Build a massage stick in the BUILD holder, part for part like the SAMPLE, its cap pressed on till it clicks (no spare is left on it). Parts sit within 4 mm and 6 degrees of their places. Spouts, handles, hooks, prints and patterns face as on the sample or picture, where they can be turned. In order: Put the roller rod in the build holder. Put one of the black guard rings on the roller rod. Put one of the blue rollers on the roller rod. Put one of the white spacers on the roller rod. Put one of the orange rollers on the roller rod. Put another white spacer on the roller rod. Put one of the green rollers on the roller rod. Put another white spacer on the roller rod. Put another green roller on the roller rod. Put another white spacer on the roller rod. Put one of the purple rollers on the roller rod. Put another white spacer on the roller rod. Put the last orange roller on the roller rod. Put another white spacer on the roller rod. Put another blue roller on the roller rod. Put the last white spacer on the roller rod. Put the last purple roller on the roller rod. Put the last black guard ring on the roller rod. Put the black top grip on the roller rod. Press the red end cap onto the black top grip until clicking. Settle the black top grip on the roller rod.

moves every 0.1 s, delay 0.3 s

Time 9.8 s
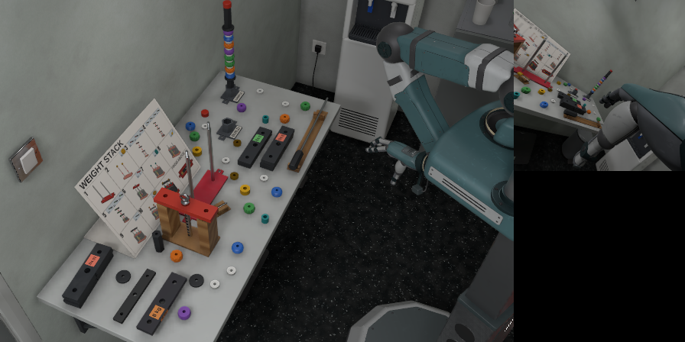C547 R589788528467588533445453569096t515488623i521606624m504606625e584692541

hold
R502500503499502500500
R504500508498504501500
R508500515495508501500
R512501522493512502500
R514501527492515503500
R516500530491516503500
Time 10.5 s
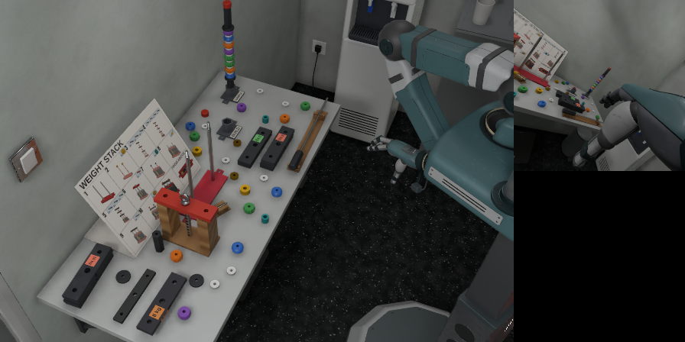C547 R590788530468589533448454572096t515488623i521606624m504606625e585691542

R517498530490517503500
R519496530490517504500
R520494529491517504500
R521491528491517504500
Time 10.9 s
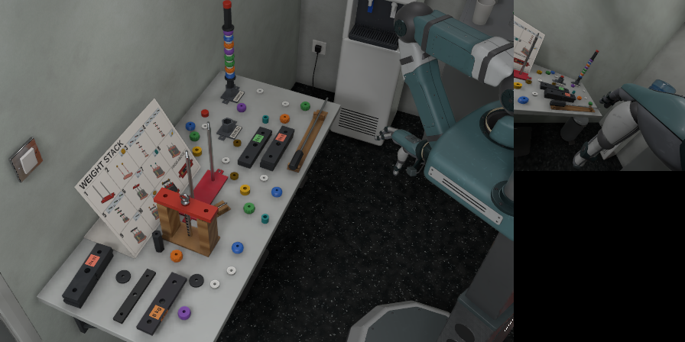C547 R595789541471591528466463586096t515488623i521606624m504606625e595684550

R522488527490517504500
R523485525490517505500
R524483524490517505500
R526482523491516505500
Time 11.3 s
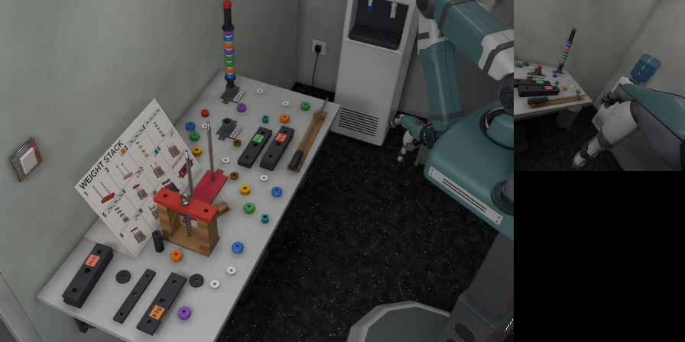C547 R603786553471593522491474596096t515488623i521606624m504606625e607671556

R527482522491516504500
R528482520491516505500
R529481519491517505500
R531480518491517505500
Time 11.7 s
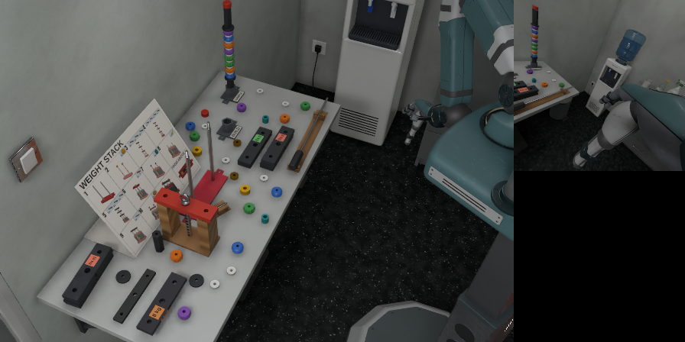C547 R613779562469594516515488598096t515488623i521606624m504606625e620654557

R532480517491517505500
R533480516491517505500
R533481516491516504500
R532481515492515504500
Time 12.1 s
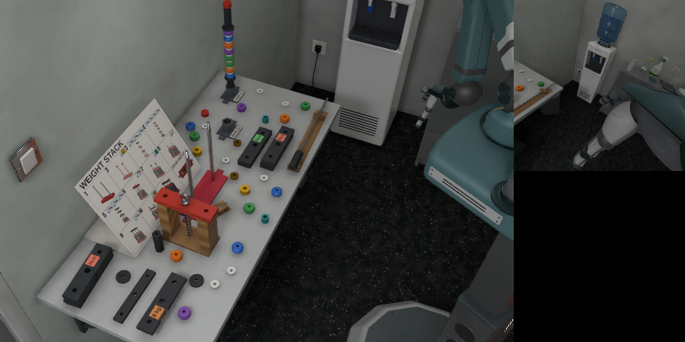C547 R624771570465593512539503592096t515488623i521606624m504606625e632638552

R527484512493513504500
R520488509495510503500
R513493505497506501500
hold
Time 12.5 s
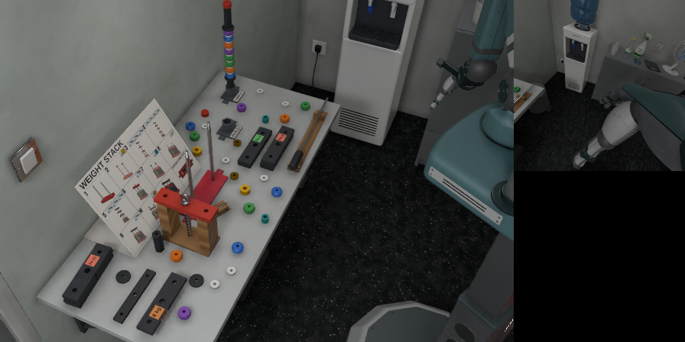C547 R637763576461592509558516580096t515488623i521606624m504606625e642625544

R502500501500500500500
hold
R500500500
B500500503
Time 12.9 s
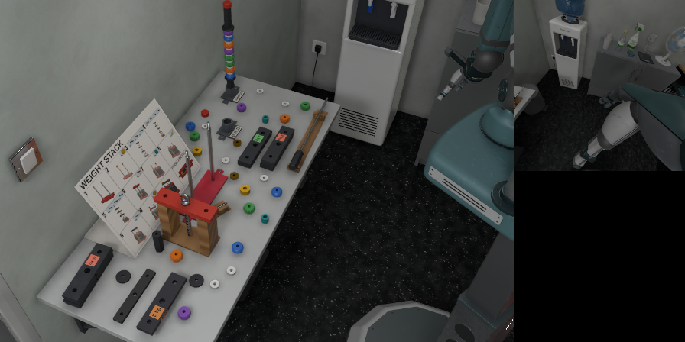C547 R641761578459591509563521575096t515488623i521606624m504606625e646621540

B500500511
B500500522
B500500534
R499500500 B500500544
B500500554
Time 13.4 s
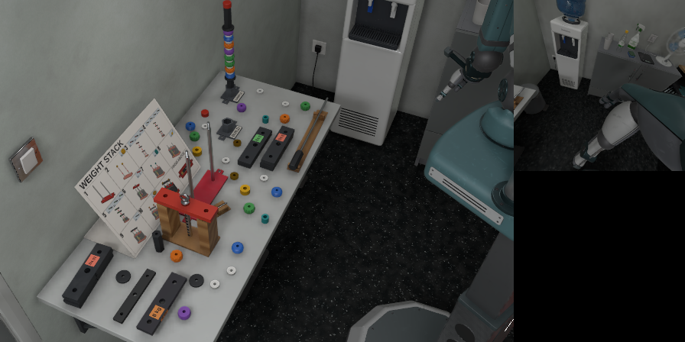C547 R640761578459591508562521576096t515488623i521606624m504606625e645621540

B500500562
B500500570
R499500499 B500500576
B500500580
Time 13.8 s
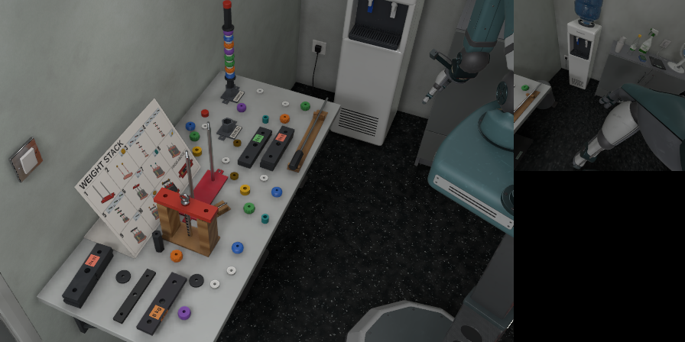C547 R626761576459591504553521582096t515488623i521606624m504606625e636621539

B500500582
B500500583
B500500584
B500500583
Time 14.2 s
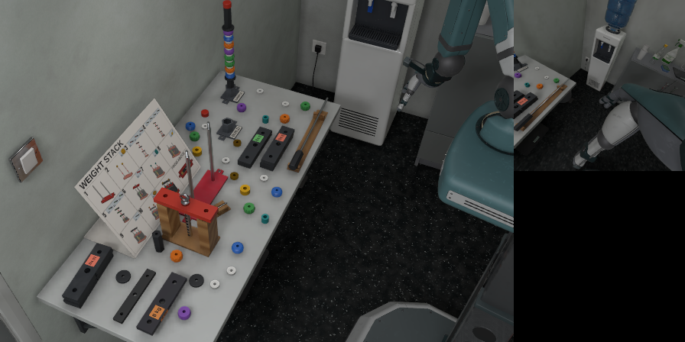C547 R603761569459591495534521592096t515488623i521606624m504606625e621621535

B500500579
B500500574
B500500567
B500500559
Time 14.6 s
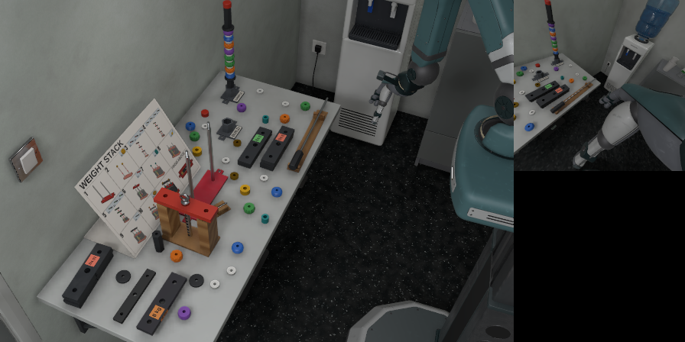C547 R580761555461591485511521597096t515488623i521606624m504606625e605621526

R500500501 B500500551
B500500541
B500500531
B500500519
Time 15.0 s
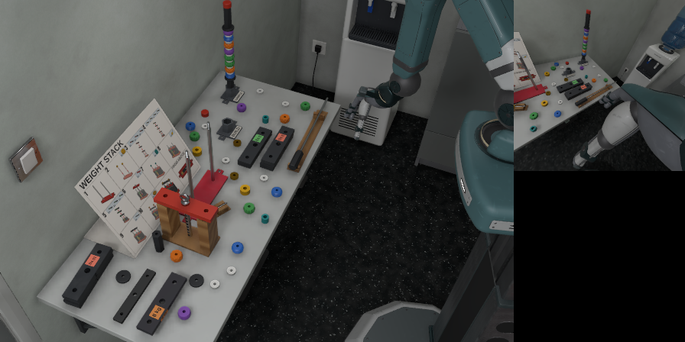C547 R564761540465591478492521597096t515488623i521606624m504606625e594621517

hold
R501500501 B506500501
B517500500
R499500500 B530500500
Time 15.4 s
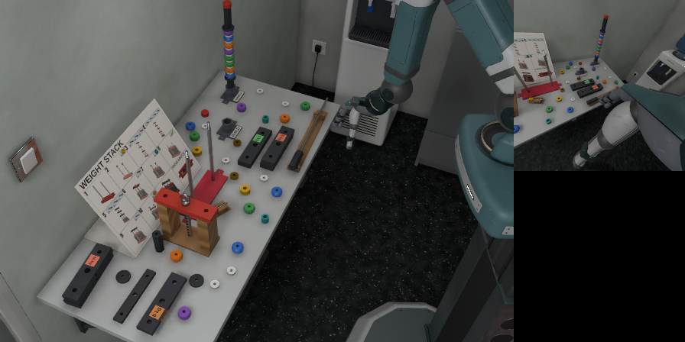C547 R557761532467591475483521596096t515488623i521606624m504606625e590621511

B542500500
B552500500
B559500501
B564500501
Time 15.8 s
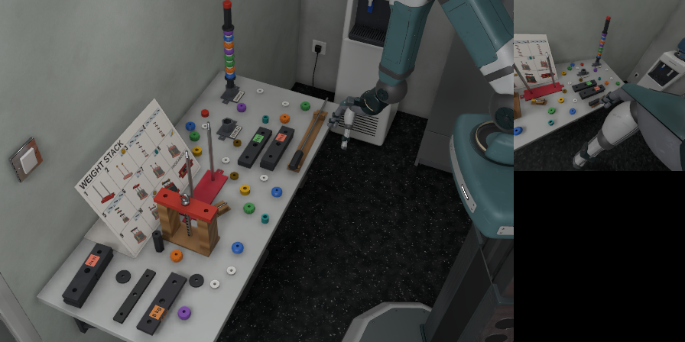C547 R552761532467591475482521596096t515488623i521606624m504606625e583621511

B568500501
B569500501
B567500501
B562500501
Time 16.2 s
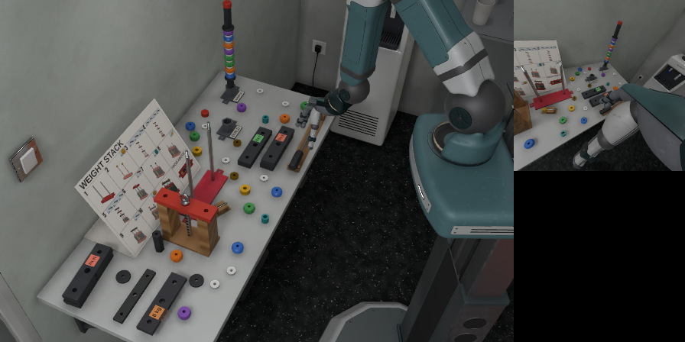C547 R528761532467591475482521596096t515488623i521606624m504606625e560621511

B555500500
B547500500
B536500500
B524500501
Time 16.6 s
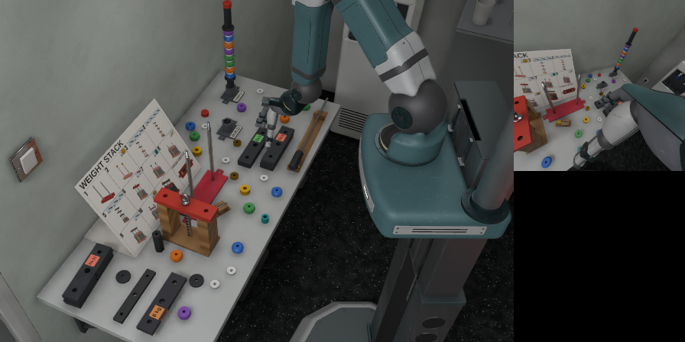C547 R500761532468591474482521596096t515488623i521606624m504606625e532621511

B511500500
hold
hold
hold
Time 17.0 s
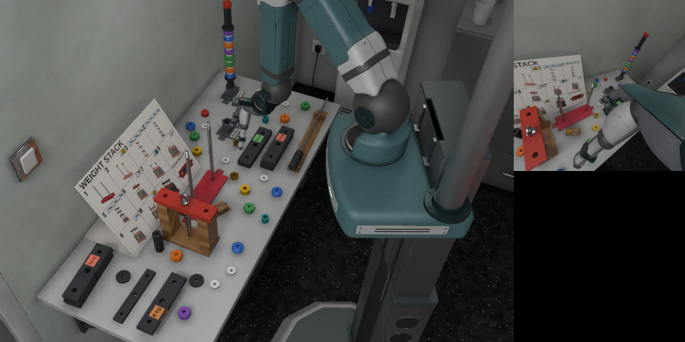C547 R483761532468591474482521596096t515488623i521606624m504606625e516621511

hold
hold
R500502500
R501505500e500506500
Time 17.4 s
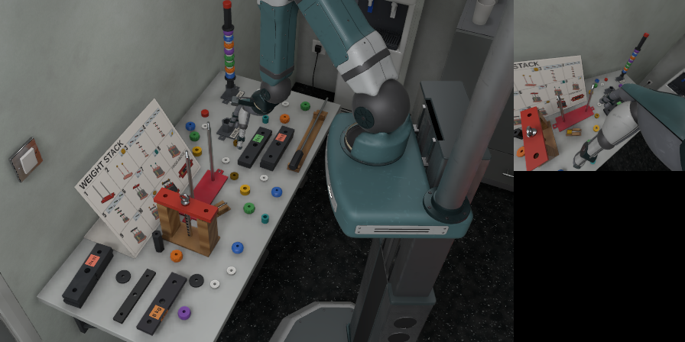C547 R484761532467591474482521596096t515488623i521606624m504606625e516621511

R500510500e501510499
R500515500e501515499
R500519500e500519500
R500524500e499524502
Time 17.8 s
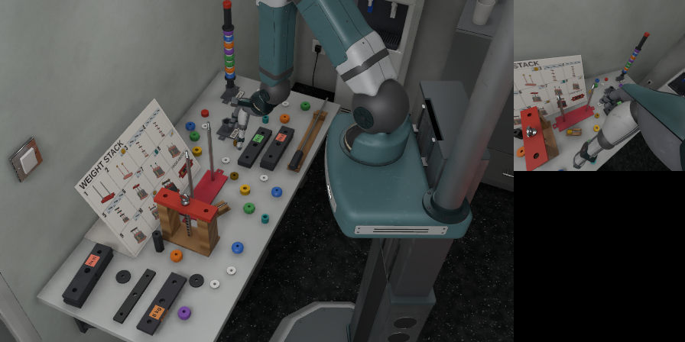C547 R484762532467591474482521596096t515488623i521606624m504606625e515622512

R500527500e497527503
R500525500e498525502
R500523500e499523501
R500522500e500522500
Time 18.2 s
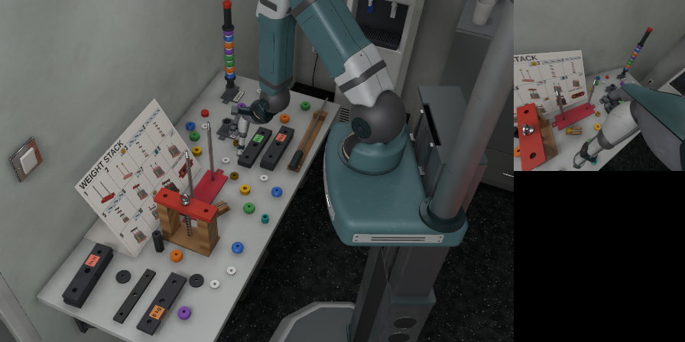C547 R483770532467591474482521596096t515488623i521606624m504606625e515630512

R500522500e500522500
R500520501e501521499
R500521501e501521500
R501522500e500522500
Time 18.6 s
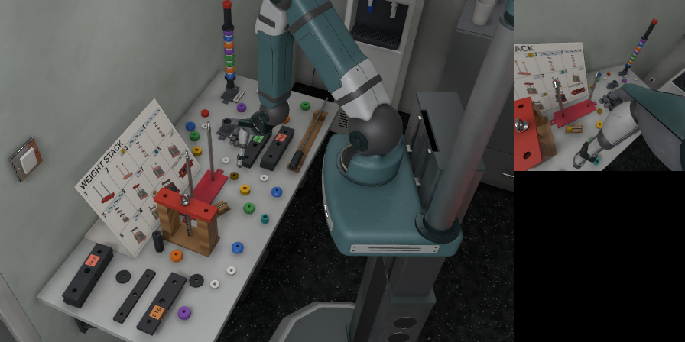C547 R483780532467591474482521596096t515488623i521606624m504606625e515640513

R500522500e500522500
R500522500e500522500
R500521500e500521500
R500520500e500520500
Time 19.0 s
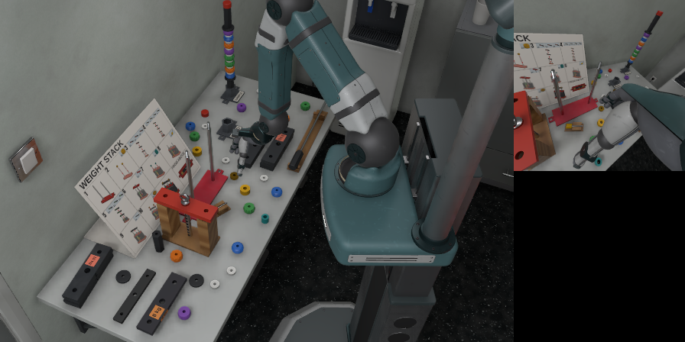C547 R483789532467591474482521596096t515488623i521606624m504606625e515649513

R500519500e501520500
R500521500e500521500
R500521500e501521500
R500522500e500522500
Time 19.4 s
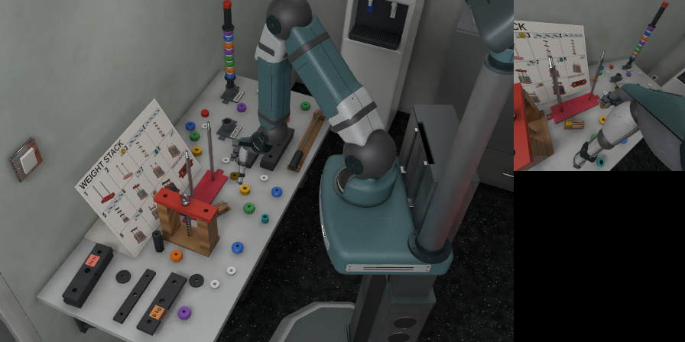C547 R483798532467591474482521596096t515488623i521606624m504606625e515658512

R500522500e500522500
R501521500e500521500
R500521500e500521500
R500521500e500521500
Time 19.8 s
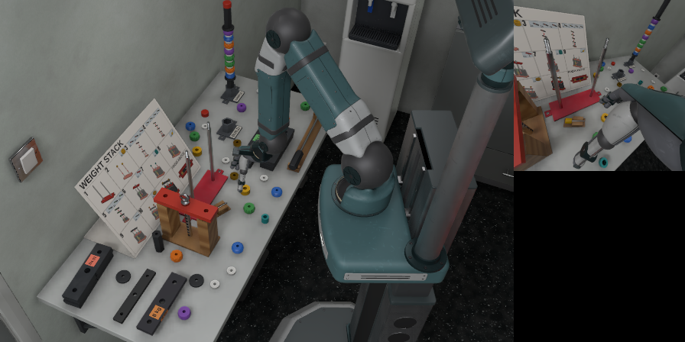C547 R483807532467591474482521596096t515488623i521606624m504606625e515666512

R500521500e500521500
R500520500e501520500
R500520500e501520499
R500517500e503518497
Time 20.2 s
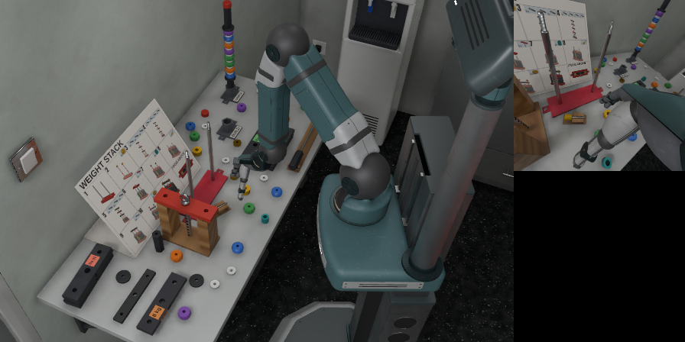C547 R483816532467591474482521596096t515488623i521606624m504606625e515675513

R500512500e504513496
R501507500e502508498
hold
hold
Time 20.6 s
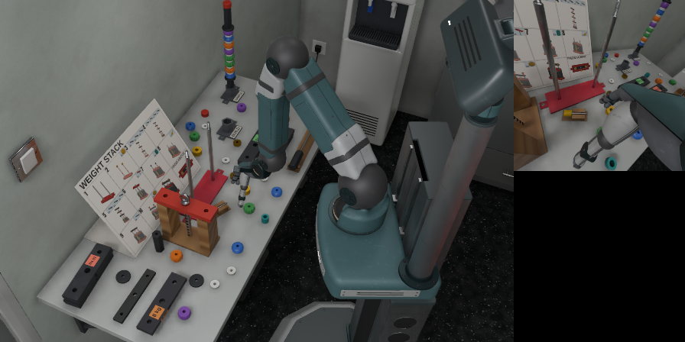C547 R483824532467591474482521596096t515488623i521606624m504606625e515683512

R500501500
hold
hold
hold
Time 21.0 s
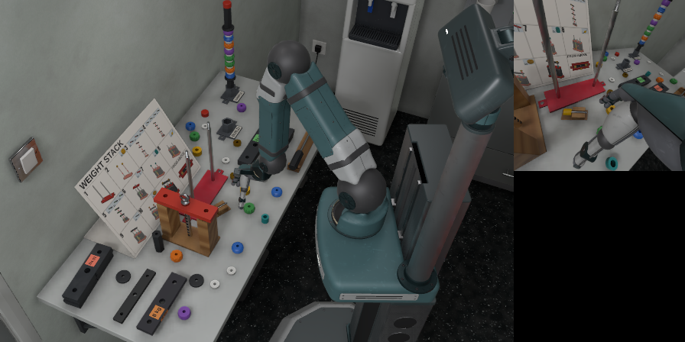C547 R484825532467591474482521596096t515488623i521606624m504606625e516685511

hold
Ri501500500m501500500
Ri502500500m502500500
hold
Ri502500500
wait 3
R503500504498503500500t500508501i500489501m500492500
R507501508497506499500t500511501i500485501m500488500
R512501513494510499500t500513501i500487500m500488500
R515501517493514499500t500512500i500489500m500488500
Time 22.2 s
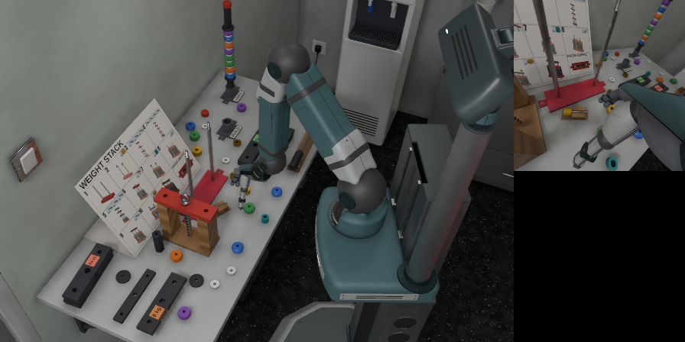C547 R484825532467591474482521596096t515488623i524605624m506606625e516685511

R518500520492516498500t500512500i500488500m500488500
R520501522491517498500t500512500i500488500m500488500
R520501523491517498500t500512500i500488500m501488500
R521501522491517498500t500511500i500495500m501488500
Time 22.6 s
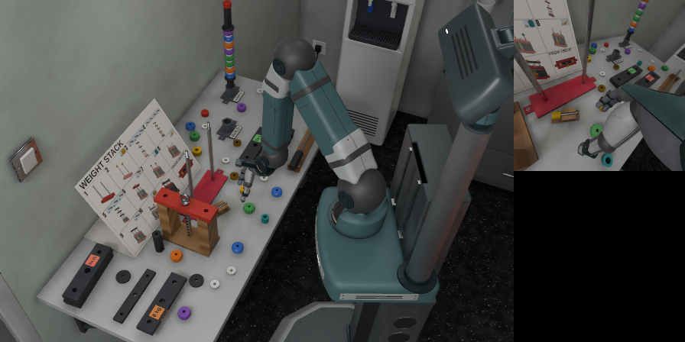C547 R488826537464589472498529596070t515504624i524587625m506591625e519685514

R521500522491518498500t500509500i500495500m500495500
R521500522491518498500t500502500m500495500
R521501523491517498500t500503500
R521501523491517498500t500505499i500496499m500495499
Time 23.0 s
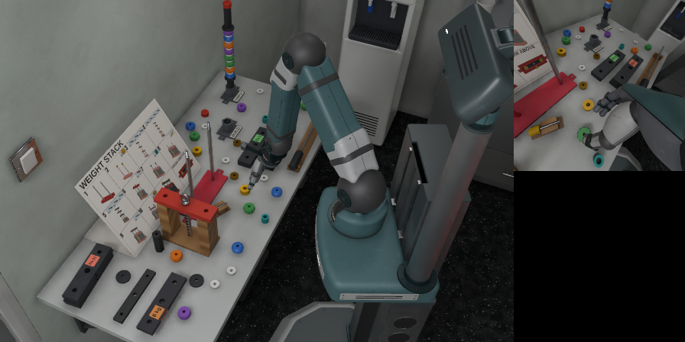C547 R496826546459586470522541588043t515517624i524575625m507576625e525684518

R522501523492518498500t500502500i500499500m500499500
R522501522492518498500
R521501522492517498500
R521501522491517498500i500501500
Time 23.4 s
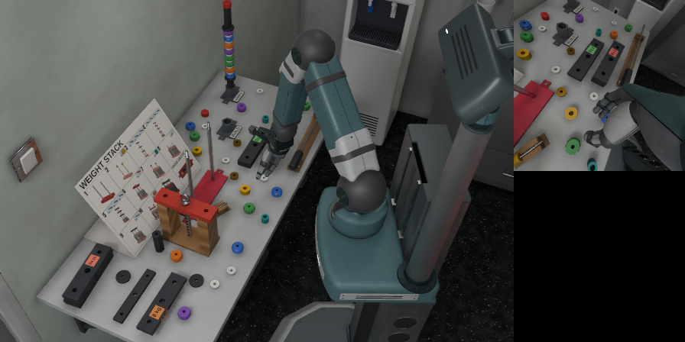C547 R504826555454583470544551574034t515522624i524571625m507572625e531685522

R521501522491517498500
R522501523491518498500
R521500523492518498500
R521500523492517498500
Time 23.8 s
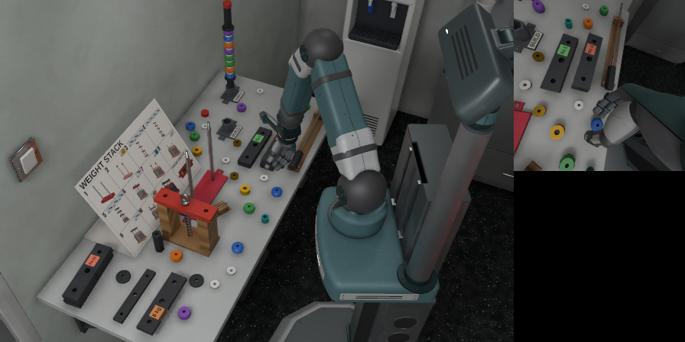C547 R512826564449581472562558554036t515521624i524572625m507572625e536687526

R521501522491517497500
R521501523491517497500
R521501523491517497500
R520501523491517497500
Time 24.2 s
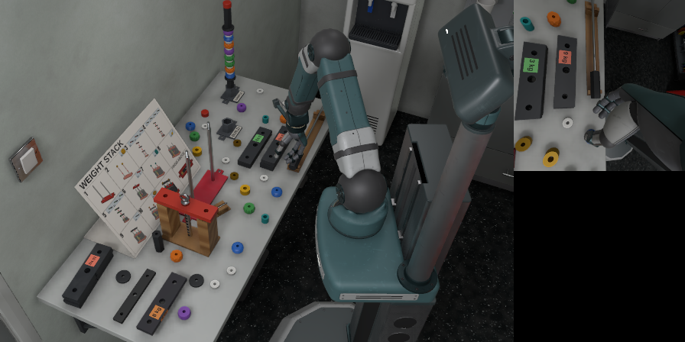C547 R519826573445580475573560532036t515521624i524572625m507572625e541690531

R520500523491517496500
R520500524491517496500
R521501524491517496500
R521502524491517496500
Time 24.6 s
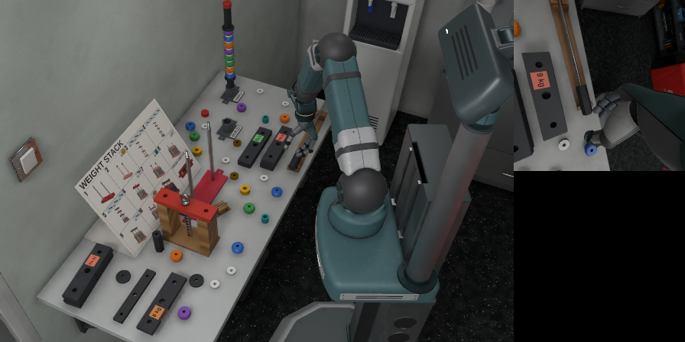C547 R528827583443579479580559505036t515521624i524572625m507572625e546697537

R518503522492515496500
R515505519493512496500
R509507512495508497500
R503509506497504498500
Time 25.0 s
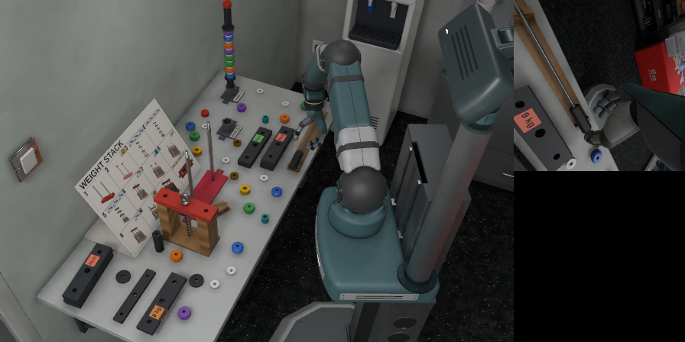C547 R538827594443580482581552474036t515521624i524572625m507572625e551706543

R499508502
R498506500
R498503500
R499502500
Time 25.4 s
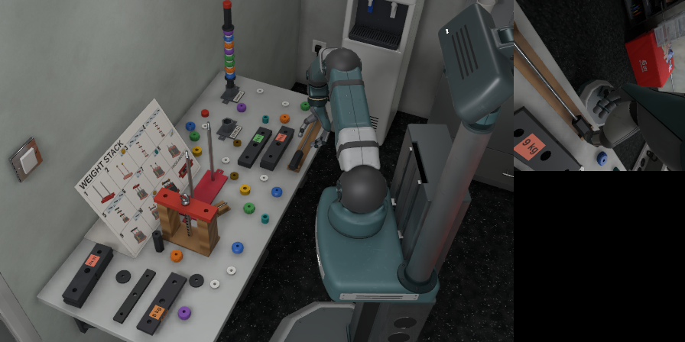C547 R541830598444581483580548463036t515521624i524572625m507572625e553715547

hold
hold
hold
R497508497
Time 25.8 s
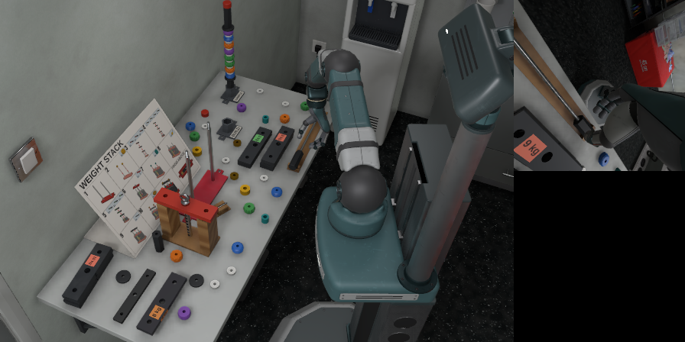C547 R541832599444581483580548463036t515521624i524572625m507572625e553717547

R494516494500499500500
R492523493500498500500
R491524494500498500500
R491523496500498500500
R492519498501498500500
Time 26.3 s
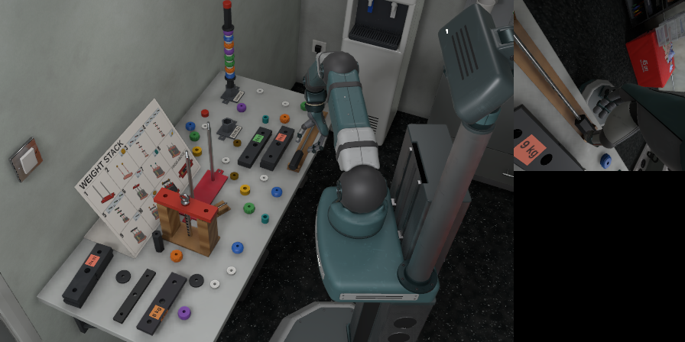C547 R539836597444581482580547464036t515521624i524572625m507572625e552718548

R493515500
R495511501500499500500
R497506501
Rt500505500i500497501m500495500
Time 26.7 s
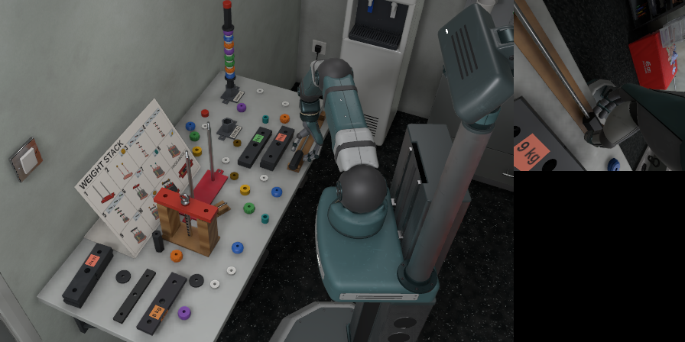C547 R536845596445581481581548466036t515521624i524572625m507572625e549724549

hold
Rt500505500i501497501m500495500
Rt500505500i501502500m500495500
Rt500505500m500495500
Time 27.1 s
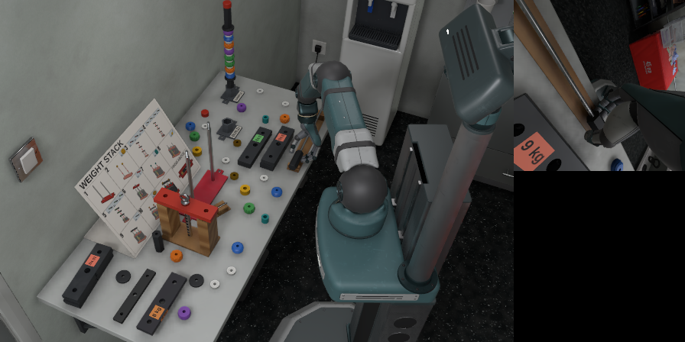C547 R535846596445581481581547467031t515523625i523569625m507570625e548727549

Rt500505500m500499500
Rt501511497i500495500m500495498
Rt502523492i499489498m499489495
Rt503532486i498484495m499483492
Rm499484493
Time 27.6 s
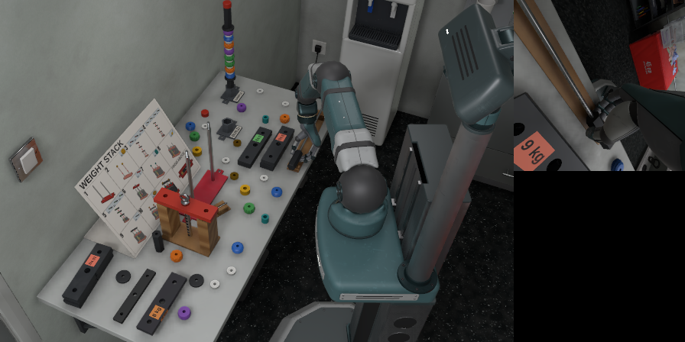C547 R534847596445581480582547467024t515528625i523567625m507566626e548727549

Rt504532486i498484495m499483493
Ri499485495
hold
R501499500
R501492501
R500483501501500500500t504529488i498487496m499485494
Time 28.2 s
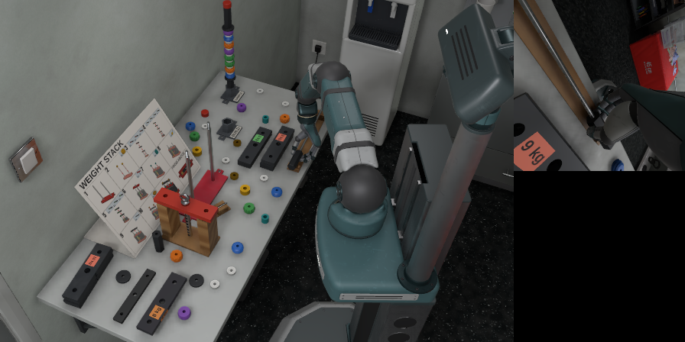C547 R534847596445581480582547467020t515530624i523564625m506564625e548727550

R497474502503499501500t503524491i498489497m499487495
R494470504505497501500t502522492i498489497m499488495
R488473508509494503500t502525491i498487496m500487495
R483479511513492503500t501529489i498485495m500485494
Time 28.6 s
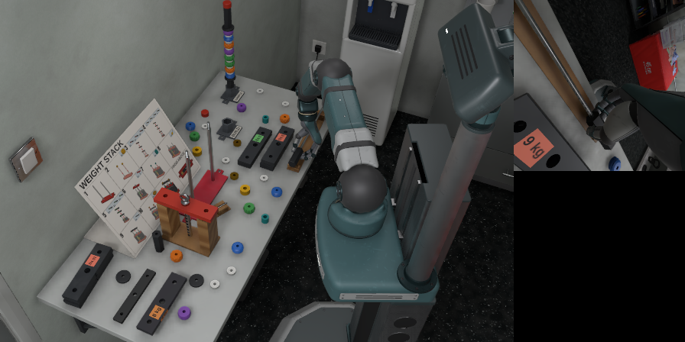C547 R535843596445581481581548467020t516530624i524565625m506565625e548725549

R479484513515491504500t502531487i498483494m500484493
R479487514516490504500
R480490514517490504500
R480491513517491504500t501531487
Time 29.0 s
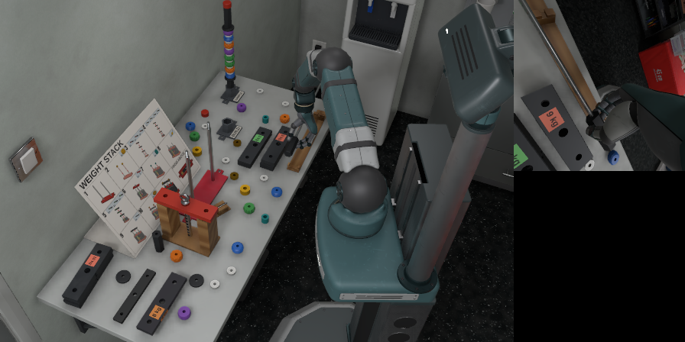C547 R529833600443581488582555482020t517530624i523566625m507565625e547713545

R479491513517491504500
R478492513517491503500
R478492513517491503500
R478493512517491503500
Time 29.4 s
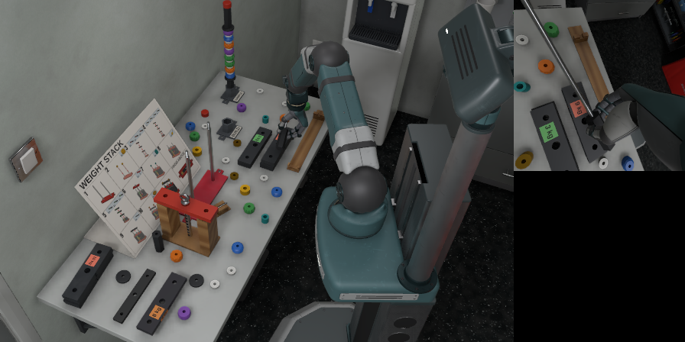C547 R520829606439580499579561507020t517530624i523565625m507565625e543706542

R477493512517491503500
R477494512517492503500
R476494512517492503500
R476494512517492503500
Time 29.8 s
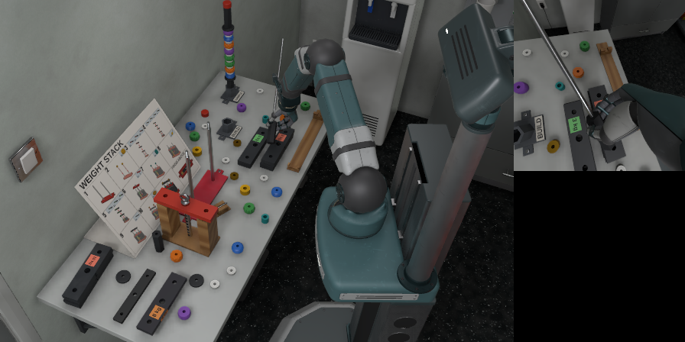C547 R511826612435576509574560532020t516530624i523565625m507565625e540703539

R476495512518492503500
R476495512518492503500
R476496512518492503500
R476496512518493503500
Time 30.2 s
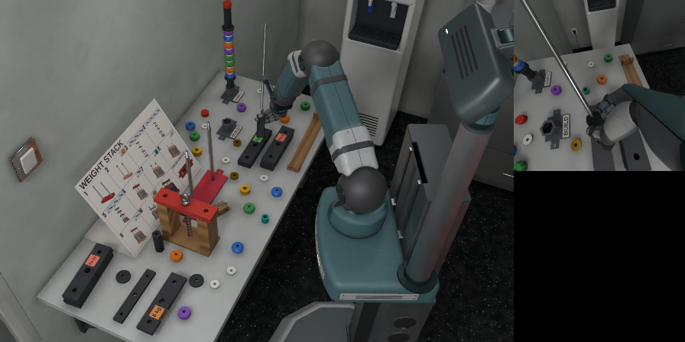C547 R501823617430570518566552554020t516530624i523565625m507565625e537703538

R476496512518493503500
R476496512518493502500
R475496512518493502500
R475497512518494503500
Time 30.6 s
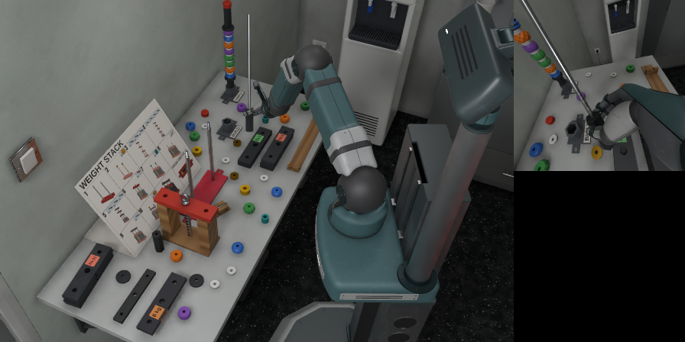C547 R490821623425561527558538572020t516530624i523565625m507565625e533707539

R476498512518494503500
R476499512518495503500
R479501511516495502500
R482504509514496502500
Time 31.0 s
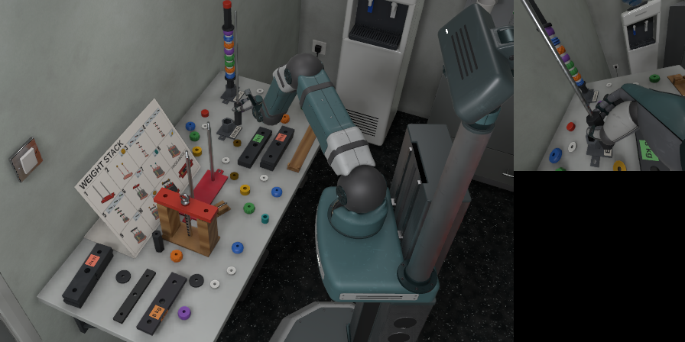C547 R480819628421550534549520585020t516530624i523565625m507565625e528714541

R489508505509498502500
R495511502505499501500
R499509501
R500505500
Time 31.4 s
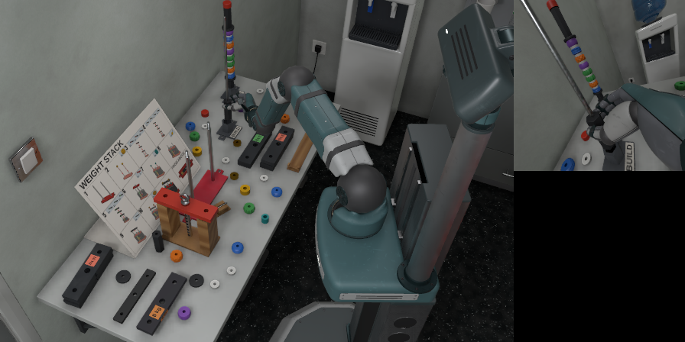C547 R471820633417540539543502590020t515530624i523565625m507565625e525726542

R500502500
R500502500
hold
hold
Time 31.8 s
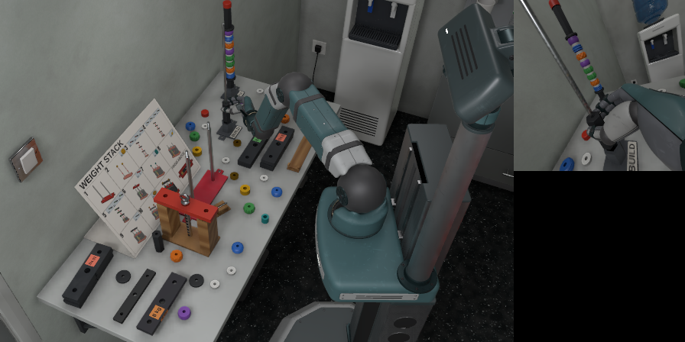C547 R471823633417539539543500590020t515530624i523565625m507565625e524731543

hold
R501500500
R501502500500500499500
R502503500500499498500
R501504500501499498500
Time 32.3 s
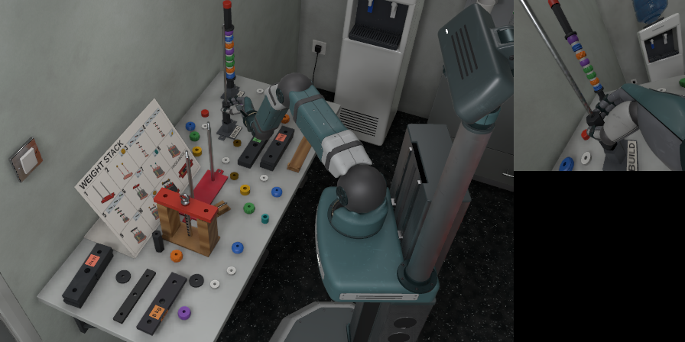C547 R470824633417539539543500590020t515530624i523565625m507565625e524732543

R501505500
R500506500
R500505500500500500500
R500505500
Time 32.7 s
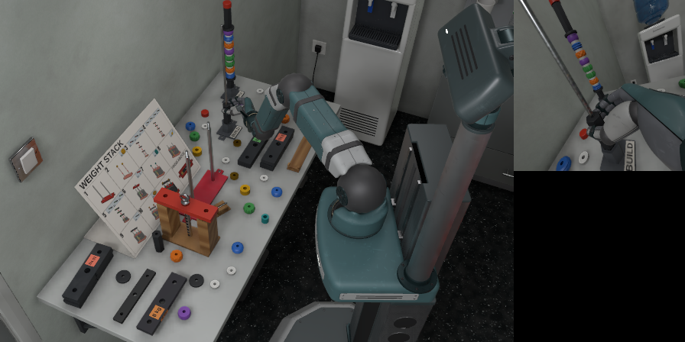C547 R471825633417541539542499591020t515530624i523565625m507565625e524733543

R501506499i499484495m498483492
R500506500
R500505500
R500505500
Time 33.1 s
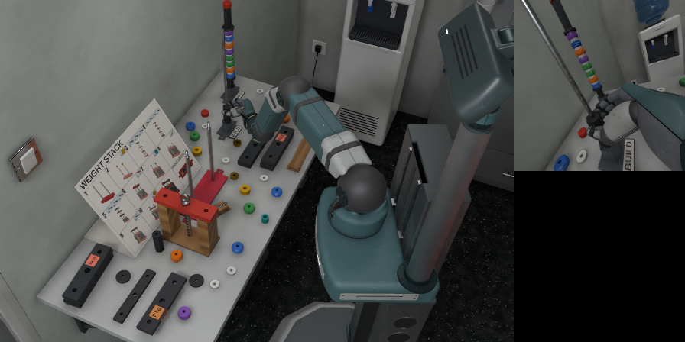C547 R471827633417541539542498591020t515530624i523565625m508565625e524735543

R501505499
R501505499
R501505500
R500506500
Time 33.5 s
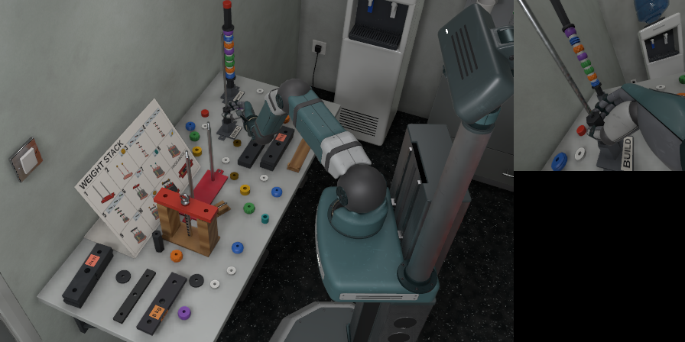C547 R471830633417541539542498591020t515530624i524565625m507565625e524738544

R500506500
R500506499
R501506499
R500505499t504531487
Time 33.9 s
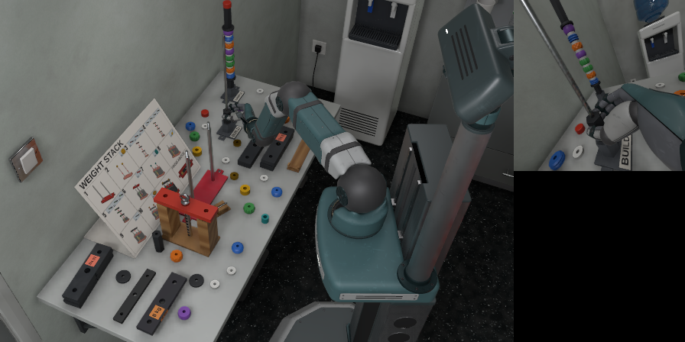C547 R471832633417540539542498591020t515530624i524565625m507565625e524740544

R500505499
R500504499
hold
hold
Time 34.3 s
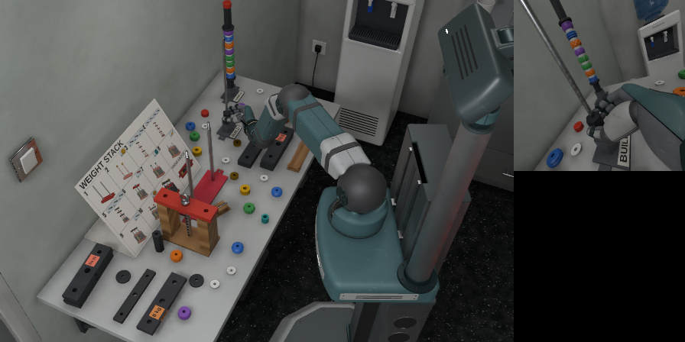C547 R471835633417540539542498591020t515530624i524565625m507565625e524742544

hold
Rt502516495i498492498m499491497
Rt501500500i500499500m500499500
Rt500498500i500502500m500502500
Rt500496500i501504500m500504500
Rt500490499i500510499m500510499
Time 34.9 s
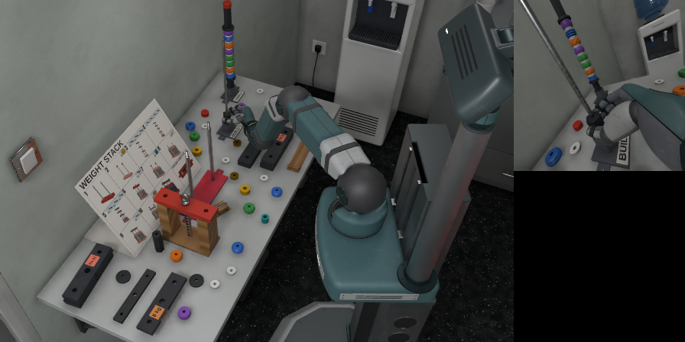C547 R471836633417540539542498591021t515530624i524565625m507565626e524743544

Rt500487500i499514500m500513499
Rt500491500i499508500m500508499
hold
Ri500499500m500499500
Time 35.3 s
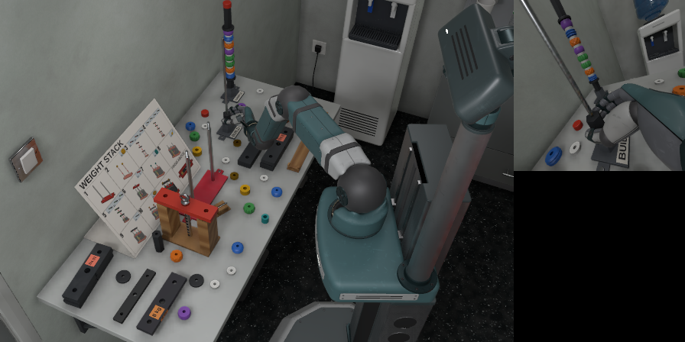C547 R471836633417541539542498591035t515523624i525572625m507572625e524743544

hold
R503499499
R507496497500501500500
R511493495
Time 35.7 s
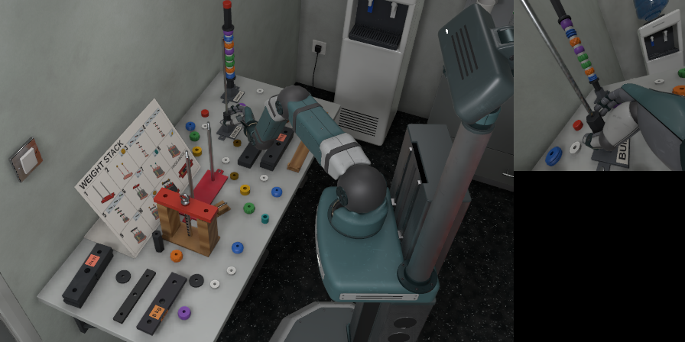C547 R471836633417541539542498591047t515516624i524578625m507578625e524743544

R514491493500502500500
R515491492
R514492493500502500500
R509495495
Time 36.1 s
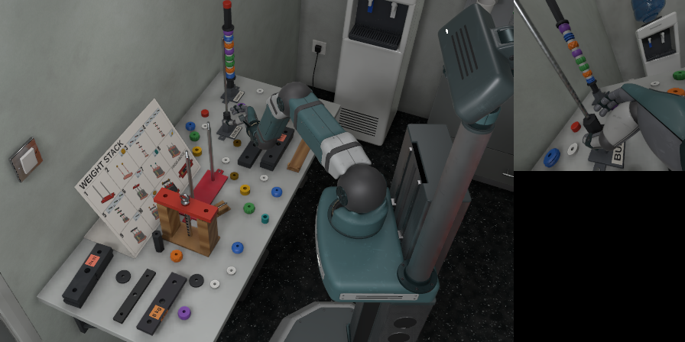C547 R474834632418541540543498590047t515516624i524578625m507577625e524740544

hold
hold
hold
R500500500
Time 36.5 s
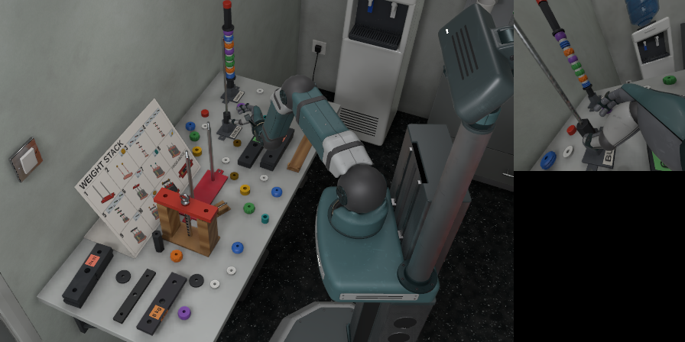C547 R479831629419541542545498589047t515516624i524578625m507577625e526735544

hold
hold
hold
R500496500
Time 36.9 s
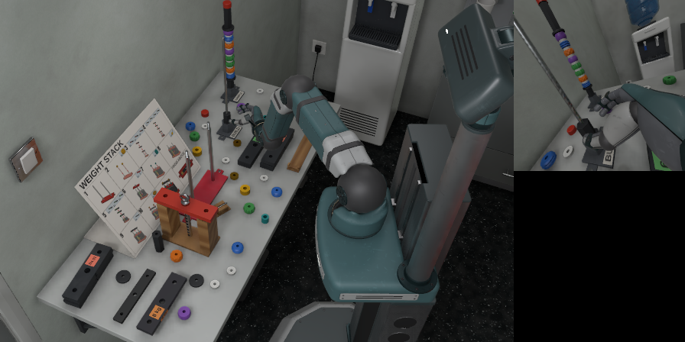C547 R479831629419541542545498589047t515516624i524578625m507577625e526735544

R500492500
R500490500
R500491500
R500494500
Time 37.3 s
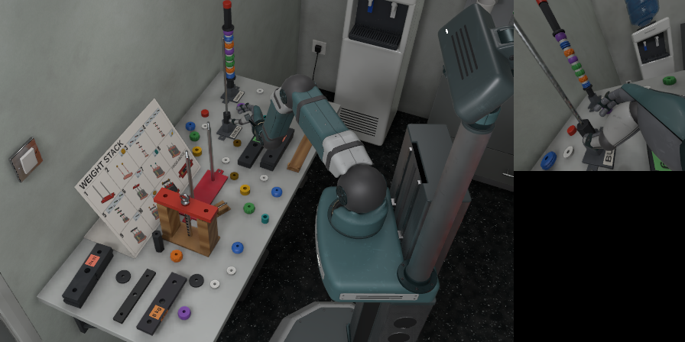C547 R479830629419541542545498589047t515516624i524578625m507577625e526734544

hold
hold
hold
Rt504502501i500503500m500501501
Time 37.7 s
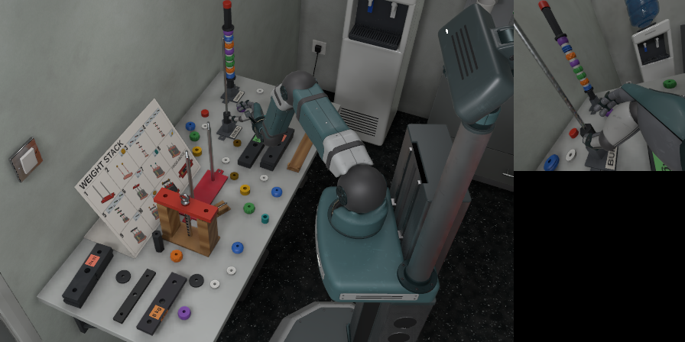C547 R479827629419541542545498589047t515516624i524578625m507577625e526731544

Rt528516499i501520499m500513503
Rt549538487i502541491m499539500
Rt549558469i502557476m498560487
Rt522567456i502545474m498558476
Rt494555460i500523483m498537477
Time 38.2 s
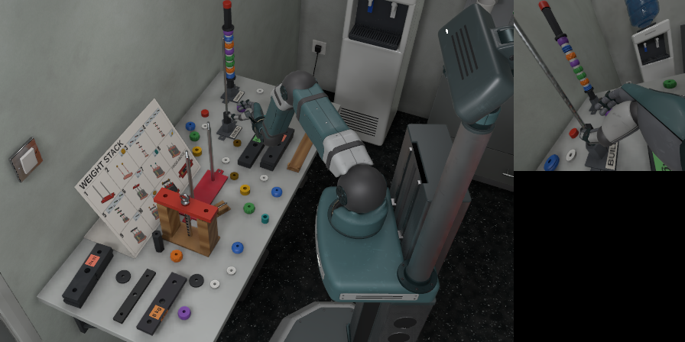C547 R479827629419541542545498589049t531523625i525589625m507585627e526731544

Rt485533476i500506493
Rt493510491i499501499m499504496
Rt497495505i494480515m499479515
Rt493479513i490446526m499431520
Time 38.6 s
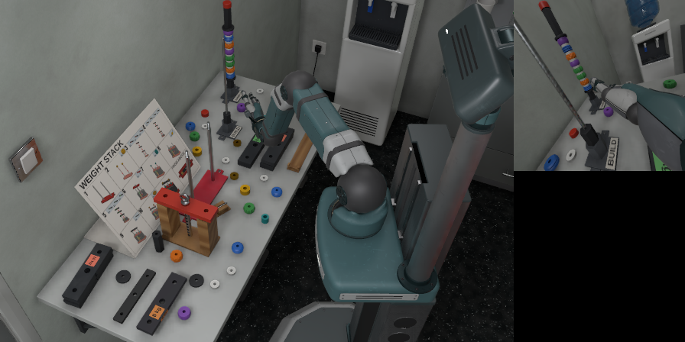C547 R479827629419541542545498589034t566595580i526639602m505649606e526731544

Rt482465513i493422521m501401488
Rt469456502i497432506m503418459
Rt471463494i500460497m502459455
Ri500486497m501491477
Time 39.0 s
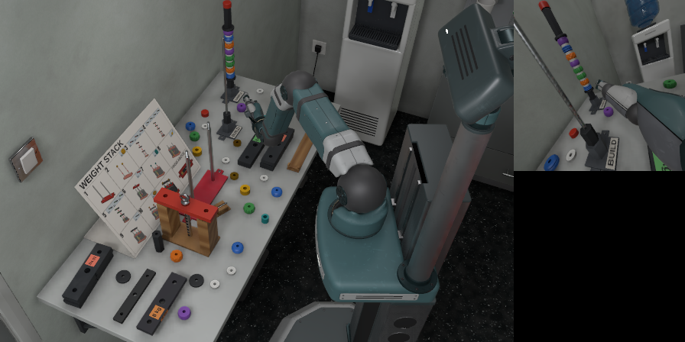C547 R479827629419541542545498589001t556589586i518604625m503606625e526731544

Rt489488495i500498499m500498493
Rt492494497i500501500m500500495
R499496497500499499500t496498497
R496489492501498497500t498499498i500498500
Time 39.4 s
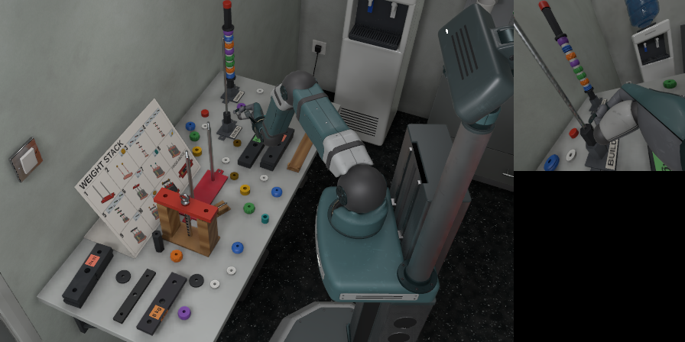C547 R479827629419541542545498589000t528548585i517549625m506544579e526731544

R493479485502496495500i500498500
R490469478503495494500
R488461472503493492500i500501500
R485457468504492491500
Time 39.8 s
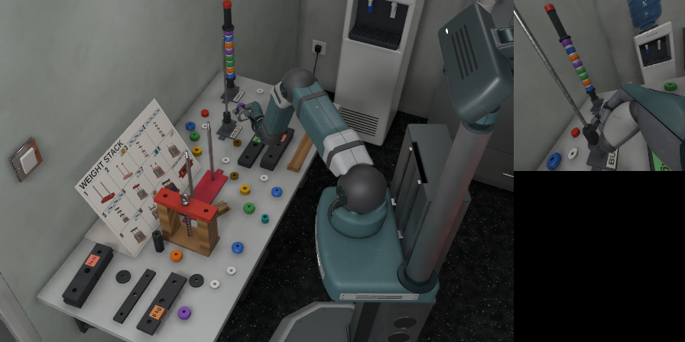C547 R478824627419542541543496590000t521545581i517547624m506544575e526729544

R484455467504492490500i500502501
R483455466504491490500
R483455465505491490500
R483456464505491491500
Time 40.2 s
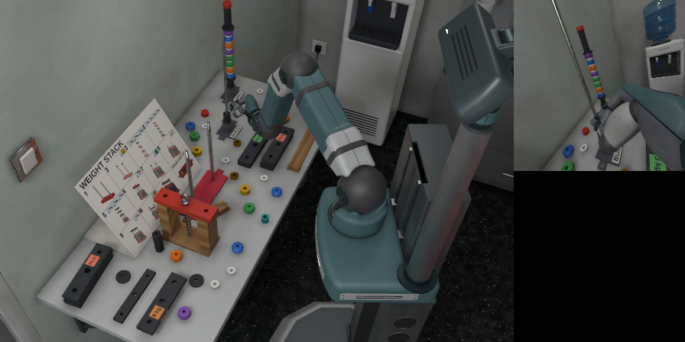C547 R474809616421550536534487593000t521544580i518546624m506544575e525712538

R482458462505490491500
R482462459505489490500
R482466455505489490500
R482471452505488490500
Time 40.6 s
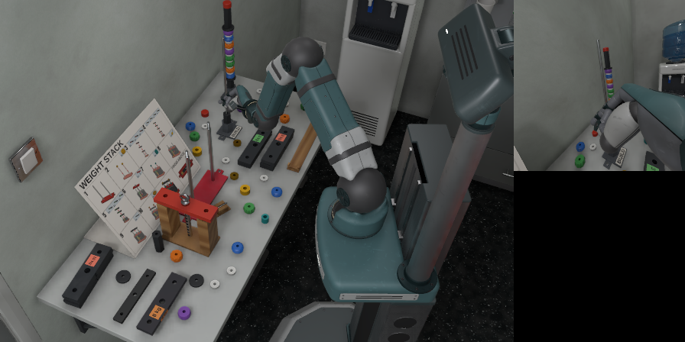C547 R468791601424558530520477595000t521544580i518547624m506544575e525693526

R481477449505487490500
R482483448504487490500
R482488446504487491500
R483493444504486492500
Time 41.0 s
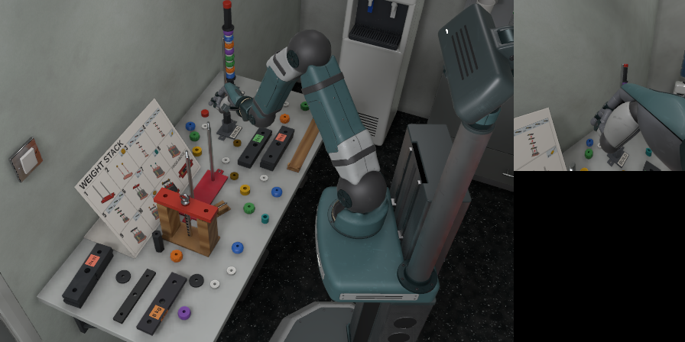C547 R462778583429567523501468595000t521544580i518547624m506544575e527679512

R483498443504486492500
R483502443504485492500
R484506443504485492500
R485510444504485493500
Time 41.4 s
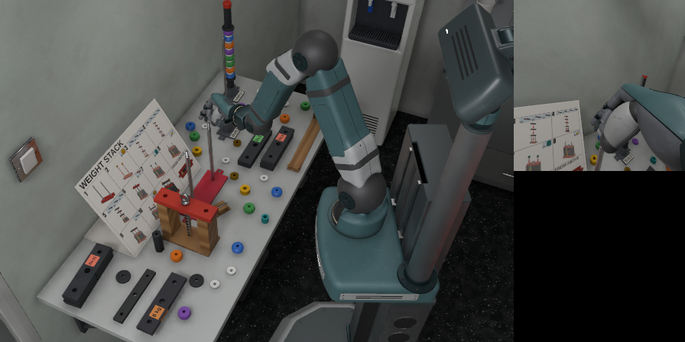C547 R456774561435574515479463590000t521544580i518547624m506544575e529671500

R486513444504485493500
R486515444504484493500
R487516444504484494500
R487518445504484494500
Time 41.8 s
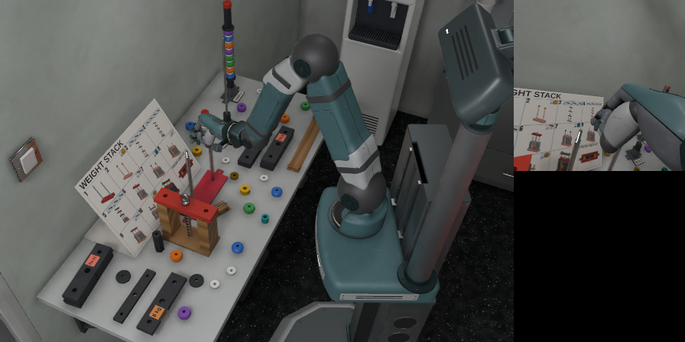C547 R451777538441580507457461581000t521544580i518547624m506544575e528668491

R489521445504484494500
R490523445505483494500
R492525446506483494500
R494528448506483494500
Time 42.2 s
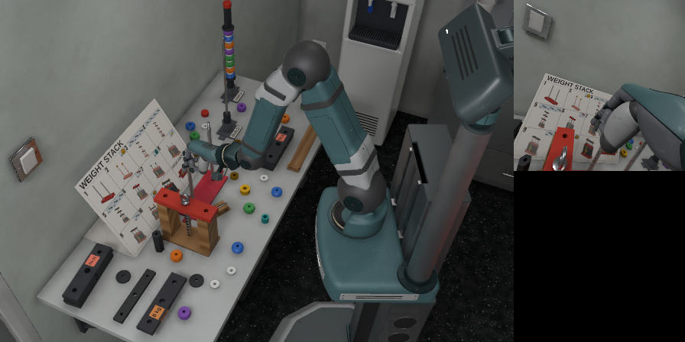C547 R447784516448585501437461567000t521544580i518547624m506544575e523668486

R497533451506484494500
R499537454506484495500
R503541459507485495500
R508546466507487495500
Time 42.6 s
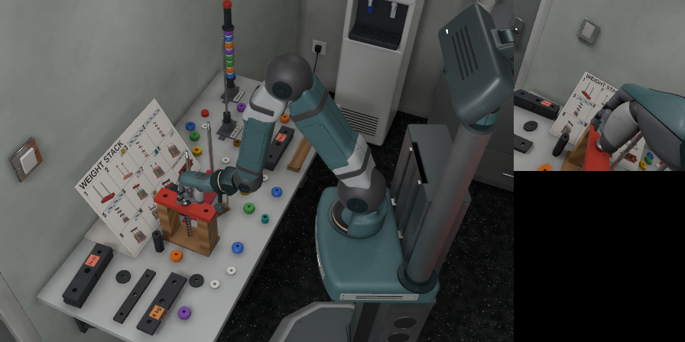C547 R445795495456590497420462547000t521544580i518547624m506544575e514672482

R512549472507488496500
R513550475507489496500
R512547478506490497500
R512543482505491497500
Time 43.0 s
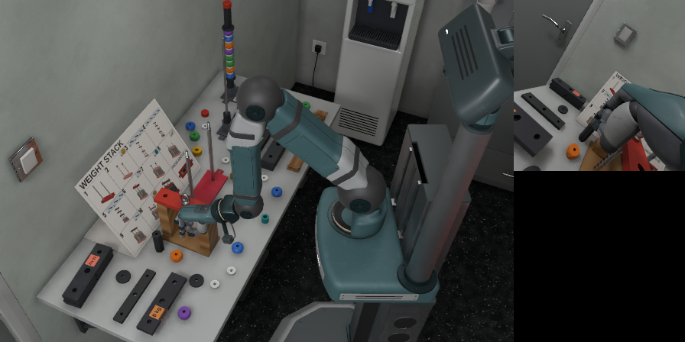C547 R448812481463593498410465526000t521544580i518547624m506544575e499684478

R509533487504494498500
R505523493502496499500
R502515497
R501509499
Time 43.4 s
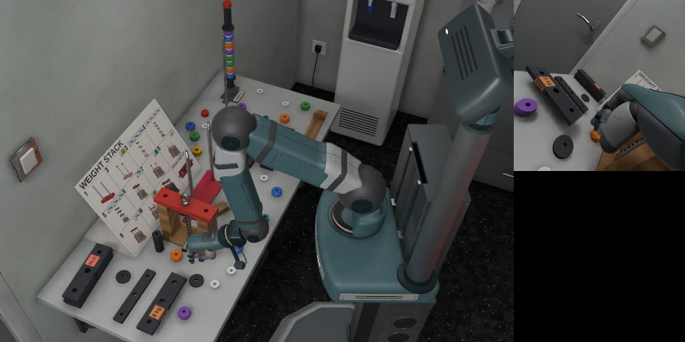C547 R453831473467594502406467510000t521544580i518547624m506544575e485702474

R500505499
R499502500
hold
R500500500
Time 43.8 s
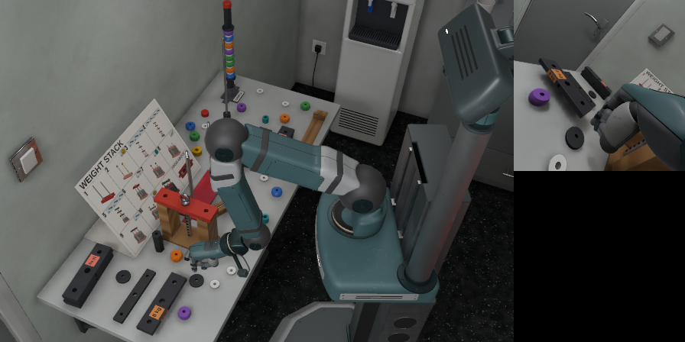C547 R454837471467594503406467508000t521544580i518547624m506544575e481710473

hold
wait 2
R500507501
R500514501
R500520500
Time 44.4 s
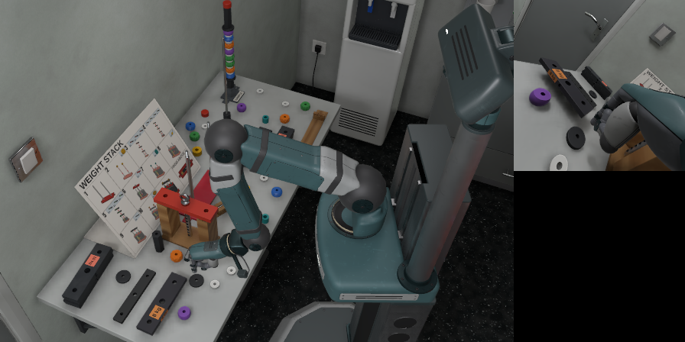C547 R454837471467594502406467508000t521544580i518547624m506544575e481710473

R499521500
R500519500
R500516500
R500511500
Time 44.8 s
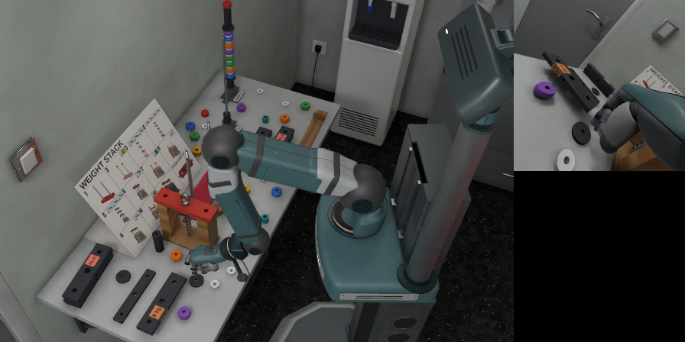C547 R454843471467594502406467508000t521544580i518547624m506544575e479716473

R500508500
hold
hold
Ri499501500
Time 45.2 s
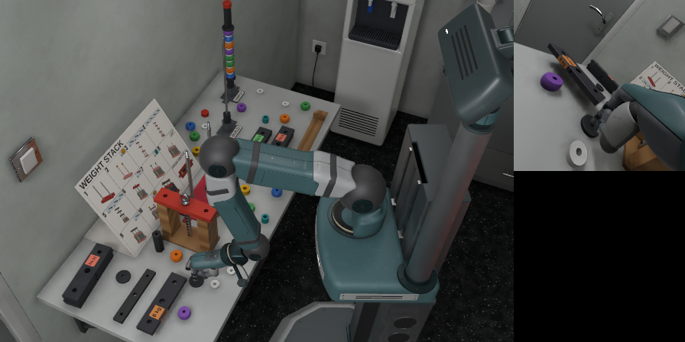C547 R454849471467594502406467508000t521544580i518547624m506544575e477723473

hold
R500503499
R503503494500498499500i499503501
R507503488501496499500
R510503482501495499500i499503501
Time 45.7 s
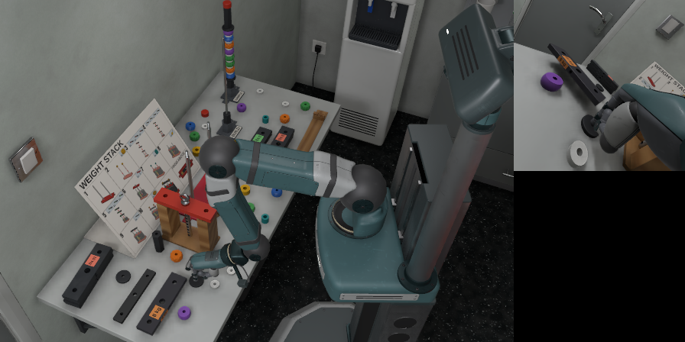C547 R454849471467594502406467508000t521544580i517546624m506544575e477723473

R512503479500494499500i500499500
R512503478500494499500
R512503478500494499500
R512503478500494499500
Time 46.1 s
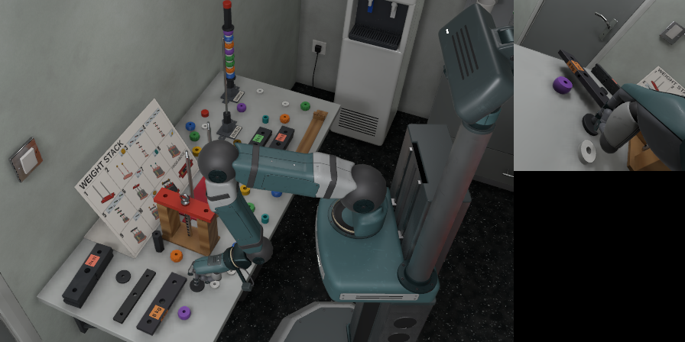C547 R456849466467594501406467503000t521544580i516552626m506544575e477724470

R513503478500494499500
R511503479500494499500i501495499
R509503482500495499500i501495498
R506503488500497499500i501493498
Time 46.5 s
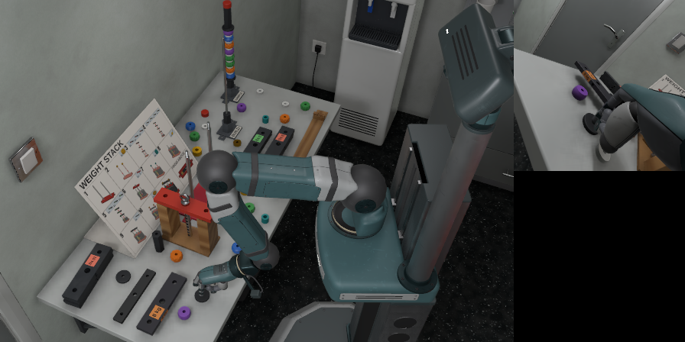C547 R461849458467594499406467495000t521544580i516553626m506544575e476725463

R504502494i501494498
R502498498
R501493499i501496498
R500491499500500500500i500498499
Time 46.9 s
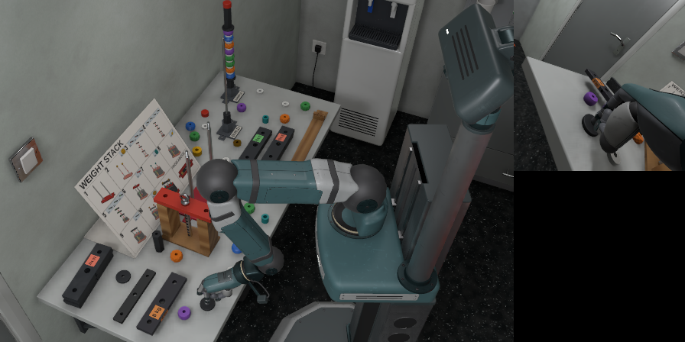C547 R464849452467594496406467489000t521544580i517548625m506544575e476726458

R500491500i500502501
R500494500i500501501
Ri500502501
R500498500
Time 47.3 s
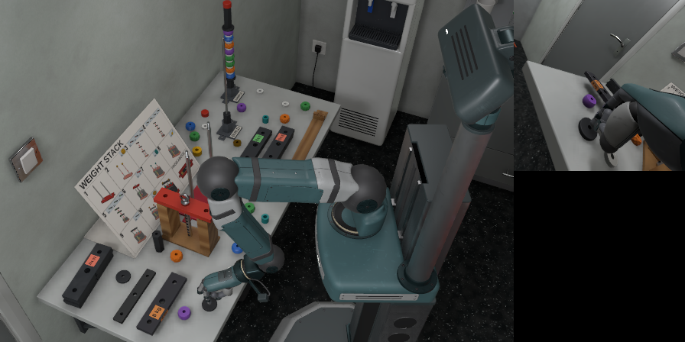C547 R464847452468595496406467489000t521544580i518545623m506544575e477724457

hold
R500499500
hold
hold
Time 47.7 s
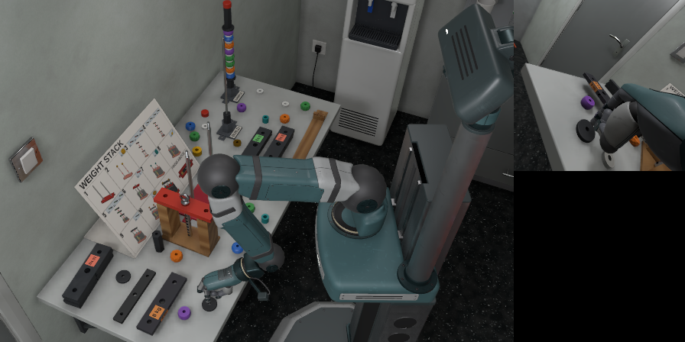C547 R464845452468595496406467489000t521544580i518547624m506544575e478722457

Rt500500502i499504501
Rt500499515i498518504
Rt497483537i497538504
Rt495455542i498550500
Rt496449528
Rt498461508i501525495
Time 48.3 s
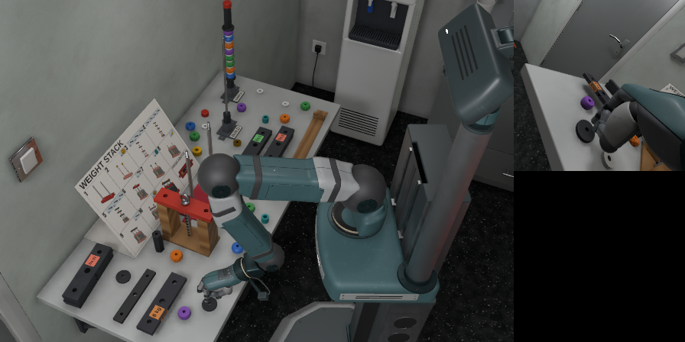C547 R464845452468595496406467489000t521544589i516556627m506544575e478721457

Rt499480498
Rt499491498
Ri500502499
hold
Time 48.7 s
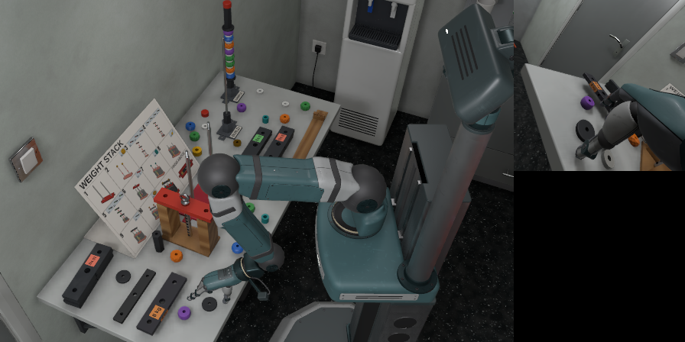C547 R464845452468595496406467489064t516495625i515602625m506544575e478721457

R500495500t500511501i499489501
R500488501499501499500i499487501
R501485502496504498500t500513501i500488500
R502487505492508497500t500510496i500490491
R502492507489511496500t500511489i500489484
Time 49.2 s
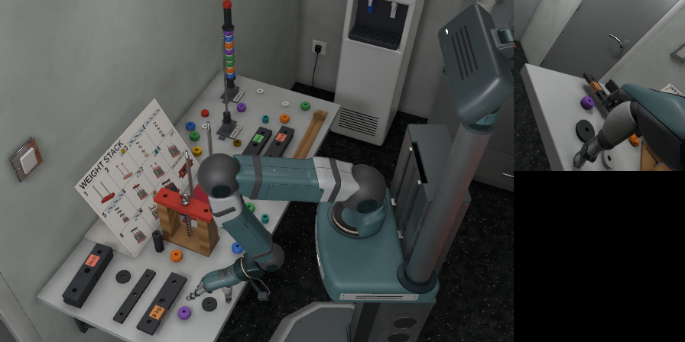C547 R464845452468595496406467489067t515490624i515602625m506544575e478721457

R502495508487513495500t500511486i500493490
R502497508487513495500t501511497i501496502m500500498
R503497508487513494500t500501497i500499497m500500499
R503497508487514495500t500502496i500498498
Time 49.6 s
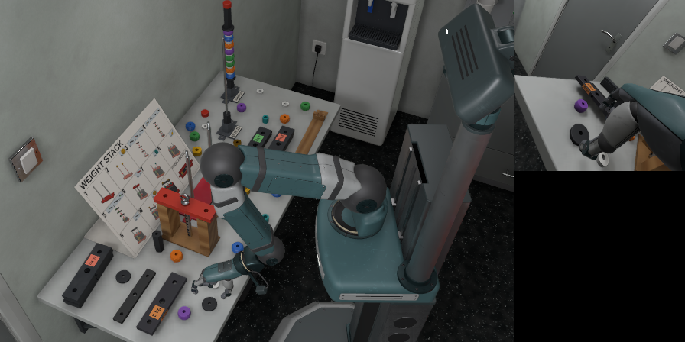C547 R465840453471595490404471502041t515507621i515583618m506544575e480714459

R503497508487514495500t500510492i501490495m500500498
R503498508488514495500t501518492i502484496m500500497
R502497508488514495500t500499501i500500499m500500501
R502498507488513496500t500501500i500498496m500500499
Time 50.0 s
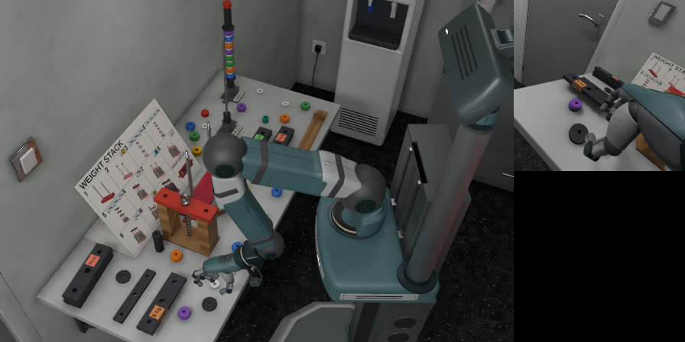C547 R466838455475594477405481525032t516514613i515579612m506544573e481711463

R502500506490512496500t499488501i498512499m500500503
R501503504492509497500i499508499
R500507500
R499509497498501499500
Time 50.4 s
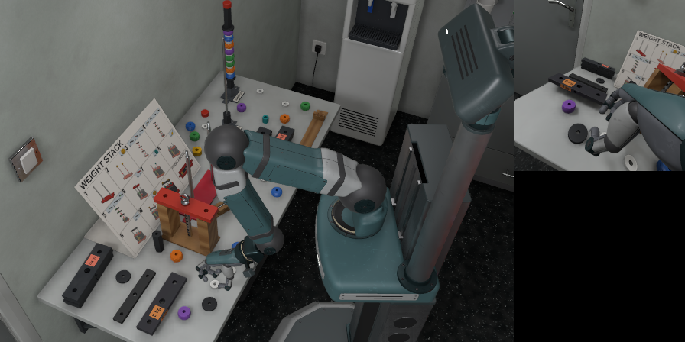C547 R467837458475591465411493545021t516522610i516572610m506544573e482708466

R498507497
R498504498
Rt500499500
R500501500
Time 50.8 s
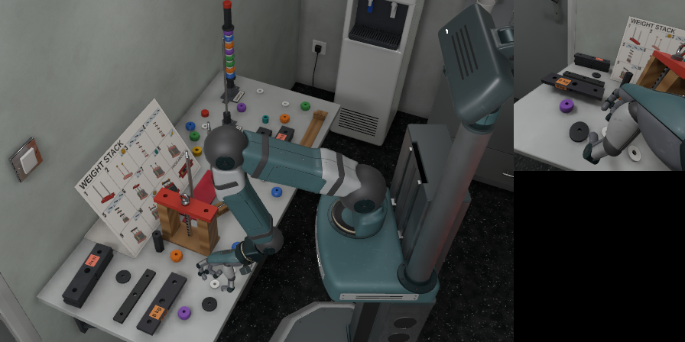C547 R467839458475588460415500553032t515515609i515580609m506544574e481710467

R500501500
hold
hold
hold
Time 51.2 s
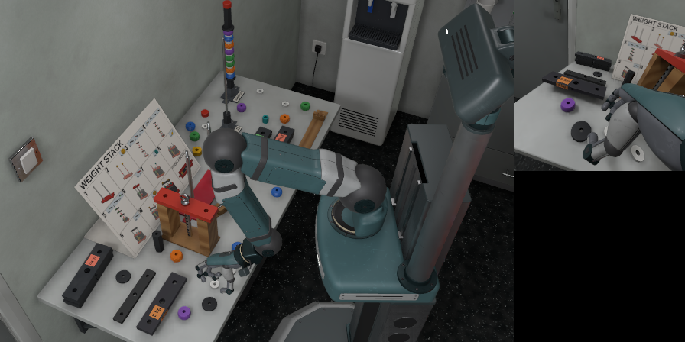C547 R467840457476588460415500553033t515514609i515580609m506544574e481711466

R498507495500498500500
R495513490500497500500
R494519487500496500500
R494521487500496500500
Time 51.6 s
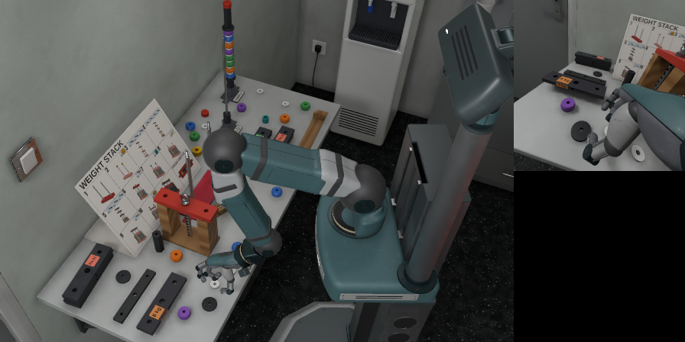C547 R467841457476588460415500552033t515514609i515580609m506544574e480711466

R495521489500497500500
R496519492500498500500
R498515495
R500512498
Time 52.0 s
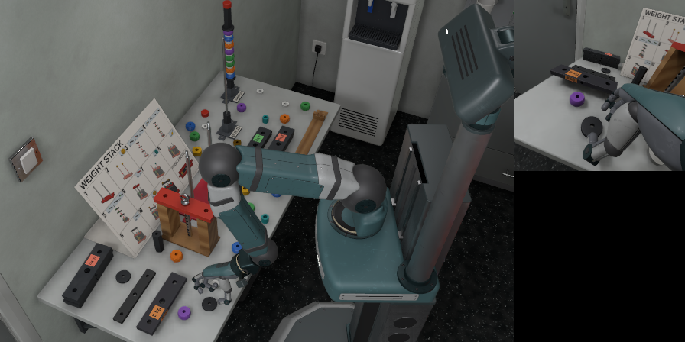C547 R464849452478588459412500548033t515514609i515580609m506544574e478718462

hold
R500503500500500500500
Rt501505498i501494499
R500503500
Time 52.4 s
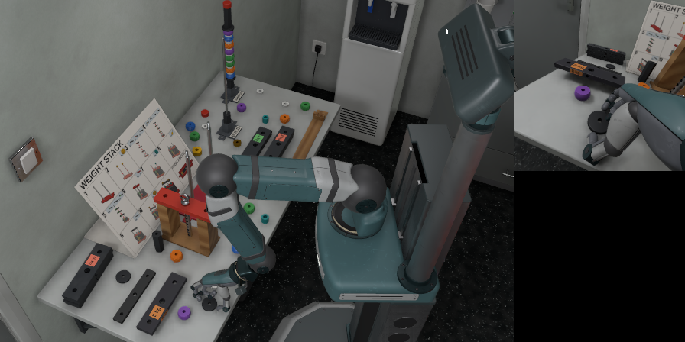C547 R464854450478588458411500546033t516514608i516580609m506544574e477725460

hold
Rt500505500i500495500
Rt500504500i500495500
Ri500495500
Rt499500500i500499500m500500499
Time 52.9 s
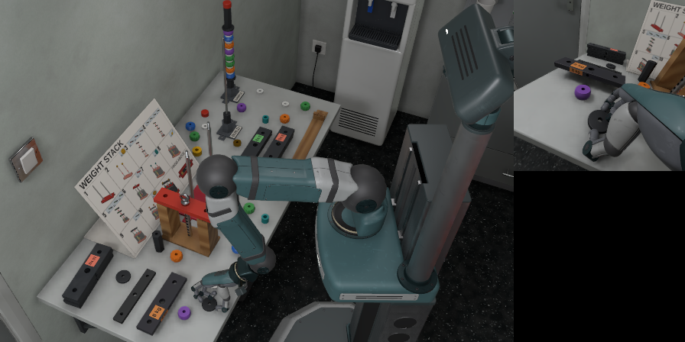C547 R464855450478588458411500546027t517518607i517575607m506544574e476725460

Rt499502499i500498499m500500497
Rt499505499i500496499
Ri501496499m500500497
Rt500506499i501494499m500500497
Rm500500497
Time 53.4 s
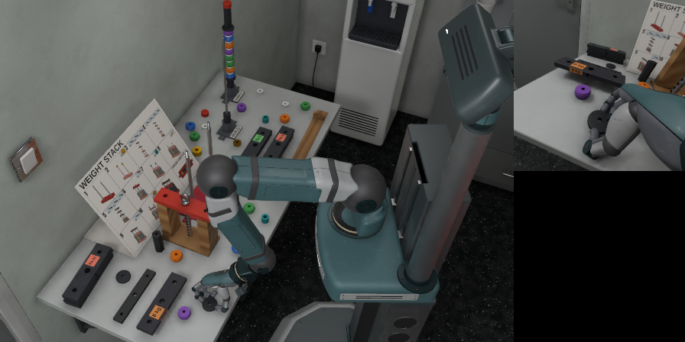C547 R464855450478588458411500546023t517520606i517572607m506544573e476725460

hold
Rm500500497
hold
R499496500m500500497
R499487500
R498476504500501500500t500505499m501500497
R497467511500503499500t500503499i501496499
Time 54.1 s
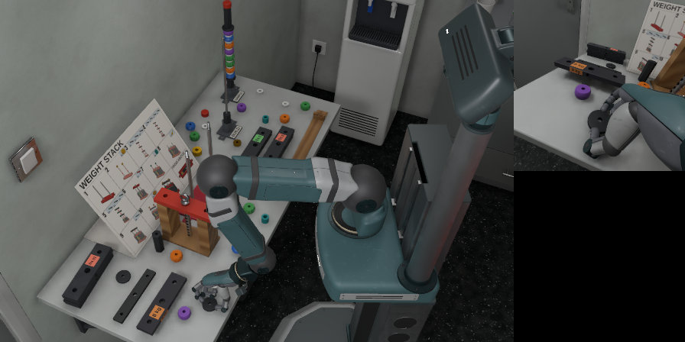C547 R464855450478588458411500546022t517521606i517572607m506544567e476725460

R493460518500505499500t500502499i500497499m500501500
R489456524500507498500
R487455528499509498500m500500502
R487455531499509498500
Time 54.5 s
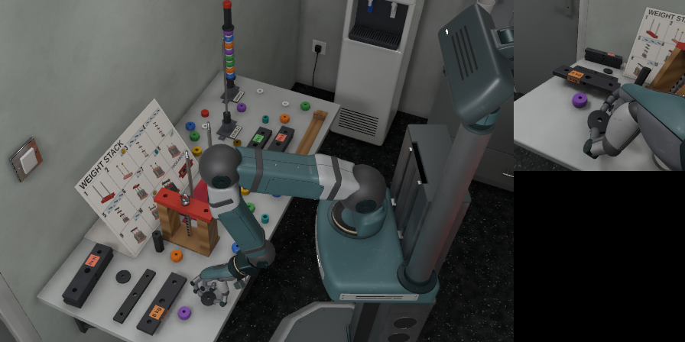C547 R463846452478588459412501548022t517521607i517572608m507544564e479716462

R487456532499509497500
R487456532499509497500
R486456533499509497500m500500501
R487457534500509498500
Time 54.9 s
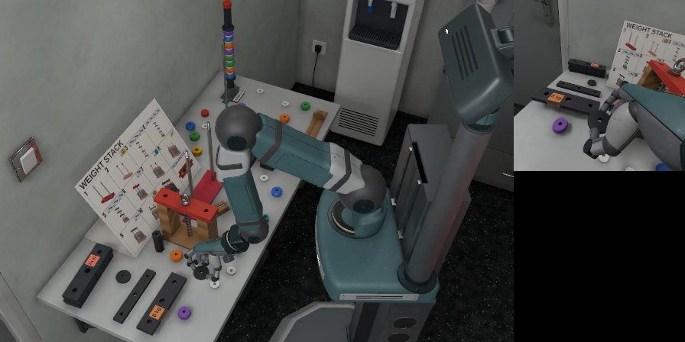C547 R458828463476589461419503558022t517521607i517572608m507544566e490694470

R488458536500509498500
R489460537499509498500
R490461539499509498500
R493463542500510498500
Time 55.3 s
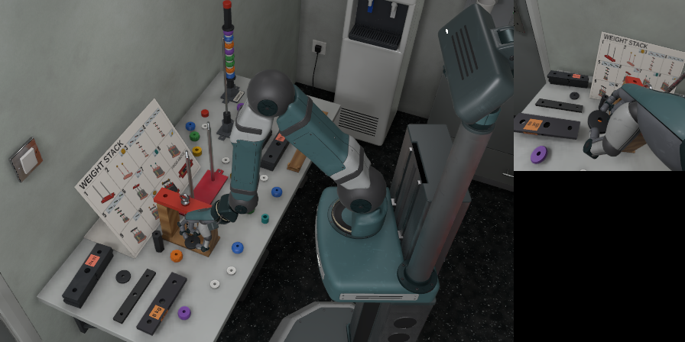C547 R452810476474589463427507568022t517521606i517572608m507544566e507676476

R495465545500510499500
R497467546500510499500
R499469548500510499500t500503499i501496499
R501472550500511500500
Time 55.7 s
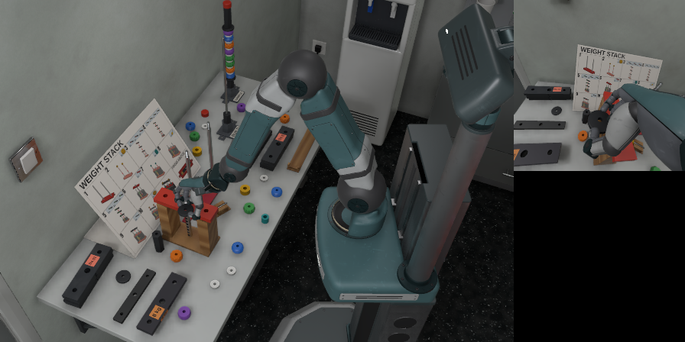C547 R448794492472589465437510577022t517521606i517572608m507544567e522667478

R503475551500511500500
R506479552501511500500m500500499
R508481554501511501500t500504499i501495498
R510483554501511501500m500501498
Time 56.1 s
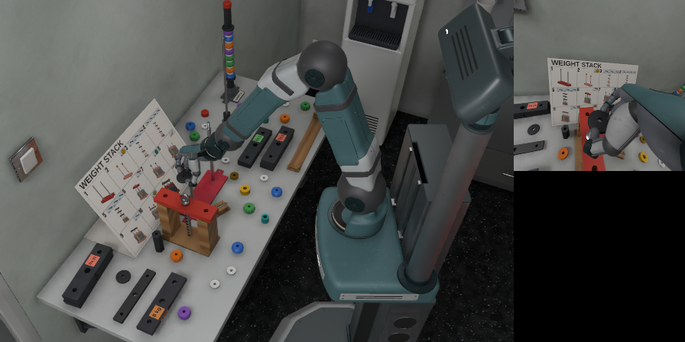C547 R447781511468590469449511585022t517521606i517572608m507544567e532663480

R511484555501511501500t500505499i501494498m500501498
R511485555501510501500i500493498m500501498
R511486554502509501500m500500498
R512486554502509500500
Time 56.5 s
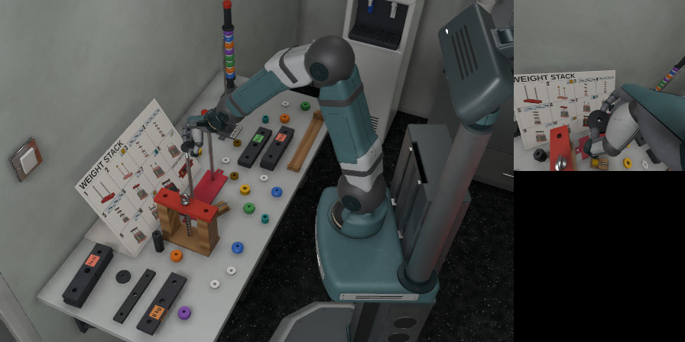C547 R449772532463589475463510592022t517521606i517572607m507544566e535663483

R512486554501509501500t500506498
R512485554501509501500
R513486554502508501500t500505499i501494499
R513486554502508501500i501494498
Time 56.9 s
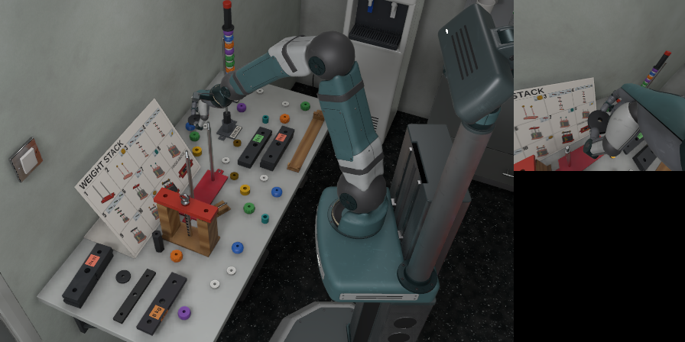C547 R453766554459589482476508597023t517521607i517572607m507545563e536664489

R513486554502508501500
R513486554502507501500t500506498
R513486554502507501500
R513487554502507501500
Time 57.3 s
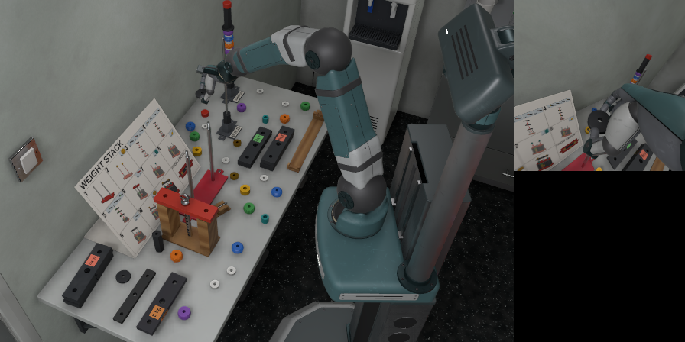C547 R457760576456589489488506599023t517521607i517572608m507545563e535667496

R513487553502506501500t500505498
R513487553502506501500t500504499i501495499
R513487553502506501500
R513488553502505501500
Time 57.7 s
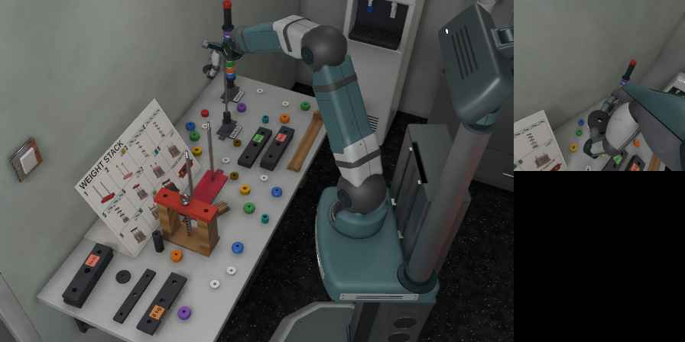C547 R461755598454589495498504600023t517521607i517572608m507545563e534671505

R512490549502504500500t500505499i501494498
R510493543502504500500
R508498531502503501500
R505503518
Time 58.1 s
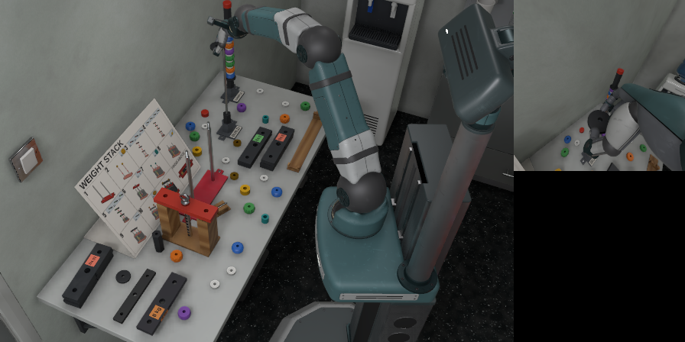C547 R466749620454589501506502600023t517521607i517572608m507545563e533679516

R503505508t500503499i500496499
R501506503t500502499i500497499m500500501
R501504501m500499502
R501503500m500499503
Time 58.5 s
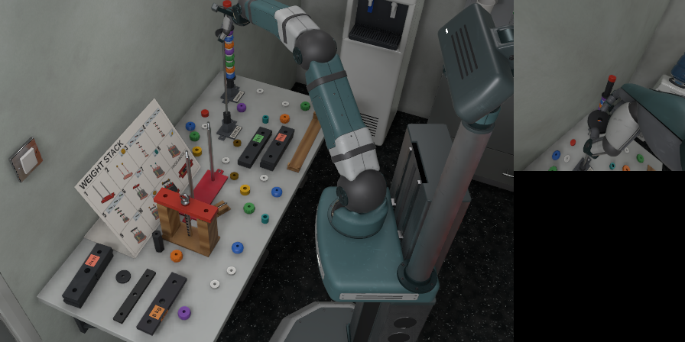C547 R469748633453588504510500599023t517521607i517572608m507545563e532687524

R501501500500500500500
hold
R500500500
hold
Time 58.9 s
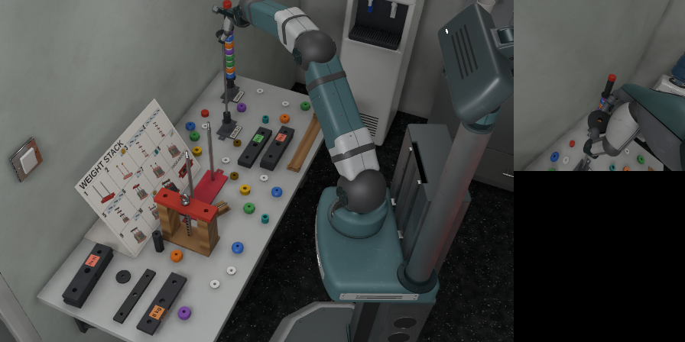C547 R469750634453588505510500599022t517521607i517572608m507544564e532687525

hold
R499504499
R499507499
R499508499
R500505500
R500503500
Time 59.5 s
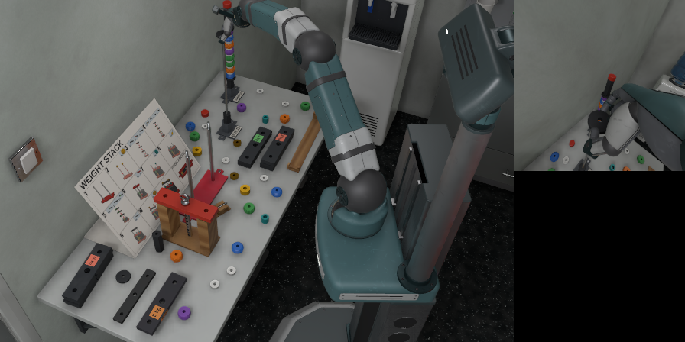C547 R469750634453588505510500599022t517521607i517572608m507544566e532688525

R500502500
hold
R500501500
hold
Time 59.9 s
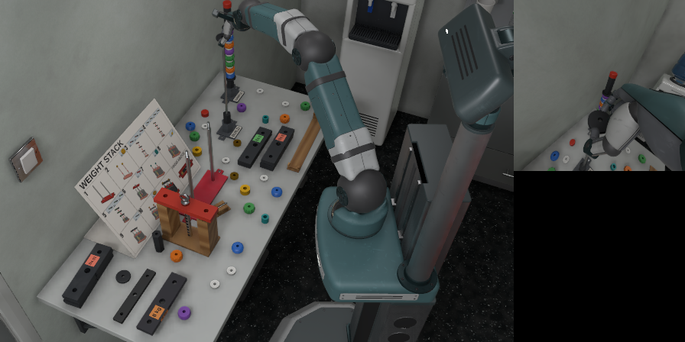C547 R469753634453588505510500599022t517521607i517572608m507544566e531688525

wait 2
R500501500
R500503500
hold
R500502500
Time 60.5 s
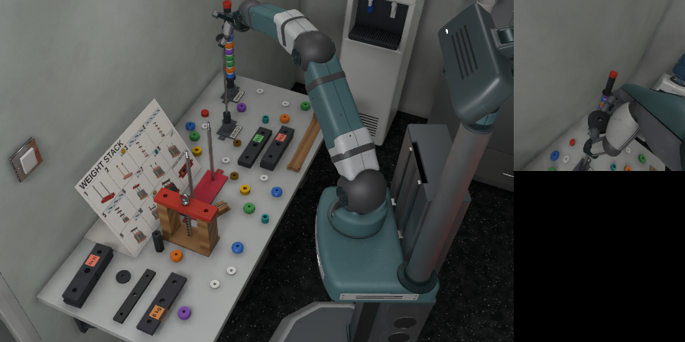C547 R469754634453588505510500599022t517521607i517572608m507544566e531688525

hold
hold
hold
R500496500
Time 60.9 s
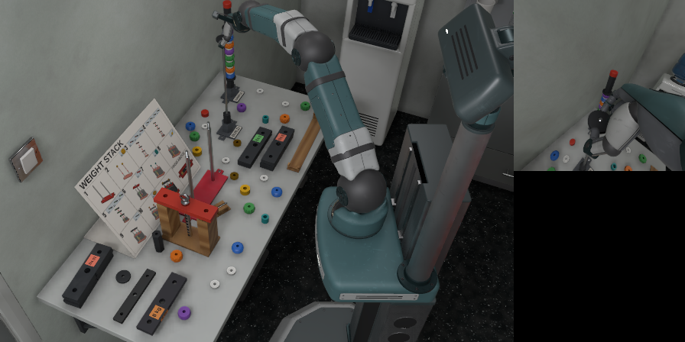C547 R469755634453588505510500599022t517521607i517572608m507544566e531688526

R500491499
R500489499
R500491500
R500494501
R500496500
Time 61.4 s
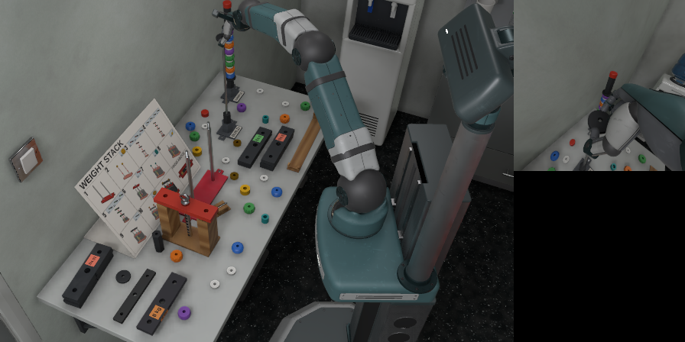C547 R469753634453588505510500599022t517521607i517572608m507544566e531688525

hold
R500498499
R500499500
hold
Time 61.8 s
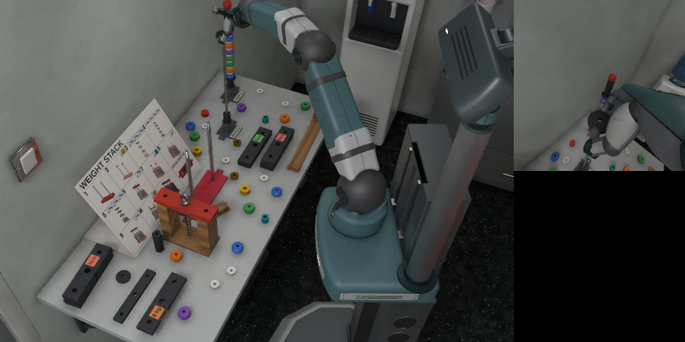C547 R469750634453588505510500599022t517521607i517572608m507544566e532687525

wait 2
R500502501
R501505503
R501507503
R500507501
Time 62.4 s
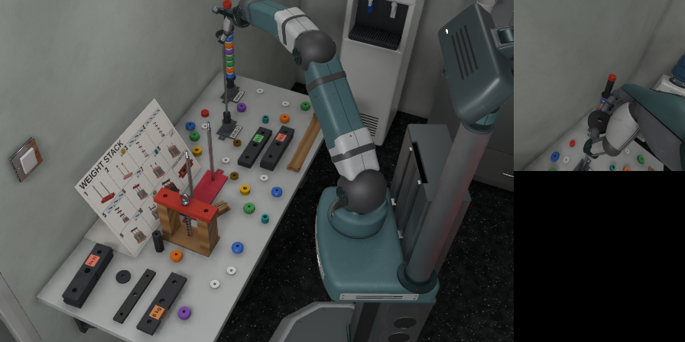C547 R469750634453588505510500599022t517521607i517572608m507544566e532687525

R500505500
R500504499m500500501
R500504500t500503500i501495499
R500504500m500500499
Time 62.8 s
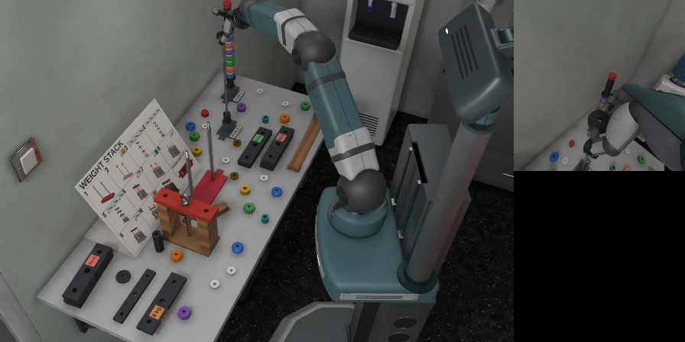C547 R469752635453588505511500599022t517521606i517572608m507544566e531688526

R500504500t500504499m500501498
Rt500505499i501494498m500500497
Rm500501498
hold
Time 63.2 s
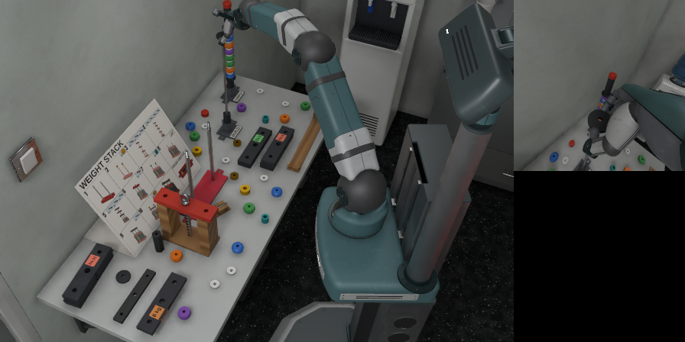C547 R469753635453588505511500599022t517521606i517572607m507544566e531688526

Rm500501499
hold
hold
R499499500
R500495500
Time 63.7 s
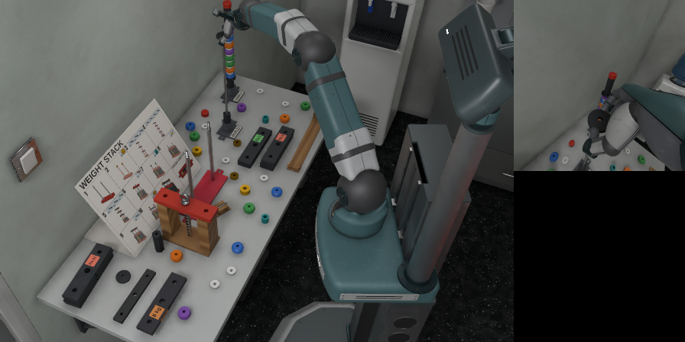C547 R469753635453588505511500599023t518521606i517572607m507545563e531688526

R500493500
R500493500t499504499i500496499
Rt499502499i500497500m500499501
R500498500m500499502
R500498500m500499503
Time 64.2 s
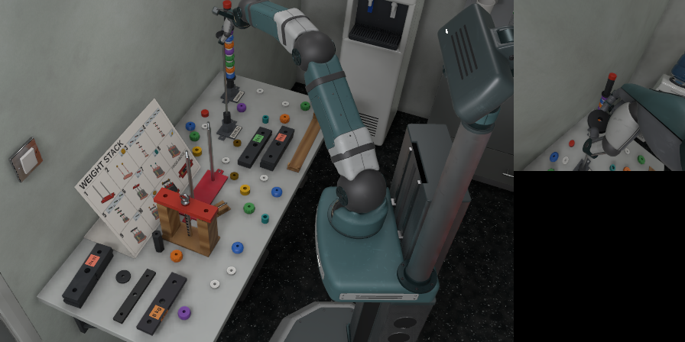C547 R469751635454588505511500599023t518521607i517572607m507545563e531688525

hold
hold
hold
R501502498
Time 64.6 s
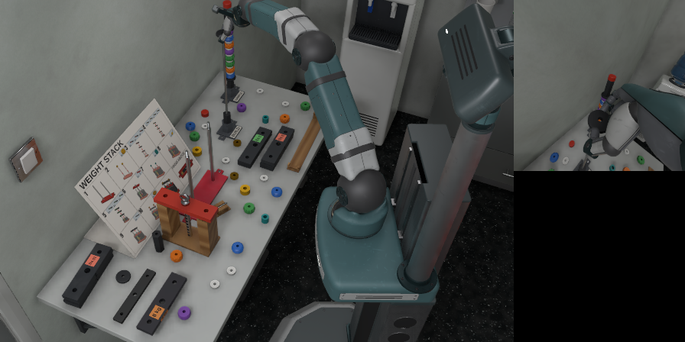C547 R469750635454588505511500599022t517521607i517572608m507544565e531688525

R502505495
R502507495
R501507497
R500506499
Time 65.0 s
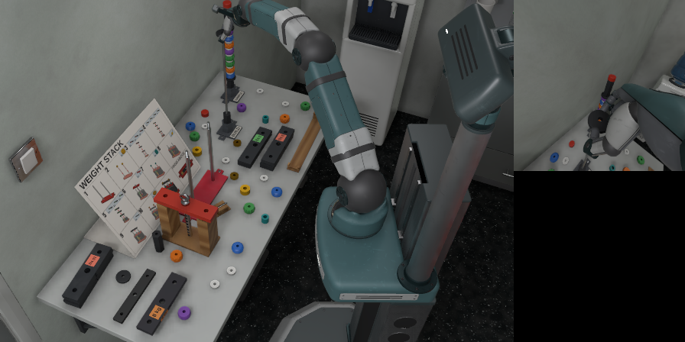C547 R469750635453588505511500599022t517521606i517572608m507544566e532688525

R499505500
Ri500496499
R499504500t500503500i500495499
R499504500t500504500m500500499
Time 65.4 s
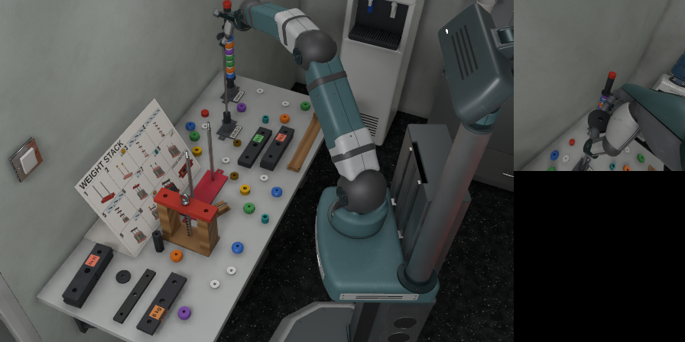C547 R470752633453588505511500599022t517521606i517572608m507544566e532687524

Rt500504499i501494498m500501498
Rt500505499
Rm500501498
hold
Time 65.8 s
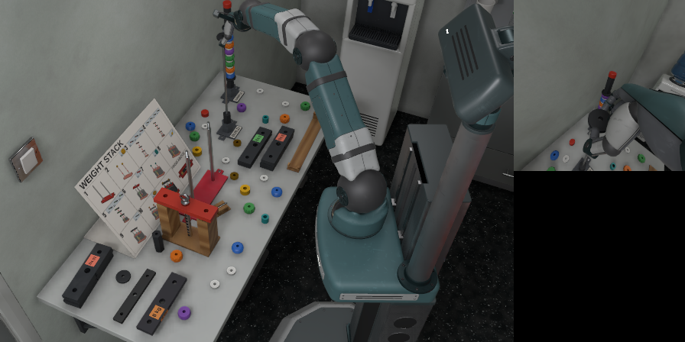C547 R469753633453588505510500599022t517521606i517572607m507544566e532687525

hold
R500499500
R500494500
R500492500
R500493500t499504499i500496499
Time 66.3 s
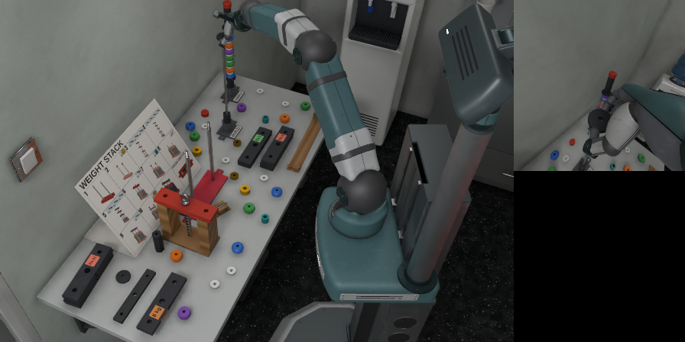C547 R469753633453588505510500599023t517521606i517571606m507545563e532687525

R500496500t499502499i500497500m500499501
R500498500m500499502
hold
Rm500500502
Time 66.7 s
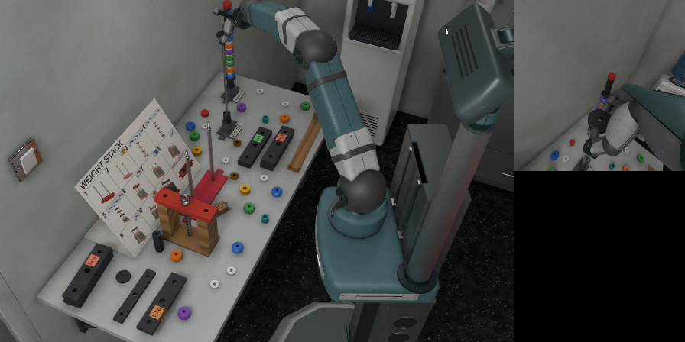C547 R469751633453588505510500599023t517521607i517572607m507545563e532687524

hold
hold
R499502501
R498505502
R498507502
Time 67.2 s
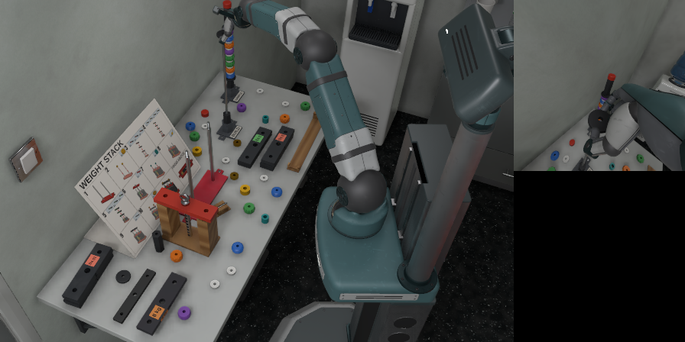C547 R469750633453588505510500599022t516521606i517572608m507545566e532686524

R499506502
R500504500
R501503500
R500502500
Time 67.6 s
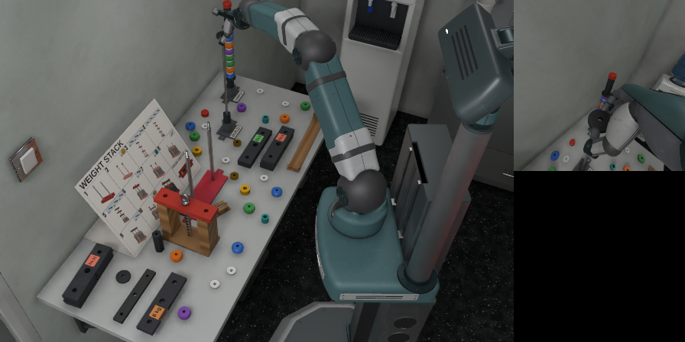C547 R469752634453588505510500599023t516521606i517572608m507545566e531688525

R500502500
hold
hold
hold
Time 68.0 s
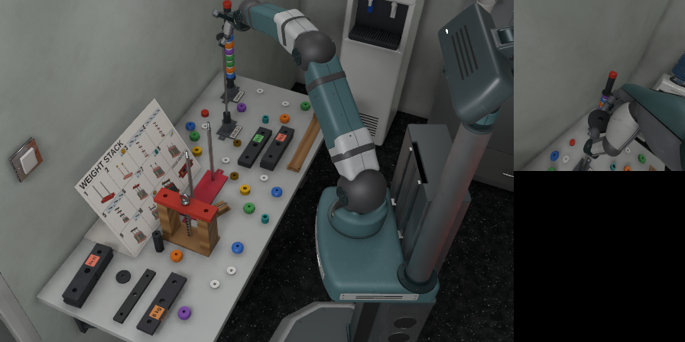C547 R469753634453588505510500599023t516521606i517572608m507545566e531688525

R500509500
R500519500
R500532500
R500542500
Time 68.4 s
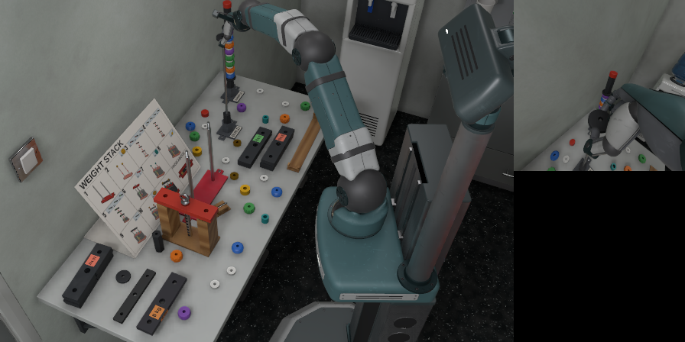C547 R469754634453588505510500599023t516521606i517572608m507545566e531688525

R500550500
R500555500
R500556500
R501557500
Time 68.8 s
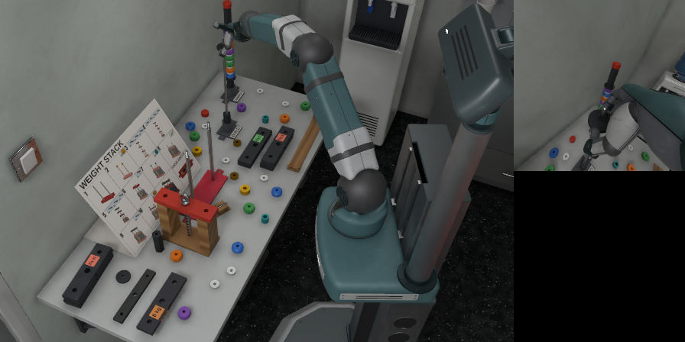C547 R469765634453588505510500599023t516521606i517572608m507545566e530691528

R501557500
R501557500
R500556500
R500556500
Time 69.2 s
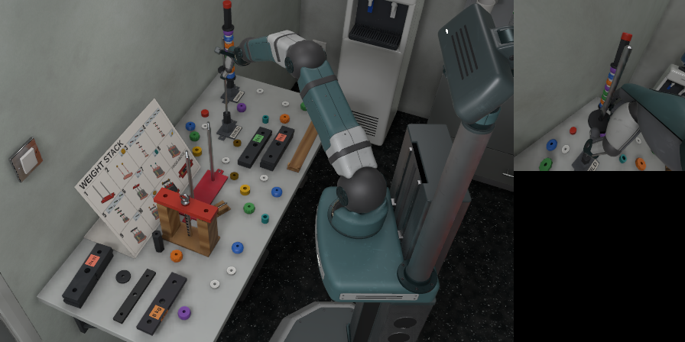C547 R469788634453588505510500599022t516521606i517572608m507545566e527701533

R500554500
R501552499
R501542500
R501532500
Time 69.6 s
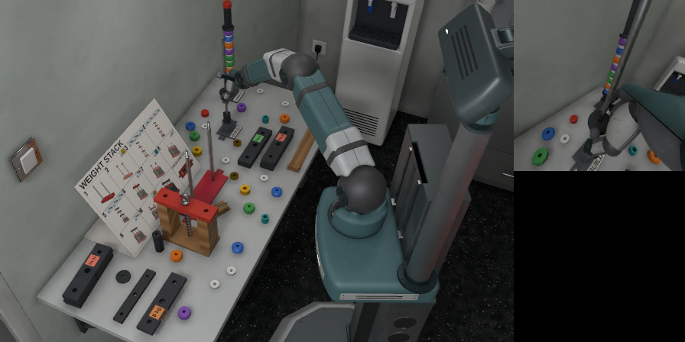C547 R469812634453588505510500599022t516521606i517572608m507545566e525715539

R501520500
R501513500
R500505500
Rt501502500m500499501
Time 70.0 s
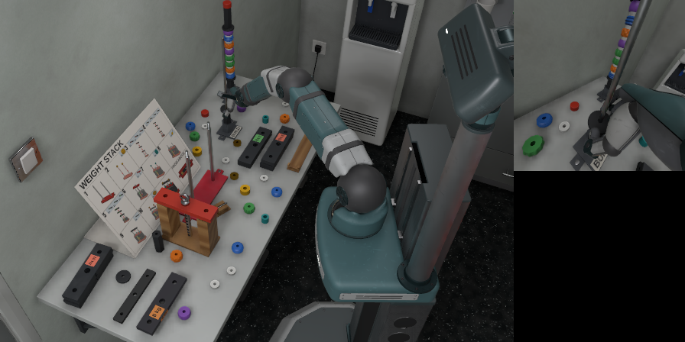C547 R469830634453588505510500599022t516521606i517572608m507545566e523728542

Ri501495498
Rt500503500m500500499
Rt500504499i501494498m500501498
R500502500m500500498
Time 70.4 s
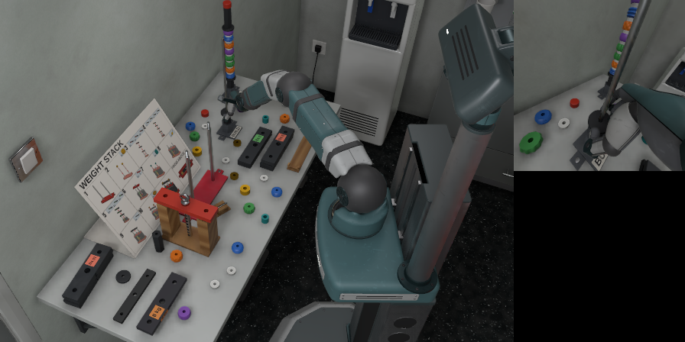C547 R469833634453588505510500599022t517521606i517572608m507544566e523731542

Rt500502503i499498505
Rt501495512i498510515m500499502
Rt499482517i497528516m500500506
Rt496473514i498531510m500499507
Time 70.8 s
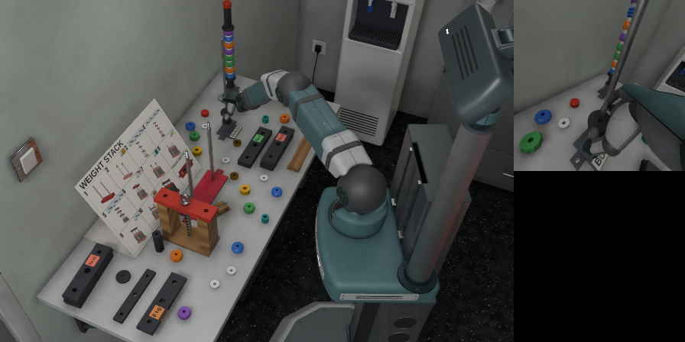C547 R469833634453588505510500599022t518521606i517572607m507545565e523731542

Rt499474506i501521502m499500506
Rt500483500m499500505
Rt500493499i502502500
Rt499497499
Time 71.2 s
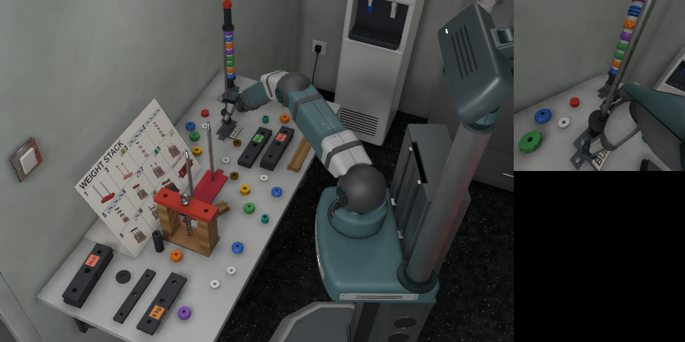C547 R469833634453588505510500599050t517505623i514597624m507543570e523731543

hold
hold
hold
hold
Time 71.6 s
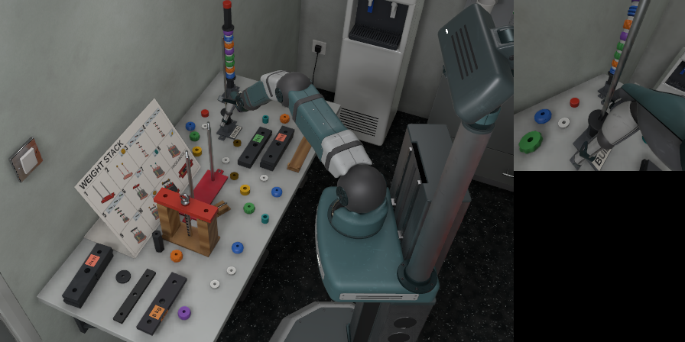C547 R469833634453588505510500599071t516489623i516606624m506543575e523731543

hold
R509498499500501500500
R519497497500503500500t499510501i499495501
R531495493500504500500t499516501i499489501
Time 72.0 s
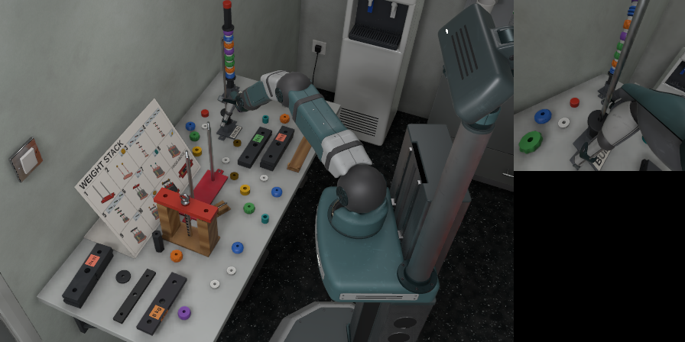C547 R469833634453588505510500599072t516488623i516606624m506543575e523731543

R538496487500505500500t500515501i500488501
R538497474500504500500t500512500i500487500
R533501461500503501500t500513500i500487500
R527503452500502501500t500507500i500487500
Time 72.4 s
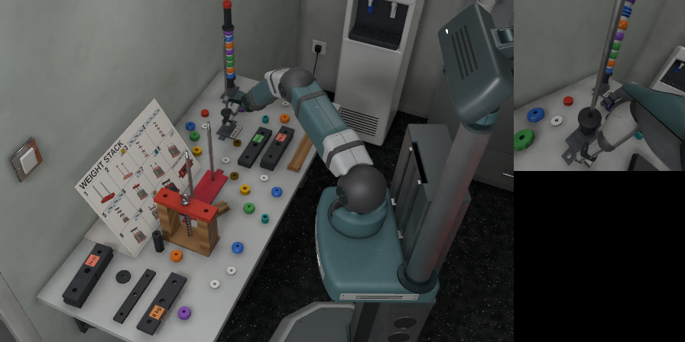C547 R476832633453588506514500599060t515497624i515600625m506543575e526726543

R524505450500501501500t500506500i500494500
R525505451500501500500t500504500i500494500
R527505452500502500500t500503500i500497500
R528503452500502500500t500498500i500499500
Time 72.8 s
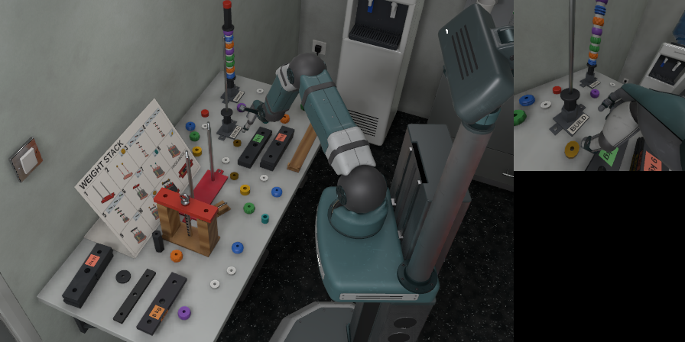C547 R490832619453588509519499598037t515512624i515583625m506543575e530714541

R528502452500502500500t500503500i500496500m500500499
R527500452499503500500t500499500i500500501
R526499452499503501500t500504500i500496500
R525499451t500501500i500501500
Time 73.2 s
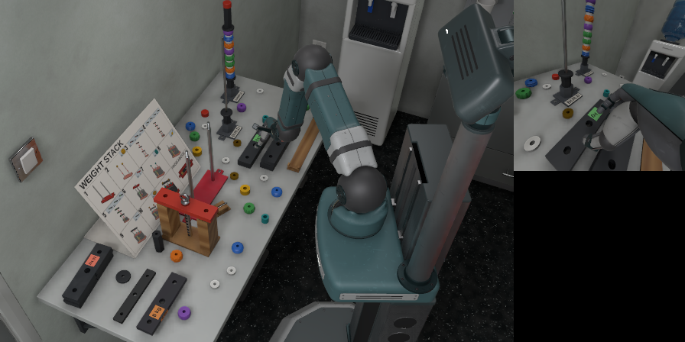C547 R501834599453587511521499598032t515514624i515579625m506543575e533706539

R524498450500502500500
R524498451500503501500m500500501
R523499452499503501500
R519501458499502500500
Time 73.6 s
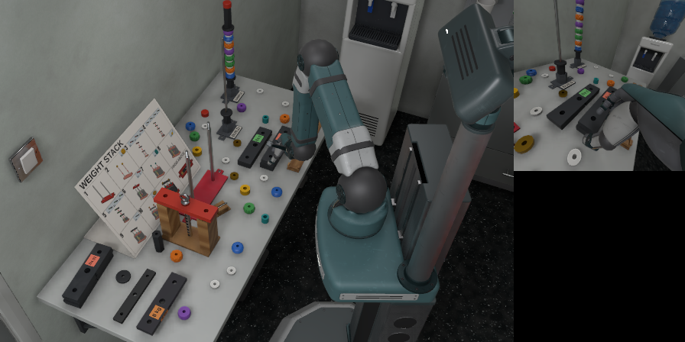C547 R513833579452587513525499597029t515516625i515576625m506543574e536701537

R514503466
R507506478
R501508489
R498507497
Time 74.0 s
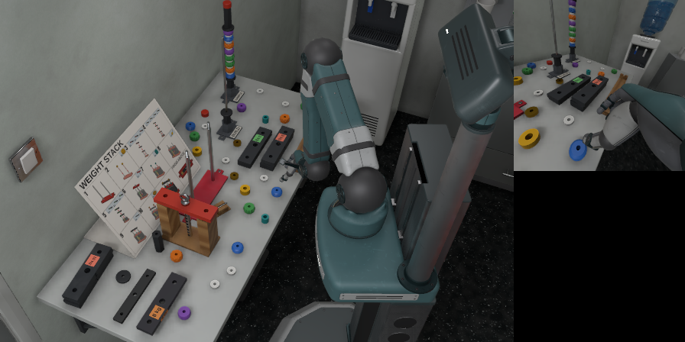C547 R522832560452587514528500596030t515516625i515578625m506543575e538702538

R497505500
R498503500500500500500
hold
R499501500500500500500
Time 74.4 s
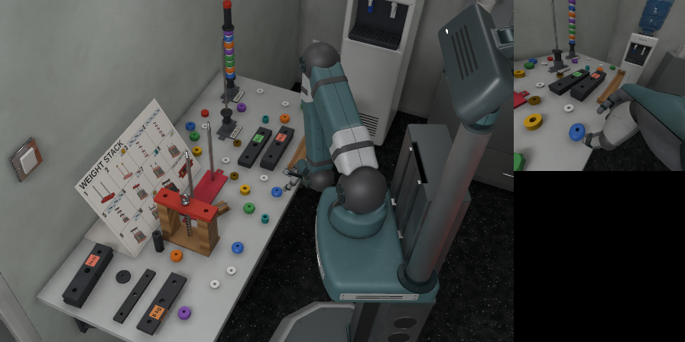C547 R524835554452587514528500596030t515516625i515578625m506543575e537706540

hold
hold
hold
R494506502500498500500
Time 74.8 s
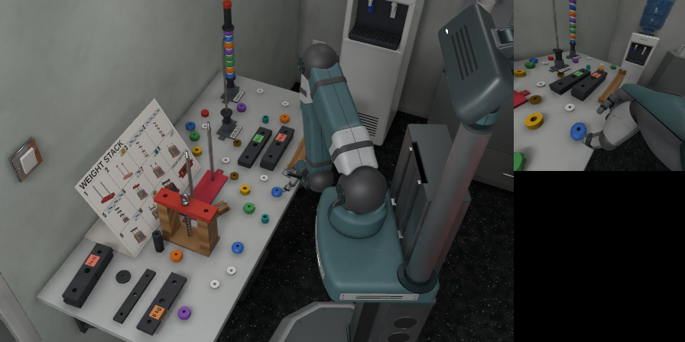C547 R523836554452587514528500596030t515516625i515578625m506543575e537707540

R488513503500497500500
R485518504500496500500
R485520504500496500500
R488520503500497500500
R491519502500498500500
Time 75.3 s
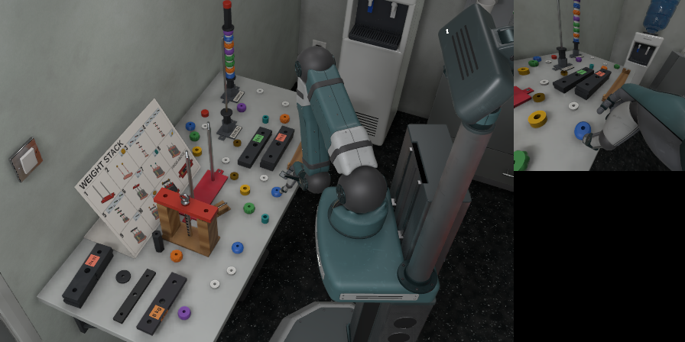C547 R521839555452587513526500597030t515516625i515578625m506543575e535709541

R495516501
R498512500
R499506500
hold
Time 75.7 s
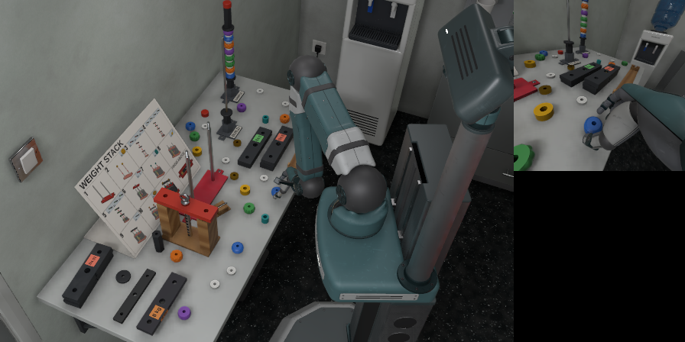C547 R516848556451587511521500598030t515516625i515578625m506543575e531717542

R500500500
R501500500500500500500t500505500i500495500
hold
Rt500505500i500495500
Rt500504500i500495500
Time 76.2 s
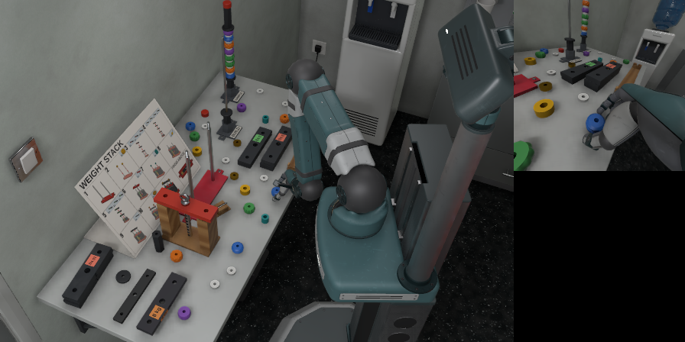C547 R515850556451587510521500598030t515516625i515578625m506543575e530721543

Rt500504500i500495500
Rt500504500i500495500
Rt500501500i500499500
Rt500506498i500493498m500500498
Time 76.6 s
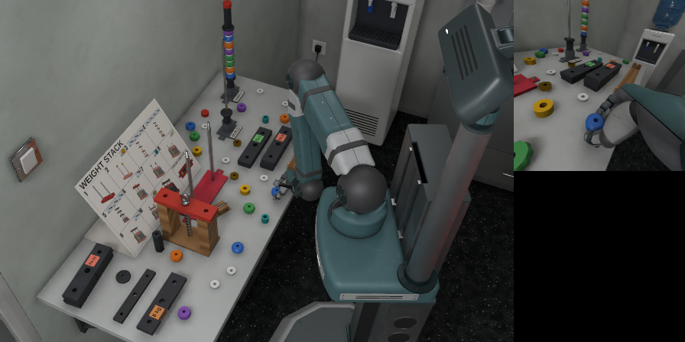C547 R515850556451587511521500598022t515521625i515573625m506543575e530721543

Rt501512497i501488497m501500497
Rt501516496i502484496
Ri502486496m500500497
Rt501516496i502485496m500500497
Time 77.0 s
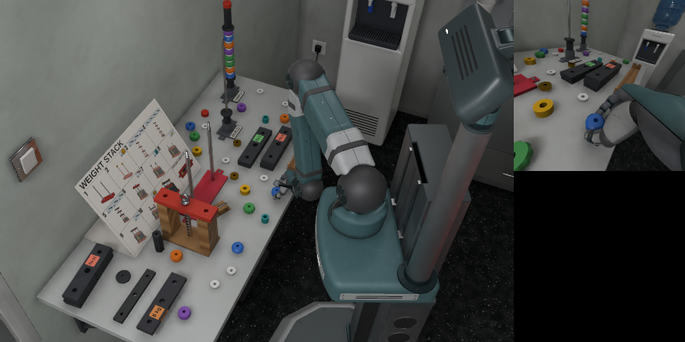C547 R515850556451587511521500598019t515523624i515570625m506543574e530721543

Rm500500497
Rm500500497
hold
R500499499m500500497
R500491500
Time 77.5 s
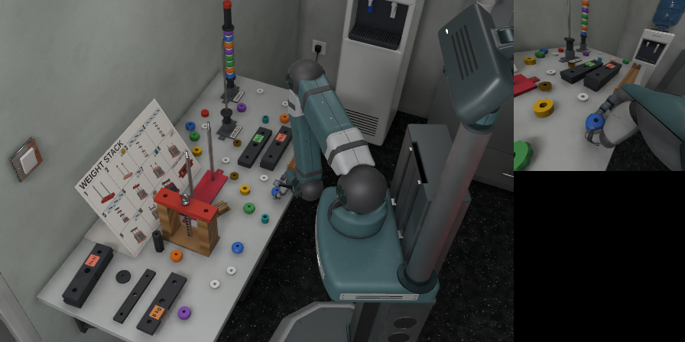C547 R515850556451587511521500598018t515524624i516569625m506543570e530721543

R499482500m500500497
R494471499500498500500
R487464497500496500500
R478459496500494500500m500501498
R471458495500492500500
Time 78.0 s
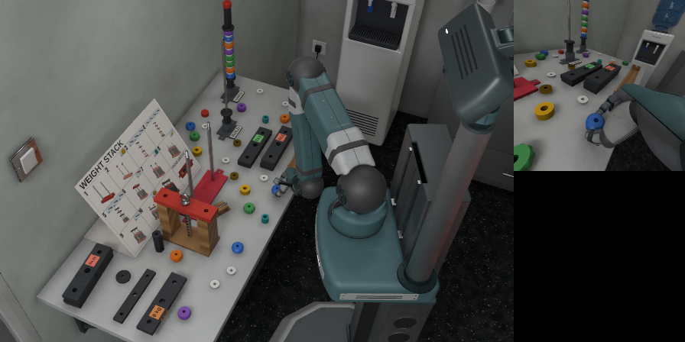C547 R515846556451587510521500598018t515524624i516569625m506544565e530717542

R466458494500491500500
R464458493500490500500
R464458493500490500500
R464458493500491500500
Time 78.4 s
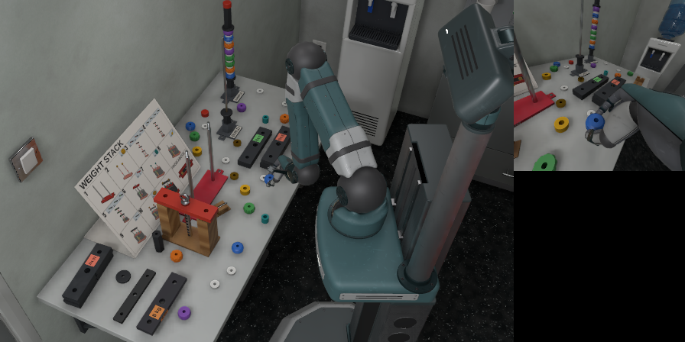C547 R508831555450587507513500599018t515524624i516569625m506544563e528699533

R464458493500491501500
R463458492500492501500
R463459493500492500500
R463459493500492500500
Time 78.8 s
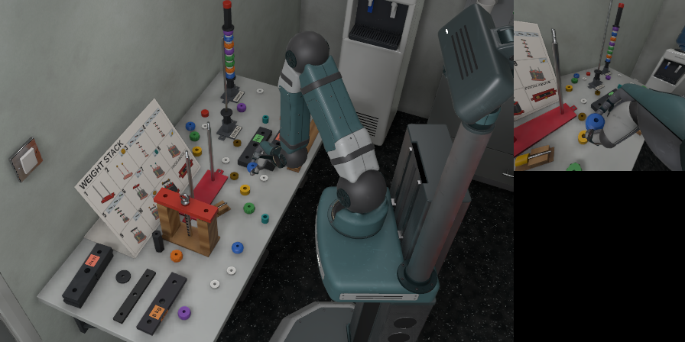C547 R493813552450587500500500600018t515524624i516569625m506545563e527682516

R464458493500492500500
R464459492500492500500
R465460493500493500500
R469465493500494500500
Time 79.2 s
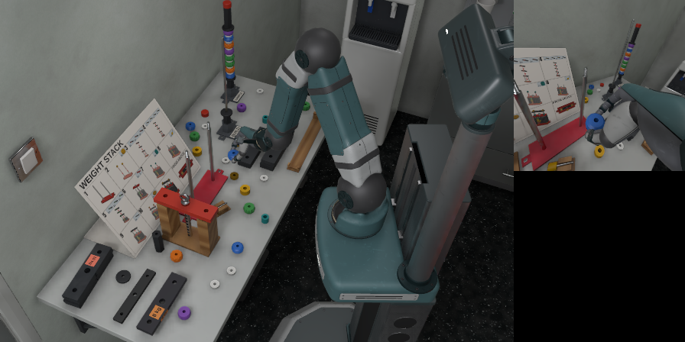C547 R479796549450587494488500599018t515524624i516569625m506545563e531670500

R475472494500495500500
R483481496
R490490498
R496496499500500501500
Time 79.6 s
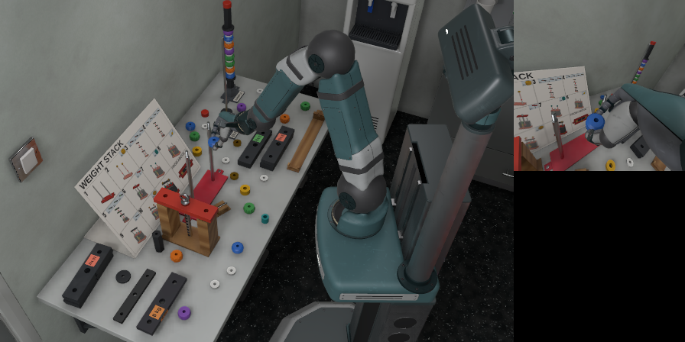C547 R465780546451587489478500598018t515524624i516569625m506545563e536664489

hold
R500500499500500500500
hold
hold
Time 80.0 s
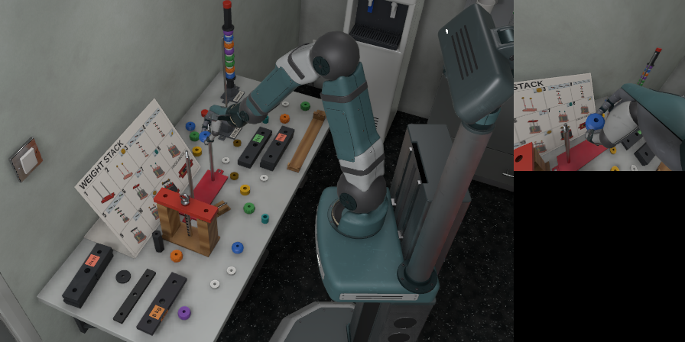C547 R461775545451587488476500597018t515524624i516569625m506545563e538663487

hold
B500500496
Rt502516497m500501500 B500500490
B500500481
B500500474
R500500501 B500500466
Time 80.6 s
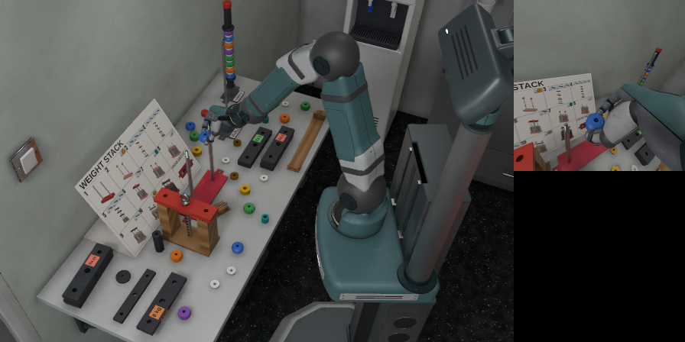C547 R461775545451587488476500597018t515524624i516569625m506545563e538663487

B500500459
B500500452
B500500445
R501500500 B500500439
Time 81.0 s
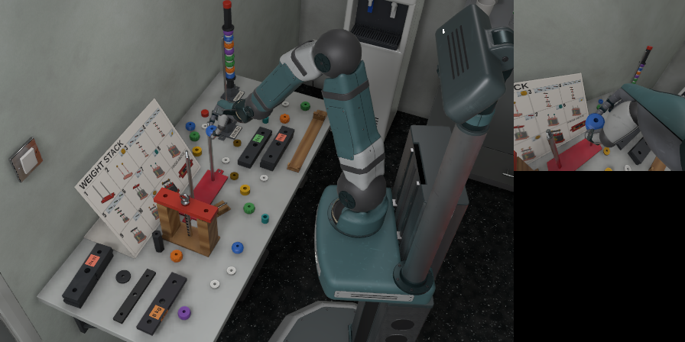C547 R467775553451587491482500598018t515524624i516569625m506545563e539663489

B500500434
B500500429
B500500425
R500500501 B500500421
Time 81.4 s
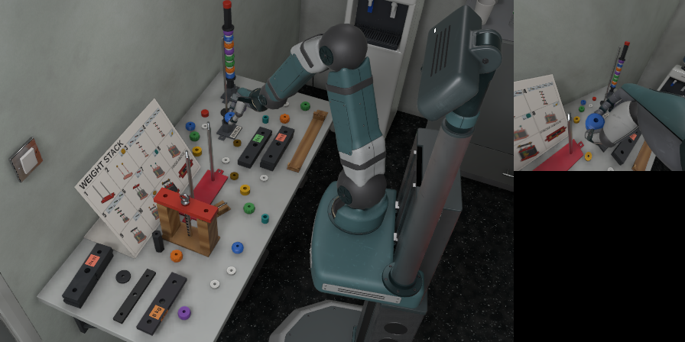C547 R481775568450587499498500600018t515524624i516569625m506545563e543663494

R501500501 B500500418
B500500415
B500500413
B500500412
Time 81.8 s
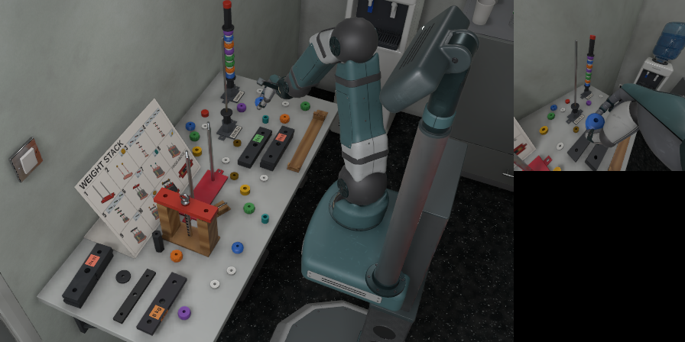C547 R505775586451587510519500598018t515524624i516569625m506545563e550663501

B500500411
B500500411
B500500412
B500500415
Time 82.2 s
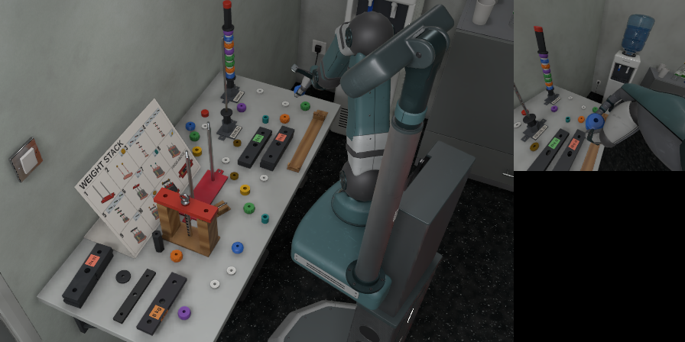C547 R536775599455587521543500590018t515524624i516569625m506545563e559663506

B500500417
B500500419
B500500423
B500500428
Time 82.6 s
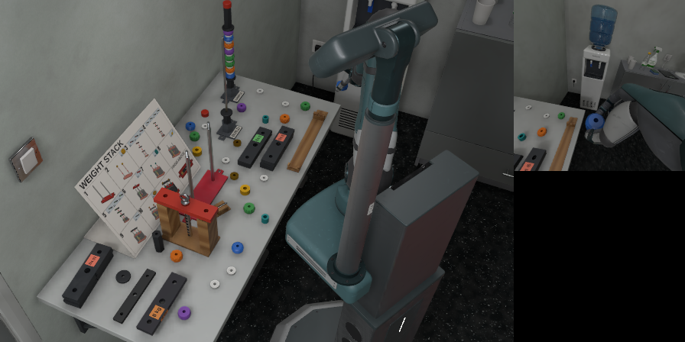C547 R571775605462587532564500577018t515524624i516569625m506545563e569663508

B500500433
B500500438
R500500500 B500500443
B500500450
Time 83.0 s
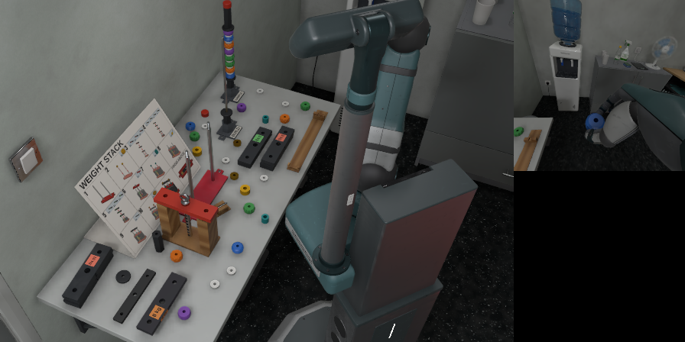C547 R602775602470587540579500561018t515524624i516569625m506545563e579663509

B500500457
R499499500 B500500464
B500500472
B500500479
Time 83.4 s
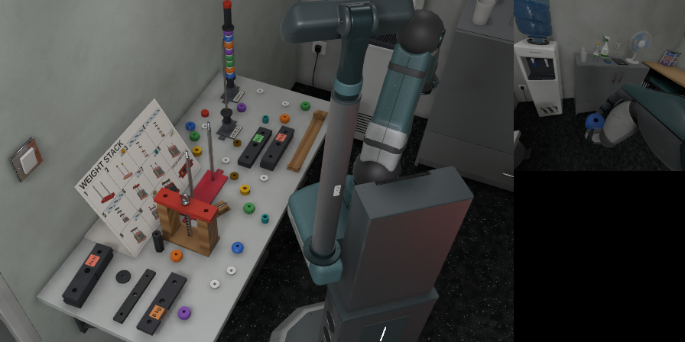C547 R624775596477587544588500547018t515524624i516569625m506545563e586663507

B500500487
R500500500 B501500494
B508500499
B522500500
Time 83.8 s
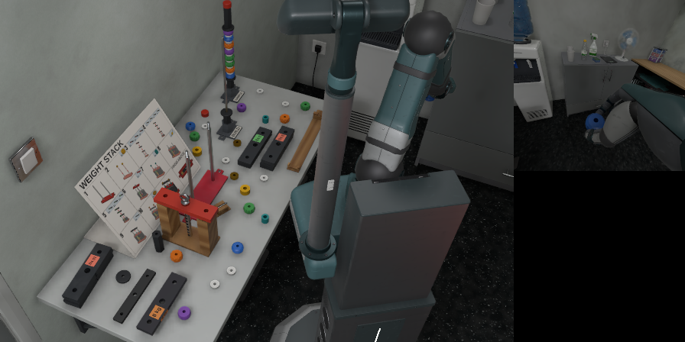C547 R634775591480587546592500539018t515524624i516569625m506545563e589663506

B539500501
R499502504 B551500500
B558500500
B559500500
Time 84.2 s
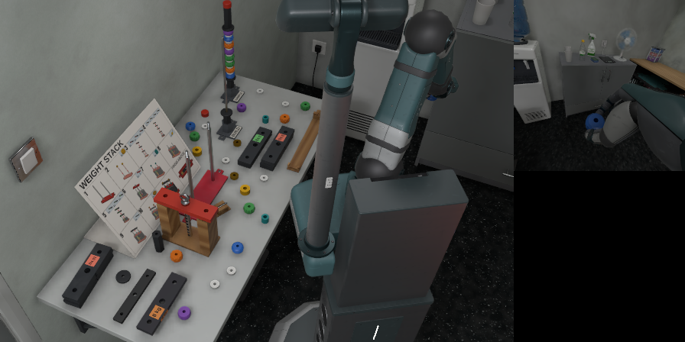C547 R635774593481586547592500538018t515524624i516569625m506545563e589663510

B555500500
B546500500
B532500500
B516500500
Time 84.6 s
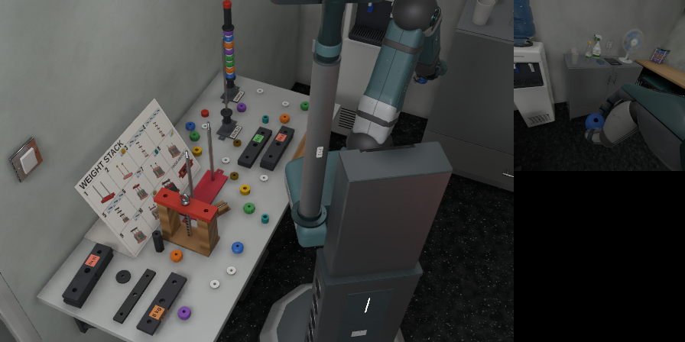C547 R632775616481587546592500538018t515524624i516569625m506545563e586663532

B504500503
B499500511
B499500521
B500500531
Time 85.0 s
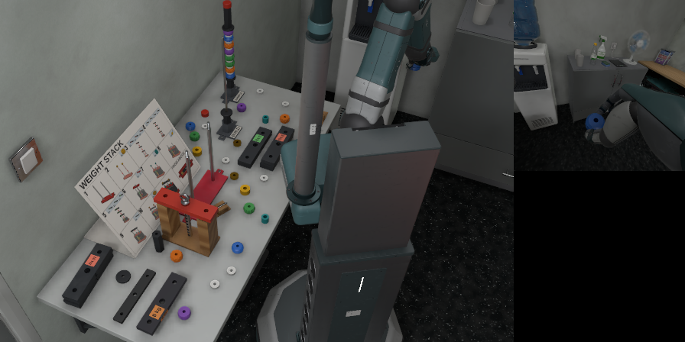C547 R630775631481587546592500538018t515524625i516569625m506545563e584663546

R499500501 B500500539
B500500548
B500500556
B500500563
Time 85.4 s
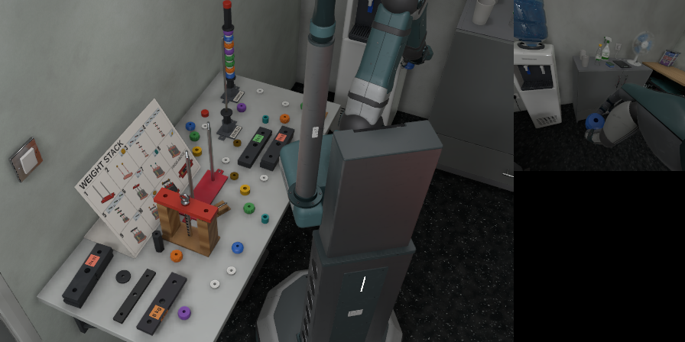C547 R624775633479587545590500543018t515524624i516569625m506545563e582663547

B500500570
R499500500 B500500575
B500500579
B500500582
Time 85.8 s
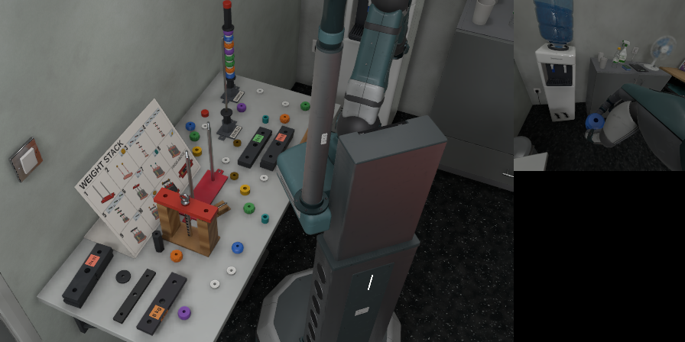C547 R603775640472586541583500556018t515524625i516569625m506545563e575663548

R500500500500500500500 B500500585
Rt503516496 B500500586
B500500587
B500500585
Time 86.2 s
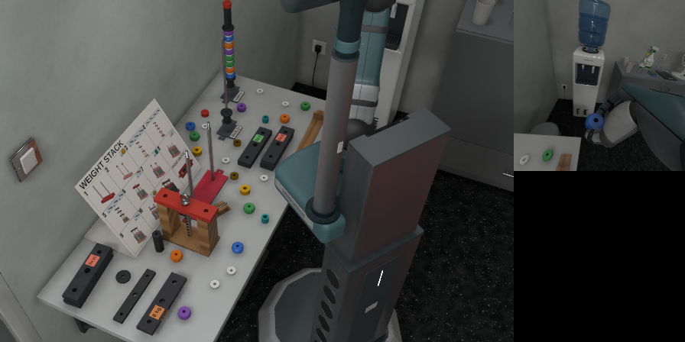C547 R572775645463586534568500573018t515524625i516569625m506545563e566663548

B500500584
B500500581
B500500577
B500500571
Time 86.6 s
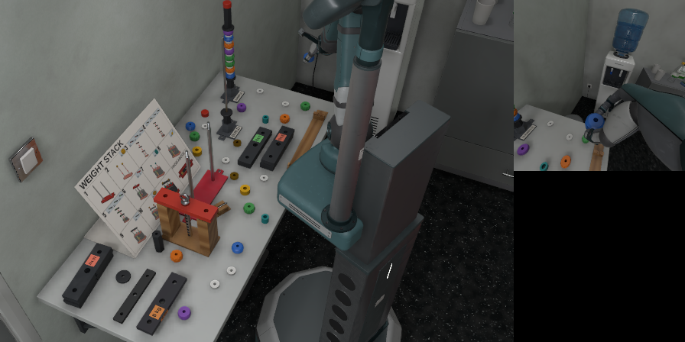C547 R538775641456586524548500588018t517524624i516569625m506545563e556663546

B500500564
B500500558
Rt500516496i501486497 B500500550
B500500542
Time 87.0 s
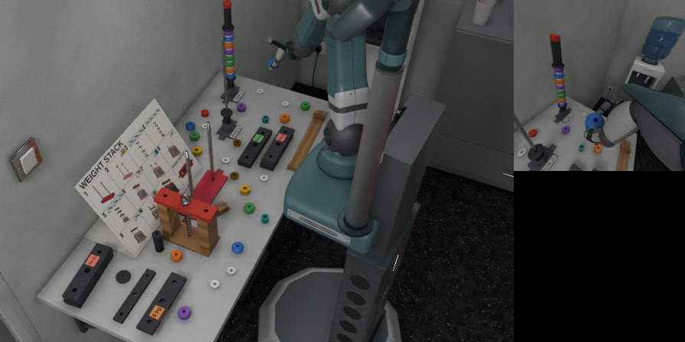C547 R509775631452586514527500596018t517524624i516569625m506545563e547663542

B500500533
R501500500 B500500524
B500500515
R501499501
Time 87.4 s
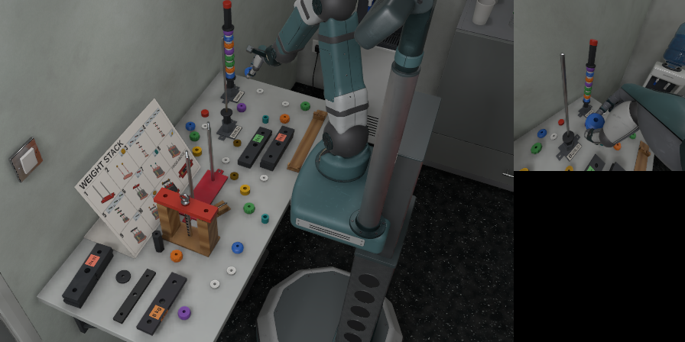C547 R491775621450586506512500599018t516524624i515570625m506545563e542663539

hold
hold
hold
R498493504500500501500
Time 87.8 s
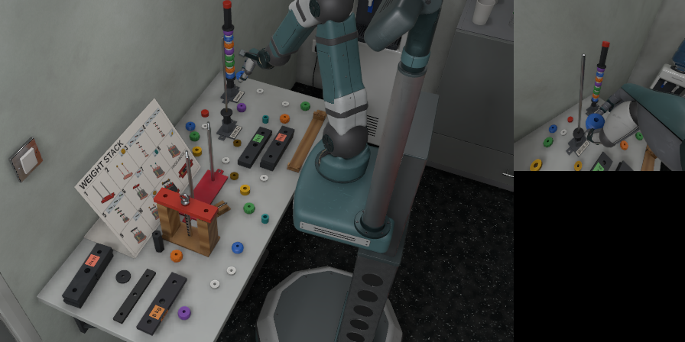C547 R486775617450587504508500600018t516524624i514570625m506545563e540663537

R496485509501501502500
R493475515502501502500
R491467518502501502500
R489457517501499500500
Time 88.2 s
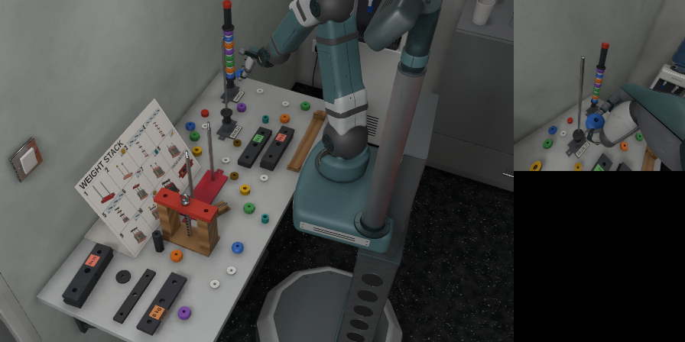C547 R486773618450586504508500600018t516524624i514570625m506545563e541663537

R488451515500497497500t500515496i503484496
R484453516499496497500
R480459519499497498500
R478471521
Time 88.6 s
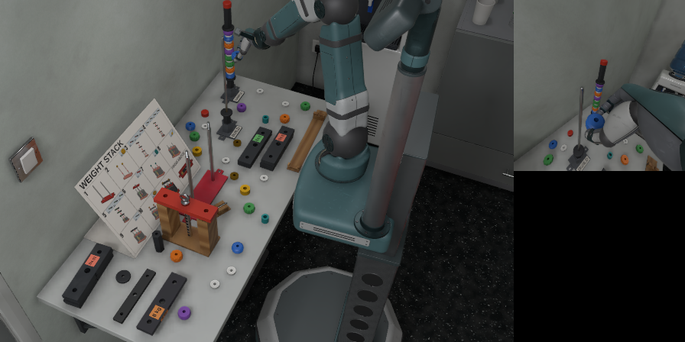C547 R482758625449586506508498600018t516524624i514570625m506545563e543661533

R480483518499500501500
R487496511
R494505505
R498507501
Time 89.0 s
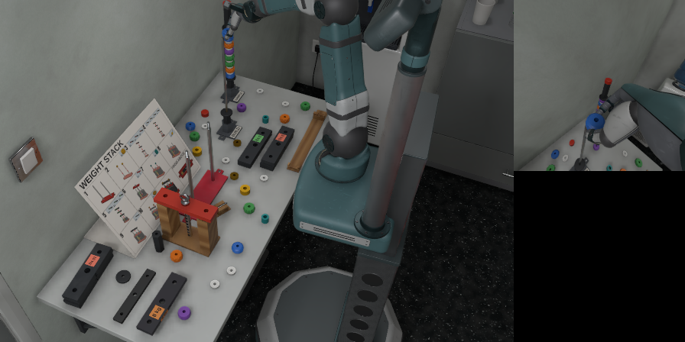C547 R474743632451587503504499600018t515525624i515570625m506545563e542661533

R500506500500500500500
hold
R501502500
hold
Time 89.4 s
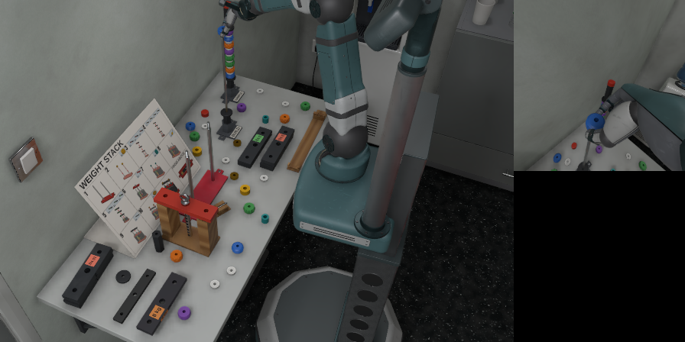C547 R471744634450587503505500600018t515525624i515570625m506545563e540663536

R500501500
hold
hold
hold
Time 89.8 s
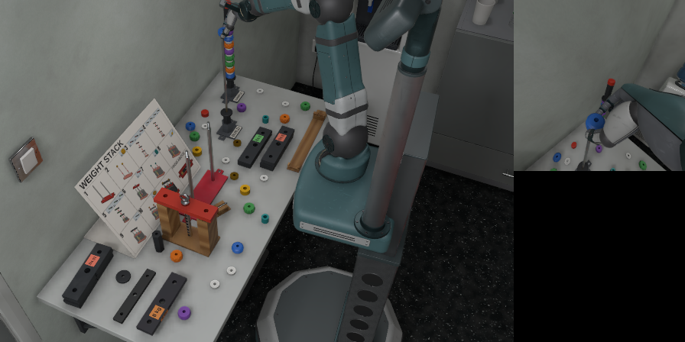C547 R471745634450587502505500600018t515525624i515570625m506545563e540663536

R499502499
R498505499
R498507499
R499506499
R500505500500500500500
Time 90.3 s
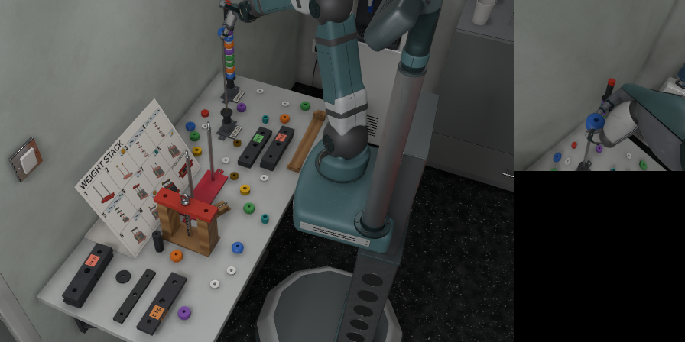C547 R471746634450587502505500600018t515525624i515570625m506545563e540663536

R500503500
R500502500
hold
R500501500
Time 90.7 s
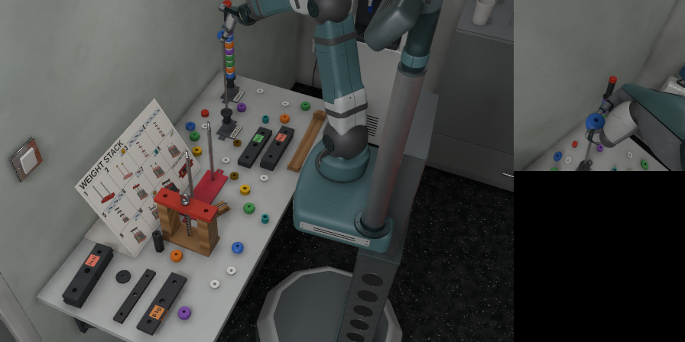C547 R471748634450587502505500600018t515525624i515570625m506545563e539663537

hold
hold
hold
R500508500
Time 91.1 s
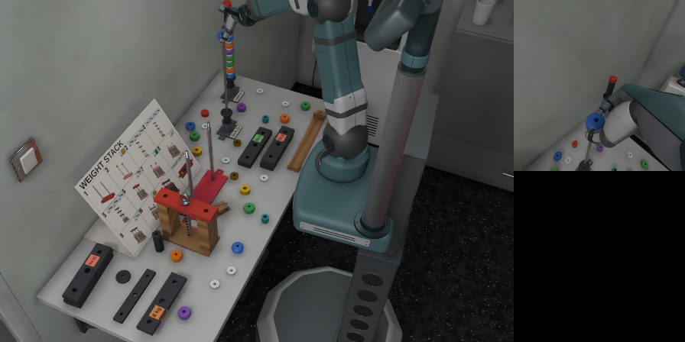C547 R471749634450587502505500600018t515525624i515570625m506545563e539663538

R500518500
R500532500
R500541500
R500549500
R500553500
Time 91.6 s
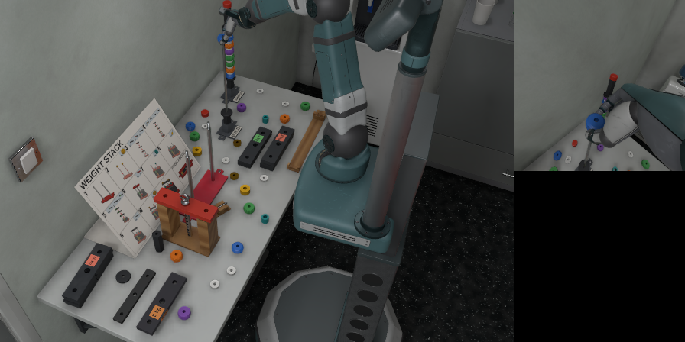C547 R471752634450587502505500600018t515525624i515570625m506545563e538664539

R500555500
R500556500
R500556500
R501555500
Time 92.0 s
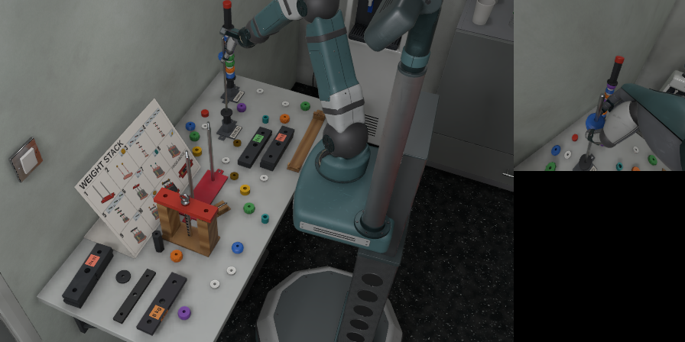C547 R471771634450587502504500600018t515525624i515570625m506545563e533669548

R501555500
R501555500
R501553500
R501550500
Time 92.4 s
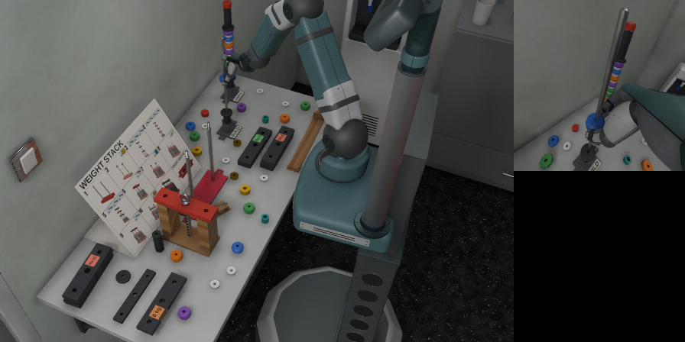C547 R471794634450587502504500600018t515525624i515570625m506545563e526679560

R501541500
R501531500
R500519500t503515496
R500512500
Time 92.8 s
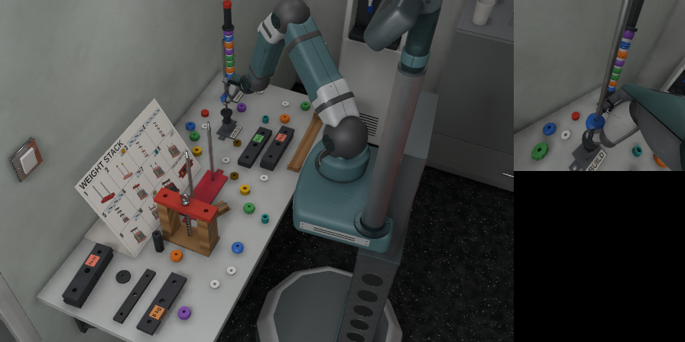C547 R471816634450587502504500600018t515525624i515570625m506545563e519694571

hold
hold
R501500500
hold
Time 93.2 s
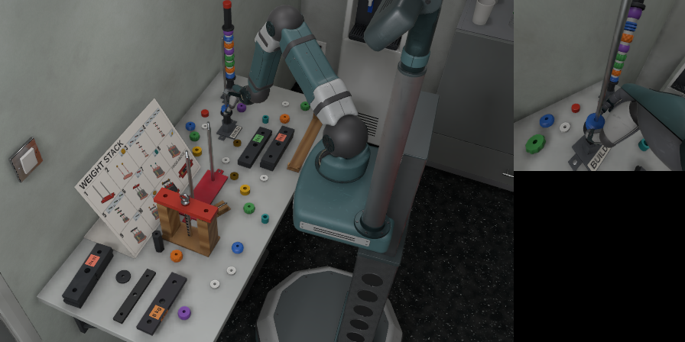C547 R471826634450587502504500600018t516525624i515570625m506545563e517701575

Rt501515496i502485496
Rt500510499i501492499
Rt500496502i500505502m500499503
Rt500481502i500524501m500499506
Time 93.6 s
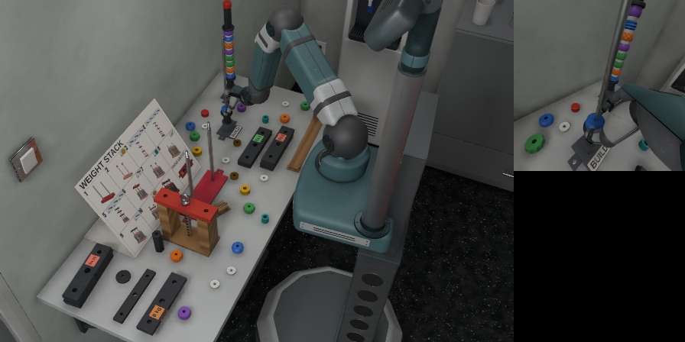C547 R471827634450587502505500600018t516525624i515570625m506545563e517701575

Rt499468499i500530499m500498508
Rt500472498i500525497m500500506
Rt500482498i500514497m500500506
Rt500490498i500507498
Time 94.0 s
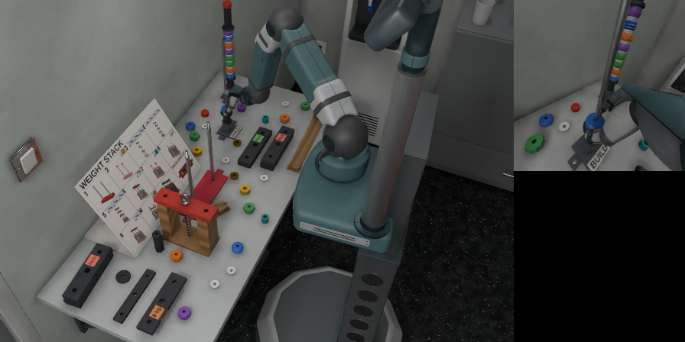C547 R471826634450587502505500600026t516520626i515577627m506544565e517701575

hold
hold
Ri500501500
hold
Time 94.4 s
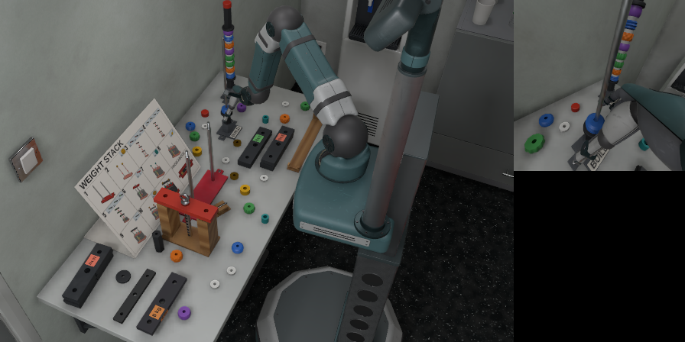C547 R471827634450587502505500600068t515490624i515604624m506544573e517701575

hold
R508499499500501500500
R518497499500503500500t500505501i500495501
R530495501500505500500t500511501i500488501
R537496505500507500500t500514501i500487501
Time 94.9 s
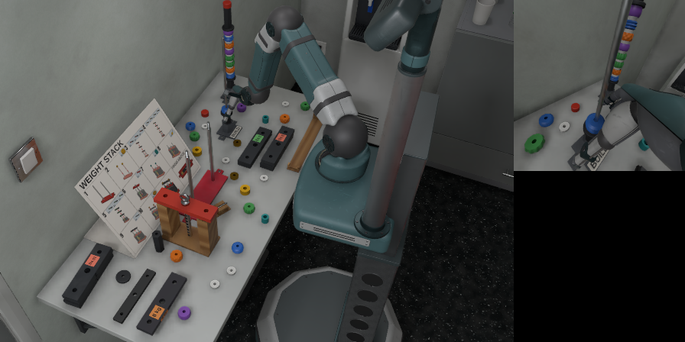C547 R471827634450587502505500600072t515488623i515605624m506544574e517701575

R538500517500508500500t500512498i500491499
R535504530500509500500t500511492i500491489
R530509541500508500500t500512484i500488483
R525511546500508500500t501510485i501489484
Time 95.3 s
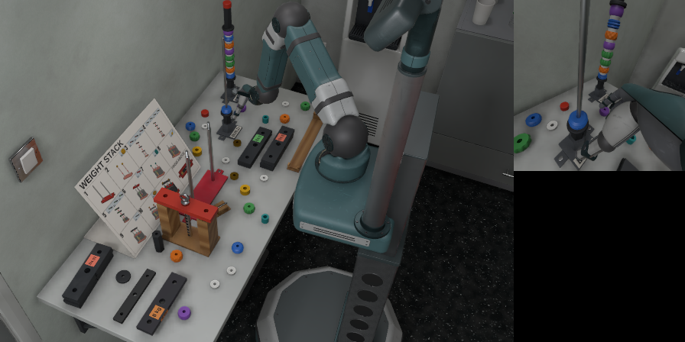C547 R481825635450587506511500599056t515498624i515593626m506544574e522699576

R522511548500507500500t501511489i501491491
R522511548500506500500t499503498i500499499
R523511548500506500500t500502498i500498499
R523511548500506500500t500502499i500498499
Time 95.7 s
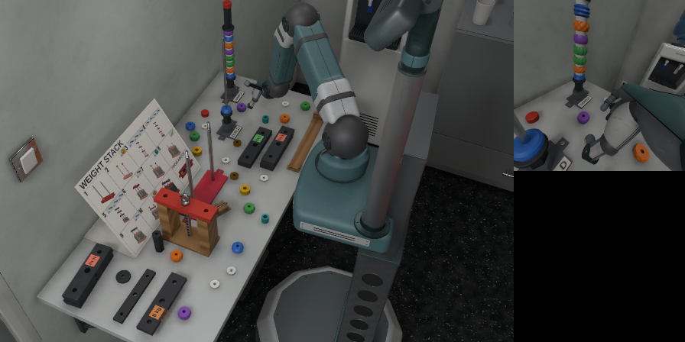C547 R493828650451586511523500597033t516513611i516578610m506544574e528704582

R523511547501505500500t501506498i501494498m500500498
R521511545501505500500t500501499i500498499m500499500
R517511538501504500500t500504499i500496499m500500498
R511511529t500499500i500500501m500500501
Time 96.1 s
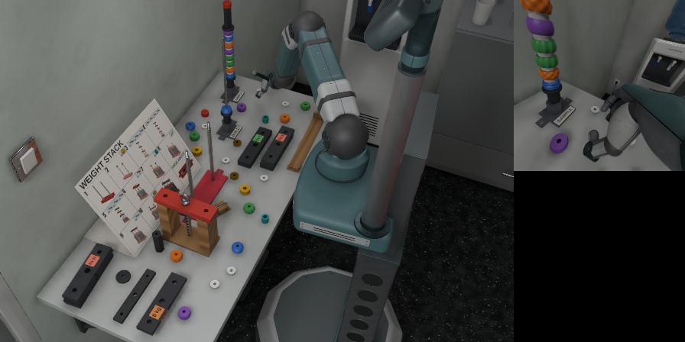C547 R501833670452587515531501595026t516518607i516575608m506544574e533714589

R505511517t500502500i500497500m500500499
R500509508t500499501i499502501m500500502
R499507503500500500500i500502500
R498504501
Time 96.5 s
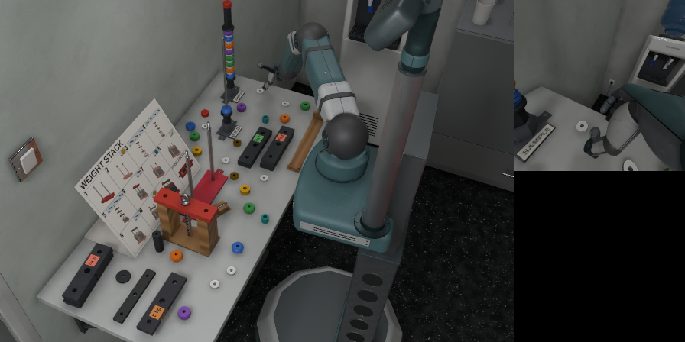C547 R508838686453587518536500593020t516522606i517571607m506544573e537726593

R499502501t500499500
hold
R500501500
hold
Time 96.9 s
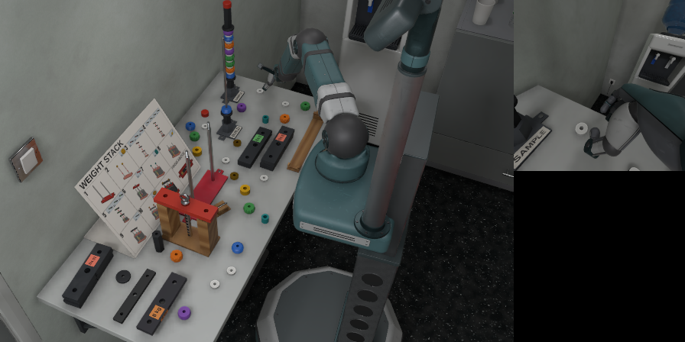C547 R507841688453587518536500593022t516521607i517572607m506544574e537731594

hold
hold
hold
hold
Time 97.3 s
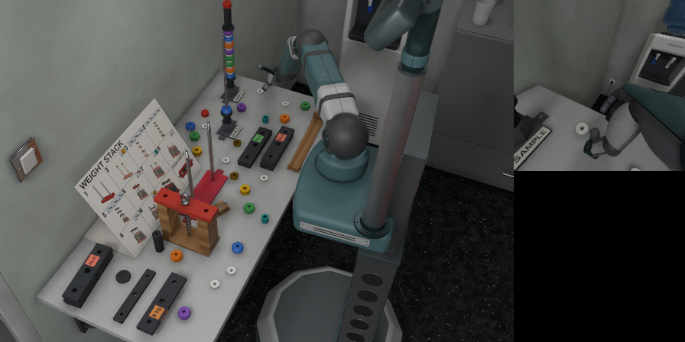C547 R507841688453587518536500593022t516521607i517573607m506544575e537731594

R499500499
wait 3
R495506502500499500500
R489513504500498500500
R485519505500498500500
R485520505500498500500
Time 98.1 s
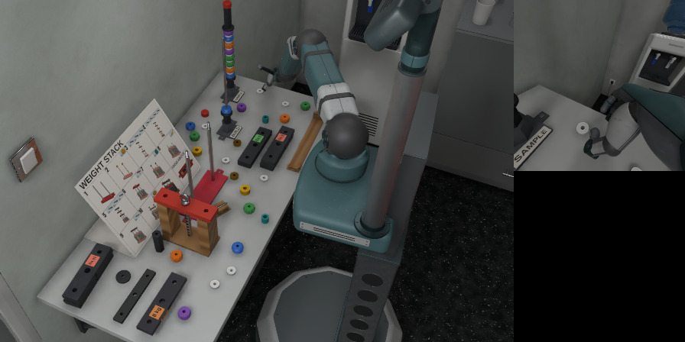C547 R507841688453587518536500593022t516521607i517573607m506544575e537731594

R488520503
R492519503501499500500
R496516502
R498512501
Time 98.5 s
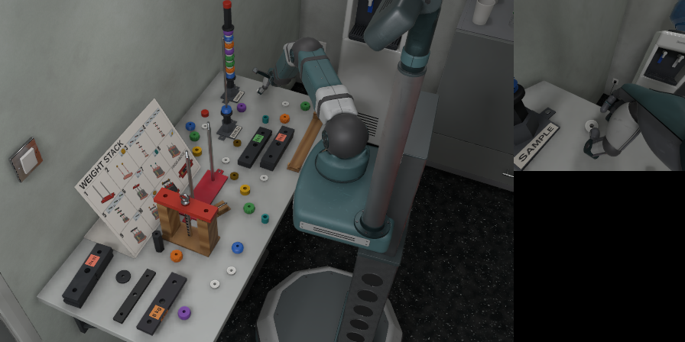C547 R502848690453587516534501594022t516521607i517573607m506544575e535740594

R499506500500500500500
hold
hold
Rt500505500i500495500
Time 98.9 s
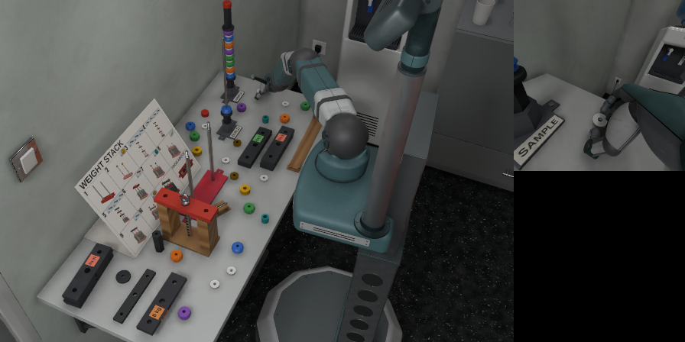C547 R499854691453587516533500595022t516521607i517573607m506544575e534748594

hold
Rt501504500
Rt500502500i500495500
R501501500t500502500
Ri501495500
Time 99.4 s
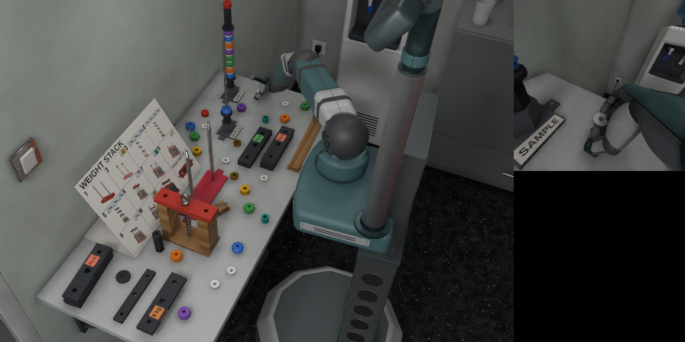C547 R499855690453587516533500595017t517524606i517569607m506544575e534749594

Rt500503500i501495500
Rt500499500i500499500
Rt500502499i500499499m500500498
Rt499504498i500497498m500500497
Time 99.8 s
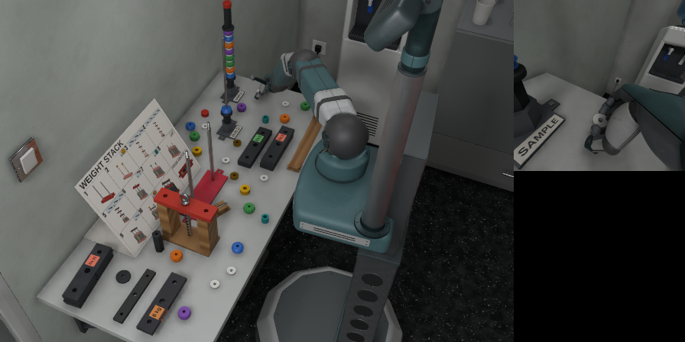C547 R499855690453587516533500595013t518526606i518565607m506544575e534749594

Rt500505498i501496498m500500497
Rt500504499i501495499m500500497
Rt500504499i501494498m500500497
Rm500500497
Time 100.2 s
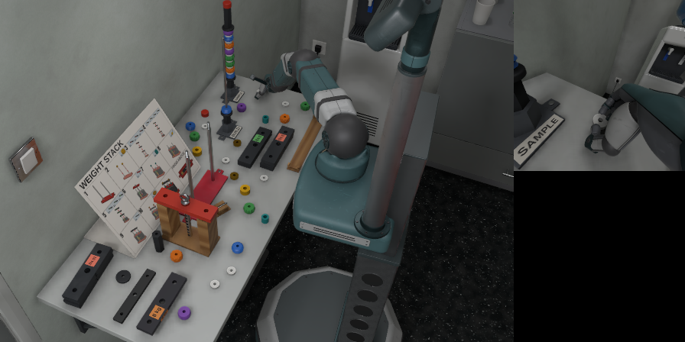C547 R499855690453587516533500595011t518527606i518564607m506544573e534749594

Rm500500497
R500500500m500500497
R500492500
R499482499m500500497
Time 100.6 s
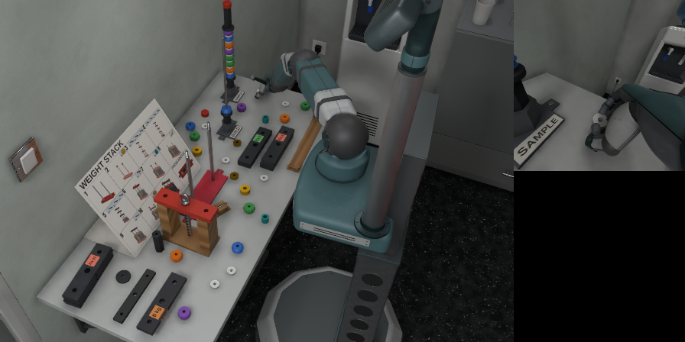C547 R500855690453587516533500595011t518528606i518564608m507544569e534748594

R497469495t499501499i500496499m500500497
R494460489500499501500i500497499m500501498
R492453483m500500501
R490451478500498501500t500502499i501496498m500500501
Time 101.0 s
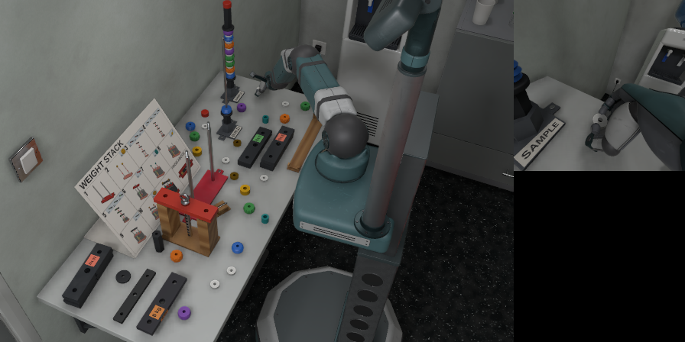C547 R499850690453587516533500595011t518528607i518564608m507544565e534745594

R489449476501498501500i501495498
R488450475501498501500t500503499m500501499
R489450475500498501500t500504498i501494497m500501498
R488451474500498501500
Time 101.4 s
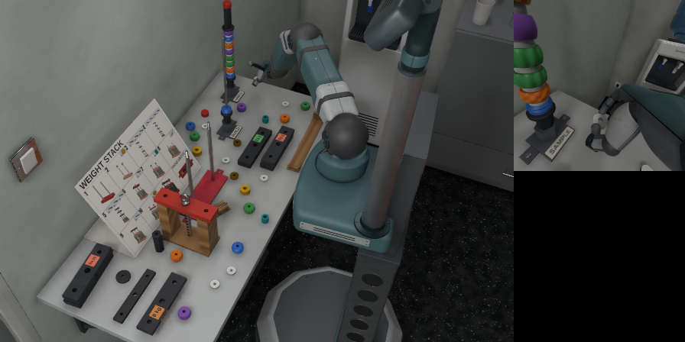C547 R496831683451586516531500595011t518528607i518564608m507544565e532724591

R488450474500498501500
R488450474500498501500m500500499
R487450474500497500500
R487451474500496500500
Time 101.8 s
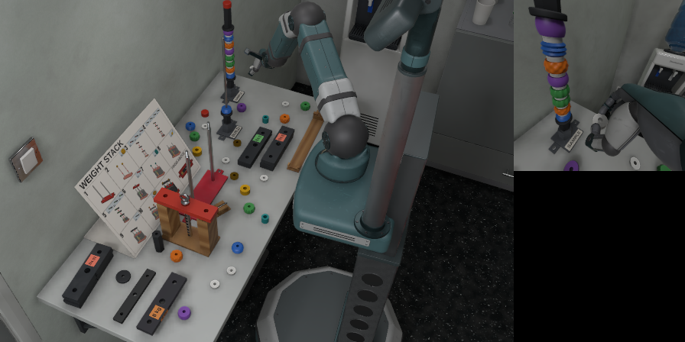C547 R492811672449585516529499596011t518528607i518564608m507545563e532703583

R488450475499496499500
R488449475498496499500
R489449474498495497500
R489450474498494496500
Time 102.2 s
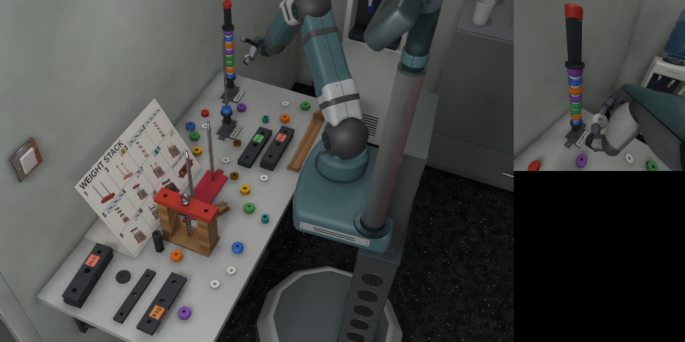C547 R488790662448584514524498597011t518528607i518564608m507545563e533686571

R486451474498493496500
R482452474499493497500
R477455472499493499500
R473460472499493500500
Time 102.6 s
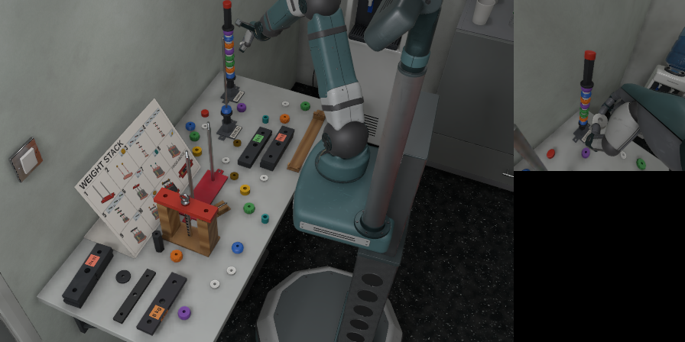C547 R485770651451587509517500598011t518528607i518564608m507545563e536673556

R472468474500494501500t499503498i501494498
R475476478500495502500t499504498
R482490484500497502500t500502498i501496498
R489501491500498501500t500501499i501497498m500500501
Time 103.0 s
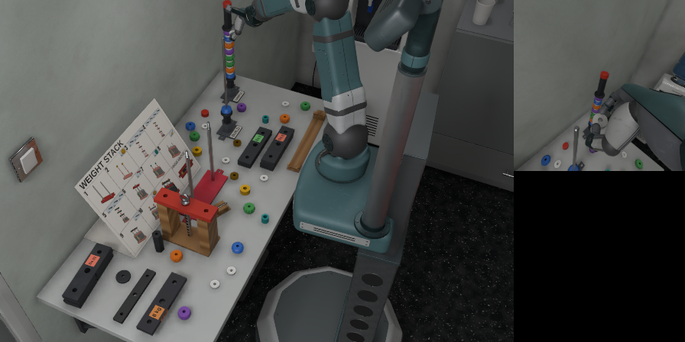C547 R476752640452588504508500600011t518528607i518564608m507545563e539665543

R494506496m500499503
R497505499
R499503499m500499503
R500502500
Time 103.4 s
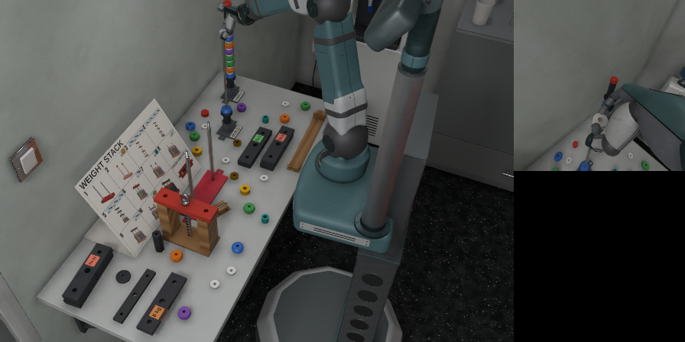C547 R470749634450587502504500600011t518528606i518565608m507545563e539663538

hold
R500501500
hold
hold
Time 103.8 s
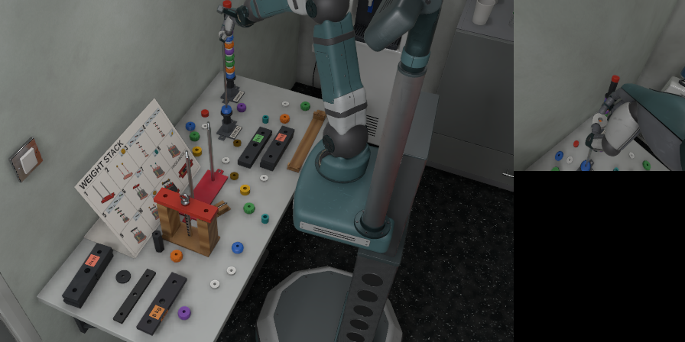C547 R469750634450587502504500600011t518528606i518565608m507544566e538664538

hold
R499504500
R499507500
R499508500
R500506500
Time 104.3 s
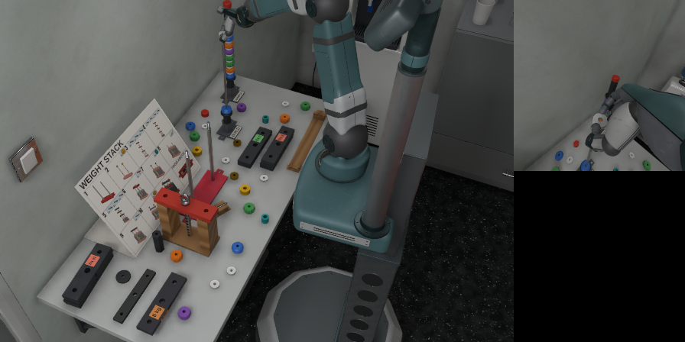C547 R469750634450587502504500600011t518528606i518565608m507544567e538664538

R500504500
hold
R500501500
R500501500
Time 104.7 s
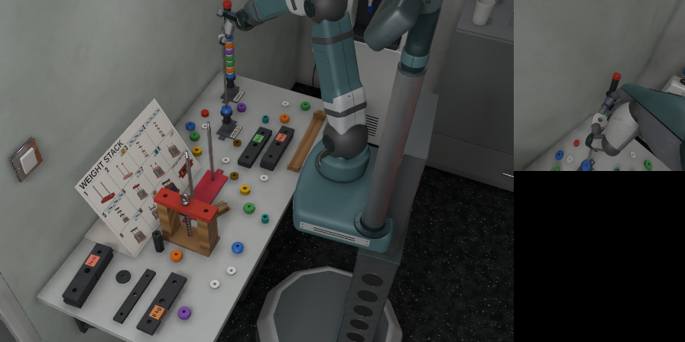C547 R469753634450586502503500600011t518528606i518565608m507544567e537664540

hold
hold
hold
R500508500
R500517500
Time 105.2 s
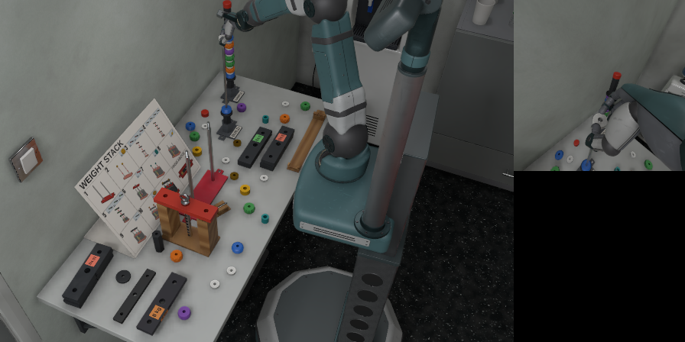C547 R469754634450586502504500600011t518528606i518565608m507544567e537664540

R500529500
R500537500
R500545500
R500550500
R500553500
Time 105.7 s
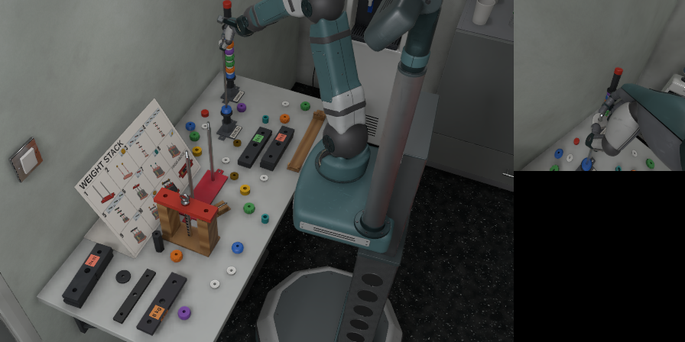C547 R469760634450586502503500600011t518529606i518565608m507544567e536666543

R501553500
R501553500
R501553500
R500553500
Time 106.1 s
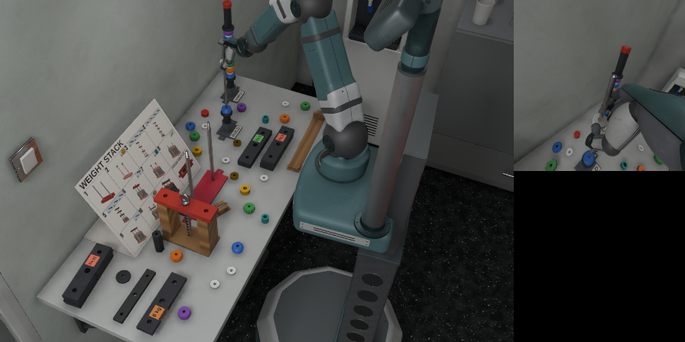C547 R469780634450587501503500600011t518529606i518565608m507544567e530673552

R500552500
R500550500
R501546500
R501537500
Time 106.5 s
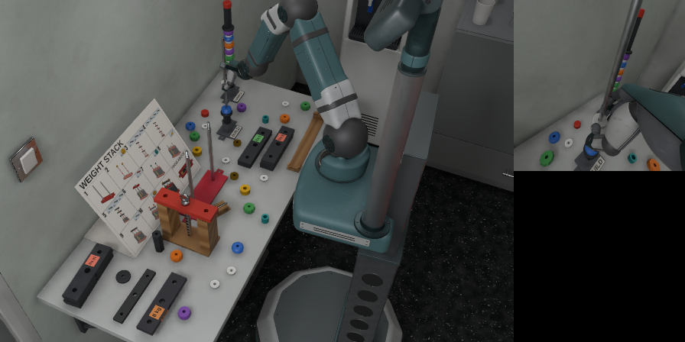C547 R469802634450587501503500600011t518529606i518565608m506544567e523684564

R501527500
R501517500
R501511500
R500505501
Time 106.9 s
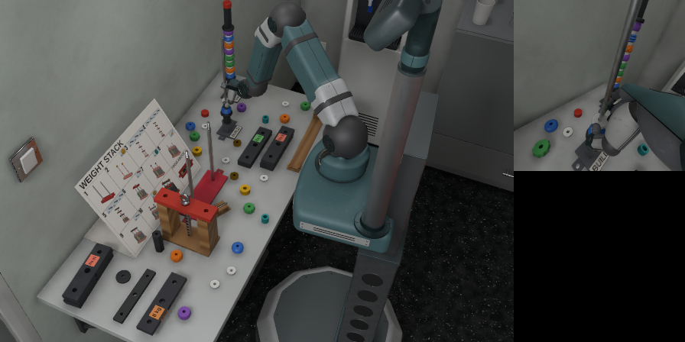C547 R469821634450587501503500600011t518529606i518565608m506544567e517697572

R500502500
hold
hold
hold
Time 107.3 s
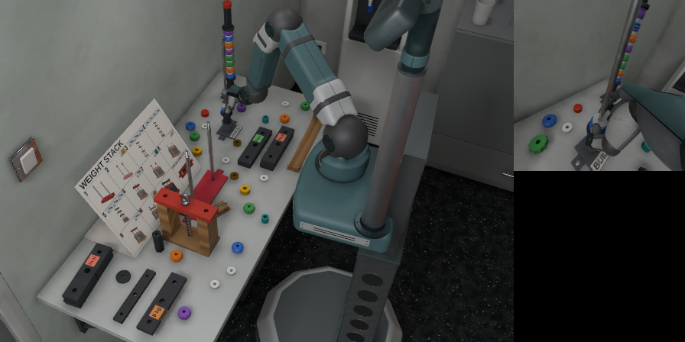C547 R469826634450586502504500600011t518529606i518565608m507544567e516701575

Rt499500500i500497499
Rt500499503i499501505m500500501
Rt501492512i497514515m500500503
Rt499475517i496531517m500500505
Rt498467514i497540512m500500506
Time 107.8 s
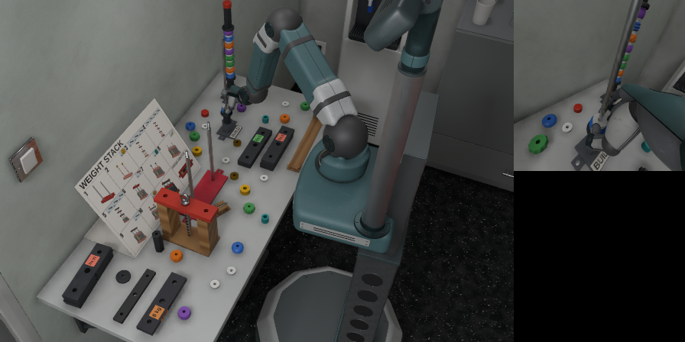C547 R469826634450586502504500600011t518528607i518565608m506544567e516701575

Rt499473507i498539506m500500505
Rt499481500i500524498
Rt499491498i501506498
hold
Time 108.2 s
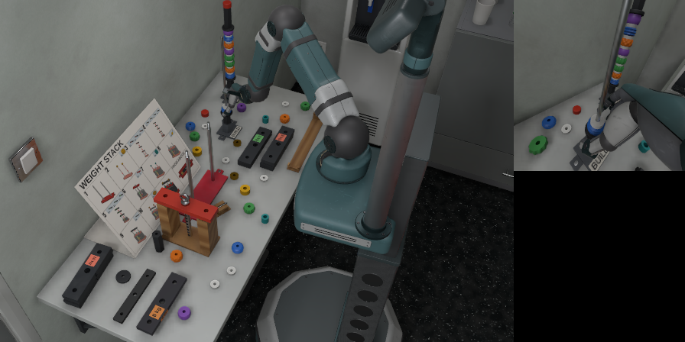C547 R470825633450586502504500600053t517501625i514593626m506544572e517700574

R500499500
hold
hold
Ri500504499
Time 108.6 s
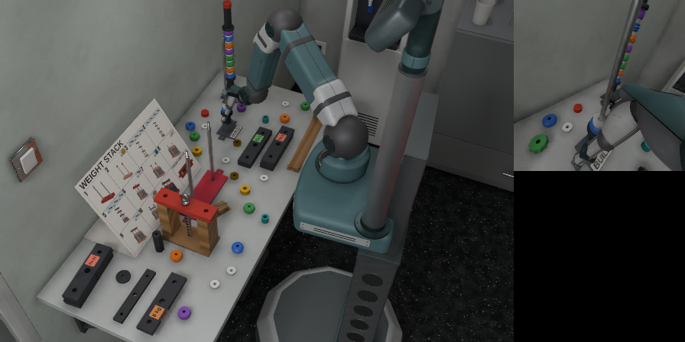C547 R469826634450586502503500600070t516488623i515602625m506544574e516702575

R501500500
R508499500500501500500
R518497498500503500500t500508501i500495501
R525492494500503499500t500517502i500489502
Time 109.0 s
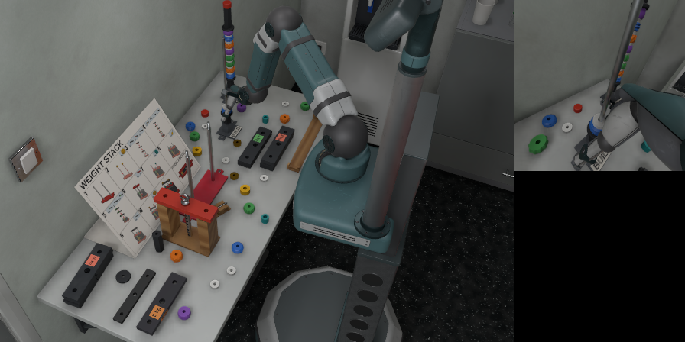C547 R469826634450586502504500600071t516488623i515603624m506544574e516701575

R527486490499501497500t500516501i500484501
R520478479498496493500t500513500i500487500
R511472469497490489500t500511500i500489500
R501468463496486487500t500506500i500489500
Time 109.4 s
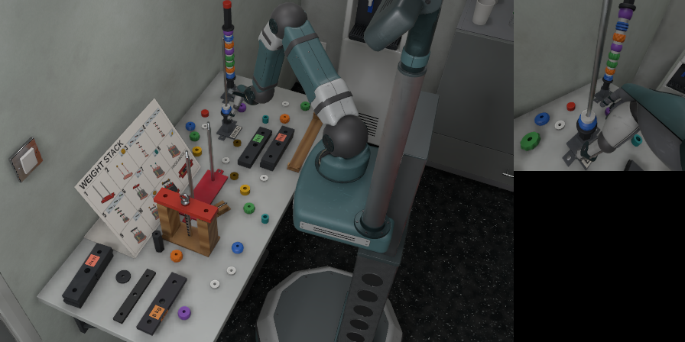C547 R476824633451587503507500600057t516499624i515597626m506544574e519699575

R496468463495485487500t500506500i500495500
R493469464495484488500t500504500i500495500
R492471465496484489500i500497500
R490471465496483489500t500503500
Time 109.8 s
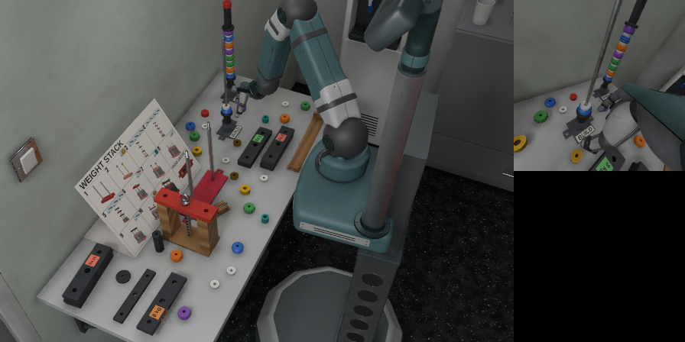C547 R481813620464593494493504600037t516511624i515581626m506544574e523685566

R489472465496483489500t500503500i500496500m500500499
R489472466496482490500t500502500i500499500m499500500
R489474467496483490500
R487474469497482491500i500501500
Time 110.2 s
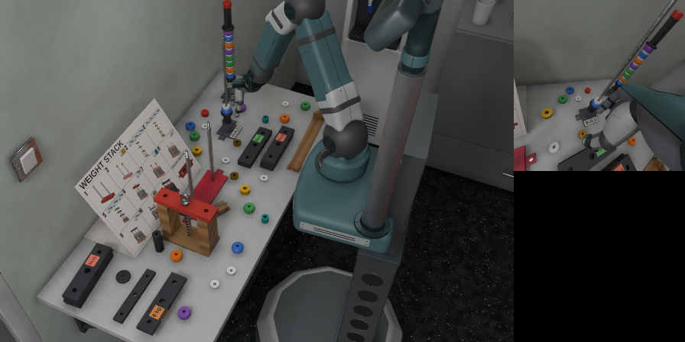C547 R479801606482597483472512595031t516515624i515578626m506544574e527674552

R486475470497482491500
R485476471497482491500m501500500
R485478472497482491500
R485479473497482492500
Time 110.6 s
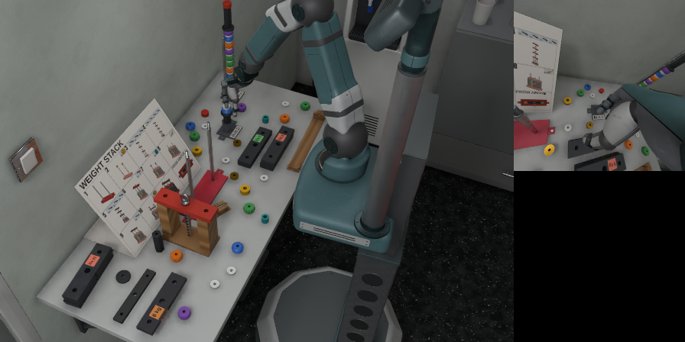C547 R476790593500597477452520585029t516516624i515577626m506544574e530667540

R485480474497482492500
R484480475497482492500
R483481476497482492500
R483482478498482493500
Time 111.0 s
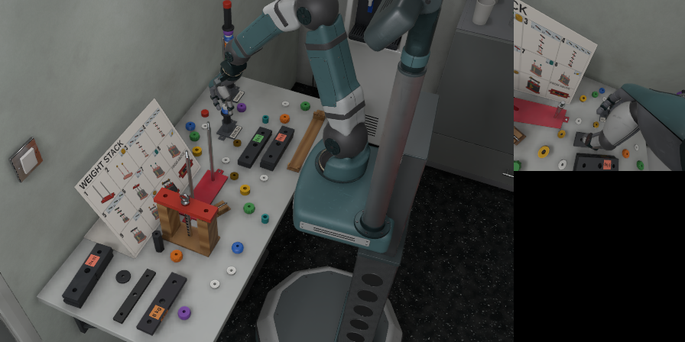C547 R472781581518595476435530570029t516516624i515577626m507544574e532664533

R482483478498482493500
R482483479498482493500
R481484480498482493500
R481484481498481493500
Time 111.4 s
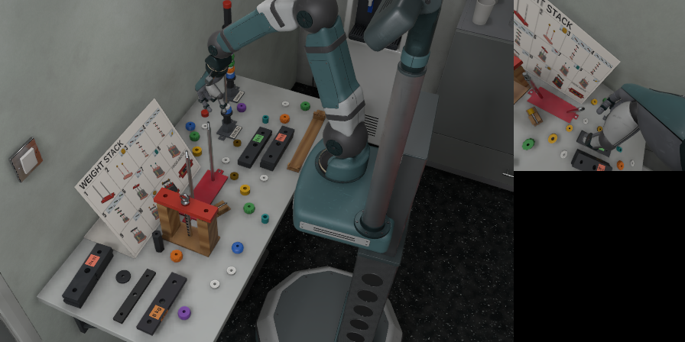C547 R466773573534592480423540550029t516516624i515577626m507544574e531663529

R480485481498481493500
R480485482498482493500
R479486483498482493500
R478487485498482494500
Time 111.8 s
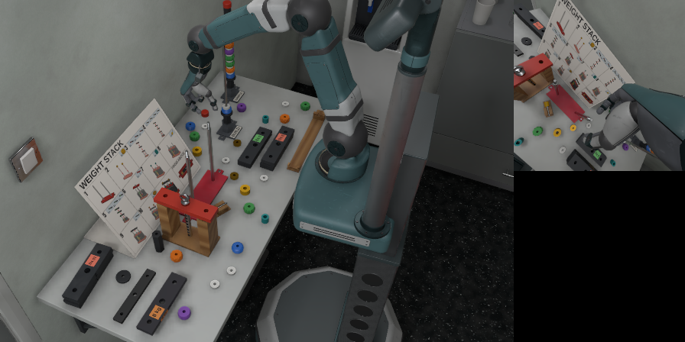C547 R459766565548587489417549527029t516516624i515577626m507544574e527664528

R477487486498482494500
R477487486497482494500
R477489487497482493500
R477491487497481494500
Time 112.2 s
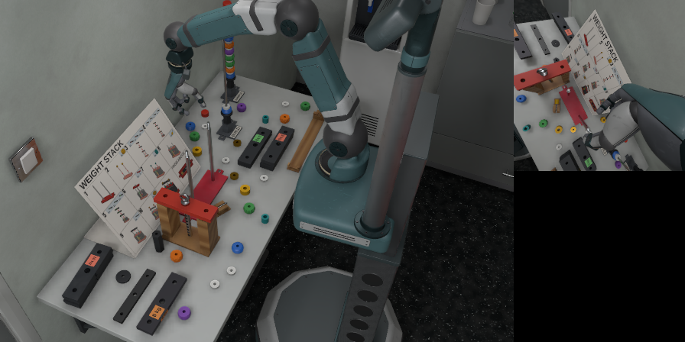C547 R451760559557582500418557503029t516516624i515577626m507544574e520667527

R478493487497481494500
R481495486497482494500
R483497486497482494500
R484500485497482495500
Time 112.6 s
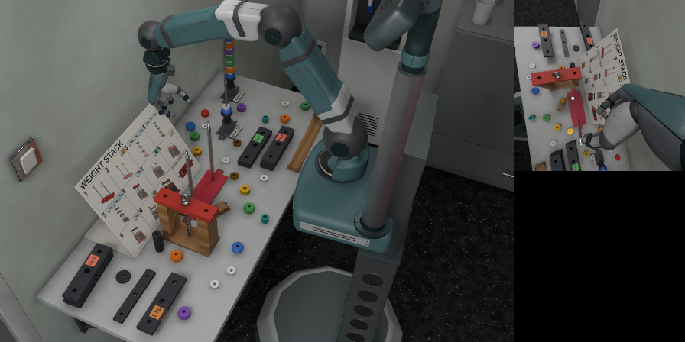C547 R441756553562577513426564480029t516516624i515577626m507544574e511672527

R485502484497481495500
R488504484496481495500
R489506484496481495500
R490508484496482495500
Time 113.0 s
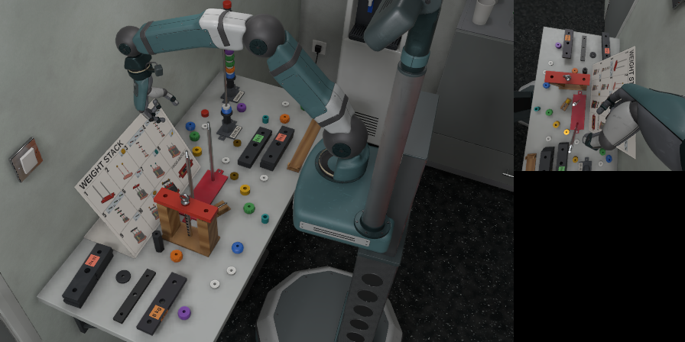C547 R434755548563573526439568459029t516516624i515577626m507544574e502678526

R491509483496482495500
R493511483496482495500
R495513483495482495500
R496515482495481495500
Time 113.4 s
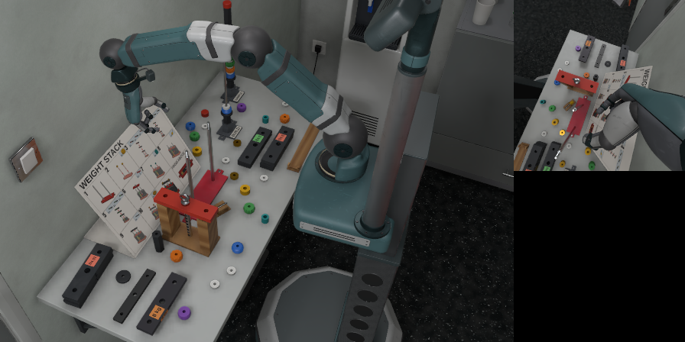C547 R429757541560570539458569441029t516516624i515577626m507544574e495684524

R497516482495481495500
R498518481495482495500
R499518482495482496500
R499519482494482496500
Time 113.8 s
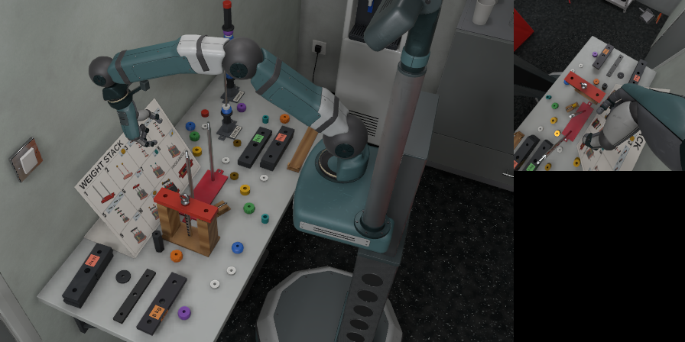C547 R427763534553569550481566428029t516516624i515577626m507544574e489689520

R500521482494482495500
R501522481494482495500
R502523481494482496500
R503524481494482496500
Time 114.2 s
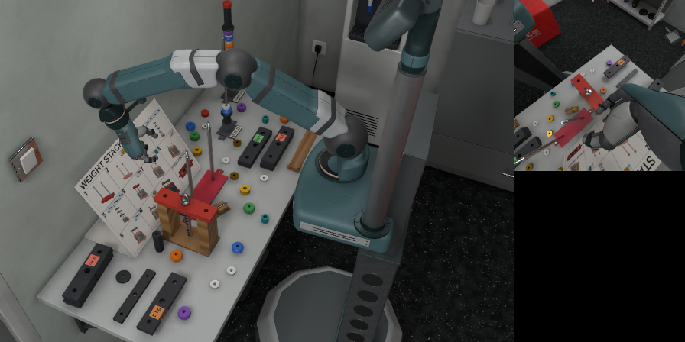C547 R426770526543570557505561421029t516516624i515577626m507544574e485694516

R504525481493482495500
R504526482493482495500
R505527482493482495500
R506527481493483495500
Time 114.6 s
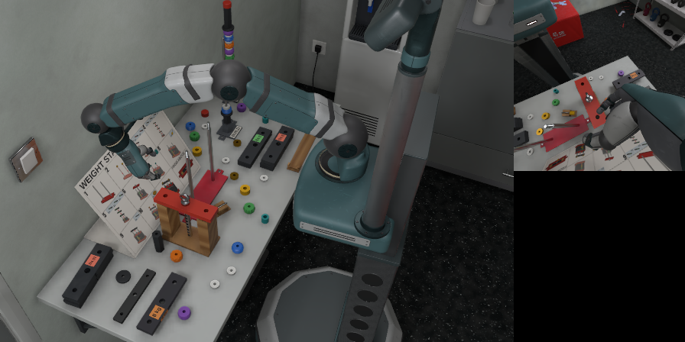C547 R427780518533573561529553421029t516516624i515577626m507544574e482698511

R505527481493483495500
R505527481493482495500
R505528481492482495500
R505528481492483495500
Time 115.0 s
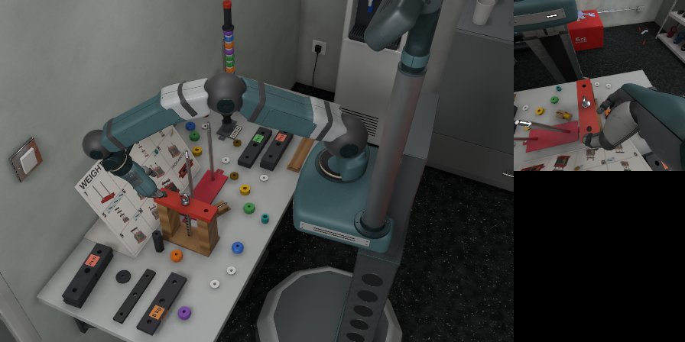C547 R428792510523576560553543426029t516516624i515577626m507544574e479703506

R505528481492483494500
R505529481492483494500
R505529482492483494500
R505529481492483494500
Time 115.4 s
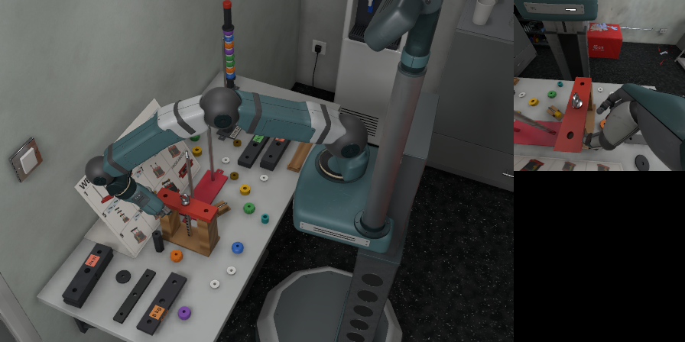C547 R430803502514581557573530439029t516516624i515577626m507544574e477710500

R505529481492484494500
R505530481492484493500
R505531482491484493500
R504529484492485494500
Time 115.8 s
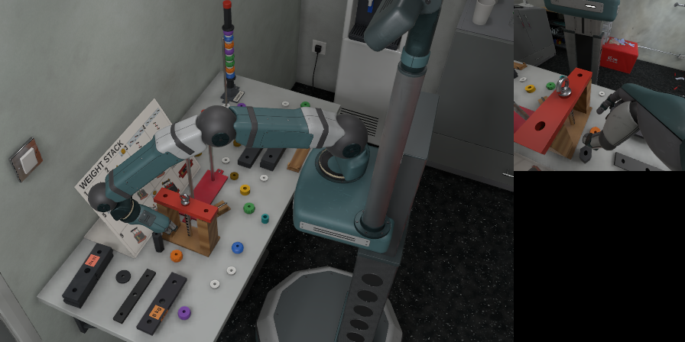C547 R432816493508586550588517456029t516516624i515577626m507544574e475719494

R504526486493488495500
R503520491495491496500
R502516497497495498500
R501511501
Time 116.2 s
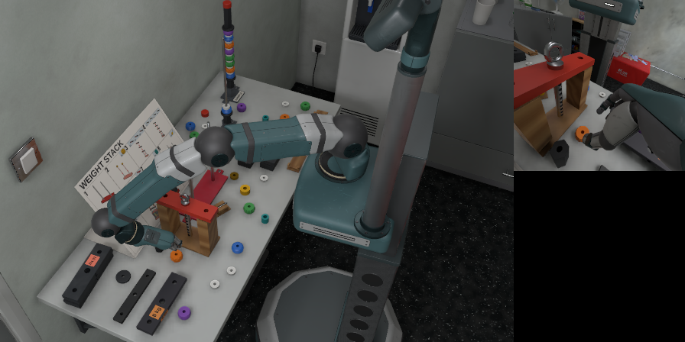C547 R434828486507591541597504475029t516516624i515577626m507544574e473731489

R501506502500500500500
R500503502
R500502501500500500500
hold
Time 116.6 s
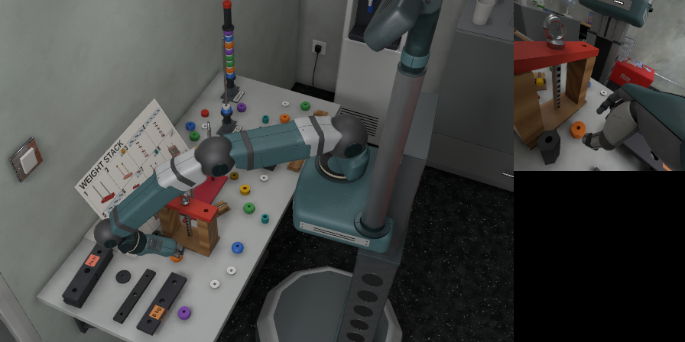C547 R435834484507592538598500481029t516516624i515577626m507544574e473737487

hold
hold
R501507505500501500500
R503515510500502500500
R504521513500503500500
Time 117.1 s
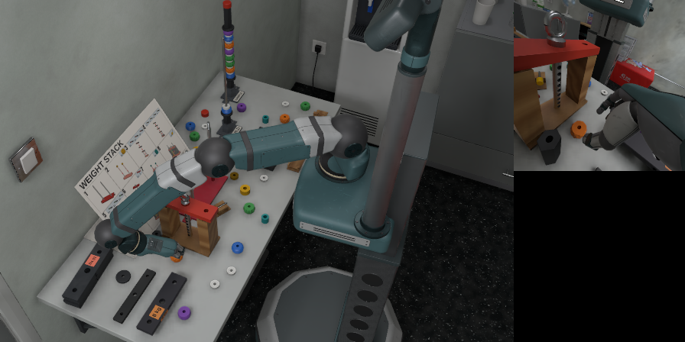C547 R435835484507592538598500481029t516516624i515577626m507544574e473738487

R503522512
R502522509500502500500
R502520507
R502516504
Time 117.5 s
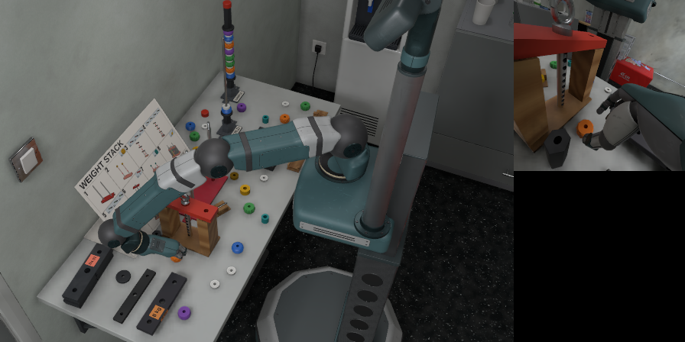C547 R436841488509592538597500478029t516516624i515577626m507544574e472741489

R501512502
hold
R500502500
hold
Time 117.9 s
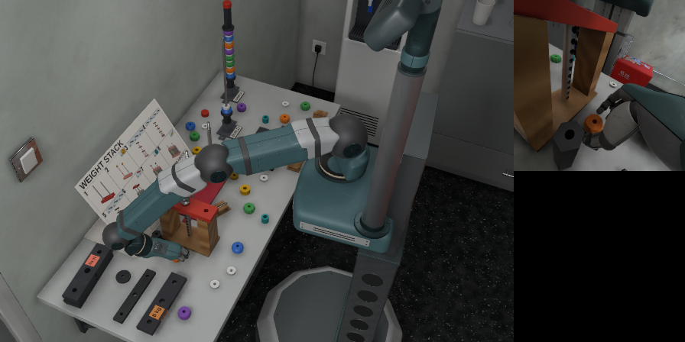C547 R437849491510592538597500476029t516516624i515577626m507544574e472748491

R501500500500500500500t500505500i500495500
hold
Ri500495500
Rt500504500i500494500
Rt500504500i500494500
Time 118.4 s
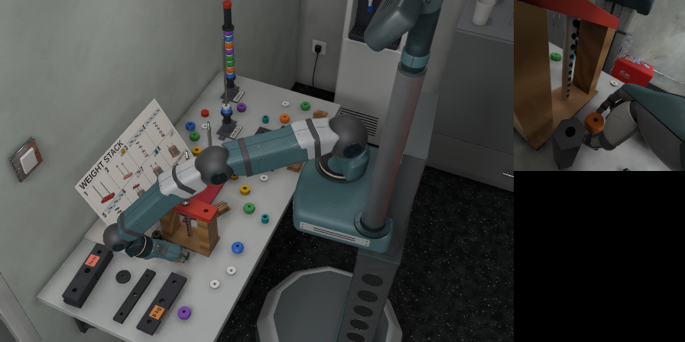C547 R437850491509592538597500476028t516517624i515576626m507544574e472749491

Ri500494500
Ri500496499
Rt500509498i501491497m500500498
Rt501515496i502486496m500500497
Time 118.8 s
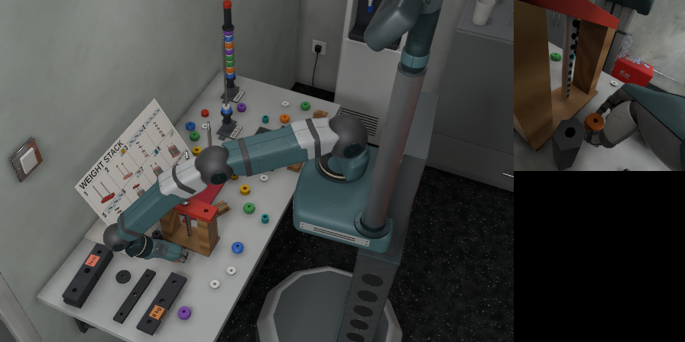C547 R437850491509592538597500476021t516521625i515570626m507544574e472749491

Rt501516496i502485496m500500497
Rt501517496i502485496m500500497
Rm500500497
Rm500500497
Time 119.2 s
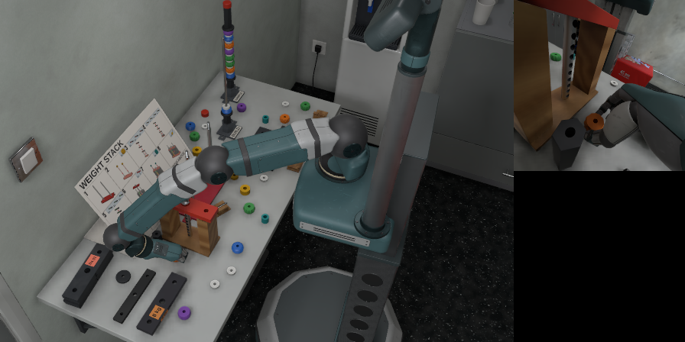C547 R437850491509592538597500476019t516522624i515568625m507544572e472749491

Rm500500497
hold
R500495500m500500497
R500486500
R499475501502502502500m500500497
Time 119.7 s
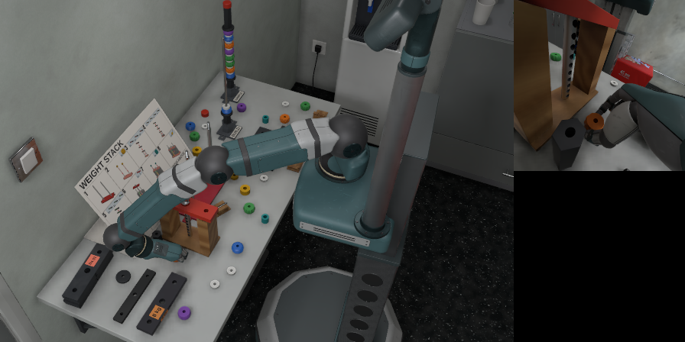C547 R437850491509592538597500476018t516523624i516568625m507544567e472749491

R499466501504506504500
R499462502507510507500
R499461502509513508500m500501499
R499462503509514509500
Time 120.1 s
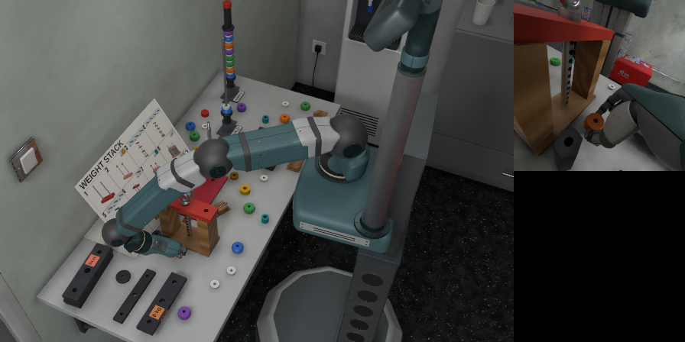C547 R436843491508592539597502474018t516523624i516568625m507544564e472743491

R498464503509514509500
R498466503509515509500
R498467503508515508500
R498467504508516508500
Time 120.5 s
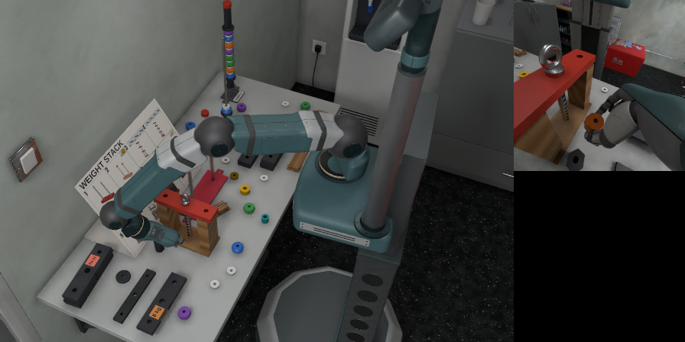C547 R436827492505587548589518459019t516523624i516568625m507545563e474725492

R498468504508516508500
R498469504507516508500
R498471505506516508500
R499474506506517508500
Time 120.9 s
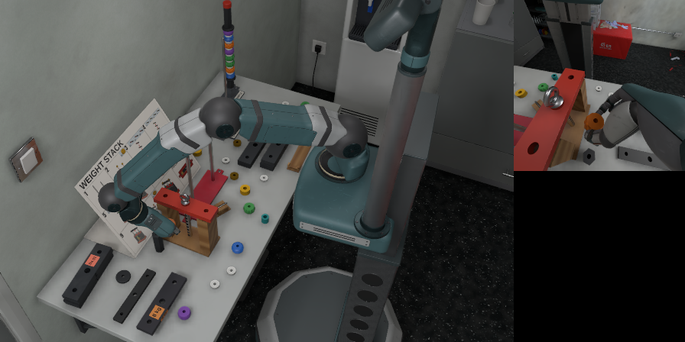C547 R435813493507582557575534443019t516523624i516568625m507545563e477712494

R499476508506517508500
R499477508505517508500
R499478509505517508500
R500480510504517508500
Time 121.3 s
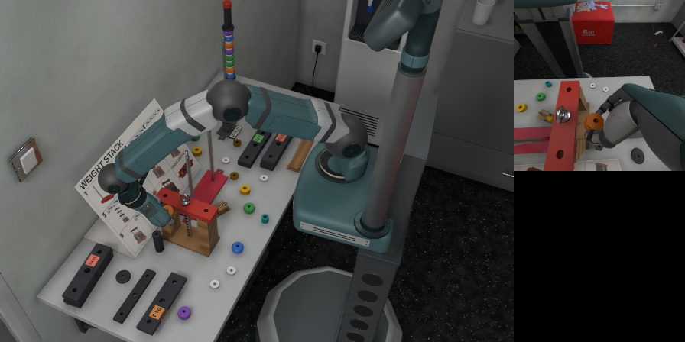C547 R435801496511577562555547431019t516523624i516568625m507545563e482701496

R500481511504517508500
R500482511504517508500
R500483512504518507500
R501484513503518507500
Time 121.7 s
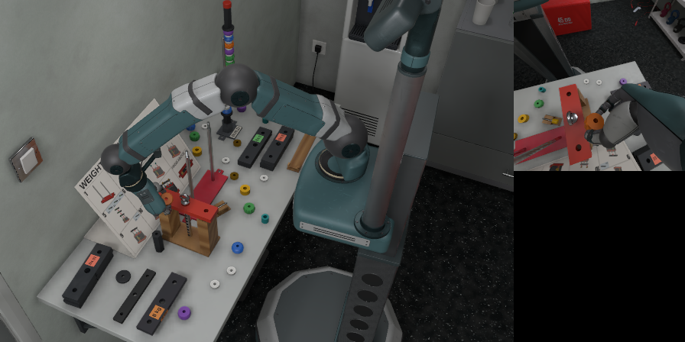C547 R435793500518575564531557424019t516523624i516568625m507545563e487693500

R500485513503518507500
R501486514502518507500
R501487514502518507500
R501488515502518507500
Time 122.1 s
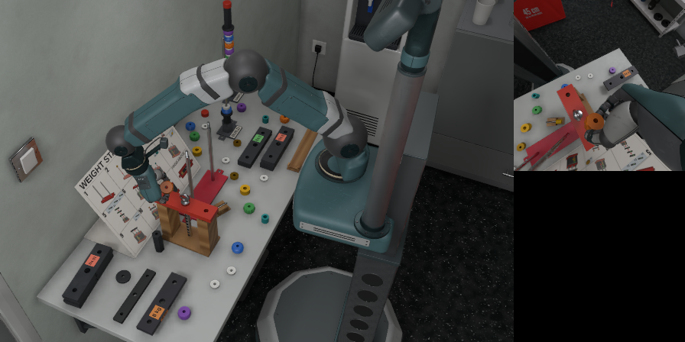C547 R435786505526574562505563422019t516523624i516568625m507545563e492686504

R501489515502517507500
R501489516501518508500
R502490516501518507500
R503490517501518507500
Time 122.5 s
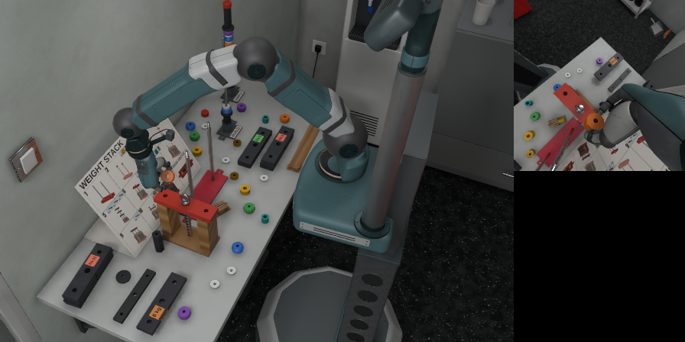C547 R435781511534575556479564427019t516523624i516568625m507545563e497680508

R502491517501518507500
R502492518501518507500
R502492518500518507500
R503492519500518507500
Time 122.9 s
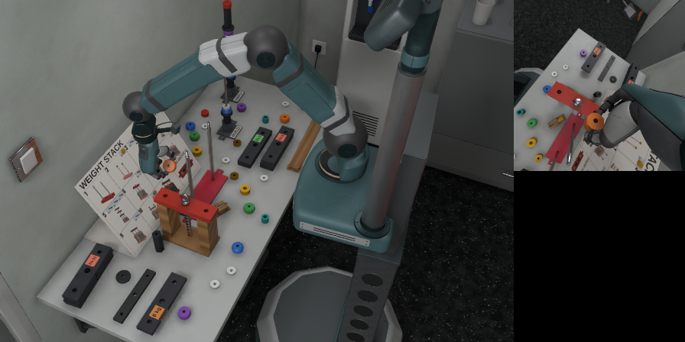C547 R436777517540578548454562436019t516523624i516568625m507545563e503675511

R504492519500518507500
R504492520500518507500
R504492521500518507500
R504492522500518506500
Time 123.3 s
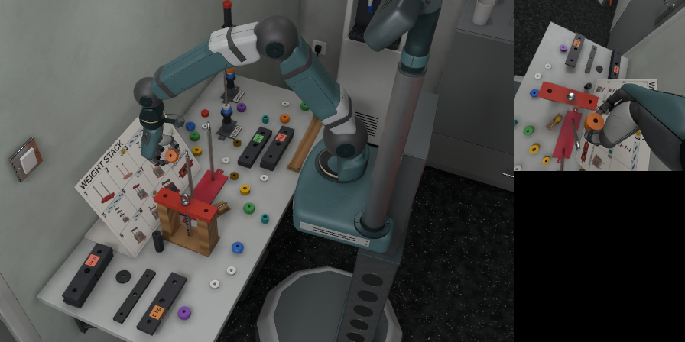C547 R438773524543582537433557451019t516523624i516568625m507545563e509671515

R505491523499518506500
R506492523499518506500
R506491524499518507500
R506492525499518507500
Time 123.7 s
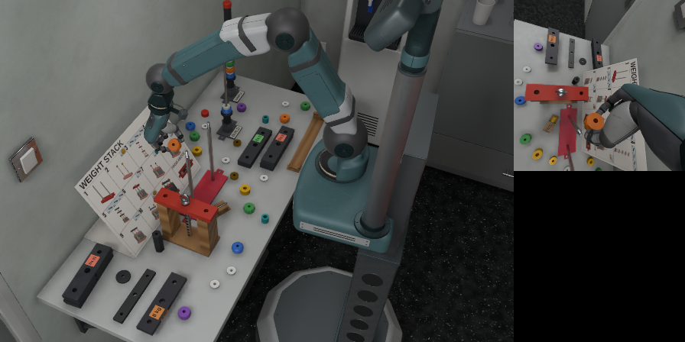C547 R439770532543587525418549471019t516523624i516568625m507545563e515668518

R507491526499518507500
R507491527499518507500
R508491527499518507500
R509491528499518506500
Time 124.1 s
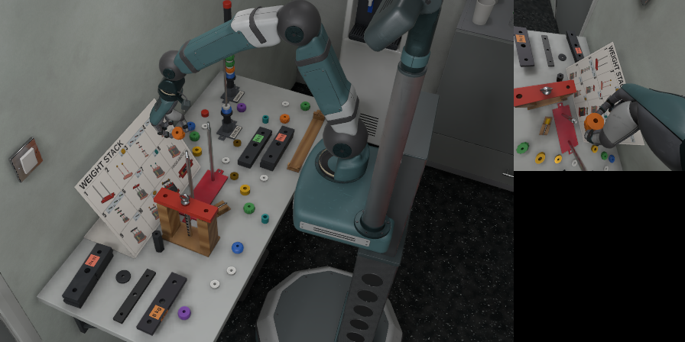C547 R441767542539591513409541493019t516523624i516568625m507545563e521665520

R509491529499518506500
R509491530499518507500
R510491531499518507500
R511491532499518507500
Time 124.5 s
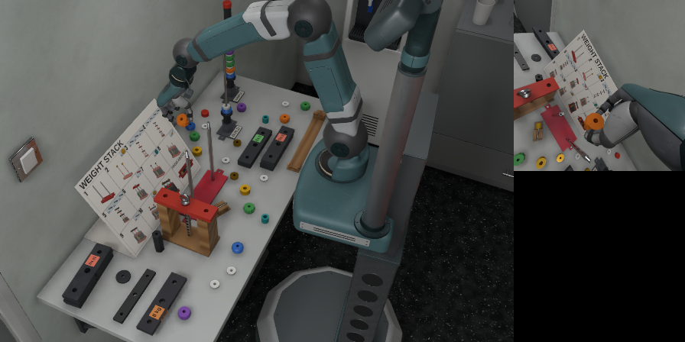C547 R444763552533594502407532517019t516523624i516568625m507545563e527663522

R511491533499518507500
R512490534499518507500
R513490534499518507500
R513490535499518507500
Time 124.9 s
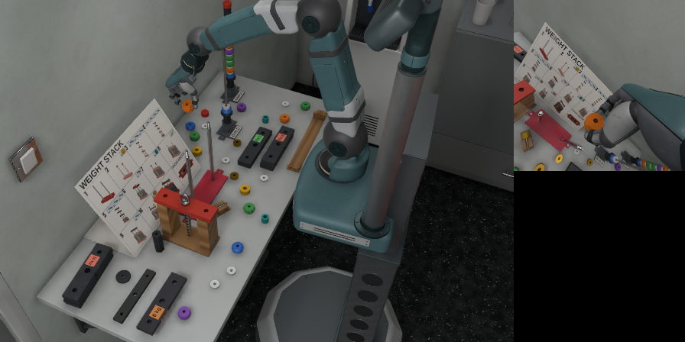C547 R448760564522597493412523541019t516523624i516568625m507545563e532662523

R514490536499518507500
R514490538499518507500
R515489539499518507500
R516489540500518507500
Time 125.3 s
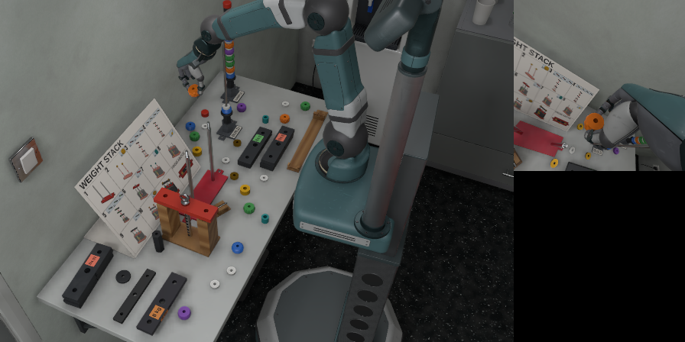C547 R452756577510599487423516562019t516523624i516568625m507545563e536661524

R516489541500518507500
R517489542500518508500
R517490542500518508500
R517490543500518508500
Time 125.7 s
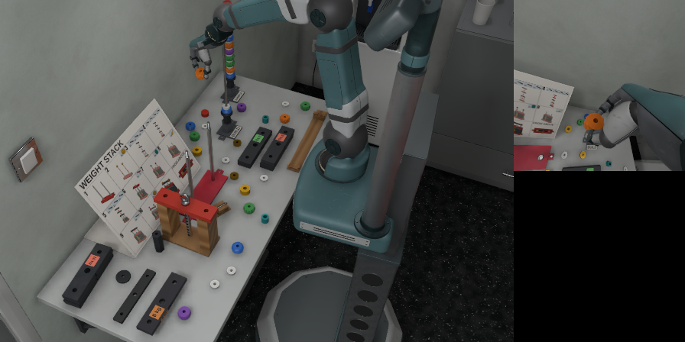C547 R457751593496599485440510580019t516523624i516568625m507545563e538660526

R517489543500517508500
R518490543501517508500
R518490544501517509500
R518492542501516509500
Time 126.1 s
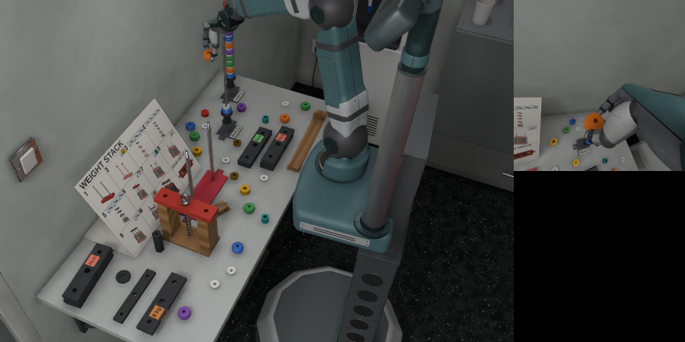C547 R462747610481597487462505592019t516523624i516568625m507545563e539661529

R516494537501514508500
R512497528501511506500
R508502518501507504500
R505506510
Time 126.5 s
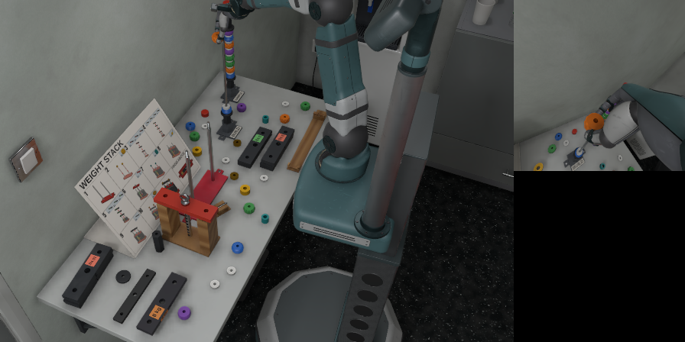C547 R468743627466594494484501599019t516523624i516568625m507545563e539662534

R502506504
R501504501
hold
R501502499
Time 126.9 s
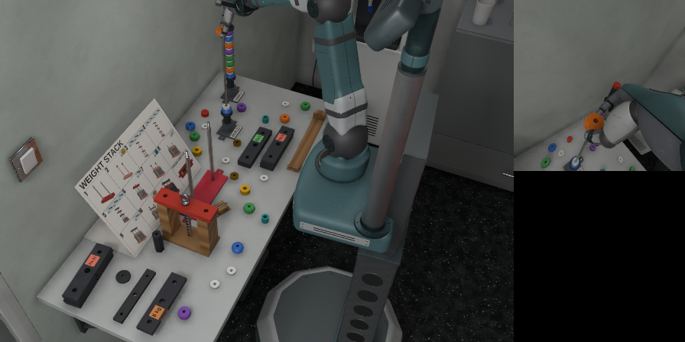C547 R471744634461592497493500600019t516523624i516568625m507545563e539663537

hold
R500501500
hold
hold
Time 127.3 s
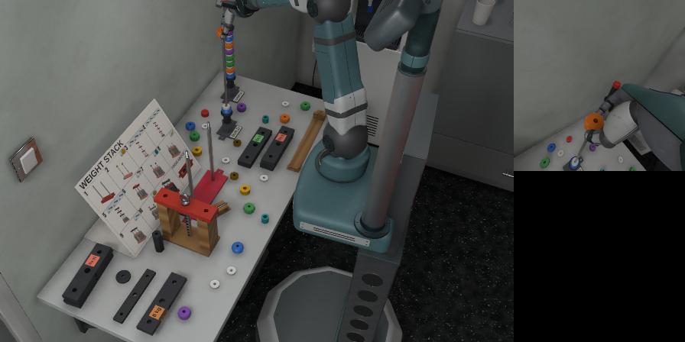C547 R471745634461592497493500600019t516523624i516568625m507545563e539663538

hold
R500503500
R500506500500501500500
R500507500
R500506500
R500504500500500500500
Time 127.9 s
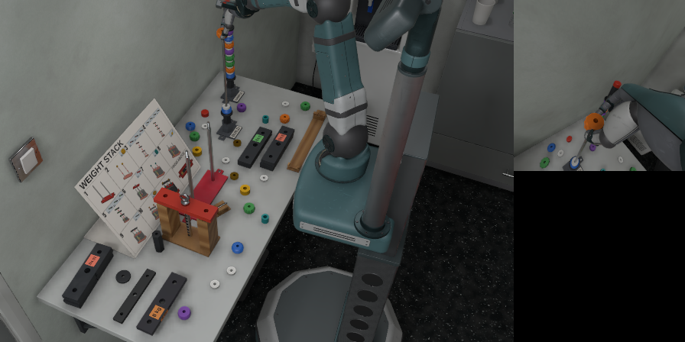C547 R471746634461592497493500600019t516523624i516568625m507545563e539663538

R500503500
R500502500
hold
hold
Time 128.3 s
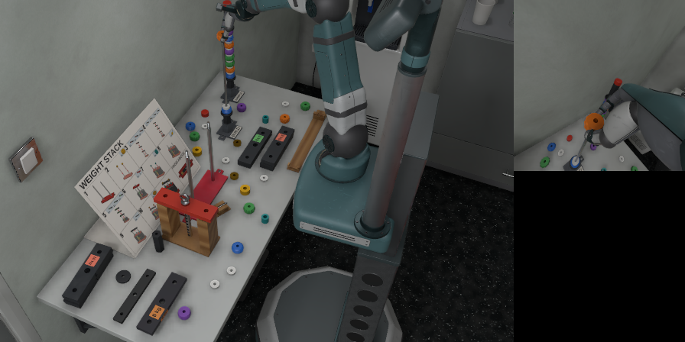C547 R471748634461592497493500600019t516523624i516568625m507545563e538664539

R500500500
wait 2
R500507500
R500516500
R500528500
R500537500
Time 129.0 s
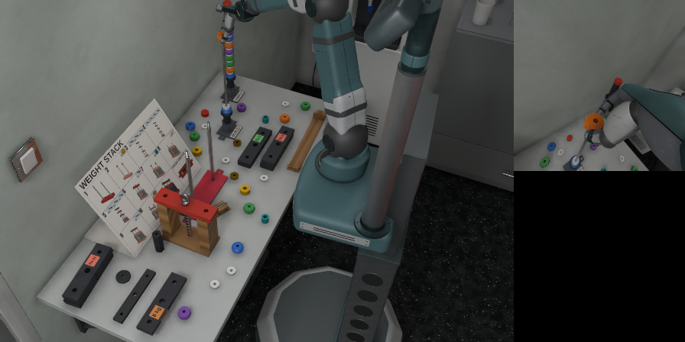C547 R471749634461592497493500600019t516523624i516568625m507545563e538664539

R500544500
R500550500
R500552500
R501552500
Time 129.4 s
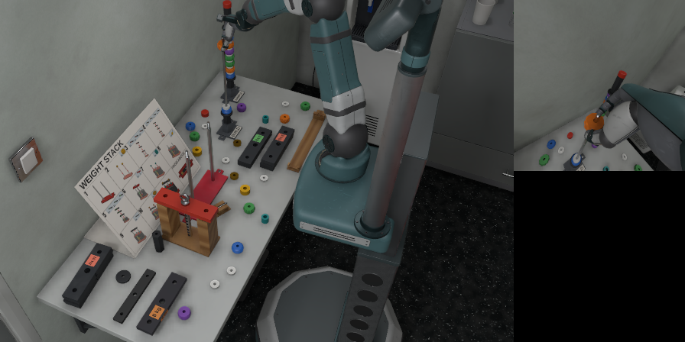C547 R471759634461592497493500600019t516523624i516568625m507545563e536666543

R501551500
R501552500
R500552500
R500551500
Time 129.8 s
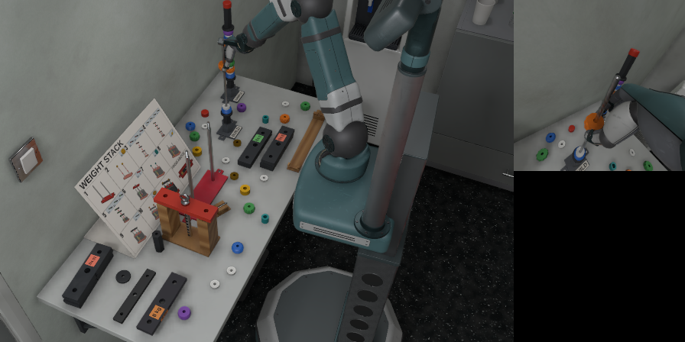C547 R471780634461592497493500600019t516523624i516568625m507545563e530672552

R501549500
R501544500
R501535500
R500526500
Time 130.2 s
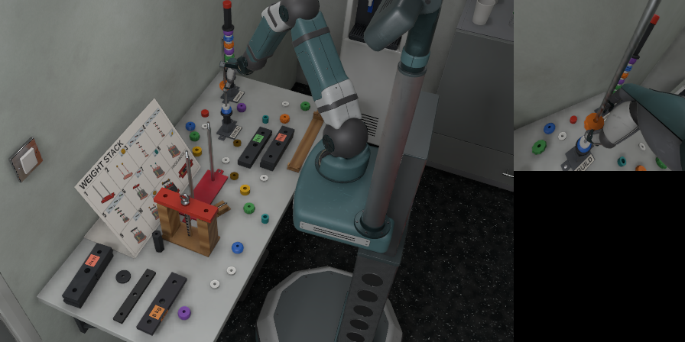C547 R471801634461592497493500600019t516523624i516568625m507545563e523683563

R500517500
R500511500
hold
hold
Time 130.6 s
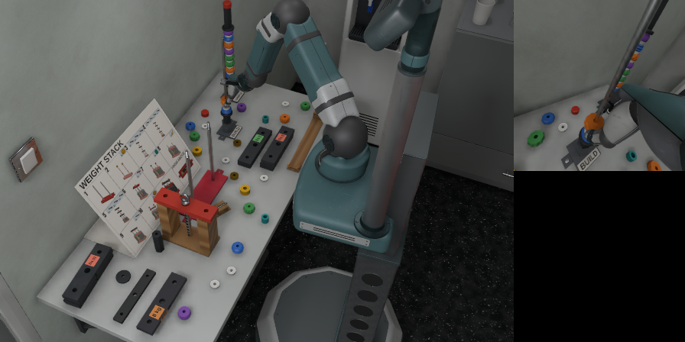C547 R471817634461592497493500600019t516523624i516568625m507545563e519693570

hold
hold
Rt502515497i501488498
Rt501505500i500500501m500500501
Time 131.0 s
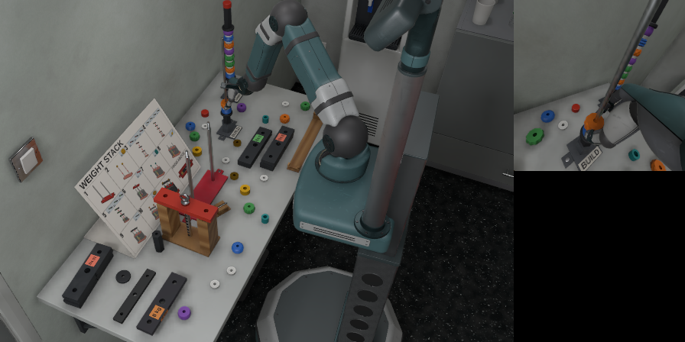C547 R471819634461592497493500600019t516523624i516568625m507545563e518695571

Rt500486502i499514502m500499505
Rt499470500i499530499m499500507
R500501500t499468499i500533497m499501507
Rt500478497m500500506
Rt500488498m500499505
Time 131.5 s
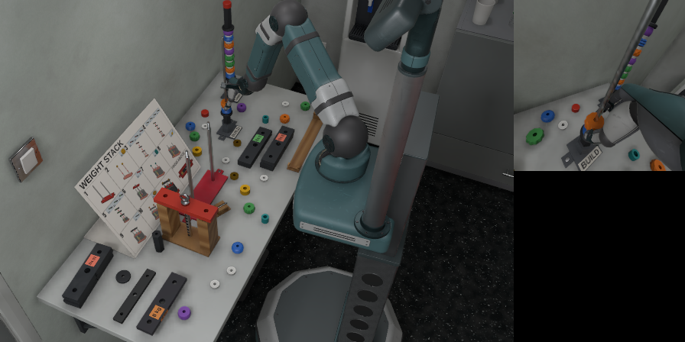C547 R471819634461592497493500600027t516518626i515576627m507544566e518695571

hold
hold
hold
R508499500500502500500
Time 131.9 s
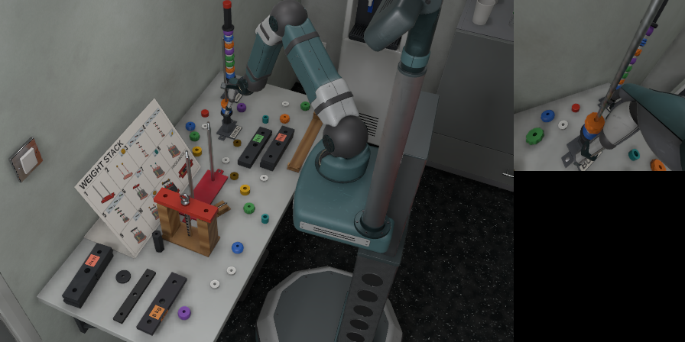C547 R471819634461592497493500600070t515490624i515605624m506544574e518695571

R518497501500503500500t500510502i500491502
R528496500500505500500t500517500i500483498
R533496498500506500500t500517497i500484497
R527502488t500513492i500487490
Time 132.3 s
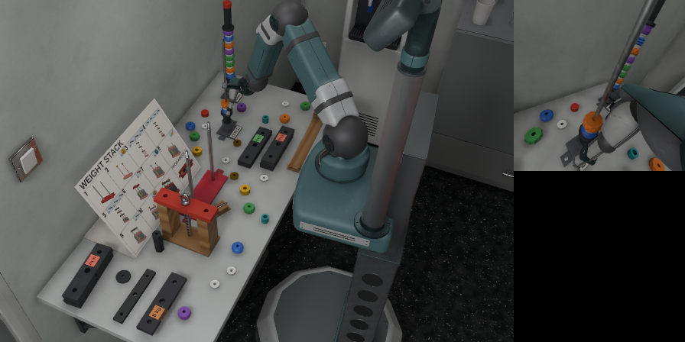C547 R473819634461592498494500600071t515488623i515605624m506543574e519695572

R516508477500500500500t500512485i501488485
R502515465500497500500t500511486i501489487
R493519458500494500500t501509493i501495496
R489522454500493500500t500503498i500499499m500500499
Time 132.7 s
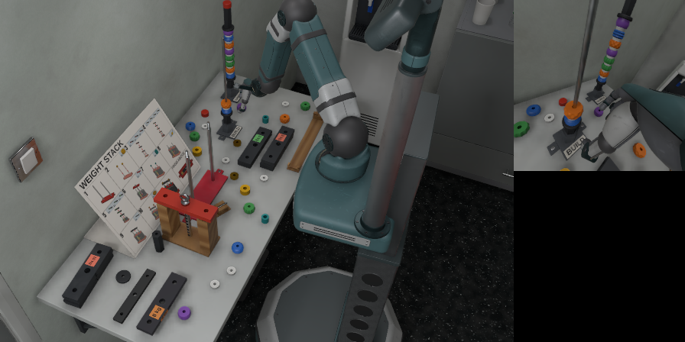C547 R484819631461592500500500600041t516508619i515584618m506543574e524691572

R488522454500492500500t500502498i500498499m501500500
R488522454499492500500i500499498m501500500
R488521456499492500500t500501498i500499498m500500501
R489520464500493500500i500498499m499500500
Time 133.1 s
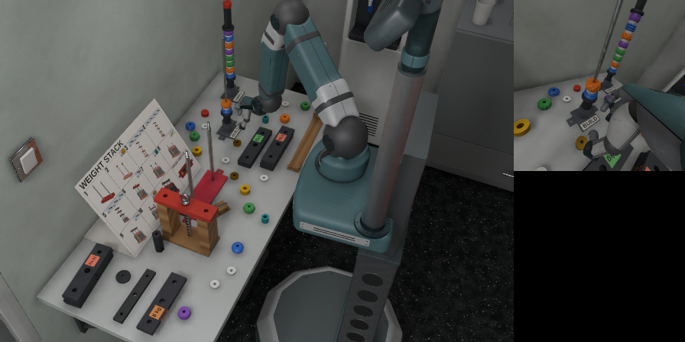C547 R482827614461592497492500600027t516518609i516576610m506543574e519693571

R490518474500494500500t501504499i501494498m499500498
R492515485t501507499i501492498m500500497
R494511493500498500500t501508498i501492497m500500497
R496507497t500499500i499503501m500500502
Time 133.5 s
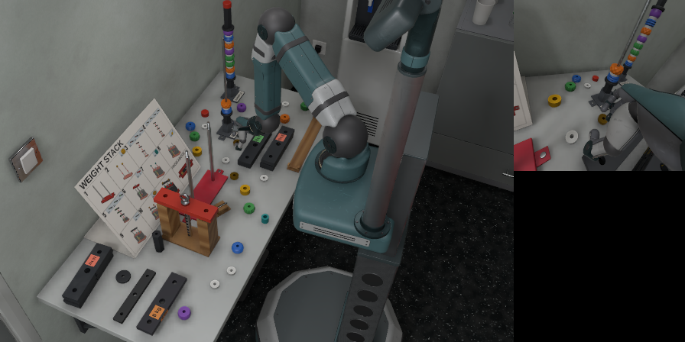C547 R478835598462592493482500598025t516519606i516574607m506543574e511699570

R497504499t500496501
hold
R499501500
R500501500
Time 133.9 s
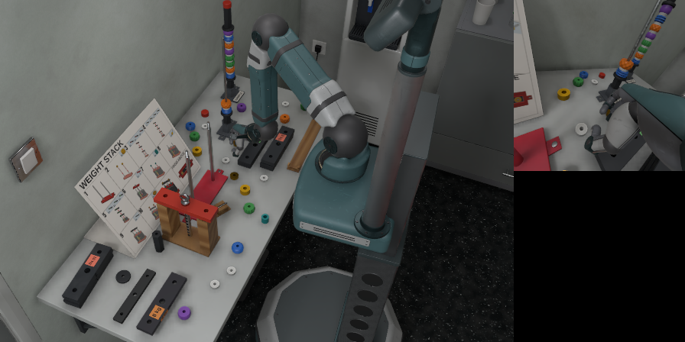C547 R476840595462592492479500598017t517524605i517569606m506543573e507704570

R500501500500500500500
hold
hold
R495507499500499500500
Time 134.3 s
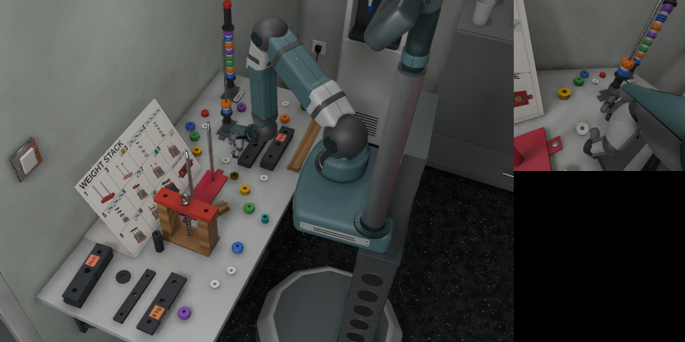C547 R476840595462592492479500598022t517521606i517573607m506543575e506705570

R491514498500498500500
R488521497500497500500
R488522497
R491522497500498500500
R494520498
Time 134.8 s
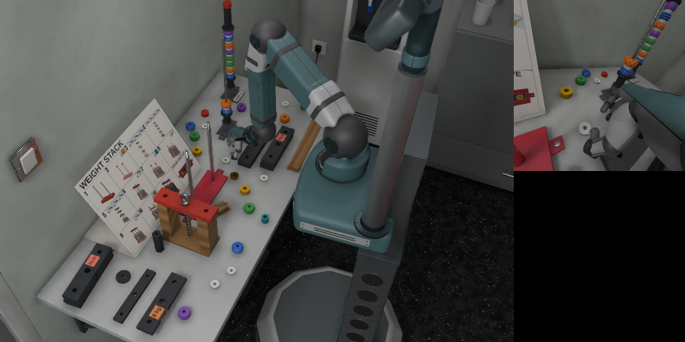C547 R474843595462592491478500597022t517521606i517573607m506543575e505708571

R497516499500499500500
R498512500
hold
R500503500
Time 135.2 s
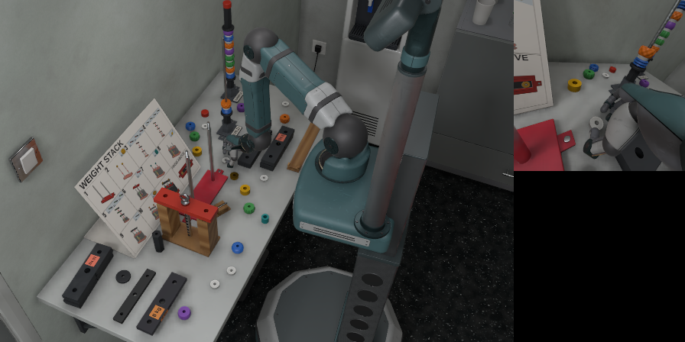C547 R470852593462592490475500597022t517521606i517573607m506543575e501717572

hold
R500501500t500505500i500495500
hold
hold
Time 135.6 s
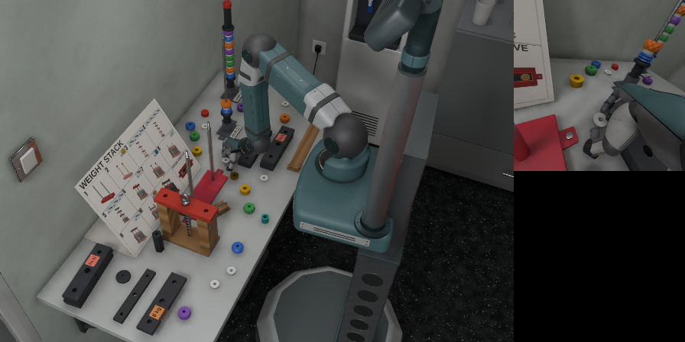C547 R469855593462592490474500597022t517521606i517573607m506543575e500720572

Ri501496500
Ri501496500
Rt499497501i500496501
Ri500496500
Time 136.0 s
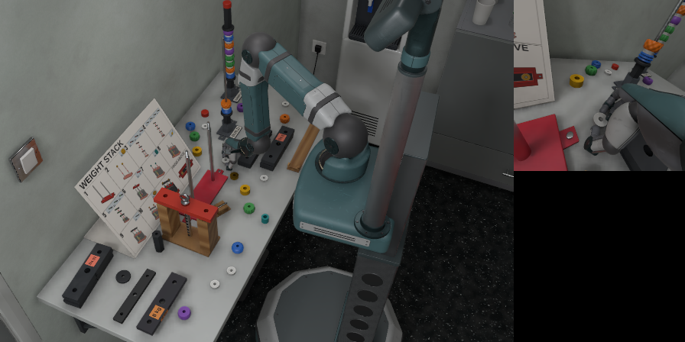C547 R469855593462592490474500597016t517525606i517568607m506543575e500720572

Ri500495500
Ri501495500
Ri501495500
Rt500501500i500499499m500500499
Rt500504499i500498498m500500497
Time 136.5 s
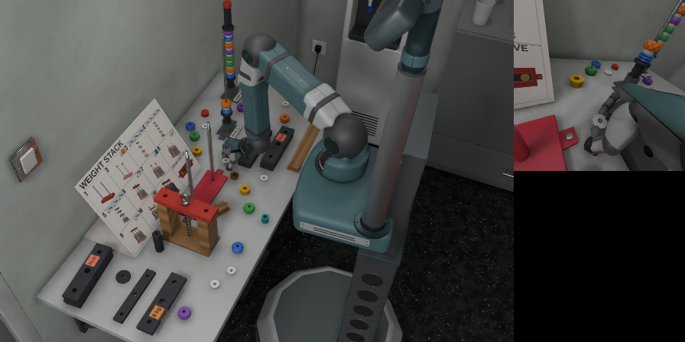C547 R469855593462592490474500597014t517524606i518563608m506543574e500720572

Rt500507498i500497497
Rm500500497
R500501500i501494498m500500497
Rm500500497
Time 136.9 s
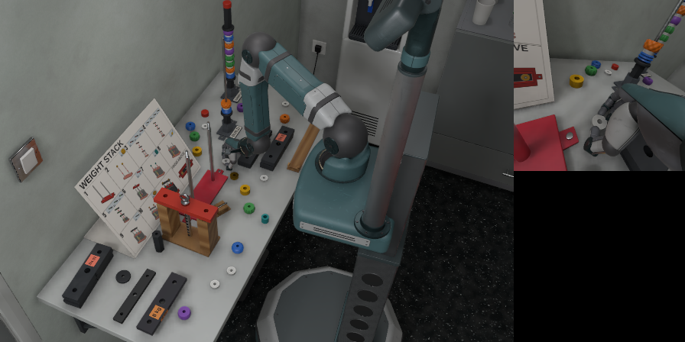C547 R469855593462592490474500597013t518524606i518561608m506543573e500720572

Rm500500497
hold
R500501500t499503498m500500497
R500496500
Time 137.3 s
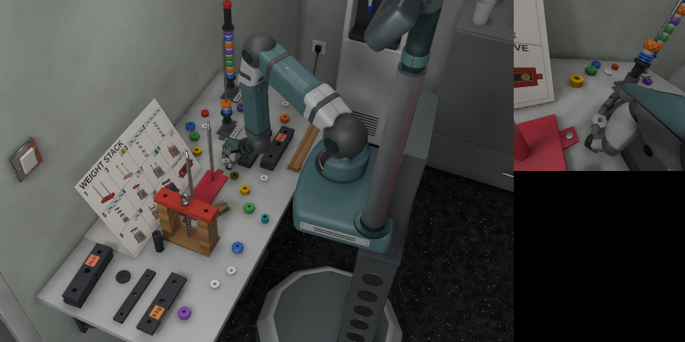C547 R469855593462592490474500597011t518527606i518563608m506544569e500720572

R500487500m500500497
R501474502t499502498m500500497
R503462504501501500500t499500499i501495498m500501498
R505453508m500501500
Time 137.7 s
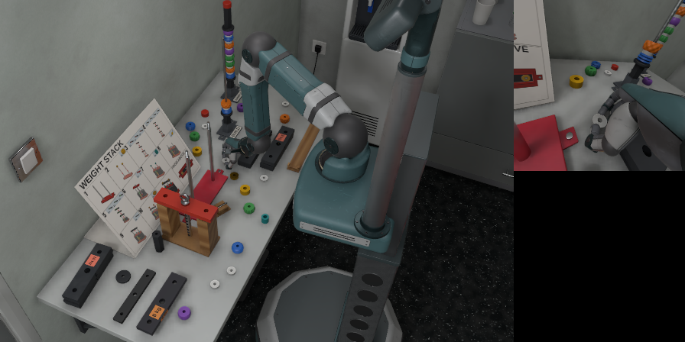C547 R469854593462592490474500597011t518527607i518563609m506544566e500719572

R507448511502501499500m500501502
R508446513503501499500t499501499m500500502
R508445514503501499500
R508445514503501499500i501495498
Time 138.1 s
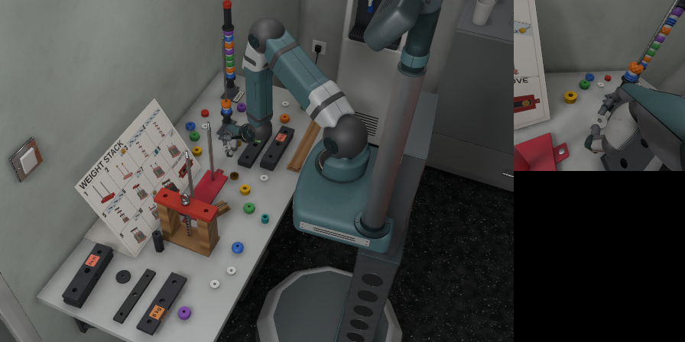C547 R471838596462592492475499597012t518526607i518562608m506544564e504705569

R508445515502501499500t499502499i501494497m500500499
R508445515502502499500i501495497
R508445516502502500500t499501499i500496498m501500500
R508445517502503500500m500500501
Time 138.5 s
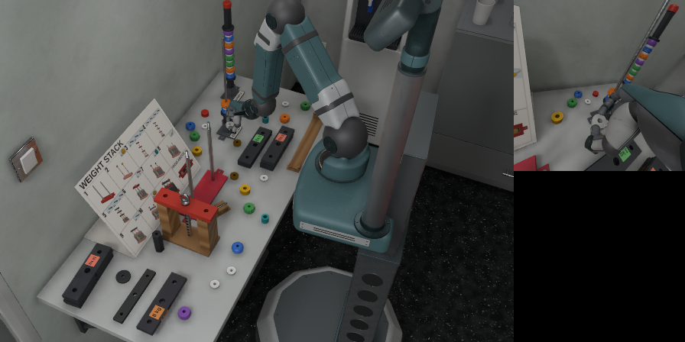C547 R474815602463593496477495597012t517526606i518562608m506544566e516686561

R507446518501503500500
R506446520500504500500i501496498m500500501
R505446521499504500500
R503447524497505500500
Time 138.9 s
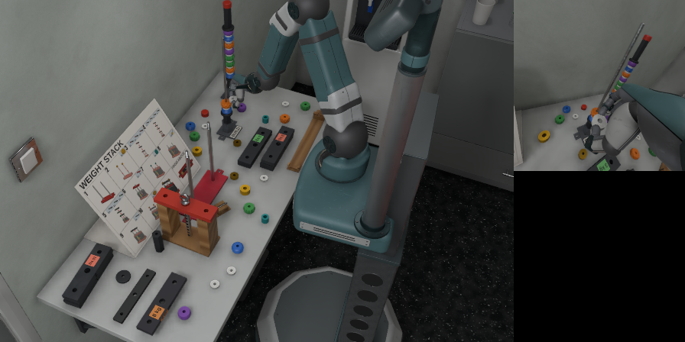C547 R478792608463593500480492598012t517526606i518562608m506544566e529671548

R501448526495507501500
R496450529495507502500
R491452530496506502500
R485457529497503501500
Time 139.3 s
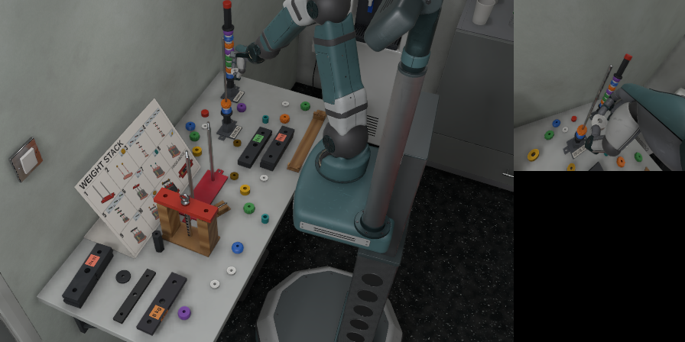C547 R479770617463593500487495599012t517526606i518562608m507544566e539663537

R480466527
R480480521500499500500t500501499
R486495513
R493504506501499500500
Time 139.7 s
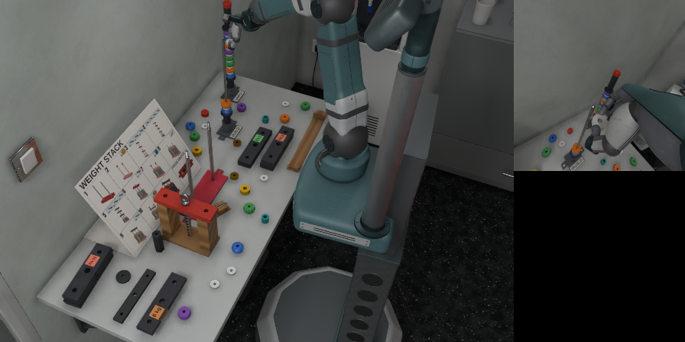C547 R474751629461592497494500600012t517526606i518562608m507544566e541662535

R497506502
R499505501
hold
R501502500
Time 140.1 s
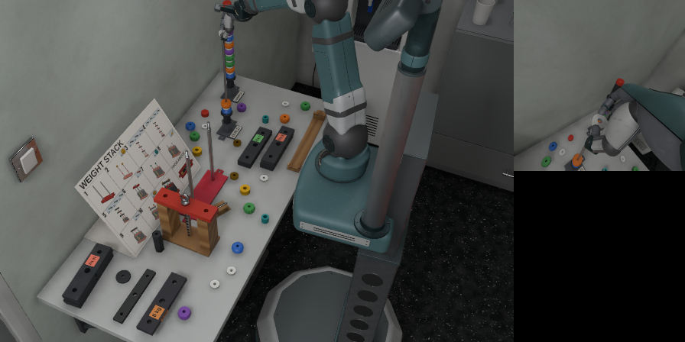C547 R469749634461592497492500600013t517526606i518562608m507544566e538664539

hold
hold
hold
R500504500
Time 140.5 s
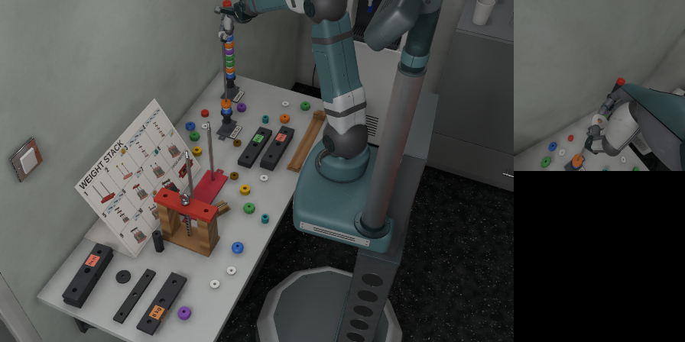C547 R469750634461592497492500600013t517526606i518562608m507544566e537664540

R500508501
R500508501
R500506500
R500503499
R500502500
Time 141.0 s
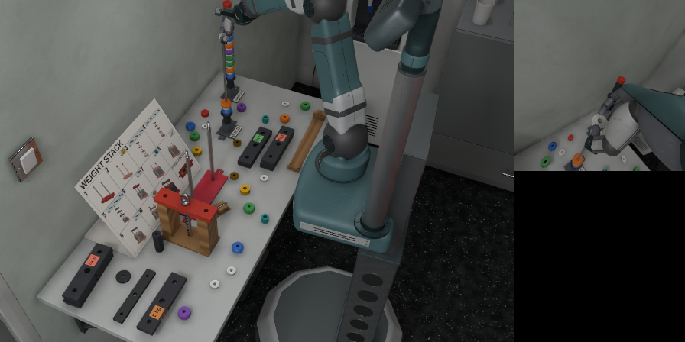C547 R469752634461592497492500600013t517526606i518562608m507544566e537665540

hold
R500501500
hold
hold
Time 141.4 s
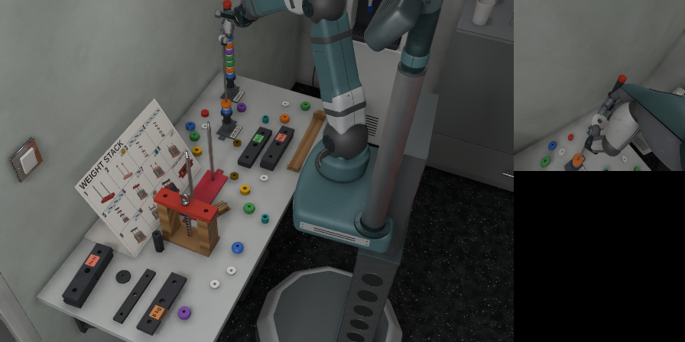C547 R469754634461592497492500600013t517526606i518562608m507544566e536665541

hold
R500508500
R500518500
R500531500
R500541501
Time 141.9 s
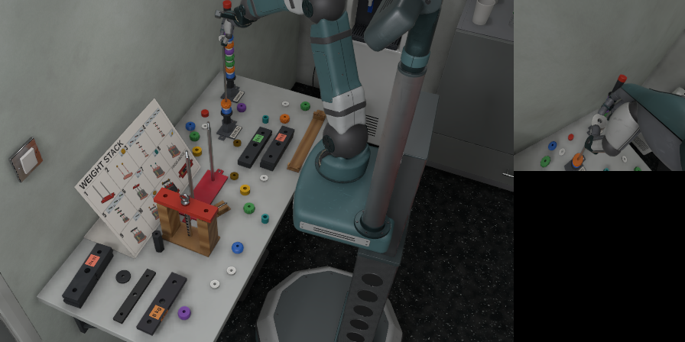C547 R469754634461592497492500600013t517526606i518562608m507544566e536665541

R500549500
R500553500
R500555500
R500555500
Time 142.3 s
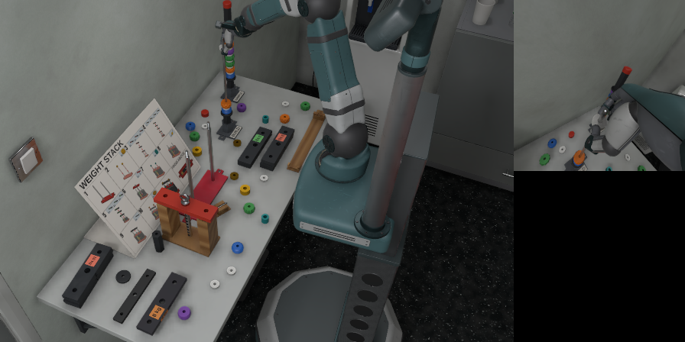C547 R469765634461592497492500600013t517526606i518562608m507544566e534668546

R501555500
R501555500
R501553500
R500550500
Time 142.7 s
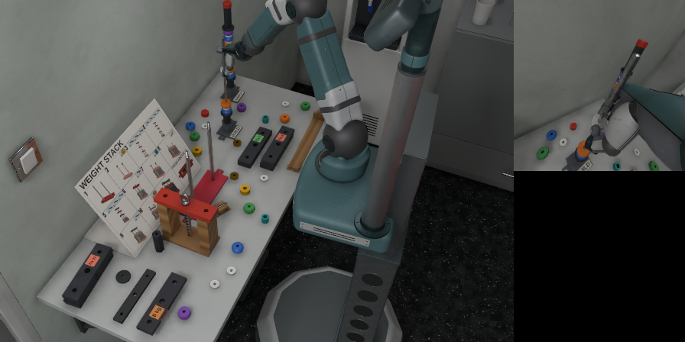C547 R469787634461592497492500600013t517526606i518562608m507544566e527676556

R500541500
R501530500
R501519500
R501512500
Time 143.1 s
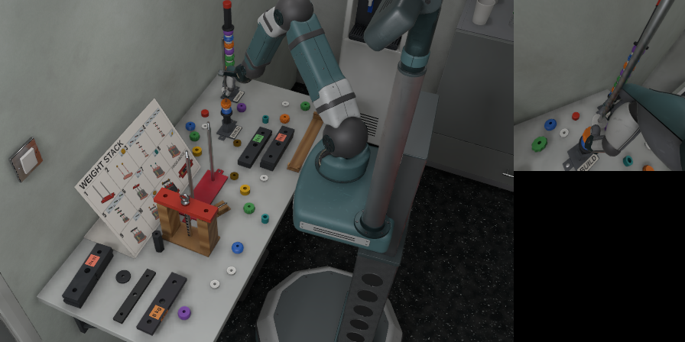C547 R469809634461592497492500600013t517526606i518562608m507544566e520688567

R500505500
R500502500
hold
hold
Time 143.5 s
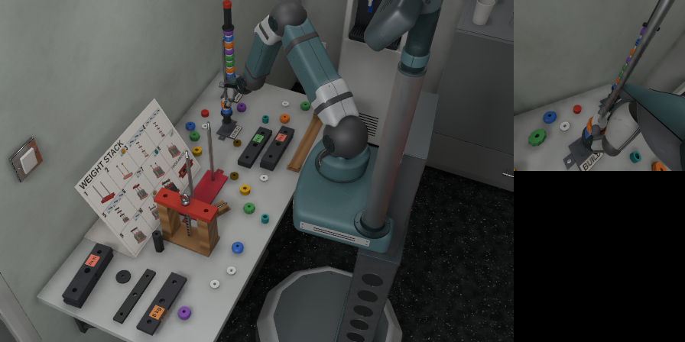C547 R469819634461592497492500600013t517526606i518562608m507544566e518695571

Rt500500501i500497501m500500501
Rt502497508i498506510m500500502
Rt501484516i496524517m500499504
Rt494470516i496538515m500500505
Rt497469510i497539509m500500506
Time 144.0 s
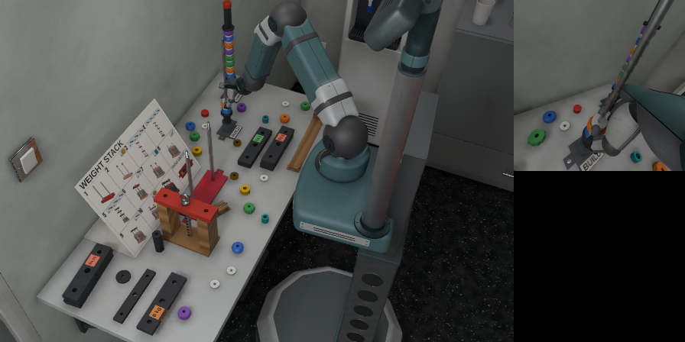C547 R469819634461592497492500600013t517526606i518562608m507544566e518695571

Rt500478502i500528501
Rt501489499
Ri501505499
Rt499498499
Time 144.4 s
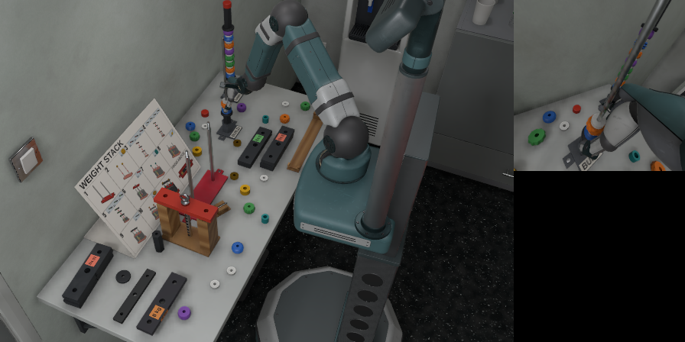C547 R470818634461592497492499600046t516505624i514587626m507544571e518695571

hold
R502499500
R509498500500502500500
R518497501500504500500t500510502i500495502
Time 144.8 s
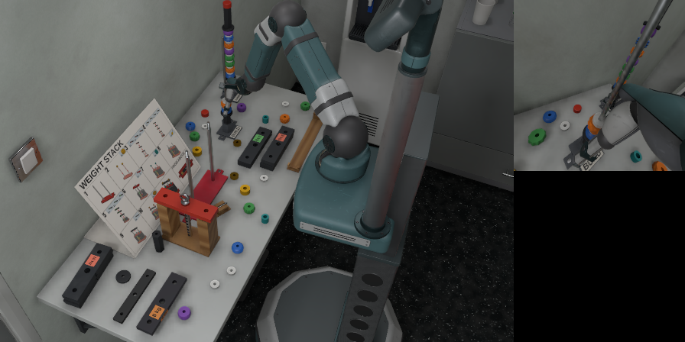C547 R469819634461592497492500600071t516489623i515605624m507544574e518695571

R531497503500506500500t500517502i500489502
R542496505500508500500t500516501i500489501
R549499508500510501500t500512500i500488500
R553504512500512501500t500510500i500490500
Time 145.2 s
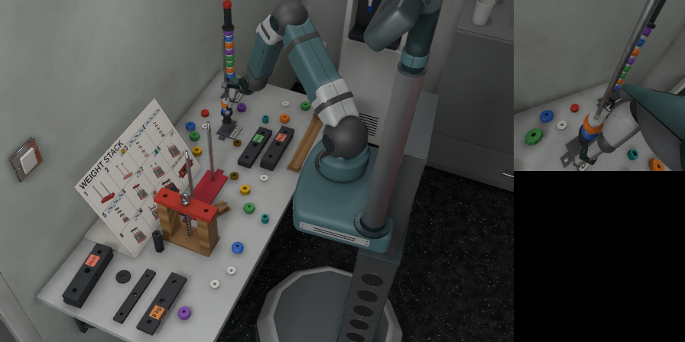C547 R473819634461592498494500600070t516490623i515605624m507544574e519694571

R553508515500513502500i500488500
R552510516500513502500t500507500i500489500
R553511517501513502500i500496500
R554511518501514502500i500496500
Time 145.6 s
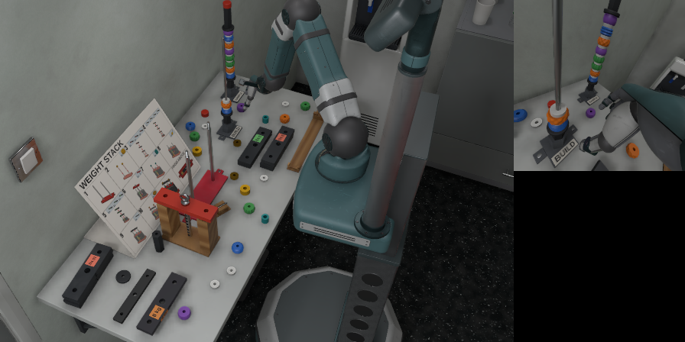C547 R491819638460592503508500600044t516508625i515589625m507544574e528692574

R554511518501514502500t500502500
R554511517501514502500i500495500
R553511517501513502500i500499500
R553511517501513502500
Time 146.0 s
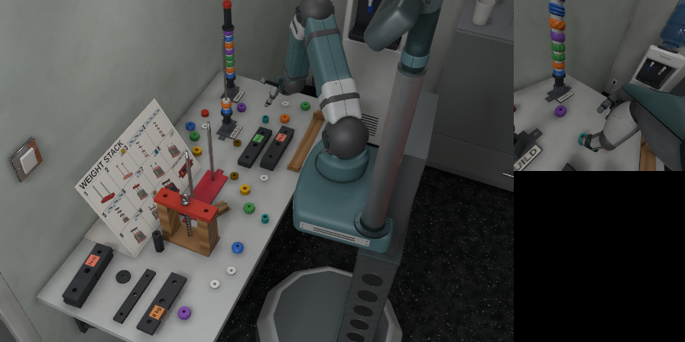C547 R512823645458590512527500596033t516514625i515580626m507544574e538695579

R553511517501513502500
R552511517502512502500
R544511515502510502500
R534512512501508501500
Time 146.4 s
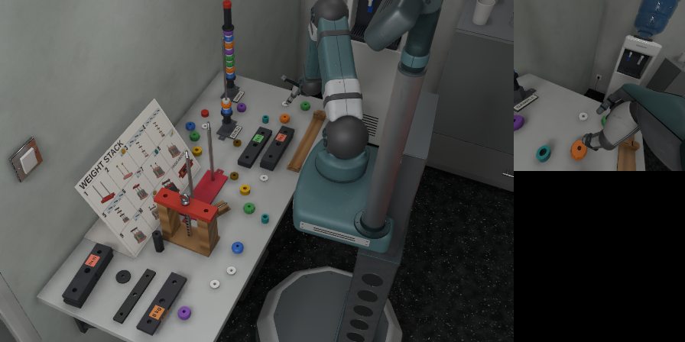C547 R533827652458588521545500589030t516515625i515577626m507544574e548700584

R521511509
R509510506500502500500
R502508503
R499505502
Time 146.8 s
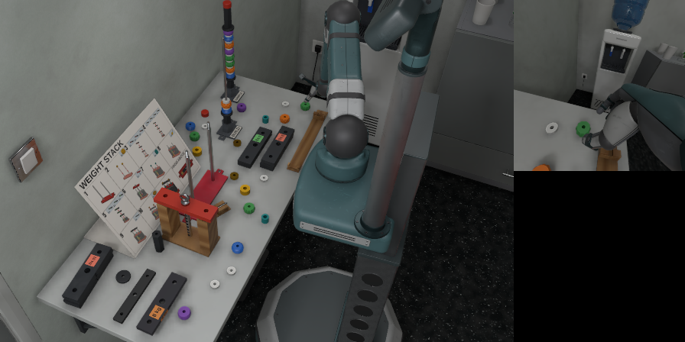C547 R550832659459587528557500582030t516515625i515578626m507544574e557706588

R499503501
hold
hold
hold
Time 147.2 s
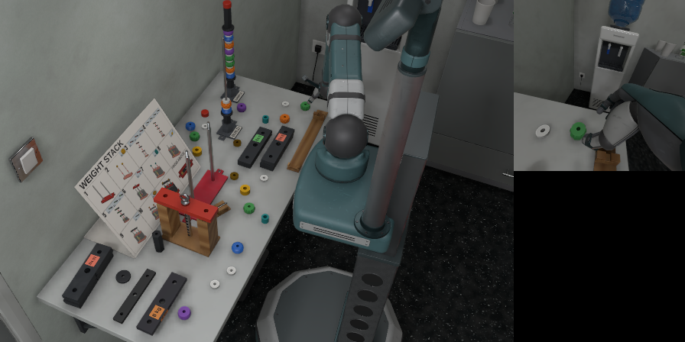C547 R552835661459587529559500581030t516515625i515578626m507544574e558709589

R499500500
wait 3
R495506503500499500500
R490513507500498500500
R487519509500497500500
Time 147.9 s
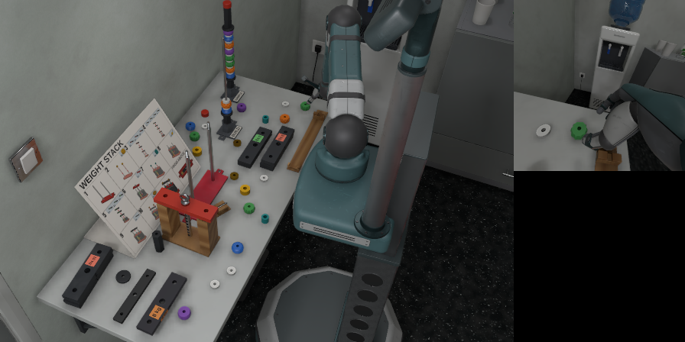C547 R552836661459587529559500581030t516515625i515578626m507544574e558709590

R487521509
R490521507501498500500
R493519505
R496516502500499500500
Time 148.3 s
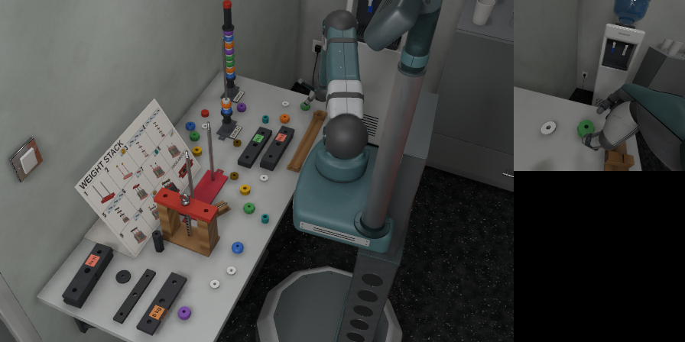C547 R548841664459587528556501583030t516515625i515578626m507544574e556714591

R498512501
hold
hold
hold
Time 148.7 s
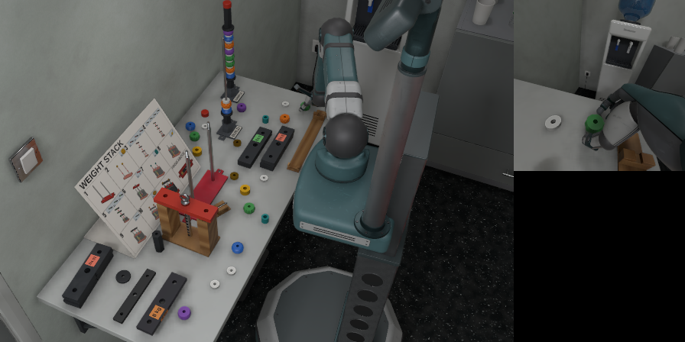C547 R545849666458587527555500584030t516515625i515578626m507544574e555722594

Rt500505500i500495500
hold
Ri500495500
R500500500t500505500i500494500
Ri500494500
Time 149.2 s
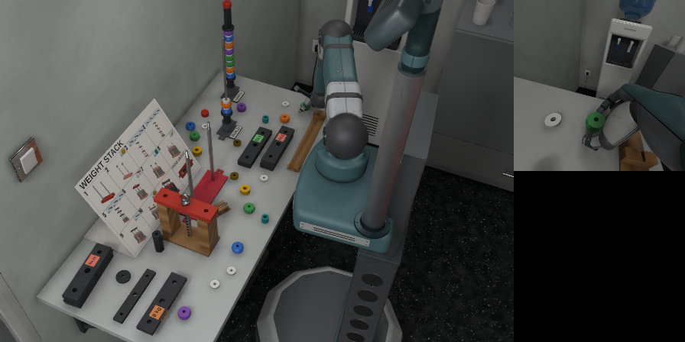C547 R545850666458587527555500584029t516516625i515577626m507544574e555724594

Rt500505500i500494500
Rt500503499i500496499
Rt500509498i501491498m500500498
Rt501515496i502486496m500500497
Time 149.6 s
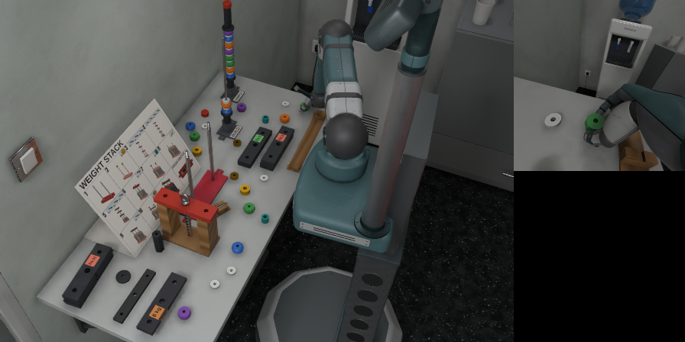C547 R545850666458587527555500584021t516521625i515570626m507544574e555724594

Rt501516496i502485496m500500497
Rt501517496i502483495m500500497
Rm500500497
Rm500500497
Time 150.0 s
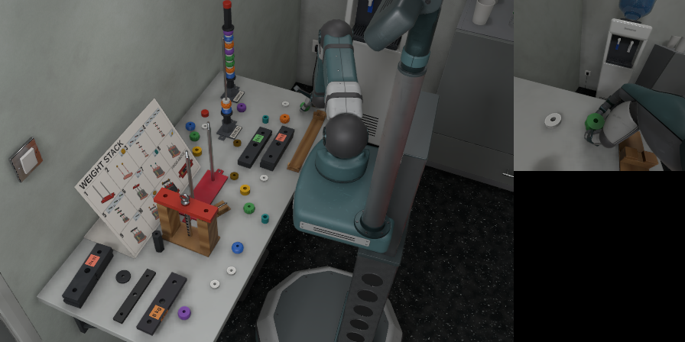C547 R545850666458587527555500584018t516523624i516569625m507544572e555724594

Rm500500497
hold
R500495500m500500497
R500487500
R497476499m500500497
R492466497500498500500
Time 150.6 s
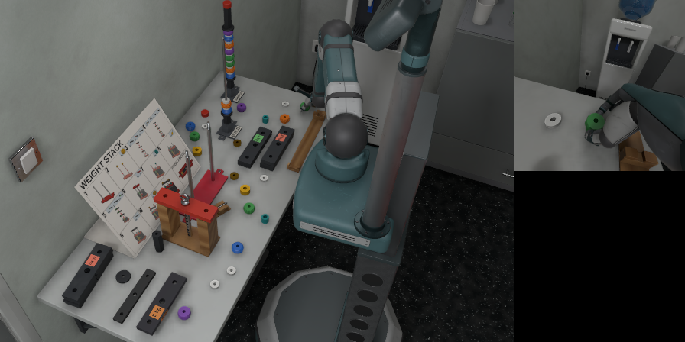C547 R545850666458587527555500584018t515523624i515568625m507544567e555724594

R484458495501497500500
R477454493501496500500m500501499
R473453492500495500500
R470454491500495500500
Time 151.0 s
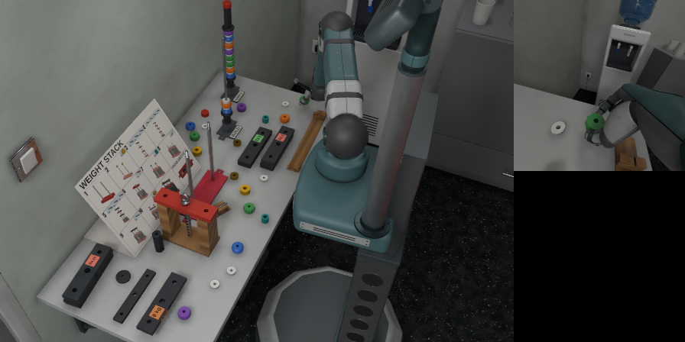C547 R543839665458587527554500584018t515523624i515568625m507544564e554716592

R469454490500495501500
R468454490500494501500
R468454490500494501500
R468454490500494501500
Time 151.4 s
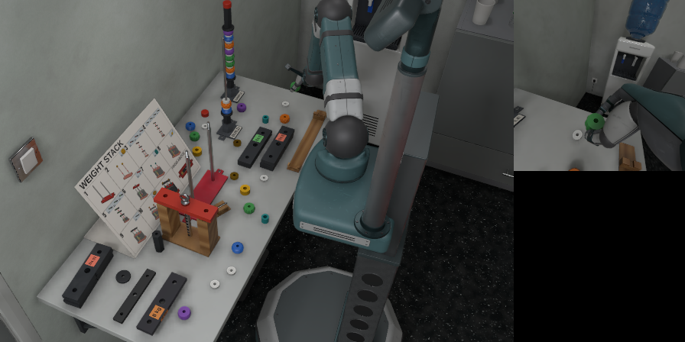C547 R533820661456586525548499588019t515523624i515568625m507545563e549699584

R469454490500494501500
R470454490500494501500
R470454489500495501500
R469453489500495501500
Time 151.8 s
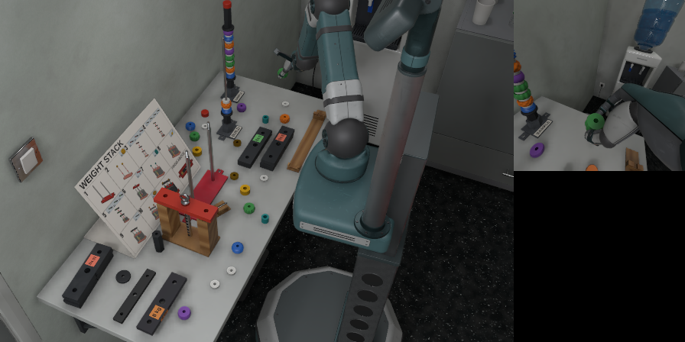C547 R520801657453586521541499591019t515523624i515568625m507545563e545685573

R469454488500494501500
R468454488500494501500
R467456487500494500500
R466457486499493500500
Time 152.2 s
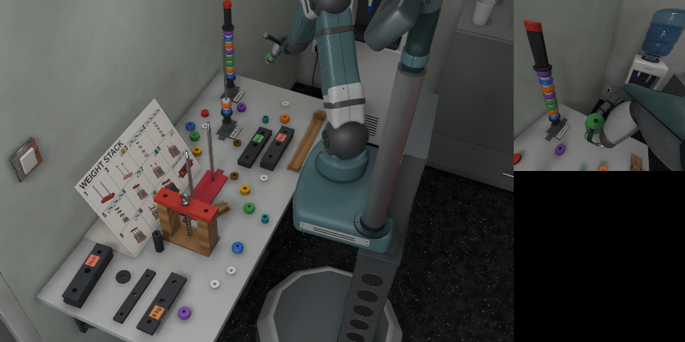C547 R508781652451585518534499594019t515523624i515568625m507545563e543674560

R465459484499492500500
R463460483500492500500
R461462482500491499500
R460465480499490499500
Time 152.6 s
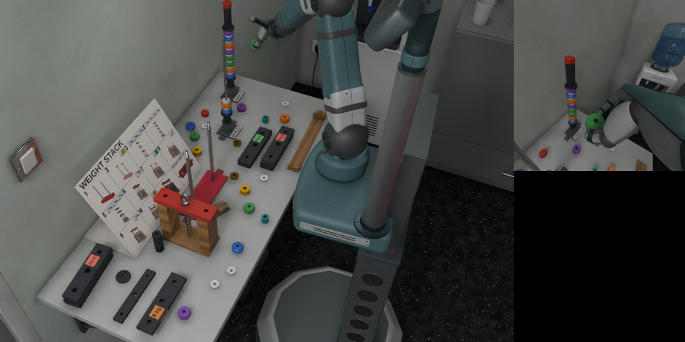C547 R495763647449585513525500597019t515523624i515568625m507545563e542667548

R461469481499491499500
R466475483500492499500
R474485487500493499500
R483496491
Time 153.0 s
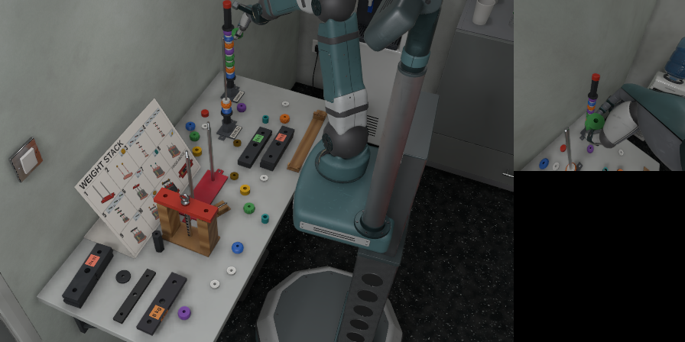C547 R480748639449586506513500599019t515523624i515568625m507545563e542663538

R491504495500498500500
R497506498
R499505499
hold
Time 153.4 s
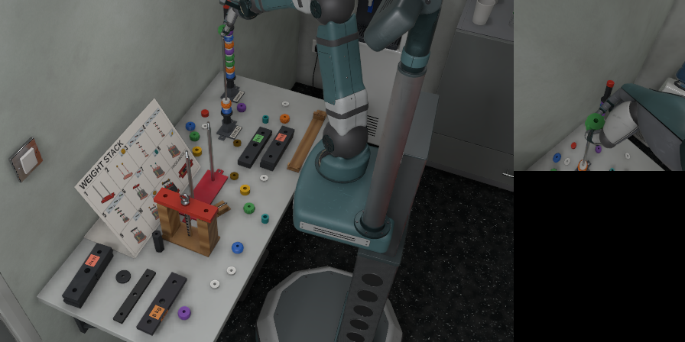C547 R471743634450587502505500600019t515523624i515568625m507545563e541662535

R499501500
R500501501
hold
hold
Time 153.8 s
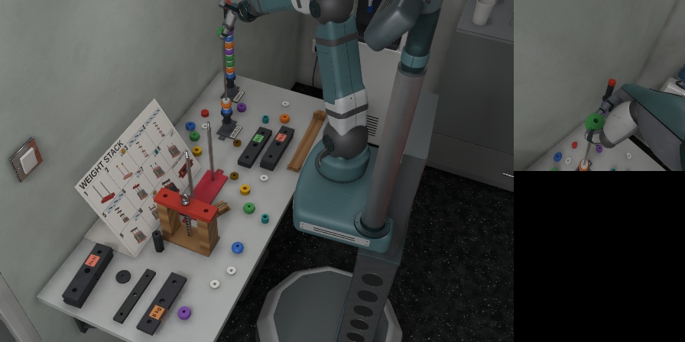C547 R471745634450587502504500600019t515523624i515568625m507545563e540663536

hold
R499503500
R499506500
R499507500
R500506500
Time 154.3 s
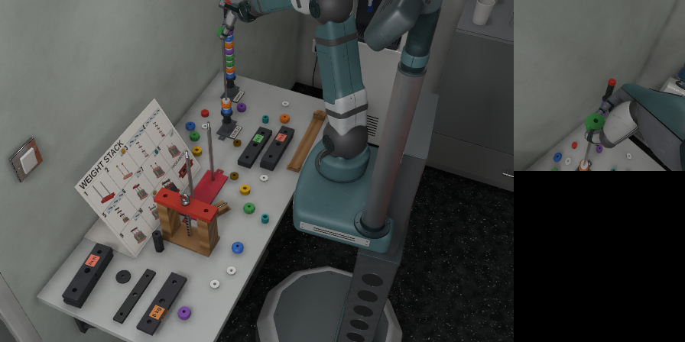C547 R471745634450587502504500600019t515523624i515568625m507545563e540663536

R500504499
R500503500
R500502500
hold
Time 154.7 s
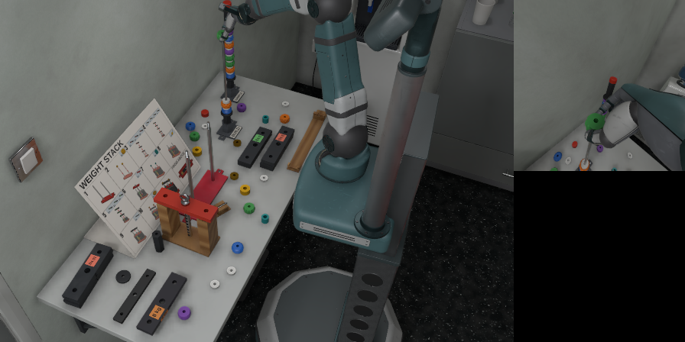C547 R471748634450587502504500600019t515523624i515568625m507545563e539663537

hold
hold
hold
R500508500
R500518500
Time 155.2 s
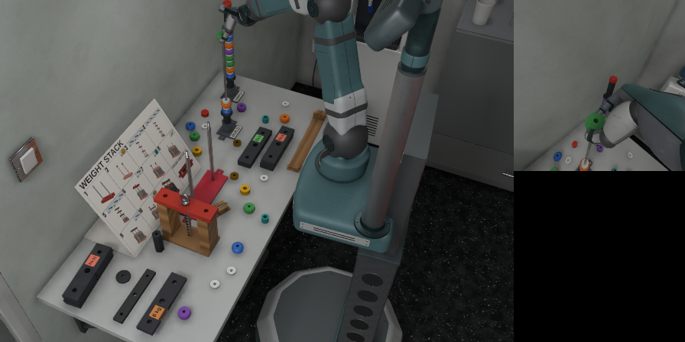C547 R471749634450587502504500600019t515523624i515568625m507545563e539663537

R500530500
R500539500
R500547500
R500552500
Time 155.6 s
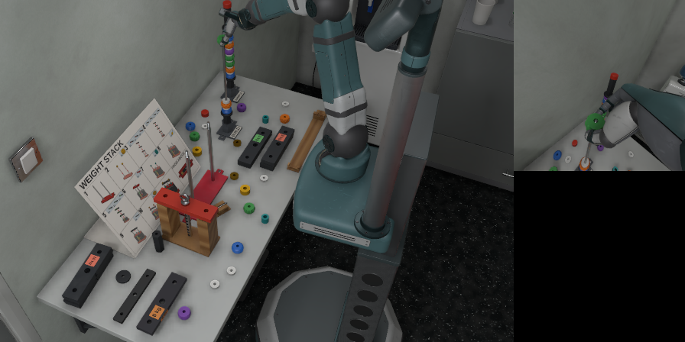C547 R471754634450587502504500600019t515523624i515568625m507545563e538664539

R500554500
R500555500
R501554500
R501553500
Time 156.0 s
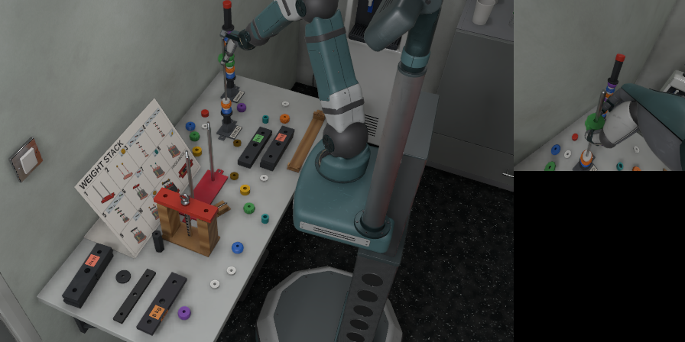C547 R471773634450587502504500600019t515523624i515568625m507545563e533669547

R501552500
R500548500
R500539500
R501529500
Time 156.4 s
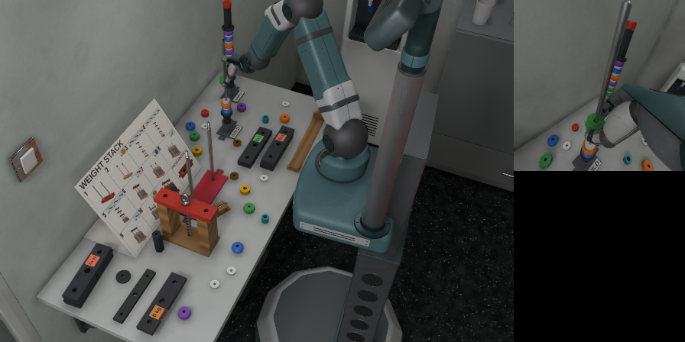C547 R471795634450587502504500600019t515523624i515568625m507545563e526678559

R501518500
R501511500
R500505500
hold
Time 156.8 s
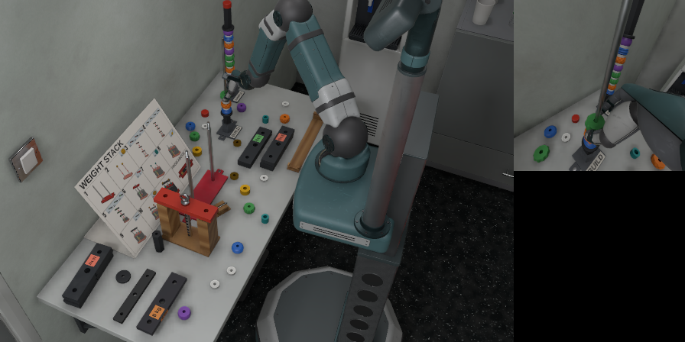C547 R471811634450587502504500600019t515523624i515568625m507545563e521689568

hold
Rt502516497i502484496
Rt502511499i501491499
Rt501497502i500506502m500499503
Rt500482502i499524501m500500506
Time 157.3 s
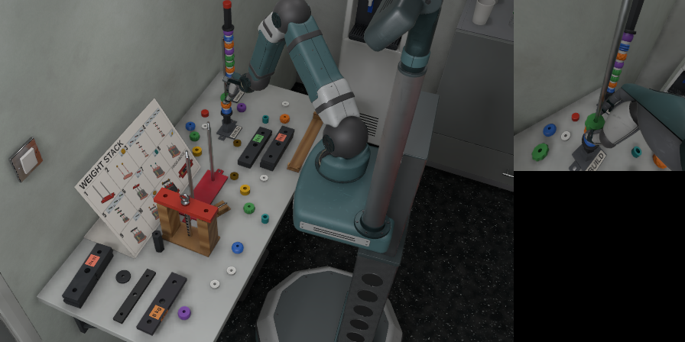C547 R471812634450587502504500600019t515523624i515568625m507545563e520691569

Rt499468499i499529499m499499510
Ri501526498m499499508
R500500500t499481496i501515497
Rt500491498i501509498m500500502
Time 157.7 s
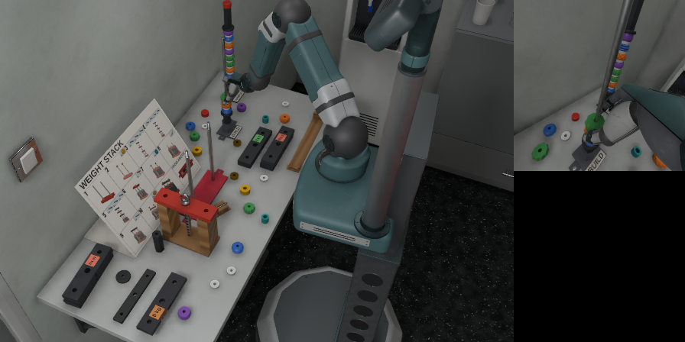C547 R471812634450587502504500600035t516514627i514583628m507544567e520691569

hold
hold
hold
R508499499500501500500
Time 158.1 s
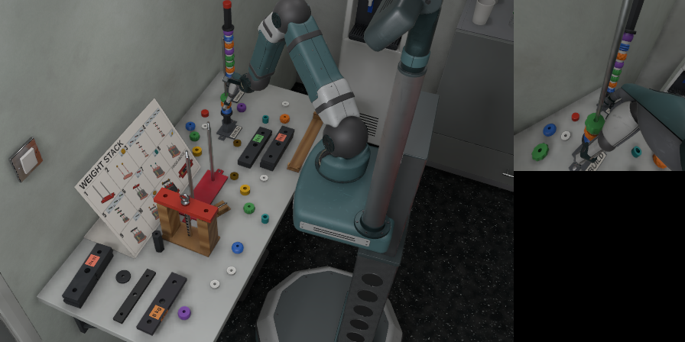C547 R471813634450587502504500600071t515489623i515605624m506544574e520691569

R517497499500503500500
R528495499500505500500
R533495498500506500500
R530495498500505500500
R523497498500504500500
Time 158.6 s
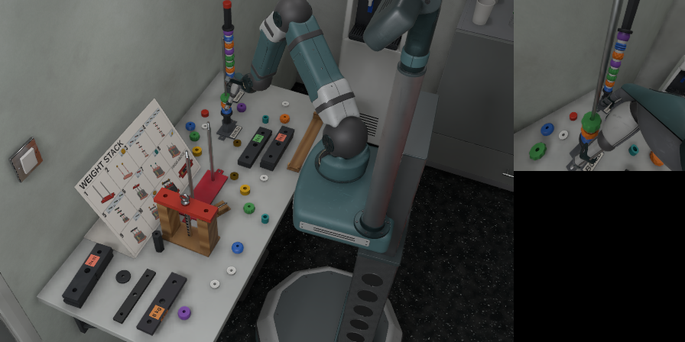C547 R474812634450587503506500600071t515488623i515604624m506544574e522690569

R513498500
hold
hold
R500500500
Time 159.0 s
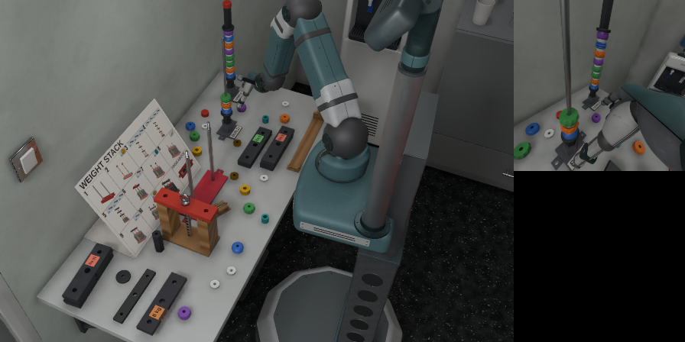C547 R485810633450586507513500599071t515488623i515604624m506544574e527686568

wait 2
Rt504502501i500503499m500500501
Rt528519502i502512495m500501515
Rt554549492i506527485m498524543
Rt556577472i509532478m497576546
Rt525590455i509524482m499606512
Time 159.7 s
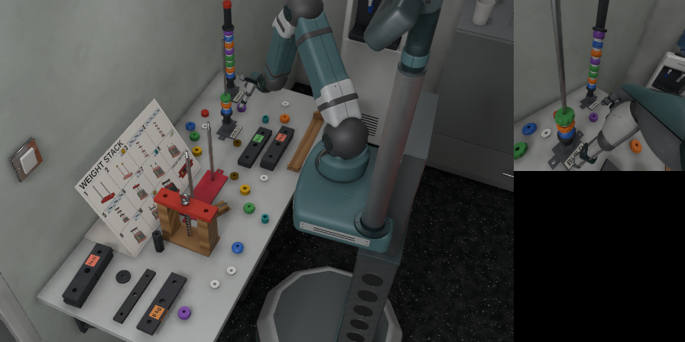C547 R487810633450586507514500599071t516488623i515605624m506544574e528686568

Rt491572458i506516484m501586485
hold
Rt487515492i500502497m500506495
Rt494499501i495483514m499479514
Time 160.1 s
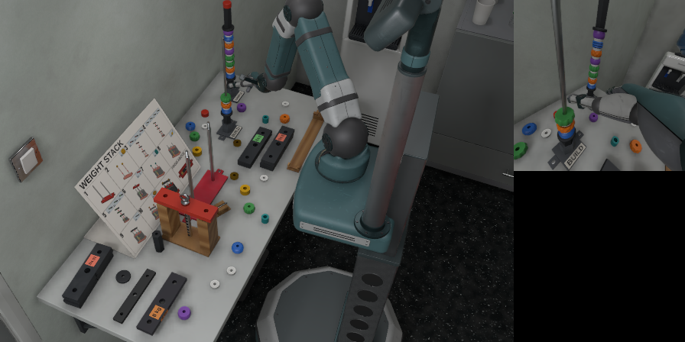C547 R487810633450586507514500599048t581560600i523635607m503611626e528686568

Rt493482510i491449527m499431519
Rt483468511i492423521m501402486
Rt472456504i496433509m503419457
Rt471462495m502460455
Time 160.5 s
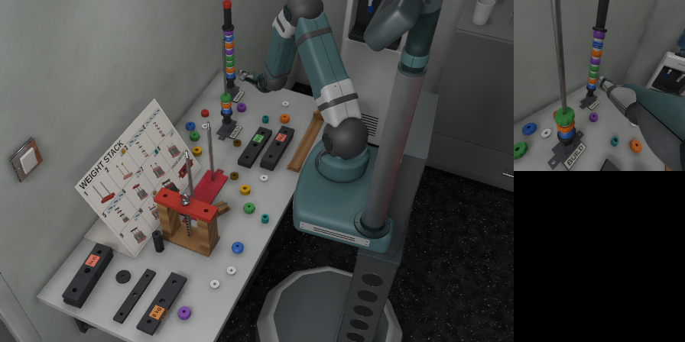C547 R487810633450586507514500599026t561600577i524635606m504645610e528686568

Rt478473493i501484497
Rt490488496m500498493
Rt495495499i500497499m500500495
R499500499500499499500t497497499i500496499
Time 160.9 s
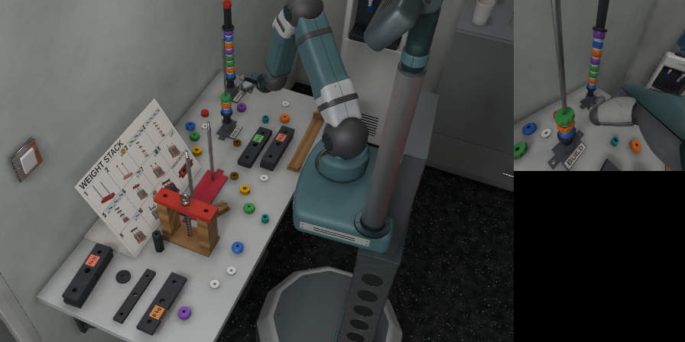C547 R487810633450586507514500599000t534559586i516557627m506545584e528686568

R498501496502497498500i500496499
R496501493504494497500
R494502488507491495500
R492503485509488493500
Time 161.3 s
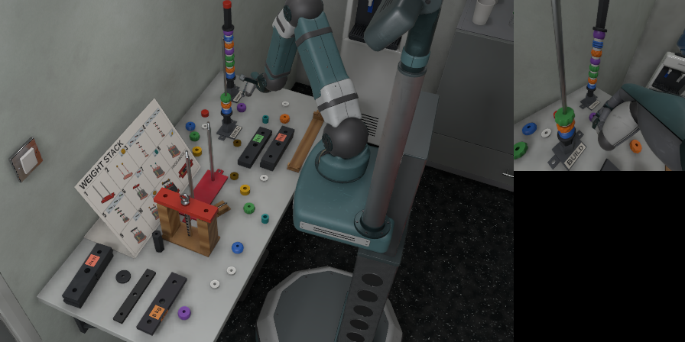C547 R487810633451587507513500599000t522546582i517551625m506544575e527686568

R491504483510487493500
R490504482511486492500
R489504482511486492500
R489505483511487492500
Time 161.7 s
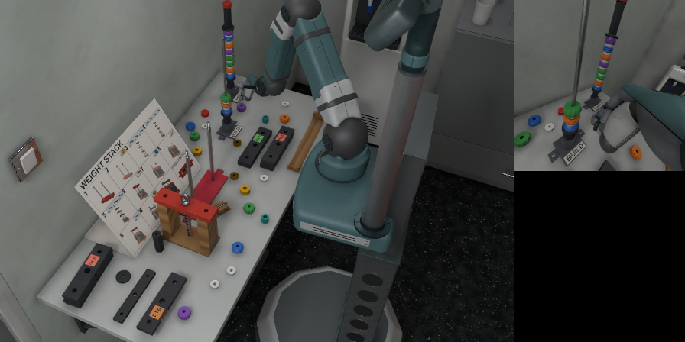C547 R485811629456589509501490600000t521544581i517548625m506544574e526686568

R488505484511487493500
R487507485511487492500
R485508486512487492500
R483509488512487492500
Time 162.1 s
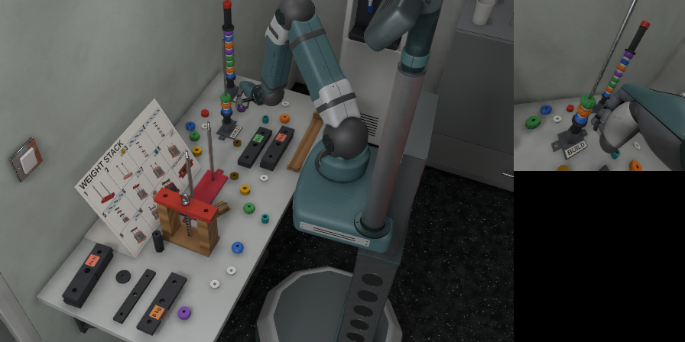C547 R481813622464592516480476595000t521544581i517548625m506544574e522688567

R480510490511487492500
R478512494511487492500
R475515497511487492500
R473516502512487491500
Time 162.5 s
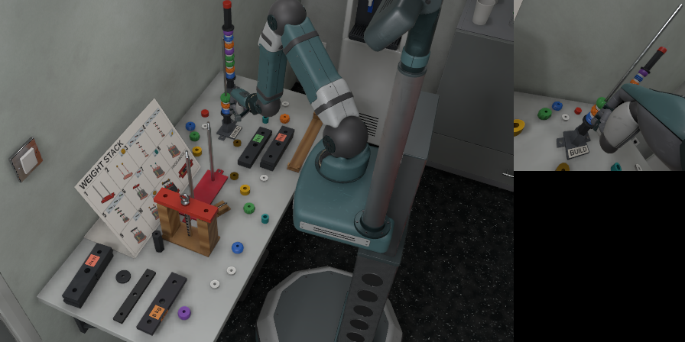C547 R476816617470592525459464584000t521544581i517548625m506544574e516692568

R473516508511488490500
R474515514511489490500
R476514520511490489500
R477514525511490488500
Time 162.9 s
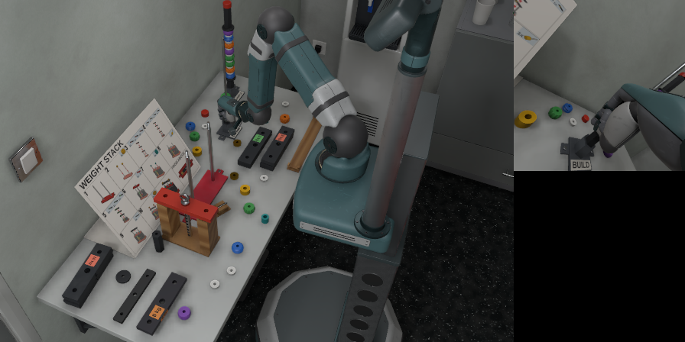C547 R466822616476591535440458568000t521544581i517548625m506544574e509699568

R479513529511491487500
R481513530510492488500
R484513527508493489500
R488513520506495492500
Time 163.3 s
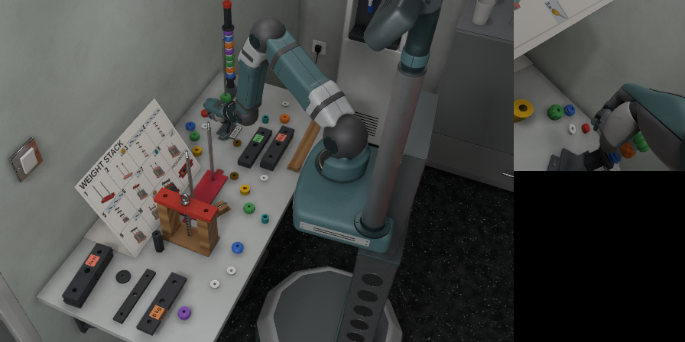C547 R457828625485587546424459551000t521544581i517548625m506544574e505707570

R493513512504497495500
R497511505
R499508501
R500505500
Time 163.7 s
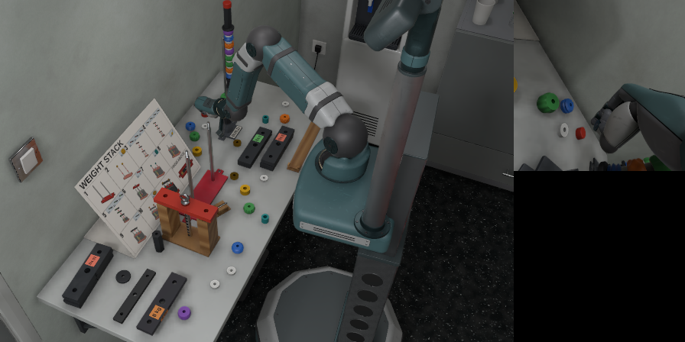C547 R450833636493583555414467539000t521544581i517548625m506544574e503716573

hold
R500501500
hold
hold
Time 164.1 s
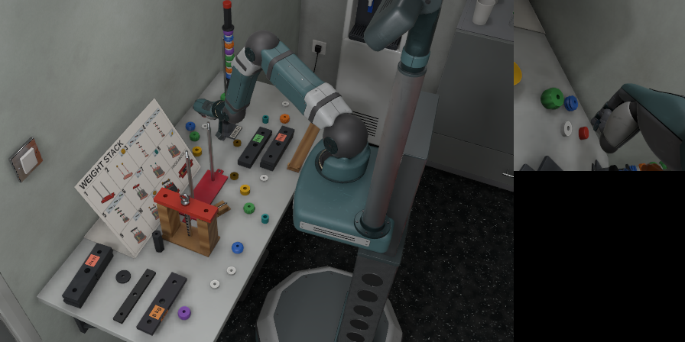C547 R449837637494582557413468537000t521544581i517548625m506544574e502720574

R500500500
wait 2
R500506500
R500513500
R500520500
R500522499
R500519500
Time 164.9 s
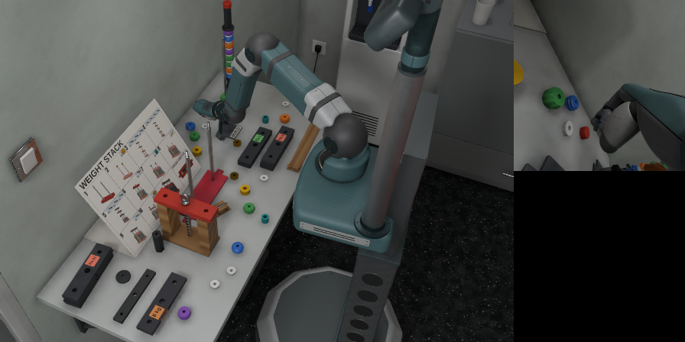C547 R449838637494582557413468537000t521544581i517548625m506544574e502721574

R500516500
R500511500
R500508499
hold
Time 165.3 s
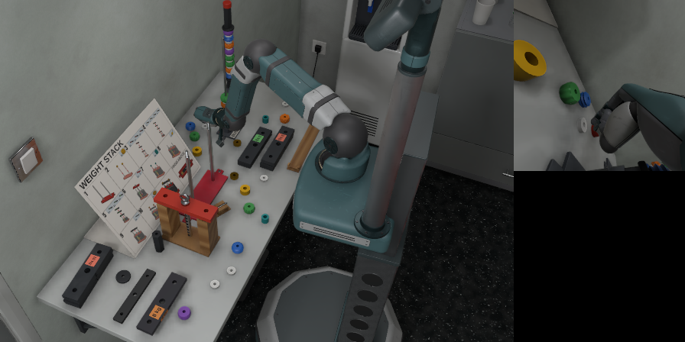C547 R449846637494582557413468537000t521544581i517548625m506544574e501728575

hold
R501502500500500499500
hold
R500502499i500498499
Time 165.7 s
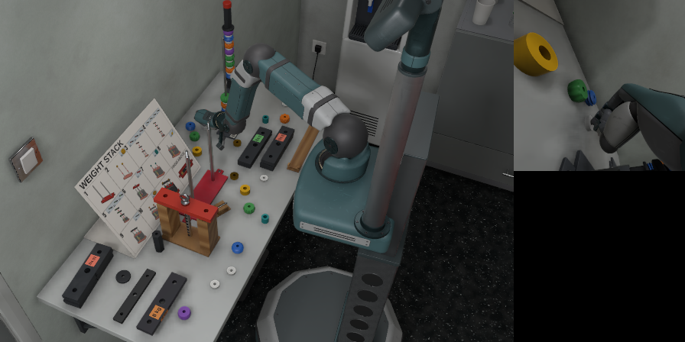C547 R449849638493582557413467537000t521544581i517549625m506544574e500731576

R500502500
R500502498
R502503492500499500500i501497499
R504503483i501495499
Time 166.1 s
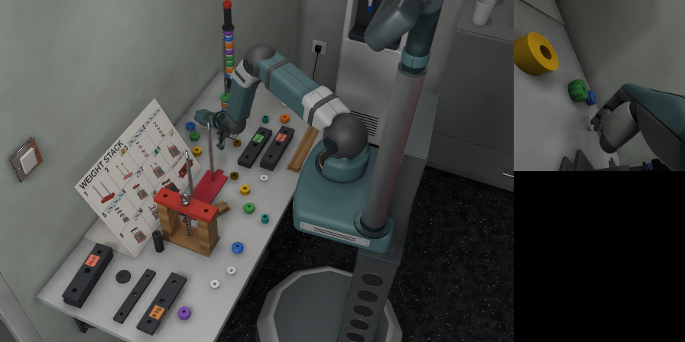C547 R449849637494582557413467537000t521544581i517549625m506544574e500731576

R505503477500498499500
R506502475499498499500i501496499
R506502474499498499500i500498499
R506502474500498500500
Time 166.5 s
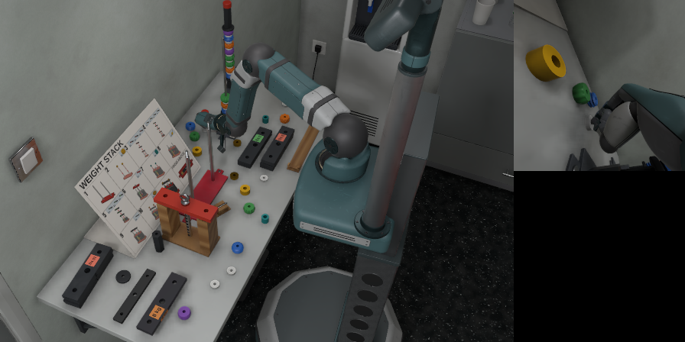C547 R450849633492582557413467536000t521544581i517549625m506544574e500730575

R505502474500497500500
R505501473500497500500
R505501473499497499500i500500501
R505501474499497500500
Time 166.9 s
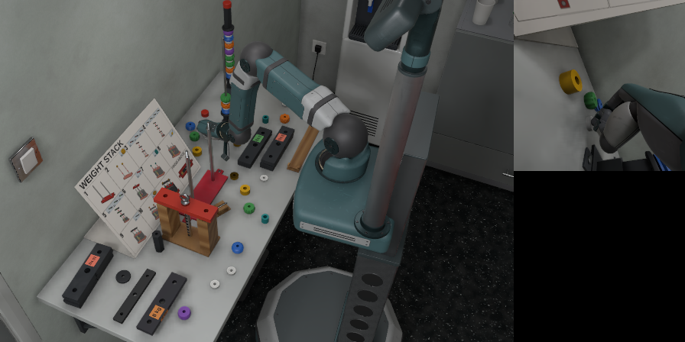C547 R453849623491582557411467533000t521544581i517547624m506544574e498728573

R505501477500498500500i500499500
R505502480500498500500i500497499
R504502487
R502501494
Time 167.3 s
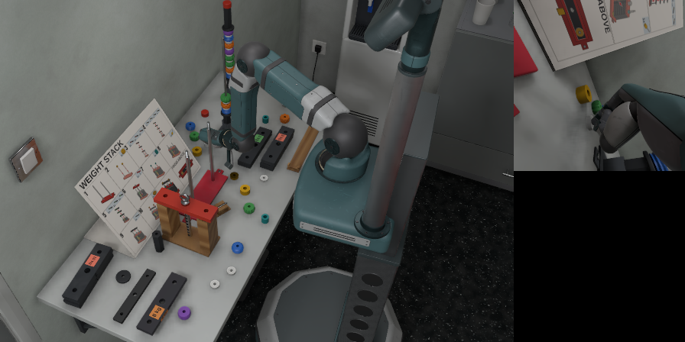C547 R454849613489582556410467529000t521544581i517548625m506544574e496726570

R500496498
R500491499
R500490500
R500492500i500501500
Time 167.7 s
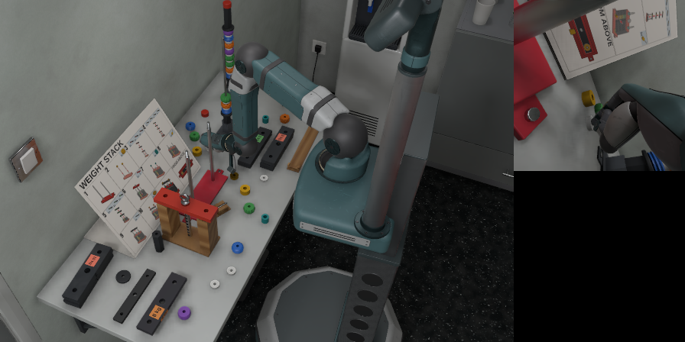C547 R456849608488582556410467528000t521544581i517547624m506544574e495726569

R500494500
R500496500
R500498500
Ri500502501
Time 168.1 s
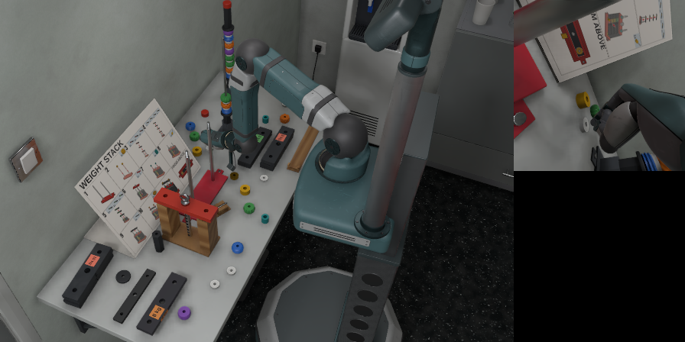C547 R456846608488582556410467528000t521544581i518546624m506544574e495722569

hold
R500499500
hold
hold
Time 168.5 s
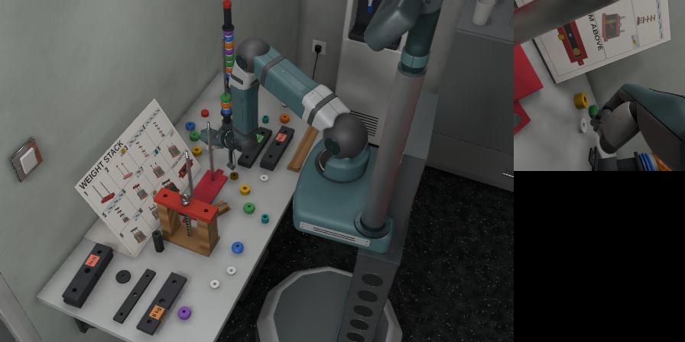C547 R456845608488582556410467528000t521544581i518546624m506544574e496721568

hold
Rt500500502i499504501
Rt499498517i497518504
Rt497481538i497536504
Rt495458541i498546501
Rt496448526i500540497
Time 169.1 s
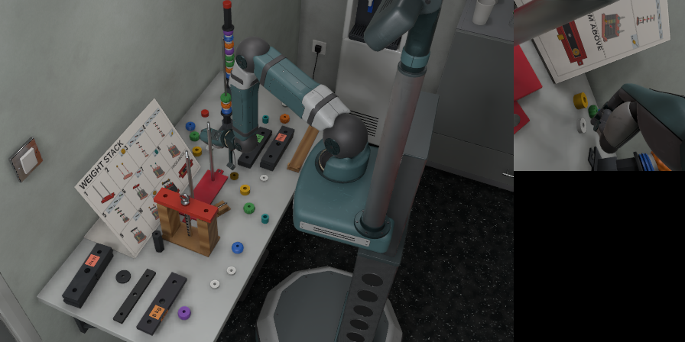C547 R456845608488582556410467528000t521544582i517548625m506544574e496721568

Rt498460507i501524496
Rt499481498i500513496
Rt499493498i500507498
hold
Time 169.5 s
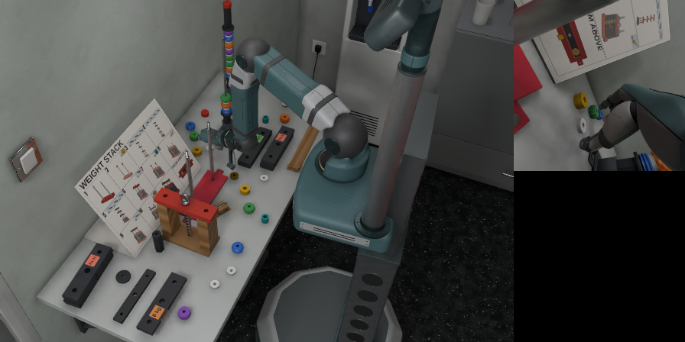C547 R456845608488582556410467528055t516500626i515596627m506544574e496721568

hold
Rt500499500
hold
R500496500t501511501i500488501
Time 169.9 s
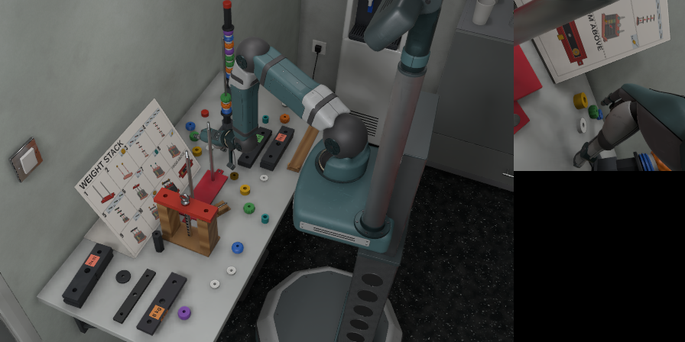C547 R456845608488582556410467528071t515488623i515604624m506544574e496721568

R501489500499501501500t500513501
R504485499496503503500t500513501i500488500
R507486498493506505500t500509501i500488489
R510489498490508507500t500504499i500486483
R512491498489510509500t500501497i501489484
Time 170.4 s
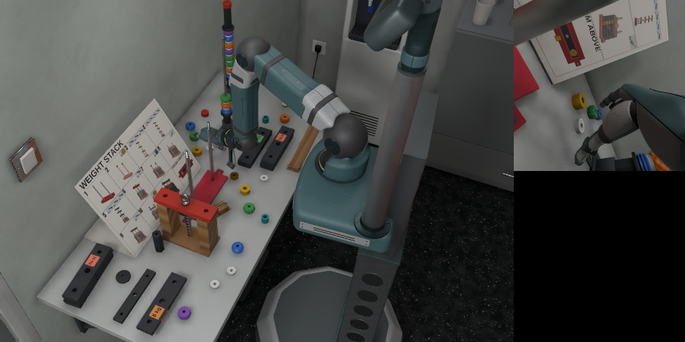C547 R456843608488582556410467529060t515494624i515595625m506544574e496719568

R513493498488511510500t500504494i501491492
R513494497488511510500t501509487i501497498
R512495496488511510500t501511484i501496500
R513497493488510510500t500510487
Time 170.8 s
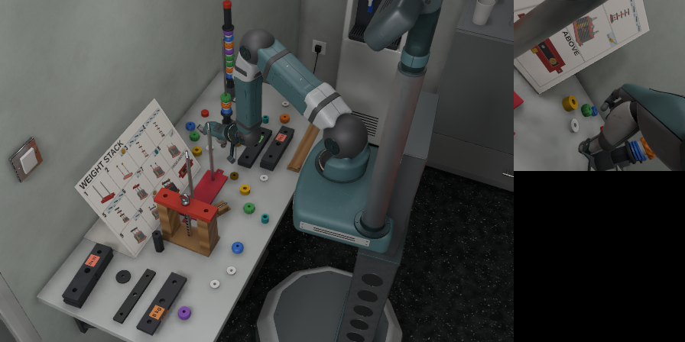C547 R459838607485587546417463542042t515504625i516578610m506544574e499713568

R513498491489510510500t499504497i500498499
R513499488489510510500t499500503i500496499m500500499
R512500486488510510500t500503498i499501499m500499500
R511501484488510511500i500498499m500500499
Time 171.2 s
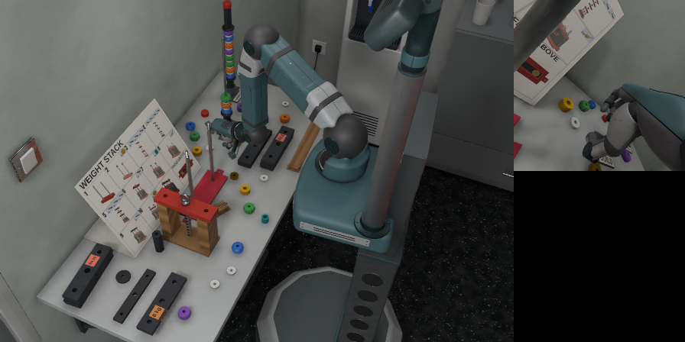C547 R464836604478592533431461561028t516516609i517573608m506544574e501710569

R509502486488510510500t501507495i501496498m500500497
R506503491488510509500t501501499i500501501m500500501
R502502499487510508500m500500501
R499501506487511508500
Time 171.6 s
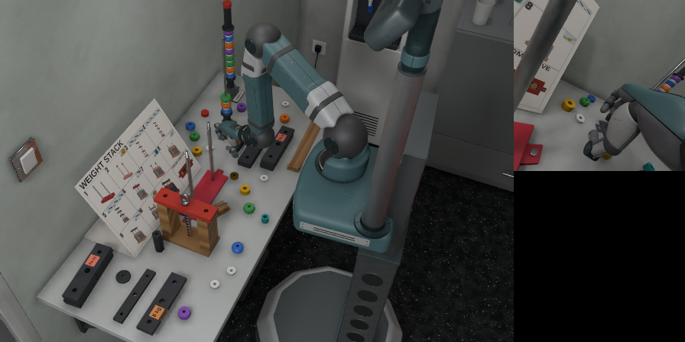C547 R469836598469592522446464576023t516519608i517572607m506543574e502710569

R496500513487512507500
R495500518486512505500
R493500522486512504500
R492500524487512504500
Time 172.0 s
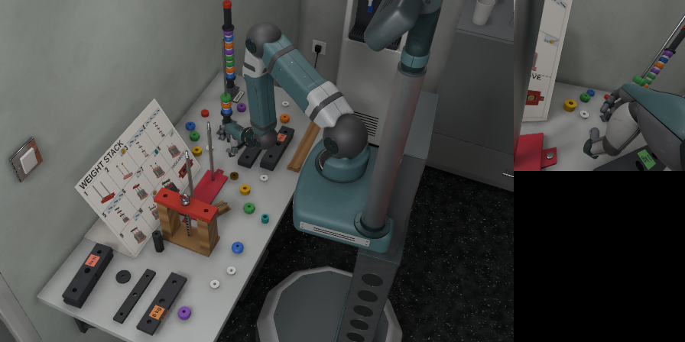C547 R470837597459591510463473589022t517521607i517573608m506544574e503710570

R492501523489511504500
R492503519490509503500
R493505514493507502500
R494507508496503501500
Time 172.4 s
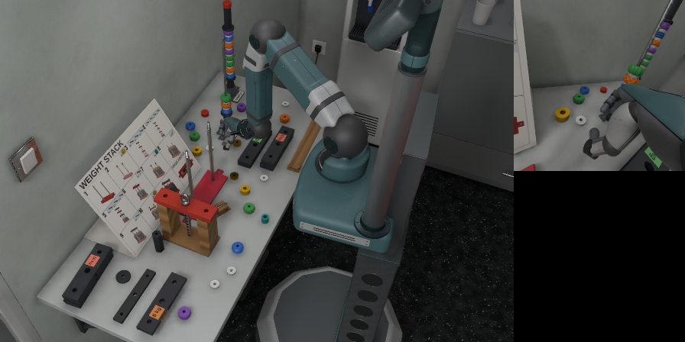C547 R466837604454589500480490597023t517520607i517573608m506544574e505707571

R496507503
R497505500500500500500
R498503500
R499502500
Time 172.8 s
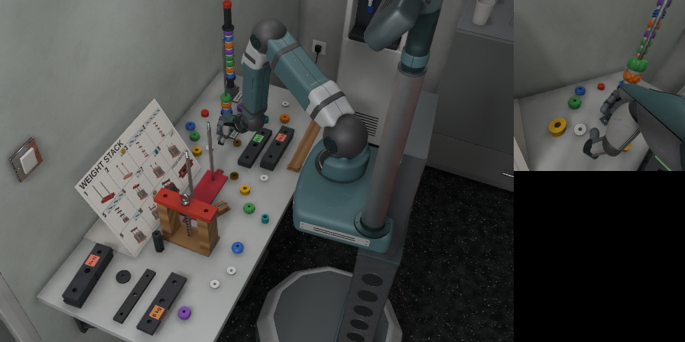C547 R463839610451587495490500599023t517520607i517573608m506544574e506708572

hold
R500501500500500500500
hold
hold
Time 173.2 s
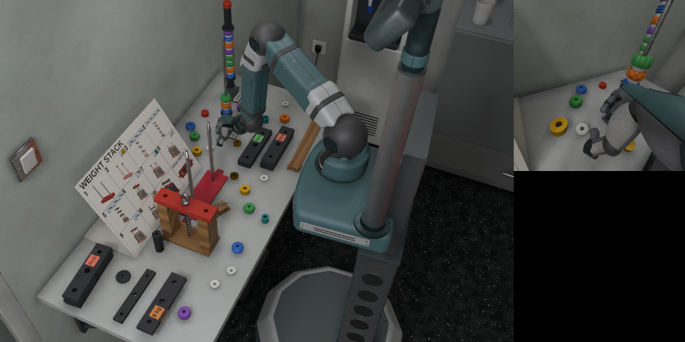C547 R462841610450587495490500599023t517520607i517573608m506544574e505710572

hold
R494506499500499500500
R488513498500498500500
R484519498500497500500
R485520498500497500500
R488520499
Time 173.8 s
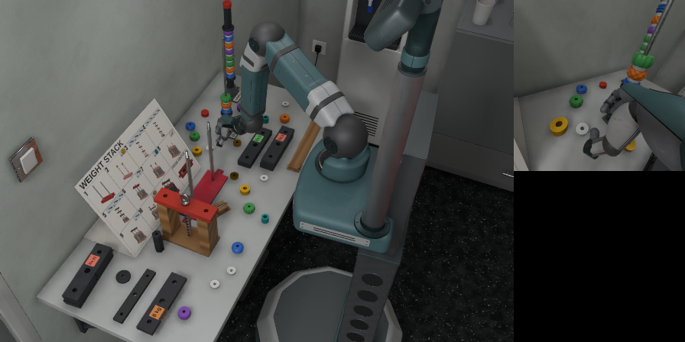C547 R461841610450587494489500599023t517520607i517573608m506544574e504711572

R492519499500499500500
R495516499
R497512500
R499506500
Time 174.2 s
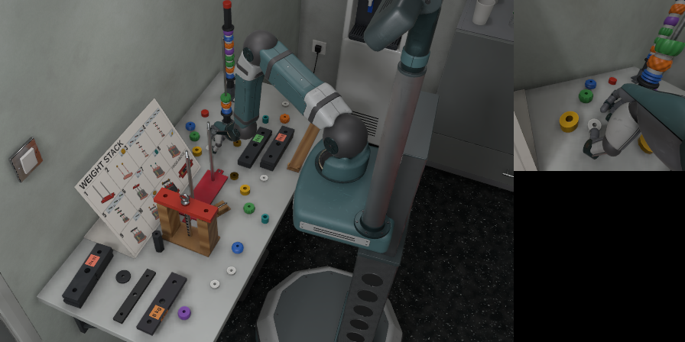C547 R455850609451587493486500599023t517520607i517573608m506544574e500719572

R500502500
hold
R501501500500500500500t500505500i500495500
hold
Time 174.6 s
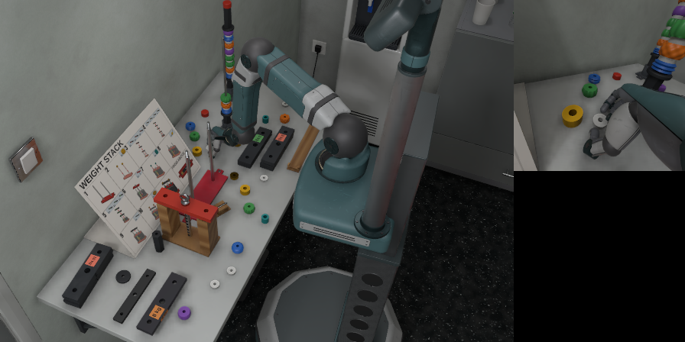C547 R454855609451587492485500599023t517520607i517573608m506544574e499724573

Ri500495500
Rt500503500i501495500
Ri501495500
Rt499497500i500495500
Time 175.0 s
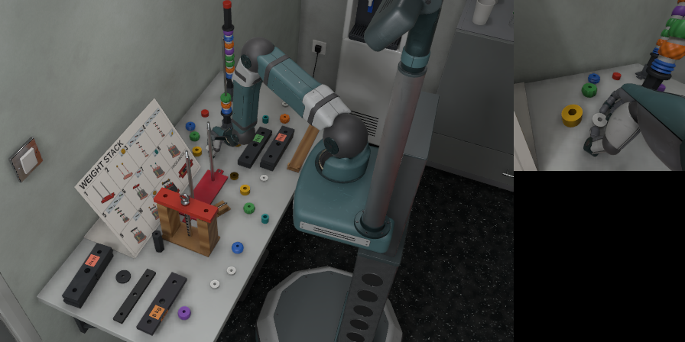C547 R454855609451587492485500599017t517524607i517569608m506544574e499724573

Rt499498500i500499500
Rt499501499i500499499m500500499
Rt500505499i501497498m500500497
Rt500506499i501495498
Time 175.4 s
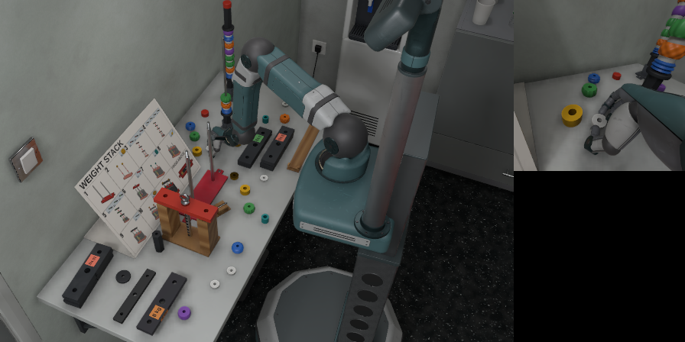C547 R454855609451587492485500599015t517524607i518564608m506544574e499724573

R499500500t500504499m500500497
Rt500504499m500500497
Rt500502499i500497499m500500497
Rt500501500m500500497
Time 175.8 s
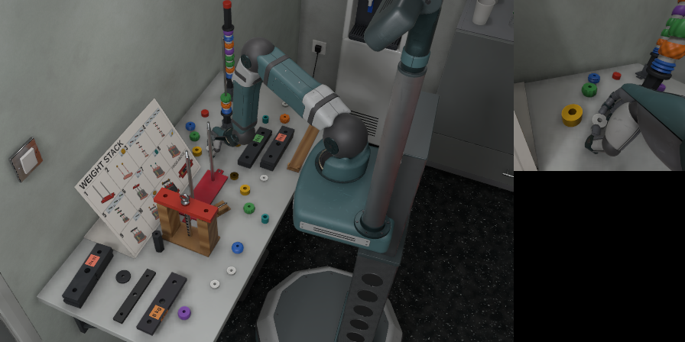C547 R454855609451587492485500599012t517527606i518564607m506544571e499724573

Rm500500497
R500495500
R500487500
R504475500
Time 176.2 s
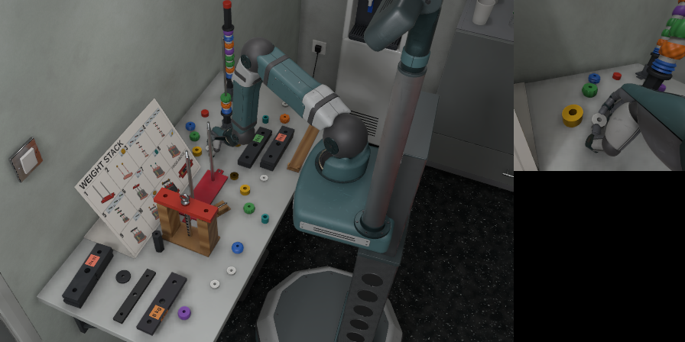C547 R454855609451587492485500599011t517527606i518564608m506544568e499724573

R511465499500501500500
R520459497499503499500
R528457496498505499500t500501499m500500501
R532456497498506499500i501496499m500501500
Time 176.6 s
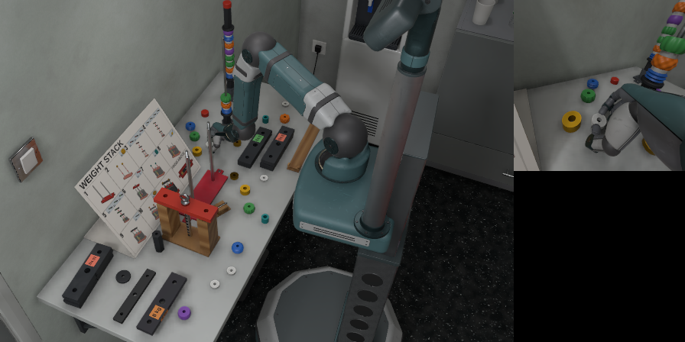C547 R455848609451587493485500599011t517527607i518564608m506544566e500719572

R534456499498506499500t500502498i501495498m500501499
R533455505498507499500t500503499m500501498
R531455511498508499500i501494498m500500497
R527455518499508500500t500504498i501493497
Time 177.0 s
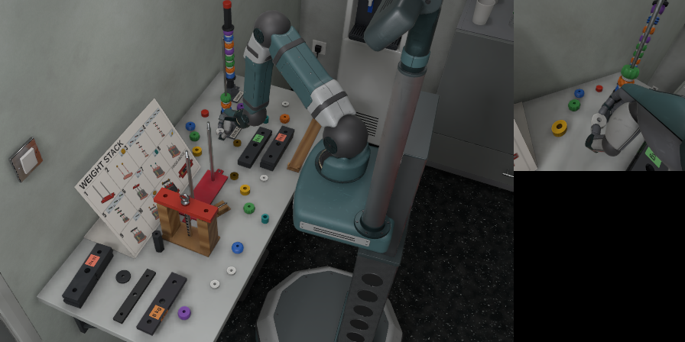C547 R467830608451587494492502600012t517527606i518564608m506544566e508701569

R524456524499508500500m500500498
R522457529499507499500
R520457533500507499500t500501499i501496498
R518458535500507500500t500500499i501497499m500500501
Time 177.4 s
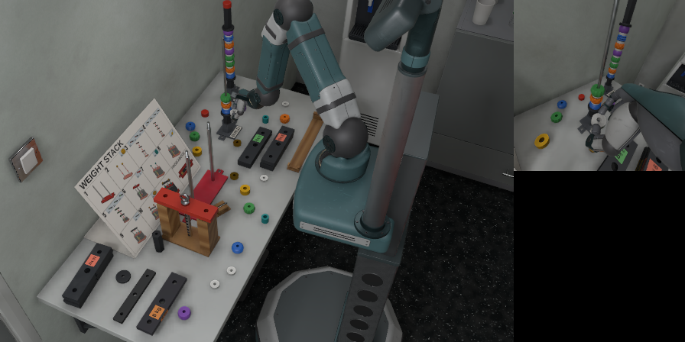C547 R479811613451587498503504600011t517528607i518564608m506544563e521684563

R516459536500507500500m500500502
R515460537501506500500m500500503
R515459538501505500500
R514459537501505500500
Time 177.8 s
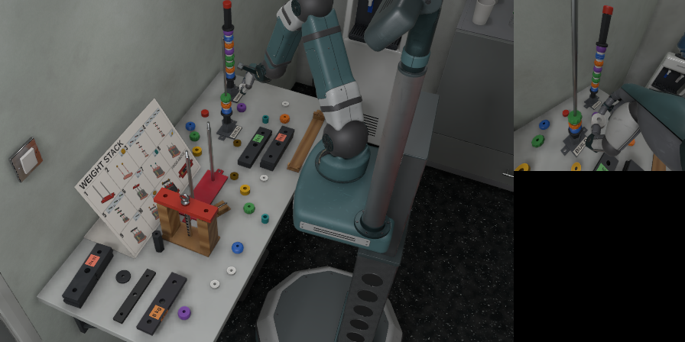C547 R486794627451587502513505599012t517528606i518564608m506545563e531674556

R513459537501505500500
R513458537501505500500
R512458537501504500500
R511459537502504500500m500499501
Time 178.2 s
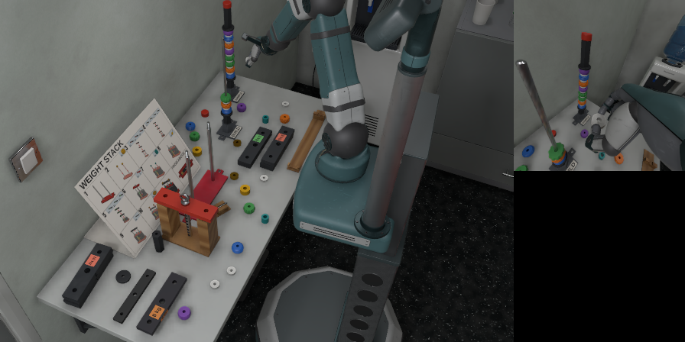C547 R491777642451587507521504598012t517527606i518564608m506545566e538670552

R509459538502503500500
R508460536502503500500
R508462534
R507467529502502500500
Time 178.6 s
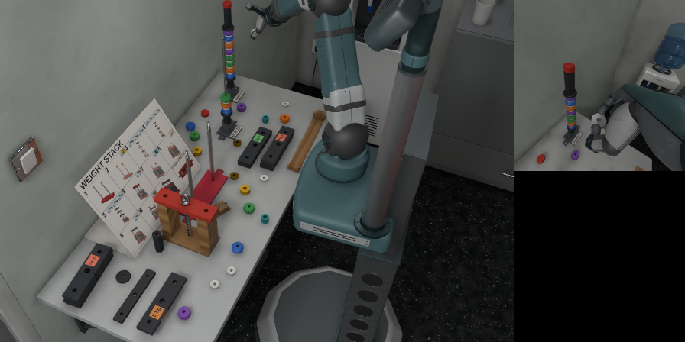C547 R496760658452587511526502596012t517527606i518564608m506544566e541669552

R506475522
R503485513501501500500
R502494506
hold
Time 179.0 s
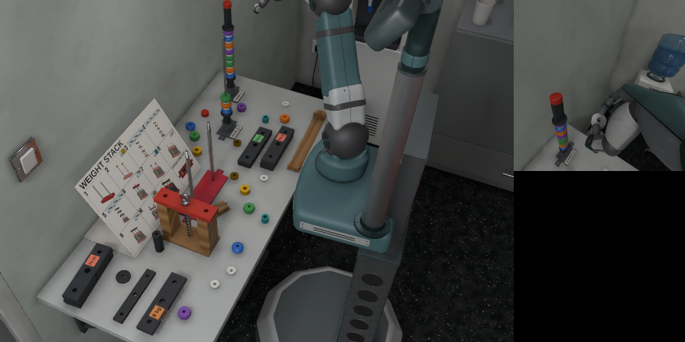C547 R498745671452587514529500596012t517527606i518564608m506544567e542671555

hold
hold
B500500504
B500500515
B500500531
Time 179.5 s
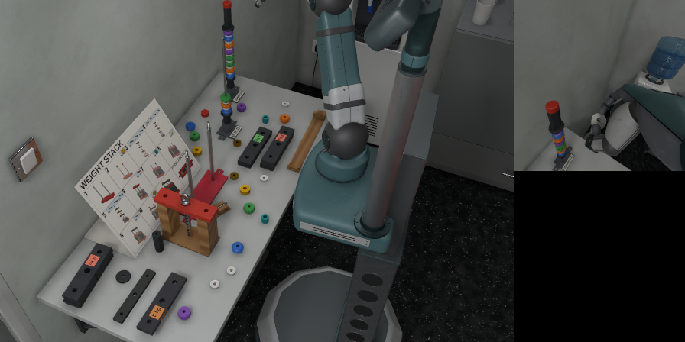C547 R499742673452587515530500595012t517527606i518564608m506544567e542672556

R498499499 B500500547
B500500559
R499500499 B500500568
B500500574
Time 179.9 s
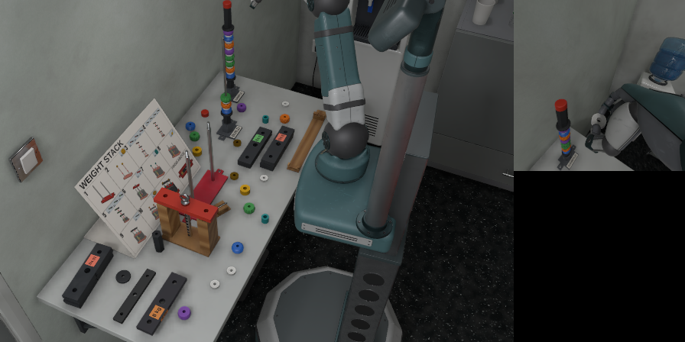C547 R493742670452587513526500597012t517527606i518564608m506544567e540672555

B500500575
B500500572
B500500564
B500500554
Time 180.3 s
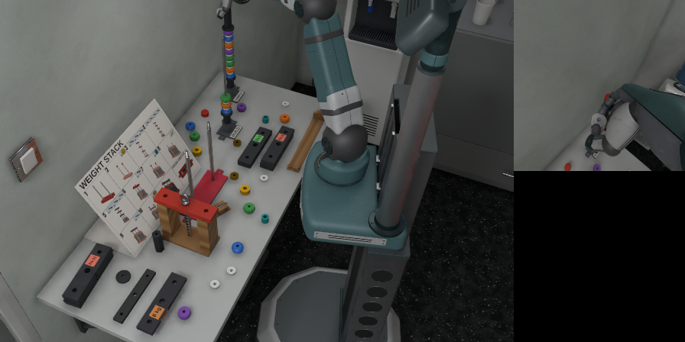C547 R463742653450587504508500600012t517527606i518564608m506544567e531671549

B500500540
B500500525
R500500501 B498500510
R501500502 B489500501
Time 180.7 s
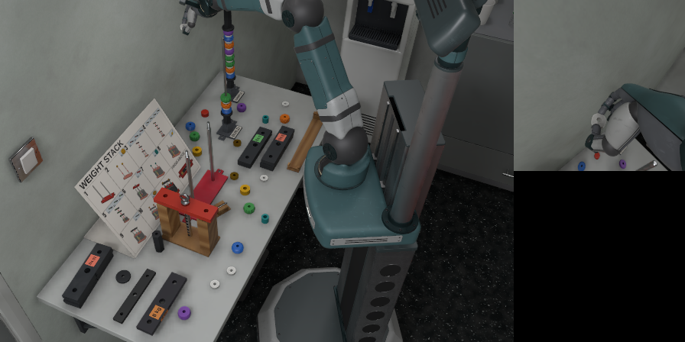C547 R438742630450587494489500599012t517527606i518564608m506544567e524671541

B474500499
R503498500 B458500499
B448500500
B443500500
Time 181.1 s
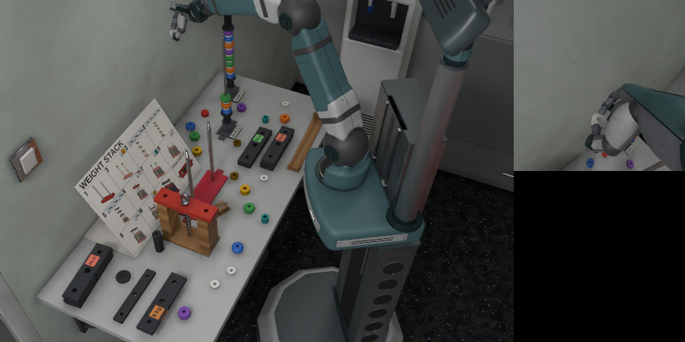C547 R433743625451587492484500599012t517527606i518564608m506544567e524672539

B445500500
B453500500
B466500500
B482500500
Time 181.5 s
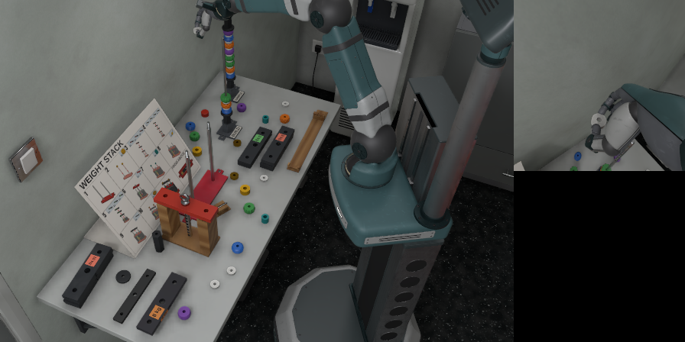C547 R453742628451587492485500599012t517527606i518564608m506544567e544671542

hold
hold
R499501500
hold
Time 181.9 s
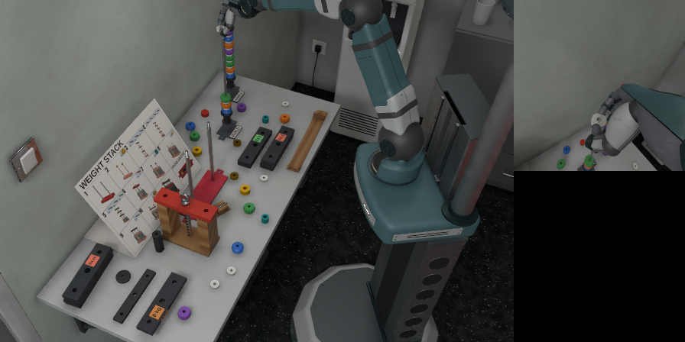C547 R469742629450586492485500599012t517527606i518564608m506544567e559671543

hold
hold
R501504505500501500500
R502508511
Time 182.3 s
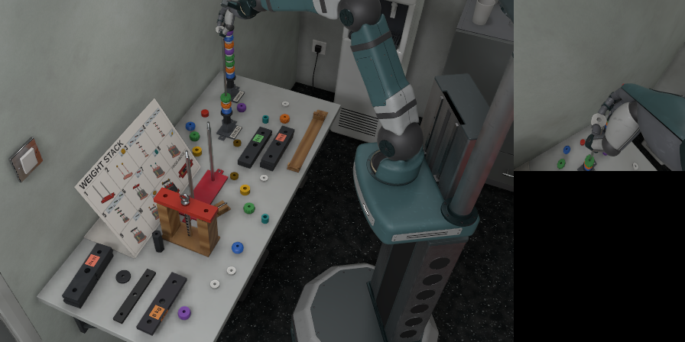C547 R468742629451587492484500599012t517527606i518564608m506544567e558671544

R502513512500502500500
R501515509
R501513504
R501509501
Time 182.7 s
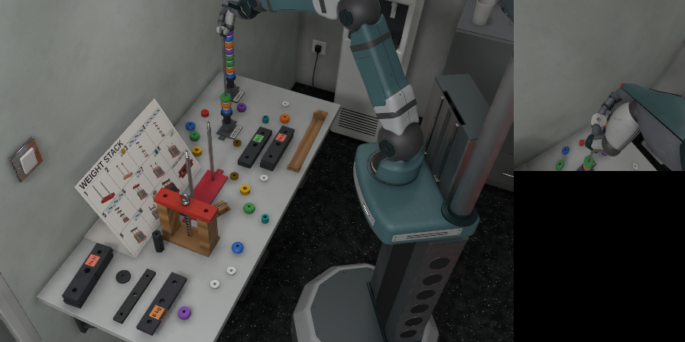C547 R468744631451587493485500599012t517527606i518564608m506544567e558672545

R501506500
R500504500
R500502500
hold
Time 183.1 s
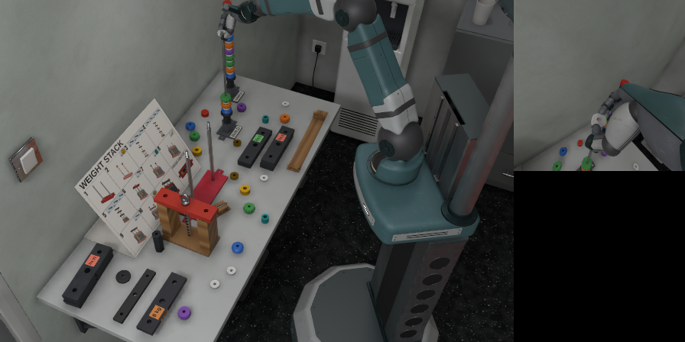C547 R469749634450587493487500599012t517527606i518564608m506544567e556674547

R500500500
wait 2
R500500500
hold
R501500500
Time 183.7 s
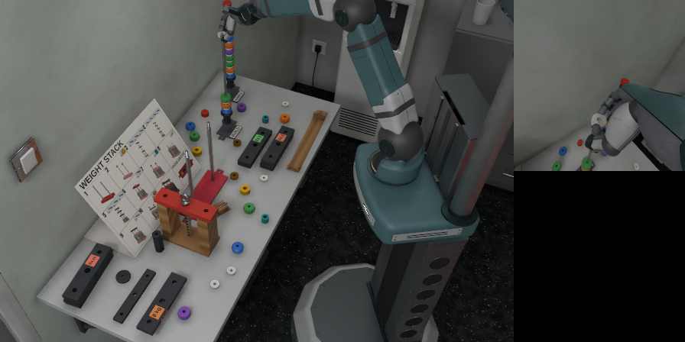C547 R469750634450587493487500599012t517527606i518564608m506544567e556675547

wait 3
R501503501
R502506501
R502507500
R501505500
R501504500
R500503500
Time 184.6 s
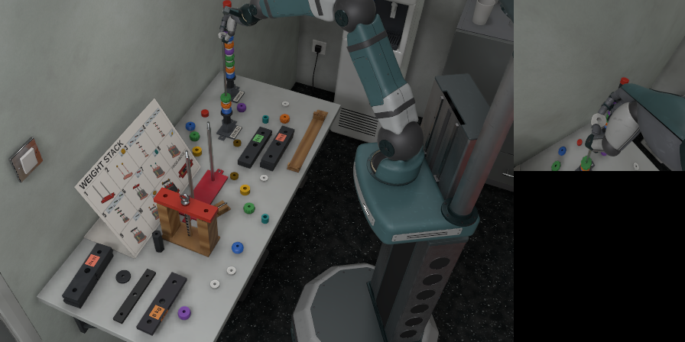C547 R469751634451587493487500599012t517527606i518564608m506544567e556675548

R500502500
R500501500
hold
hold
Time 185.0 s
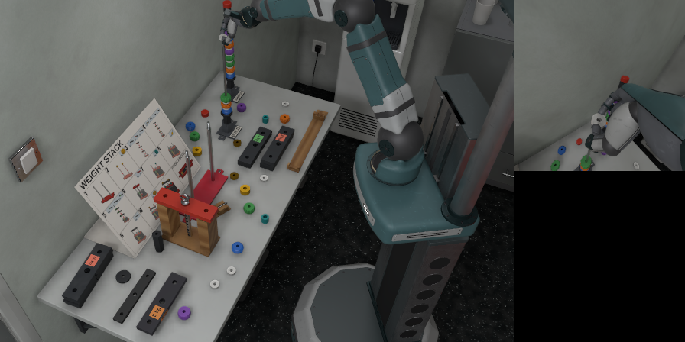C547 R470753634451587494487500599012t517527606i518564608m506544567e556675548

hold
R500508500
R500516500
R500527500
R500535500
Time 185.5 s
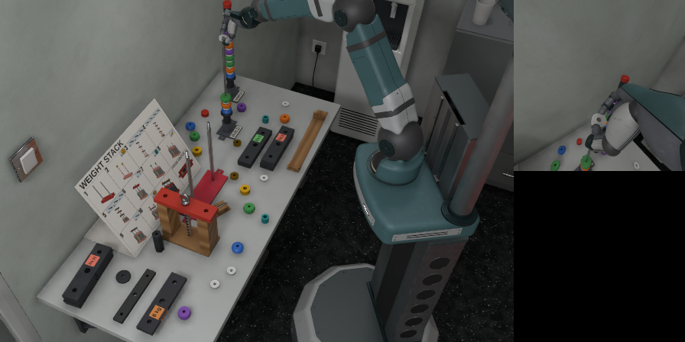C547 R470754634451587494487500599012t517527606i518564608m506544567e556675548

R500543500
R500549500
R500551500
R501552500
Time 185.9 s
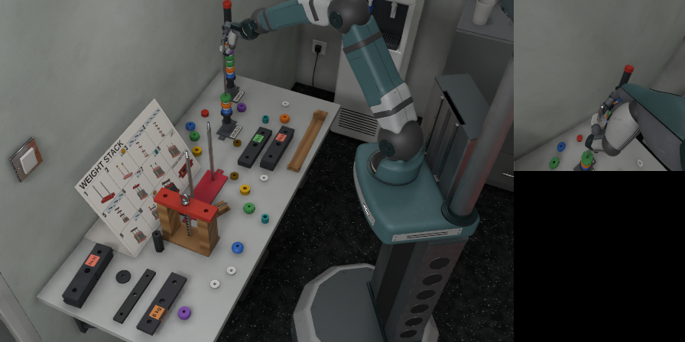C547 R470766634451587493487500599012t517527606i518564608m506544567e554678551

R501551500
R501550500
R500547500
R500544500
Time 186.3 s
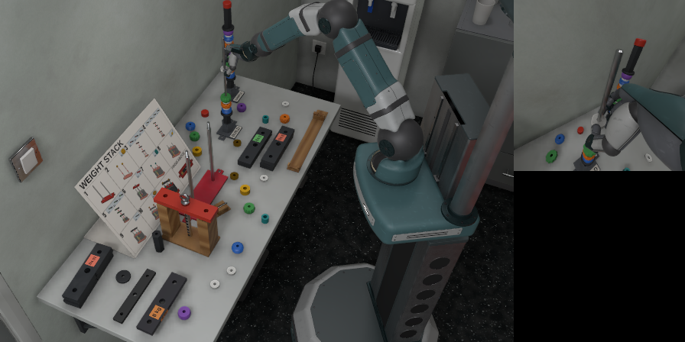C547 R470787634451587493487500599012t517527606i518564608m506544567e548686557

R500535500
R501525500
R501516500
R501510500
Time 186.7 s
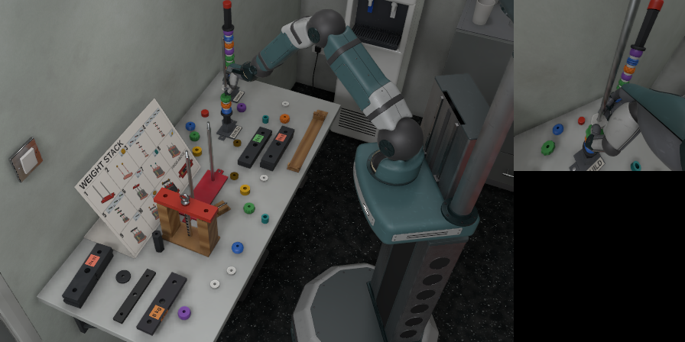C547 R469806634451587493487500599012t517527606i518564608m506544567e543697563

R500505501
hold
hold
hold
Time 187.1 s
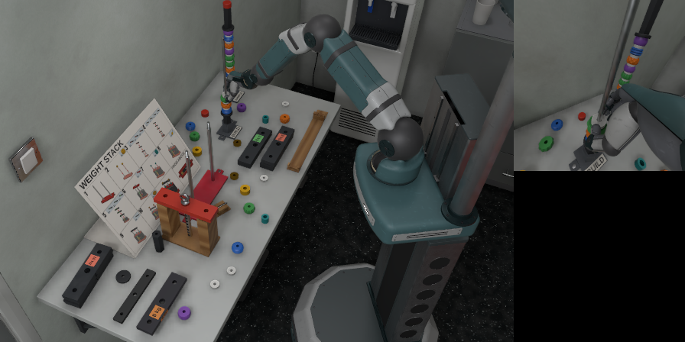C547 R470812634451587493487500599012t517527606i518564608m506544567e541702565

Rt501500500
Rt501498504i499501505m500500501
Rt501489513i497514515m500500503
Rt499475518i496532517m500500505
Rt493468513i497541511m500500506
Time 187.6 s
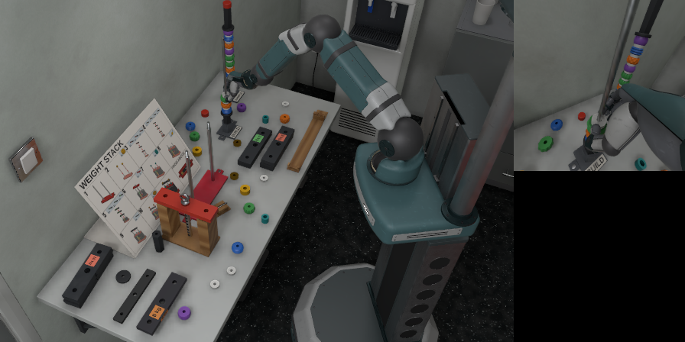C547 R470812634451587494487500599012t518527606i518564608m506544567e541702566

Rt499475506m500500505
Rt499485499
Ri501504499
Rt499496499i501502500
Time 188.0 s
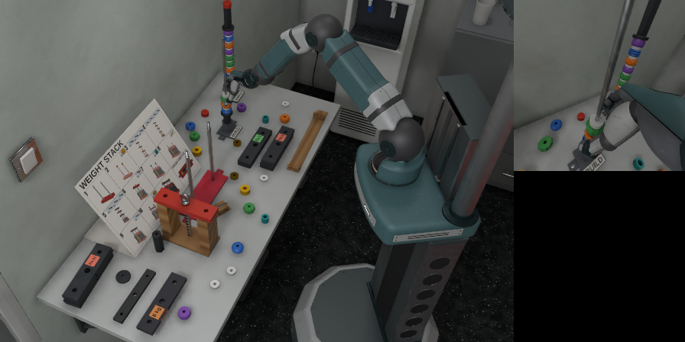C547 R470812634451587494487500599056t515499625i514596626m506543572e541702566

R500500500t500497499
Rt499498499
R505499500500501500500t500499500
R513497501500502500500
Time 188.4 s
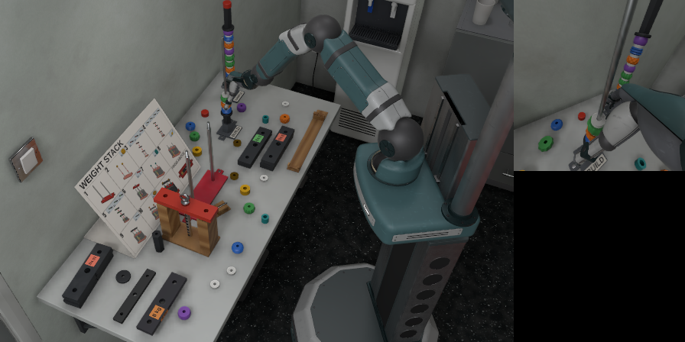C547 R470812634451587494487500599070t515489623i515606624m506544574e541702566

R524496501500503500500t500516502i500490502
R533496497500504500500i500488502
R535498486t500514501i500488501
R530503470500500499500t500509500i500489500
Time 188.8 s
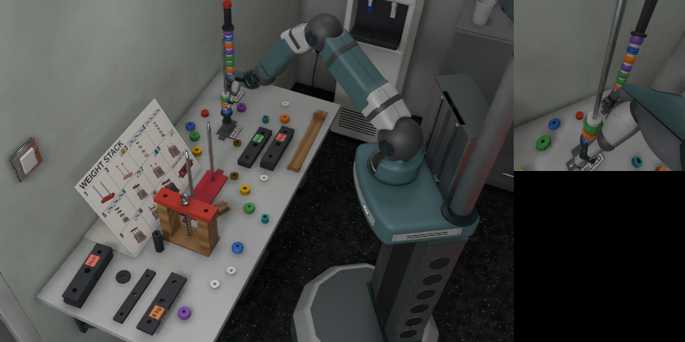C547 R473812634450587494489500599072t515488623i515606624m506544574e542701566

R521508456500496498500t500509500i500489500
R513511447500494497500t500511500i500489500
R508513444500492497500t500500499i500499500
R506513444500492498500t500504500i500496500m500500499
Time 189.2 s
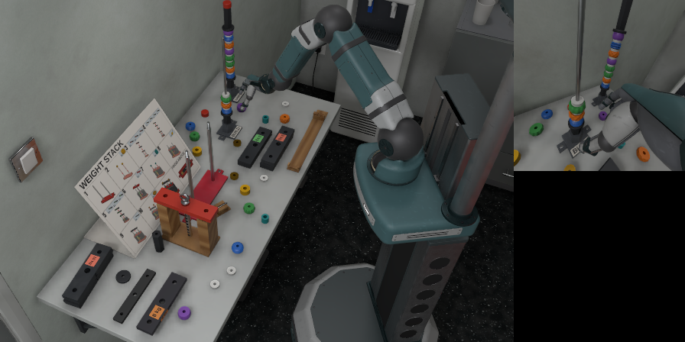C547 R486812626451587496491500600045t515506625i516589626m506544574e547694564

R506513444500491498500t500502500i500496500m501500500
R506512443500491498500t500503500i500496500m500500501
R505512443500490498500t500503500i500497500m500500501
R505512443500489498500t500503499i500496499m500500499
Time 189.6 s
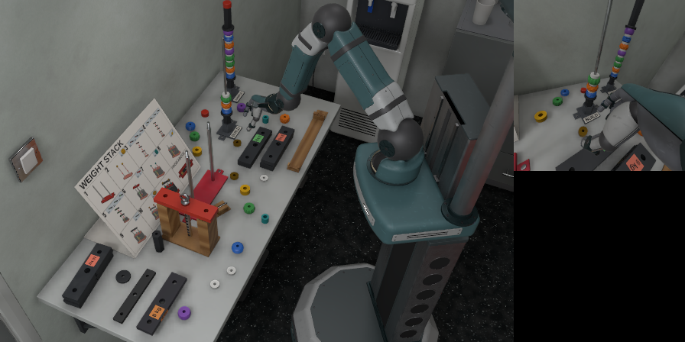C547 R490817604454589491480499598036t515512625i516582626m506544574e545690559

R505513443500489497500t500501500i500498500m500500499
R505513443500488498500t500503500i500496500
R505513443500488498500t500499500i500501500m500500501
R506513443500487498500
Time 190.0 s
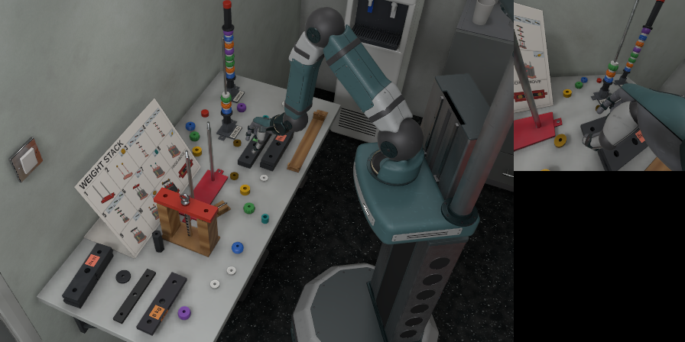C547 R494822581459590486466499594029t515516624i516577625m506544574e540689553

R505513445501487498500t500499500
R503513451501487499500
R501513461500490499500
R499512474500493499500
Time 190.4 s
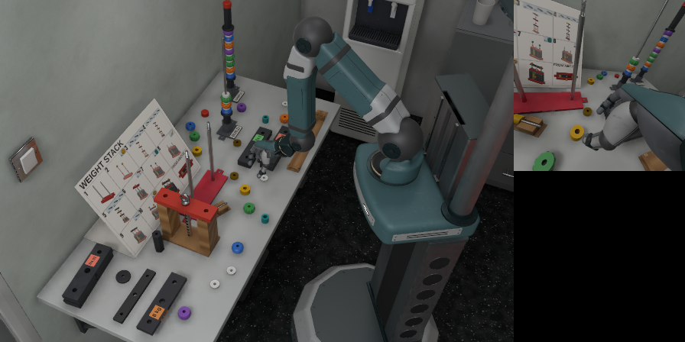C547 R497827558465592480450500587030t515516624i516577625m506544575e533692547

R498510486
R497508494500498500500
R498505497
R499503498
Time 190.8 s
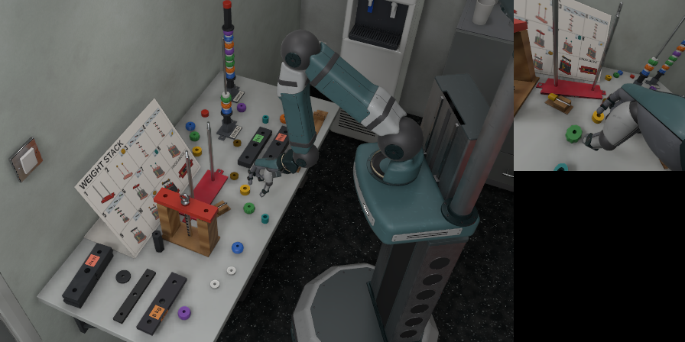C547 R498833544469592477439500579030t515516624i516578625m506544575e525697541

R499501499
hold
hold
R500500500
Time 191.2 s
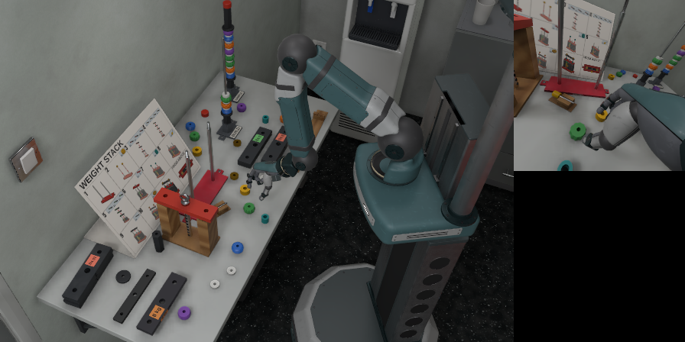C547 R497835543469592476438500579030t515516624i516578625m506544575e523700540

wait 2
R496507497500499500500
R492515494500498500500
R490521492500497500500
R491523492500497500500
R493522493500497500500
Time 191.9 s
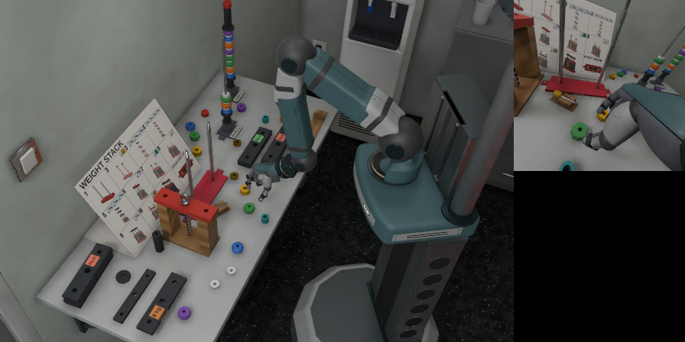C547 R496836542469592476438500578030t515516624i516578625m506544575e522701540

R495520495
R497516497500499500500
R499512499
R500506500
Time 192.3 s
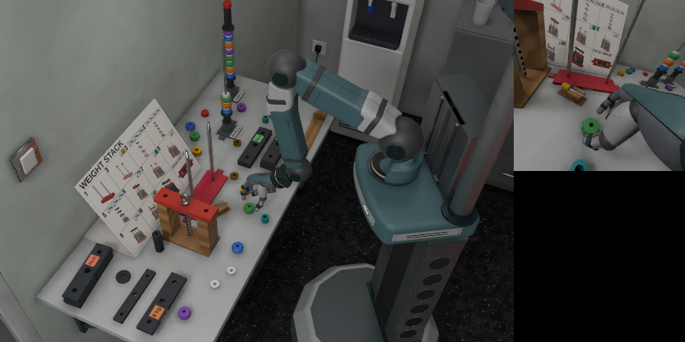C547 R493845539470592475434500576030t515516624i516578625m506544575e517710539

hold
hold
R500500500t500505500i500496500
hold
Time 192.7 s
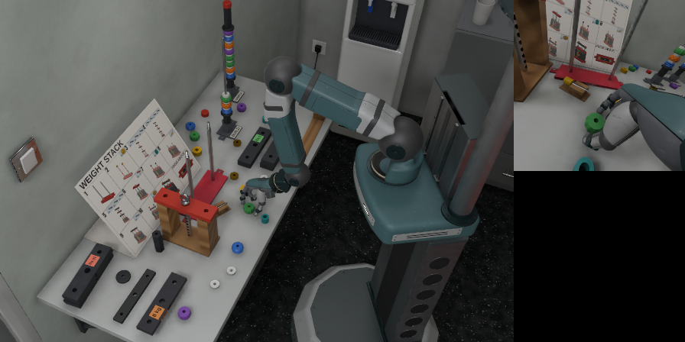C547 R492850539471592474434500575030t515516624i516578625m506544575e515716539

Rt500505500i500496500
Rt500505500i500496500
Rt500504500i500496500
Rt500504500i500496500
Rt500501500i499500500
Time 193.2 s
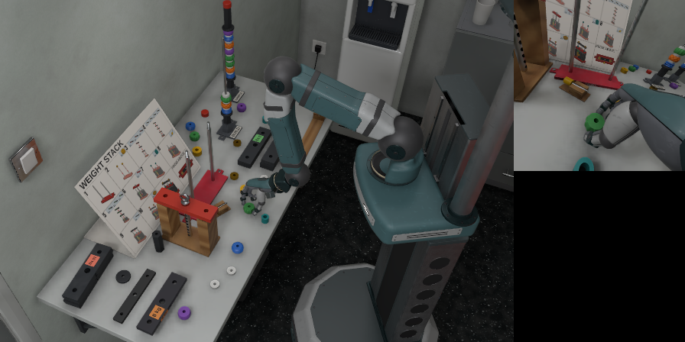C547 R492850539471592474434500575024t515520624i516574625m506544575e515716539

Rt500506499i500495499m500500499
Rt501512497i501489497m500500497
Rt501515496i502485496
Rm500500497
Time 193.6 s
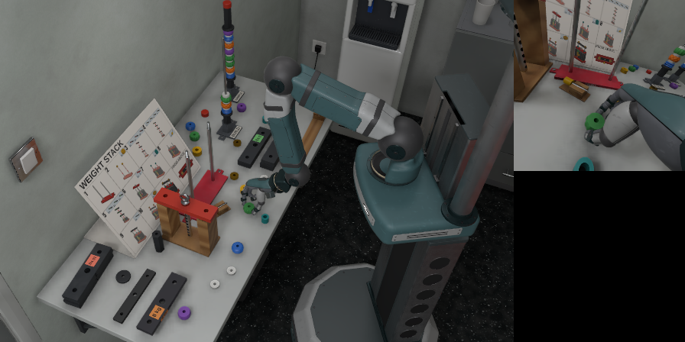C547 R492850539471592474434500575020t515523625i515572625m506544575e515716539

Rt501515496i502485497m500500497
Rm500500497
Rm500500497
Rm500500497
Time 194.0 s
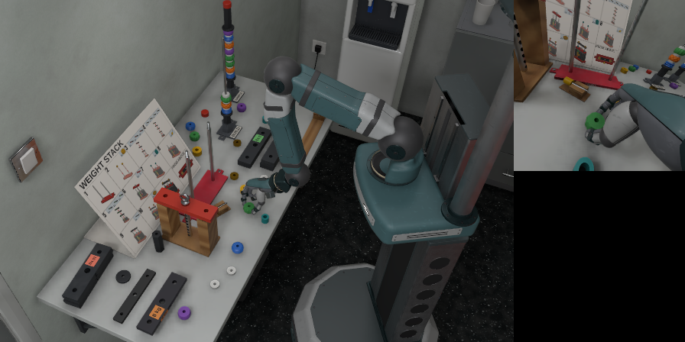C547 R492850539471592474434500575017t515525624i515570625m506544571e515716539

R500495500
R500486500m500500497
R498475504500501500500
R496467510500502500500m500500497
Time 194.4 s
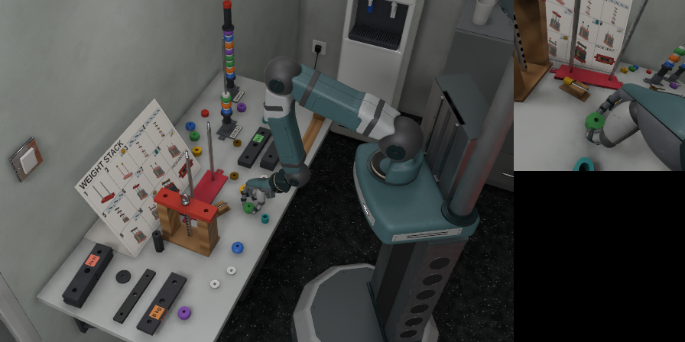C547 R492850539471592474434500575017t515525624i516571625m507544567e515716539

R493460518499504499500
R490457526499506499500
R488456531499507499500m500501499
R487456533499507499500
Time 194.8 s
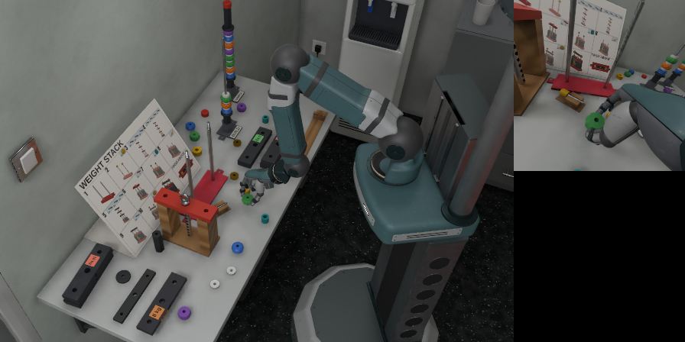C547 R491839541470592475436500576017t515525624i516570625m507544564e519706538

R486456534499506499500
R487457535499506499500
R487457535499506499500
R487457535499506499500
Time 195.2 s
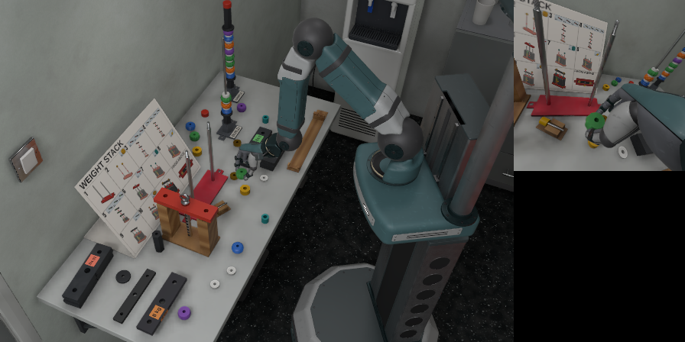C547 R486821554469592476443502582017t515525624i516570625m507545563e532688538

R487457534500505499500
R487456534500505499500
R487456533500504499500
R486456534500504499500
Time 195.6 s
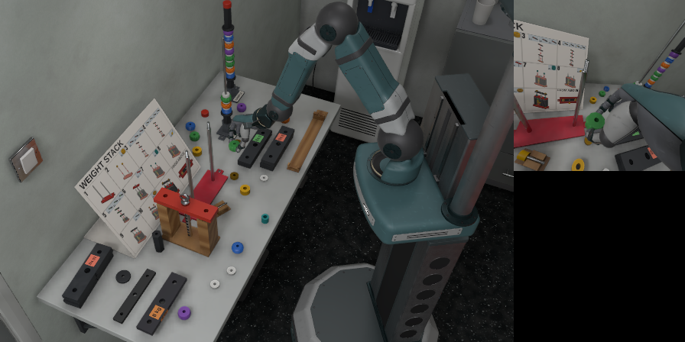C547 R480803568468592477450504587017t515525624i516570625m507545563e545676537

R486456533500504499500
R487456533500504499500
R489456534500504500500
R490457535500504500500
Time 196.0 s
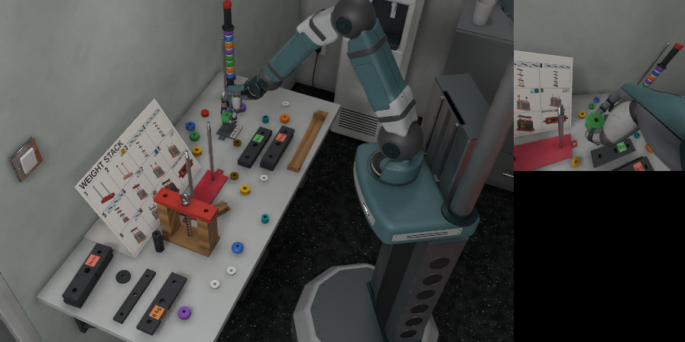C547 R474785581469593479456505589017t515525624i516570625m507545563e553670535

R492458537500505500500
R494460539501505500500
R497463543501505501500
R500467545502505501500
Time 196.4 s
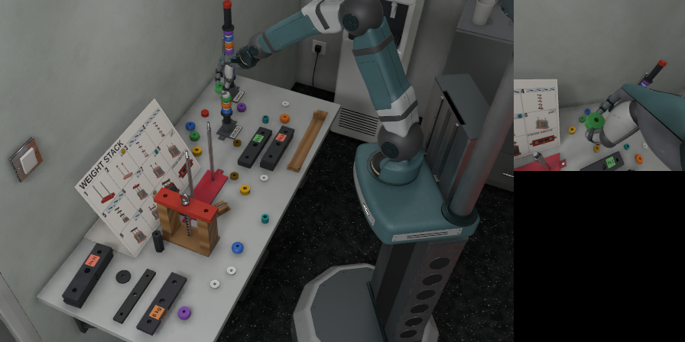C547 R469767595468593480461506592017t515525624i516570625m507545563e558668535

R503470547502506501500
R506473548503506502500
R507477546503506502500
R507482541503505502500
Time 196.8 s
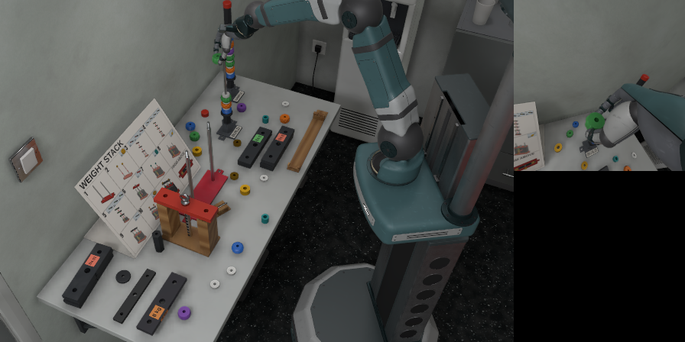C547 R468752613466593484468504595017t515525624i516570625m507545563e558669538

R506490531502504501500
R504500519
R502505509501501501500
R501506503
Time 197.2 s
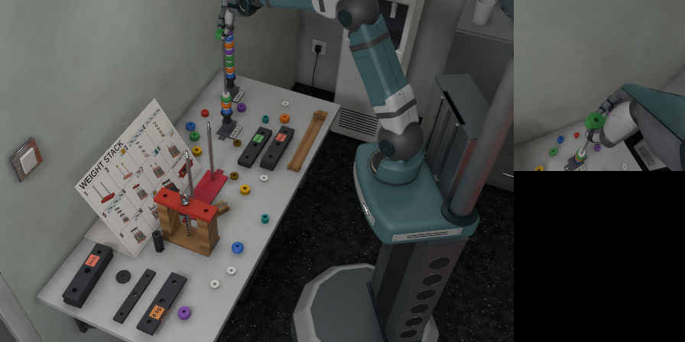C547 R470743631463592490475501597017t515525624i516570625m507545563e557673545

R501504501
R501503500500500500500
hold
R500501500
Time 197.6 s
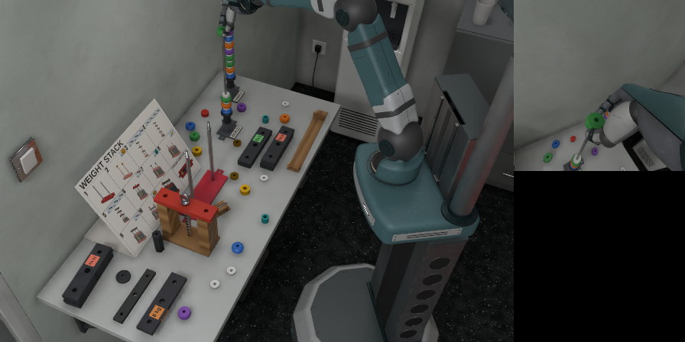C547 R471745634462592491476500597017t515525624i516570625m507545563e557674547

hold
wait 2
R500503499
R500506499
R499507499
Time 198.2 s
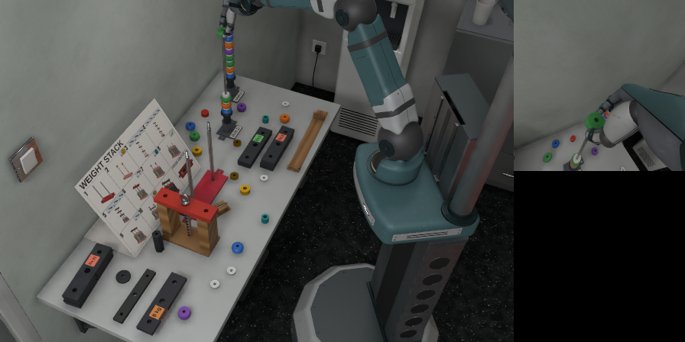C547 R471745634462592491477500597017t515525624i516570625m507545563e557674548

R499506500
R500504500
R501503500
hold
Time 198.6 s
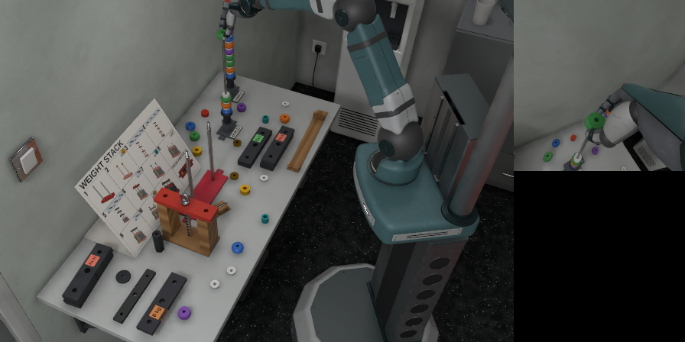C547 R471748634462592491476500597017t515525624i516570625m507545563e556675548

R500501500
hold
hold
hold
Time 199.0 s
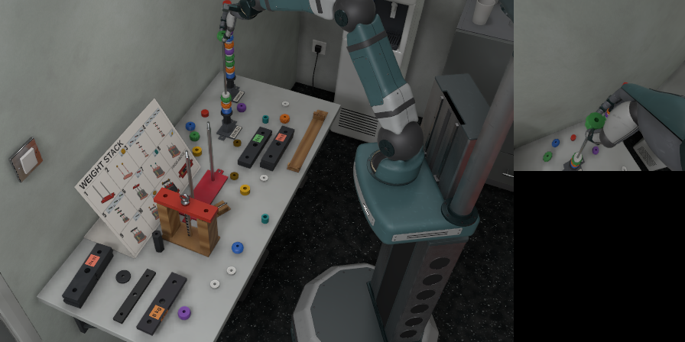C547 R471749634462592491476500597017t515525624i516570625m507545563e556675548

R500509499t502514497i501484496
R500520499
R500533500
R500542501
R500550500
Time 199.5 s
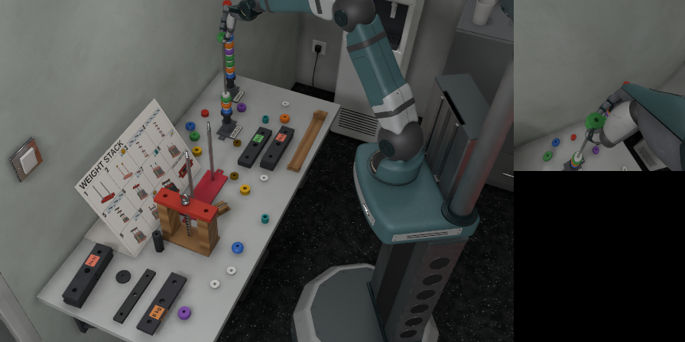C547 R471751634462592491476500597018t515525624i515570625m507545563e556675548

R500555500
R500557500
R501557500
R501555500
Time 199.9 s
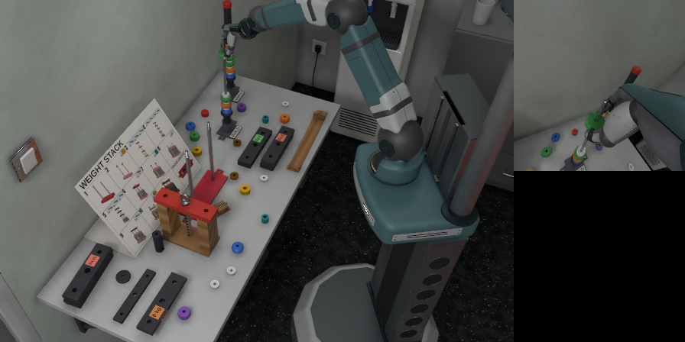C547 R471769634462592491476500597018t516525624i514570625m507545563e552680552

R501552500
R500543500
R500532500
R500521500t500515496i503485496
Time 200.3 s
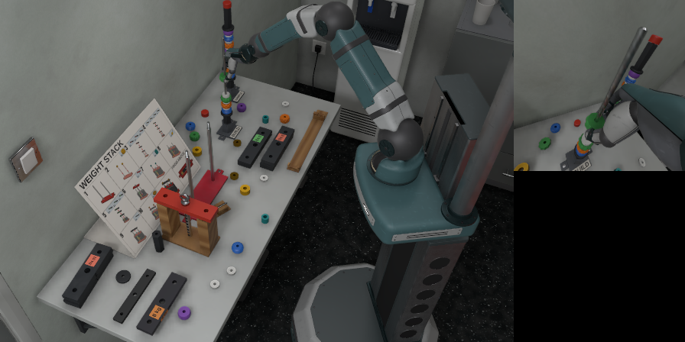C547 R471792634462592491476500597018t516525624i514570625m507545563e547689559

R501513500
R501506500
hold
hold
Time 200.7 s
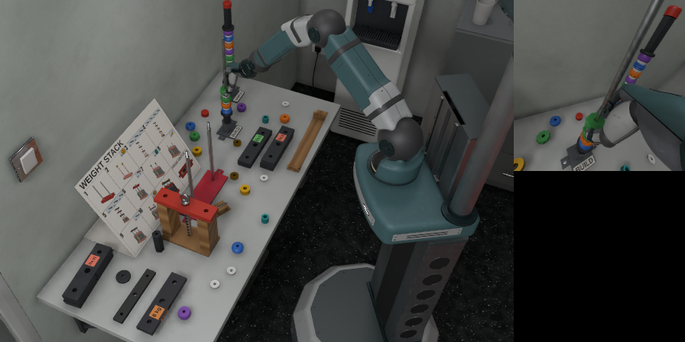C547 R471805634462592491476500597018t515525624i515570625m507545563e543697563

Rt500513497i501488497
Rt500503500i500500501m500500501
Rt500488503i499518503m500499505
Rt500472501i500528500m500500506
Rt500468499i500530497m500500506
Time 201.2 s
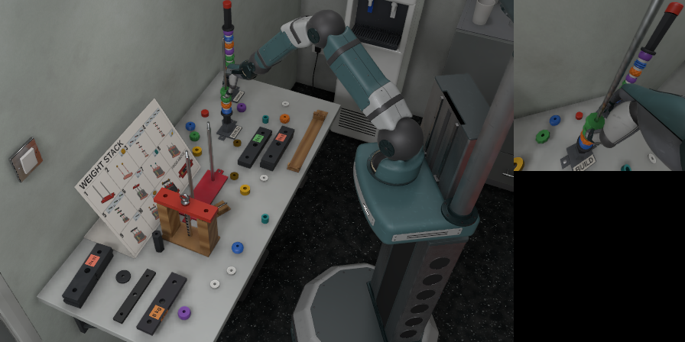C547 R471805634462592491476500597018t515524624i515570625m507545563e543697564

Rt501476497i501519496m500500506
Rt500486497i500510498m500500505
Rm500499504
hold
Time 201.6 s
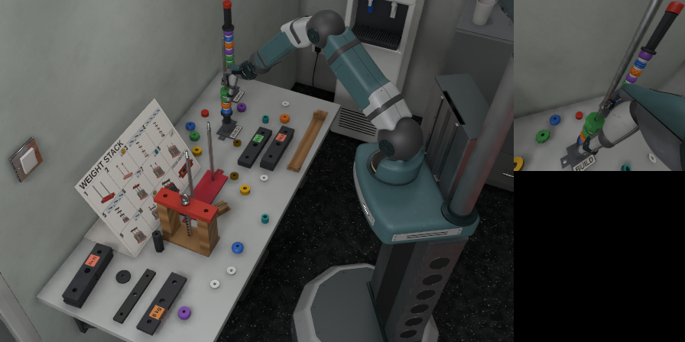C547 R471806634462592491476500597060t515497625i515599625m507544569e543698564

hold
R509498502500501500500
R518497503500503500500t500505501i500493501
R527496501500504500500t500511501i500487501
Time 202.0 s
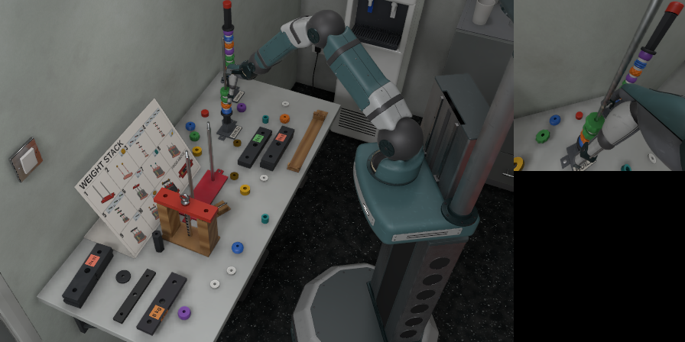C547 R471806634462592491476500597071t515488623i515604624m507543574e543698564

R530497494500504501500t500514501
R525500478501502502500t500512498
R519504462502500504500t500511492i500493489
R512507450503498505500t500513484i500489484
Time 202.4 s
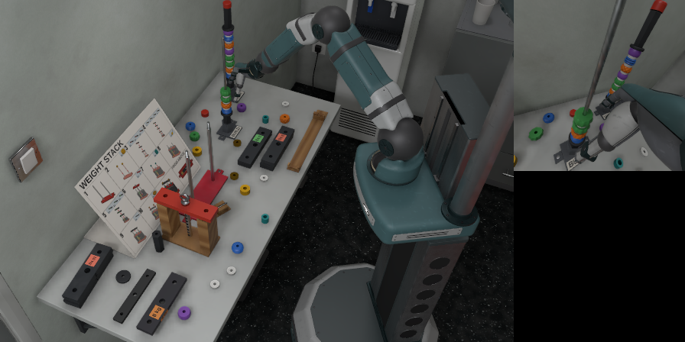C547 R479804635461592493480500598058t515495624i515593627m507543574e546695564

R508508446503497505500t501510485i501489484
R504509444502496505500t501511489i501491490
R503509443502495505500t500502498i500499499
R501509443502494505500t500502498i500498499
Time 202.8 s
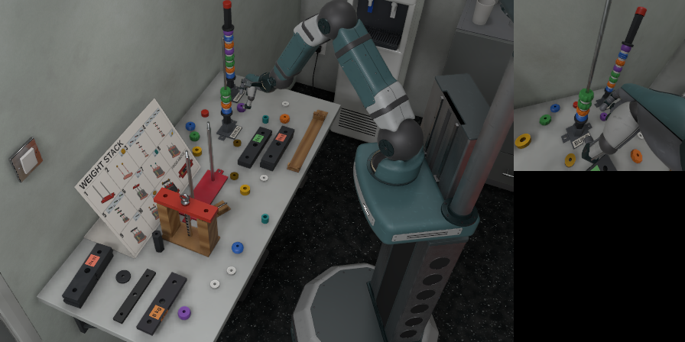C547 R486806619456590496480495598034t516512614i515580614m507543574e548688559

R500509443501493505500t500502499i500498499
R499510443501493504500t500506498i501494497m500500498
R499511443501492504500t500502499i500499499m500501500
R499511443501491503500t500503499i500497499m500500499
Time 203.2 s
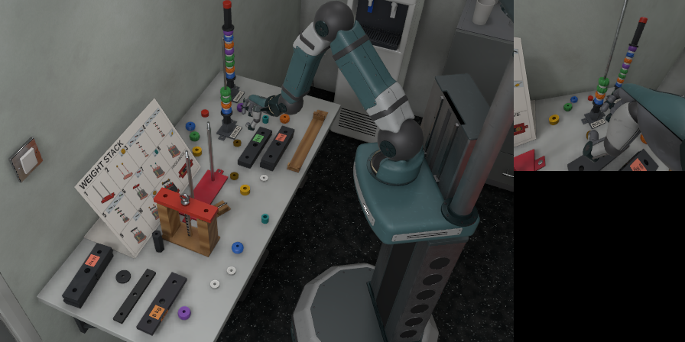C547 R488809596450586495474490596027t516518607i516576609m507543574e545685553

R499511443501490503500t501499500i500501501m500500501
R498512443501489502500t500501500i500497500m499500500
R498512444501488501500t500499501i500501501m500500501
R498513444501487501500
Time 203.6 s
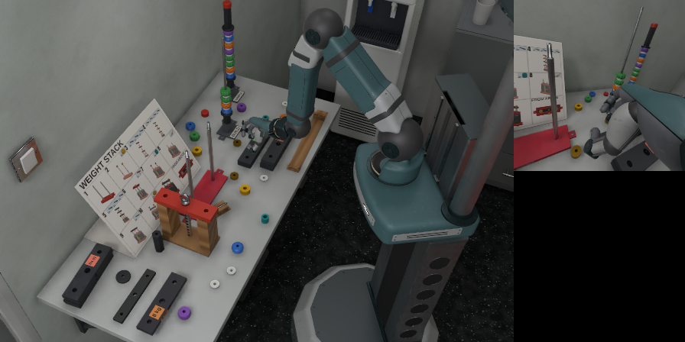C547 R488814573446584490463487592021t516522606i517572607m507544574e539687548

R498513444501486500500
R498513444501485499500
R498513444501485499500
R499514444501484499500
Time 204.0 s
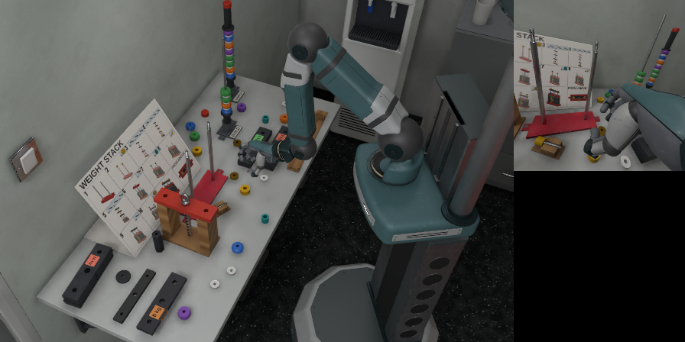C547 R488819550447583483448484584022t516521607i517572608m506543574e529692541

R499515444502483499500
R498515444503482498500
R498515444503482497500
R497514444503482497500
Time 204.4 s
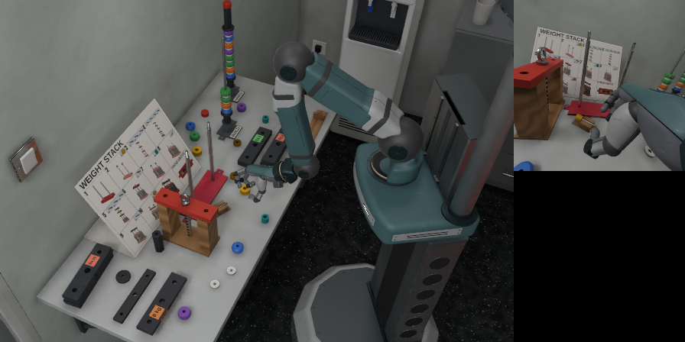C547 R488824528453585474431483570022t516521607i517572608m507543574e520699530

R496514444503482497500
R495514444503482497500
R494514444503482497500
R491513445502484497500
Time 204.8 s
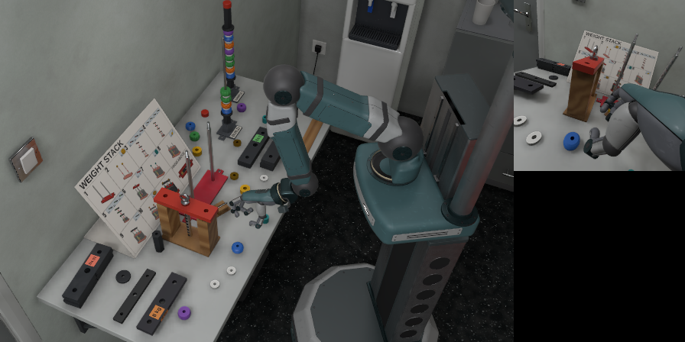C547 R488831505464587467414483549022t516521607i517572608m507543574e514704514

R486511448502486496500
R479507459501490494500
R473501473500496493500
R468497489499502492500
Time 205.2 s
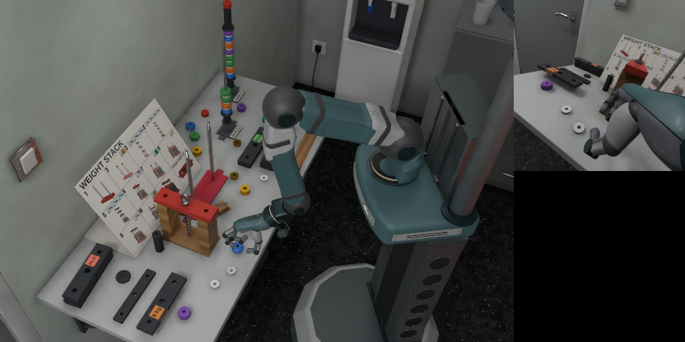C547 R485837483477590464405486526022t516521607i517573608m507543574e513707498

R466496499498505492500
R475501501499504495500
R486506499499502497500
R495507498
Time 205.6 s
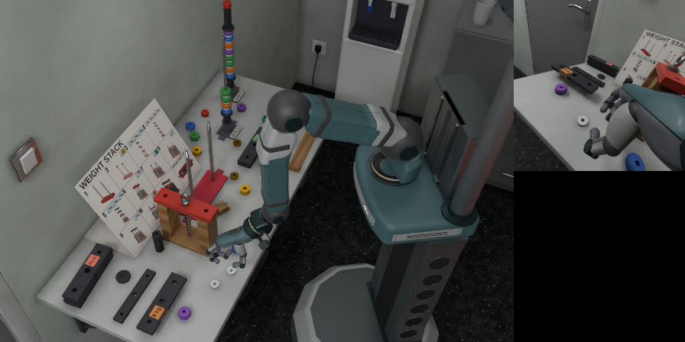C547 R474837474488592463403496522022t516521607i517573608m507543574e516704491

R498505499500500500500
R499503500
hold
R500501500
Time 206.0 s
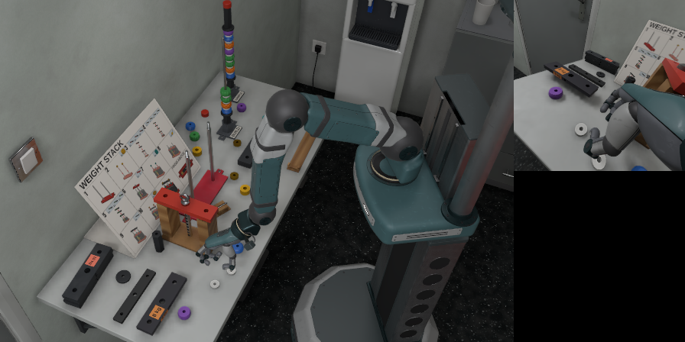C547 R469839473490592462403500525022t516521607i517573608m507543574e515705492

hold
hold
hold
R500507495500499500500
R499515491500498500500
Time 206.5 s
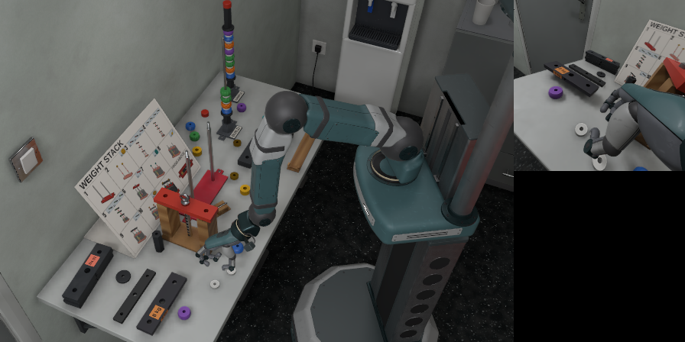C547 R468840473490592462403500525022t516521607i517573608m507543574e515706492

R498521488500497500500
R497522488
R498521490500498500500
R498520493
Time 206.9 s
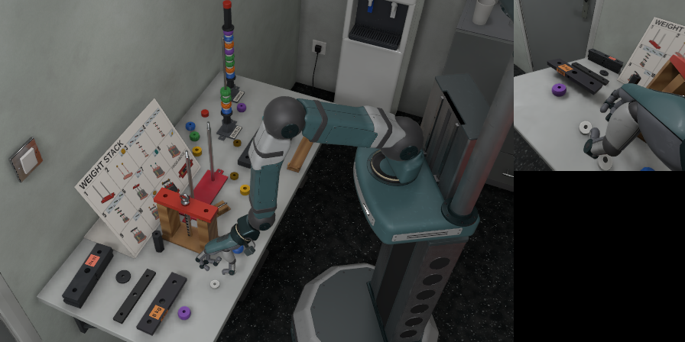C547 R468844471491592462403500523022t516521607i517573608m507543574e514709491

R499516496500499500500
R500512499
R500506500
hold
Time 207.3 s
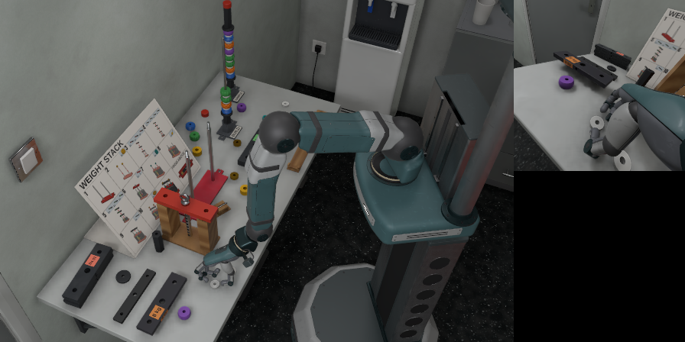C547 R467853467492592462402500521022t516521607i517573608m507543574e511717488

R500501500t501505500i501495500
hold
Ri500495500
Ri500495500
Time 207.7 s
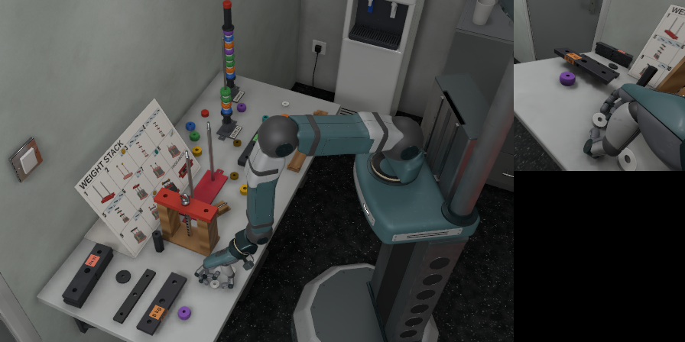C547 R467855467492592462402500520022t516521606i517572608m507543574e511720487

Rt500502500i500495500
Ri501495500
Rt499499500i500499500
Rt499501499i500498499m500500499
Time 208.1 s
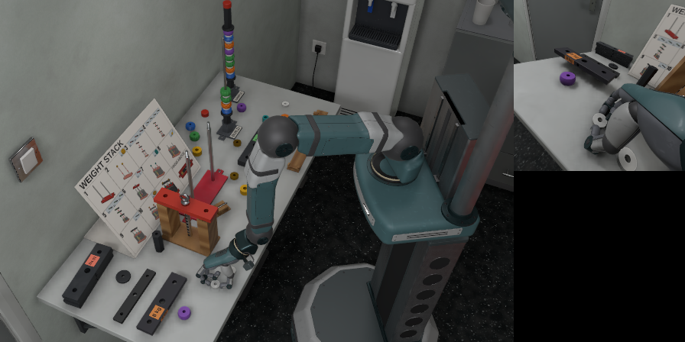C547 R467855467492592462402500520014t518526606i517566608m507543574e511720487

Rt500504499i501497498m500500497
Rt500505499i501496498
Rt500505499i501494498m500500497
Rm500500497
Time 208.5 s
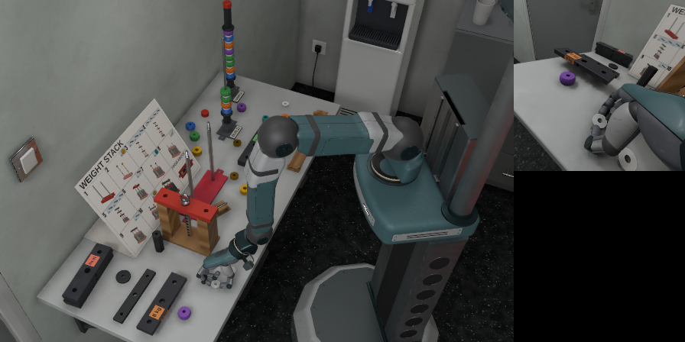C547 R467855467492592462402500520013t517526606i518564608m507543574e510720487

Rt500502499i500496499m500500497
Rt500503499i501495498m500500497
Rm500500497
R500499500t500502499i501496498m500500497
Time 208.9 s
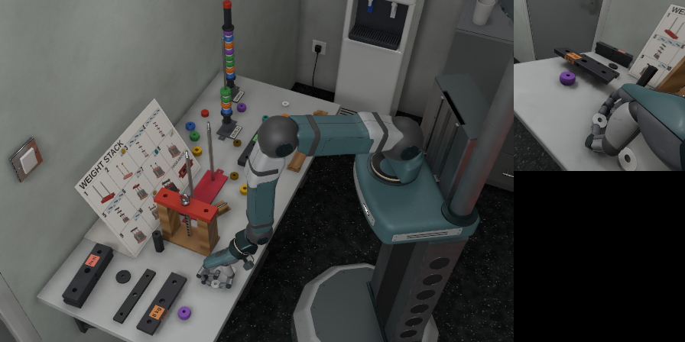C547 R467855467492592462402500520011t518527606i518564608m507544570e511720487

R500492500i501495498m500500497
R500482501m500501498
R502469503t500501499i500496499
R506460506500500501500m500500501
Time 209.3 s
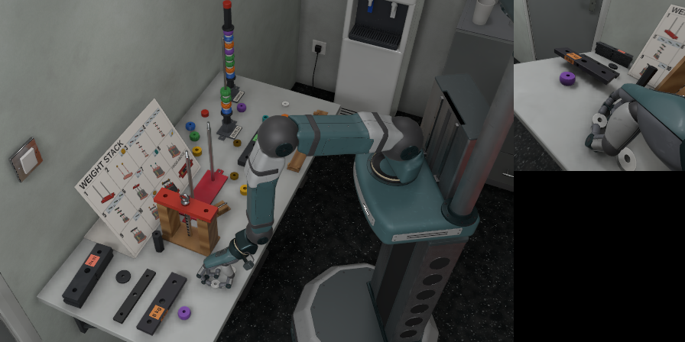C547 R467855467492592462402500520011t518528607i518564608m507544566e511720487

R509453509501500501500
R512450512501500501500i501495498
R514448514501501501500t500502499
R514448515501501501500i501494497m500501499
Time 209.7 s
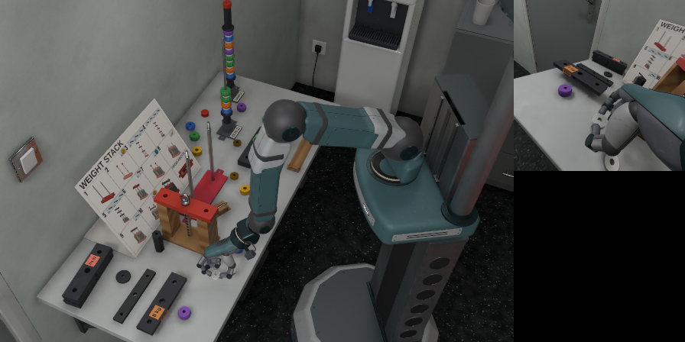C547 R469841468491592462402499521012t518528607i517564608m507544565e514709489

R513449517501501501500t500503498m500501498
R512451521501503501500t500504498i501493497
R510454527501505501500m500500498
R507457532500507500500
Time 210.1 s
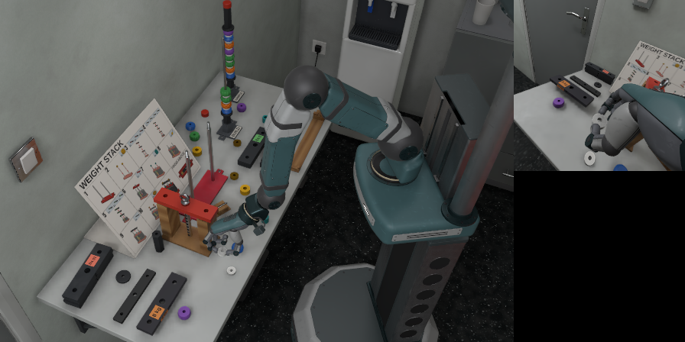C547 R474820475489593464403497522012t518528607i518564608m507544565e525689494

R504461537500509500500
R502464542500511500500
R500468547499513500500
R498472549499514499500
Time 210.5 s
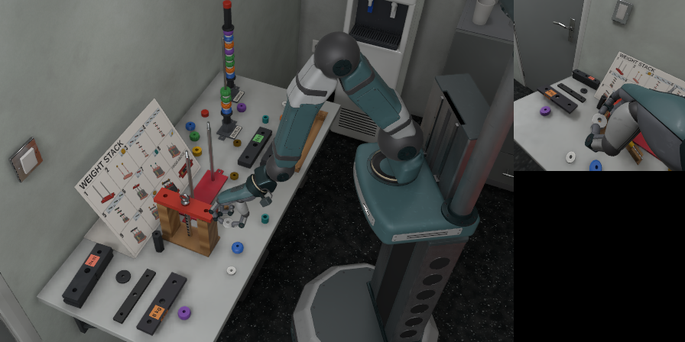C547 R478801486485593466405495530012t518528607i518564608m507545563e541673502

R495476551499514499500
R493479553499515499500
R493481555498515500500
R493482556498515500500
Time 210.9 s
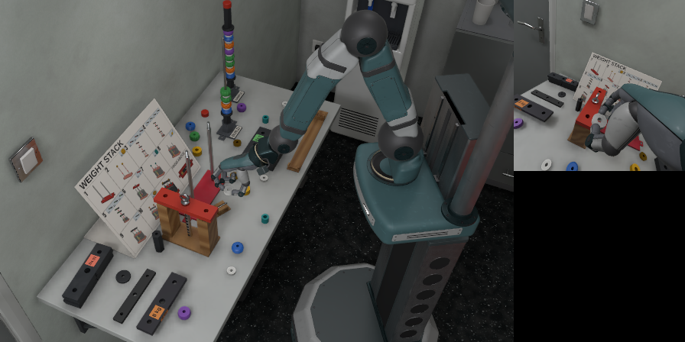C547 R478788504479592467412496547012t518528607i518564608m507545563e555665509

R493483556498515500500
R493484556498515500500
R493484556499514500500
R494483557499513500500
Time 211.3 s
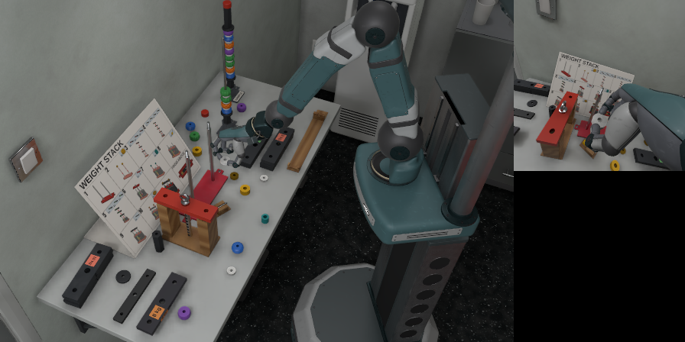C547 R474780526473591470423499564012t518528607i518564608m507545563e562662514

R495483557499512500500
R496483556500512500500
R497483556500511500500
R498483556500510500500
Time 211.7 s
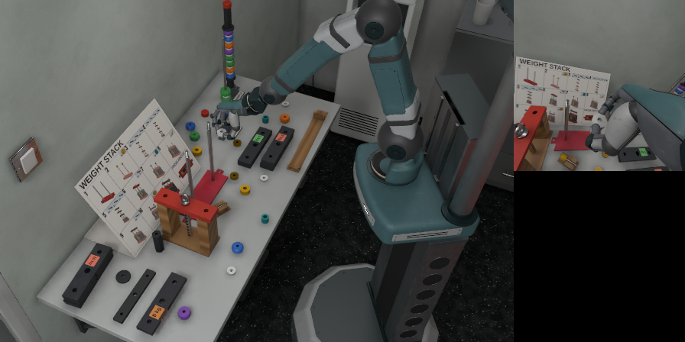C547 R471773548467591473437501578012t518528607i518564608m507545563e564662519

R499484556500510499500
R500484555500509499500
R500483555501509500500
R501482555501508500500
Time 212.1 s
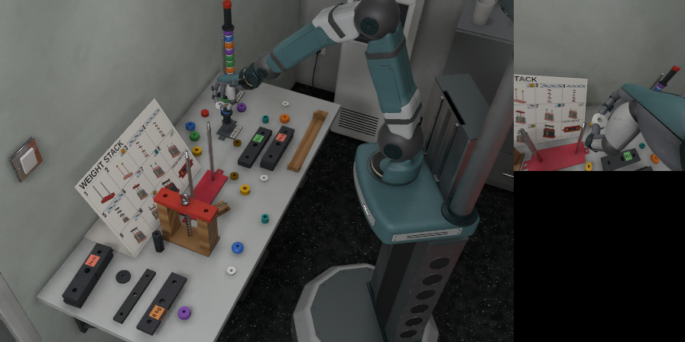C547 R469766570464591478450501587012t518528607i518564608m507545563e564663523

R501482555501507500500i501494497
R502483554501507499500i501493497
R502483554501507500500i501494497
R502483555501506500500t500501499i501495498
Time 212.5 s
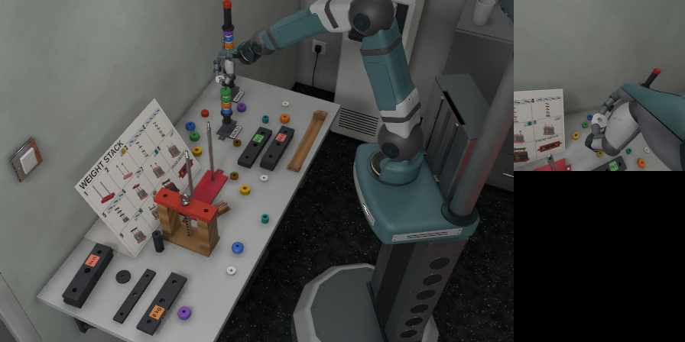C547 R469759592462591482461502592012t518528607i518564608m507545563e562665530

R502484555502506499500i501496498m500500501
R503485553501505499500t499501499m500500502
R503488547501505499500
R502492539501504500500t499501499m500500502
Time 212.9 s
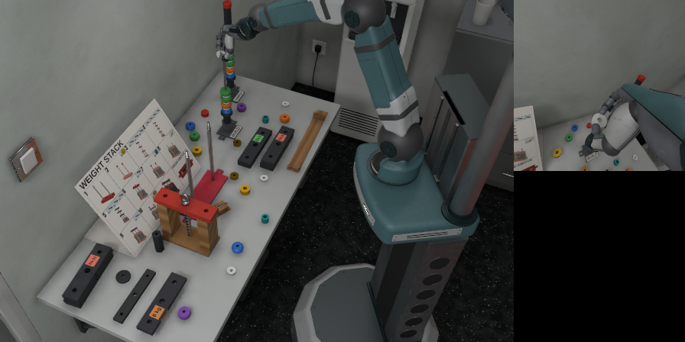C547 R469752614462592487469501595012t518528607i518564608m507545563e560668537

R501499526
R501504514501501500500m500499502
R501505505
R501504501
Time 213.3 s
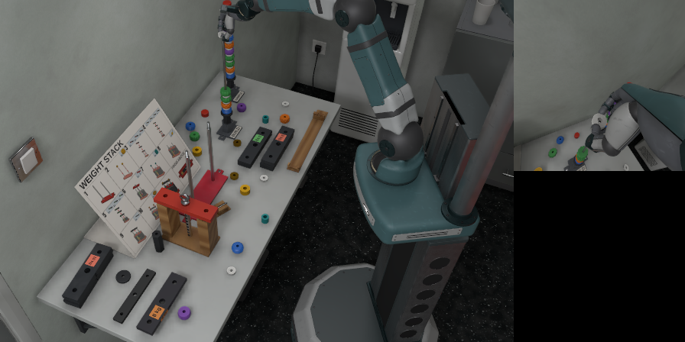C547 R469748632462592490475501597012t517528607i518564608m507545565e556674546

R501503500
R500502500
R500502500
hold
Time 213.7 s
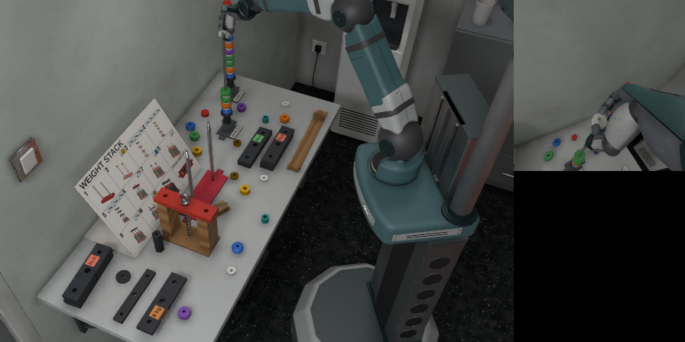C547 R469750634462592491476500597012t517527606i518564608m507544567e555676549

hold
hold
R500503500
R500507499
R500508499
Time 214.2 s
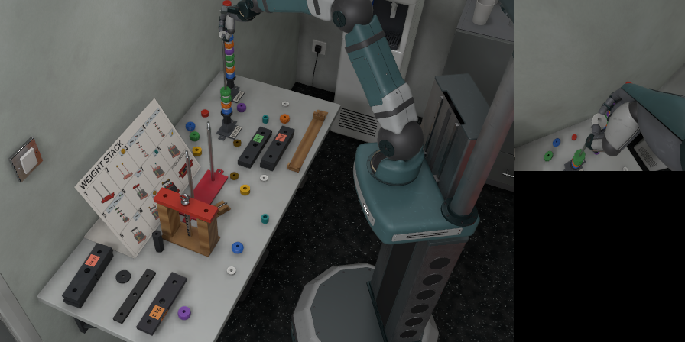C547 R469750634462592491476500597012t517527606i518564608m507544567e555676549

R500505500
R500503500
R500502500
hold
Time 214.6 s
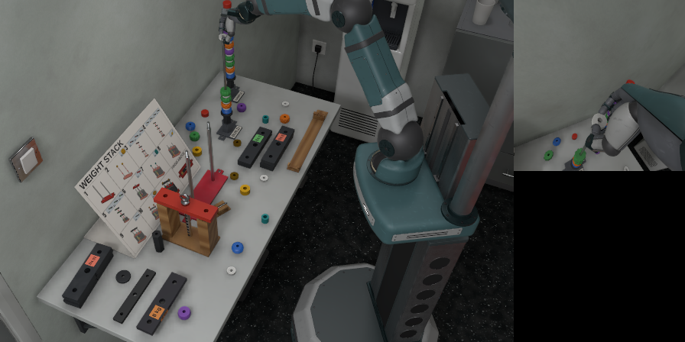C547 R469753634462592491476500597012t517527606i518564608m507544567e555676549

R500501500
hold
hold
hold
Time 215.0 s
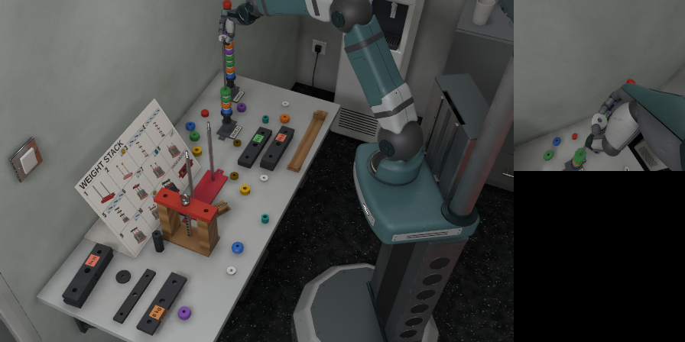C547 R469753634462592491476500597012t517527606i518564608m507544567e555677549

R500507500
R500517500
R500529500
R500539500
R500547500
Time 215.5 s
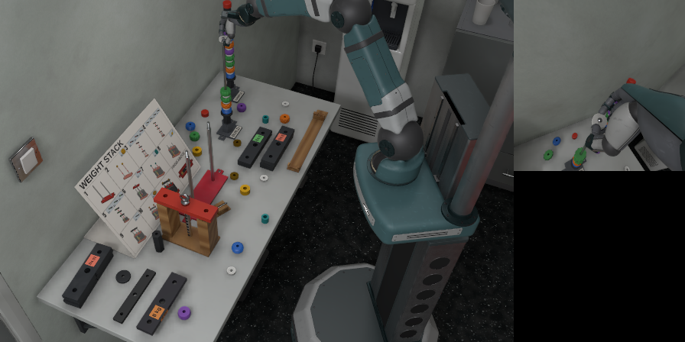C547 R470756634462592491476500597012t517527606i518564608m507544567e554677550

R500551500
R500554500t501501500
R500553500
R501551500
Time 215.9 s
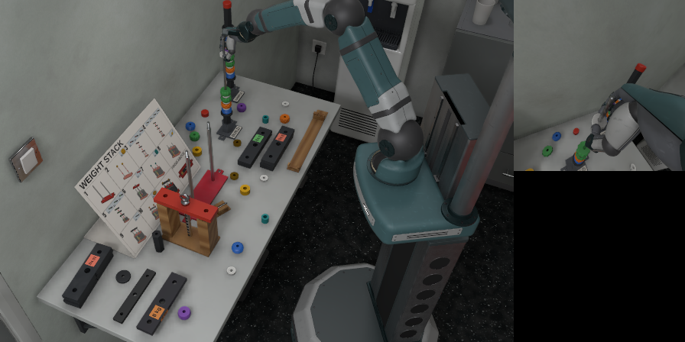C547 R469772634462592490476500597012t517527606i518564608m507544567e551681553

R501547500
R501538500
R500528500
R500518500
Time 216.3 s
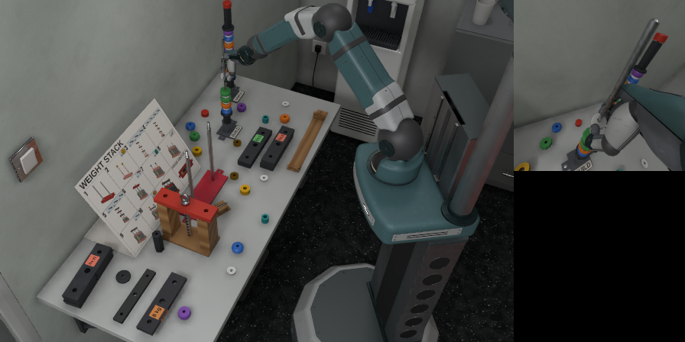C547 R469794634462592490476500597012t518527607i518564608m507544567e546690559

R500511500
R500505500
hold
hold
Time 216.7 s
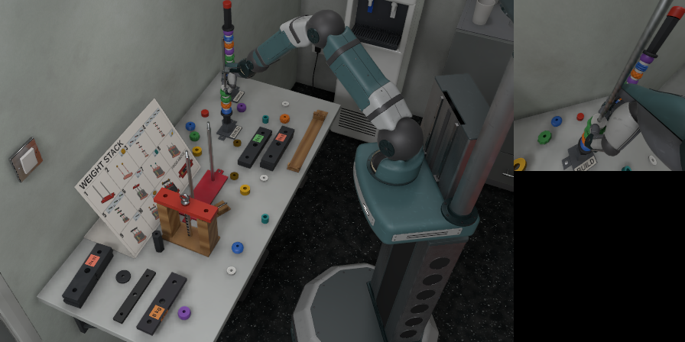C547 R469805634462592490476500597012t518527607i518564608m507544567e542697563

hold
Rt500501500i500498501
Rt500496507i498507511m500500501
Rt501483515i497523517m500500503
Rt497472516i497535515m500500506
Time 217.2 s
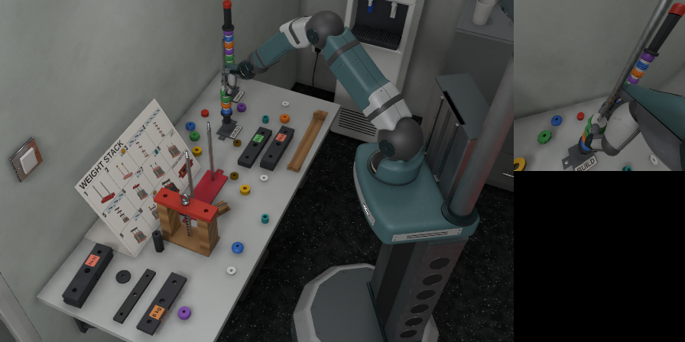C547 R469805634462592491476500597012t519527607i518564608m507544567e542698563

Rt497468509i498536508m500500506
Rt499478502i500521500
Rt499487499i501507499
Rt499494499i501505499
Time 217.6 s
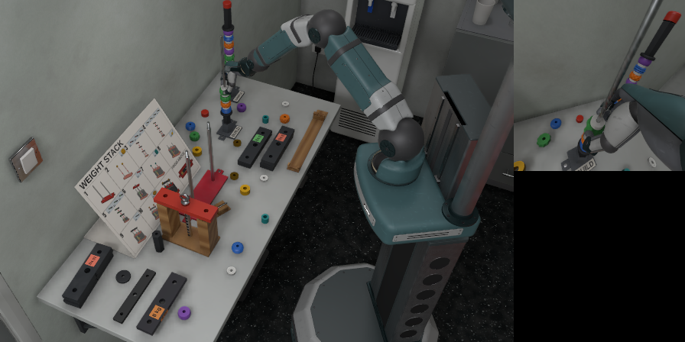C547 R470803634462592491476499597035t519512621i515581625m507543570e542697563

Ri500503499
hold
hold
hold
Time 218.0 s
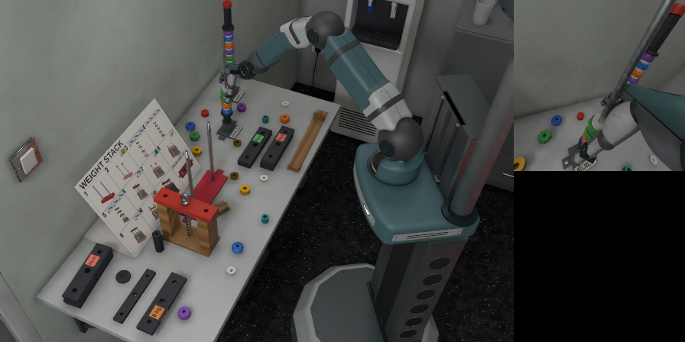C547 R469805634462592491476500597070t516489623i515604624m507544574e542698564

hold
hold
hold
hold
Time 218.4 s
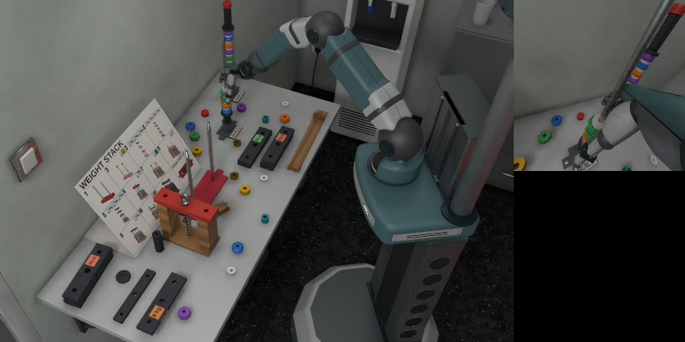C547 R469805634462592491476500597072t515488623i515605624m507544574e542698563

R509499502500502500500
R519497504500503500500t500505501i500490502
R528493501500503500500t500511501i500482502
R531490495501502499500t500514501
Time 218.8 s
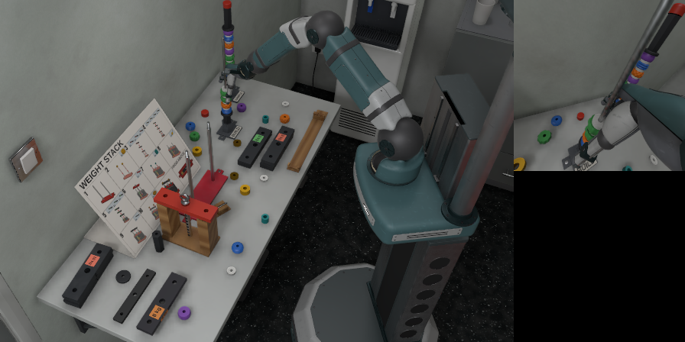C547 R470805634462592491476500597072t515488623i515605624m507544574e542698563

R525485479502498497500t500513500i500488500
R518481464502493496500t500512500i500489500
R510478452503489495500t500513500i500491500
R505478448503487494500t500506500i500496500
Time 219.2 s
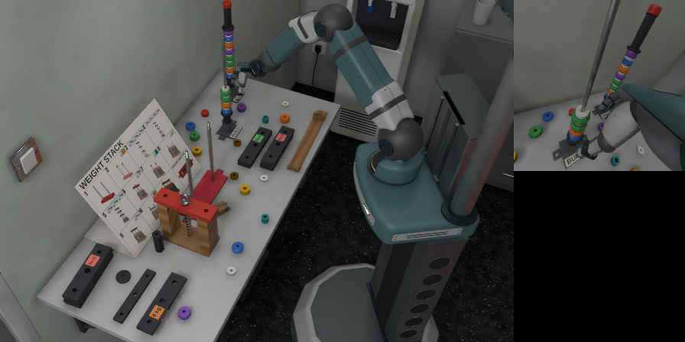C547 R481802633463592493479499598051t516500624i515588626m507544574e547693563

R500479446503486494500t500504500i500497500
R498479444502486495500t500503500
R496481443503485495500
R495484442503484495500t500501500i500497500
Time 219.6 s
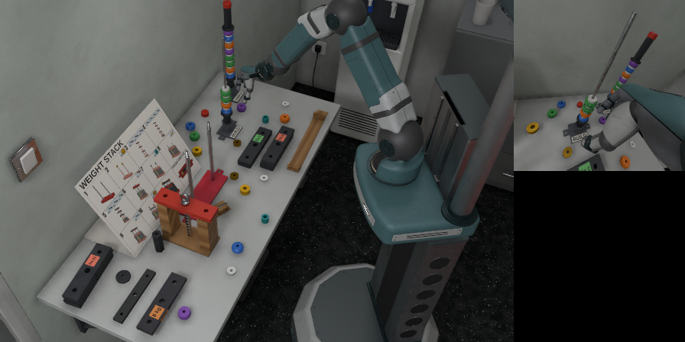C547 R485794614470595492464497593035t516512624i515579626m507544574e552680552

R494487442503484496500t500505499i500494499m500500499
R494490441503484497500t500502500i500501500m499500500
R493492440504483498500
R492495439504483498500m500500501
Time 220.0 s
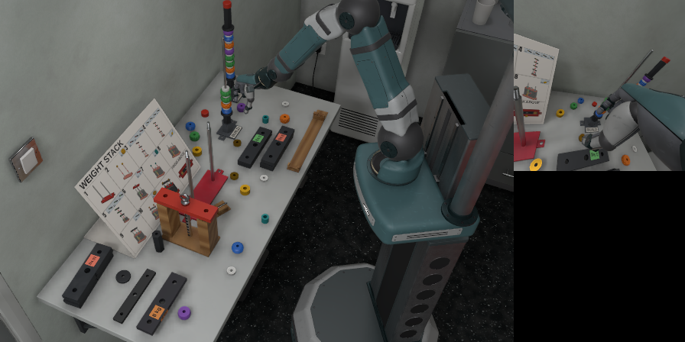C547 R485786592478597492445495584031t515514624i515577626m507544574e557670539

R491499439503483499500i500501500
R490502438503482500500
R489505438503482500500
R489507439503482501500
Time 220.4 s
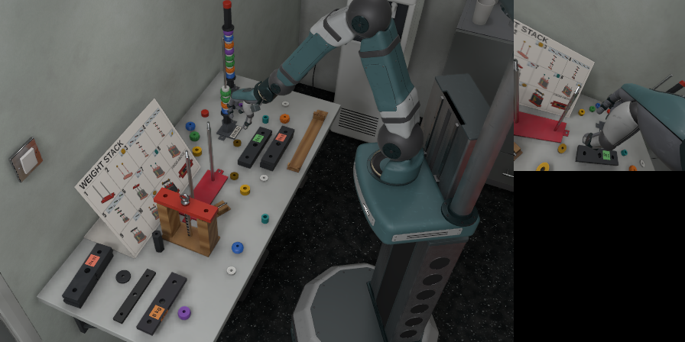C547 R483784568483598493427492568030t515516624i515578626m506543574e561665528

R488509440503482501500
R488511440503481501500
R487514440504481500500
R486515440504481500500
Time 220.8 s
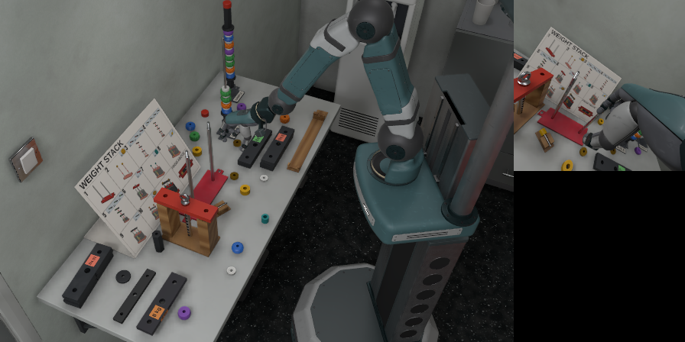C547 R480786545484599495413488548030t515516624i515578626m506544574e561664521

R486517441504480500500
R486518441504480500500
R485519442505480499500
R484520443505481499500
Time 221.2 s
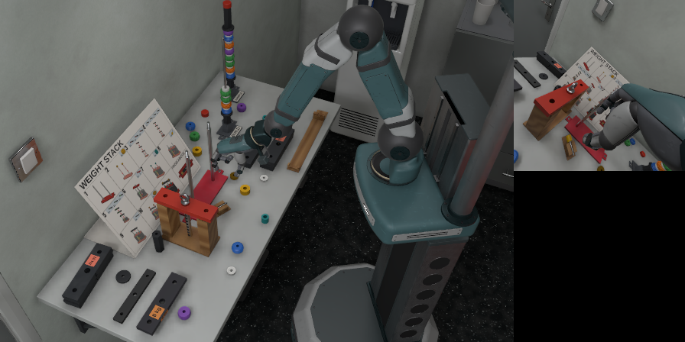C547 R476791522485599497404486523030t515516624i515578626m506544574e554665516

R484522443505481499500
R484523443506481499500
R484524444506481500500
R484525444506481500500
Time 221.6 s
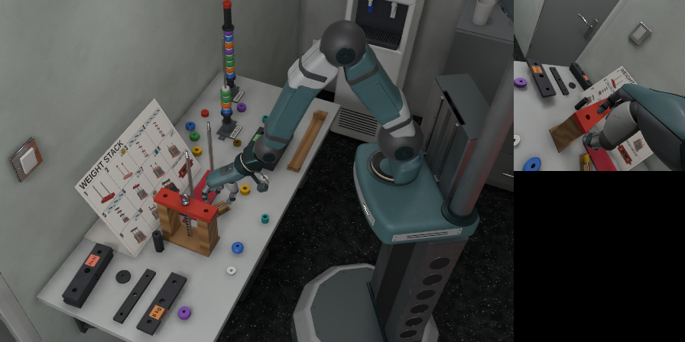C547 R470799501487599501401487495029t515516624i515578626m506544574e545670508

R484526445507481499500
R484526446507482499500
R484526446506483500500
R484527446506483500500
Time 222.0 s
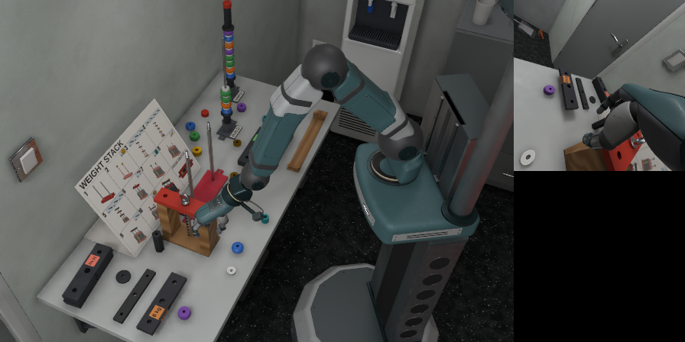C547 R464809479487599506406490468029t515516624i515578626m506544574e535679498

R484527446507483500500
R485527448506484501500
R486526454505486501500
R488524461505488501500
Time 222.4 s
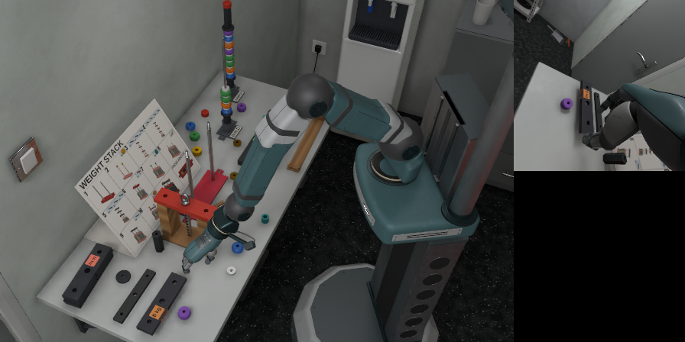C547 R457820459486598513417495445029t515516624i515578626m506544574e527690487

R492519474503492500500
R496514486501496500500
R498509494
R498506498
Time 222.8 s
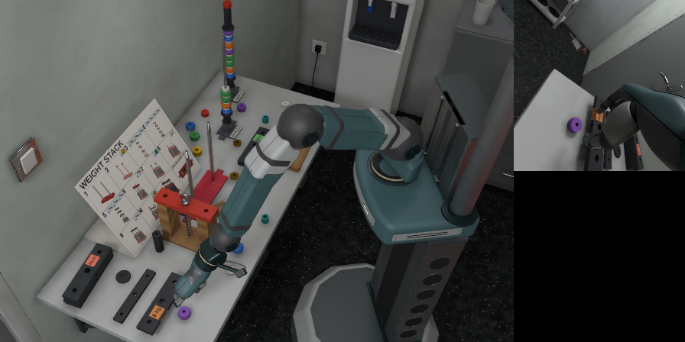C547 R451830442482597518428500430029t515516624i515578626m506544574e522702477

R499504500
hold
R500501501500500500500
hold
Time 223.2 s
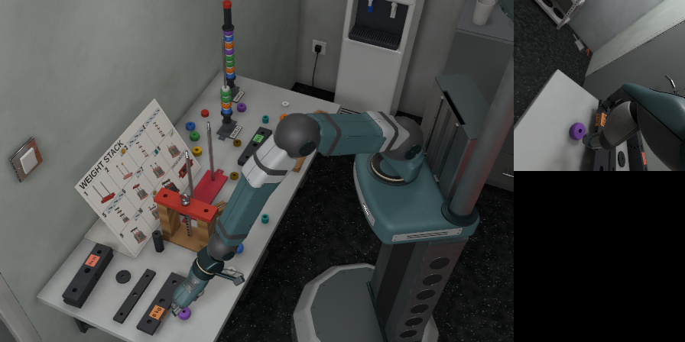C547 R450833440482597518430500429029t515516624i515578626m506544574e520707475

hold
hold
R498508502
R496516505500501500500
R495522506
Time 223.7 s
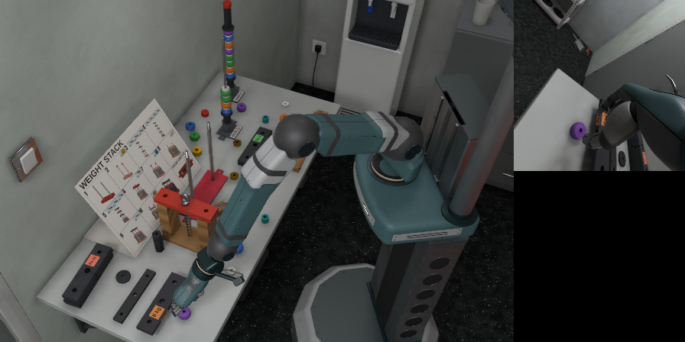C547 R450834440482597518430500429029t515516624i515578626m506544574e520708475

R494523506500501500500
R496523505500501500500
R497521503
R498516502
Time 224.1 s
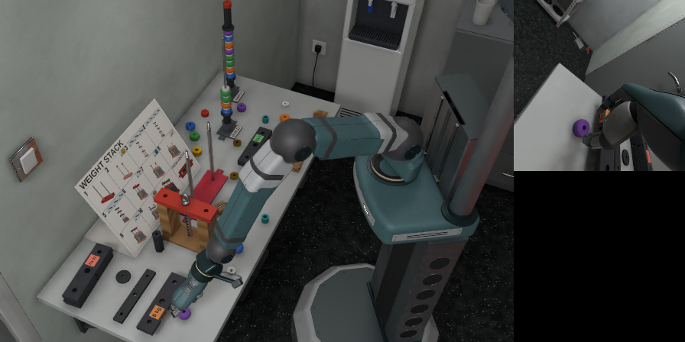C547 R449839441482597519429501430029t515516624i515578626m506544574e518712475

R499512501
R500506500
hold
hold
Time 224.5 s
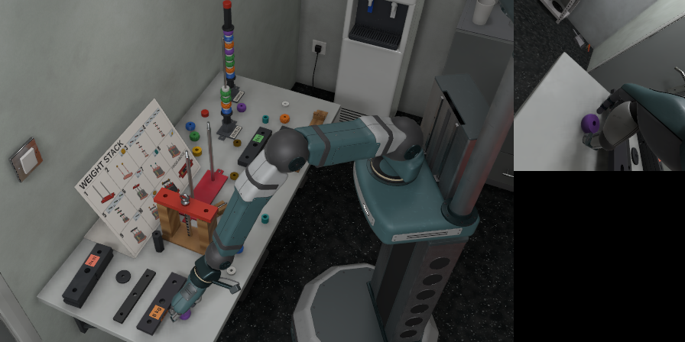C547 R447848443483597519428501430029t515516624i515578626m506544574e515720475

Rt500505500i500495500
hold
Rt500505500i500495500
Rt500504500i500494500
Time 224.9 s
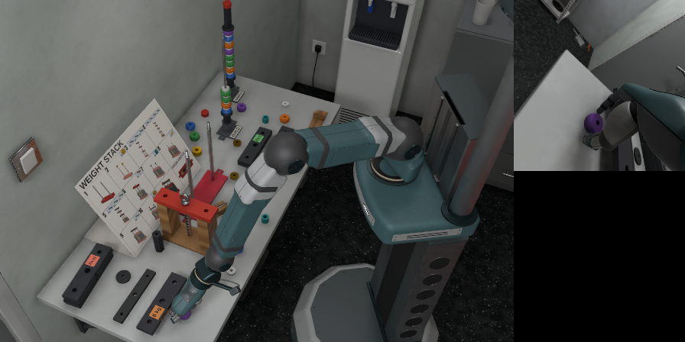C547 R447849443482597519428501430029t515516624i515578626m506544574e515721474

Rt500504500
Rt500504500i500494500
Rt500503499i500496499
Rt500509498i501490498m500500497
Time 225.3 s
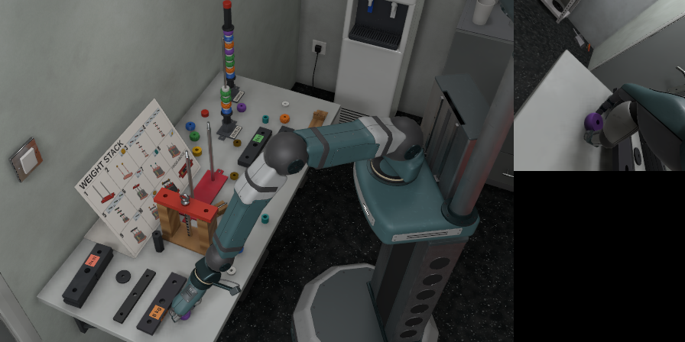C547 R447849443482597519428501430021t516522625i515571626m506544574e515721474

Rt501515496i502485495
Rt501516496i502485496m500500497
Rt501517496i502484496m500500497
Rm500500497
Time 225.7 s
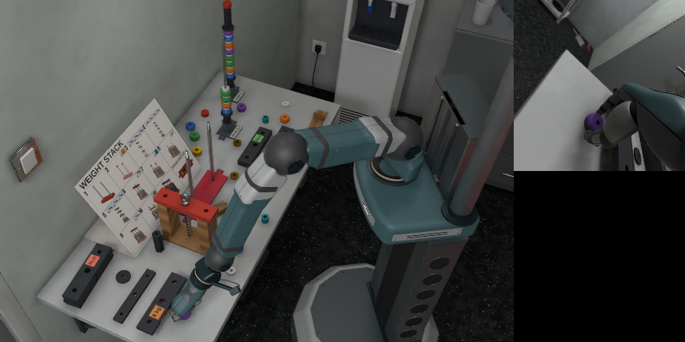C547 R447849443482597519428501430019t516522624i515569626m506544573e515721474

Rm500500497
Rm500500497
hold
R500495501m500500497
R500487501
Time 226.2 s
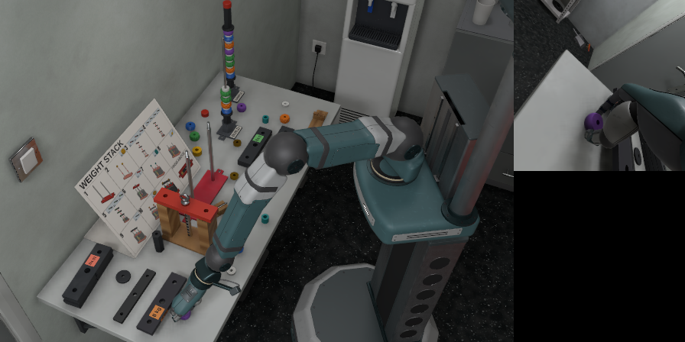C547 R447849443482597519428501430018t516523624i515569625m507544568e515721474

R503479502m500500497
R507475504
R517479509500501500500
R528488516m500501499
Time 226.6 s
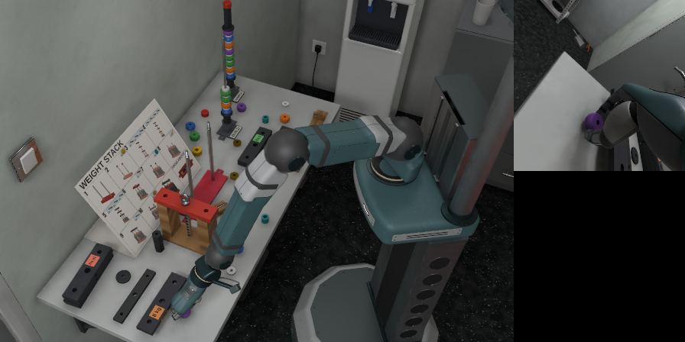C547 R447846443482597519428501430018t516523624i515569625m507544565e515719475

R531501518
R524513514
R514520508
R506520504
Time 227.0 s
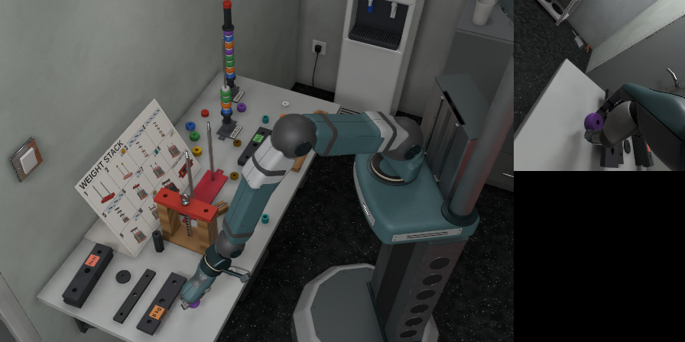C547 R456839448482597519428500431018t516523624i515569625m507544563e518709476

R502516501
R500512500
R499507500t500508498i501492498
R500503500t500501500i500499500
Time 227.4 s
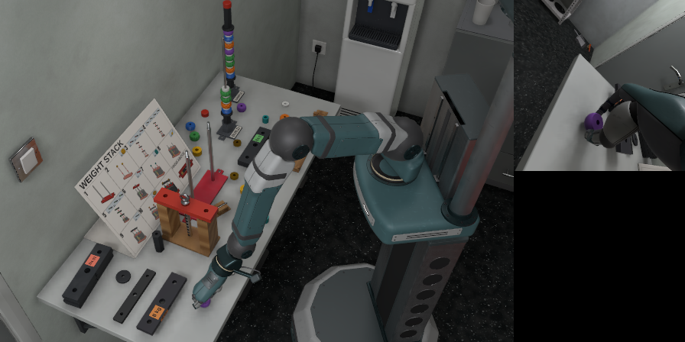C547 R461847451482597519428501431019t516523624i515569625m507545563e517712476

Rt500498500i500502500
Rt500496500i500504500
R500500500t500493500i500508500m500499503
Rt500493500m500500506
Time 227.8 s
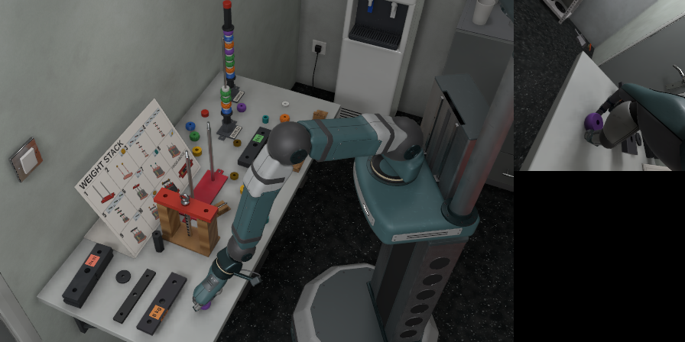C547 R461849451482597519428501431020t516522624i515570626m507545563e516715476

Rt500497500i500504500m500500506
Rm500500506
Rm500499505
Rm500499504
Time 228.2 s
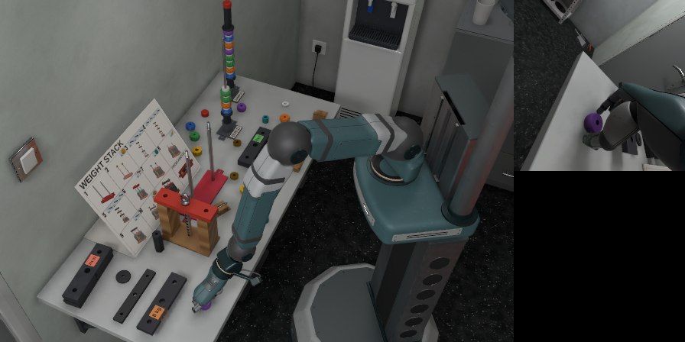C547 R461849451482597519428501431030t516516624i515578626m507544567e516715476

Rm500500503
hold
hold
R500491500499501500500
R500483501498502500500
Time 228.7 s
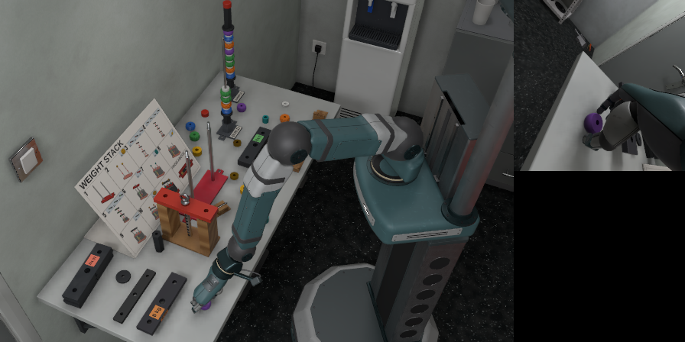C547 R461849451482597519428501431030t516516624i515578626m507543574e516715476

R501480503496506499500
R502483506493510498500
R502487507490513498500
R503490507489514498500
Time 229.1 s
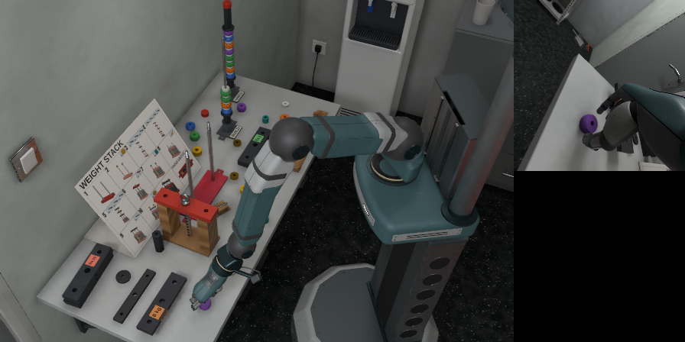C547 R461845451483597518426499433030t516516624i515578626m507544574e517712476

R502491507489515498500
R501493508489515498500
R501494509489515498500
R501493509489515498500
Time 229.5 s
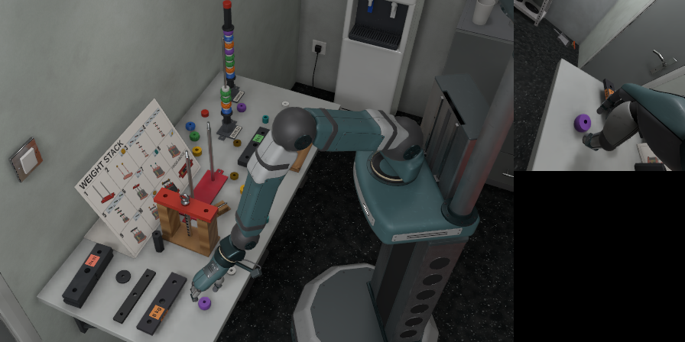C547 R463840453488599507415493448030t516516624i515578626m507544574e519707479

R501493508489515498500
R501494508489514498500
R501496508489514498500
R501495508488514498500
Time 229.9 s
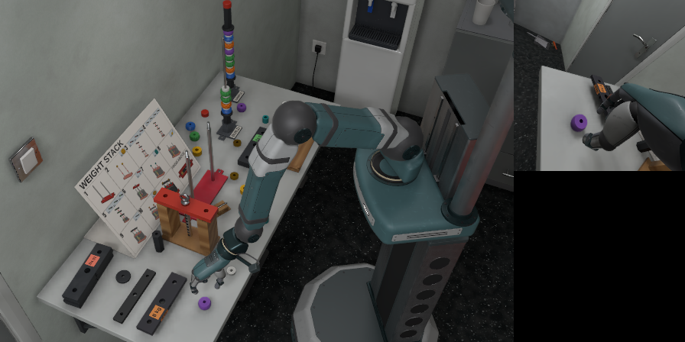C547 R463837456491599493406489469030t516516624i515578626m507544574e519704482

R500495507488515497500
R500495507488514497500
R500496508488514497500
R501497508488514498500
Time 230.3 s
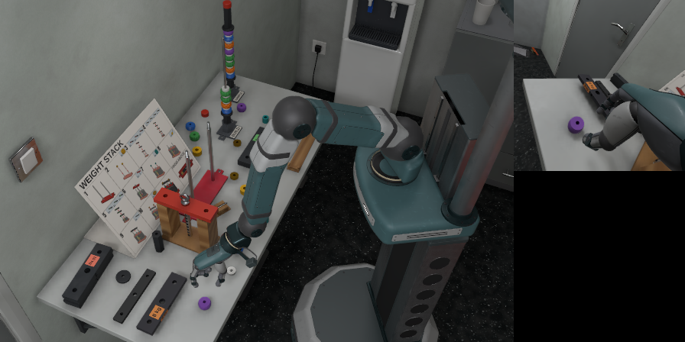C547 R464835458491597478401489490030t516516624i515578626m507544574e519703484

R501497507488514498500
R500498505489513497500
R499500504490511498500
R500503502492509498500
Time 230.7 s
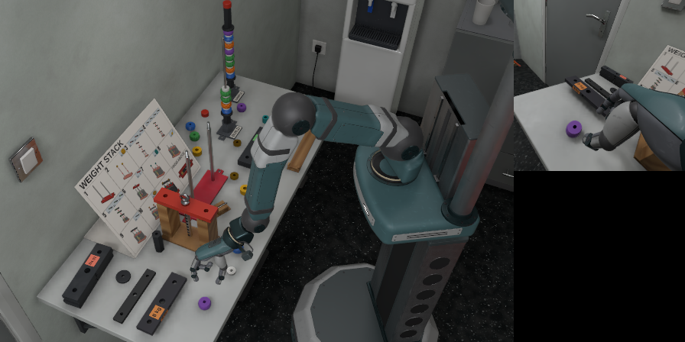C547 R464833460489592463401493512030t516516624i515578626m507544574e519702486

R500506499495505499500
R499507497
R499506497499500500500
R499504498
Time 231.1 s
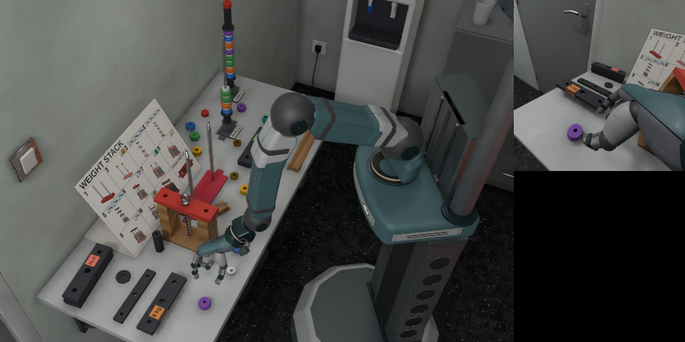C547 R463833461486587453404500527030t516516624i515578626m507544574e518703487

R499502499
hold
R500501499
hold
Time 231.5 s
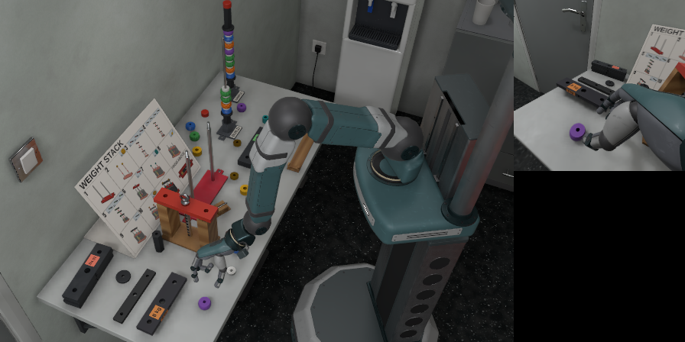C547 R463835460486587452404500528030t516516624i515578626m507544574e517705486

hold
hold
R499506495500499500500
R497513489500498500500
R496519484500497500500
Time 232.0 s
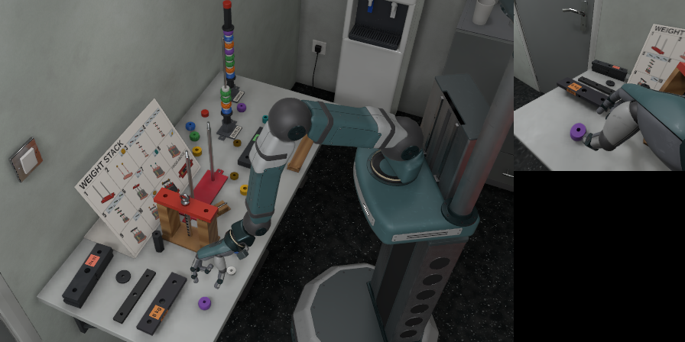C547 R463836460486587452404500528030t516516624i515578626m507544574e517706486

R496521484500497500500
R497521488500498500500
R498519492500498500500
R499515495
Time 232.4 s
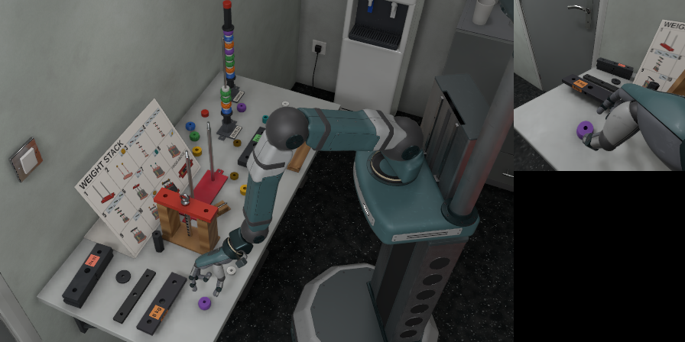C547 R462841455488587452403500525030t516516624i515578626m507544574e515710483

R500512498
hold
R500503500
R500500500
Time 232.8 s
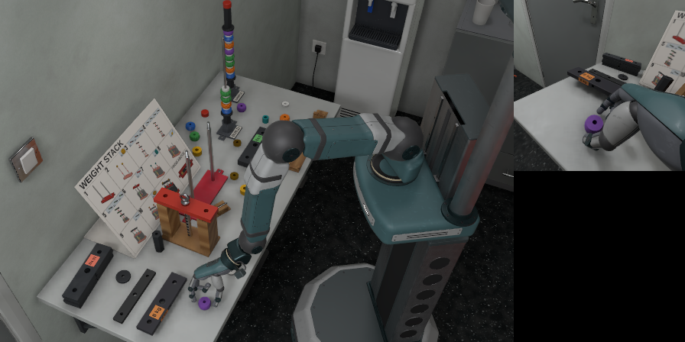C547 R461849452489587451403500523030t516516624i515578626m507544574e513718481

Rt499505500i500495500
hold
Ri500494500
Rt500504500i500494500
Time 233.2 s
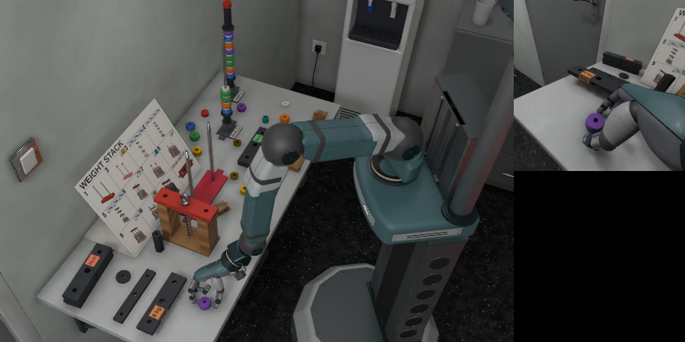C547 R461850452489587451403500523030t516516624i515578626m507544574e513720480

Ri500494500
Rt500503500i500494500
Ri500496499
Rt501509499i501491498m500500498
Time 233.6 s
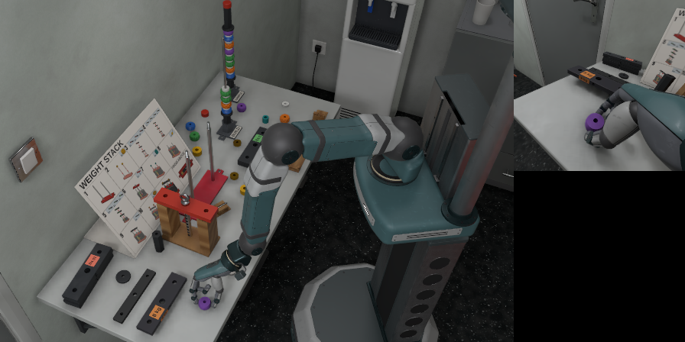C547 R461850452489587451403500523021t515521624i515571626m507544574e513720480

Rt501515497i502486496m500500497
Rt501516496i502486496m500500497
Rt501517496i502483496m500500497
Rm500500497
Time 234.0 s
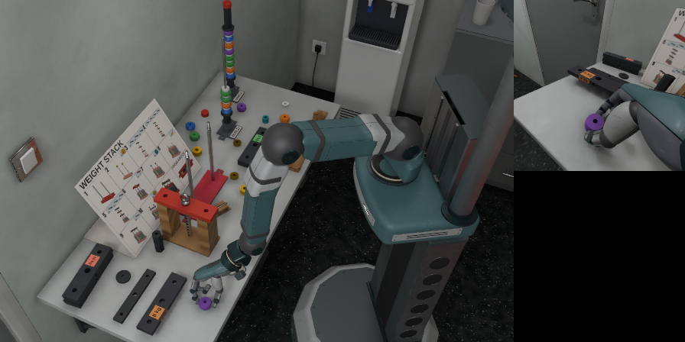C547 R461850452489587451403500523019t515522625i515568625m507544573e513720480

Rm500500497
Rm500500497
hold
R500495500m500500497
R500487500
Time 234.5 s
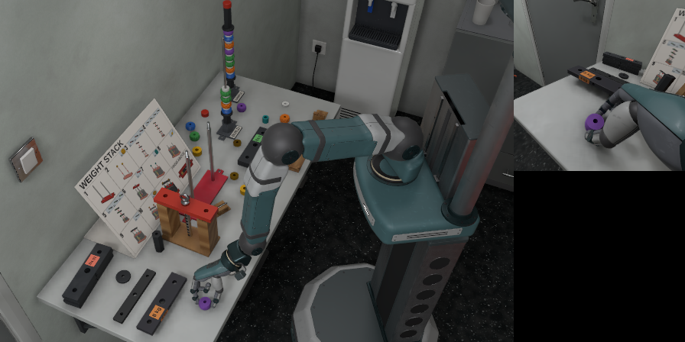C547 R461850452489587451403500523018t515523624i515568626m507544568e513720480

R500476504500501500500m500500497
R500466512500502501500
R500460521500503501500
R501457528501504502500i503484495m500501498
R501456532501505502500
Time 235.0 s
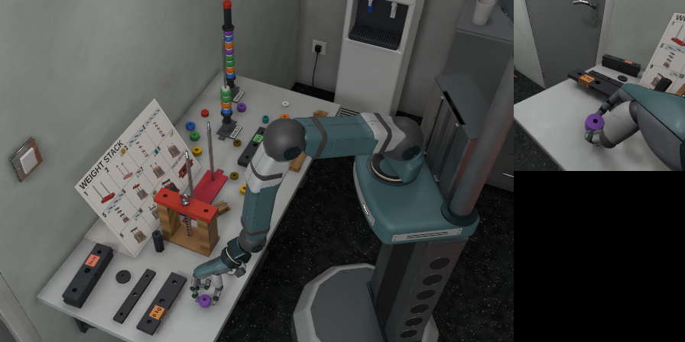C547 R461845452488587451403500523018t515523624i515568626m507544565e514715481

R501456535500506502500
R501458536500507502500
R501459538501507502500
R502461540501507502500
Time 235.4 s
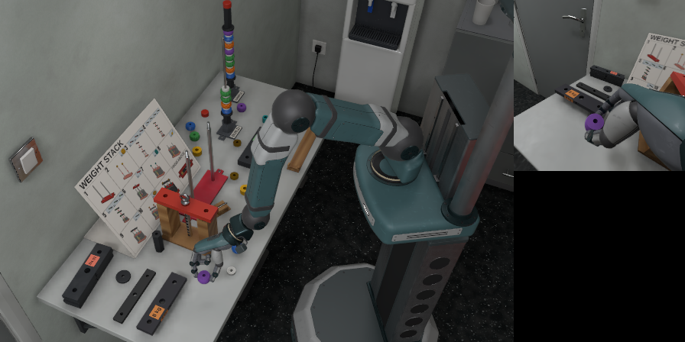C547 R461827463483587453404497528019t515523624i515568626m507545563e519699489

R503463542501508501500
R504465544501508501500
R505467545502509500500
R505469547502509500500
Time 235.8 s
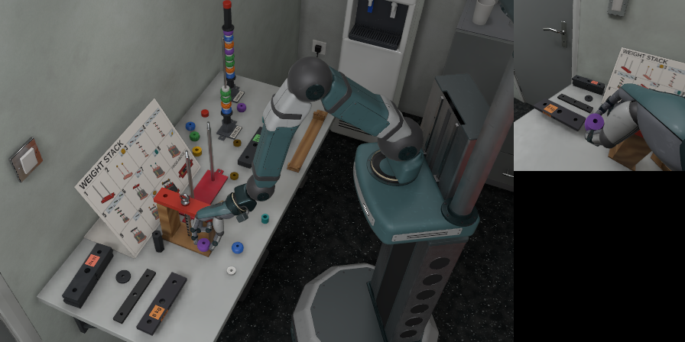C547 R461810478476586455408494538019t515523624i516568625m507545562e528685498

R506472549501510500500
R507475550501511500500
R508477551501511499500
R509478552501511499500
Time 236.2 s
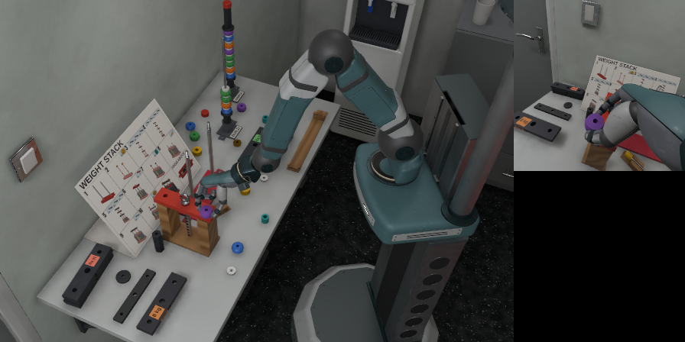C547 R463796496470587460413493549019t515523624i516568625m507545562e540674507

R509479553501511499500
R509481554501512499500
R509482555501512499500
R508482555501512499500
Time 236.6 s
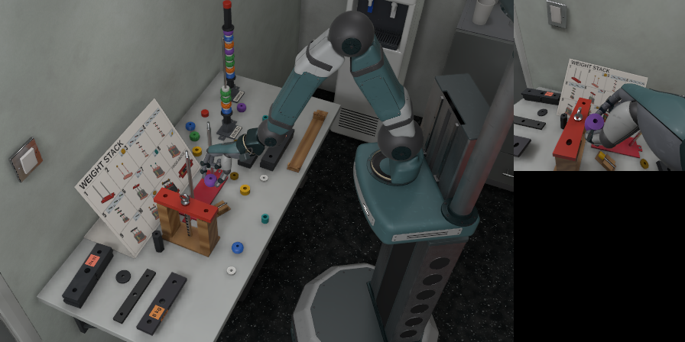C547 R466786517465587466422493562019t515523624i516568625m507545562e551667514

R508481554500512499500
R507481554500512499500
R506481555500512499500
R505480555500511499500
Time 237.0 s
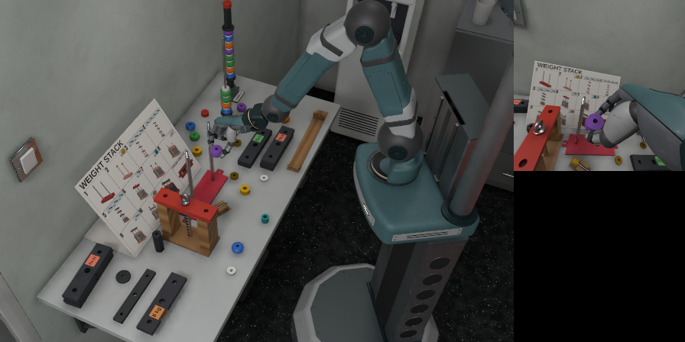C547 R469779538461588473433493574019t515523624i516568625m507545562e559664519

R505480555500511499500
R504480555499511499500
R504480554499511500500
R503479554499510500500
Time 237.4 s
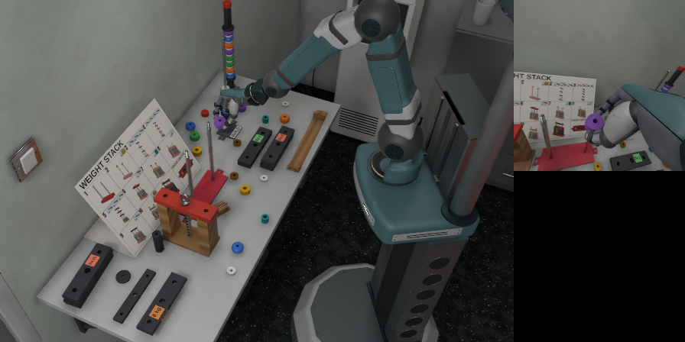C547 R471771560458588479446494584019t515523624i516568625m507545562e565662522

R502479554500510500500
R501478554499510501500
R501478554499510501500
R501478553499509501500
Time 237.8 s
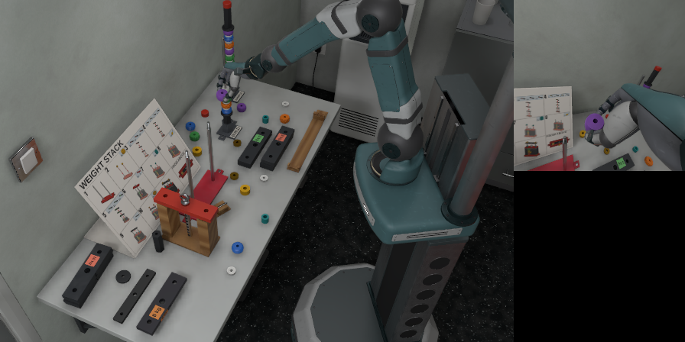C547 R472763579456588483458496590019t515523624i516568625m507545562e566663526

R501478553499509501500
R500479553499508501500
R500480553499508501500
R500482550499507501500
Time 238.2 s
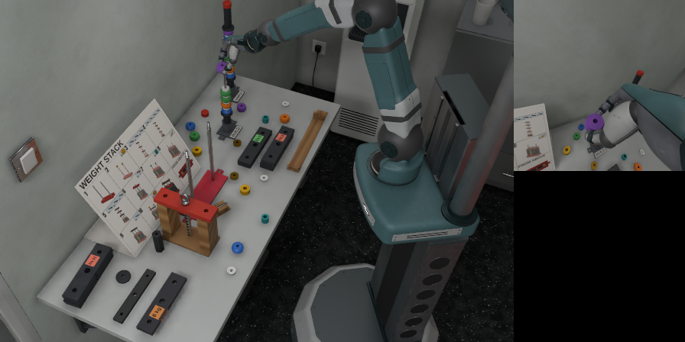C547 R472753603453588488472498596019t515523624i516568625m507545562e564665532

R501486544500506501500
R501492533500504501500
R501500520500503501500
R501504509
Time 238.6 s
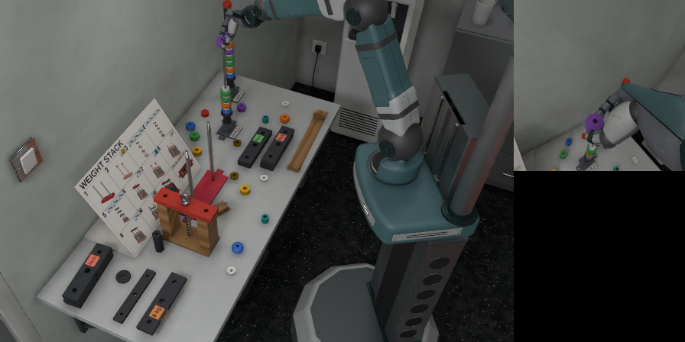C547 R471745624451587492483500599019t515523624i516568625m507545562e561669541

R501505503
R501504501
R501503500t503517496
hold
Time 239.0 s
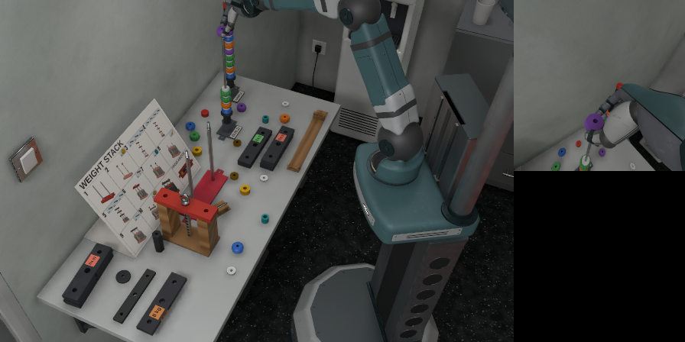C547 R471744634450587494487500599019t515523624i516568625m507545562e559672546

R500500500
R500500500
hold
hold
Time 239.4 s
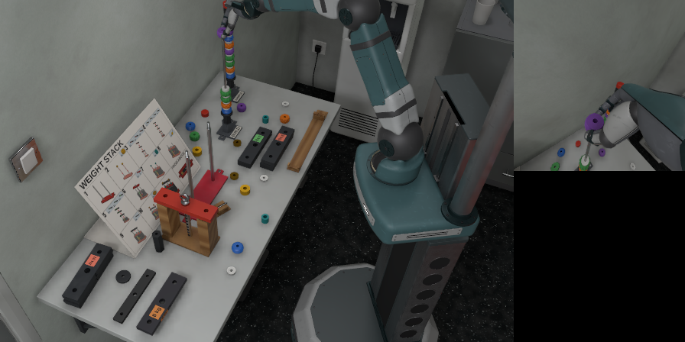C547 R471745634450587494488500599019t516522624i516568625m507545562e558673546

hold
R500503500
R500506500
R500508500
R500506500t500517496
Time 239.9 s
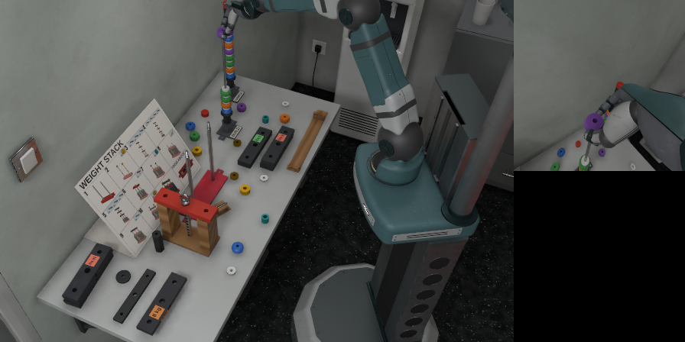C547 R471745634450587494488500599019t516522624i516567625m507545562e558673546

R500504500
R500503500
hold
hold
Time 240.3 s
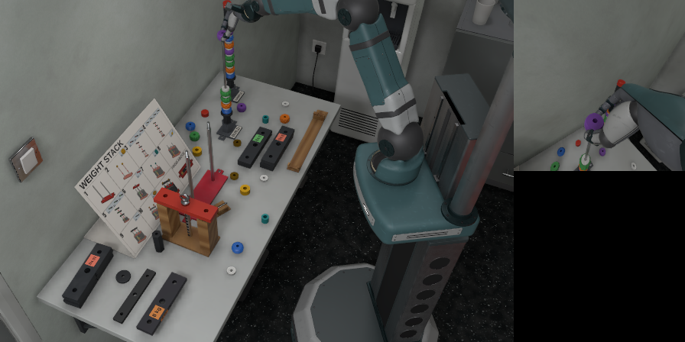C547 R471748634450587494488500599019t516522624i516567625m507545562e558673546

hold
R500501500
hold
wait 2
R501507499
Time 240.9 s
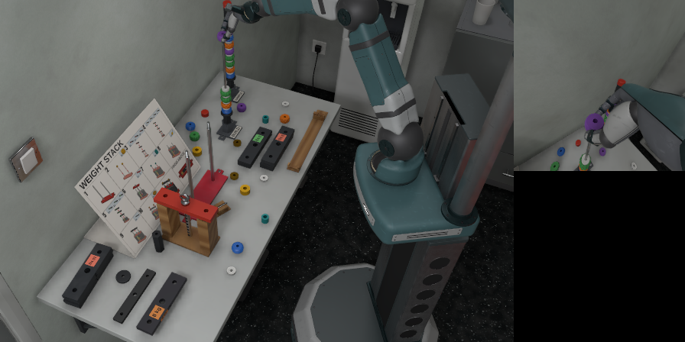C547 R471749634450587494488500599019t515523624i516568625m507545562e558673547

R500516499
R500528500
R500537501
R500545500
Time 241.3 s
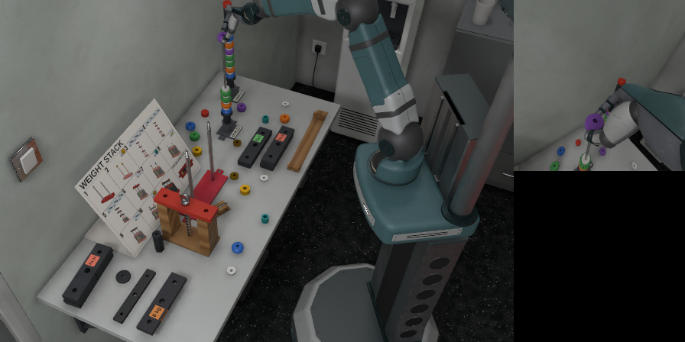C547 R471751634450587494488500599019t515523624i516568625m507545562e557674547

R500550500
R500551500
R501551500
R501549500
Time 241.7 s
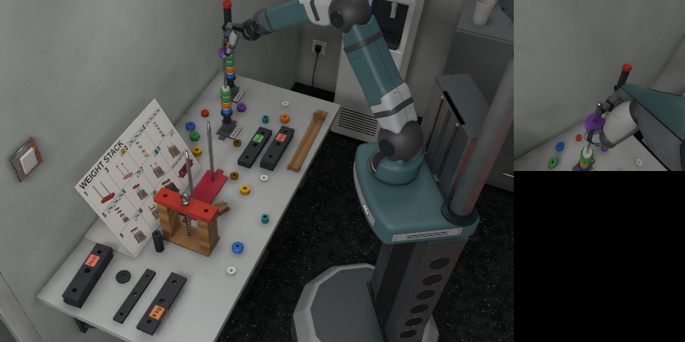C547 R471767634450587494487500599019t515523624i516568625m507545562e554678551

R501546500
R500536500
R500526500
R500516500
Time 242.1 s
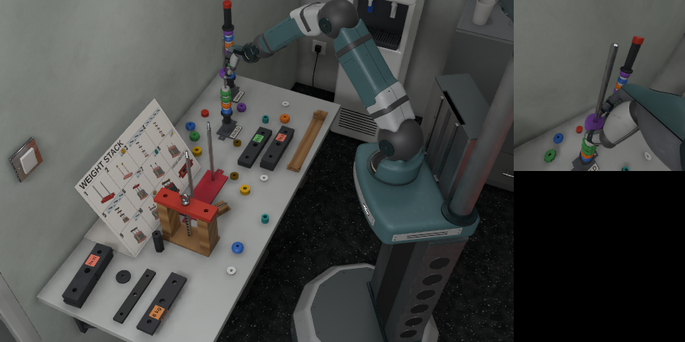C547 R471787634450587494487500599019t515523624i516568625m507545562e549686557

R501511500
hold
R501502500
hold
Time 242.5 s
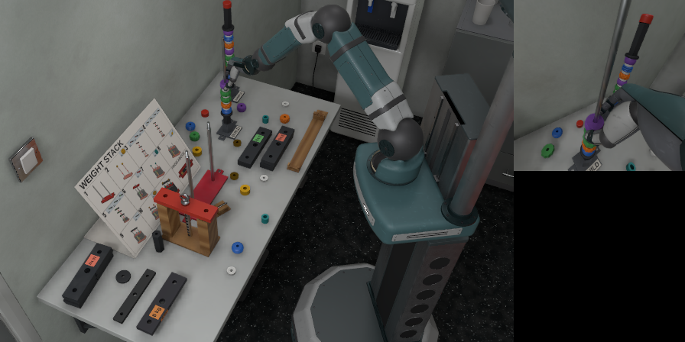C547 R471798634450587494487500599019t515523624i516568625m507545562e545692561

hold
Ri501485496
Rt501512498i501492499m500500501
Rt500497502i500507502m500499504
Rt500481502i499525501m500498507
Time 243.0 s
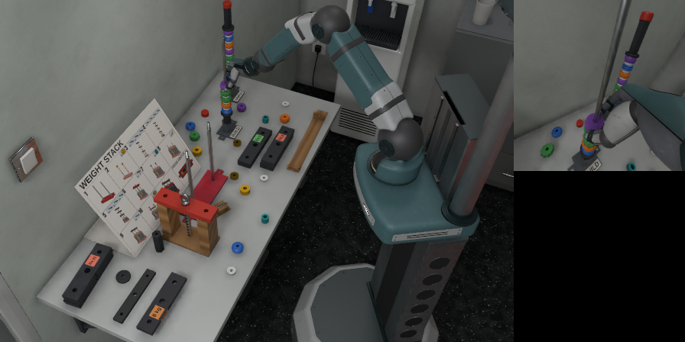C547 R471798634450587494488500599019t515523624i516568625m507545562e545693562

Rt499468499i500530499m499499509
Rt500471497i500526497m499499508
Rt500481497i501516497m500500505
hold
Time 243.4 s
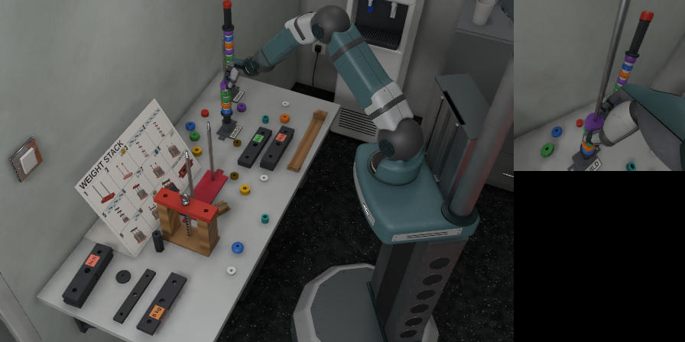C547 R471799634450587494488500599035t515513627i515583628m507543567e545693562

Ri500504499m500501501
hold
hold
R508498501500501500500
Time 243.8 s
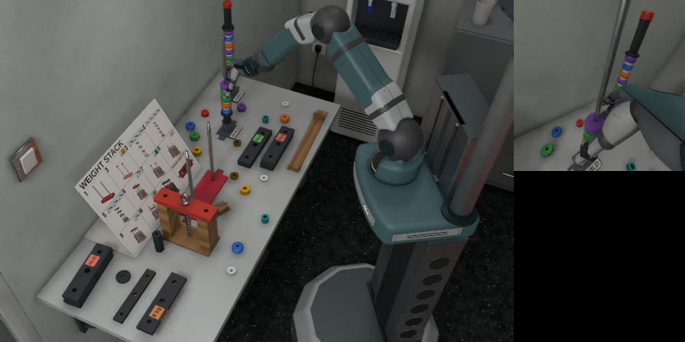C547 R471799634450587494488500599071t515488623i515605624m506543574e545693562

R518497501500502500500t500510501i500495501
R527497499500503500500t500516500i500489501
R530499492501503500500t500515498i500487501
R526506477503500501500t500511493i500487494
R518512462505497501500t500512486i500487487
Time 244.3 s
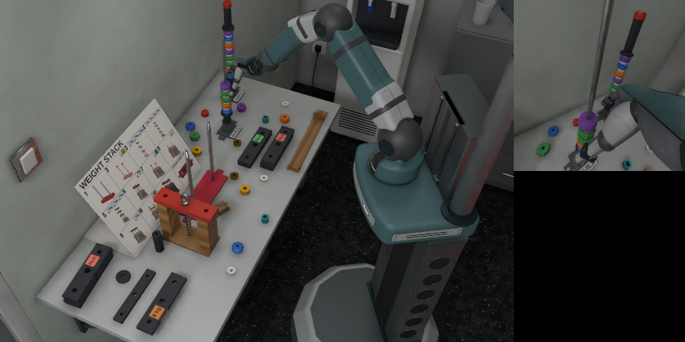C547 R476798634450587495490500599065t515493624i515602625m506544574e546692561

R510517452506494501500t501510485i501487483
R506518449506492501500t501512489i501490488
R502520447506491502500t500505494i500497494
R500520447505491502500t500503498i501497499
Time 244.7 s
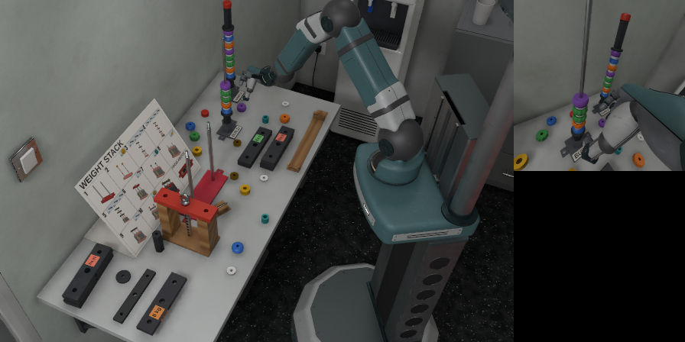C547 R485801624449586499488494599037t516512615i515583616m506544574e550686559

R499520446505490502500t500501499i500498499
R499520446505490501500t500503499i501495499m500500498
R499519446504490501500t500501500i500499500m500499500
R500519446503490501500t500504499i500496499m500500498
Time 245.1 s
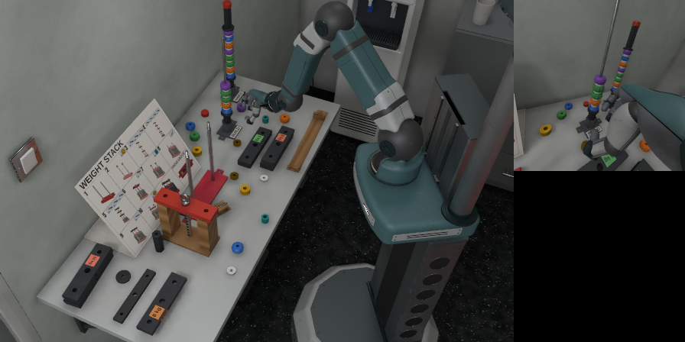C547 R487809603447585500477485596026t516519606i516576608m506544574e546687556

R501519446502490501500t500499500i500499500m500500501
R503519446502489500500t500503500i500496499m500500499
R504519446501489498500t500499501i499501501m500500501
R505518447500489498500m500500501
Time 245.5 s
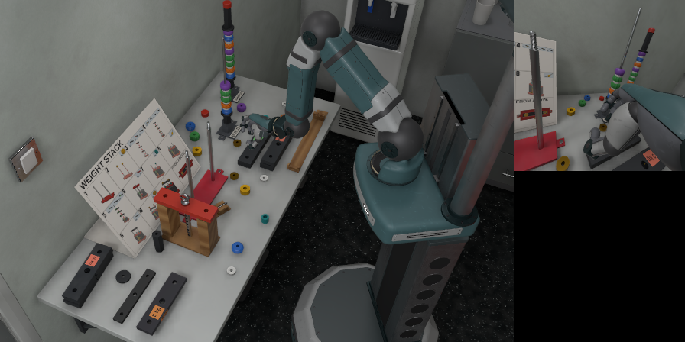C547 R488817581446584497463479591021t516522606i517572607m506543573e538691553

R506517447498489497500
R507517447498488496500i500501500
R508516447497488494500
R509516447497488493500
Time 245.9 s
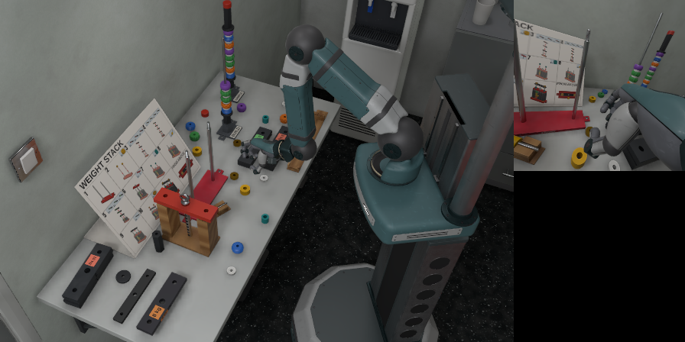C547 R490824559449585490449479584021t516521606i517572608m506543574e528698548

R509515447496487493500
R507515446496487493500
R503513446496486494500
R499511445497486495500
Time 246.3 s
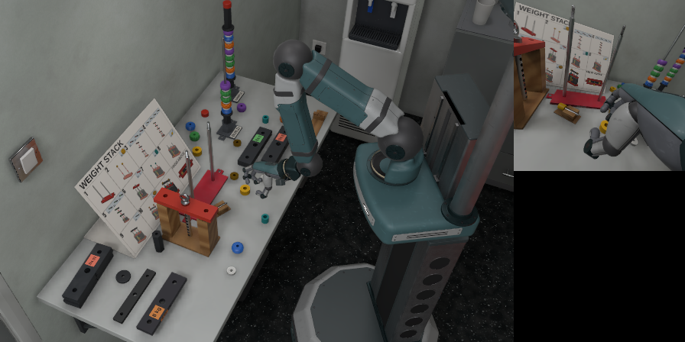C547 R495831538459589479434487574022t516521606i517573607m506544574e520703538

R492508445496486496500
R486506446496487497500
R479503448495489500500
R474500451495491502500
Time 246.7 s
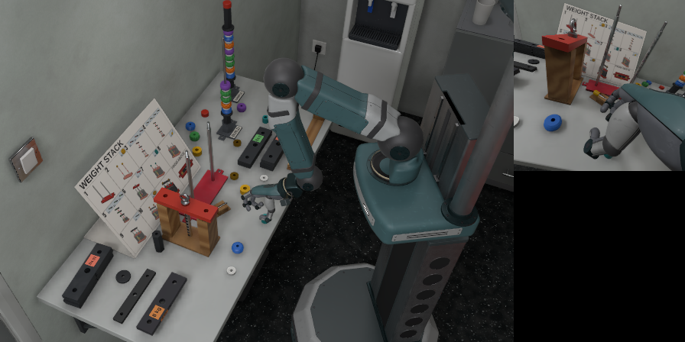C547 R496836516471590468421496561022t516521606i517573607m506544574e514706523

R474500458495493502500
R478502466496495501500
R486505477498496501500
R492507486
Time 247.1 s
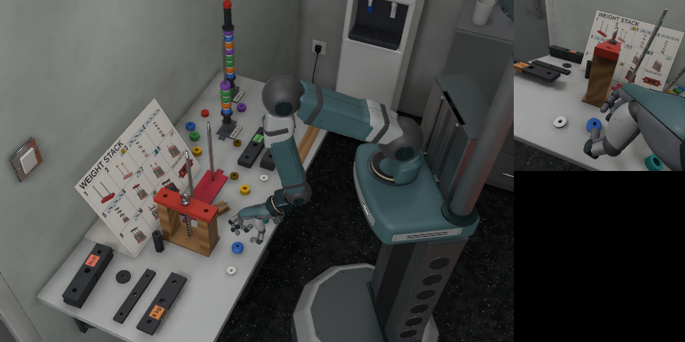C547 R487837495477588459412499548022t516521606i517573607m506544574e513706507

R497506493499499500500
R499505496
hold
R499501499
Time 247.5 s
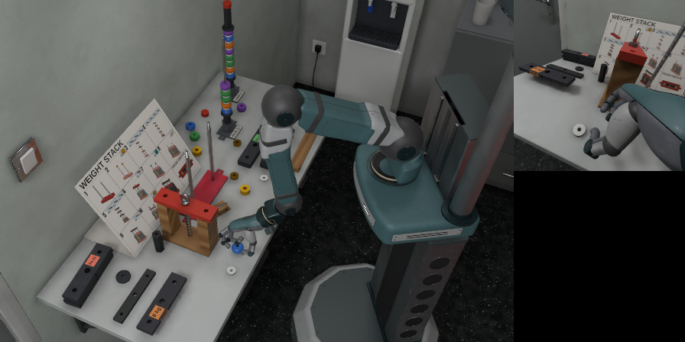C547 R482840486478587455410500544022t516521606i517573607m506544574e513708499

R499501500
R500501500
hold
hold
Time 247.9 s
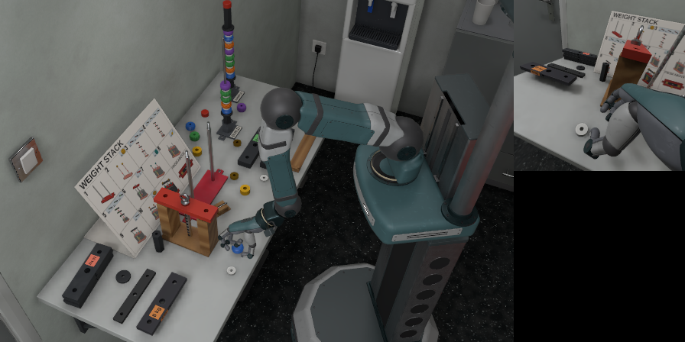C547 R482841485478587455410500544022t516521606i517573607m506544574e512709499

R498506495500498501500
R495513489500497500500
R494519486500496500500
R494520486500497500500
R495520489500497500500
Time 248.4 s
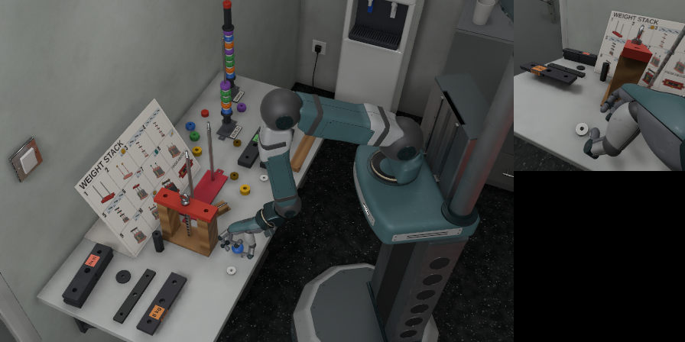C547 R482842485478586455410500543022t516521606i517573607m506544574e512710498

R496519492500498500500
R498516495
R500512498
R500506500
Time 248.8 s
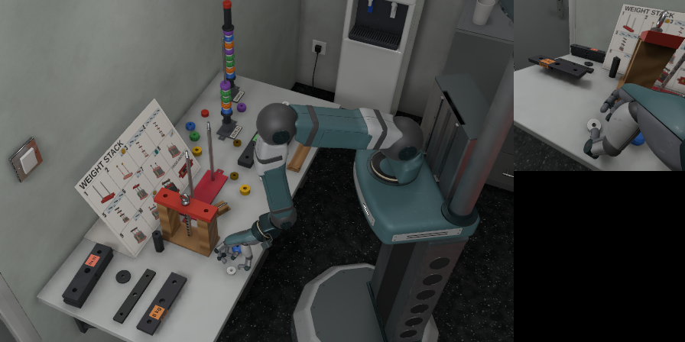C547 R479850479481587454408500539022t516521606i517573607m506544574e510718494

R500502500
Rt501505500i501495500
hold
hold
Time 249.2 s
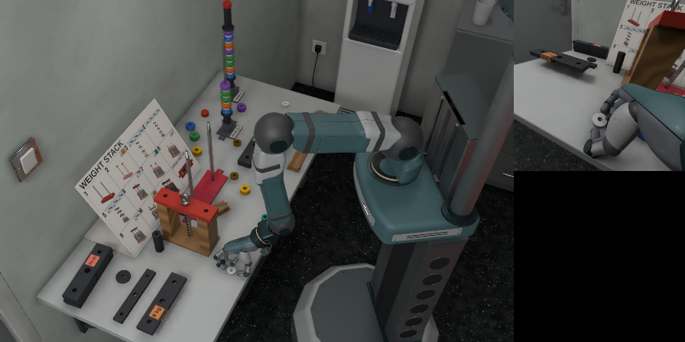C547 R479855478481587454408500538022t516521606i517573607m506544574e508723493

Ri500495500
hold
Rt499502500i500495500
Rt499499500i500499500
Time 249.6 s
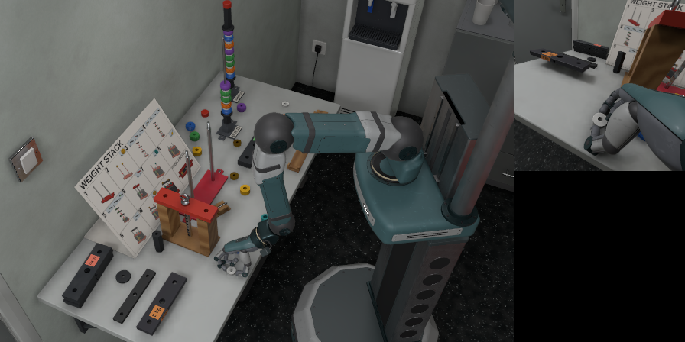C547 R479855478481587454408500538016t518525606i518568607m506544574e508723493

Rt499501499i500499499m500500499
Rt500503499i501497498m500500497
Rt500505499i501495498
Rt500503499i500497499m500500497
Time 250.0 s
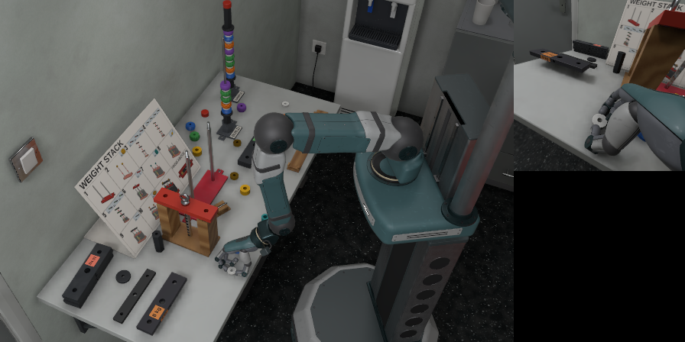C547 R479855478481587454408500538013t517526606i517565608m506543574e508723493

Rt500502500m500500497
Rt500501500i500497500m500500497
Rm500500497
Rm500500497
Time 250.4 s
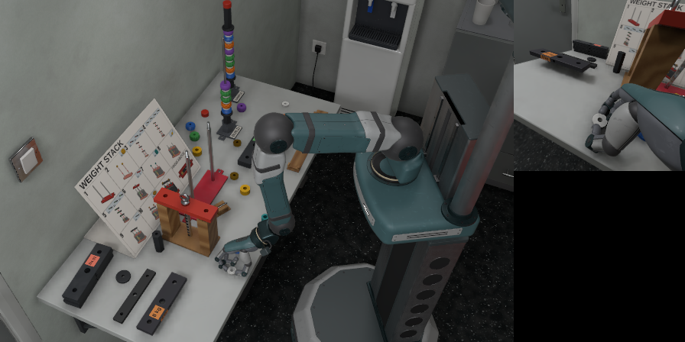C547 R479855478481587454408500538012t517527606i518564607m506544571e508723493

R500499500
R500492500
R500481500
R500468499501499501500
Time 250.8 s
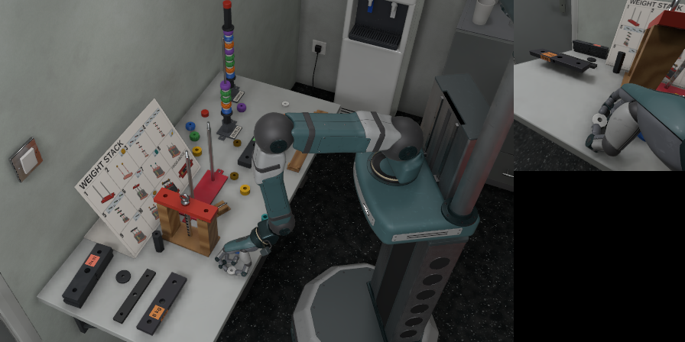C547 R479855478481587454408500538011t517528606i517565608m506544567e508723493

R500458497501498501500
R499450495502497501500
R499446494502496502500i501497498
R499444498502497503500t501502499i501496498
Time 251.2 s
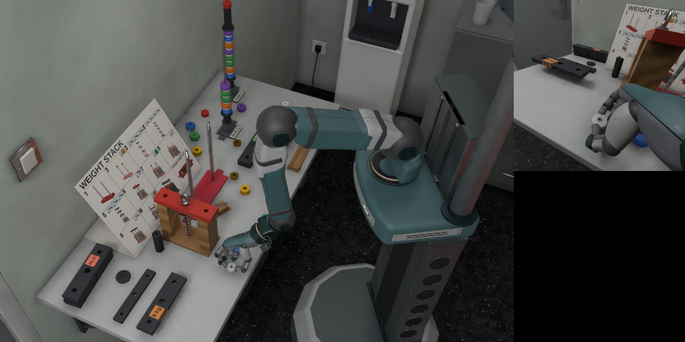C547 R479848478481587454407499538011t517528606i517565608m506544566e510716493

R499445505502499502500m500501499
R498449517502502502500t501503499i501495498m500501498
R497454528501505502500m500501498
R496460536500509501500m500501498
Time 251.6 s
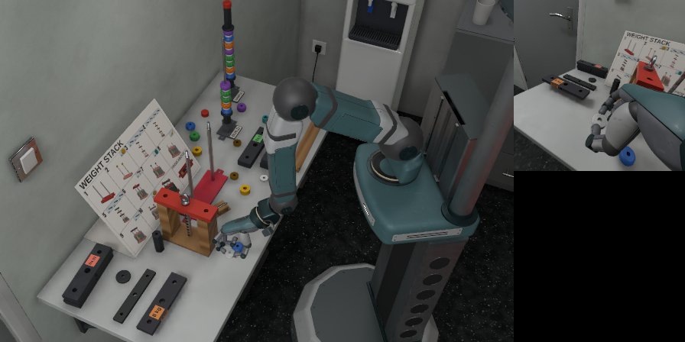C547 R478826477480587456406496533011t517528606i518564608m506544566e521695494

R495463542500511501500t500503498
R495467546500512501500t500504498i501494497m500500499
R496470548500512501500
R496473550500513500500
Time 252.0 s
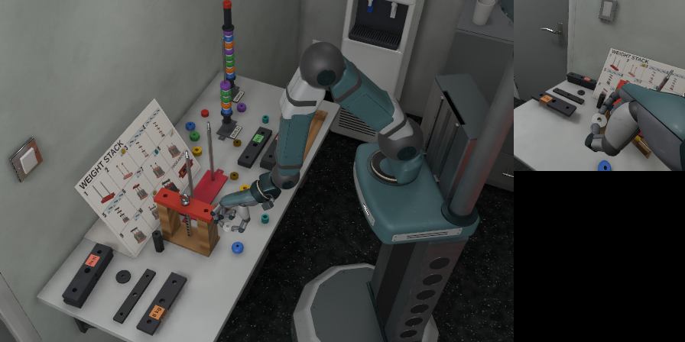C547 R477806487475588459409493540012t518528607i518564608m506545564e535678502

R496474551500513500500
R496475552500513500500
R497476553500513501500
R497477554500513500500
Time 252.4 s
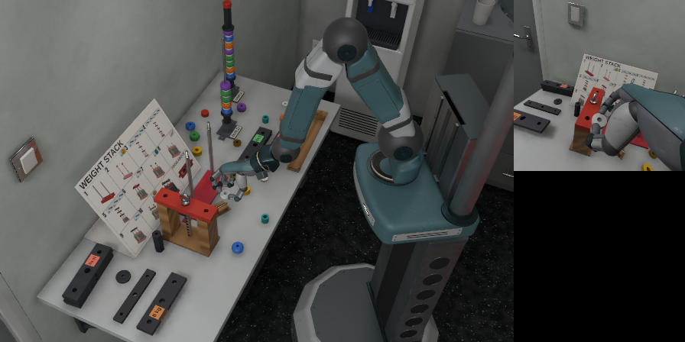C547 R475793506467587463417492555012t518528606i518564608m506545563e547669511

R497478554500513500500
R498478555500513500500
R498479555500513500500
R499480555499512500500
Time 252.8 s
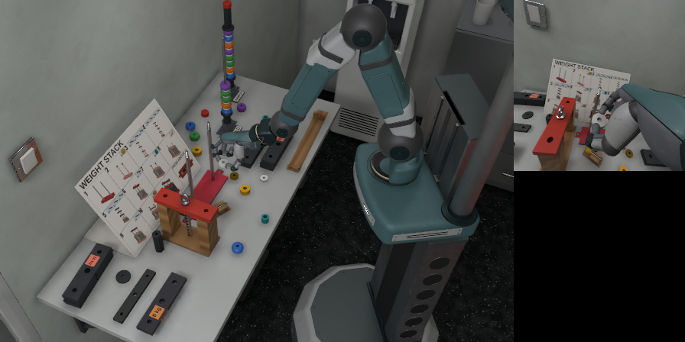C547 R473783527461587469428492569012t518528606i518564608m506545563e557664516

R499480555499512500500
R499480555500511499500
R499480556500511499500
R500481556500511499500
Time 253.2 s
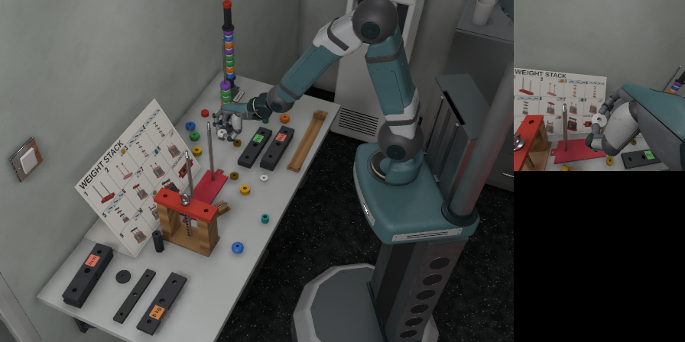C547 R472775548456586475442493581012t518528606i518564608m506545563e563663520

R500482556499511500500
R500482555499510500500
R500482555499509500500
R501482556500509499500
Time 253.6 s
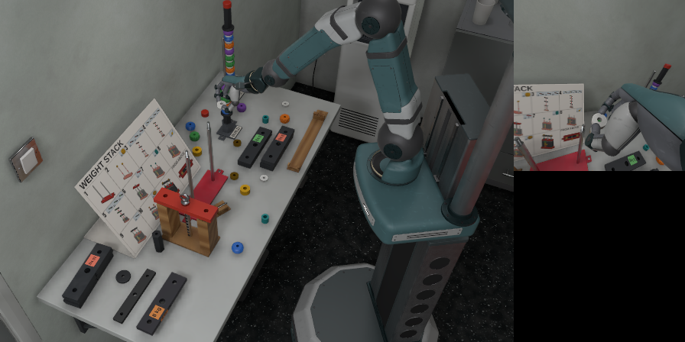C547 R471766571453586481455495589012t518528606i518564608m506545563e565663524

R501482556499509499500t500503498
R501482555499509500500
R500483555500508500500
R501484556500507500500
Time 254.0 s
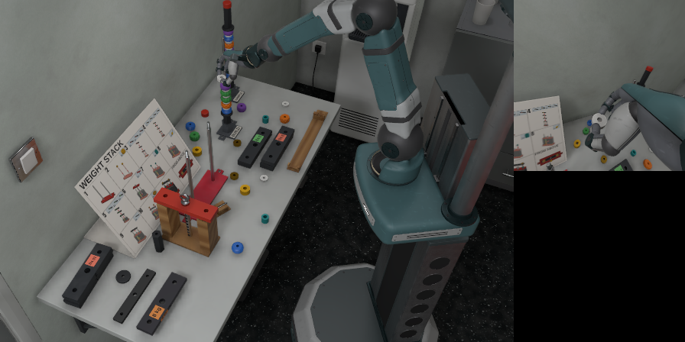C547 R470759593452586486467497595012t518528606i518564608m506545563e564664530

R501484555499507500500
R501487549499507500500
R501490541499505500500
R501497528500503500500t500502499
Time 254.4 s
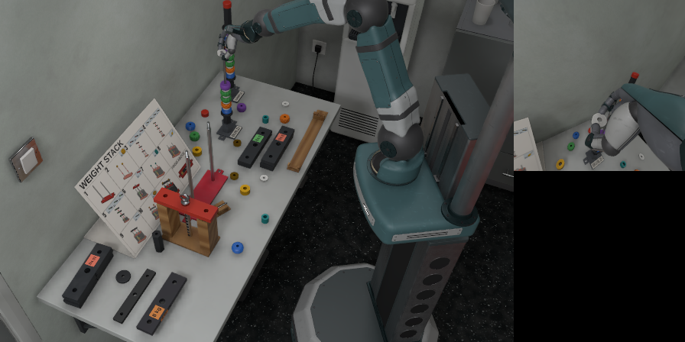C547 R469752615451587491478498598012t518528606i518565608m506545563e560668538

R501503516500502500500t499500499i500496498
R501505507i500497499m500500501
R501505502m500499502
Rt500501500m500499503
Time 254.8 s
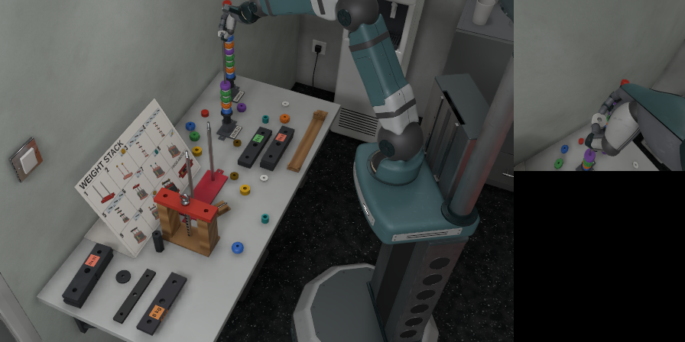C547 R469748632451587493486500599012t518528606i518564608m506545563e557673546

R500502500
R500501500
hold
hold
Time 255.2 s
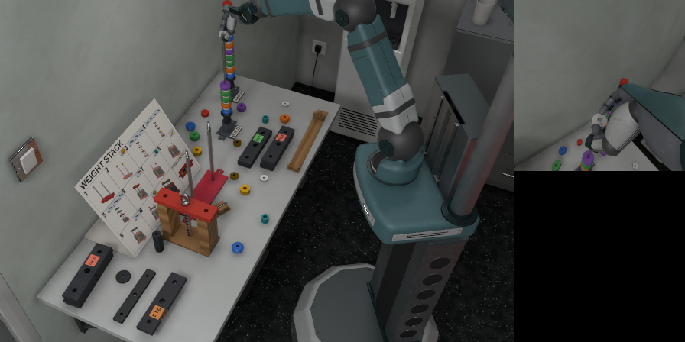C547 R469750634451587493487500599012t517527606i518564608m506544565e556674547

hold
R500504500
R500507500
R500508500
R500506500
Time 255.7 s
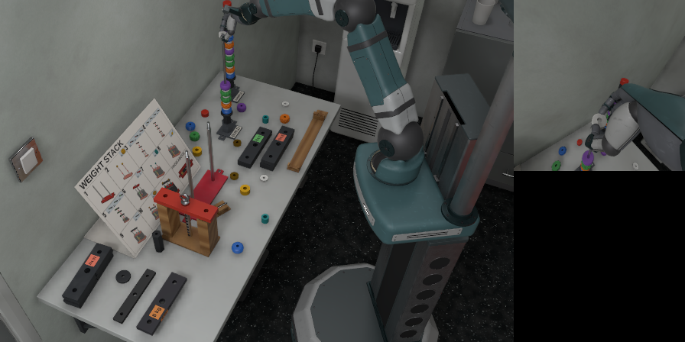C547 R469750634451587493487500599012t518527607i518564608m506544566e556674547

hold
R500502500
hold
hold
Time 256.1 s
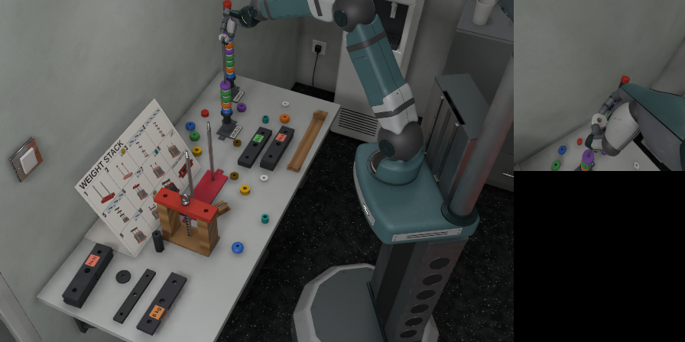C547 R469753634451587493487500599012t518527607i518564608m506544566e556675548

hold
R500509499
R500519499
R500533500
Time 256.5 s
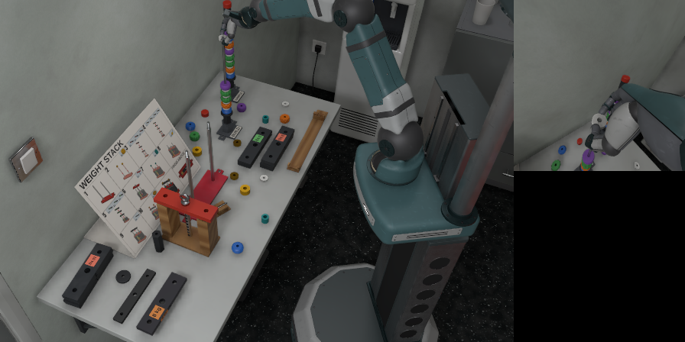C547 R469753634451587493487500599012t518527607i518564608m506544566e556675548

R500542501
R500551500
R500555500
R500555500
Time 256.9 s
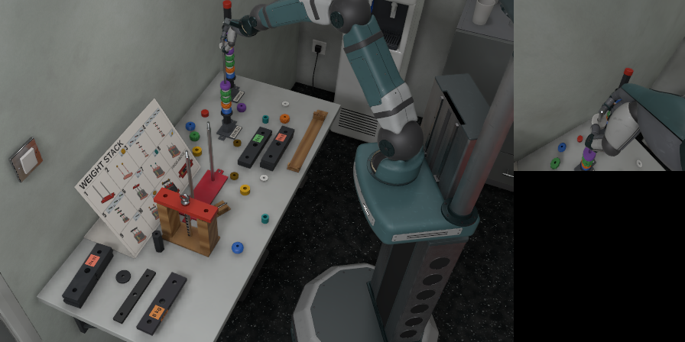C547 R469763634451587493487500599012t518527607i518564608m506544566e554677550

R501552500
R501543500
R501533500
R500521500
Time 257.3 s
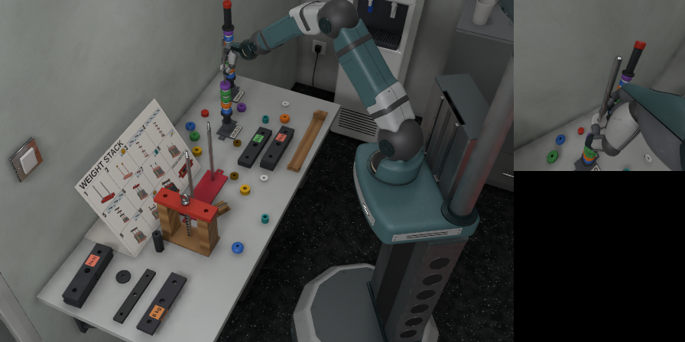C547 R469785634451587493487500599012t518527607i518564608m506544566e548685557

R500512500
R500505500
hold
hold
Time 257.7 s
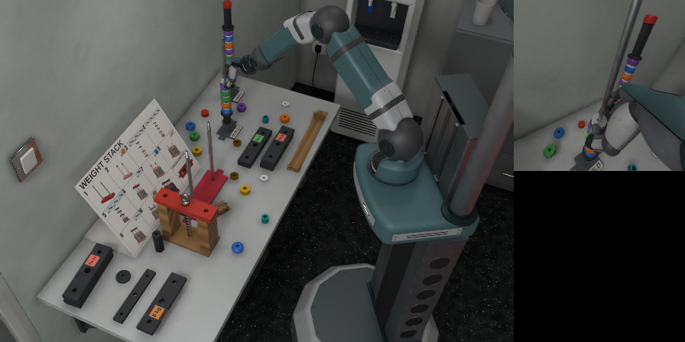C547 R469798634451587493487500599012t518527607i518564608m506544566e545693561

Rt500500501i500498501m500500501
Rt501494508i498507510m500500502
Rt500482516i496523517m500500504
R501502500500500500500t497472516i496535515m500500506
Rt499470509i497535508m500500506
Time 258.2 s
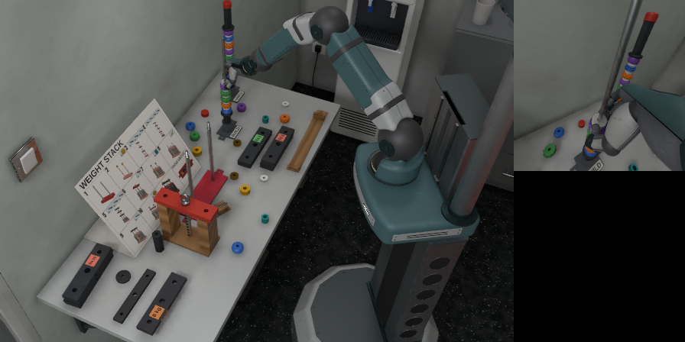C547 R469798634451587493487500599012t518527607i517565609m506544567e544694561

Rt499478502i501520500
Rt499487499i502507499
R500498498i501505499
hold
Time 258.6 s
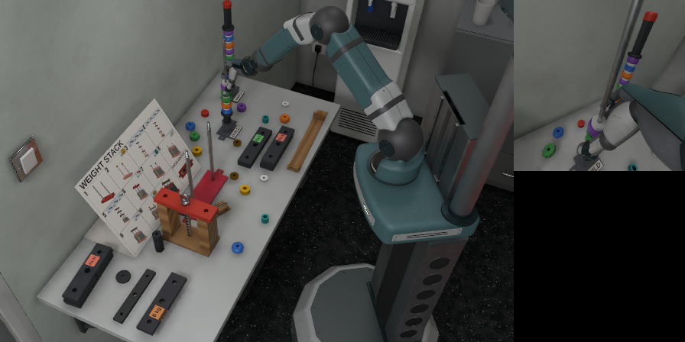C547 R469799634451587493487500599059t517497625i513599625m506544573e544694562

hold
R509498501500501500500
R519496502500503500500t499510501i500495501
R532497504500505500500t499516501i500489502
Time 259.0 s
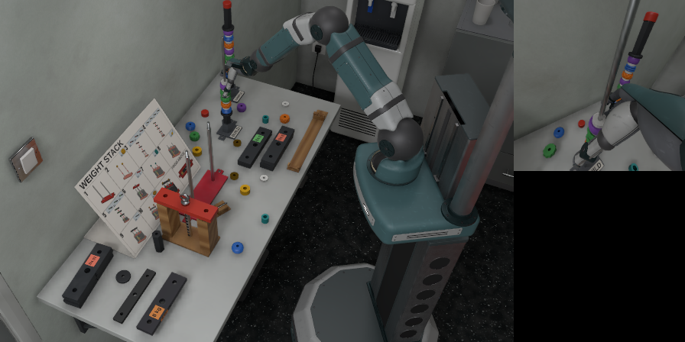C547 R469799634451587493487500599071t516488623i515606624m506544574e544694561

R541500505500506500500t500515501i500487501
R547507506500507500500t500512500i500487500
R549516507500508500500t500512500i500489500
R548525509500508500500t500507500i500488500
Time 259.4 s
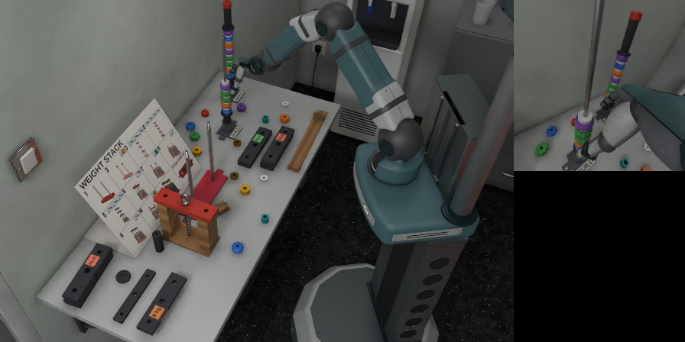C547 R478798635450587496491500600056t515500624i515598625m506544574e547691561

R546530509500507499500t500506500i500494500
R545532508500507499500t500504500i500495500
R545531508500508500500t500503500i500496500
R545531508500508500500t500498500i500499500
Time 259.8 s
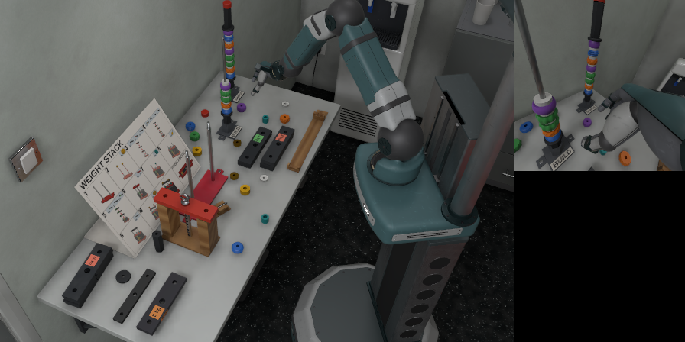C547 R498805638450586501502500600037t515512624i515582625m506544574e554689565

R546532509500508500500t500502500i500495500m500500499
R546532508500508500500i500499500m500499500
R544530508500508500500t500504500i500496500
R536527507500507500500t500501500i500501500m500500501
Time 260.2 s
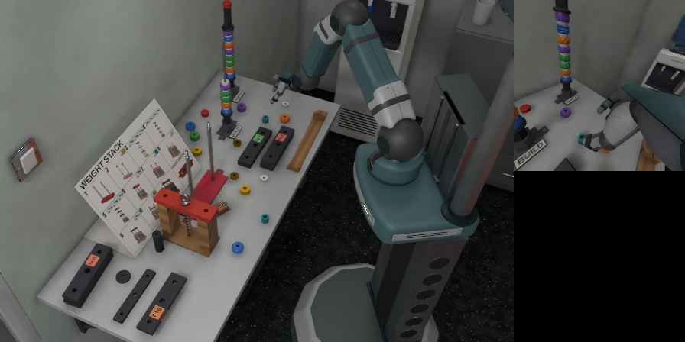C547 R516818642450587507513500599033t515514624i515579625m506544574e558695572

R527524506500505500500
R515519505
R504514503
R499508502
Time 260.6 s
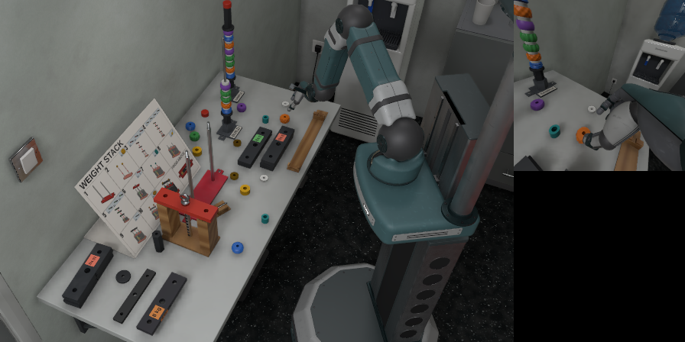C547 R531830645451586512524500597029t515516625i515577625m506543574e564703580

R499505501
R500502500
R500501500
R499501500
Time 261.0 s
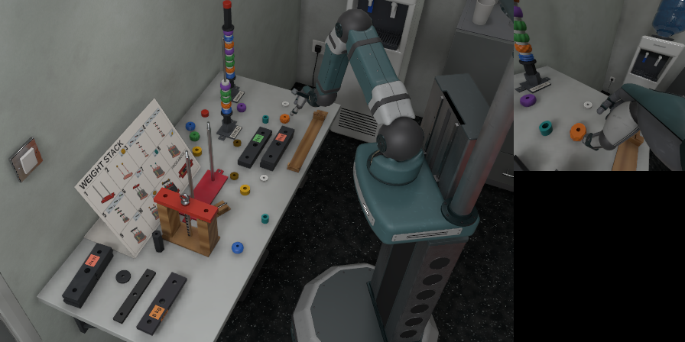C547 R533835646452587513525500597030t515516624i515578625m506544575e564708583

hold
hold
hold
R494506501500499500500
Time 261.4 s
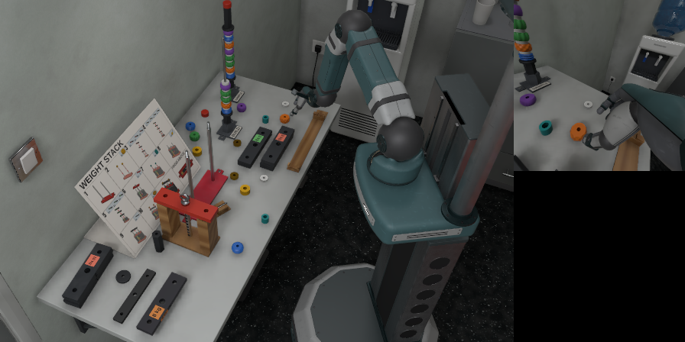C547 R533836646452587512525500597030t515516624i515578625m506544575e564709583

R488513502500498500500
R485518503500497500500
R485520503
R488520503500498500500
R491519502
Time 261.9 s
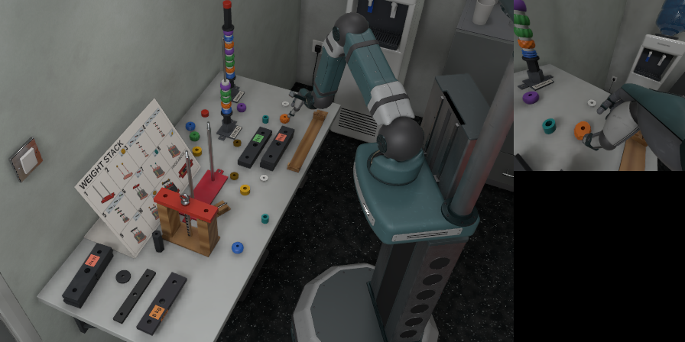C547 R530839647451587511523500597030t515516624i515578625m506544575e563712584

R495516501500499500500
R498512500
R499506500
R500502500
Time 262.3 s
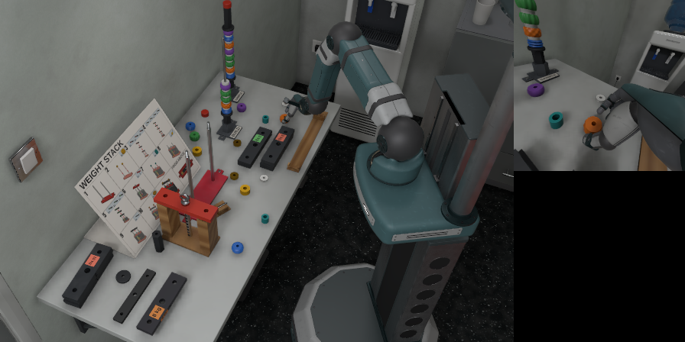C547 R525847648451587510520500598030t515516624i515578625m506544575e560720585

hold
Rt500505500i500495500
hold
Rt500505500i500495500
Rt500504500i500495500
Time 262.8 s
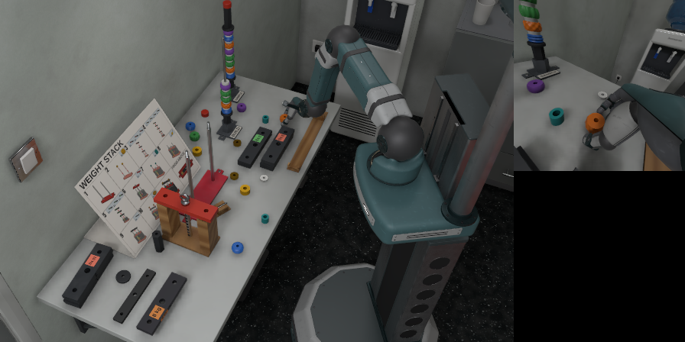C547 R525850648451587510520500598030t515516624i515578625m506544575e559723586

Rt500504500i500495500
Rt500504500i500495500
Rt500501500i500499500
Rt500507498i501493498m500500498
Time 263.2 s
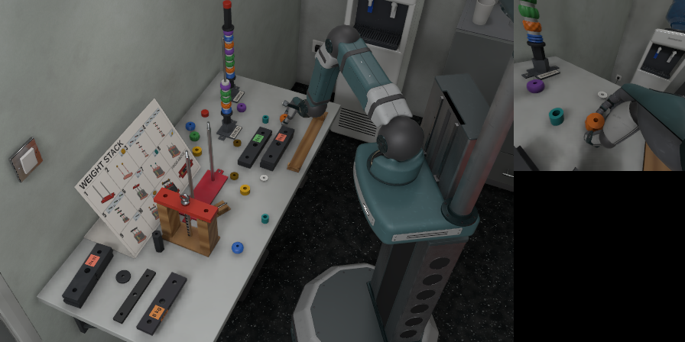C547 R525850648451587510520500598022t515521625i515572625m506544575e559723586

Rt501513497i502487497m500500497
Rt501516496i502484496m500500497
Rm500500497
Rt501516496m500500497
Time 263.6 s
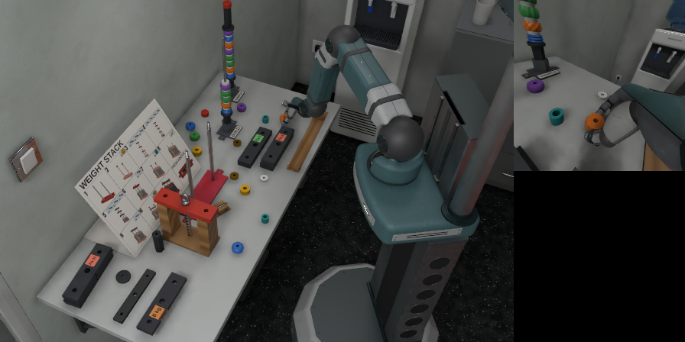C547 R525850648451587510520500598019t515523624i515570625m506544574e559723586

Rm500500497
Rm500500497
hold
R500498500m500500497
R500491500
R499482500m500500497
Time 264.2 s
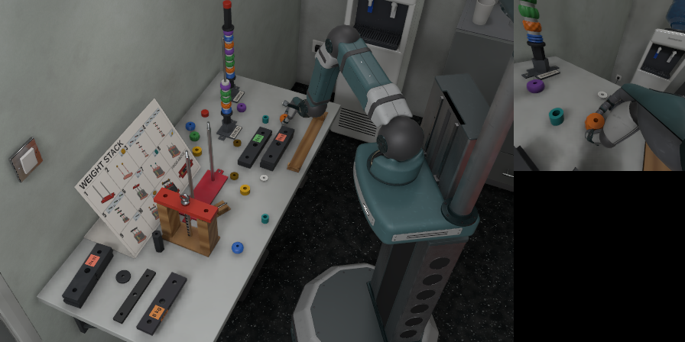C547 R525850648451587510520500598017t515524624i516569625m506544568e559723586

R495470500500499500500
R491461499
R485454499500498500500m500501498
R481451498499497500500
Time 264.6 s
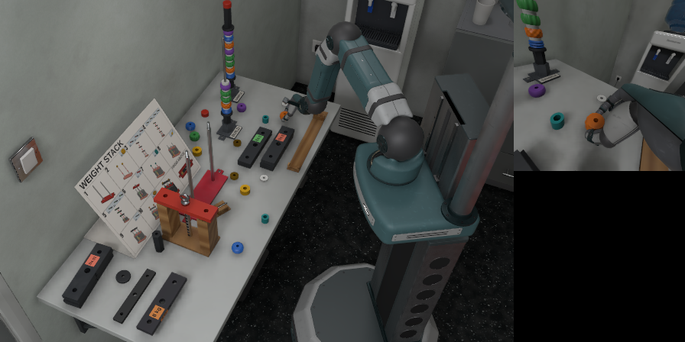C547 R525845648451587510520500598018t515524624i516569625m506544565e559720585

R478450498499497500500
R476450498499496500500
R476450498499496500500
R476449497499497501500
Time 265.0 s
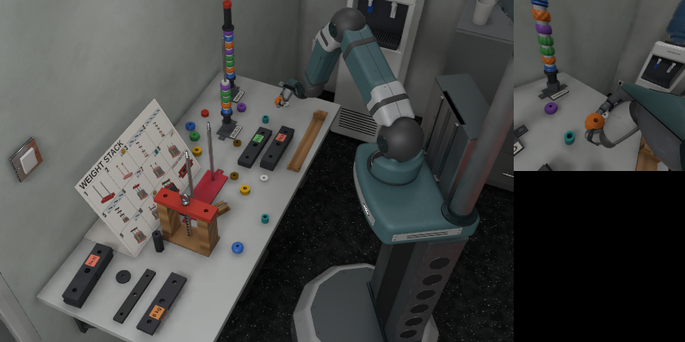C547 R519826647451587508517501599018t515524624i516569625m506545563e559705579

R476449496499497501500
R477449495499497501500
R478450495499497500500
R479449494499497501500
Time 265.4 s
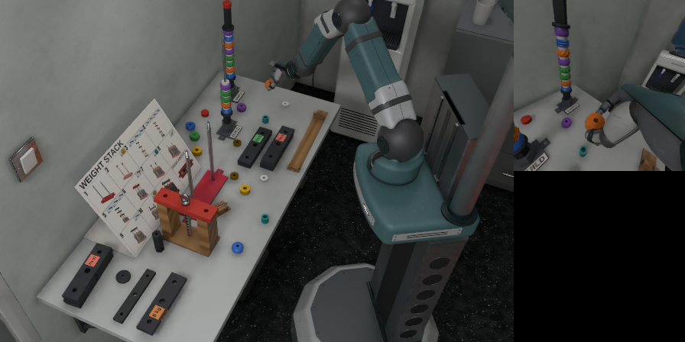C547 R509805646450586505512502599018t515524624i516569625m506545563e559691570

R480449492498498501500
R481448491498498501500
R480449490498497501500
R479450490499497500500
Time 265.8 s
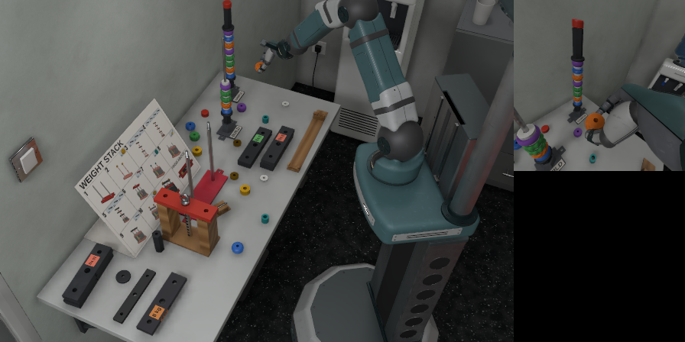C547 R501784644449586502508503600018t515524624i516569625m506545563e561681560

R475452489500496500500
R471454489501494500500
R465458490502493499500
R462463492503492499500
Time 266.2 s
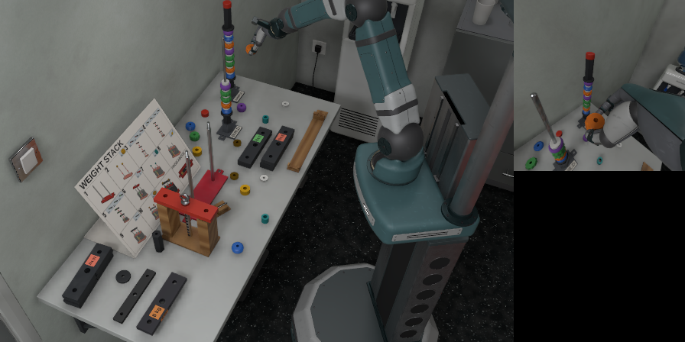C547 R493763640448586498504505600018t515524624i516569625m506545563e563673550

R463471492503492499500
R468480493503493499500
R478492495502495500500
R488502497501497500500t502515497
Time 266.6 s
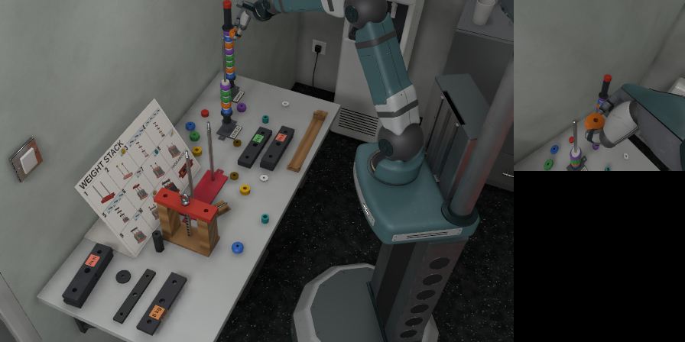C547 R479746636449586495494502600018t515524624i516569625m506545563e562671545

R496506499
R499505500
R500503500
R500502499
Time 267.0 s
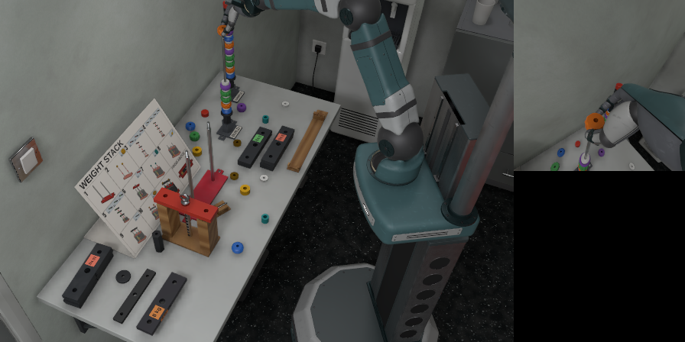C547 R471744634451587494487500599018t515524624i516569625m506545563e559672546

hold
R500501500
hold
hold
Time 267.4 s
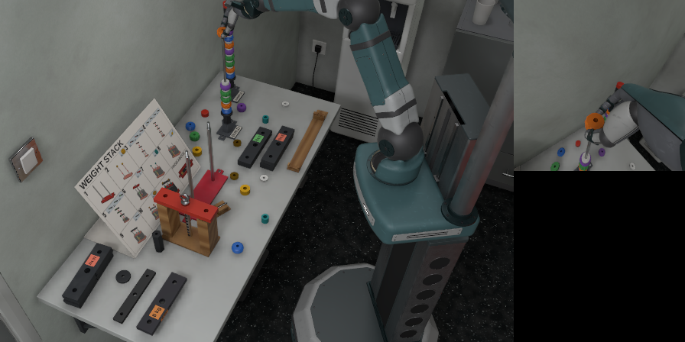C547 R471745634451587494487500599018t516524624i515569625m506545563e558673546

hold
R500502499
R500505499
R500507500
R500506500
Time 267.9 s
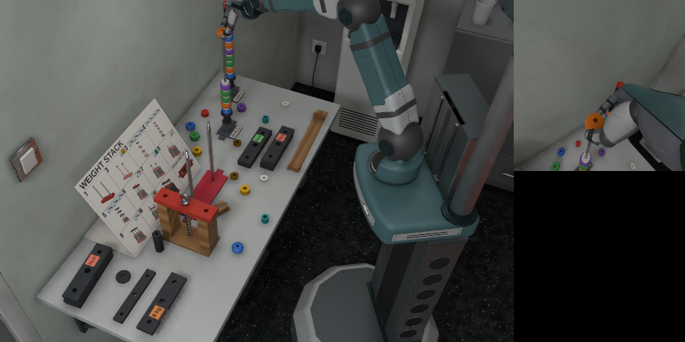C547 R471745634451587494487500599018t516524624i515569625m506545563e558673546

R500504500
R500503500
R500502500
hold
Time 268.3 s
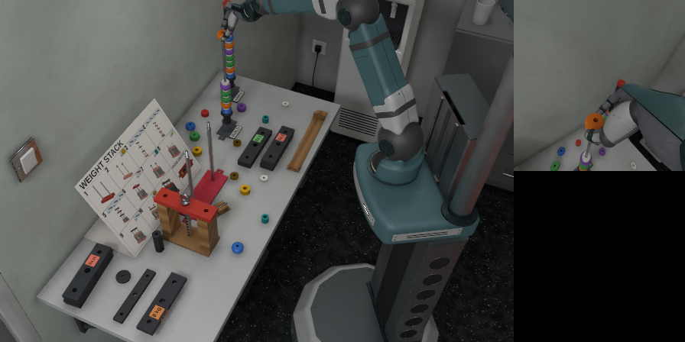C547 R471748634451587494487500599018t516524624i515569625m506545563e558673546

hold
R500500500
hold
hold
R500509500
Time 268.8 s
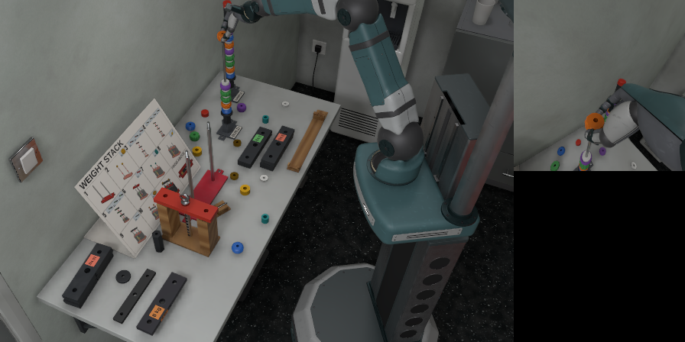C547 R471749634451587494487500599018t516524624i515569625m506545563e558673547

R500518500
R500531500
R500540500
R500549500
R500553500
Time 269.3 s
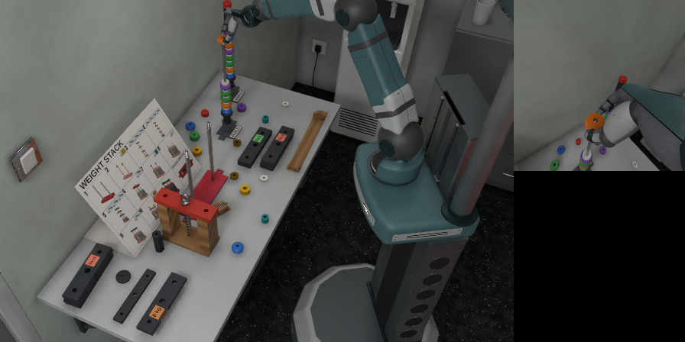C547 R471753634451587494487500599018t516524624i515569625m506545563e557674548

R500554500
R501550500
R501541500
R501530500
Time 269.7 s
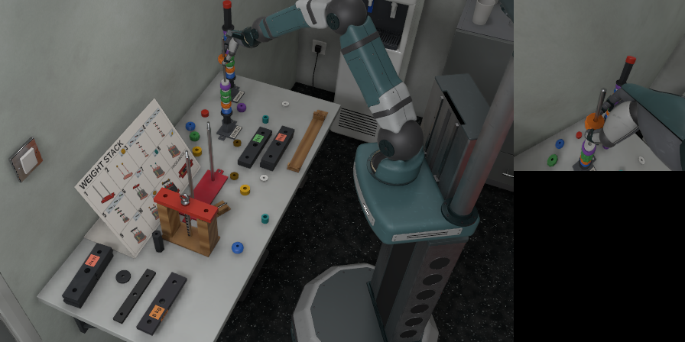C547 R471774634451587494487500599018t516524624i515569625m506545563e552680553

R500520500
R500512500
R500505500
hold
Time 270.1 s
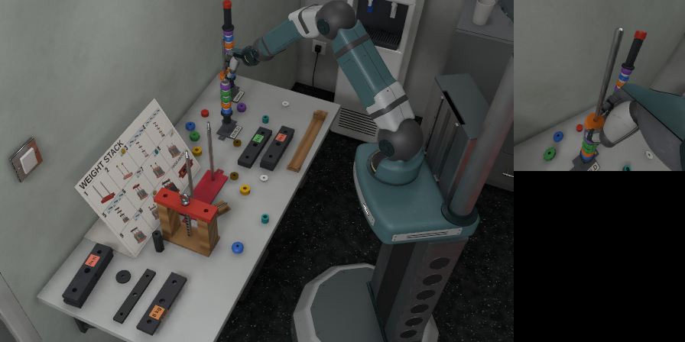C547 R471788634451587494487500599018t516524624i515569625m506545563e548688558

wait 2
Rt501515496
Rt501510498i501492499m500500501
Rt500496501i500508502m500499503
Rt500481502i500524501m500499506
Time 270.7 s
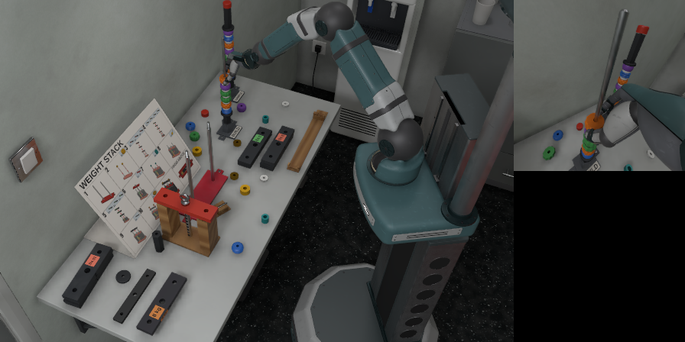C547 R471792634451587494487500599018t516524624i515569625m506545563e547689559

Rt499469500i500530499m500500506
Rt499470498i500524498m500500506
Rt500480497i500513498m500500506
Ri500507498
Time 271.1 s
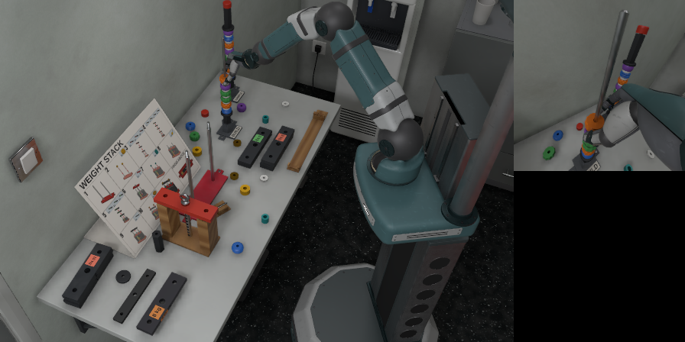C547 R471791634451587494487500599035t516514626i515584627m506544567e547689559

Rt500496499m500500503
hold
R502500500
R510499501500501500500
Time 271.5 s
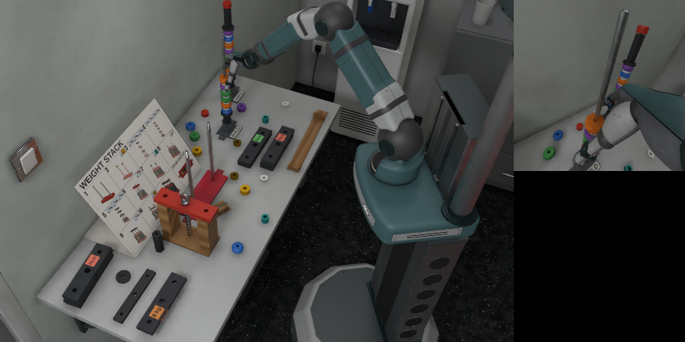C547 R471791634451587494487500599070t516489623i515603625m506544573e547689559

R519497502500503500500t500505501i500495501
R531497499501503499500t500511501i500489501
R537500494502501497500t500514501i500487501
R533509483504496493500t500512498i500487494
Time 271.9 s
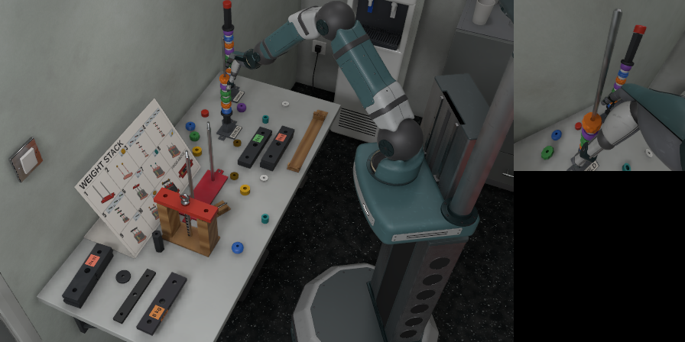C547 R473791634451587494489500599072t515488623i515605624m506544574e547689559

R524517473505490490500t500511492i500487487
R515521467506486489500t500512484i501487483
R509522466506485489500t500510485i501490488
R506522465506484489500t500511489i500497494
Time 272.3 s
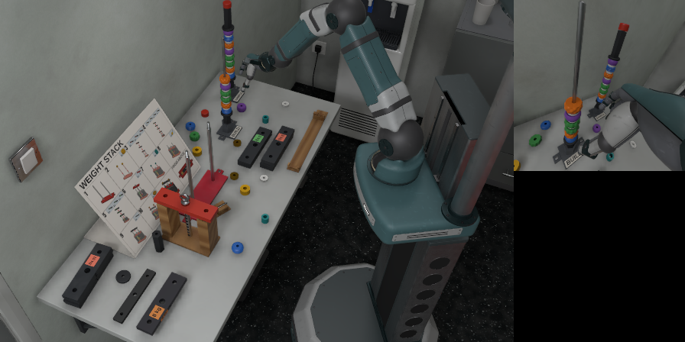C547 R487793630456590497486497599047t516504624i515588622m506544574e553683558

R505522466506484489500t500505496i500497499
R505522466506484490500t500503498i500497500
R505522466506484490500i500499500
R505522466506484490500t501504499i501497499m500500499
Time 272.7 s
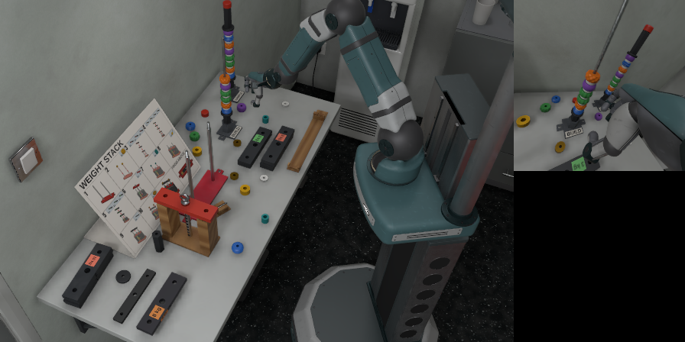C547 R492802616471596498464491593028t516517607i516576608m506544574e552682555

R505521467506484491500t500501500m500499500
R505521467506484491500t501503500i501495499m500500498
R505521467506484491500t500500501i499500500m500500501
R505521467506483491500t500502500i500498500m500501500
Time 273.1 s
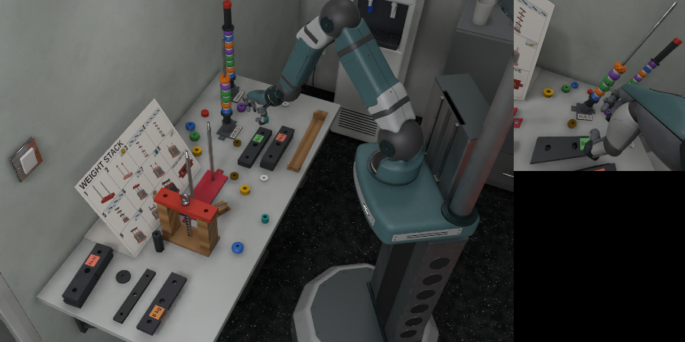C547 R495812603485599501442490581023t516520606i517574607m506544574e549683554

R505521467506483492500t500499500i499502501m500500501
R506520468506483492500
R506520468506483492500t500499500
R505521468506483492500i500501500
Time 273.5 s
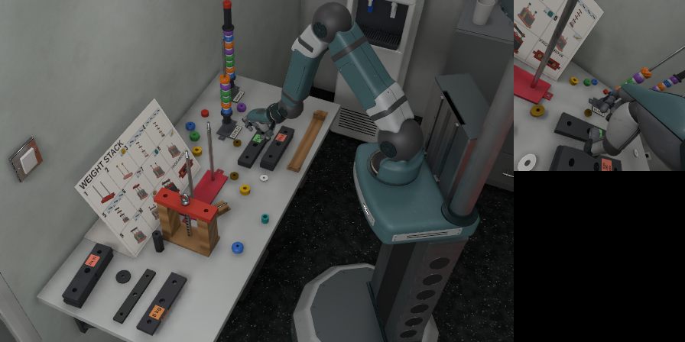C547 R498820590496600508424492564021t516522607i517571607m506544574e544686552

R505521469506483493500
R505520473506485494500
R505519477505487495500
R504517485503491496500
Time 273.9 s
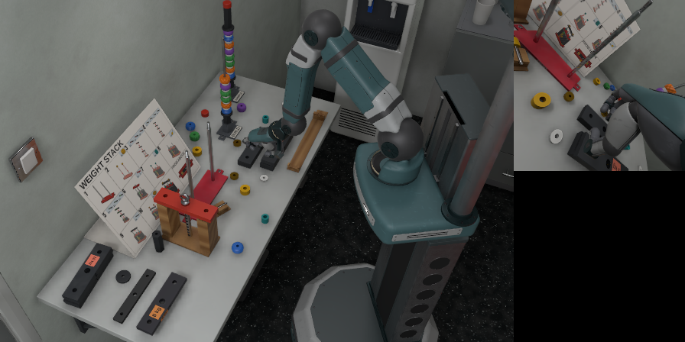C547 R501829577504598518410496543022t516521607i517573608m506544574e538690551

R502515492
R500511498
R500507500500500500500
hold
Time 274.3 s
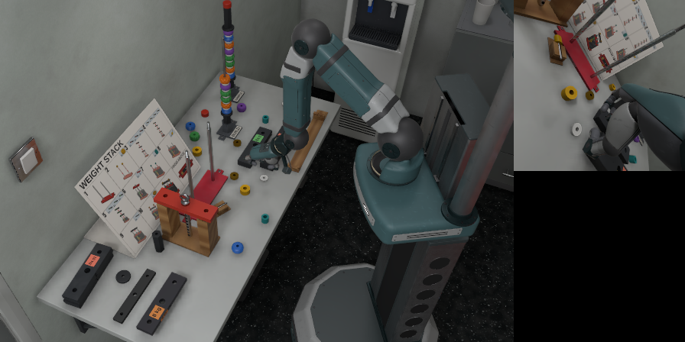C547 R503836570507597525404500528022t516521607i517573608m506544574e532696550

R500501500
R500501500
hold
hold
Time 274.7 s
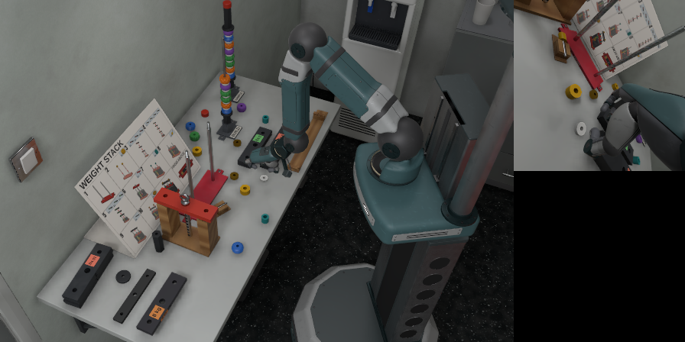C547 R503839570507597525404500528022t516521607i517573608m506544574e530699551

hold
R501508503500501500500
R502516507500502500500
R503523508500502500500
R503524507500502500500
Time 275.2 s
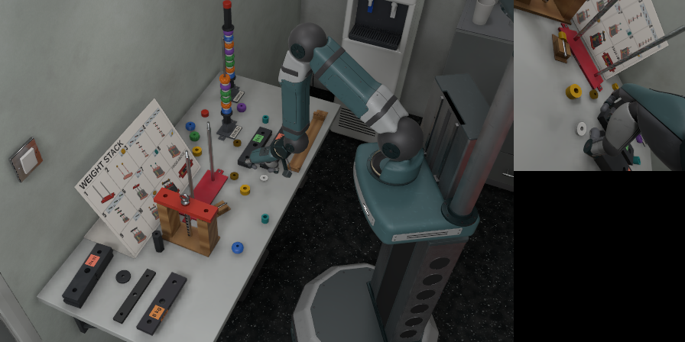C547 R503839570507597525404500528022t516521607i517573608m506544574e530699551

R502523506
R501520505500501500500
R501516503
R501512501
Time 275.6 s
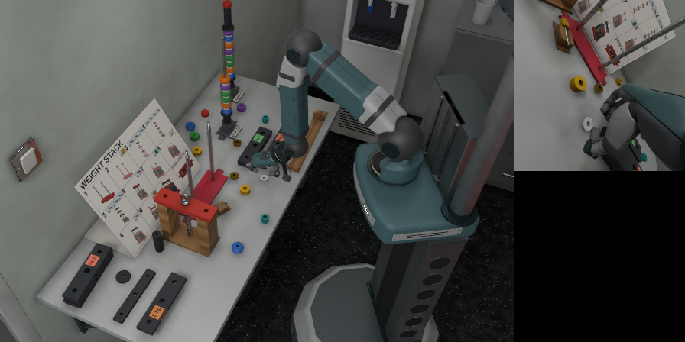C547 R504847572508597524405500530022t516521607i517573608m506544574e528707555

hold
R500502500
hold
Rt501505500i501495501
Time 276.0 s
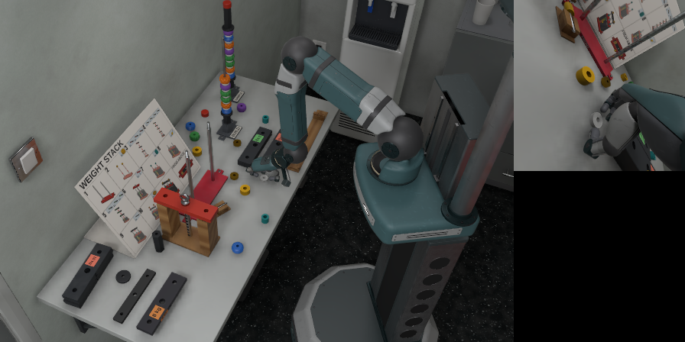C547 R504854574508597524405500531022t516521607i517573608m506544574e526714558

hold
hold
Ri500495500
Rt500501500i500495500
Rt499497500i500495500
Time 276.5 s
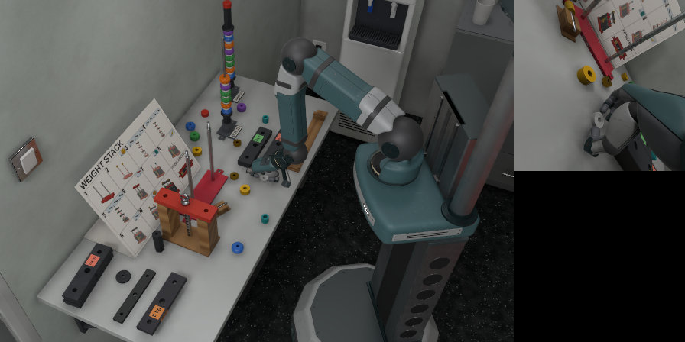C547 R504855574508597525405500531018t517524607i517570608m506544574e526715558

Rt500498500i500500501
Rt500501499i500499499m500500499
Rt501506498i501496498m500500497
Rt501507498i501495498
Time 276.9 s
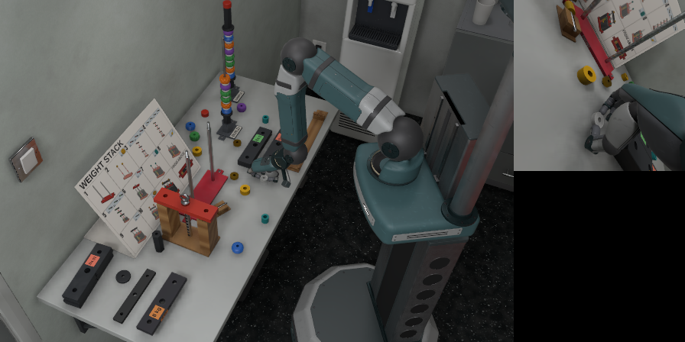C547 R504855574508597525405500531014t517525607i517565608m506543574e526715558

Rt500505499m500500497
Rm500500497
Rm500500497
Ri501495499m500500497
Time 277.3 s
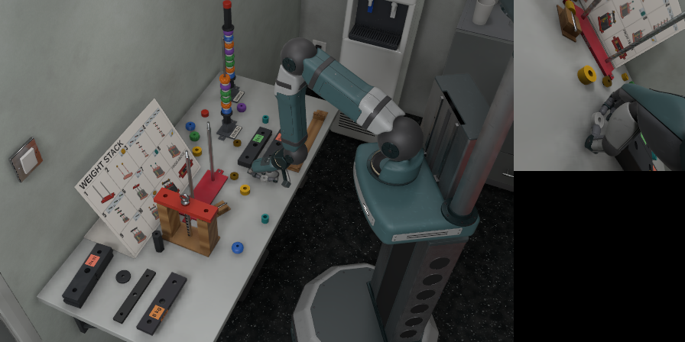C547 R504855574508597525405500531012t518527606i518564607m506544572e526715558

Rm500500497
R500496500t500504498i501494498m500500497
R500489500m500500497
R497480503m500500497
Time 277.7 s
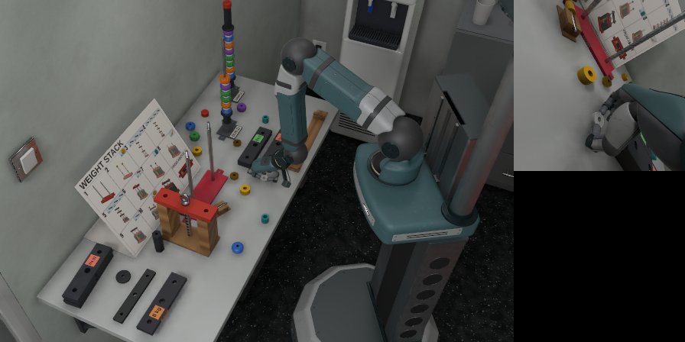C547 R504855574508597525405500531011t517528606i518564607m506544568e526715558

R491474508m500501498
R480475516
R469480524501499500500
R462487530
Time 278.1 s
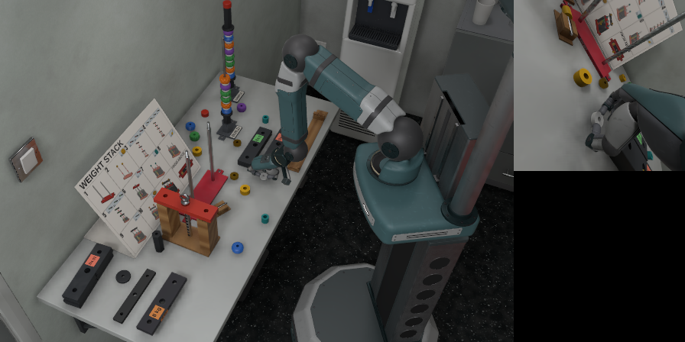C547 R504850574508597525405500531011t518528606i518565608m506544564e527710557

R460493533
R460497535
R461501535500501500500
R461504534
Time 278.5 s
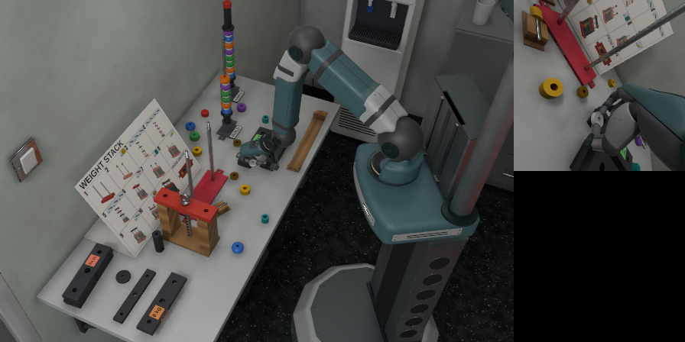C547 R493842583508596525405500530011t518528606i518565608m506545563e530704555

R460507532500501501500
R466513526
R476520517
R487523508
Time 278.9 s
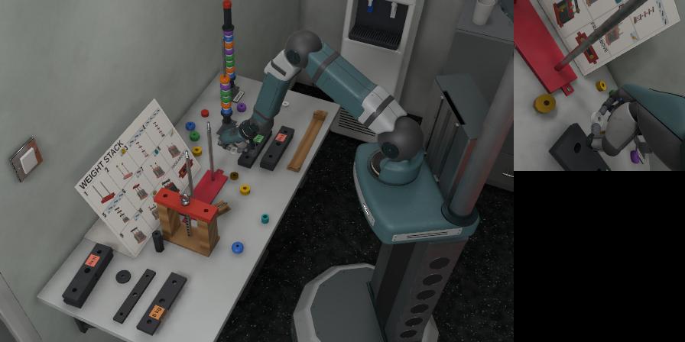C547 R476842597509596525405501531011t518528606i518565608m506545563e528709557

R495520503
R499515500
R500511499
R500507499t500501499i501496498
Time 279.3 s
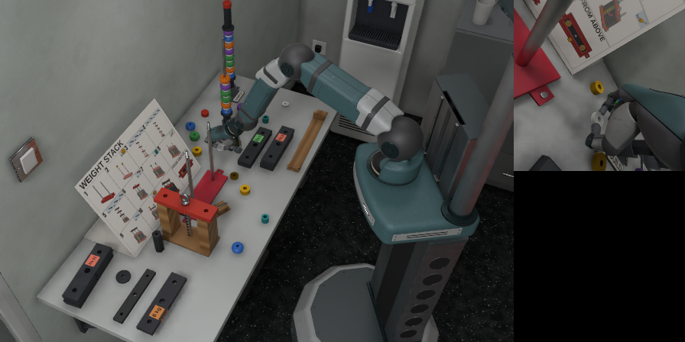C547 R466849605509597525405500532011t518528606i518565608m506545563e525721560

Rt499500500i500499500
Rt500498500i500502500
Rt499495502i499504500
R500501500t499492501i499509499m500499503
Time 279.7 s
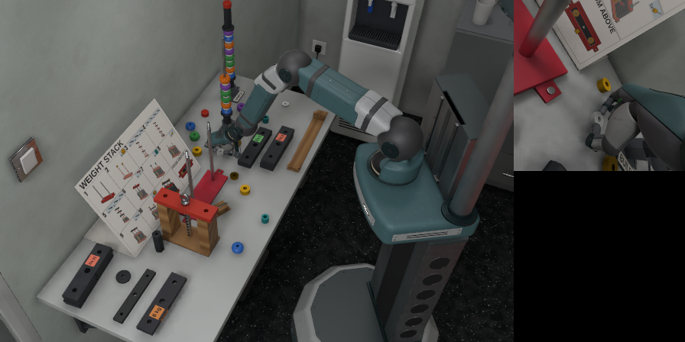C547 R465854605508596525405500532011t518528606i518565608m506545563e524726560

Rt499493501m500500506
Rt499496500m500499507
Rt500499499i500501500m500500506
Ri500499500m500500505
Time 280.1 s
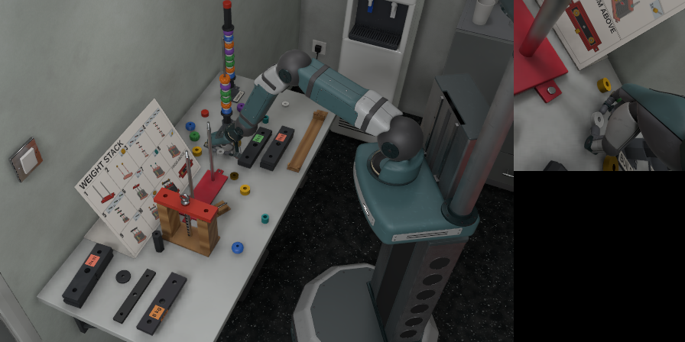C547 R465854605508596525405500532018t517524607i517569608m506544564e524726560

Rt500500499
Rm500500502
hold
hold
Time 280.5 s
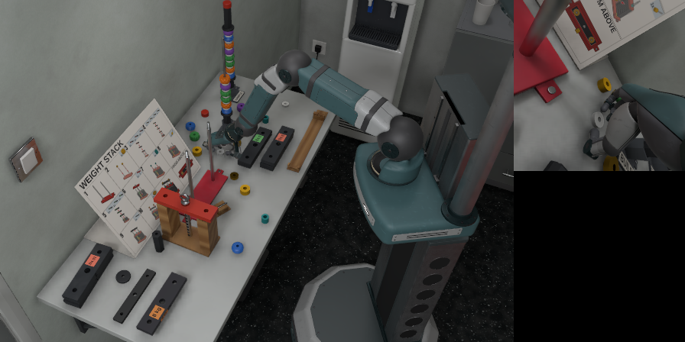C547 R465855605508596525405500532024t517520607i517574607m506544572e524726560

R500491500499501500500
R501482500498502501500
R501479501497507504500
R502484502495511507500
R502488503494514509500
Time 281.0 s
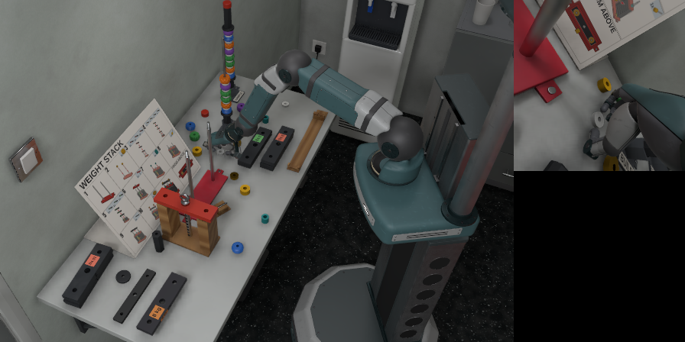C547 R465854605508597525405500532023t517520606i517573607m506544574e524725560

R503491503493515510500
R504493502492515510500
R505494502492515510500
R506494502492515510500
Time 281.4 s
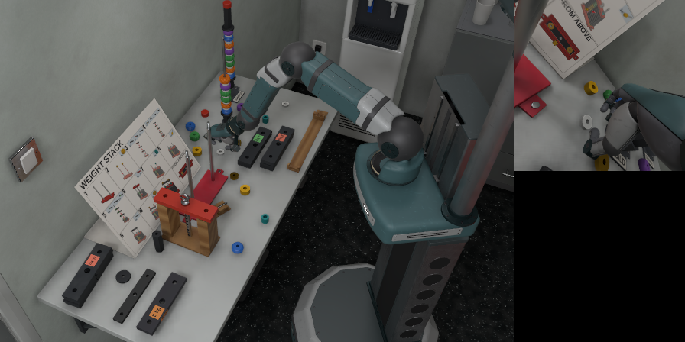C547 R466846606503598518411494545023t517520606i517573607m506544574e526719560

R507494502491515510500
R507494502491515509500
R507495502491515509500
R507495502491515509500
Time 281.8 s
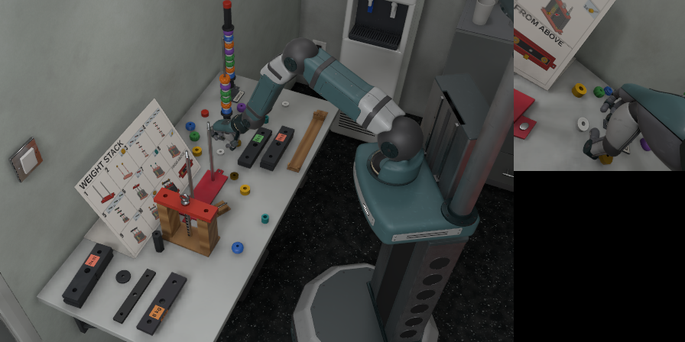C547 R467844606491599507424489564023t517520606i517573607m506544574e528717561

R508495501491515509500
R508494501492514509500
R508494501492514510500
R507494501491515510500
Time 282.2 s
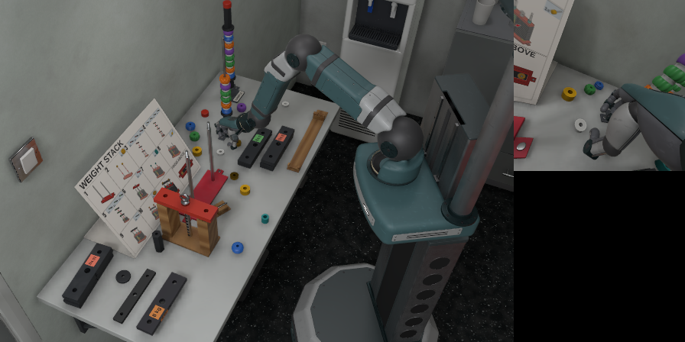C547 R470841606478598497441489580023t517520606i517573607m506544574e529714562

R507495501491514510500
R506497501492513509500
R505500500493511507500
R501503500495507505500
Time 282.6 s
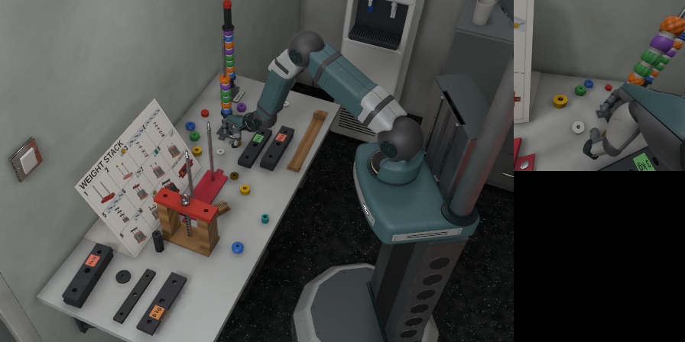C547 R472839606464593491461493592023t517520606i517573607m506544574e531712563

R498506499498503503500
R496507499499501501500
R497505499
R498503499
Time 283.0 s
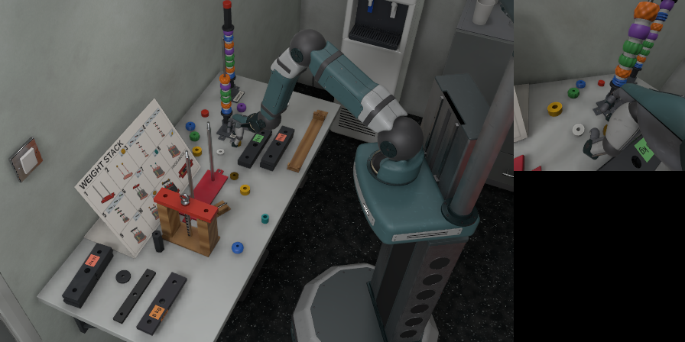C547 R473838606453587489476499597023t517520606i517573607m506544574e532712564

R499502499
hold
R500501500
hold
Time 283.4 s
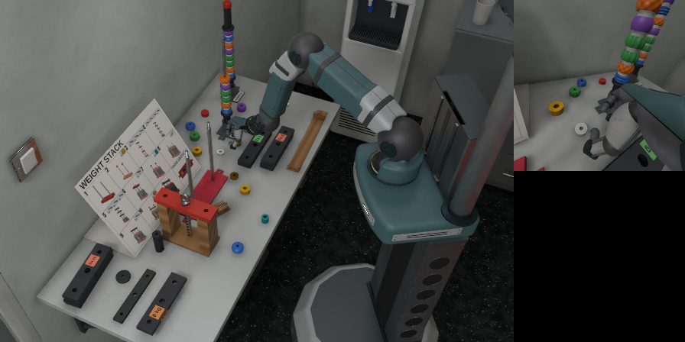C547 R472840606452587488476500597023t517520606i517573607m506544574e531714564

hold
hold
R494506499500499500500
R488512497500498500500
R484518496500497500500
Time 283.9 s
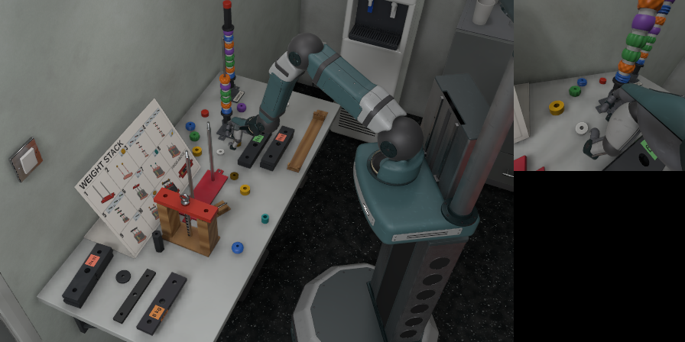C547 R472841606452587488476500597023t517520606i517573607m506544574e531715564

R485521496
R488521497500498500500
R491519498
R495515499
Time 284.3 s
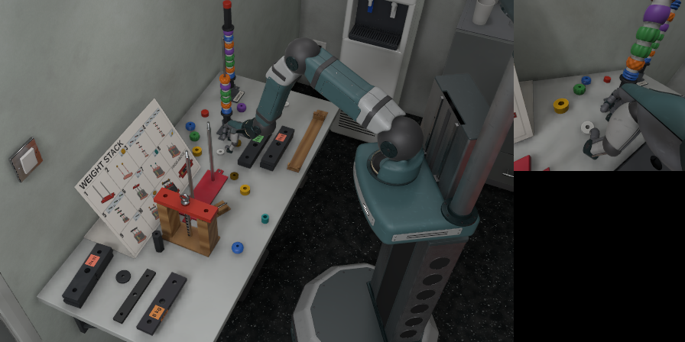C547 R468845605452587487474500597023t517520606i517573607m506544574e528719563

R498512499
hold
R500502500
R500501500501500500500t500501500
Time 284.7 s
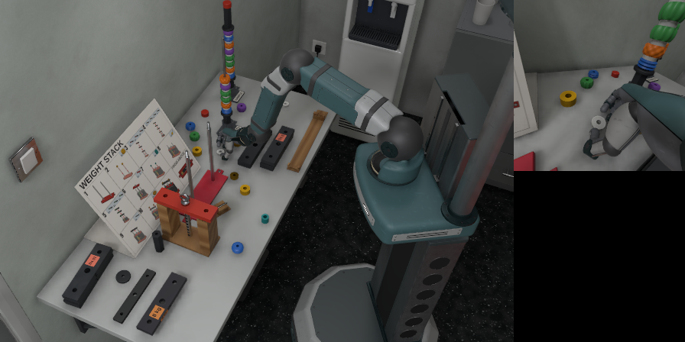C547 R464853604452587486472500596023t517520606i517573607m506544574e526728563

Rt500505500i500495500
R500500500500500500500
hold
Rt500503500i500496500
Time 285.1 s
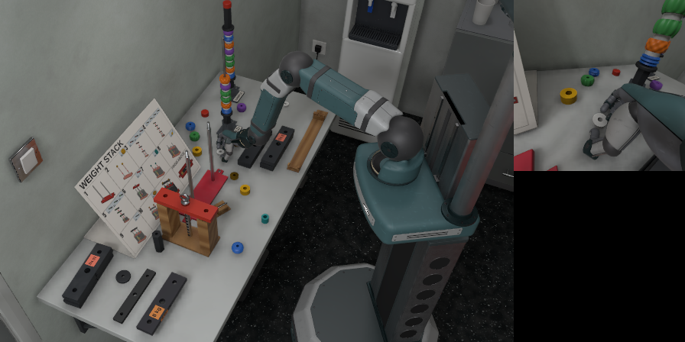C547 R464855604452587486472500596023t517520606i517573607m506544574e526729563

Ri500496500
Rt500497500i501496500
Ri500498500
Rt500501500
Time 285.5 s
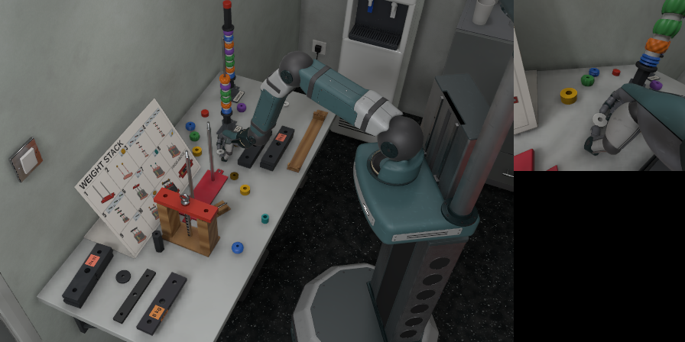C547 R464855604452587486472500596016t517525606i517568607m506544574e526729563

Ri500499500m500500497
hold
Rt500503499i500498499m500500497
Ri500497499m500500497
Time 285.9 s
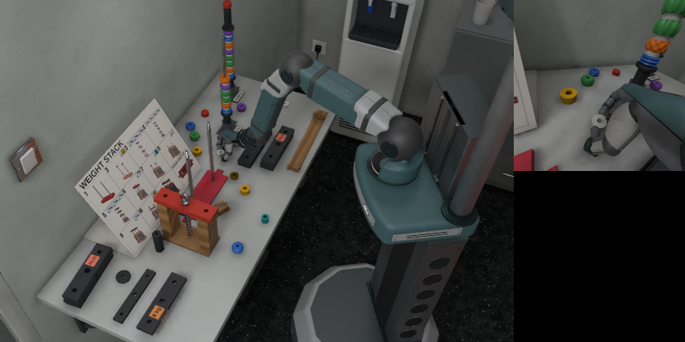C547 R464855604452587486472500596016t517523606i518565607m506544574e526729563

Rm500500497
Rt500502500i501496499m500500497
hold
R500495500m500500498
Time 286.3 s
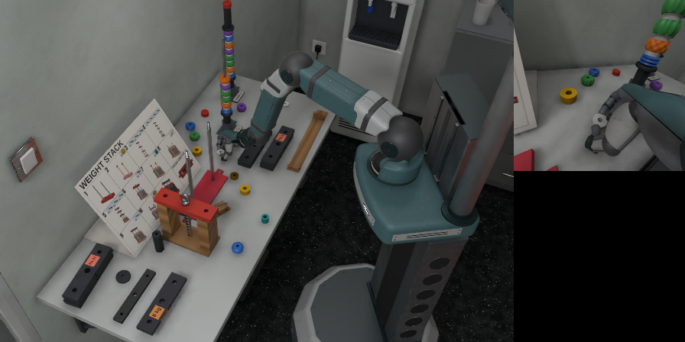C547 R464855604452587486472500596013t517527606i518565607m506544570e526729563

R500487500
R501475501t500502499
R504463501501501501500m500501499
R508453502501502502500m500501499
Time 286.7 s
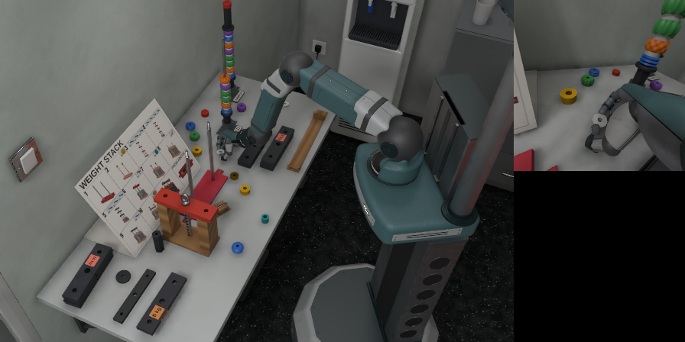C547 R464854604452587486472500596012t517527607i518565608m506544567e526729563

R511448503501503502500i500495498m500501498
R513446504501503502500t500503498
R513445504501503502500i501494497m500500498
R513445505501503502500t499504498
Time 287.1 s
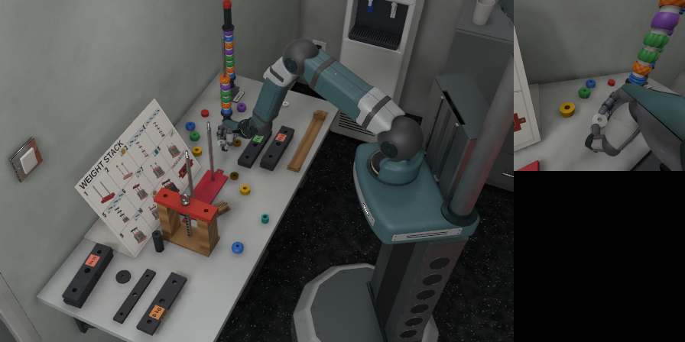C547 R466840604451586487473499596012t518527607i518565608m506544566e529716562

R513445506501503502500i501493497
R513445508500504502500m500500499
R511446510500504502500t500504499i501493498
R510446512500504501500
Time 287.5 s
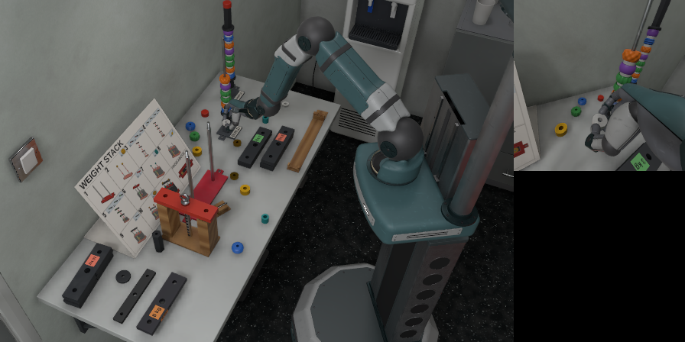C547 R471817607447584491477496597012t518528606i518565608m506545564e537697558

R509446515499504500500
R508447518498504499500
R506447521498504499500
R504447522498504499500
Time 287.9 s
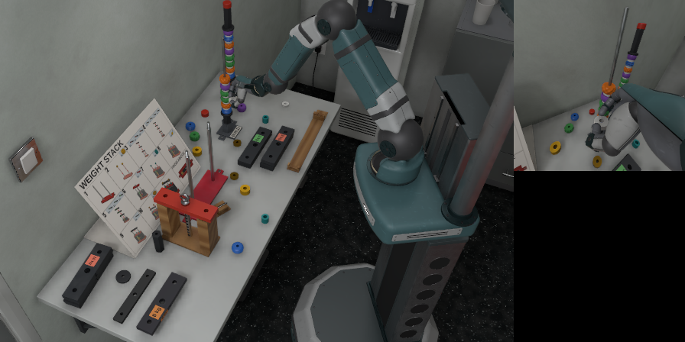C547 R476795611445583494483495598010t517529606i518563608m506545563e548682551

R502448523498503498500
R498449525498502498500
R492450527499501497500
R485456525500499497500
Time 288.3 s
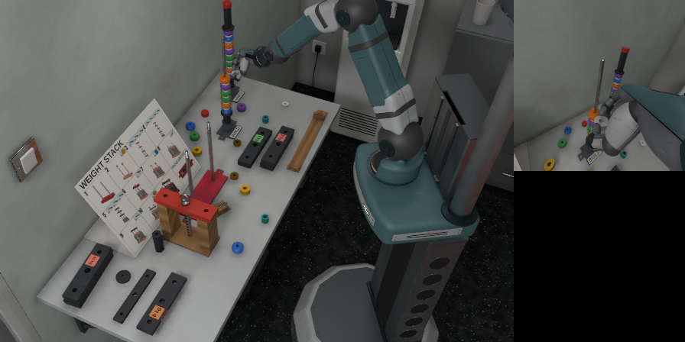C547 R478773619445583495489498599010t518529606i518563608m506545563e558672545

R479465523501497497500
R479480517501497498500
R485495511501498499500
R493505505
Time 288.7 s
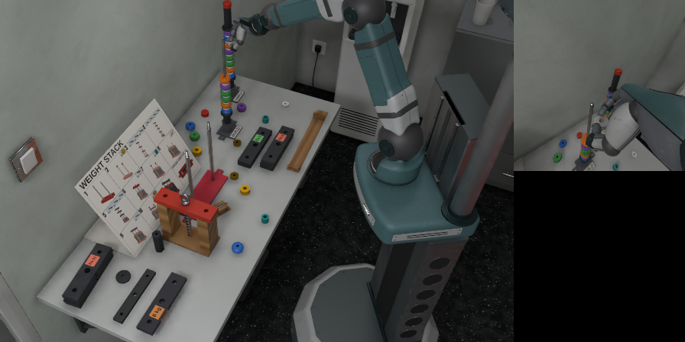C547 R475753629448585494490501599010t518529606i518563608m506545563e560671544

R498506502
R500505500
hold
R500501500
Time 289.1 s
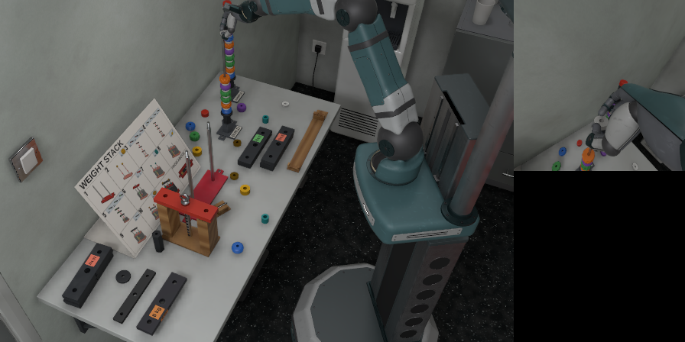C547 R469748634450587493487500599010t518529606i518563608m506545563e557674547

R500501500
hold
hold
hold
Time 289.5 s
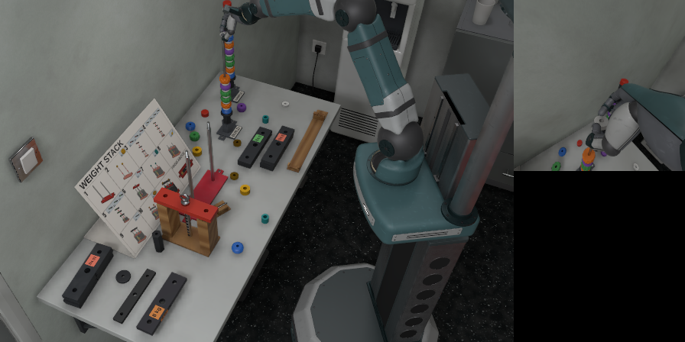C547 R469750634450586494487500599010t518529606i518563608m506545563e557674547

R498502499
R495504498500499500500
R496506499
R498507499
R499506500i502493496
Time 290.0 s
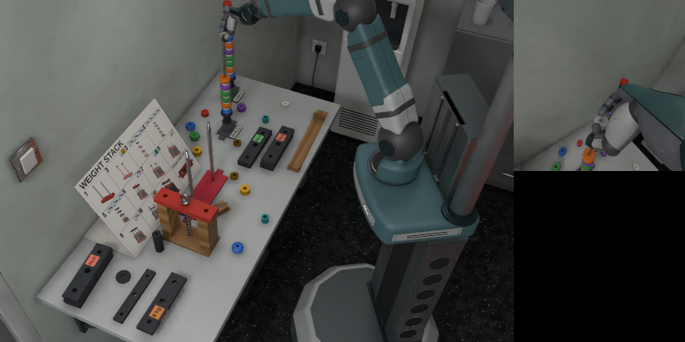C547 R469750634450586494487500599010t518529606i518563608m506545563e556675547

R499504500t501505498i501495498
R499503500
Rt500502502i499499503m500499512
Rt500502502i500498503
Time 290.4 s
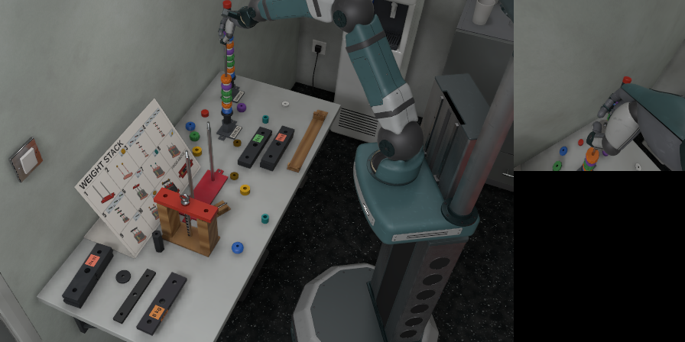C547 R468753634450586493486500599004t517532605i519557606m506545563e555675548

Rt499503502
Rt500504500i501496500
hold
Rt500501502i499499502
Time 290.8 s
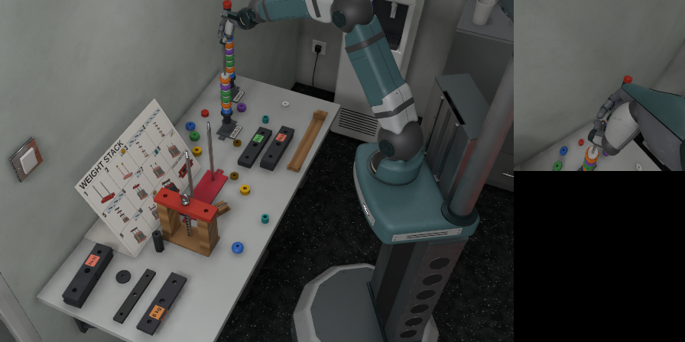C547 R468754634450586493486500599000t518535606i519555608m507543571e555676548

Rt500489512i497515514
Rt500470518i496536518
Rt498459515i496544513
Rt499465507i499536503
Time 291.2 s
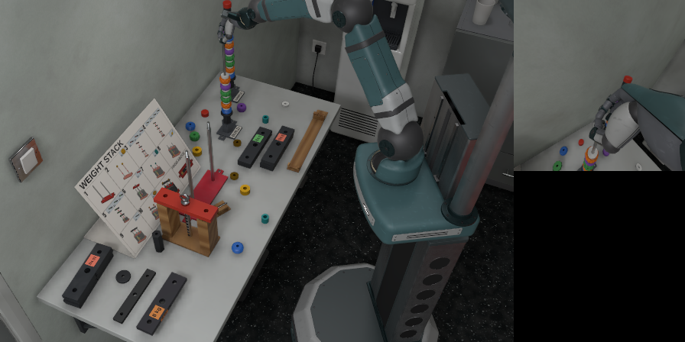C547 R468754634450586493486500599000t518538607i519552608m506544575e555676548

Rt499478500
Rt499489498i501509498
Rt498494498
Rt499496499
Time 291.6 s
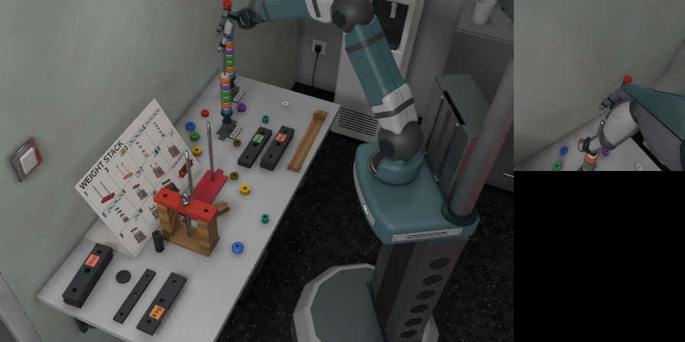C547 R468754634450586493486500599048t517505625i515592627m507544575e555676548

hold
hold
hold
hold
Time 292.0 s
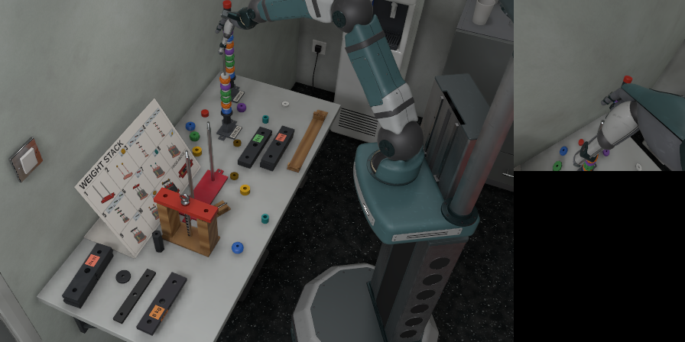C547 R468754634450586493486500599072t515488623i515606624m507544575e555676548

R509499501500501500500
R519497502500503500500t500507502i500490502
R529497499500504500500t500514502i500482502
R532500494500504500500t500513501
R527510481500501500500t500510500i500488500
R518520467500499500500i500489500
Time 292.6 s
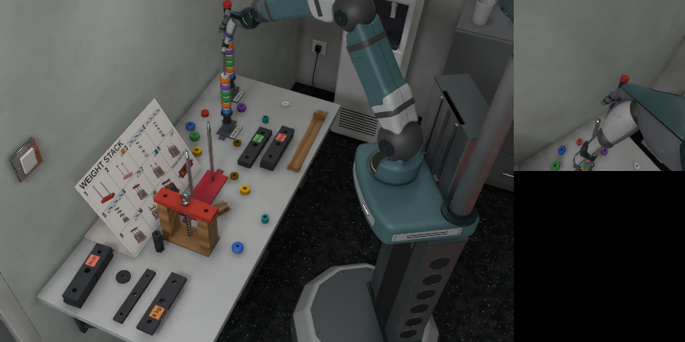C547 R471753634450586494488500599070t515489623i515604624m507544575e557674548

R510527457500496499500i500490500
R504529453499495499500t500502498i500496500
R500530452499494500500t500508499i500497500
R499531451499494500500t500511500
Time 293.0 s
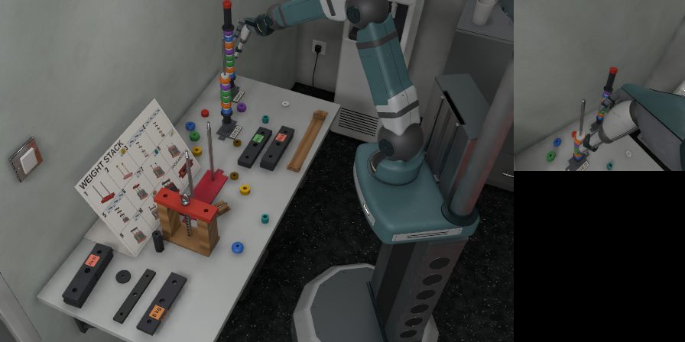C547 R482757627449586496490499599045t516504626i515584626m507544575e563669542

R498530451499493500500t499500500i500498500
R498530451499493500500t500503500i500494499m500500498
R498531452500493500500t500503500i499500500m499500500
R499532452500492500500t500504500i500501500
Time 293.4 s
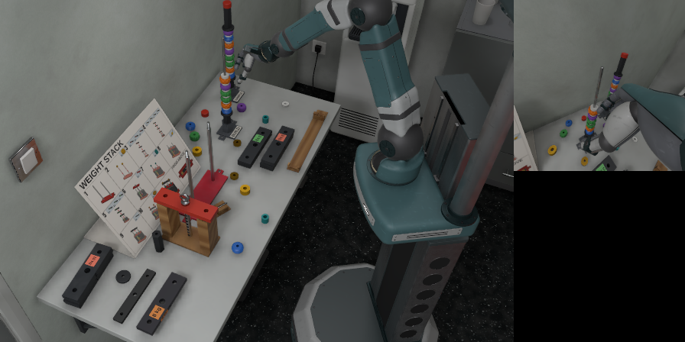C547 R483769607450586491482500598036t516510624i516578626m507544575e563667537

R499531452500492500500t500501500i500502500m500500501
R499531451499492500500t500502500i500501500
R499531451499492500500
R499531452499491500500t500502500
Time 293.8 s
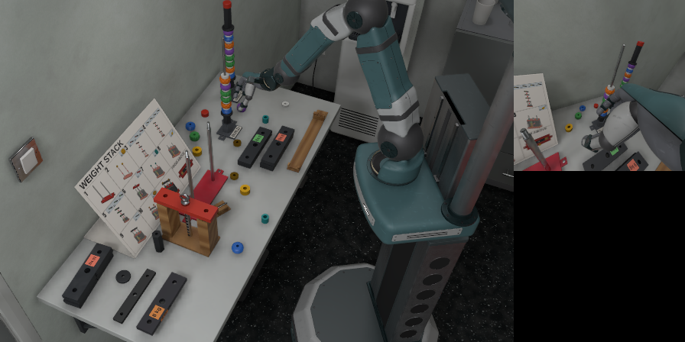C547 R483782588451586486472500596032t515513625i515577626m506544574e560667535

R500531452500490500500
R501531451500490500500
R502531450500490500500
R502530450499490500500
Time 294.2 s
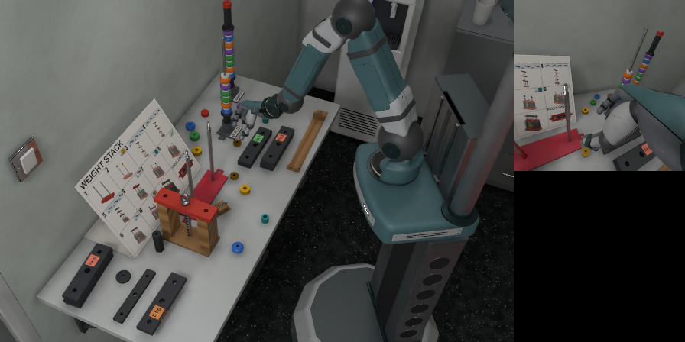C547 R484795568453586480461500592031t515515625i515577625m506544574e552671534

R502530451499489500500
R503530451500488500500
R504530450500488500500
R505529450500488500500
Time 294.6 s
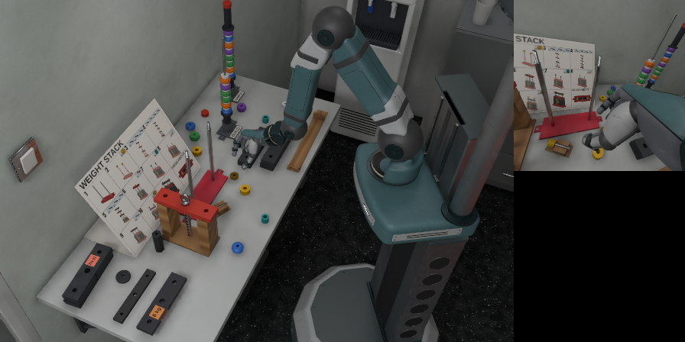C547 R485807549457586474448500586031t515515625i515578625m506544574e540677532

R505529450500487500500
R504528451500487500500
R503526457500488500500
R502523464500490500500
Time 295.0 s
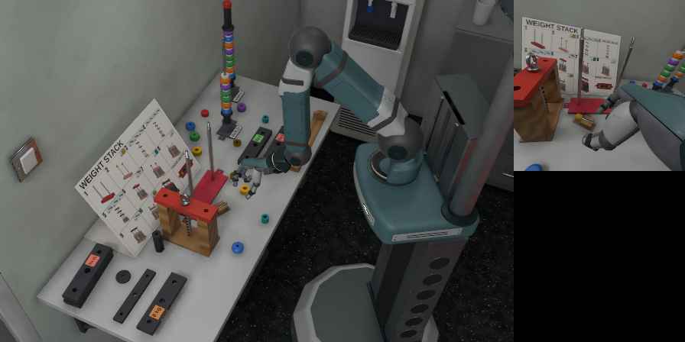C547 R487820529462586467435500576031t515515625i515578625m506544574e527688527

R500518475499493500500
R499514484499496500500
R498509492
R498505496500499500500
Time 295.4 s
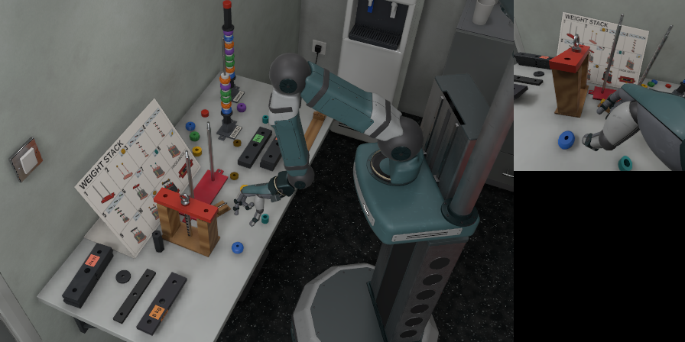C547 R489831511468587462423500564031t515515625i515578625m506544574e517700517

R499502498
R500502499
hold
hold
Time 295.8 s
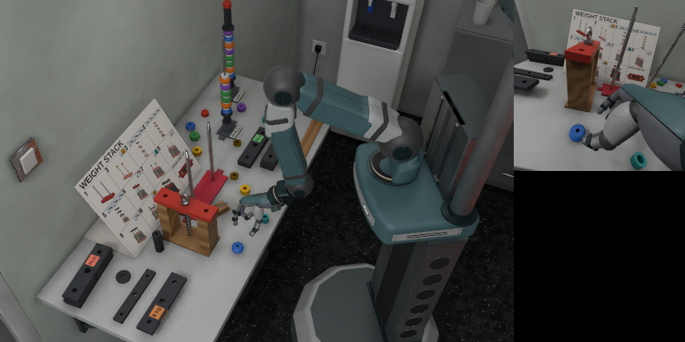C547 R488835507470587460421500561031t515515625i515578625m506544574e514704514

hold
R496506495500498500500
R493513490500497500500
R491519487500496500500
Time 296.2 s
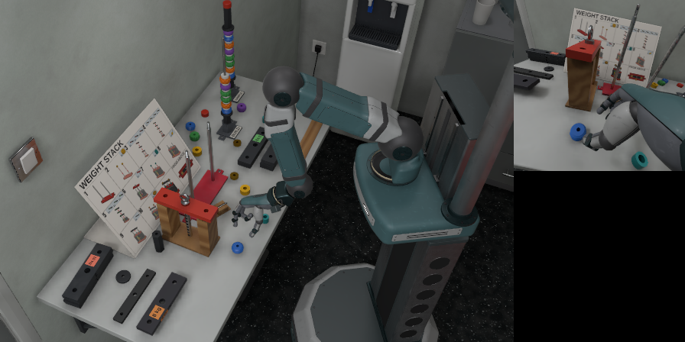C547 R488836507470587460420500560031t515515625i515578625m506544574e514705514

R492522487500497500500
R493522489500497500500
R495520493500498500500
R497515496
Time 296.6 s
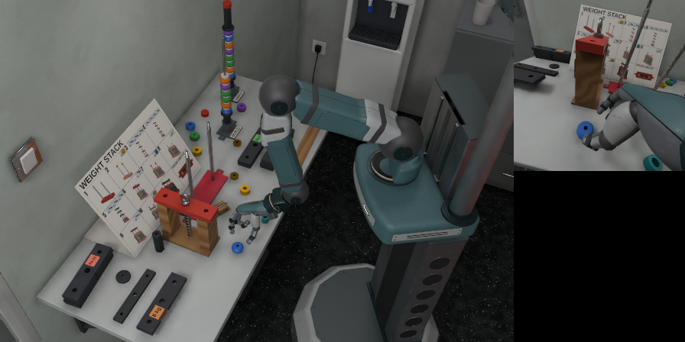C547 R486841503471587459418500557031t515515625i515578625m506544574e511709511

R499511498
R500506499
R500503500
hold
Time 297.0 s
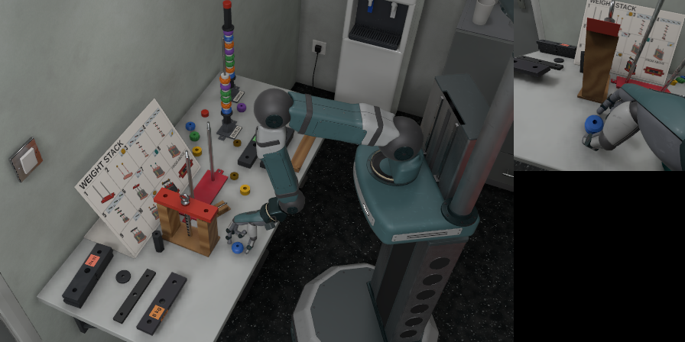C547 R484849500473587458416500555031t515515625i515578625m506544574e508718509

Rt500505500i500495500
hold
Rt500505500i500495500
Rt500505500i500495500
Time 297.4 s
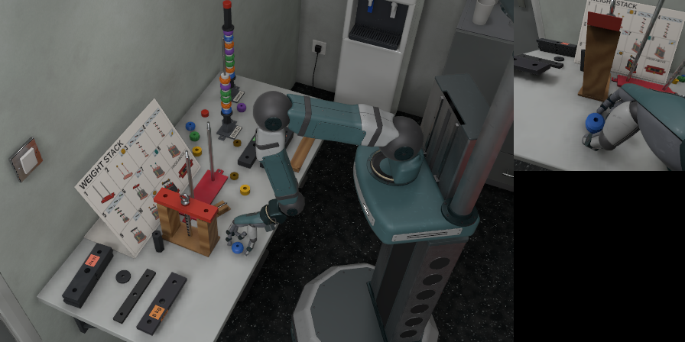C547 R484850500472586458416500555030t515515625i515577625m506544574e508720509

Ri500495500
Rt500504500i500494500
Rt500502499i500497499
Rt500508498i501492498m500500498
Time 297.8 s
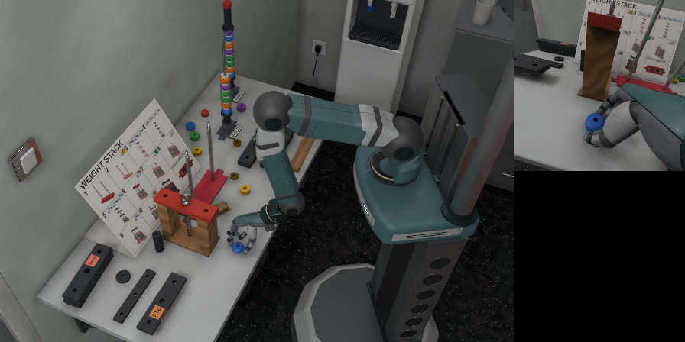C547 R484850500472586458417500555021t516521625i515571626m506544574e508720509

Rt501515496i502487496m500500497
Rt501517496i502485496
Rm500500497
Rm500500497
Rm500500497
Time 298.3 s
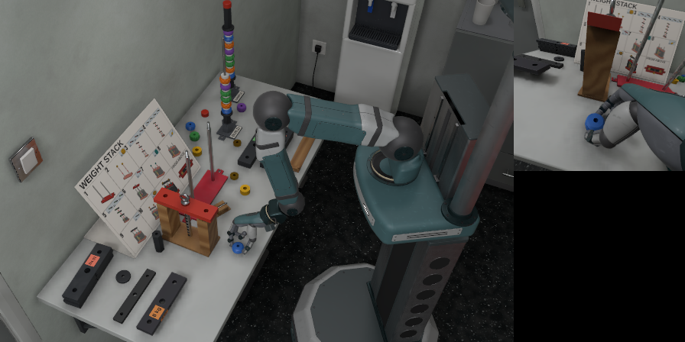C547 R484850500472586458417500555019t515523624i515569625m506544573e508720509

Rm500500497
hold
R500498500m500500497
R500490500
R500481501m500500497
R499471509500502500500
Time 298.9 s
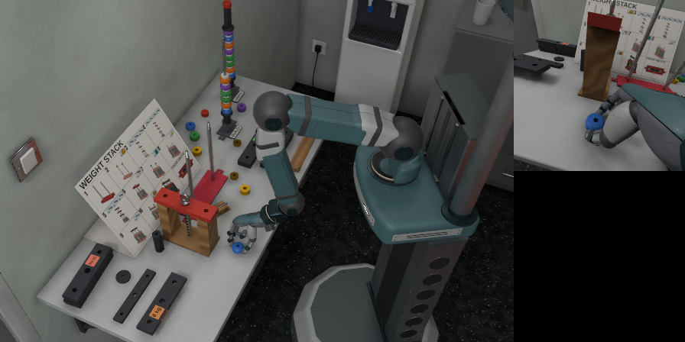C547 R484850500472586458417500555018t515523624i516569625m506544568e508720509

R499465519500505500500
R497462530500509500500m500501498
R497461537499511500500
R496462541500511501500
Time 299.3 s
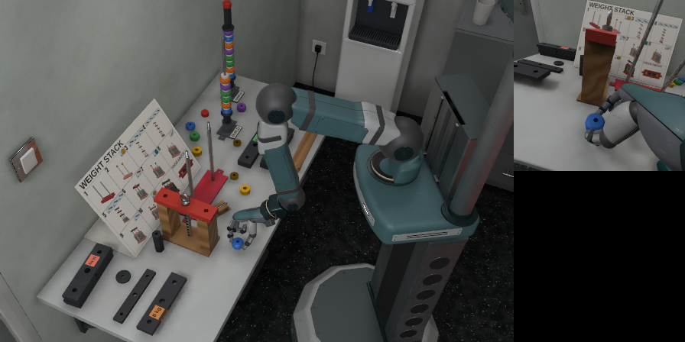C547 R484843501472587459417500556018t515523624i515569625m506544564e510712510

R496462543500511501500
R496463544500512500500
R497463544499512500500
R497464544500511501500
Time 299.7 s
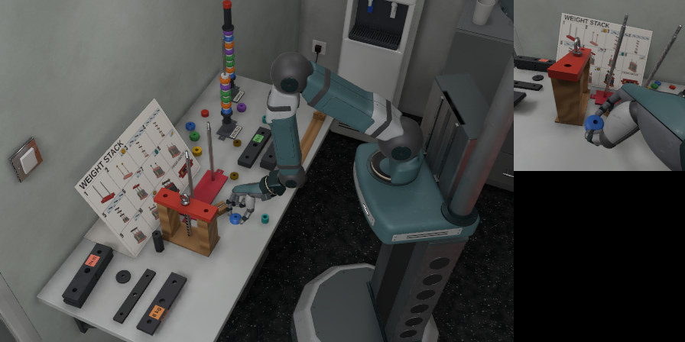C547 R482827515466586462426500567018t515523624i515569625m506545563e520696519

R497464544500511501500
R497464544500510500500
R497463544500510500500
R497463544500510500500
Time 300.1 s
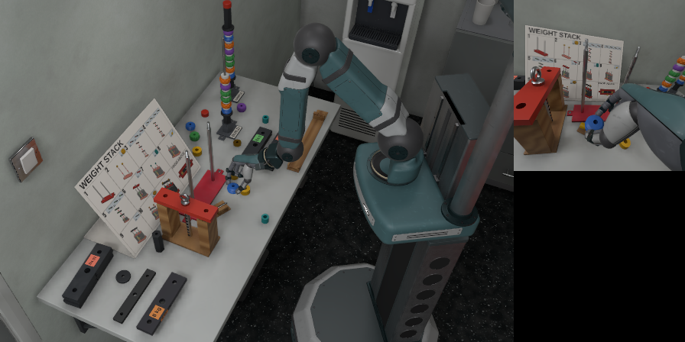C547 R480812533459585467437500578018t515523624i515569625m506545563e533681526

R498463544499510500500
R499463544499510500500
R499462545500509500500
R499462545500509500500
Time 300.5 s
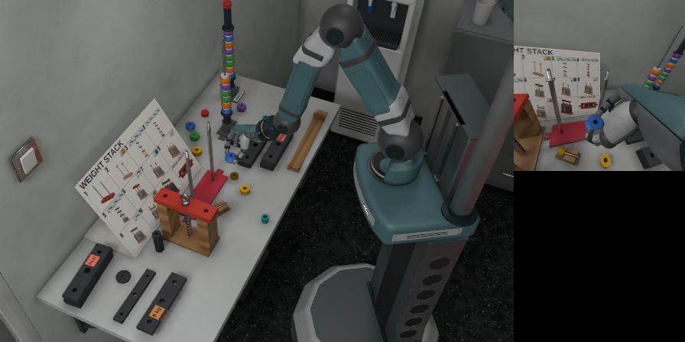C547 R478797550455585473449500586018t515523624i515569625m506545563e548671528

R499463544499509499500
R499463544499508499500
R498464545500508500500
R498465546500507500500
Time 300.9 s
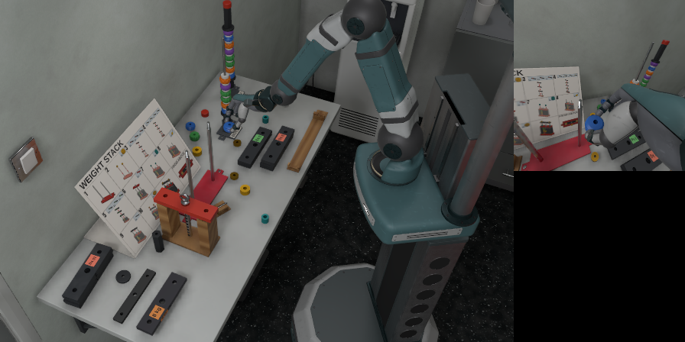C547 R477781568452585478461501592018t515523624i515569625m506545563e559666528

R498466547500507500500t503515496
R497468548500507499500
R497470549501506499500
R496472550501505499500
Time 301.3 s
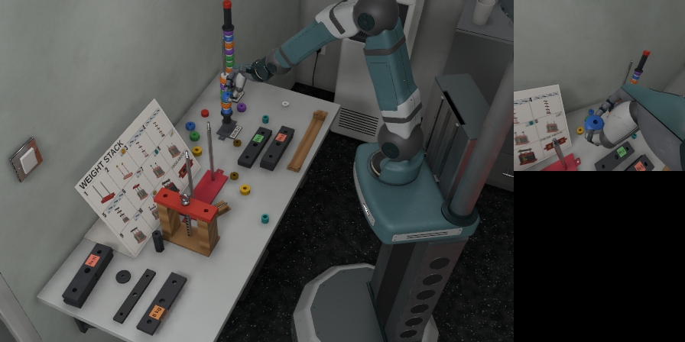C547 R476766586450585483472503596018t515523624i515569625m506545563e565664528

R496473550502505500500t500515497
R495475551502505500500
R496477551502504499500
R496481547502503499500
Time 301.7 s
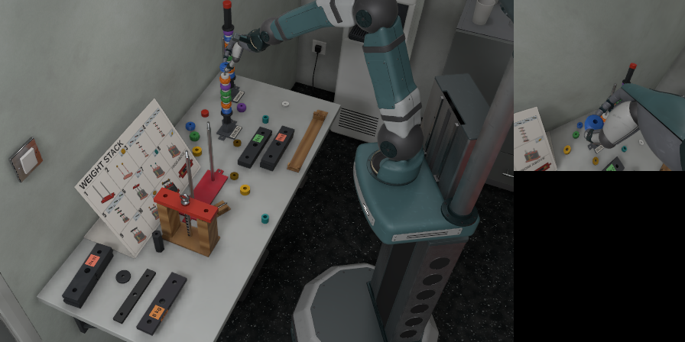C547 R474754606450586487480503598018t517524624i515569625m506545563e565665533

R496486540502503500500
R498495527
R499502515501501500500
R500505506
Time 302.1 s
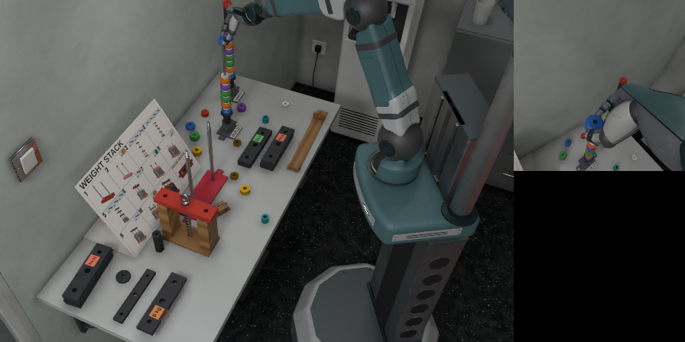C547 R472744626451587492486501599018t516523624i515569625m506545563e561669541

R501506502
hold
R501502500
hold
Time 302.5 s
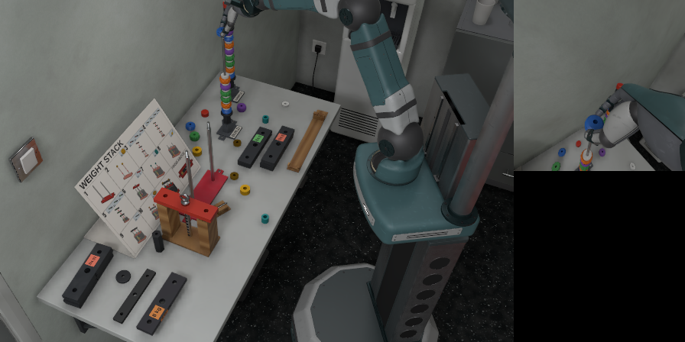C547 R471744634450587494487500599018t516523624i515569625m506545563e558673546

R500501500
hold
hold
hold
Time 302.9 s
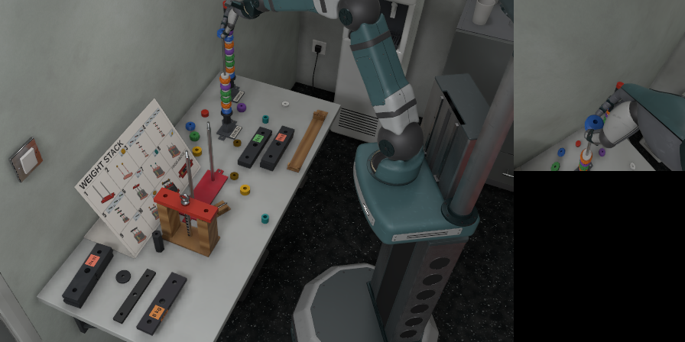C547 R471745634450587494488500599018t516523624i515569625m506545563e558673546

R500503500
R499506500
R499508500
R500507500
R500505500
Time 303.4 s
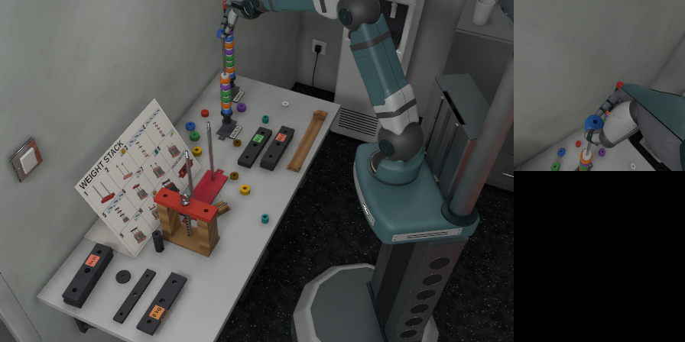C547 R471745634450587494488500599018t516523624i515569625m506545563e558673546

R500503500
R500502500
hold
R500501500
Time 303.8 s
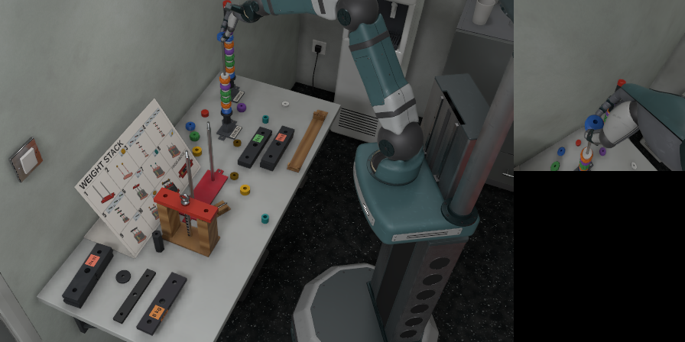C547 R471748634450587494488500599018t516523624i515569625m506545563e558674547

hold
hold
hold
R500507500
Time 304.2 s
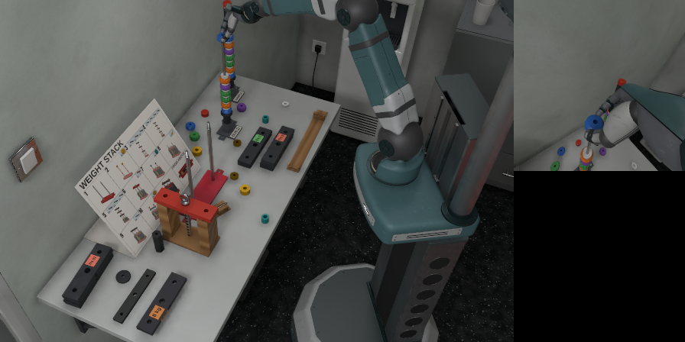C547 R471749634450587494488500599018t516523624i515569625m506545563e557674547

R500515500
R500526500
R500534500
R500542500
R500546500
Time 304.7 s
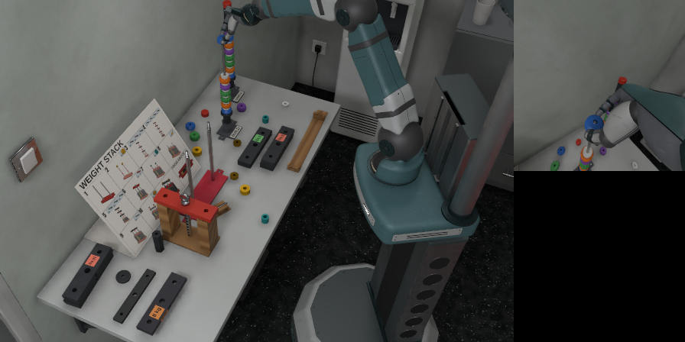C547 R471752634450587494488500599018t516523624i515569625m506545563e557674548

R500546500
R501542500
R501533500
R501523500
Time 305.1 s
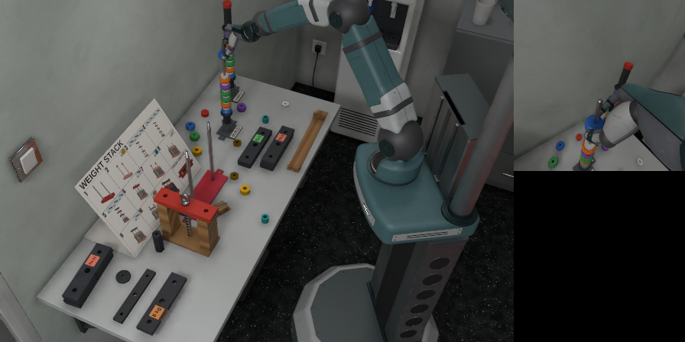C547 R471768634450587494487500599018t516523624i515569625m506545563e553679552

R500515500
R500510500
R500505500
Rt499515496i502485496
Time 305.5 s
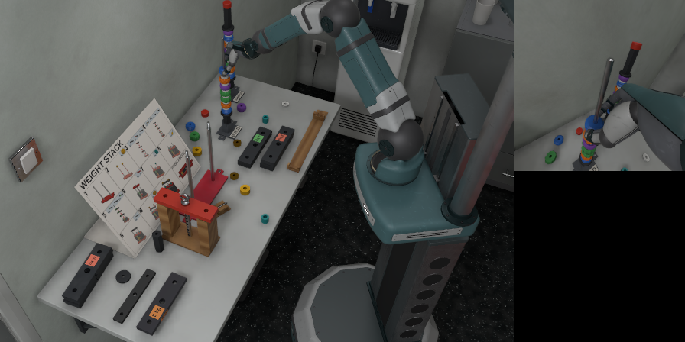C547 R471782634450587494488500599018t516523624i515569625m506545563e549685556

hold
hold
Rt499514497i501488497
Rt499504501i500500502m500500502
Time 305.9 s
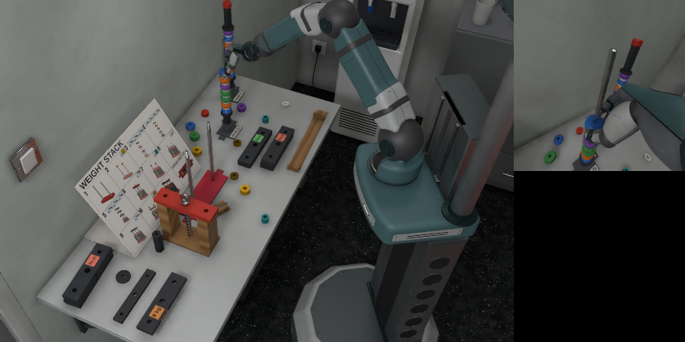C547 R471784634450586494488499599018t517523624i516568625m506545563e549686557

Rt499490503i499515503m500499505
Rt499475501i499531500m500500507
Rt500470499i500533497m500499509
Rt500473497m500499507
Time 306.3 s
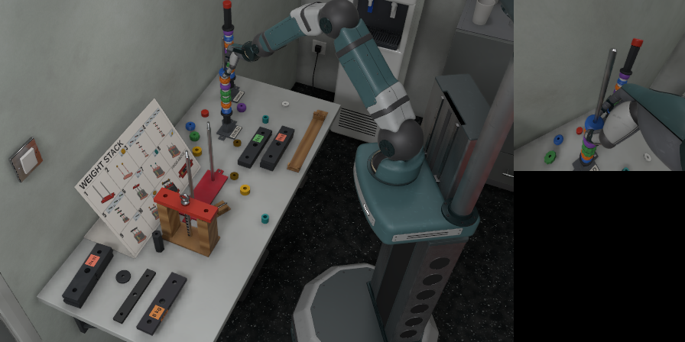C547 R471784634450586494488499599019t516523624i516569625m506545563e549686557

hold
hold
hold
hold
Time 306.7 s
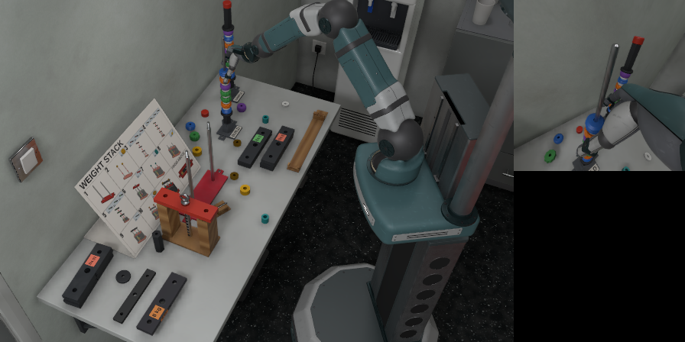C547 R471785634450587494488500599063t516495625i515602625m506544573e548686557

R509498501500501500500
R520498502500503500500t500510501i500493501
R533498505500505500500t500516501i500487501
R542502508500507500500t500515499
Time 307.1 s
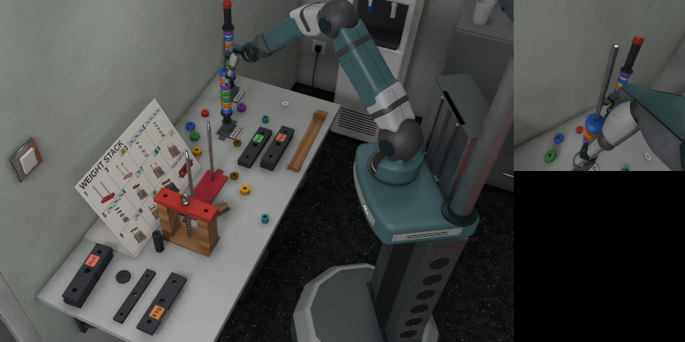C547 R471785634450587494488500599071t515488623i515604624m506543574e548686557

R545512513500508500500t500511494
R544524518500508500500t500512486i499493489
R540534521500508499500t501511485i500489484
R537538523500507499500t501511488i501489483
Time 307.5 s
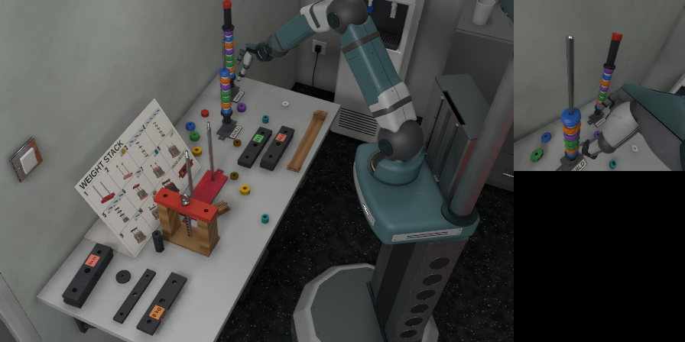C547 R485785637450586498495500600048t515504624i516590626m506543574e554682557

R536539523500507500500t500505494i501491490
R537539523500508500500t500505497i500497496
R537539523500508500500i500496499
R536538523500507500500t500503499i500499499
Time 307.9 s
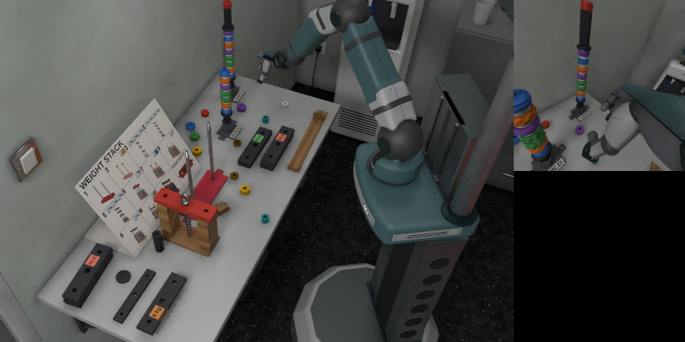C547 R501799646450587503506500600028t517518608i516578609m506543574e557687564

R536538523500507500500t500501500i500498500
R536538522500507500500t500501500i500498500
R537539522500507500500t500498501i500500501
R536538522501507500500t500501500i500497500m500500499
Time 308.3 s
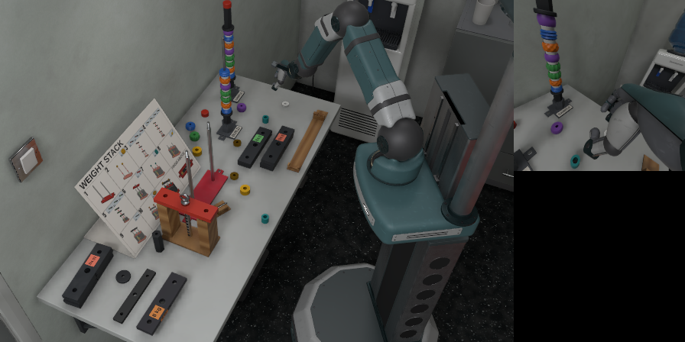C547 R515815655451587508517500599022t516521606i517574607m506543574e560698575

R531535520501506500500t500499500i500501500m500501500
R523530517500504500500
R513523511500503500500i500501500m500500501
R505516506
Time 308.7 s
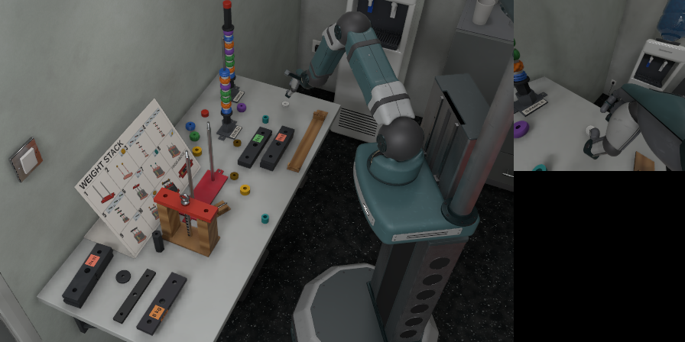C547 R529831664452587513526500597021t516521606i517572607m506543574e564711584

R500509503501500500500
R499505502
R499503500
hold
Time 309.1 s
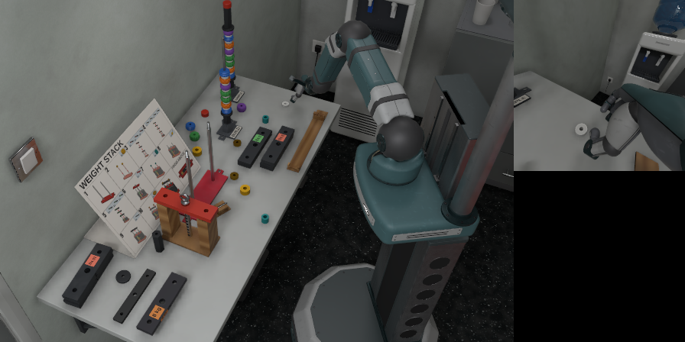C547 R533840669452586514529500596023t516521606i517573607m506544574e566720588

R499500500
hold
hold
R500500500
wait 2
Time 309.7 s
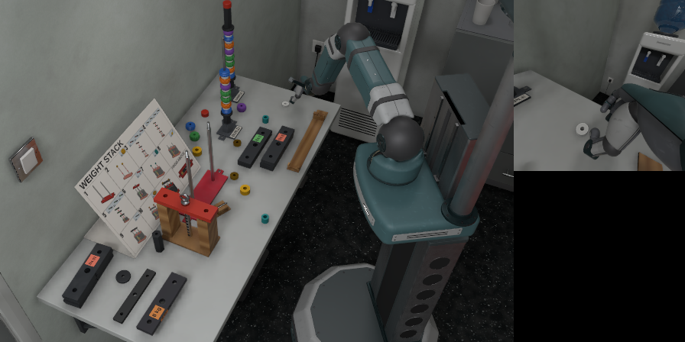C547 R532841669452586515529500596023t516521606i517573607m506543574e566722588

R494507501500499500500
R489514503500498500500
R485520504500498500500
R486521504500498500500
R488521503500498500500
R491519502
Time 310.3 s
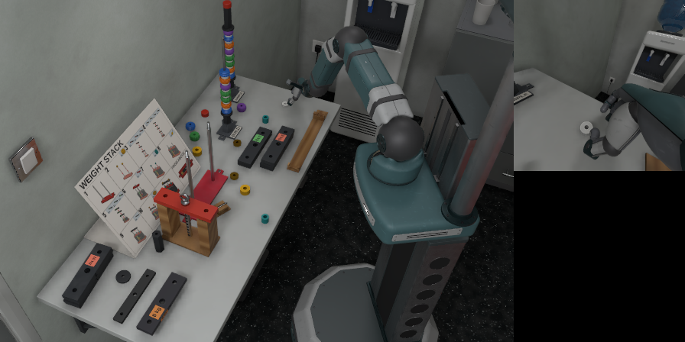C547 R529844670452587514527500596023t516521606i517573607m506543574e565725589

R495516501
R499512500
R500507500
hold
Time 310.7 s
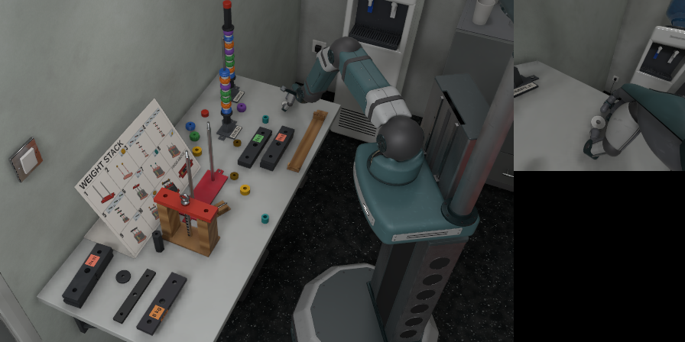C547 R525853671451587512525500597023t516521606i517573607m506543574e562735589

hold
Rt500505501i500496501
hold
Ri500495500
Rt500503500i501495500
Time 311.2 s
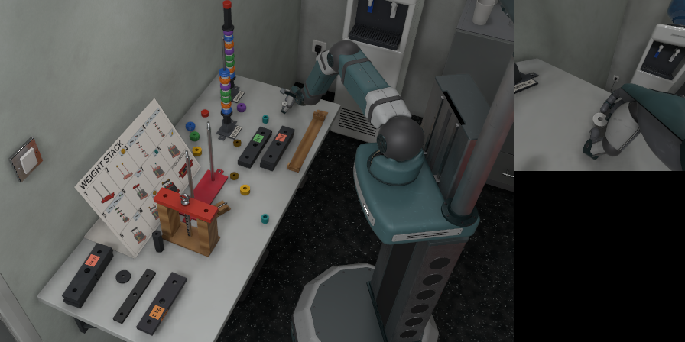C547 R525855671451586513525500597023t517520606i517573607m506543574e562738589

Ri501495500
Rt500502500i501495500
Rt499503500i500495500
Ri500498500
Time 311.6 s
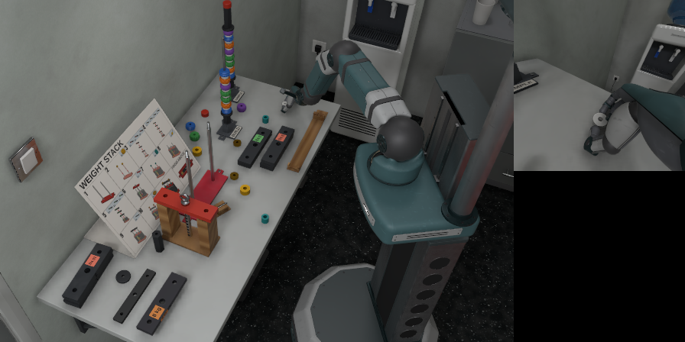C547 R524855671451586513525500597016t518525606i517567607m506543574e562738589

Rt499501499m500500499
Rt500503499i501497499m500500497
Rt500504498i501495497
Rm500500497
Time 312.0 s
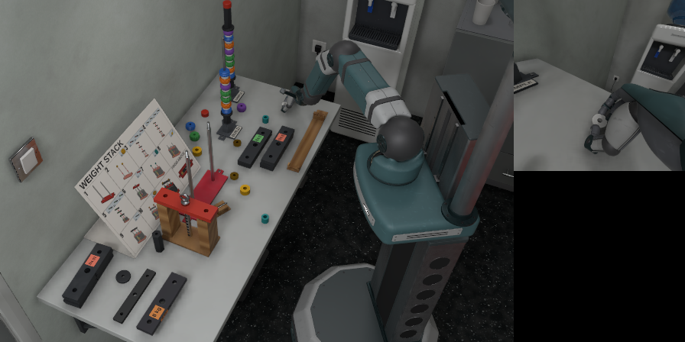C547 R524855671451586513525500597012t518526606i518563608m506543574e562738589

Rt499505499i500494498m500500497
Rm500500497
hold
R500501500t499504498m500500497
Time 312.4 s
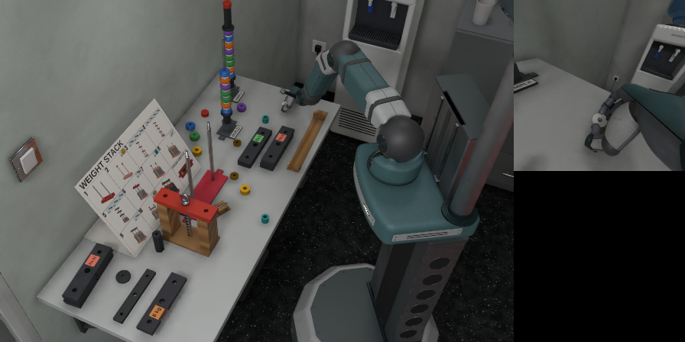C547 R525855671451586513525500597011t518528606i518564607m507543571e562738589

R500493500
R499483499
R495469497500499500500t500503498m500500497
R489460493500498500500t500501499i501495498
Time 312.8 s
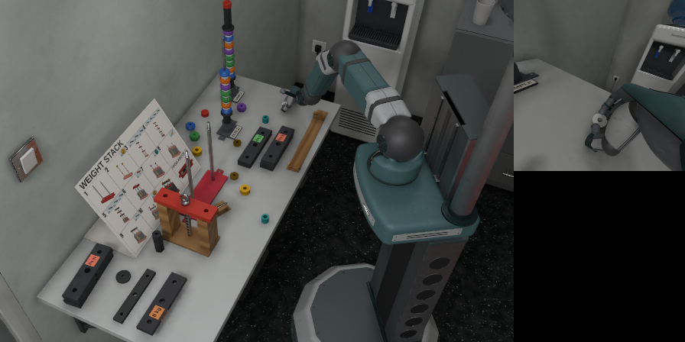C547 R525855671451586513525500597011t518528607i518564608m507544568e562738589

R483453490500497500500m500501498
R479451488499497501500m500501501
R476449487499497501500
R475450486499496501500t499502499i501494498m500500501
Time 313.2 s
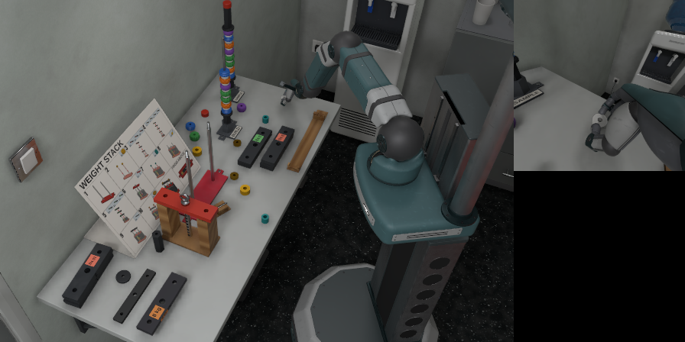C547 R523844670451586512524500597011t518528607i518564608m507544565e562728588

R474450485500496501500t499503498i501494497m500500499
R475451485500496501500i501493497m500500498
R474451485499496501500i501494497
R474451485499496500500
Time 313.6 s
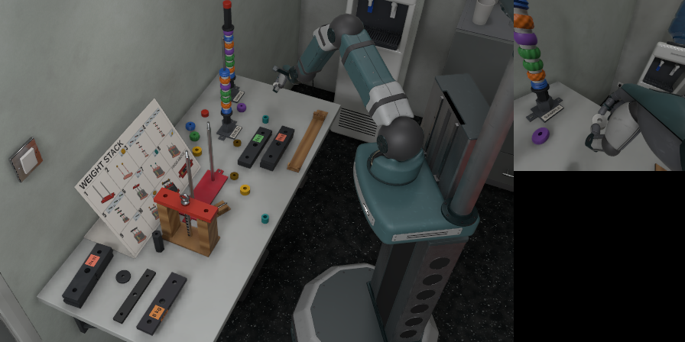C547 R514823664450586509520501598011t518528607i518564608m507545565e559710581

R474451485500495500500t500502499i501495498
R475451485500495500500t500501499i501496498m500500501
R475451485500495500500m500500502
R475450484500495499500
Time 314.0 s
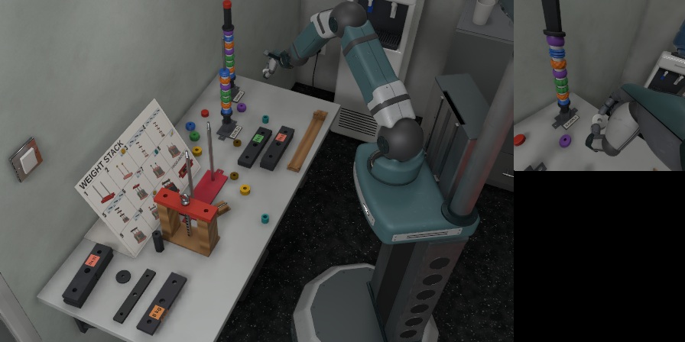C547 R504803658448585506514501599011t518528607i518564608m507545564e558695572

R476450484500494498500m500500502
R476450484501493498500
R475452482501493498500
R473453480501493498500
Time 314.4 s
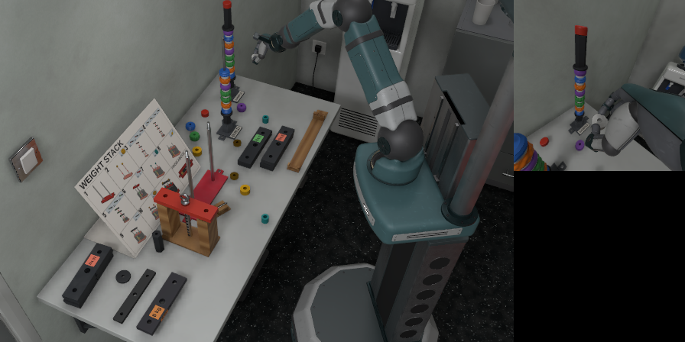C547 R494782652448585503507501600011t518528607i518564608m507544565e558684562

R470456479500493499500
R467460477500493500500
R468467478500494501500
R472475481499495501500
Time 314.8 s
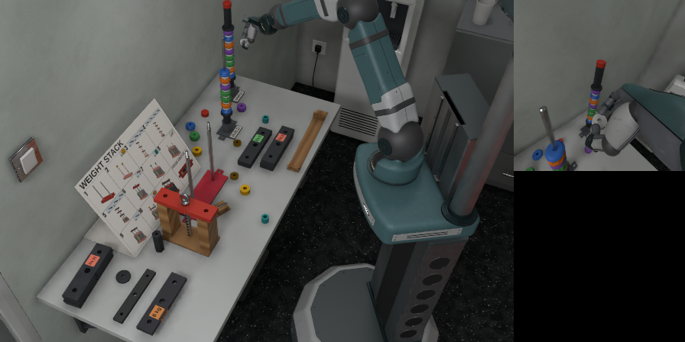C547 R484762645450587499497499600011t518528607i518564608m507544566e559677553

R480489487
R487500492499498500500
R494506496500499500500
R498505498
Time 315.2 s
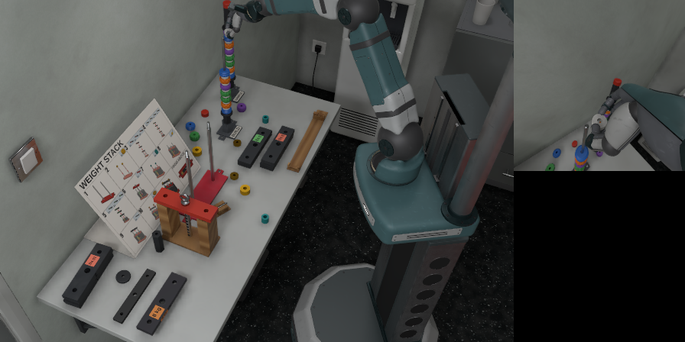C547 R472748636451587495489500599011t518528607i518564608m507544566e558674547

R500504499
hold
R500501500
R500501500
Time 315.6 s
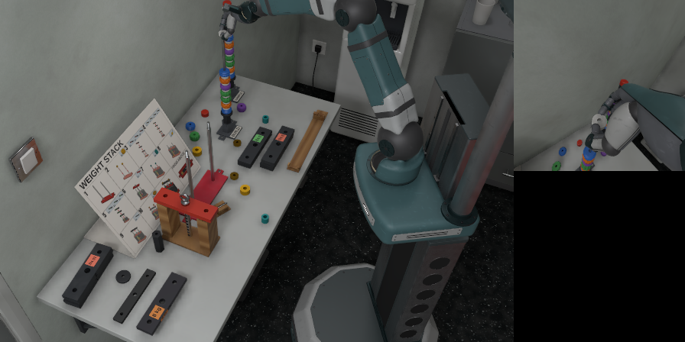C547 R469749634451587493487500599011t518528607i518564608m507544566e557674547

hold
hold
R500503500
R500506500
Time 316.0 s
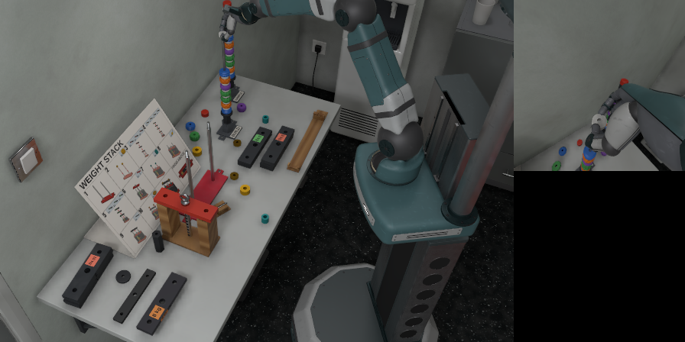C547 R469750634450587493487500599011t518528607i518564608m507544566e557674547

R500507500
R500506500
R500505500
R500503500
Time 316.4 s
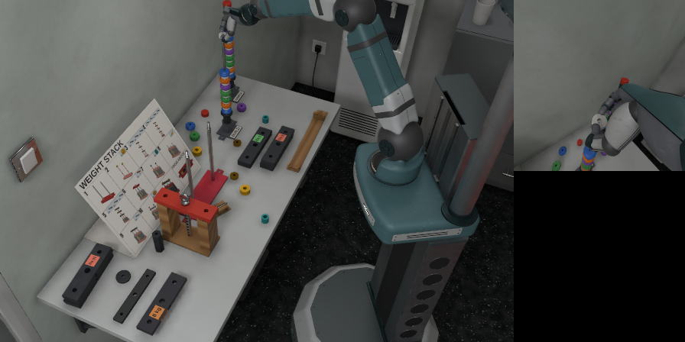C547 R469751634450587493487500599011t518528607i518564608m507544566e556675548

R500502500
hold
R500501500
R500501500
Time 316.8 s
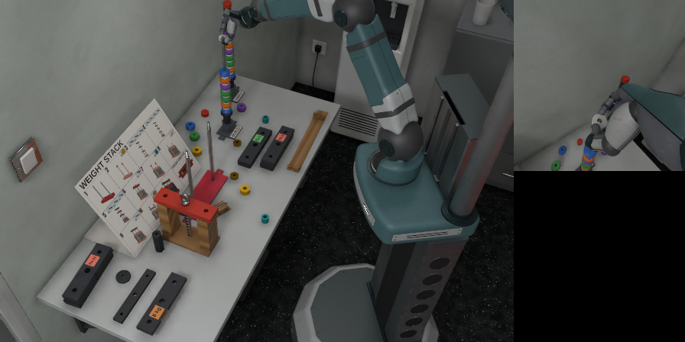C547 R469753634450587493487500599011t518528607i518564608m507544566e556675548

hold
hold
hold
R500508500
R500518500
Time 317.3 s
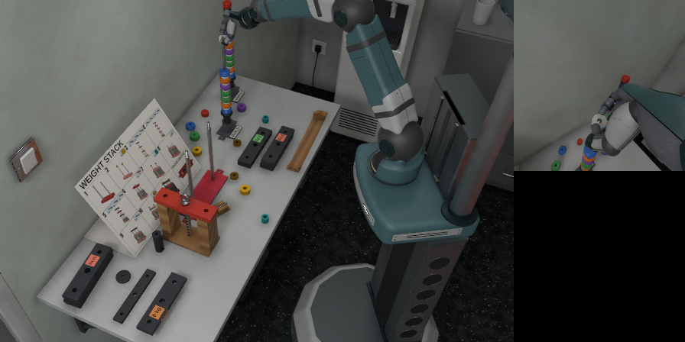C547 R469754634450587493487500599011t518528607i518564608m507544566e556675548

R500531500
R500539500
R500545500
R500547500
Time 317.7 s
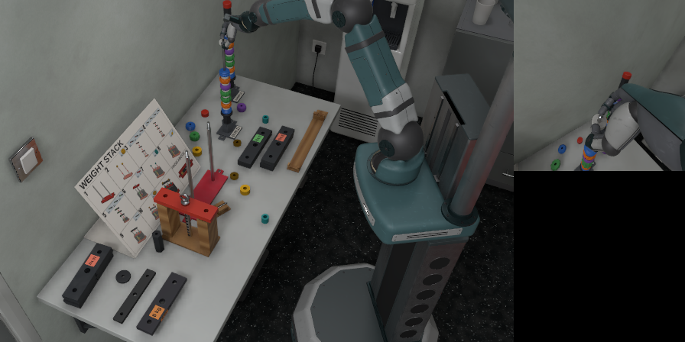C547 R469758634450587493487500599011t518528607i518564608m507544566e555676549

R500540500
R500530500
R501519500
R501512499
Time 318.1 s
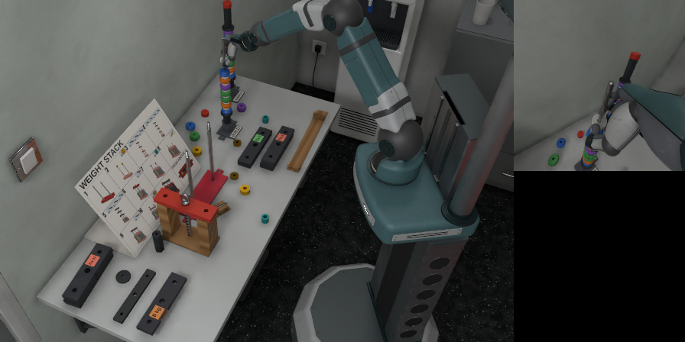C547 R469777634451587493487500599011t518528607i518564608m507544566e551682554

R501505500
R500502500
hold
R500501500
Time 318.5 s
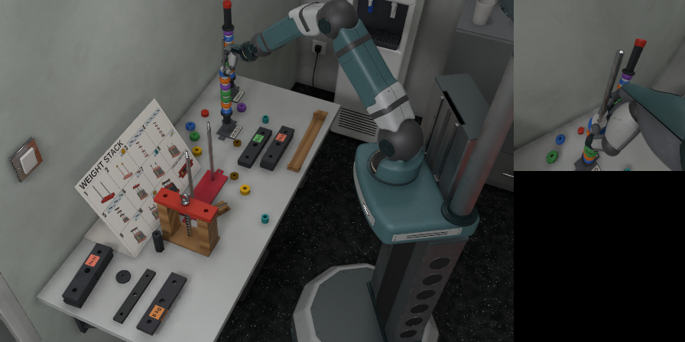C547 R469784634450587493487500599011t518528607i518564608m507544566e548686557

hold
Rt499502499i501495498m500500499
Rt499502500i500496500
Rt500499506i498504509m500500501
Rt501484515i497521517m500499504
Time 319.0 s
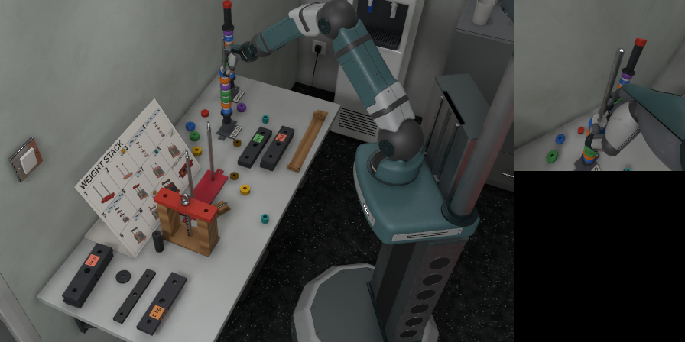C547 R469784634450587493487500599011t518528607i518564608m507544566e548686557

Rt497470517i496533516m500499507
Rt497467511i497540509m500499507
Rt498475502i499531500
Rt499487498i501512497
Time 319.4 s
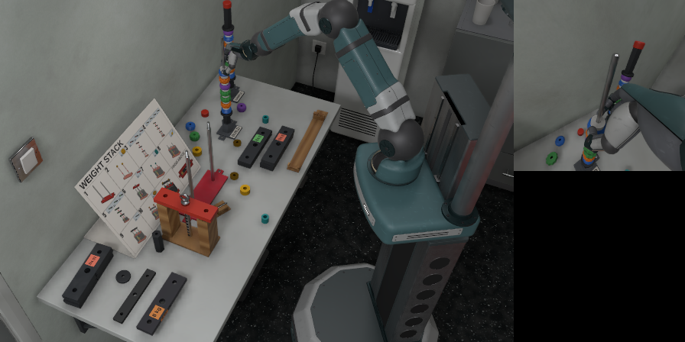C547 R469782634450586495487499599021t519520617i517568619m507544568e548686557

hold
Rt499497499
hold
hold
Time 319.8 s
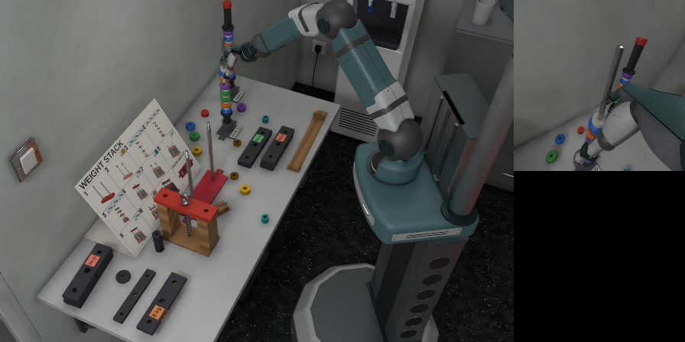C547 R469785634450587493487500599069t516490623i515605624m507543574e548686557

R508498500500501500500
R517497502500503500500t500506502i500494502
R529498505500504500500t500517502i500482502
R538501508500506500500t500516501
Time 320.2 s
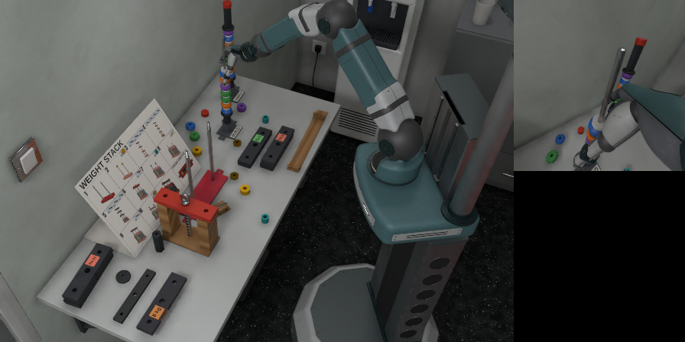C547 R469785634450587493487500599071t515488623i515605624m507543574e548686557

R536515514500506500500i500488500
R527530522500506500500t500507499i500491499
R517544527500505500500t500512500i500490500
R512549528500504500500t500506500i500496500
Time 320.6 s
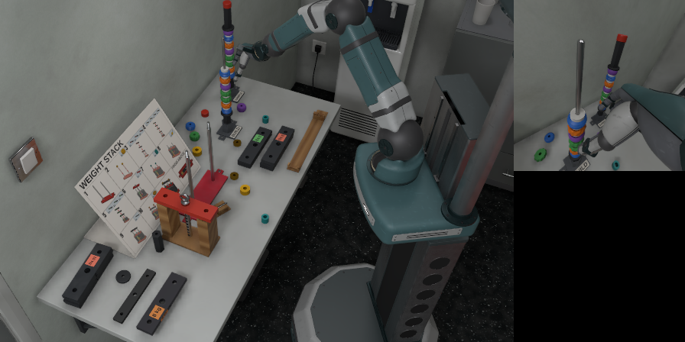C547 R482784637450586497494500600048t515503625i515589626m507543574e553683557

R511550527500504500500t500502500i500498500
R511549527500504500500t500503500i500498500
R511549528500504500500t500503500
R511549528500504500500t500504500
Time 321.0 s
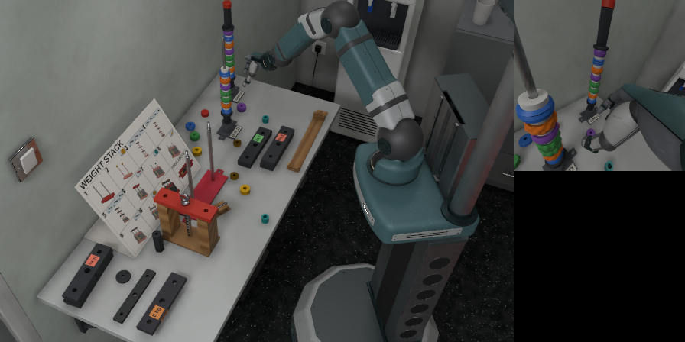C547 R488802647450587500500500600035t515512624i515580625m507543574e552693566

R509545525501503500500i500496500
R506540521501502500500i500499500
R502530514
R499520508
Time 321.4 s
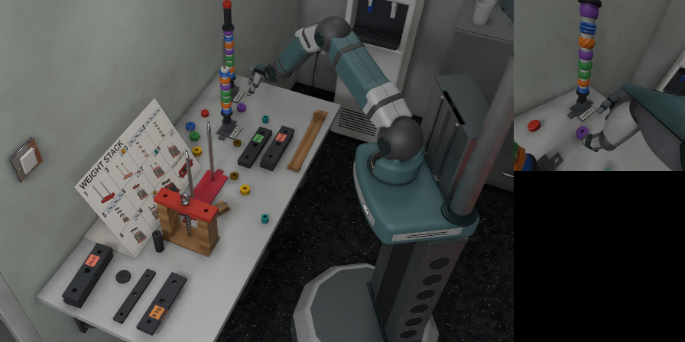C547 R492823658450587502506501600031t515515624i515578625m507543574e550710577

R498511503i500501500
R498507501
hold
R499501500
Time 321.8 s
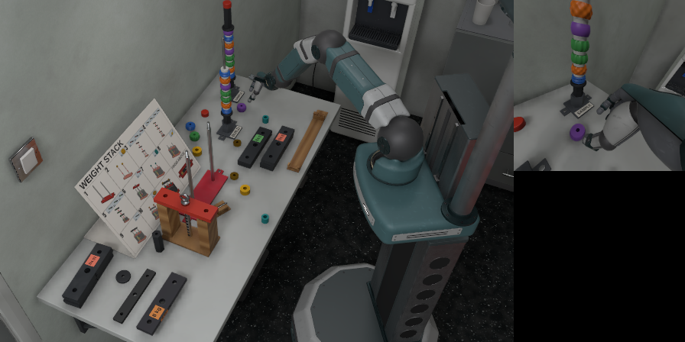C547 R492834663450587503507500600030t515516624i515577625m507543574e549724581

hold
R500501500
R500501500
hold
hold
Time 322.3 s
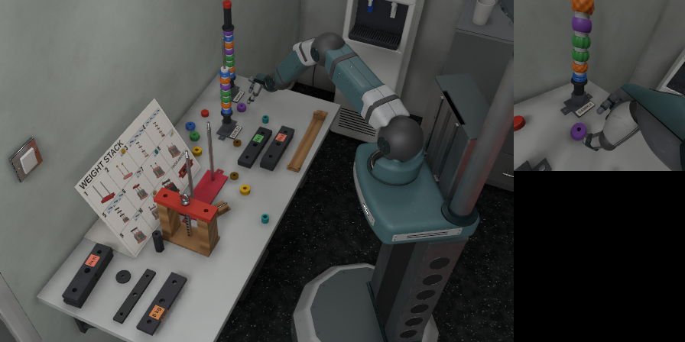C547 R492835663450587503507500600030t515516624i515578625m507543574e548726582

R494506500500499500500
R488513500
R484520500500498500500
R485521501500498500500
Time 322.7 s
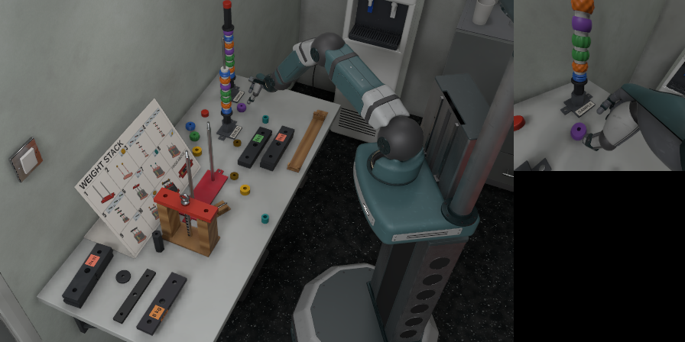C547 R491836663450587503507500600030t515516624i515578625m507543574e548726582

R488521500
R491519500500499500500
R495516500
R498512500
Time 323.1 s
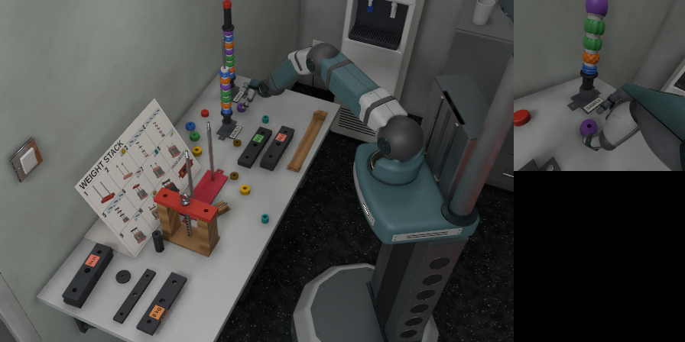C547 R485844664450587502504500600030t515516624i515578625m507543574e546735582

R499506500
R500502500
R500500500501500500500
Rt500505500i500495500
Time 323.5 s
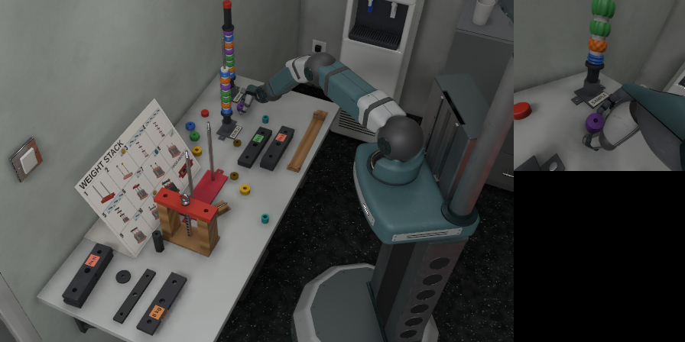C547 R483850663450587501503501600030t515516624i515578625m507543574e545743581

hold
Rt500505500i500495500
Rt500504500i500495500
Rt500504500i500495500
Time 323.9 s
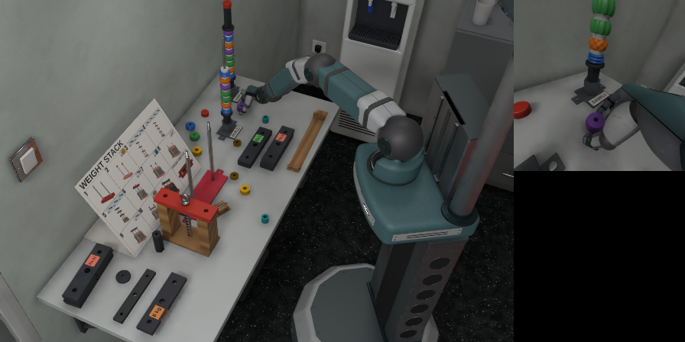C547 R483850664450587501503500600027t515518624i515575625m507543574e545744581

Rt500504500i500495500
Rt500502499i500497499
Rt501508498i501492498m500500498
Rt501514497i502486497m500500497
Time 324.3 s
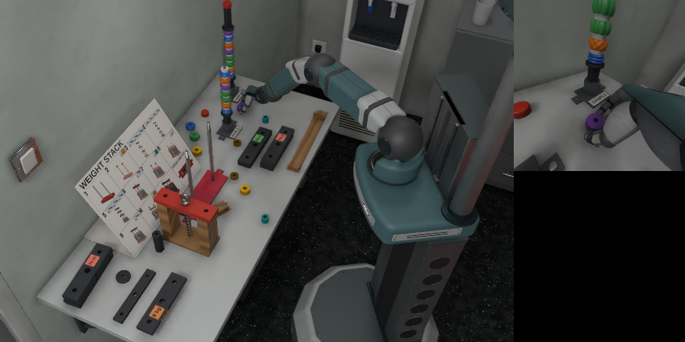C547 R483850664450587501503500600020t515522625i515570626m507543574e545743581

Rt501516496i502485496m500500497
Ri502485496m500500497
Rt501516497m500500497
Ri502484496m500500497
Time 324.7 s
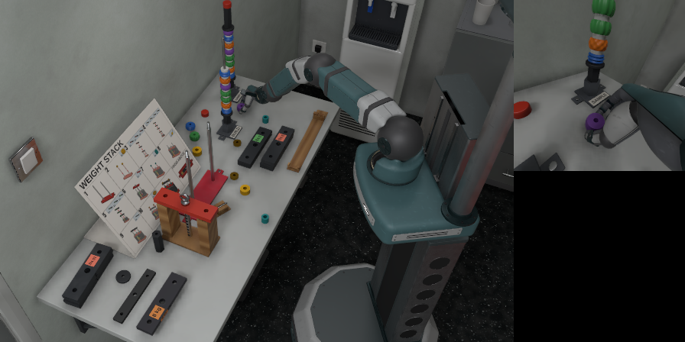C547 R483850664450587501503500600018t515523624i516569625m507543572e545743581

Rm500500497
hold
R500498500t502516496m500500497
R500491500
R500481500m500500497
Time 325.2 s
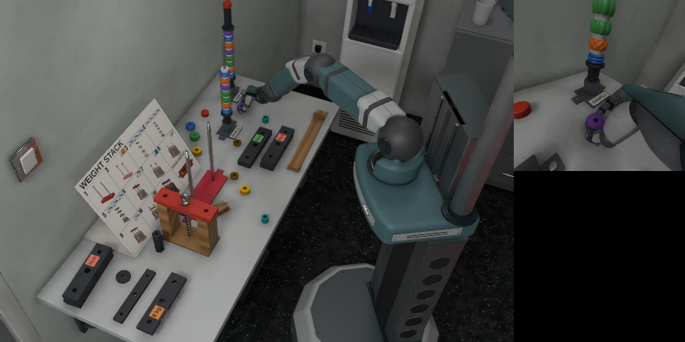C547 R483850664450587501503500600018t515523624i516568625m507543568e545743581

R501468499
R502457497
R503450495m500501499
R503446493501499500500
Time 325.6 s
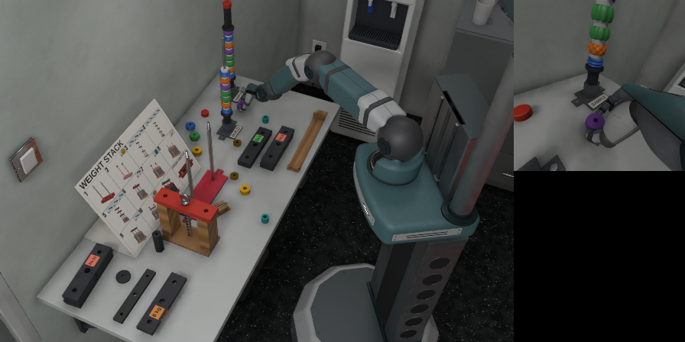C547 R483846664450587502503500600018t515523624i516569625m507543565e545740581

R504444492
R504443491
R503443490500499500500
R501444489
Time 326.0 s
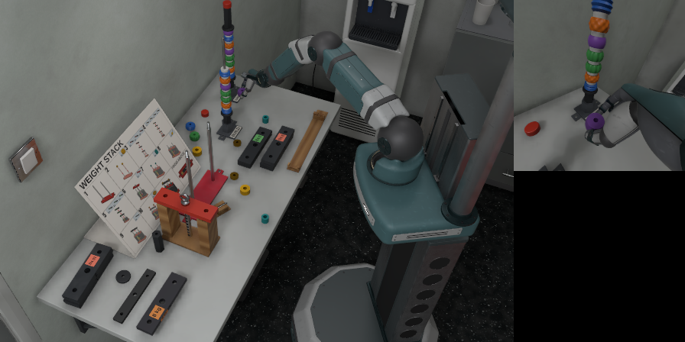C547 R485827662450586502503499600018t515524624i516569625m507544563e546721579

R499444488
R499445486499499499500
R498444485498499499500
R496445484498499499500
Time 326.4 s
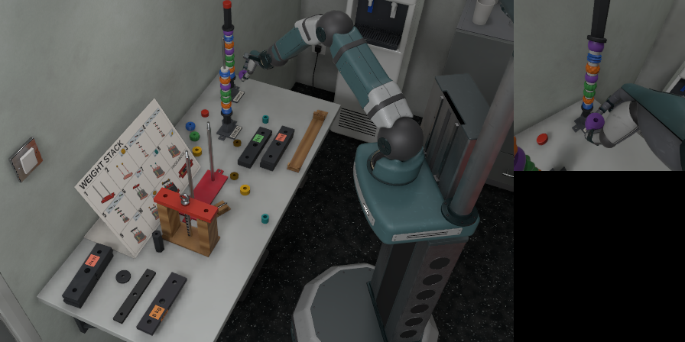C547 R486804658450586503502498600018t515524624i516569625m507544563e550702572

R494445483497499500500
R494447482497499500500
R492447482498498500500
R489447481498497499500
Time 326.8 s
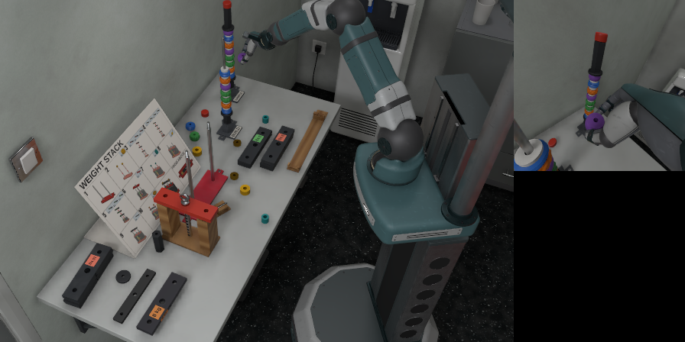C547 R486781652450587500500500600018t515524624i516569625m507544563e555687563

R484449480499496500500
R480453479500495500500
R476463478501494500500
R474475481502494500500
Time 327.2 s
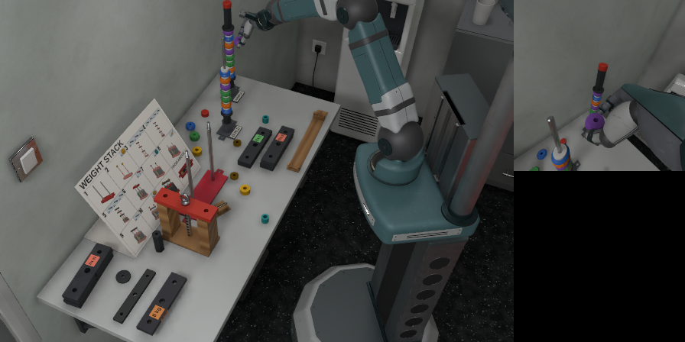C547 R483759645450587497498503600018t515524624i516569625m507544563e559676553

R479490486502495501500
R488502492
R495506497
R498506499
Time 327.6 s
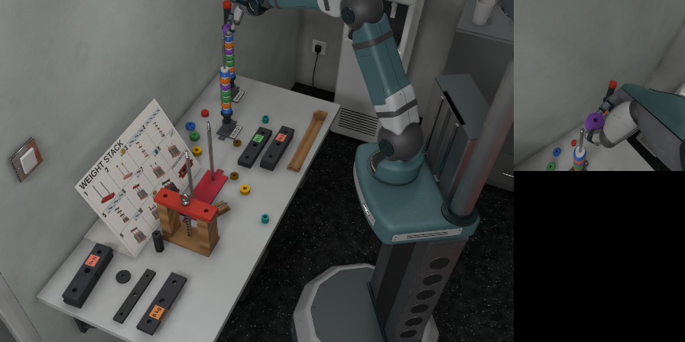C547 R474743636451587494490501600018t515524624i516569625m507544563e560672546

hold
R500502499
R500501500
R500501500
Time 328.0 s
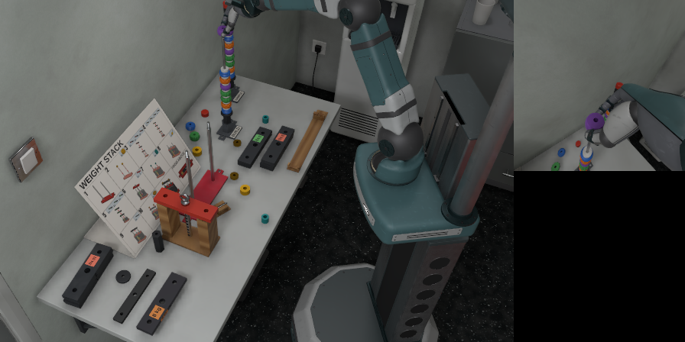C547 R471744634450586494488500599018t515524624i516569625m507544563e558673546

hold
hold
hold
R500503500
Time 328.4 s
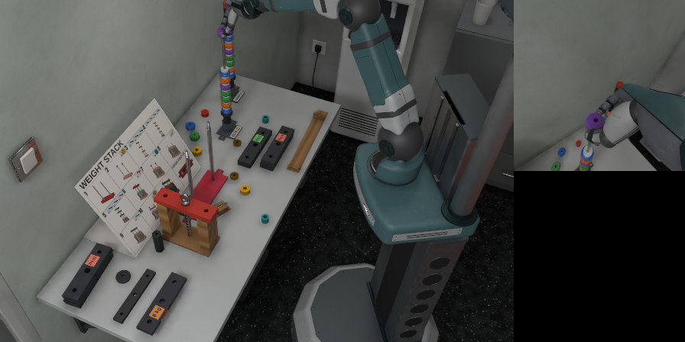C547 R471745634450586494488500599018t515524624i516569625m507544563e558673546

R500506499
R500508499
R500506500
R500505500
R500503500
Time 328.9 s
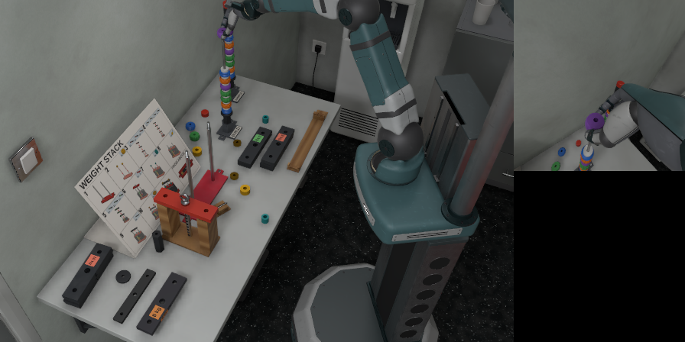C547 R471746634450586494488500599018t515524624i516569625m507544563e558673546

R500502500
hold
R500501500
hold
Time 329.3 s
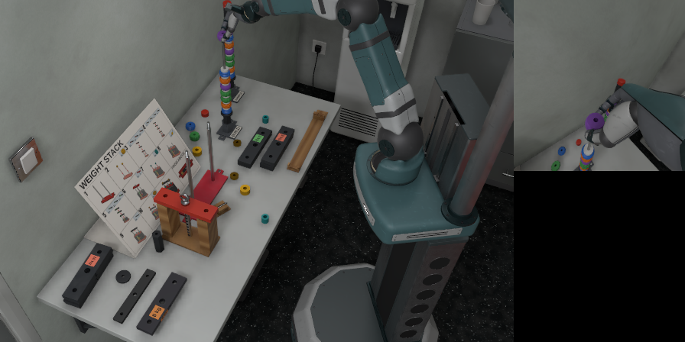C547 R471748634450586494488500599018t515524624i516569625m507544563e558673547

hold
hold
R500508500
R500517500
R500529500
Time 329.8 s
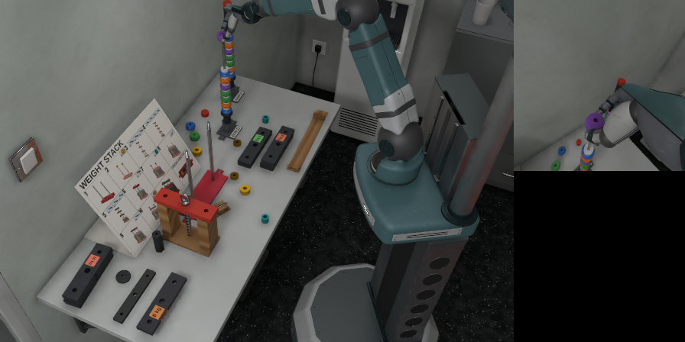C547 R471749634450586494488500599018t515524624i516569625m507544563e558673547

R500537500
R500543500
R500544500
R500537500
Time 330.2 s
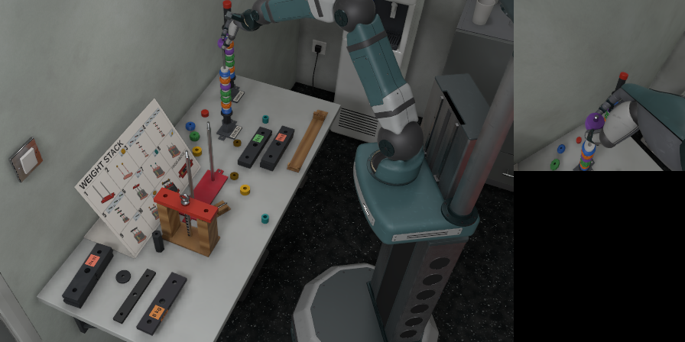C547 R471757634450586494488500599018t515524624i516569625m507544563e556675548

R501528499
R501518499
R501511500
R500505501
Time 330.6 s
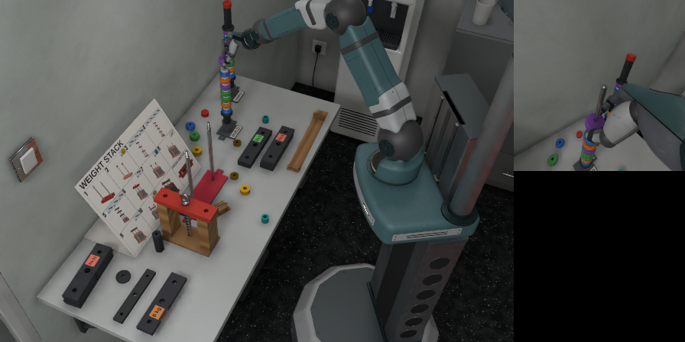C547 R471774634450586494488501599018t515524624i516569625m507544563e552681553

hold
hold
hold
Rt502514497i501487497m500501500
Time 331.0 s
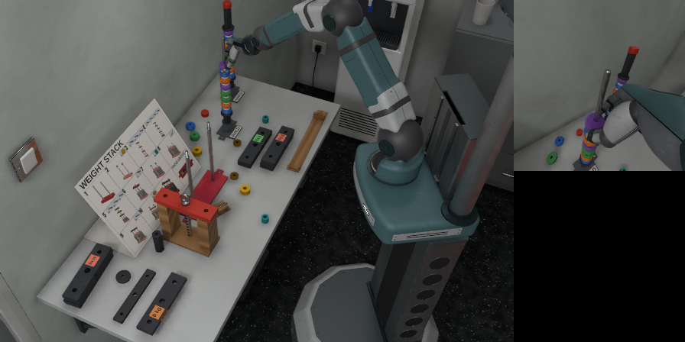C547 R471778634450586494488500599018t515524624i516569625m507544563e551683555

Rt501504500i500499501m500500501
Rt500486502i499518502m500499505
Rt499470500i499529500m500500507
Rt499468498i500531497m499501508
Rt500477497i501521496m500500506
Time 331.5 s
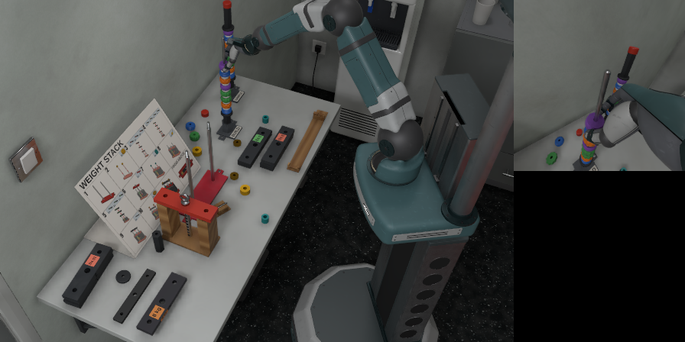C547 R471778634450586494488500599019t516524624i515570626m507545563e551683555

Rt500488497m500499505
Rt500495499
hold
Rt500499500
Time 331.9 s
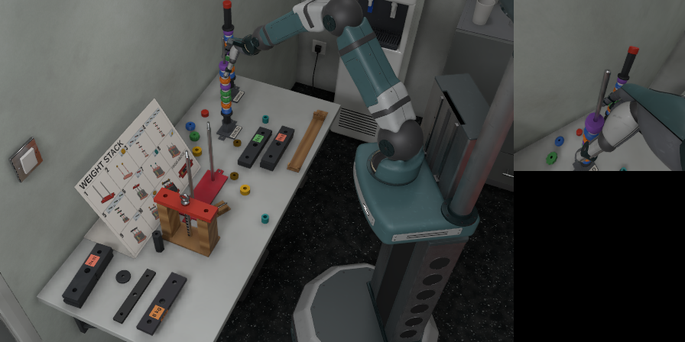C547 R471778634450586494488500599065t515493624i515602625m506544572e551683555

R502500500
R509498500
R518497501500502500500t500505502i500495502
R526494498501503500500t500512502i500489502
R529492492t500511501i500489501
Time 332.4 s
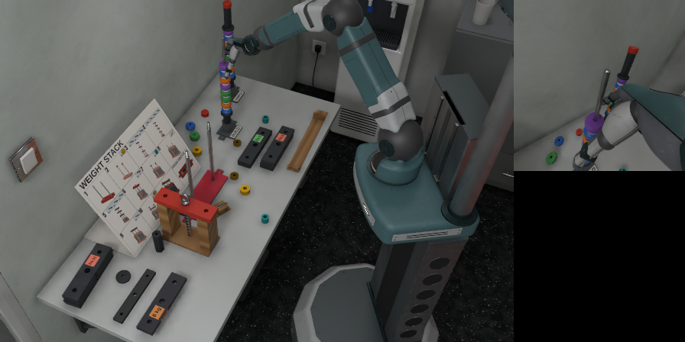C547 R472778634450586494488500599072t515488623i515606624m506543575e551683555

R523489477503498498500t500511499i500488497
R514487462505493497500t500509495i500489492
R505485451506489497500t500511489i500487485
R499485447507488497500t500511485i500496492
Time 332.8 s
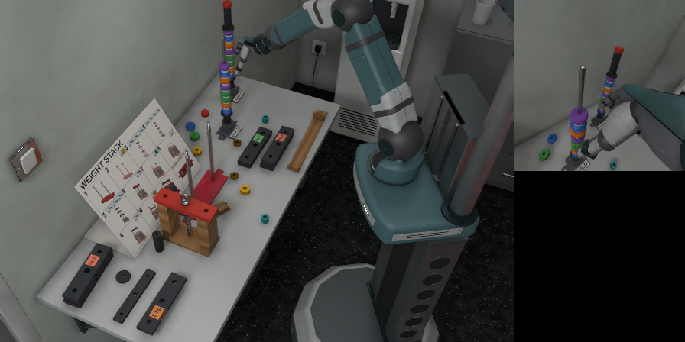C547 R482775632450587497491499600055t515499625i515594626m506543575e556678552

R494485445507486497500t500504492i500497492
R491486444507485497500t500502497i500499498
R489488444506485497500t500503501i500494497m500500498
R486490444506484498500t500501497i500500499m499500500
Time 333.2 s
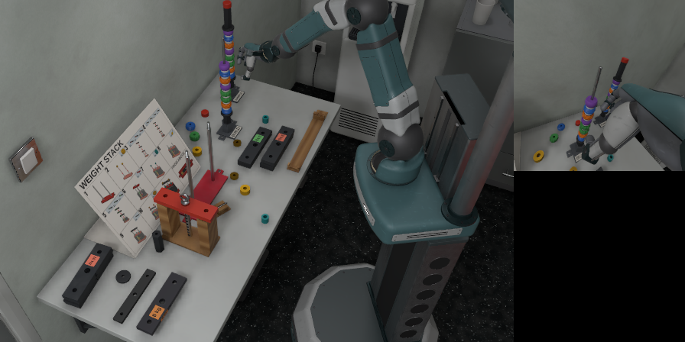C547 R484769613454589498476490597035t516513612i516581613m506543575e562669541

R482492444506483498500
R479494444506482497500m500500501
R476496445506482497500
R474498446506482498500
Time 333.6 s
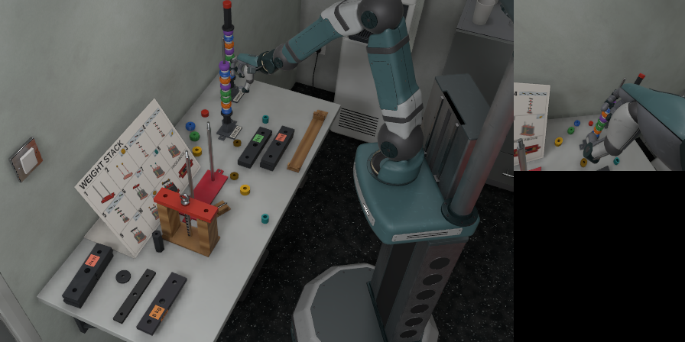C547 R481765591458591497455482588031t516514611i516578610m506543574e567663529

R471501447506482498500
R469502448506481497500
R466504449506482497500
R465506451506482498500
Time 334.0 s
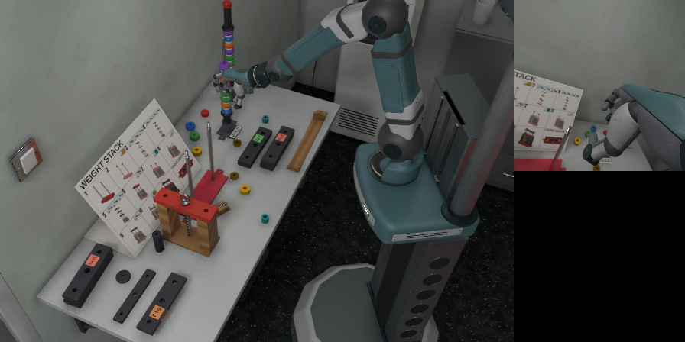C547 R472763569462592496435476572033t516514609i516580610m506543574e568661522

R464509452506483498500
R463510452506483498500
R463513453507483498500
R464516453507483497500
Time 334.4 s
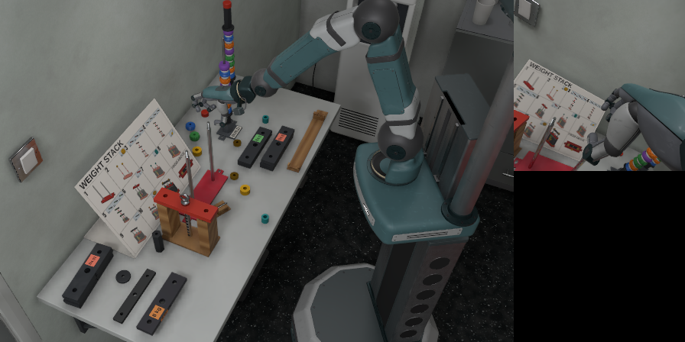C547 R460765550467594496418473551033t516514609i516580610m506543574e563663519

R465519453508483497500
R466521454508483498500
R468525455509483498500
R470528456509483498500
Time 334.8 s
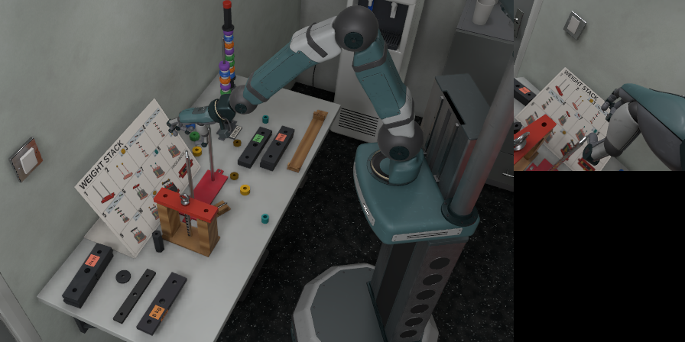C547 R446771532472596499408473527033t516514609i516580610m506543574e552667517

R472531457510484498500
R473533459510484498500
R474535460510484498500
R476536461511484499500
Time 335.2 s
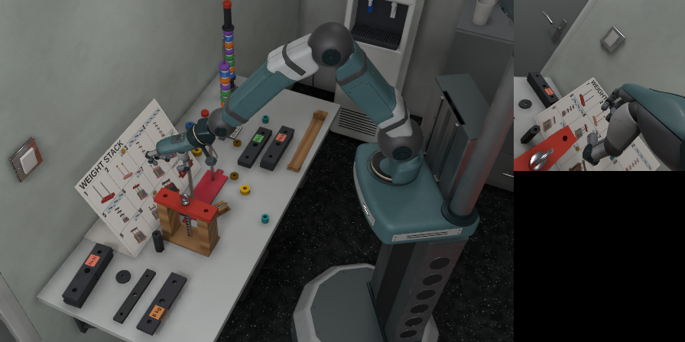C547 R434781515475597505403474501033t516514609i516580610m506543574e539674513

R478538462511484499500
R479540463511484499500
R480541464511484499500
R481542465511484500500
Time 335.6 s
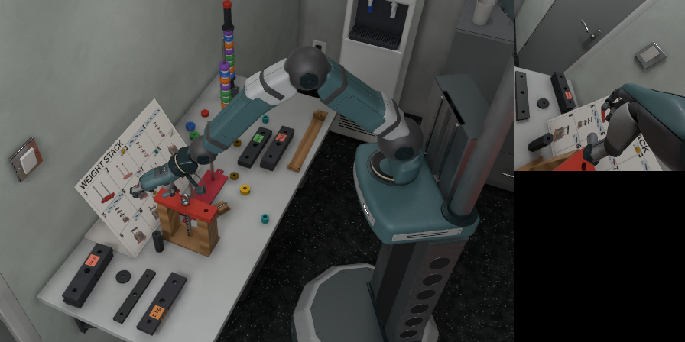C547 R424796500475596514405479475033t516514609i516580610m506543574e526686507

R482542466511484500500
R482543466511485500500
R481543466511485500500
R481543467511485500500
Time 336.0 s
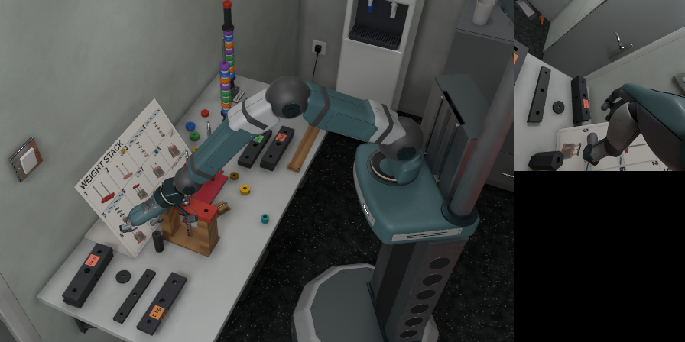C547 R415812486472593524413486452033t516514609i516580610m506543574e516701500

R484538472509487500500
R487532478507490501500
R490524487505494501500
R493516494502497501500
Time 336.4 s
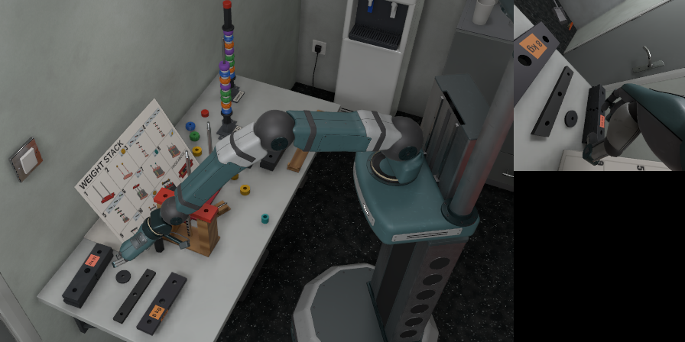C547 R408830473467589532426496433033t516514609i516580610m506543574e509721493

R496509499
R498505501
R499503501500500500500
hold
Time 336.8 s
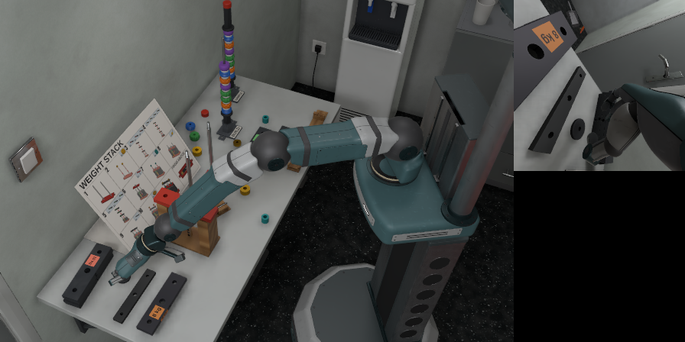C547 R404839469464587534431500428033t516514609i516580610m506543574e507735490

R500501500
hold
hold
hold
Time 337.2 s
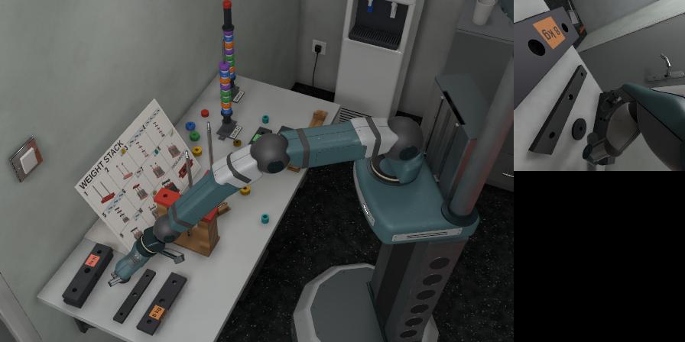C547 R403840469464587534431500428033t516514609i516580610m506543574e507737490

R495506505500501500500
R491513509
R489520512500502500500
R489522511500502500500
R491521510
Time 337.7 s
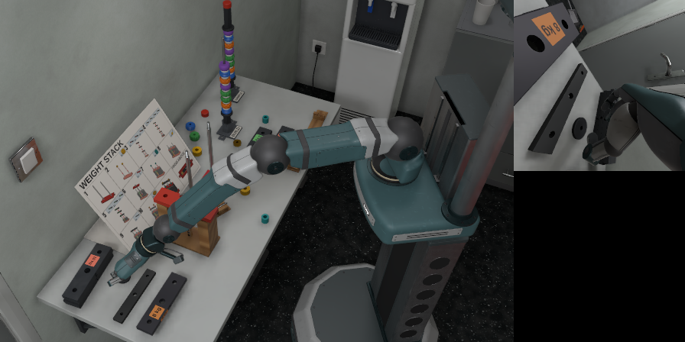C547 R402841470464587535430500428033t516514609i516580610m506543574e507739490

R493519507500501501500
R496516504
R499513502
R499506500500500500500
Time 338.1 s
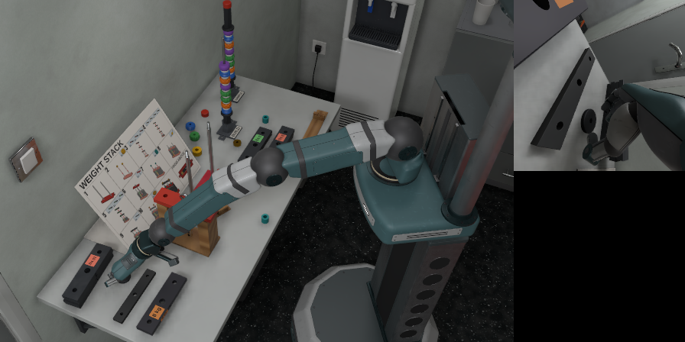C547 R398850475465587536429500430033t516514609i516580610m506543574e507752493

R500503500
hold
Rt501505498i501495498
hold
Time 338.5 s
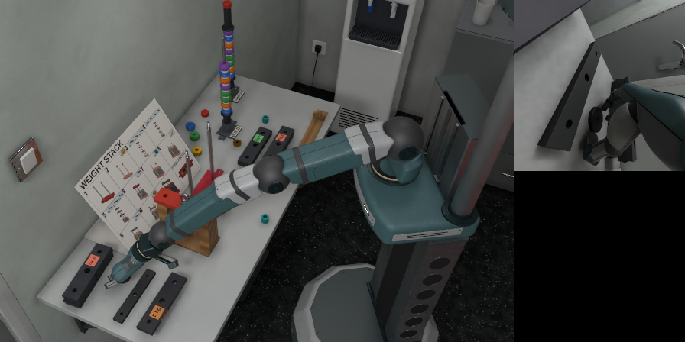C547 R397854475465587536428500430033t515514609i516580610m506543574e508761493

Rt501505498
Rt501505499i501495500
Rt501505500i501495500
hold
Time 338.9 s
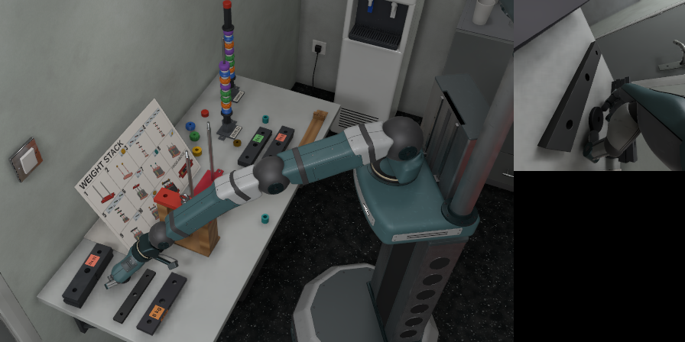C547 R397854475465587536428500430027t516517607i516576608m506543574e508761493

Rt500500499i500499500m500500499
Rt500502499i500497499m500500497
Rt500504499i501495498
Rm500500497
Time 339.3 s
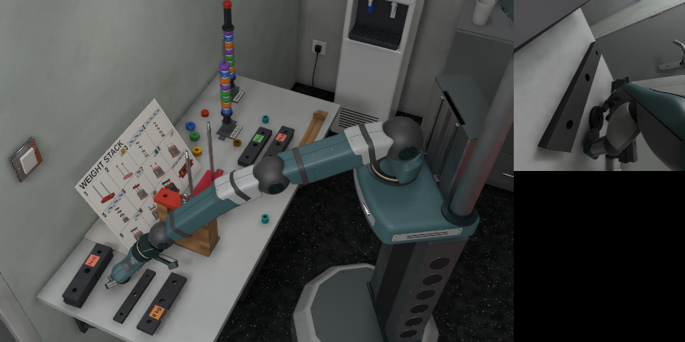C547 R397854475465587536428500430023t516520607i517573608m506543574e508761493

Rt500505499i501494499m500500497
Rt501506499m500500497
Rm500500497
R500499500i501494499m500500497
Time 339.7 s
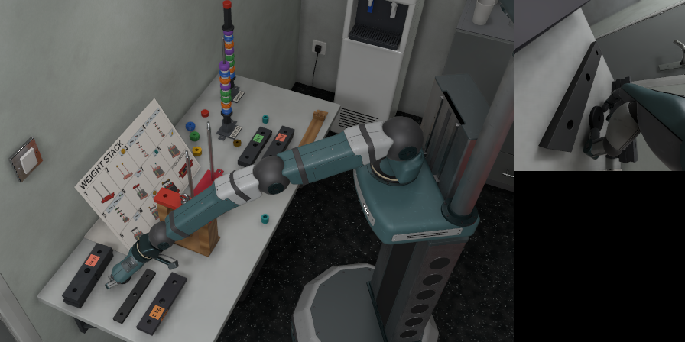C547 R397854475465587536428500430023t516521606i517573607m506543571e508761493

R500492500
R500482502t500504499m500500497
R503469508500501500500t500503499i500497499m500500497
R507461515501501499500t500502499m500501498
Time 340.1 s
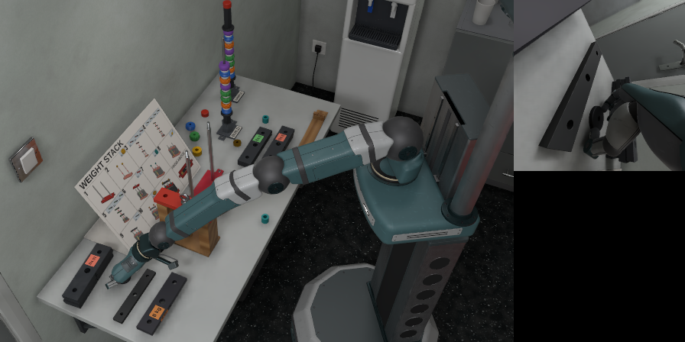C547 R397854475465587536428500430022t517521606i517572607m506544567e508761493

R511456522502502499500m500501500
R514455528502502498500t500503499i501496499
R515455531502503498500t500504499i501495499
R516455532502503498500m500500499
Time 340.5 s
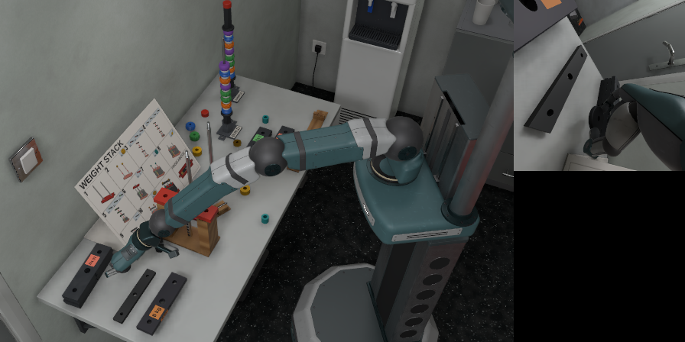C547 R399841479466586537428501431023t517521606i517573608m506544564e506744494

R516455534502503498500t500505499i501494498
R516455534502503498500m500500498
R516456535502503497500
R516457534502503497500
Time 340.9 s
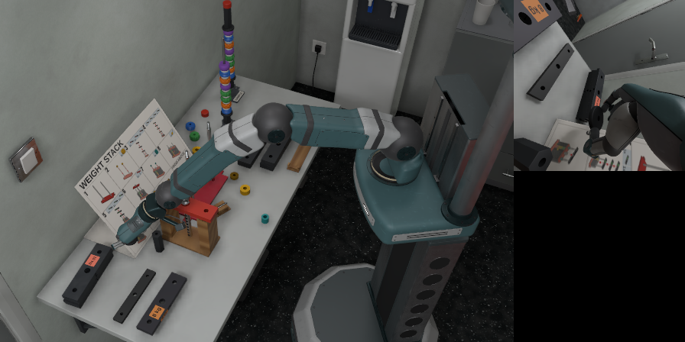C547 R406823491468586540425504433023t517521606i517573608m506545564e508721499

R516457536502504497500
R516458537502504498500
R517460539501505497500
R518462540501506497500
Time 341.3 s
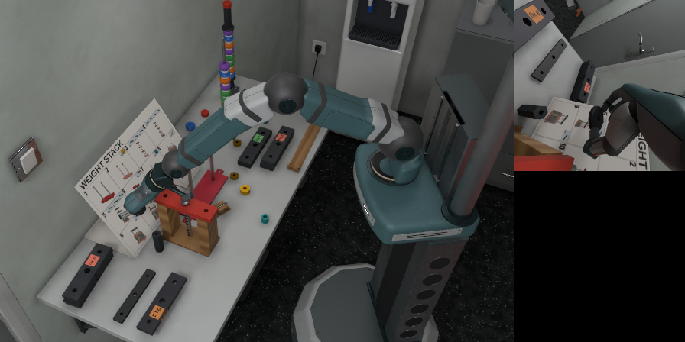C547 R412807503472586543423507436023t517521606i517572607m506545563e515703505

R518465543501506497500
R519468545500507496500
R519473548499509496500
R519477550499510496500t500506499i501494499
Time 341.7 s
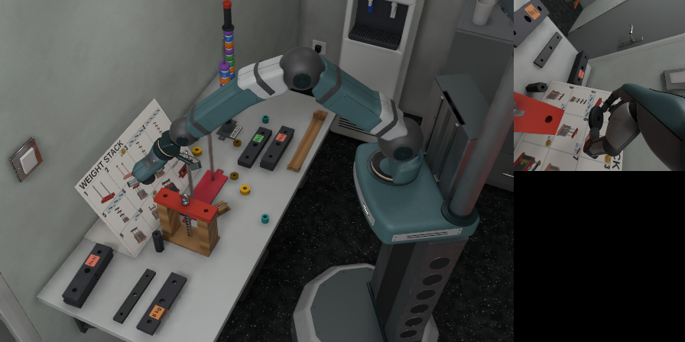C547 R420789520478586547419511443023t517521606i517572607m506545563e524689511

R520484552498511496500
R520490553497512495500i500495499
R520498554497513495500t500505498i500496499m500501500
R519505555496514495500
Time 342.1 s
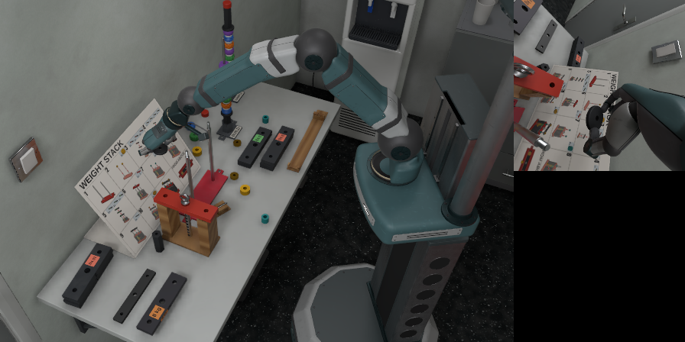C547 R428778539489587548413515453022t517521607i517571607m506545563e531682518

R519512554496515496500t500504498i501497499m500500501
R520518553496515497500i501496499
R520523550497513498500t500505498
R520528547497512499500t500504499
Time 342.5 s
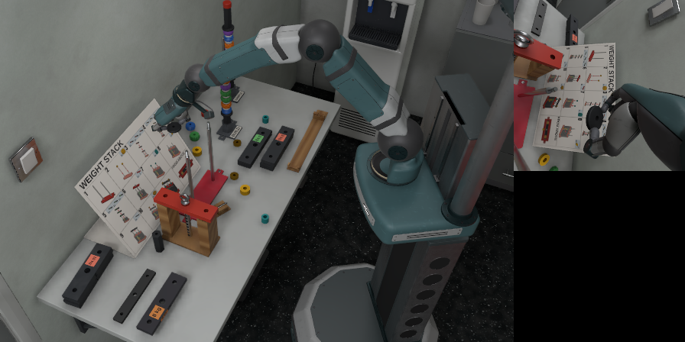C547 R436778560504590544407519470022t517521607i517572608m506545563e534681525

R520533543499511501500t500502499i500497499
R521538538500510502500t500503499m500500501
R522542532501508503500m500500502
R520546526502506504500
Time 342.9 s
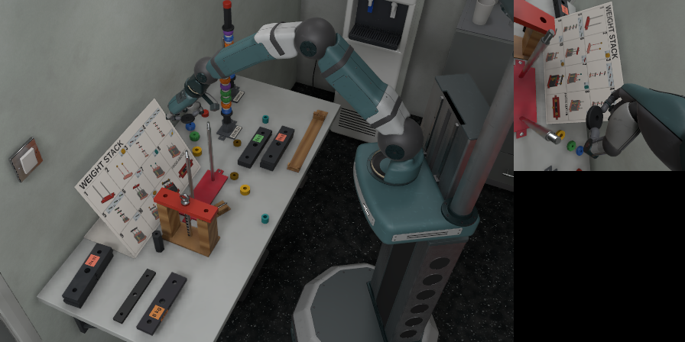C547 R445788580514592538403520487022t517521607i517572608m506545564e533685535

R519550520504504505500
R519551516505502506500
R518552512506502506500
R517553510506501507500t500504499i501496499m500500499
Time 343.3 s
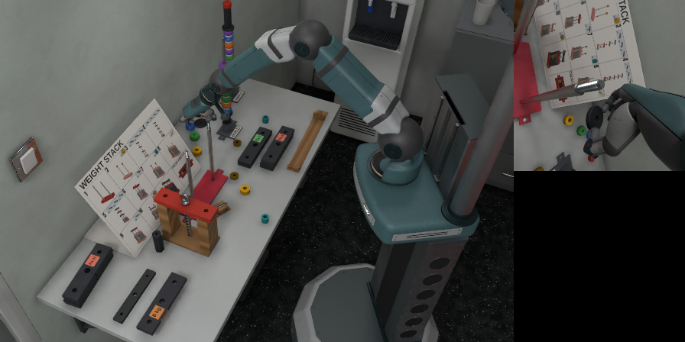C547 R453806592513592537401515498022t517521607i517572608m506545565e531692543

R517554509506501506500t500503499
R516554508506501506500t500504499
R514550507505501505500i501495499m500500499
R510544505504501504500t500505498m500500498
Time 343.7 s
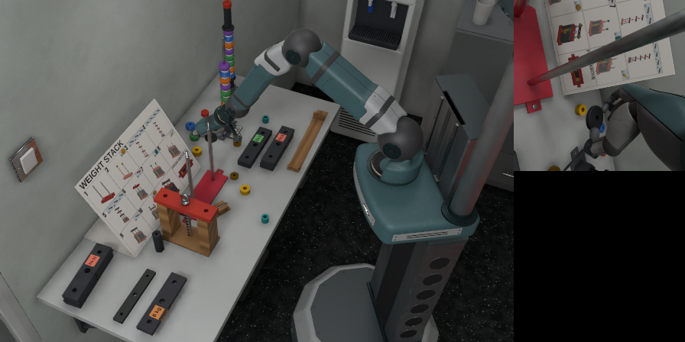C547 R460828597506589544400507501022t517521607i517572608m506545565e527703550

R505533503
R502523501t500504499i500496499
R500514500t500502499i500497499m500500501
R500510500i500498499
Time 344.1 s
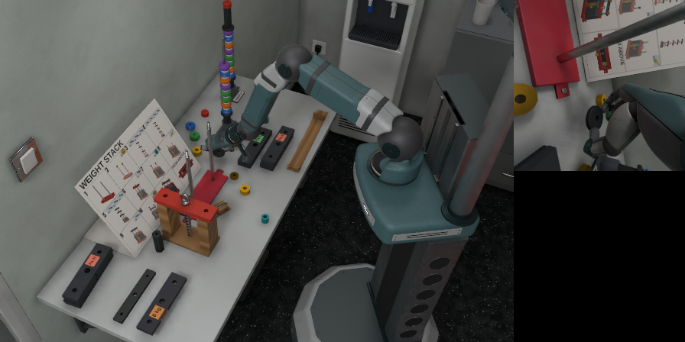C547 R464848600501587550400500503022t517521607i517572608m506545564e523718556

R500506500t500501500i500499500m500500501
Rt500499500i500501500m500500499
Rt499496501i500503500
Rt500494501i500504500
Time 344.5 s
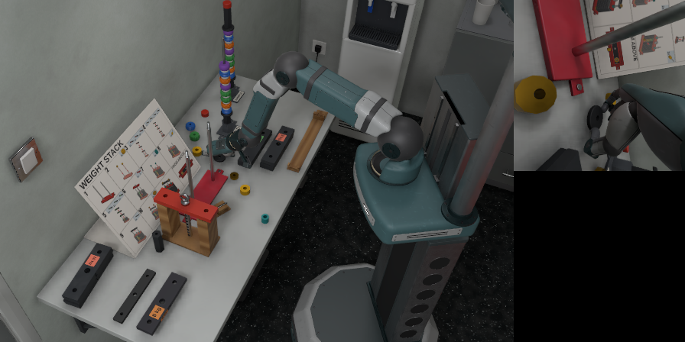C547 R465853600501587550400500503022t516521606i517572608m506545564e522725557

Rt500491503i499507502m500499505
Rt500495502i498507502m500498507
Ri498507502m500498508
Rm500500506
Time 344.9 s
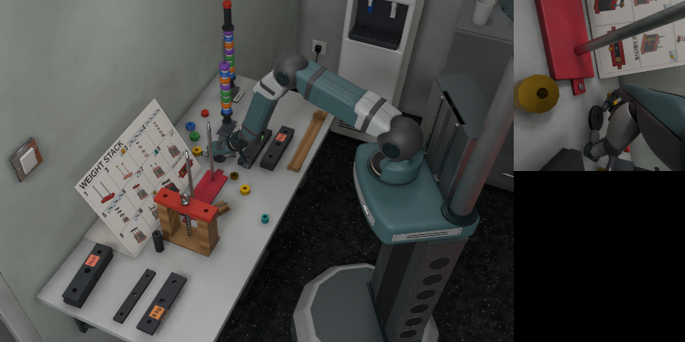C547 R465854600501587550400500503027t515518607i517575608m506545563e522725557

Ri499503501m500501504
Ri500501501
Rt501501500m500500502
R500501500i500500501m500500501
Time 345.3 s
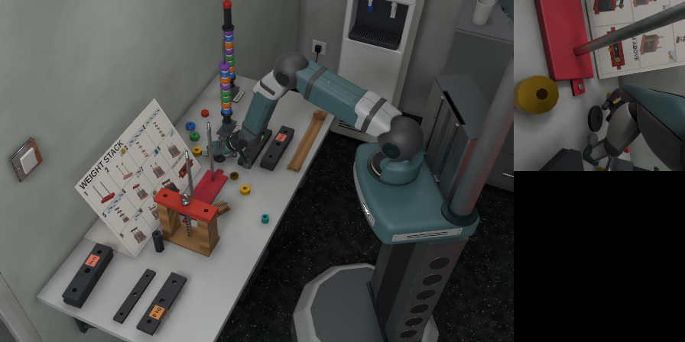C547 R465854600501587550400500503034t515513609i515582610m506543572e522725557

R500499500i500499501
R500492500
R500484501499502501500i500499500
R501480502496506504500i500498499
R502482503492511507500
R502486504490513508500
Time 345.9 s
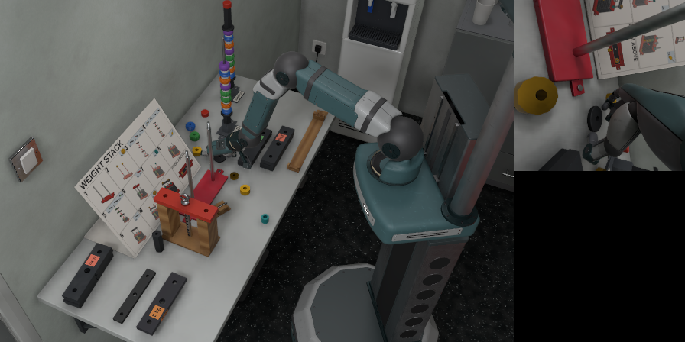C547 R464853600501587550400500503033t516514609i515582611m506543574e522724557

R502489504490514509500
R502490503490514509500t499500500
R503491503489514509500
R504492503489514508500
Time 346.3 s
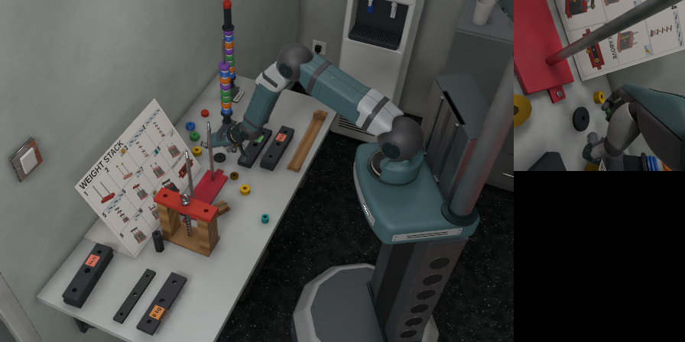C547 R465846601500591541402493516032t516514609i515580610m506543574e524718557

R505493503489514508500
R505493503489514508500
R506495502489515508500
R506495502489515508500
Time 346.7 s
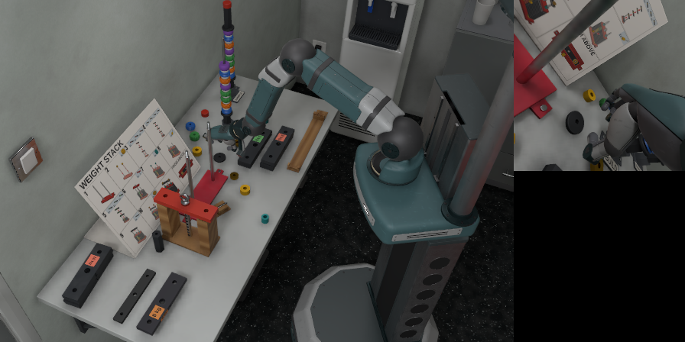C547 R466842601495596527409485537032t515514609i515580610m506543574e526715558

R507496502489514508500
R507496502489514508500
R507496502489514508500
R506496501489514508500
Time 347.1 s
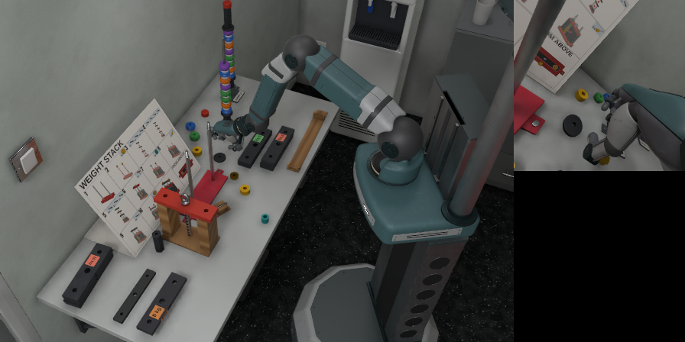C547 R468840602488598513421483558032t515514609i515580610m506543574e528713559

R506497501489514508500
R506498501489514508500
R505497501489515508500
R505497500489515509500
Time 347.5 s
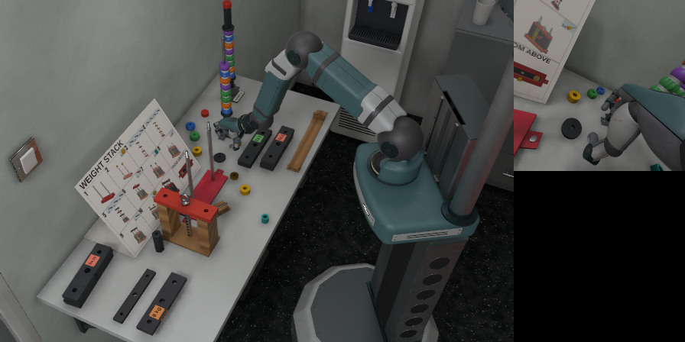C547 R470838602478598501436485575032t515514609i515580610m506543574e529711560

R505499499490514508500
R504501499491512507500
R501502499492511506500
R499505499494508505500
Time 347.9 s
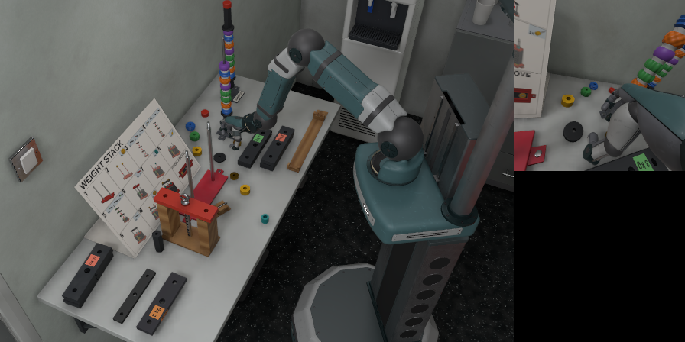C547 R472837602466594492455492589032t515514609i515580610m506543574e531709561

R498507499496504503500
R497507499
R497505499
R498503499
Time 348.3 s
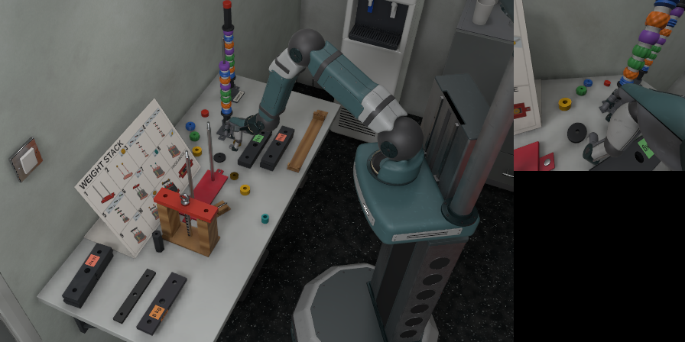C547 R472838601456589487470499595032t515514609i515580610m506543574e531710561

R499502500
R500501500
hold
R500500500
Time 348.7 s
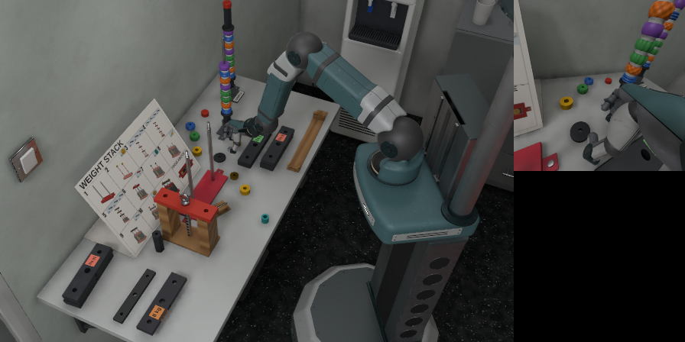C547 R471840601455588486471500596032t515514609i515580610m506543574e530712561

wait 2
R495507497500499500500
R490514494500498500500
R487520493500497500500
R487522493500497500500
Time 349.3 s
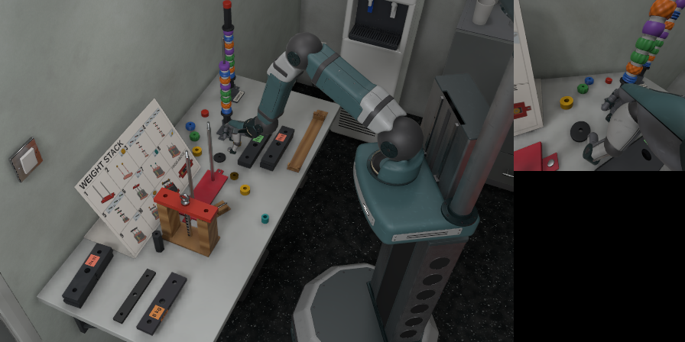C547 R471840601455588486471500596032t515514609i515580610m506543574e530713561

R490522494
R493520496500499500500
R496516498
R498512499
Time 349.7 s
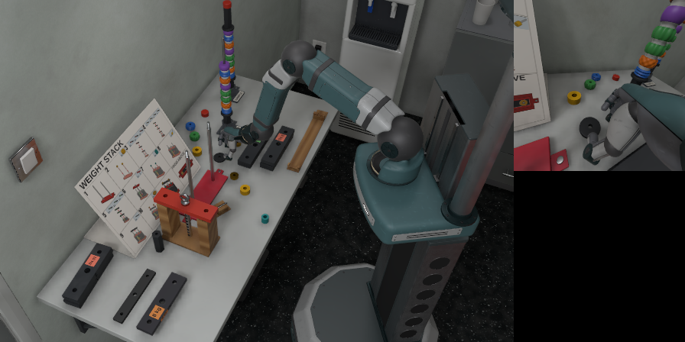C547 R466847598456588484467500594032t515514609i515580610m506543574e526720561

R499506500
R500504500500500500500
Rt501505498i501495498
hold
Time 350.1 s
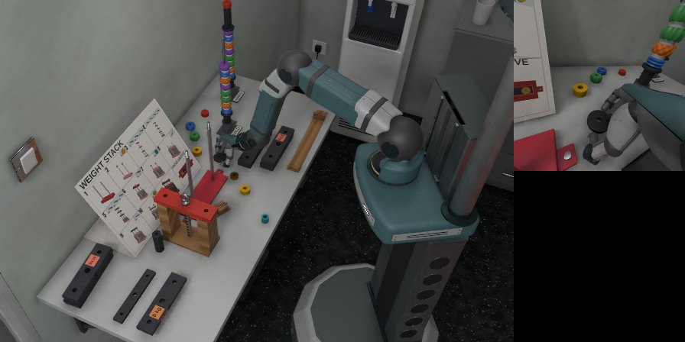C547 R464854597456588484466500594032t515514608i515579609m506543574e524727561

R500503499
Rt500505500i500495500
Rt500504500
Rt499500500i500499500
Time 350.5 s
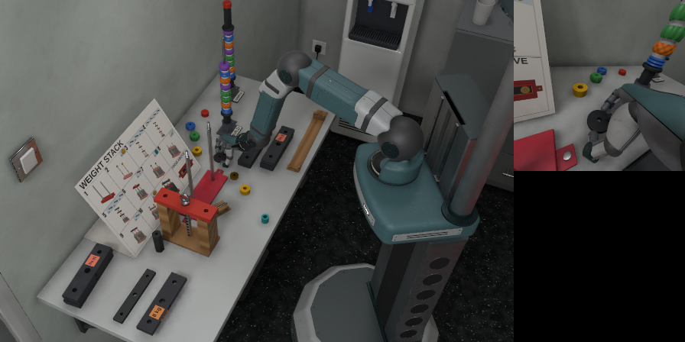C547 R464855597456588484466500594027t516517607i516576608m506543574e524727561

Rt500502499i501498499m500500498
Rt500504499i501496499m500500497
Rt500505499i501495499m500500497
Rt500506499i500494499m500500497
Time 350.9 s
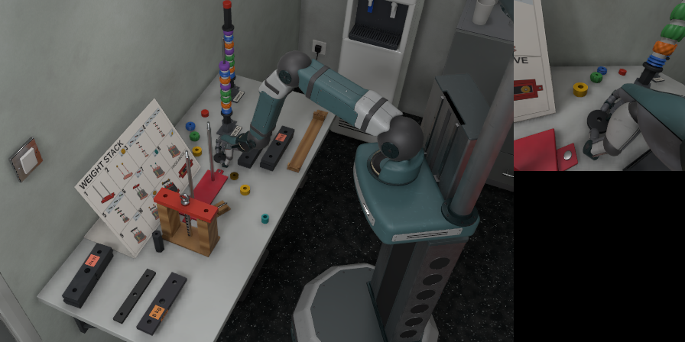C547 R464855597456588484466500594024t517519607i516573608m506543574e524727561

Rm500500497
Rm500500497
Rm500500497
R500496500
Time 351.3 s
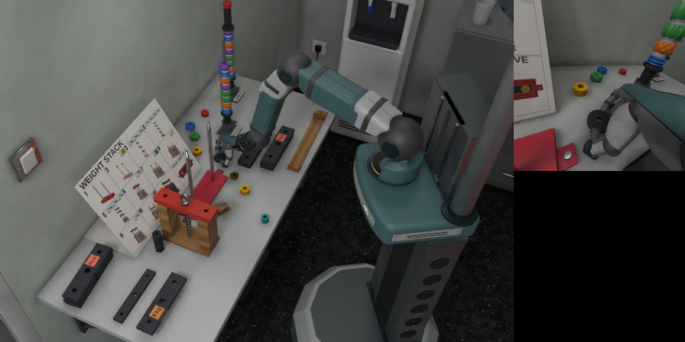C547 R464855597456588484466500594023t517520606i517573607m506544571e524727561

R500488500m500500497
R500475501i501495498m500500497
R500464502t500502500i500497499
R500455504501500500500i500498499m500501499
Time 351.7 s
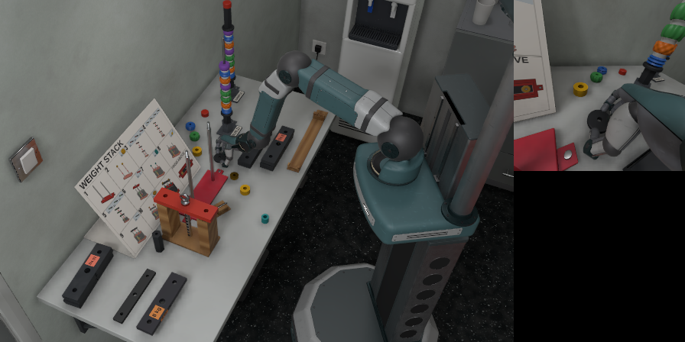C547 R464854597456588484466500594023t516520606i517573608m506544567e524727561

R499449505m500501501
R499446506
R499444507501501501500m500500502
R499445507
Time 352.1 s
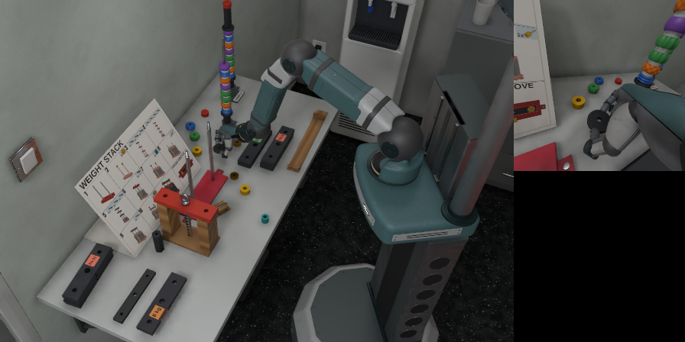C547 R464841598456588484466500594023t516520607i516573608m506544564e527715559

R499445507
R499445507
R500445508501500500500
R500445508
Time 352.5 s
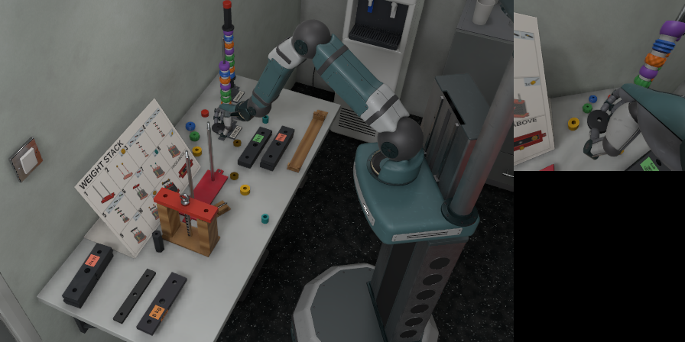C547 R464818601454588486467498594024t516520607i516574607m506544566e534698555

R500445508500501499500
R500445509
R501446509499501499500
R501446511499501498500
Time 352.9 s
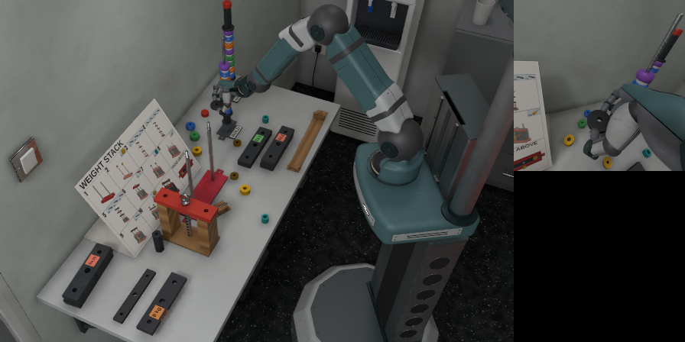C547 R464796604455588487468497595024t516520607i516574607m506544566e543684549

R501445512499501498500
R502447516499502498500
R504450521499503499500
R506457530499505500500
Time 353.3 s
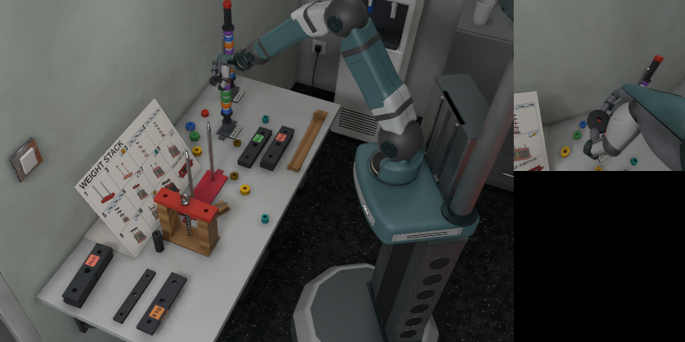C547 R464773608456589487469498595024t516520607i516574607m506544566e552674542

R508466539499507501500
R509478543500508501500
R509489540500507502500t500503499i500497500
R508498530500505502500
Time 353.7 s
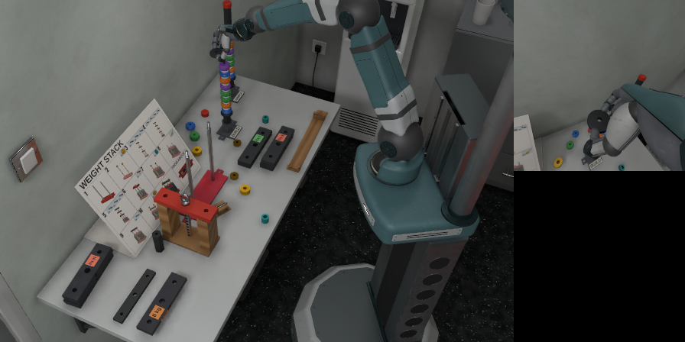C547 R465754615457589488472500596024t516520607i516574607m506544566e557671540

R505505517500503501500
R503508508
R501507503
R501505501
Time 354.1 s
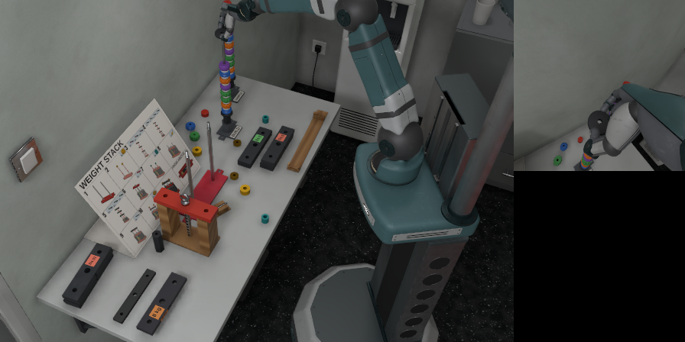C547 R469747632454588491483501599023t516521607i517573608m506544566e557673546

hold
R500501500
hold
hold
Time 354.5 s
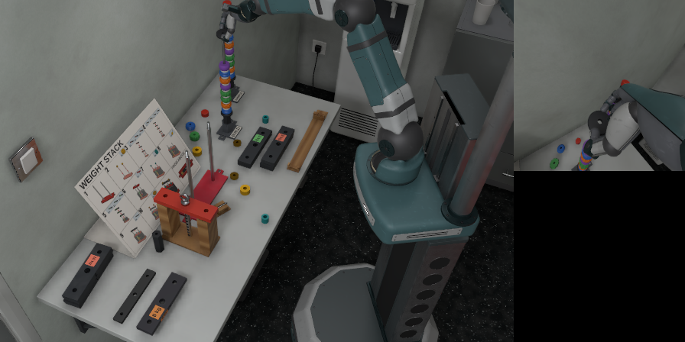C547 R469749634454588492484500599023t516521606i517572608m506544566e556675548

hold
R500503500
R499507499
R499508499
R499507500
R500505500
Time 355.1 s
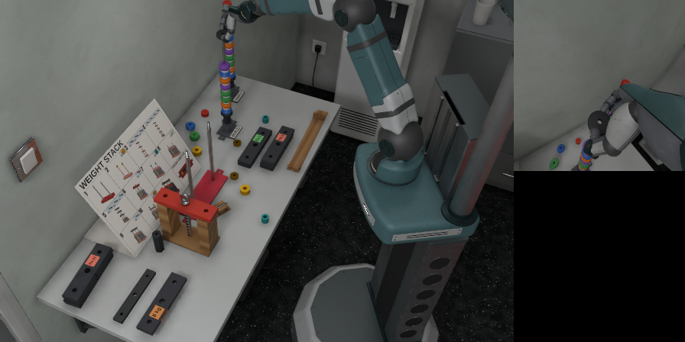C547 R469750634454588492484500599023t516521606i517572608m506544566e556675548

R500504500
hold
R500501500
hold
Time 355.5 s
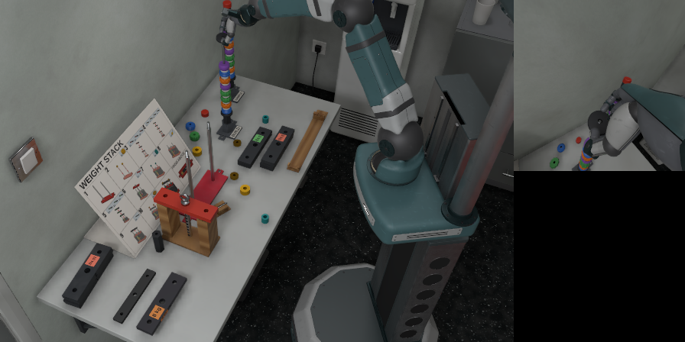C547 R469753634454588492484500599023t516521606i517572608m506544566e555676548

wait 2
R500507500
R500515500
R500525500
R500531500
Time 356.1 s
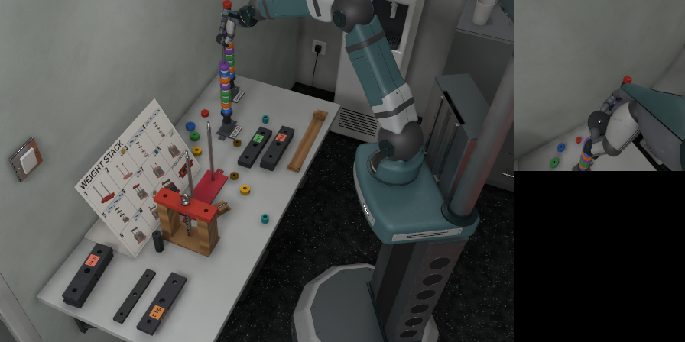C547 R469753634454588492484500599023t516521606i517572608m506544566e555676549

R500536500
R500536500
R500530500
R501522500
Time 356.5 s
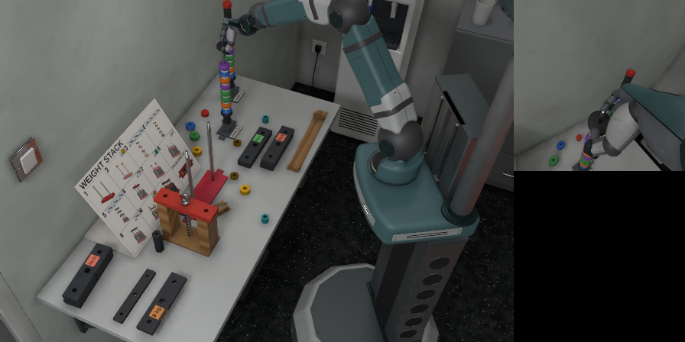C547 R469762634454588492484500599023t516521606i517572608m506544566e553678551

R501514500
R501510500
R500505500
hold
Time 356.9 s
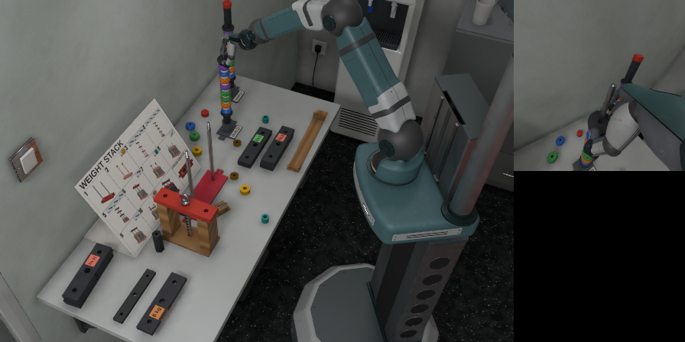C547 R469775634454588492484500599023t516521606i517572608m506544566e550683554

Rt500503500i501496498
Rm500500499
Rt500504500i501495499m500500498
Rt501502503i500499505m500500499
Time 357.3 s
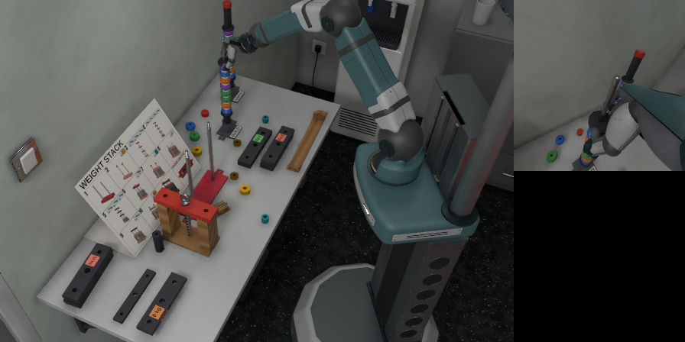C547 R469777634454588492484500599022t517521606i517572608m506544566e550683555

Rt501495512i498511515m500500502
Rt499481517i497525517m500500506
Rt498473514i499530510m500499508
Rt500474506m500499507
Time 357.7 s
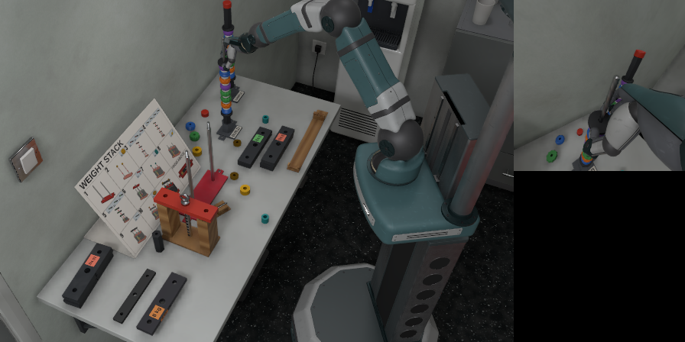C547 R469777634454588492484500599022t517521607i517572609m506544565e550683555

Rt499483500m500500504
Rt499492498i501502499
Rt498497499
R502500500
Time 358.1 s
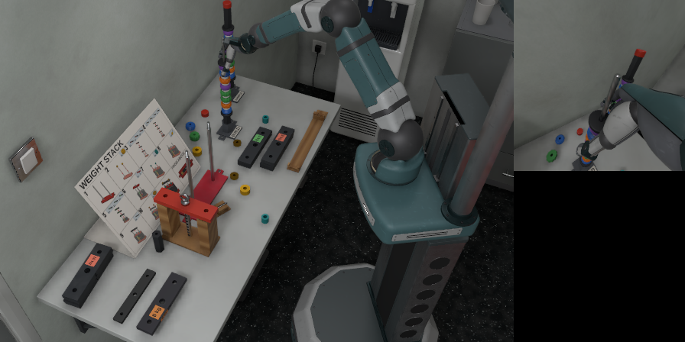C547 R469778634454588492484500599063t517496625i515603624m506543573e549684555

R509498501500501500500i500503499
R519496502500502500500t500508501i500495500
R530492501501503499500t500512501i499489500
R536489498501502497500t500513501
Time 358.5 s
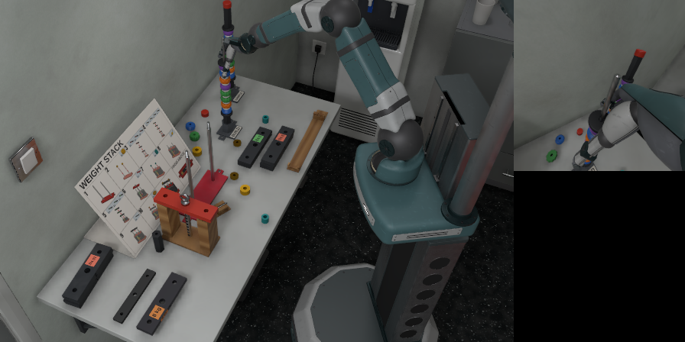C547 R469778634454588492484500599070t515488623i516602625m506544574e550683555

R528483486501496493500t500512500i500494499
R517479475501490490500t500512500i500492499
R506478468502486488500t500512500i500489500
R501480466502485488500t500512500i500489500
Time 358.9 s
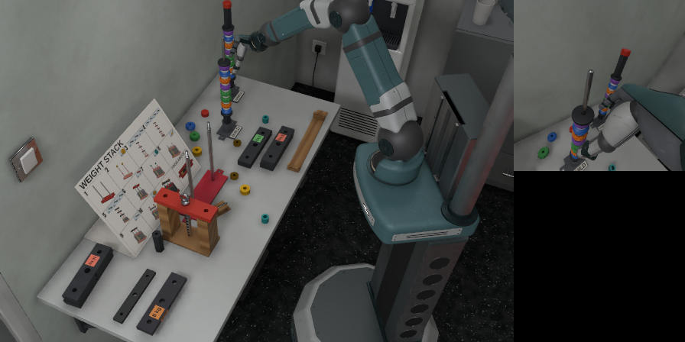C547 R480775634455589494487500599053t515499624i515591626m506544574e555678553

R499483464501484489500t500501500i500499500
R499486461500484489500t500504500i500496500m500500499
R500489458500484489500t500502500i500495500m500500499
R502492456500483489500i500495500m500499500
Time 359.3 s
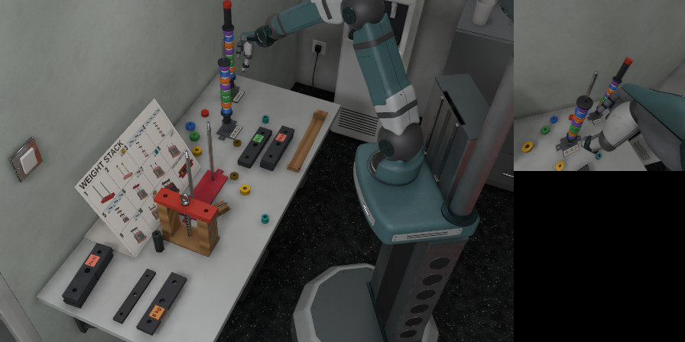C547 R485767622470595491470500595034t515513625i515581625m506544574e561671544

R503493455500483489500t500504500i500496500m500500501
R503494455499483490500i500497500m500500501
R503494456499484491500t500507499i501492499m500500498
R504494459500485492500t500501500i500498500m500500499
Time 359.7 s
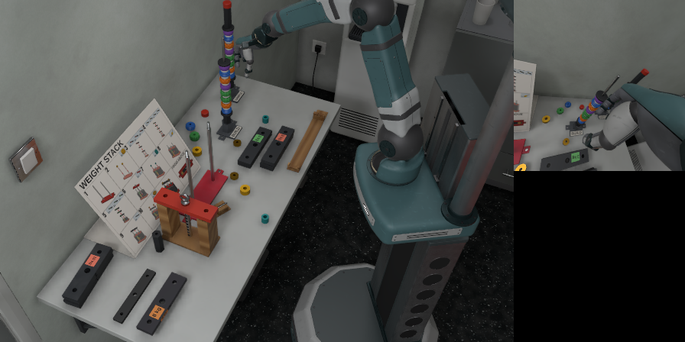C547 R486762608485598487452504588029t515516625i515577626m506544574e565666535

R503495467500488494500i500502500m499500500
R502497476499492496500m500500501
R500498487499496497500
hold
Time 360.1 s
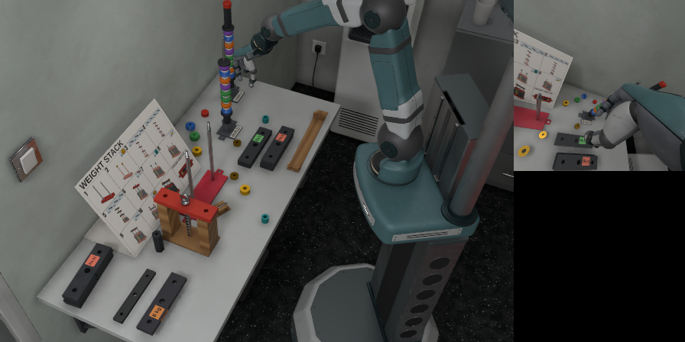C547 R489760588504599486432513572021t515521624i516570625m506543573e569662527

hold
R499500500500500500500
B500500501
B500500509
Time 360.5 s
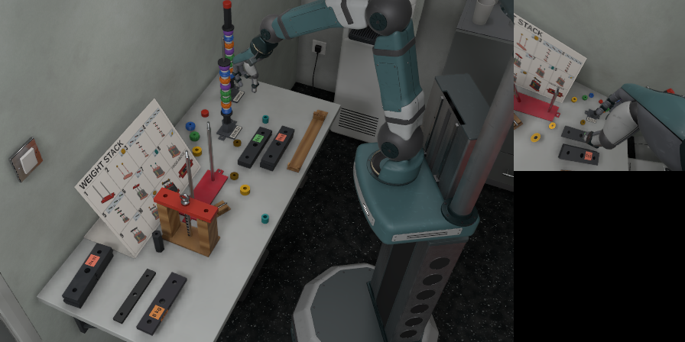C547 R490759582509599486427516567025t515519625i515574625m506543574e571661524

B500500524
R500500499 B500500543
B500500558
R500500499 B500500567
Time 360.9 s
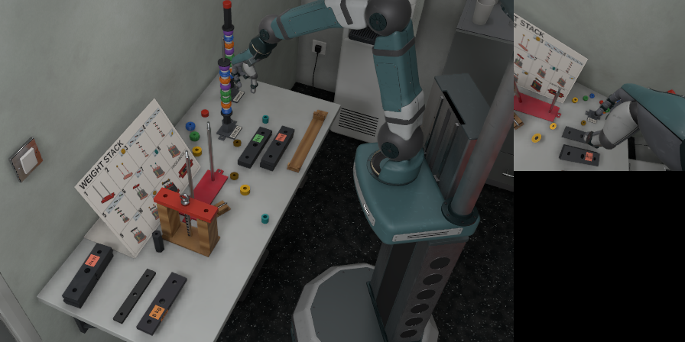C547 R489759580509599486426516566025t515519625i515575625m506543574e570661524

R500500499 B500500571
B500500570
B500500564
B500500553
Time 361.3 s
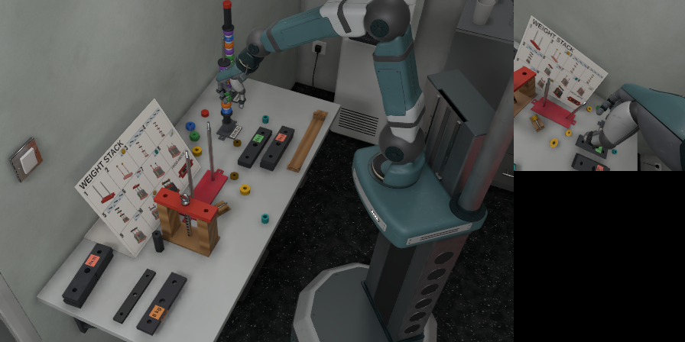C547 R479759560511599488416516552025t515519625i515575625m506543574e569661519

B500500538
R500500501 B500500521
B504500506
R500500501 B515500499
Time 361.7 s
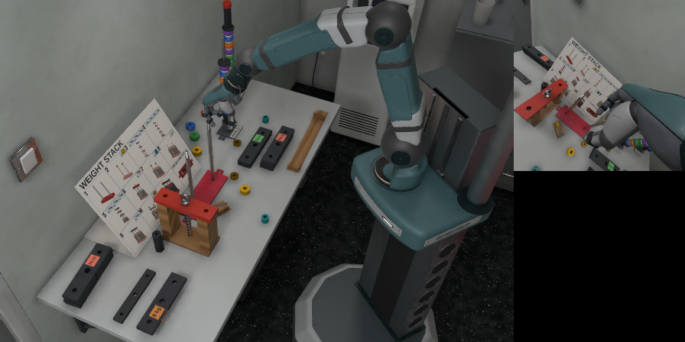C547 R473759537513599490409516537025t515519625i515575625m506543574e568661512

B530500498
B544500499
B555500499
B561500499
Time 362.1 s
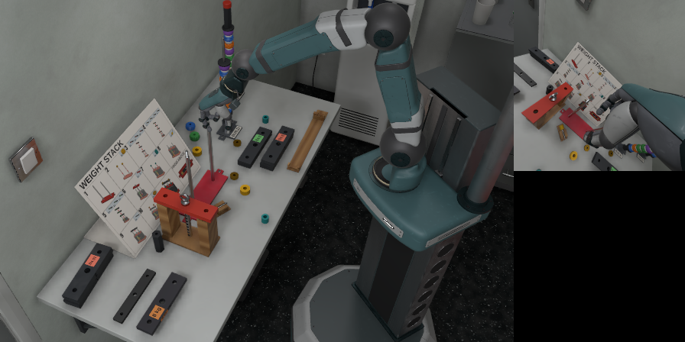C547 R470758533513599490408516535025t515519625i515575625m506543574e566661510

B563500499
B560500500
B553500500
B542500500
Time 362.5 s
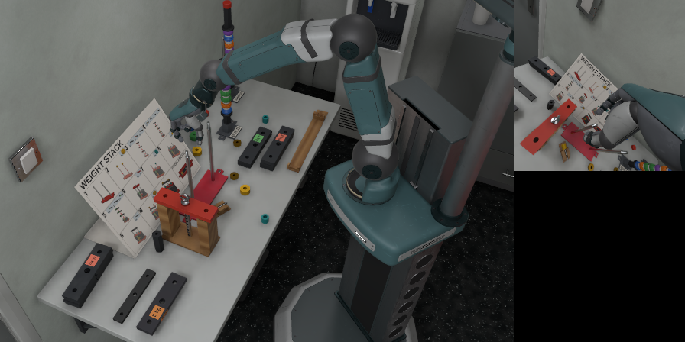C547 R449759522513599490408516535025t515519625i515575625m506543574e548661500

B528500500
B513500500
B503500495
B499500487
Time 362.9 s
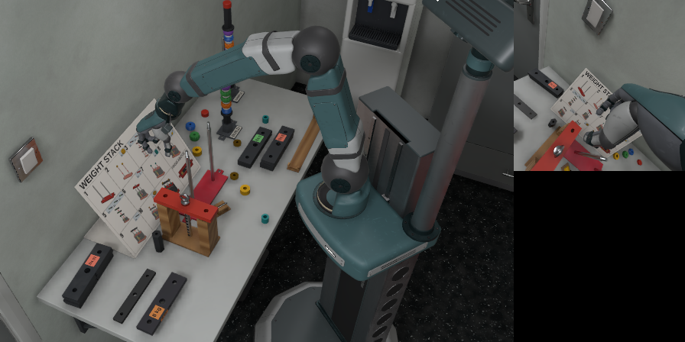C547 R431759512514599490408516535025t515519625i515575625m506543574e528661489

B499500475
R499501500 B500500464
B501500454
R500500501 B500500445
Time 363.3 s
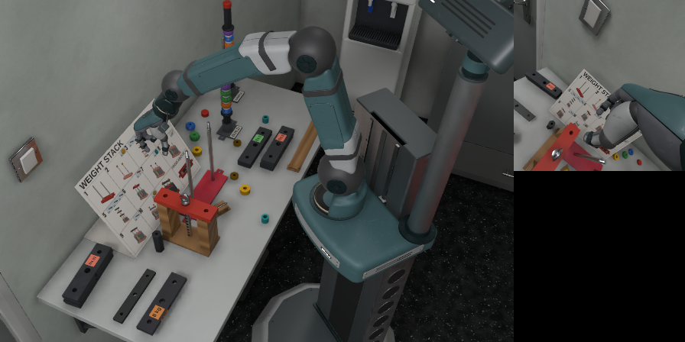C547 R431758515513599490409516537025t515519625i515575625m506543574e525661488

B500500437
B500500430
R500500501 B500500425
B500500420
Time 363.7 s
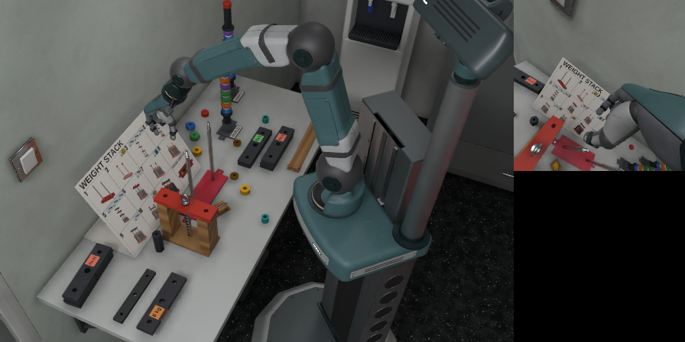C547 R435759533512599488415516550025t515519625i515575625m506543574e526661493

B500500417
B500500416
B500500416
B500500417
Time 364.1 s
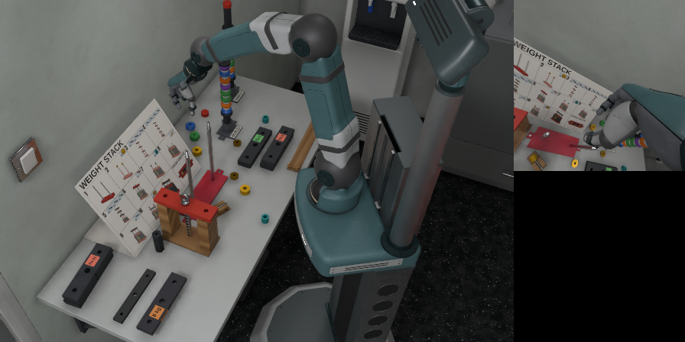C547 R448759560509599486428516567025t515519625i515575625m506543574e528661500

B500500420
B500500424
B500500429
B500500436
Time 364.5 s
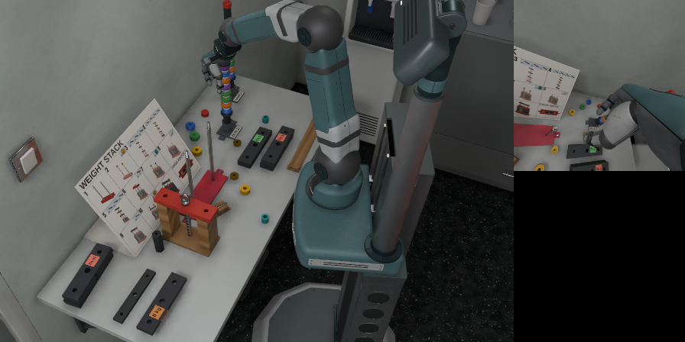C547 R469759585505599484446516582025t515519625i515575625m506543574e532661508

B500500445
B500500454
B500500463
R500500499 B500500474
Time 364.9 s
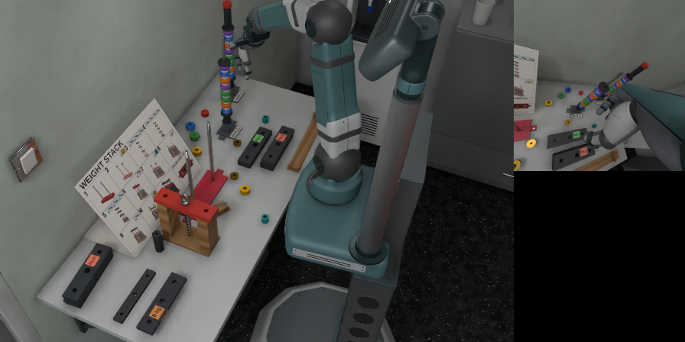C547 R489759601502599484463516591025t515519625i515575625m506543574e536661514

B500500485
R499499499
hold
hold
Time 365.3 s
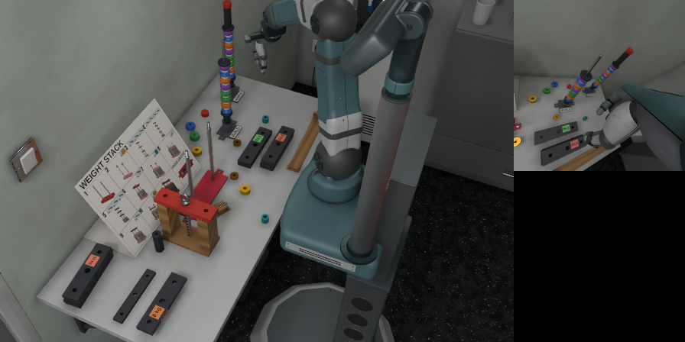C547 R501759608501599483472516595025t515519625i515575625m506543574e540661517

hold
R496501496499497499500
R490502492498494497500
R484503487497489496500
R479504483497486494500
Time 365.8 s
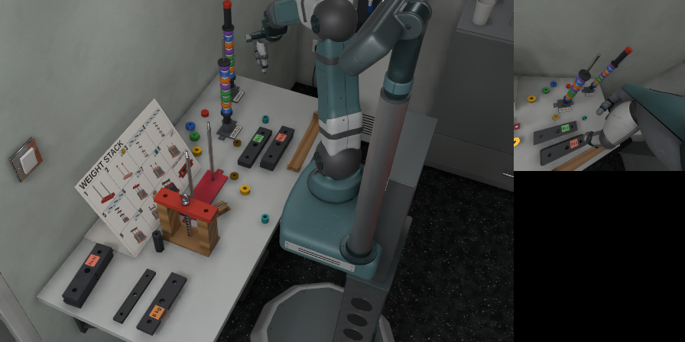C547 R501758608500599483472516595025t515519625i515575625m506543574e540661517

R476505480496483494500
R474505479496482493500
R474505479496482493500
R473505478496482494500
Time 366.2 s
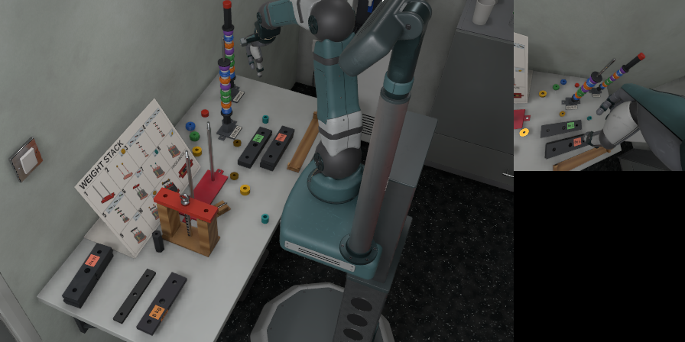C547 R496760603508598481460521589025t515519625i515575625m506543574e538661517

R474505478496482494500
R474505478496482494500
R474506478496481494500
R474506478496481494500
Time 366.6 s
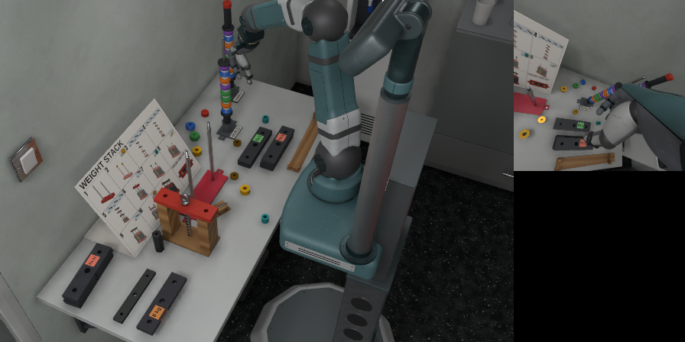C547 R486762594523595479441530575025t515519625i515575625m506543574e534662518

R475506478496482494500
R475506478496482494500
R476505478496481494500
R477506478497481494500
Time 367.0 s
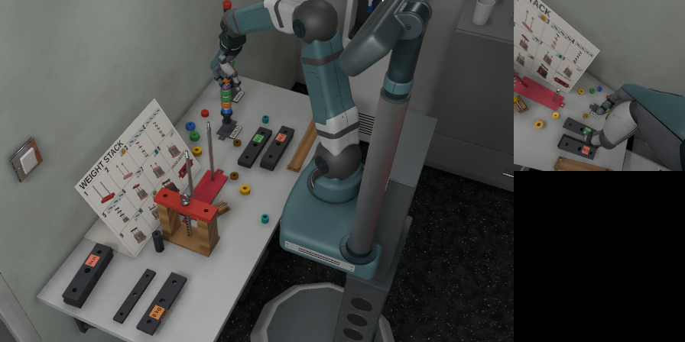C547 R477764585537591482427540555025t515519625i515575625m506543574e529664519

R477506478497482495500
R478506478497482495500
R478507478496481495500
R479507479496481494500
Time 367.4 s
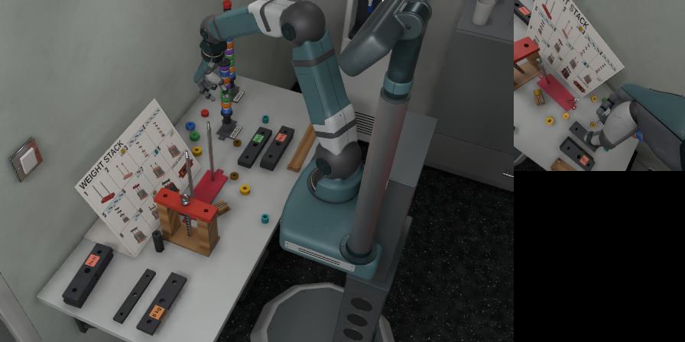C547 R468766577548587489419549532025t515519625i515575625m506543574e523666520

R479507479496481495500
R480507479497482495500
R481507478497482495500
R481508478496481495500
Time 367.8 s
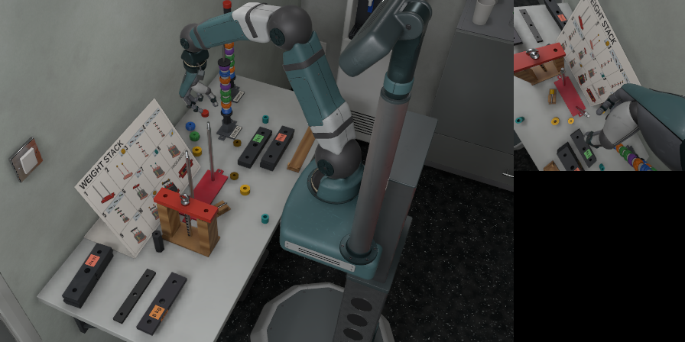C547 R459769568556583499418556507025t515519625i515575625m506543574e515669521

R481507479496481495500
R481508480496481495500
R482508480496482495500
R483508479496482495500
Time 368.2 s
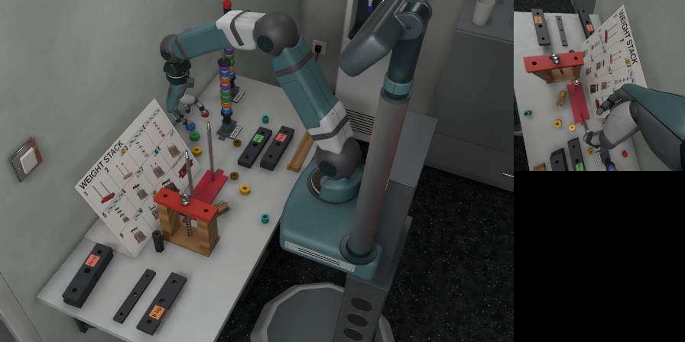C547 R451771560561579511423562483025t515519625i515575625m506543574e508673520

R483508479496481496500
R483509480496481496500
R484509480496481495500
R486509480495481495500
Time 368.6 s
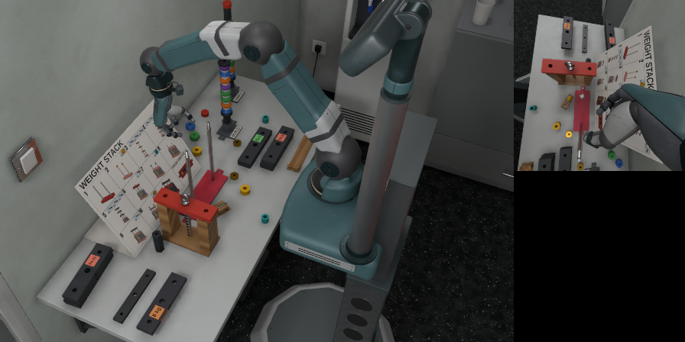C547 R444775551562575523436565460025t515519625i515575625m506543574e499678518

R487510480495482495500
R487510480495482496500
R487510480495482496500
R489510481495481496500
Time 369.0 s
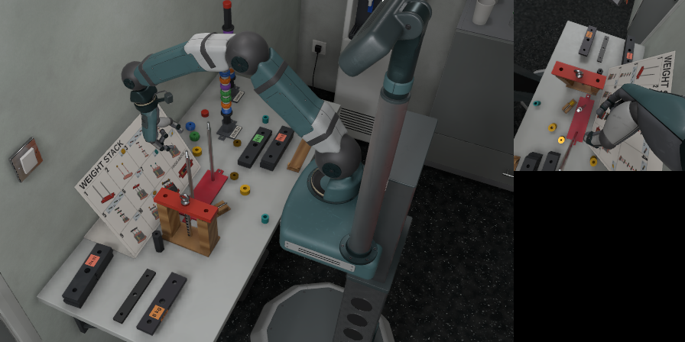C547 R437778543559573536454566440025t515519625i515575625m506543574e492683516

R490511481494481495500
R491511481494482495500
R491511481494482496500
R492512481494482496500
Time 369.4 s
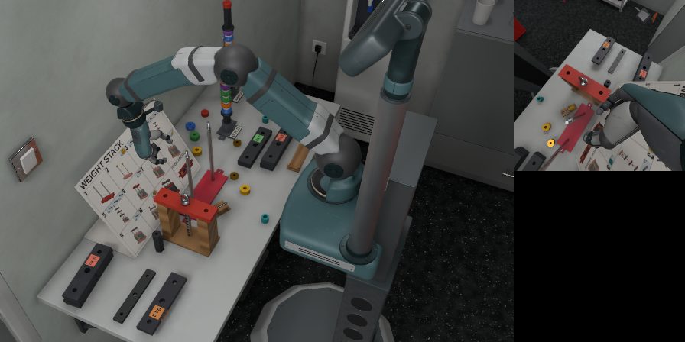C547 R431782535552572545476564427025t515519625i515575625m506543574e485689512

R493512481494482496500
R493512482493482495500
R493512482493482495500
R494513482493482496500
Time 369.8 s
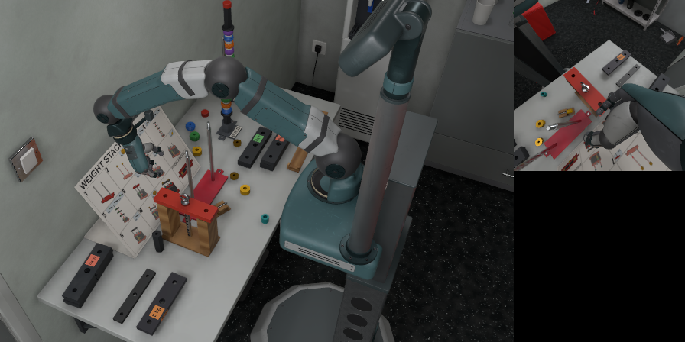C547 R427787527544573552501558418025t515519625i515575625m506543574e479695508

R496513482493482496500
R496513482493483495500
R497514482492483495500
R496514482492482495500
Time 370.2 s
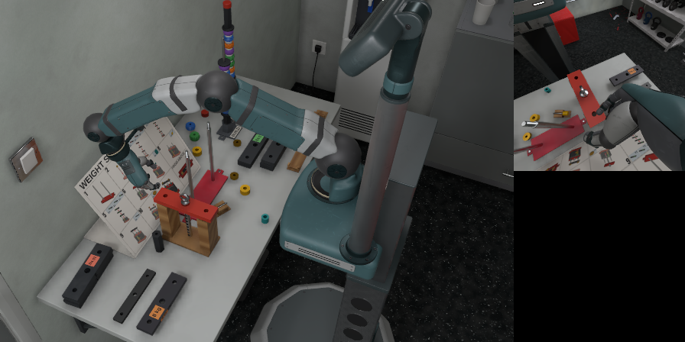C547 R424792519535576555526549417025t515519625i515575625m506543574e475702504

R497513483492483496500
R498514483491483495500
R497515483491483495500
R497515482491483495500
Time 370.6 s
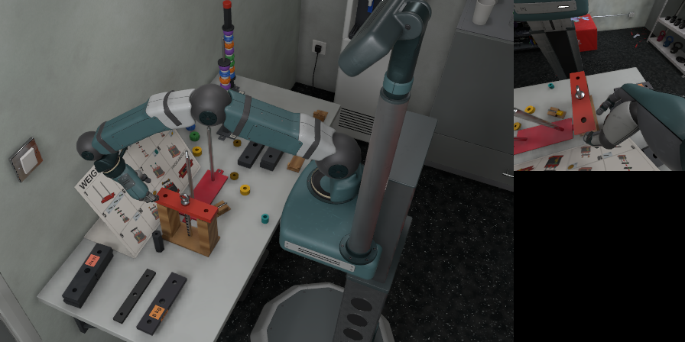C547 R422798512526580555550537422025t515519625i515575625m506543574e471708499

R497515482491483495500
R497515483491484494500
R497516483490484494500
R497517483490484494500
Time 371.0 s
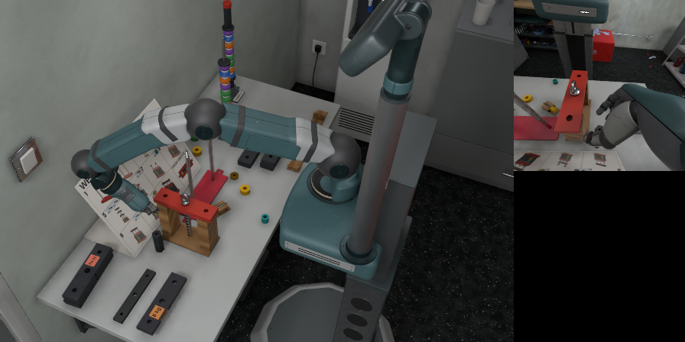C547 R421804504519584550570524433025t515519625i515575625m506543574e468715495

R498517484491485495500
R498516488492488496500
R499515493494492497500
R500513498497496498500
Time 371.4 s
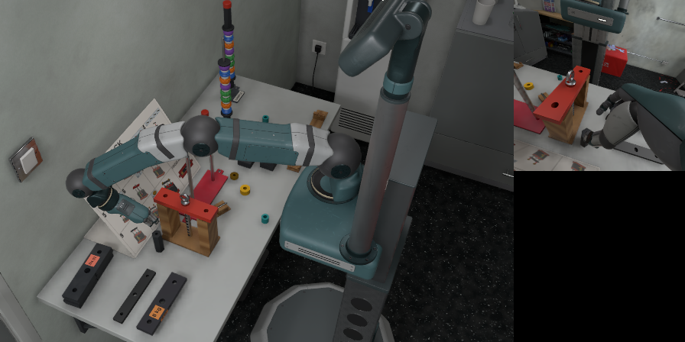C547 R420811496516589542586509449025t515519625i515575625m506543574e465725490

R501510501
R501507502
hold
R500502501500500500500
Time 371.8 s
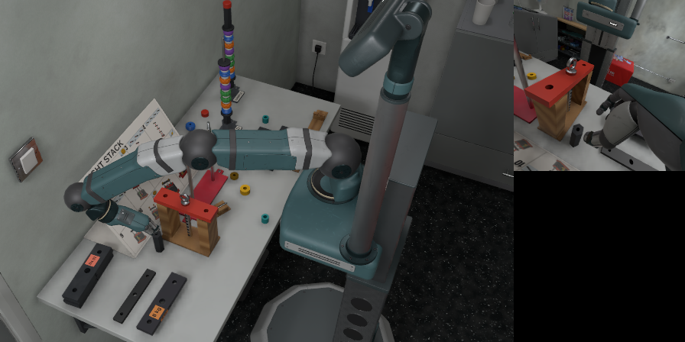C547 R419817493516592536592500460025t515519625i515575625m506543574e464733488

hold
hold
hold
hold
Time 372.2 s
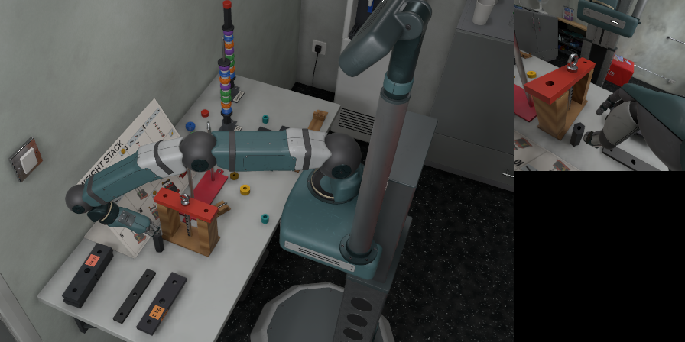C547 R419819493516592536591500460025t515519625i515575625m506543574e464734488

hold
hold
R500500501
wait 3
R502507503500501500500
R504514506
R505521509500502500500
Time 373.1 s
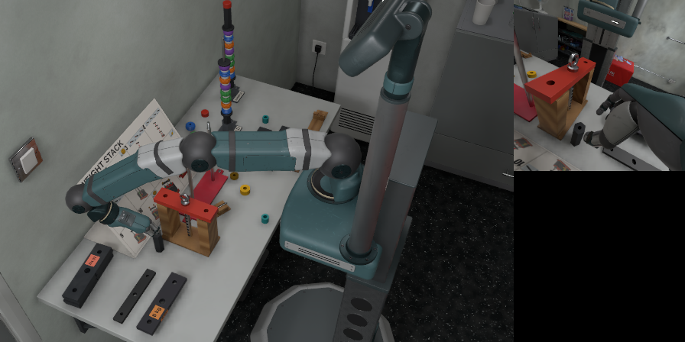C547 R419819493516592536591500459025t515519625i515575625m506543574e464735488

R505524509500502500500
R505524509500502500500
R504522508
R503520506500501501500
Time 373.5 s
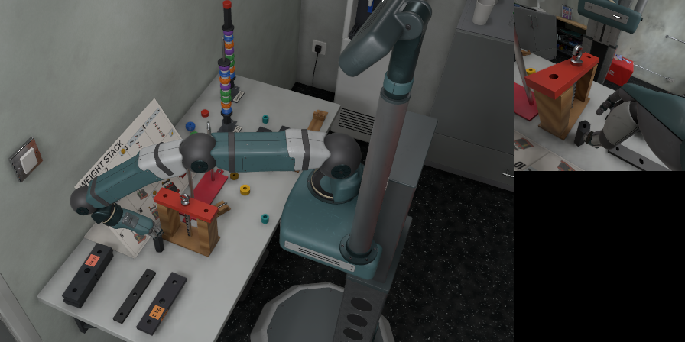C547 R421826496517592536591500458025t515519625i515575625m506543574e463737490

R502518503
R501514502
R501511501500500500500
hold
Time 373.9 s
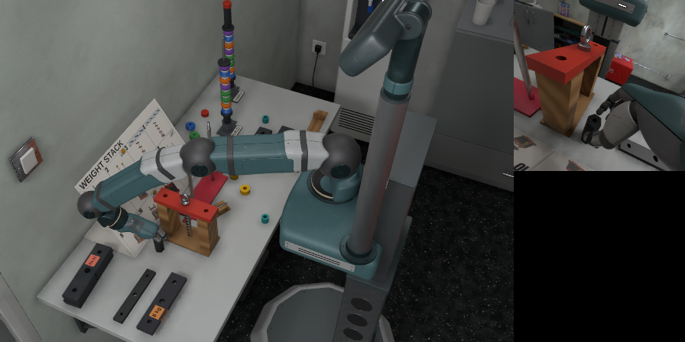C547 R422835499517592535590500456025t515519625i515575625m506543574e463743492

R500502500
hold
Rt500506500i500495500
hold
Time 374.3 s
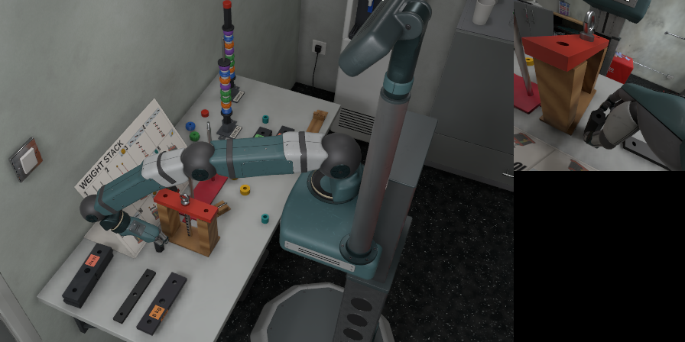C547 R423839499517592535590500456025t515519625i515575625m506543574e463747492

Rt500506500i500495500
Rt500505500i500495500
Rt500505500i500495500
Rt500505500i500495500
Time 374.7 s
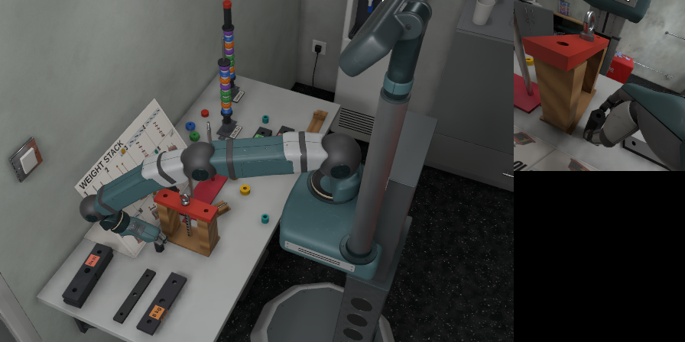C547 R423839499517592535590500456018t515524625i515571625m506543574e463747492

Rt500502500i500497500
Rt500505498i500494498
Rt501511497i502488497m500500497
Rt501516495i502484495
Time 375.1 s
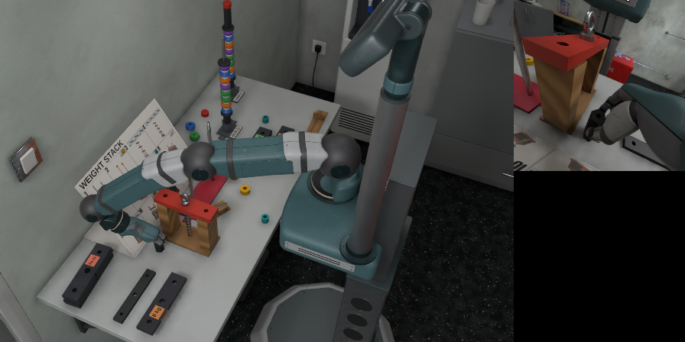C547 R423839499517592535590500456012t515528625i515567626m506543574e463747492

Rm500500497
Rt502516495m500500497
Rm500500497
Rm500500497
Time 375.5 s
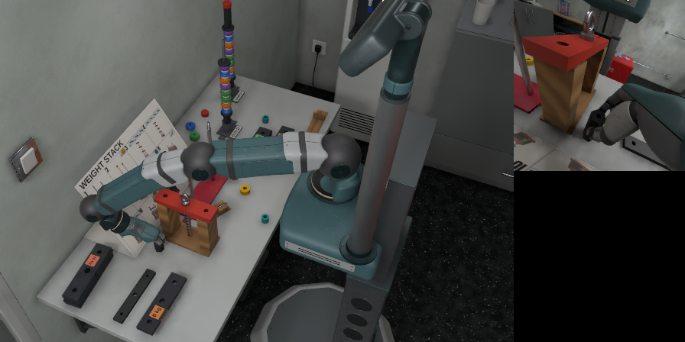C547 R423839499517592535590500456010t515529624i515565625m506543571e463747492

hold
R500495500m500500497
R500486500
R499476501502502501500
R496469501505506503500t501515496m500500497
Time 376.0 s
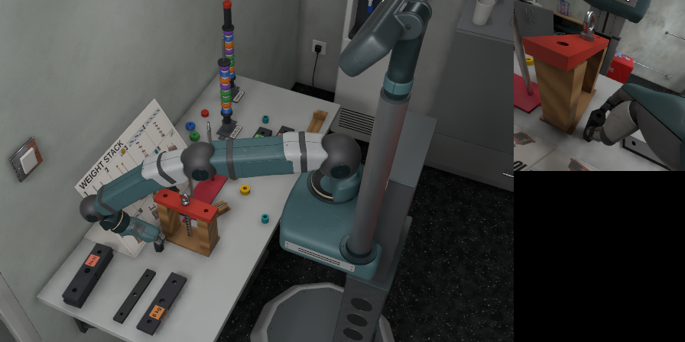C547 R423839499517592535590500456010t515529624i515565625m507543568e463747492

R493467502508510505500
R492468503510513507500
R491471504511514507500m500501499
R490473504511515507500
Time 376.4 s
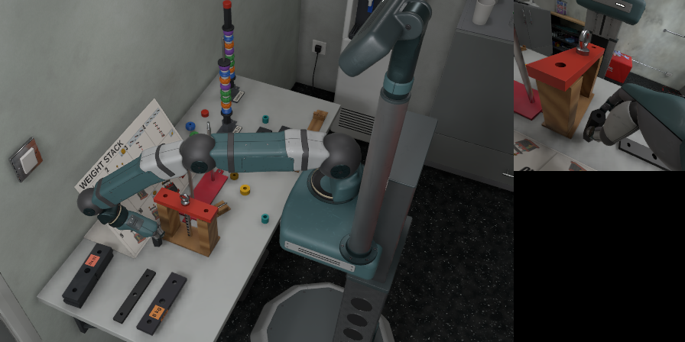C547 R422830499517591537588503453010t515529624i515565625m507544565e463738492

R490475504510515507500
R490475504510515508500
R491476505509515508500
R491477505509516507500
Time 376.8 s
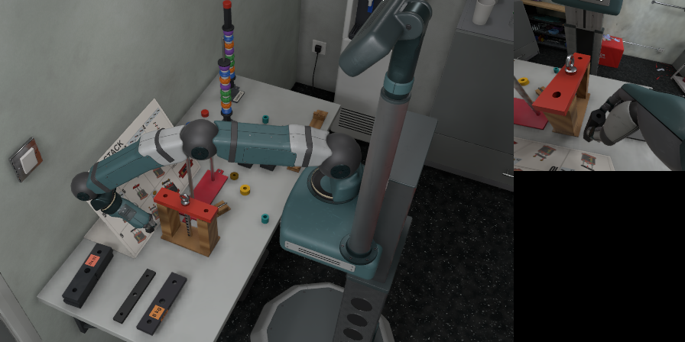C547 R418818501516587547576520438011t515529624i515565625m507544563e465728493

R493479506508516507500
R494480508508516508500
R495481510507516508500
R496481511507517507500
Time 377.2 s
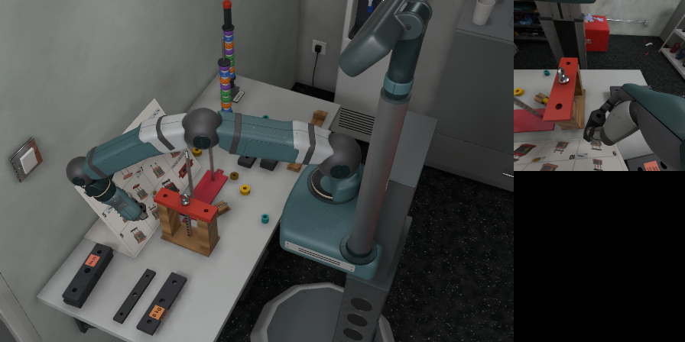C547 R414808503518582555558536427011t515529624i515565625m507544563e466720494

R497482513506517507500
R499483514506517508500
R500484515505517508500
R501485516505517508500
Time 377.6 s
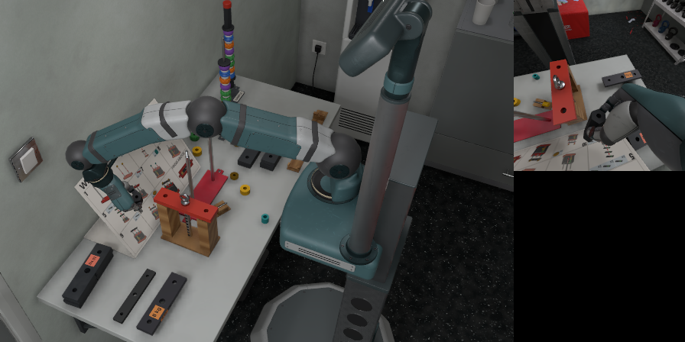C547 R412800507523578558535549420011t515529624i515565625m507544563e469712496

R501486517505518508500
R502486518504518507500
R503487519504517507500
R504488519504517508500
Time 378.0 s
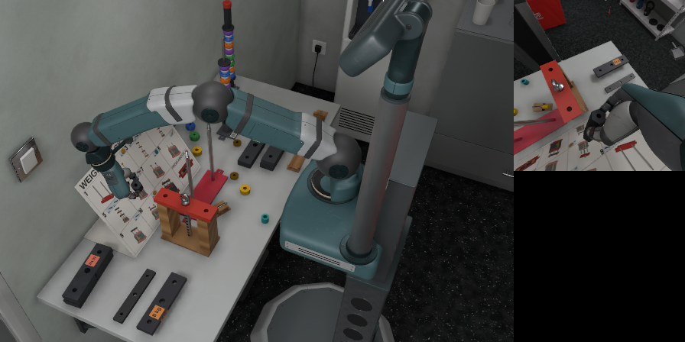C547 R412793513529576558509558419011t515529624i515565625m507544563e473704500

R505488520504518508500
R506488521503518508500
R506489522503517508500
R507490522503517508500
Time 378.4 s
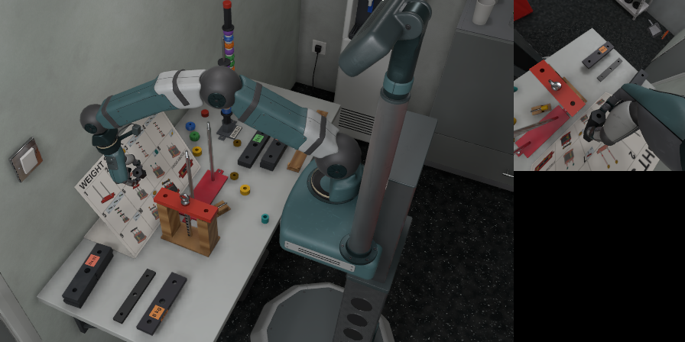C547 R413788521535576554482562424011t515529624i515565625m507544563e478696504

R507490523502518507500
R508490524502518507500
R508490524502518508500
R509490524502518508500
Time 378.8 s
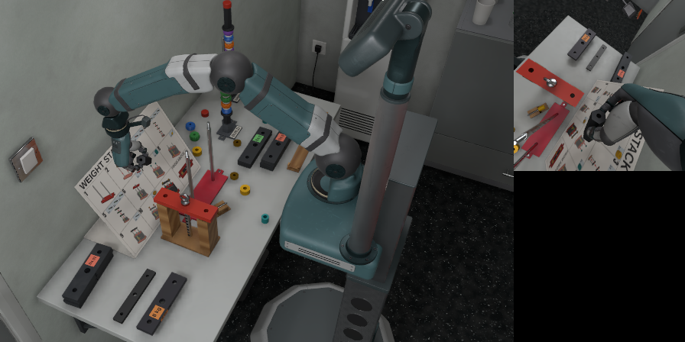C547 R416783529539578548457562434011t515529624i515565625m507544563e484689508

R509490525502518508500
R509490525502517507500
R510490525501518507500
R511489525501518507500
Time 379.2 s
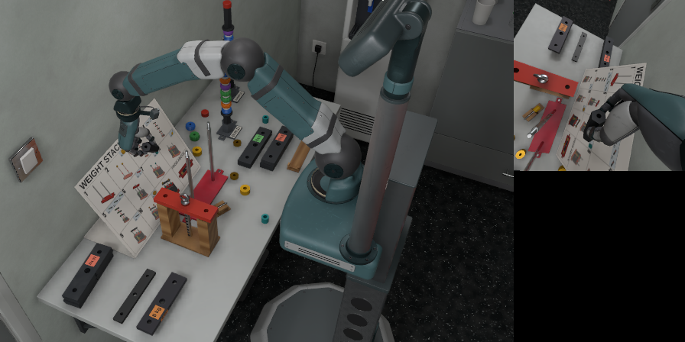C547 R419779539542582540435558450011t515529624i515565625m507544563e491683512

R511488525501518508500
R512488526501518507500
R512488526501518507500
R512488526501518507500
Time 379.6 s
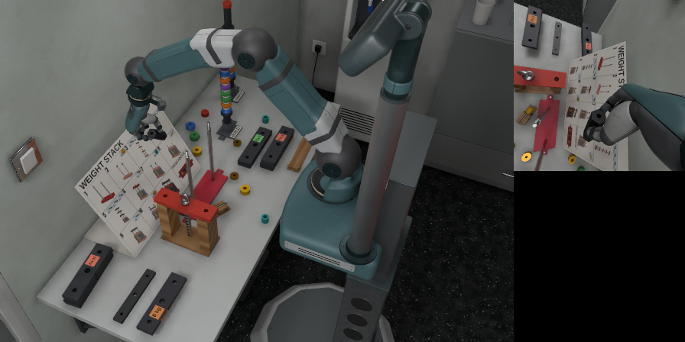C547 R423775549542585530419551470011t515529624i515565625m507544563e497678515

R513488526501518507500
R513487527500518507500
R514487527500518507500
R514487527500518507500
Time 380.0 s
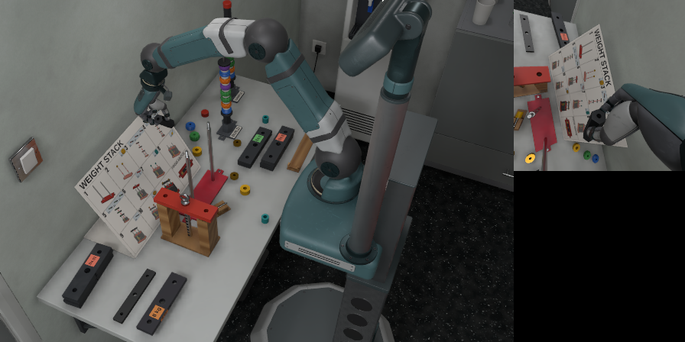C547 R428771559540590520409542493011t515529624i515565625m507544563e504674517

R515487527500518507500
R515486527500518507500
R515486528500518507500
R515486528500518507500
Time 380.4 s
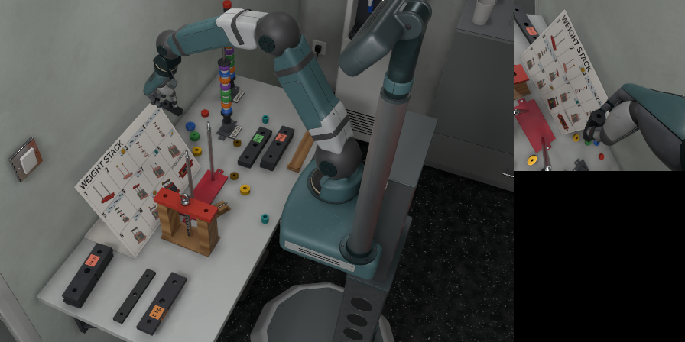C547 R433766569534593510407532518011t515529624i515565625m507544563e510671519

R516486528499518507500
R517485528499518507500
R518485528499518508500
R518485528499518508500
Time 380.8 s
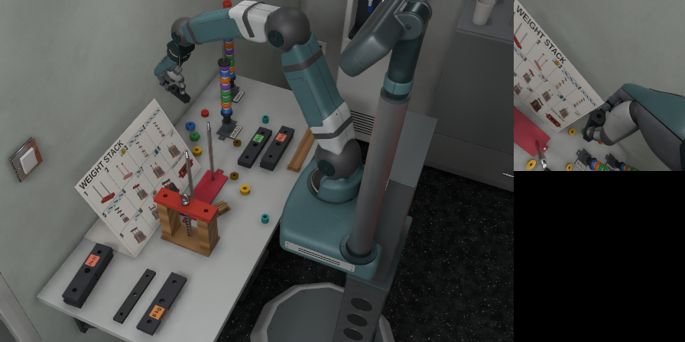C547 R438760580526597501412523541011t515529624i515565625m507544563e516669520

R518484528499518508500
R518484528499518508500
R519484528499518508500
R519484529499518508500
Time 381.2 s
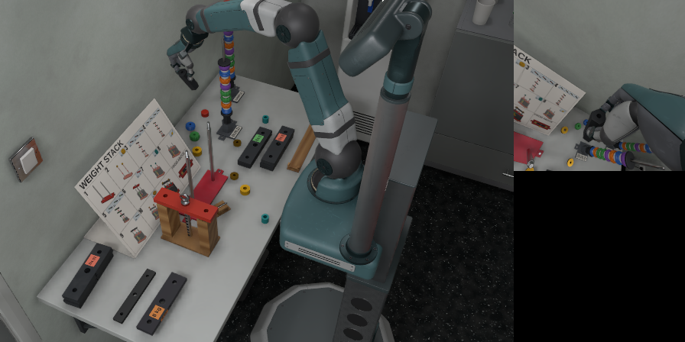C547 R445754591515599494424515563011t515529624i515565625m507544563e521667521

R519484529499517508500
R520484529500517508500
R520484529500517509500
R520484529500518509500
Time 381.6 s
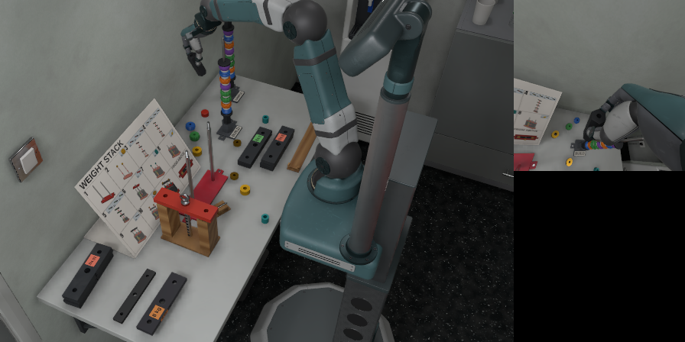C547 R451747602501600491441508580011t515529624i515565625m507544563e525666522

R520484529499517509500
R520485529499517509500
R521485529500517509500
R521485529500517510500
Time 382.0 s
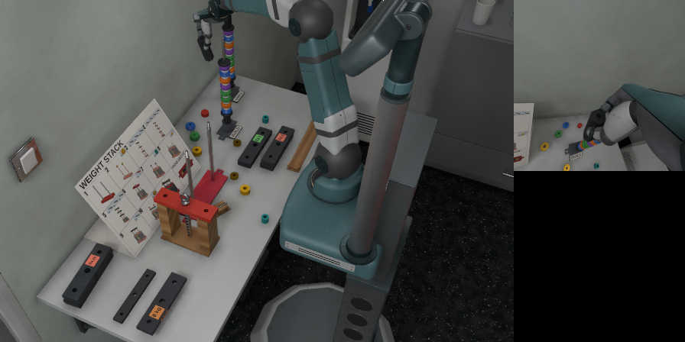C547 R458741613486599491462503593011t515529624i515565625m507544563e528665523

R520486528500516510500
R517489525500514509500
R514494519501510507500
R509500512501506504500
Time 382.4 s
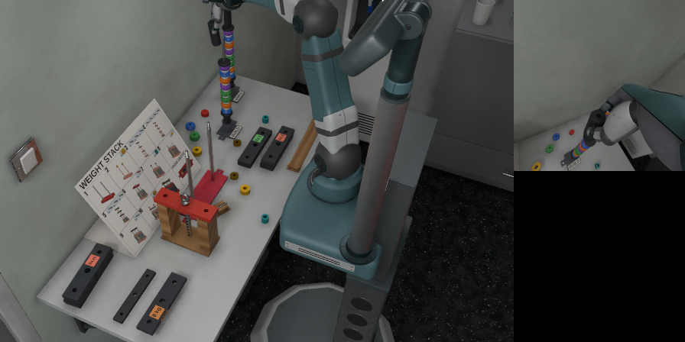C547 R465734625471596495485501599011t515529624i515565625m507544563e531666525

R506505506500503502500t503515496m500501500
R502506503
R501504501
R500502500500500500500
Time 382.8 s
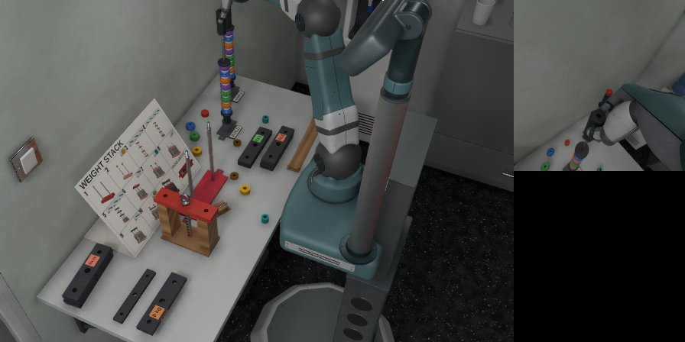C547 R470732634461592501501500600011t515529624i515565625m507544563e532666527

hold
R500501500
hold
hold
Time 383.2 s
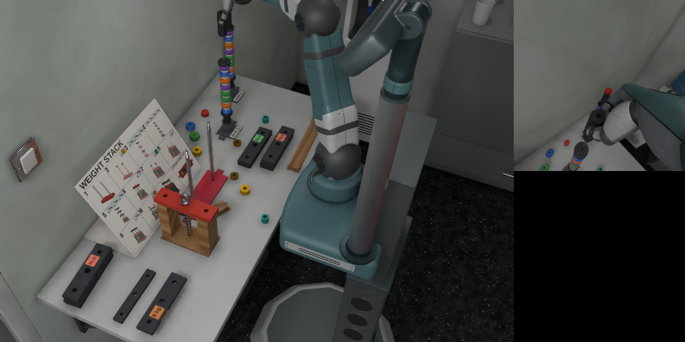C547 R471733634461592501502500600011t516529624i515565625m507545563e532666528

hold
R500503499
R500506499
R500508499
R501507500
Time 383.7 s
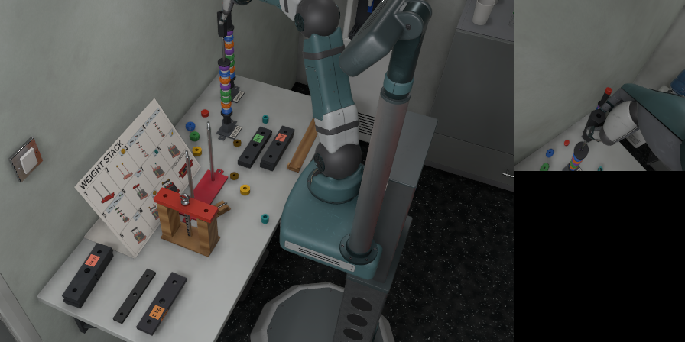C547 R471734634461592501502500600011t516529624i515565625m507545563e532667528

R501505500
R500503500
R500502500
Rt501515496
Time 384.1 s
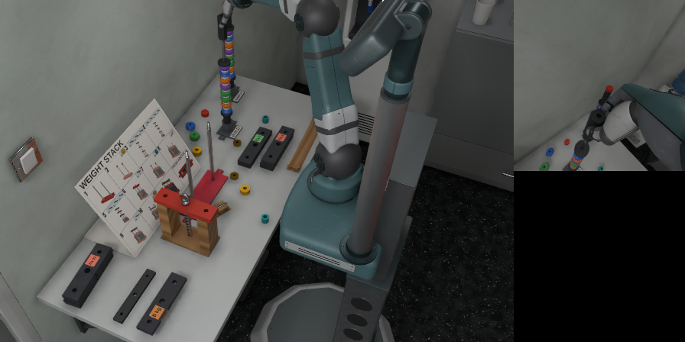C547 R471737634461592501502500600011t516529624i515565625m507545563e532667528

R500501500
hold
hold
hold
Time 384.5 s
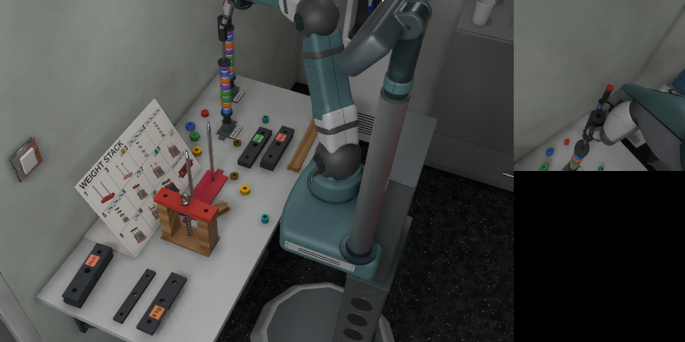C547 R471737634461592501502500600011t516529624i515565625m507545563e532667528

R500508500
R500517500
R500524500500501501500
R500524500500502502500
R501521499501505505500
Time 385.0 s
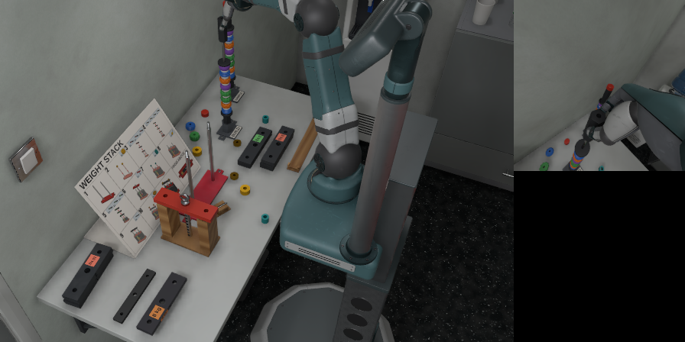C547 R471740634461592501502500600011t515529624i515565625m507545563e531667529

R502518499501509509500
R503518499501511513500
R503519499502512514500
R502519498503510513500
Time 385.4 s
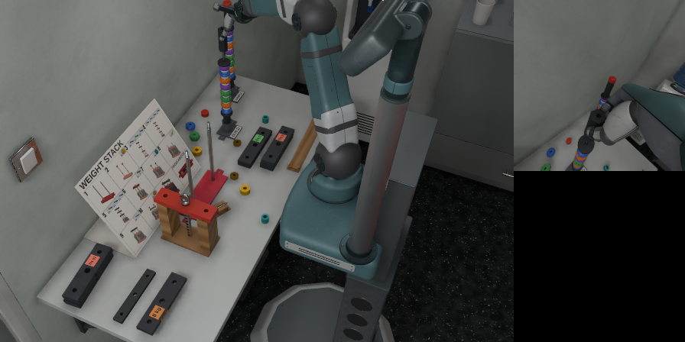C547 R471749634456590503507500600011t515529624i515565625m507545563e530668531

R502516498503508512500
R501512499502506509500
R501508500501504506500
R500504500501502503500
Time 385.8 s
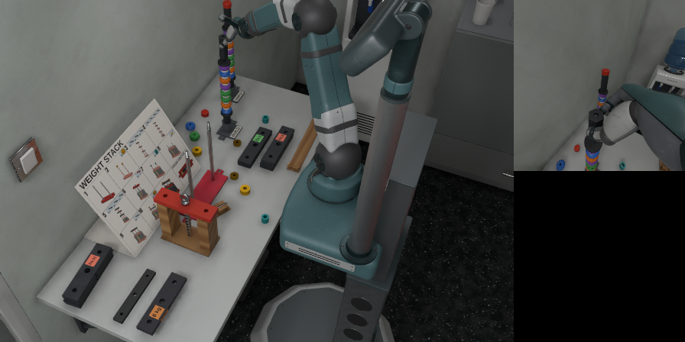C547 R471756634442580513522500598011t515529624i515565625m507545563e531668531

R500503499501501502500
hold
hold
hold
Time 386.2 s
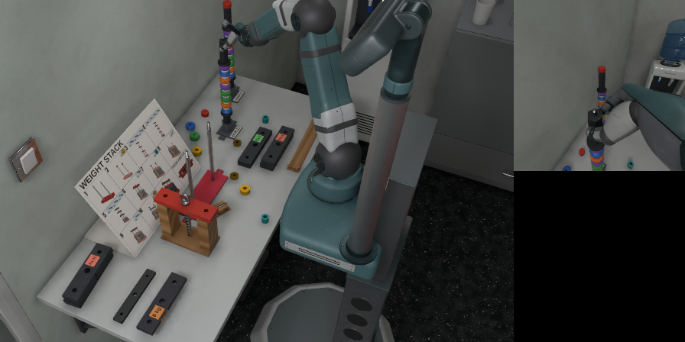C547 R471759634436575518527500596011t515529624i515565625m507545563e530669532

R500500500
hold
hold
R500501500
R500502500
R500502500
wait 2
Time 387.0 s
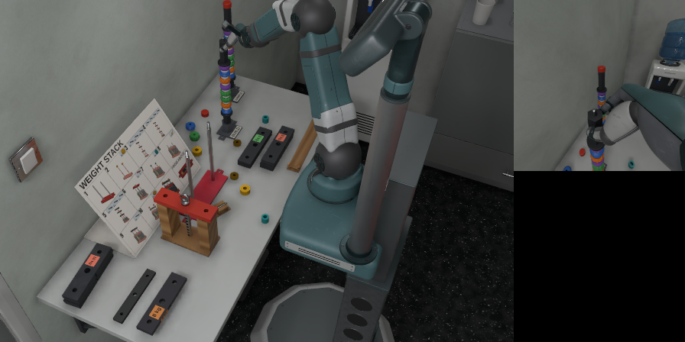C547 R471759634436575518527500596011t515529624i515565625m507545563e530669532

hold
Rt501511497i502488497
Rt500504499i501496499
Rt500499500i500501500
Rt500497500i500503500
Rt500495500i500505500
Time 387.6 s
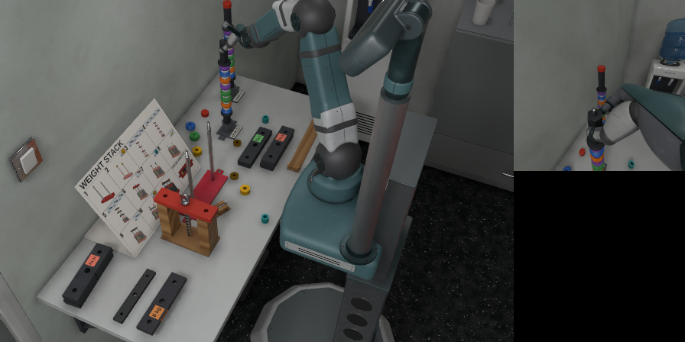C547 R471760634436575518527500596011t515529624i515565625m507545563e530669533

Rt500487500i500512500m500499505
Rt500490500i500510500m500498507
Ri500506500m500498507
Rm500500506
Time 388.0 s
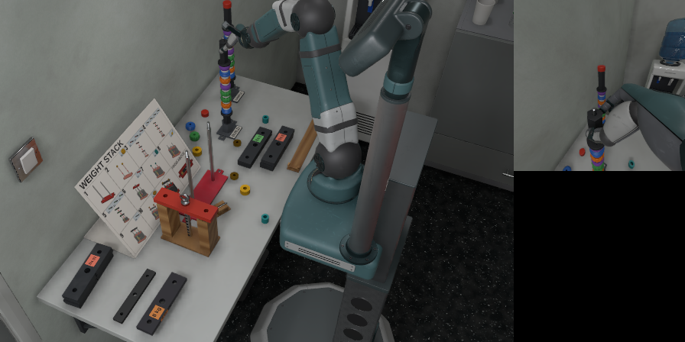C547 R471760634436575518527500596016t515526624i515568625m507545563e530669533

Rm499500505
hold
hold
Rm500500501
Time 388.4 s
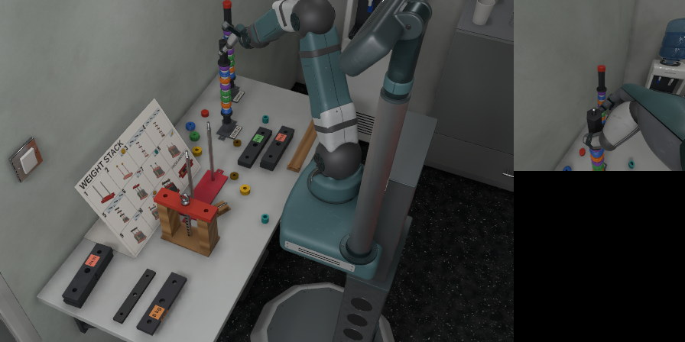C547 R471760634436575518527500596029t515516624i515578625m507543571e530669533

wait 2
R508499497500502501500
R517497494500503501500
R524495487500503499500t500505500i500495500m500500499
R524493480t500503500i500497500m500501500
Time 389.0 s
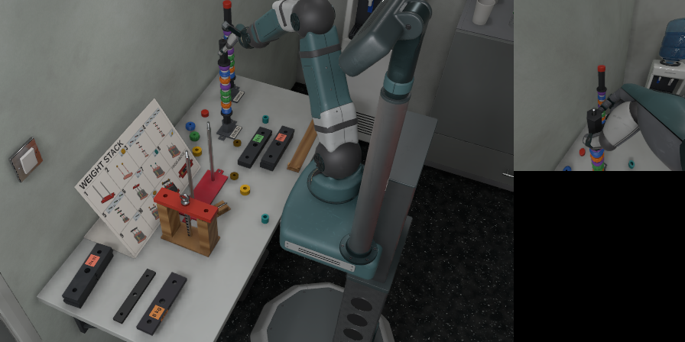C547 R471760634436574519527500596030t515516624i515578625m506543574e530669533

R513493468502497497500t500506499i500494499m500500499
R499493457503492495500t500499500i500499500m500500501
R488494450503488493500t500500501
R481494448503486493500t500499501
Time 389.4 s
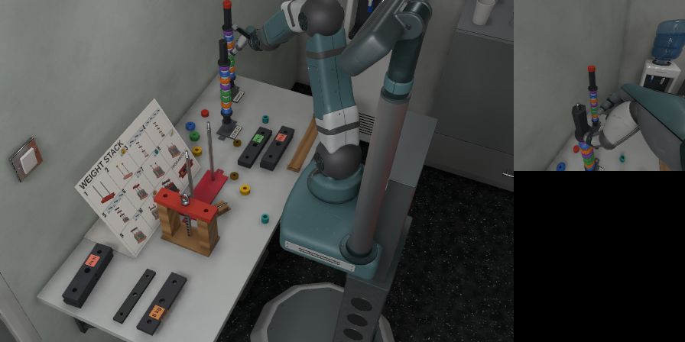C547 R480758628437575521530499595025t515519624i515575625m506544574e534666527

R478494448503485494500i500501500
R475494448503485494500
R474495448503484494500
R473495448503483494500
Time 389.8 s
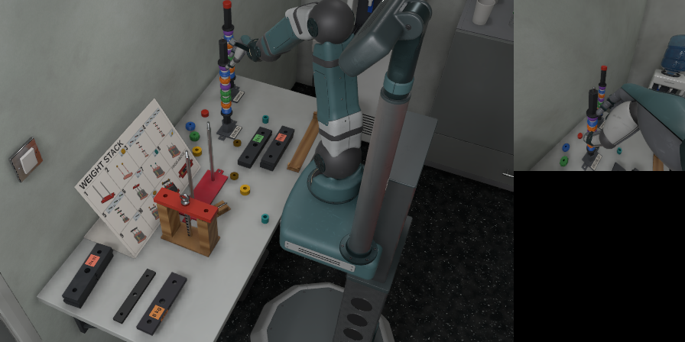C547 R476755607441579515514492599024t515519625i515574625m506543574e538661514

R473495447504482494500
R473494446504482495500
R474494446504482495500
R475494446504482495500
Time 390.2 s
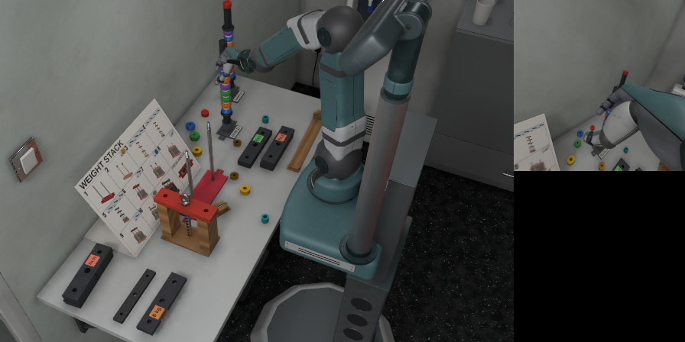C547 R467753587446584507491486599025t515519625i515575625m506543575e542658503

R476494445504481496500
R477493444504481496500
R477493444504481496500
R478493444504481497500
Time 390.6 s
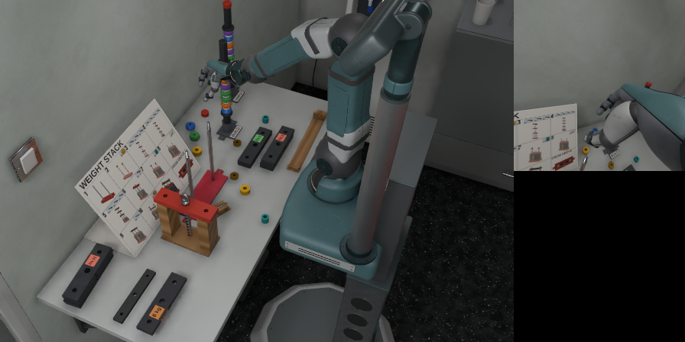C547 R458751565451587499465481592025t515519625i515575625m506543575e547658495

R479493443504481497500
R480493443503481497500
R481492443503481498500
R482492442504480498500
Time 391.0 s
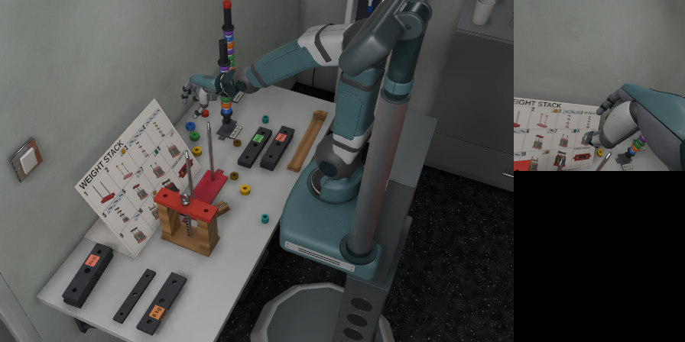C547 R451749543457590493442478578025t515519625i515575625m506543575e554658490

R483492441504480498500
R484492441504480499500
R486492441504481499500
R488492440504481499500
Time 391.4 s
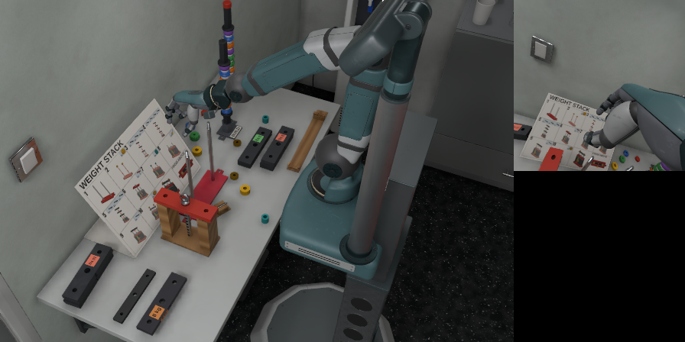C547 R445746521463592488422476558025t515519625i515575625m506543575e559658490

R490492439504480499500
R492492439504480500500
R495492439504481500500
R498493439504481500500
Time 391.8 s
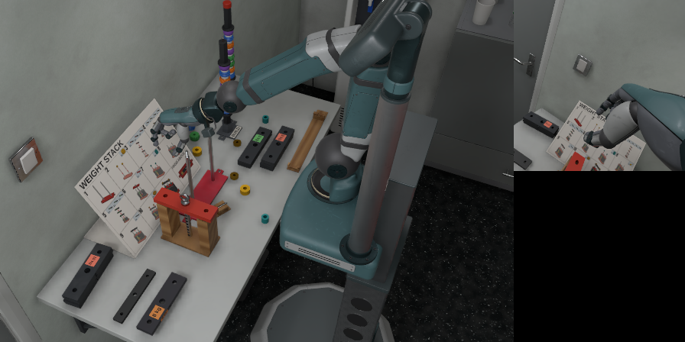C547 R440743499468594485409475534025t515519625i515575625m506543575e560658492

R501493438504480501500
R504493438504480502500
R507493439504481502500
R509493439504481502500
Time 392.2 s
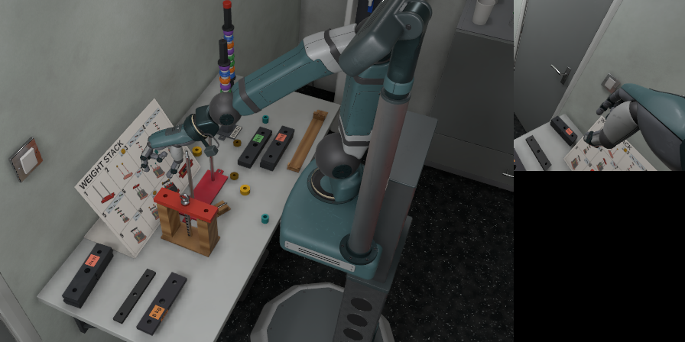C547 R439740476472595483404473507025t515519625i515575625m506543575e559658494

R512493440504481502500
R515494440504481503500
R518494441504481503500
R520494442504481504500
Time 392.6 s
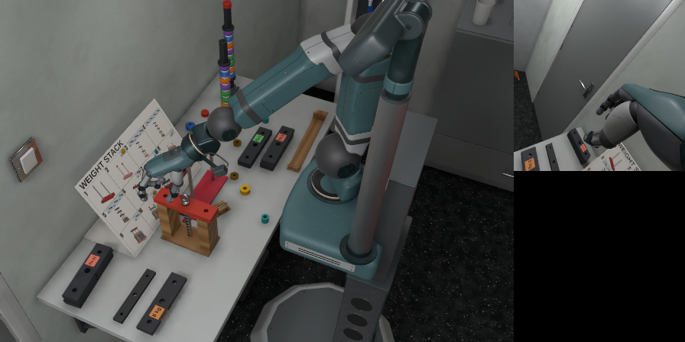C547 R442737452474595483406471479025t515519625i515575625m506543575e557658496

R522494442503481504500
R523495443503482504500
R523494443503482504500
R523494443503482504500
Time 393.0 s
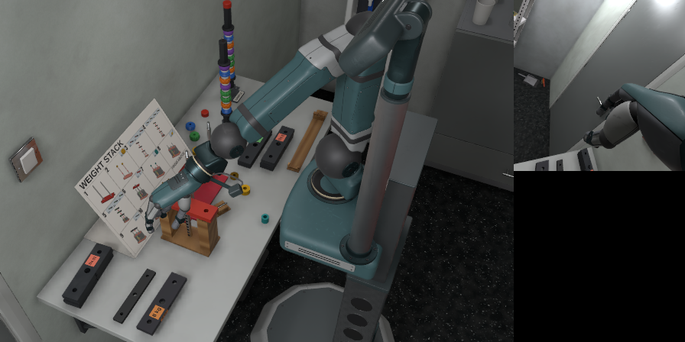C547 R449735430474595483417469454025t515519625i515575625m506543575e554658497

R522494445502483504500
R521496450502485504500
R517497460501489503500
R513497471501492502500
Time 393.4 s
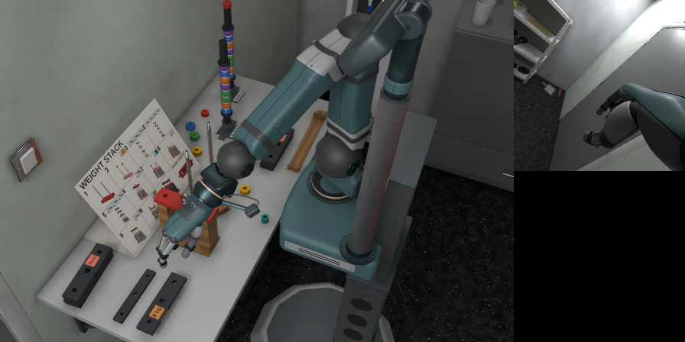C547 R458733409473594481433467434025t515519625i515575625m506543575e550658495

R508498484500495501500
R504499493
hold
hold
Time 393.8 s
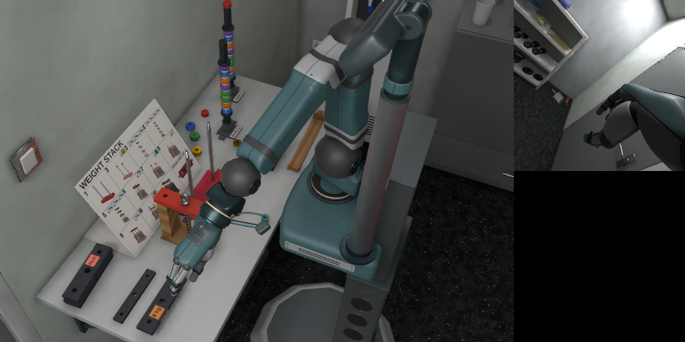C547 R463732395472594480444467424025t515519625i515575625m506543575e546658491

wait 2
B500500498
R500500501500500500500 B500500494
B500500487
B500500481
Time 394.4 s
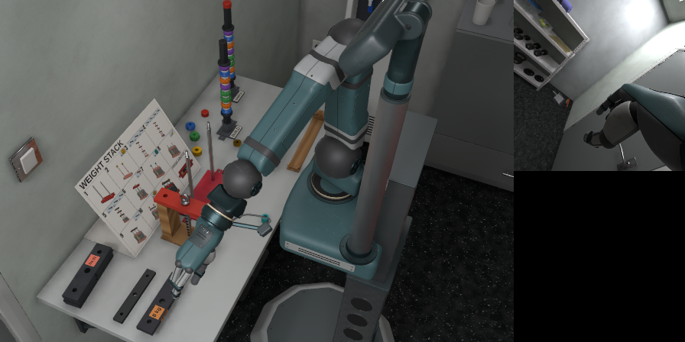C547 R464732394472594479445466424025t515519625i515575625m506543575e546658490

B500500474
R499500500 B500500468
B500500461
B500500456
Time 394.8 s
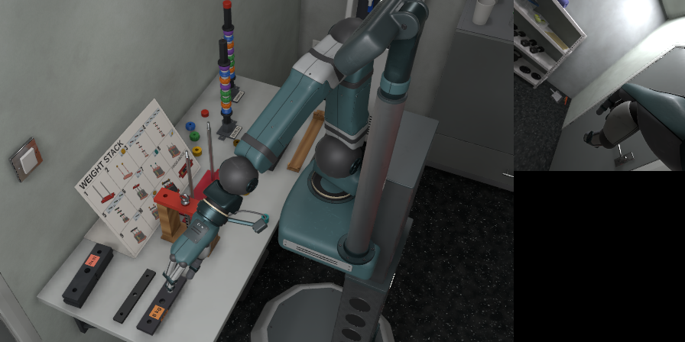C547 R460732398471594480442466426025t515519625i515575625m506543575e546658491

R500499501 B500500450
B500500444
R500500501 B500500439
B500500435
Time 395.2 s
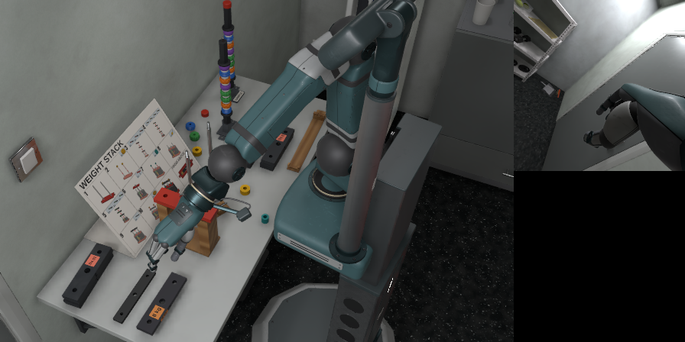C547 R451732410469594484434466433025t515519625i515575625m506543575e546658492

B500500431
B500500426
R500500501 B500500422
B500500419
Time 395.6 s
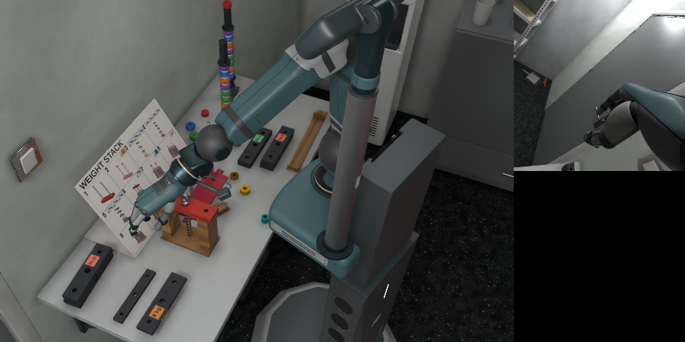C547 R439732431466594489423466446025t515519625i515575625m506543575e547658495

B500500417
B500500414
R500499501 B500500412
B500500411
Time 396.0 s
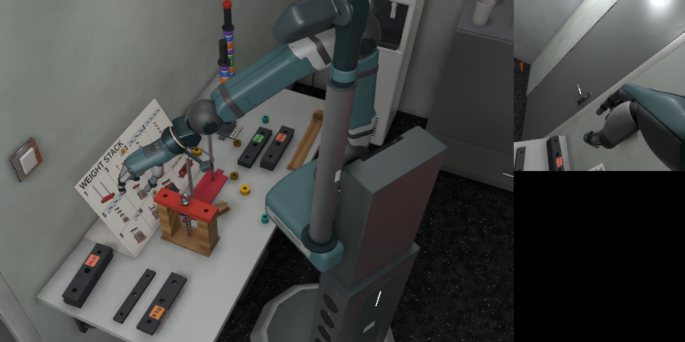C547 R429732460465594497413466464025t515519625i515575625m506543575e549658498

B500500410
B500500410
B500500409
B500500410
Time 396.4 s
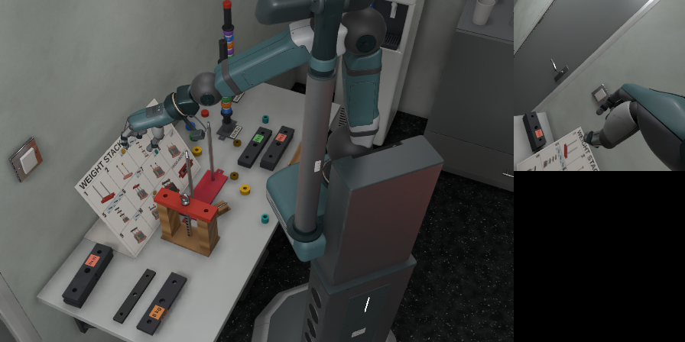C547 R427732495465594506407466487025t515519625i515575625m506543575e552658501

B500500412
B500500414
B500500416
B500500418
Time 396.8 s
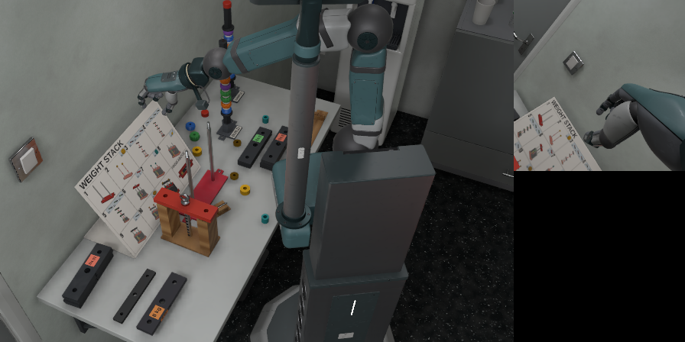C547 R433731529468594515407466512025t515519625i515575625m506543575e556658503

B500500421
B500500425
R500500500 B500500429
B500500433
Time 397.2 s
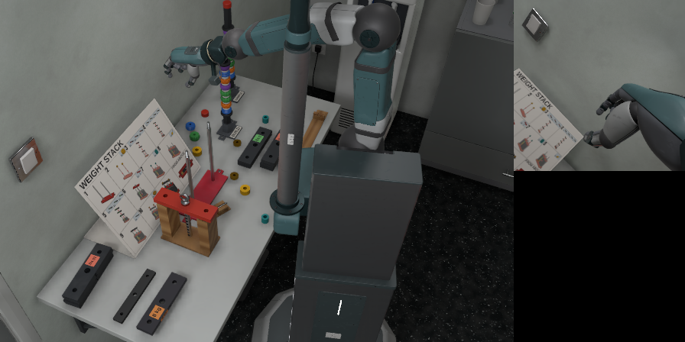C547 R447731559473594522412466534025t515519625i515575625m506543575e560658504

B500500439
B500500444
B500500449
R500500499 B500500454
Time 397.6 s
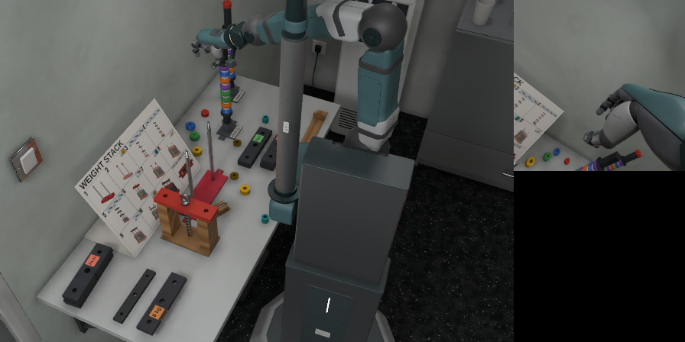C547 R463732580477594527421466551025t515519625i515575625m506543575e564658504

B500500460
B500500467
B500500473
B500500479
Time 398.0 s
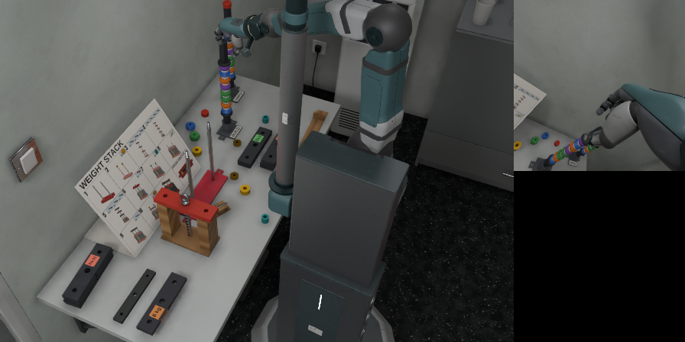C547 R478732593481594530429466561025t515519625i515575625m506543575e566658504

R500500500 B500500486
B500500493
B502500498
B506500500
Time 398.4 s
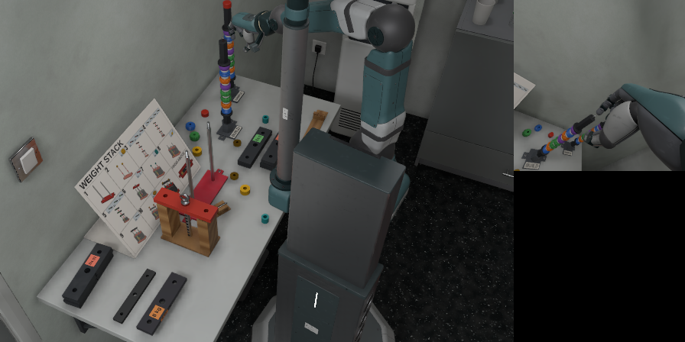C547 R486732599484594531433466566025t515519625i515575625m506543575e568658503

B513500501
R501500501 B521500501
B528500500
B534500500
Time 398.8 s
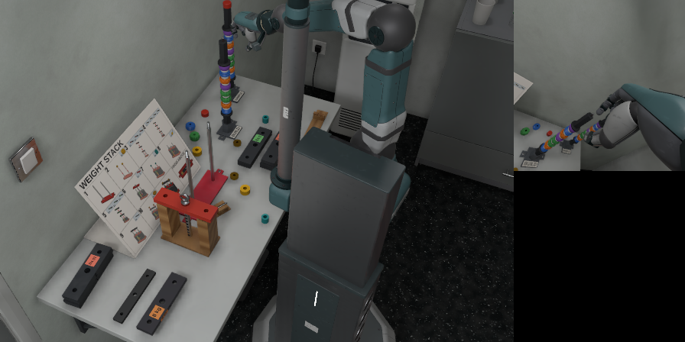C547 R487732601484594531434466567025t515519625i515575625m506543575e568658504

B540500500
B546500500
B552500500
B557500500
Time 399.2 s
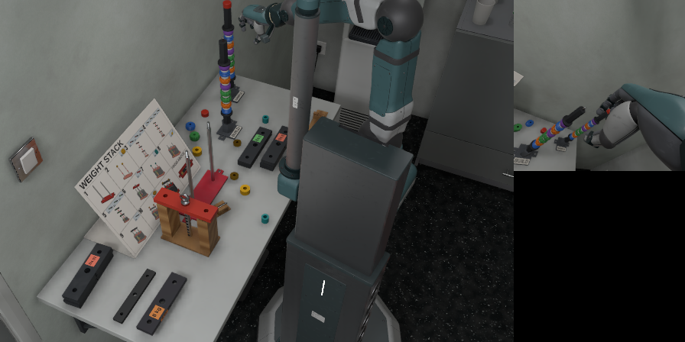C547 R494732611484594531434466567025t515519625i515575625m506543575e574658513

B561500500
B565500500
B569500500
B572500500
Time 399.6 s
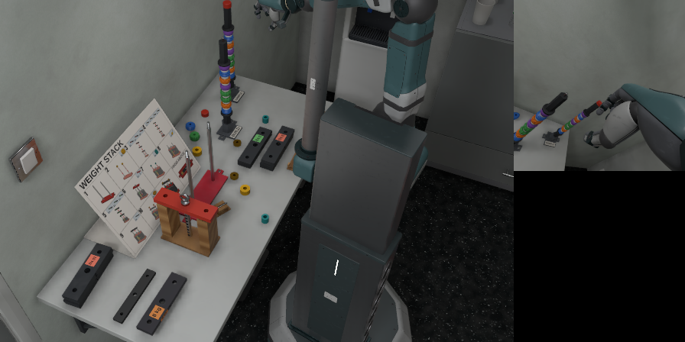C547 R506732629484594531434466567025t515519625i515575625m506543575e585658530

B574500500
B576500500
B577500500
B577500499
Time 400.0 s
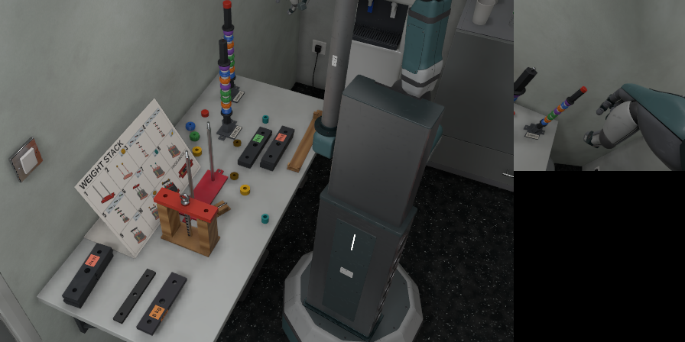C547 R521732653484594531434466567025t515519625i515575625m506543575e601658553

B576500499
B576500500
B575500500
B573500500
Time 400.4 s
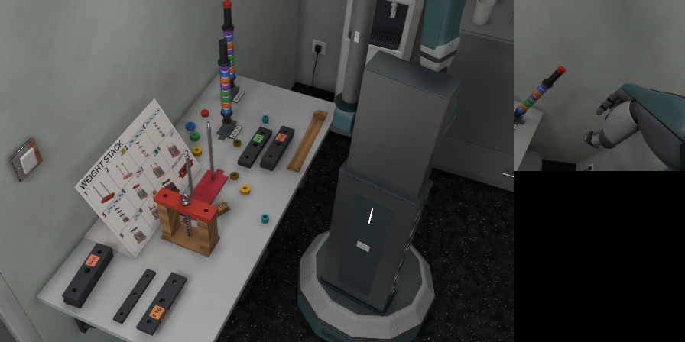C547 R539732680484594531434466567025t515519625i515575625m506543575e618658580

B569500500
B566500500
B562500500
B557500500
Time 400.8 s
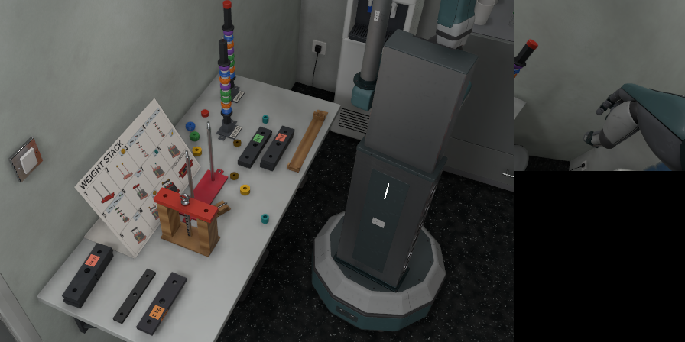C547 R556732705484594531434466567025t515519625i515575625m506543575e635658606

B553500500
B547500500
B541500500
B535500500
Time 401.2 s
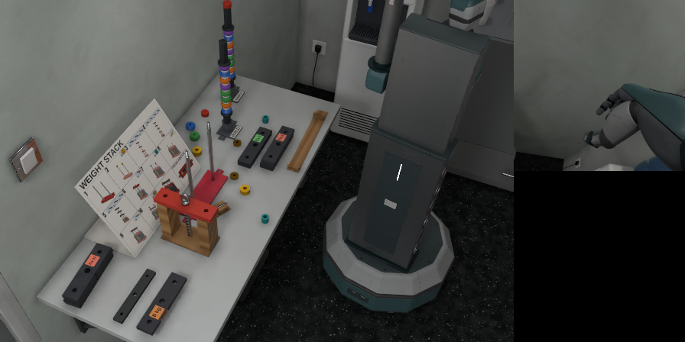C547 R570732726484594531434466567025t515519625i515575625m506543575e649658627

B529500500
B522500500
B515500500
B508500500
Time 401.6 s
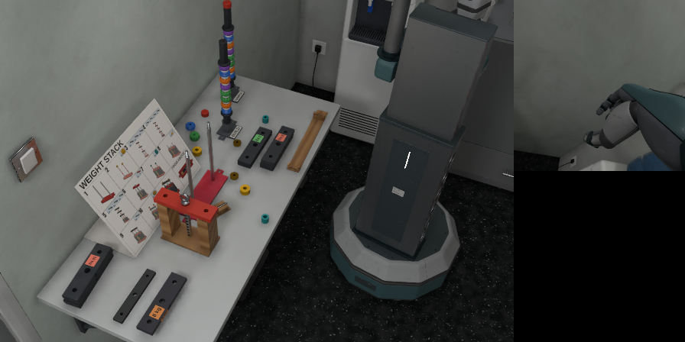C547 R579732740484594531434466567025t515519625i515575625m506543575e659658642

B503500502
B500500509
B500500519
R499500500 B500500530
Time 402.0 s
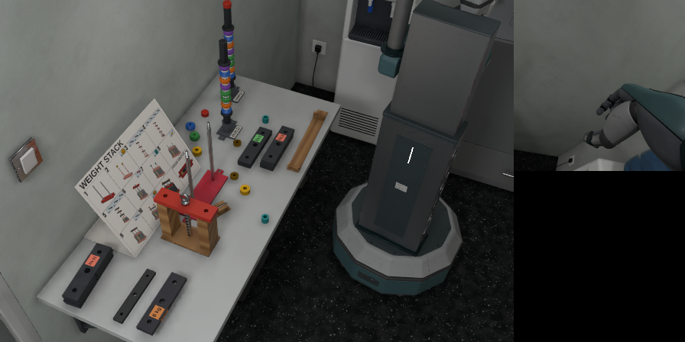C547 R582732745484594531434466567025t515519625i515575625m506543575e663658648

B500500540
B500500550
R500500499 B500500558
R500500499 B500500566
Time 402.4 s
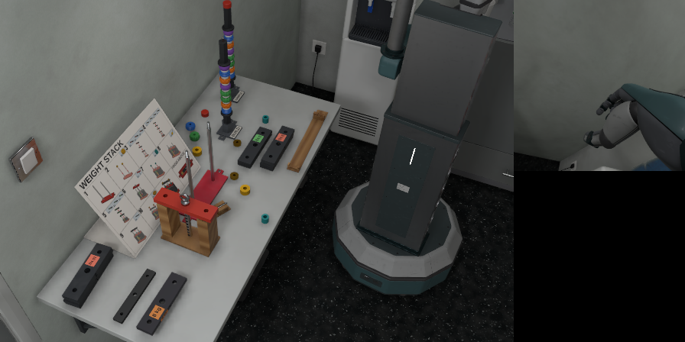C547 R575732740482594530430466563025t515519625i515575625m506543575e662658648

B500500571
B500500577
B500500581
R500499499 B500500584
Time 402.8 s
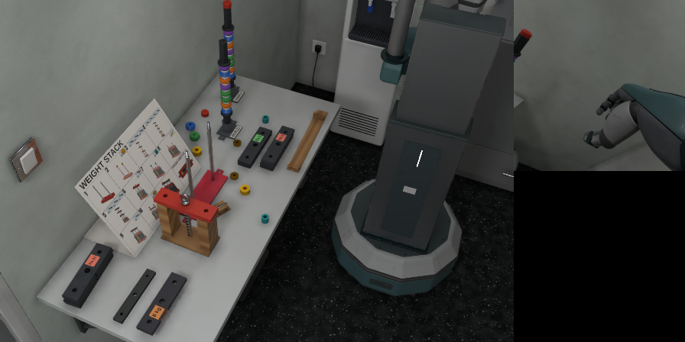C547 R557732724477594527420466550025t515519625i515575625m506543575e659658649

B500500585
B500500585
R500500500 B500500584
B500500580
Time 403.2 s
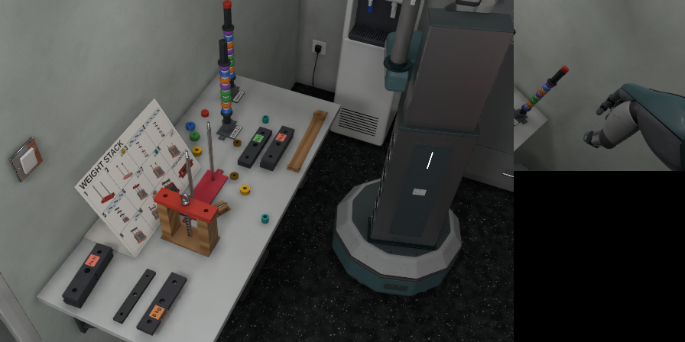C547 R539732698472594521411466530025t515519625i515575625m506543575e656658649

B500500577
B500500572
B500500566
B500500558
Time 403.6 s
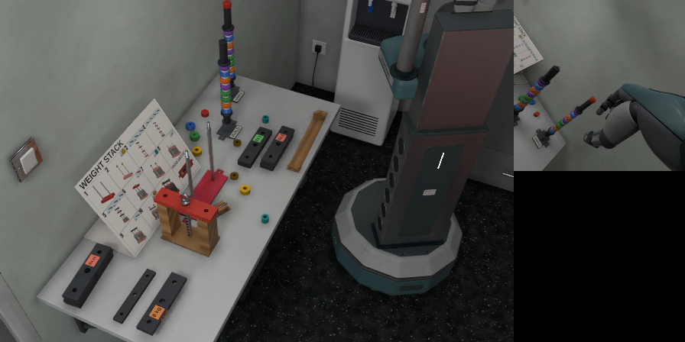C547 R527732668468594513406466508025t515519625i515575625m506543575e652658648

B500500549
R500500501 B500500540
B500500530
B500500520
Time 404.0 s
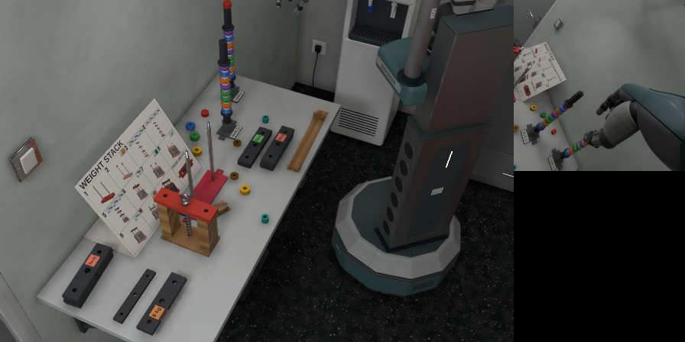C547 R522732644466594507406466491025t515519625i515575625m506543575e649658646

hold
R501500501
hold
hold
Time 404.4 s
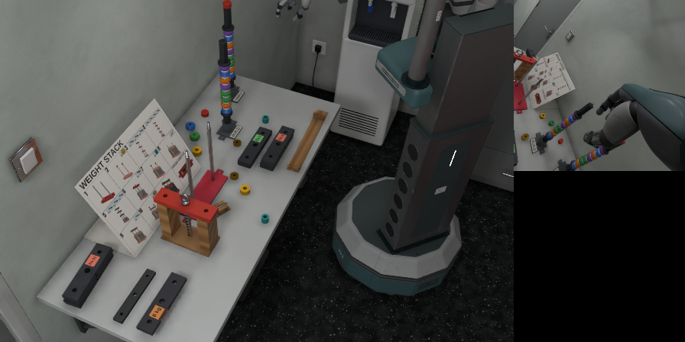C547 R522732633465594505407466483025t515519625i515575625m506543575e647658646

hold
hold
Rt509505500i500507500m500500502
Rt537522495i500524498m499507526
Rt551543480i504551486m497545550
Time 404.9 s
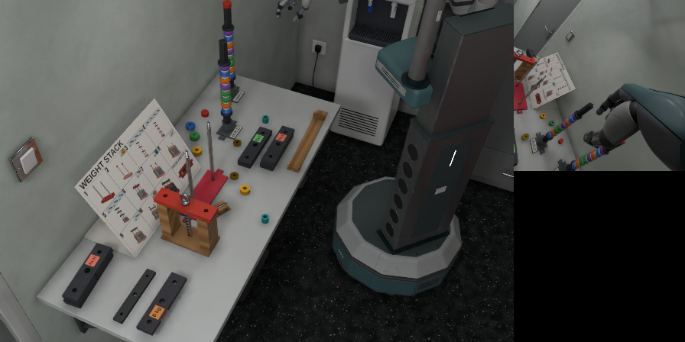C547 R522732634465594505407466484025t515519625i515575625m506543575e648658646

Rt543560463i508556476m498590537
Rt508565455i509543474m499601501
Rt489547465i508520484m501569478
Rt486525480i505506494m501520488
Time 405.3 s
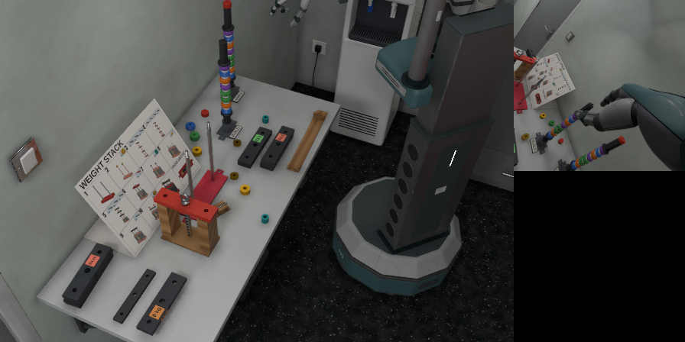C547 R522732634465594505407466484026t559547616i517611620m504564616e648658646

Rt493506495i500494507
Rt498490507i492467524m499466518
Rt492474514i491433528m500419506
Rt481461512i494424519m501406473
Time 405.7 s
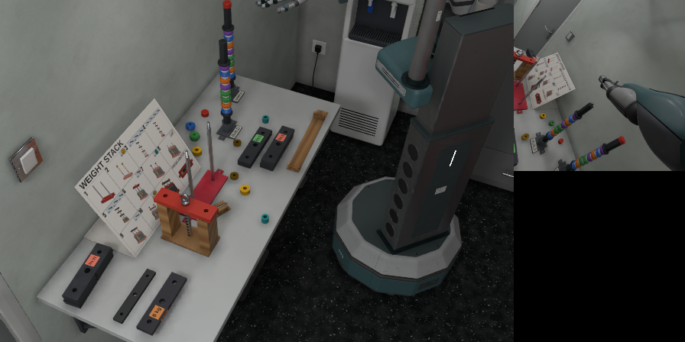C547 R522732634465594505407466484027t559602574i526641599m504647608e648658646

Rt469454499i498442504m502432454
Rt475466494m502474463
Rt483478495m501495485
Rt493493497m501498493
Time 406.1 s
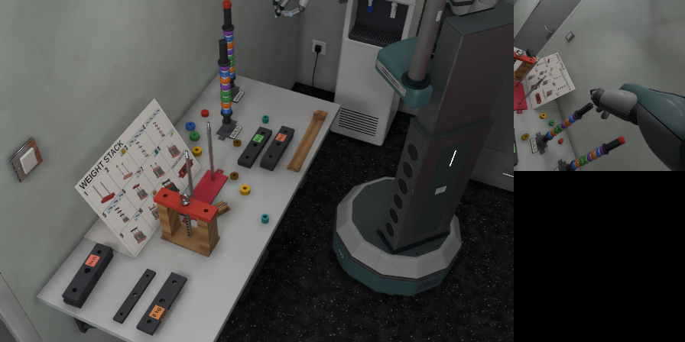C547 R522732634465594505407466484000t544574588i517571629m505555604e648658646

Rt496496498i500495498m500500495
R496506502i500495499m500500496
R491513504501501500500
R484524508
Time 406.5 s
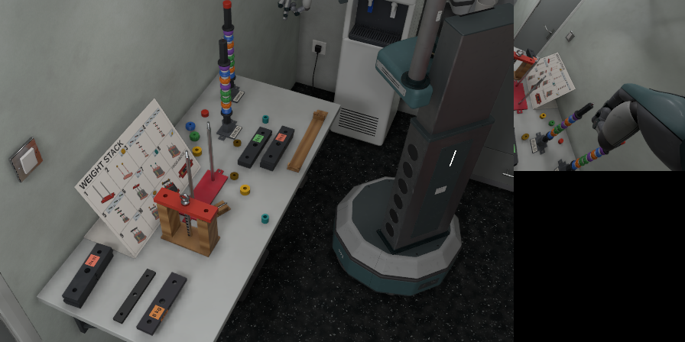C547 R522732634465594505407466484000t523546582i517553626m506543577e648658646

R478532511502501500500
R474540513502502500500
R472543515502502500500
R470545515502502501500
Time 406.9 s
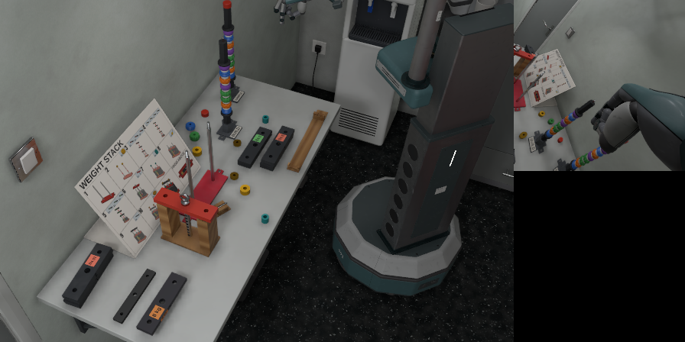C547 R517739636465594506407467484000t521545580i517548625m506543575e642658645

R470544515502502501500
R470544515502502501500
R469544515502501501500
R468543515502501501500
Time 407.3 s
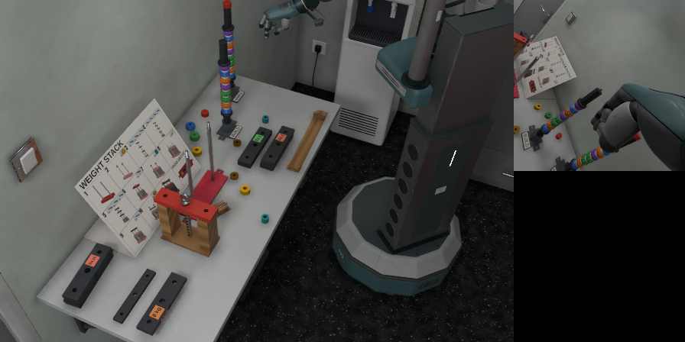C547 R507754641466593509407467485000t521544580i517548625m506543575e623662645

R467543515502501501500
R467542515502501501500
R467542515502501501500
R466541514
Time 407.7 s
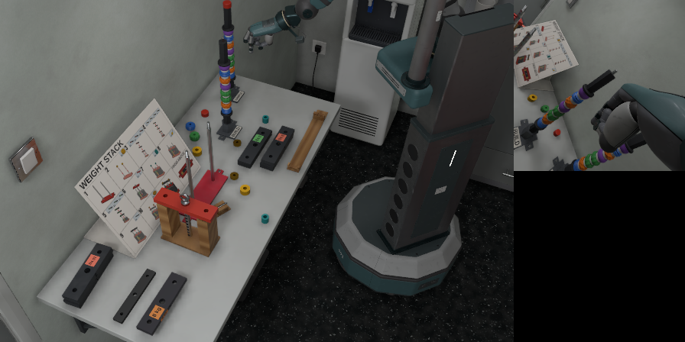C547 R492774647465593513407467486000t521544580i517548625m506543575e604672647

R466542512502501501500
R466542510
R466543508502500501500
R466543506502499501500
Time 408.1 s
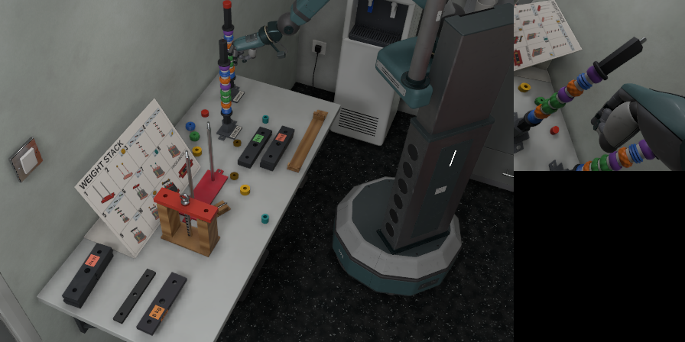C547 R478792653465593515406467487000t521544580i517548625m506543575e587687649

R466543504502499501500
R466543502502499501500
R467544501502499500500
R472539500502499500500
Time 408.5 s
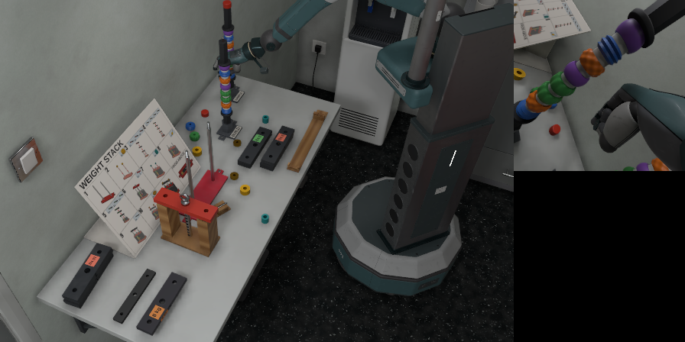C547 R464810656465592518407467486000t521544580i517548625m506543575e575707651

R478533500501499501500
R486524499501499501500
R492517499
R496510499
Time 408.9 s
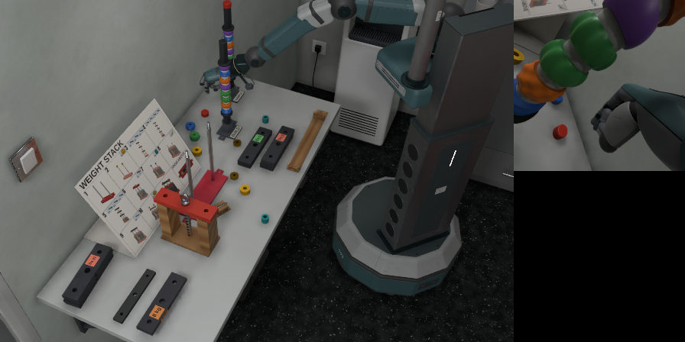C547 R452827657465592519407468483000t521544580i517548625m506543575e567731651

R499506500
R500503500
hold
hold
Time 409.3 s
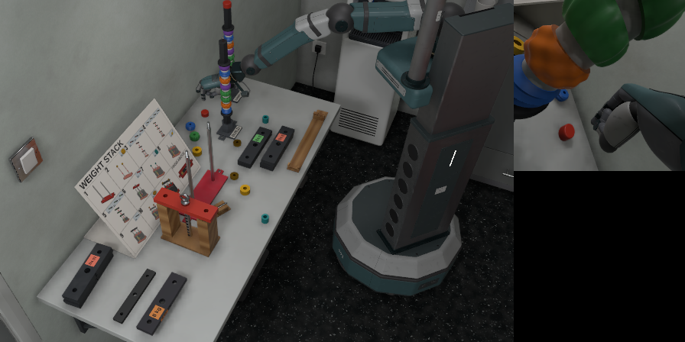C547 R449834657465592520407468482000t521544580i517548625m506543575e567744651

R500500500
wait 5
R500500499
hold
hold
hold
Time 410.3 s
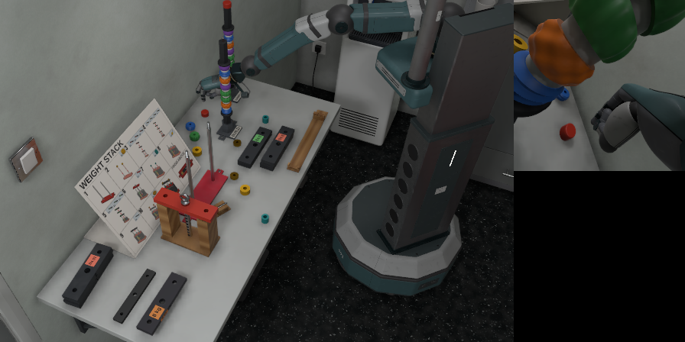C547 R449835657465591520407468482000t521544580i517548625m506543575e567746651

R500506499
R500513498
R500520498
R500522498
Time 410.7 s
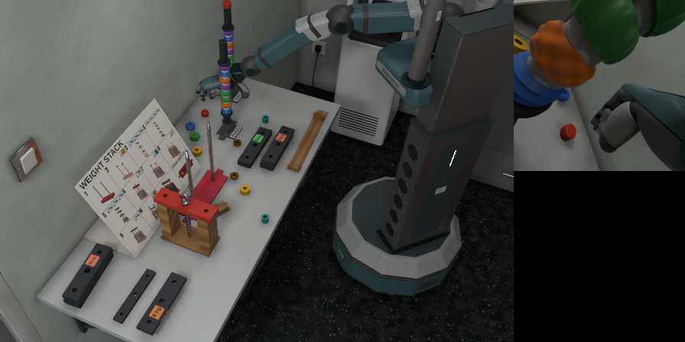C547 R449835657464591519407468482000t521544580i517548625m506543575e567746651

R500520498
R499516498
R499512499
R500508500
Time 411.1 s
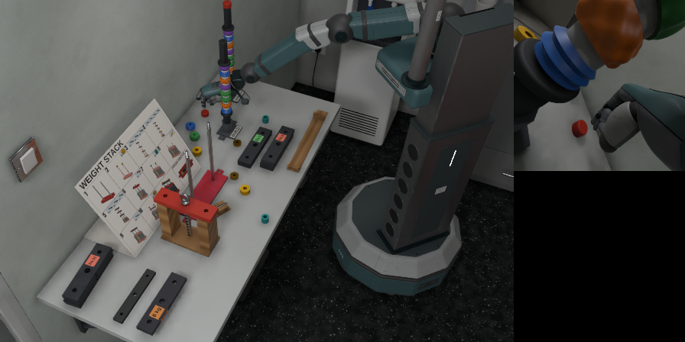C547 R449843656465592519407468482000t521544580i517548625m506543575e567754651

Ri500498500
R501504500500500500500
Ri500499500
Ri500501500
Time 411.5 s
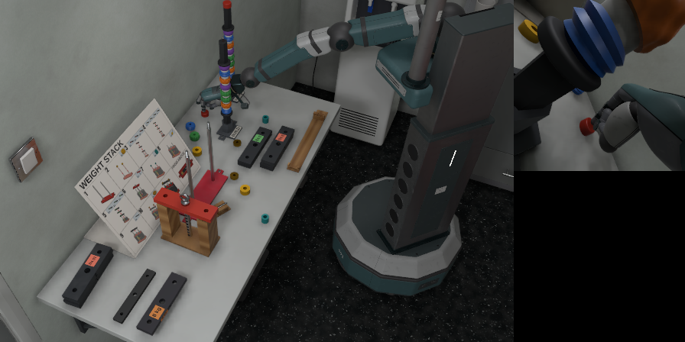C547 R448847655464591519407467482000t521544580i517548624m506543575e569762651

R503504500
R509504502
R517504505i500502501
R523504507500501499500i500502501
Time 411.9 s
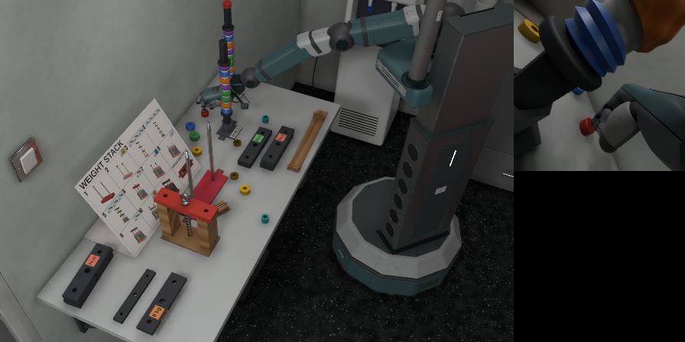C547 R448846655464591519407467482000t521544580i517548624m506543575e569762650

R526503507500501499500
R526502507500501499500i500495499
R523502507500501499500i501494498
R515502505i501493498
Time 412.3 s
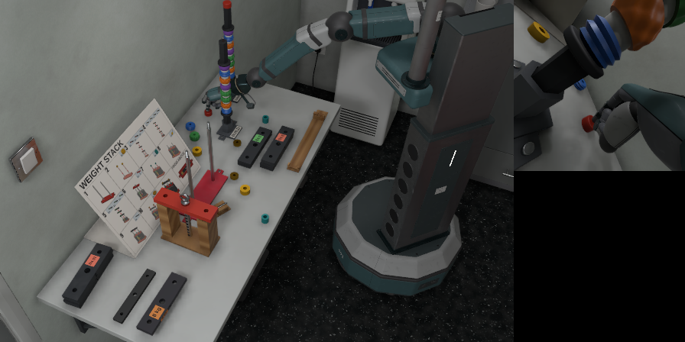C547 R455847657464591519407467483000t521544580i516555627m506543575e567752651

R507502503i501493498
R502498501i501493498
R501493501i501493498
R501490501i501493497
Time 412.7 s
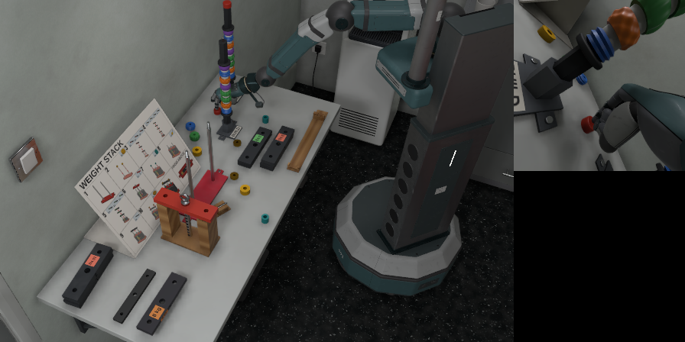C547 R462847659464591520407466484000t521544580i516552626m506543575e567743652

R500490501i500499500
R500494500i500502501
R500496500
Ri500502501
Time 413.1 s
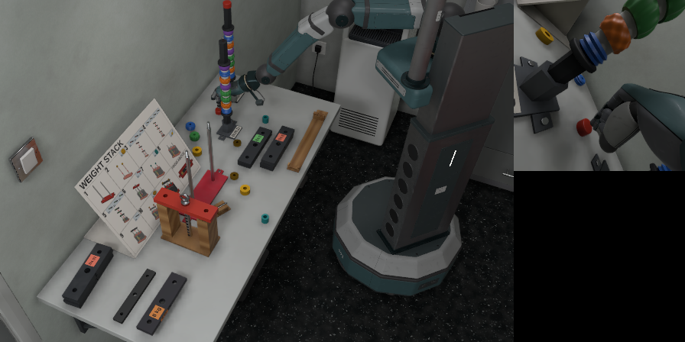C547 R462844659464591520407467484000t521544580i518543623m506543575e567740653

R500498501
hold
R500499500
hold
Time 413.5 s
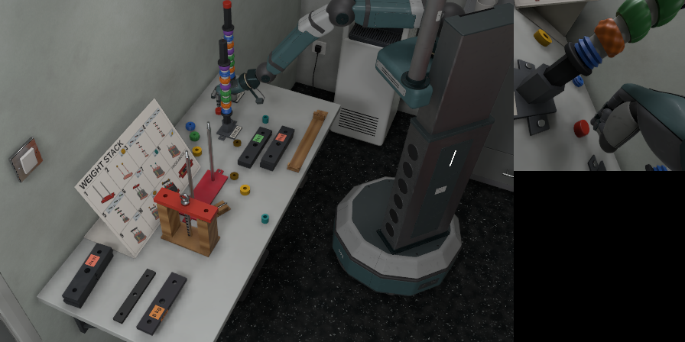C547 R462843659465591520407467484000t521544580i518547624m506543575e567738653

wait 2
Rt499500502i499504501
Rt499498518i498518504
Rt496481538i497535504
Rt495458541i498545501
Rt496448525i500540496
Rt497459507i500525496
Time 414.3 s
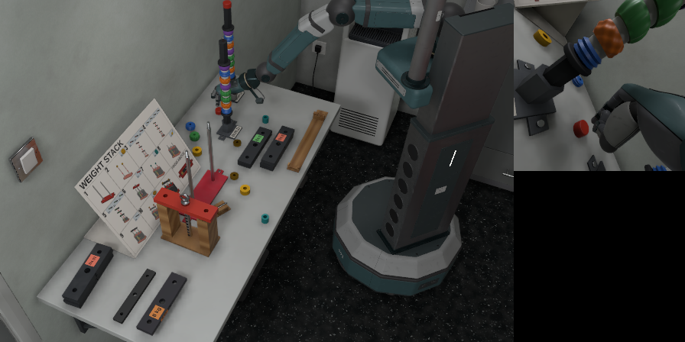C547 R462843659465591520407467484000t520544590i516556627m506543575e567738653

Rt499480499i500515496
hold
Rt500498499
hold
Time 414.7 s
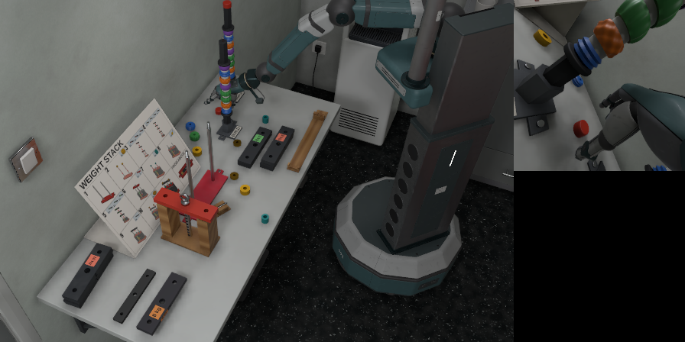C547 R462843659465591520407467484064t515492624i515599626m506543575e567738653

R500499500t500507501i500495502
R500492500t500516501i500489502
R500484501499501499500t500516501i500489501
R499481501496503495500t500513500i500488500
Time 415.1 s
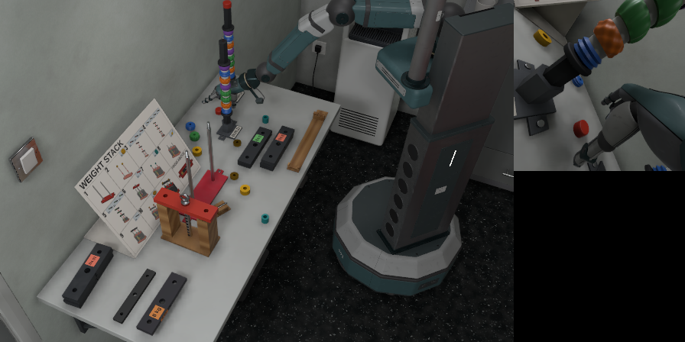C547 R462843659465591520407467484070t515489623i515606624m506543575e567738653

R498482501493505491500t500512500i500490500
R497485500491506488500t500514500i500488500
R497486500490507487500t500507500i500488500
R497486501490508486500t500504500i500489500
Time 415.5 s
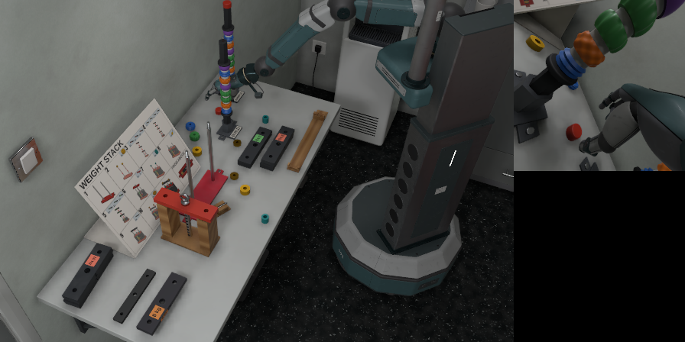C547 R462837659469594517405471488046t515507624i515591625m506543575e567734653

R497486501491508487500t500502500i500495500
R498491501493507489500i500496500
R499496500494506491500t500503500
R500503500496504494500i500495499m500500499
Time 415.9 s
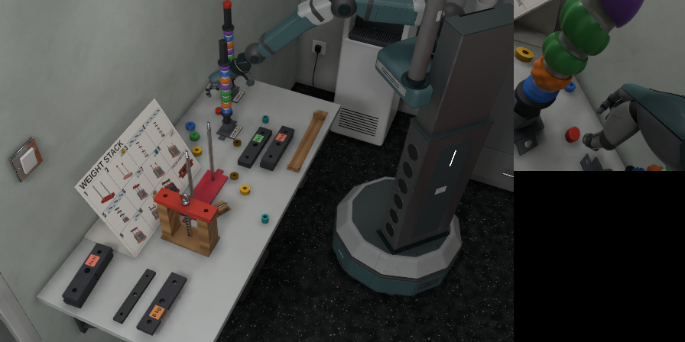C547 R461831659488599507401488501029t515516624i515577626m506543575e568731653

R500508500i500499500m500501500
R500508500
R500506500500500500500
hold
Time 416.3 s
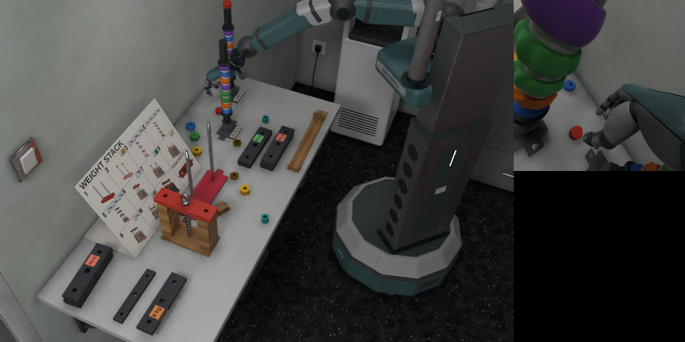C547 R461830659500600500400500508025t515519624i515574625m506543574e567734653

R500502500
hold
hold
hold
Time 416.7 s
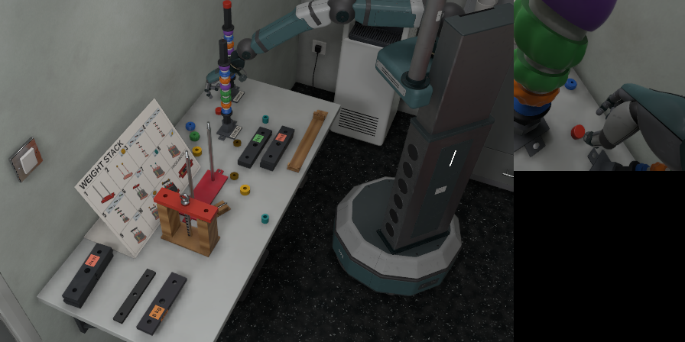C547 R461833659500600500400500509025t515519624i515574626m506544574e567737653

R500509501
R500518501
R501525501
R501525500
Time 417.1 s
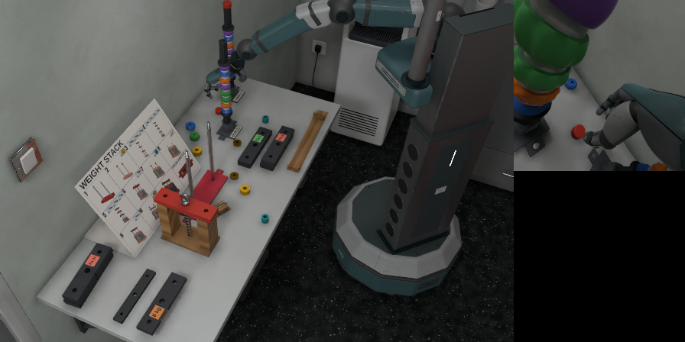C547 R461833659500600500400500509025t515519624i515574626m506544574e567737653

R501524500
R500521500
R500517500
R500512500
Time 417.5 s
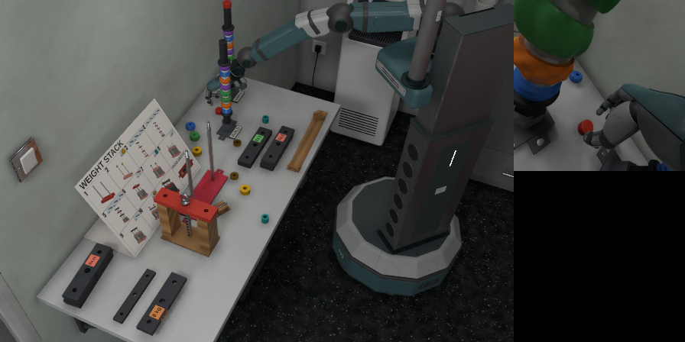C547 R461843659500600500400500509025t515519624i515574626m506544574e567746654

R500506500
hold
hold
Rt500505500i500494500
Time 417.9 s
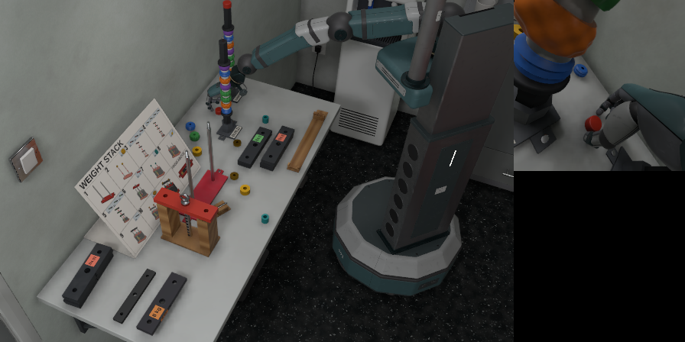C547 R461850659500600500400500509025t515519624i515574626m506544574e568754654

hold
Ri500494500
Rt500504500i500494500
Rt500504500i500494500
Rt500504500i500494500
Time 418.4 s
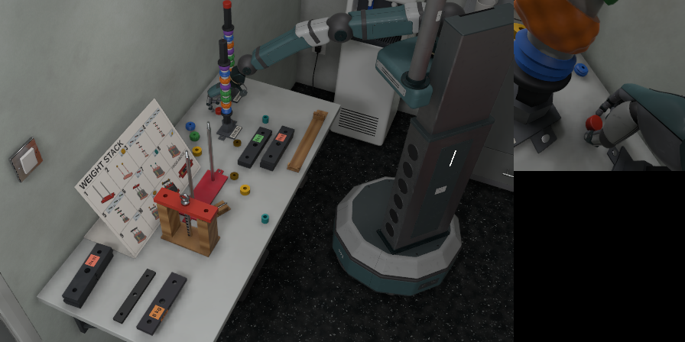C547 R461850659500600500400500509020t515522624i515570626m506544574e568755654

Rt500504499i500495499
Rt500510498i501490497m500499497
Rt501516496i502485495m500500497
Rt501516496m500500497
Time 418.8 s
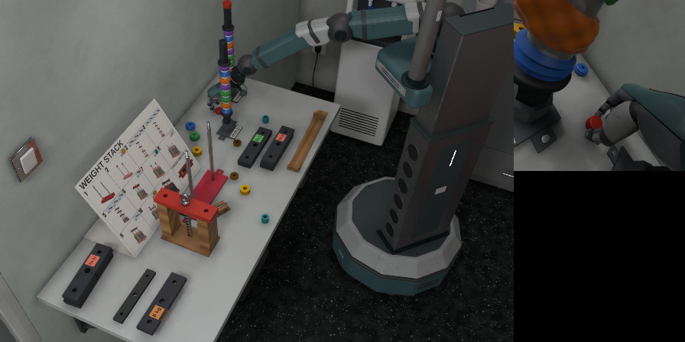C547 R461850659500600500400500509015t515525625i515566626m506544574e568755654

Rt502518495i503484495m500500497
Rm500500497
Rt501517495m500500497
Rt501516496m500500497
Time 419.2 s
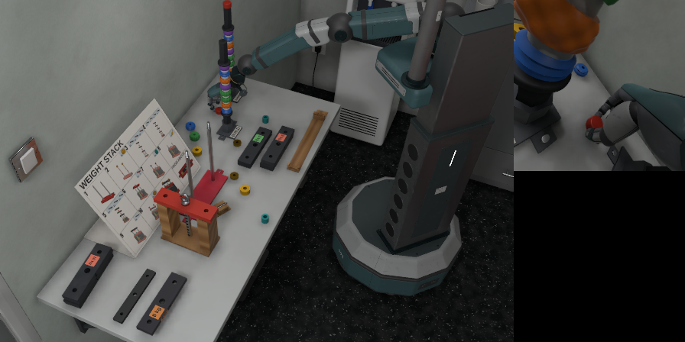C547 R461850659500600500400500509013t515526624i515564625m506544572e568755654

hold
R500499501m500500497
R500491501
R501481500t502517496m500500497
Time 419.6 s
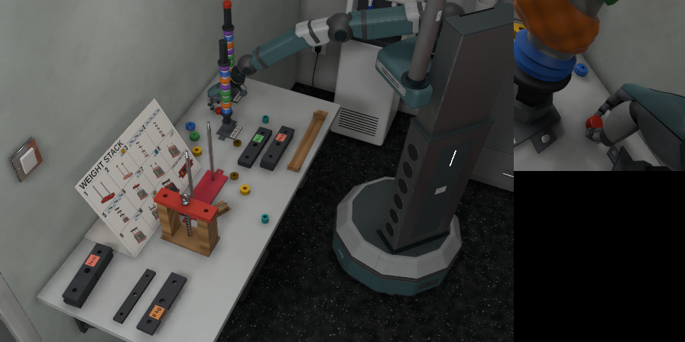C547 R461850659500600500400500509012t515527624i516564626m506544568e568755654

R502468499
R503458499
R505449498m500501498
R507445498500499499500
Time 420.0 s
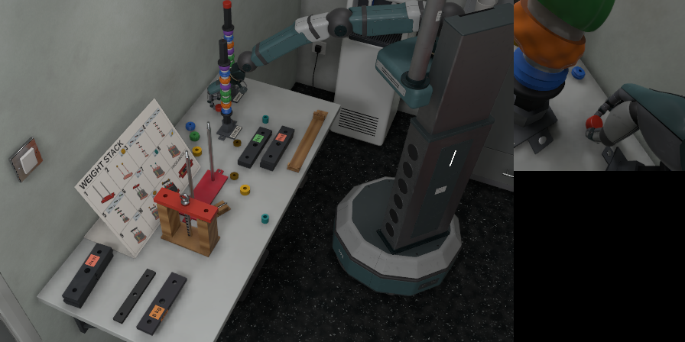C547 R462845659500600500400500509013t515526624i516564626m506544565e567750654

R507443497
R507444497
R507444497500499500500
R507444497
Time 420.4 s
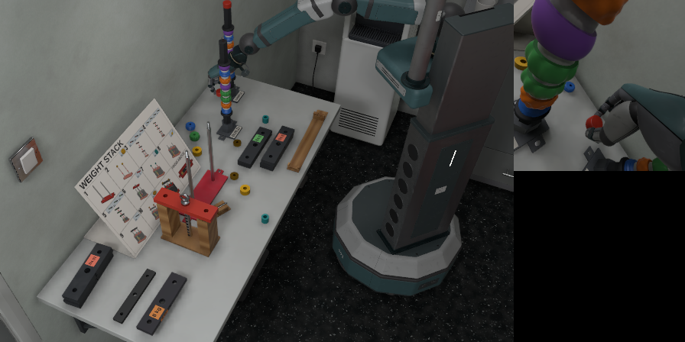C547 R463824658500600500400500508013t515527625i516564626m507545562e568729653

R507443497501499499500
R507443496501499499500
R506444495
R506444494500499500500
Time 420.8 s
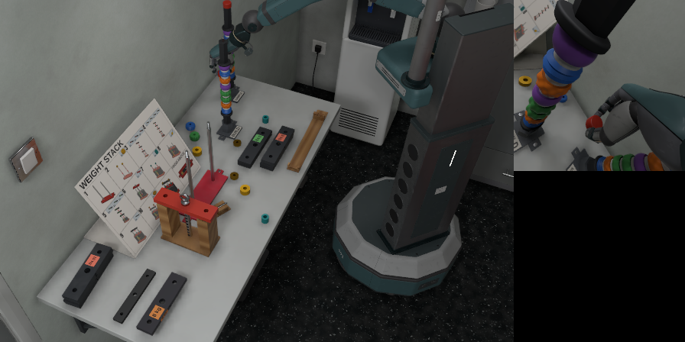C547 R466801657499600501400499507013t515527625i516564626m507545562e573710652

R506444493
R505444491500498501500
R503445486500498501500
R502448480500497501500
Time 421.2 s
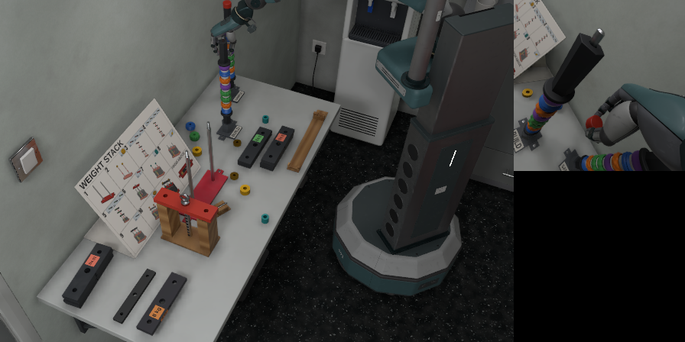C547 R469778655499600501400499506013t515527625i516564626m507545562e580697651

R501452472500496500500
R501457467499496499500
R500464465499496499500
R500475469499496498500
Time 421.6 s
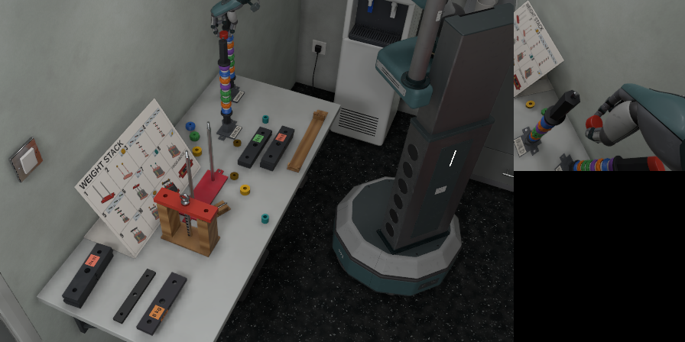C547 R470758650498600501400498503013t515527625i516564626m507545562e587688649

R500489477
R500501487500498499500
R500506494
R500505498
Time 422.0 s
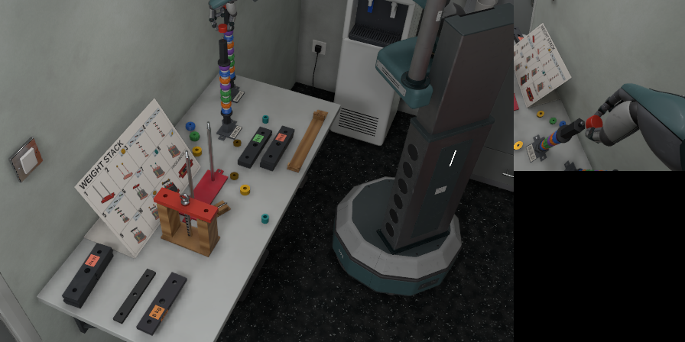C547 R470742635500600500400500496013t515527625i516564626m507545562e588686644

R500503499
R500502500
hold
hold
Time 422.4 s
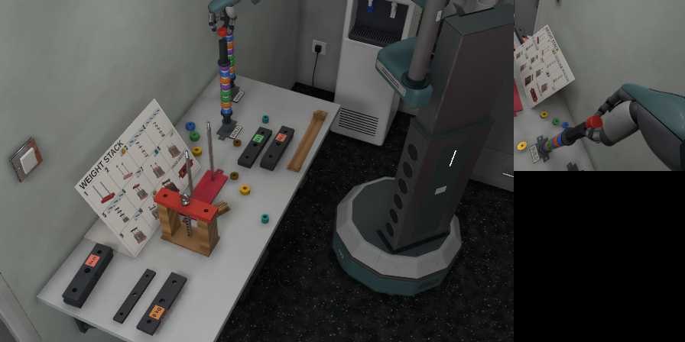C547 R470744633500600500400500495013t515527625i516564626m507545562e587687643

R501500500
hold
hold
hold
R500503500
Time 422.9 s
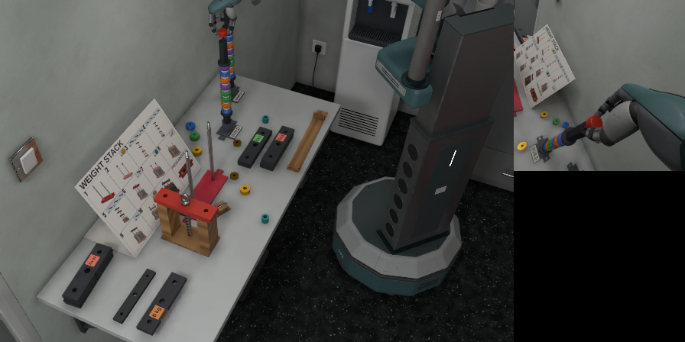C547 R470745633500600500400500495013t515527625i516564626m507545562e587687643

R500506500
R501508500
R501507501
R501505501
R500504500
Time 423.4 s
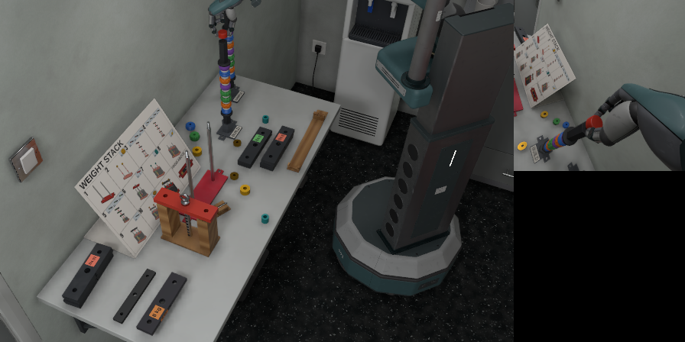C547 R470746633500600500400500495013t515527625i516564626m507545562e587687643

hold
R500501500t503517495
hold
hold
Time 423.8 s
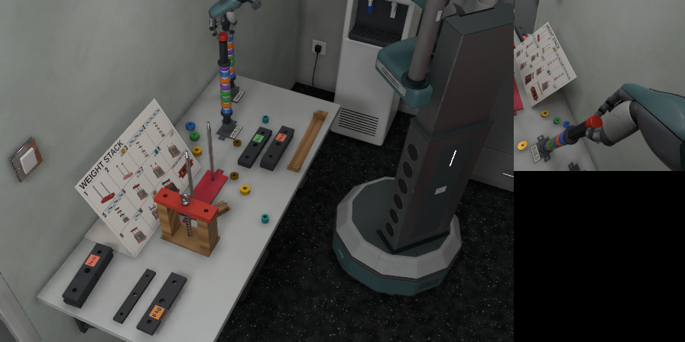C547 R470749633500600500400500495013t515527625i516564626m507545562e587687643

hold
R500504500t501520494i502481494m500500501
R501506500t502530489i504471488
R501507500t503533487i505468486
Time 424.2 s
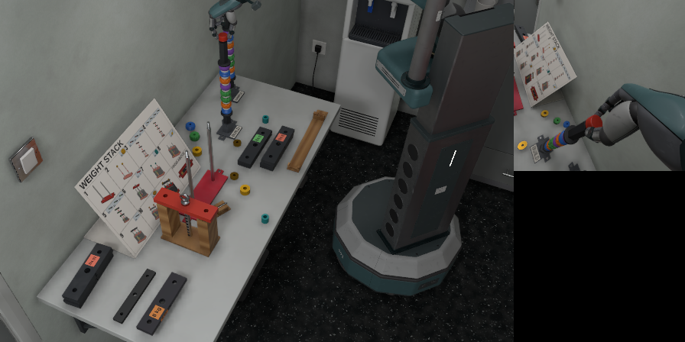C547 R470749633500600500400500495013t517527624i516564626m507545562e587687643

R500506500t503534486i506467485
R500508500
R500509500
R500511500
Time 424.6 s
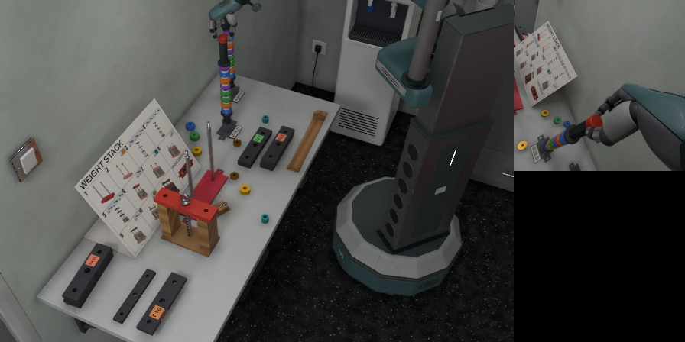C547 R471750633500600500400500495012t517528624i517564626m506545563e587687643

R500512500
R500513500
hold
hold
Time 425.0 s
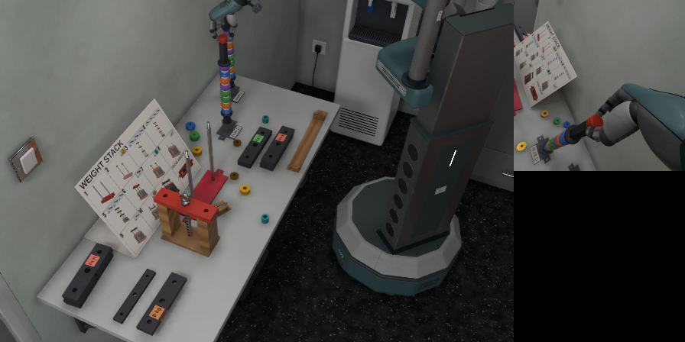C547 R471751633499600500400499495011t517528624i515564625m507545563e587687643

R500506501
R500501501t502525491i505474490
R499501501t500509498i501491498
R500501500t500499500i499501500
Rt499497500i495503500
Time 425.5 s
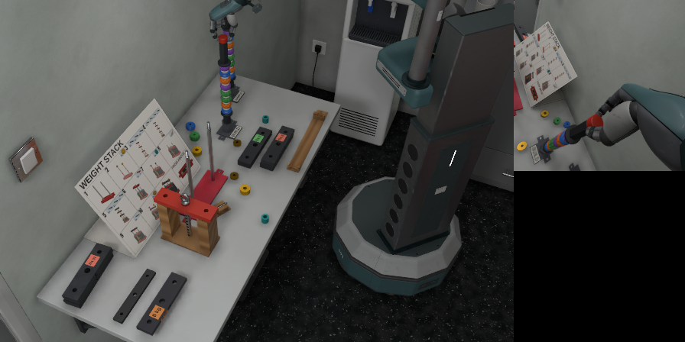C547 R471751633499600500400499495011t517528624i515564626m507545563e587687643

Rt500496499i498505499
Rt500489500i499512499m500499505
Rt499490500m500500506
Rt499495500i500507500m500500506
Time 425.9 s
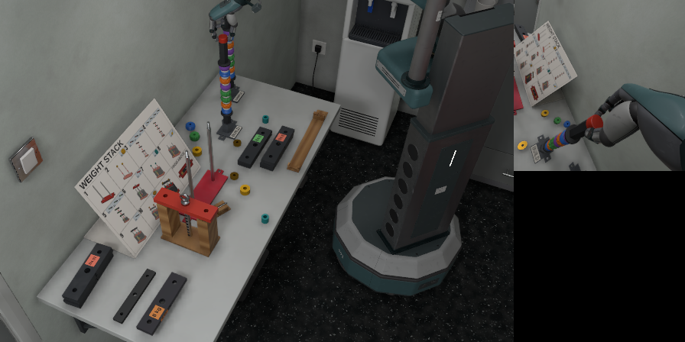C547 R471751633500600500400500495016t516525624i516567626m507545563e587687643

Ri500501500m500500506
Rm500499505
hold
hold
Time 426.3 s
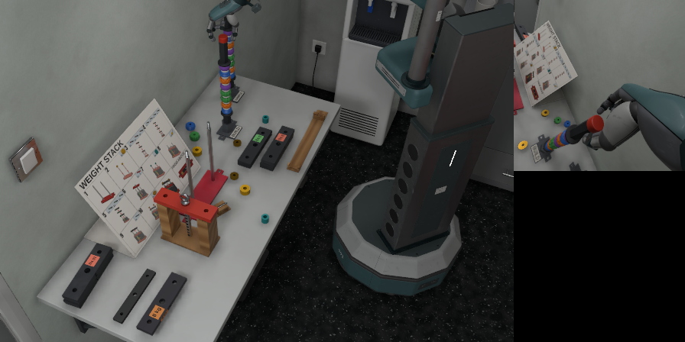C547 R471751633500600500400500495030t516516624i515577625m507545569e587688643

R500492500t499488500i500512500
R501484501i500513500m500500501
R506478503500501500500t500489500
R513477507
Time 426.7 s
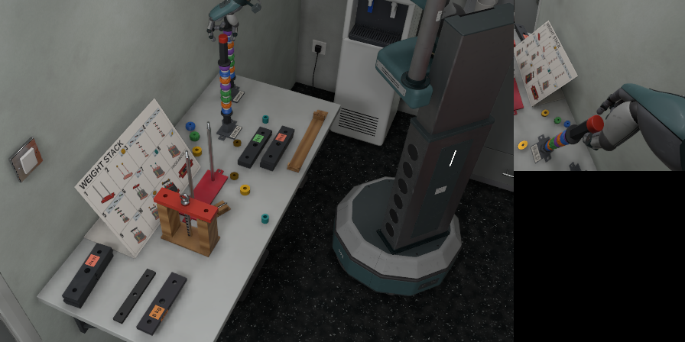C547 R471751633500600500400500495029t515517624i515577625m507544574e587688643

R525482515500502500500
R537489522500503500500
R544493525500504500500
R544493525500505500500
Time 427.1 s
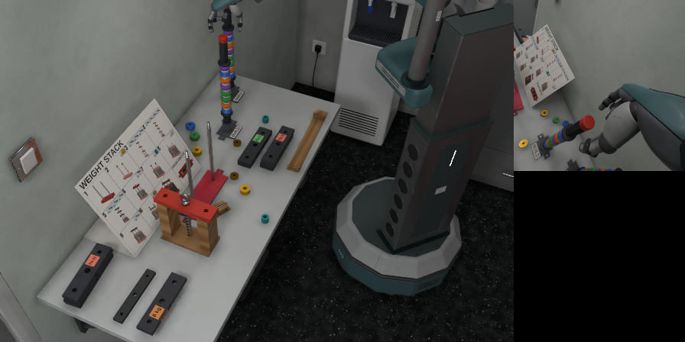C547 R474742635500600500400500496047t515505624i515589625m507544574e590684643

R537495522500504499500
R529496518500503499500
R519498513500502499500
R513498508
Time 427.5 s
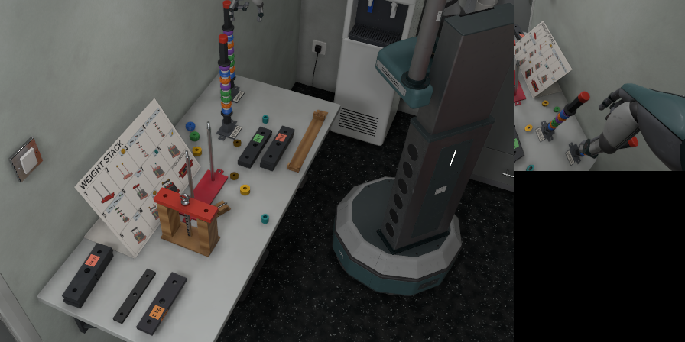C547 R491739645499600500400499502048t515504624i515589625m507544574e605671646

R507499505500501499500
R504500503
R502500502
hold
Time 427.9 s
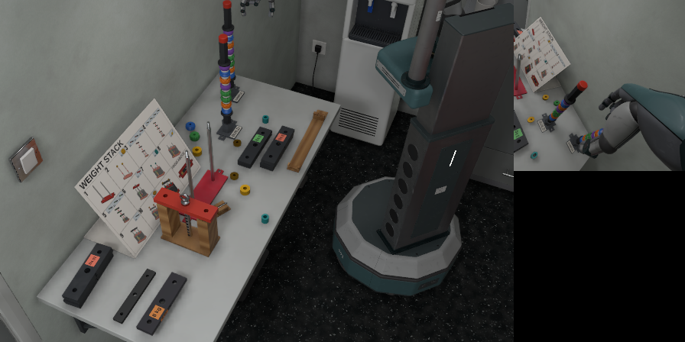C547 R499738649500600500400500505048t515504624i515589625m507544574e614667648

R501499501
hold
hold
hold
R498502499498502501500t500513500i500488500
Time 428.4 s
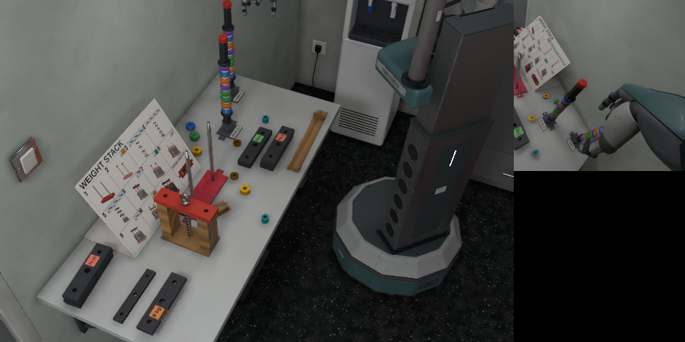C547 R499738650500600500400500505048t515504624i515589625m507544574e614666648

R496504499496505502500
R492507498494508503500t500502500i500497500
R489509497492510505500t500509499i501492499m500500499
R487511496490512505500t500502500i500497500m499500500
R487512496489513505500
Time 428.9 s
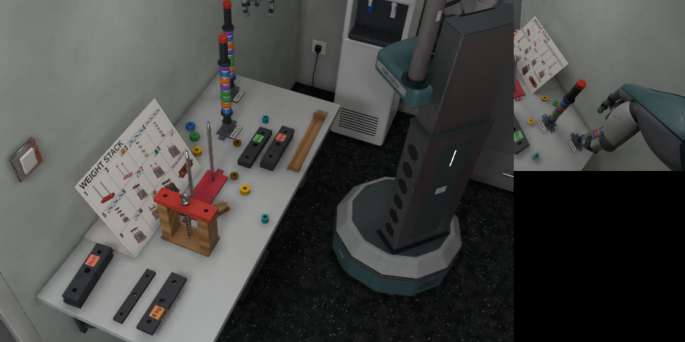C547 R498739650499600496401499510032t515514624i515579625m507544574e614666648

R486512496488513506500t500505500i500494500
R486513496488513506500t501517498i502482497m500500497
R486512496488513506500t500500501i500501500m501500500
R486512496488513506500t500495501
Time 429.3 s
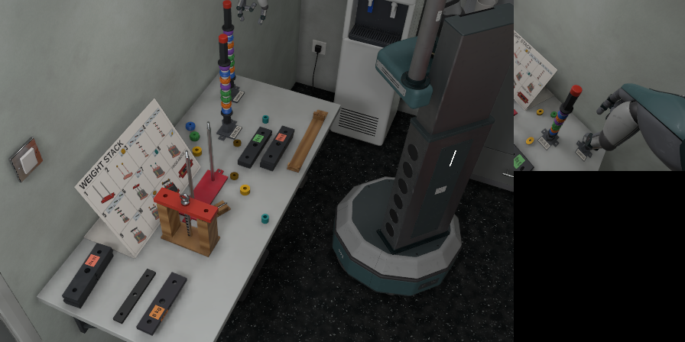C547 R492744648490598483404495528028t515517624i515576625m506544574e611668648

R487513496487512506500m500500502
R487513496487512506500t500496500
R487513496487512505500i500501500
R487512496487511505500
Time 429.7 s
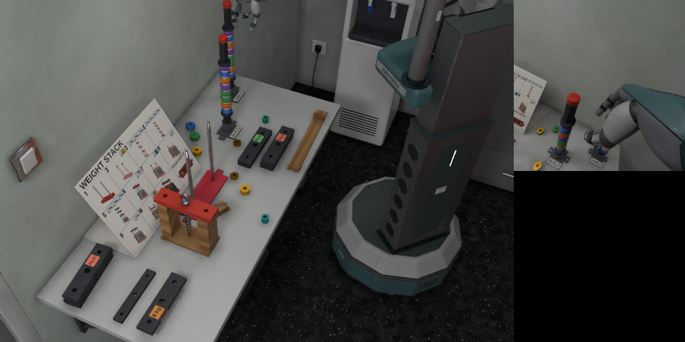C547 R486749645478593469411494546024t515520625i515574625m507543574e607670648

R488511496489509505500
R490509496491507504500
R492507496494505503500
R494505496496503502500
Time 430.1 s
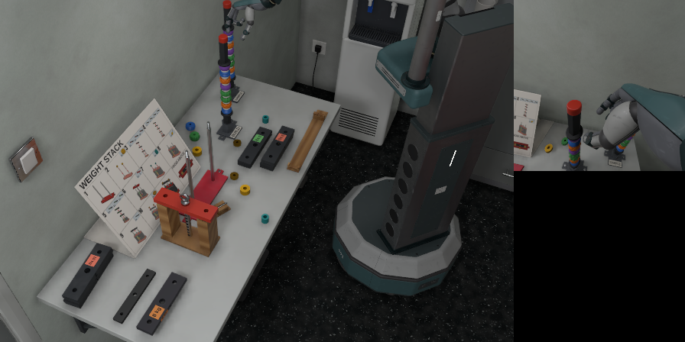C547 R480753643466584458420498560027t515518625i515576625m506543574e603673648

R496502497
R498501497
R499501498
hold
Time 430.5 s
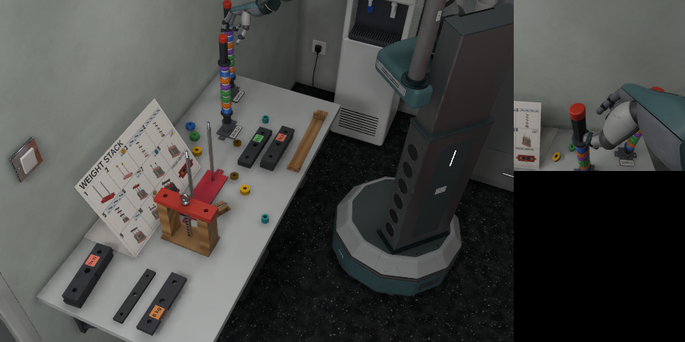C547 R477756641460579453424500565027t515518625i515576625m506543574e600675647

R500500500500500500500
R500500500
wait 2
R497502496500499500500
R494504492500498500500
R491505489500498500500
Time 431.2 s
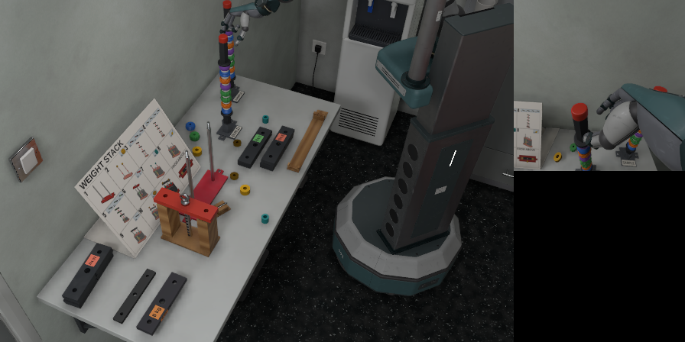C547 R476756640460579453424500565027t515518625i515576625m506543574e599676647

R490505488500498500500
R492505490500498500500
R494503492
R497502496
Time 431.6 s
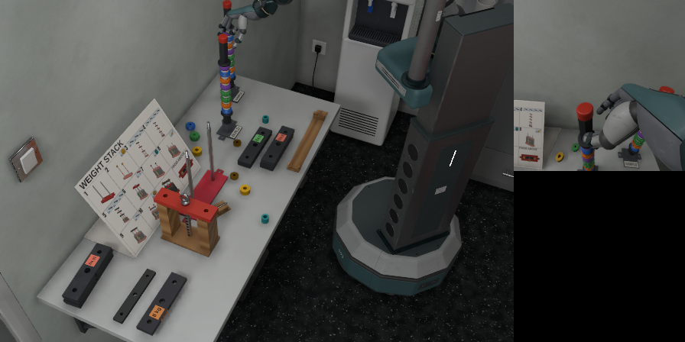C547 R474758637461579452423500564027t515518625i515576625m506543574e597678646

hold
hold
Rt500506500i500495500
hold
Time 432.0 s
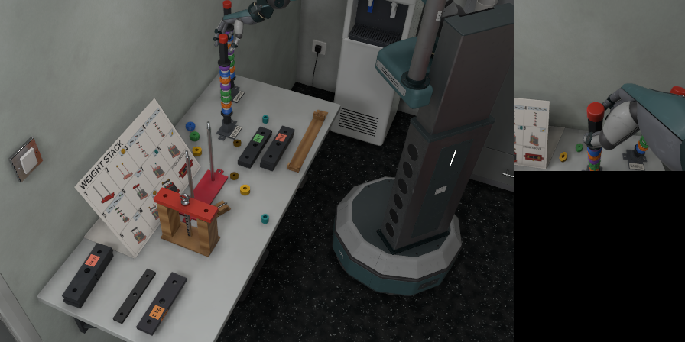C547 R471759634462579452422500562027t515518625i515576625m506543574e594680645

hold
Rt500505500i500495500
Rt500504500
Rt500504500i500495500
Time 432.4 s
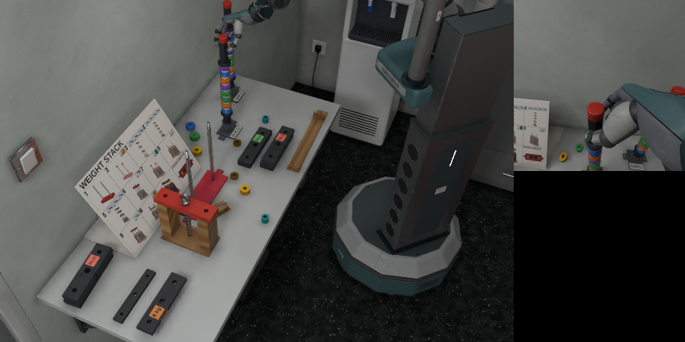C547 R471759634462579452422500562021t515522625i515573625m506543574e594680645

Rt500505500i500495500
Rt500505500i500495500
Rt499500500i500499500
Rt500505498i501494498m500500499
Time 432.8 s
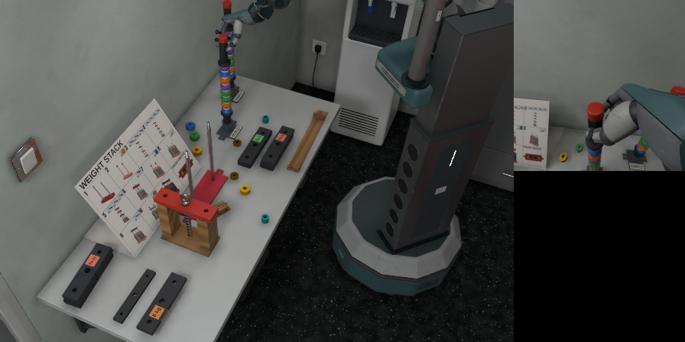C547 R471759634462579452422500562014t516527625i516568625m506543574e594680645

Rt500511496i501488496m500500497
Rt502516495i502485495
Rm500500497
Rt502515496m500500497
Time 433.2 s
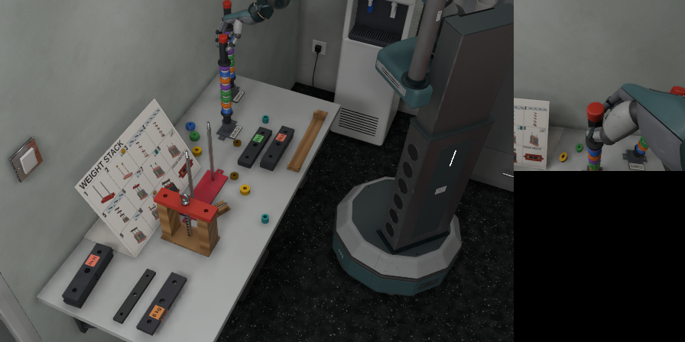C547 R471759634462579452422500562012t515528624i516566625m506544574e594680645

Rm500500497
Rm500500497
hold
Rm500500497
R500500500498501502500
R501500500496503503500m500500497
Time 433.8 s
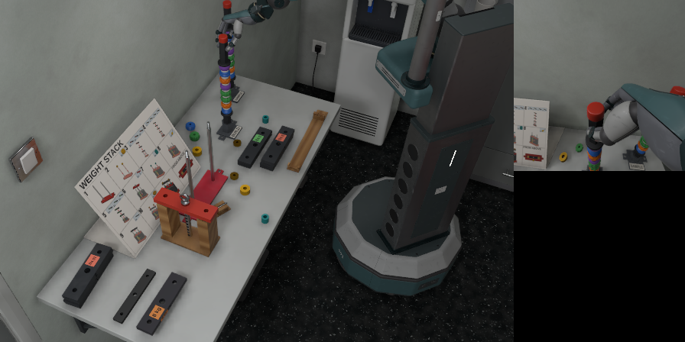C547 R471759634462579452422500562010t515529624i516565625m506544568e594680645

R502500501494505505500
R502501501492506508500m500501498
R502502501490507510500
R502502501490506510500
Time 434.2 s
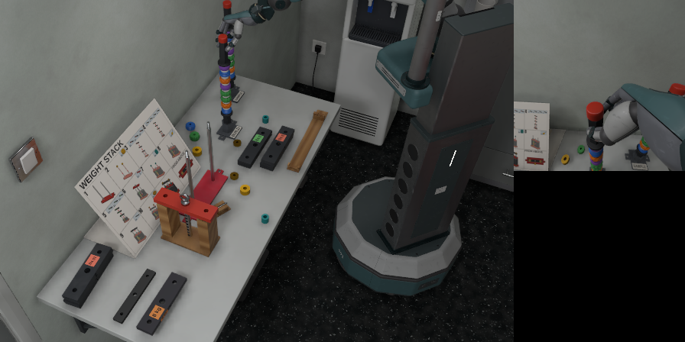C547 R471759634458576450424500564010t515529624i516565625m506544565e594680645

R502502501491505508500
R502501500493504507500
R501501500495502505500
R500501500497501503500
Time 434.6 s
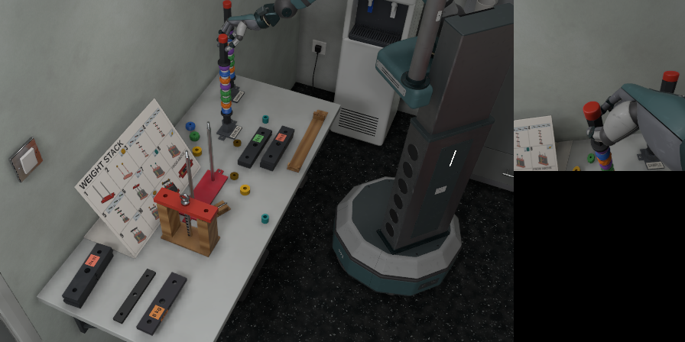C547 R471760634444562445430500571011t515529624i516565625m506545564e595679645

hold
R501500500499500501500
hold
hold
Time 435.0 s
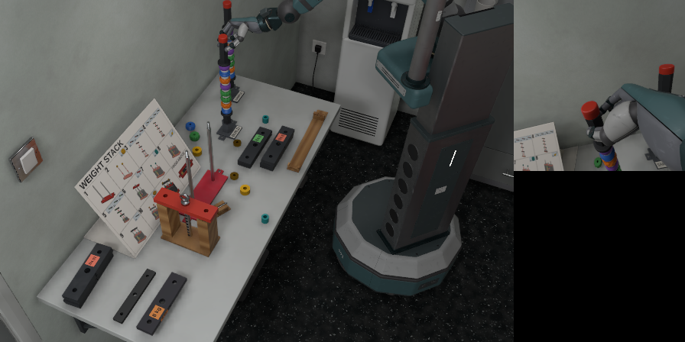C547 R471760634439556443432500573011t515529624i516565625m506545564e594680645

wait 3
R500500500498501503500
R501500500496502505500
R502501500494503507500
R501502500493503508500
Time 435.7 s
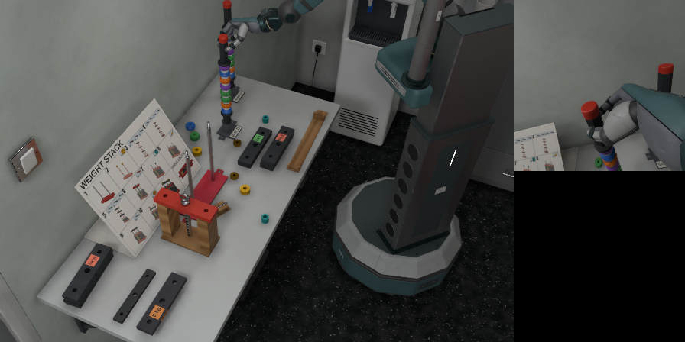C547 R471760634439555443432500573011t515529624i516565625m506545564e594680645

R501503501493503508500
R501502501494502507500
R501501500496501505500
R501500500497501503500
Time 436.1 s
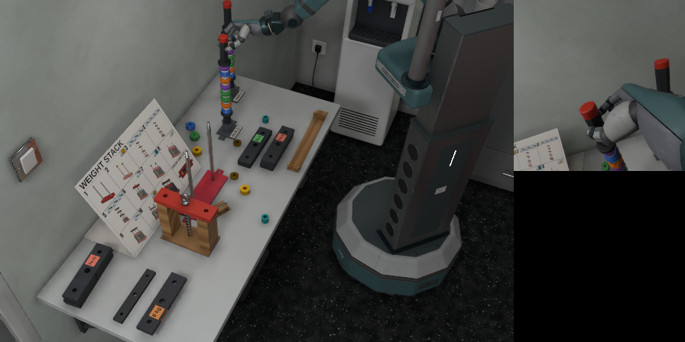C547 R472760634432545441434500576011t515529624i516565625m506545564e593681645

R500500500498500502500
R500500500
R500500500500500501500
hold
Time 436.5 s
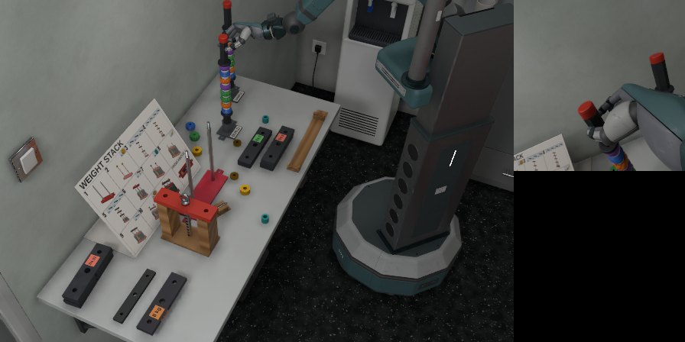C547 R472760634428536440436500577011t515529624i516565625m506545564e592682645

hold
hold
R500500500499500500500
hold
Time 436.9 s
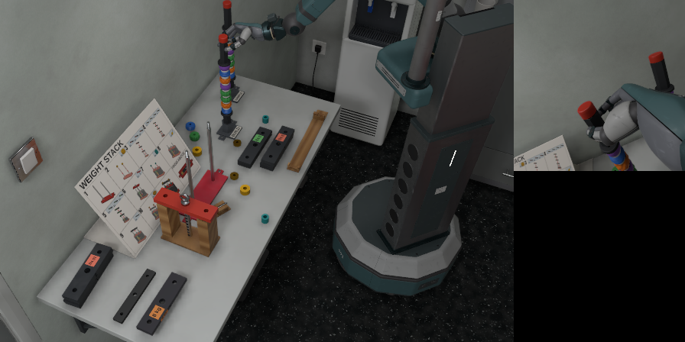C547 R472760634428535440436500577011t515529624i516565625m506545564e591683645

hold
Rt502511497i501490497m500500499
Rt501504499i500497499
Rt500499500i500501500m500500501
Rt500497500i501503500m500500501
Rt500495500i501504500
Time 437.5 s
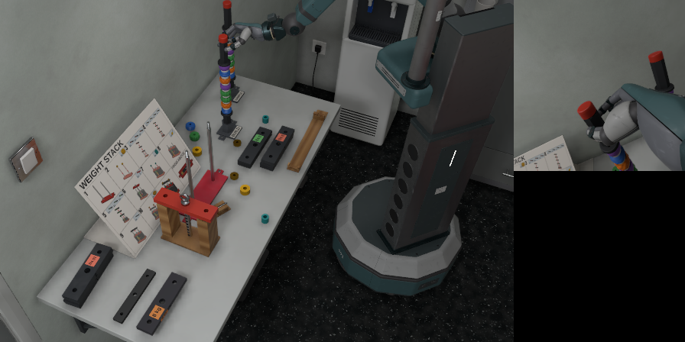C547 R472760634428534440436500577011t515529624i516565625m506545563e591683645

Rt500489500i500510500m500499504
Ri499508500m500499507
Rt500494500m500499507
Rm500500506
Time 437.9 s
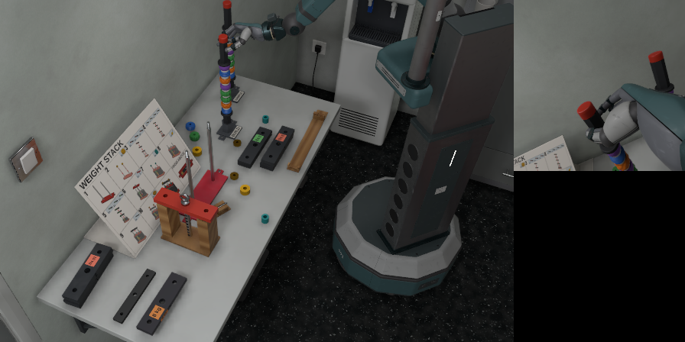C547 R472760634428534440436500577017t515525624i516569625m506545564e591683645

Rm500500504
hold
hold
hold
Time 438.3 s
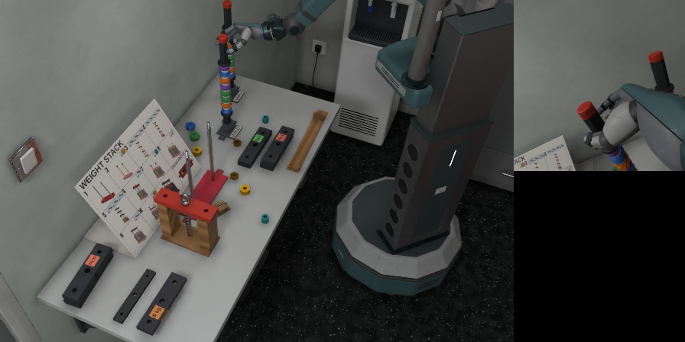C547 R472760634428534440436500577027t515518624i515576625m506543572e591683645

R507499505500501500500
R513498510t500493500i500507500
R518497514500502500500t500487500i500513500
R520495515500502501500
R526491518500503500500i500507500
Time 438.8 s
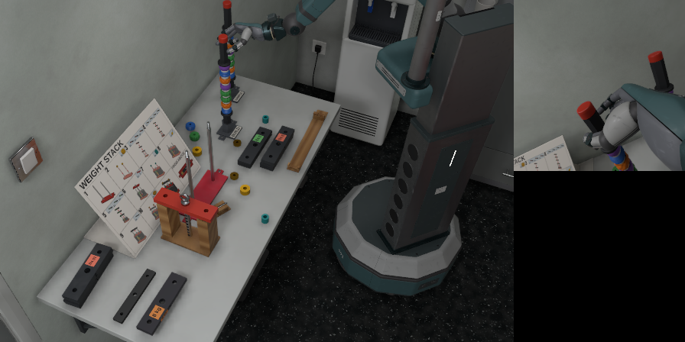C547 R472760635427534440437500577027t515517624i515576625m506543574e592682645

R532484521500504500500
R536473519500504500500
R535465516500503500500
R531465512500503500500
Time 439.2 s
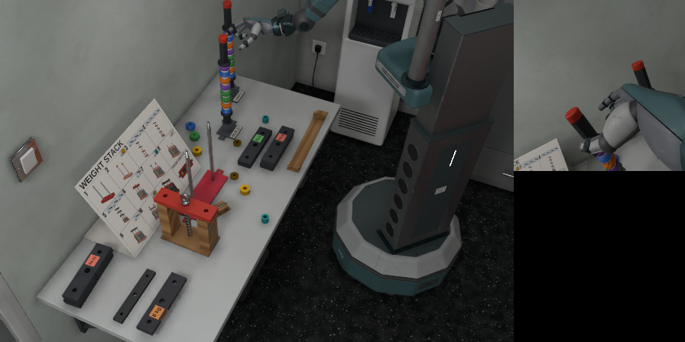C547 R481758641425534443440500580046t515506624i515589625m506543574e597677648

R525471510
R517480507500502500500
R511487504
R506493502
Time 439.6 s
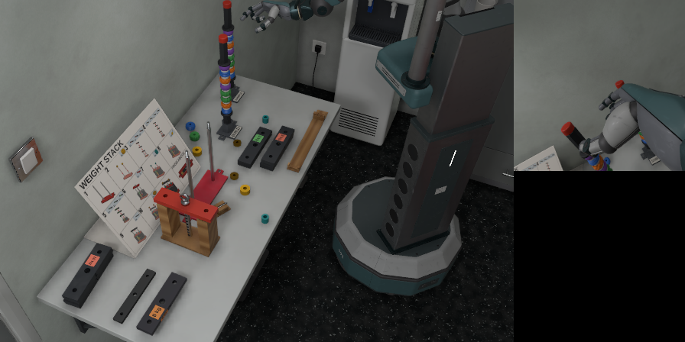C547 R495746649422534447444500583047t515505624i515589625m506543574e613667649

R504495501
hold
R501498500
hold
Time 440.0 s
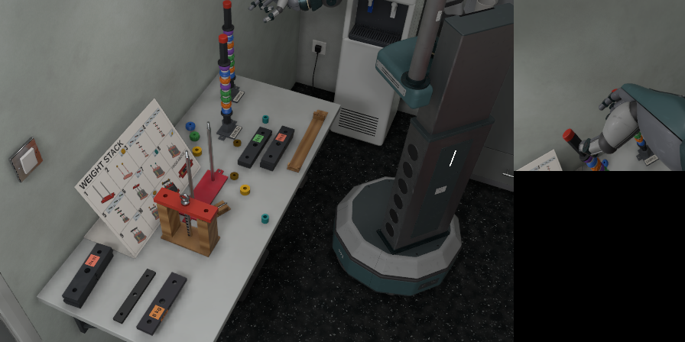C547 R500739651421534448445500584047t515505624i515589625m506543574e621663649

hold
hold
hold
hold
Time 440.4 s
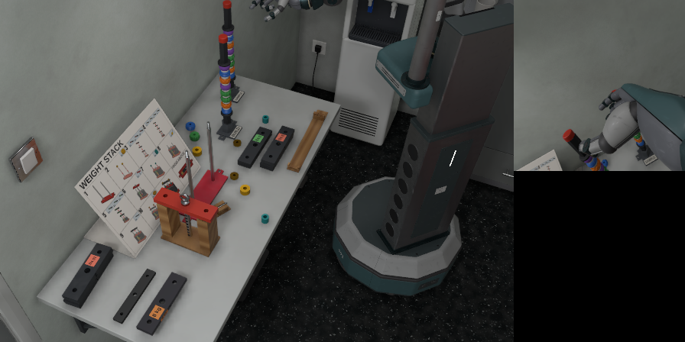C547 R501739651421534448445500584047t515505624i515589625m506543574e622663649

hold
hold
hold
hold
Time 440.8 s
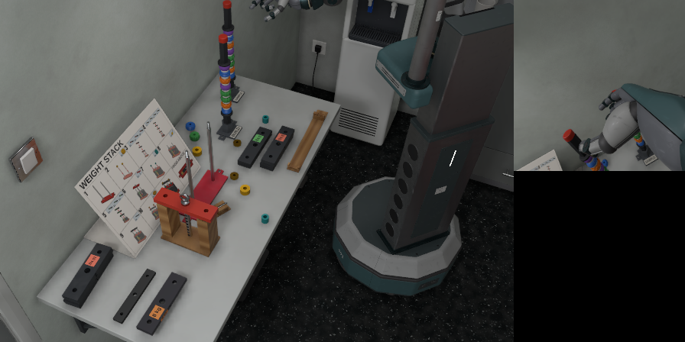C547 R501739651421534448445500584047t515505624i515589625m506543574e622663649

hold
hold
hold
hold
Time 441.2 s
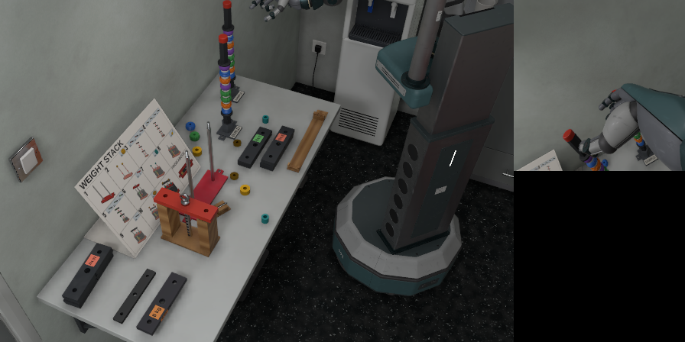C547 R501739651421534448445500584047t515505624i515589625m506543574e622663649

done
